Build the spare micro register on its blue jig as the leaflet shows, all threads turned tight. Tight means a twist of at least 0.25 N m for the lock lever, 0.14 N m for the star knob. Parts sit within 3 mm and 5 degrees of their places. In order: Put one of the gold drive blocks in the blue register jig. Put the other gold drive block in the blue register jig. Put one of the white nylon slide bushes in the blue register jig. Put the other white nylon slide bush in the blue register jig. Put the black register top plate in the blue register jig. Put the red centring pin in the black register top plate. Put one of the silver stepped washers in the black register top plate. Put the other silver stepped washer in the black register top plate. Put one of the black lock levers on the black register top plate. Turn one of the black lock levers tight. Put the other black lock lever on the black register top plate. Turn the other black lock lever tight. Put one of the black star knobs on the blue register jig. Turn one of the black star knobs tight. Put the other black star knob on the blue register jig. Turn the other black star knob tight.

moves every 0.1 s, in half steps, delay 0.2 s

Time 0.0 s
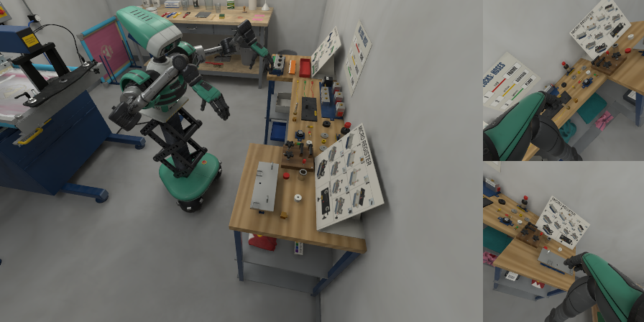C549 R469635438499600500591501459096t515488623i521606624m504606625r487607622l472604602e378634432 L525645552500600500409500541096t515512623i521394624m504394625r487393622l472396602e478643630

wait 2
R502500504504500498500
R505504511510502497500
R507506517515504496500
R509508526520506492500
R511508533527506490500
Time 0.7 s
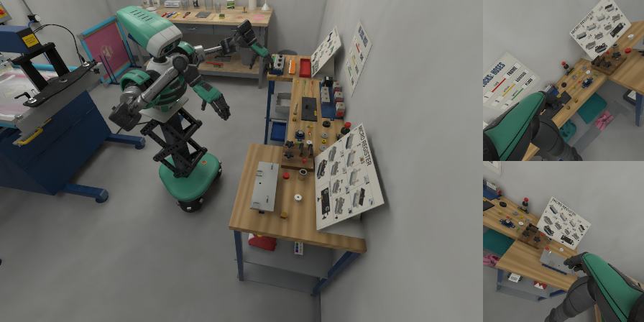C549 R470636440501600506591502458096t515488623i521606624m504606625r487607622l472604602e378635432 L525646552500600500409500541096t515512623i521394624m504394625r487393622l472396602e478643629

R511510540534508490500
R512506545541510490500
R513504551549514491500
R512502555556516491500
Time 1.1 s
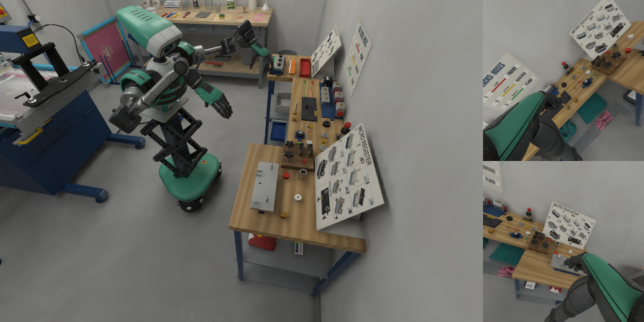C549 R473638449509596528588506454096t515488623i521606624m504606625r487607622l472604602e377638432 L525646552500600500409500541096t515512623i521394624m504394625r487393622l472396602e478643629

R511498560565518492500e493534495
R507492562570520496500
R506484561576522500500
R502474558583522505500
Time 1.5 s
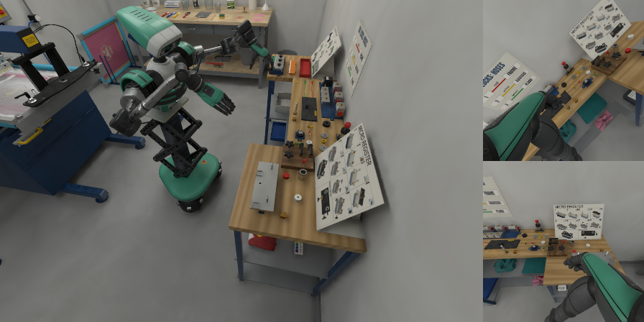C549 R476637462519575564583523448096t515488623i521606624m504606625r487607622l472604602e376644431 L525646552500600500409500541096t515512623i521394624m504394625r487393622l472396602e478643629

R498468555589524510500e482532497
R492462549596524514500e480536498
R491458540600524522500e477534498
R489454529604522530500e478532499
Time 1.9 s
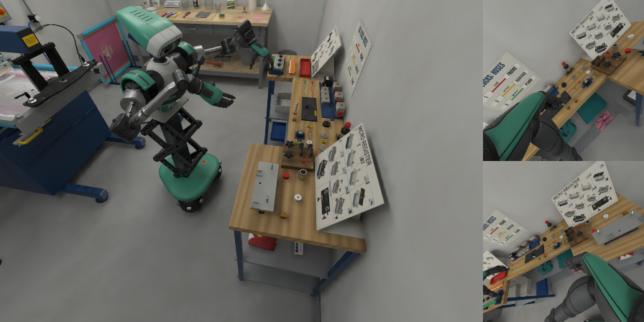C549 R476629475530527592572557460096t515488623i521606624m504606625r487607622l472604602e373649430 L525645552500600500409500541096t515512623i521394624m504394625r487393622l472396602e478643629

R489450519608520535500e476530500
R487448508611516540500e473526500
R486442495616514544500e472526502
R490430480622512546500e473524503
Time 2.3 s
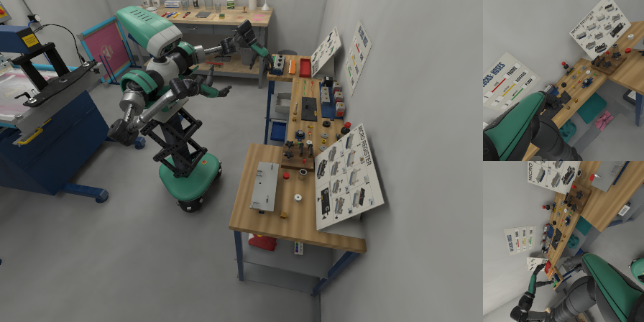C549 R475618479543474587553585499096t515488623i521606624m504606625r487607622l472604602e369654430 L525646552500600500409500541096t515512623i521394624m504394625r487393622l472396602e478643629

R492420460629510543500e473520503
R494410437639506540500e473516503
R494408412645504538500e476512503
R491418395649500536500e476510503
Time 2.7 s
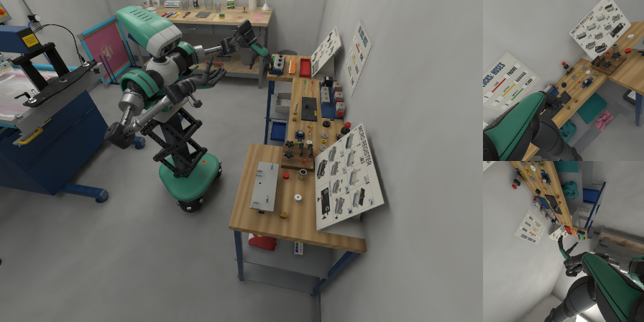C549 R474602472565434538530568567096t515488623i521606624m504606625r487607622l472604602e363658430 L525646552500600500409500541096t515512623i521394624m504394625r487393622l472396602e478643629

R490440387650496531500
R489466384646496526500
R492494388637498522500
R494520395624504520500
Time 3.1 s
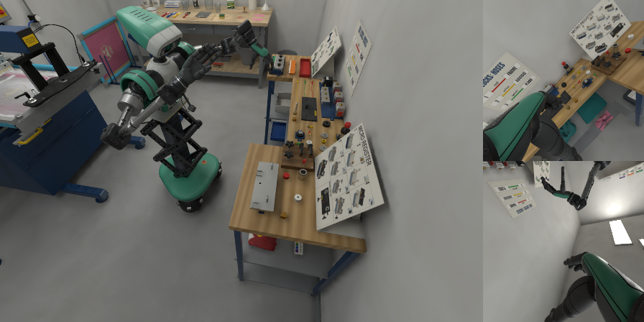C549 R473588445583455466522470593096t515488623i521606624m504606625r487607622l472604602e357660431 L525646552500600500409500541096t515512623i521394624m504394625r487393622l472396602e478643629

R494546405610510522500e480506503
R495572418596516527500e480502503
R494592437584518533500e488502503
R491604454575520539500e489500502
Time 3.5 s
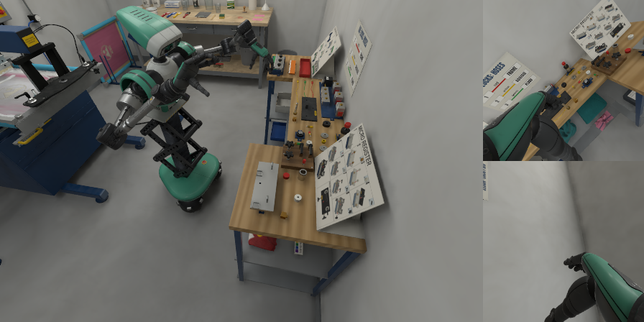C549 R472596427584501446533420550096t515488623i521606624m504606625r487607622l472604602e353660432 L525646552500600500409500541096t515512623i521394624m504394625r487393622l472396602e478643629

R484614471570518543500e486496502
R475616490565516547500e484494501
R468614504559512548500e484492501
R460608518552510547500e489492502
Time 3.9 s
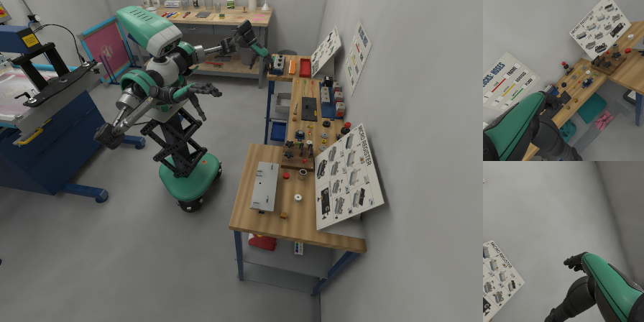C549 R469620418570551450559419500096t515488623i521606624m504606625r487607622l472604602e350660432 L525646552500600500409500541096t515512623i521394624m504394625r487393622l472396602e478643630

R456600527546510545500e489492502
R452590532541508546500e490490500
R450580535536506546500e496490499
R447568536531504542500e493492500
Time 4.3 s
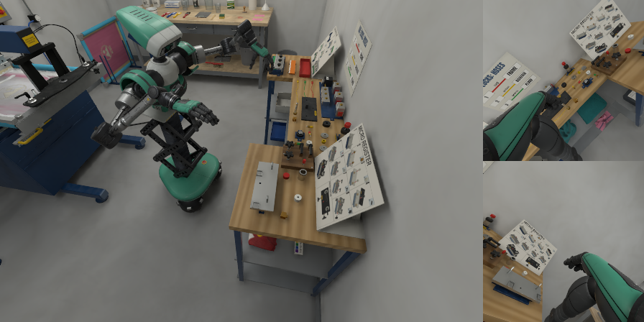C549 R460643423545585471580448470096t515488623i521606624m504606625r487607622l472604602e348659433 L525645552500600500409500541096t515512623i521394624m504394625r487393622l472396602e478643630

R447554536526502536500e489492502
R451546534523500534500e494492501
R457534529518500530500e496492499
R464528523514500525500e496492499
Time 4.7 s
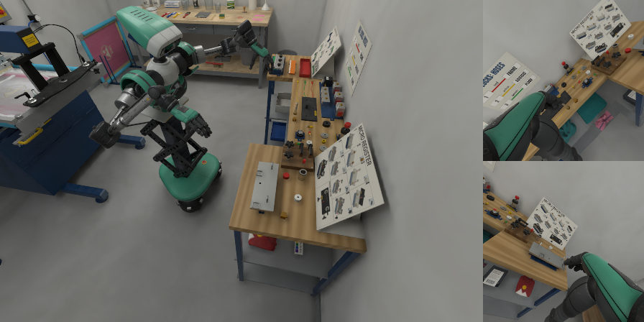C549 R447658433516598491590482460096t515488623i521606624m504606625r487607622l472604602e346658433 L525645552500600500409500541096t515512623i521394624m504394625r487393622l472396602e478643629

R472522519512500518500e494494501
R478514514508500513500
R487506508504500508500
hold
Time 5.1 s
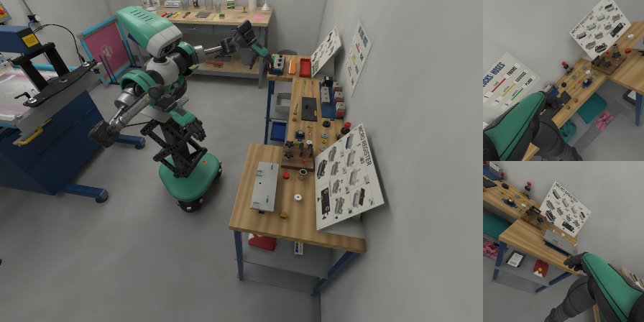C549 R441662437503600499591497459096t515488623i521606624m504606625r487607622l472604602e345658433 L525646552500600500409500541096t515512623i521394624m504394625r487393622l472396602e478643629

hold
R500500500
hold
L498498503
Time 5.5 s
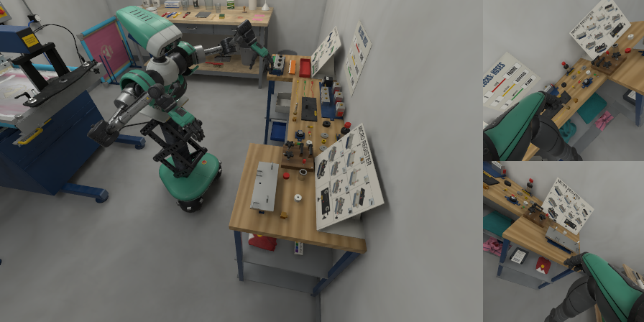C549 R440663437500600500591500459096t515488623i521606624m504606625r487607622l472604602e345657433 L525646552500600500409500541096t515512623i521394624m504394625r487393622l472396602e478643630

L489498522
L482498546
L471500575
L463500596
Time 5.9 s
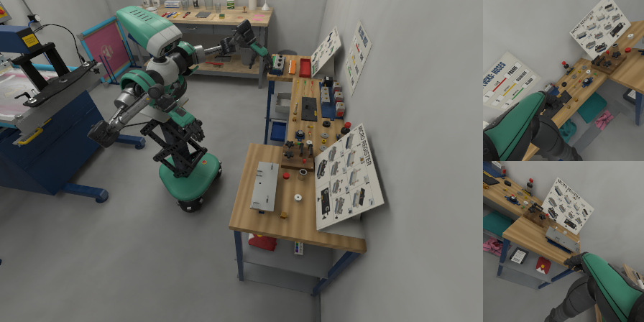C549 R440663437500600500591500459096t515488623i521606624m504606625r487607622l472604602e345657433 L524645554500600500409500541096t515512623i521394624m504394625r487393622l472396602e478643631

L458500607
L457504605
L461516595
L465530586
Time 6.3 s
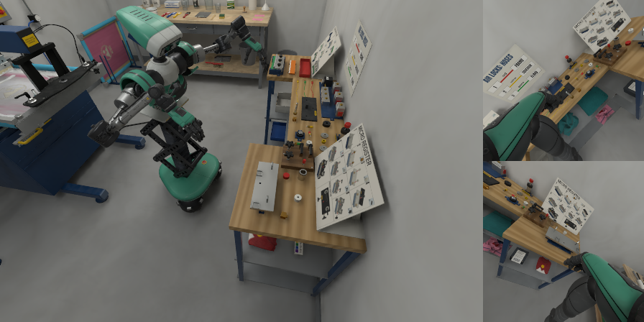C549 R440663437500600500591500459096t515488623i521606624m504606625r487607622l472604602e345657433 L515646576501600500409501541096t515512623i521394624m504394625r487393622l472396602e466645651

L474546567
L481556550
L488564531
L493564517
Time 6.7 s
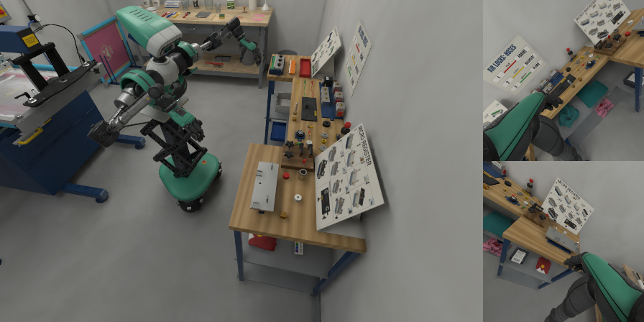C549 R440663437500600500591500459096t515488623i521606624m504606625r487607622l472604602e345657433 L510655590500600500409500541096t515512623i521394624m504394625r487393622l472396602e449645666

L497564508
L499560504
L499550502
L500536500
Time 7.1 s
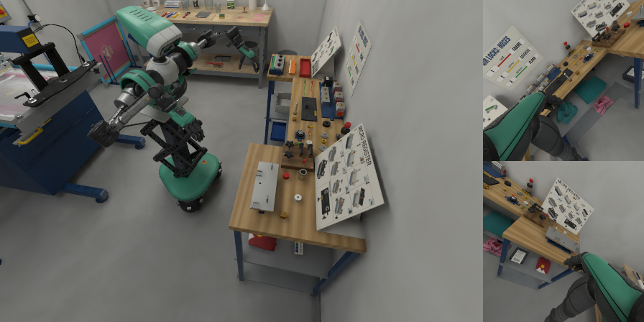C549 R440663437500600500591500459096t515488623i521606624m504606625r487607622l472604602e345657433 L509666593500600500409500541096t515512623i521394624m504394625r487393622l472396602e441644670

L500518500
hold
hold
hold
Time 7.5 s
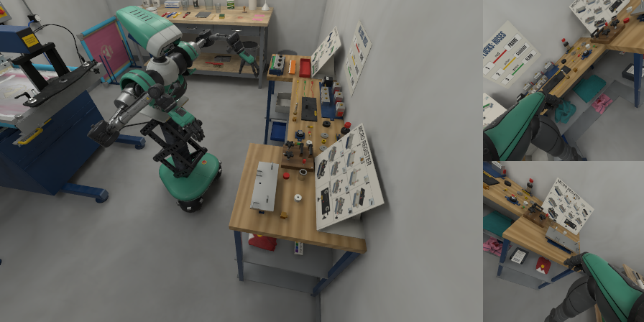C549 R440663437500600500591500459096t515488623i521606624m504606625r487607622l472604602e345657433 L509673593500600500409500541096t515512623i521394624m504394625r487393622l472396602e439643671

hold
Ri501500500r500493501l500499501
Ri502500500m501500500r500467498l502482507
Ri502500500m502500500r502439474l505451500
Rr502447453l507438474
Rr504472453l505459454
Rr502494474l503485462
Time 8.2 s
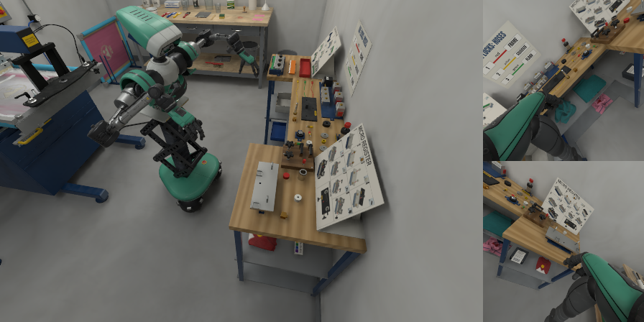C549 R440663437500600500591500459096t515488623i523606624m505606625r486568617l474580609e345657433 L509673593500600500409500541096t515512623i521394624m504394625r487393622l472396602e438643671

Rr500499492
Rr500500495l501501493
B501499501
Rr500500498l500501498 B505493505
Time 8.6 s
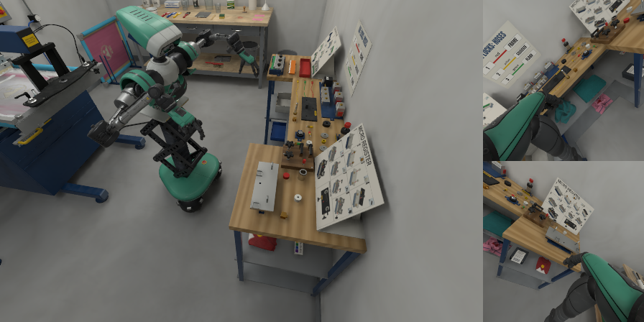C549 R440663437500600500591500459096t515488623i523606624m506606625r490540570l479538563e345657433 L509673593500600500409500541096t515512623i521394624m504394625r487393622l472396602e438643671

Rr500500499 B511485511
B518477517
B525470522
B531462527
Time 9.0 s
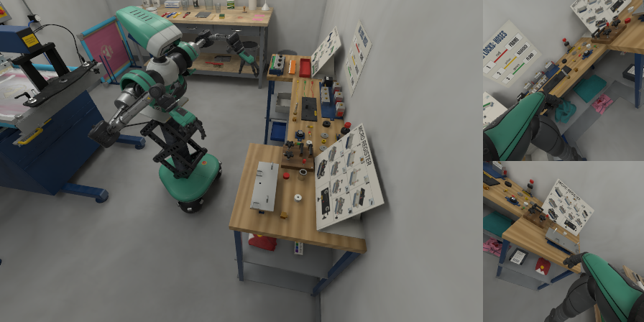C549 R443662435500600500592499461096t515488623i523606624m506606625r490540567l479539560e350657426 L509673592500600499408500539096t515512623i521394624m504394625r487393622l472396602e437643666

B536456532
B539451536
B543448539
B545445541
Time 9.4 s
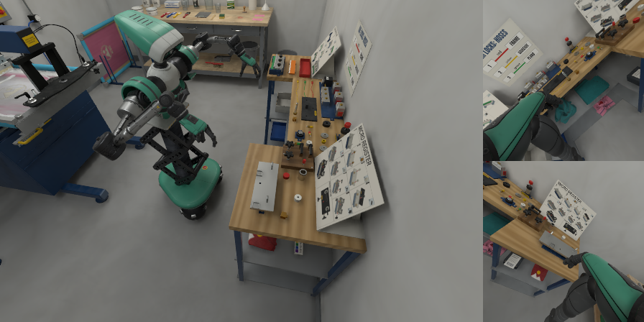C549 R459663420500600500595500469096t515488623i523606624m506606625r490540566l479539560e368657403 L511673582500600500405500532096t515512623i521394624m504394625r487393622l472396602e433643650

B547444542
B546444542
B545446541
B542448538
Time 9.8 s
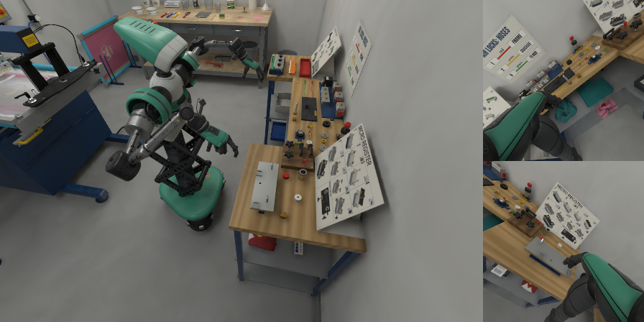C549 R482663403500600500598500480096t515488623i523606624m506606625r490540566l479539560e394657375 L516672569500600500402500520096t515512623i521394624m504394625r487393622l472396602e430643628

B539452535
B535457532
B530463527
B524470522
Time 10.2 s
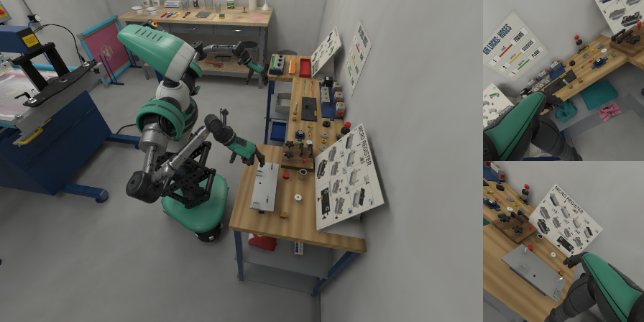C549 R506663389500600500600500490096t515488623i523606624m506606625r490540566l479539560e420657353 L522672558500600500400500510096t515512623i521394624m504394625r487393622l472396602e430643609

B517479516
B510487510
hold
hold
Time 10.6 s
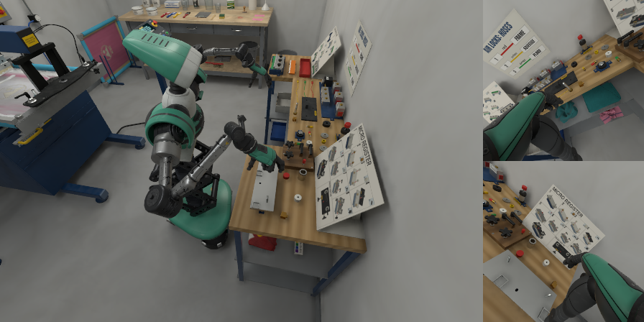C549 R519663383500600501600500496096t515488623i523606624m506606625r490540566l479539560e432657345 L525673553500600500400500505096t515512623i521394624m504394625r487393622l472396602e431643601

hold
hold
hold
hold
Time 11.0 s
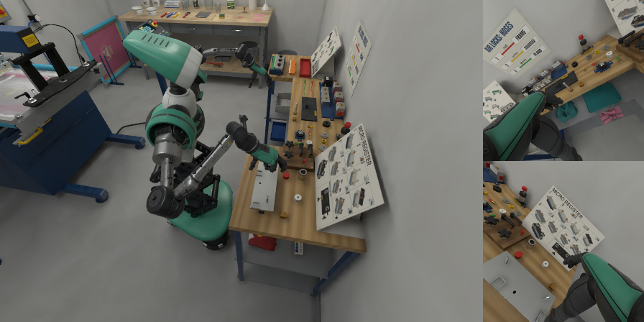C549 R519663383500600500600500497096t515488623i523606624m506606625r490540566l479539560e433657343 L525672553500600500400500504096t515512623i521394624m504394625r487393622l472396602e431643599

hold
hold
R509500491500484500500t500504501i500493501m500496500
R521500481500464500500t500509501i500487501m500490500
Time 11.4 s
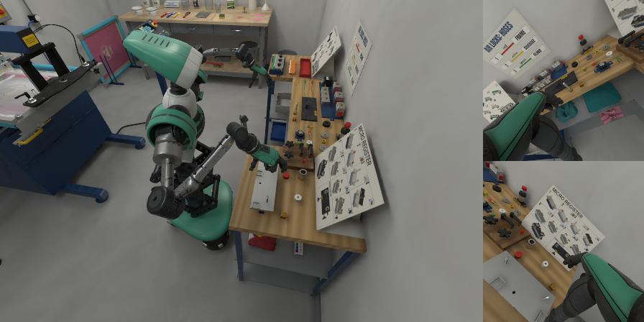C549 R520663383500600500600500496096t515488623i523606624m506606625r490540566l479539560e433657343 L525673553500600500400500504096t515512623i521394624m504394625r487393622l472396602e431643599

R534502470500444500500t500511501i501486501m500488500
R541502463500432500500t500513500i501488500m500488500e528504505
R544504460500426500500t500512500i500489500m500488500e552518513
R545506461500424500500t500512500i500489500m500488500e577528523
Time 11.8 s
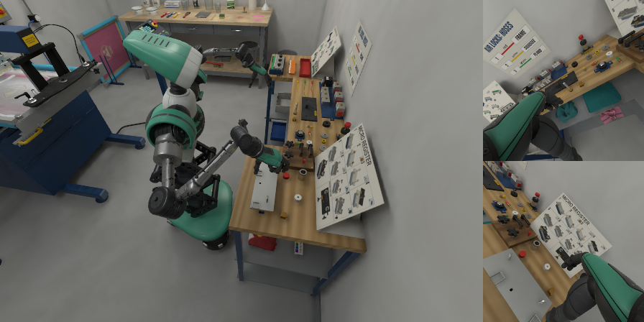C549 R523663380500600500598500519084t515496624i523593626m506597625r490540566l479539560e435659344 L525673553500600500400500504096t515512623i521394624m504394625r487393622l472396602e431643599

R545516461498424499500t500513500i500488500m500488500e588530531
R544526463498424499500t500512500i500495500m500488500
R543544464498426499500t500509500i500495500m500495500
R538556468498434499500t500502500i500497500m500495500
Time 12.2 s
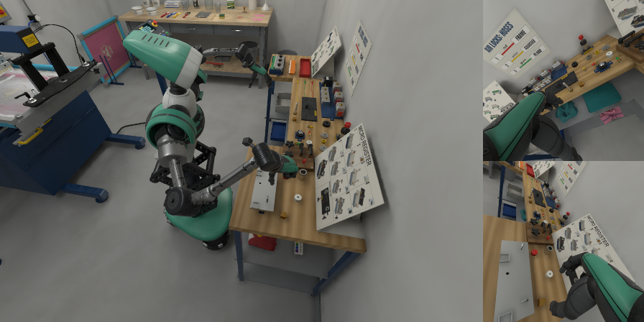C549 R533665370500600501571500571049t515514624i524576626m506580625r490540566l479539560e453665350 L525673553500600500400500504096t515512623i521394624m504394625r487393622l472396602e431643599

R526568477498452499500t500498500i500499500m501500500
R516570484497470500500t500506499i499496499m500495499r500500499l500500499
R507570490497486500500t500502500i500499500m500499500l501500500
R502568497500494500500t500505500i500497500m500497500
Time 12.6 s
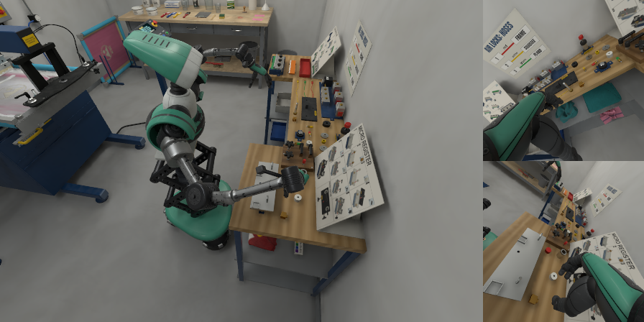C549 R540677365500600501537499593041t515518624i524574626m506574625r490540566l479539560e463666355 L525673553500600500400500504096t515512623i521394624m504394625r487393622l472396602e431643599

R498566499t500499500i500501500m500501500
R500566500i500501500
R500566500m500501500
R500564500498500499500
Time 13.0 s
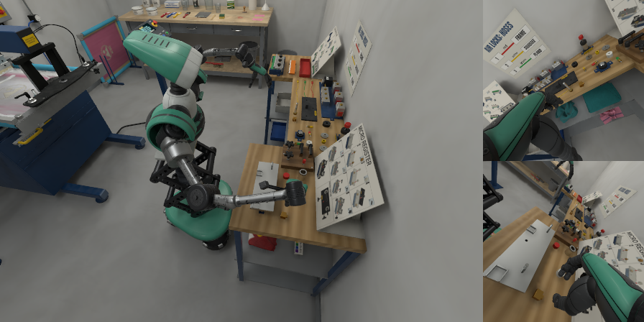C549 R541690364500600501532499595035t515522624i523572625m506572625r490540566l479539560e461671356 L525673553500600500400500504096t515512623i521394624m504394625r487393622l472396602e431643599

R498550499
R498536499
R498518499
R500506500
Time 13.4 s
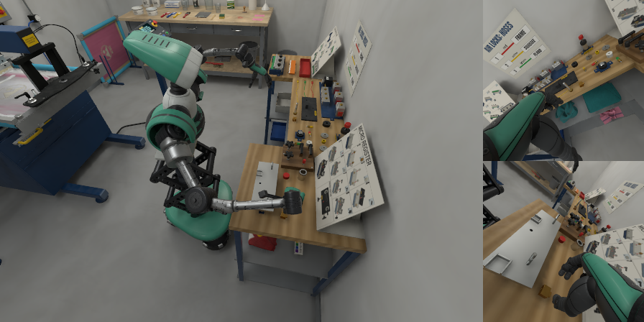C549 R541701364500600500532500595037t515521624i524573625m506573625r490540566l479539560e458674356 L525673553500600500400500504096t515512623i521394624m504394625r487393622l472396602e431643599

hold
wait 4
R499510502
R498524503
R498536503
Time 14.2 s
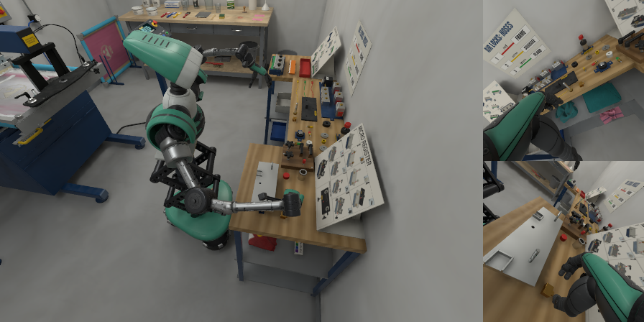C549 R541704364500600500532500595037t515521624i524573625m506573625r490540566l479539560e458675356 L525673553500600500400500504096t515512623i521394624m504394625r487393622l472396602e431643599

R497540500
R497540500
R499534502
R500526500
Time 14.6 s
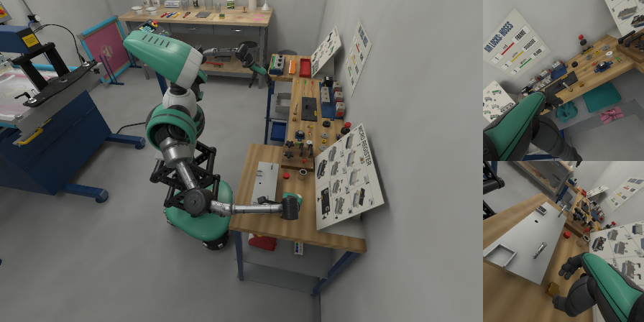C549 R541711364500600500532500595037t515521624i524573625m506573625r490540566l479539560e457677356 L525673553500600500400500504096t515512623i521394624m504394625r487393622l472396602e431643599

R500516500
R500508500499500502500
hold
hold
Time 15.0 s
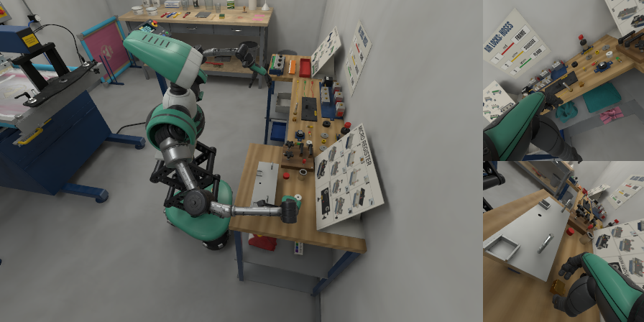C549 R541716364500600500532500595037t515521624i524573625m506573625r490540566l479539560e456679357 L525673553500600500400500504096t515512623i521394624m504394625r487393622l472396602e431643599

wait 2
Rt500504500i500495500m500495500
hold
Rt500504500i500495500m500495500
Rt500503500i500495500m500495500
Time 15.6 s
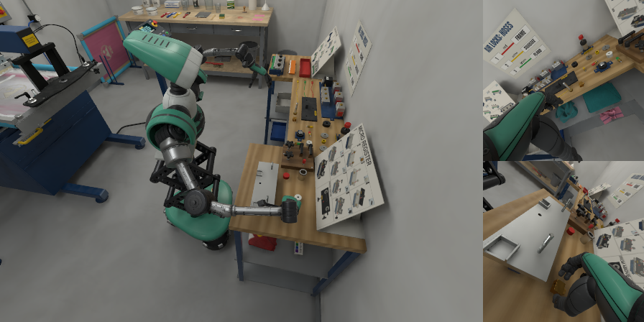C549 R541716365500600500532500595030t515524624i524569625m506569625r490540566l479539560e456679357 L525673553500600500400500504096t515512623i521394624m504394625r487393622l472396602e431643599

Rt500503500i500495500m500495500
Rt500503500i500495500m500495500
Rt500504500i500495500m500495500
Rt499500500i500499500m500499500
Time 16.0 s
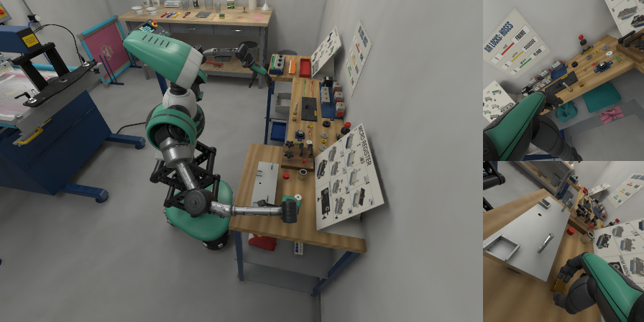C549 R541716364500600500532500595022t515526624i524564626m506564625r490540566l479539560e456679357 L525673553500600500400500504096t515512623i521394624m504394625r487393622l472396602e431643599

Rt500508498i499496498m500497498l500500499
Rt501516496i499493497m500494497r500500497l500500497
Rt502520494i499491497m500492496
Rr500500497l501500497
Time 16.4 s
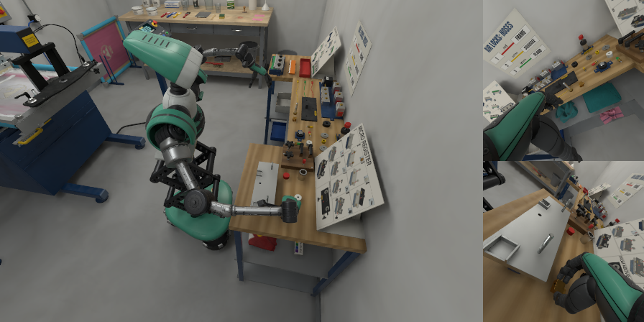C549 R541716364500600500532500595020t515527624i524562625m506562625r490540565l479539558e456679357 L525673553500600500400500504096t515512623i521394624m504394625r487393622l472396602e431643599

Rt502519494i498490497m499491496r500500497l501501497
Rr500500497
Rr500500497l500500498
Rr500500497l500500498
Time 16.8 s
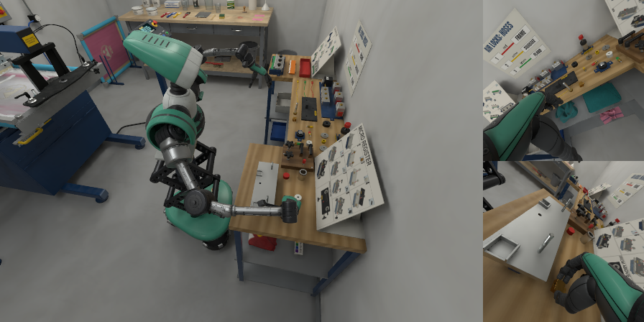C549 R541716364500600500532500595019t515528624i523562625m506562625r490540561l479540555e456679357 L525673553500600500400500504096t515512623i521394624m504394625r487393622l472396602e431643599

hold
R499494502
R499486502i499489497m500491497r499501499l500501499
R500470500
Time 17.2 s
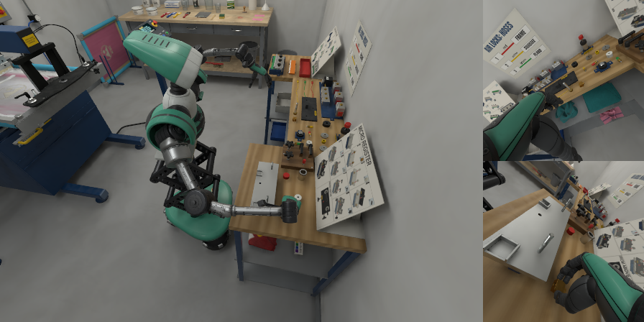C549 R541716365500600500532500595019t515528624i523562625m506562625r491540558l479540553e456679357 L525673553500600500400500504096t515512623i521394624m504394625r487393622l472396602e431643599

R500450500
R500434500r500501499l500501499e506474492
R500426500
R500432500
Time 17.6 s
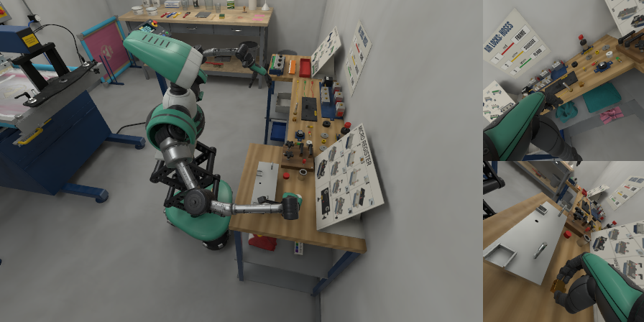C549 R541707365500600500532500595019t515528624i524562626m507562625r490541557l478541552e457676356 L525673553500600500400500504096t515512623i521394624m504394625r487393622l472396602e431643599

R500448500t502519494r500502499
R500468500
hold
hold
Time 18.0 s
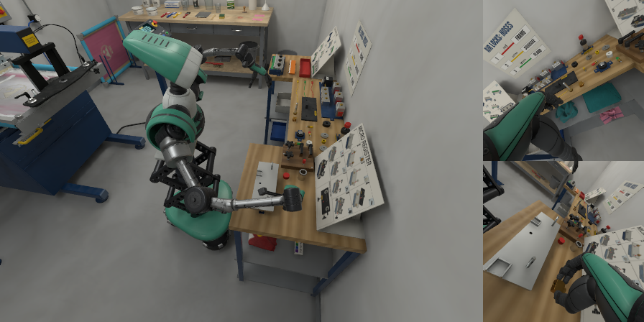C549 R541697365500600499532501595019t515528624i524562626m507562625r490542556l478542551e459672355 L525673553500600500400500504096t515512623i521394624m504394625r487393622l472396602e431643599

hold
B500500497
B500500486
B500499471
B501499456
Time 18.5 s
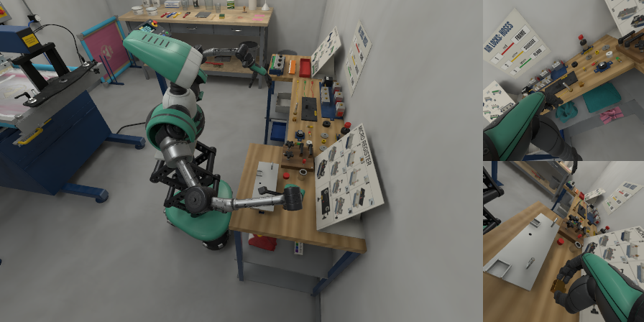C549 R540696364499600500533501594019t515528624i524562626m507562625r490543556l478542551e457672355 L526673552500600500400500505096t515512623i521394624m504394625r487393622l472396602e432643599

B501499444
B501499434
B500499427
R497498500501500498500 B500499423
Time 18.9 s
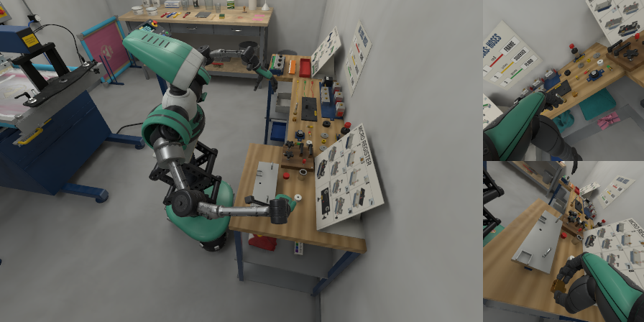C549 R525696348499600500545501589019t515528624i524562626m507562625r490543556l478542551e440672349 L536673536500600500402500518096t515512623i521394624m504394625r487393622l472396602e452643595

B500499423
B501498427
B501499434
B501499444
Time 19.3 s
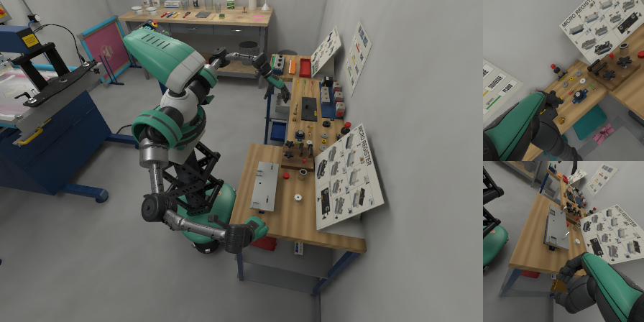C549 R496696327500600500563500578019t515528624i524562626m507562625r490543556l478542551e413672346 L547672509500600500408500538096t515512623i521394624m504394625r487393622l472396602e477643584

B500499458
Rt503519494 B500499473
R500498500
hold
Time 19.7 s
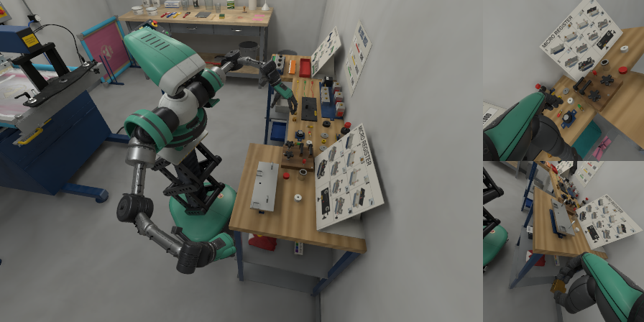C549 R475696316500600500574500568019t515528624i524562626m507562625r490543556l478542551e397672347 L551673489500600500414500551096t515512623i521394624m504394625r487393622l472396602e491643574

hold
hold
hold
R500496503
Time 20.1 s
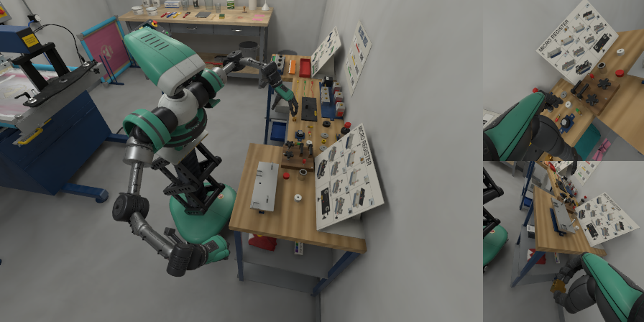C549 R473696316500600500574500567019t516528624i524562626m507562625r490543556l478542551e397672347 L551673488500600500415500552096t515512623i521394624m504394625r487393622l472396602e491643574

R510484514500508500500
R522472531500516500500
R541476556500530500500
R557488582500544500500
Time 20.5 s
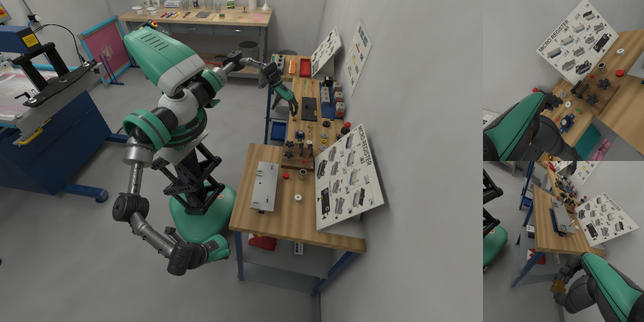C549 R474695317500600500576500565019t516528624i524562626m507562625r490543556l478542551e397672347 L551673487500600500415500552096t515512623i521394624m504394625r487393622l472396602e491643574

R568498598500550500500
R571498600501552498500
R571498600501552498500
R569498599501552498500
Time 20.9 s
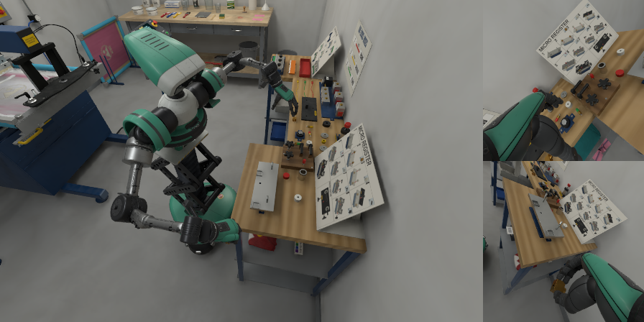C549 R484693331499600500590501543019t516528624i524562626m507562625r490543556l478542551e394676349 L551673488500600500415500552096t515512623i521394624m504394625r487393622l472396602e491643574

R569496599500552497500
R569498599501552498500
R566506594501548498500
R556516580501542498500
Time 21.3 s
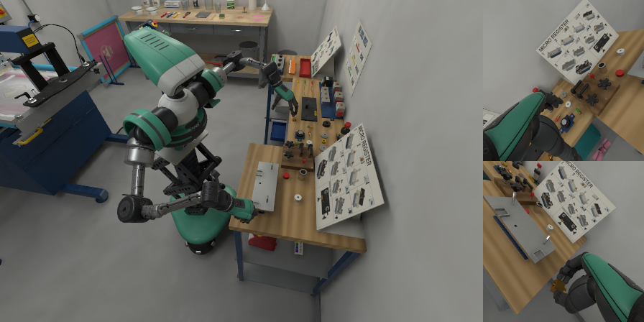C549 R498693352499600500600501508019t516528624i524562626m507562625r490543556l478542551e399680351 L551673488500600500415500552096t515512623i521394624m504394625r487393622l472396602e491643574

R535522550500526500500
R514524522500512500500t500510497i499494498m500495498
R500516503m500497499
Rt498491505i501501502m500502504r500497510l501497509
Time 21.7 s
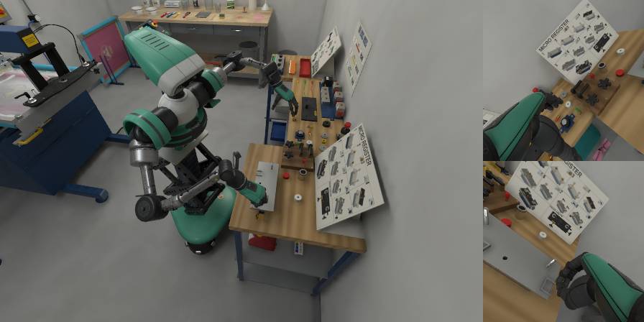C549 R510695367499600500598501480000t518543620i523554623m506554622r490543556l478542551e411684354 L551673488500600500415500552096t515512623i521394624m504394625r487393622l472396602e491643574

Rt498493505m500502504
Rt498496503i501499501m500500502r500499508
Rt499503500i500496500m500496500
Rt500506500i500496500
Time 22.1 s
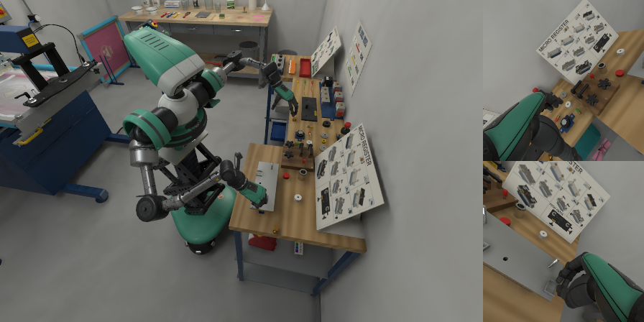C549 R510697368499600500598501478003t515537624i524555625m506555625r490540565l479539559e411685355 L551673488500600500415500552096t515512623i521394624m504394625r487393622l472396602e491643574

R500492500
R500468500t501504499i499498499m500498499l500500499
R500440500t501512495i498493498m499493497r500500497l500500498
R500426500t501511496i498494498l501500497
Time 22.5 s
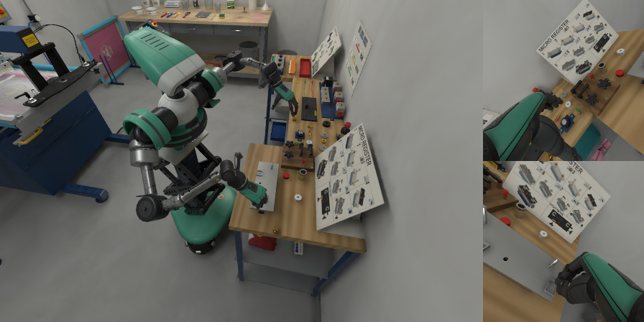C549 R510697368499600500598501478000t515541625i524551625m506552625r490540566l479539560e411685355 L551673488500600500415500552096t515512623i521394624m504394625r487393622l472396602e491643574

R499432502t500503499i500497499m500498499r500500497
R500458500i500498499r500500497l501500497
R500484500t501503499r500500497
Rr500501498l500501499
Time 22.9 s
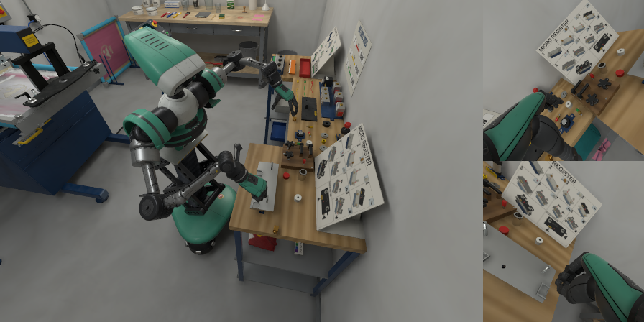C549 R510683368500600500598501478000t515542624i524550625m506550625r490540563l479539557e417680354 L551673488500600500415500552096t515512623i521394624m504394625r487393622l472396602e491643574

Rl500501499
Ri499499500l500501500
Rt500496501i501508502m500497498
Rt500480503i500525504m499488482r500500501
Rt498460502i496543501m499487465r500500502l500500502
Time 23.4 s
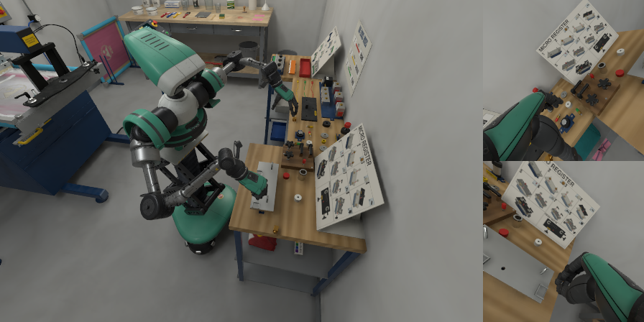C549 R510682368499600500598501479000t515541624i524552626m506550625r490541561l479540555e417680354 L551673488500600500415500552096t515512623i521394624m504394625r487393622l472396602e491643574

Rt500456499i492543497m500496459l500499502
Rt501467496i493529495m501505470r500500502l500499503
Rt501482496i495514496r499500502
Rl500500502
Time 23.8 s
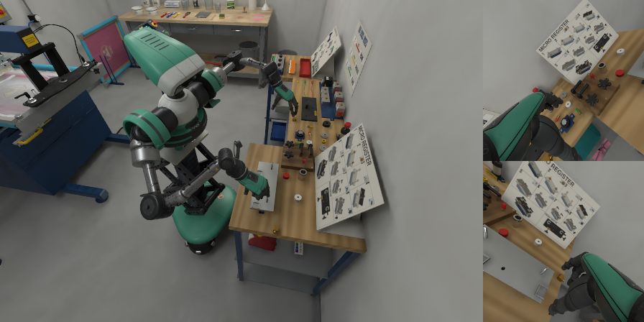C549 R510682368499600500598501479061t515495625i518601626m506541579r490541563l479539557e417680354 L551673488500600500415500552096t515512623i521394624m504394625r487393622l472396602e491643574

Rt500497499m500501499r500500502
B500499501
B500496509
Rr500499501 B501489522
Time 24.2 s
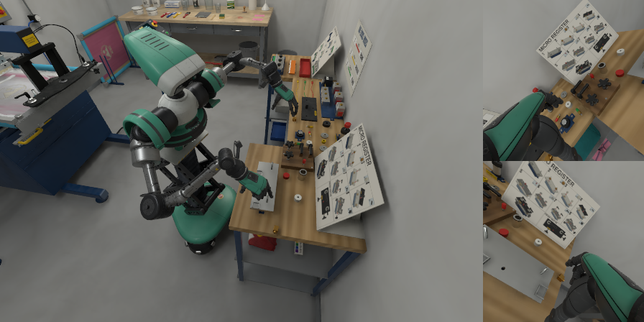C549 R510682368499600500598501479072t515488623i516606624m506543575r490541565l479539559e417680354 L551673488500600500415500552096t515512623i521394624m504394625r487393622l472396602e491643574

B502481538
B503473551
B504468563
B505464571
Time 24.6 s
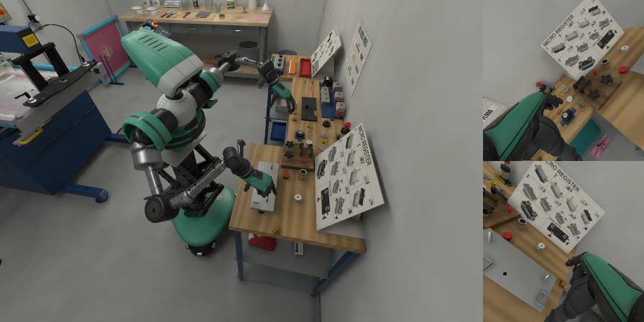C549 R515682371499600500599501486072t515488623i516606624m506543574r490540566l479539559e422680350 L547673494500600500411500545096t515512623i521394624m504394625r487393622l472396602e483643575

B506462576
B506461577
B505461576
B504464571
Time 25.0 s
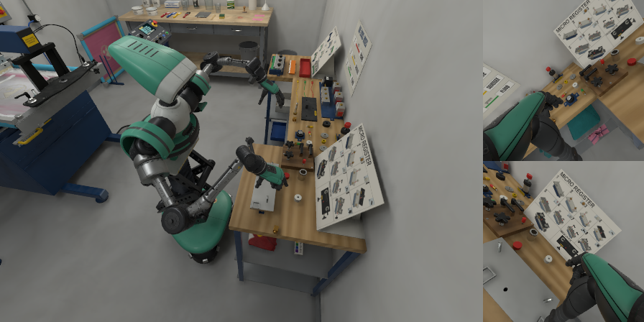C549 R529682380499600500600501509072t515488623i516606624m506543574r490540566l479539559e445680338 L533673507500600500403500524096t515512623i521394624m504394625r487393622l472396602e449643571

B504469562
B503475549
B502482536
B501490520
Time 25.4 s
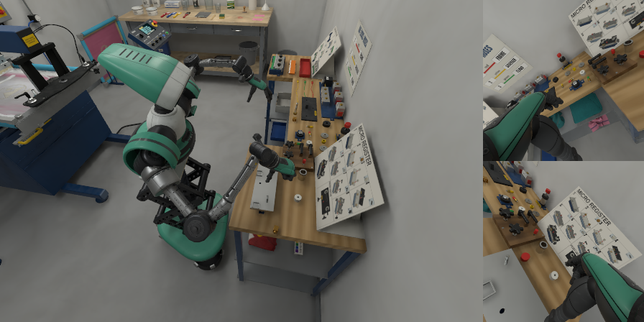C549 R538682389499600500596501526072t515488623i516606624m506543574r490540566l479539559e463680333 L519672514500600500400500506096t515512623i521394624m504394625r487393622l472396602e426643563

B500495511
B497493514
B494487528
B491480542
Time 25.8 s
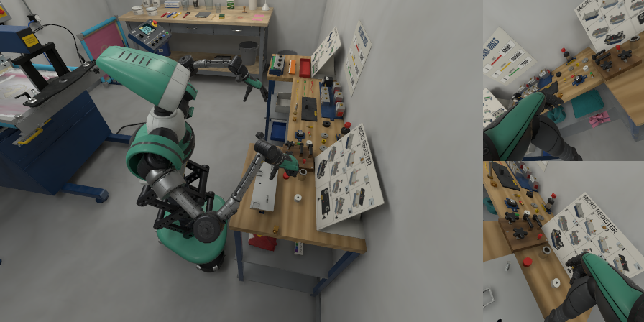C549 R540683393499600500595501531072t515488623i516606624m506543574r490540566l479539559e468680333 L515673517500600500400500501096t515512623i521394624m504394625r487393622l472396602e419643561

B489474555
B487469566
B486465573
B486464577
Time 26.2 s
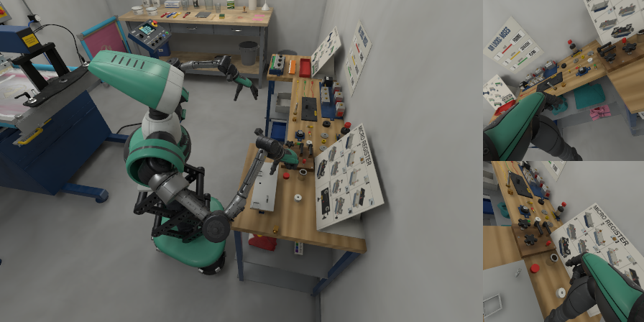C549 R540682401499600500590501543072t515488623i516606624m506543574r490540566l479539559e474680333 L500673521500600500401500489096t515512623i521394624m504394625r487393622l472396602e404643554

B486464577
B487465574
B487468567
B489473557
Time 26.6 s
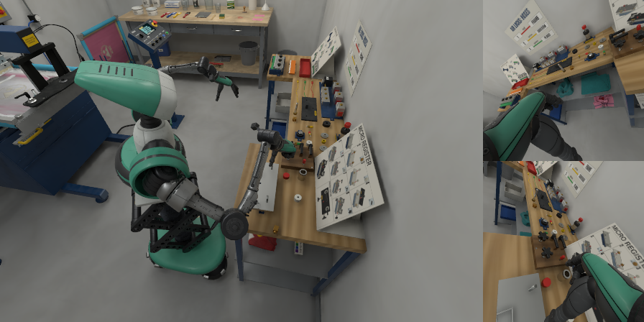C549 R539682415499600500579501561072t515488623i516606624m506543574r490540566l479539559e488680335 L474673524500600500405500468096t515512623i521394624m504394625r487393622l472396602e372643536

B491479544
B494486530
B497494515
hold
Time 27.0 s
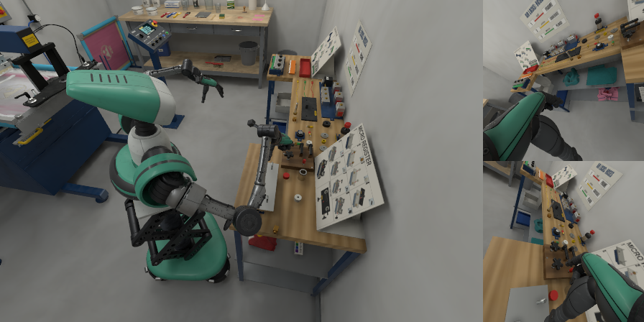C549 R536682424499600500569501572072t515488623i516606624m506543574r490540566l479539559e499680338 L455672522500600500411500454096t515512623i521394624m504394625r487393622l472396602e351643518

hold
hold
hold
hold
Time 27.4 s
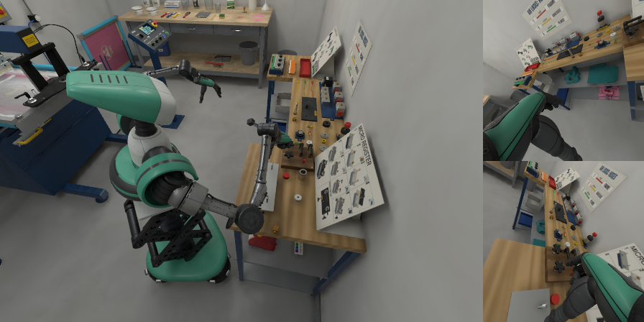C549 R535683426499600499568501573072t515488623i516606624m506543574r490540566l479539559e501680339 L453673523500600500412500453096t515512623i521394624m504394625r487393622l472396602e348643515

hold
hold
R503500472504496505500t500507502i500498501
R505500437508492513500t500512502i500493502
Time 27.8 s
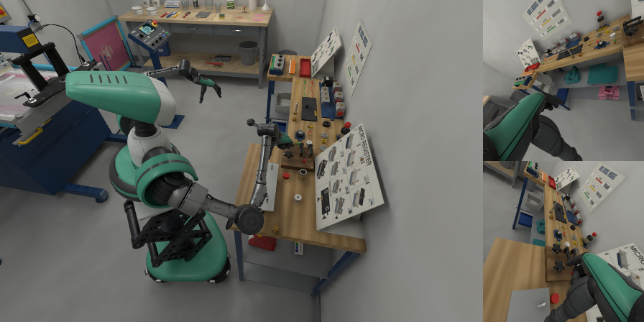C549 R535682426499600500568501573072t515488623i516606624m506543574r490540566l479539559e501680339 L453673522500600500412500453096t515512623i521394624m504394625r487393622l472396602e348643515

R509500401513488519500t500515501i500489502
R510500379515486523500t499511500i499488501
R511500368516484526500t499509500i499489500
R511500368515482528500t500510500i500490500
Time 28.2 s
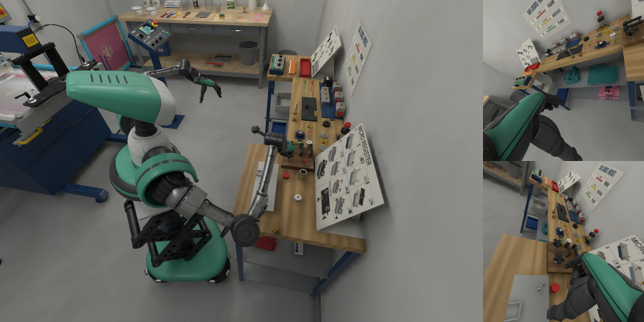C549 R536683409487599507562502578051t515503625i515594626m506544574r490540566l479539559e495680323 L453673522500600500412500453096t515512623i521394624m504394625r487393622l472396602e348643515

R513502369516482529500t500512500i500490500
R511502368516482529500i500490500
R511502368516482529500t500499500i500500499
R510504369515482528500t501506499i501493499m500500498r500500499l500500499
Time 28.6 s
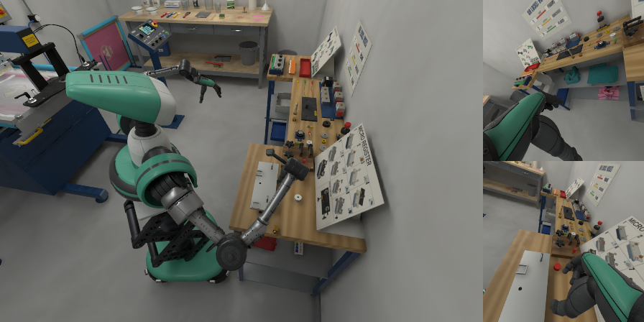C549 R538682383468593516552503585032t515515625i515581626m506544574r490540566l479539559e485678308 L453673523500600500412500453096t515512623i521394624m504394625r487393622l472396602e348643515

R509512374515482528500t500502500i500496500m501500500r500501500l500500501
R509520381514484525500t500499499i500499500l500500501e492476480
R508538400514486522500t500507499i500492499m500500499r500500499l501500500e493466475
R507554419509488519500t500501500i500499500m499500500r500499500e497472483
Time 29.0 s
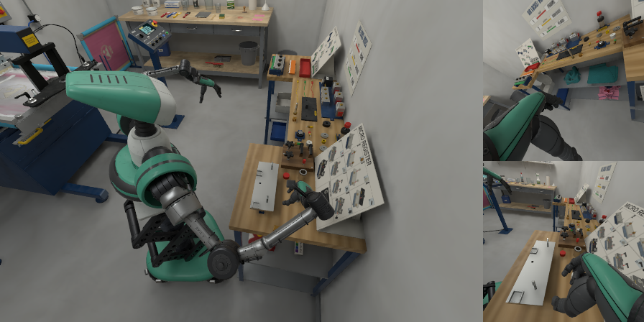C549 R539684358450584522541501591028t515517624i515577625m507543574r490541566l478539560e482676303 L453673523500600500412500453096t515512623i521394624m504394625r487393622l472396602e348643515

R502570445505492513500
R502572467503494507500m500500501r500500501
R500574483
R500568493499498502500t500499500
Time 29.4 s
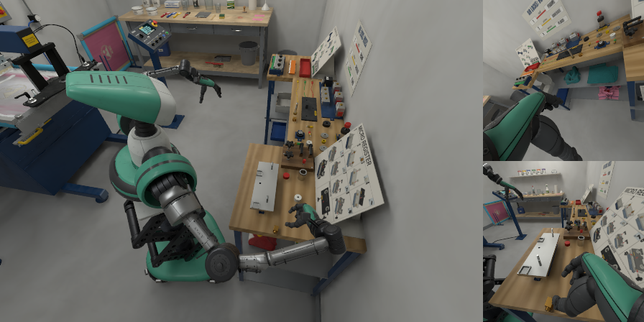C549 R540696345441577523536500593026t515519624i515575625m506543574r490540566l479539559e481674302 L453673522500600500412500453096t515512623i521394624m504394625r487393622l472396602e348643515

R500554497
R500538500500500500500
R500518500
hold
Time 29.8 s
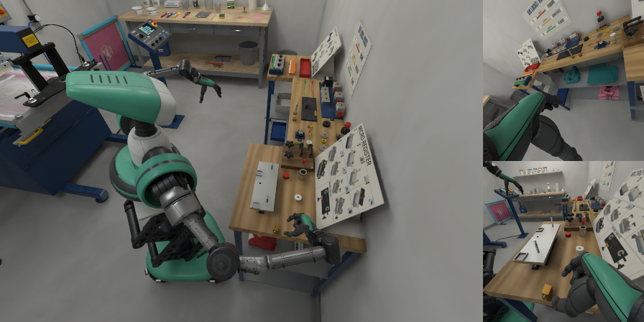C549 R540707344440577522535500594027t515518624i515576625m506543574r490540566l479539559e481677303 L453673522500600500412500453096t515512623i521394624m504394625r487393622l472396602e348643515

hold
R500500500
hold
hold
hold
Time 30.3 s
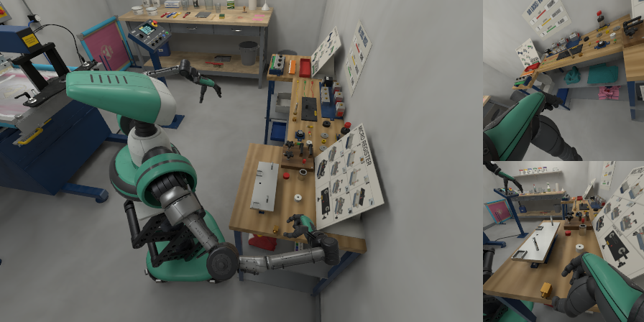C549 R540709344440577523535500594027t515518624i515576625m506543574r490540566l479539559e481678304 L453673523500600500412500453096t515512623i521394624m504394625r487393622l472396602e348643515

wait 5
R490506503
R482514504500502500500
R471524506
R468528507
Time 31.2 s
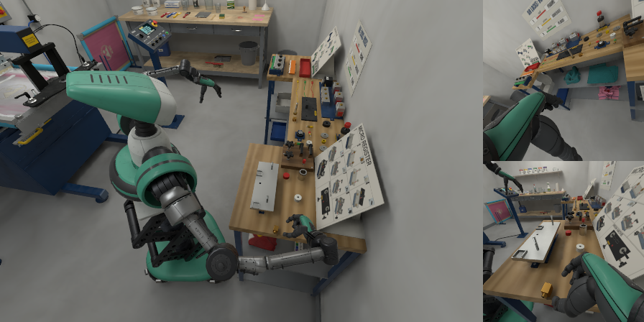C549 R539710345440577523535500593027t515518624i515576625m506543574r490540566l479539559e479679302 L453673523500600500412500453096t515512623i521394624m504394625r487393622l472396602e348643515

R473526507
R481522506
R484518506
R487516505
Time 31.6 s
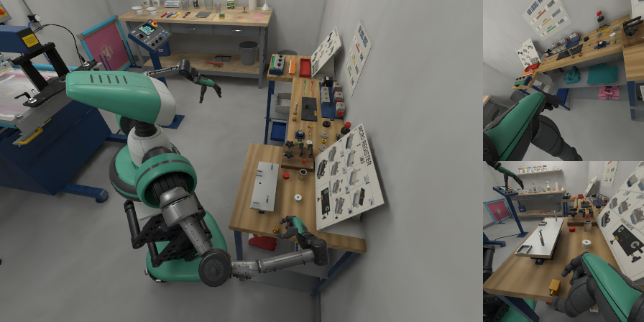C549 R533715346440577523536500593027t515518624i515576625m506543574r490540566l479539559e474681300 L453673523500600500412500453096t515512623i521394624m504394625r487393622l472396602e348643515

R489512505
R493508503500502500500
hold
hold
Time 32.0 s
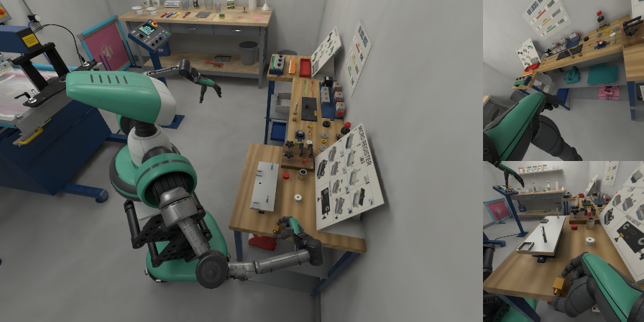C549 R531718347440577523536500593027t515518624i515576625m506543574r490540566l479539559e471682299 L453673523500600500412500453096t515512623i521394624m504394625r487393622l472396602e348643515

R500500500
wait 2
Rt500505500i500495500
hold
Rt500505500i500495500
Rt500504500i500495500
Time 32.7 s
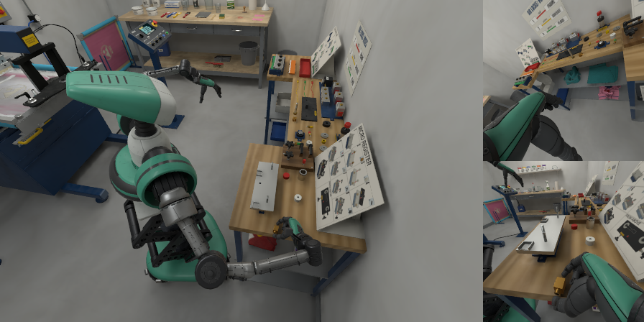C549 R531718347440577524537500593025t515519624i515575625m506543574r490540566l479539559e471683299 L453673523500600500412500453096t515512623i521394624m504394625r487393622l472396602e348643515

Rt500504500i500495500
Rt500504500i500495500
Rt500505500i500495500
Rt500500499i500495500
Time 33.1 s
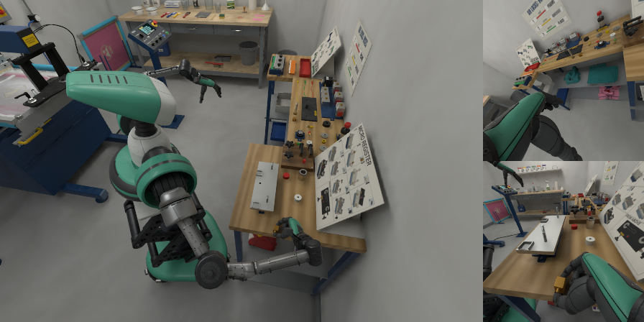C549 R531718347440577524537500593015t515525625i516567626m506543574r490540566l479539559e471683299 L453673523500600500412500453096t515512623i521394624m504394625r487393622l472396602e348643515

Rt500504499i500496499r500500499
Rt501510498i501491497m500500497r500500497l500500498
Rt501517496i502486495
Rm500500497r500500497l500500497
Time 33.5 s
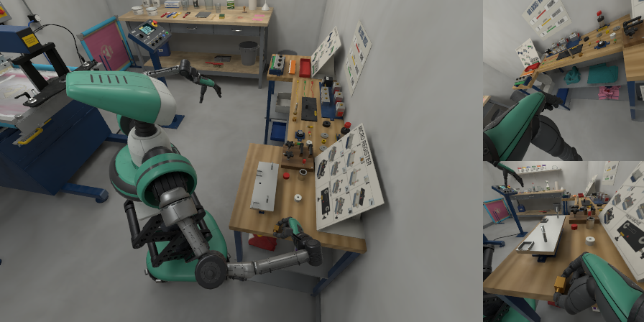C549 R531718347440577524537500593014t515526624i515565626m506543574r490540566l479539559e471683299 L453673523500600500412500453096t515512623i521394624m504394625r487393622l472396602e348643515

Rt501517495i502486495m500500497r500500497
Rm500500497r500500497l501501498
Rt501511497i501490497m500500497r500500497l501501498
Rt501506499i501494499m500500497r500500497l500501498
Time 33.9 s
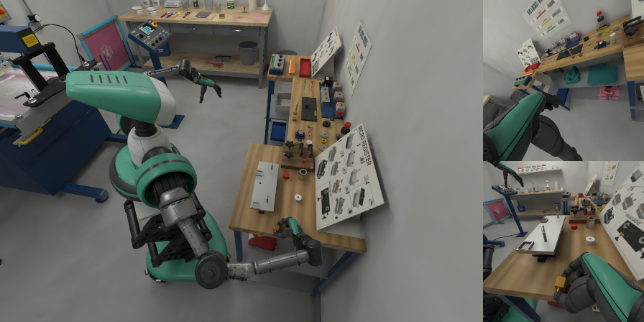C549 R531718347440577524537500593011t515528624i515564625m506544569r490540561l479540555e471683299 L453673523500600500412500453096t515512623i521394624m504394625r487393622l472396602e348643515

Rm500500497l500500498
R500496500m500500497r499501498l500501498
R500490500m500501498
R500482500
R500476500r500502499
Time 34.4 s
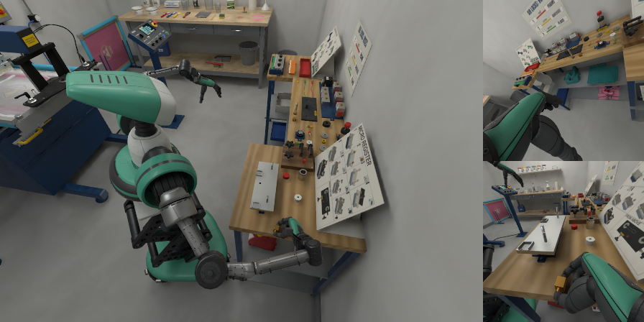C549 R531718347440577524537500593012t515527624i516565625m506544565r490540558l479541552e471682299 L453673523500600500412500453096t515512623i521394624m504394625r487393622l472396602e348643515

R500472500
R499470502t501509498i501491498e501484491
R500474500t501510497i501490497m500500499r500501499l500500499
R500478500t501512497i501488497
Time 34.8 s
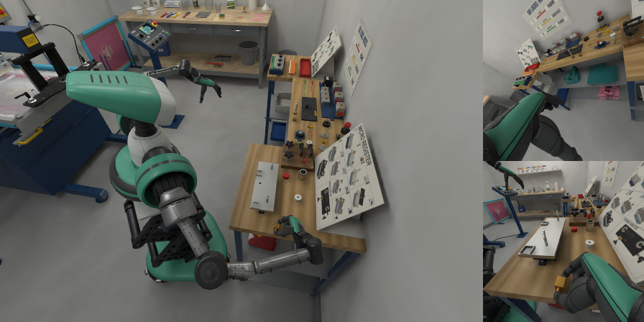C549 R531714347440577524537500593013t515527624i516565625m506545564r490542557l479541552e471681298 L453673523500600500412500453096t515512623i521394624m504394625r487393622l472396602e348643515

R500486500t501513497i501487496
Rt501515496i502486495m500500499l500501500
Rt501516496i502485495
hold
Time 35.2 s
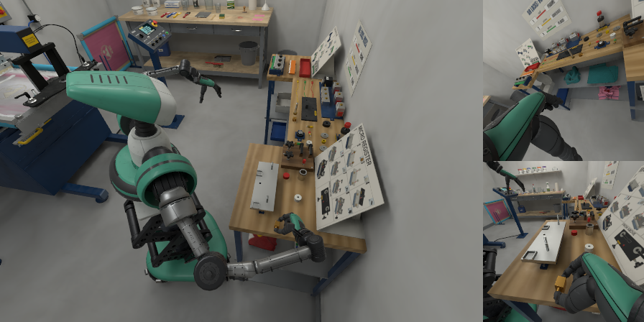C549 R531710347440577524537500593012t515528624i515564625m507545563r490543556l478541551e472679297 L453673523500600500412500453096t515512623i521394624m504394625r487393622l472396602e348643515

hold
hold
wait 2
R502498501503492485500
R503496502505484469500
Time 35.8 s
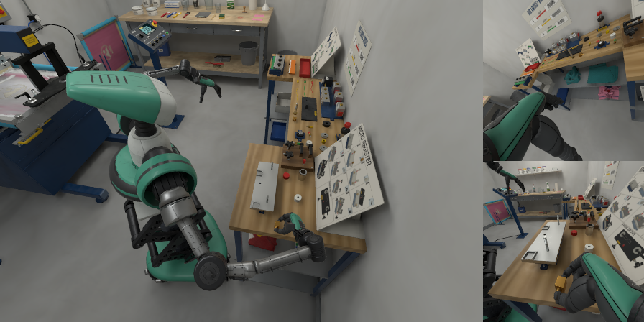C549 R531710347440577524537500593011t515528624i515564625m507545563r490543556l478542551e472679297 L453673523500600500412500453096t515512623i521394624m504394625r487393622l472396602e348643515

R505494503508474451500
R505494503509468440500
R508496503511466434500
R508498503511466434500
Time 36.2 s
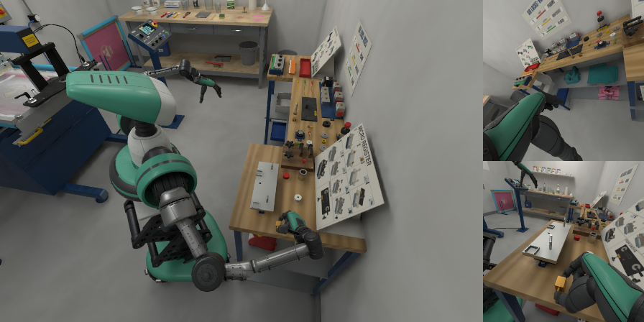C549 R533709348463591520519486597011t515528624i515564625m507545563r490543556l478542551e469682297 L453673523500600500412500453096t515512623i521394624m504394625r487393622l472396602e348643515

R506498502511466434500
R507498500509466433500
R507502500509466433500
R506504499511466434500e463532510
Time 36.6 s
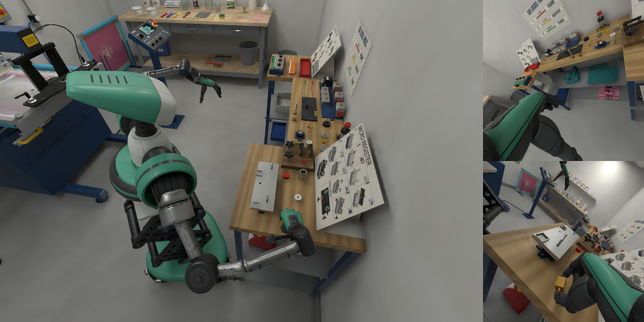C549 R536709349504597523486477596011t515528624i515564625m507545563r490543556l478542551e463688298 L453673523500600500412500453096t515512623i521394624m504394625r487393622l472396602e348643515

R507508500511464434500
R507512500511464434500
R507522500511464434500
R508530499509468435500
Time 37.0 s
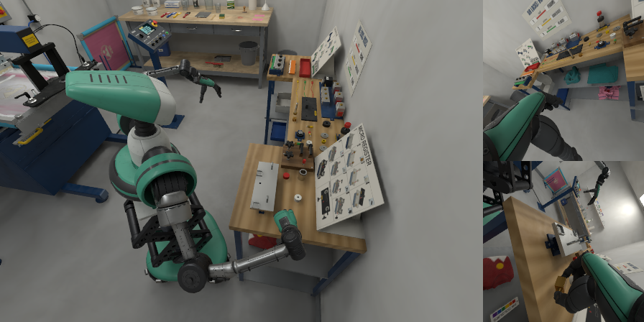C549 R539711350540584536454484587011t515528624i515564625m507545563r490543556l478542551e455695301 L453673522500600500412500453096t515512623i521394624m504394625r487393622l472396602e348642515

R507532500505478455500
R503528500504488478500
R500516500500494493500
hold
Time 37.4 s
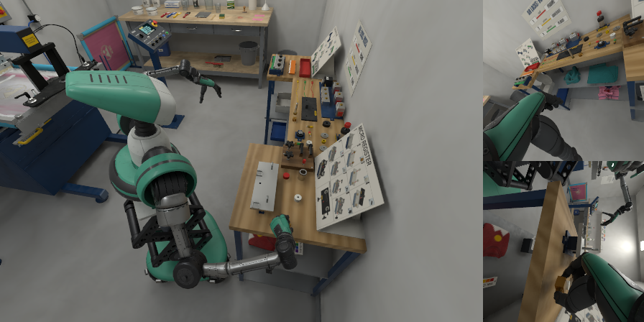C549 R541716350558565548438498578011t515528624i515564625m507545563r490543556l478542551e450701305 L453673522500600500412500453096t515512623i521394624m504394625r487393622l472396602e348642515

hold
R500498500
hold
hold
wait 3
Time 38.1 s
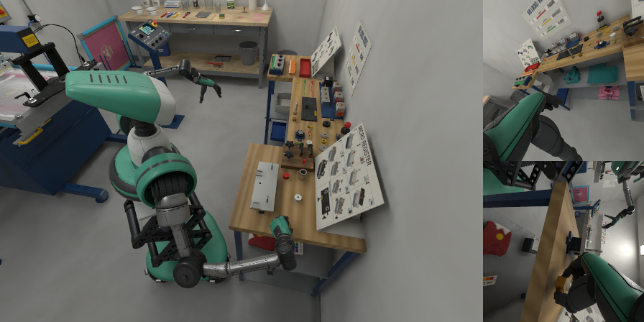C549 R541716350558565549437499578011t515528624i515564625m507545563r490543556l478542551e450701305 L453673523500600500412500453096t515512623i521394624m504394625r487393622l472396602e348642515

R499506502500502500500
R499512502
R499516502503502500500
R499516502503504500500
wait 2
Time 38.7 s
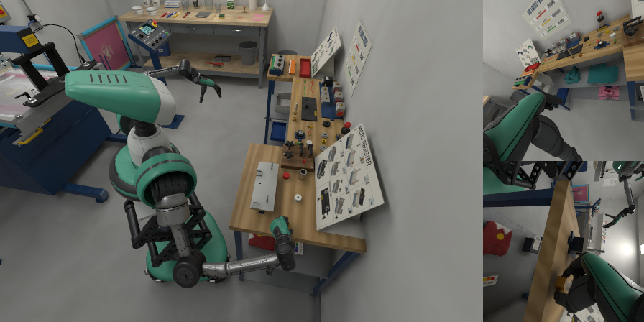C549 R541719350559564549438498578011t515528624i515564625m507545563r490543556l478542551e449702306 L453673523500600500412500453096t515512623i521394624m504394625r487393622l472396602e348642515

R500506500
hold
hold
hold
hold
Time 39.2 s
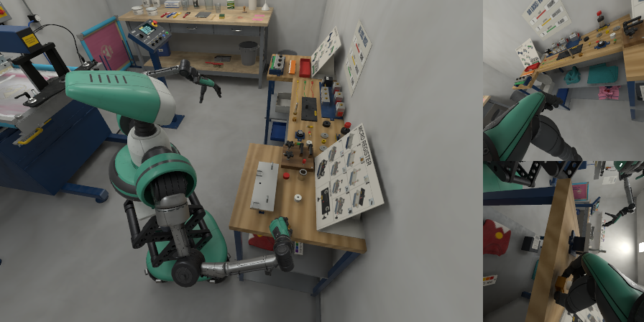C549 R541719351560564548439497579011t514528624i515564625m507545563r490543556l478542551e449703306 L453673523500600500412500453096t515512623i521394624m504394625r487393622l472396602e348642515

hold
R500502500
R500500500500500500500
hold
R500500500
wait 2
Rt501508498i501493498
Rt500501500i500499500
Rt500499500i500501500
Rt500499500i500501500
Rt500498500i500502500
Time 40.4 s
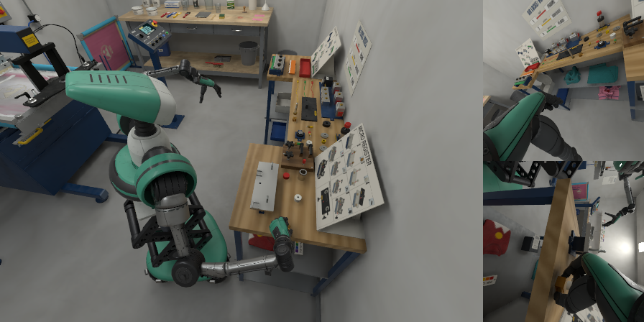C549 R541719350560564548439498579014t514526625i515565625m507545563r490543556l478542551e449703306 L453673523500600500412500453096t515512623i521394624m504394625r487393622l472396602e348642515

Rt500498500i500502500
Rt500493500i500508500m500499504r500499502l501498502
Rt501494500m500498507r500497504l500499503
Rm500498507r500498506l501498505
Rm500500506r500499504l500499504
Rm500501505
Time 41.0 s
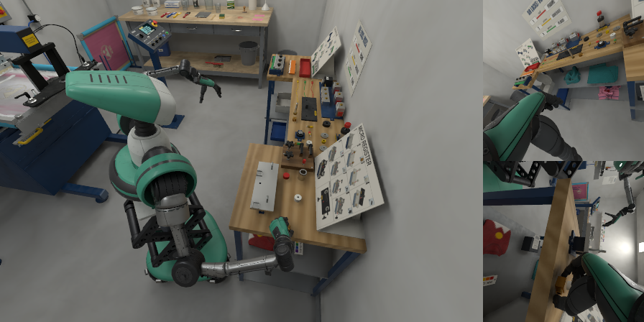C549 R541719351560564548439498579024t515520625i515573625m507543568r490541559l478541554e449703306 L453673523500600500412500453096t515512623i521394624m504394625r487393622l472396602e348642515

Rr500500502l500500502
Rr500500502
Rr500500502l500500502
Rr500500502
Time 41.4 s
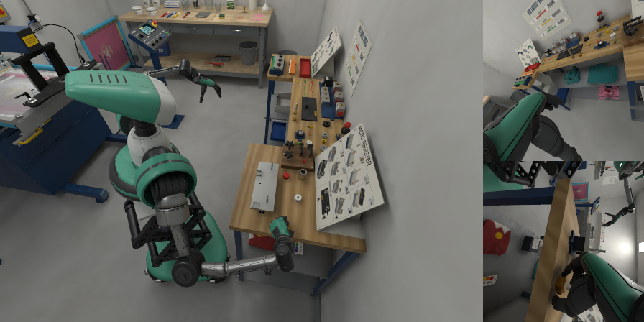C549 R541719351560564548439498579025t515519624i515574625m507543574r490540564l478540558e449703306 L453673523500600500412500453096t515512623i521394624m504394625r487393622l472396602e348642515

Rl501500501
hold
R498494499
R495486497
R492474494
R489464492
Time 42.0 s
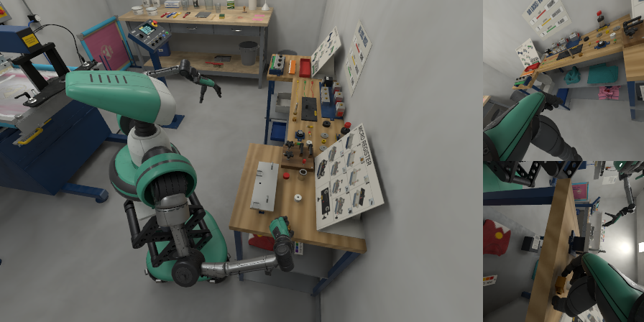C549 R541718350560564548439498579025t515519624i515574625m507543574r490540566l479540559e448702306 L453673523500600500412500453096t515512623i521394624m504394625r487393622l472396602e348642515

R489454492
R490446490
R495434494
R497420498
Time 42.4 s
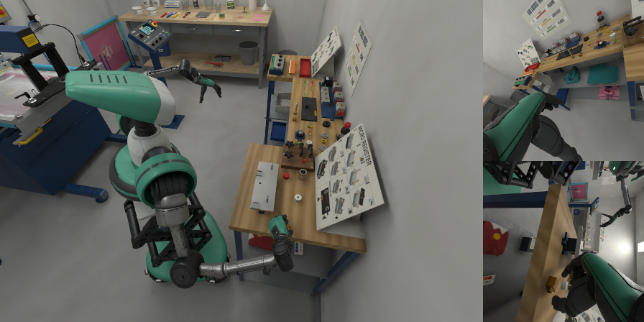C549 R539711349560564548439498579025t515519624i515574625m507543574r490540566l479540559e448701305 L453673523500600500412500453096t515512623i521394624m504394625r487393622l472396602e348642515

R500420500e522478484
R500436503503500500500e518480486
R502460501e511488491
R500480500
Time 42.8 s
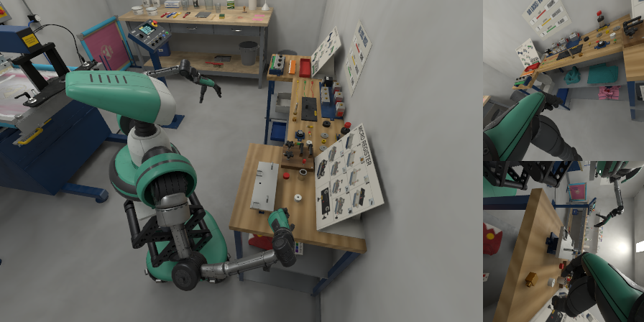C549 R538697348560564548439498579025t515519624i515574625m507543574r490540566l479540559e451698302 L453673523500600500412500453096t515512623i521394624m504394625r487393622l472396602e348642515

hold
R500500500
hold
Ri500502501m500500501
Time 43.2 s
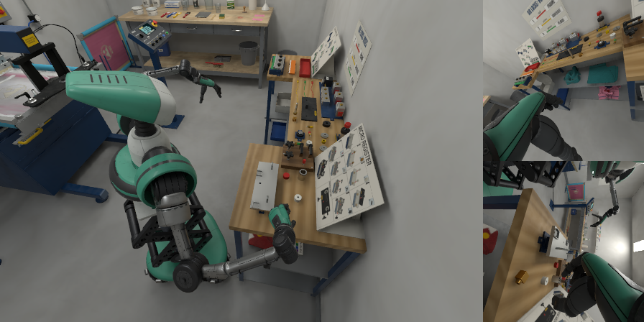C549 R538692348560563549439497579025t515519624i515574625m507543574r490540566l479540559e453696301 L453673523500600500412500453096t515512623i521394624m504394625r487393622l472396602e348643515

Rt500493501i501509502m499501510
Rt500482501i504518501m498514534
Rt500475500i505524499m498536547
Rt500477497i506521497m500557536
Ri505513497m502548515
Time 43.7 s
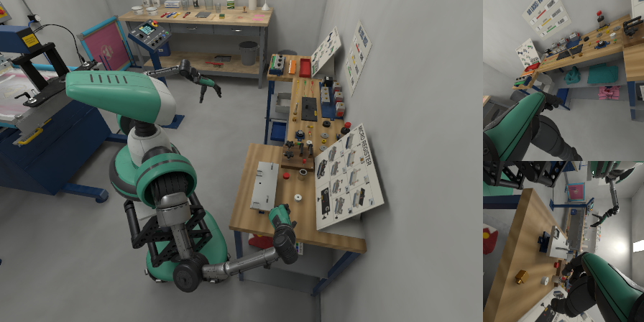C549 R538692348560563549439497579039t515511626i516584627m505545589r490540566l479540559e453696301 L453673523500600500412500453096t515512623i521394624m504394625r487393622l472396602e348643515

Rm502527502
Rm501510500
Ri501500500m500503500
Rt500499500
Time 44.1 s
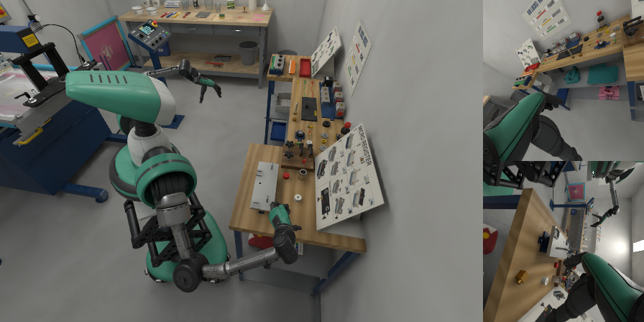C549 R538692348560563549439497579096t515489623i523606624m506604626r490540566l479540559e453696301 L453673523500600500412500453096t515512623i521394624m504394625r487393622l472396602e348643515

hold
R500498500500506503500t500511502i500491502m500496500
R500498503500518510500t500517502i500486502m500490500
R503498507500532520500t500515501i500486501m500489500
R504496508503544530500t500511500i500490500m500489500
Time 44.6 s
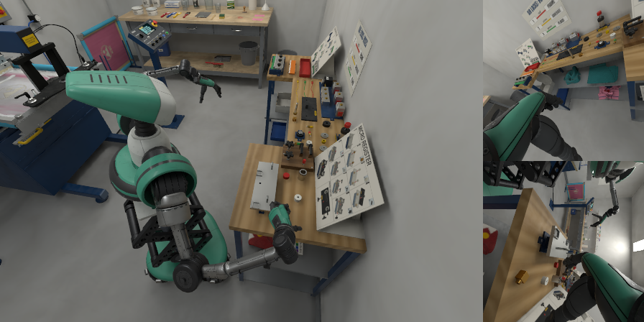C549 R538692348560564547441496581093t515494624i524600625m506604626r490540566l479540559e452697301 L453673523500600500412500453096t515512623i521394624m504394625r487393622l472396602e348643515

R504496508504554535500t500510500i500491500m500488500
R505496511505558538500t500513500i500490500m500488500
R505496511505560538500t500512500i500490500m500488500
R507496510505560538500i500490500m500488500
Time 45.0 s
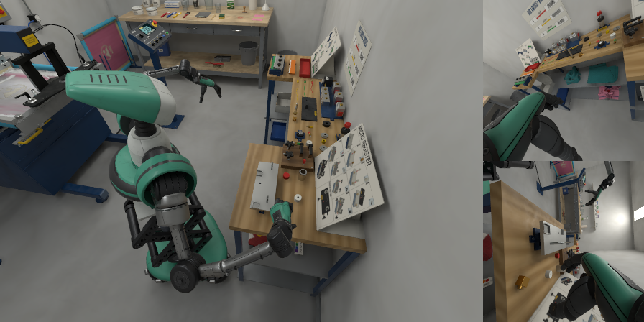C549 R539692349558575532467486593065t515508625i524587626m506590626r490540566l479540559e450697301 L453673523500600500412500453096t515512623i521394624m504394625r487393622l472396602e348643515

R509496509505558538500t500501499i500498499m500498499
R509498509505558538500t500498500i500498500m500499500
R509500509505560538500t500499500i500498500m500499500
R509500509505560538500t500506499i500494499m500495499r500500499l500500499
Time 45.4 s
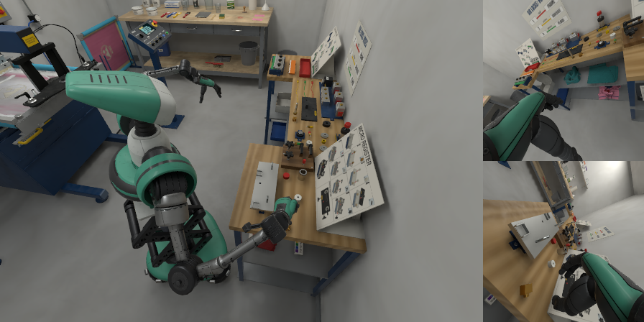C549 R540692350544589512512481597042t515519624i524575626m506577625r490540566l479540559e450695299 L453673523500600500412500453096t515512623i521394624m504394625r487393622l472396602e348643515

R510502510505558538500t500501500i500498500m500499500r500500501l500499500e530464482
R510506510505558538500t500501500i500499500m500499500r500500501e533462484
R508516506506554533500t500506500i499497500m500497500r500500499l500500499e528468488
R507532505504540525500t500499500i499500500m501500500r499500500l500500501e513486495
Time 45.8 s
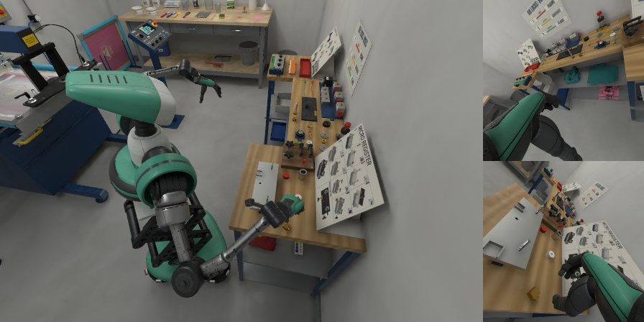C549 R541693351520598500554488583037t515521624i524572625m506575625r490540565l479539559e455689296 L453673523500600500412500453096t515512623i521394624m504394625r487393622l472396602e348643515

R503544502503524517500t500499500i500501500m500499500l500500501
R502538501r500500501l500500501
R498528499
hold
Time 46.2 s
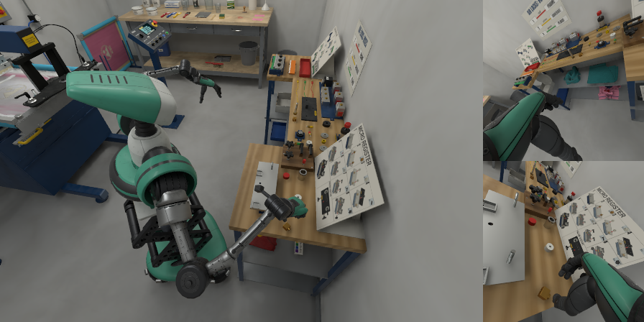C549 R541699352501600499577500563037t515521624i523572625m507574625r490540566l479539560e459685294 L453673523500600500412500453096t515512623i521394624m504394625r487393622l472396602e348643515

hold
hold
hold
R500500500
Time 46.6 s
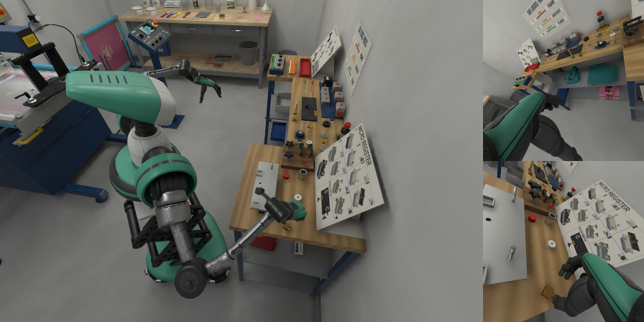C549 R541703352500600500578500563037t515521624i524572625m506573625r490540566l479539560e457686295 L453673523500600500412500453096t515512623i521394624m504394625r487393622l472396602e348643515

R500500500500502500500
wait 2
R500512500
R501526498500502500500
R501540498500504500500
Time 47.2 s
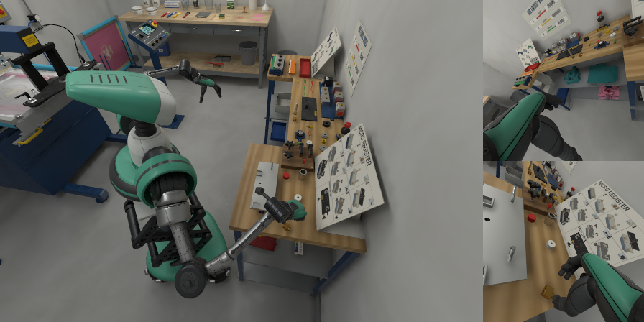C549 R541703352500600500578500562037t515521624i524572625m506573625r490540566l479539560e457686295 L453673523500600500412500453096t515512623i521394624m504394625r487393622l472396602e348643515

R501546498
R500546500500502500500
R500540500
R500528500
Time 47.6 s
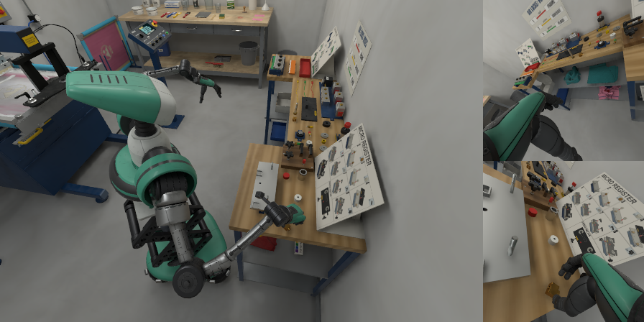C549 R541712352500600500580500560037t515521624i524572625m506573625r490540566l479539560e454689295 L453673523500600500412500453096t515512623i521394624m504394625r487393622l472396602e348643515

R498518499
hold
R500502500
hold
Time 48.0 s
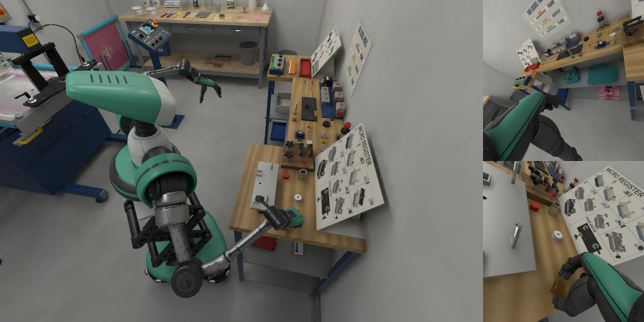C549 R541717352500600500580500560037t515521624i524572625m506573625r490540566l479539560e452690296 L453673523500600500412500453096t515512623i521394624m504394625r487393622l472396602e348643515

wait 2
Rt500505500i500495500m500496500
hold
Ri500495500m500496500
Rt500504500i500495500m500496500
Rt500504500i500495500m500496500
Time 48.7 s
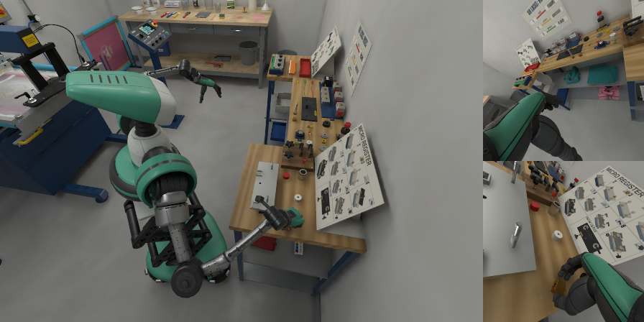C549 R541717352500600500580500560029t515525624i524568625m506570625r490540566l479539560e453690296 L453673523500600500412500453096t515512623i521394624m504394625r487393622l472396602e348643515

Rt500504500i500495500m500496500
Rt500499500m500496500
Ri500500499m500496500
Rm500495500
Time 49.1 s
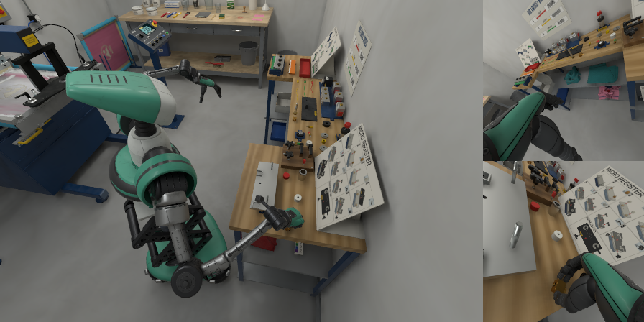C549 R541717352500600500580500560022t515527624i524564626m506565625r490540566l479539560e453690296 L453673523500600500412500453096t515512623i521394624m504394625r487393622l472396602e348643515

Rt500505499i500497499m500499499
Rt501514497i499493499m500497498r500500498l500500498
Rt502521494i499490498m500494497r500500497l501500497
Rt502521494i498490497m500492497r500500497
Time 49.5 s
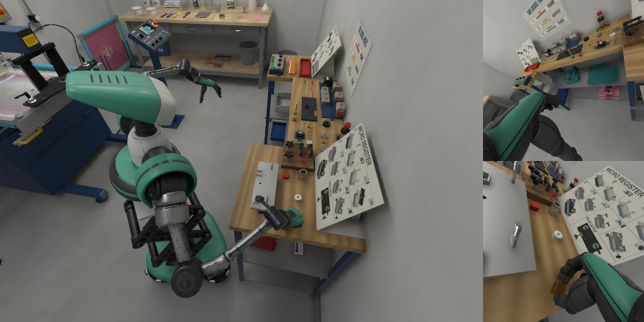C549 R541716352500600500580500560022t515526624i524563625m506562625r490540566l479539560e453690296 L453673523500600500412500453096t515512623i521394624m504394625r487393622l472396602e348643515

Ri498489497m499491497r500500497l501501497
Rr500500497
Rr500500497l500500498
Rr500500497l500500498
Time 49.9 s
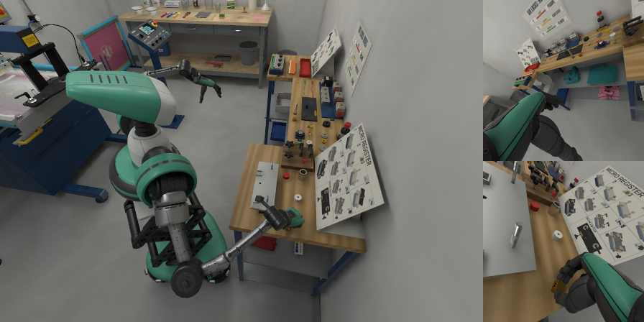C549 R541716352500600500580500560019t515529624i524562625m506563625r490540563l479539556e453690296 L453673523500600500412500453096t515512623i521394624m504394625r487393622l472396602e348643515

R500480500
R500442500r500501497l500501498
R502430501
R500456500
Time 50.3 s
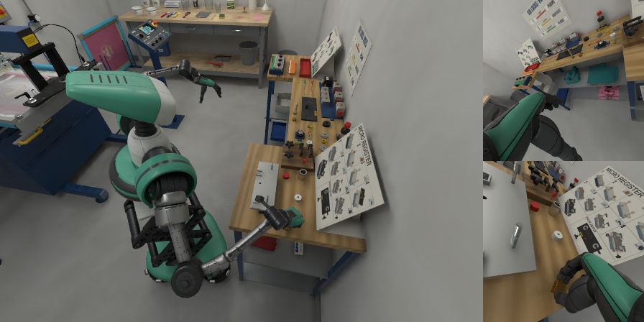C549 R541714352500600500580500560019t515528624i524562626m506562625r490540559l479540553e454689296 L453673522500600500412500453096t515512623i521394624m504394625r487393622l472396602e348643515

Rr500501499l500501499
hold
hold
Rr499501499 B501501497
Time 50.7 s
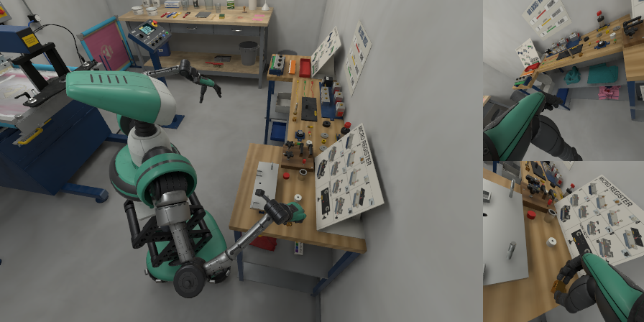C549 R541706352500600500580500560019t515528624i524562626m506562625r490541557l478541552e456688295 L453673523500600500412500453096t515512623i521394624m504394625r487393622l472396602e348643515

B503506487
B506513472
B510520457
B513525444
B516530434
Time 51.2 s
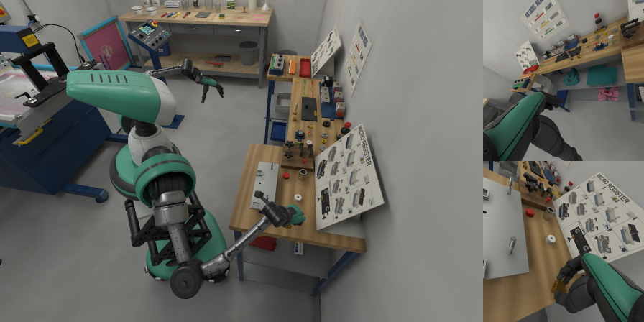C549 R539707348500600500583500556019t515528624i524562626m506562625r490542556l478542551e448688297 L460672523500600500409500458096t515512623i521394624m504394625r487393622l472396602e357643523

B518533427
B519534423
B519534423
B518533426
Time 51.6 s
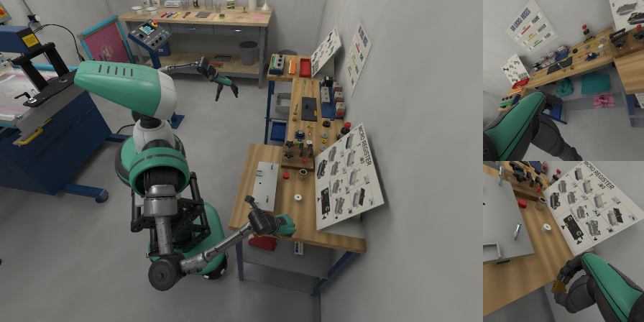C549 R527706337500600500592500539019t515528624i524562626m506562625r490542556l478542551e428688303 L483672524500600500403500476096t515512623i521394624m504394625r487393622l472396602e383643544

B516530433
B513525443
Ri498488496r500501499l500500499 B510520456
B507513470
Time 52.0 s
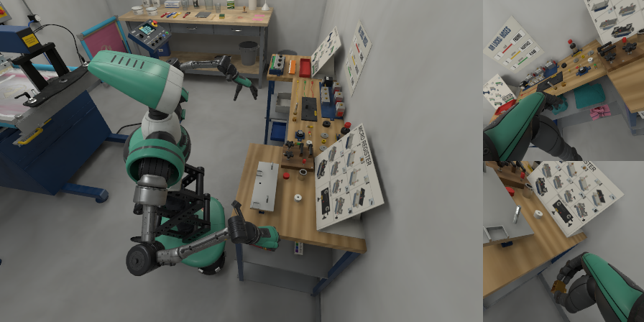C549 R514706328500600500598500520019t515528624i524562626m506562625r490542556l478542551e410688314 L508673519500600500400500495096t515512623i521394624m504394625r487393622l472396602e412643558

B503507485
B500505490
B499510482
B499517466
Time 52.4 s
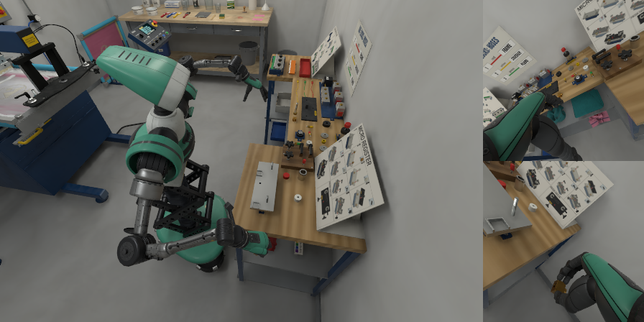C549 R508707325500600500599500513019t515528624i523561626m506562625r490543556l478542551e405688318 L516673516499600500400499503096t515512623i521394624m504394625r487393622l472396602e422643562

B499524452
B499530440
B499535431
B499537425
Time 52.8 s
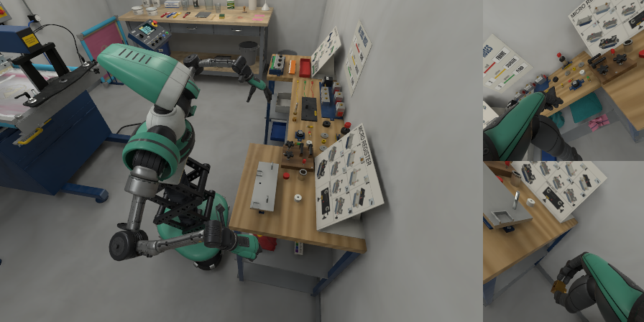C549 R496707322500600500600500502019t515528624i523561626m506562625r490543555l478542551e391688328 L524672511500600500401500514096t515512623i521394624m504394625r487393622l472396602e438643568

B499538423
B500538423
B499536428
B499532436
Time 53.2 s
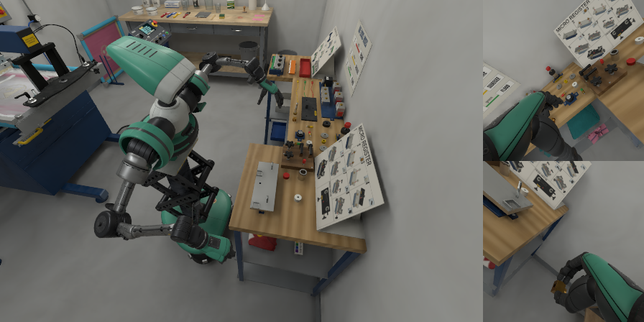C549 R471706321500600500598500481019t515528624i523561626m506562625r490543555l478542551e369688349 L538672500500600500406500534096t515512623i521394624m504394625r487393622l472396602e466643574

B499526447
B500520460
B499512475
hold
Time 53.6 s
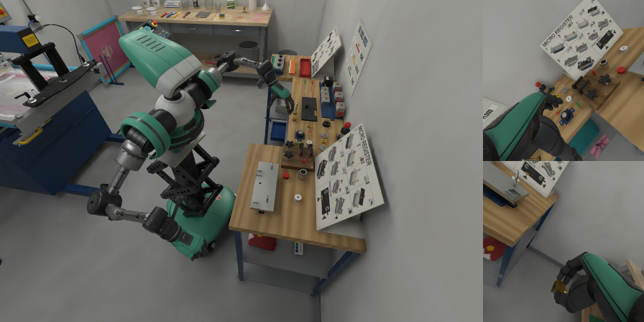C549 R453706324500600500594500466019t515528624i523561626m506562625r490543555l478542551e358688364 L548673491500600500412500548096t515512623i521394624m504394625r487393622l472396602e484643574

hold
hold
hold
hold
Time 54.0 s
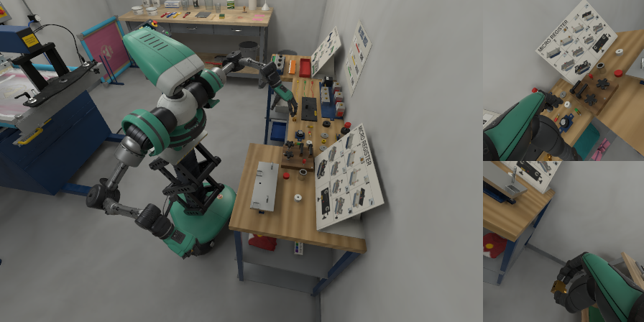C549 R448707325500600500592500462019t515528624i523561626m506562625r490543555l478542551e355688369 L550672487500600500415500552096t515512623i521394624m504394625r487393622l472396602e490643573

hold
hold
hold
R502474501
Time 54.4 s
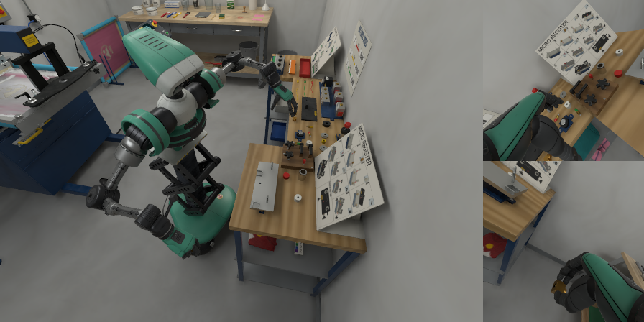C549 R448706325500600500592500462019t515528624i523561626m506562625r490543555l478542551e355688369 L550673487500600500415500552096t515512623i521394624m504394625r487393622l472396602e490643574

R508448506
R528428520500498500500t502519494i499488495m500493497
R550428536500496500500
R574446551500494500500
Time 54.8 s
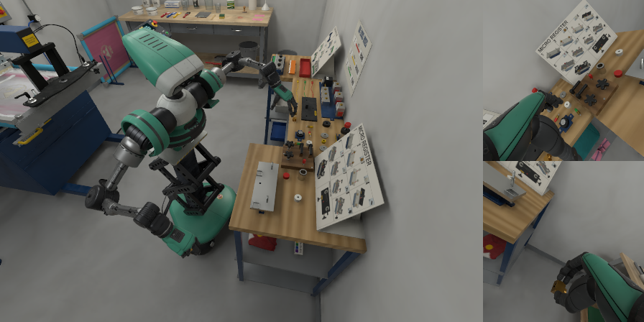C549 R448702325500600500592500462019t515528624i523561626m506562625r490543555l478542551e356686367 L550673487500600500415500552096t515512623i521394624m504394625r487393622l472396602e490643574

R587472557501492498500
R578492553501492498500
R562498544500494497500
R552500537500496497500
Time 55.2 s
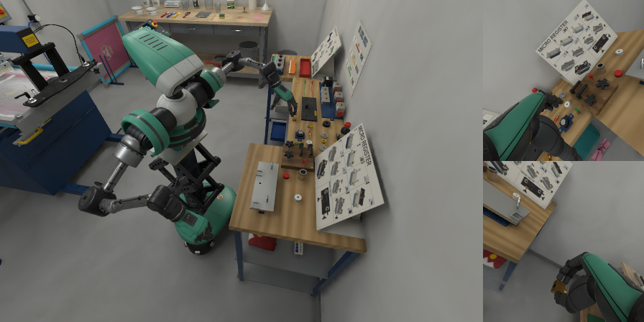C549 R461691334499600500594501465019t514528624i524560625m506562625r490543555l478542551e362674356 L550673487500600500415500552096t515512623i521394624m504394625r487393622l472396602e490643574

R550500536502496497500e535476478
R558500539502496497500e562540485
R571500548502494497500e587576491
R579500554501494498500t504520494
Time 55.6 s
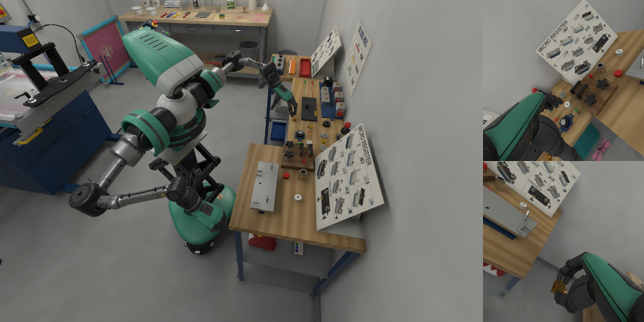C549 R472691342499600500595501468019t514528624i524560625m506562625r490543555l478542551e367662350 L550672487500600500415500552096t515512623i521394624m504394625r487393622l472396602e490643573

R587498560500494500500
R593500566500494500500
R593498569498492499500
R587504565498492499500
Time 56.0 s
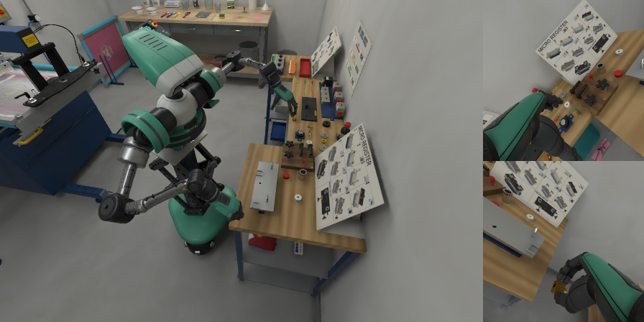C549 R490691354499600500596501473019t514528624i524560625m506562625r490543555l478542551e393678349 L550673487500600500415500552096t515512623i521394624m504394625r487393622l472396602e490643573

R578514556501494498500
R555522540501496498500
R526524519
R505518503
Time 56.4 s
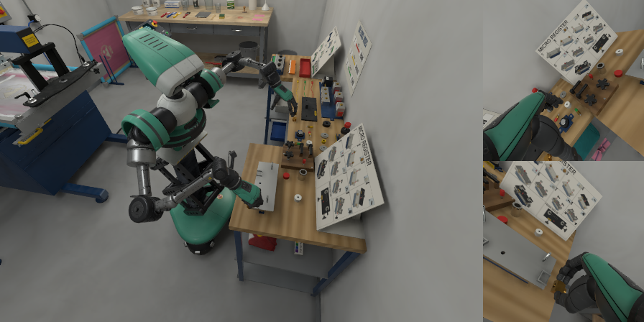C549 R506692365499600500597501477019t515528624i524561625m506562625r490543555l478542551e408682352 L550673487500600500415500552096t515512623i521394624m504394625r487393622l472396602e490643573

R498510499
hold
hold
hold
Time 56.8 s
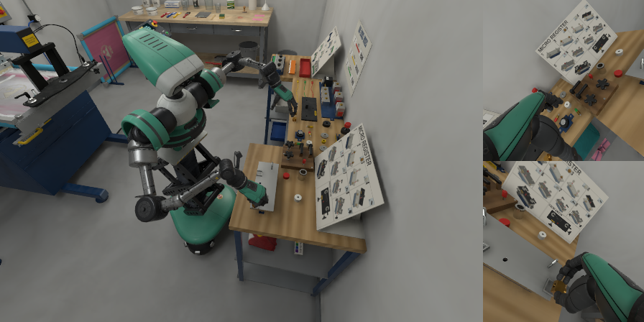C549 R509696368500600500598500478019t515528624i524561625m506562625r490543555l478542551e411684354 L550673487500600500415500552096t515512623i521394624m504394625r487393622l472396602e490643574

hold
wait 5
R504502505499502502500
R506506509497502505500
R506508512497504508500
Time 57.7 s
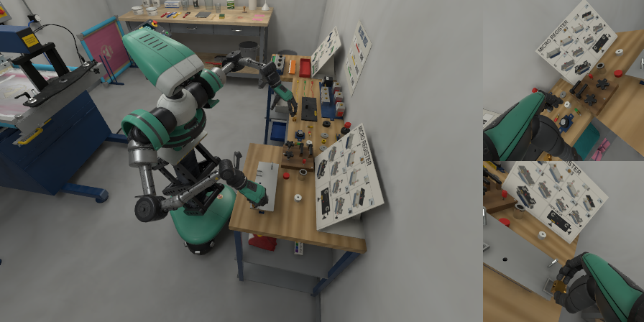C549 R509696368500600500597500477019t515528624i524561625m506562625r490543555l478542551e411684354 L550673487500600500415500552096t515512623i521394624m504394625r487393622l472396602e490643574

R507508510498504506500
hold
hold
hold
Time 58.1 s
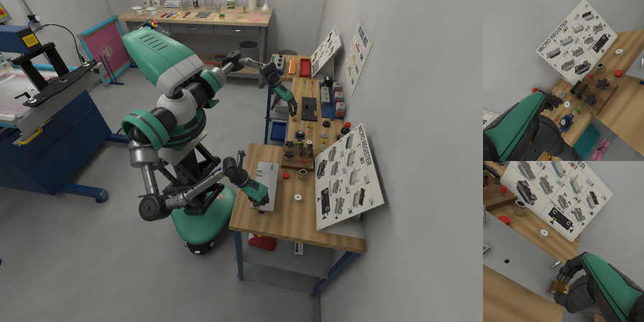C549 R511698370496600498597504475019t515528624i524561625m506562625r490543555l478542551e414684355 L550673487500600500415500552096t515512623i521394624m504394625r487393622l472396602e490643574

Rt504520494i497488495
hold
hold
hold
hold
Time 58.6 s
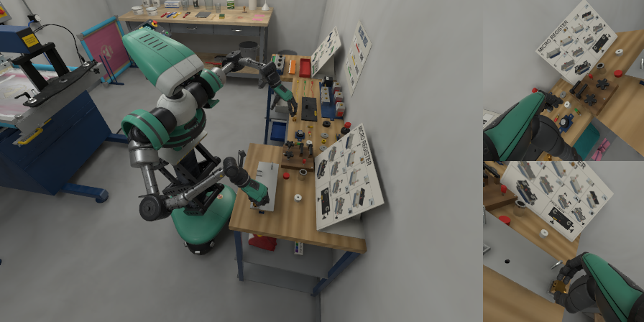C549 R511698370496600498597504475019t515528624i523561625m506562625r490543555l478542551e414684355 L550673487500600500415500552096t515512623i521394624m504394625r487393622l472396602e490643574

hold
R498502499497496490500
R497504498494494481500
R494508498494496484500
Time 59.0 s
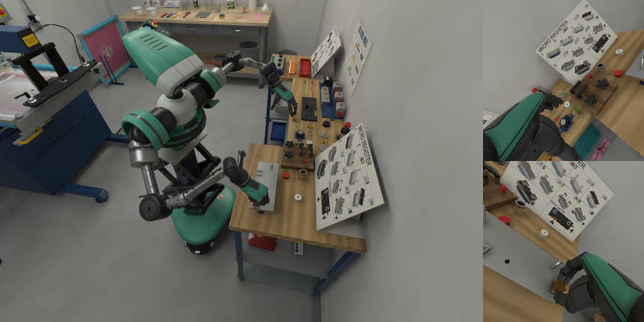C549 R511698370496600498597503476019t515528624i523561625m506561625r490543555l478542551e414684355 L550673487500600500415500552096t515512623i521394624m504394625r487393622l472396602e490643574

R496506499497498493500
R497504500
R496502502
R499502502503500507500
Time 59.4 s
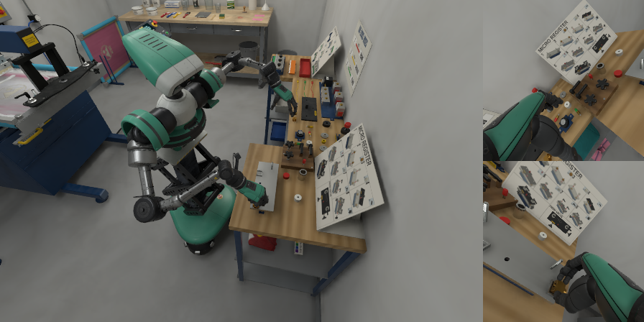C549 R510700369505600495597494478019t515528624i523561625m506561625r490543555l478542551e408686354 L550673487500600500415500552096t515512623i521394624m504394625r487393622l472396602e490643574

R502502501503500512500t503520494i498488496m500495498
R506504499503500517500t501516494i499492498m500494497
R506504499503500517500
R503506502502500511500
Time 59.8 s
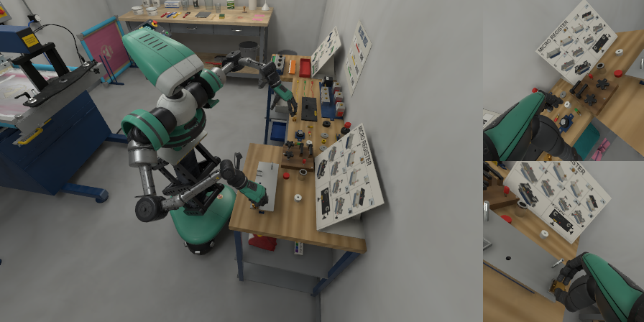C549 R510700369498600497598501478011t516532623i522558624m506559623r490543555l478542551e412685355 L550673487500600500415500552096t515512623i521394624m504394625r487393622l472396602e490643574

R502506504
R502510504t501518494m500497499
R500514503
hold
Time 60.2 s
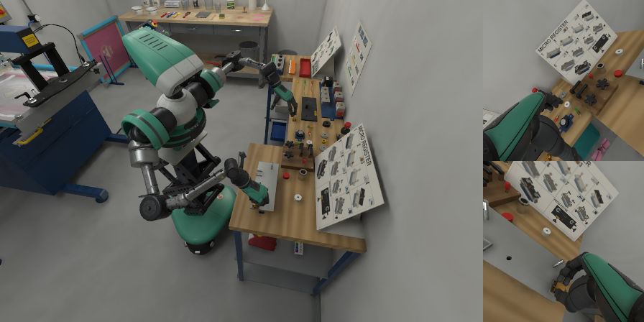C549 R511700370494600498597506478011t515532623i523557624m506558623r490543555l478542551e415684355 L550673487500600500415500552096t515512623i521394624m504394625r487393622l472396602e490643573

hold
hold
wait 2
R500506503t503518494m500497500
R500500503
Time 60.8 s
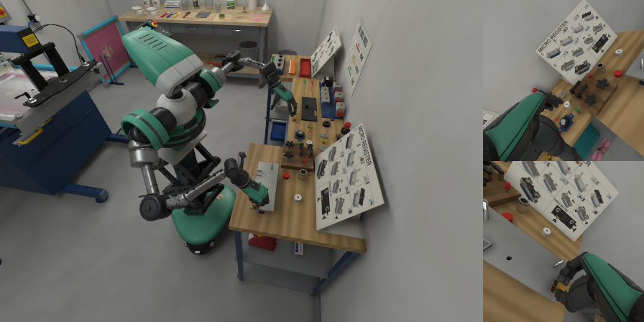C549 R511700370494600498597506478011t515532624i523557624m506558623r490543555l478542551e415684355 L550673487500600500415500552096t515512623i521394624m504394625r487393622l472396602e490643573

R500492503
R500488503
R500488500t502517495m500495498
Rt502518494i499491497m499492496
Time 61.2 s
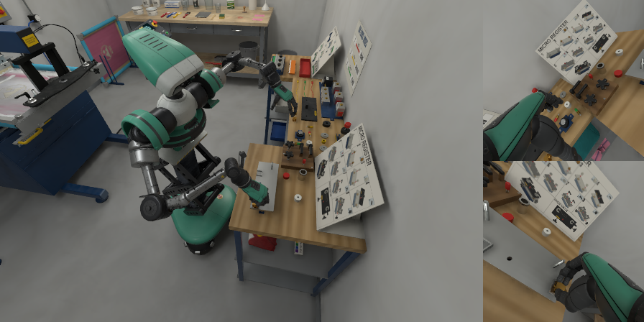C549 R511699370493600498597506478011t515532623i523558624m506559624r490543555l478542551e415684355 L550673487500600500415500552096t515512623i521394624m504394625r487393622l472396602e490643574

hold
R500500500
hold
hold
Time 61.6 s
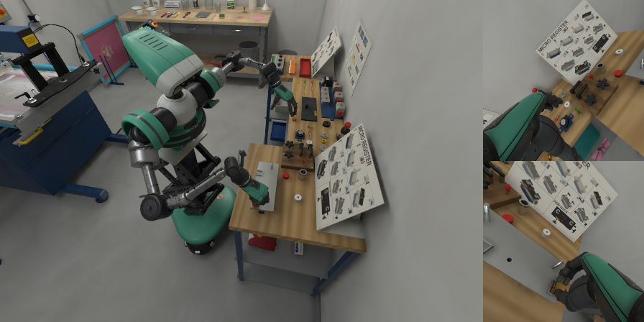C549 R511698370493600498597506478011t514532624i523557624m506559624r490543555l478542551e415684355 L550673487500600500415500552096t515512623i521394624m504394625r487393622l472396602e490643574

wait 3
R501496498506500495500
R502494497510502490500
R501498496509502491500
R498504499
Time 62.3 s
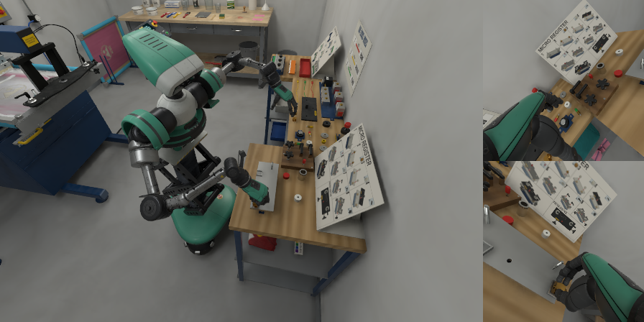C549 R511698370497600501597503478011t514532624i523557624m506559624r490543555l478542551e414684355 L550673487500600500415500552096t515512623i521394624m504394625r487393622l472396602e490643574

R497504500501500498500
R496502502500500500500
R497502500501500506500
R502502501503500512500
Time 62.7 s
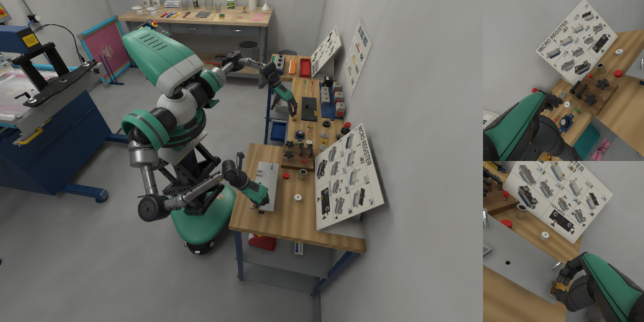C549 R511699370498600503597502478011t514532624i523557624m506559624r490543555l478542551e412685355 L550673487500600500415500552096t515512623i521394624m504394625r487393622l472396602e490643574

R507502500503500517500
R507502500503500517500
R506502502
R502502504
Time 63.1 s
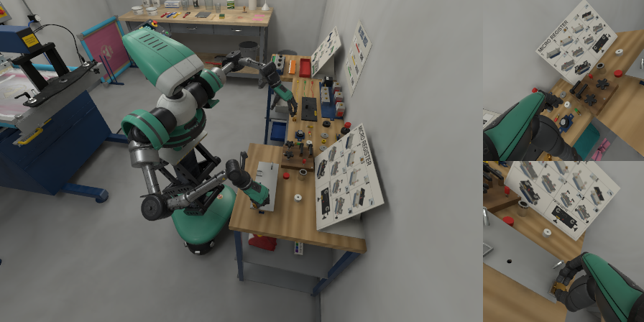C549 R511699370488599505597512478011t514532624i523557624m506559624r490543555l478542551e418683356 L550673487500600500415500552096t515512623i521394624m504394625r487393622l472396602e490643574

R499506504
R500508503
R500508503
hold
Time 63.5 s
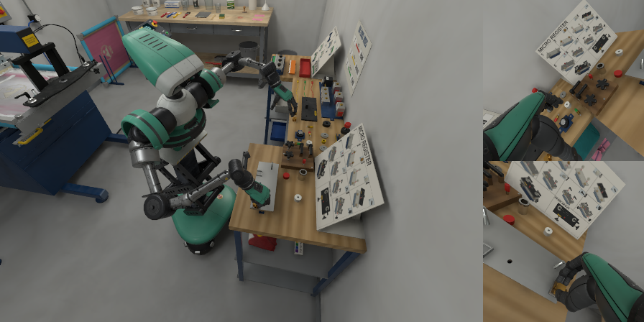C549 R511700370487599505597513478011t514531624i523556624m506558623r490543555l478542551e418683356 L550672487500600500415500552096t515512623i521394624m504394625r487393622l472396602e490643573

hold
R500506503
hold
hold
R500500503
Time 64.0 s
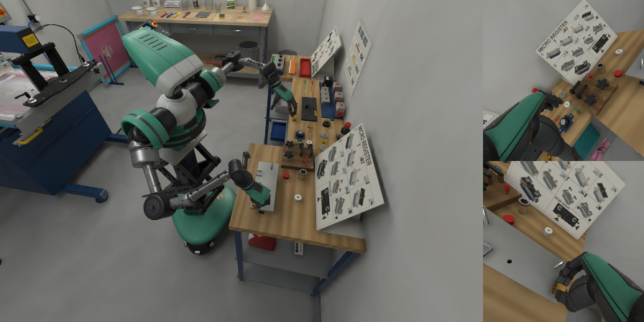C549 R512700370488599505597513478011t513531624i523555624m505557623r490543555l478542551e418684356 L550673487500600500415500552096t515512623i521394624m504394625r487393622l472396602e490643574

R500492503
R500486503
R500484503
R499488502
hold
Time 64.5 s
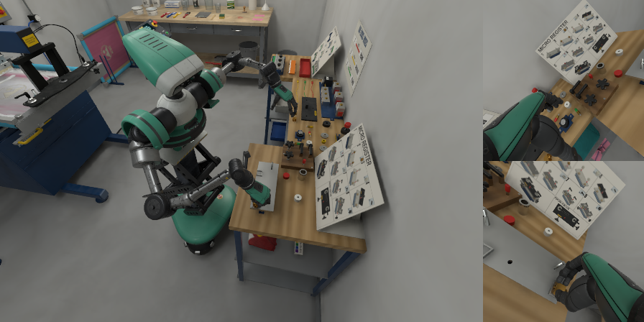C549 R512698370487599505597514478011t514531624i523555624m506558623r490543555l478542551e419683356 L550673487500600500415500552096t515512623i521394624m504394625r487393622l472396602e490643574

hold
hold
hold
R500498500
hold
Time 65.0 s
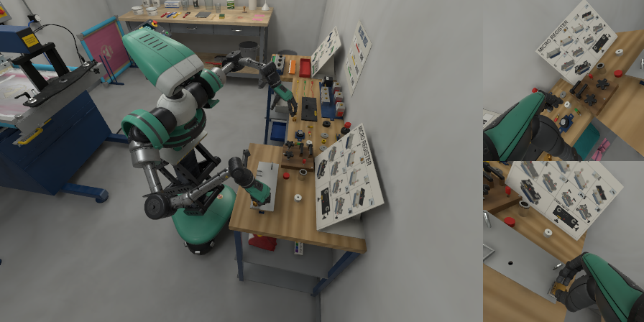C549 R512697370487599505597514478011t514531624i523555624m506558623r490543555l478542551e419683356 L550673487500600500415500552096t515512623i521394624m504394625r487393622l472396602e490643574

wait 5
R502502497506504512500
R506504495511508523500
R509504494515510528500
R508504496514510525500
R504502498508506516500
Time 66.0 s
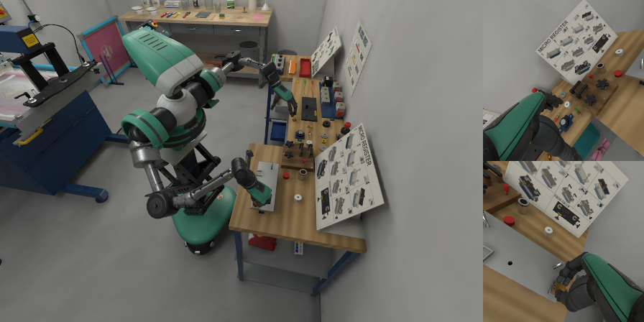C549 R512698370478597511594524475011t514531624i523555624m506558623r490543555l478542551e425681357 L550673487500600500415500552096t515512623i521394624m504394625r487393622l472396602e490643574

hold
hold
hold
hold
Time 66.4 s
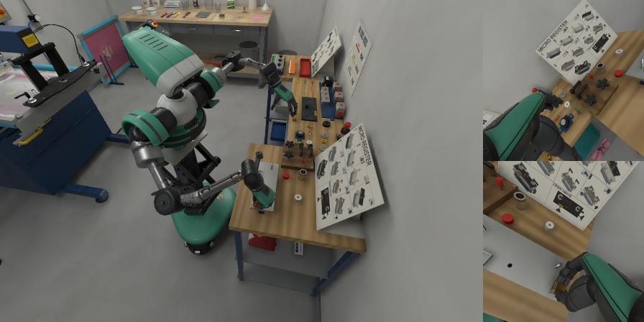C549 R513698369469594516590534473011t514531624i523555624m506558623r490543555l478542551e429679358 L550673487500600500415500552096t515512623i521394624m504394625r487393622l472396602e490643574

hold
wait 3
R495500497496502485500
R493500495493504475500
R492502497495504479500
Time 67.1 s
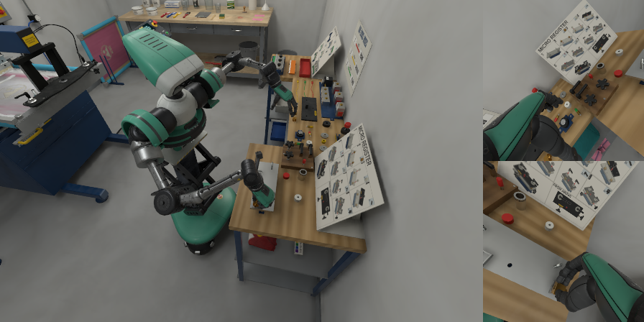C549 R513698369469594516590534473011t514531624i523555624m506558623r490543555l478542551e428679358 L550673487500600500415500552096t515512623i521394624m504394625r487393622l472396602e490643574

R496504499
R497506500
R496502502
R499502502500498507500
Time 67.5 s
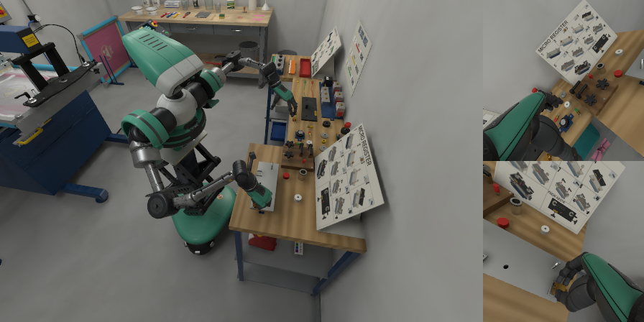C549 R512699369482597514593522470011t514531624i523555624m506558623r490543555l478542551e422683357 L550672487500600500415500552096t515512623i521394624m504394625r487393622l472396602e490643574

R502504501502498514500
R504504501503500517500
R504504501504502515500
R503502502503500510500
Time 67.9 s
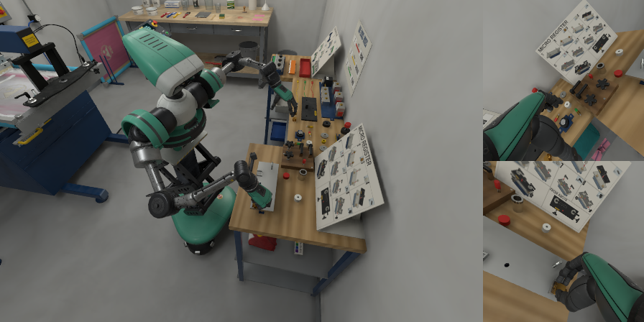C549 R512700369476596515592527471011t514532624i523556624m506558623r490543555l478542551e425681358 L550673487500600500415500552096t515512623i521394624m504394625r487393622l472396602e490643574

R502502504
R500504503
R499506502
R500506500
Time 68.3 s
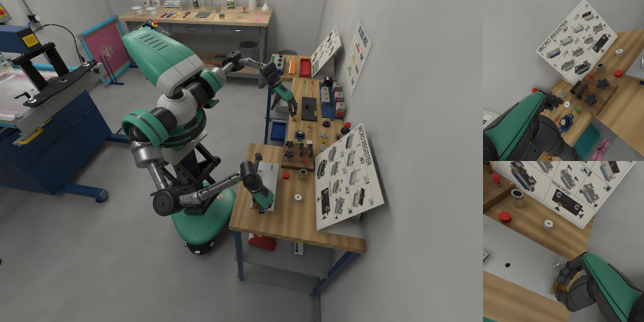C549 R512700369470594516590533472011t513532624i523556624m506558623r490543555l478542551e427681358 L550673487500600500415500552096t515512623i521394624m504394625r487393622l472396602e490643573

hold
hold
hold
hold
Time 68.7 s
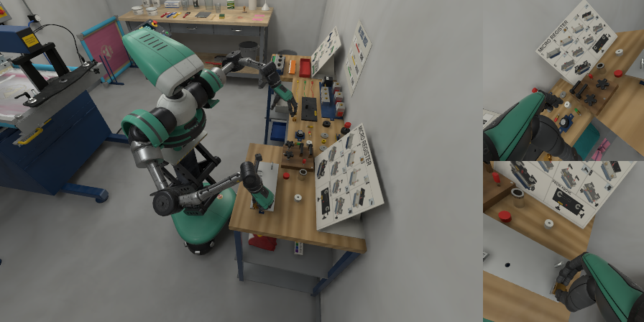C549 R512701369471594516590533472011t513531624i523556624m506558623r490543556l478542551e427681359 L550673487500600500415500552096t515512623i521394624m504394625r487393622l472396602e490643574

Rt503517494i499495498m500495498r500500501l500500501
Rt502508497i500502500m501501500r500500503
Rt502496500i501511501m501509502r500498508l501498505
Rt502492501i501513501m500511502r500498505l501498507
Rt501491501i501511501m500510502r500499503l501498506
Rt500493500m500507501r500500502l501499504
Rt500498500i500501500m500502500l500500502
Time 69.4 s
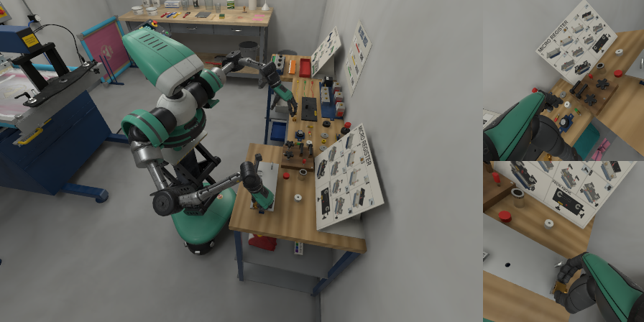C549 R512701369471594516590533472025t515527624i524567625m506567625r490541562l478539557e427681359 L550673487500600500415500552096t515512623i521394624m504394625r487393622l472396602e490643574

Rr500500502l500500501
Rt500501500m500499500r500500502
hold
Rr500499501
Rr500499501
hold
R500492500
R499482502
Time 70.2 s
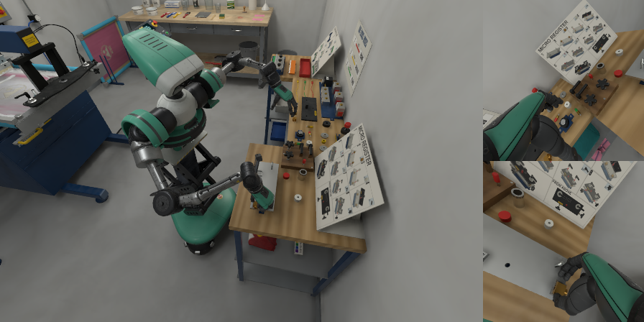C549 R512701369471594516590533472031t515524624i524570625m506570625r490540566l478539559e427681359 L550673487500600500415500552096t515512623i521394624m504394625r487393622l472396602e490643574

R499460502
R500432500
R498406499e520446485
R492388497498502499500e511420474
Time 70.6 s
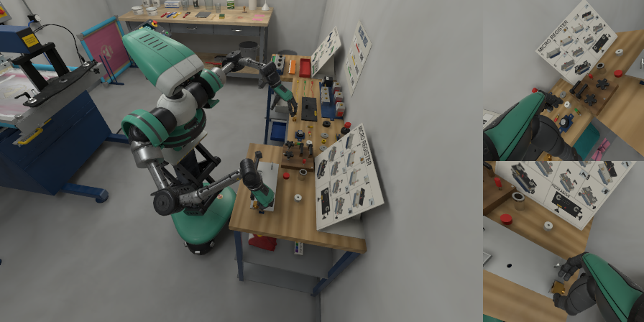C549 R512694369471594516590533472031t515524624i524570625m506570625r490540566l478539559e429678358 L550673487500600500415500552096t515512623i521394624m504394625r487393622l472396602e490643574

R473388486495504497500e485410460
R448398473494506491500e451416452
R423426457494508488500e416442449
R405452447490512486500e391474456
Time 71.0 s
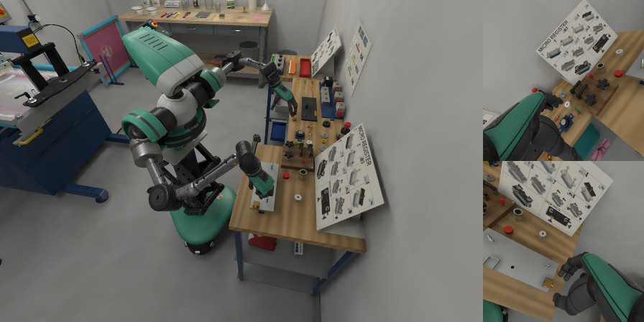C549 R507673367474595514590529468031t515524624i524570625m506570625r490540566l478539559e426662351 L550673487500600500415500552096t515512623i521394624m504394625r487393622l472396602e490643573

R393480443490514486500e372496465
R390492441489514485500
R391498439489514485500
R390498441489514485500
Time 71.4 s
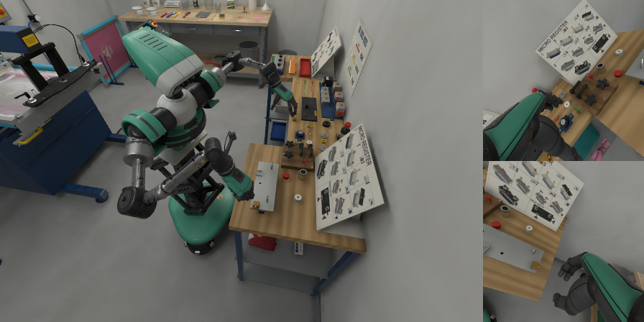C549 R487667355486599509589517459031t515524624i524570625m506570625r490540566l478539559e401658343 L550673487500600500415500552096t515512623i521394624m504394625r487393622l472396602e490643574

R393502443489512485500
R400508448488512486500
R422516461490508490500
R458522480
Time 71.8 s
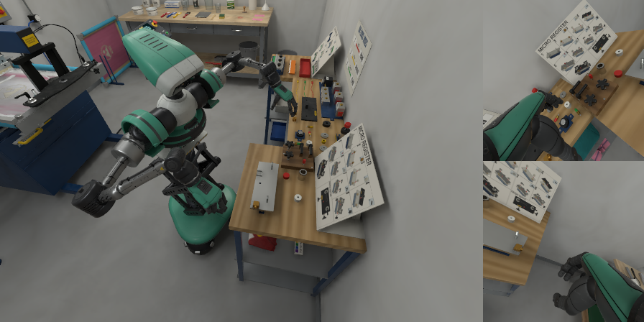C549 R469667345496600503587505451031t515524624i524570625m506570625r490540566l478539559e376653345 L550673487500600500415500552096t515512623i521394624m504394625r487393622l472396602e490643574

R489522492498502499500
R501514496
hold
hold
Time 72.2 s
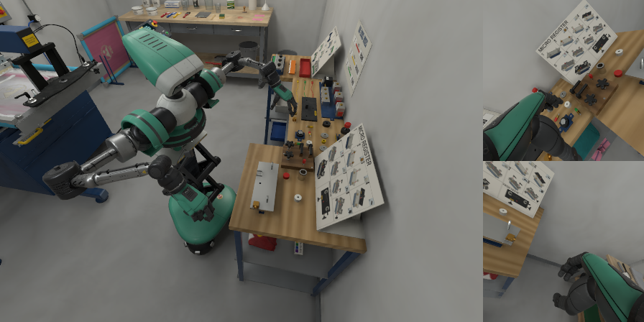C549 R461671341500600500585500447031t515524624i524570625m506570625r490540566l478539559e357639354 L550673487500600500415500552096t515512623i521394624m504394625r487393622l472396602e490643574

hold
hold
hold
Lr500502500
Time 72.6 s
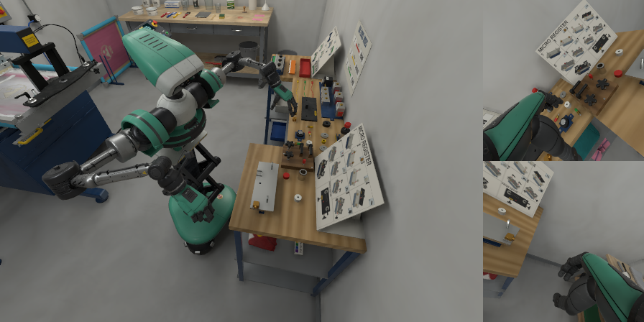C549 R461671341500600500585500447031t515524624i524570625m506570625r490540566l478539559e356639354 L550672487500600500415500552096t515512623i521394624m504394625r487393622l472396602e490643573

R500500500 Li501500500m501500500r500520501l501508504
Li502500500r501551487l503537506
Li502500500m502500500r502561457l507561486
Lr502540448l506552460
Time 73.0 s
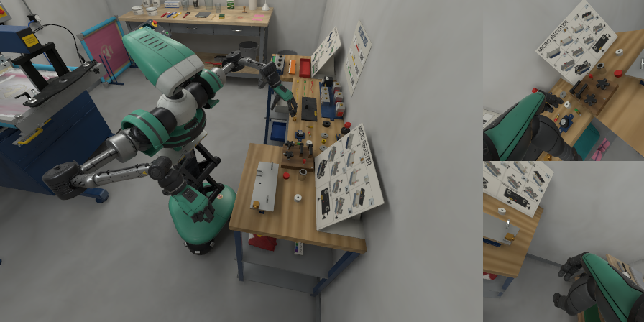C549 R461671341500600500585500447031t515524624i524570625m506570625r490540566l478539559e356639354 L550673487500600500415500552096t515512623i522395624m505394625r488420621l473410608e490643573

Lr502514464l504525456
Lr501501488
Lr500500498
L502500504t500498501i500506501m500503500r500499496l500499495
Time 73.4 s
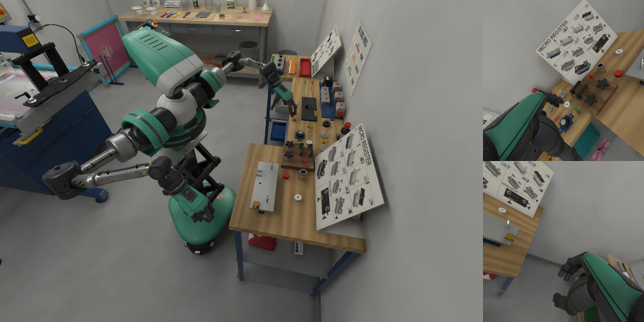C549 R461672341500600500585500447031t515524624i524570625m506570625r490540566l478539559e356639354 L550673487500600500415500552096t515512623i523394624m506394625r490461570l479462564e490643573

L515500523500496500500t500492501i500511501m500508500
L529500548500492500500t500489501i501514501m500512500
L547498575500488500500t500488501i501512500m500512500
L560498595500484500500t500488500i500511500m500512500
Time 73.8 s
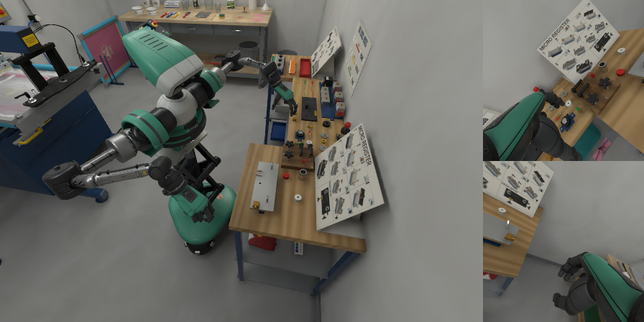C549 R461672341500600500585500447031t515524624i524570625m506570625r490540566l478539559e356639354 L553673491500600500413500550086t515505624i523406626m506402625r490460566l478461560e488642575

L568498605500482500500t500488500i500511500m500512500
L568500605500482500500t500488500i500511500m500512500
L567504602501482498500t500489500i500510500m500512500
L565510598501484498500t500490500i500505500m500505500
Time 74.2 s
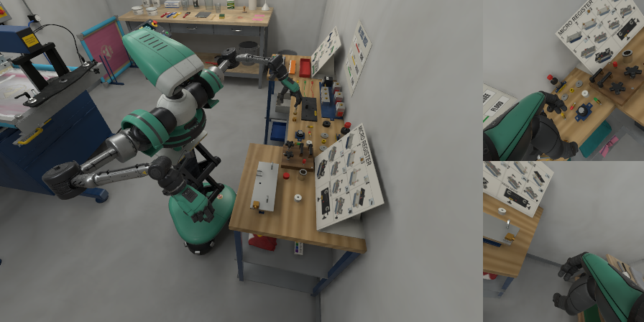C549 R461671341500600500585500447031t515524624i524570625m506570625r490540566l478539559e356639354 L564672509499600500409499541059t515491624i524419626m506416625r490460566l478461559e483640577

L556526587501486498500t500497500i500503500m500505500
L545544574501488498500t500497500m500504500
L533560553501490498500i500503500m500502500
L523566536t500488498i499507499m500505499r500500498l500500498
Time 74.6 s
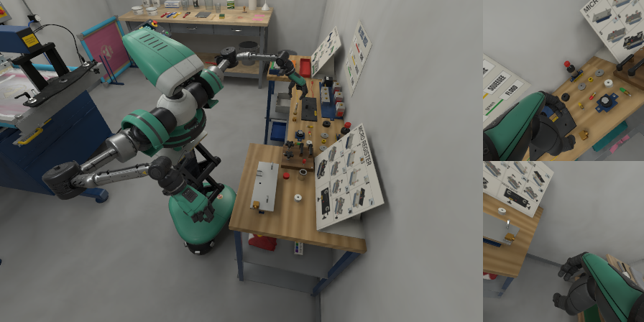C549 R461671341500600500585500447031t515524624i524570625m506570625r490540566l478539559e356639354 L578678529499600500405499530041t515482625i524427626m506426625r490460566l478461559e481639577

L513570519500496500500t500498500i500501500m500502500r499500500l501500500e499508502
L506568509i500498500m501500500r500500501
L503566502m500498500r500500501l500500501
L500566500i500498500
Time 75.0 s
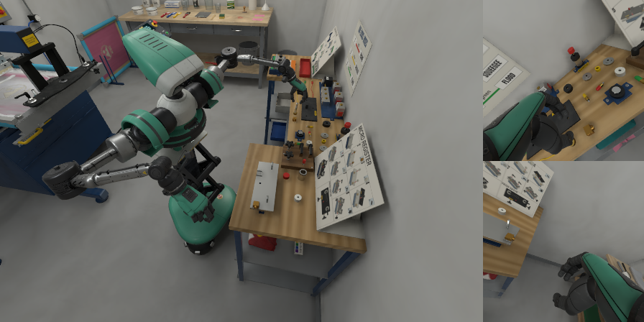C549 R461671341500600500585500447031t515524624i524570625m506570625r490540566l478539559e356639354 L581691534499600500404500527033t515477624i524429625m506429625r490460566l479461559e482640577

L500552500
L498536499501500498500
L500518500
hold
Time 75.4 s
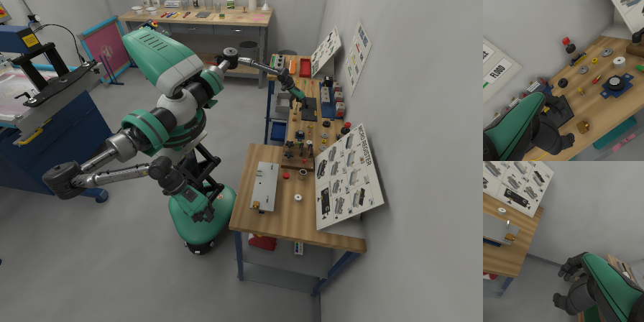C549 R461672341500600500585500447031t515524624i524570625m506570625r490540566l478539559e356639354 L581702535500600500404500527036t515479625i524427625m506427625r490460566l478461559e483640577

hold
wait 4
L498510496
L499522492
L499538487500502500500
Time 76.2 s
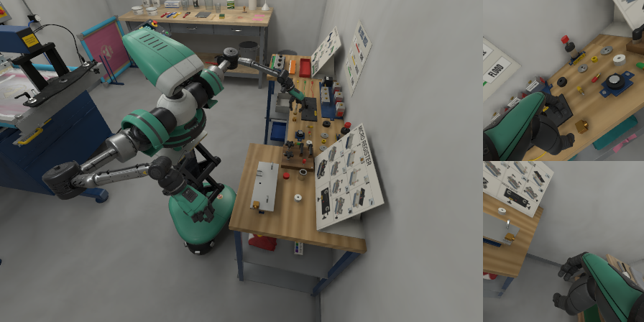C549 R461671341500600500585500447031t515524624i524570625m506570625r490540566l478539559e356639354 L581704534500600500404500527036t515479625i524427625m506427625r490460566l478461559e483640577

L501544488
L500542493
L500536497
L500526500
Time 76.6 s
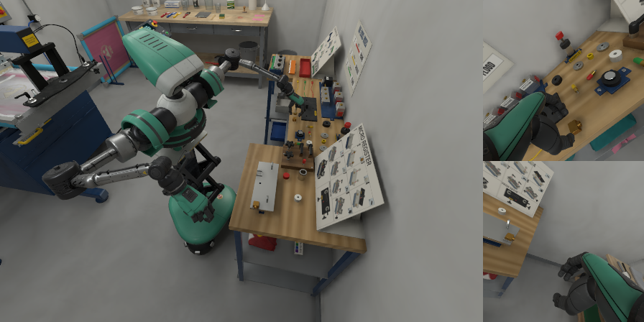C549 R461672341500600500585500447031t515524624i524570625m506570625r490540566l478539559e356639354 L581712532500600500404500528036t515479625i524427625m506427625r490460566l478461559e485641576

L500516500
L500508500
hold
hold
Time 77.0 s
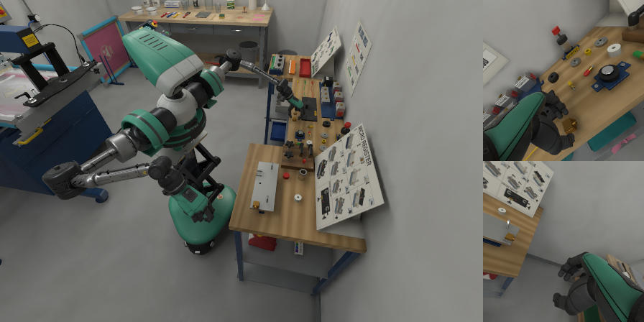C549 R461671341500600500585500447031t515524624i524570625m506570625r490540566l478539559e356639354 L581716532500600500404500528036t515479625i524427625m506427625r490460566l478461559e486642576

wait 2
Lt500494500i500505500m500504500
hold
Lt500494500i500505500m500504500
Lt500495500i500505500m500504500
Lt500496500i500505500m500504500
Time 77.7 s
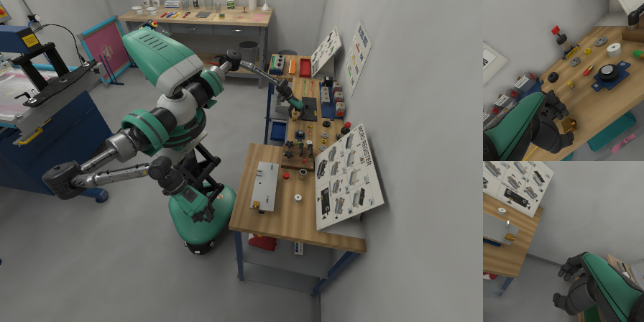C549 R461672341500600500585500447031t515524624i524570625m506570625r490540566l478539559e356639354 L581716532500600500404500528027t515474625i524432625m506431625r490460566l478461559e486642576

Lt500495500i500505500m500504501
Lt500501500i500501500m500504501
Lt500498499i500502499m500500499
Lt501490497i499505498m500503498r500500499l501500499
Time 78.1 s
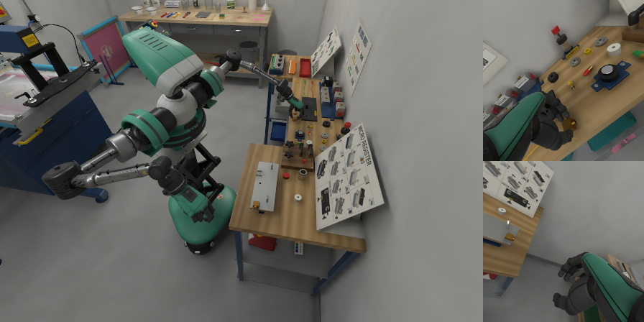C549 R461671341500600500585500447031t515524624i524570625m506570625r490540566l478539559e356639354 L581716532500600500404500528021t515471625i524435626m506435626r490460566l478461559e486642576

Lt501481495i499508498m500506497r500500497l501500497
Lt502478493i499510497m500508497
Lt502481494r500500497l501500497
Lt501490497i499506498m500504499r500500497
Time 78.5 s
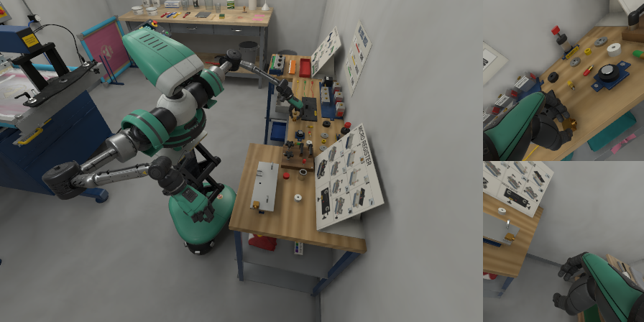C549 R461671341500600500585500447031t515524624i524570625m506570625r490540566l478539559e356639354 L581716532500600500404500528017t515468624i524436625m506436625r490460564l479461557e486642576

R502500501 Lt501491497i499504499r500500497l500500498
Lt501490496m500505498r500500497l500499498
Lt502489496i499504499
Lt502488496i499505499m499506498r500499498l500499498
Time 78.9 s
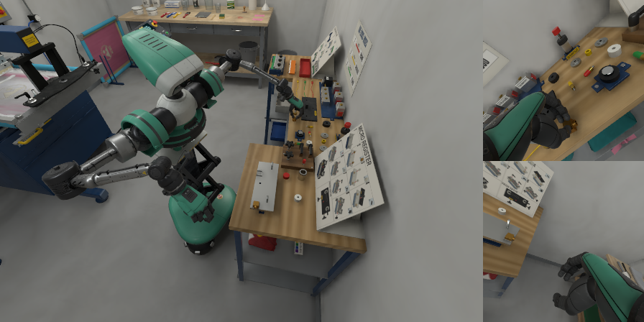C549 R461672341500600500585500447031t515524624i524570625m506570625r490540566l478539559e356639354 L581715532500600500404500528009t515463623i523441624m506438624r490460561l479461555e486642576

L499498502t502486495i499505498
L499482502
L498448499499502502500i499506498m500507497r500499498l500499499
L497404493
L487382476500508500500
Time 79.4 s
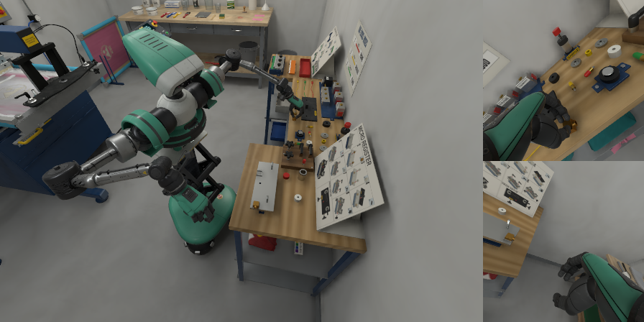C549 R461672341500600500585500447031t515524624i524570625m506570625r490540566l478539559e356639354 L581711532500600500404500528009t514463623i523441624m506437625r490459558l479459552e485641576

L473386449500518500500r499499499l500499499e489498505
L460414422500528500500e496504502
L449448399500536500500e507506497
L441478386500540500500e513508495
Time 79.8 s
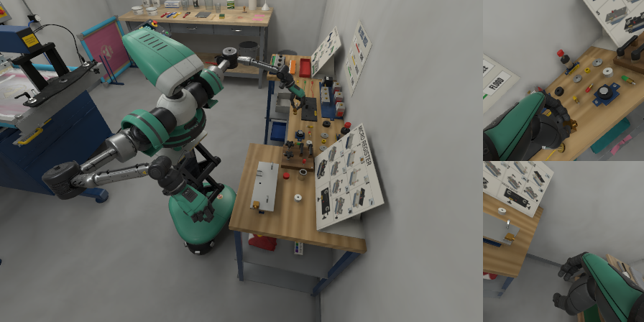C549 R461671341500600500585500447031t515524624i524570625m506570625r490540566l478539559e356639354 L578692525500600500407500536008t514463623i523442624m506437625r490458556l478458551e482640577

L439492382499542502500
L439498382499542502500
L437500381499542502500
L437500381500542500500
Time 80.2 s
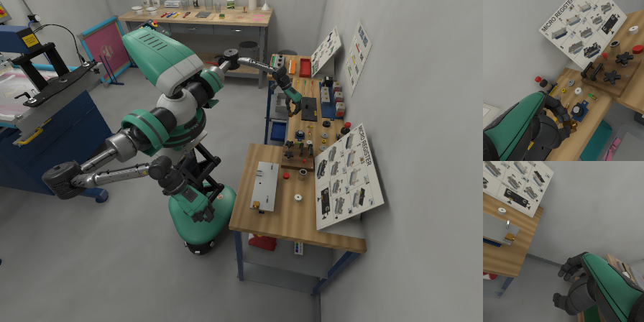C549 R461672341500600500585500447031t515524624i524570625m506570625r490540566l478539559e356639354 L566687503500600500420500560009t514463623i523442624m506437625r490458556l478458551e484641576

L439500382500540500500
L439500382500540500500
L439500382499542502500
L438500384499542502500
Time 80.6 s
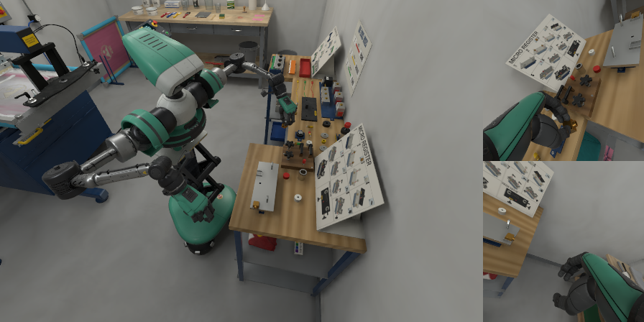C549 R461672341500600500585500447031t515524624i524570625m506570625r490540566l478539559e356639354 L551687476500600501444500583009t514463623i523442624m506437625r490458556l478458551e497647569

L436500383499542502500
L437498381498540499500e566530425
L439498382498540499500
L438498384500542500500
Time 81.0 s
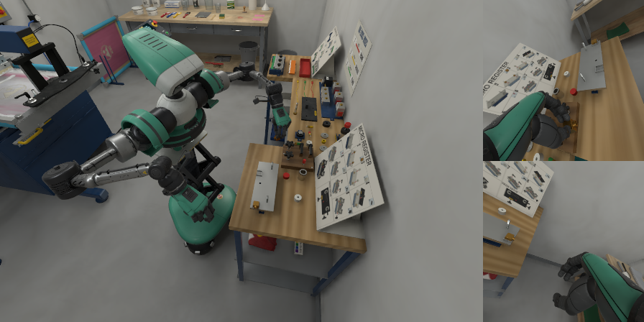C549 R461672341500600500585500447031t515524624i524570625m506570625r490540566l478539559e356639354 L540687455500600500467500594009t514463623i523442624m506437625r490458556l478458551e507652560

L438498384499542502500
L438500384500540500500
L439504385498540499500
L448518401498534499500e523514403
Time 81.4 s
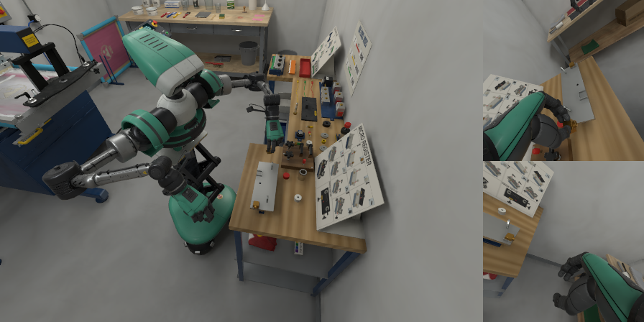C549 R461672341500600500585500447031t515524624i524570625m506570625r490540566l478539559e356639354 L527687432500600500496500600009t514463623i523442624m506437625r490458556l478458551e519658540

L462538429498524499500
L479550460498514499500
L492544487
L498526499
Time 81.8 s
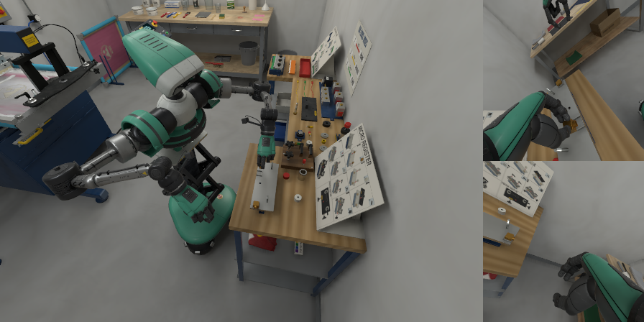C549 R461672340500600500585500447031t515524624i524570625m506570625r490540566l478539559e357639354 L517692413500600501517499599009t514463623i523442624m506437625r490458556l478458551e525661520

L500510503499500502500
hold
hold
hold
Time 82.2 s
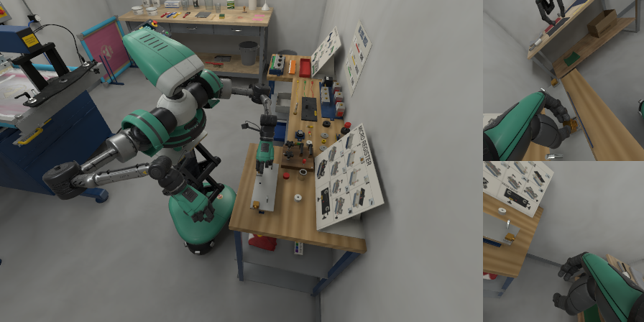C549 R461672341500600500585500447031t515524624i524570625m506570625r490540566l478539559e356639354 L517697413500600500519500598009t514463623i523442624m506437625r490458556l478458551e524664518

hold
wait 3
L497498498495490504500
L492496497491482509500
L494496498493486507500
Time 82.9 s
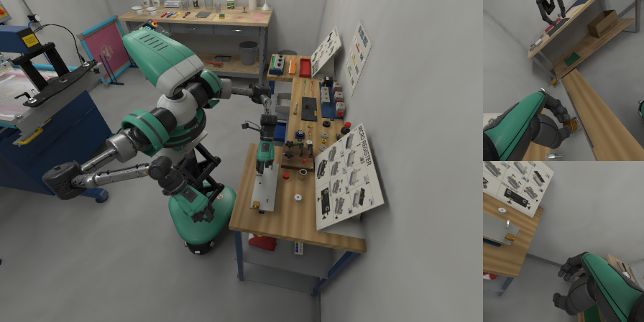C549 R461672341500600500585500447031t515524624i524570625m506570625r490540566l478539559e356639354 L517697413500600500518500598008t514463623i523442624m506437625r490458556l478458551e524664519

L497498500498494503500
L498498499
hold
hold
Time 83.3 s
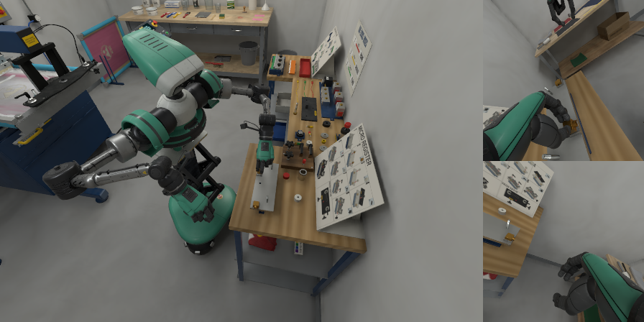C549 R461672341500600500585500447031t515524624i524570625m506570625r490540566l478539559e356639354 L516697412496600496510505599009t514463623i523442624m506437625r490458556l478458551e524665521

hold
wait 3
L499500504488500503500
L498502506477500505500
L500506507480500503500
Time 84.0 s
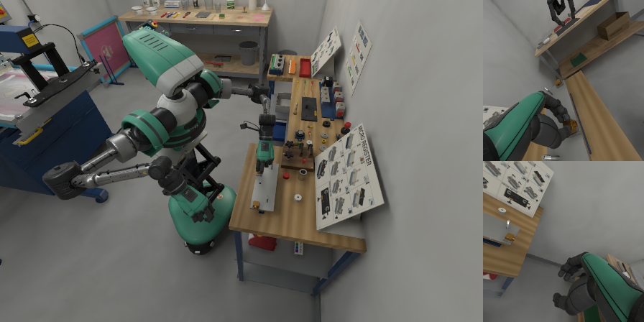C549 R461672341500600500585500447031t515524624i524570625m506570625r490540566l478539559e357639354 L516697412496600495510505599008t514463623i523442624m506437625r490458556l478458551e524665520

L499508504
L500506503
L500504503
L499500502507500500500
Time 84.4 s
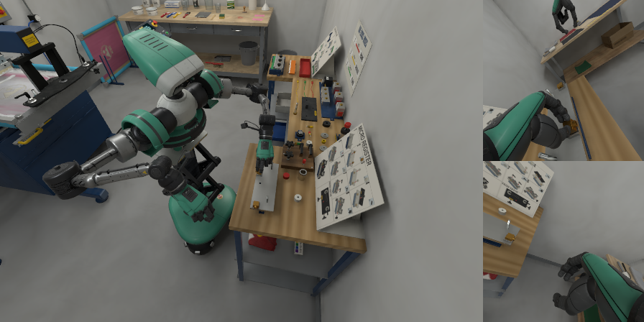C549 R461672341500600500585500447031t515524624i524570625m506570625r490540566l478539559e356639354 L516698413493599485510516598008t514463623i523442624m506437625r490458556l478458551e522668526

L498502499514500498500
L499502494517500497500
L500502493515500496500
L501500496510500497500
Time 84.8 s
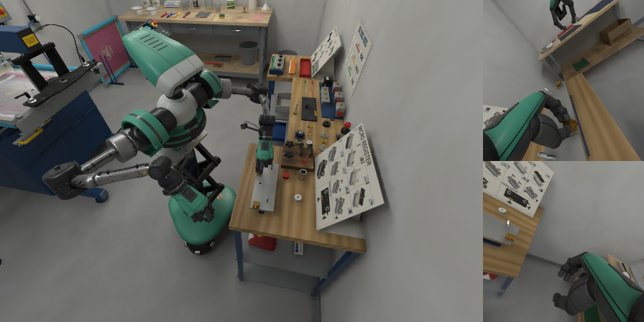C549 R461672341500600500585500447031t515524624i524570625m506570625r490540566l478539559e356639354 L515699413495600492510509599009t514463623i523441624m507437625r490458556l478458551e523667523

L504500498
L503504500
L500508500
hold
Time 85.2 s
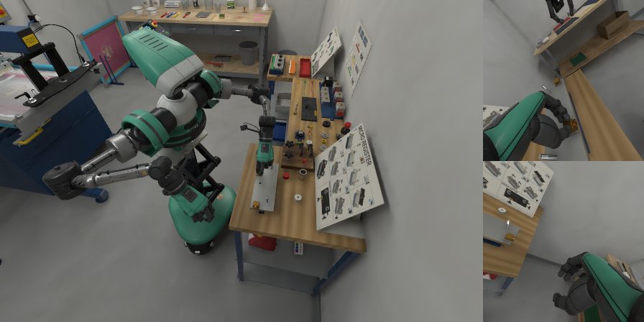C549 R461672341500600500585500447031t515524624i524570625m506570625r490540566l478539559e357639354 L516699412496600496510504599009t515463623i523442624m507437625r490458556l478458551e523666521

L500502500
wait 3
Lt502488495i500504498m499506497l500501501
Lt501498499i500498500m500501499r500502502l501502503
Lt501509501i501491501m500495500r500502507l501502506
L500500500t500513502i501489501m500493501r500501508l501502507
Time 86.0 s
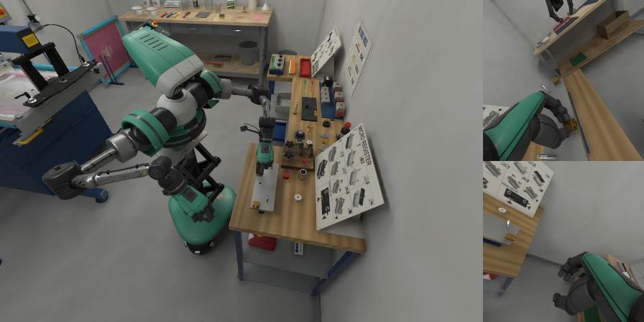C549 R461672341500600500585500447031t515524624i524570625m506570625r490540566l478539559e357639354 L516700412496600496510504599009t515463623i523441624m506437624r490458556l478458551e523667521

Lt500515502r500500506
hold
Lt500503500r500500502l500500501
Lt500499500
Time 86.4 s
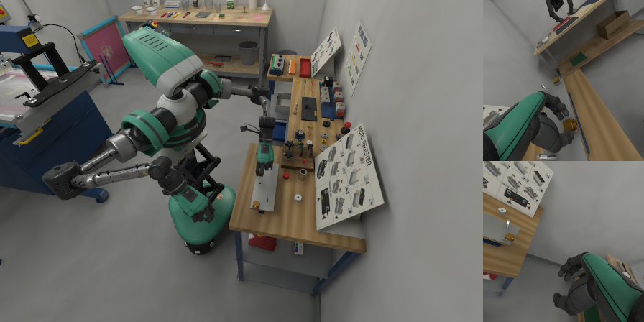C549 R461672341500600500585500447031t515524624i524570625m506570625r490540566l478539559e357639354 L516700412496600496510504599032t515477625i524430625m506430625r490460565l479461559e523667521

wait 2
L500488500
L502472501500498500500
L507446507500492500500
L519432518502484501500t500502500i500498500m500498500e505464513
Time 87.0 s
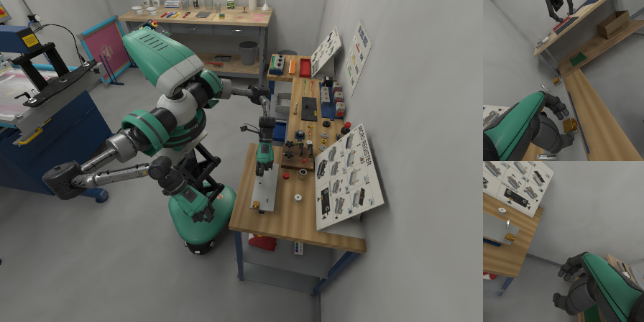C549 R461672341500600500585500447031t515524624i524570625m506570625r490540566l478539559e357639354 L516699412496600496510504599031t515476625i524430625m506430625r490460566l478461559e523666520

L549446542502464501500t500507500i500493500m500493500
L577472565503444500500m500493500
L591492580503432500500
L595496580503430500500
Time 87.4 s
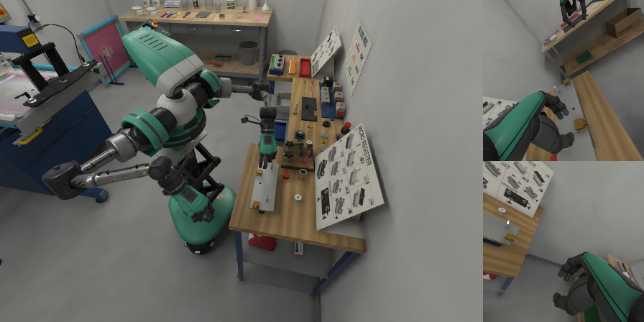C549 R461671340500600500585500447031t515524624i524570625m506570625r490540566l478539559e356639354 L521688416496600496497504600036t515479625i524427625m506427625r490460566l478461559e524661524

L593500579502430501500
L592500578503430500500
L593500579503430500500t500501500
L593500579503430500500e488482531
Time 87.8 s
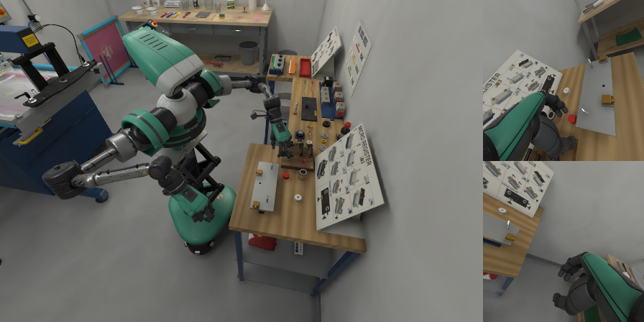C549 R461672341500600500585500447031t515524624i524570625m506570625r490540566l478539559e356639354 L540687432497600496451502587045t515483625i524423625m506423625r490460566l478461559e520658538

L593502579503430500500e493486517
L593500579504430501500e497492508
L592500578504430501500
L593500579504430498500
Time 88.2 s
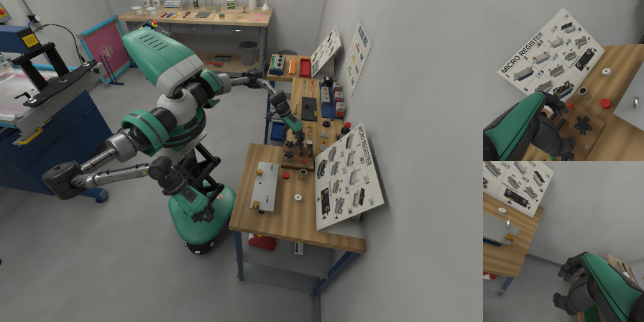C549 R461672341500600500585500447031t515524624i524570625m506570625r490540566l478539559e356639354 L561688450499600497412501548046t515484625i524423625m506423625r490460566l478461559e517655545

L592502578504430498500
L587508575504432501500
L576526562503442500500
L560546550503454500500
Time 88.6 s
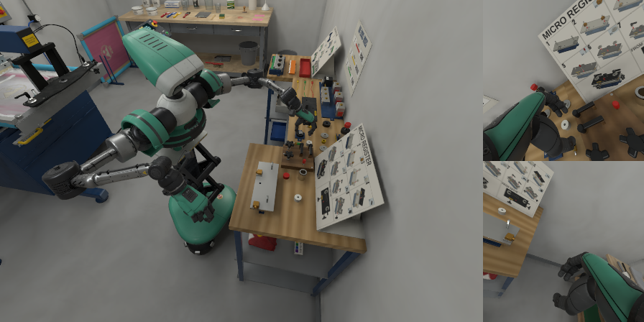C549 R461672341500600500585500447031t515524624i524570625m506570625r490540566l478539559e356639354 L580688466500600498400500500046t515484625i524423625m506423625r490460566l478461559e519656542

L538562532503470500500e505512486
L522566518503484500500
L510554507501494498500
L503538502
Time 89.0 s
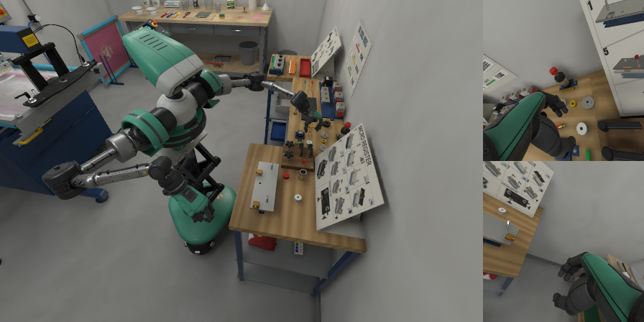C549 R461672341500600500585500447031t515524624i524570625m506570625r490540566l478539559e356639354 L591697475500600500404500472046t515484625i524423625m506423625r490460566l478461559e520658539

L500518500
L498506499500500500500
hold
hold
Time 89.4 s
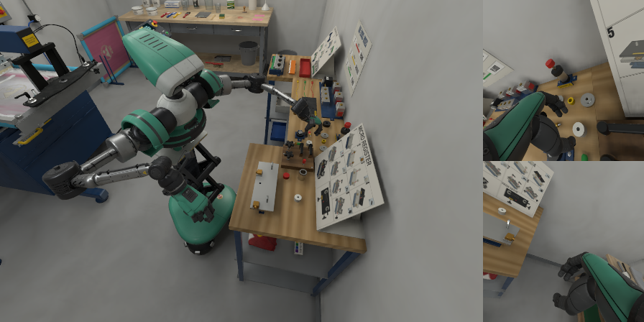C549 R461672341500600500585500447031t515524624i524570625m506570625r490540566l478539559e356639354 L592704475501600500405500470046t515484625i524423625m506423625r490460566l478461559e519660539

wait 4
L500512500
L501524498
L502540497502498501500
L502544497
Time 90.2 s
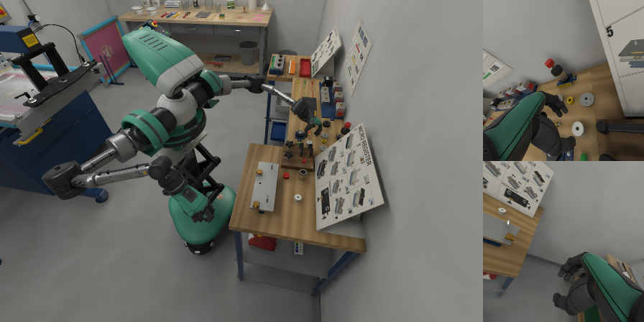C549 R461672341500600500585500447031t515524624i524570625m506570625r490540566l478539559e356639354 L592706475500600500405500470046t515484625i524423625m506423625r490460566l478461559e519661539

L500544497
L498538499
L500528500
L500518500
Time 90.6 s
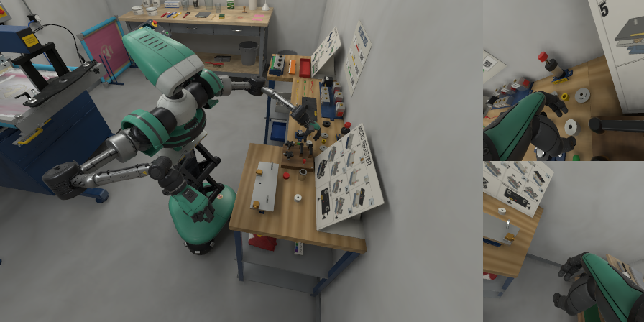C549 R461672341500600500585500447031t515524624i524570625m506570625r490540566l478539559e356639354 L592713475500600500405500469046t515484625i524423625m506423625r490460566l478461559e519663538

L500508500
hold
hold
hold
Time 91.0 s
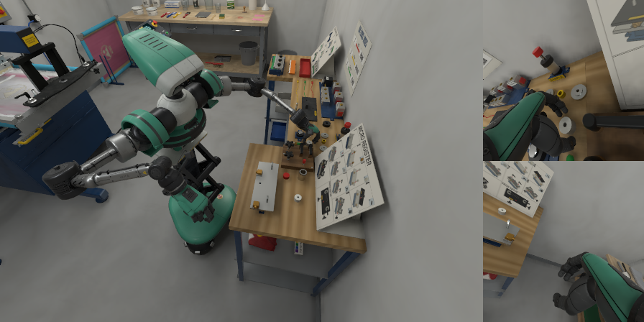C549 R461672341500600500585500447031t515524624i524570625m506570625r490540566l478539559e356639354 L592718475500600500405500469046t515484625i524423625m506423625r490460566l478461559e519664537

hold
Lt500494500i500505500m500505500
hold
Lt500494500i500505500m500505500
Lt500495500i500505500m500505500
Lt500495500i500505500m500505500
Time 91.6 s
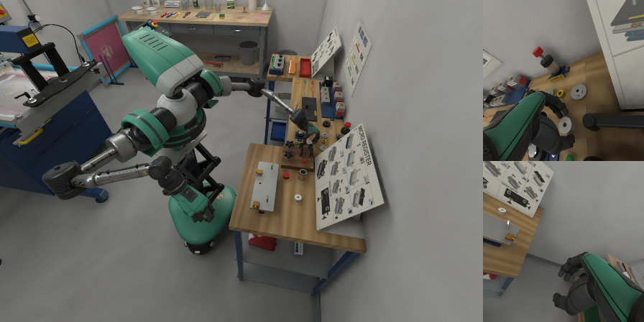C549 R461672341500600500585500447031t515524624i524570625m506570625r490540566l478539559e356639354 L592718475500600500405500469035t515478625i524428625m506427625r490460566l478461559e519664537

Lt500495500i500505500m500505500
Lt500495500i500505500m500505500
Lt500499500i499505500m500501500
Lt500496499i499501500m500502499
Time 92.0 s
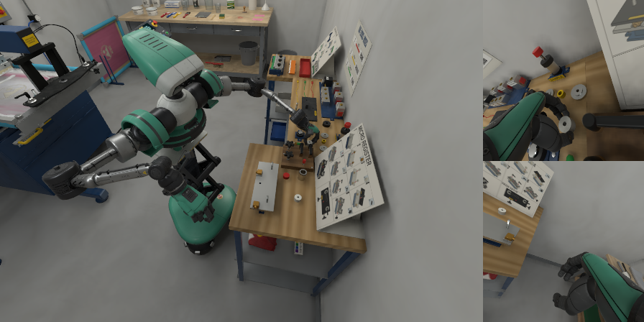C549 R461672341500600500585500447031t515524624i524570625m506570625r490540566l478539559e356639354 L592718475500600500405500469026t515474625i524433625m506432626r490460566l478461559e519664537

Lt501488497i499503499m500505498r500500498l501500499
Lt501482495i499505498m500507497r500500497l501500497
Lt501484495i499506498
Lt501484496i499508498m499509497r500500497l501500497
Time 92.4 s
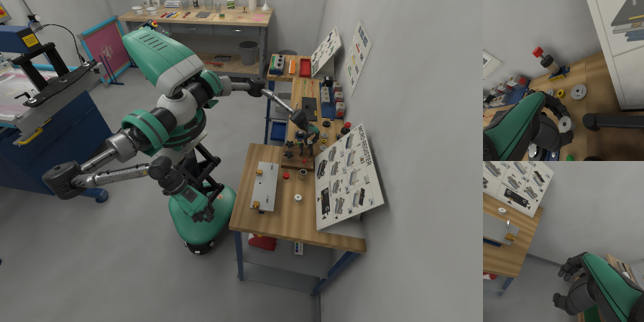C549 R461672341500600500585500447031t515524624i524570625m506570625r490540566l478539559e356639354 L592718475500600500405500469023t515472625i524434625m507433625r490460564l479461558e519664537

Lr500500497
Ll500500498
Lt501483495r500500497l500500498
Ll500500498
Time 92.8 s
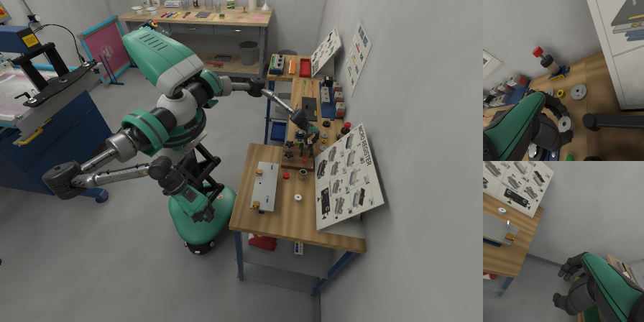C549 R461672341500600500585500447031t515524624i524570625m506570625r490540566l478539559e356639354 L592718475500600500405500469023t515472625i524435625m506434625r490460561l479461555e519664537

L500490500t501482495i499508498r500499497l500499498
L500476500m500509497l500499498
L500444500r500499498e502480504
L499406502e505466503
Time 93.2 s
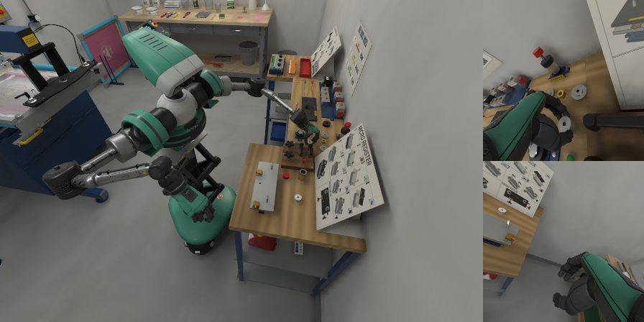C549 R461672341500600500585500447031t515524624i524570625m506570625r490540566l478539559e356639354 L592716475500600500405500469023t515472624i524435625m506433625r490459558l479460553e519664537

L497376498500504500500r500499499l500499499e506460502
L491370491500508500500e506458502
L476390478500526500500e503468507
L453426456502552501500r500499499l500499500
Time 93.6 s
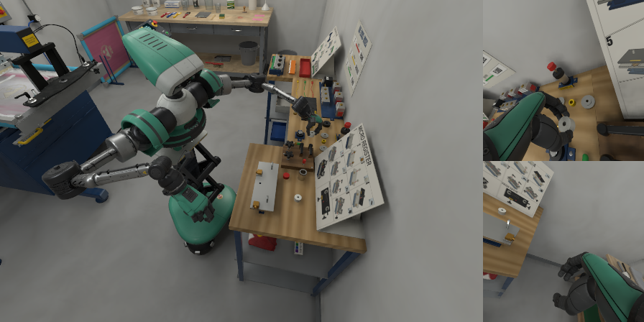C549 R461672341500600500585500447031t515524624i524570625m506570625r490540566l478539559e356639354 L592694474501600500404501472023t515472624i524435625m506433625r490458557l478459551e520656538

L434460441502572501500
L427484433499578502500
L427496433499580502500
L427502433499580502500
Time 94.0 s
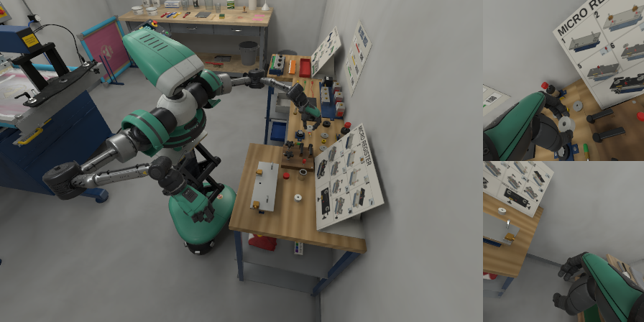C549 R461672341500600500585500447031t515524624i524570625m506570625r490540566l478539559e357639354 L582683465501600501400500508023t515472624i524435625m506433625r490457556l478458551e519654541

L428502432499582502500
L427502430497582500500e500500500
L427500430497580500500
L426500432499580502500
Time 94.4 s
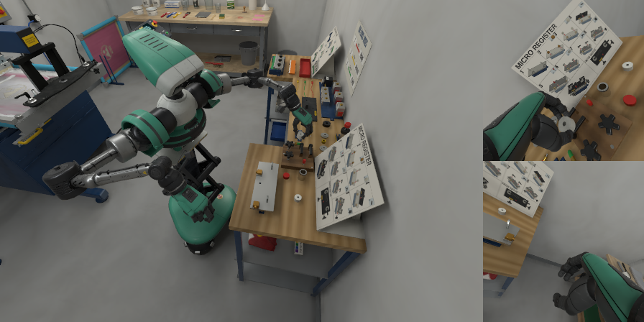C549 R461672341500600500585500447031t515524624i524570625m506570625r490540566l478539559e357639354 L565683450501600501425500566023t515472624i524435625m506433625r490457556l478458551e518655544

L426500432499580502500
L427502430499582502500
L427502430499582502500
L427502430499580502500
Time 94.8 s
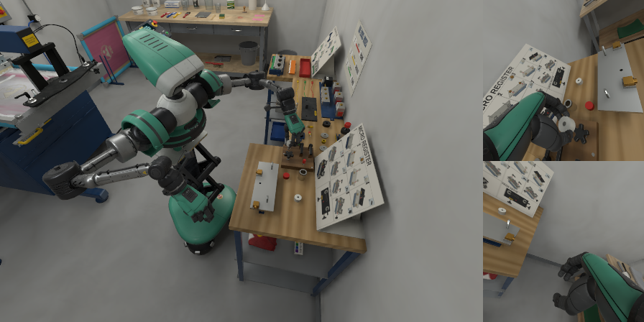C549 R461672341500600500585500447031t515524624i524570625m506570625r490540566l478539559e357639354 L550683436501600501472500596023t515472624i524435625m506433625r490457556l478458551e521657537

L427504430499578502500e518510427
L429512434500576500500
L446518449500560500500
L470526473499532502500
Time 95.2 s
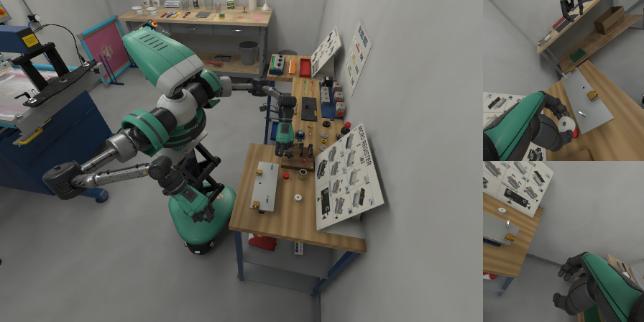C549 R461671341500600500585500447031t515524624i524570625m506570625r490540566l478539559e356639354 L535684423501600500527500596023t515472624i524435625m506433625r490457556l478458551e524659523

L490522493499510502500
L499512502
L502502501498500499500
hold
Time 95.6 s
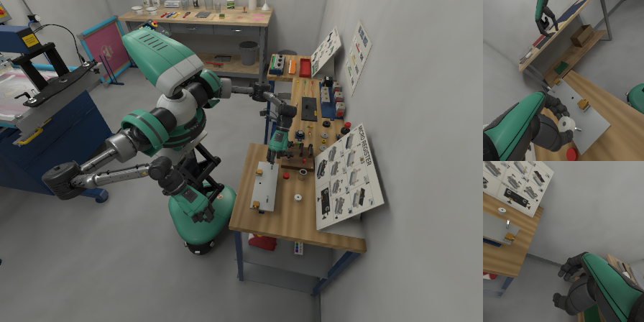C549 R461672341500600500585500447031t515524624i524570625m506570625r490540566l478539559e356639354 L531688419500600500541500591023t515472624i524435625m506433625r490457556l478458551e525661518

hold
hold
hold
hold
hold
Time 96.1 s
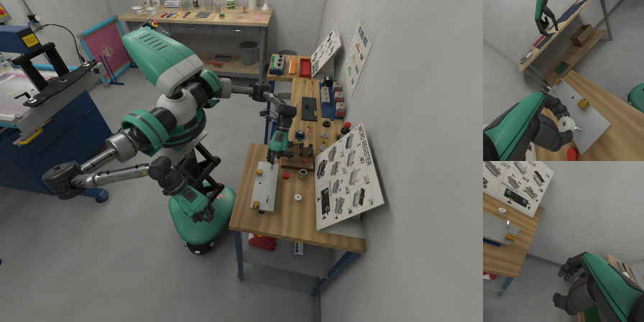C549 R461672341500600500585500447031t515524624i524570625m506570625r490540566l478539559e356639354 L531688419501600499541500591023t515472624i524435625m506433625r490457556l478458551e525662518

hold
L499506502499500502500
L499512502498500503500
L499512502
L499508502
L500506500
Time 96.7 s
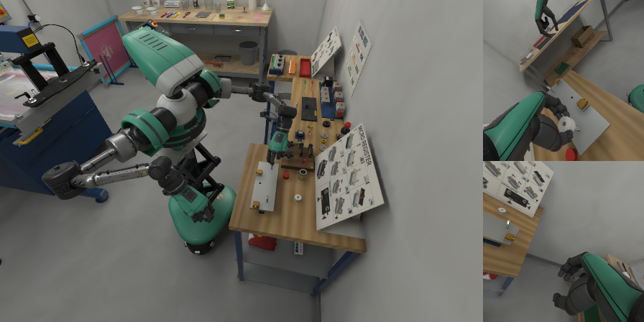C549 R461672341500600500585500447031t515524624i524570625m506570625r490540566l478539559e356639354 L531690419499600498541502591023t515472624i524435625m506433625r490457556l478458551e524663519

L500506500
L500504500
hold
hold
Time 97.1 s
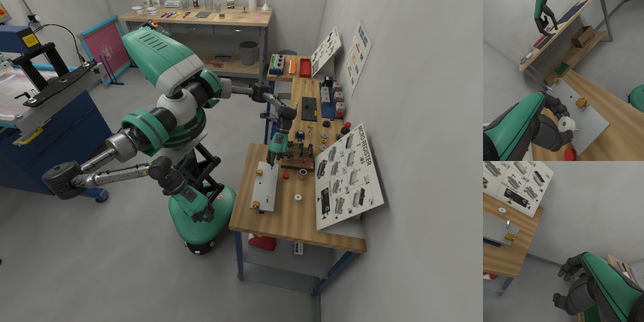C549 R461672341500600500585500447031t515524624i524570625m506570625r490540566l478539559e356639354 L531691419499600498541502591023t515472624i524435625m506433625r490457556l478458551e524663519

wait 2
L500506500
L500516500
L500526500
L499530502
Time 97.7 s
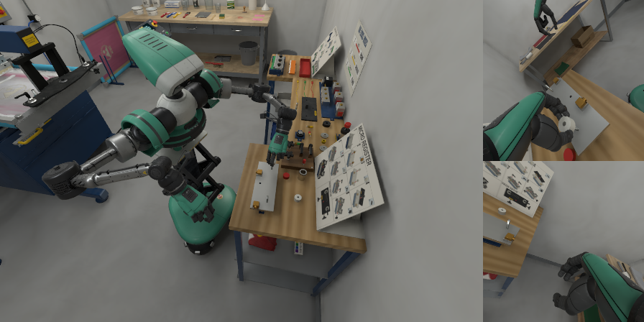C549 R461672341500600500585500447031t515524624i524570625m506570625r490540566l478539559e356639354 L531693419499600498541502591023t515472624i524435625m506433625r490457556l478458551e524664519

L499532502
L500532500
L500528500
L500522500
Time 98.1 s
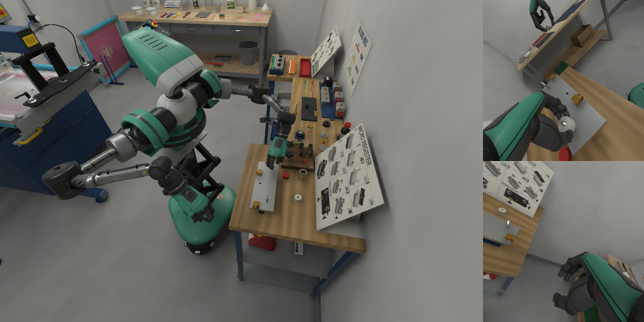C549 R461672341500600500585500447031t515524624i524570625m506570625r490540566l478539559e356639354 L531699419499600498541502591023t515472624i524435625m506433625r490457556l478458551e523667520

L500514500
L500508500
hold
hold
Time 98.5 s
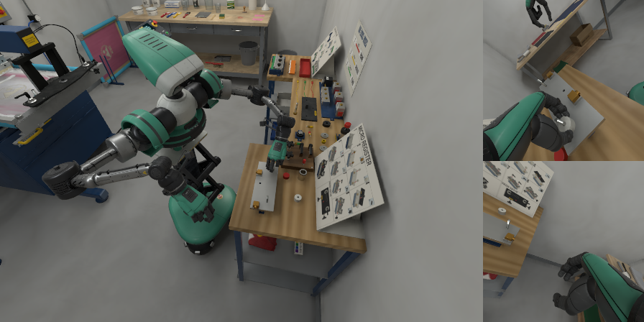C549 R461672341500600500585500447031t515524624i524570625m506570625r490540566l478539559e356639354 L531703419499600498541502591023t515472624i524435625m506433625r490457556l478458551e523668520

Lt500491498i499504499m500505499
Lt501500500i500500501m500501500
Lt500501500i500499500m500499500
Lt500501500i500498500m500498500
Lt500502500m500498500
Lt500502500i500497500m500497500
Lt500507500i500493500m500494500r500500503l501502502
Lt500506500m500496500r500501504l500501503
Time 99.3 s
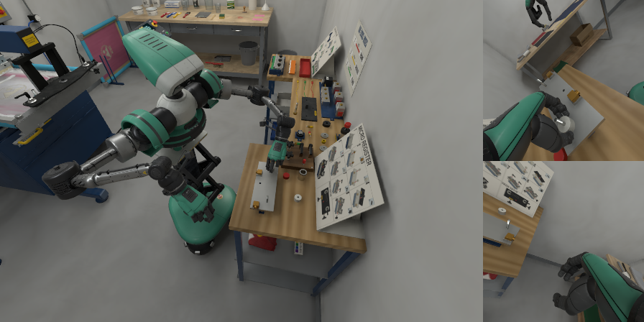C549 R461672341500600500585500447031t515524624i524570625m506570625r490540566l478539559e356639354 L531703419499600498541502591028t515475625i524432626m506431626r490457556l478458551e523668520

Lt500504500r500503504l501502506
Lr500502505l500500504
Lr500501505l500500502
Ll500500502
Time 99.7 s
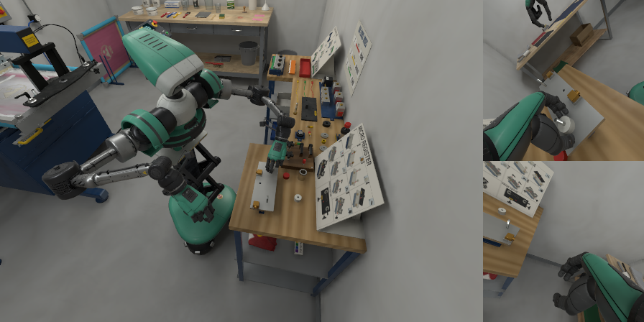C549 R461672341500600500585500447031t515524624i524570625m506570625r490540566l478539559e356639354 L531703419499600498541502591039t515480625i524426626m506426626r490460560l478460556e523668520

hold
Lr500500502
Ll500500501
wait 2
R526500511501498498500t500494500i500506500m500506500 L499488502l501501501
R554500524501494498500t500493500i500508500m500507500 L499474502
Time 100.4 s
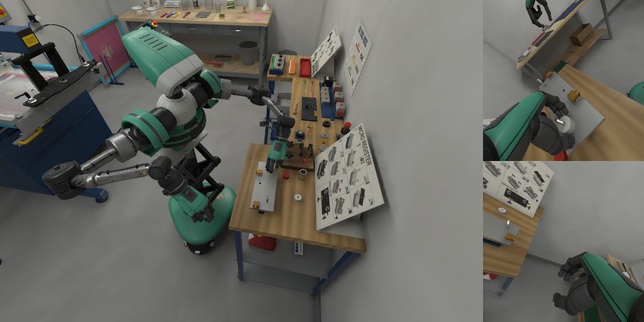C549 R461672341500600500585500447031t515524624i524570625m506570625r490540566l478539559e356639354 L531703419499600498541502591040t515481625i524426626m506426626r490460566l478460559e523668520

R586500537500492500500m500506500e613592446 L500460500e506478499
R605500546500490500500 L501448498
R618500552500490500500 L502424501
R618500555500490500500 L501402506500496500500
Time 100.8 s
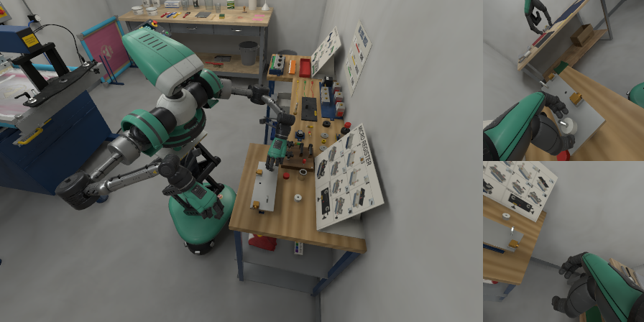C549 R473672346500600500587500451045t515517624i524577625m506577625r490540566l478539559e376654345 L531697419499600498541502591040t515481625i524426626m506426626r490460566l479461560e524664520

R615500556500490500500 L504388522500486500500
R615500556500488500500 L510390544500474500500
R616500554500488497500 L520414576500454500500e491460575
R616498554500488497500e612498529 L528444601502438501500e475466607
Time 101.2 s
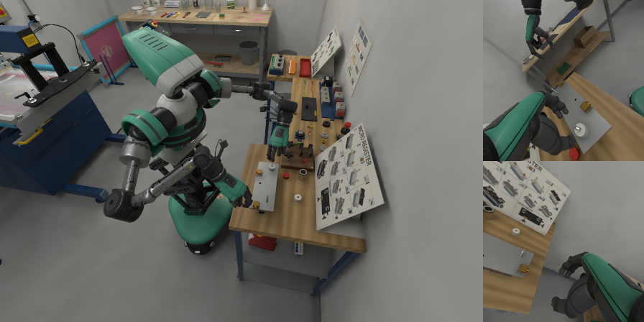C549 R497672357499600500591501458046t515517624i524578625m506577625r490540566l478539559e407664345 L532677422500600498535502594040t515481625i524426626m506426626r490460566l479461560e525657522

R616500554498488499500e606490537 L533472619502428501500
R616498554498488499500e603484545 L532486624502426501500
R616502554500490497500e599484551 L532498624502424501500
R616502551501490498500 L533498622502424501500
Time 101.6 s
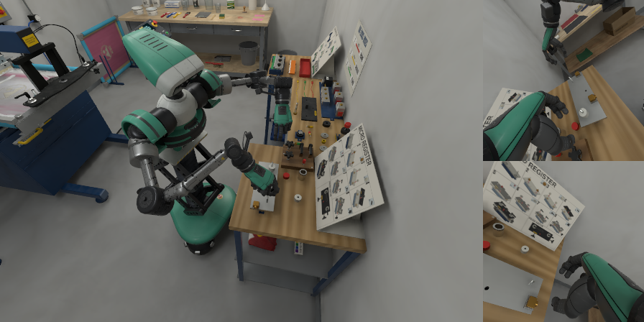C549 R521671367499600500594501466046t515517624i524578625m506577625r490540566l478539559e430662353 L538667443500600499492501600040t515481625i524426626m506426626r490460566l479461560e517651546

R613508549500490497500 L533498622502424501500
R605518546500490497500 L533502622502424501500
R588538538500490497500 L531506618502426501500
R569554530 L528512606502434501500
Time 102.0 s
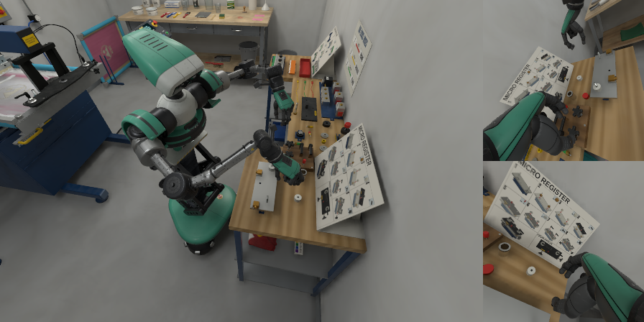C549 R545672378499600500596501473046t515517624i524578625m506577625r490540566l478539559e448658366 L545667468500600499442501581040t515481625i524426626m506426626r490460566l479461560e502647565

R546570518500496497500 L518520567502458501500
R529576508 L507526527502482501500
R516576499 L502520504
R507572497 L500508500503498500500
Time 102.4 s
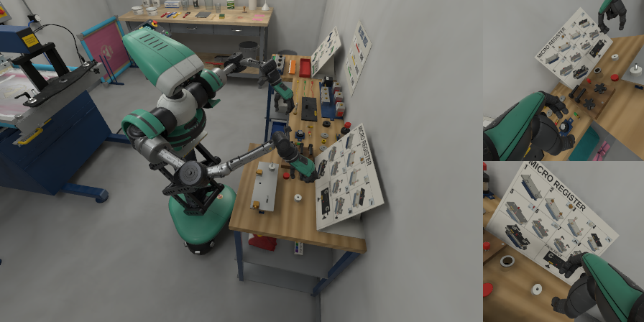C549 R557683384499600500597501478046t515517624i524578625m506577625r490540566l478539559e454661374 L550670486500600499415500553040t515481625i524426626m506426626r490460566l479461560e491644573

R500568500
R498564499
R498554499e491520496
R498538499
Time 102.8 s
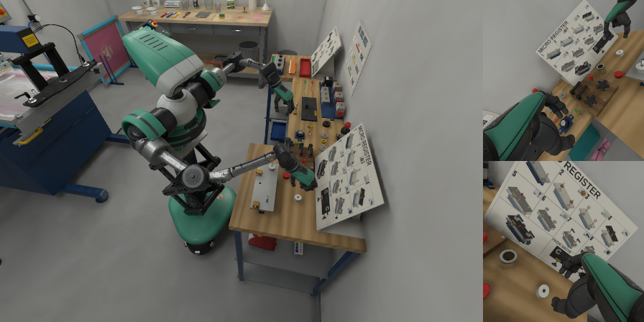C549 R559696384499600500597501478046t515517624i524578625m506577625r490540566l478539559e453666374 L550672486500600500414500552040t515481625i524426626m506426626r490460566l479461560e491644573

R498518499
R500506500
hold
hold
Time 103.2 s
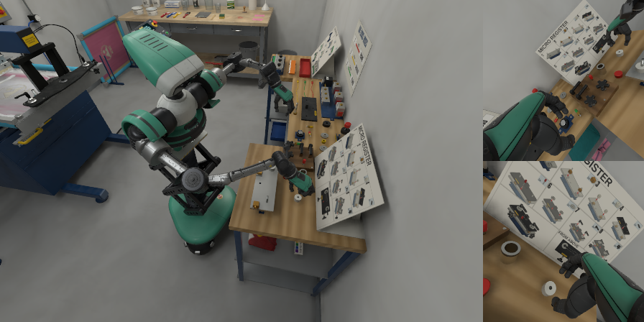C549 R559705384500600500597500478046t515517624i524578625m506577625r490540566l478539559e452669374 L550672486500600500414500552040t515481625i524426626m506426626r490460566l479461560e491644573

hold
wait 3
R503512500500498500500
R504524501
R506538502501498498500
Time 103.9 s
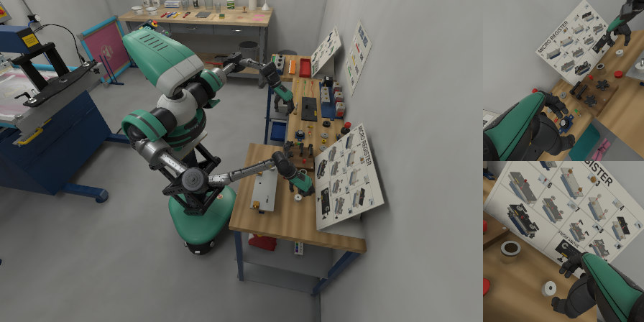C549 R559705384500600500597500478046t515517624i524578625m506577625r490540566l478539559e452669374 L550672486500600500414500552040t515481625i524426626m506426626r490460566l479461560e492644573

R506544502
R503544500
R502536501
R500526500
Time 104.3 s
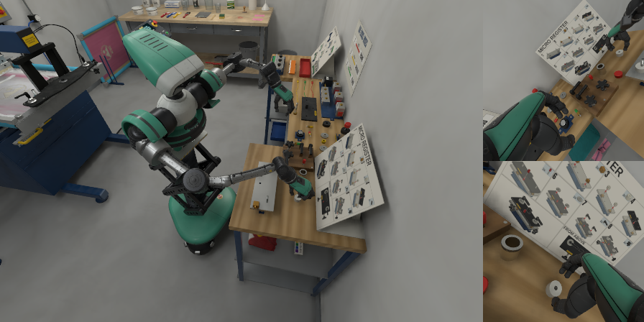C549 R560714384500600500598500479046t515517624i524578625m506577625r490540566l478539559e452672376 L550672486500600500414500552040t515481625i524426626m506426626r490460566l479461560e492644573

R499516502
R500508500
R500502500
hold
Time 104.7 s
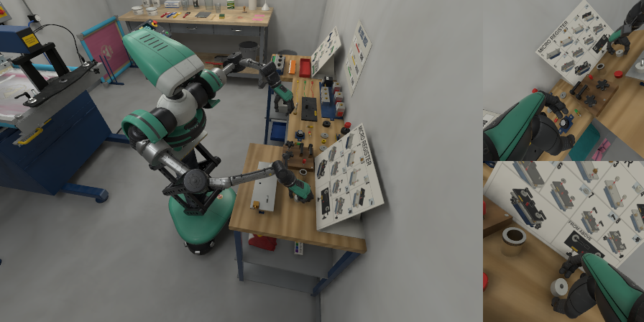C549 R560718384500600500598500479046t515517624i524578625m506577625r490540566l478539559e452674377 L550672486500600500414500552040t515481625i524426626m506426626r490460566l479461560e492644573

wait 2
Rt500505500i500495500m500495500
hold
Rt500505500i500495500m500495500
Rt500504500i500495500m500495500
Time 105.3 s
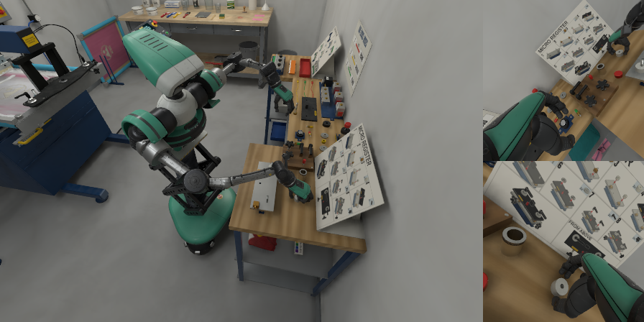C549 R560718384501600500598500479039t515520624i524574625m506573625r490540566l478539559e452674377 L550672486500600500414500552040t515481625i524426626m506426626r490460566l479461560e492644573

Rt500503500i500496500m500495500
Rt500503500i500495500m500495500
Rt500504500i500496500m500495500
Rt500504500i500495500m500495500
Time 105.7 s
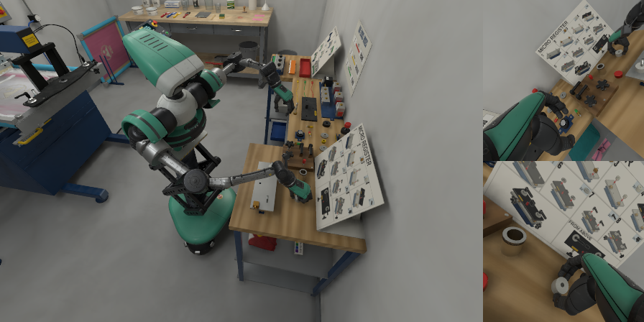C549 R560718384501600500598500479029t515524624i524568625m506567625r490540566l478539559e452674377 L550672486500600500414500552040t515481625i524426626m506426626r490460566l479461560e492644573

Rt500499500i500495500m500499500
Rt500502500i499500500m500498499
Rt501509498i499498499m500496498r500500499l501500499
Rt501516496i499496498m500493497r500500497l501500497
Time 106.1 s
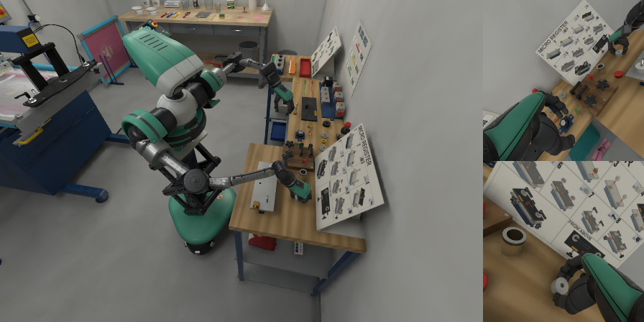C549 R560718384501600500598499479027t515523625i524565626m506565626r490540566l478539559e452674377 L550672486500600500414500552040t515481625i524426626m506426626r490460566l479461560e492644573

Rt501516496i499494498m500493497
Rt501516496i499493498m499492497r500500497l501500497
Rr500500497l501501497
Rm500491497r500500497
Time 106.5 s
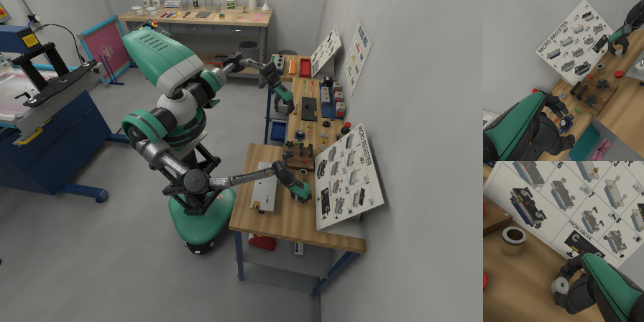C549 R560718384501600500598500479024t516526624i524565625m506565625r490540563l479539556e452674377 L550672486500600500414500552040t515481625i524426626m506426626r490460566l479461560e492644573

Rm500491497r500500497l500500498
R500494500t501516496r500501497l500500498
R500484500t501517495i499493498
R500456500r500501498l500501498
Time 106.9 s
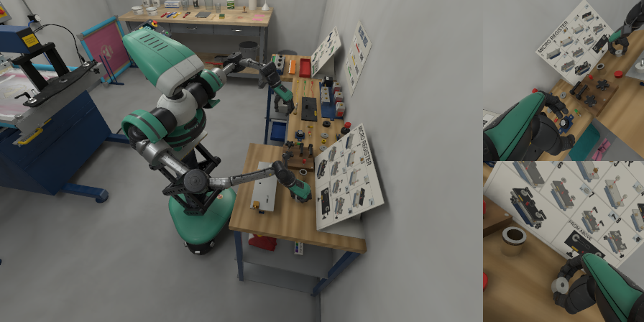C549 R560718384501600500598500479024t516526624i524565625m506565625r490540559l479540553e452674377 L550672486500600500414500552040t515481625i524426626m506426626r490460566l479461560e492644573

R500422500
R496398499
R488392496t500516495r500501499l500501499e503454482
R471398489500504500500e489460470
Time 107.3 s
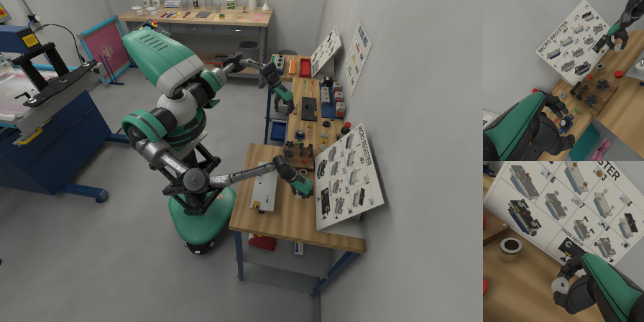C549 R560707384501600500598499479023t516527624i524565625m506565626r490541557l479540552e452671376 L550672486500600500414500552040t515481625i524426626m506426626r490460566l479461560e492644573

R447410482500508500500 L498500499
R424434475500512500500r499501499
R409458469500514500500
R400480468502516501500
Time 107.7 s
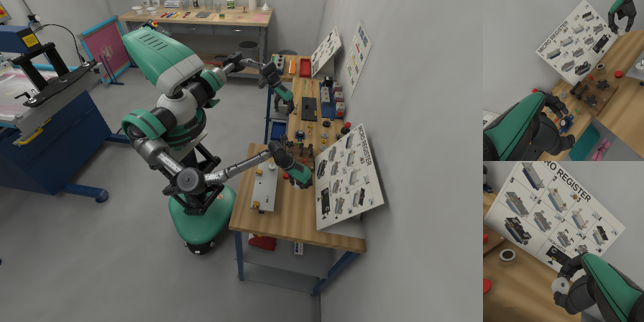C549 R550686381502600500597498474023t515527624i524565625m506565626r490542556l478541551e447664367 L550672486500600500414500552040t515481625i524426626m506426626r490460566l479461560e491644573

R396492467502516501500
R400506468500516503500
R411516470500514503500e424514458
R434524479500510503500
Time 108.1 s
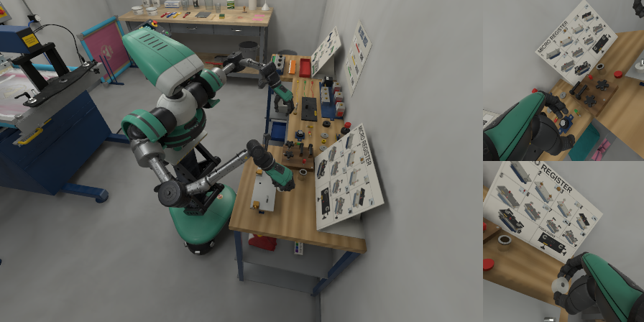C549 R530684375502600500593498463023t515527624i524565625m506565626r490542556l478541551e432668356 L550672486500600500414500552040t515481625i524426626m506426626r490460566l479461560e491644573

R464526489
R490522497
hold
hold
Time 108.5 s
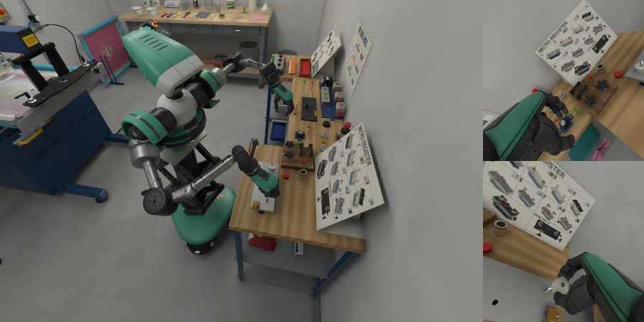C549 R521688372501600500591499459023t515527624i524565625m506565626r490542556l478541551e423670352 L550672486500600500414500552040t515481625i524426626m506426626r490460566l479461560e491644573

hold
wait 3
R502504504497500500500
R504510508494500501500
hold
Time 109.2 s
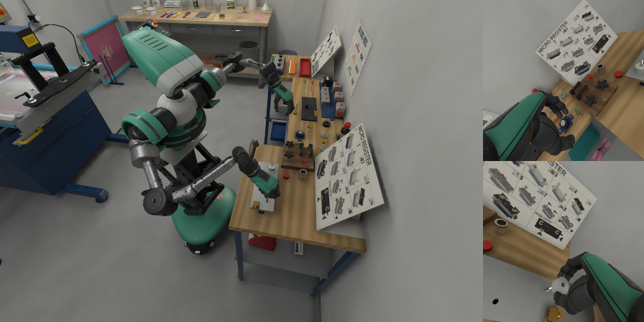C549 R521689372501600500591499459023t515527624i524565625m506565626r490542556l478541551e424670352 L550672486500600500414500552040t515481625i524426626m506426626r490460566l479461560e492644573

hold
hold
hold
hold
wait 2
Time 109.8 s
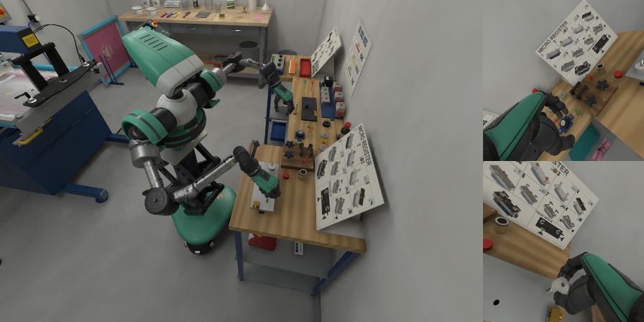C549 R522690373500600498591499459023t515527624i524565625m506565626r490542556l478541551e425671352 L550672486500600500414500552040t515481625i524426626m506426626r490460566l479461560e492644573

hold
R500502500
R499504502
R499506502
R500506500
R500506500
R500506500
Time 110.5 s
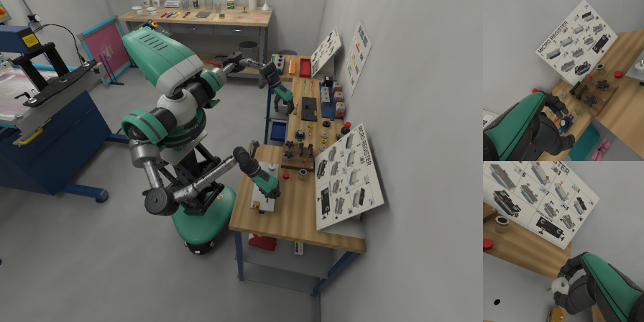C549 R522692373500600498591499459023t515527624i524565625m506565626r490542556l478541551e424671353 L550672486500600500414500552040t515481625i524426626m506426626r490460566l479461560e492644573

R500504500
hold
hold
hold
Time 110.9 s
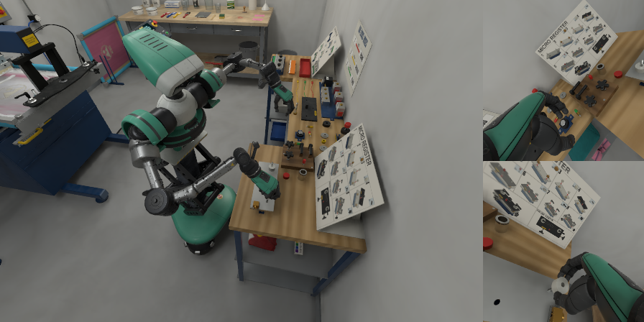C549 R522692373501600498591499459023t515527624i524565625m506565626r490542556l478541551e424672353 L550672486500600500414500552040t515481625i524426626m506426626r490460566l479461560e492644573

hold
R500506500
R500516500
R499526502
R499530502
R499532502
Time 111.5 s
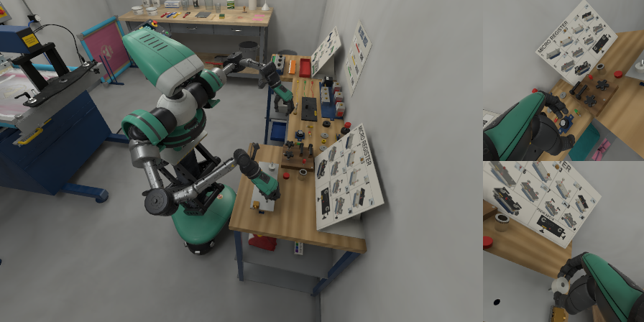C549 R522695373500600498591499459023t515527624i524565625m506565626r490542556l478541551e423673353 L550672486500600500414500552040t515481625i524426626m506426626r490460566l479461560e492644573

R500532500
R500528500
R500520500
R500514500
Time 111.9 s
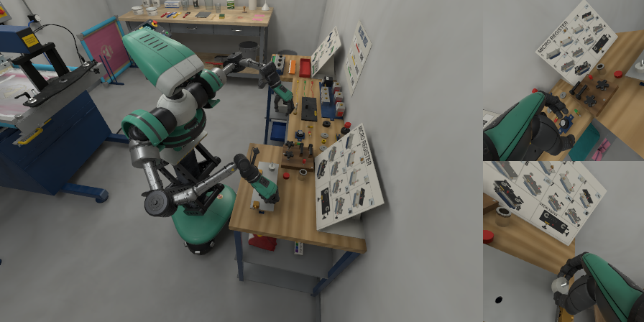C549 R522702373500600498591499459023t515527624i524565625m506565626r490542556l478541551e422675353 L550672486500600500414500552040t515481625i524426626m506426626r490460566l479461560e492644573

R500508500
hold
hold
Rt500508498i500496499m500495498
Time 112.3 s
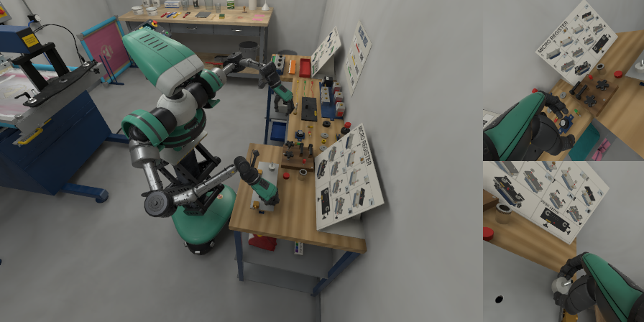C549 R522704373501600498591499459023t515527624i524565625m506565626r490542556l478541551e422676353 L550672486500600500414500552040t515481625i524426626m506426626r490460566l479461560e492644573

Rt500499500i500499500m500499500
Ri500501500m500501500
Rt500499500i500502500m500502500
Rt500499500i500503500m500503500
Rt500498500i500503500m500503500
Rt500495500i500506500m500507500r500500503l500500502
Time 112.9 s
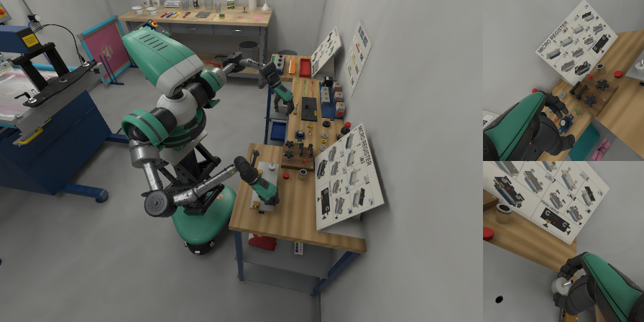C549 R522704373501600498591499459027t515524624i524566625m506567626r490542556l478541551e422676353 L550672486500600500414500552040t515481625i524426626m506426626r490460566l479461560e492644573

Rt500496500r500499504l500499503
Ri500504500r500498507l501498506
Rl500499503
Rr500500504
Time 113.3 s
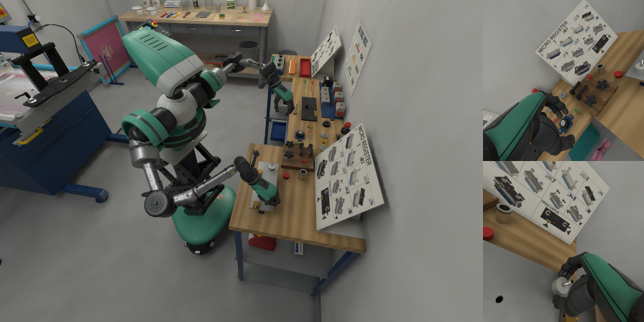C549 R522704373500600498591499459038t515520624i524572625m506574626r490541559l478541553e422676353 L550672486500600500414500552040t515481625i524426626m506426626r490460566l479461560e492644573

Rr500500502l500500502
Rr500500502
Rr500500502
Rl501500502
R499494502 L509498511t500498499i500502499m500502499
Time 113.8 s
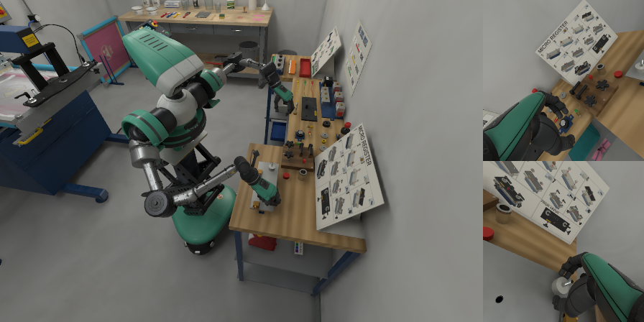C549 R522704373501600498591499459039t515520624i524573625m506574626r490540566l478540558e422676353 L550672486500600500414500552040t515481625i524426626m506426626r490460566l479461560e492644573

R499482502 L523498534498496499500t501493499i500504499m500504499r500500499l500500499
R500466500 L540500561500492497500t500497500i500503500m500503500r499500500l500499500
R500454500 L557500585498490496500t500498500m500501500l500499500
R500434500e515470496 L567500599498488496500t500492499i499504500m500504499r500499498l500500499
R497410500e521458495 L569498603499488494500t500498500i500501500m500501500r500499500l500501500e468496514
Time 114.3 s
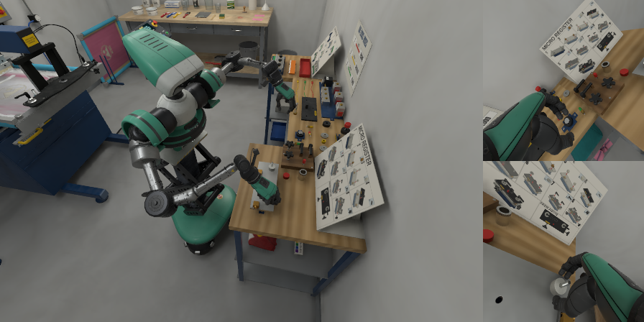C549 R522699373501600498591499459039t515520624i524573625m506574626r490540566l479540559e423674353 L556672494501600500413501549032t515476624i524429625m506429625r490460566l479461559e486642576

R489390495502502501500e520452492 L569498603499488494500t500493499i500504499m500504499r500500499l500500499e477500511
R475384487e510452490 L570500602497488493500t500504501i500499500m500499501r500500501l500500501e485502507
R451398472500504500500 L570500602497486493500i500499500
R423422457500504500500 L568498601499486494500
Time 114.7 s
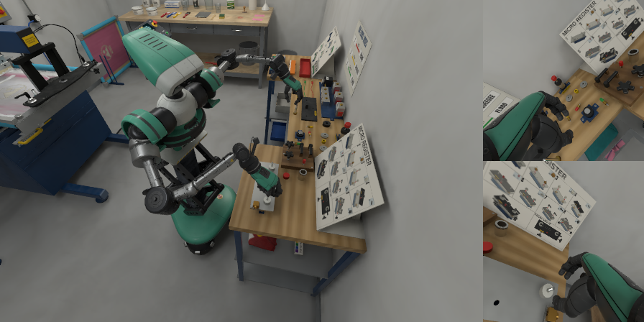C549 R521681373500600498591499459040t515520624i524574625m506574626r490540566l479540559e426666352 L570672515504600499409504542023t515471624i524432625m506433625r490460565l478461559e481641578

R399454445502506501500 L567500602499488494500
R389478438502506501500 L567498599499488494500
R386496436500508503500 L569500599499488494500
R385500437500508503500 L569502599499488494500
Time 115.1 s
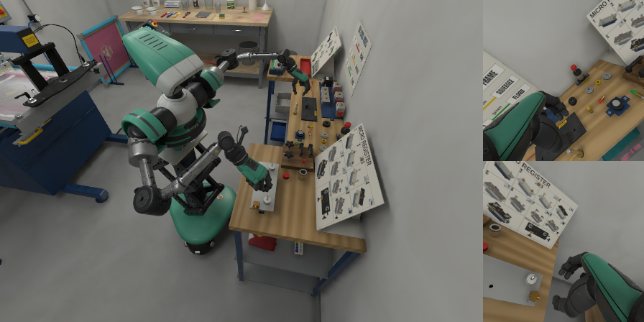C549 R504667364501600499590499456040t515520624i524574625m506575626r490540566l479540559e411662346 L585672535508600497406508533030t515476625i524431625m506431626r490460566l478461560e483642577

R385500437500506503500e355470492 L566512594499488494500
R385500437502506501500e342452507 L557526585499488494500
R387504438502506501500e335430527 L547542568501490496500
R392508442500506503500 L535556550501492496500
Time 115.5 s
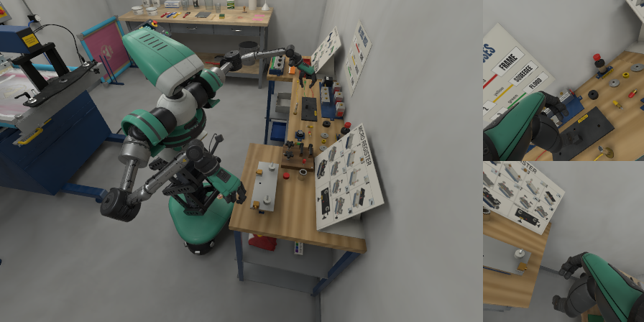C549 R481666352500600499587499452040t515520624i524574625m506575626r490540566l479540559e382656344 L599674555511599497404511525030t515476625i524431625m506431626r490460566l478461560e490644574

R417518455500504503500 L526568533
R456524476 L516570519
R486524492 L509570509501498498500
R500514497 L503568502
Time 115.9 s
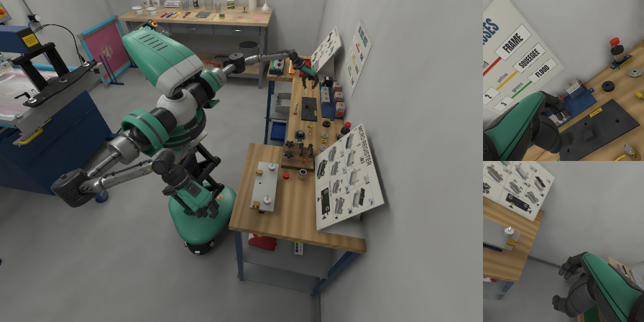C549 R463668342500600500585500448040t515520624i524574625m506574626r490540566l479540559e360642352 L605683564513599497403513521030t515476625i524431625m506431626r490460566l478461560e493646572

L501558498
L498544499
L497526500
L499510502
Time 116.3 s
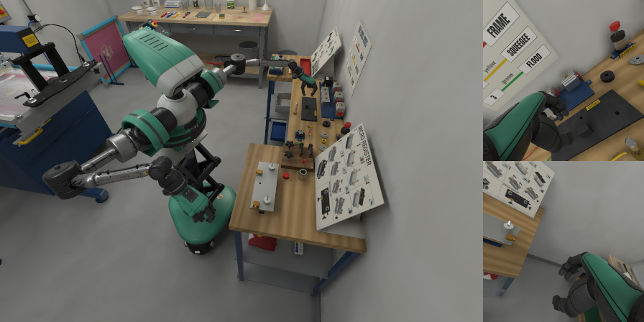C549 R461672341500600500585500448040t515520624i524574625m506575626r490540566l479540559e357639354 L606697565513599497403514520030t515476625i524431625m506431626r490460566l478461560e493647572

L500502500
R500500500
hold
hold
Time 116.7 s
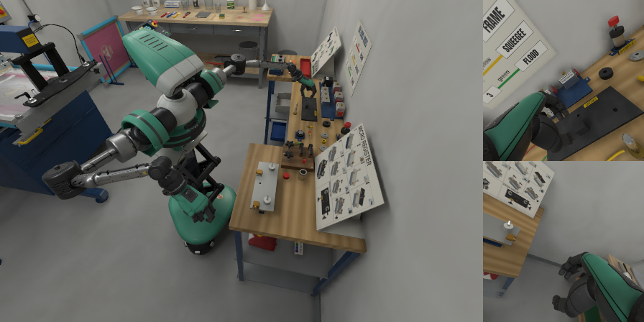C549 R461671341500600500585500448040t515520624i524574625m506575626r490540566l479540559e357639354 L606701565513599497403514520030t515476625i524431625m506431626r490460566l478461560e493647572

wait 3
L502512497
L504526491500502500500
L505540489
L505546489
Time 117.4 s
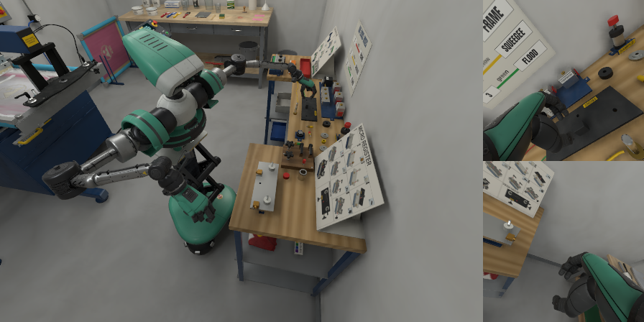C549 R461671341500600500585500448040t515520624i524574625m506575626r490540566l479540559e357639354 L606703565513599497403514521030t515476625i524431625m506431626r490460566l478461560e494647571

L503548492
L501542496
L501530498
L502518501
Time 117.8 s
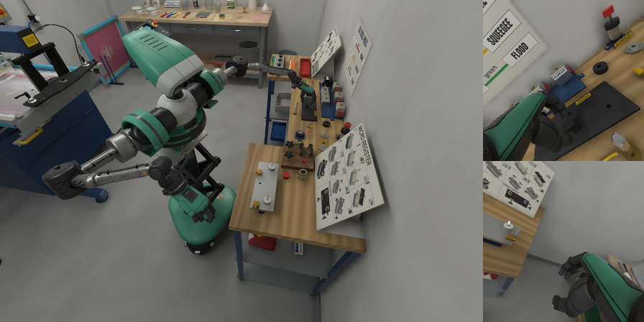C549 R461672341500600500585500448040t515520624i524574625m506575626r490540566l479540559e357639354 L607712563513599497403514521030t515476625i524431625m506431626r490460566l478461560e496649570

L500508500
hold
hold
hold
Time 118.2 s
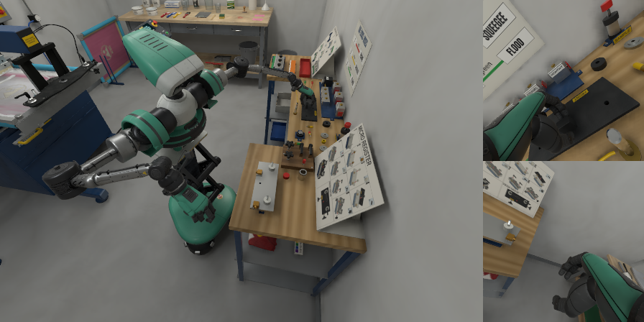C549 R461671341500600500585500448040t515520624i524574625m506575626r490540566l479540559e357639354 L607715563513599497403514521030t515476625i524431625m506431626r490460566l478461560e497650569

hold
Lt500494500i500504500m500506500
hold
Lt500494499i500504500m500506499
Lt500495499i500504500m500506499
Lt500496500i500504500m500505500
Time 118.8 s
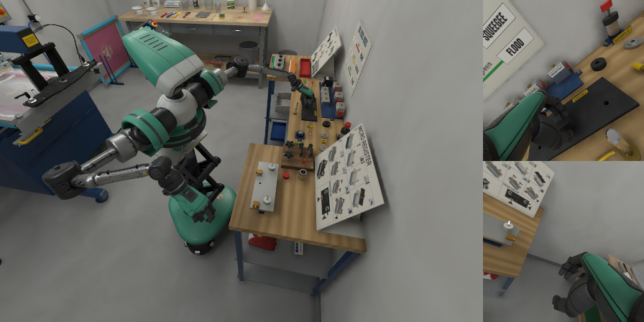C549 R461671341500600500585500448040t515520624i524574625m506575626r490540566l479540559e357639354 L607715563513599497403514521019t515470624i524435625m506437625r490460566l478461560e497650569

Lt500502500i500504500m500504500
Li500505500m500499500
Li500505500
Li500505500
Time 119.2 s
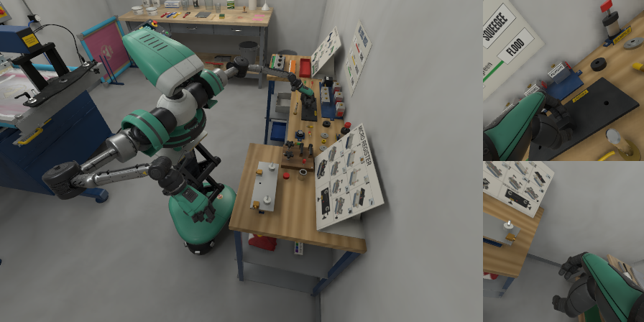C549 R461671341500600500585500448040t515520624i524574625m506575626r490540566l479540559e357639354 L607715563513599497403514521015t515470624i524440625m506440626r490460566l478461560e497650569

Lt500492498i499503498m500505498r500500499l501500499
Lt501483495i498507496m500510496r500500497l501500497
Lt502476492i498511495m499512495
Lt502478492r500500497l501500497
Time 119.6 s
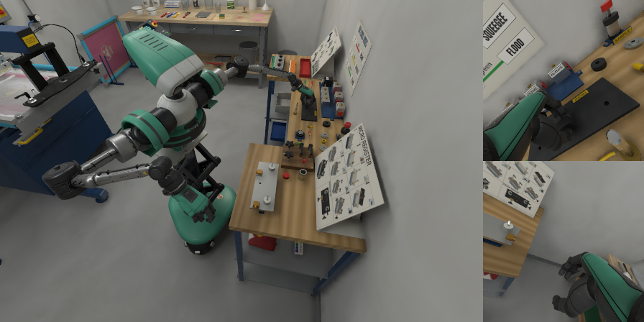C549 R461672341500600500585500448040t515520624i524574625m506575626r490540566l479540559e357639354 L607715563513599497403514521012t515468623i523441625m506441625r490460565l479461559e497650569

Lr500500497
Lm500511495l501500498
Lt502480493r500500497l500500498
hold
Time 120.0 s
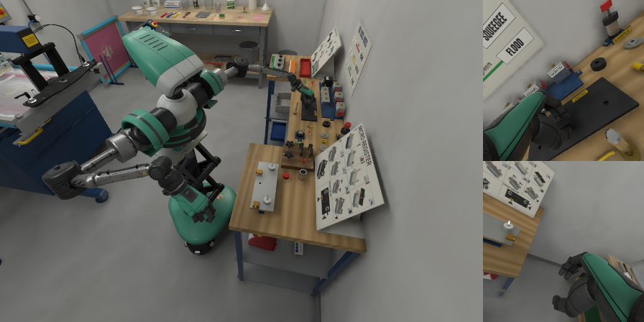C549 R461671341500600500585500448040t515520624i524574625m506575626r490540566l479540559e357639354 L607715563513599497403514521011t515467623i524441625m506441625r490460561l479461555e497650569

Lr500499497l500500498
hold
L499492502
L499482502r500499498l500499499
L500470500
L500460500
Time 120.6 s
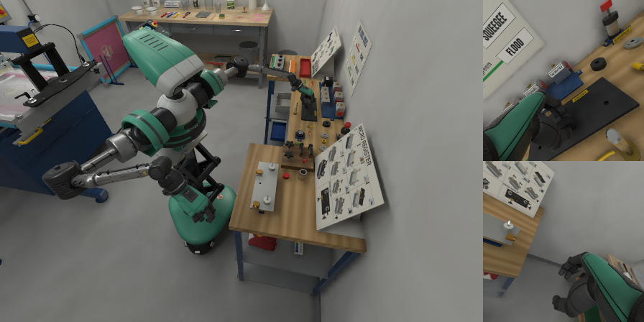C549 R461672341500600500585501448040t515520624i524574625m506575626r490540566l479540559e357639354 L607715563513599497403513521011t515467624i524441625m506441625r490459558l479461553e497650569

L498462499r499499499l500499499
L498464499
hold
hold
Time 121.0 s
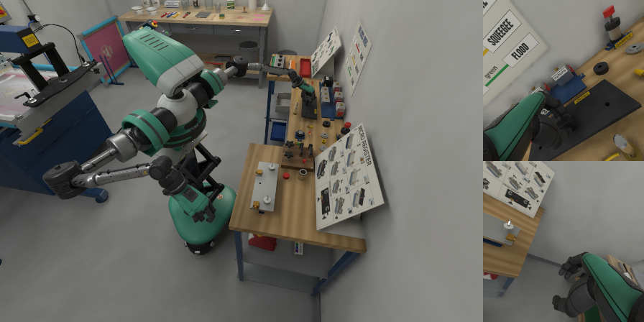C549 R461671341500600500585500448040t515520624i524574625m506575626r490540566l479540559e357639354 L607709563513599497403513521011t515467624i524441625m506441625r490458556l478459551e495649570

L498494499
hold
L498492499500502497500
hold
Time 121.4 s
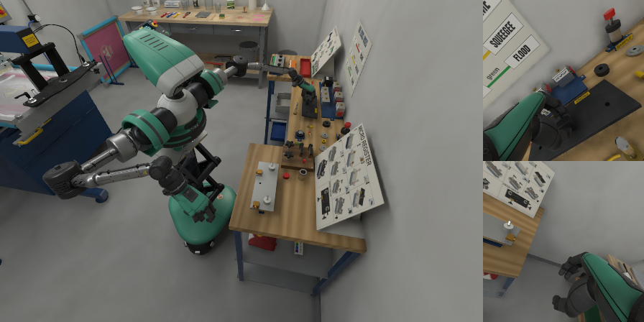C549 R462671341500600500585501448040t515520624i524574625m506575626r490540566l479540559e357639354 L607708563513599497403513521011t515467624i524441625m506441625r490458556l478459551e495648570

hold
L497494500
hold
hold
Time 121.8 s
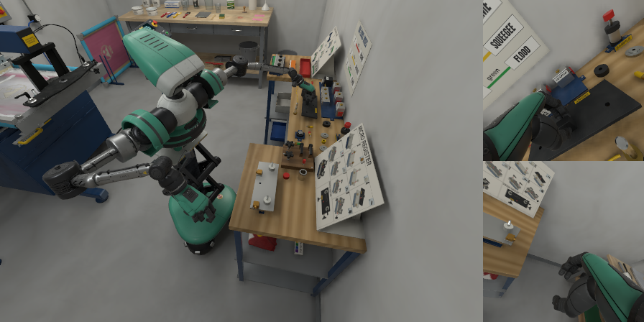C549 R462671341500600500585501448040t515520624i524574625m506575626r490540566l479540559e357639354 L607708563514599497403514522011t515467624i524441625m506441625r490458556l478459551e495648570

hold
Lt503480492m499513493r500499500l500499500
hold
L497490498
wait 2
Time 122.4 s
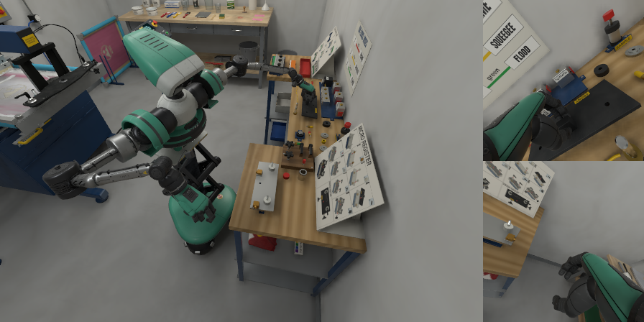C549 R462671341500600500585501448040t515520624i524574625m506575626r490540566l479540559e357639354 L607708563514599497403514522011t515467623i524441625m506441625r490457556l478458551e495648570

hold
hold
hold
hold
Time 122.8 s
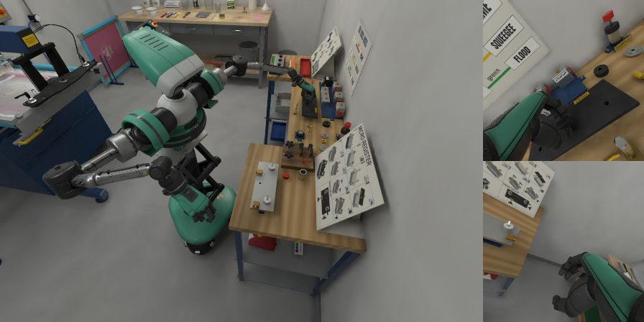C549 R461671341500600500585501448040t515520624i524574625m506575626r490540566l479540559e357639354 L607707563514599497403514522011t516467623i524441625m506441625r490457556l478458551e495648571

L498466499
L498438499
L497402500
L496384499
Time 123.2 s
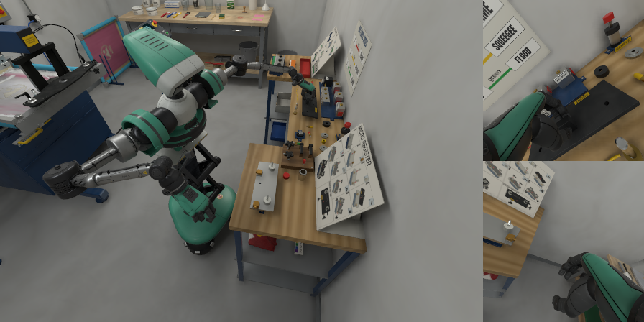C549 R462671341500600500585501448040t515520624i524574625m506575626r490540566l479540559e357639354 L607704563514599497403514522011t516467623i524441625m506441625r490457556l478458551e495648571

L493372493
L488378482500502500500
L472390460500504503500
L455410439500508503500
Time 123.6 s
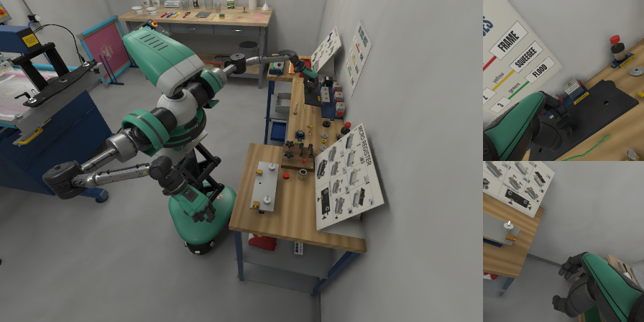C549 R461671341500600500585500448040t515520624i524574625m506575626r490540566l479540559e357639354 L607682562514599497403514522011t516467623i524441625m506441625r490457556l478458551e493646572

L439438420500510503500e474492519
L432464409502512504500e467496518
L428484402501512506500
L427494399501512506500t501480493
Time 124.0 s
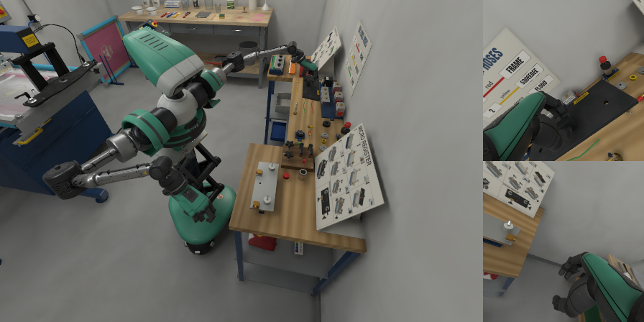C549 R461671341500600500585501448040t515520624i524574625m506575626r490540566l479540559e357639354 L596666547511599497405512528011t516467623i524441625m506441625r490457556l478458551e488644575

L427496399501512506500
L427496399501512506500
L427496399501512506500
L427496399501514506500
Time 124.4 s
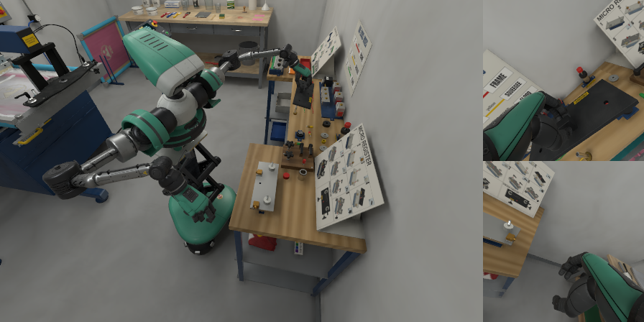C549 R461672341500600500585501448040t515520624i524574625m506575626r490540566l479540559e357639354 L583666530508600498407508535011t516467623i524441625m506441625r490457556l478458551e484642577

L427496399501514506500
L427496399501512506500
L427496399501512506500
L429498400501512506500
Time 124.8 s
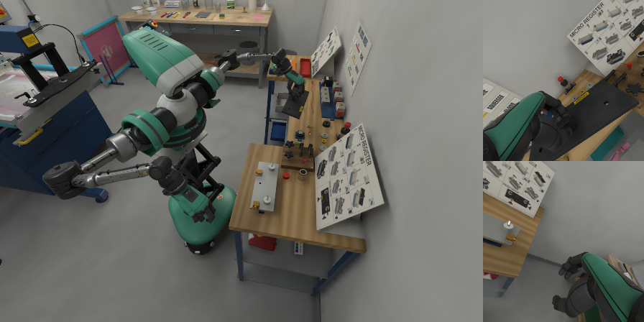C549 R461671341500600500585501448040t515520624i524574625m506575626r490540566l479540559e357639354 L568666510505600499410505543011t516467623i524441625m506441625r490457556l478458551e483642577

L431504404501512506500
L437510416499510504500
L460518446500508503500
L482520477
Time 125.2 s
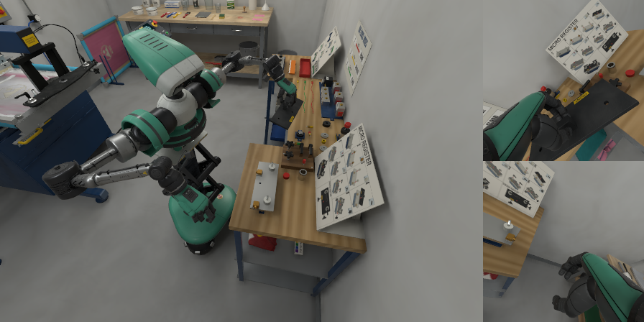C549 R461672341500600500585501448040t515520624i524574625m506575626r490540566l479540559e357639354 L552668489501600500414501550011t516467624i524441625m506441625r490457556l478458551e491643573

L495514497
L499502502
hold
hold
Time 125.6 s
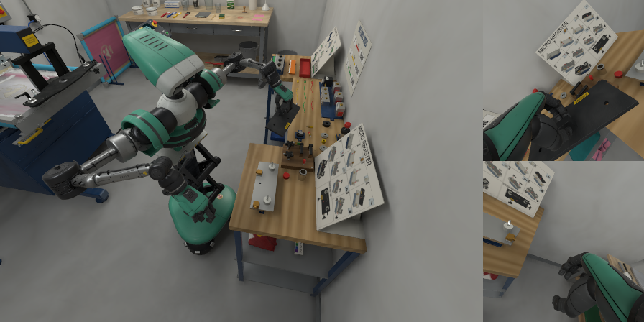C549 R461671341500600500585501448040t515520624i524574625m506575626r490540566l479540559e357639354 L550671486500600501414500552011t516467624i524441625m506441625r490457556l478458551e492644572

B500500499
B501499492
Lt500480493i498510496 B502498480
B503496465
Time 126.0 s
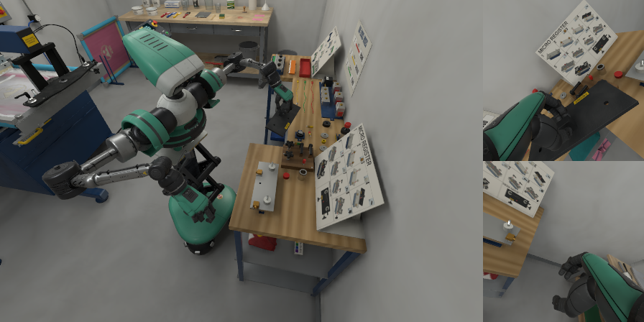C549 R461671340500600500585501447040t515520624i524574625m506575626r490540566l479540559e356639355 L550671485500600501415500552011t516467624i524441625m506441625r490457556l478458551e493644572

B504494451
B505493439
B506492430
B506491424
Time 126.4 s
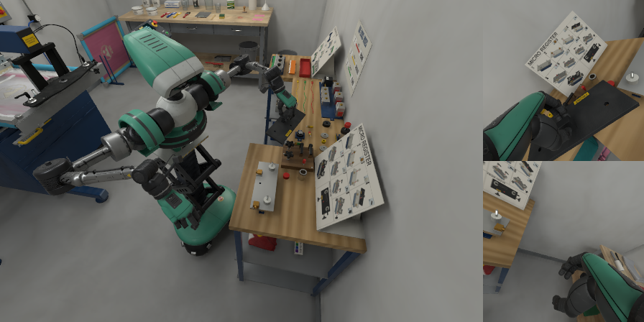C549 R447671334500600500579501439040t515520624i524574625m506575626r490540566l479540559e347639358 L551671468500600500421500561011t515467624i524441625m506441625r490457556l478458551e501644563

B506490421
B506491422
B506492427
B505492434
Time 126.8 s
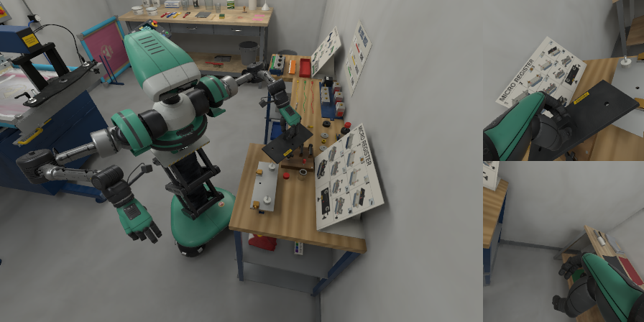C549 R414672325500600501562501421040t515520624i524574625m506575626r490540566l479540559e320639374 L547671430500600501438500578011t515467624i524441625m506441625r490457556l478458551e522644532

B505493444
B504495456
B502497471
B501498486
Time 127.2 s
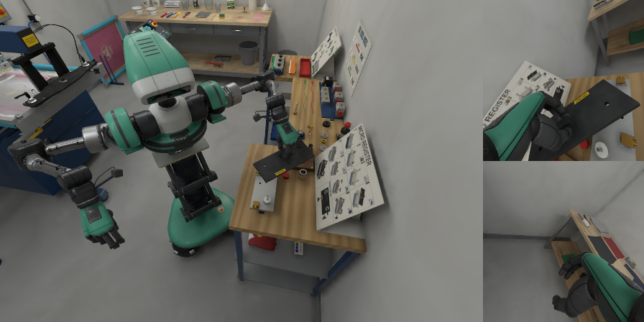C549 R392672324500600501549500413040t515520624i524574625m506575626r490540566l479540559e308639385 L540671408500600501450500587011t515467624i524441625m506441625r490457556l478458551e530644514

hold
hold
hold
hold
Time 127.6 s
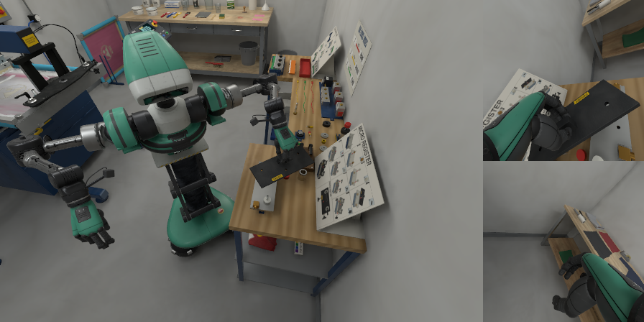C549 R387671324500600500546500411040t515520624i524574625m506575626r490540566l479540559e304639390 L537671402500600501454500589011t515467624i524441625m506441625r490457556l478458551e532644507

Li498510497m500513493
hold
hold
hold
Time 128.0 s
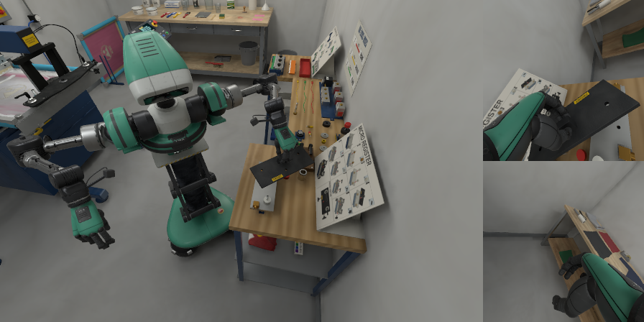C549 R387672324500600501546501411040t515520624i524574625m506575626r490540566l479540559e304639390 L537671402500600501454500589011t515467624i524441625m507441625r490457556l478458551e532644507

L497494500499510502500
L495494497499522502500
L495494497500536503500
L493494495499544504500
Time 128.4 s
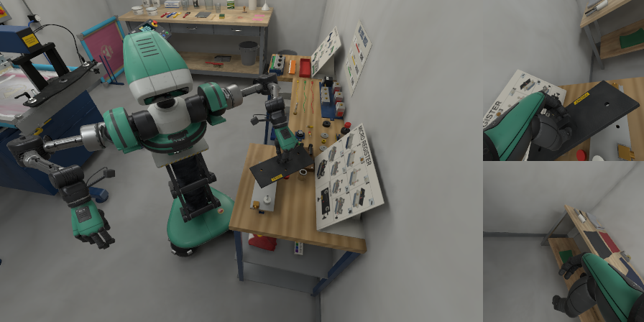C549 R387672324500600501546501411040t515520624i524574625m506575626r490540566l479540559e304639390 L537671402499600500460499592011t515467624i524441626m507441625r490457556l478458551e532644507

L493494495498548506500
L492496494498548506500
L492496494498548506500
L492494494498548506500
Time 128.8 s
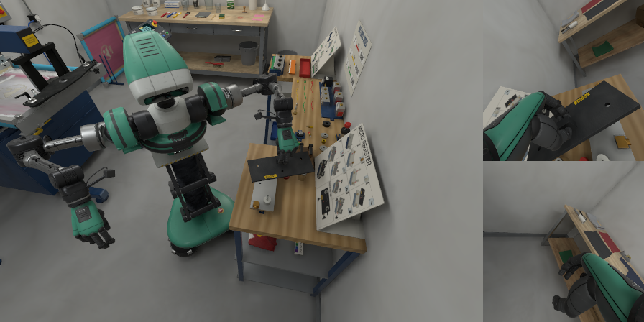C549 R387672324500600501546500411040t515520624i524574625m506575626r490540566l479540559e304639390 L536671401496600501487499599011t515467624i524441626m507441625r490457556l478458551e532644507

L492494494495548507500
L492494494495550507500
L492496497495550507500
L493494495495548507500
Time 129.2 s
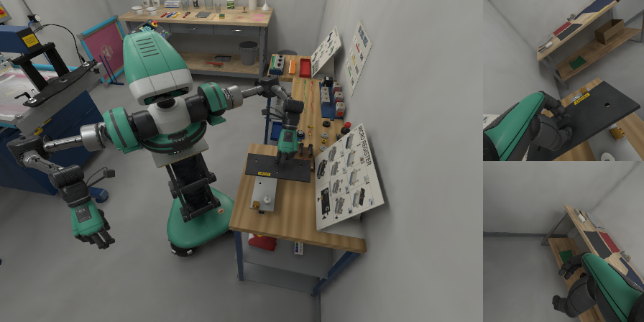C549 R387672324500600501546500411040t515520624i524574625m506575626r490540566l479540559e304639390 L534671400492600501521500598011t515467624i524441626m507441625r490457556l478458551e534645503

L492494494495548507500
L492494494495548507500t502479492i498509496m499513492
L492496494495548507500
L492496494495548507500
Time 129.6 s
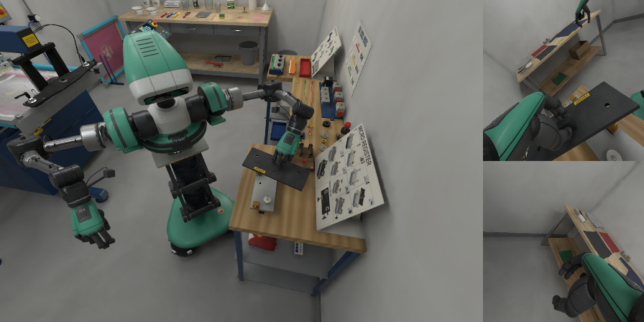C549 R387671324500600500546500411040t515520624i524574625m506575626r490540566l479540559e304639390 L533671399488599502553505585011t515467624i524441626m507441625r490457556l478458551e537648496

L492496494495548507500
L492494494493548507500e508510451
L492494494493548507500e506508450
L491494496493548507500e504508449
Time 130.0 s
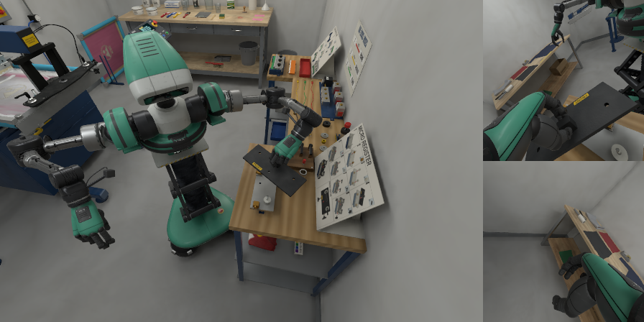C549 R387672324500600501546500411040t515520624i524574625m506575626r490540566l479540559e304639390 L531671398484599503580511558011t516467624i523441625m508441624r490457556l478458551e540652484

L491496496493546507500
L492494494491546509500
L493496495491548509500
L492496494491548509500
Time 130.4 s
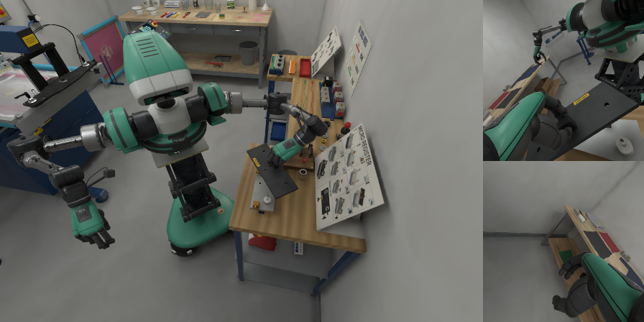C549 R387672324500600500546500411040t515520624i524574625m506575626r490540566l479540559e304639390 L530671397481598503593517532011t516467624i523441625m508441624r490457556l478458551e540653476

L492496494493546507500
L492496494493544507500e495478462
L493504495493540507500e497454476
L495514497493534507500e498446482
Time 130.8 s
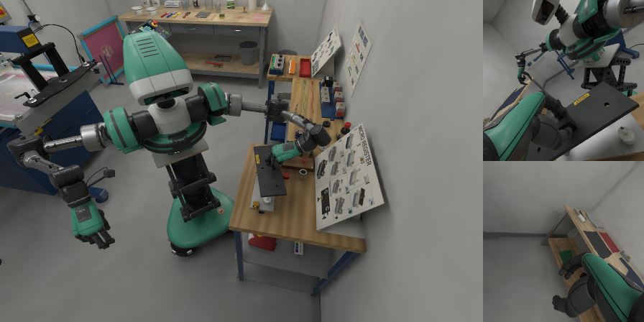C549 R387672324500600501546501411040t515520624i524574625m506575626r490540566l479540559e304639390 L528672395476597505597524495011t516467624i523441625m508441624r490457556l478458551e539654463

L496532499495522504500e499472492
L500544500e500498500
L502542501i499508497e500510503
L500530503e500510503
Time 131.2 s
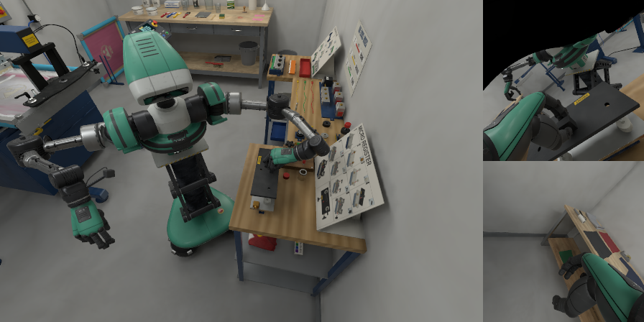C549 R387672324500600501546501411040t515520624i524574625m506575626r490540566l479540559e304639390 L527678395474596506594526478011t516467624i523441625m508441624r490457556l478458551e539647461

L499512502e499504504
Le500502500
hold
hold
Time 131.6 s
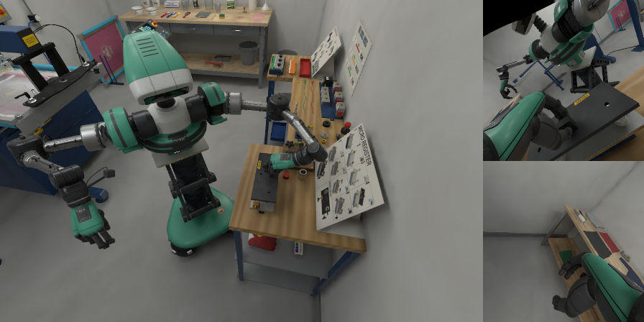C549 R387672324500600501546501411040t515520624i524574625m506575626r490540566l479540559e304639390 L527683395474596505594526478011t516467624i523441625m508441624r490457556l478458551e539649461

hold
hold
L499494502500500503500
hold
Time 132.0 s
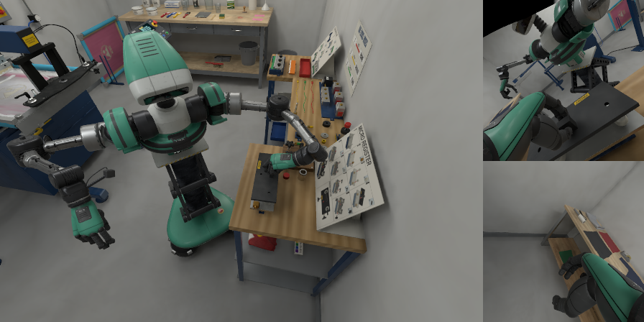C549 R387672324500600501546501411040t515520624i524574625m506575626r490540566l479540559e304639390 L527683395474596506594526478011t516467624i523441625m508441624r490457556l478458551e539649461

hold
hold
L499500502503502500500
L498504503504502501500
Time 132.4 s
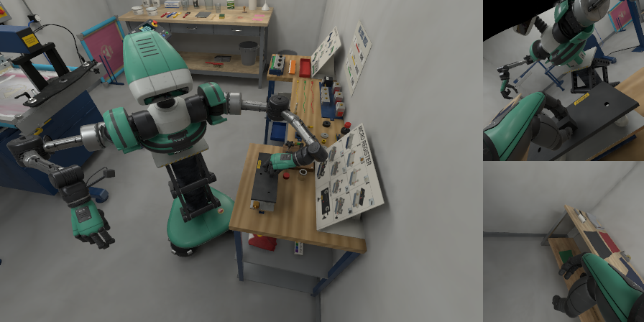C549 R387672324500600501546501411040t515520624i524574625m506575626r490540566l479540559e304639390 L527683395473596506594527478011t516467624i523441625m508441624r490457556l478458551e539649461

L498506503504502501500
L498504503504502501500
hold
hold
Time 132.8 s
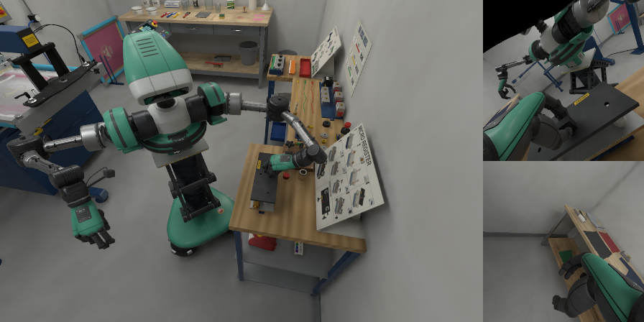C549 R387672324500600501546501411040t515520624i524574625m506575626r490540566l479540559e304639390 L527685395474596509593528477011t516467624i523441625m508441624r490457556l478458551e539650460

hold
hold
Li500508498m498514493
L500496500
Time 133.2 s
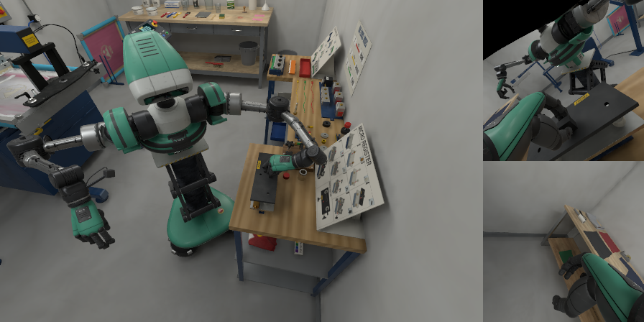C549 R387672324500600501546501411040t515520624i524574625m506575626r490540566l479540559e304639390 L527685396474596510593528477011t516467624i523441625m508441624r490457556l478458551e539650460

hold
hold
hold
hold
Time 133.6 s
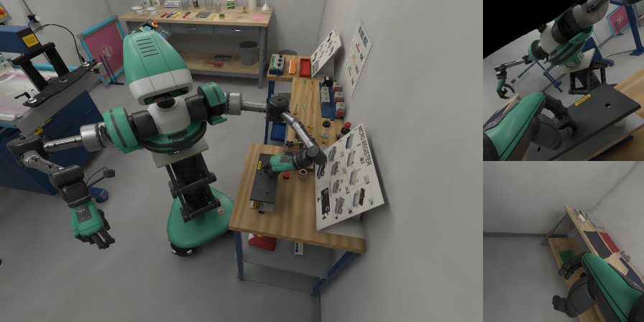C549 R387672324500600501546501411040t515520624i524574625m506575626r490540566l479540559e304639390 L527685395474596510593528477011t516467624i525441626m508441625r490457556l478458551e539650460

hold
L499494502
hold
hold
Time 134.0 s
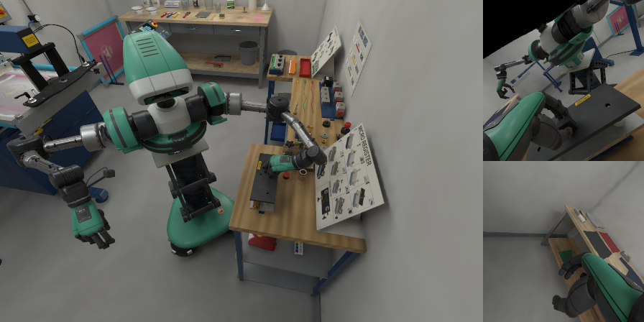C549 R387672324500600501546501411040t515520624i524574625m506575626r490540566l479540559e304639390 L527685395474596510593528477011t516467624i525441626m508441625r490457556l478458551e539650460

L499496502
hold
hold
hold
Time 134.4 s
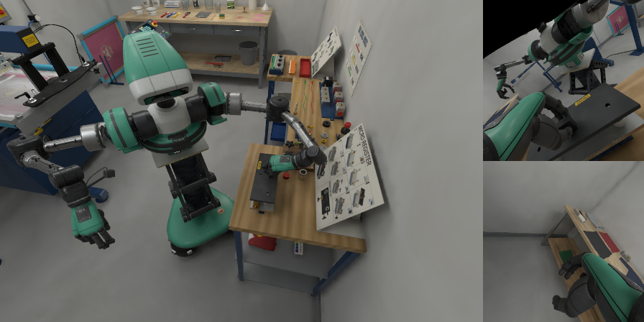C549 R387672324500600501546501411040t515520624i524574625m506575626r490540566l479540559e304639390 L527685396474596510593528477011t516467624i525441626m508441625r490457556l478458551e539650460

hold
Lt502479492i498507497m497515491
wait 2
Li499508497m501513493
Li499510497m501511494
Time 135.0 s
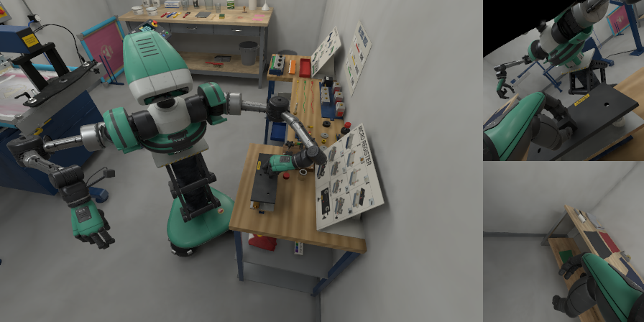C549 R387672324500600501546501411040t515520624i524574625m506575626r490540566l479540559e304639390 L527685396474596510593528477011t516467624i524440626m505441625r490457556l478458551e539650460

hold
hold
Lt499479492i498509497
hold
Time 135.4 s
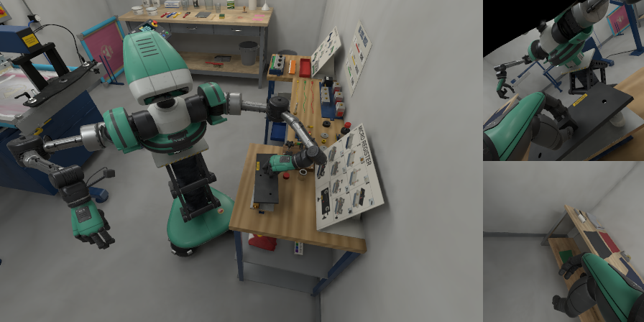C549 R387672324500600501546501411040t515520624i524574625m506575626r490540566l479540559e304639390 L527685396474596510593528477011t518467624i525440626m505442624r490457556l478458551e539650460

hold
hold
hold
hold
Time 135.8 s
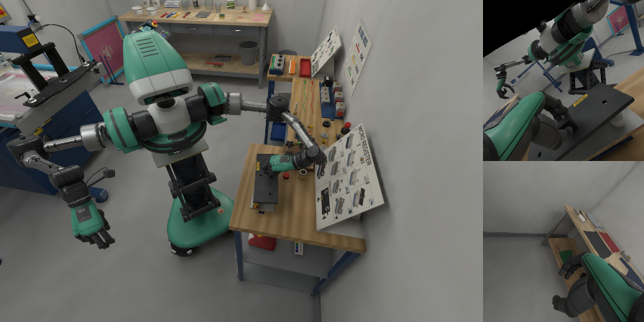C549 R387672324500600501546501411040t515520624i524574625m506575626r490540566l479540559e304639390 L527685396474596510593528477011t517467624i525440626m505442625r490457556l478458551e539650460

hold
hold
Lt498479492
hold
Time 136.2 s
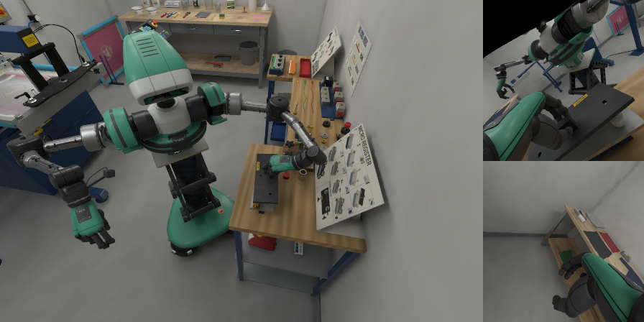C549 R387672324500600501546501411040t515520624i524574625m506575626r490540566l479540559e304639390 L527685396474596510593528477011t517467624i525439626m505442625r490457556l478458551e539650460

hold
L500494500502506504500e497490490
L500492500501512508500e496482482
L498492499500514510500e496468475
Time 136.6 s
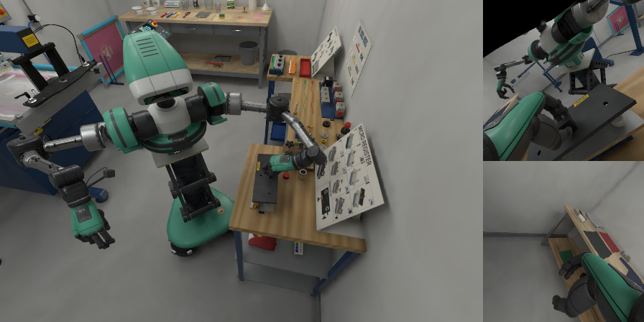C549 R387672324500600501546501411040t515520624i524574625m506575626r490540566l479540559e304639390 L527685396474596510593528477011t516467624i525440626m505441625r490457556l478458551e539650460

L501492498501512508500e492458480
Le495470487
hold
hold
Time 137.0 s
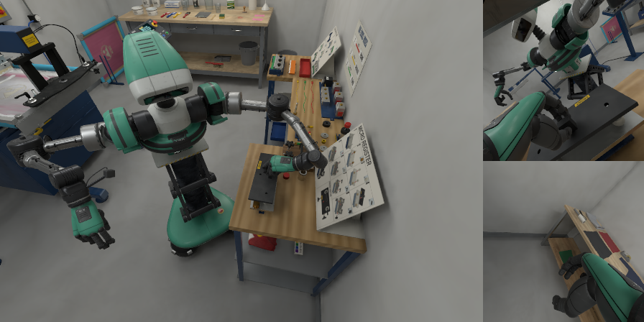C549 R387672324500600501546501411040t515520624i524574625m506575626r490540566l479540559e304639390 L527685395469594513589533470012t515467624i525440626m505441625r490457556l478458551e538644456

hold
hold
hold
hold
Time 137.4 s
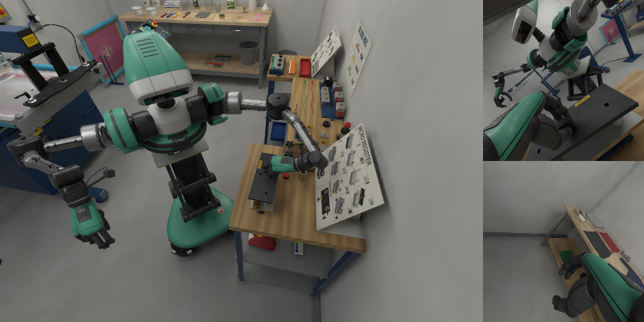C549 R387671324500600500546500411040t515520624i524574625m506575626r490540566l479540559e304639390 L527685395469594513589534469012t515467624i525440626m505441625r490457556l478458551e538643455

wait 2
L500494503502492504500i498510496m501513493
L503494502504486505500
L503496502504488505500
hold
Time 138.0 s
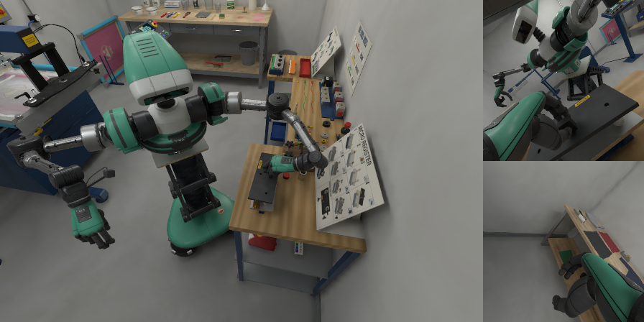C549 R387672324500600501546501411040t515520624i524574625m506575626r490540566l479540559e304639390 L527685395468594513589534471011t515467624i525440626m505441625r490457556l478458551e538643456

Li498508497
L497494500
hold
hold
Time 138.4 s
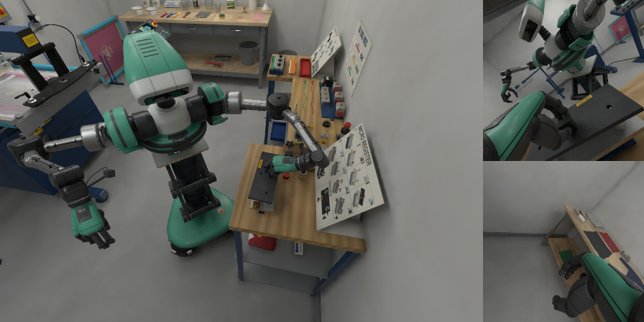C549 R387672324500600501546501411040t515520624i524574625m506575626r490540566l479540559e304639390 L528685396466593513590536476011t515467624i525441625m507441625r490457556l478458551e538644457

hold
hold
L500494500500500500500
Lt502479492m498514493
hold
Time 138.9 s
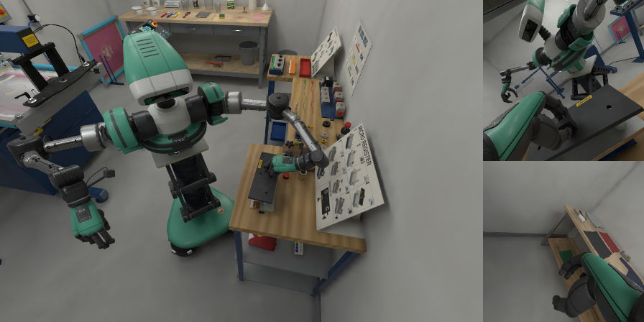C549 R387672324500600501546501411040t515520624i524574625m506575626r490540566l479540559e304639390 L527685396466593513590536476011t515467624i525441625m507441625r490457556l478458551e538644457

hold
hold
hold
hold
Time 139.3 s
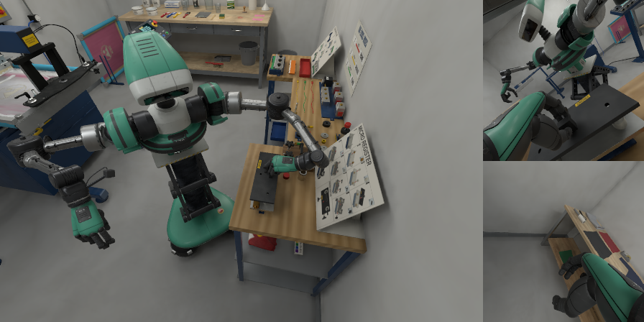C549 R387672324500600501546501411040t515520624i524574625m506575626r490540566l479540559e304639390 L528685396466593513590536476012t515467624i525440625m505441625r490457556l478458551e538644457

L499498502
L499502502498498499500
L499504502
L499504502
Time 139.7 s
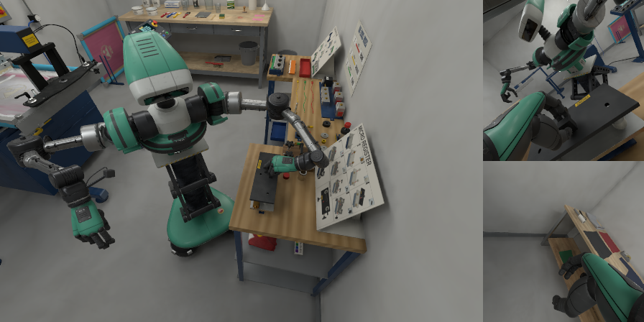C549 R387672324500600501546501411040t515520624i524574625m506575626r490540566l479540559e304639390 L527686396467593513590536477012t515467624i525440625m505441625r490457556l478458551e538644457

L499506502
L499506502
hold
hold
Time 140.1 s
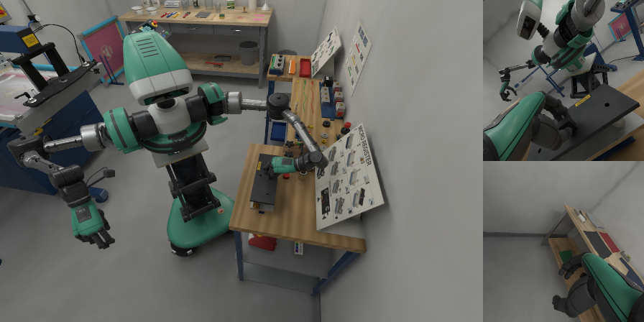C549 R387672324500600501546501411040t515520624i524574625m506575626r490540566l479540559e304639390 L527688396467594512591535477012t515467624i525440625m505441625r490457556l478458551e539645458

hold
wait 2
L500498500
L500504500
L500508500499500502500e498496499
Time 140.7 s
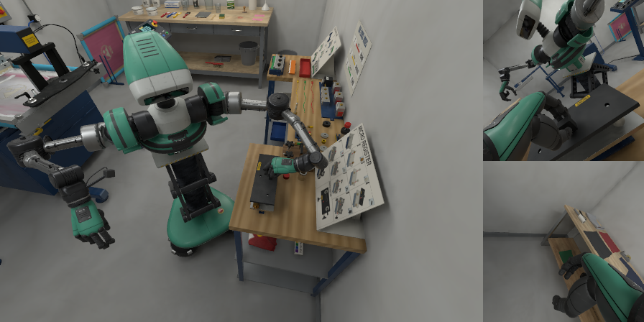C549 R387672324500600501546501411040t515520624i524574625m506575626r490540566l479540559e304639390 L527688396467594512591535477012t515467624i525440625m505441625r490457556l478458551e539645458

L499512502
L499510502
L499510502
L500508500
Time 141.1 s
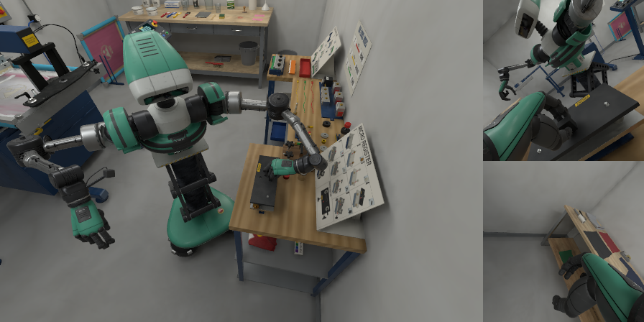C549 R387672324500600501546501411040t515520624i524574625m506575626r490540566l479540559e304639390 L527691396467594512591535477012t515467624i525440625m505441625r490457556l478458551e539645458

L500508500
L500504500
L499500502
L499498502
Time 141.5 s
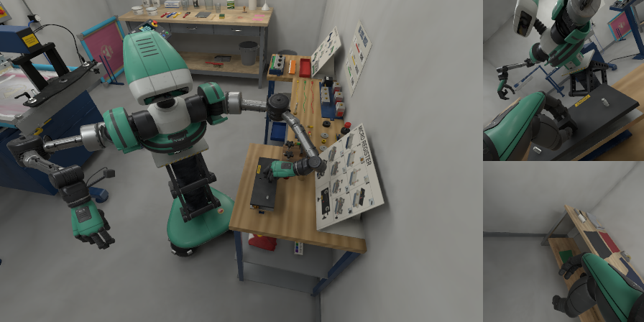C549 R387672324500600501546501411040t515520624i524574625m506575626r490540566l479540559e304639390 L527694396466593512591535477012t515467624i525440625m505441625r490457556l478458551e538646457

hold
Lt501479492i497510497
hold
L500500500t500484495i498507498m500510495
Lt500494498i500502499m500504498
Lt500501500i501500500m500499500
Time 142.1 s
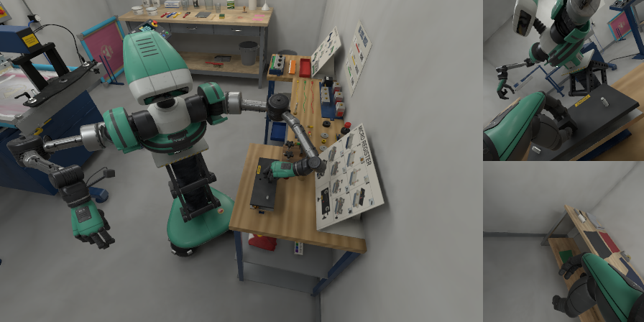C549 R387671324500600500546500411040t515520624i524574625m506575626r490540566l479540559e304639390 L527694396466593511591535477012t515468624i523440626m505441625r490457556l478458551e538646457

Lt500501500i501499500m500499500
Lt500502500i501498500m500498500
Lt500502500i500498500m500498500
Lt500506500i500494499m500494499r500501501l500501501
Lt500506501i499493500m500493500r500500503l500500503
Lt500504500m501494500r500502506l500501504
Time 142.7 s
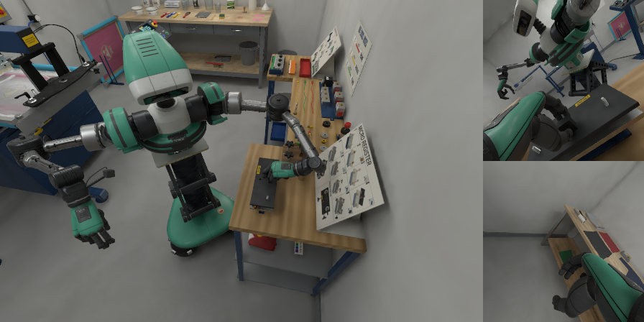C549 R387672324500600501546500411040t515520624i524574625m506575626r490540566l479540559e304639390 L527694396466593512590536477018t515471624i525437626m505438625r490457556l478458551e538646457

Lr500501503l501502506
Lr500503504l501502504
Lr500502504l501500502
Ll501500501
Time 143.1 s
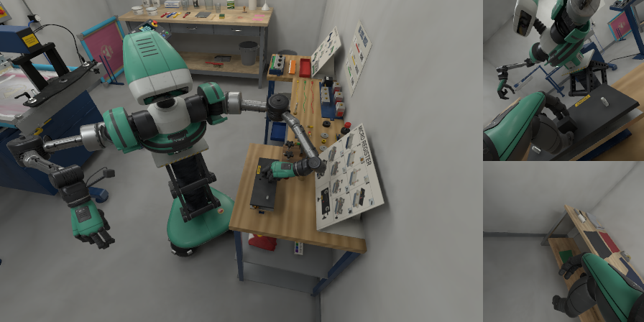C549 R387672324500600501546500411040t515520624i524574625m506575626r490540566l479540559e304639390 L527694396466593512590536477030t515475624i524431626m506431625r490459561l478460557e538646457

Lt500500501l500500501
Lr500499501
Lr500499501l500501501
hold
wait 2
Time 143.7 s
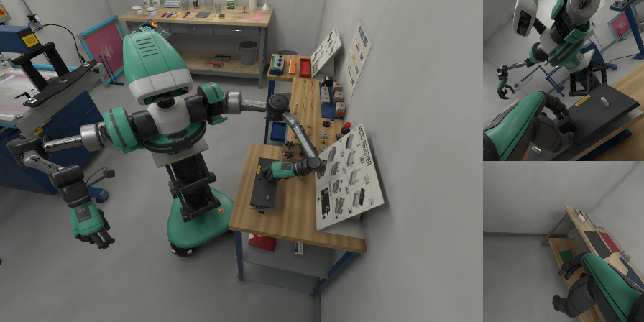C549 R387672324500600501546500411040t515520624i524574625m506575626r490540566l479540559e304639390 L527694396466593512590536477030t515475625i524431626m506431625r490460566l478461559e538646457

hold
L500488500
L500474500
L502452501500498500500
L505438506501494498500
L527440524503472492500
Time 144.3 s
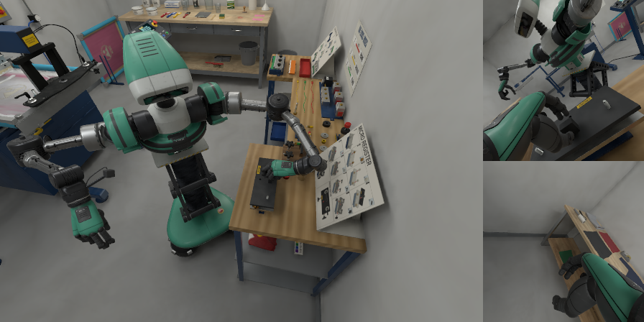C549 R387672324500600501546500411040t515520624i524574625m506575626r490540566l479540559e304639390 L527691396466593512591536477030t515475625i524431626m506431625r490460566l478461559e538646457

L552452544505450489500e510480586
L570474560508432486500
L575490564509428484500
L577498565509426484500
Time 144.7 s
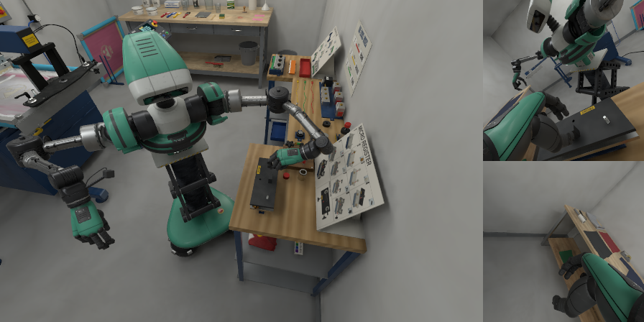C549 R387672324500600501546501411040t515520624i524574625m506575626r490540566l479540559e304639390 L535680401470595506595530500030t515475625i524430626m506431625r490460566l478461559e540642467

L575498564509428484500
L573498562509428484500
L573498560507428483500
L573500562507426483500
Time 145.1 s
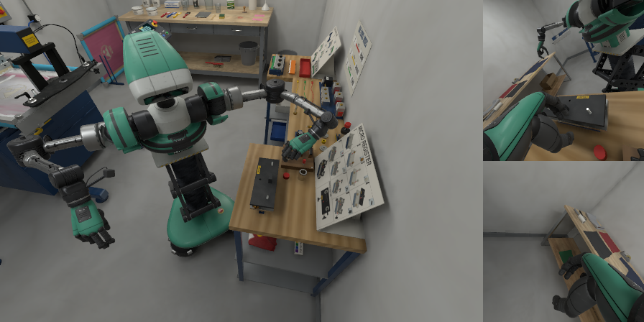C549 R387671324500600501546500411040t515520624i524574625m506575626r490540566l479540559e304639390 L550680414480598499585518550030t515475625i524430626m506431625r490460566l478461559e539644489

L572502561507428483500
L570514557509430484500
L564532551509436484500e468524551
L546550538507454487500e473524537
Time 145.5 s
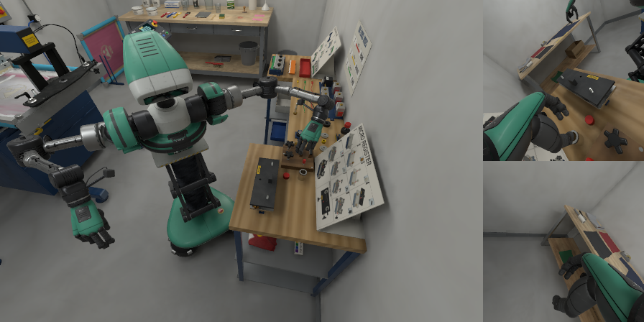C549 R387671324500600500546500411040t515520624i524574625m506575626r490540566l479540559e304639390 L566680426492600497550506586030t515475625i524430626m506431625r490460566l478461559e533648506

L528562523503474492500
L513552509501488496500
L504540505501496498500
L500518500
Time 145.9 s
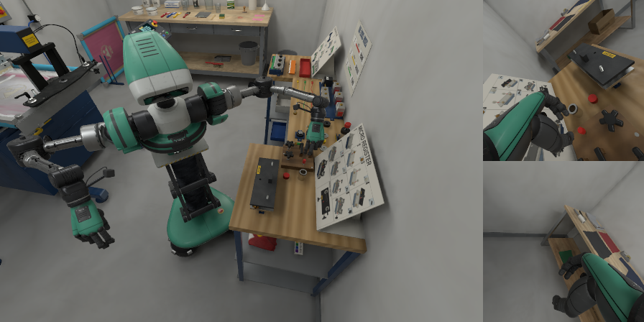C549 R387671324500600500546500411040t515520624i524574625m506575626r490540566l479540559e304639390 L575692433500600500523500597030t515475625i524430626m506431625r490460566l478461559e527653515

L498506499
hold
hold
hold
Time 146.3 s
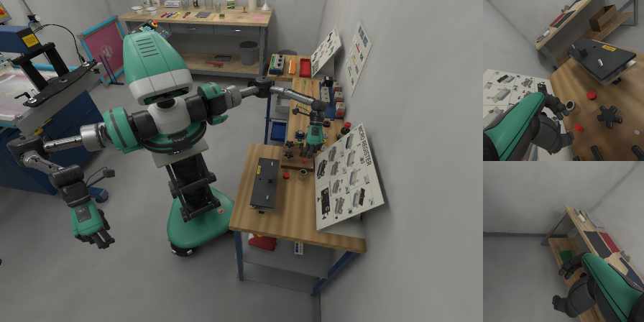C549 R387672324500600501546500411040t515520624i524574625m506575626r490540566l479540559e304639390 L575694433500600500523500597030t515475625i524430626m506431625r490460566l478461559e527653516

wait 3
L500512500
L498526499
L498540499
L498544499
L498542499
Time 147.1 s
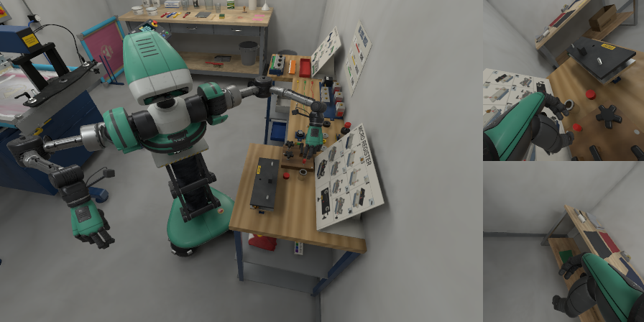C549 R387671324500600500546500411040t515520624i524574625m506575626r490540566l479540559e304639390 L575697433500600500523500597030t515475625i524430626m506431625r490460566l478461559e527653516

L498538499
L500528500
L500516500
L500506500
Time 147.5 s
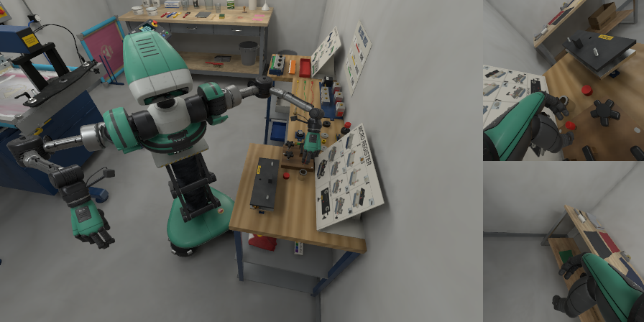C549 R387671324500600500546500411040t515520624i524574625m506575626r490540566l479540559e304639390 L575705433500600500523500597030t515475625i524430626m506431625r490460566l478461559e527653516

L500502500
hold
hold
hold
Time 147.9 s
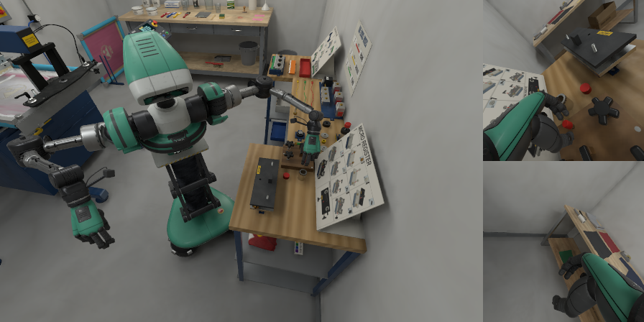C549 R387671324500600500546500411040t515520624i524574625m506575626r490540566l479540559e304639390 L575708432500600500523500597030t515475625i524430626m506431625r490460566l478461559e527653516

Lt500494500i500507500m500505500
hold
Lt500494499i500507499m500505500
Lt500495499i500507499m500505500
Lt500495500i500506500m500505500
Lt500497500m500505500
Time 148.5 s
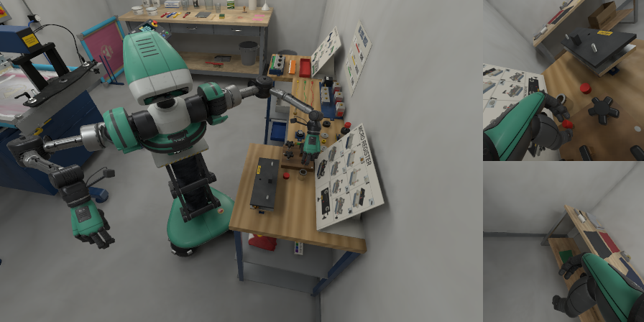C549 R387671324500600500546500411040t515520624i524574625m506575626r490540566l479540559e304639390 L575708432500600500523500597017t515469624i524438625m506436625r490460566l478461559e527653516

Lt500502500i499500500m500505500
Li500499500m500505500
Lt500495499i500503499m500501499
Lt501488497i500506498m500500498r500499498l501499498
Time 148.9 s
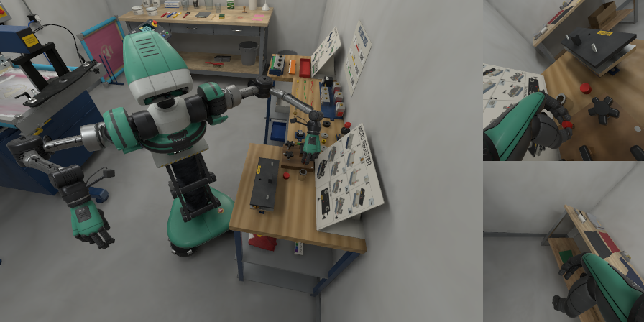C549 R387671324500600500546500411040t515520624i524574625m506575626r490540566l479540559e304639390 L575708432500600500523500597012t515469624i523441626m506442626r490460566l478461559e527653516

Lt500491498i499504499m500499499r500500497
Li499504499m500502499r500500497l501500497
Lm500504499r500500497l500500498
Lt501493498i499505498m500505498r500500497l500500498
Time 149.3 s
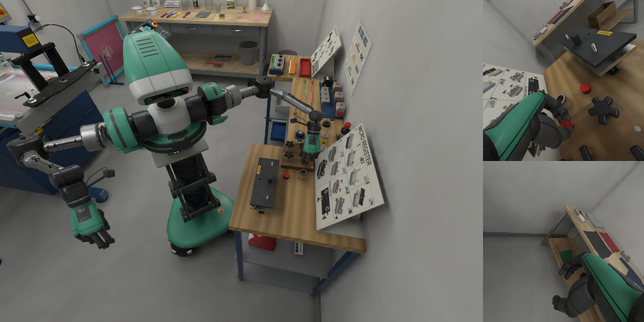C549 R387671324500600500546500411040t515520624i524574625m506575626r490540566l479540559e304639390 L575708433500600500523500597009t515465624i524443626m506440625r490460563l479460557e527653516

Lr500500497l500500498
L500494500t501492498r500500497l501499498
L500482500l501499498
L500462500r500499498l500499498
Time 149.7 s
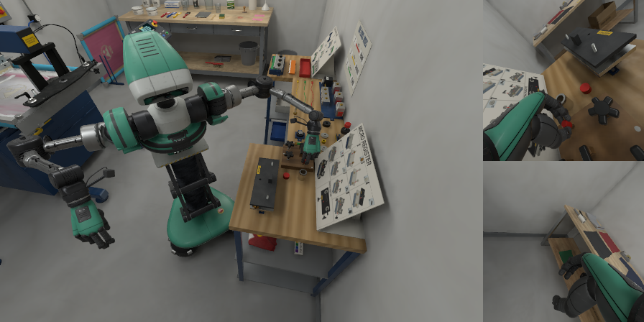C549 R387671324500600500546500411040t515520624i524574625m506575626r490540566l479540559e304639390 L575708433500600500523500597008t515466624i524444625m506441625r490460560l479460555e527653516

L500440500t502491498r500499498l500500498
L497414498l500499498
L491390496499504502500t502491497r500499499e504500491
L473386483500510500500t501490497i499506498l500499499
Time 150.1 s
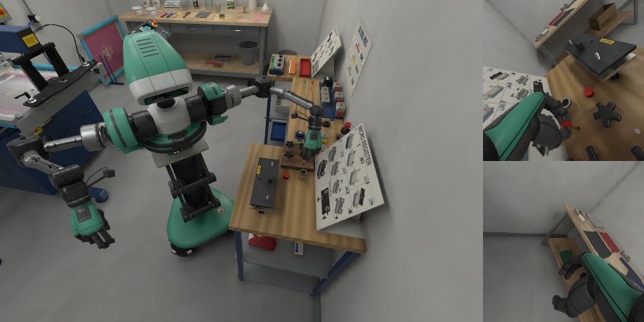C549 R387671324500600500546500411040t515520624i524574625m506575626r490540566l479540559e304639390 L575696432500600500523500597008t515465624i524443625m506441625r490459557l479459552e527652516

L449396468500518500500m500505498r499499499
L422424451502528501500t501490497r499499499
L404454441502536501500
L393480436500540500500
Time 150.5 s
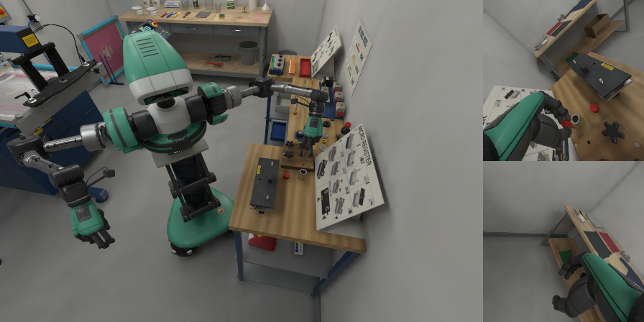C549 R387671324500600500546500411040t515520624i524574625m506575626r490540566l479540559e304639390 L568677428501600499531500595008t515465624i524444625m506441625r490458556l478458551e528652514

L390494434499540502500
L389498432499540502500
L389500432499540502500
L390502434499540502500
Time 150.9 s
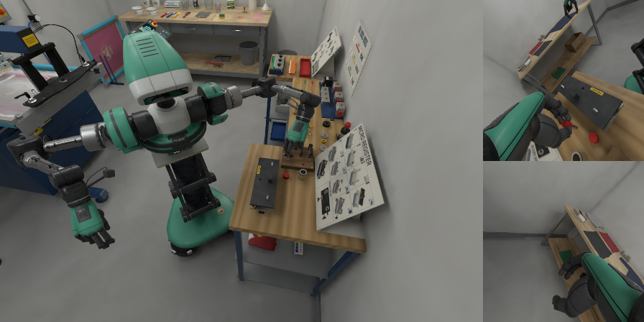C549 R387671324500600500546500411040t515520624i524574625m506575626r490540566l479540559e304639390 L543673414500600500559500581008t515465624i524444625m506441625r490458556l478458551e533648506

L392504435499540502500
L408518444499534502500
L433540459499524502500e514490460
L464550479499514502500e507496480
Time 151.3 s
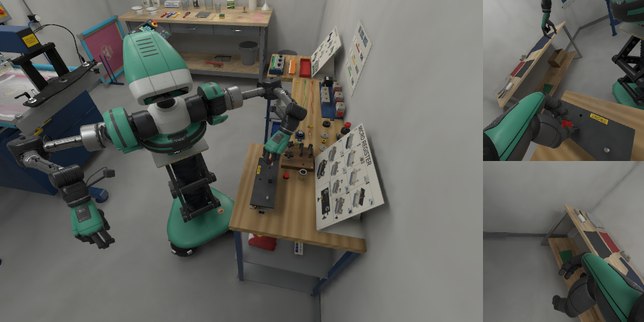C549 R387672324500600500546500411040t515520624i524574625m506575626r490540566l479540559e304639390 L521675401500600500578500562008t515465624i524444625m506441625r490458556l478458551e537644495

L486542492e503500495
L498526499
L502510501
L500502500
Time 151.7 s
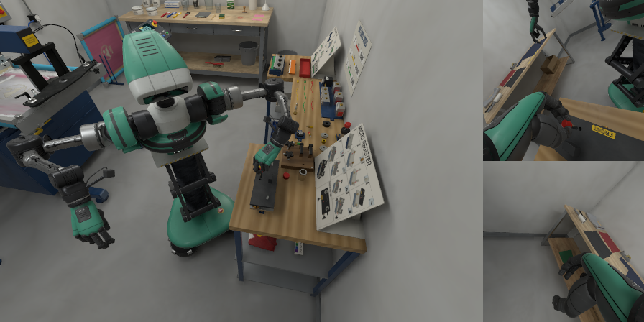C549 R387672324500600501546501411040t515520624i524574625m506575626r490540566l479540559e304639390 L517683398499600500582501557008t515465624i524444625m506441625r490458556l478458551e538644492

hold
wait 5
L499504502501500498500
L498510503
L496512502500500497500
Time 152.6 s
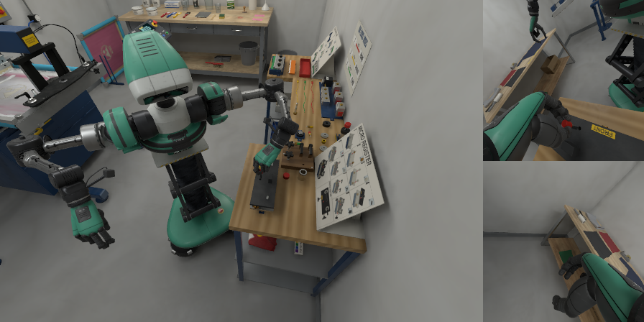C549 R387671324500600500546500411040t515520624i524574625m506575626r490540566l479540559e304638390 L517683398499600500582501557008t515465624i524444625m506441625r490458556l478458551e538644492

L499510502
L500508500
L500506500
hold
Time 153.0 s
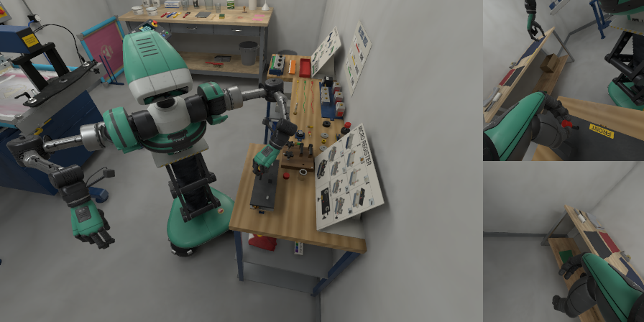C549 R387671324500600500546500411040t515520624i524574625m506575626r490540566l479540559e304638390 L516686399501600500582500557008t515465624i524444625m506441625r490458556l478458551e538645493

L500502500
hold
L500500500
hold
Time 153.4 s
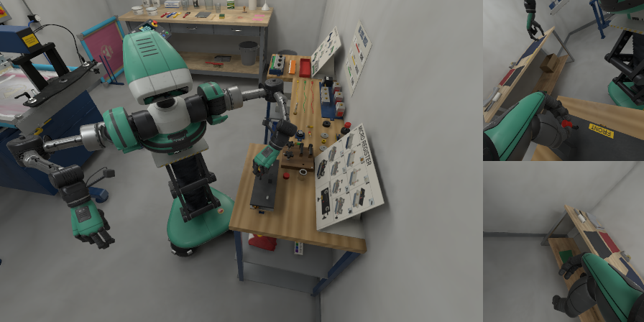C549 R387671324500600500546500411040t515520624i524574625m506575626r490540566l479540559e304638390 L516686399501600499582500557008t515465624i524444625m506441625r490458556l478458551e538645493

hold
L500506500
L500516500t502490497
L499526502498500499500
L499528502
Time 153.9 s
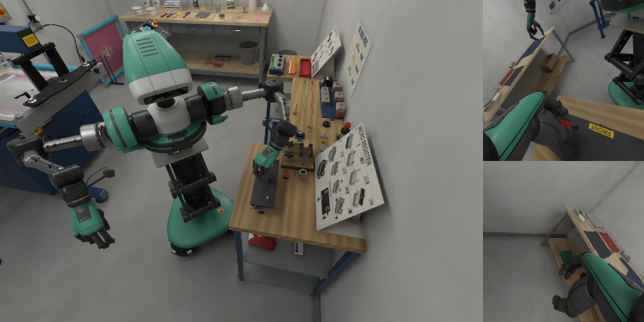C549 R387671324500600500546500411040t515520624i524574625m506575626r490540566l479540559e304638390 L516687398501600499582500557008t515465624i524444625m506441625r490458556l478458551e538645493

L500524500
L502518501
L500514500
L500512500
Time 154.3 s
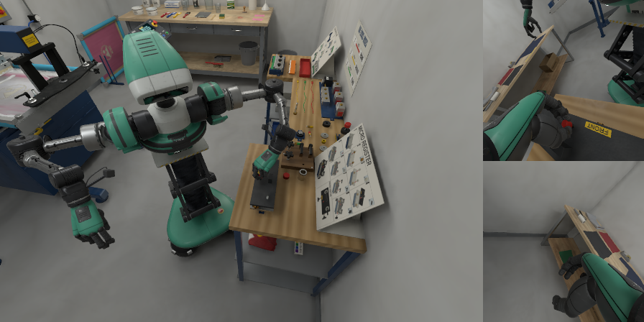C549 R387671324500600500546500411040t515520624i524574625m506575626r490540566l479540559e304638390 L516693399501600499582500557008t516465624i524444625m506441625r490458556l478458551e538646493

L500510500
L500506500
hold
hold
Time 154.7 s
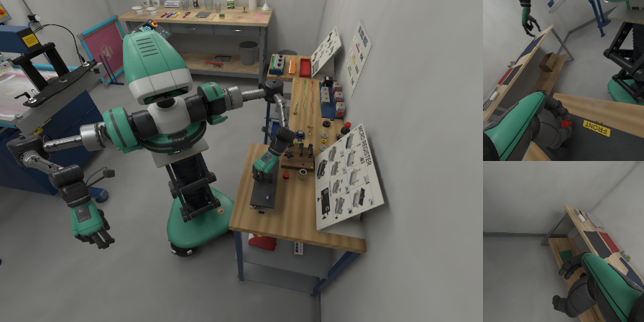C549 R387671324500600500546500411040t515520624i524574625m506575626r490540566l479540559e304638390 L516695399501600499582500557008t516465624i524444625m506441625r490458556l478458551e538646493

hold
Lt501495499i499503499m500503499
Lt500499500i500501500m500501500
Lt500501500i500499500m500499500
L502500501t500501500i500498500m500498500
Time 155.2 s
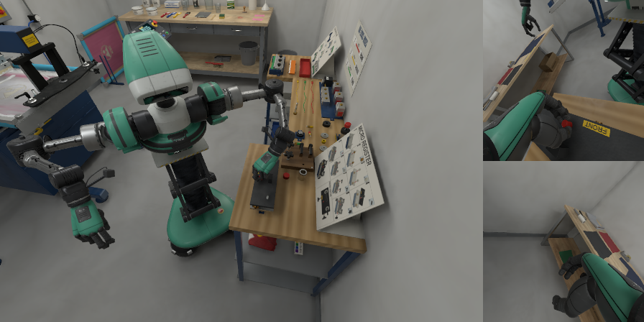C549 R387671324500600500546500411040t515520624i524574625m506575626r490540566l479540559e304638390 L516695399501600499582500557009t516466625i524443625m507441625r490458556l478458551e538646493

Lt500502500i500498500m500497500
Lt500503500i500497500m500497500
Lt500507500i500490500m500493500r500500503l500501503
Li499492500r500501504
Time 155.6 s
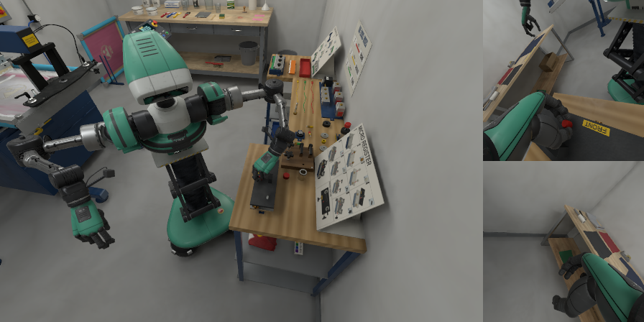C549 R387671324500600500546500411040t515520624i524574625m506575626r490540566l479540559e304638390 L516695399501600499582500557014t515468625i525440625m507438625r490458556l478458551e538646494

Lr501503504l501502506
Lm500499500r500501505l500501503
Lr500501505l500500503
Lr500500504l500500502
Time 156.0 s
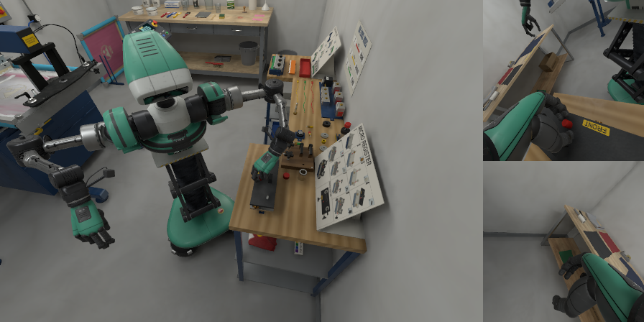C549 R387671324500600500546500411040t515520624i524574625m506575626r490540566l479540559e304638390 L516695399501600499582500557027t515474625i524432625m507432625r490460561l478460556e538646494

hold
Lr500500502
Lr500500501l501500501
hold
Ll500501501
L500494500l500501501
L500486500
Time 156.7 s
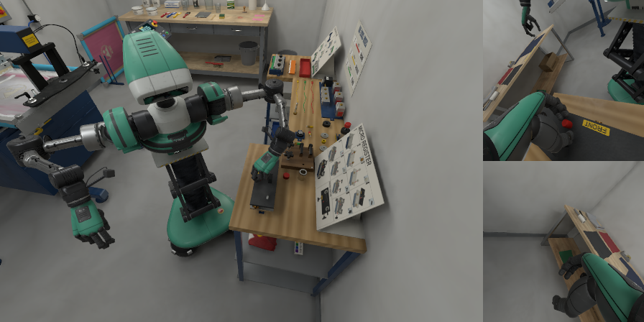C549 R387671324500600500546500411040t515520624i524574625m506575626r490540566l479540559e304638390 L516695399501600499582500557027t515474625i524432625m507432625r490460566l479460559e538646494

L500470500
L499454502
L498448499
L498452499
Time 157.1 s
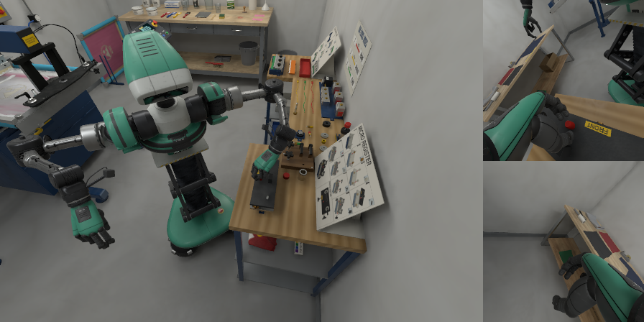C549 R387671324500600501546500411040t515520624i524574625m506575626r490540566l479540559e304638390 L516690399501600499582500557027t515474625i524432625m507432625r490460566l479461560e538646494

L500466500
hold
hold
hold
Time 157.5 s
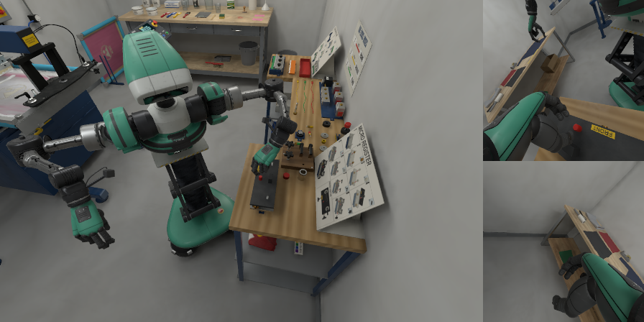C549 R387672324500600501546500411040t515520624i524574625m506575626r490540566l479540559e304638390 L516683399501600499582500557027t515474625i524432625m507432625r490460566l479461560e538644493

Lt500501500i500498500m500501499
Lt499509501i499489502m499509494
Lt499522502i497476502m498521477
Lt500530500i494469499m499522462
Lt501528497i495477497m499513461
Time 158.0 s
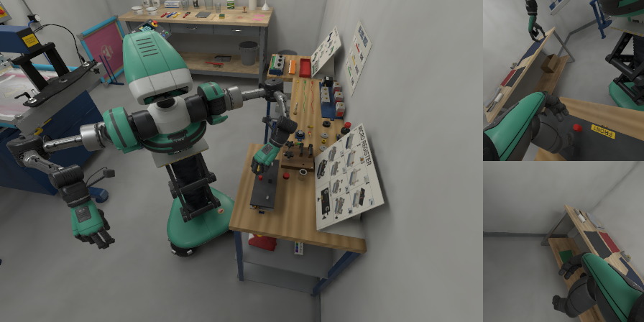C549 R387671324500600501546500411040t515520624i524574625m506575626r490540566l479540559e304638390 L516683399501600499582500557037t515484626i523420628m507444616r490460566l479461560e538644493

Li495485496m501505477
Lt500508498i496494498m501500489
Lm501499495
hold
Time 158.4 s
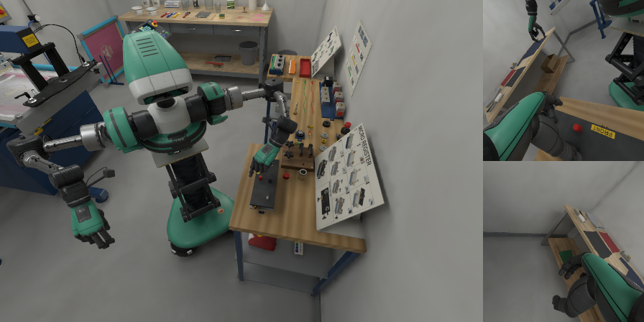C549 R387671324500600500546500411040t515520624i524574625m506575626r490540566l479540559e304638390 L516683399501600499582500557070t515511623i517395624m506457577r490460566l479461560e538644493

L510498510500496500500t500490501i499505501m500500499
L529498528500486500500t500489501i500511502
L554500551500476500500t500487501i500515500
L576500572499466502500t500490497i500513494
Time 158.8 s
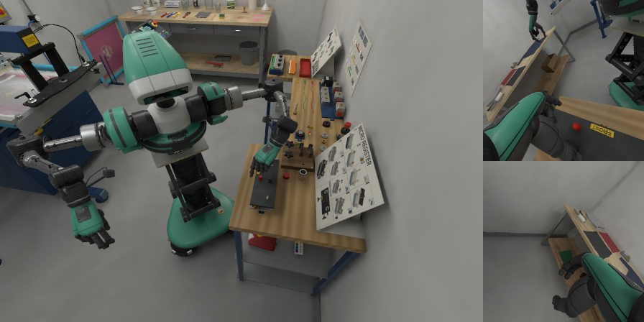C549 R387672324500600501546500411040t515520624i524574625m506575626r490540566l479540559e304638390 L518683400501600499581500559064t515506624i515398625m506456574r490460566l479461560e538645493

Re501500498 L590500584499460502500t500489491i500512488e459532584
L592500588502458501500t501488483i501511484e458534576
L591500585502460501500t501492486i500504493e458530566
L593500586503460500500t500496492i501502495e460526552
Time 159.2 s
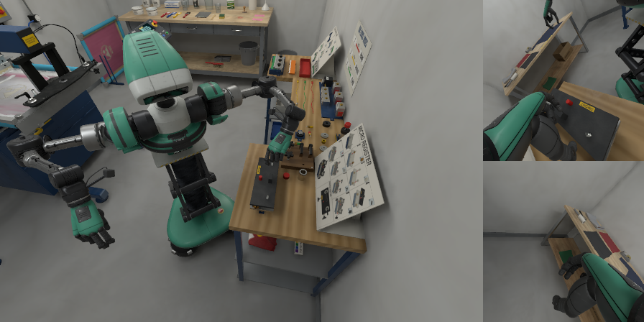C549 R387671324500600501546500411040t515520624i524574625m506575626r490540566l479540559e304639390 L536683416501600498561501579035t516488615i516420613m506456574r490460566l479461560e529651512

L593500586501460498500t499500500i500501500
L593500586500458500500t499497501i500505498m500500498r500500498l500500498
L593500586502458501500t500499500i499500500m501500500r500499500l501500500
L593498586502458501500t500497498i500501499m500500499r500500499l500500499
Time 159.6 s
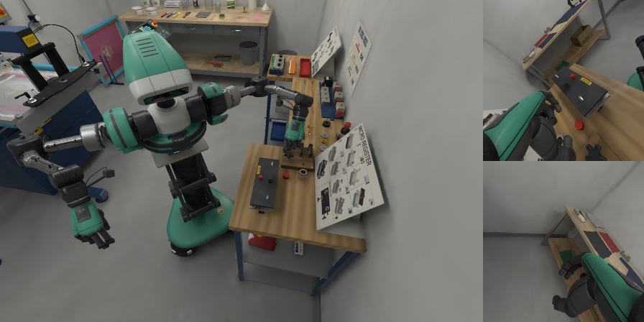C549 R387671324500600501546500411040t515520624i524574625m506575626r490540566l479540559e304638390 L555683434501600499536501593030t516484609i516423609m506456574r490460566l478461559e521656522

L591498585503460500500t500501498i500498499m500500501r500500501l500500501e480508518
L593500584501460498500e487510511
L593500584501458498500
L593500586503458500500
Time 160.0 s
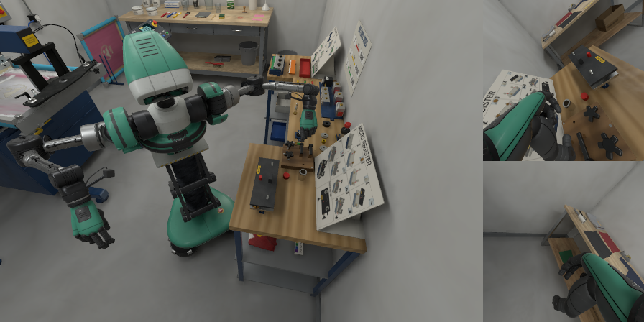C549 R387671324500600500546500411040t515520624i524574625m506575626r490540566l479540559e304638390 L574683451500600499508501600029t516483607i516422608m506456574r490460566l478461559e517657526

L593498586503458500500
L593500584500460500500
L593500584500460500500
L593500584501458498500e520490482
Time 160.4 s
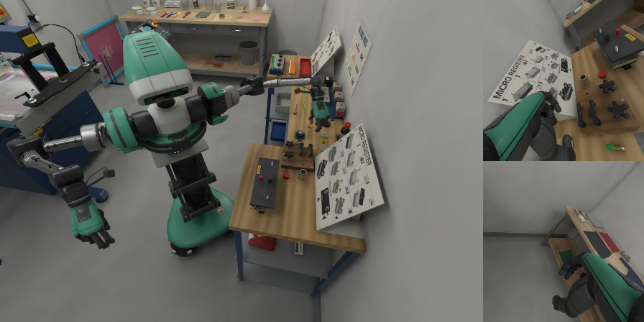C549 R387671324500600500546500411040t515520624i524574625m506575626r490540566l479540559e304639390 L593683469499600500478500598030t516484607i516422608m506456574r490460566l478461560e518656526

L588506580501460498500e524490477
L584518572501464498500e526490474
L572534561501468498500e523490475
L557552548504474498500e517496480
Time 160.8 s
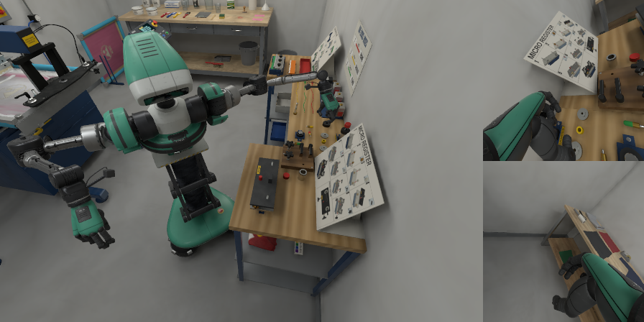C549 R387671324500600500546500411040t515520624i524574625m506575626r490540566l479540559e304639390 L611685485499600499452500588030t516484607i516422608m506456574r490460566l478461560e522653522

Re501502498 L538566532504484498500e512506484
L524570517501490498500
L514570508
L505568503
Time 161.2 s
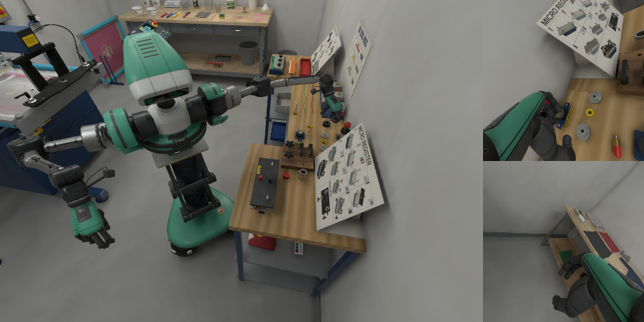C549 R387671324500600500546500411040t515520624i524574625m506575626r490540566l479540559e304639390 L619697493499600500441499581030t516484607i516422608m506456574r490460566l478461560e525654518

L502558501
L500544500
L501526498501500498500
hold
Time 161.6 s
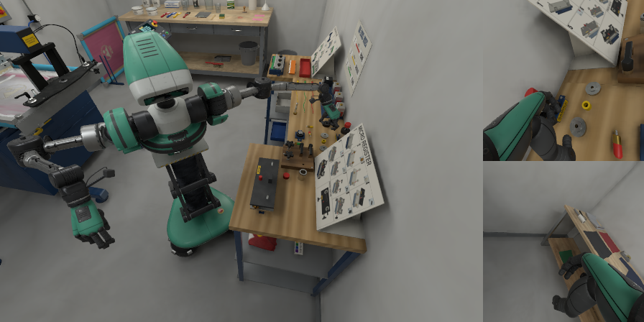C549 R387671324500600500546500411040t515520624i524574625m506575626r490540566l479540559e304639390 L620708494499600500440499580030t516484607i516422608m506456574r490460566l478461560e526655517

L500502500
hold
hold
hold
hold
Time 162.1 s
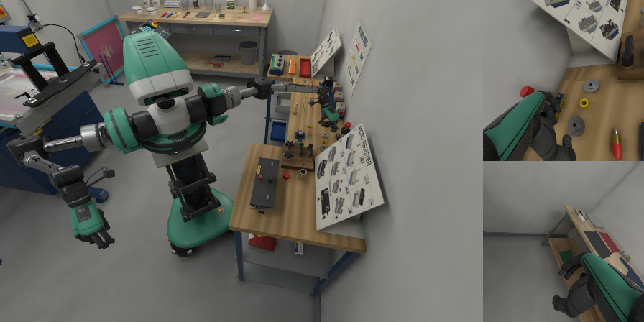C549 R387671324500600500546500411040t515520624i524574625m506575626r490540566l479540559e304639390 L620711493500600500440499580030t516484607i516422608m506456574r490460566l478461560e526656517

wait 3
L500514497
L498528496
L499542494
L498548496498498499500
L500546497
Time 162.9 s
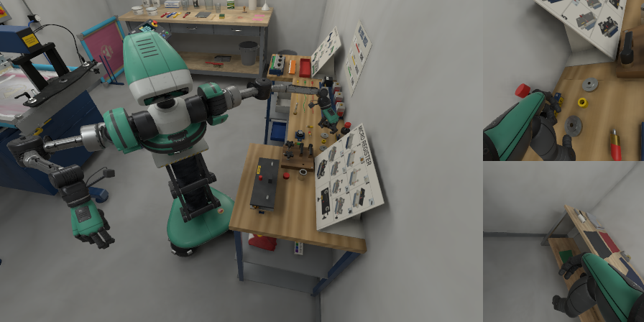C549 R387671324500600500546500411040t515520624i524574625m506575626r490540566l479540559e304639390 L620714493500600500440499580030t516484607i516422608m506456574r490460566l478461560e526656517

L498536499
L500522500
L500512500
hold
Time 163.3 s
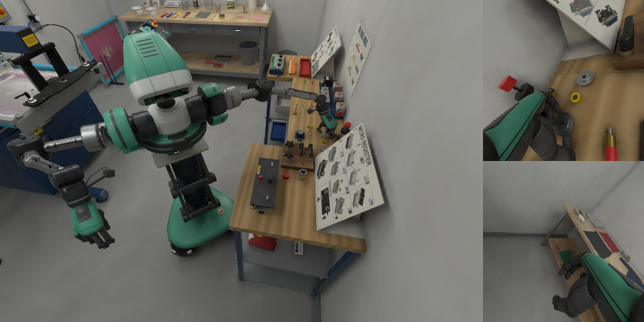C549 R387671324500600500546500411040t515520624i524574625m506575626r490540566l479540559e304639390 L620723492500600500440500580030t516484607i516422608m506456574r490460566l478461560e527658515

hold
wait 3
Lt501495500i501505500
hold
Li501505500
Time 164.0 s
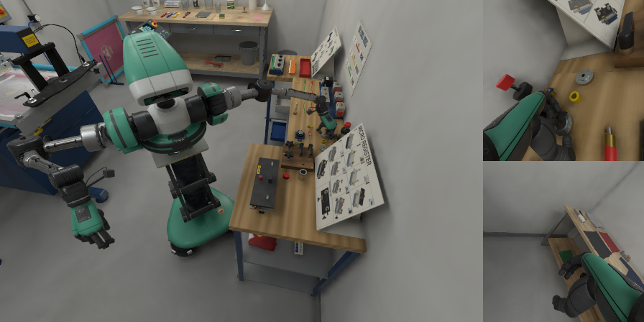C549 R386672324500600500546500411040t515520624i524574625m506575626r490540566l479540559e304639390 L620724492500600500440500580029t516484607i516422608m506456574r490460566l478461560e527658515

L500502500t500500499i500501500
Lt500497499i500503499m500500498r500500498l501500499
Lt500496499i500504499m500500497r500500497l501500497
Lm500500497r500500497
Lt501495499i501505499m500500497r500500497l501500497
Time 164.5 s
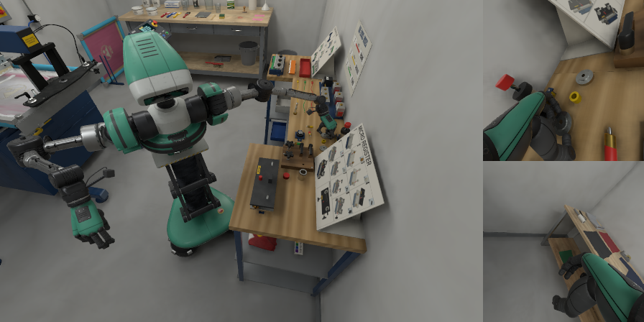C549 R387672324500600501546500411040t515520624i524574625m506575626r490540566l479540559e304639390 L620724492500600500440500580025t516481606i516426607m506456572r490460564l479461558e527658515

Lm500500497r500500497
Lm500500497r500500497l501499498
Lm500500497r500500497l500500498
L500494500
L500484500m500500497r500499497l500500498
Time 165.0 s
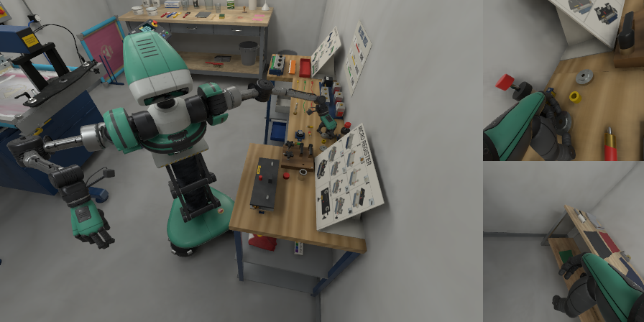C549 R387671324500600500546500411040t515520624i524574625m506575626r490540566l479540559e304639390 L620724492500600500440500580024t516480606i517426607m506456568r490460560l480460555e527658515

L500454500
L498412499t500496499m500500497
L493382495500504500500m500499498r499499499l500499499
L484376488500508500500
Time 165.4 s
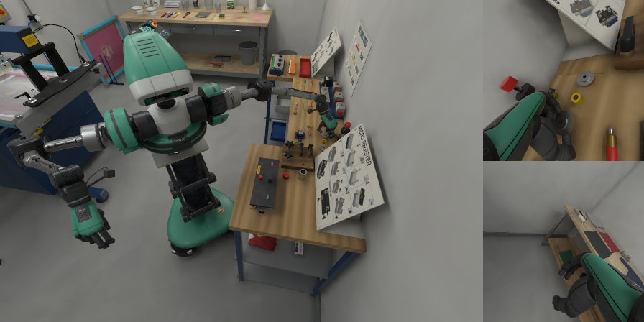C549 R387671324500600500546500411040t515520624i524574625m506575626r490540566l479540559e304639390 L620718492500600500440500580024t516481607i517426607m506456565r491459557l479460552e525656517

L465390470499518502500
L442412451499530502500r500499499l500499499e482500519
L423440432500542503500e478510521
L412468424500548500500
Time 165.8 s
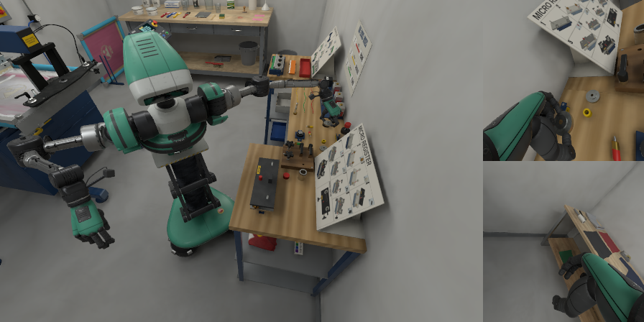C549 R387671324500600500546500411040t515520624i524574625m506575626r490540566l479540559e304639390 L615695488500600500447501585025t516481607i517426607m506455563r490459557l479459552e522654522

L405490420499550502500
L402498417499552502500
L402500417500552503500
L402500417500552503500
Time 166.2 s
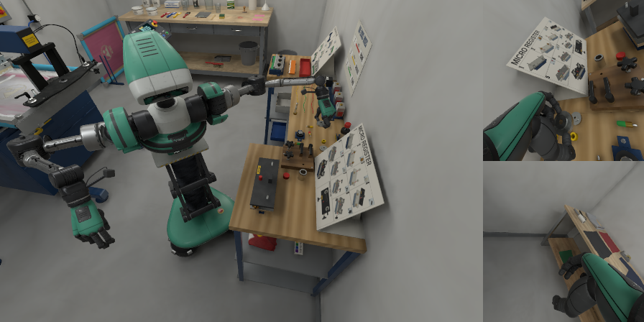C549 R387671324500600501546500411040t515520624i524574625m506575626r490540566l479540559e304638390 L600689475501600500472500596025t516481607i517426607m506455563r490458556l478459551e518656525

L403500416498552503500e503508495
L403500416498552503500e509506491
L403498416498552503500e510502490
L400500416498552503500e516498484
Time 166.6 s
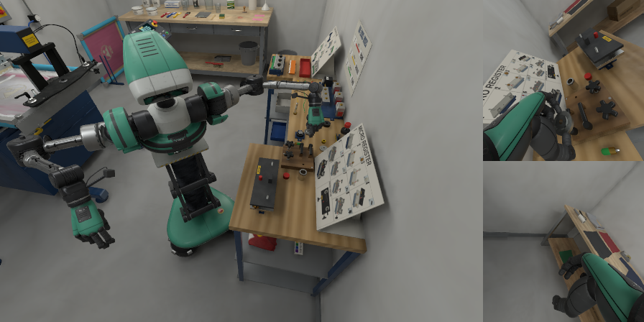C549 R387671324500600500546500411040t515520624i524574625m506575626r490540566l479540559e304638390 L580689459500600501508499600025t516481607i517426607m506455563r490458556l478459551e517657527

L400498416499552502500e524492477
L400500416499552502500e528492471
L401500415499552502500
L403498416499552502500
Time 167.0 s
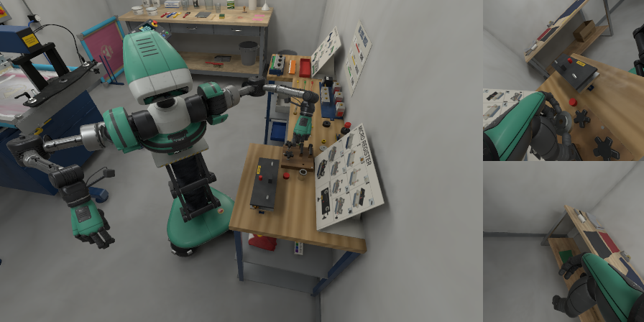C549 R387671324500600500546500411040t515520624i524574625m506575626r490540566l479540559e304638390 L560689443500600500542500591025t516481607i517426607m506455563r490458556l478459551e520656524

L405504420499550502500
L410512426498546503500
L432520444499536502500
L464524472
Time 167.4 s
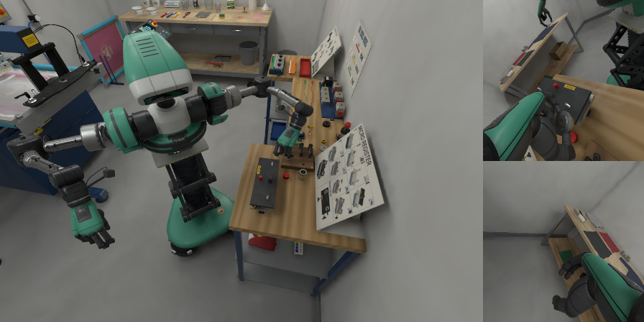C549 R387671324500600500546500411040t515520624i524574625m506575626r490540566l479540559e304639390 L539690424500600500574500567025t516481607i517426607m506455563r490458556l478459551e529651513

L489520492499506502500
hold
hold
hold
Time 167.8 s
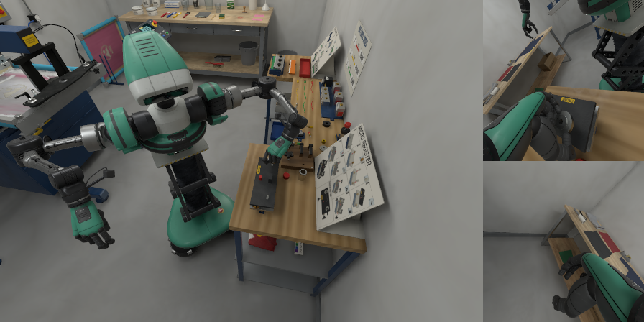C549 R387672324500600501546500411040t515520624i524574625m506575626r490540566l479540559e304639390 L532694419499600501582500557025t516481607i517426607m506455563r490458556l478459551e531650509

hold
hold
hold
hold
hold
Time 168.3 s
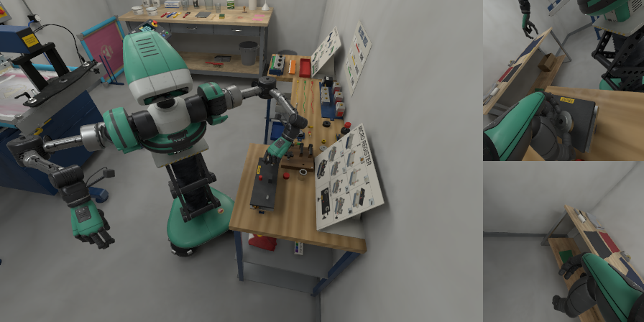C549 R387671324500600500546500411040t515520624i524574625m506575626r490540566l479540559e304639390 L532694419499600500582501557025t516481607i517426607m506455563r490458556l478459551e531650509

L500504497
L500508497501500498500
L500510497
L498508499
L500506500
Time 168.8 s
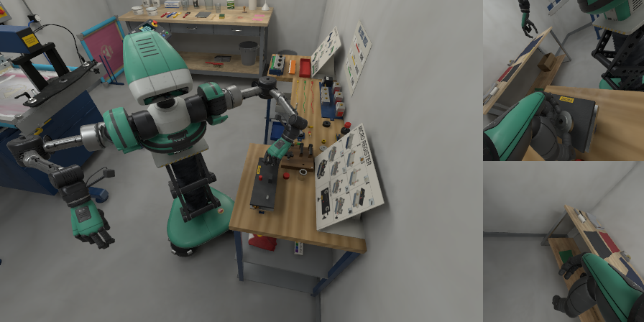C549 R387671324500600500546500411040t515520624i524574625m506575626r490540566l479540559e304639390 L532695419499600501582500557025t516481607i517426607m506455563r490458556l478459551e531650509

L500506500
L500506500
L500506500
L500504500
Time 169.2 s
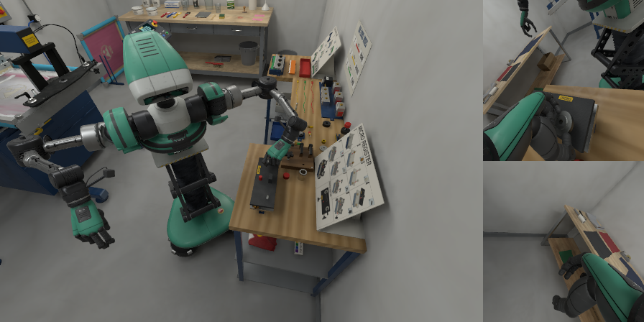C549 R387671324500600500546500411040t515520624i524574625m506575626r490540566l479540559e304639390 L532697418499600501582500557025t516481607i517426607m506455563r490458556l478459551e531650509

hold
hold
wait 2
L500504500
L499512502
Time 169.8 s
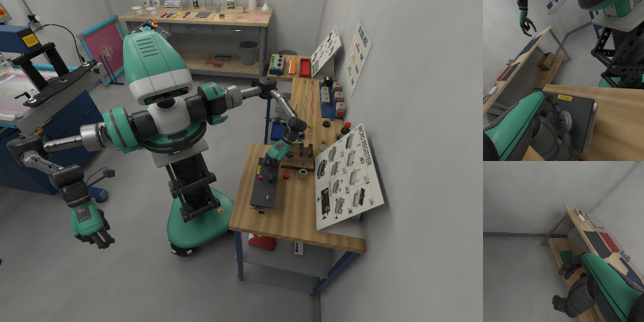C549 R387671324500600500546500411040t515520624i524574625m506575626r490540566l479540559e304639390 L532698418499600501582500557025t516481607i517426607m506455563r490458556l478459551e531650509

L499516502
L500514500
L500508500
L500504500
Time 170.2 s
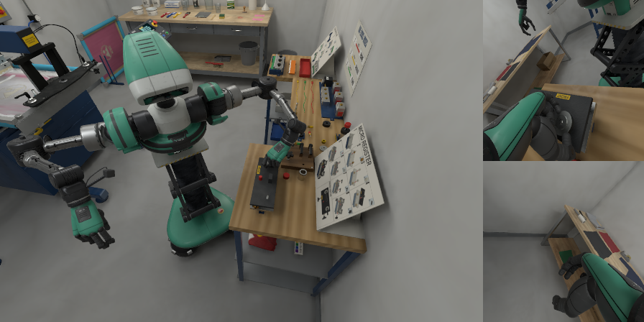C549 R387671324500600500546500411040t515520624i524574625m506575626r490540566l479540559e304639390 L532701419499600501582500557025t516481607i517426607m506455563r490458556l478459551e531650509

L500502500
hold
hold
hold
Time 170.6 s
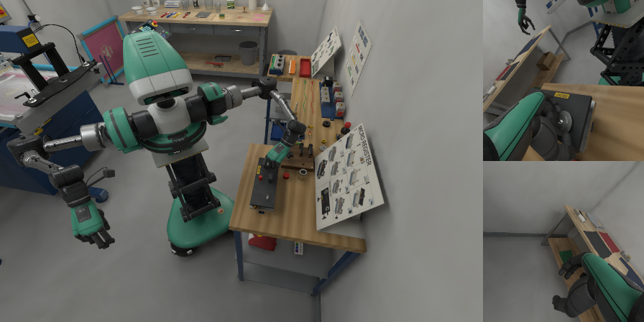C549 R387671324500600500546500411040t515520624i524574625m506575626r490540566l479540559e304639390 L532701418499600501582500557025t516481607i517426607m506455563r490458556l478459551e531650509

Lt500498500i500502500
Lt500500499i500501500
Lt499501500i500499500
Lt499502500i500498499
Lt500502501i500498500
Lt500502501
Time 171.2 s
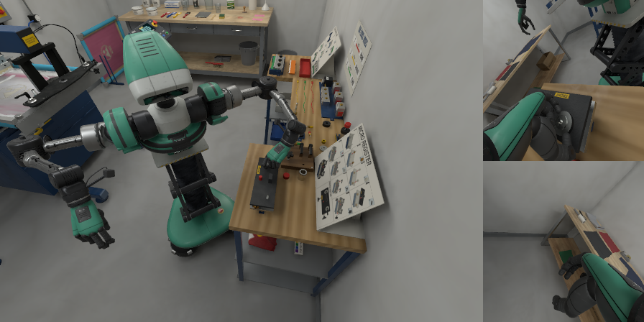C549 R387671324500600500546500411040t515520624i524574625m506575626r490540566l479540559e304639390 L532701418499600501582500557026t516481606i517425608m506455563r490458556l478459551e531650509

Li500499500m500500501r500500501l500500501
Lt500501500
Li500499500
Lt499500500
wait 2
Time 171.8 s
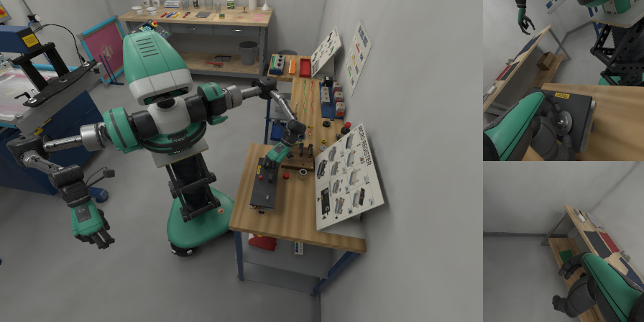C549 R387671324500600500546500411040t515520624i524574625m506575626r490540566l479540559e304639390 L532701418499600501582500557030t515484607i517422607m506455564r490458557l478459552e531650509

L500488500
L502474501
L507448505500496500500t501500500m500501503r500501502l501501502
L518432513501488498500m500501506r500500504l501502503
L551444532500466500500i499500500m500500506r500501503l500501502e479512529
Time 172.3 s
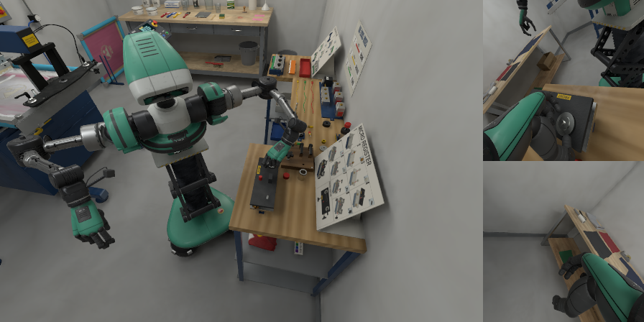C549 R387672324500600501546500411040t515520624i524574625m506575626r490540566l479540559e304639390 L532698419499600501582500557030t515484607i517422607m506455564r490458557l478459552e531650509

L583470552500446500500m500500506l501502503e467522550
L604490565500434500500m500500504r500500502l501502503e462524554
L607498567500432500500m500500503r500500502e463522545
L608500565500430500500r500500502l500500502
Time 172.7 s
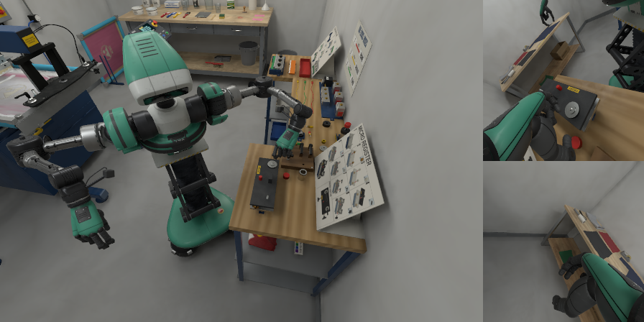C549 R387671324500600501546500411040t515520624i524574625m506575626r490540566l479540559e304639390 L547688427500600500558500581029t516484607i516422607m506456573r490459561l479462556e526653517

L607500564501430498500m500500501r500500502
L607502564501430498500r500500502
L607500564501432498500r500500502l500499501e484504516
L607500564501432498500r500500502e490502510
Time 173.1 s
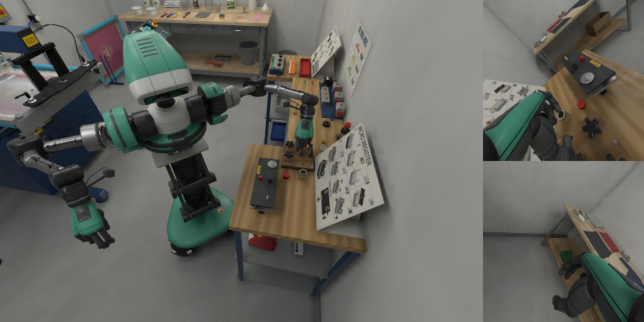C549 R387672324500600501546500411040t515520624i524574625m506575626r490540566l479540559e304638390 L569688440499600500513500599029t516484607i516422607m506456574r490459564l479462558e520656524

L607500564501432498500l500499501e494500505
L605502563501432498500r500501501e499496502
L603504562500432497500e505492496
L592520556502438497500e506492495
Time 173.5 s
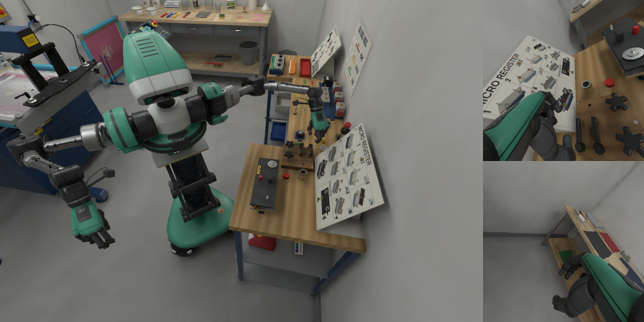C549 R387671324500600500546500411040t515520624i524574625m506575626r490540566l479540559e304638390 L590688453499600500466500594029t516484607i516422607m506456574r490459566l479461559e519656525

L583534549502446497500e507492493
L563554535501460498500e509496494
L544566524500472497500e506498495
Re500500500 L527572514502484497500e502504497
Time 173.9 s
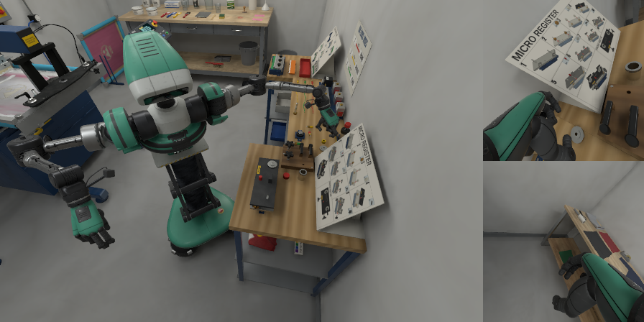C549 R387672324500600500546500411040t515520624i524574625m506575626r490540566l479540559e304639390 L607695464499600500433500574029t516484607i516422607m506456574r490460566l479461559e520654524

L514568508502492497500
L504552501501496498500
L500538500
L500518500
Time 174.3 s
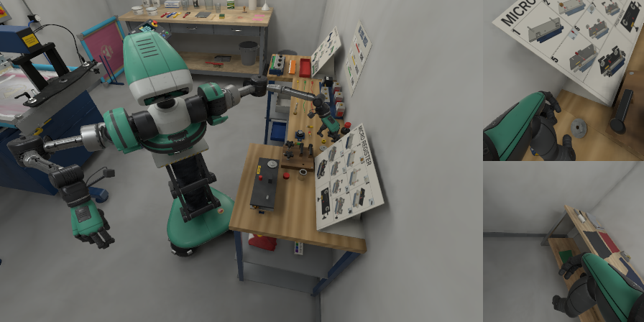C549 R387671324500600500546500411040t515520624i524574625m506575626r490540566l479540559e304639390 L611707466500600500427500569029t516484607i516422607m506456574r490460566l479461559e521655523

L500506500
hold
hold
L500500500
hold
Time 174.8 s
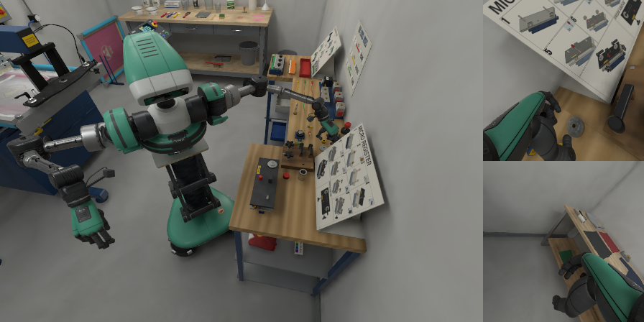C549 R387671324500600500546500411040t515520624i524574625m506575626r490540566l479540559e304639390 L611711466500600500427500568029t516484607i516422607m506456574r490460566l479461559e521655523

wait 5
L501514498
L500528497
L500542497498500499500
L500548497
L501546498
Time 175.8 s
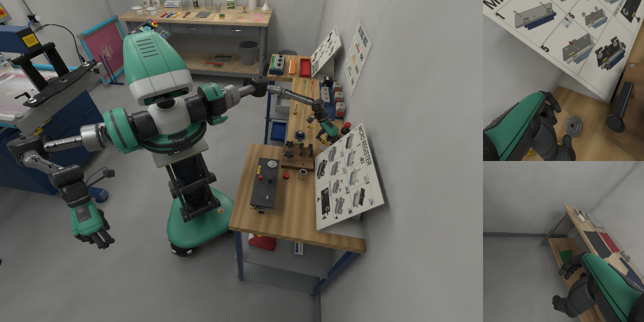C549 R387671324500600500546500411040t515520624i524574625m506575626r490540566l479540559e304639390 L611714465500600500427500568029t516484607i516422607m506456574r490460566l479461559e522655522

L501536498
L500522500
L499512502
hold
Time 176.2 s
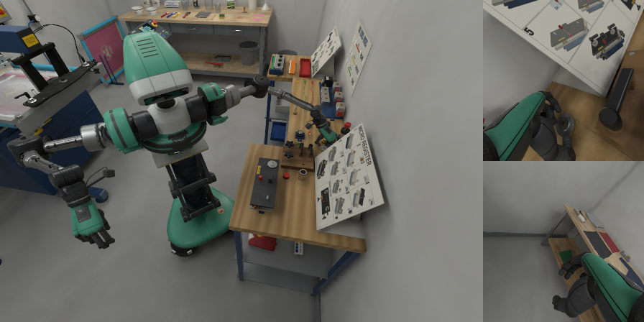C549 R387671324500600500546500411040t515520624i524574625m506575626r490540566l479540559e304639390 L611723465500600500427500568029t516484607i516422607m506456574r490460566l479461559e523655521

Lt500501500
hold
hold
hold
Lt501496500i500505500
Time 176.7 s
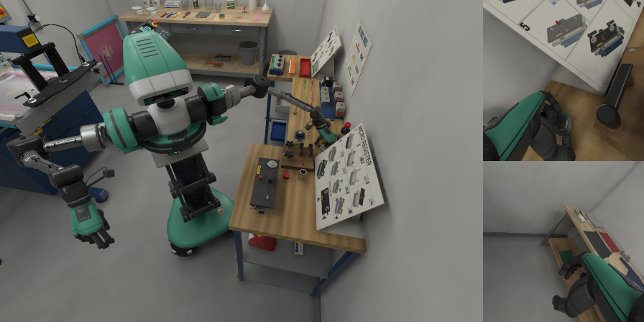C549 R386672324500600501546500411040t515520624i524574625m506575626r490540566l479540559e304639390 L611724465500600500427501568029t515483607i516422607m506456574r490460566l479461559e523655521

hold
Lt501495500i500505500
Lt500499500i500501500
Lt500497499i500503499m500500498r500499498l500500498
Lt501496499i501504499m500500497r500500497l501500497
L500502500t501495499i501505499m500500497r500500497
Lm500500497r500500497l501499497
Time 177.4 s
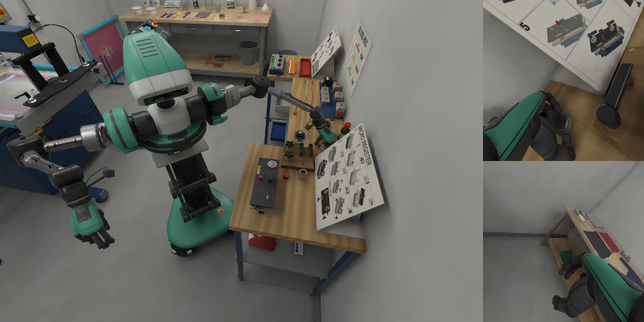C549 R387672324500600500546500411040t515520624i524574625m506575626r490540566l479540559e304639390 L611724465500600500427501568026t516482606i516425607m506456573r490460565l478461558e523655521

Lm500500497r500500497
hold
Lt500496499m500500497r500500497l500500498
L500496500
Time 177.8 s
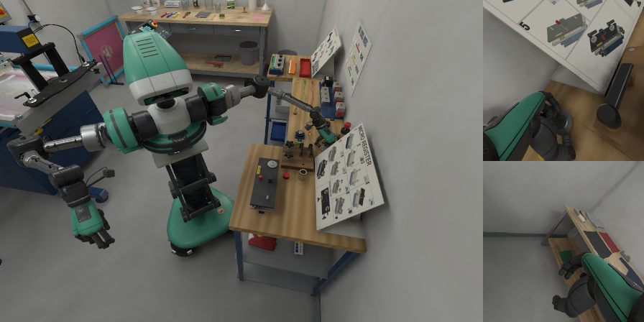C549 R387671324500600500546500411040t515520624i524574625m506575626r490540566l479540559e304639390 L611724465500600499427501568025t516481606i517425607m506456569r491460561l479460555e523655521

L500484500m500500497r500499497l500500498
L500452500
L498410499m500500497l500499498e489500512
L497380498500502500500r499499499
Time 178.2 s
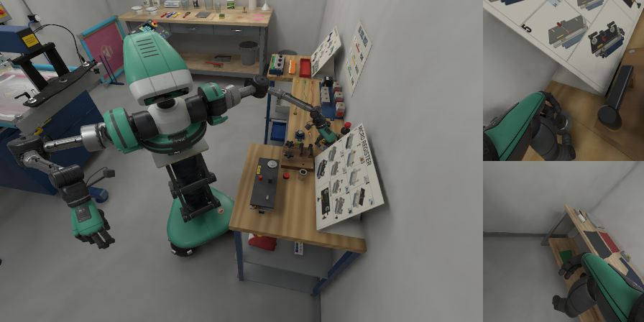C549 R387671324500600501546501411040t515520624i524574625m506575626r490540566l479540559e304639390 L611720465500600500427500568025t516481606i517425608m506456566r491459558l479460552e522655522

L495372494500504500500
L482380480500510503500i501506498m500499499r499499499
L463392459499522502500
L442418436500534500500
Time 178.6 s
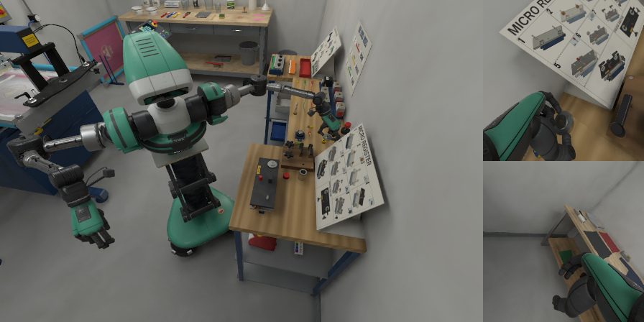C549 R387671324500600500546500411040t515520624i524574625m506575626r490540566l479540559e304639390 L610696464500600500429501570025t516481606i517425608m506456563r490458557l478459551e521654523

L425450422500542500500e506502495
L416476411499548502500e507504493
L414490407499550502500e510502485
L413496405499552502500e514496483
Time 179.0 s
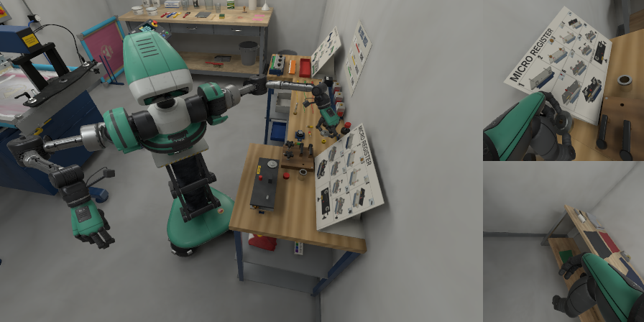C549 R387672324500600501546501411040t515520624i524574625m506575626r490540566l479540559e304639390 L596685449501600500450501587025t516481606i517426607m506455563r490458556l478459551e521654522

L412500407499552502500e519496477
L412498407499552502500e523494472
L411498404499552502500
L411498404499550502500
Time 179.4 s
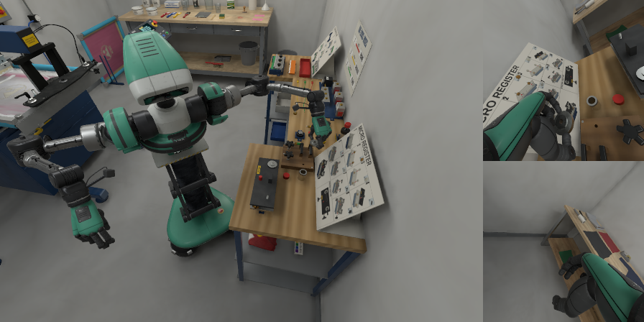C549 R387671324500600500546500411040t515520624i524574625m506575626r490540566l479540559e304639390 L578684431500600500484500599025t516481606i517426607m506455563r490458556l478459551e525653518

L412500407500550500500
L413500408500550500500
L412498407499552502500
L413498408499550502500
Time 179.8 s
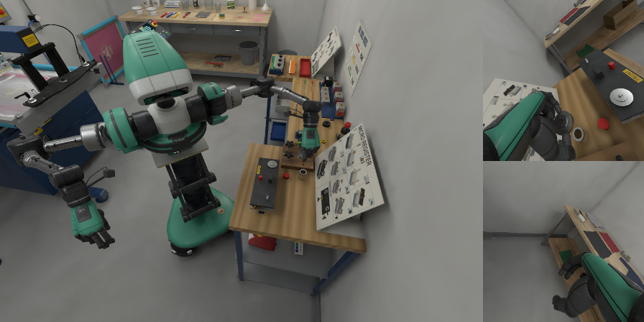C549 R387671324500600500546500411040t515520624i524574625m506575626r490540566l479540559e304639390 L560684412500600500520500598025t516481606i517426607m506455563r490458556l478459551e531649509

L413498408499550502500
L413498408499550502500
L413498408499550502500e525474403
L415500409498548499500e516472398
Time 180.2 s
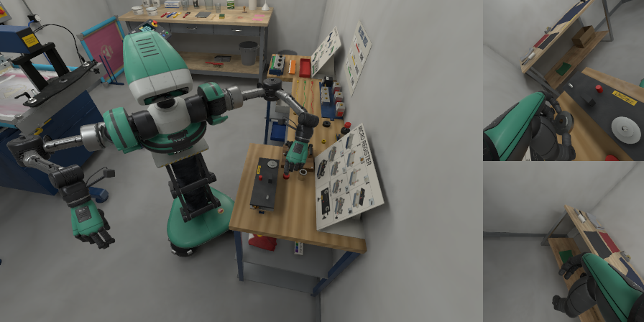C549 R387671324500600500546500411040t515520624i524574625m506575626r490540566l479540559e304639390 L542684393499600500553500585025t516481606i517426607m506455563r490458556l478459551e538645492

L415502412498548499500e509476395
L428520426499540502500
L448540448499528502500
L474548471497516500500
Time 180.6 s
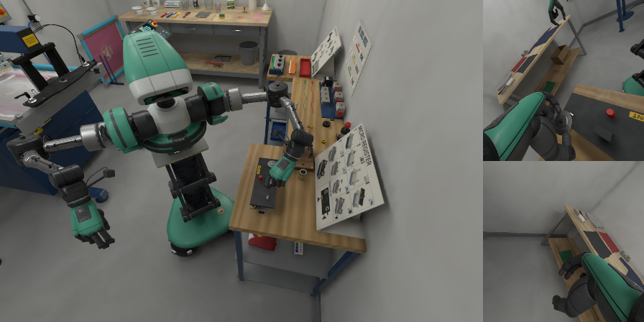C549 R386672324500600500546500411040t515520624i524574625m506575626r490540566l479540559e304638390 L525686376499600501578501563025t516481606i517426607m506455563r490458556l478459551e540641471

L490540490
L498524499
hold
hold
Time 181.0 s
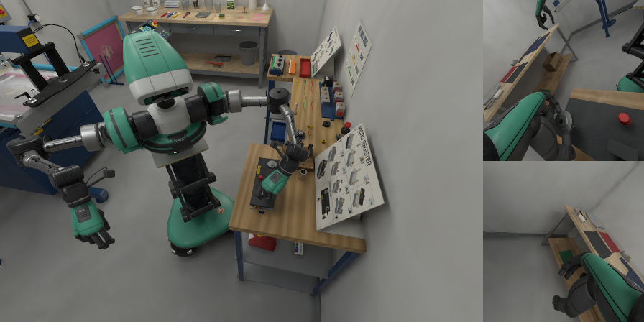C549 R387671324500600500546500411040t515520624i524574625m506575626r490540566l479540559e304638390 L522694372499600500582501557025t516481606i517426607m506455563r490458556l478459551e540643466

hold
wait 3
L500502500
L500506500
L500508500
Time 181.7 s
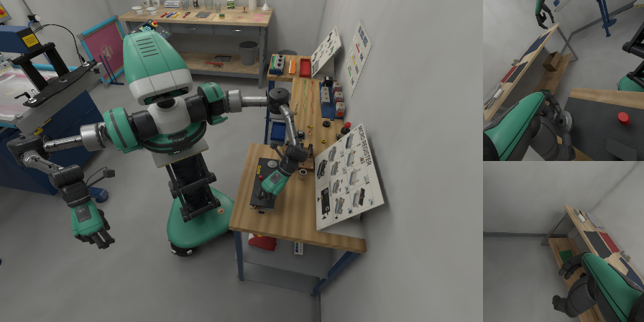C549 R387671324500600500546500411040t515520624i524574625m506575626r490540566l479540559e304638390 L522695372499600499582502557025t516481606i517426607m506455563r490458556l478459551e540643467

L500506500
L500506500
L500506500
L500508500503500500500
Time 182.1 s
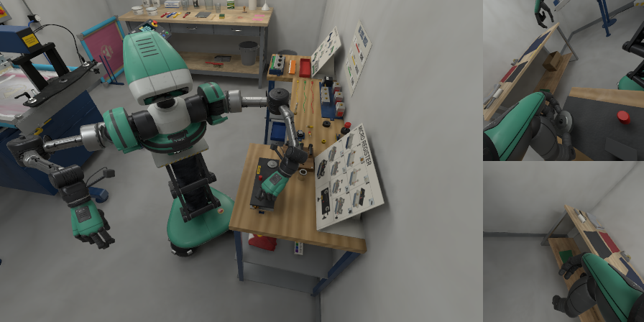C549 R387671324500600501546500411040t515520624i524574625m506575626r490540566l479540559e304638390 L522696372499600499582501557025t516481606i517426607m506455563r490458556l478459551e540644466

L499506502
L499504502500500500500
hold
hold
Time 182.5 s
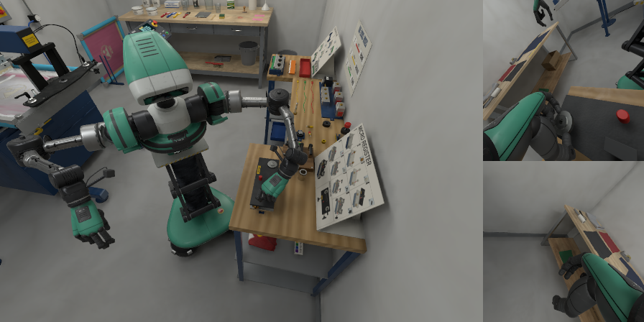C549 R387672324500600501546500411040t515520624i524574625m506575626r490540566l479540559e304638390 L522698372499600501582501557025t516481606i517426607m506455563r490458556l478459551e540644466

hold
hold
L500504500
L502510501499500502500
L502516501
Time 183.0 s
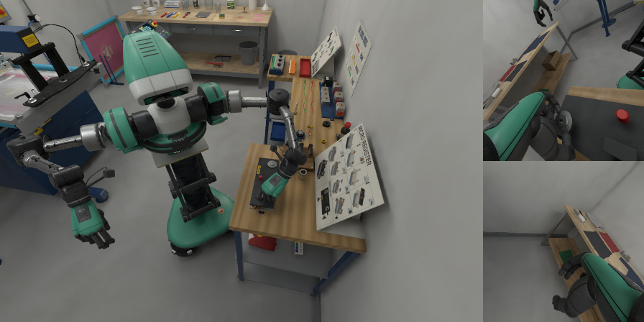C549 R387672324500600501546500411040t515520624i524574625m506575626r490540566l479540559e304638390 L522698372499600500582501557025t516481606i517426607m506455563r490458556l478459551e540644466

L500514500499500502500
L500510500
L500506500
hold
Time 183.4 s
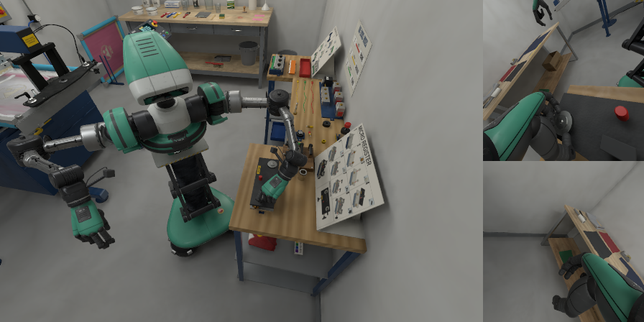C549 R387672324500600501546500411040t515520624i524574625m506575626r490540566l479540559e304638390 L522701372498600499582502557025t516481606i517426607m506455563r490458556l478459551e540646466

hold
hold
Lt500498500i500503499
Lt500500499i500501500
Lt500501500i500499500
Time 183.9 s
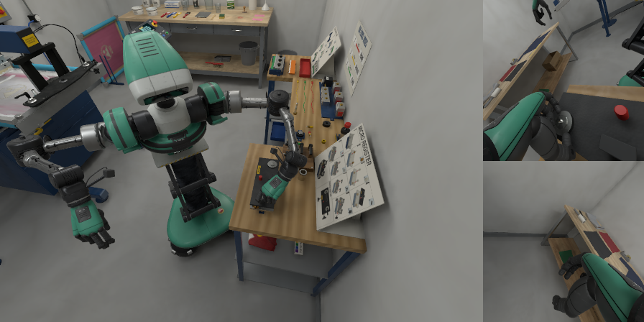C549 R387671324500600501546500411040t515520624i524574625m506575626r490540566l479540559e304638390 L522701372498600499582502557026t516481606i517425607m506455563r490458556l478459551e540646466

Lt499502500i500498500
Lt499502501
hold
hold
hold
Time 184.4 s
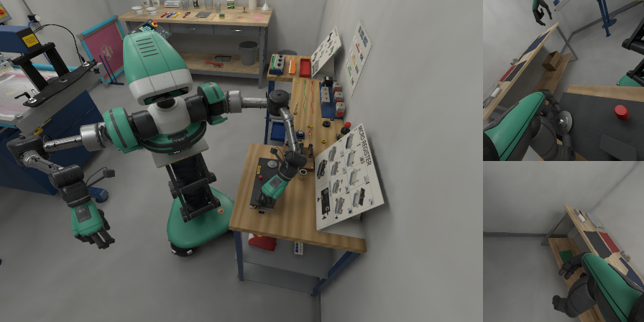C549 R387671324500600500546500411040t515520624i524574625m506575626r490540566l479540559e304638390 L522701372498600499582502557029t515483607i516423608m506455563r490458556l478459551e540646466

L499490502
L499478502
L500460500i500499500m500501503r500501502l500501502e499482504
L500450500m500501507r500501504l500501503
L500448500m500502507l501503504
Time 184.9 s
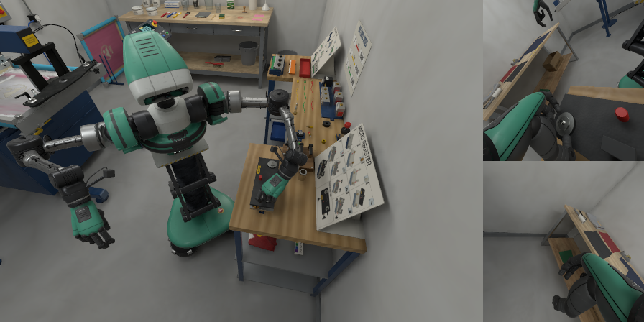C549 R387672324500600501546500411040t515520624i524574625m506575626r490540566l479540559e304639390 L522697372498600499582502557029t515483607i516423608m506456564r490458557l478459551e540644467

L498456499m500500506r500501506l501501505
L500472500t500501500m500500505
Lr500500504l500500503
Lr500500502
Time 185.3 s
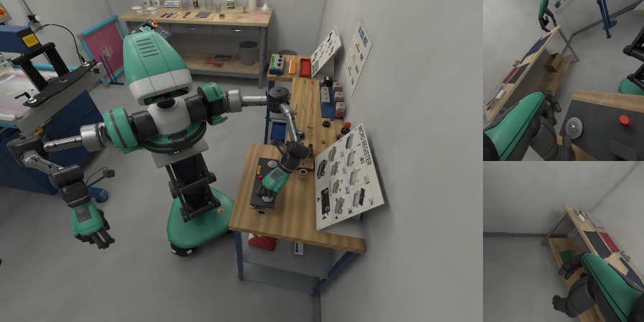C549 R387671324500600500546500411040t515520624i524574625m506575626r490540566l479540559e304639390 L522689372498600499582502557029t516483607i516422608m506457571r490460563l479461557e540642467

Ll500500502
Lr500500501
Lt501501503i499497505m500500504
Lt502508512i501488514m499498521
Lt501518516i504479516m499477542
Lt497524511i506479510m500445544
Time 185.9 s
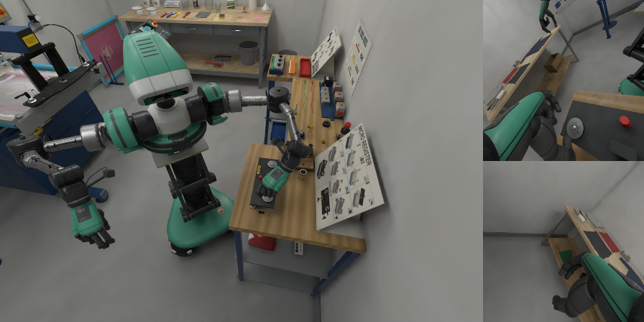C549 R387671324500600500546500411040t515520624i524574625m506575626r490540566l479540559e304639390 L522688372498600499582502557032t516485609i516420611m506457577r490460566l478461560e540642467

Lt499518504i506487502m501447527
Lt499509499m501464507
Lt500503499m501483499
hold
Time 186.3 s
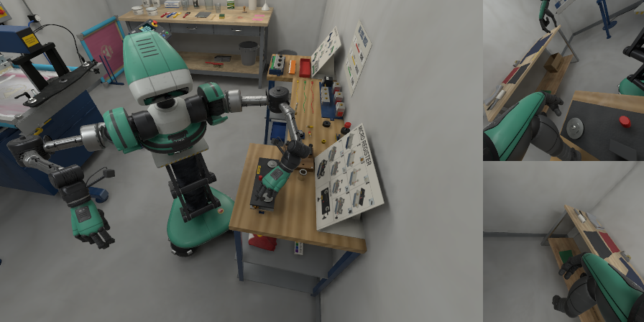C549 R387671324500600500546500411040t515520624i524574625m506575626r490540566l479540559e304639390 L522689372498600499582502557091t515509624i522395625m506410626r490460566l478461560e540642467

Lm500496500
Lt500501500
Lt500498500i501498499m500501500
L510498514500490500500t500488502i501503500m500507500
L526498536500474500500t500483501i501508499m500512500
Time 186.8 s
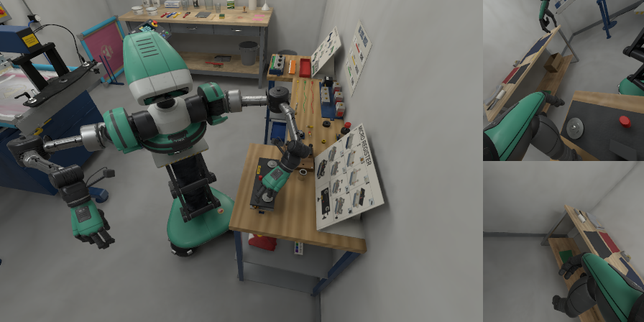C549 R387671324500600500546500411040t515520624i524574625m506575626r490540566l479540559e304639390 L522689372498600499582502557096t515512623i523399626m506393625r490460566l478461560e540642467

L548498564500454500500t500485501m500512500
L566498587499436502500t500488500i500504498m500512500
L575498601499426502500t500488500i500506499m500512500
L576498604502424501500t500489500i500512500m500512500
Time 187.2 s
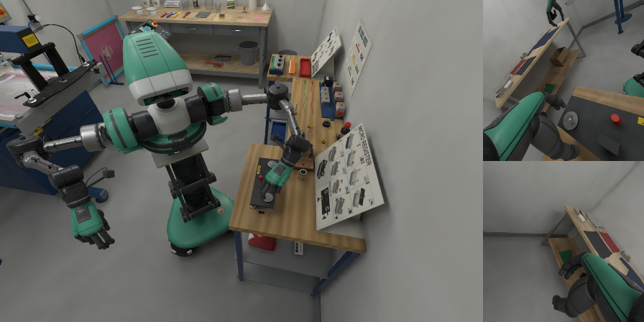C549 R387672324500600501546501411040t515520624i524574625m506575626r490540566l479540559e304639390 L528688381498600499567502574072t515495625i524408626m506406625r490460566l478461560e540644484

L574500602502424501500t500490500i500513500m500512500
L575500601502424501500t500492500i500512500m500512500
Re500498500 L575500601502424501500t500498500i500505500m500505500e445530594
L577500602503424500500t500498500i500505500m500505500e444532578
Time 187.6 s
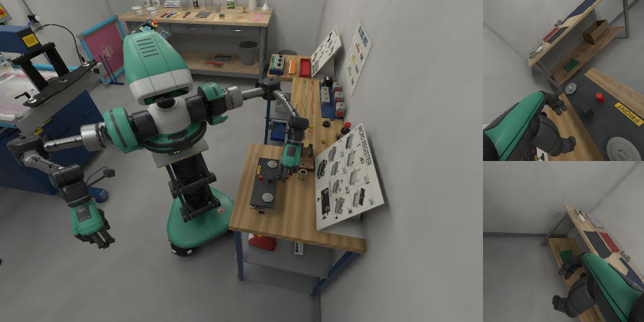C549 R387671324500600501546500411040t515520624i524574625m506575626r490540566l479540559e304639390 L544688402498600497519503598045t515481625i524421625m506422625r490460566l478461560e531650509

L577498602503424500500t500500499i500501500m500501500
L577500602504422501500t500494499i500503500m500504499r500500498l501500498
L577500599504422501500t500500499i500501500m500501500r501500500l501500500
L577500599503424500500t500497500i500502500m500502500r500500499l500500499
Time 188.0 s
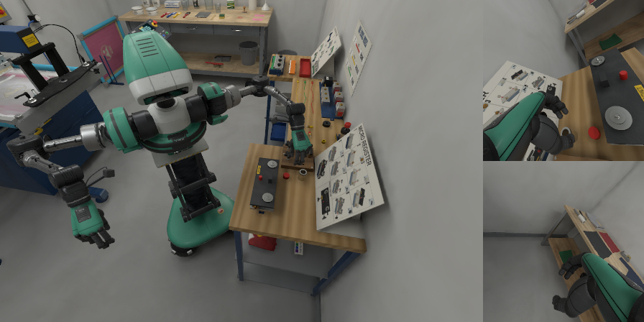C549 R387671324500600501546500411040t515520624i524574625m506575626r490540566l479540559e304638390 L560688422499600497465502594037t515479624i524426625m506428625r490460566l478461560e520655524

L577500599503424500500t500502500i500499500m500499500r500500501l500500501e470508528
L577500602504424501500t500497500i500502500m500501500l500499500
L575504598504426501500t500501500i500501500m500499500l500500501
L573512594504428501500
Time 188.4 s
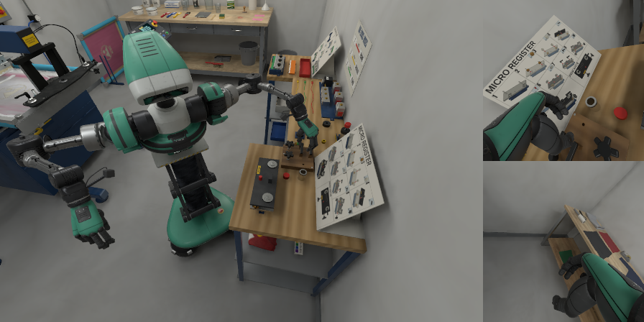C549 R387671324500600501546500411040t515520624i524574625m506575626r490540566l479540559e304638390 L574688440499600498426501567033t515476624i524428625m506429625r490460565l479461559e514655530

L554518568503446500500t500502501e500498500
L529526535503472500500
L510522510
Rl500499500 L502512501
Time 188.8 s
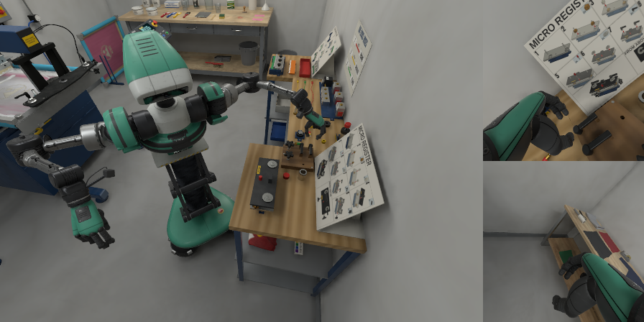C549 R387672324500600501546500411040t515520624i524574625m506575626r490540566l479540559e304638390 L588691459499600499403500524034t515478624i524429625m506428625r490460566l478461560e512655531

hold
L498500499500500500500
hold
hold
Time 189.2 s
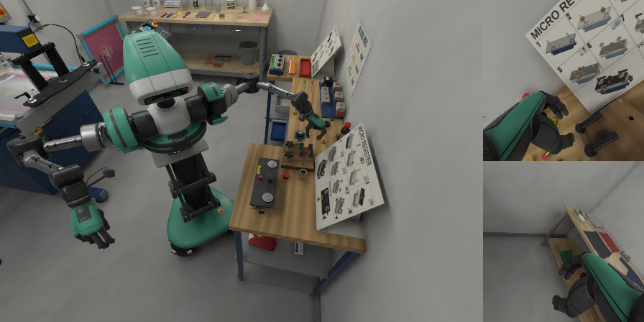C549 R387671324500600500546500411040t515520624i524574625m506575626r490540566l479539559e304638390 L589693460500600500402500522034t515478625i524429625m506428625r490460566l478461560e512655531

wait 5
L501512498
L501526496
L501538496
L500544497501500498500
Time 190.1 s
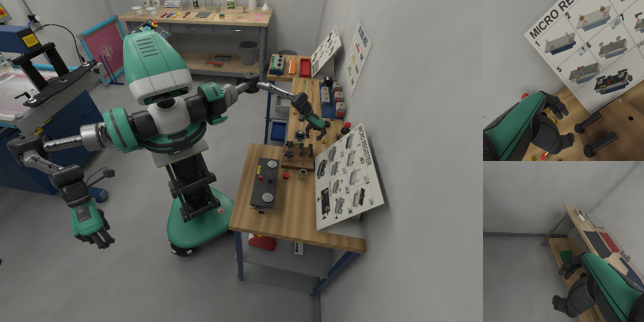C549 R387671324500600500546500411040t515520624i524574625m506575626r490540566l479539559e304638390 L589696459499600500402500522034t515478625i524429625m506428625r490460566l478461560e512655531

L500544497
L498540499e501504498
L500528500e501506498
L500516500e501504498
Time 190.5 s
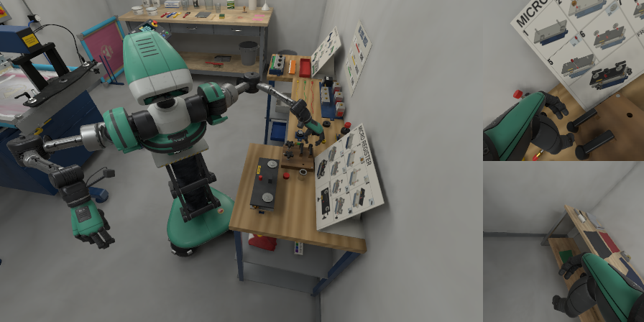C549 R387671324500600500546500411040t515520624i524574625m506575626r490540566l479539559e304638390 L589704458500600500403500522034t515478625i524429625m506428625r490460566l478461560e512655531

L500508500
hold
hold
hold
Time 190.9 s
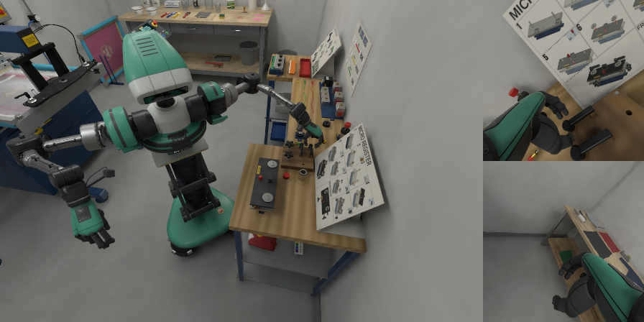C549 R387672324500600501546501411040t515520624i524574625m506575626r490540566l479539559e304638390 L589707458500600500403500522034t515478625i524429625m506428625r490460566l478461560e512655531

hold
Lt500494500i500505500m500505500
hold
Lt500494500i500505500m500505500
Lt500495500i500505500m500505500
Lt500495500i500505500m500505500
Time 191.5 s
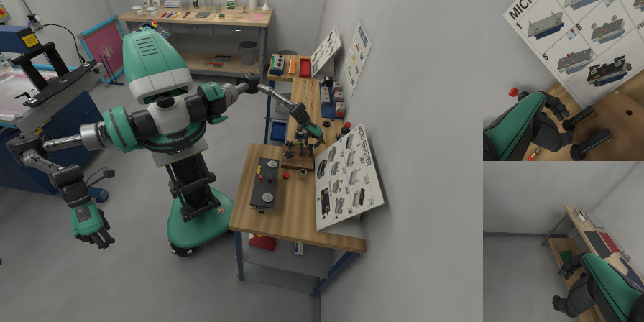C549 R387671324500600500546500411040t515520624i524574625m506575626r490540566l479539559e304638390 L589707458500600500402500522024t515472625i524434625m506433625r490460566l478461560e512655531

Lt500498500i500505500m500505500
Lt500501499i500505500m500505500
Li500505500m500505500
Li500500499m500502500
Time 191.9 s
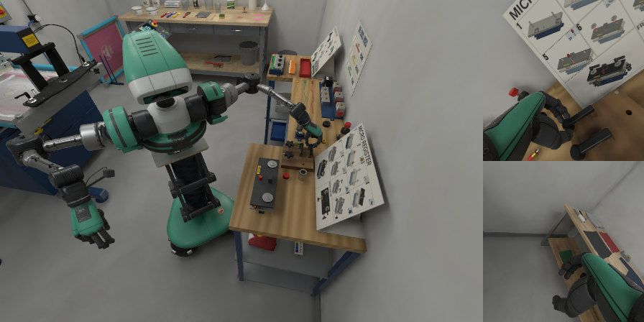C549 R387671324500600500546500411040t515520624i524574625m506575626r490540566l479539559e304638390 L589707458500600500402500522017t515471625i524439626m506439625r490460566l478461560e512655531

Lt501489498i499502499m500502499r500500499l500500499
Lt502480495i499506498m500504497r500500497l501500497
Lt502476493i498510497m500508496
Lt502479493i498511496m499510495r500500497l501499497
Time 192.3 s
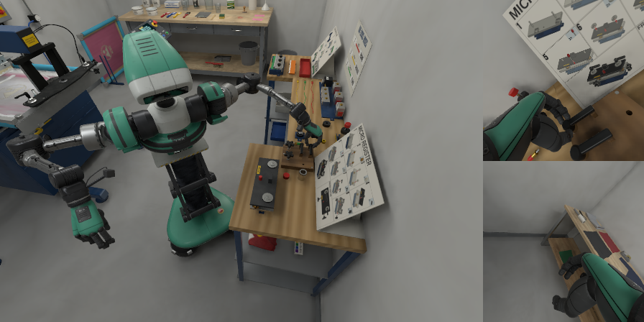C549 R387671324500600500546500411040t515520624i524574625m506575626r490540566l479539559e304638390 L589707458500600500402500522014t515469624i524440625m506440625r490460565l479461559e512655531

Li498512496m499511495r500500497l501500497
Lr500500497l500500498
Lr500500497l500500498
hold
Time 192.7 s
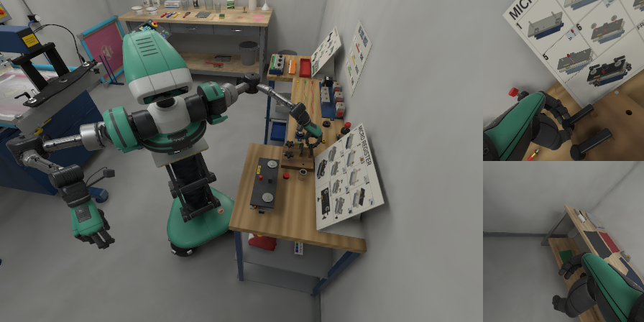C549 R387671324500600500546500411040t515520624i524574625m506575626r490540566l479539559e304638390 L589707458500600500403500522012t515468624i524440625m506440625r490460561l479461555e512655531

L500492500r500499497l500499498
L500482500
L498454499
L498420496r499499499l500499499
L489396485500508500500e506502495
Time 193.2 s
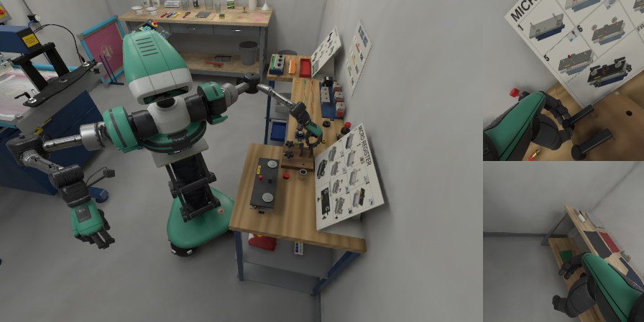C549 R387671324500600501546500411040t515520624i524574625m506575626r490540566l479539559e304638390 L589704458500600500402500522012t515468624i524440626m506441625r490459558l479460553e512655531

L474392464500522500500e514502488
L454410440500536500500r500499499l500499499e519504484
L439438420499548502500
L429468407499556502500
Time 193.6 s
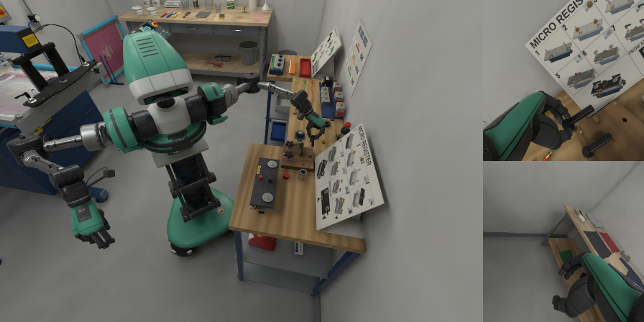C549 R387672324500600500546500411040t515520624i524574625m506575626r490540566l479539559e304638390 L585685454501600500405501531012t515468624i524440626m506441625r490458557l478459552e514655529

L425488402500558500500
L422496400500560500500
L421500397499560502500e535496468
L423500398499560502500
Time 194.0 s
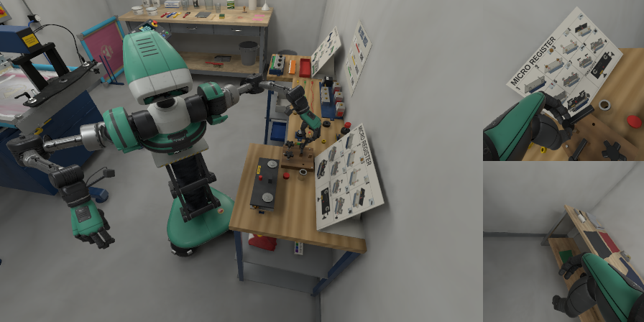C549 R387671324500600500546500411040t515520624i524574625m506575626r490540566l479539559e304638390 L573679438500600500421500561012t515468624i524440626m506441625r490458556l478458551e518654526

L423500398499560502500
L422500400499560502500
L422500400497560500500
L423500398497560500500
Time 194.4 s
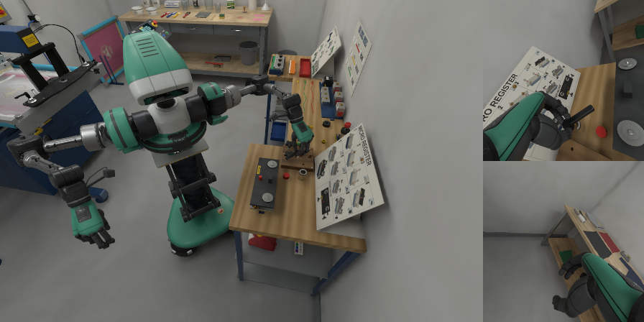C549 R387671324500600500546500411040t515520624i524574625m506575626r490540566l479539559e304638390 L557679417500600500453500588012t515468624i524440626m506441625r490458556l478458551e525651518

L423500398497560500500
L421500397500560500500
L423500398500560500500
L425504402499558502500e529476395
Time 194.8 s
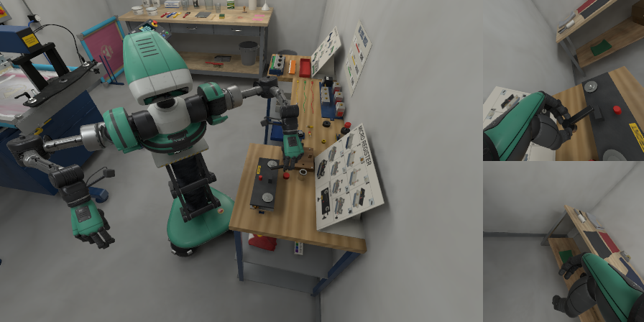C549 R387671324500600500546500411040t515520624i524574625m506575626r490540566l479539559e304638390 L539679395500600500498500600012t515468624i524440626m506441625r490458556l478458551e536646499

L430512408497554500500e517478397
L447518430497540500500
L471526465497520500500
L493522490497506500500
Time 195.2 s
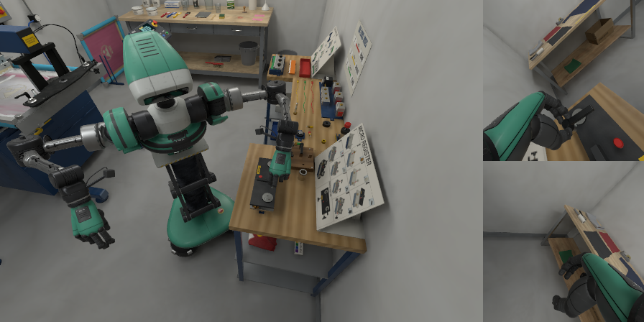C549 R387672324500600500546500411040t515520624i524574625m506575626r490540566l479539559e304639390 L524680375500600500538500593012t515468624i524440626m506441625r490458556l478458551e540642478

hold
hold
hold
Lt501480493i497512495r500499500
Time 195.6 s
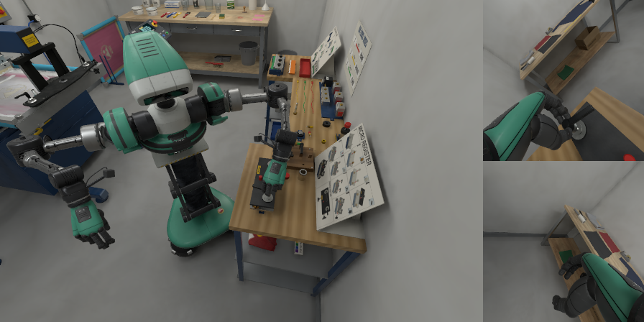C549 R387671324500600500546500411040t515520624i524574625m506575626r490540566l479539559e304639390 L522684373500600499543501590012t515468624i524440626m506441625r490458556l478458551e540643477

hold
hold
hold
hold
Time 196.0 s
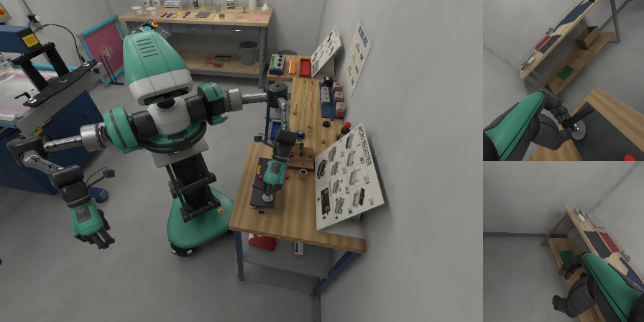C549 R387672324500600501546500411040t515520624i524574625m506575626r490540566l479539559e304639390 L522684373500600499542501591012t515468624i524440625m506441625r490457556l478458551e540643477

hold
L500502500500500503500
L500506500501500506500
L502510501501500506500
L500510500499500504500
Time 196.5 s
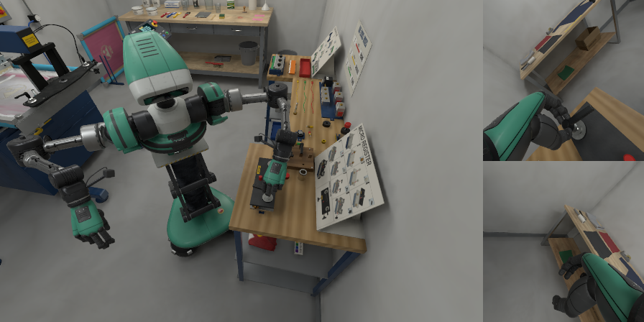C549 R387672324500600501546500411040t515520624i524574625m506575626r490540566l479539559e304639390 L522684373498600499542501591012t515468624i523440625m506441625r490457556l478458551e540643477

L500508500499500504500
L499508502
L500508500
L500508500
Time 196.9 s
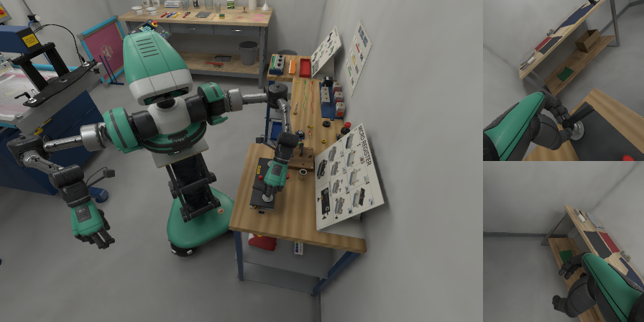C549 R387671324500600500546500411040t515520624i524574625m506575626r490540566l479539559e304639390 L522686373495600499542503591012t515468624i523440625m506441625r490457556l478458551e540644477

hold
hold
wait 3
L500500500500520500500
L500500500500546500500
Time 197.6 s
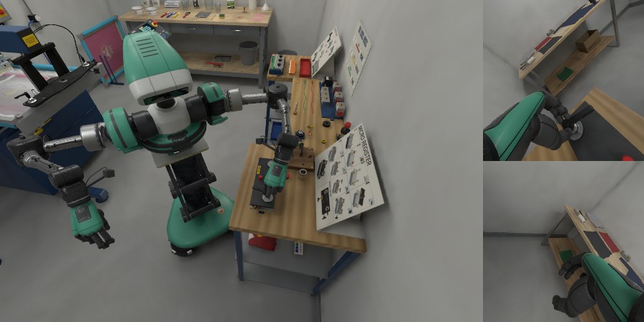C549 R386672324500600500546500411040t515520624i524574625m506575626r490540566l479539559e304639390 L521687373495600499542503591012t515468624i523440625m506441625r490457556l478458551e540644477

L500502500500576500500
L500500500500594500500e496500423
L500500500500602500500
L499500502500596500500
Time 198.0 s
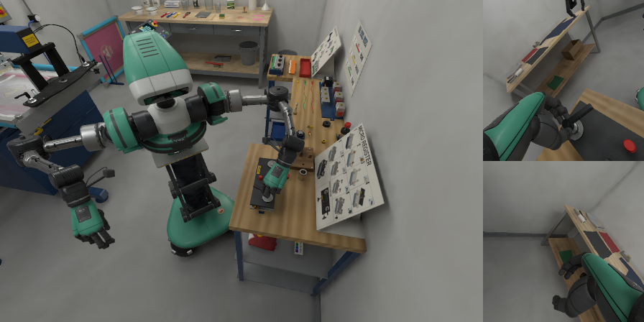C549 R387671324500600500546500411040t515520624i524574625m506575626r490540566l479539559e304639390 L522687373495600501566503575012t515468624i523440625m506441625r490457556l478458551e540645471

L499500502500574500500
L499500502500550500500
L499500502501526498500
Lt501485495i499509497m500507497
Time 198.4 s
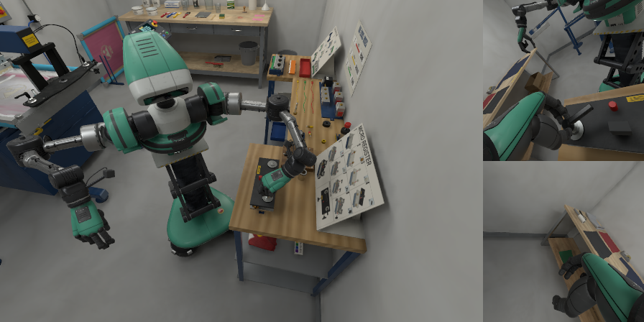C549 R387672324500600501546501411040t515520624i524574625m506575626r490540566l479539559e304638390 L522687373496600503599503516012t515468624i523440625m506441625r490457556l478458551e537645452

Lt500495499i500503499m500502499
L500500503500500500500t500501500i500499500m500499500
Lt500501500i500498500m500498500
Lt500501500i499498500m500498500
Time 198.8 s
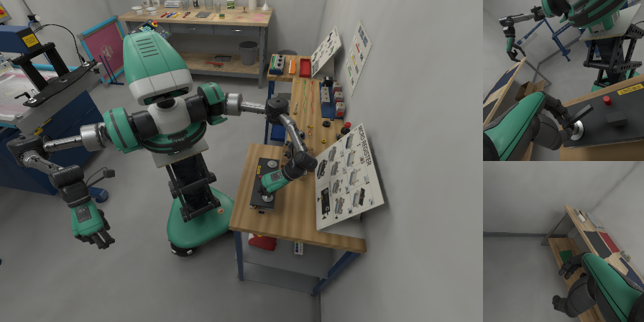C549 R387672324500600501546500411040t515520624i524574625m506575626r490540566l479539559e304638390 L522687373497600504600503508015t515470625i524439625m506440625r490457556l478458551e537645450

Lt500502500i500498500m500498500
Lt500505500i500494500m500494500r500501501l500501501
Lt500506500i500493500m500491500r500500503l500500503
Lt500504500m501493500r500501504l500501504
Li500497500m501497500r500503505l501502506
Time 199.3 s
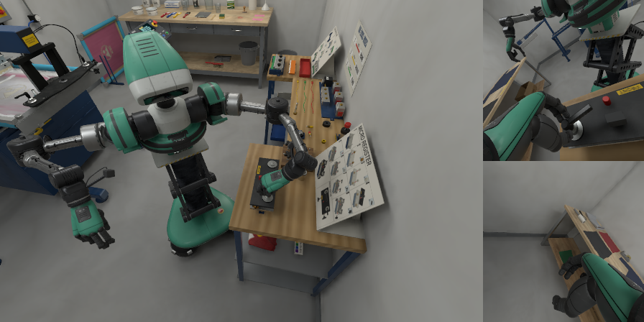C549 R387671324500600500546500411040t515520624i524574625m506575626r490540566l479539559e304638390 L522687373497600504600503508026t515475625i523433625m506433625r490458557l478458552e537645451

L500498500r500503504
L500488500r500502503l500500502
L500476500r500500502l500500502
L498462499r500500502e497478500
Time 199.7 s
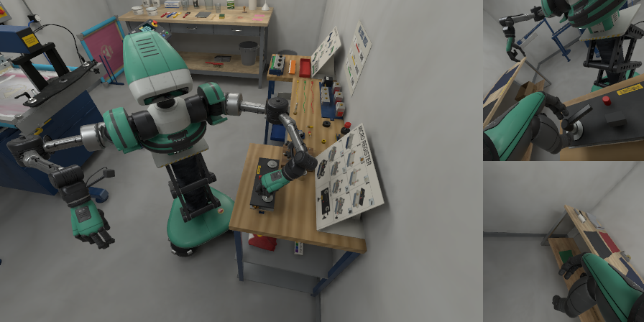C549 R387672324500600501546500411040t515520624i524574625m506575626r490540566l479539559e304638390 L522687373497600504600503509031t515476624i523430625m507430625r490461563l478460558e537645451

L497454500
L499460502r500499501l501501501
L500472500r500499501
L500484500
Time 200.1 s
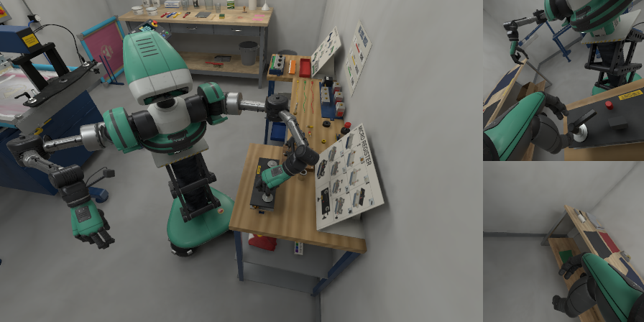C549 R386671324500600501546500411040t515520624i524574625m506575626r490540566l479539559e304638390 L521679373497600504600503509031t515476625i523430625m507430625r490461565l478461560e536641450

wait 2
L500500500
Lt501500500i500499500
Lt515494500i501489501m500495502r500500502
Lt539476493i502467497m500477504r499500517l500500504
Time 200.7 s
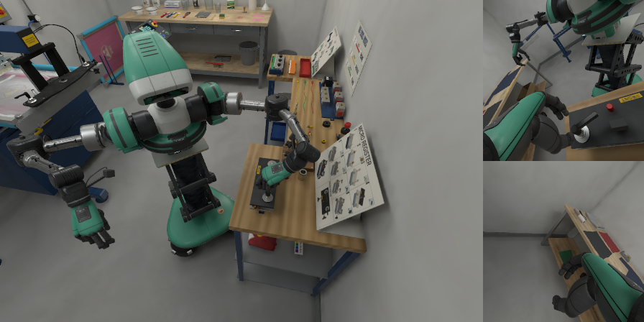C549 R387671324500600500546500411040t515520624i524574625m506575626r490540566l479539559e304638390 L522677373497600504600503509031t515476625i523430625m507430625r490460566l479461560e536641450

Lt549456477i503444484m499444496r496473548l496492529
Lt535443462i502446477m498433482r491422545l488458543
Lt502441456i501463477m498448476r494403514l479425523
Lt486460469m499478486r496426483l485427494
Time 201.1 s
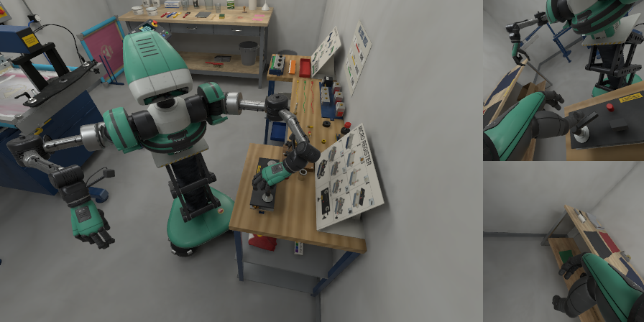C549 R387671324500600500546500411040t515520624i524574625m506575626r490540566l479539559e304638390 L522677373497600504600503509045t568435604i527374612m506375623r486431617l475451592e536641450

Lt490484488i499497497m499491491r501477488l494464487
Lt497501501i496507507m499504503r501497497l500491493
Lt499515510i491536524m499544519r501526514l500505504
Lt490528514i491568526m500590504r503568510l506539514
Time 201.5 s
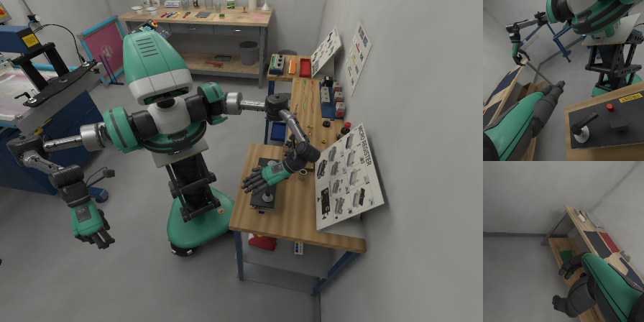C549 R387671324500600501546500411040t515520624i524574625m506575626r490540566l479539559e304638390 L522677373497600504600503509026t559398574i525361603m504352607r483363605l459383591e536641450

Lt478539509i495575515m502592465r506590475l515572495
Lt467544496i500556500m503555453r506565450l517567466
Lt476531494i501527496m502515470r503526457l504536458
Lt488515495i500509498m500503491r501504483l505507474
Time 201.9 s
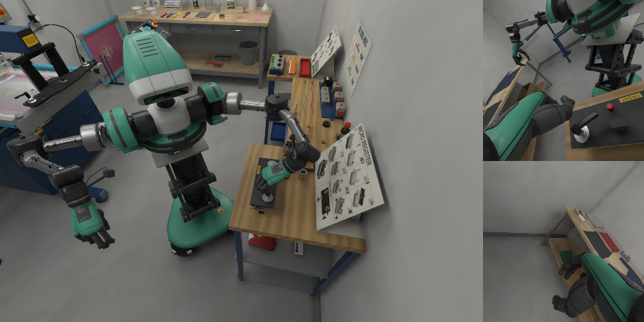C549 R387671324500600501546500411040t515520624i524574625m506575626r490540566l479539559e304638390 L522677373497600504600503509000t542431588i516434628m505451596r488449599l473443597e536641450

Lt495505498i500503499m500500494r500501494l503500494
L499500502r500500496l501500497
L490502510498500499500t497501499
L479506519497502498500t499501500
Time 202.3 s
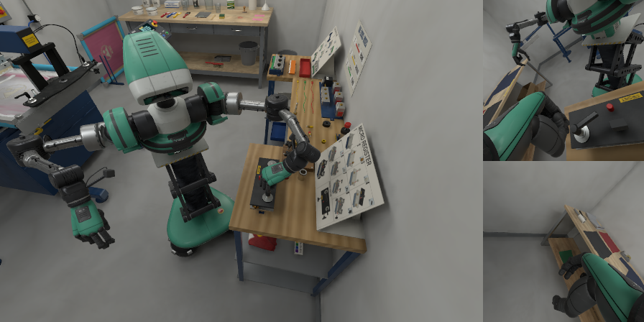C549 R387671324500600501546500411040t515520624i524574625m506575626r490540566l479539559e304638390 L522677373497600504600503509000t523455581i517451625m506457576r490460568l477462562e536641450

L467512528495504497500t499500500
L461520534495506497500
L467532528i500498501
L479540519498502499500
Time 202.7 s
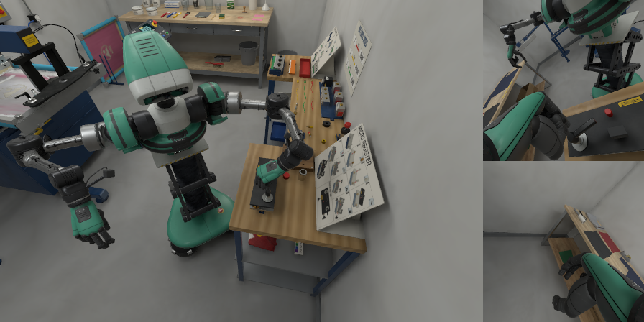C549 R387671324500600501546500411040t515520624i524574625m506575626r490540566l479539559e304638390 L516679378499600501600501506000t521456580i517454624m506456574r490460566l477462560e538642457

L490538507
L501526506
L521514515
L545504527e504496525
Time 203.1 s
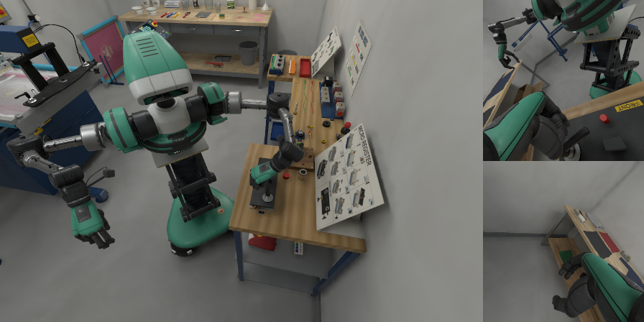C549 R387672324500600501546500411040t515520624i524574625m506575626r490540566l479539559e304638390 L513687380500600500600500505000t521456580i518452625m506456574r490460566l477462560e539645460

L575500519
L594500496
L587502457i500502499
L562502424
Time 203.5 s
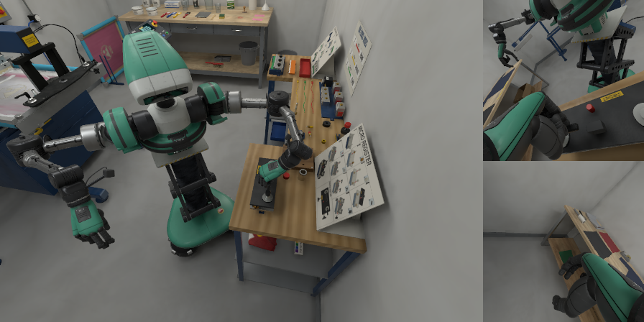C549 R386671324500600500546500411040t515520624i524574625m506575626r490540566l479539559e304638390 L524687384500600500600500505000t521456580i517450625m506456574r490460566l477462560e540645463

L517500404i500502499
L474500403i499499500e459490399
L432498424i499499500
L407496458
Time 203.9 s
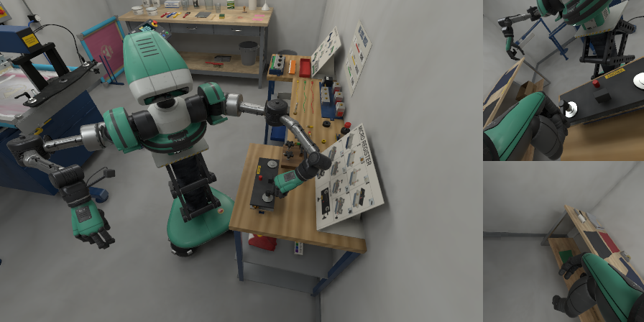C549 R387672324500600500546500411040t515520624i524574625m506575626r490540566l479539559e304638390 L532688366499600501600501505000t521456580i518455623m506456574r490460566l477462560e533645442

L402498506i499495502
L413498549e531498564
L448498583i499497501e536498590
L485500600i499497501e533502602
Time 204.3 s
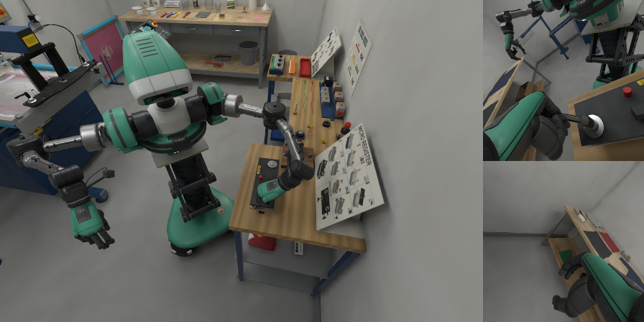C549 R387672324500600501546501411040t515520624i524574625m506575626r490540566l479539559e304638390 L514688365501600501600499505000t521456580i517453624m506456574r490460566l477462560e534644444

L534500593e524504591
L569502572
L594502530
L599502489
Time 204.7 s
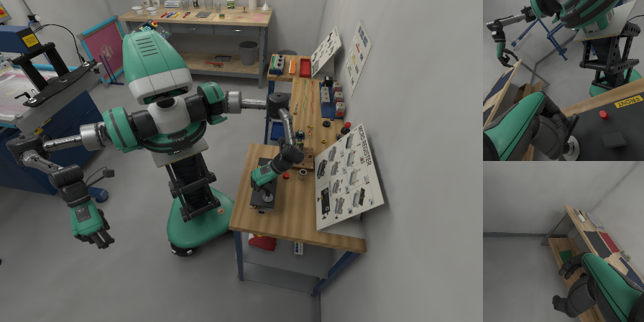C549 R386671324500600501546500411040t515520624i524574625m506575626r490540566l479539559e304638390 L516687381501600500600499505000t521456580i517450625m506456574r490460566l477462560e539644459

L580500444i500503499
L551500421
L523500437i500503499
Li500502499
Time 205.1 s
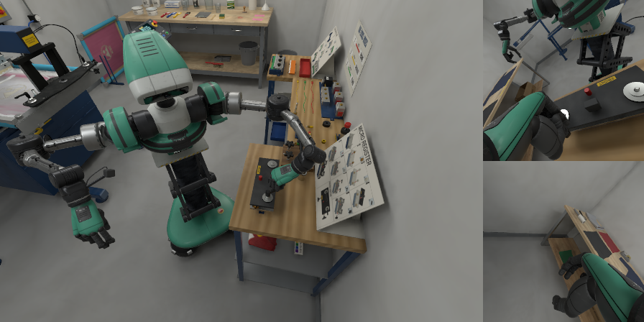C549 R387671324500600500546500411040t515520624i524574625m506575626r490540566l479539559e304638390 L533688377499600500600501505000t521456580i517450625m506456574r490460566l477462560e538645456

hold
hold
L478498465i500501500e486490468
L451500431e471490440
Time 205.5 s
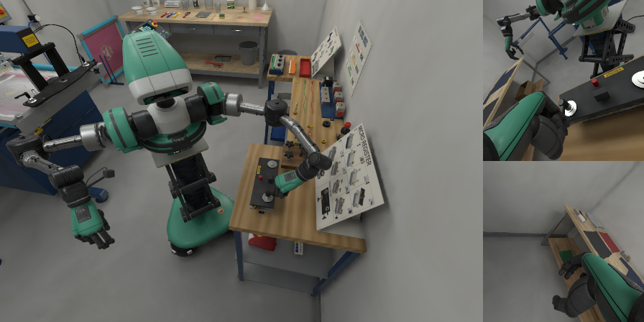C549 R387671324500600500546500411040t515520624i524574625m506575626r490540566l479539559e304638390 L535688371500600500600500505000t521456580i517453624m506456574r490460566l477462560e535645446

L419498435e479494458
L402498469i499497501
L405498523i499496501
L425498564
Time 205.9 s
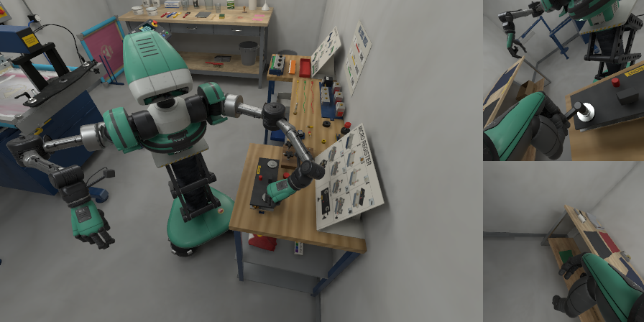C549 R387672324500600501546501411040t515520624i524574625m506575626r490540566l479539559e304638390 L524688361500600501600500505000t521456580i518455624m506456574r490460566l477462560e531644439

L464500592i499497501e536500594
L502500600i499496501
L547500585
L580500560
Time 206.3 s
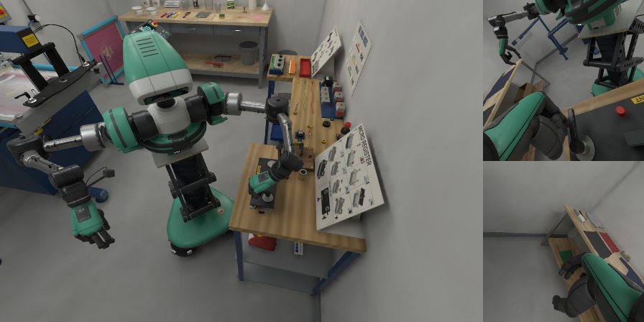C549 R387671324500600501546500411040t515520624i524574625m506575626r490540566l479539559e304638390 L512688374501600500600499505000t521456580i517452624m506456574r490460566l477462560e537645451

L599502517i499497501
L597502474
L569502431e479492409
L533500406i500501500e466488387
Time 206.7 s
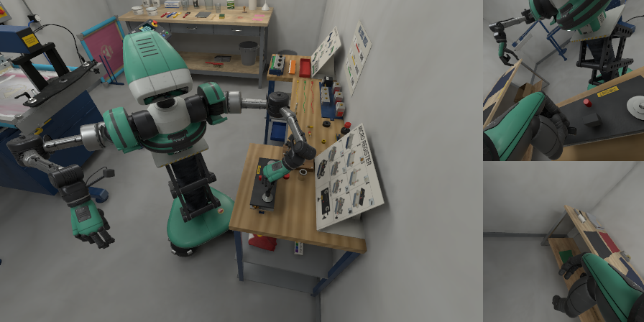C549 R387671324500600500546500411040t515520624i524574625m506575626r490540566l479539559e304638390 L530688382499600500600501505000t521456580i517449626m506456574r490460566l477462560e539646459

L485498401
L446498414i500502500
L416500449
L402498489i500501500
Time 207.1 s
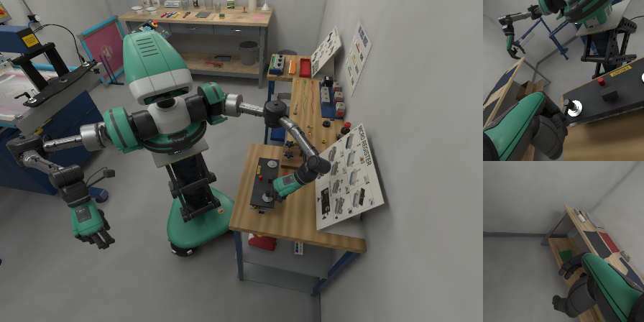C549 R387672324500600501546501411040t515520624i524574625m506575626r490540566l479539559e304638390 L529688364499600501600501505000t521456580i517451625m506456574r490460566l477462560e532645439

L412498538e527496561
L435498574e535496584
L477500597i500498501e535500599
L515500599
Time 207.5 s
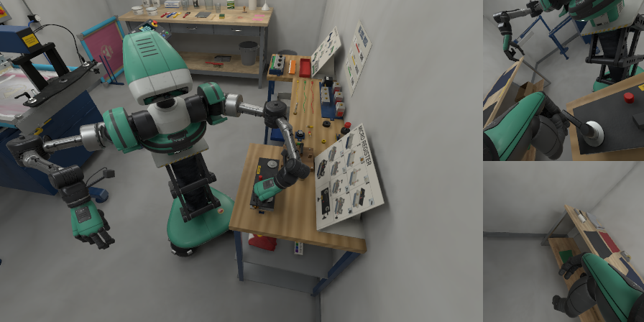C549 R387672324500600501546501411040t515520624i524574625m506575626r490540566l479539559e304638390 L514688366501600500600499505000t521456580i517453624m506456574r490460566l477462560e534645443

L543500577i500499500
L554500548
L553502523
L545502510
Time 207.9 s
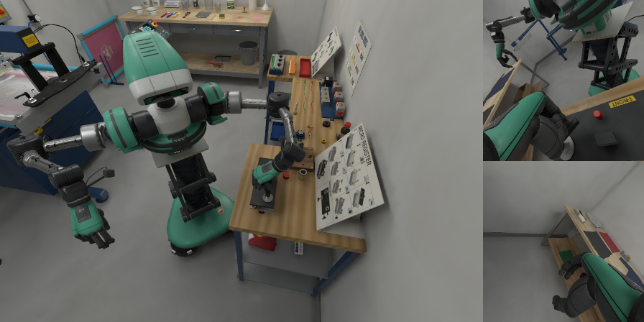C549 R386671324500600500546500411040t515520624i524574625m506575626r490540566l479539559e304638390 L518688384500600500600500505000t521456580i517451625m506456574r490460566l477462560e540645463

L528500503
L513500502i500502500
hold
hold
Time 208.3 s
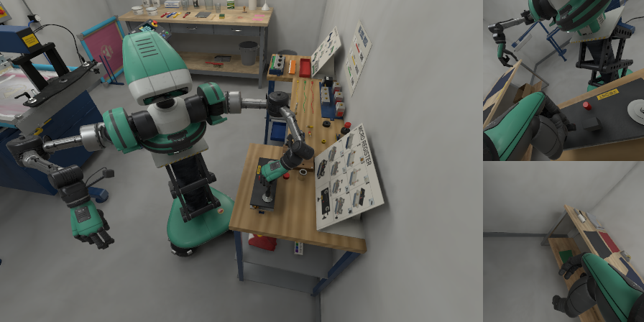C549 R386672324500600501546500411040t515520624i524574625m506575626r490540566l479539559e304638390 L523688385500600500600500505000t521456580i517449626m506456574r490460566l477462560e540646464

L511500498i500503499
L520500497
L523502495i501506498
L525502493i501508498
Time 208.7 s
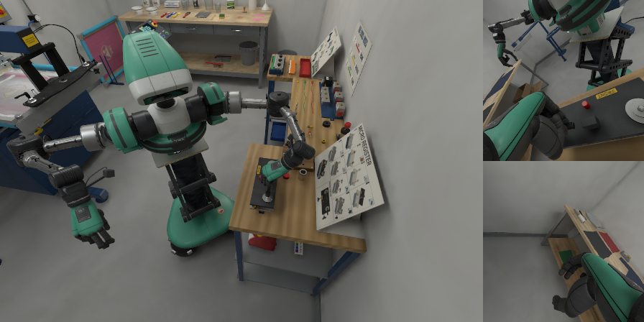C549 R386671324500600500546500411040t515520624i524574625m506575626r490540566l479539559e304638390 L525688385500600501600500505000t521456580i516444627m506456574r490460566l477462560e540646463

L523502489i502510497
L524502487i502512497
Li502513496
Li501514496
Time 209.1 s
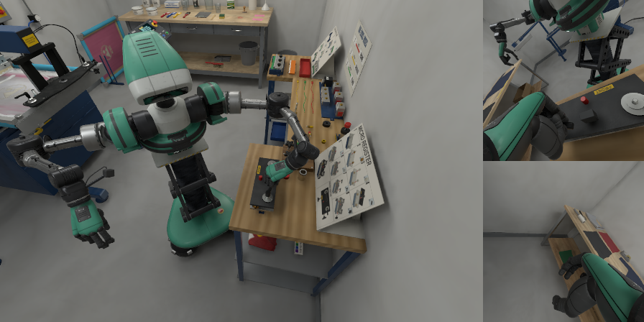C549 R386671324500600500546500411040t515520624i524574625m506575626r490540566l479539559e304638390 L528688384499600501600501505000t521456580i516443627m506456574r490460566l477462560e539646461

Li501515495
L509502494i502516495
Li503516495
Li503517494
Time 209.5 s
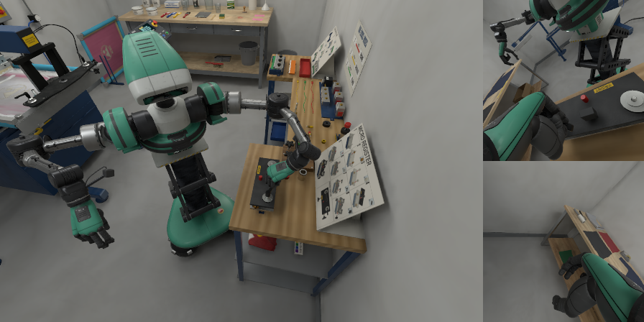C549 R386671324500600500546500411040t515520624i524574625m506575626r490540566l479539559e304638390 L529688383499600501600500505000t521456580i516444627m506456574r490460566l477462560e539646461

Li503517494
L508502496i502518493
L506502499i502518493
L502500501i503519493
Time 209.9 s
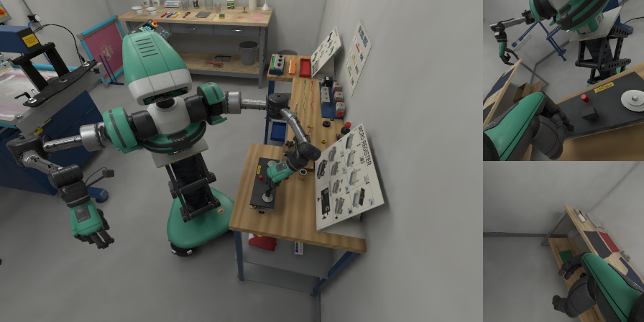C549 R386671324500600500546500411040t515520624i524574625m506575626r490540566l479539559e304638390 L529688383500600501600500505000t521456580i517447626m506456574r490460566l477462560e539646461

L498490503i503518493e501490506
L494478505i504518492e501486506
L496458502e499482504
L497444500i501508496
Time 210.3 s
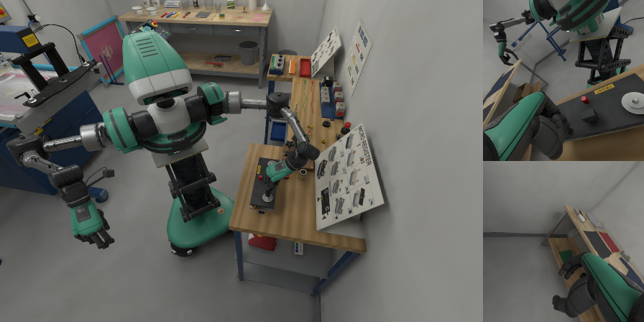C549 R386671324500600500546500411040t515520624i524574625m506575626r490540566l479539559e304638390 L527686384500600501600500505000t521456580i518458622m506456574r490460566l477462560e539645462

L498448499i499497501
L497460500i499494503
L499478502
Li499495502
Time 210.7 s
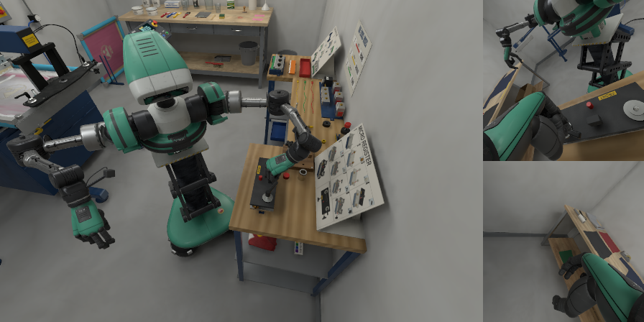C549 R387672324500600501546501411040t515520624i524574625m506575626r490540566l479539559e304638390 L527678384500600500600500505000t521456580i519461621m506456574r490460566l477462560e539642462

Li499496501
Li500498501
Li500498501
Lt500499506i499491503m500500503
Lt498506526i498476505m499497519
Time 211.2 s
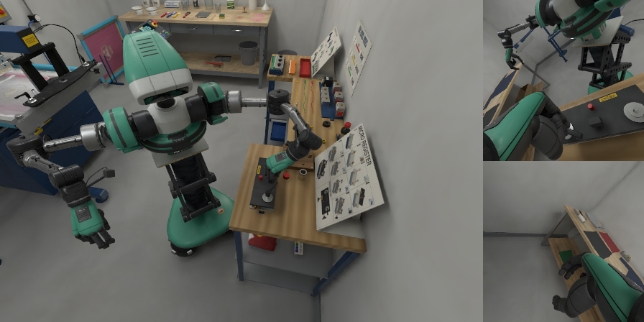C549 R387671324500600501546500411040t515520624i524574625m506575626r490540566l479539559e304638390 L527676384500600500600500505000t521456580i518454624m506456574r490460566l477462560e539642461

Lt496529541i502457503m499477541l501499500
Lt495553534i503453498m500453543
Li505466496m500443528
Lt498528501i504482496m501465509l501500500
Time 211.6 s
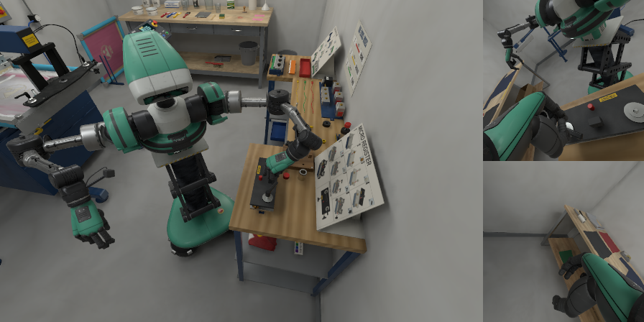C549 R387671324500600500546500411040t515520624i524574625m506575626r490540566l479539559e304638390 L527676384500600500600500505024t518472617i517421629m505445608r490460566l478461560e539642461

Lt499510498i504492498m501481501
hold
hold
L511500515500484500500t500499501i500503501m500502500
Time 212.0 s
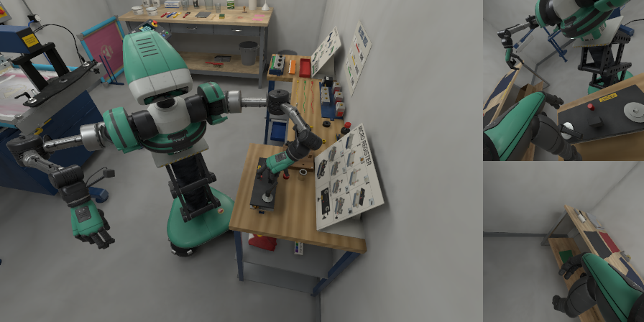C549 R387671324500600501546500411040t515520624i524574625m506575626r490540566l479539559e304638390 L527676384500600500600500505096t515510624i522395625m506398626r490460566l479461560e539642461

L523500534500464500500t500493501i500508500m500508499
L536498556500442500500t500489501i500511500m500511499
L543498570500430500500t500487501i500510500m500511500
L548498577500422500500i500511500m500513501
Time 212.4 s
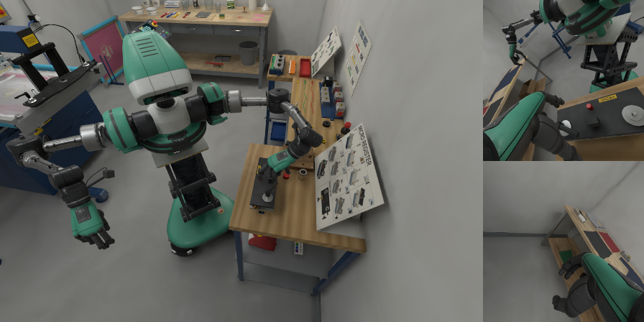C549 R387672324500600501546501411040t515520624i524574625m506575626r490540566l479539559e304638390 L529676387500600501599500517096t515510623i523400626m506398625r490460566l479461560e540642467

L547500575499422502500i500512500m500512500
L547500575500422500500t500497499i500510500m500512500
L547500575500422500500t500491500i500511500m500512500
L547498575500422500500t500490500i500510500m500512500e454518602
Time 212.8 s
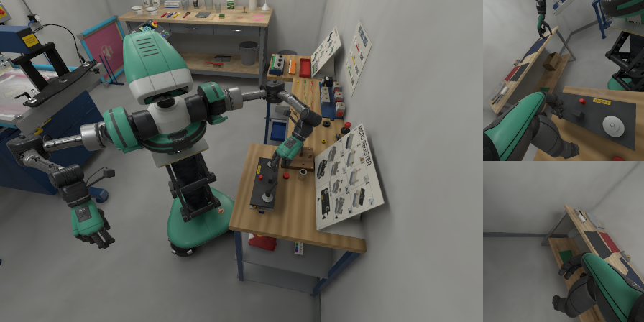C549 R387671324500600501546500411040t515520624i524574625m506575626r490540566l479539559e304638390 L540676403500600500573500569065t515496625i523417625m506415625r490460566l479461560e536646498

L547498575500422500500t500491500i500505500m500505500e451524593
L547500575500422500500t500491500i500504500m500504500
L548498574500422500500t500501500i500502500
L547500575502422501500t500496499i500505499m500505499r500499499l500500499
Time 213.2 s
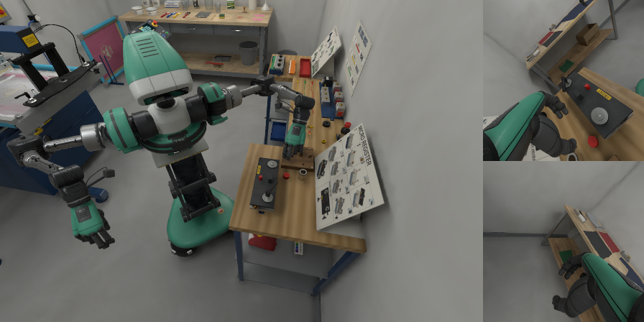C549 R387671324500600501546500411040t515520624i524574625m506575626r490540566l479539559e304638390 L549676419500600500525500597044t515486625i523427626m506427625r490460566l479461560e526650517

L547498575500422500500i501500500m500500499r500499500l501500500
L547500575500422500500t500494500i500499500m500499500l500500501
L547500575500422500500t500495500i500501500m500501500l501500500e452502539
L547500575502422501500t501489498i499506499m500505499r500500497l500500498e462504529
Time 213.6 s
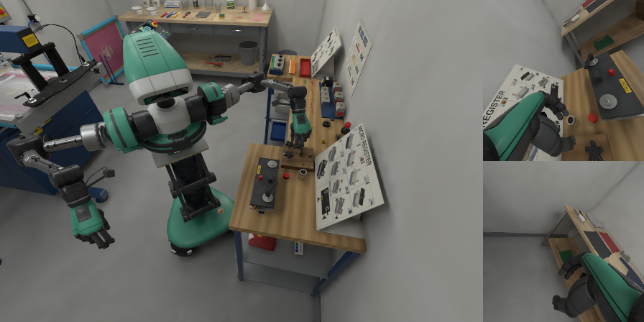C549 R387671324500600501546500411040t515520624i524574625m506575626r490540566l479539559e304638390 L559676434500600500470500595036t515481624i524430625m506430625r490460566l479461559e514651530

L548500574502422501500t500499500i500499500m500499500r500501500l500500499
L546502573501422498500r500500501l500500501
L546510573501422498500
L541528566503430500500e486492510
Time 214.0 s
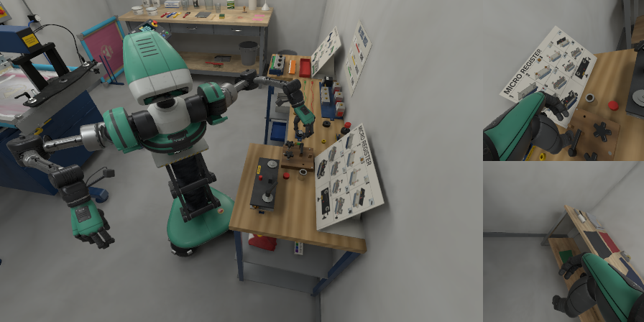C549 R387671324500600500546500411040t515520624i524574625m506575626r490540566l479539559e304638390 L569676449499600499424500565029t515475624i523431625m506431625r490460565l479461559e507650535

L533548553502442501500
L521564532502464501500
L510570514500484500500
L502556504501496498500
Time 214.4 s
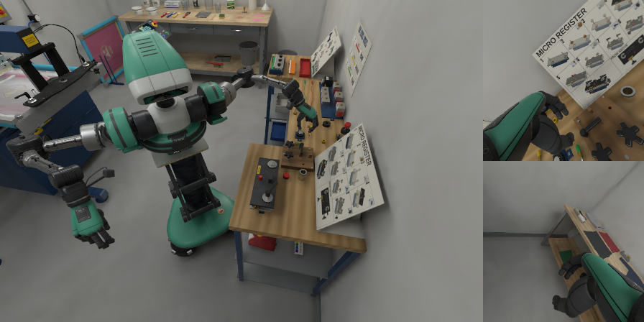C549 R386671324500600500546500411040t515520624i524574625m506575626r490540566l479539559e304638390 L576681460500600499404500529034t515477624i524429625m506429625r490460567l479461560e505649537

L500538500
L500520500
hold
hold
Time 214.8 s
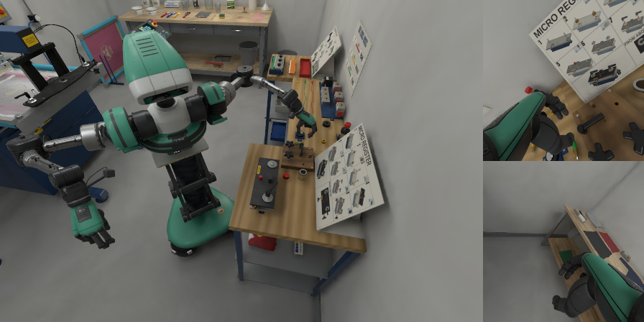C549 R387671324500600501546500411040t515520624i524574625m506575626r490540566l479539559e304638390 L578693462500600500402500522034t515477624i524429625m506429625r490460567l479461560e503648537

hold
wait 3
L498512496
L497524493
L497538493e505506496
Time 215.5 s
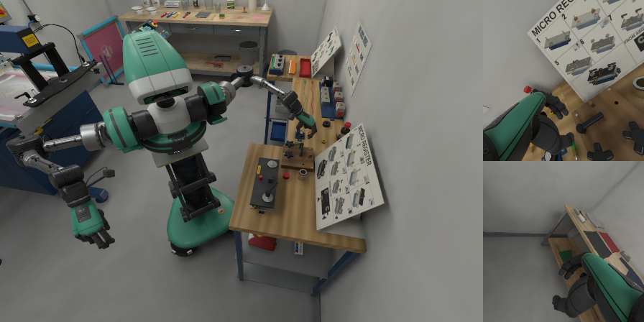C549 R387671324500600500546500411040t515520624i524574625m506575626r490540566l479539559e304638390 L578694462500600500402500522034t515477624i524429625m506429625r490460567l479461560e503648537

L497544493e506508495
L499544494
L498540499
L500526500500500500500
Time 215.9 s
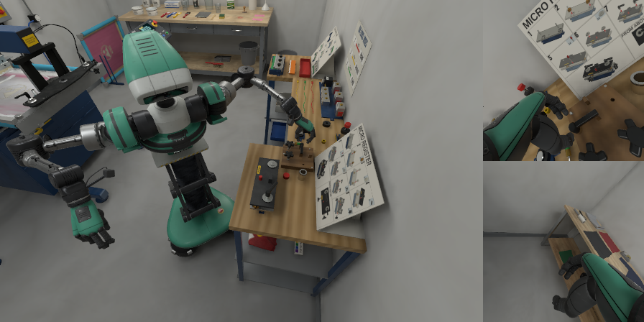C549 R387672324500600501546501411040t515520624i524574625m506575626r490540566l479539559e304638390 L577703461500600500402500522034t515477624i524429625m506429625r490460567l479461560e504649537

L499518502
hold
hold
hold
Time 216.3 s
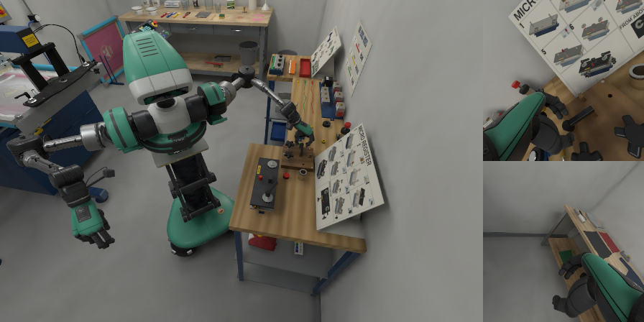C549 R387671324500600500546500411040t515520624i524574625m506575626r490540566l479539559e304638390 L577707461500600500402500522034t515477624i524429625m506429625r490460567l479461560e505649537

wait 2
Lt500494500i500505500m500504500
hold
Li500505500m500504500
Lt500495500i500505500m500504500
Lt500496500i500505500m500504500
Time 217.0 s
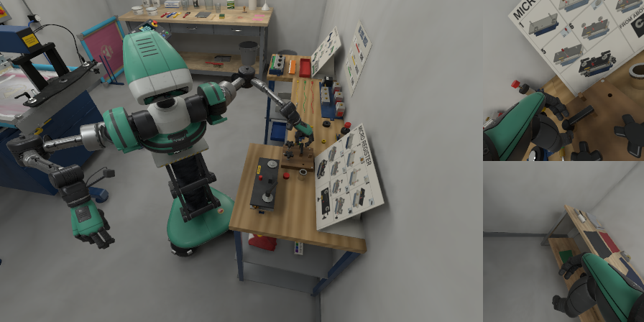C549 R387671324500600500546500411040t515520624i524574625m506575626r490540566l479539559e304638390 L577707461500600500402500522024t515472624i524433625m506432625r490460567l479461560e505649537

Lt500496500i500505500m500504500
Lt500501500i500505500m500504500
Lt500501500i500505500m500504500
Li500500499m500505500
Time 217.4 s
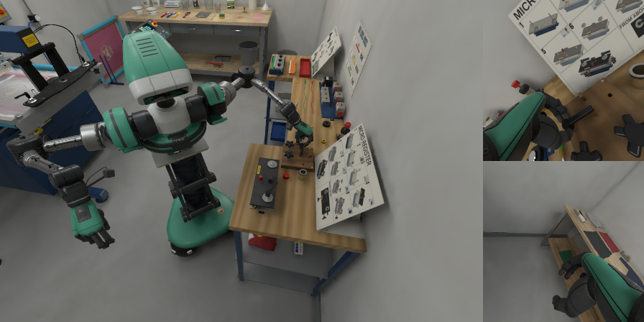C549 R387671324500600500546500411040t515520624i524574625m506575626r490540566l479539559e304638390 L577707461500600500402500522017t515470625i524439626m506437625r490460567l479461560e505649537

Lm500505500
L500500500t500494498i499504499m500501499r500500499
Lt501487497i499507499m500503498r500500497l500500498
Ll501500497
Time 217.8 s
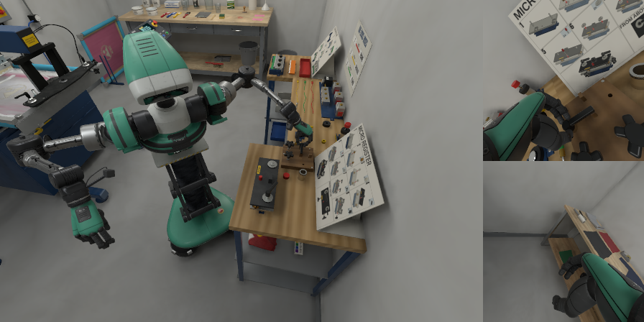C549 R387671324500600500546500411040t515520624i524574625m506575626r490540566l479539559e304638390 L577707461500600500402500522016t515471625i524440625m506440626r490460566l479461560e505649537

Lt501487497i499507498m500505498r500500497
Lt501486495i499508497m500506497r500500497l501499497
Lt501485495i498509497m500507497r500500497
Lt501484495r500500497l500500498
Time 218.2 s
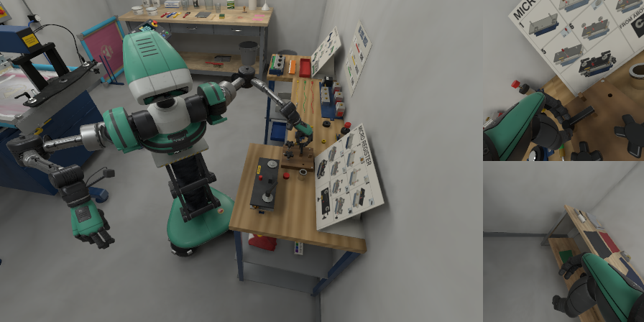C549 R387671324500600500546500411040t515520624i524574625m506575626r490540566l479539559e304638390 L577707461500600500402500522013t515469625i524441625m506440625r490460563l479461557e505649537

Lm499507497r500500497l500500498
Ll500500498
L500494500t502483495i499509497r500499497l500499498
L500484500m500508497l500499498
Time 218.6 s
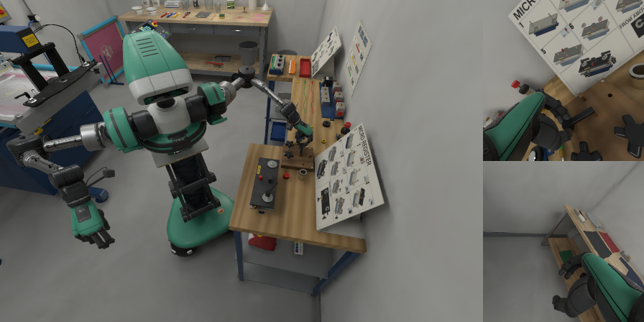C549 R387671324500600500546500411040t515520624i524574625m506575626r490540566l479539559e304638390 L577707461500600500402500522013t515469624i523441625m506440625r490460559l479460554e505649537

L500460500t502482494i498510496
L498428499500502500500m500508496r500499499l500499499e496502502
L490404490500508500500t503482494l500499499e500502500
L476398478500518500500t503480493i498511496m499509495r499499499e500500500
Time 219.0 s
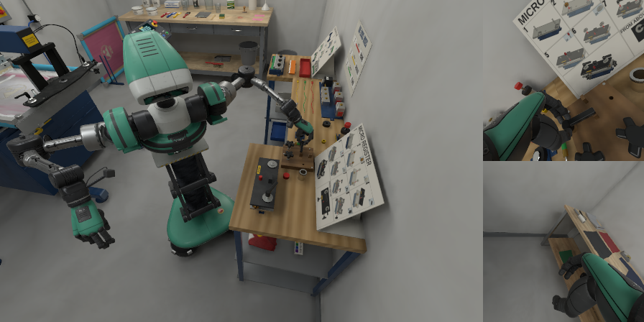C549 R387671324500600500546500411040t515520624i524574625m506575626r490540566l479539559e304638390 L577702461500600500402500522013t515469624i524442625m506440625r490459557l478459552e504648537

L458408460500534500500t503479493r499499499e504502498
L438434443500550503500e508510496
L428456429499560502500m500509496
L420482423499566502500
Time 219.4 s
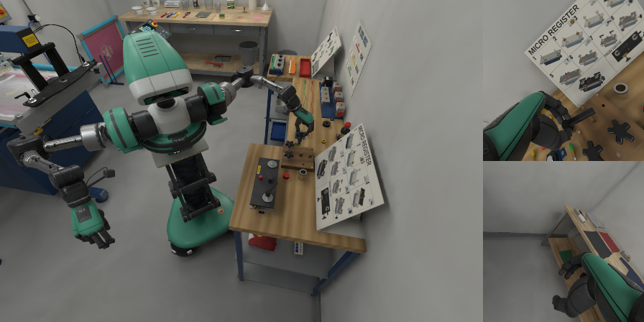C549 R387671324500600500546500411040t515520624i524574625m506575626r490540566l479539559e304638390 L569681454500600500409500543012t515468624i524442625m506440624r490458556l478458551e505650537

L417496421499570502500
L415498419499570502500e527508480
L416500418499570502500e536508474
L415500417499570502500e544504465
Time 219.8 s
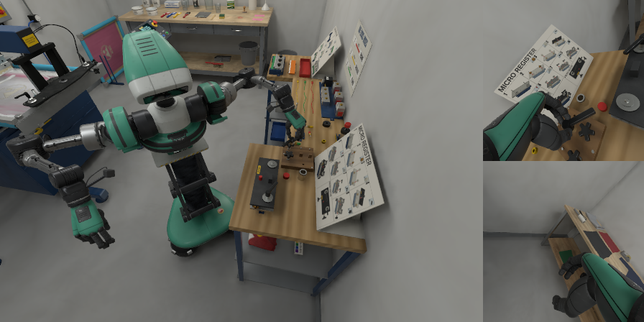C549 R387671324500600500546500411040t515520624i524574625m506575626r490540566l479539559e304638390 L552679438499600501439499579012t515468624i524442625m506440624r490458556l478458551e508650534

L418504422496566502500e545500461
L425514429498560503500
L444520448499546502500
L470526473499524502500
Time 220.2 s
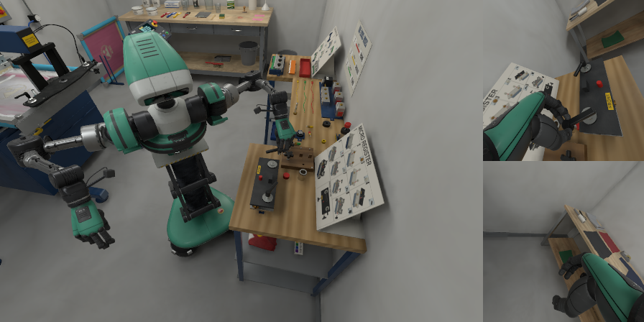C549 R387671324500600500546500411040t515520624i524574625m506575626r490540566l479539559e304639390 L538680424499600500475499597012t515468624i524442625m506440624r490458556l478458551e515651529

L489522492499508502500
hold
L500502500
Lt504480493i497512496r500499500
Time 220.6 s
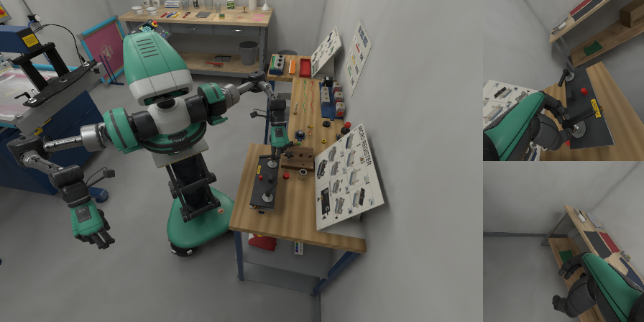C549 R387671324500600500546500411040t515520624i524574625m506575626r490540566l479539559e304639390 L532684419498600501491499600012t515468624i524442625m506440624r490458556l478458551e519650525

hold
hold
hold
hold
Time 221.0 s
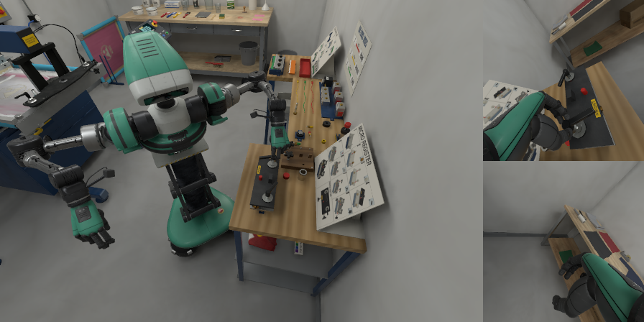C549 R387672324500600501546500411040t515520624i524574625m506575626r490540566l479539559e304639390 L532684419498600500491499600012t515469624i523442626m506440624r490457556l478458551e519650525

hold
L500502497497500508500
L499506494495500514500
L500506497496500512500
hold
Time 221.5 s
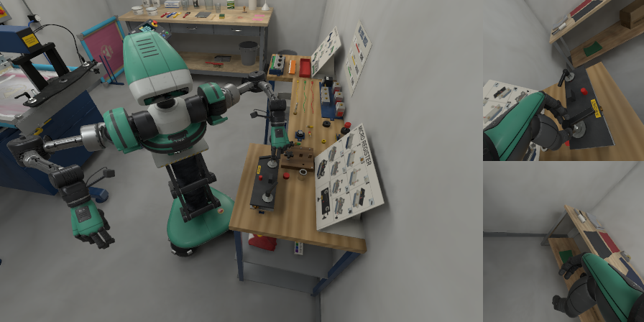C549 R387671324500600500546500411040t515520624i524574625m506575626r490540566l479539559e304639390 L532684419495600499491500600012t515469624i523441626m506440624r490457556l478458551e519650525

hold
Lt503480493i498513495m499508497
hold
hold
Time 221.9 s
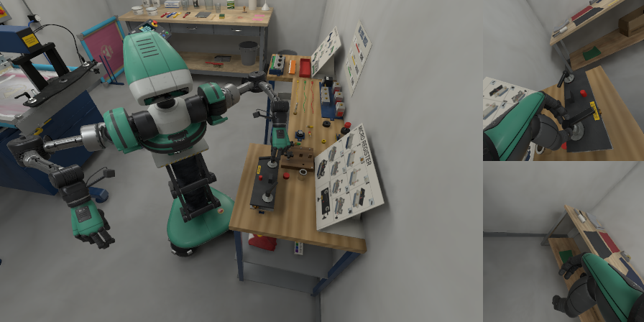C549 R387671324500600500546500411040t515520624i524574625m506575626r490540566l479539559e304639390 L532685419491600498491501600012t515469624i523441626m506440624r490457556l478458551e519650525

hold
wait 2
L498500499
L498502499500500497500
L498506499
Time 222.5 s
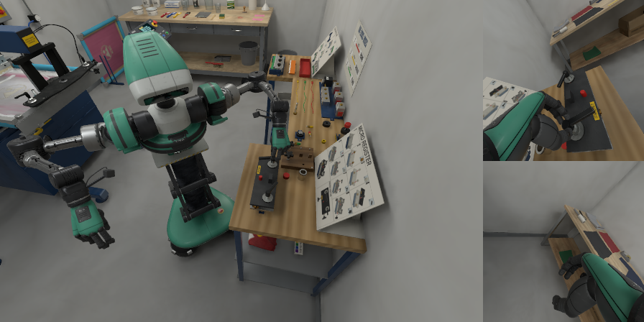C549 R387671324500600500546500411040t515520624i524574625m506575626r490540566l479539559e304639390 L532685419491600498491501600012t515468624i524442626m505441625r490457556l478458551e519650525

L500508500
L500508500
L500508500t502480494
hold
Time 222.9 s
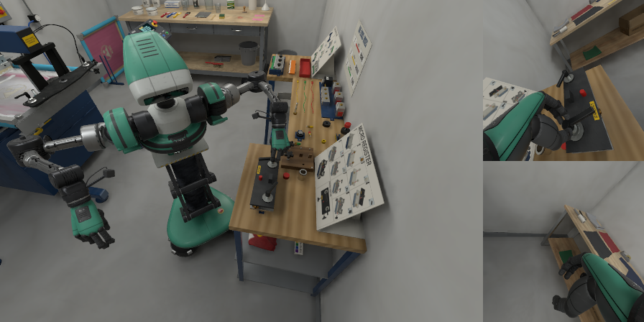C549 R387671324500600500546500411040t515520624i524574625m506575626r490540566l479539559e304639390 L531686418492600498491501600012t515468624i524442626m505441625r490457556l478458551e519650525

hold
hold
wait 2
L500500500500522500500
L501500498500546500500t502479493i498513495m501506498
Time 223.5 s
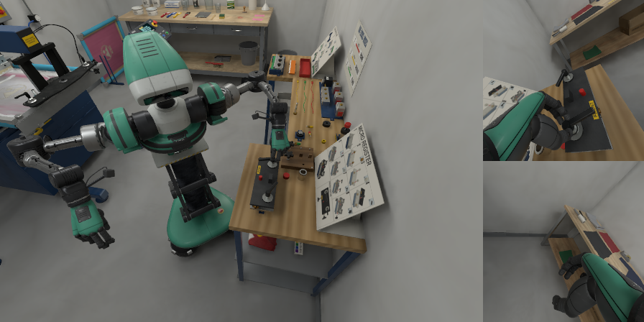C549 R386671324500600500546500411040t515520624i524574625m506575626r490540566l479539559e304639390 L531687419492600498491501600012t515469625i523442625m505441625r490457556l478458551e519650525

L501502498499574502500
L501502498499594502500
L498500499499602502500
L498500499499596502500
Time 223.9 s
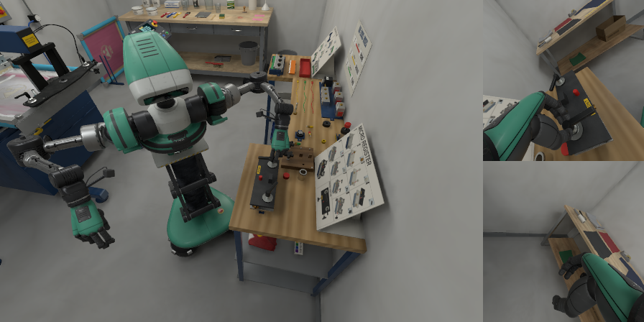C549 R387671324500600500546500411040t515520624i524574625m506575626r490540566l479539559e304639390 L531687419492600500520501598012t516469625i524442625m506441625r490457556l478458551e522650522

L498500499499576502500
L500500500500552500500
L500500500500526500500
L500500500500510500500t500485495i497510496m499505498
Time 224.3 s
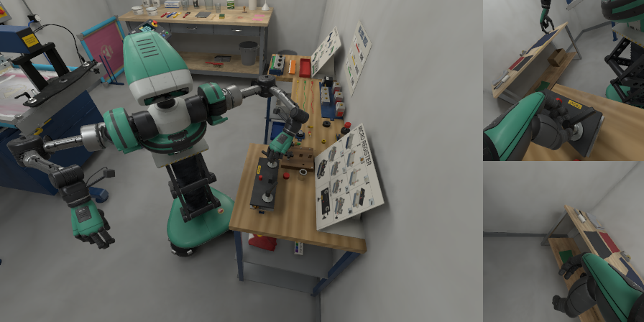C549 R387672324500600500546500411040t515520624i524574625m506575626r490540566l479539559e304639390 L531687419493600504574503567012t516469625i524442625m507441625r490457556l478458551e531648509

Lt500495499i499503499m500502499
Lt500501500i500499500m500499500
Lt500501500
Lt500502500i500499500m500498500
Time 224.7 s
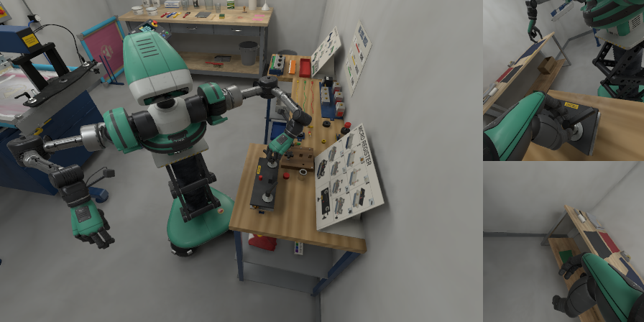C549 R387671324500600500546500411040t515520624i524574625m506575626r490540566l479539559e304639390 L531687419493600505582503557015t516470625i524441626m506440625r490457556l478458551e533648506

Lt500502500i500498500m500497500
Lt500505500i500493500m500494500r500501501l500501501
Lt500506500i500490500m500492500r500500503l500500503
Lt500503500r500501504l500501504
Li499496500r500501503l501503504
Lr500503504l501502505
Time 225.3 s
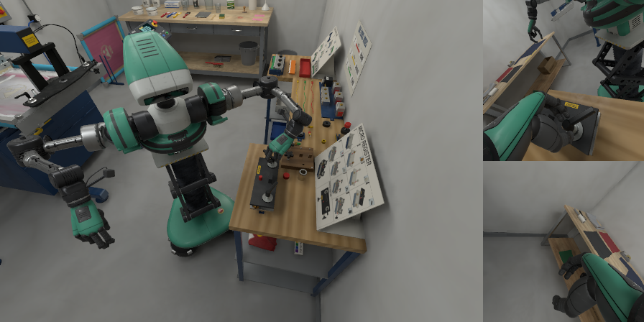C549 R387671324500600500546500411040t515520624i524574625m506575626r490540566l479539559e304639390 L531687419493600505582503557029t515476625i524432626m506432625r490457558l478458553e533648506

L500500500r500502504
L500498500r500502503
L500488500r500500502l501500502
L500476500r500500502
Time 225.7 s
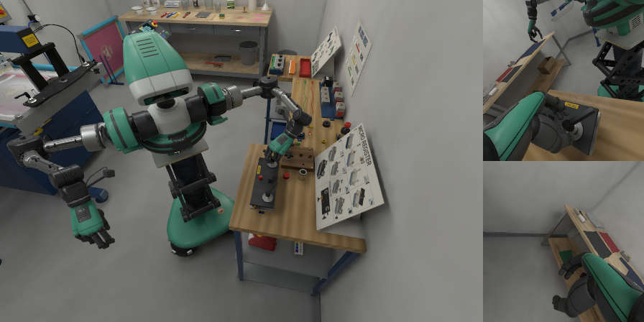C549 R387671324500600500546500411040t515520624i524574625m506575626r490540566l479539559e304639390 L531687419493600505582503557031t515476625i523430626m506430625r490460563l478461558e533648506

L500464500l500500501
L500456500r500499501
L500460500
L500470500
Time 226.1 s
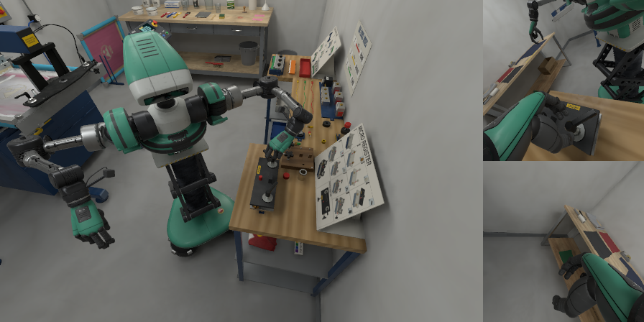C549 R387671324500600500546500411040t515520624i524574625m506575626r490540566l479539559e304639390 L532683419493600505582503557031t515476625i523430626m506430625r490460565l479461560e533648506

L500484500
hold
hold
hold
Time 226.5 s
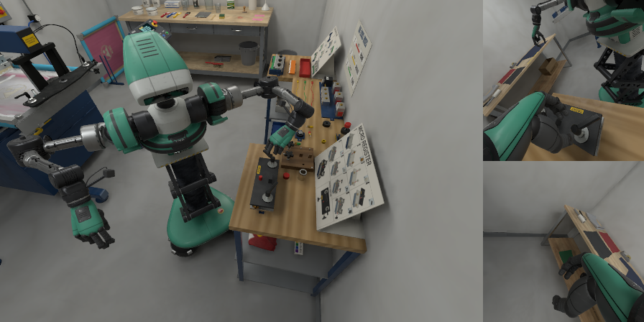C549 R387671324500600500546500411040t515520624i524574625m506575626r490540566l479539559e304639390 L532676419493600505582503557031t515476625i523430626m506430625r490460566l478461560e534647505

Lt515493500i501491500m500495502r500500501
Lt539475492i503465497m500476504r500502515l501501506
Lt549456476i503443484m499443496r497477547l496492530
Lt534443461i501446477m498430479r493425547l487457543
Lt501442456i500465477m498452479r493397511l479425522
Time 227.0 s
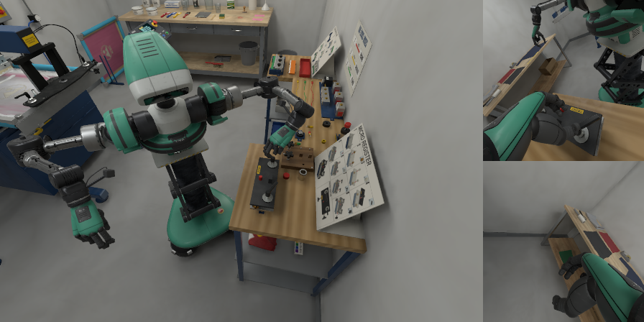C549 R387671324500600500546500411040t515520624i524574625m506575626r490540566l479539559e304639390 L532677419493600505582503557037t545462622i526406625m506413629r490462577l479462565e534647505

Lt486462471i500484486m499479485l485428493
Lt489485489i500497497m500491491r500475487l494465487
Lt497501502i496511510m499502502r500498498l499489491
Lt498514510i491540525m499539518r501526515l501505504
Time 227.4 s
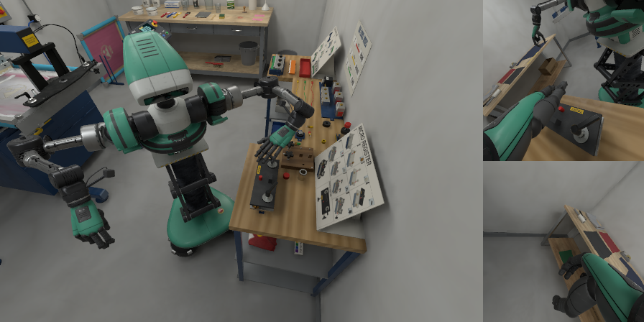C549 R387671324500600500546500411040t515520624i524574625m506575626r490540566l479539559e304639390 L532677419493600505582503557027t558398575i526359600m505352607r483360602l459383591e534647505

Lt489528513i492571525m500588507r503568511l507539514
Lt478540508i495571513m502592468r506591477l516573495
Lt469541496i499552499m502558450r506566450l516567466
Lt476530493i501524496m502518464r503527457l504536461
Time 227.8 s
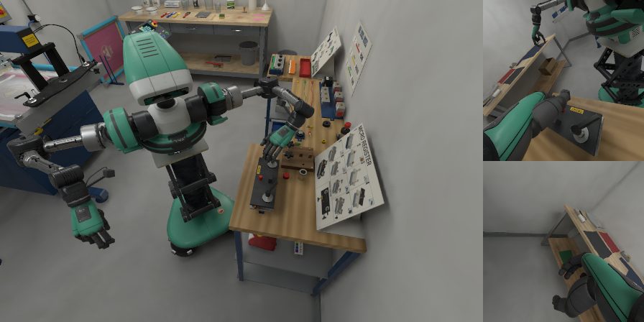C549 R387671324500600500546500411040t515520624i524574625m506575626r490540566l479539559e304639390 L532677419493600505582503557000t546424588i517427629m504438611r487434613l473426603e534647505

Lt488515495l505507477
Lt494506498i501503499m500501496r500501494l503500491
L497500500t497502498r500499496l502500495
L485502504500502497500t498502499i500502499r500499497l501500497
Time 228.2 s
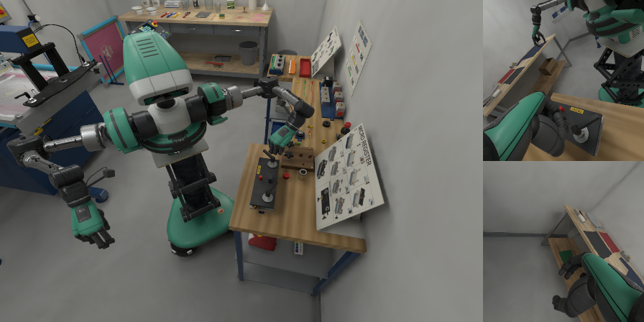C549 R387671324500600500546500411040t515520624i524574625m506575626r490540566l479539559e304639390 L532677419493600505582503557000t523454582i517450625m506456575r490461569l477461563e534647505

L473506507496506495500
L457512511495508494500
L451520514493510493500
L458532514495508494500
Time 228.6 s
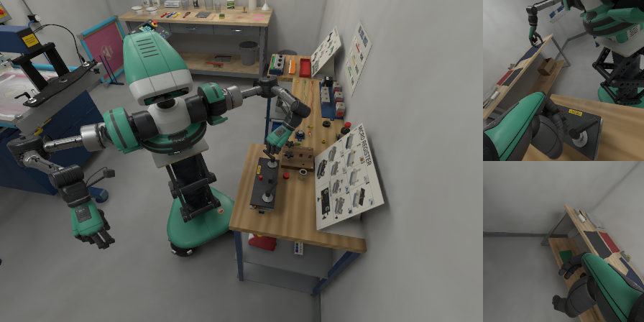C549 R387671324500600501546500411040t515520624i524574625m506575626r490540566l479539559e304639390 L527678420496600503584501555000t521455581i517452624m506457574r490460566l478461560e532647507

Re500498500 L471540509495506497500e488512521
L487538505
L499528504
L514516522500500500500
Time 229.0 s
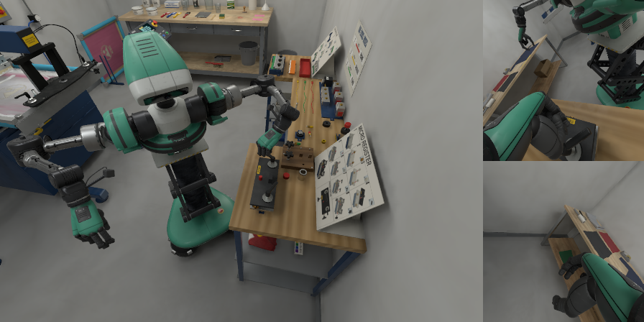C549 R386671324500600500546500411040t515520624i524574625m506575626r490540566l479539559e304639390 L520684422500600500586500551000t521456581i517452624m506457574r490460566l478461560e530649511

L529504543
L559498548
L586498535i499496501
L597502498i499497501
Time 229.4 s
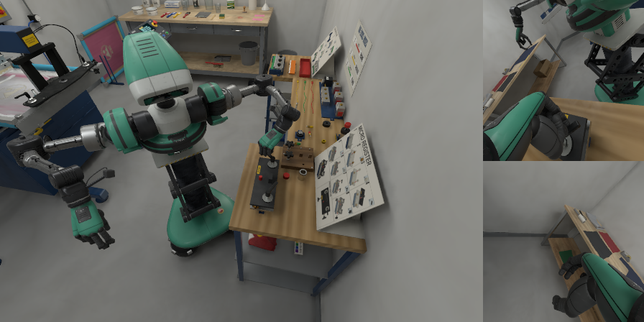C549 R386672324500600501546500411040t515520624i524574625m506575626r490540566l479539559e304638390 L526687428500600500586500551000t521456581i517450625m506457574r490460566l478461560e527650516

L589502458i500503499
L557502420
L519502401i501506498
L470502405i500499501
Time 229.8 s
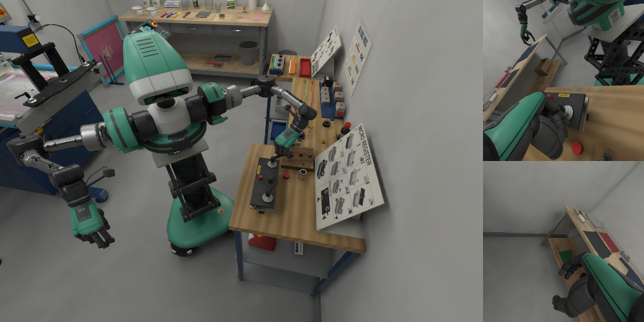C549 R387671324500600500546500411040t515520624i524574625m506575626r490540566l479539559e304638390 L543687422499600500586501551000t521456581i517452624m506457574r490460566l478461560e533648506

L433500425i500498501
L408498466i500499500
L402498506i500501499
L417498551
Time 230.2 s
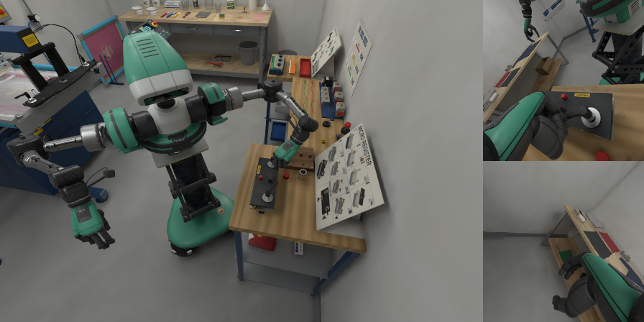C549 R387672324500600501546500411040t515520624i524574625m506575626r490540566l479539559e304638390 L535688407499600500586500550000t521456581i518453624m506457574r490460566l478461560e537647496

L443498582i499497501
Re500498500 L491498599i499496502e454518588
L532498597i499496501
L570500567i500500499
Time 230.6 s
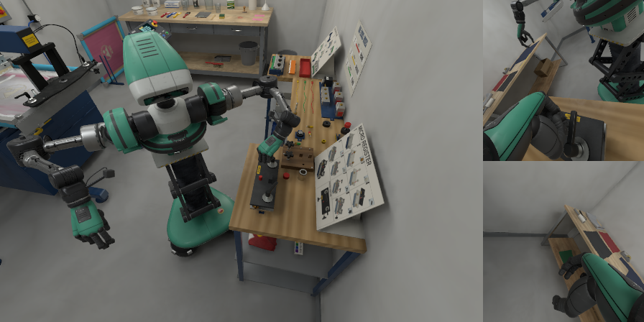C549 R386672324500600501546501411040t515520624i524574625m506575626r490540566l479539559e304638390 L522687421501600500586500551000t521456581i517451625m506457574r490460566l478461560e530649512

L594502530i501504498
L597502481i501508498
L584502452i501509498
L550502457i501509497
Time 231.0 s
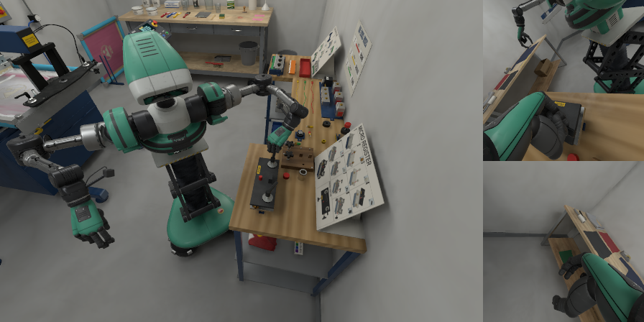C549 R386671324500600500546500411040t515520624i524574625m506575626r490540566l479539559e304638390 L538687428499600499586501551000t521456581i517451624m506457574r490460566l478461560e529649513

L518500481i501506497
Li500501499
Li500498501
L500498500i499495502
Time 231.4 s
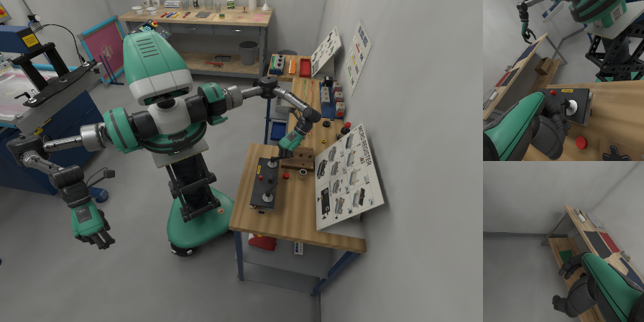C549 R387672324500600501546501411040t515520624i524574625m506575626r490540566l479539559e304638390 L544688423499600500586501551000t521456580i519460621m506457574r490460566l478461560e533648506

Li499496502
L497500476i499496502
L494500437i500498501
L471500413i499496501
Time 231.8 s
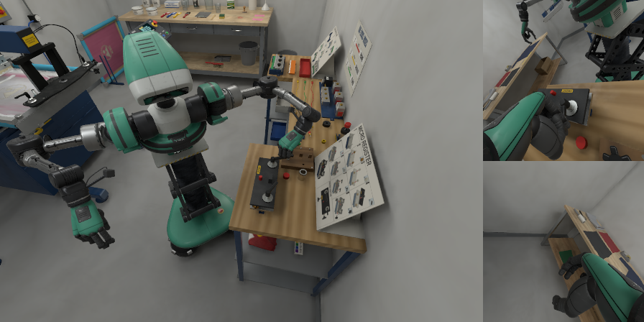C549 R387671324500600500546500411040t515520624i524574625m506575626r490540566l479539559e304638390 L544688423500600500586500551000t521456581i518455623m506457574r490460566l478461560e533648506

L441502418
L414502455
L401498501
L413496546
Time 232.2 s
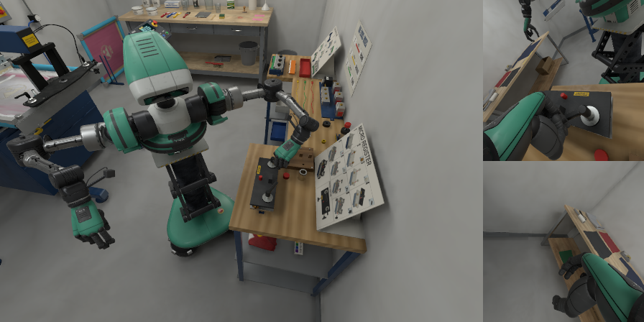C549 R387672324500600501546501411040t515520624i524574625m506575626r490540566l479539559e304638390 L536688408500600501586500550000t521456580i518455624m506457574r490460566l478461560e537647497

L439496579i499496501
Re500498500 L480498596i499495502e454518588
L525500596e454520575
L564500573i499495501e471514543
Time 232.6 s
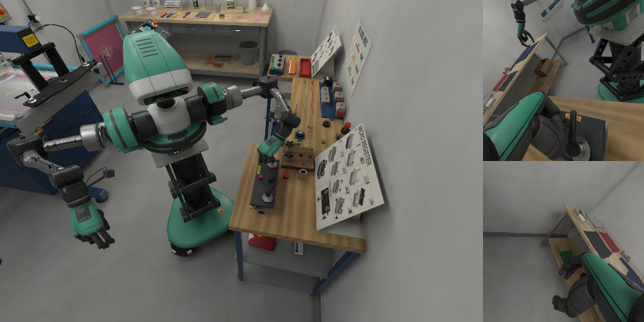C549 R386672324500600501546501411040t515520624i524574625m506575626r490540566l479539559e304638390 L521688420501600500586500551000t521456580i517453624m506457574r490460566l478461560e530649511

L592502539i500498501e498502503
L599502492
L588502450i500501500
L554502418i499500500
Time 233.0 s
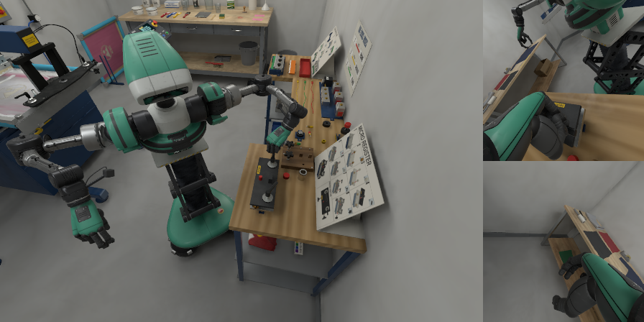C549 R386671324500600500546500411040t515520624i524574625m506575626r490540566l479539559e304638390 L537688429499600499586501551000t521456581i517448626m506457574r490460566l478461560e528650514

L512502401i500501500
L468500408i500502499
L428500429i500502499
L406498470i500502499
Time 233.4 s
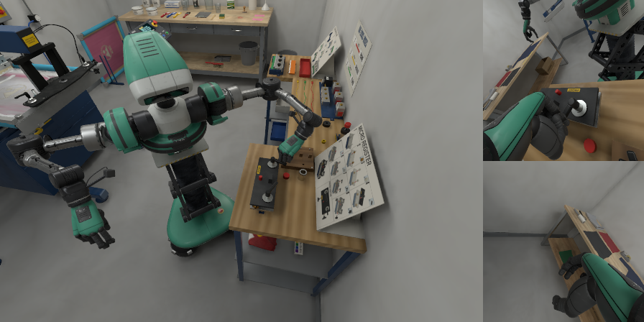C549 R387671324500600500546500411040t515520624i524574625m506575626r490540566l479539559e304638390 L543688413499600500586501550000t521456581i517450625m506457574r490460566l478461560e535647501

L401498515
L421498559i500499501
L452498588
L485498593i500499500e455518583
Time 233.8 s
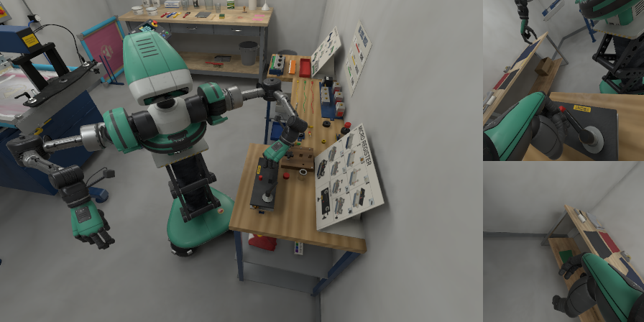C549 R387672324500600501546501411040t515520624i524574625m506575626r490540566l479539559e304638390 L523688412500600500586500551000t521456581i517454624m506457574r490460566l478461560e534648503

L515498579i499500500e463518562
L532500555i500501500
L537498534i500504499
L529502521i500503499
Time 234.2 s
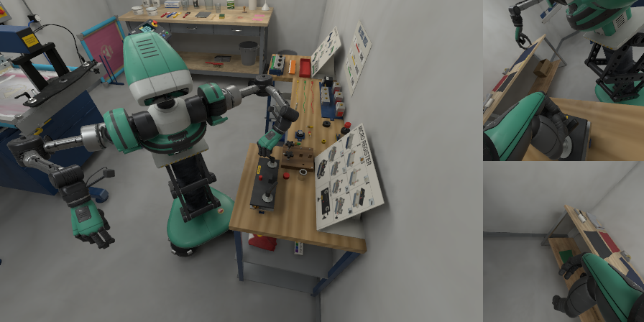C549 R386671324500600500546500411040t515520624i524574625m506575626r490540566l479539559e304639390 L524688428500600499586500551000t521456581i516448626m506457574r490460566l478461560e526651517

Li501504499
Li501506498
hold
hold
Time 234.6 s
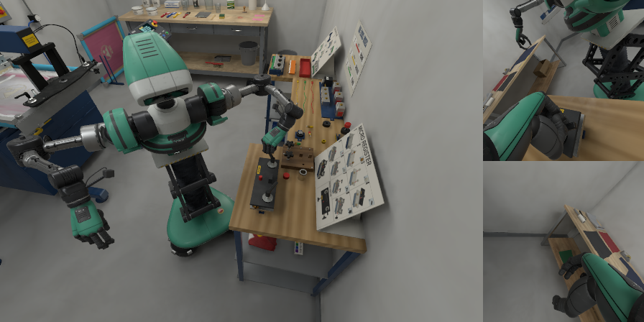C549 R386672324500600501546500411040t515520624i524574625m506575626r490540566l479539559e304638390 L527688430500600500586501550000t521456581i516447626m506457574r490460566l478461560e526651517

L512500504i502510497
L518500506i502512496
L523500506i502512496
L524502505i501510497
hold
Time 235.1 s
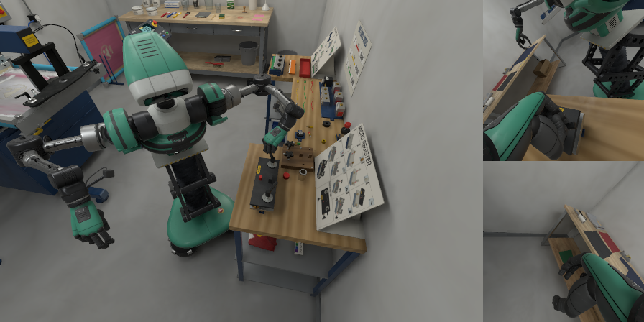C549 R386672324500600501546500411040t515520624i524574625m506575626r490540566l479539559e304638390 L529688431499600500586501550000t521456581i517447626m506457574r490460566l478461560e526651517

hold
Li502513496
Li502514495
hold
L504502501i502514495
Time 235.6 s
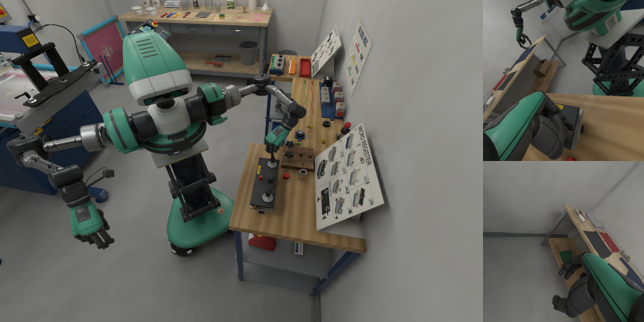C549 R386672324500600501546500411040t515520624i524574625m506575626r490540566l479539559e304638390 L531688431499600500586501550000t521456581i516446626m506457574r490460566l478461560e526650517

L500500500i503517494
L494490498i503517494
L491476499
L494456498i502513495
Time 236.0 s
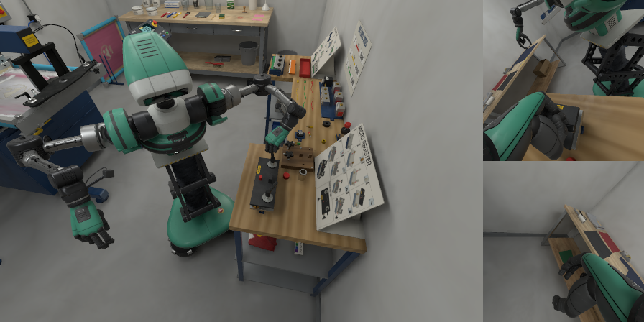C549 R386672324500600501546500411040t515520624i524574625m506575626r490540566l479539559e304638390 L530688431499600500586501550000t521456581i517449626m506457574r490460566l478461560e526650517

L497444498
L498448499i499498501
L498462499i498495502
L500480500i497494502
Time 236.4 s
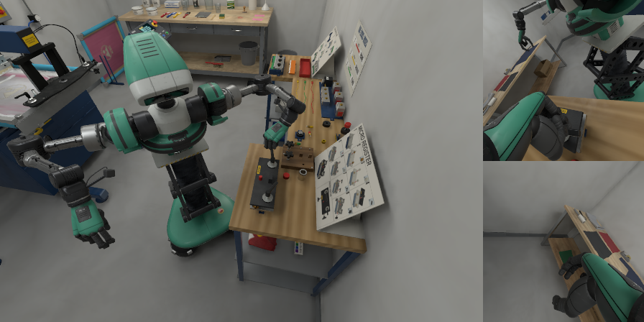C549 R387671324500600500546500411040t515520624i524574625m506575626r490540566l479539559e304638390 L529679431500600500586500551000t521457581i521461621m506457574r490460566l478461560e527650516

Li499498501
hold
Li499498501
Li499497501
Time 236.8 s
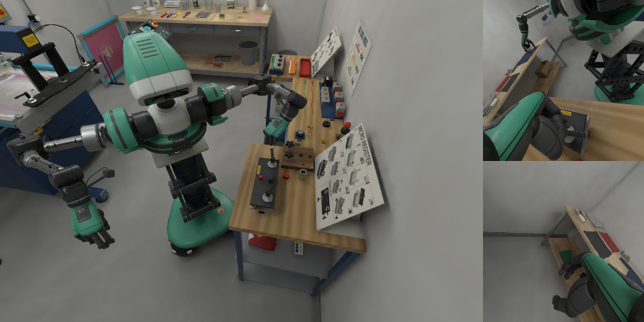C549 R387671324500600500546500411040t515520624i524574625m506575626r490540566l479539559e304639390 L529675431500600500586500551000t521456581i518454624m506457574r490460566l478461560e527650515

Lt500499506i499490503m500500504
Lt498507527i498473505m499498521
Lt496530542i501455502m499477542
Lt494553534i504458499m500445544l501500500
Lt496546515i507470496m501448527
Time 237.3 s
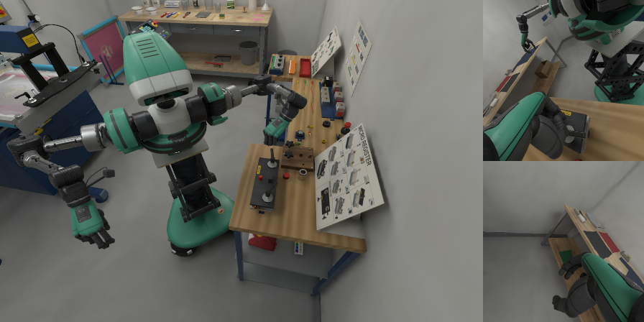C549 R387671324500600500546500411040t515520624i524574625m506575626r490540566l479539559e304638390 L529675431500600500586500551000t520458599i516435628m505457589r490460566l478461560e527650515

Lt498528500i505484496m501463507
Lt500510498i503492498m501483500
hold
hold
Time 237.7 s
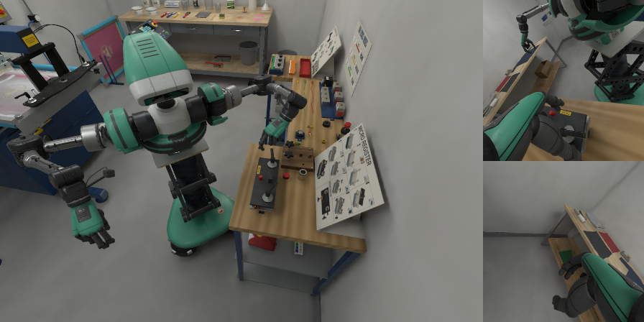C549 R387671324500600500546500411040t515520624i524574625m506575626r490540566l479539559e304638390 L529675431500600500586500551096t515510624i523397625m506399626r490460566l478462560e527650515

L509500509500484500500t500497501i501504501m500502500
L519500518500466500500t500492501i500510501m500508499e478514531
L528500530500446500500t500486501i500514501m500511500e463518545
L536498536500434500500t500487500i500511500m500511500e453520552
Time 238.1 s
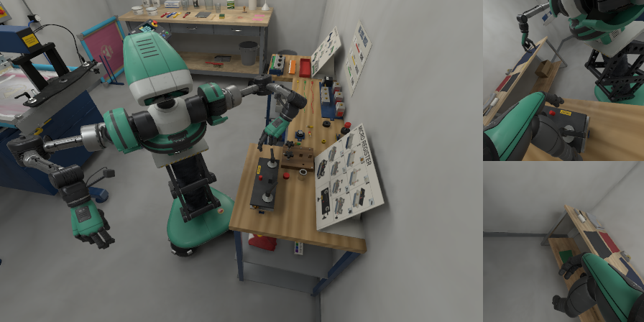C549 R387672324500600501546501411040t515520624i524574625m506575626r490540566l479539559e304638390 L530676431500600500582500557096t515510624i524398625m506395626r490460566l478462560e525651518

L539498538500428500500t499489500i500510500m500512500e445518556
L541500539500426500500t499489500i500510500m500512500e443518552
L539500538500426500500t500493500i500503500m500511500
L541500539500426500500t500495500i500504500m500505500
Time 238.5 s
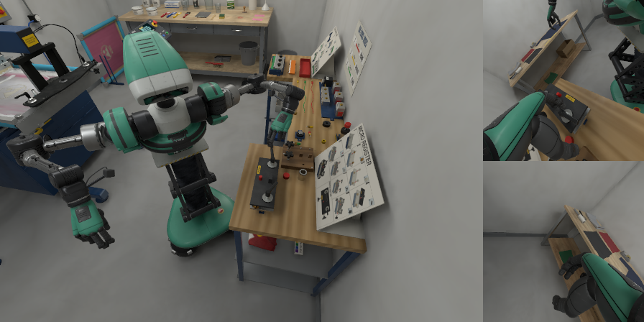C549 R387671324500600501546500411040t515520624i524574625m506575626r490540566l479539559e304638390 L537675438500600500549500587066t515494625i523414626m506411625r490460566l478462560e515654529

L538500540500426500500t500499500i500501500m500501500
L539498538501428498500t500492499i500506499m500503499r500500498l501499498e451502531
L539498538501428498500t501500500i500500499m500501500r501500500l501499500e453502528
L541500539500426500500t501492499i500504499m500506499r500500499l500499499
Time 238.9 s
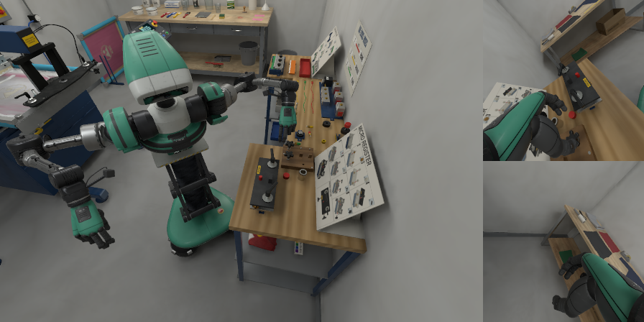C549 R387672324500600501546500411040t515520624i524574625m506575626r490540566l479539559e304638390 L545676446499600500498500600054t515488625i523418626m506418626r490460566l478461560e504655537

L541502539500426500500t500503500i500499500m500500501r500500501l500500501
L539508538500426500500m500499500
L538520537501426498500e471484513
L538534537501430498500e475484511
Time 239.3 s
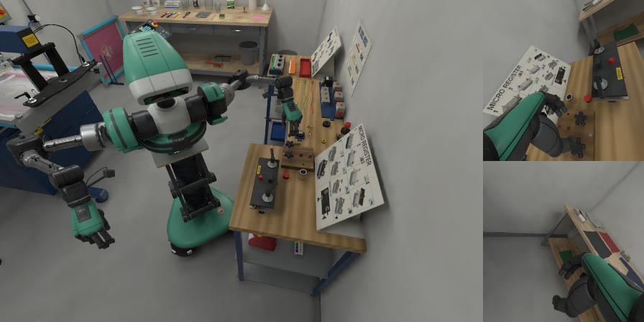C549 R387671324500600500546500411040t515520624i524574625m506575626r490540566l479539559e304638390 L554676454499600500448500586048t515484624i523421625m506421625r490460566l479461559e496652541

L529552528501446498500e483490507
L519560518500464500500
L509554509500482500500
L502538504
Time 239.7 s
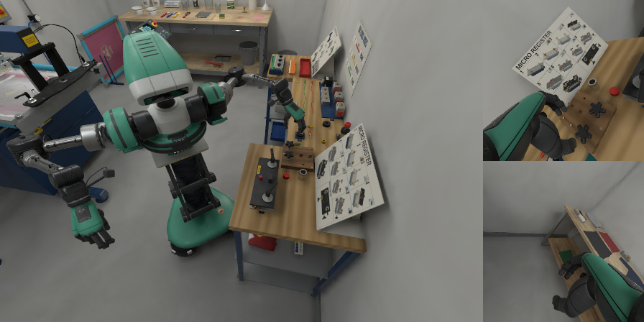C549 R387671324500600500546500411040t515520624i524574625m506575626r490540566l479539559e304638390 L561684460500600500417500556052t515487624i523420625m506420625r490460566l479461560e492650543

L500518500
hold
hold
L500500500
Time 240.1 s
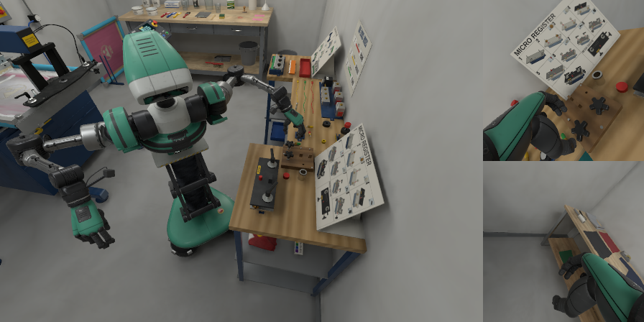C549 R387671324500600501546500411040t515520624i524574625m506575626r490540566l479539559e304638390 L561690461500600500414500551052t515487624i523420625m506420625r490460566l479461560e491650543

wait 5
L498512499500498500500
L500528497
L498542496500498500500
L498548496500498500500e501506498
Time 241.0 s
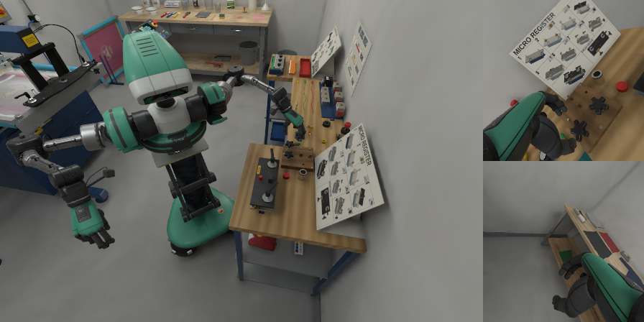C549 R387671324500600500546500411040t515520624i524574625m506575626r490540566l479539559e304638390 L561692461500600500414500551052t515487624i523420625m506420625r490460566l479461560e491650543

L500546497
L501540498
L500528500
L499518502
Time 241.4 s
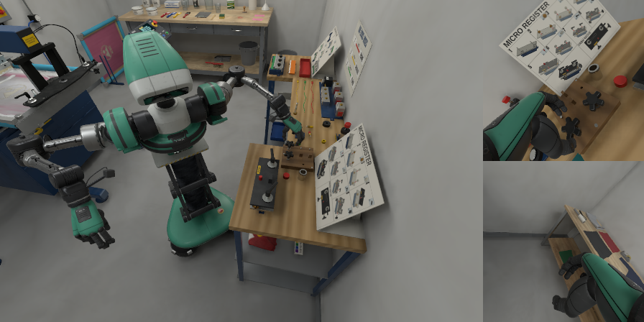C549 R387672324500600500546500411040t515520624i524574625m506575626r490540566l479539559e304638390 L561702460500600500413500550052t515487624i523420625m506420625r490460566l479461560e492650543

L499508502
hold
hold
hold
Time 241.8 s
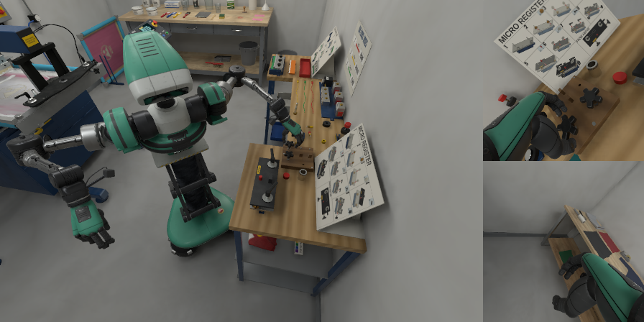C549 R387671324500600500546500411040t515520624i524574625m506575626r490540566l479539559e304638390 L561705460500600500413500550052t515487624i523420625m506420625r490460566l479461560e491650543

hold
Lt500495500i500505500m500505500
hold
Lt500495500m500505500
Lt500496500i500504500m500505500
Lt500496500i500504500m500505500
Lt500496500i500504500m500505500
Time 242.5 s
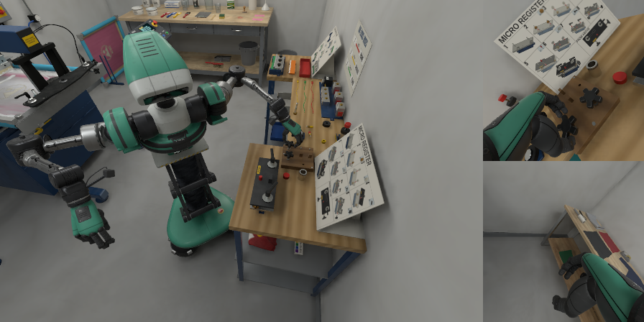C549 R387671324500600500546500411040t515520624i524574625m506575626r490540566l479539559e304638390 L561705460500600500413500550043t515482624i523424625m506425625r490460566l479461560e491650543

Lt500499500i500499500m500501500
Lt500491499i500503500m500503499r500500499l500500499
Lt501483497i499507499m500507498r500500497l500500497
Lt502479495i499510498m500510496l501500497
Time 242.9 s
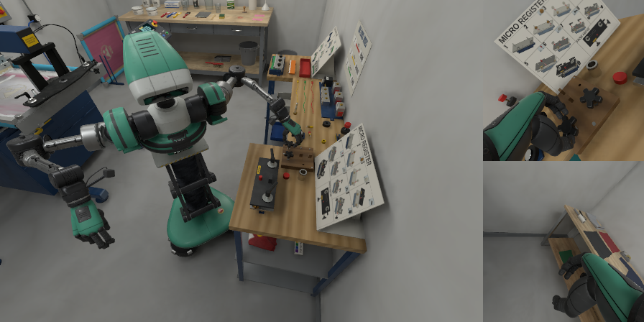C549 R387671324500600500546500411040t515520624i524574625m506575626r490540566l479539559e304638390 L561705460500600500413500550039t515481624i524427625m506428626r490460566l479461560e491650543

Lr500500497
Lt502479495i499512498m500512497r500500497l501499498
Ll501500498
Lr500500497l500500498
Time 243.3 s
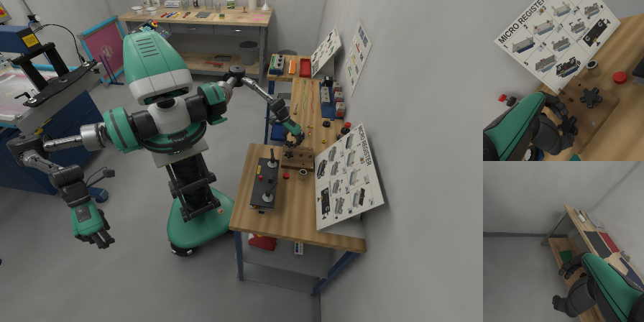C549 R387671324500600500546500411040t515520624i524574625m506575626r490540566l479539559e304638390 L561705460500600500413500550035t515478624i524428625m506429625r490460563l479461557e491650543

Li498516496m500502499l500500498
L500496500r500499497l500500498
L500488500
L500474500m500501500r500499498l500499498
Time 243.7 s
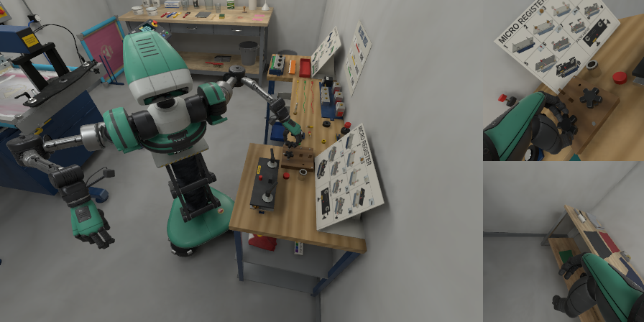C549 R387671324500600500546500411040t515520624i524574625m506575626r490540566l479539559e304638390 L561705460500600500413500550028t515475624i525427626m506436623r490460559l479460554e491650543

L500456500e500500500
L500450500t504481495r499499498e500502500
L500454500e504500498
Re500506497 L500470500r499499499l500499499e501500498
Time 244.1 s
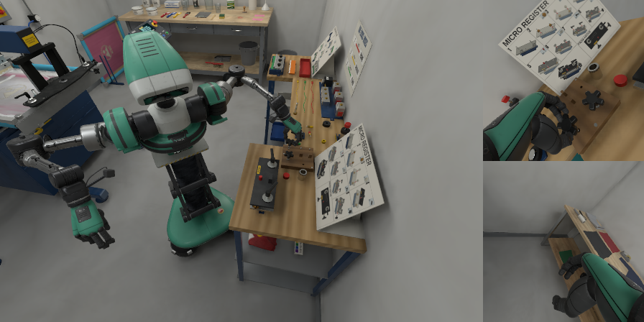C549 R387671324500600500546500411040t515520624i524574625m506575626r490540566l479539559e304638390 L561698460500600500413500550029t514475624i525427626m506436624r490459557l479459552e491650543

hold
hold
L500498500
hold
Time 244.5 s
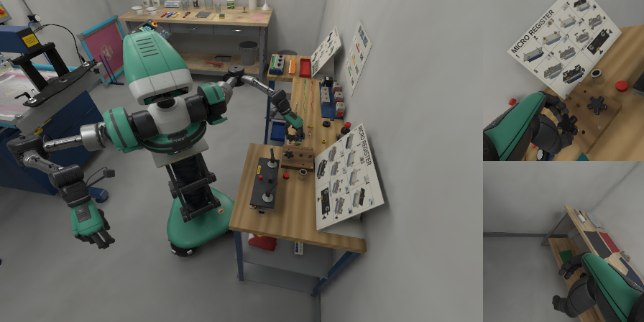C549 R387672324500600501546500411040t515520624i524574625m506575626r490540566l479539559e304639390 L561693460500600500413500550029t514475624i525426626m506436624r490458556l478458551e491650543

B499499501
B498495504
B496489509
B493483514
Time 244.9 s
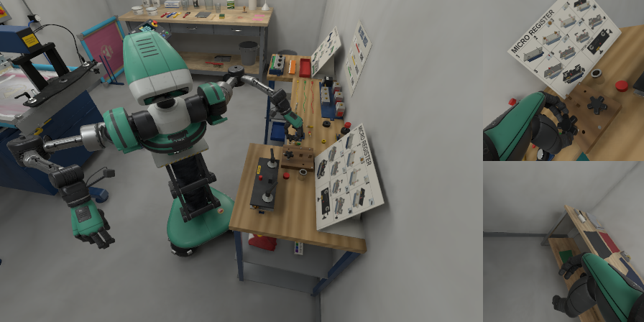C549 R387671324500600500547500411040t515520624i524574625m506575626r490540566l479539559e303639389 L561694461500600500413500550029t514475624i525426626m506436624r490458556l478458551e490650543

B491477518
Lt505481495i497517496m500500501r500499500 B489472522
B487467527
B485463531
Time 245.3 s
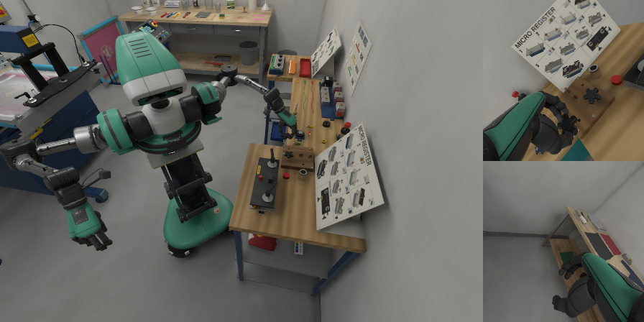C549 R384671322500600500550500413040t515520624i524574625m506575626r490540566l479539559e300639385 L553694466500600500411500546029t514475624i525426626m506436624r490458556l478458551e481650545

B484458534
B482455536
B481452539
B481450541
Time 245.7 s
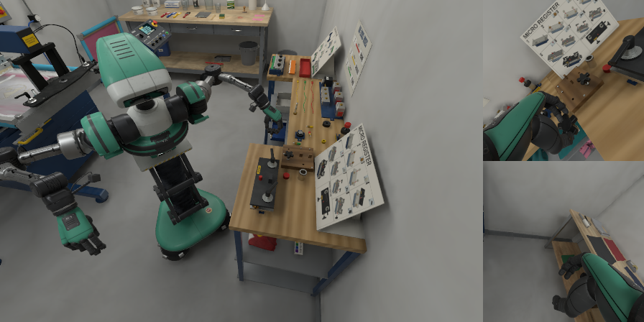C549 R380671318500600500558500418040t515520624i524574625m506575626r490540566l479539559e290639374 L535694477500600500408500538029t516475624i524426626m506436624r490457556l478458551e458650548

B481448542
B480448542
B480448542
B480449541
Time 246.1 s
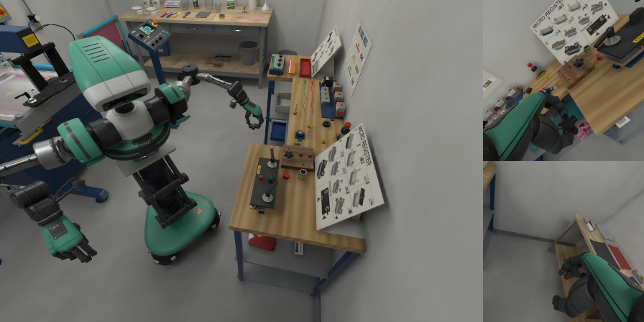C549 R374671311500600500568500426040t515520624i524574625m506575626r490540566l479539559e277639353 L507693489500600500403500526029t516475624i524426626m506436624r490457556l478458551e418650550

B481451540
L501500498 B482453538
B483456536
B484460533
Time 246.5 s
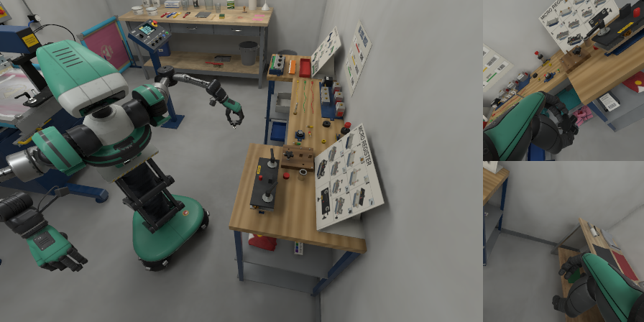C549 R369671306500600500575500434040t515520624i524574625m506575626r490540566l479539559e270639340 L484693496500600500401500516029t516475624i524426626m506436624r490457556l478458551e393650548

B486464529
B488469525
B489474521
B491480517
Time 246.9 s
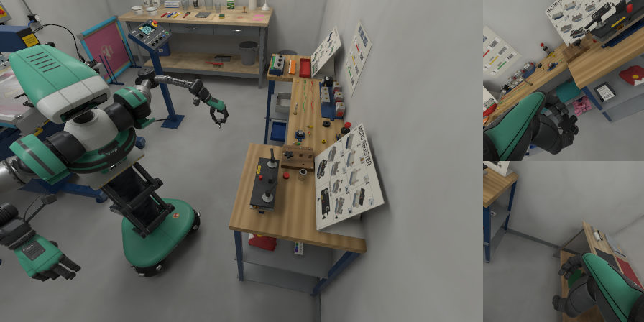C549 R366671300500600500580500441040t515520624i524574625m506575626r490540566l479539559e264639325 L463693499500600500400500507029t516475624i524426626m506436624r490457556l478458551e367650543

B494485512
B497491507
hold
hold
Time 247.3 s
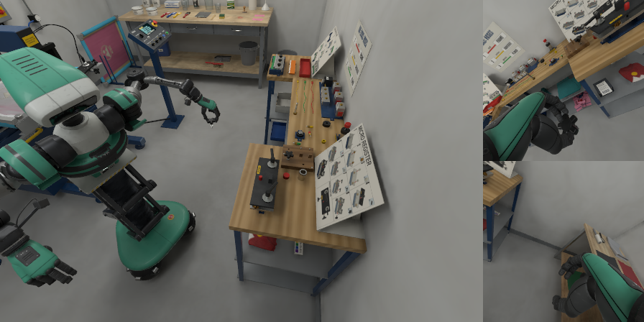C549 R365671297500600500583500444040t515520624i524574625m506575626r490540566l479539559e261639316 L453693501500600500400500502029t516475624i524426626m506436624r490457556l478458551e352650540

hold
Lt502481494i498518495m500499500
hold
hold
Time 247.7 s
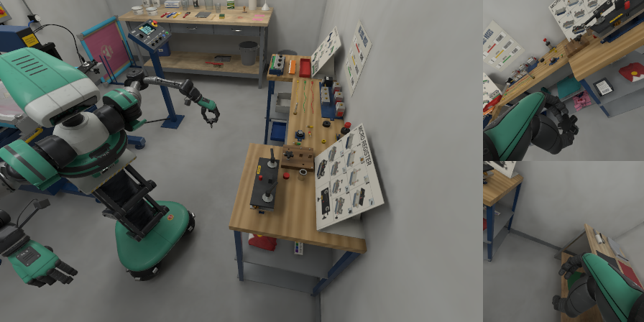C549 R365671298500600500583500444040t515520624i524574625m506575626r490540566l479539559e261639315 L453694501500600500400500502029t516475624i524426626m506436624r490457556l478458551e352650540

hold
hold
L511500474507508497500
L524498443515518496500t504482495
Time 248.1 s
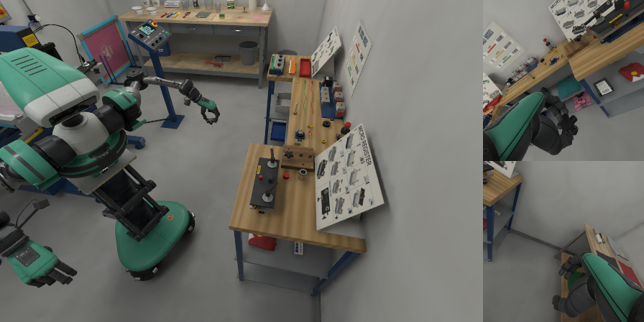C549 R365671297500600500583500444040t515520624i524574625m506575626r490540566l479539559e261639315 L453693501500600500400500502029t514475624i524426626m506436624r490457556l478458551e352650540

L536498408527530493500
L543500388536540491500e620488500
L544502384544550490500e633492490
L539502390548556488500
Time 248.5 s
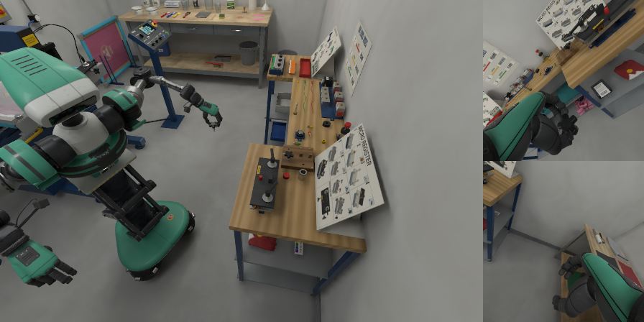C549 R365671298500600500583500444040t515520624i524574625m506575626r490540566l479539559e261639315 L459693485506599516402502522029t515475624i524426626m506436624r490457556l478458551e369647540

L533502403551558487500
L527502414551558487500
L526502423551558490500
L524504429551556490500
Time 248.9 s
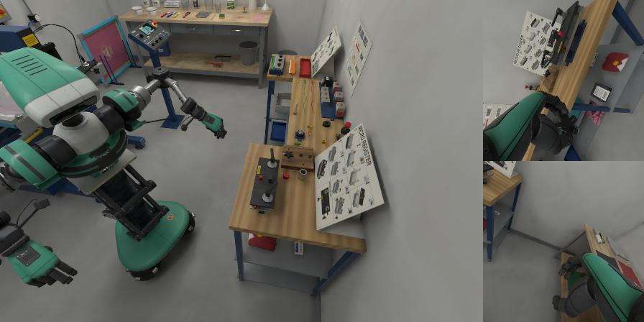C549 R365671297500600500583500444040t515520624i524574625m506575626r490540566l479539559e261639315 L466694468523589540416497554029t515475624i524426626m506436624r490457556l478458551e389646536

L521504434553556488500
L518504437553556488500
L518504441553556488500
L517506446553556491500t505482495i497519495m500499501
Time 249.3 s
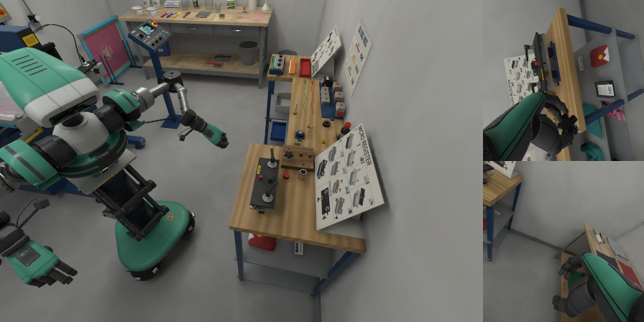C549 R365672297500600500583500444040t515520624i524574625m506575626r490540566l479539559e261639315 L472694454549567556442477578029t515475624i524426626m506436624r490457556l478458551e406648527

L516506450554556490500
L517504453554556490500
L515504454554556490500
L517504456555554488500
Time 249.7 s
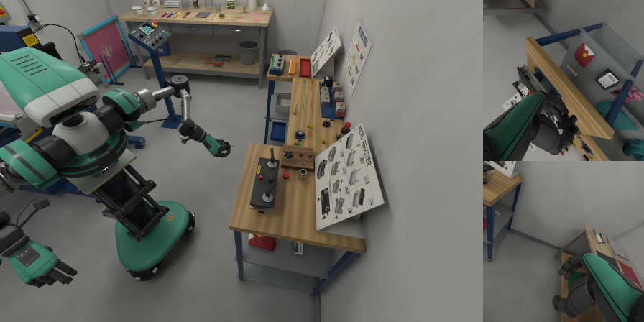C549 R365671297500600500583500444040t515520624i524574625m506575626r490540566l479539559e261639315 L476694443575542552472449581029t516475624i524426626m506435625r490457556l478458551e416651519

L516504457555554488500e523502472
L516504460555554488500t502482495i498518495
L517502463555554488500
L516504464555552488500
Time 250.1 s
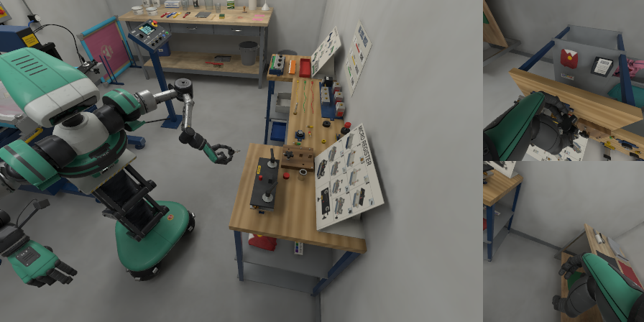C549 R365672297500600500583500444040t515520624i524574625m506575626r490540566l479539559e261639315 L481694432595515527496419558029t516475624i524426626m506435625r490457556l478458551e422652512

L516502464555552488500
L517504466555552488500
L523522472543542491500
L528542478529528494500
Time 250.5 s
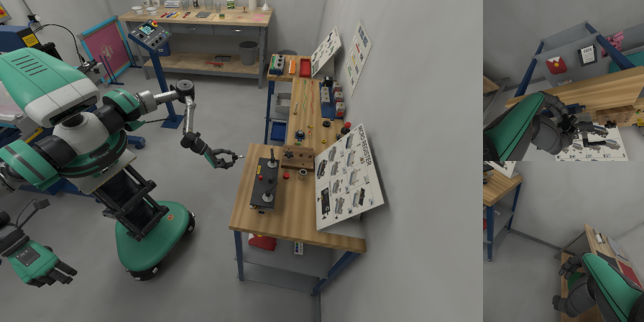C549 R365671297500600500583500444040t515520624i524574625m506575626r490540566l479539559e261639315 L485694423600502494503403523029t516475624i524426625m506435625r490457556l478458551e424653509

L535548486515514496500
L537542490
L533530494
L522520496
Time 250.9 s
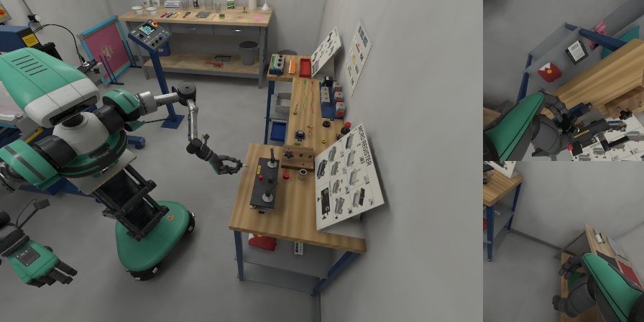C549 R365671297500600500583500444040t515520624i524574625m506575626r490540566l479539559e261639315 L492703419598500481502400508029t516475624i524426625m506435625r490457556l478458551e427655505

L511510498
hold
hold
hold
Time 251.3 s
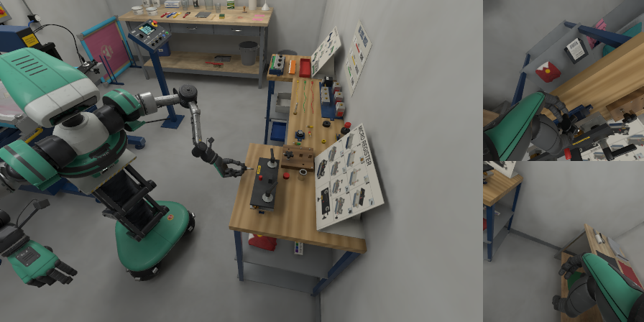C549 R365671297500600500583500444040t515520624i524574625m506575626r490540566l479539559e261639315 L495706418598500481502400509029t516475624i524426625m506435625r490457556l478458551e427656503

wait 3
L502498497500500503500
L504498491
L507498487500502503500
L505498489
L505498489500502503500
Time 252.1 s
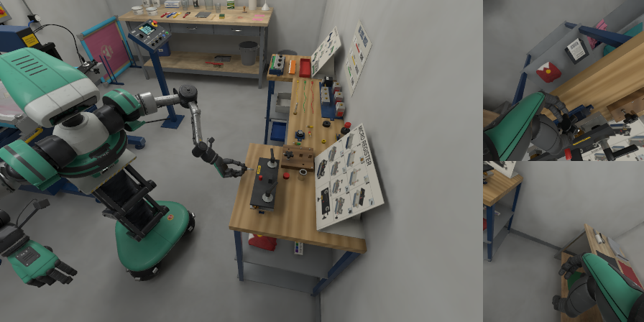C549 R365671298500600500583500444040t515520624i524574625m506575626r490540566l479539559e261639315 L495706418598502481504400508029t516475624i524426625m506435625r490457556l478458551e428656502

L505498489
hold
hold
hold
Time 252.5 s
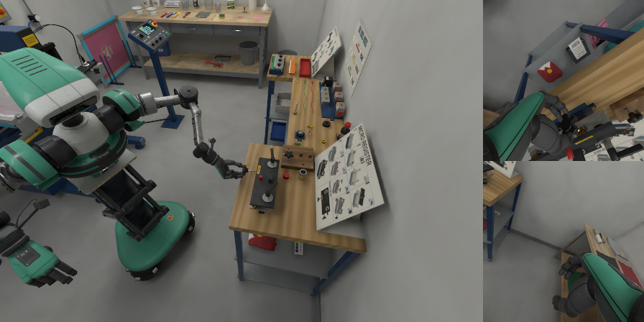C549 R365671297500600500583500444040t515520624i524574625m506575626r490540566l479539559e261639315 L496706415598504480505400508029t516475624i524426625m506435625r490457556l478458551e429656500

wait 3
L500500500
L503502500
L506502499
L508500499500502500500
L510498497
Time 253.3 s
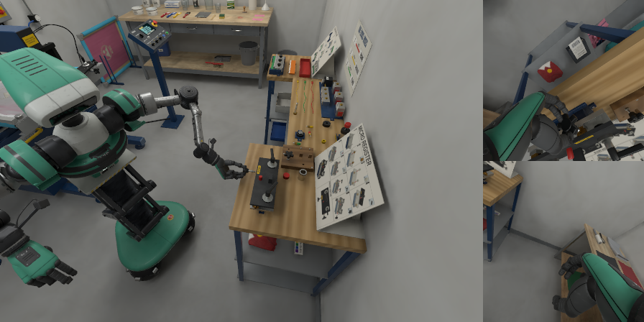C549 R365671297500600500583500444040t515520624i524574625m506575626r490540566l479539559e261639315 L497706415598504480505400508029t516475624i524426625m506435625r490457556l478458551e429656500

L510498497
L508498499t502483495i498519495m501499500
L508500499e503490495
Le503492495
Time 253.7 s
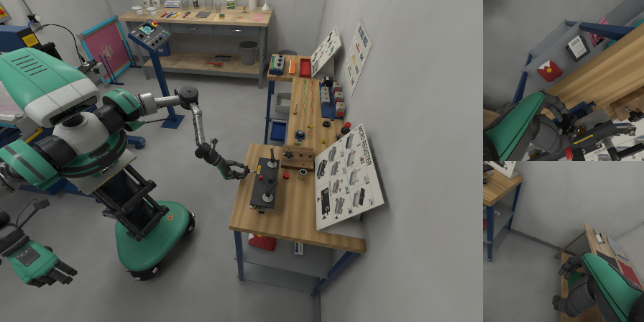C549 R365671297500600500583500444040t515520624i524574625m506575626r490540566l479539559e261639315 L499706414598504479505400508029t515475624i524426625m506435625r490457556l478458551e429656499

hold
hold
hold
hold
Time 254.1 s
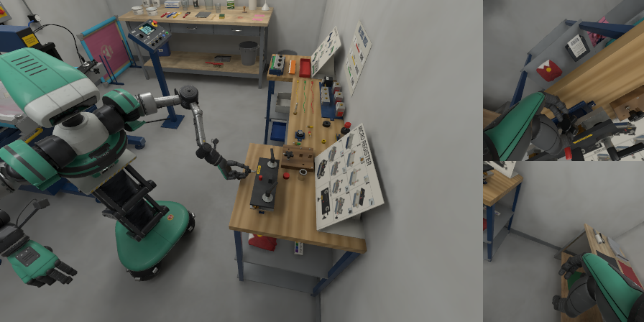C549 R365671297500600500583500444040t515520624i524574625m506575626r490540566l479539559e261639315 L499706414598504479505400508029t515475623i525426625m507435625r490457556l478458551e430655499

L500500500517500497500
L500500500533500494500
L500500500554500490500t504483496
L500500500569500486500
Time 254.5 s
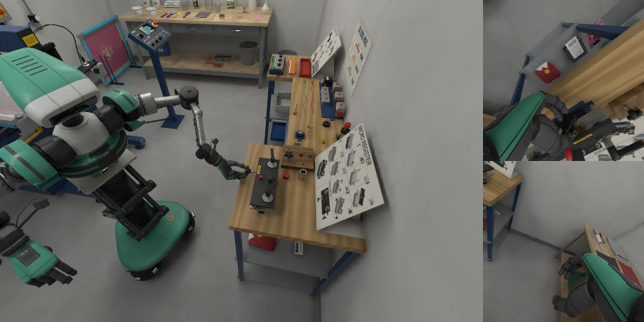C549 R365671298500600500583500444040t515520624i524574625m506575626r490540566l479539559e261639315 L499706414598504479503400497029t515475623i524426625m507435625r490457556l478458551e431655496

L502500501576500483500
L502500501570498484500
L500500500555498488500
L500500500537498492500
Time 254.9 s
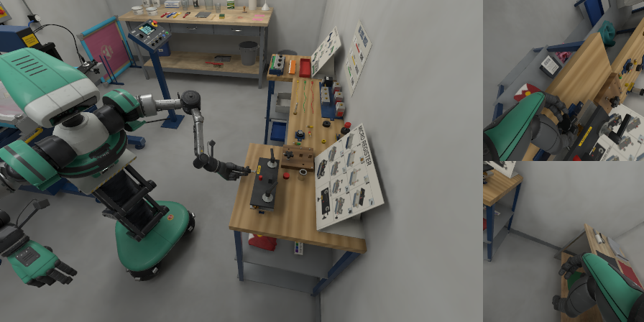C549 R365672297500600500583500444040t515520624i524574625m506575626r490540566l479539559e261639315 L500706415598503480494411456030t516475624i524426625m507435625r490457556l478458551e434656488

L502500501518498496500
Lt502486497i498514497
Lt501495499i499505499
L500498500500500500500t500501500i500499500
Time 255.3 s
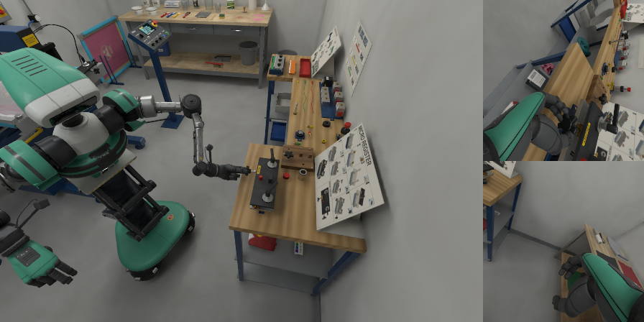C549 R365672297500600500583500444040t515520624i524574625m506575626r490540566l479539559e261639315 L500706415598502481490423437030t516475624i524426625m507435625r490457556l478458551e436656480

Lt500501500i500499500m500498500
Lt500502500i500499500m500497500
Lt500503500i500498500m500496500
Lt500507500i500495500m500491500r500501501l500501501
Lt500511500i499491499m500484500r500500503
L500500500t500508500m500484500r500501504l501502505
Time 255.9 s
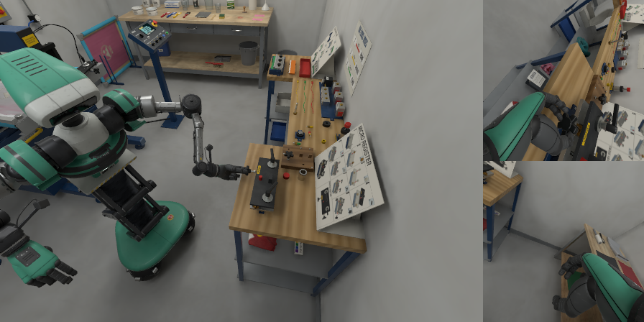C549 R365671297500600500583500444040t515520624i524574625m506575626r490540566l479539559e261639315 L500706415598502481489423437035t515478624i525423626m506433624r490457556l478458551e436656480

Li499498500m500492500r500503504l501501504
L497500500i500503501m500500501r500502505
L485500504i500505501m500503501r500500504l500500502
L470500508i500503500r500499503
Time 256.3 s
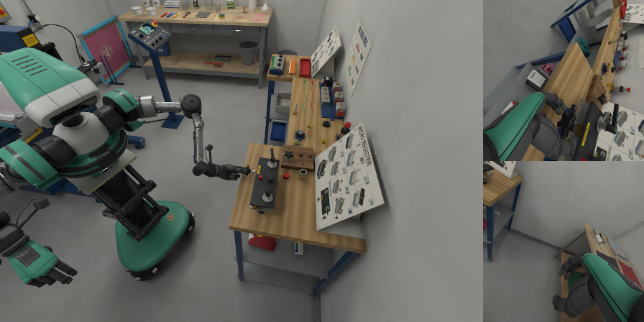C549 R365671297500600500583500444040t515520624i524574625m506575626r490540566l479539559e261639315 L500706415598502481490423437056t515487624i524415625m506416625r490460561l478460555e436656480

L461500509t500500501r500500502l500500502
L461500509r500500502
L477500505l500500502
Lr500500501
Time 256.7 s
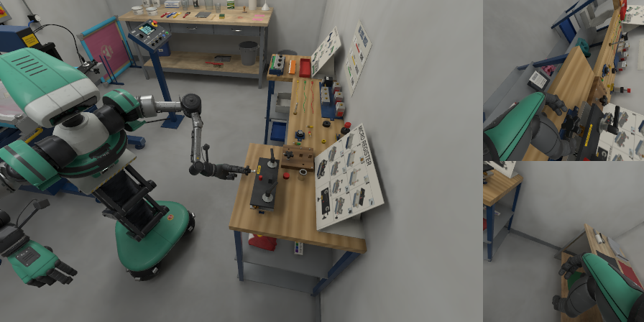C549 R365671297500600500583500444040t515520624i524574625m506575626r490540566l479539559e261639315 L494706416598502481490423437054t515488624i524419625m506419625r490459565l478460557e435657482

L500500500l501500501
hold
hold
Lt515493500i501490500m500496501r500501501
Lt542470493i501473496m500484502r500502514l500501506
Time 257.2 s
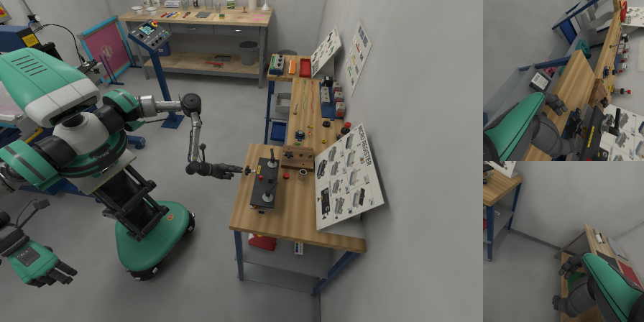C549 R365672297500600500583500444040t515520624i524574625m506575626r490540566l479539559e261639315 L492706417598502481490423437054t515488625i524419625m506419625r490459566l479460559e435657483

Lt552448477i502452483m499457497r497477546l497494529
Lt535433460i502455477m498443484r493425547l487461544
Lt502437456m498454480r493397511l479424522
Lt484458470i500489491l485426495
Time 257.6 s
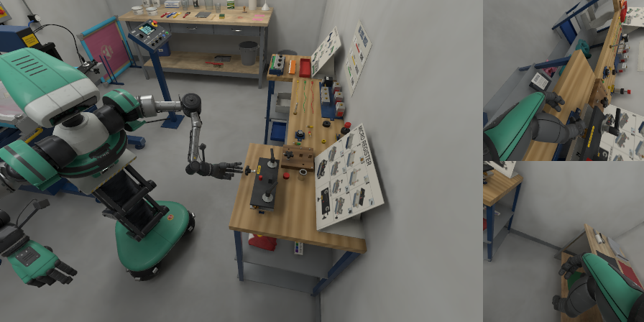C549 R365672297500600500583500444040t515520624i524574625m506575626r490540566l479539559e261639315 L492706417598502481490423437051t566450611i526380616m506387626r488451602l480458580e435657483

Lt489484489i500493493m497478484r499472486l495466489
Lt498501502i496506506m497485490r500498499l500492493
Lt497515511i491535523m495522504r501524515l501507505
Lt487528513i491569527m495569490r504573510l506536512
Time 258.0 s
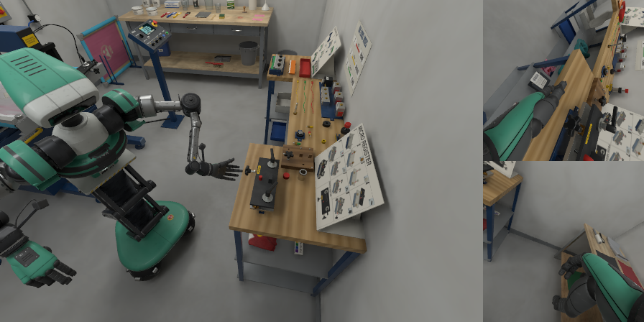C549 R365672297500600501583500444040t515520624i524574625m506575626r490540566l479539559e261639315 L492705416598501481488423437017t560398575i526360601m509371622r483359602l459383591e435656482

Lt475539507i495578514m496581461r507592474l515570494
Lt468540495i499552501m501554453r506565452l516565466
Lt476529492i501528495r503524459l504536461
Lt487514495i500508498m501502491
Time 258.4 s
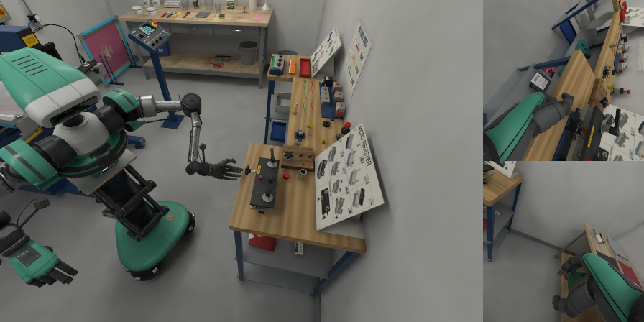C549 R366671298500600500583500444040t515520624i524574625m506575626r490540566l479539559e261639315 L492706417598502481489423437000t541432588i516436628m505450597r488450598l473442597e435657483

Lt496505498m500501498r500501493l503500493
L502498501499500502500t498503499i501504499m500500495r500500495l502500495
L502490501494494508500i500503499e501488498
L503480502487486518500i500501500
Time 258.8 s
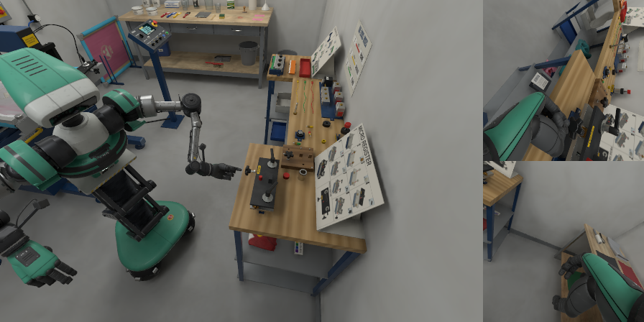C549 R365671297500600500583500444040t515520624i524574625m506575626r490540566l479539559e261639315 L492706417598502481490423437000t523453581i517451625m506457579r490460568l477462563e435657483

L508466503479476529500
L512462504476470534500
L522466501477474528500
L528478498483482520500
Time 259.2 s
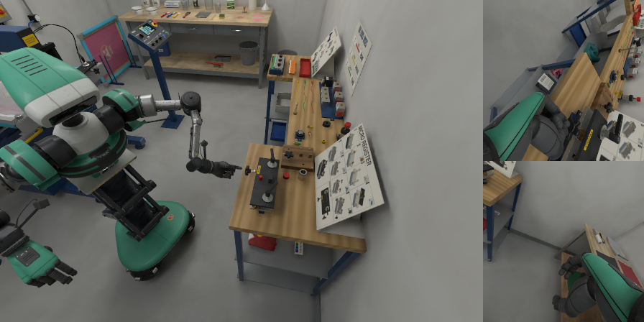C549 R365671297500600500583500444040t515520624i524574625m506575626r490540566l479539559e261639315 L493702418599515492508417445000t521456581i517452625m506456574r490460566l478462560e436653483

L531490495492492511500
L529496494
L523498495
L516498494
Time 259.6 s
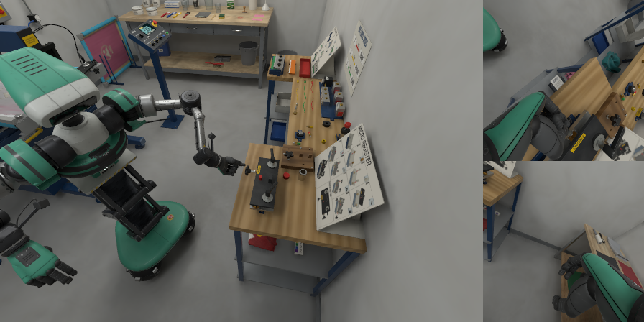C549 R365672297500600500583500444040t515520624i524574625m506575626r490540566l479539559e261639315 L497699417596527501525414455000t521456581i517452625m506456574r490460566l478462560e436652481

L505498486
L497498476
L493504465
L492514460
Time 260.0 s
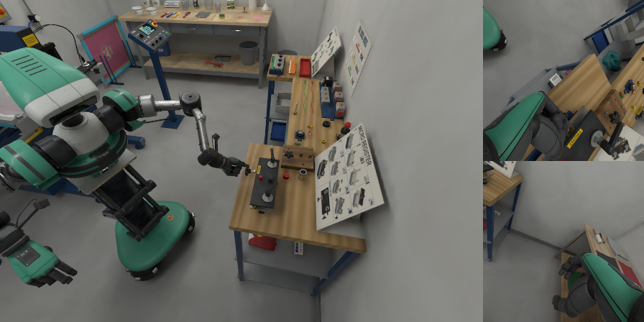C549 R365671298500600500583500444040t515520624i524574625m506575626r490540566l479539559e261639315 L501699415596527501525414455000t521456581i517452625m506456574r490460566l478462560e437652477

L492528467
L495538479
L498544499
L502544514i500498501
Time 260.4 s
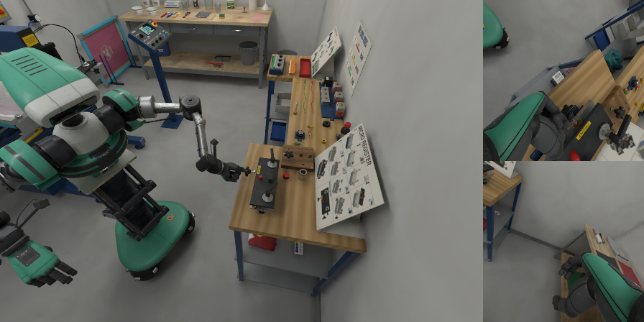C549 R365672297500600500583500444040t515520624i524574625m506575626r490540566l479539559e261639315 L499702408596527501525414455000t521456581i517453624m506456574r490460566l478462560e437654471

L505534531
L508520540
L511500547i499497501e498490538
L512482545i499497501
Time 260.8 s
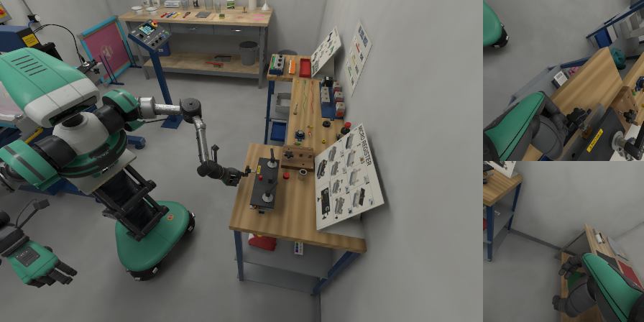C549 R365672297500600500583500444040t515520624i524574625m506575626r490540566l479539559e261639315 L500710410596527501524414455000t521456581i518454624m506456574r490460566l478462560e437657472

L508464533
L505456521
L500452500i500502499
L497456483
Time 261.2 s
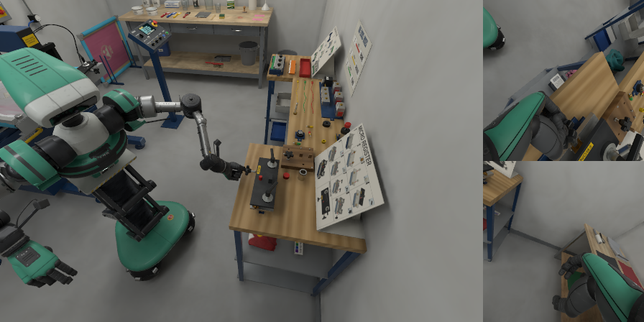C549 R365671298500600500583500444040t515520624i524574625m506575626r490540566l479539559e261639315 L502706419596527500525414455000t521456581i517449626m506456574r490460566l478462560e436654480

L493468465i500502499
L491484457i501507498
L490502456i501505499
L490514459
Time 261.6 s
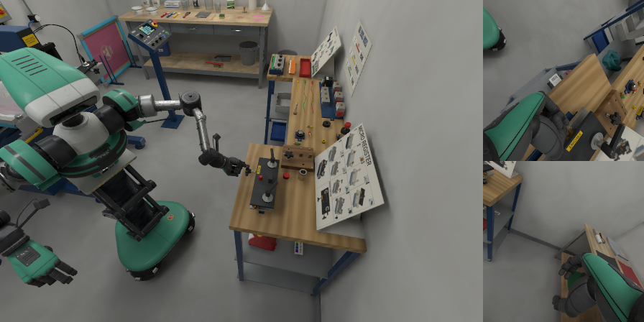C549 R365671298500600500583500444040t515520624i524574625m506575626r490540566l479539559e261639315 L501699415596527501525414455000t521456581i517449625m506456574r490460566l478462560e437652476

L493514475
hold
hold
L500500503i499499500
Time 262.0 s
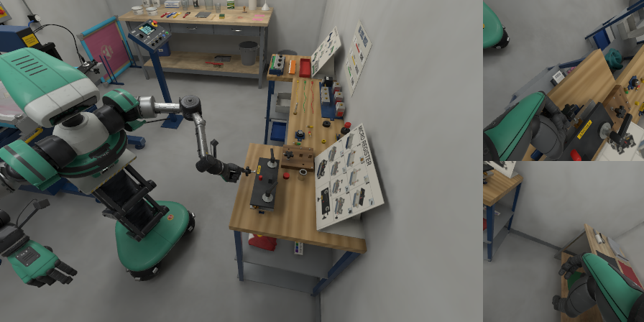C549 R365672297500600500583500444040t515520624i524574625m506575626r490540566l479539559e261639315 L500701408596527501525414455000t521456581i518454624m506456574r490460566l478462560e437653471

Li499498501
hold
hold
L502500501
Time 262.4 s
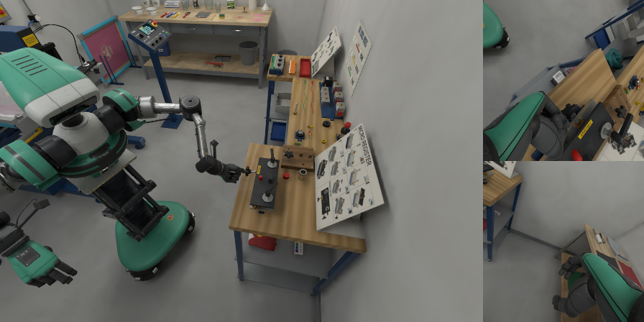C549 R365671297500600500583500444040t515520624i524574625m506575626r490540566l479539559e261639315 L500701408596527501524414455000t521456581i518454624m506456574r490460566l478462560e437653471

Li499497501
hold
Li499496501
Li499497501
L500512500i499498501
L501530496
L500542500i499495502
L503544512
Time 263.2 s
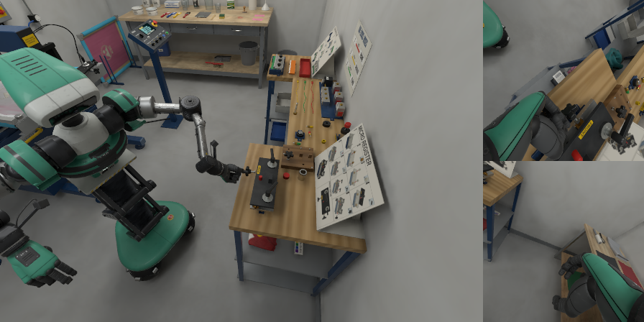C549 R365671297500600500583500444040t515520624i524574625m506575626r490540566l479539559e261639315 L500702408596527501524414455000t521456581i518455624m506456574r490460566l478462560e437654471

L506534529i499495502
L508522540
L509502546i499497501
L510484544
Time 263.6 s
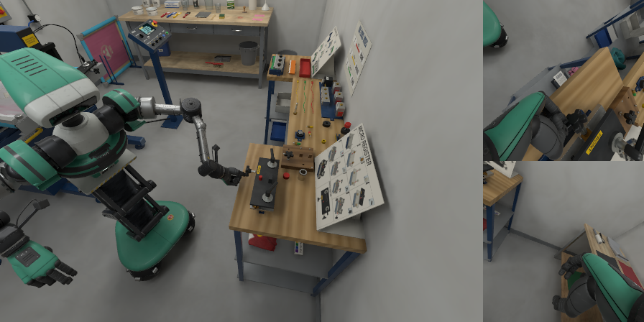C549 R365672297500600501583501444040t515520624i524574625m506575626r490540566l479539559e261639315 L501710412596527501525414455000t521456581i517451625m506456574r490460566l478462560e437657474

L508468533e498478530
L504458518
L500454500i500501500
L496456485
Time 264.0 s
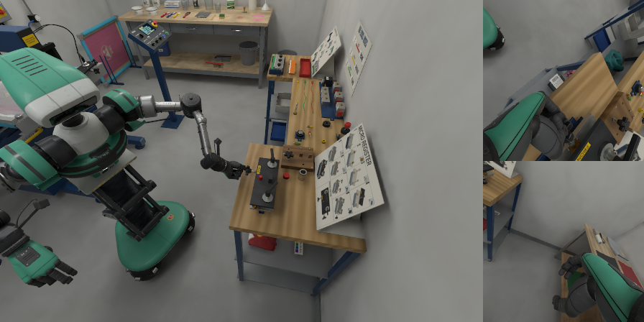C549 R365671298500600500583500444040t515520624i524574625m506575626r490540566l479539559e261639315 L502707419596527501525414455000t521456581i516448626m506456574r490460566l478462560e436655479

L493466468
L490480459
L491500454i500503499
L491518457i500503499
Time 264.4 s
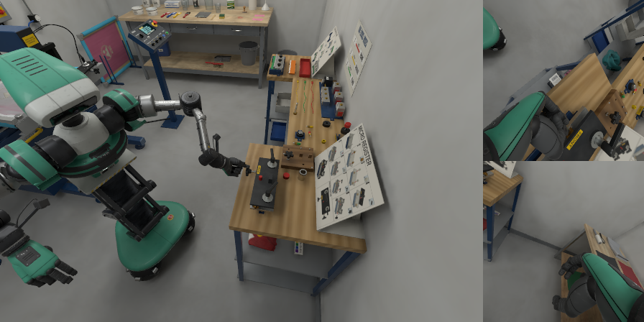C549 R365671298500600500583500444040t515520624i524574625m506575626r490540566l479539559e261639315 L501699415596527501525414455000t521456581i516447626m506456574r490460566l478462560e437652477

L493534468i501504499
L496542485i501504499
L500544503i501503499
L503540520i499500500
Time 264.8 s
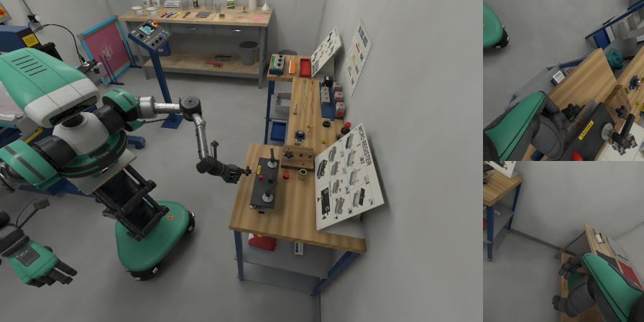C549 R365672297500600500583500444040t515520624i524574625m506575626r490540566l479539559e261639315 L500703408596527501525414455000t521456581i518453624m506456574r490460566l478462560e437653471

L507530535i499497501
L510514544
L512496548i499497501
L510476544
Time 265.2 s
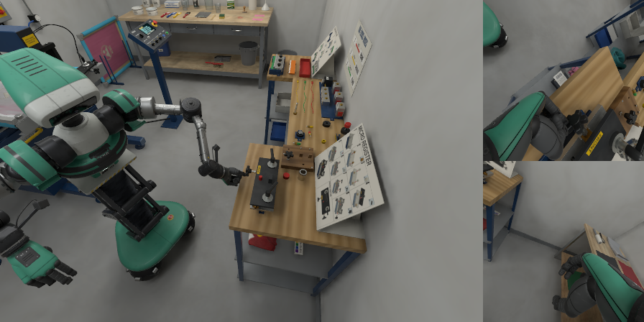C549 R365672297500600501583501444040t515520624i524574625m506575626r490540566l479539559e261639315 L501711413596527500524414455000t521456581i518454624m506456574r490460566l478462560e437657474

L506464529i499498500
L502464514
L500470503i500501500
L500478497i500499500
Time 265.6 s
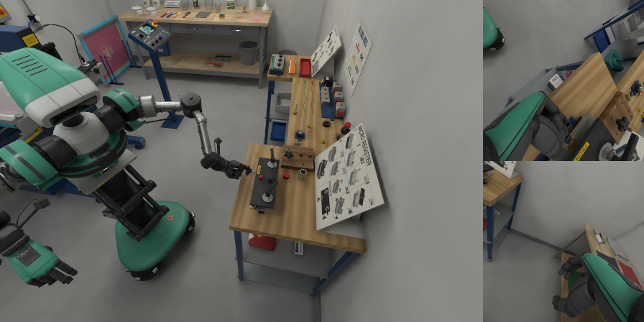C549 R365671298500600500583500444040t515520624i524574625m506575626r490540566l479539559e261639315 L503706419596527501525414455000t521456581i517451625m506456574r490460566l478462560e436655480

L501484496i500502499
L500490497i501506498
Li501508498
Li501509497
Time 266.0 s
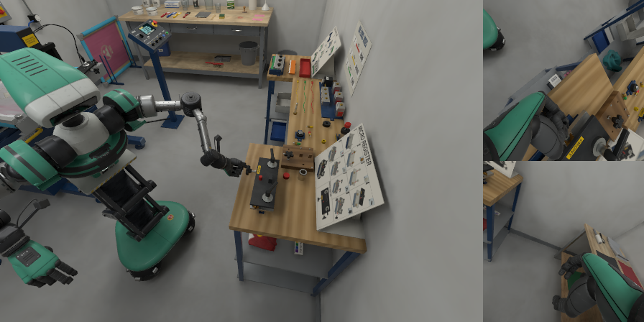C549 R365671297500600500583501444040t515520624i524574625m506575626r490540566l479539559e261639315 L503703419596527501525414455000t521456581i516445626m506456574r490460566l478462560e436654480

L498496499i502511497
L498494496
L497490493i502512496
L497488490i502512496
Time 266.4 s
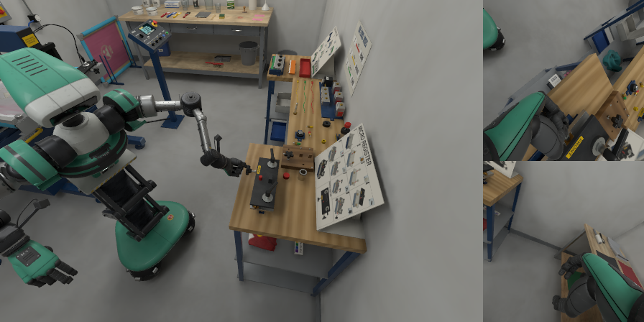C549 R365671298500600500583500444040t515520624i524574625m506575626r490540566l479539559e261639315 L503703419596527501525414455000t521456581i516446626m506456574r490460566l478462560e436654480

L497486488i502513496
L497486488i502514495
Li502516494
Li502517494
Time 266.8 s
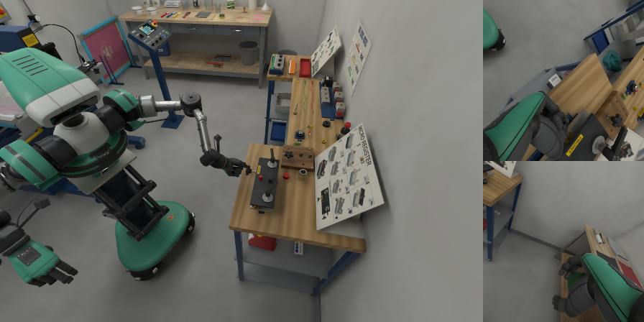C549 R366671298500600500583500444040t515520624i524574625m506575626r490540566l479539559e261639315 L502702418596527501525414455000t521456581i516444627m506456574r490460566l478462560e436653479

Li503519493
Li504520493
L497490490
L497488488
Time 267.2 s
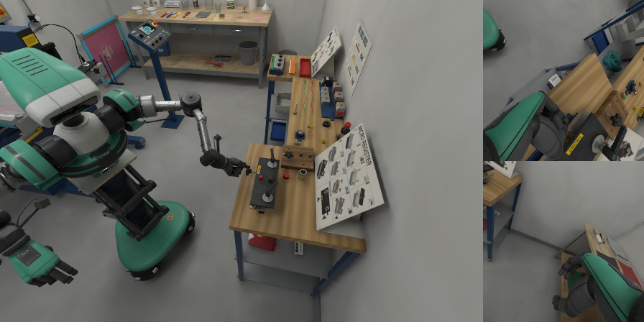C549 R366671298500600500583500444040t515520624i524574625m506575626r490540566l479539559e261639315 L502702418596528501525414455000t521456581i516445626m506456574r490460566l478462560e436653479

hold
Li503519492
hold
Li504519492
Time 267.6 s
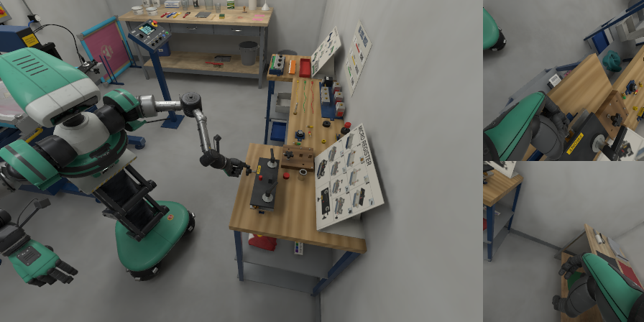C549 R366671298500600500583500444040t515520624i524574625m506575626r490540566l479539559e261639315 L502701418596528501525415455000t521456581i516448626m506456574r490460566l478462560e436653479

Li504519492
L497490490
L497492493
L498494499e499492504
L499498504
L493498507
L479498509i504517492
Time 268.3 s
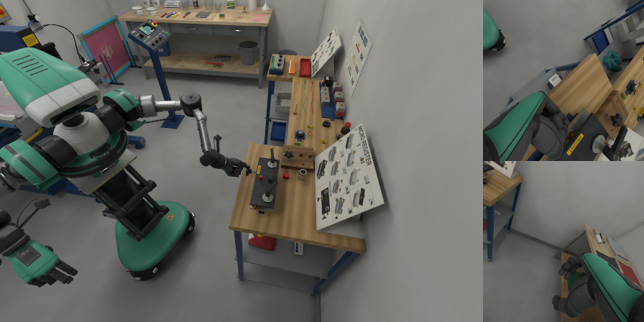C549 R365671297500600500583501444040t515520624i524574625m506575626r490540566l479539559e261639315 L503702418596527501525414455000t521456581i517451625m506456574r490460566l478462560e436652480

L464494509i503515493
L455490507i503514493
L457478509i500501500
L467458508i499494503
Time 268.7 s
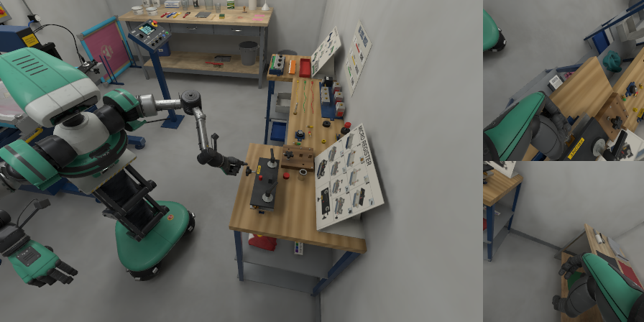C549 R365671297500600500583500444040t515520624i524574625m506575626r490540566l479539559e261639315 L497701420596527500524414455000t521456580i519464619m506456574r490460566l478462560e435652483

L478448506i499493503
L488454503t500499500i499494502
L492472501
hold
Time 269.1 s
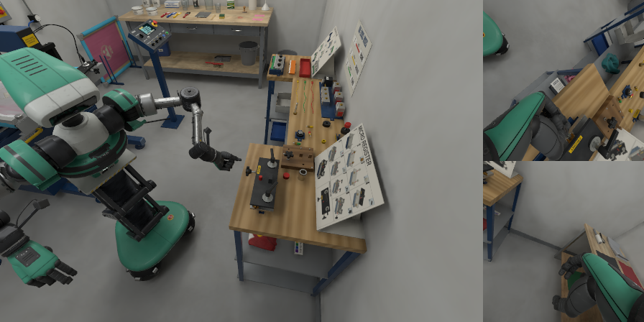C549 R365672298500600500583500444040t515520624i524574625m506575626r490540566l479539559e261639315 L492692421596527500524414455000t521457580i518456623m506456574r490460566l478462560e435650487

L499496502i500498501
hold
L500498500
hold
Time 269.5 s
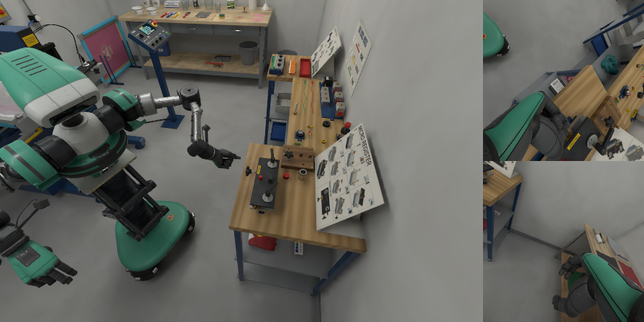C549 R365672297500600500583500444040t515520624i524574625m506575626r490540566l479539559e261639315 L491691422596527501525414455000t521456580i518454624m506456574r490460566l478462560e435649487

hold
L500498497
hold
hold
hold
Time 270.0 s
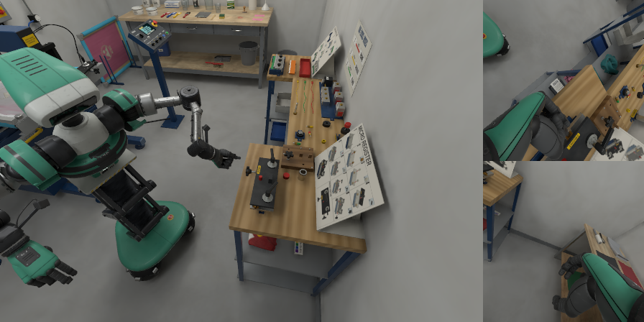C549 R365672297500600500583500444040t515520624i524574625m506575626r490540566l479539559e261639315 L491690421596527501525414455000t521456580i518453624m506456574r490460566l478462560e435649486

L499472502500498500500
L496442502496494499500
L489420502482478502500
L479418505467458501500e501472491
L475432507459444502500
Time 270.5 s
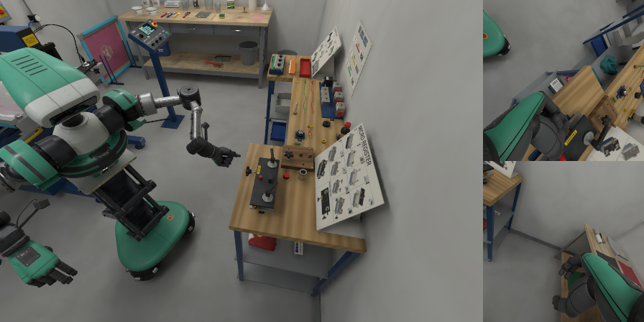C549 R365672297500600500583500444040t515520624i524574625m506575626r490540566l479539559e261639315 L491683422596527503526413458000t521456580i518453624m506456574r490460566l478462560e435646486

L475452507454440502500
L475470507453438503500
L476478510454438502500
L477484511454438502500
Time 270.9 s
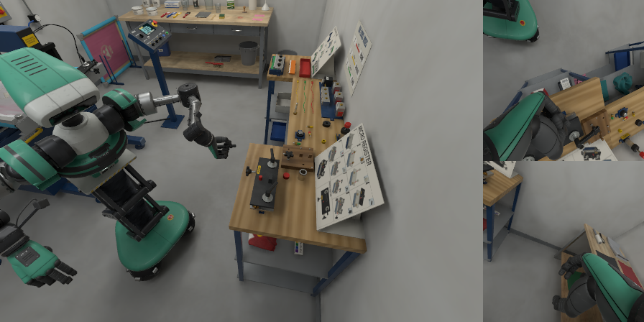C549 R365672297500600500583500444040t515520624i524574625m506575626r490540566l479539559e261639315 L486672424591532527536407491000t521456580i518453624m506456574r490460566l478462560e435644484

L476486513453438501500
L476488513452438502500
L478490514453438503500e492500529
L478492514454438502500e489502536
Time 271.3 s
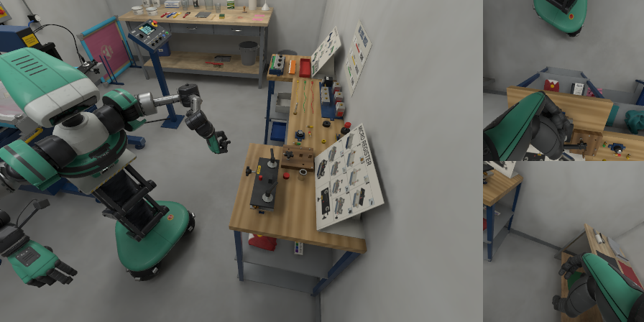C549 R365672297500600500583500444040t515520624i524574625m506575626r490540566l479539559e261639315 L480668427570549552529414542000t521456580i518453624m506456574r490460566l478462560e435645487

L478492516454438502500e486502540
L478496516454440502500
L477494518453438501500
L477496518452438502500
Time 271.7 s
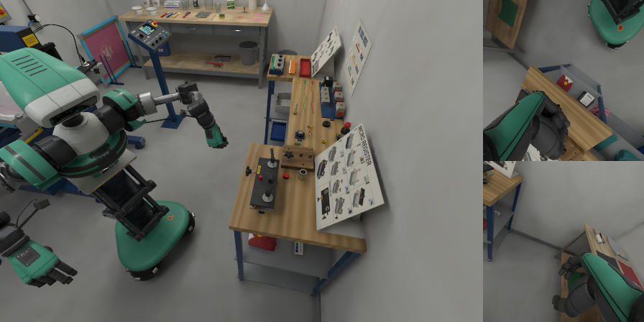C549 R365671297500600500583500444040t515520624i524574625m506575626r490540566l479539559e261638315 L474667430544569558504434575000t521456580i518453624m506456574r490460566l478462560e432645495

L476496520453438503500
L476496520453438503500
L476496520454438502500
L475496521454438502500
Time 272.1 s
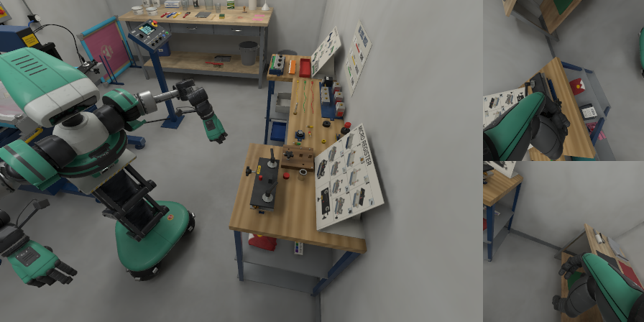C549 R365672297500600501583501444040t515520624i524574625m506575626r490540566l479539559e261638315 L469667433520587545469462587000t521456580i518453624m506456574r490460566l478462560e426647507

L475498521452440502500
L474504523452440502500
L475514521456442503500
L481522516469458502500
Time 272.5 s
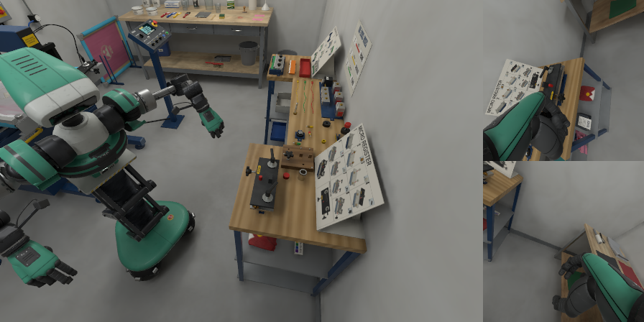C549 R365672297500600501583501444040t515520624i524574625m506575626r490540566l479539559e261638315 L463667436504598519434489574000t521456580i518453624m506456574r490460566l478462560e414646521

L491526509482476502500
L498518503
hold
L500500500500500500500
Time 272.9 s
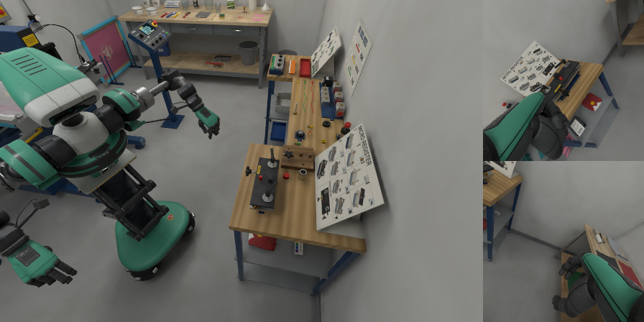C549 R365671298500600500583500444040t515520624i524574625m506575626r490540566l479539559e261638315 L460671438501600501417500556000t521456580i518453624m506456574r490460566l478462560e406645527

hold
hold
B503501503
B507502507
B513503513
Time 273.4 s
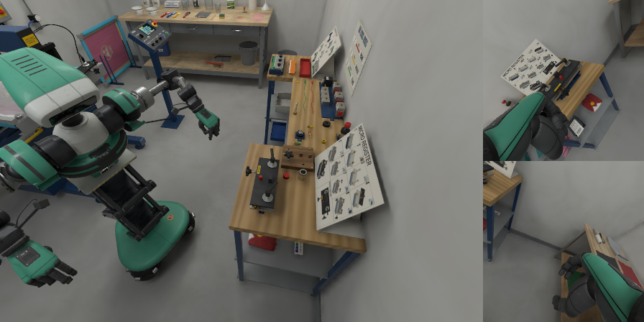C549 R366671298500600500583500445040t515520624i524574625m506575626r490540566l479539559e262638315 L460672439501600500417500555000t521456580i518453624m506456574r490460566l478462560e405644528

B519505519
B525507524
B529509528
B533510533
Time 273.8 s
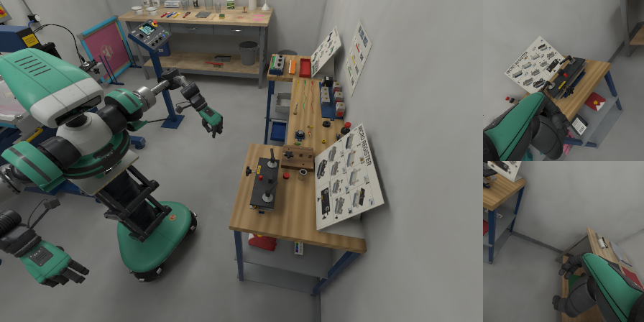C549 R376671297500600500585500448040t515520624i524574625m506575626r490540566l479539559e270638312 L464672442501600500414501552000t521456580i518453624m506456574r490460566l478462560e406644529

B538511537
B541512541
B543514543
B545514545
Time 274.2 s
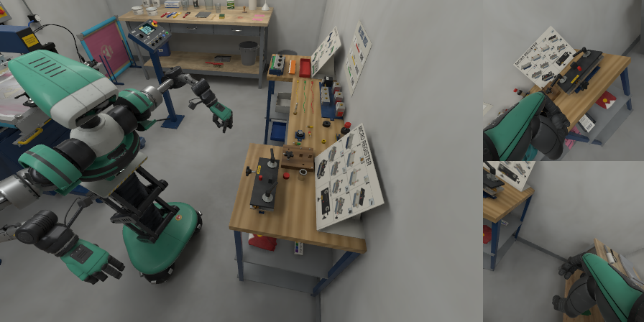C549 R403671299500600500590500456040t515520624i524574625m506574626r490540566l479539559e294638304 L477672452501600500410501543000t521456580i518453624m506456574r490460566l478462560e410644532

B547514546
B548515547
B547515547
B546514546
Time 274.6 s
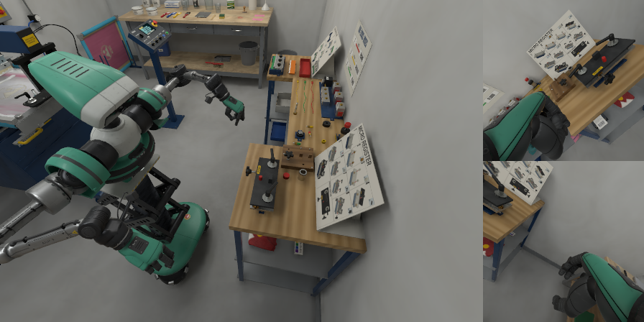C549 R442672306500600500595500470040t515520624i524574625m506575626r490540566l479539559e337639294 L493672468500600500405500530000t521456580i518453624m506456574r490460566l478462560e416644539

B544513544
B542513541
B539512539
B536511535
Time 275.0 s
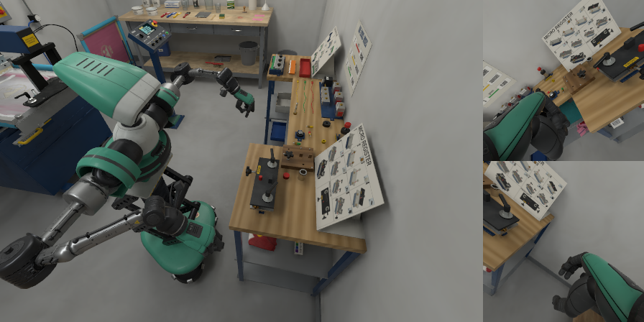C549 R475672317499600500598501482040t515520624i524574625m506575626r490540566l479539559e372639292 L505672484500600500402500518000t521456580i518453624m506456574r490460566l478462560e420644544

B532509531
B527508526
B522506522
B516505516
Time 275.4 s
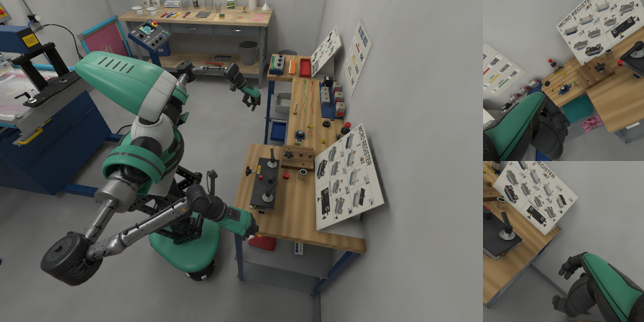C549 R496672327499600500600501490040t515520624i524574625m506575626r490540566l479539559e393639293 L512673495500600500400500509000t521456580i518453624m506456574r490460566l478462560e421644548

B511503511
hold
hold
hold
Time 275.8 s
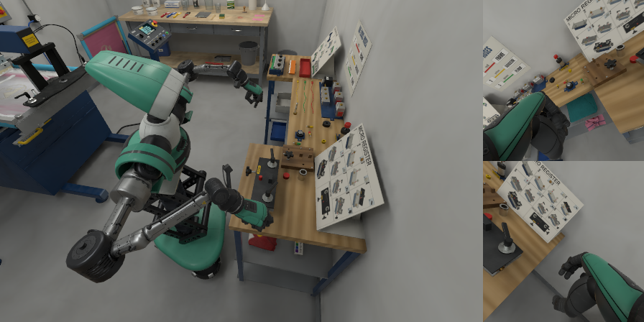C549 R506672332499600500600501495040t515520624i524574625m506575626r490540566l479539559e407639294 L515673502500600500400500505000t521456580i518453624m506456574r490460566l478462560e423644551

hold
hold
hold
R513500524500496500500t500495500i500506500m500505499
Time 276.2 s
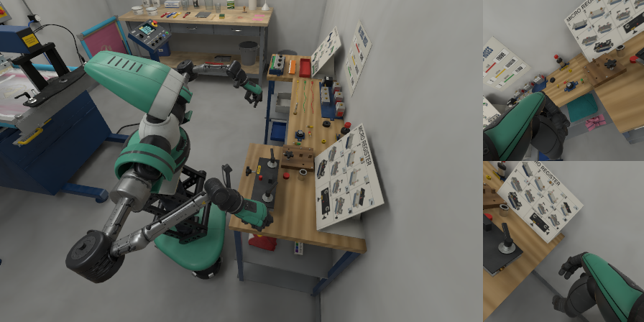C549 R505671332500600500600500495040t515520624i524574625m506575626r490540566l479539559e407638294 L515672501500600500400500505000t521456580i518453624m506456574r490460566l478462560e423644551

R523498551500490500500t500494500i500507500m500506499
R536500580500484500500m500505500
R546502597500480500500
R552502609502480501500
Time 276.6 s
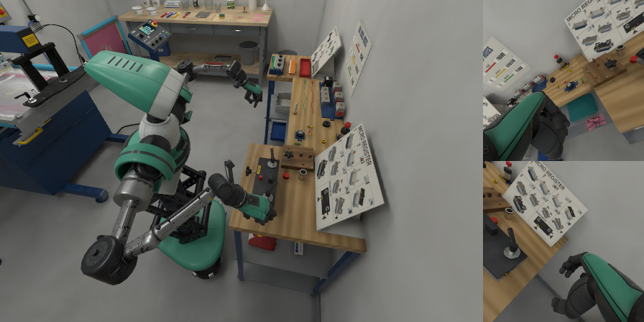C549 R510671341499600500600501501050t514515624i524580625m506580625r490540566l479539559e419649294 L515672501500600500400500505000t521456580i518453624m506456574r490460566l478462560e423644551

R553500612500478500500e631564554
R552498613501478498500e616540561
R550498612501478498500e604526565
R550502612501478498500
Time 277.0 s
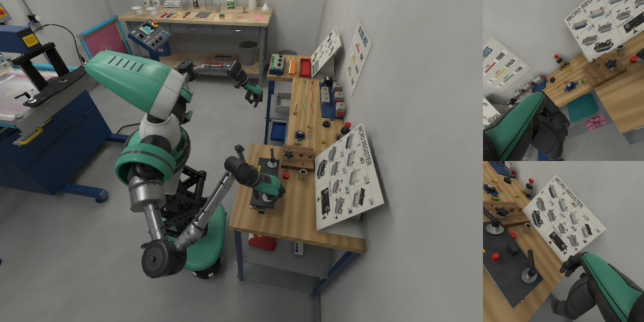C549 R519671360499600500599501515052t515514624i524580625m506581625r490540566l479539559e440662301 L515672501500600500400500505000t521456580i518453624m506456574r490460566l478462560e423644551

R550500612501476498500
R551500611501476498500
R551500611501478498500
R550500612501478498500
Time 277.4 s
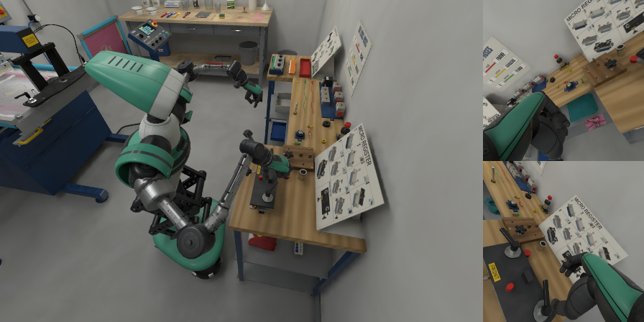C549 R530671383499600500595501531052t515514624i524580625m506581625r490540566l479539559e460666315 L515672501500600500400500505000t521456580i518453624m506456574r490460566l478462560e423645551

R550500612501478498500
R551500611501478498500
R552502609501478498500
R552502609501478498500
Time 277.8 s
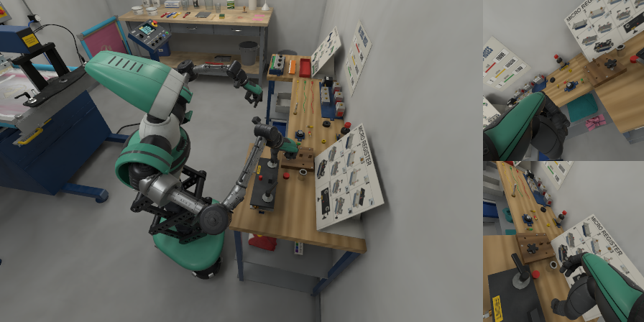C549 R541671409499600499588501547052t515514624i524580625m506581625r490540566l479539559e477664337 L515672501500600500400500505000t521456580i518453624m506456574r490460566l478462560e423645551

R551504608503478500500
R547516600503480500500
R540532588502482497500
R531552567502486497500
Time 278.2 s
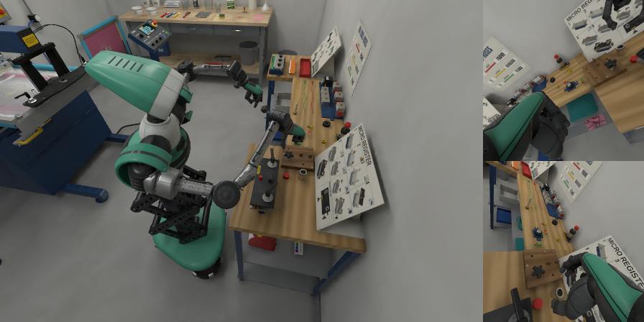C549 R551672431499600499580502560052t515514624i524580625m506581625r490540566l479539559e484660357 L515672501500600500400500505000t521456580i518453624m506456574r490460566l478462560e423645551

R523564546501490498500
R517570524
R511568513e494526501
R505554503504500498500
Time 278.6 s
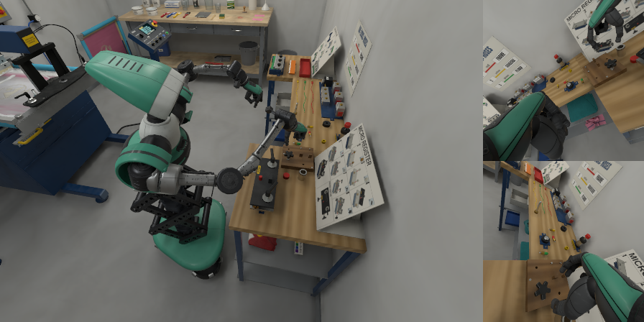C549 R557684442499600499575501566052t515514624i524580625m506581625r490540566l479539559e484662367 L515672501500600500400500505000t521456580i518453624m506456574r490460566l478462560e423645551

R500538500
R500518500
R500506497500500500500
R501498498
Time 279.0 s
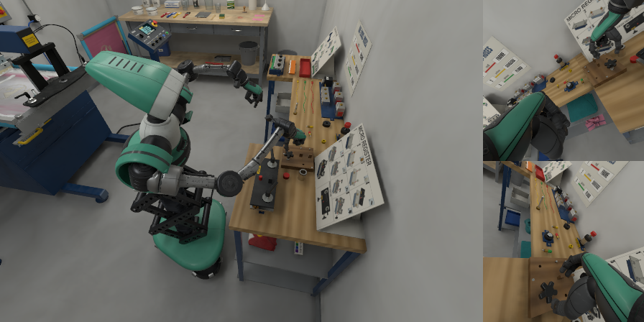C549 R557693442500600500575500566052t515514624i524580625m506581625r490540566l479539559e483666366 L515672501500600500400500505000t521456580i518453624m506456574r490460566l478462560e423645551

hold
R500500500
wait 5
R500510500
R500524503500498500500
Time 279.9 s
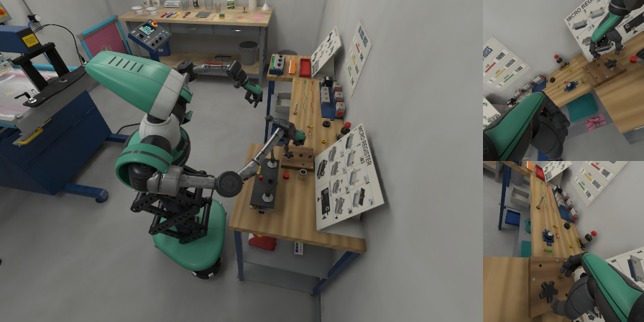C549 R557693442500600500575500566052t515514624i524580625m506581625r490540566l479539559e483666366 L515672501500600500400500505000t521456580i518453624m506456574r490460566l478462560e423645551

R500538503
R502542504
R502542501
R500536500
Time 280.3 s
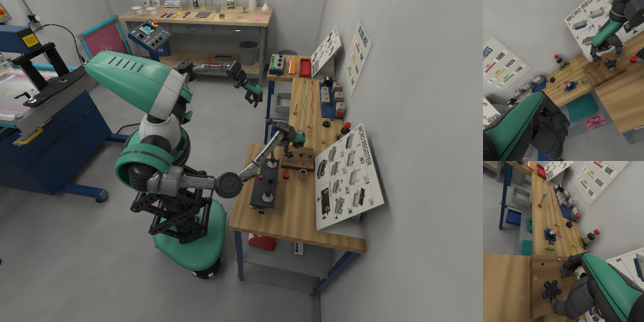C549 R557698443500600500574500567052t515514624i524580625m506581625r490540566l479539559e483668366 L515672501500600500400500505000t521456580i518453624m506456574r490460566l478462560e423645551

R498528499
R500516500
R500506500
hold
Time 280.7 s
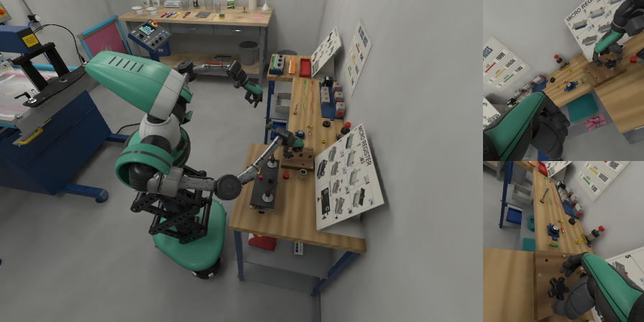C549 R558705443500600500574500567052t515514624i524580625m506581625r490540566l479539559e482671367 L515672501500600500400500505000t521456580i518453624m506456574r490460566l478462560e423645551

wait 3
Rt500506501i500495501m500495500
hold
Rt500505500i500495500m500495500
Rt500505500i500494500m500495500
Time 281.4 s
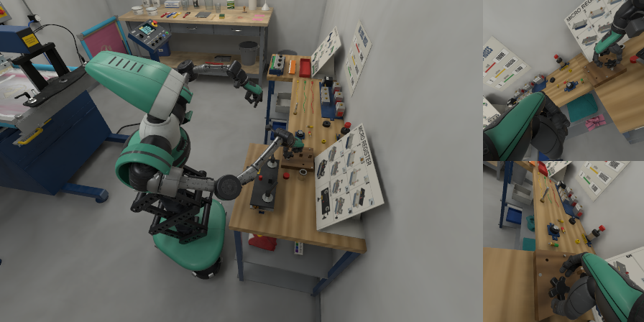C549 R558705443500600500574500567047t515517625i524578626m506578625r490540566l479539559e482672367 L515672501500600500400500505000t521456580i518453624m506456574r490460566l478462560e423645551

Rt500505500i500493500m500495500
Rt500499500i500499500m500495500
Rt501505499i499497499m500498499
Rt502515497i499494498m500496498r500500497l500501498
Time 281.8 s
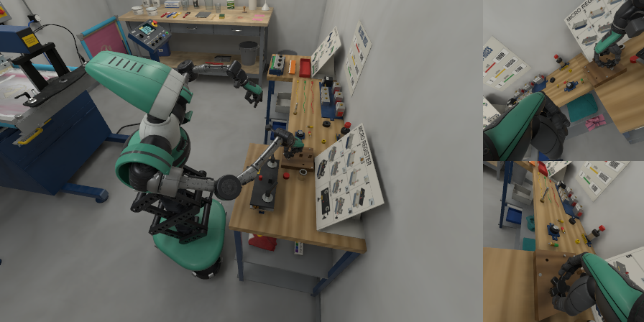C549 R558705443500600500574500567038t515520625i524572626m506573626r490540566l479539559e482671367 L515672501500600500400500505000t521456580i518453624m506456574r490460566l478462560e423645551

Rt502523494i499490498m500492497l501500497
Rt502523494i499490498m500491497r500500497l501501497
Ri498488497m500490497r500500497l501501498
Ri498487497m500489497r500500497l501501498
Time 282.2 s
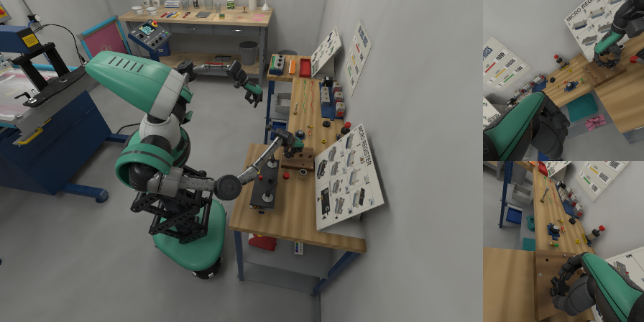C549 R558705443500600500574500567035t515522624i524572625m506572625r490540564l479539557e482672367 L515672501500600500400500505000t521456580i518453624m506456574r490460566l478462560e423645551

Rr500500497l500500498
Rr500500497l500500498
hold
R500492500i499489498m500492498r500501497l500501498
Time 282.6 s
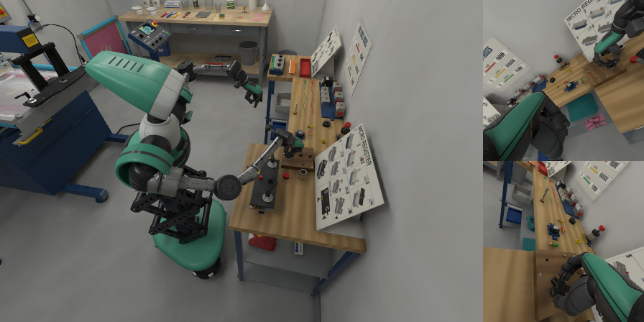C549 R558705443500600500574500567033t515523624i524571625m506571625r490540560l479540554e482672367 L515672501500600500400500505000t521456580i518453624m506456574r490460566l478462560e423645551

R500480500
R500452500
R498414499m500491497r500501499l500501499
R494388488504504505500
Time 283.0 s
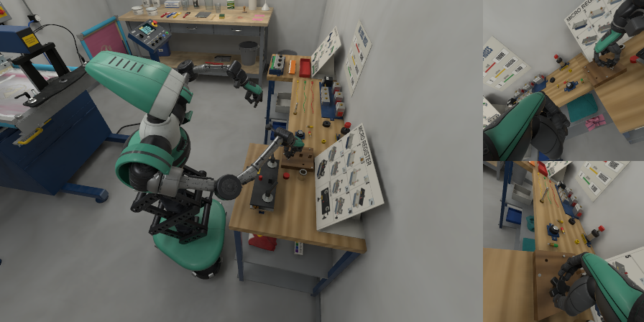C549 R558703443500600500574500567033t515523624i525572626m506571625r490541557l478541552e482670367 L515672501500600500400500505000t521456580i518453624m506456574r490460566l478462560e423645551

R485380470509512511500i497485496m500497499r500501499e509452477
R473398439519524521500t503517496i497486497m500499500r500501499e503472448
R462428406529536531500t503519495i497485496e491504417
R452462385535546540500e476536397
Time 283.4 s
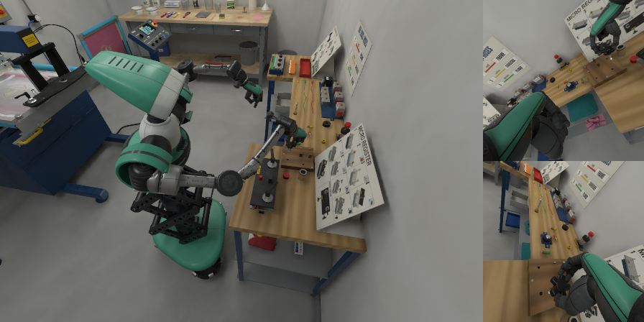C549 R555681439495600505578501563030t514525624i525573626m506566624r490542556l478542551e484662362 L515672502500600500400500505000t521456580i518453624m506456574r490460566l478462560e423644551

R448486374537550544500t504520495i498483496m500496499
R444500372539550545500
R442506372541550546500
R439508373541552546500
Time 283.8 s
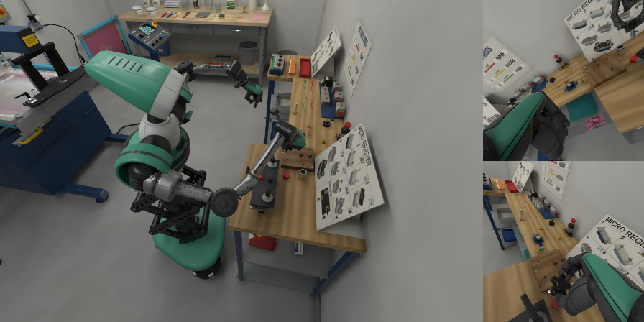C549 R545674418476591534593511536028t513526624i525573626m506565624r490543556l478542551e477671340 L515672501500600500400500505000t521456580i518453624m506456574r490460566l478462560e423645551

R439508373541552546500
R438508374539550545500i497481495m500499499e399534408
R436508373539550545500
R435508375540550544500
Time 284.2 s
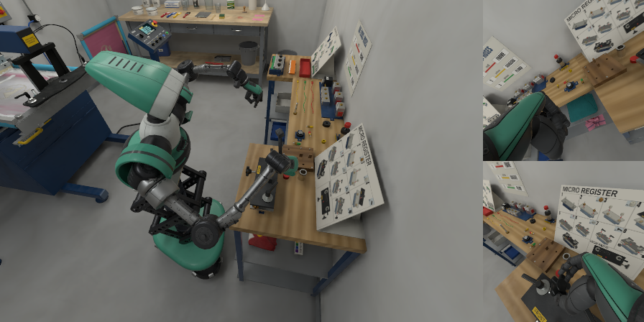C549 R532674394470568567594533508029t513525624i525573626m506564624r490543556l478542551e459681321 L515672501500600500400500505000t521456580i518453624m506456574r490460566l478462560e423645551

R434510376542550545500
R434510379540548544500
R432508382539548545500
R432510385539548545500
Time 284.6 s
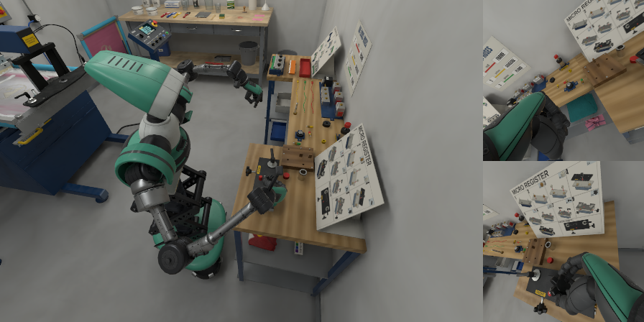C549 R520674370483537591579561490029t513525624i524574626m506564623r490543556l478542551e432683306 L515672501500600500400500505000t521456580i518453624m506456574r490460566l478462560e422644551

R432516385540548544500t506520494m500499500e390532505
R439538397536544538500
R452576419527534531500
R471602455516520519500
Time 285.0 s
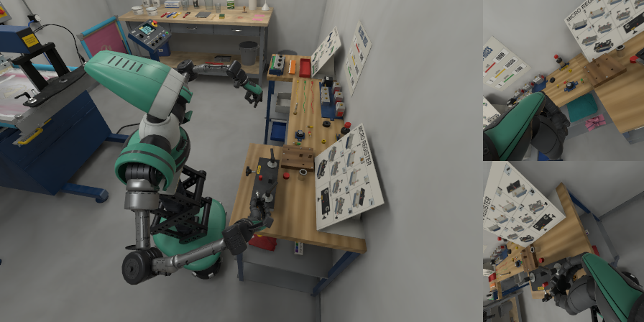C549 R507675347510509599553584487029t514525624i524574626m506564623r490543556l478542551e409689306 L515672501500600500400500505000t521456580i518453624m506456574r490460566l478462560e423645551

R489614487507508510500
R501604516
R507584532
R506560536i497481495m501500500
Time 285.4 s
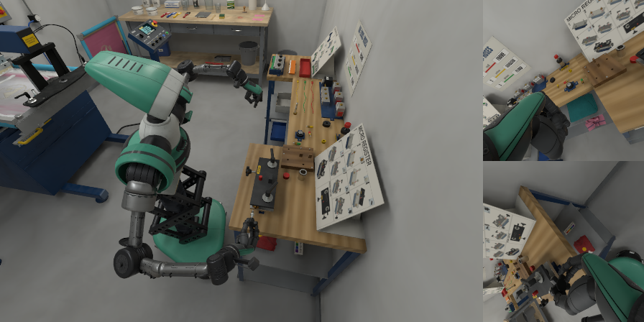C549 R503695340522500598541591491029t514525624i524574626m506564624r490543556l478542551e401697313 L515672501500600500400500505000t521456580i518453624m506456574r490460566l478462560e423645551

R505536531
R503520520
R501508508
R500502503
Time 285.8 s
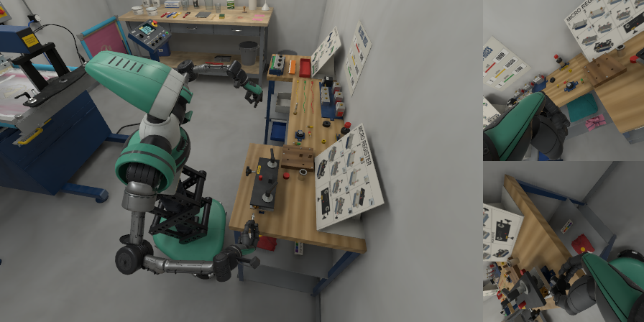C549 R505705346521500598541591491029t515526624i524574626m506565624r490543556l478542551e400699316 L515672501500600500400500505000t521456580i518453624m506456574r490460566l478462560e423645551

Rt504518495i498482495m500501501
Rt504514497i498484497m500503502
Ri498483496
Rm500502501
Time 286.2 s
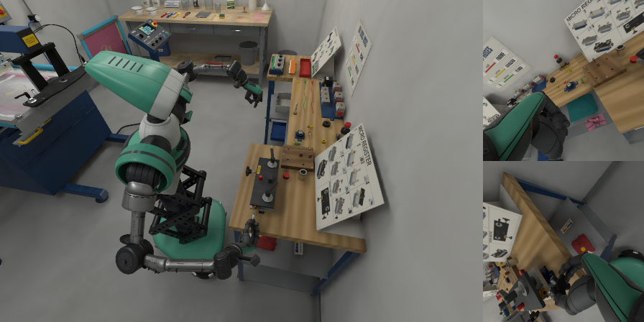C549 R505706347522501598541591490029t515526624i524574626m506565624r490543556l478542551e400700316 L515672501500600500400500505000t521456580i518453624m506456574r490460566l478462560e423645551

Rm500501500
hold
hold
hold
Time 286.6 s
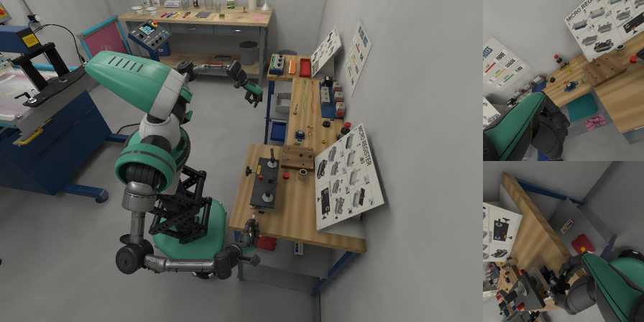C549 R505706347522501598541591490030t515525624i525574626m506566625r490543556l478542551e400699316 L515672501500600500400500505000t521456580i518453624m506456574r490460566l478462560e423645551

R501498506498502499500
R500496510
R501496513497502500500
R503496512497502500500
R503496512497502500500
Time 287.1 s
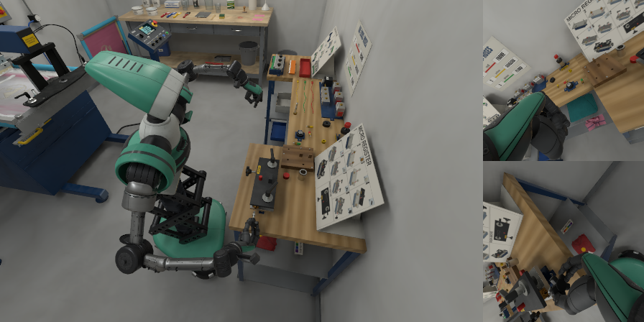C549 R505706349523502597541590489030t515525624i525574626m506566625r490543556l478542551e400700316 L515672501500600500400500505000t521456580i518453624m506456574r490460566l478462560e423645551

R503496512
R501498508499502502500
R500498503500502500500
hold
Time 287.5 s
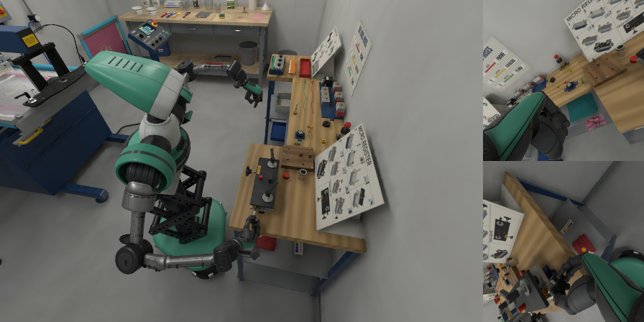C549 R506705351524503597540591487030t515525624i525574626m506566625r490543556l478542551e400699316 L515672501500600500400500505000t521456580i518453624m506456574r490460566l478462560e423645551

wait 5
R500500503
R499500504
R500500507
R501500508
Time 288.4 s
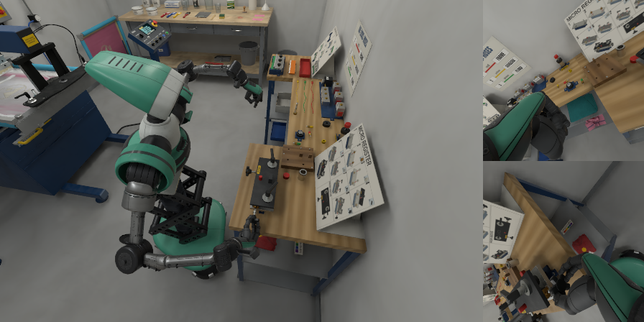C549 R506705351524503597541590487030t515525624i525574626m506566625r490543556l478542551e400700316 L515672501500600500400500505000t521456580i518453624m506456574r490460566l478462560e423645551

R503500510
R503498510
R500500510
R500500510
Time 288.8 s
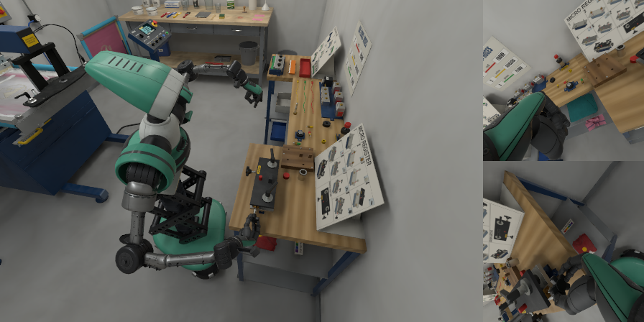C549 R506705353524503597541590487030t515525624i525574626m506566625r490543556l478542551e400700316 L515672501500600500400500505000t521456580i518453624m506456574r490460566l478462560e423645551

hold
hold
Rt503516496i497482496
Rt503517495m500499500
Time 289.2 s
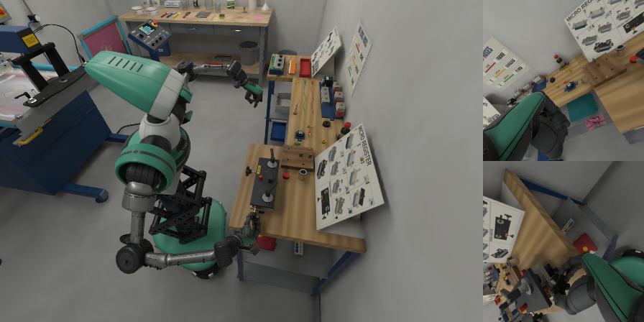C549 R506705354524503597541590487030t515525624i524574626m506566625r490543556l478542551e400700317 L515672501500600500400500505000t521456580i518453624m506456574r490460566l478462560e423645551

Rt503520495i497480495
Rt503520494m500498500
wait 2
R500498503504500515500
R500498503507500535500
R500498503512498555500
R502498504514498569500
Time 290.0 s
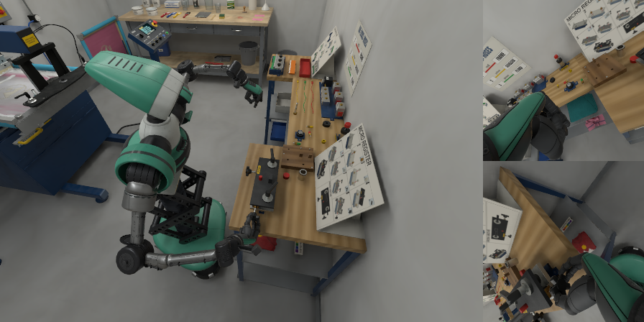C549 R506705354524503597531595489029t514526624i524574626m506565625r490543556l478542551e402698314 L515672501500600500400500505000t521456580i518453624m506456574r490460566l478462560e423645551

R502496504515498575500
R502496504514500569500
R502496504512500555500
R501496506508500537500t506520495
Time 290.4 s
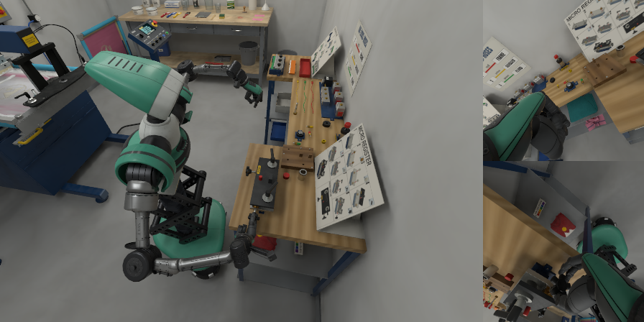C549 R506705354521505598483599499029t513526624i524574626m506565625r490543556l478542551e415690307 L515672501500600500400500505000t521456580i518453624m506456574r490460566l478462560e423645551

R499498504505498521500
Rt505515497i498485497
R502498504t501505499i499495499m501500500
Rt499500500i500501500m500501500
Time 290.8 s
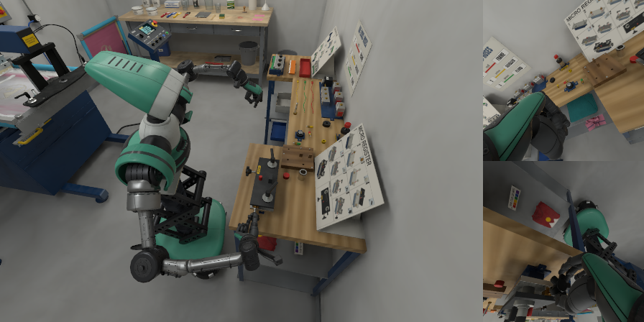C549 R506705354520505598465594502029t514526624i525574626m506565625r490543556l478542551e420689307 L515672501500600500400500505000t521456580i518453624m506456574r490460566l478462560e423645551

Rt499499500i500501500m500502500
Rt500498500i500501500m500502500
Rt500497500i500502500m500503500
Rt500494500i499505500m500508500r500499501l500499501
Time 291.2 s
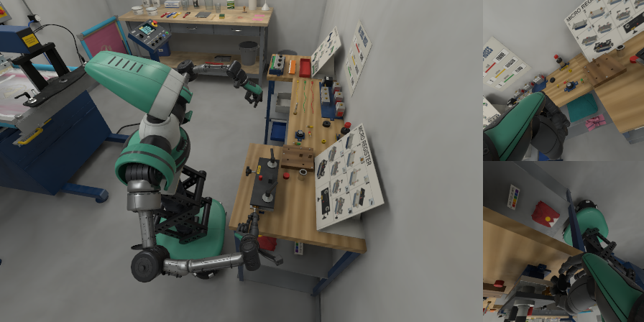C549 R506705354520505598465594502032t513525624i525577626m506566625r490543556l478542551e420689307 L515672501500600500400500505000t521456580i518453624m506456574r490460566l478462560e423645551

Rt501488500i499509499m500516500r500497503l500500503
Rt502490500i499506499m500512500r500498506l500499504
Rt501494500i500501500m500506500l501497504
R500500497t501499500i500497500r500500503l501498504
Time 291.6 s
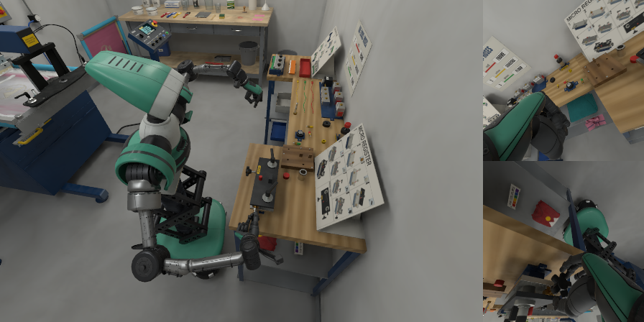C549 R506705354520505598465594502054t514514624i524585625m506581625r490540559l478541554e421689307 L515672501500600500400500505000t521456580i518453624m506456574r490460566l478462560e423645551

R496500485i500496500m500499500r500500502l501499504
R492500470r500500502
R491500461r500500502
R492500463r500500502l500500501
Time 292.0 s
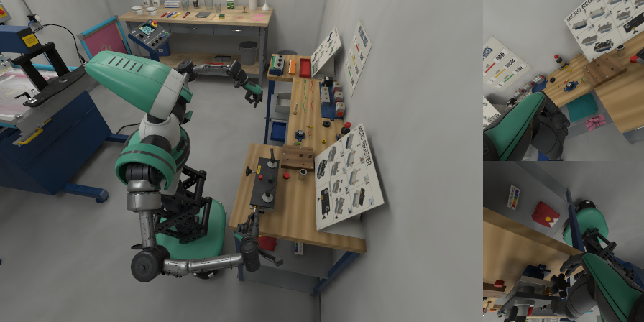C549 R506705351520505598466594502053t515513624i524581625m506581625r490540563l479539559e420688306 L515672501500600500400500505000t521456580i518453624m506456574r490460566l478462560e423645551

R495498477r500500502
hold
hold
R500500500
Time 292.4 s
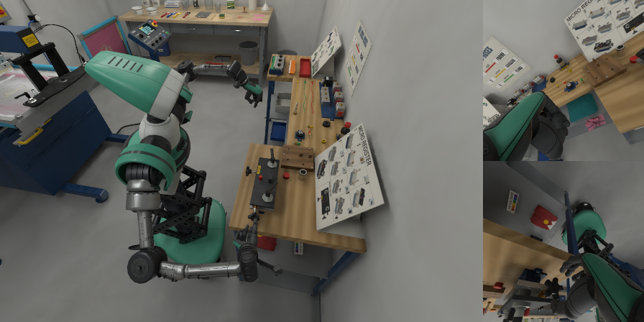C549 R505705346520505598466594502053t515513624i524581625m506581625r490540566l479539560e419687305 L515672501500600500400500505000t521456580i518453624m506456574r490460566l478462560e423645551

Ri500501500
Rt516508501i501511500m500505501r500500501
Rt541528494i501529495m500520502r499500517l500499504
Rt552550478i502550481m499545496r496527548l496508530
Rt536565461i502547475m498559481r493579545l487542544
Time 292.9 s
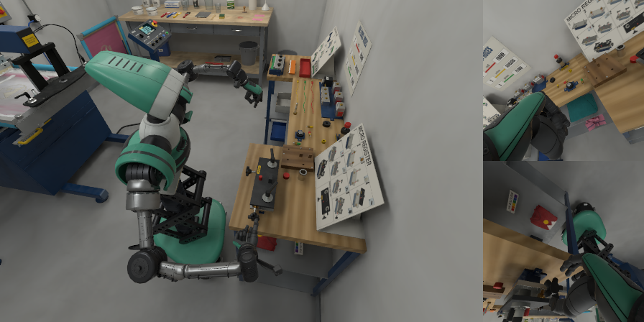C549 R505705346520505598466594502055t535522625i525594625m506589627r490539571l479539561e419687305 L515672501500600500400500505000t521456580i518453624m506456574r490460566l478462560e423645551

Rt499566455i501526482m498547476r493597514l479576523
Rt484543470i500509492r496574483l485572494
Rt488516490i500505495m500505496r500523488l494535487
Rt499498503i497494506m500491508r501503497l499511491
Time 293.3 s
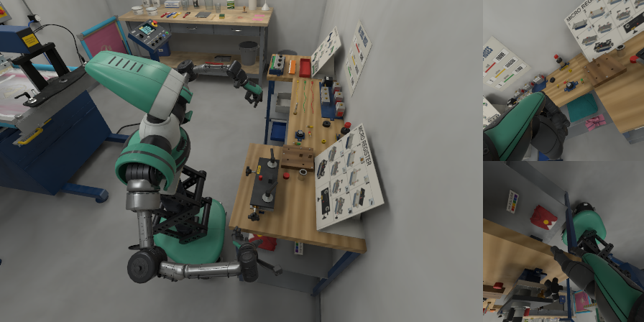C549 R505705346520505598466594502030t564599576i526639602m504650605r482635607l460609597e419687305 L515672501500600500400500505000t521456580i518453624m506456574r490460566l478462560e423645551

Rt497485511i491464524m499451521r501474514l500496503
Rt487472513i491431528m500409500r503432510l506464514
Rt475461507i495421514m502412466r506410475l515429497
Rt469460495i499448502m503449450r506435450l517432467
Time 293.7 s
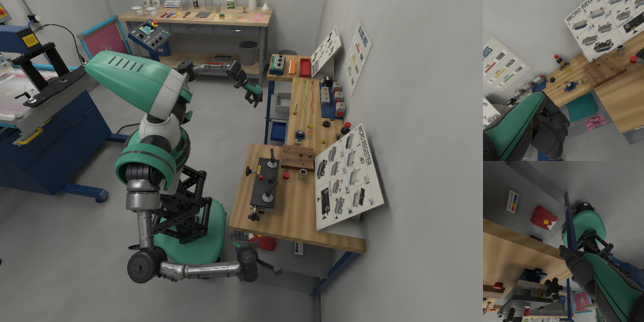C549 R505705346520505598466594502000t554588587i518605624m503595625r484606619l461606598e419687305 L515672501500600500400500505000t521456580i518453624m506456574r490460566l478462560e423645551

Rt476470492r503474458l505462460
Rt487484495i500495499r501496483
Rr500499493l503500494
R500498500498500499500t497497498i501494498r500500495l501500495
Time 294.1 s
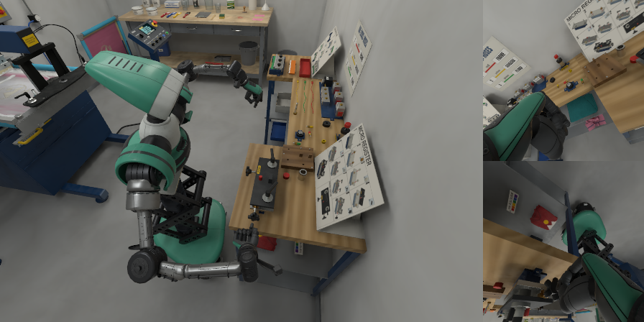C549 R505705346520505598466594502000t525548583i517554626m506544576r490540571l476538566e419687305 L515672501500600500400500505000t521456580i518453624m506456574r490460566l478462560e423645551

R502490501489500495500
R503480502478502486500
R504468505464502479500i500499500
R503462510456502476500i500499500
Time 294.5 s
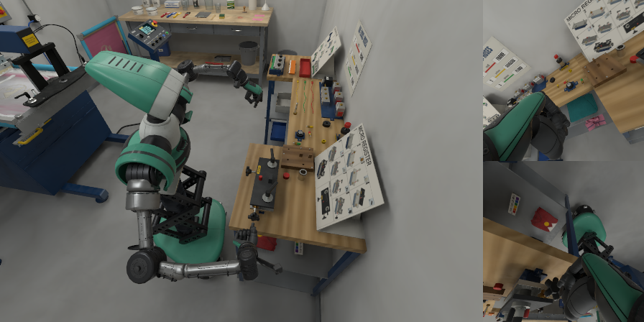C549 R505704346520511597470595495000t521544580i518548624m506544575r490540566l477538560e418685304 L515672501500600500400500505000t521456580i518453624m506456574r490460566l478462560e423645551

R504466518464500479500i499500500
R507478525476500485500
R508492530487500493500i500501500
R508498530i500501500
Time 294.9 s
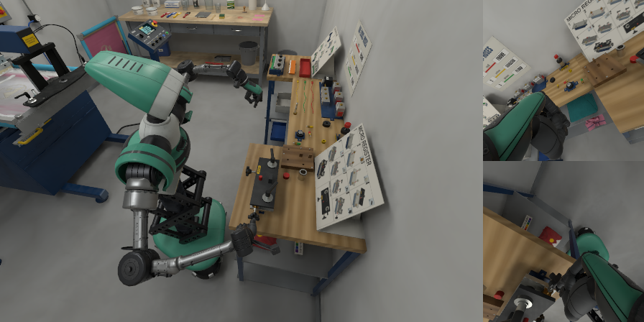C549 R506699349524531592482595473000t521544580i517547624m506544575r490540566l477538559e416680301 L515672501500600500400500505000t521456580i518453624m506456574r490460566l478462560e423645551

R505500523
R504500515i500502501
R511506505i500502501
R520512500
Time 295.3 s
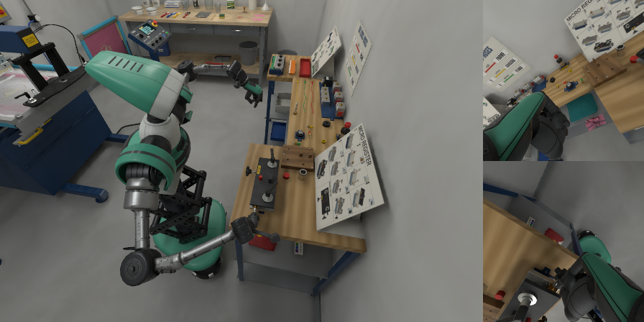C549 R507699354524534591484594469000t521543580i518546624m506544575r490540566l477538559e418679301 L515672501500600500400500505000t521456580i518453624m506456574r490460566l478462560e423645551

R522526496
R521538495i499502501
R508544499
R492542501
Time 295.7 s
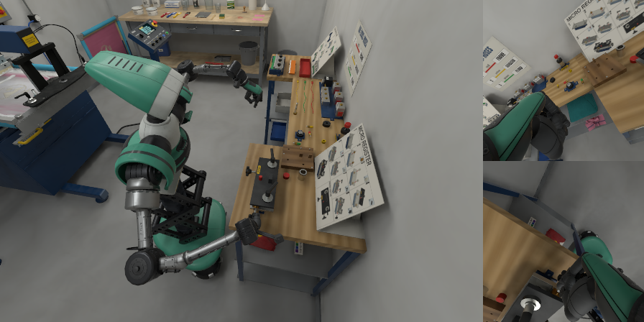C549 R511703354524534591484594470000t521544580i518546624m506544575r490540566l477538559e421681302 L515672501500600500400500505000t521456580i518453624m506456574r490460566l478462560e423645551

R474536506
R461524509
R456506510i499504501
R453490511t500501500i499505501
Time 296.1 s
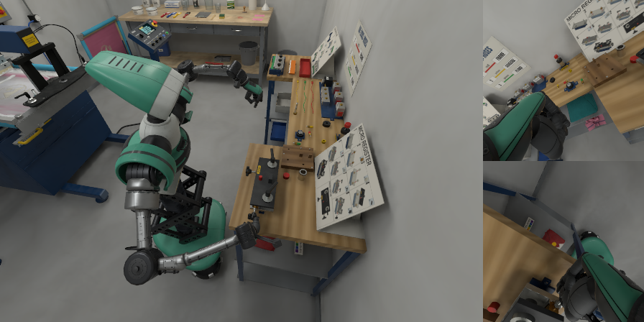C549 R508710354525533591484594470000t521544580i518545624m506544575r490540566l477538559e416682302 L515672501500600500400500505000t521456580i518453624m506456574r490460566l478462560e423645551

R464470509
R477458505i499505502
R496452502i499505502
R513454499i499502501
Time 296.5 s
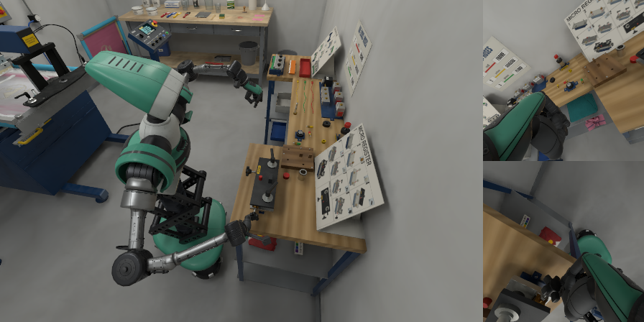C549 R501707356525534591484594470000t521544580i517548625m506544575r490540566l477538559e411681301 L515672501500600500400500505000t521456580i518453624m506456574r490460566l478462560e423645551

R529466494i500499500
R540478492i500499500
R547498492
R547516492i500498499
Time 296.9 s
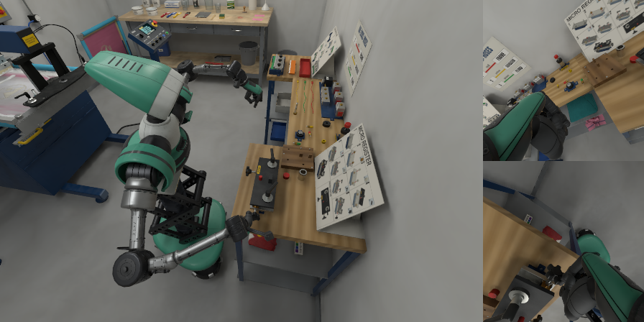C549 R504699355524534591484594470000t521544580i516552626m506544575r490540566l477538559e416677300 L515672501501600500400500505000t521456580i518453624m506456574r490460566l478462560e423645551

R535534493i500499500
R521542495
R508530499
Ri499502501
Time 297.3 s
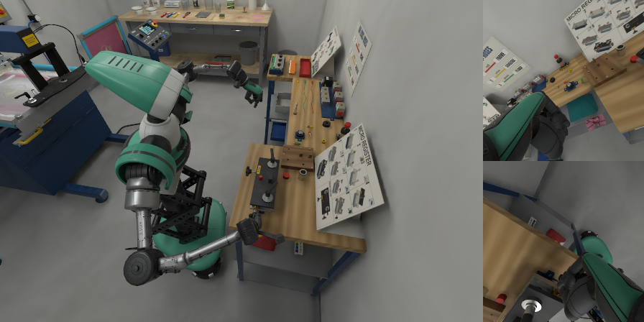C549 R512704354524534591484594470000t521544580i517546624m506544575r490540566l477538559e421679301 L515672501500600500400500505000t521456580i518453624m506456574r490460566l478462560e423645551

Ri500501500
Ri499502501
hold
R500502500
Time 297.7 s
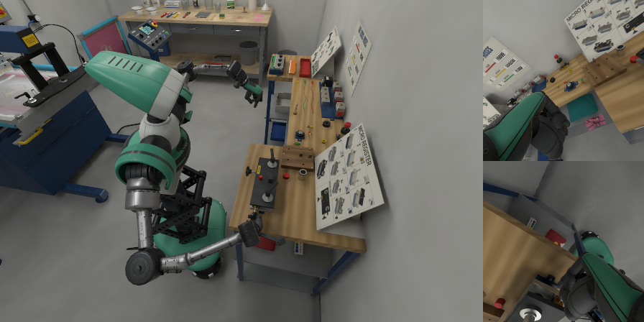C549 R512705354524534591484594470000t521544580i517546624m506544575r490540566l477538559e422680301 L515672501500600500400500505000t521456580i518453624m506456574r490460566l478462560e423645551

R492516501i499503501
R480530503
R467528508i499504501
R459516510
R456498510
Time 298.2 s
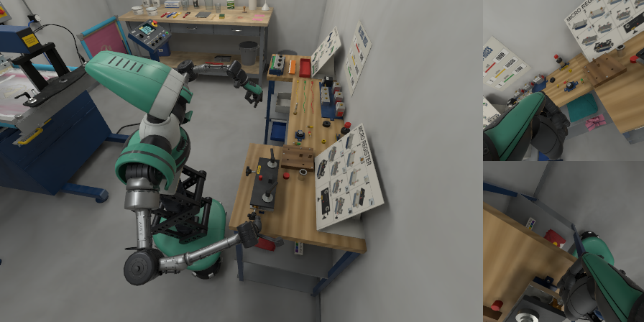C549 R510709354525534591484594470000t521544580i517547624m506544575r490540566l477538559e418679301 L515672501500600500400500505000t521456580i518453624m506456574r490460566l478462560e423645551

R456482510i499504501
R470464508i499504501
R485456504i499504501
R503454500
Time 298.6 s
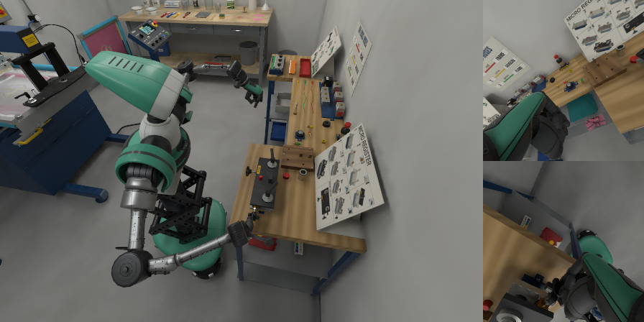C549 R502709356525534591484594470000t521544580i517548624m506544575r490540566l477538559e412677300 L515672501500600500400500505000t521456580i518453624m506456574r490460566l478462560e423645551

R520458497
R536470494
R545486493i500501500
R543506491
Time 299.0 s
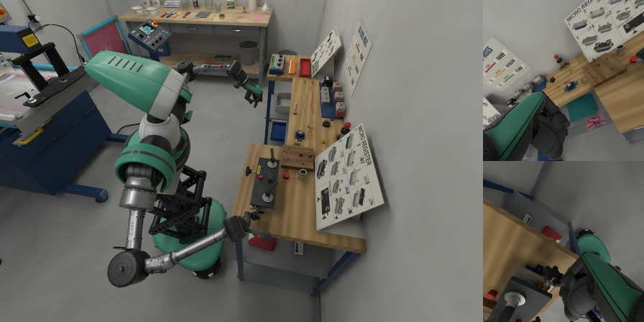C549 R503700356525534591484594470000t521544580i517550625m506544575r490540566l477538559e415673298 L515672501500600500400500505000t521456580i518453624m506456574r490460566l478462560e423645551

R539522494
R526536494
R512544497
R492544501
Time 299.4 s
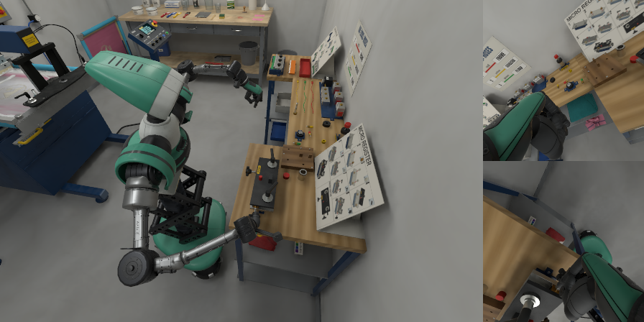C549 R511701355524534591484594470000t521544580i517547624m506544575r490540566l477538559e421675299 L515672501500600500400500505000t521456580i518453624m506456574r490460566l478462560e423645551

R477540505500500500500i499505501
R463524508i499505501
R456508510
R455490512i499506502
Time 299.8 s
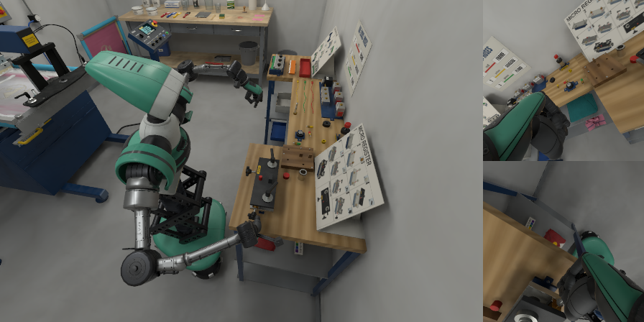C549 R509710355524533591484594470000t521544580i517546624m506544575r490540566l477538559e417675299 L515672501500600500400500505000t521456580i518453624m506456574r490460566l478462560e423645551

R460472511i499506502
R475460507
R493456503i500501500
R508462499i500500499
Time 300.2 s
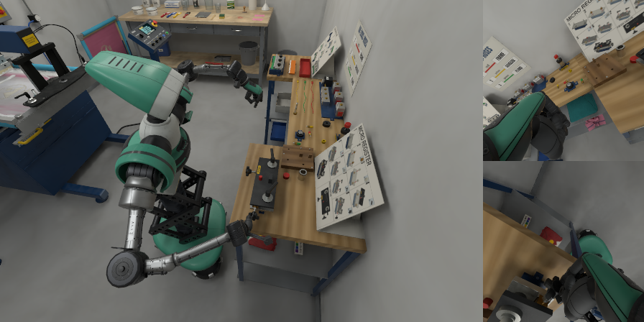C549 R502708357525533591484594470000t521544580i517552626m506544575r490540566l477538559e411672298 L515672501500600500400500505000t521456580i518453624m506456574r490460566l478462560e423645551

R515472496i500496499
R517482497i501495499
R515486496i501492498
R515492496
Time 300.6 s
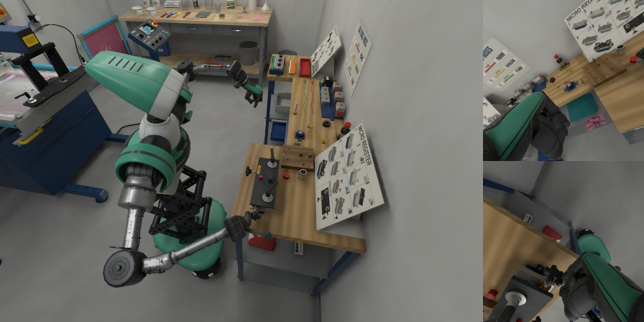C549 R502701357524534591483594470000t521544580i516557627m506544575r490540566l477538559e413668296 L515672501500600500400500505000t521456580i518453624m506456574r490460566l478462560e423645551

Ri501493498
Ri501493498
hold
hold
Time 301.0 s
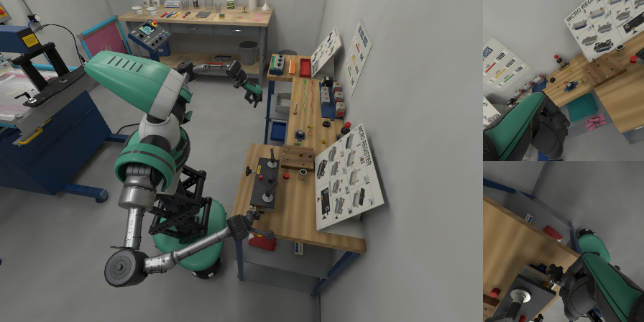C549 R503700356524534591483594470000t521544580i516552626m506544575r490540566l477538559e414667296 L515672501500600500400500505000t521456580i518453624m506456574r490460566l478462560e423645551

R511498498i501493497
R514498498i501492497
R518498496i501493498
R520498497i501496499
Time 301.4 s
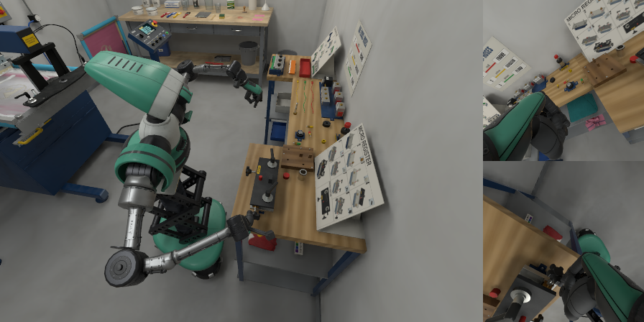C549 R504700356524534591483594470000t521544580i517550625m506544575r490540566l477538559e415667296 L515672501500600500400500505000t521456580i518453624m506456574r490460566l478462560e423645551

R520498497i501494498
Ri501491497
hold
Ri502490497
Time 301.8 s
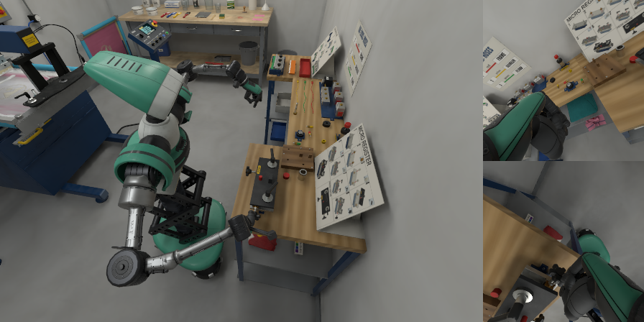C549 R504699356524534591483594470000t521544580i517551626m506544575r490540566l477538559e416667296 L514672501501600500400501505000t521456580i518453624m506456574r490460566l478462560e423645551

hold
Ri502491497
R508498499
R504498501i502490496
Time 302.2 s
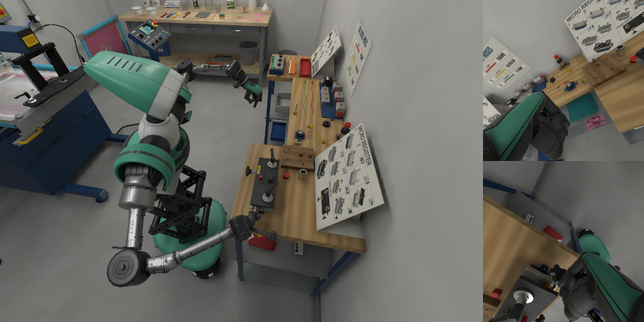C549 R505699356524534591483594470000t521544580i517549625m506544575r490540566l477538559e416667296 L514672501501600500400501505000t521456580i518453624m506456574r490460566l478462560e423645551

R500498500
R494496498i501492497e485488497
R489496487i501493497
R487498473i501494497
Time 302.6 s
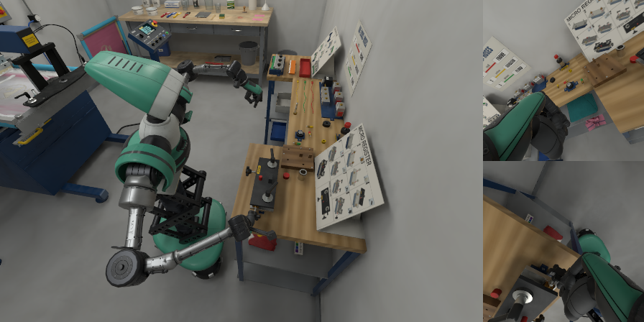C549 R504699356524533591483594470000t521544580i518544623m506544575r490540566l477538559e415666296 L515672501500600500400500505000t521456580i518453624m506456574r490460566l478462560e423644551

R488498462i500498499
R490488459i499506502
R493466465i498508503
R494448474
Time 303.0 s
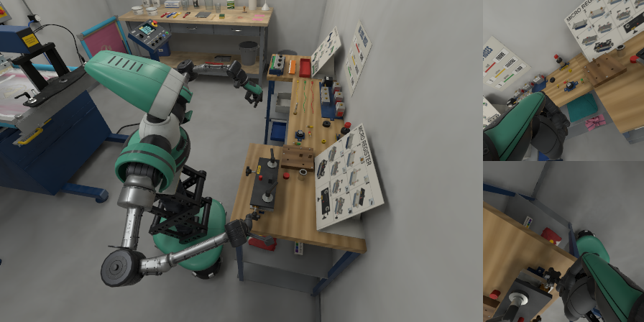C549 R502698349525533591484594470000t521544580i518542622m506544575r490540566l477538559e410668297 L515672501500600500400500505000t521456580i518453624m506456574r490460566l478462560e423644551

R497448483
R498462489i500501501
R499480494
Ri500499500
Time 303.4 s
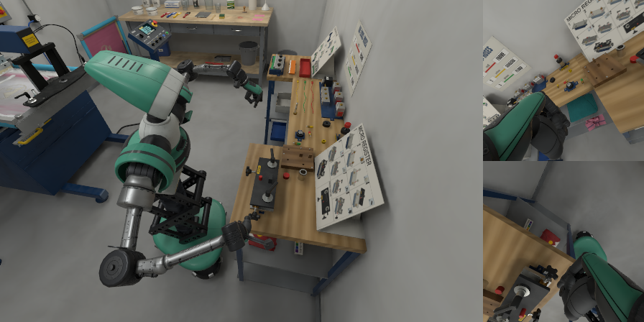C549 R501690345525533591484594470000t521544580i517547624m506544575r490540566l477538559e410668296 L515672501500600500400500505000t521456580i518453624m506456574r490460566l478462560e423644551

Ri500499500
hold
Ri500501500
Rt500500508i499510503m500500504
Rt498492529i498528505m499505522
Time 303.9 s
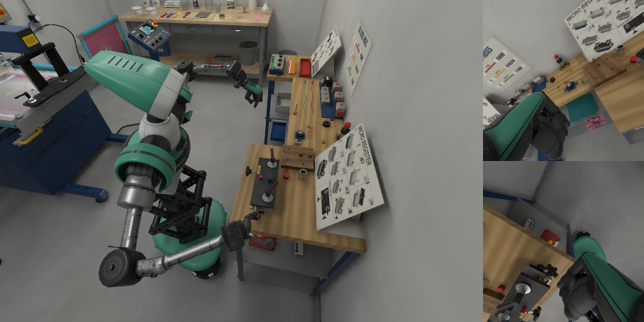C549 R501688345524533591484594470000t521544580i517547624m506544575r490540566l477538559e411667296 L515672501500600500400500505000t521456580i518453624m506456574r490460566l478462560e423644551

Rt496468542i503546503m499528543l501500500
Rt495450533i504542499m500551543
Rt496453513i506530495m501554524
Rt498474500i505517496m502536506
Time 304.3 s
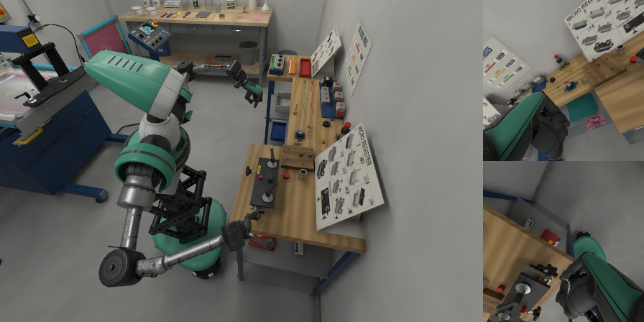C549 R501688345524533591484594470030t518526618i518583629m504559611r490540566l478538559e411667296 L515672501500600500400500505000t521456580i518453624m506456574r490460566l478462560e423644551

Rt499489498m501516500l501501500
Rt500496499
hold
R500494500t500503501i500497501m500497500
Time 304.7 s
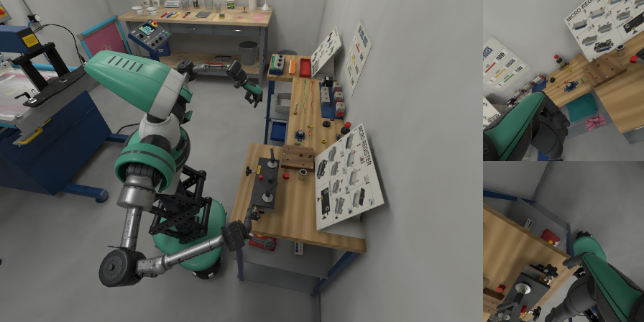C549 R501688345524533591484594470096t515488623i524605624m506606625r490540566l479539559e411667296 L515672501500600500400500505000t521456580i518453624m506456574r490460566l478462560e423644551

R500474500t500506502i500498501m500498500
R500446500t500512503i500495502m500495501r500501498l500500498
R499416502t500502501i500498501m500499500r500501500l500499500
R493398507t500497499i500499500r500500501l500500501
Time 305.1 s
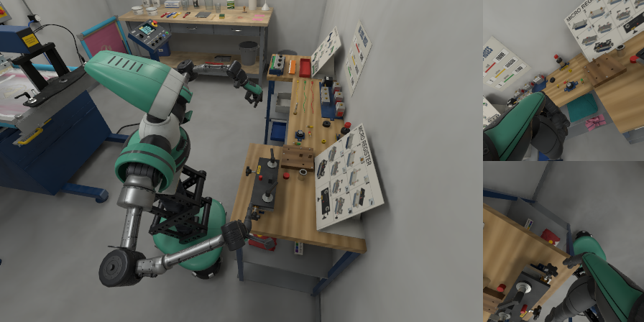C549 R501685345524533591484594470096t515492624i524604625m506604626r490540566l479539559e412665296 L515672501500600500400500505000t521456580i518453624m506456574r490460566l478462560e423644551

R471404523i500501499
R447428543t500497499
R429468555
R428500556
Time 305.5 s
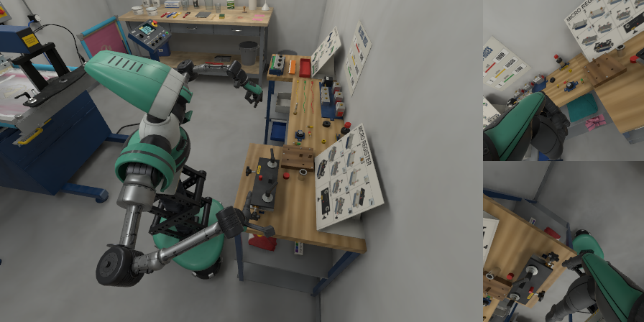C549 R497666348525534591484594469094t515492624i523599626m506603626r490540566l478539560e413661295 L515672501500600500400500505000t521456580i518453624m506456574r490460566l478462560e423644551

R450522538503500500500
R477526518
R495518504
R499508502
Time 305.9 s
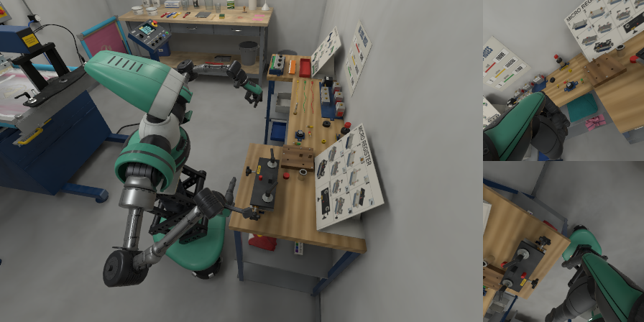C549 R485666357525533591484594470095t515491624i523598627m506603626r490540566l478539560e410673298 L515672501500600500400500505000t521456580i518453624m506456574r490460566l478462560e423644551

hold
hold
hold
hold
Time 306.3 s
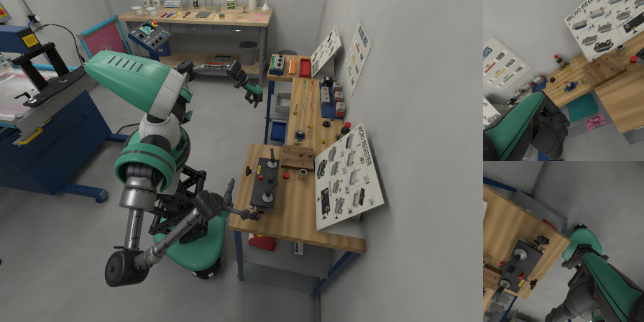C549 R485668358525533591484594470095t515491624i523598627m506603626r490540566l478539560e410674298 L515672501500600500400500505000t521456580i518453624m506456574r490460566l478462560e423644551

hold
hold
hold
hold
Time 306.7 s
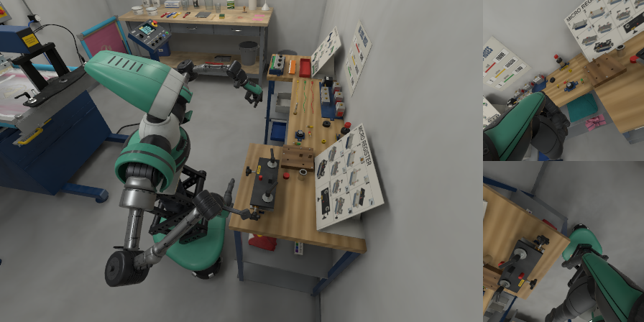C549 R485668358524533591484594470095t515491624i523598627m506603626r490540566l478539560e410674298 L515672501500600500400500505000t521456580i518453624m506456574r490460566l478462560e423644551

hold
hold
hold
hold
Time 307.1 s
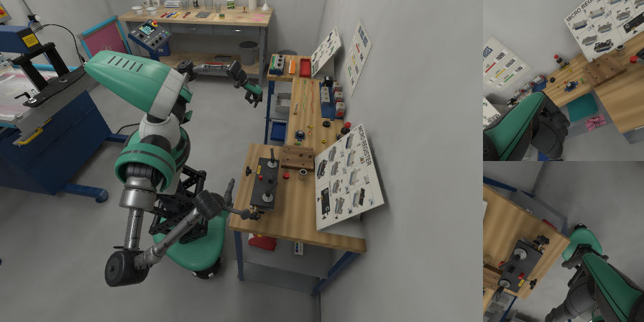C549 R485668358524533591484594470095t515491624i523598627m506603626r490540566l478539560e410674298 L515672501500600500400500505000t521456580i518453624m506456574r490460566l478462560e423644551

done
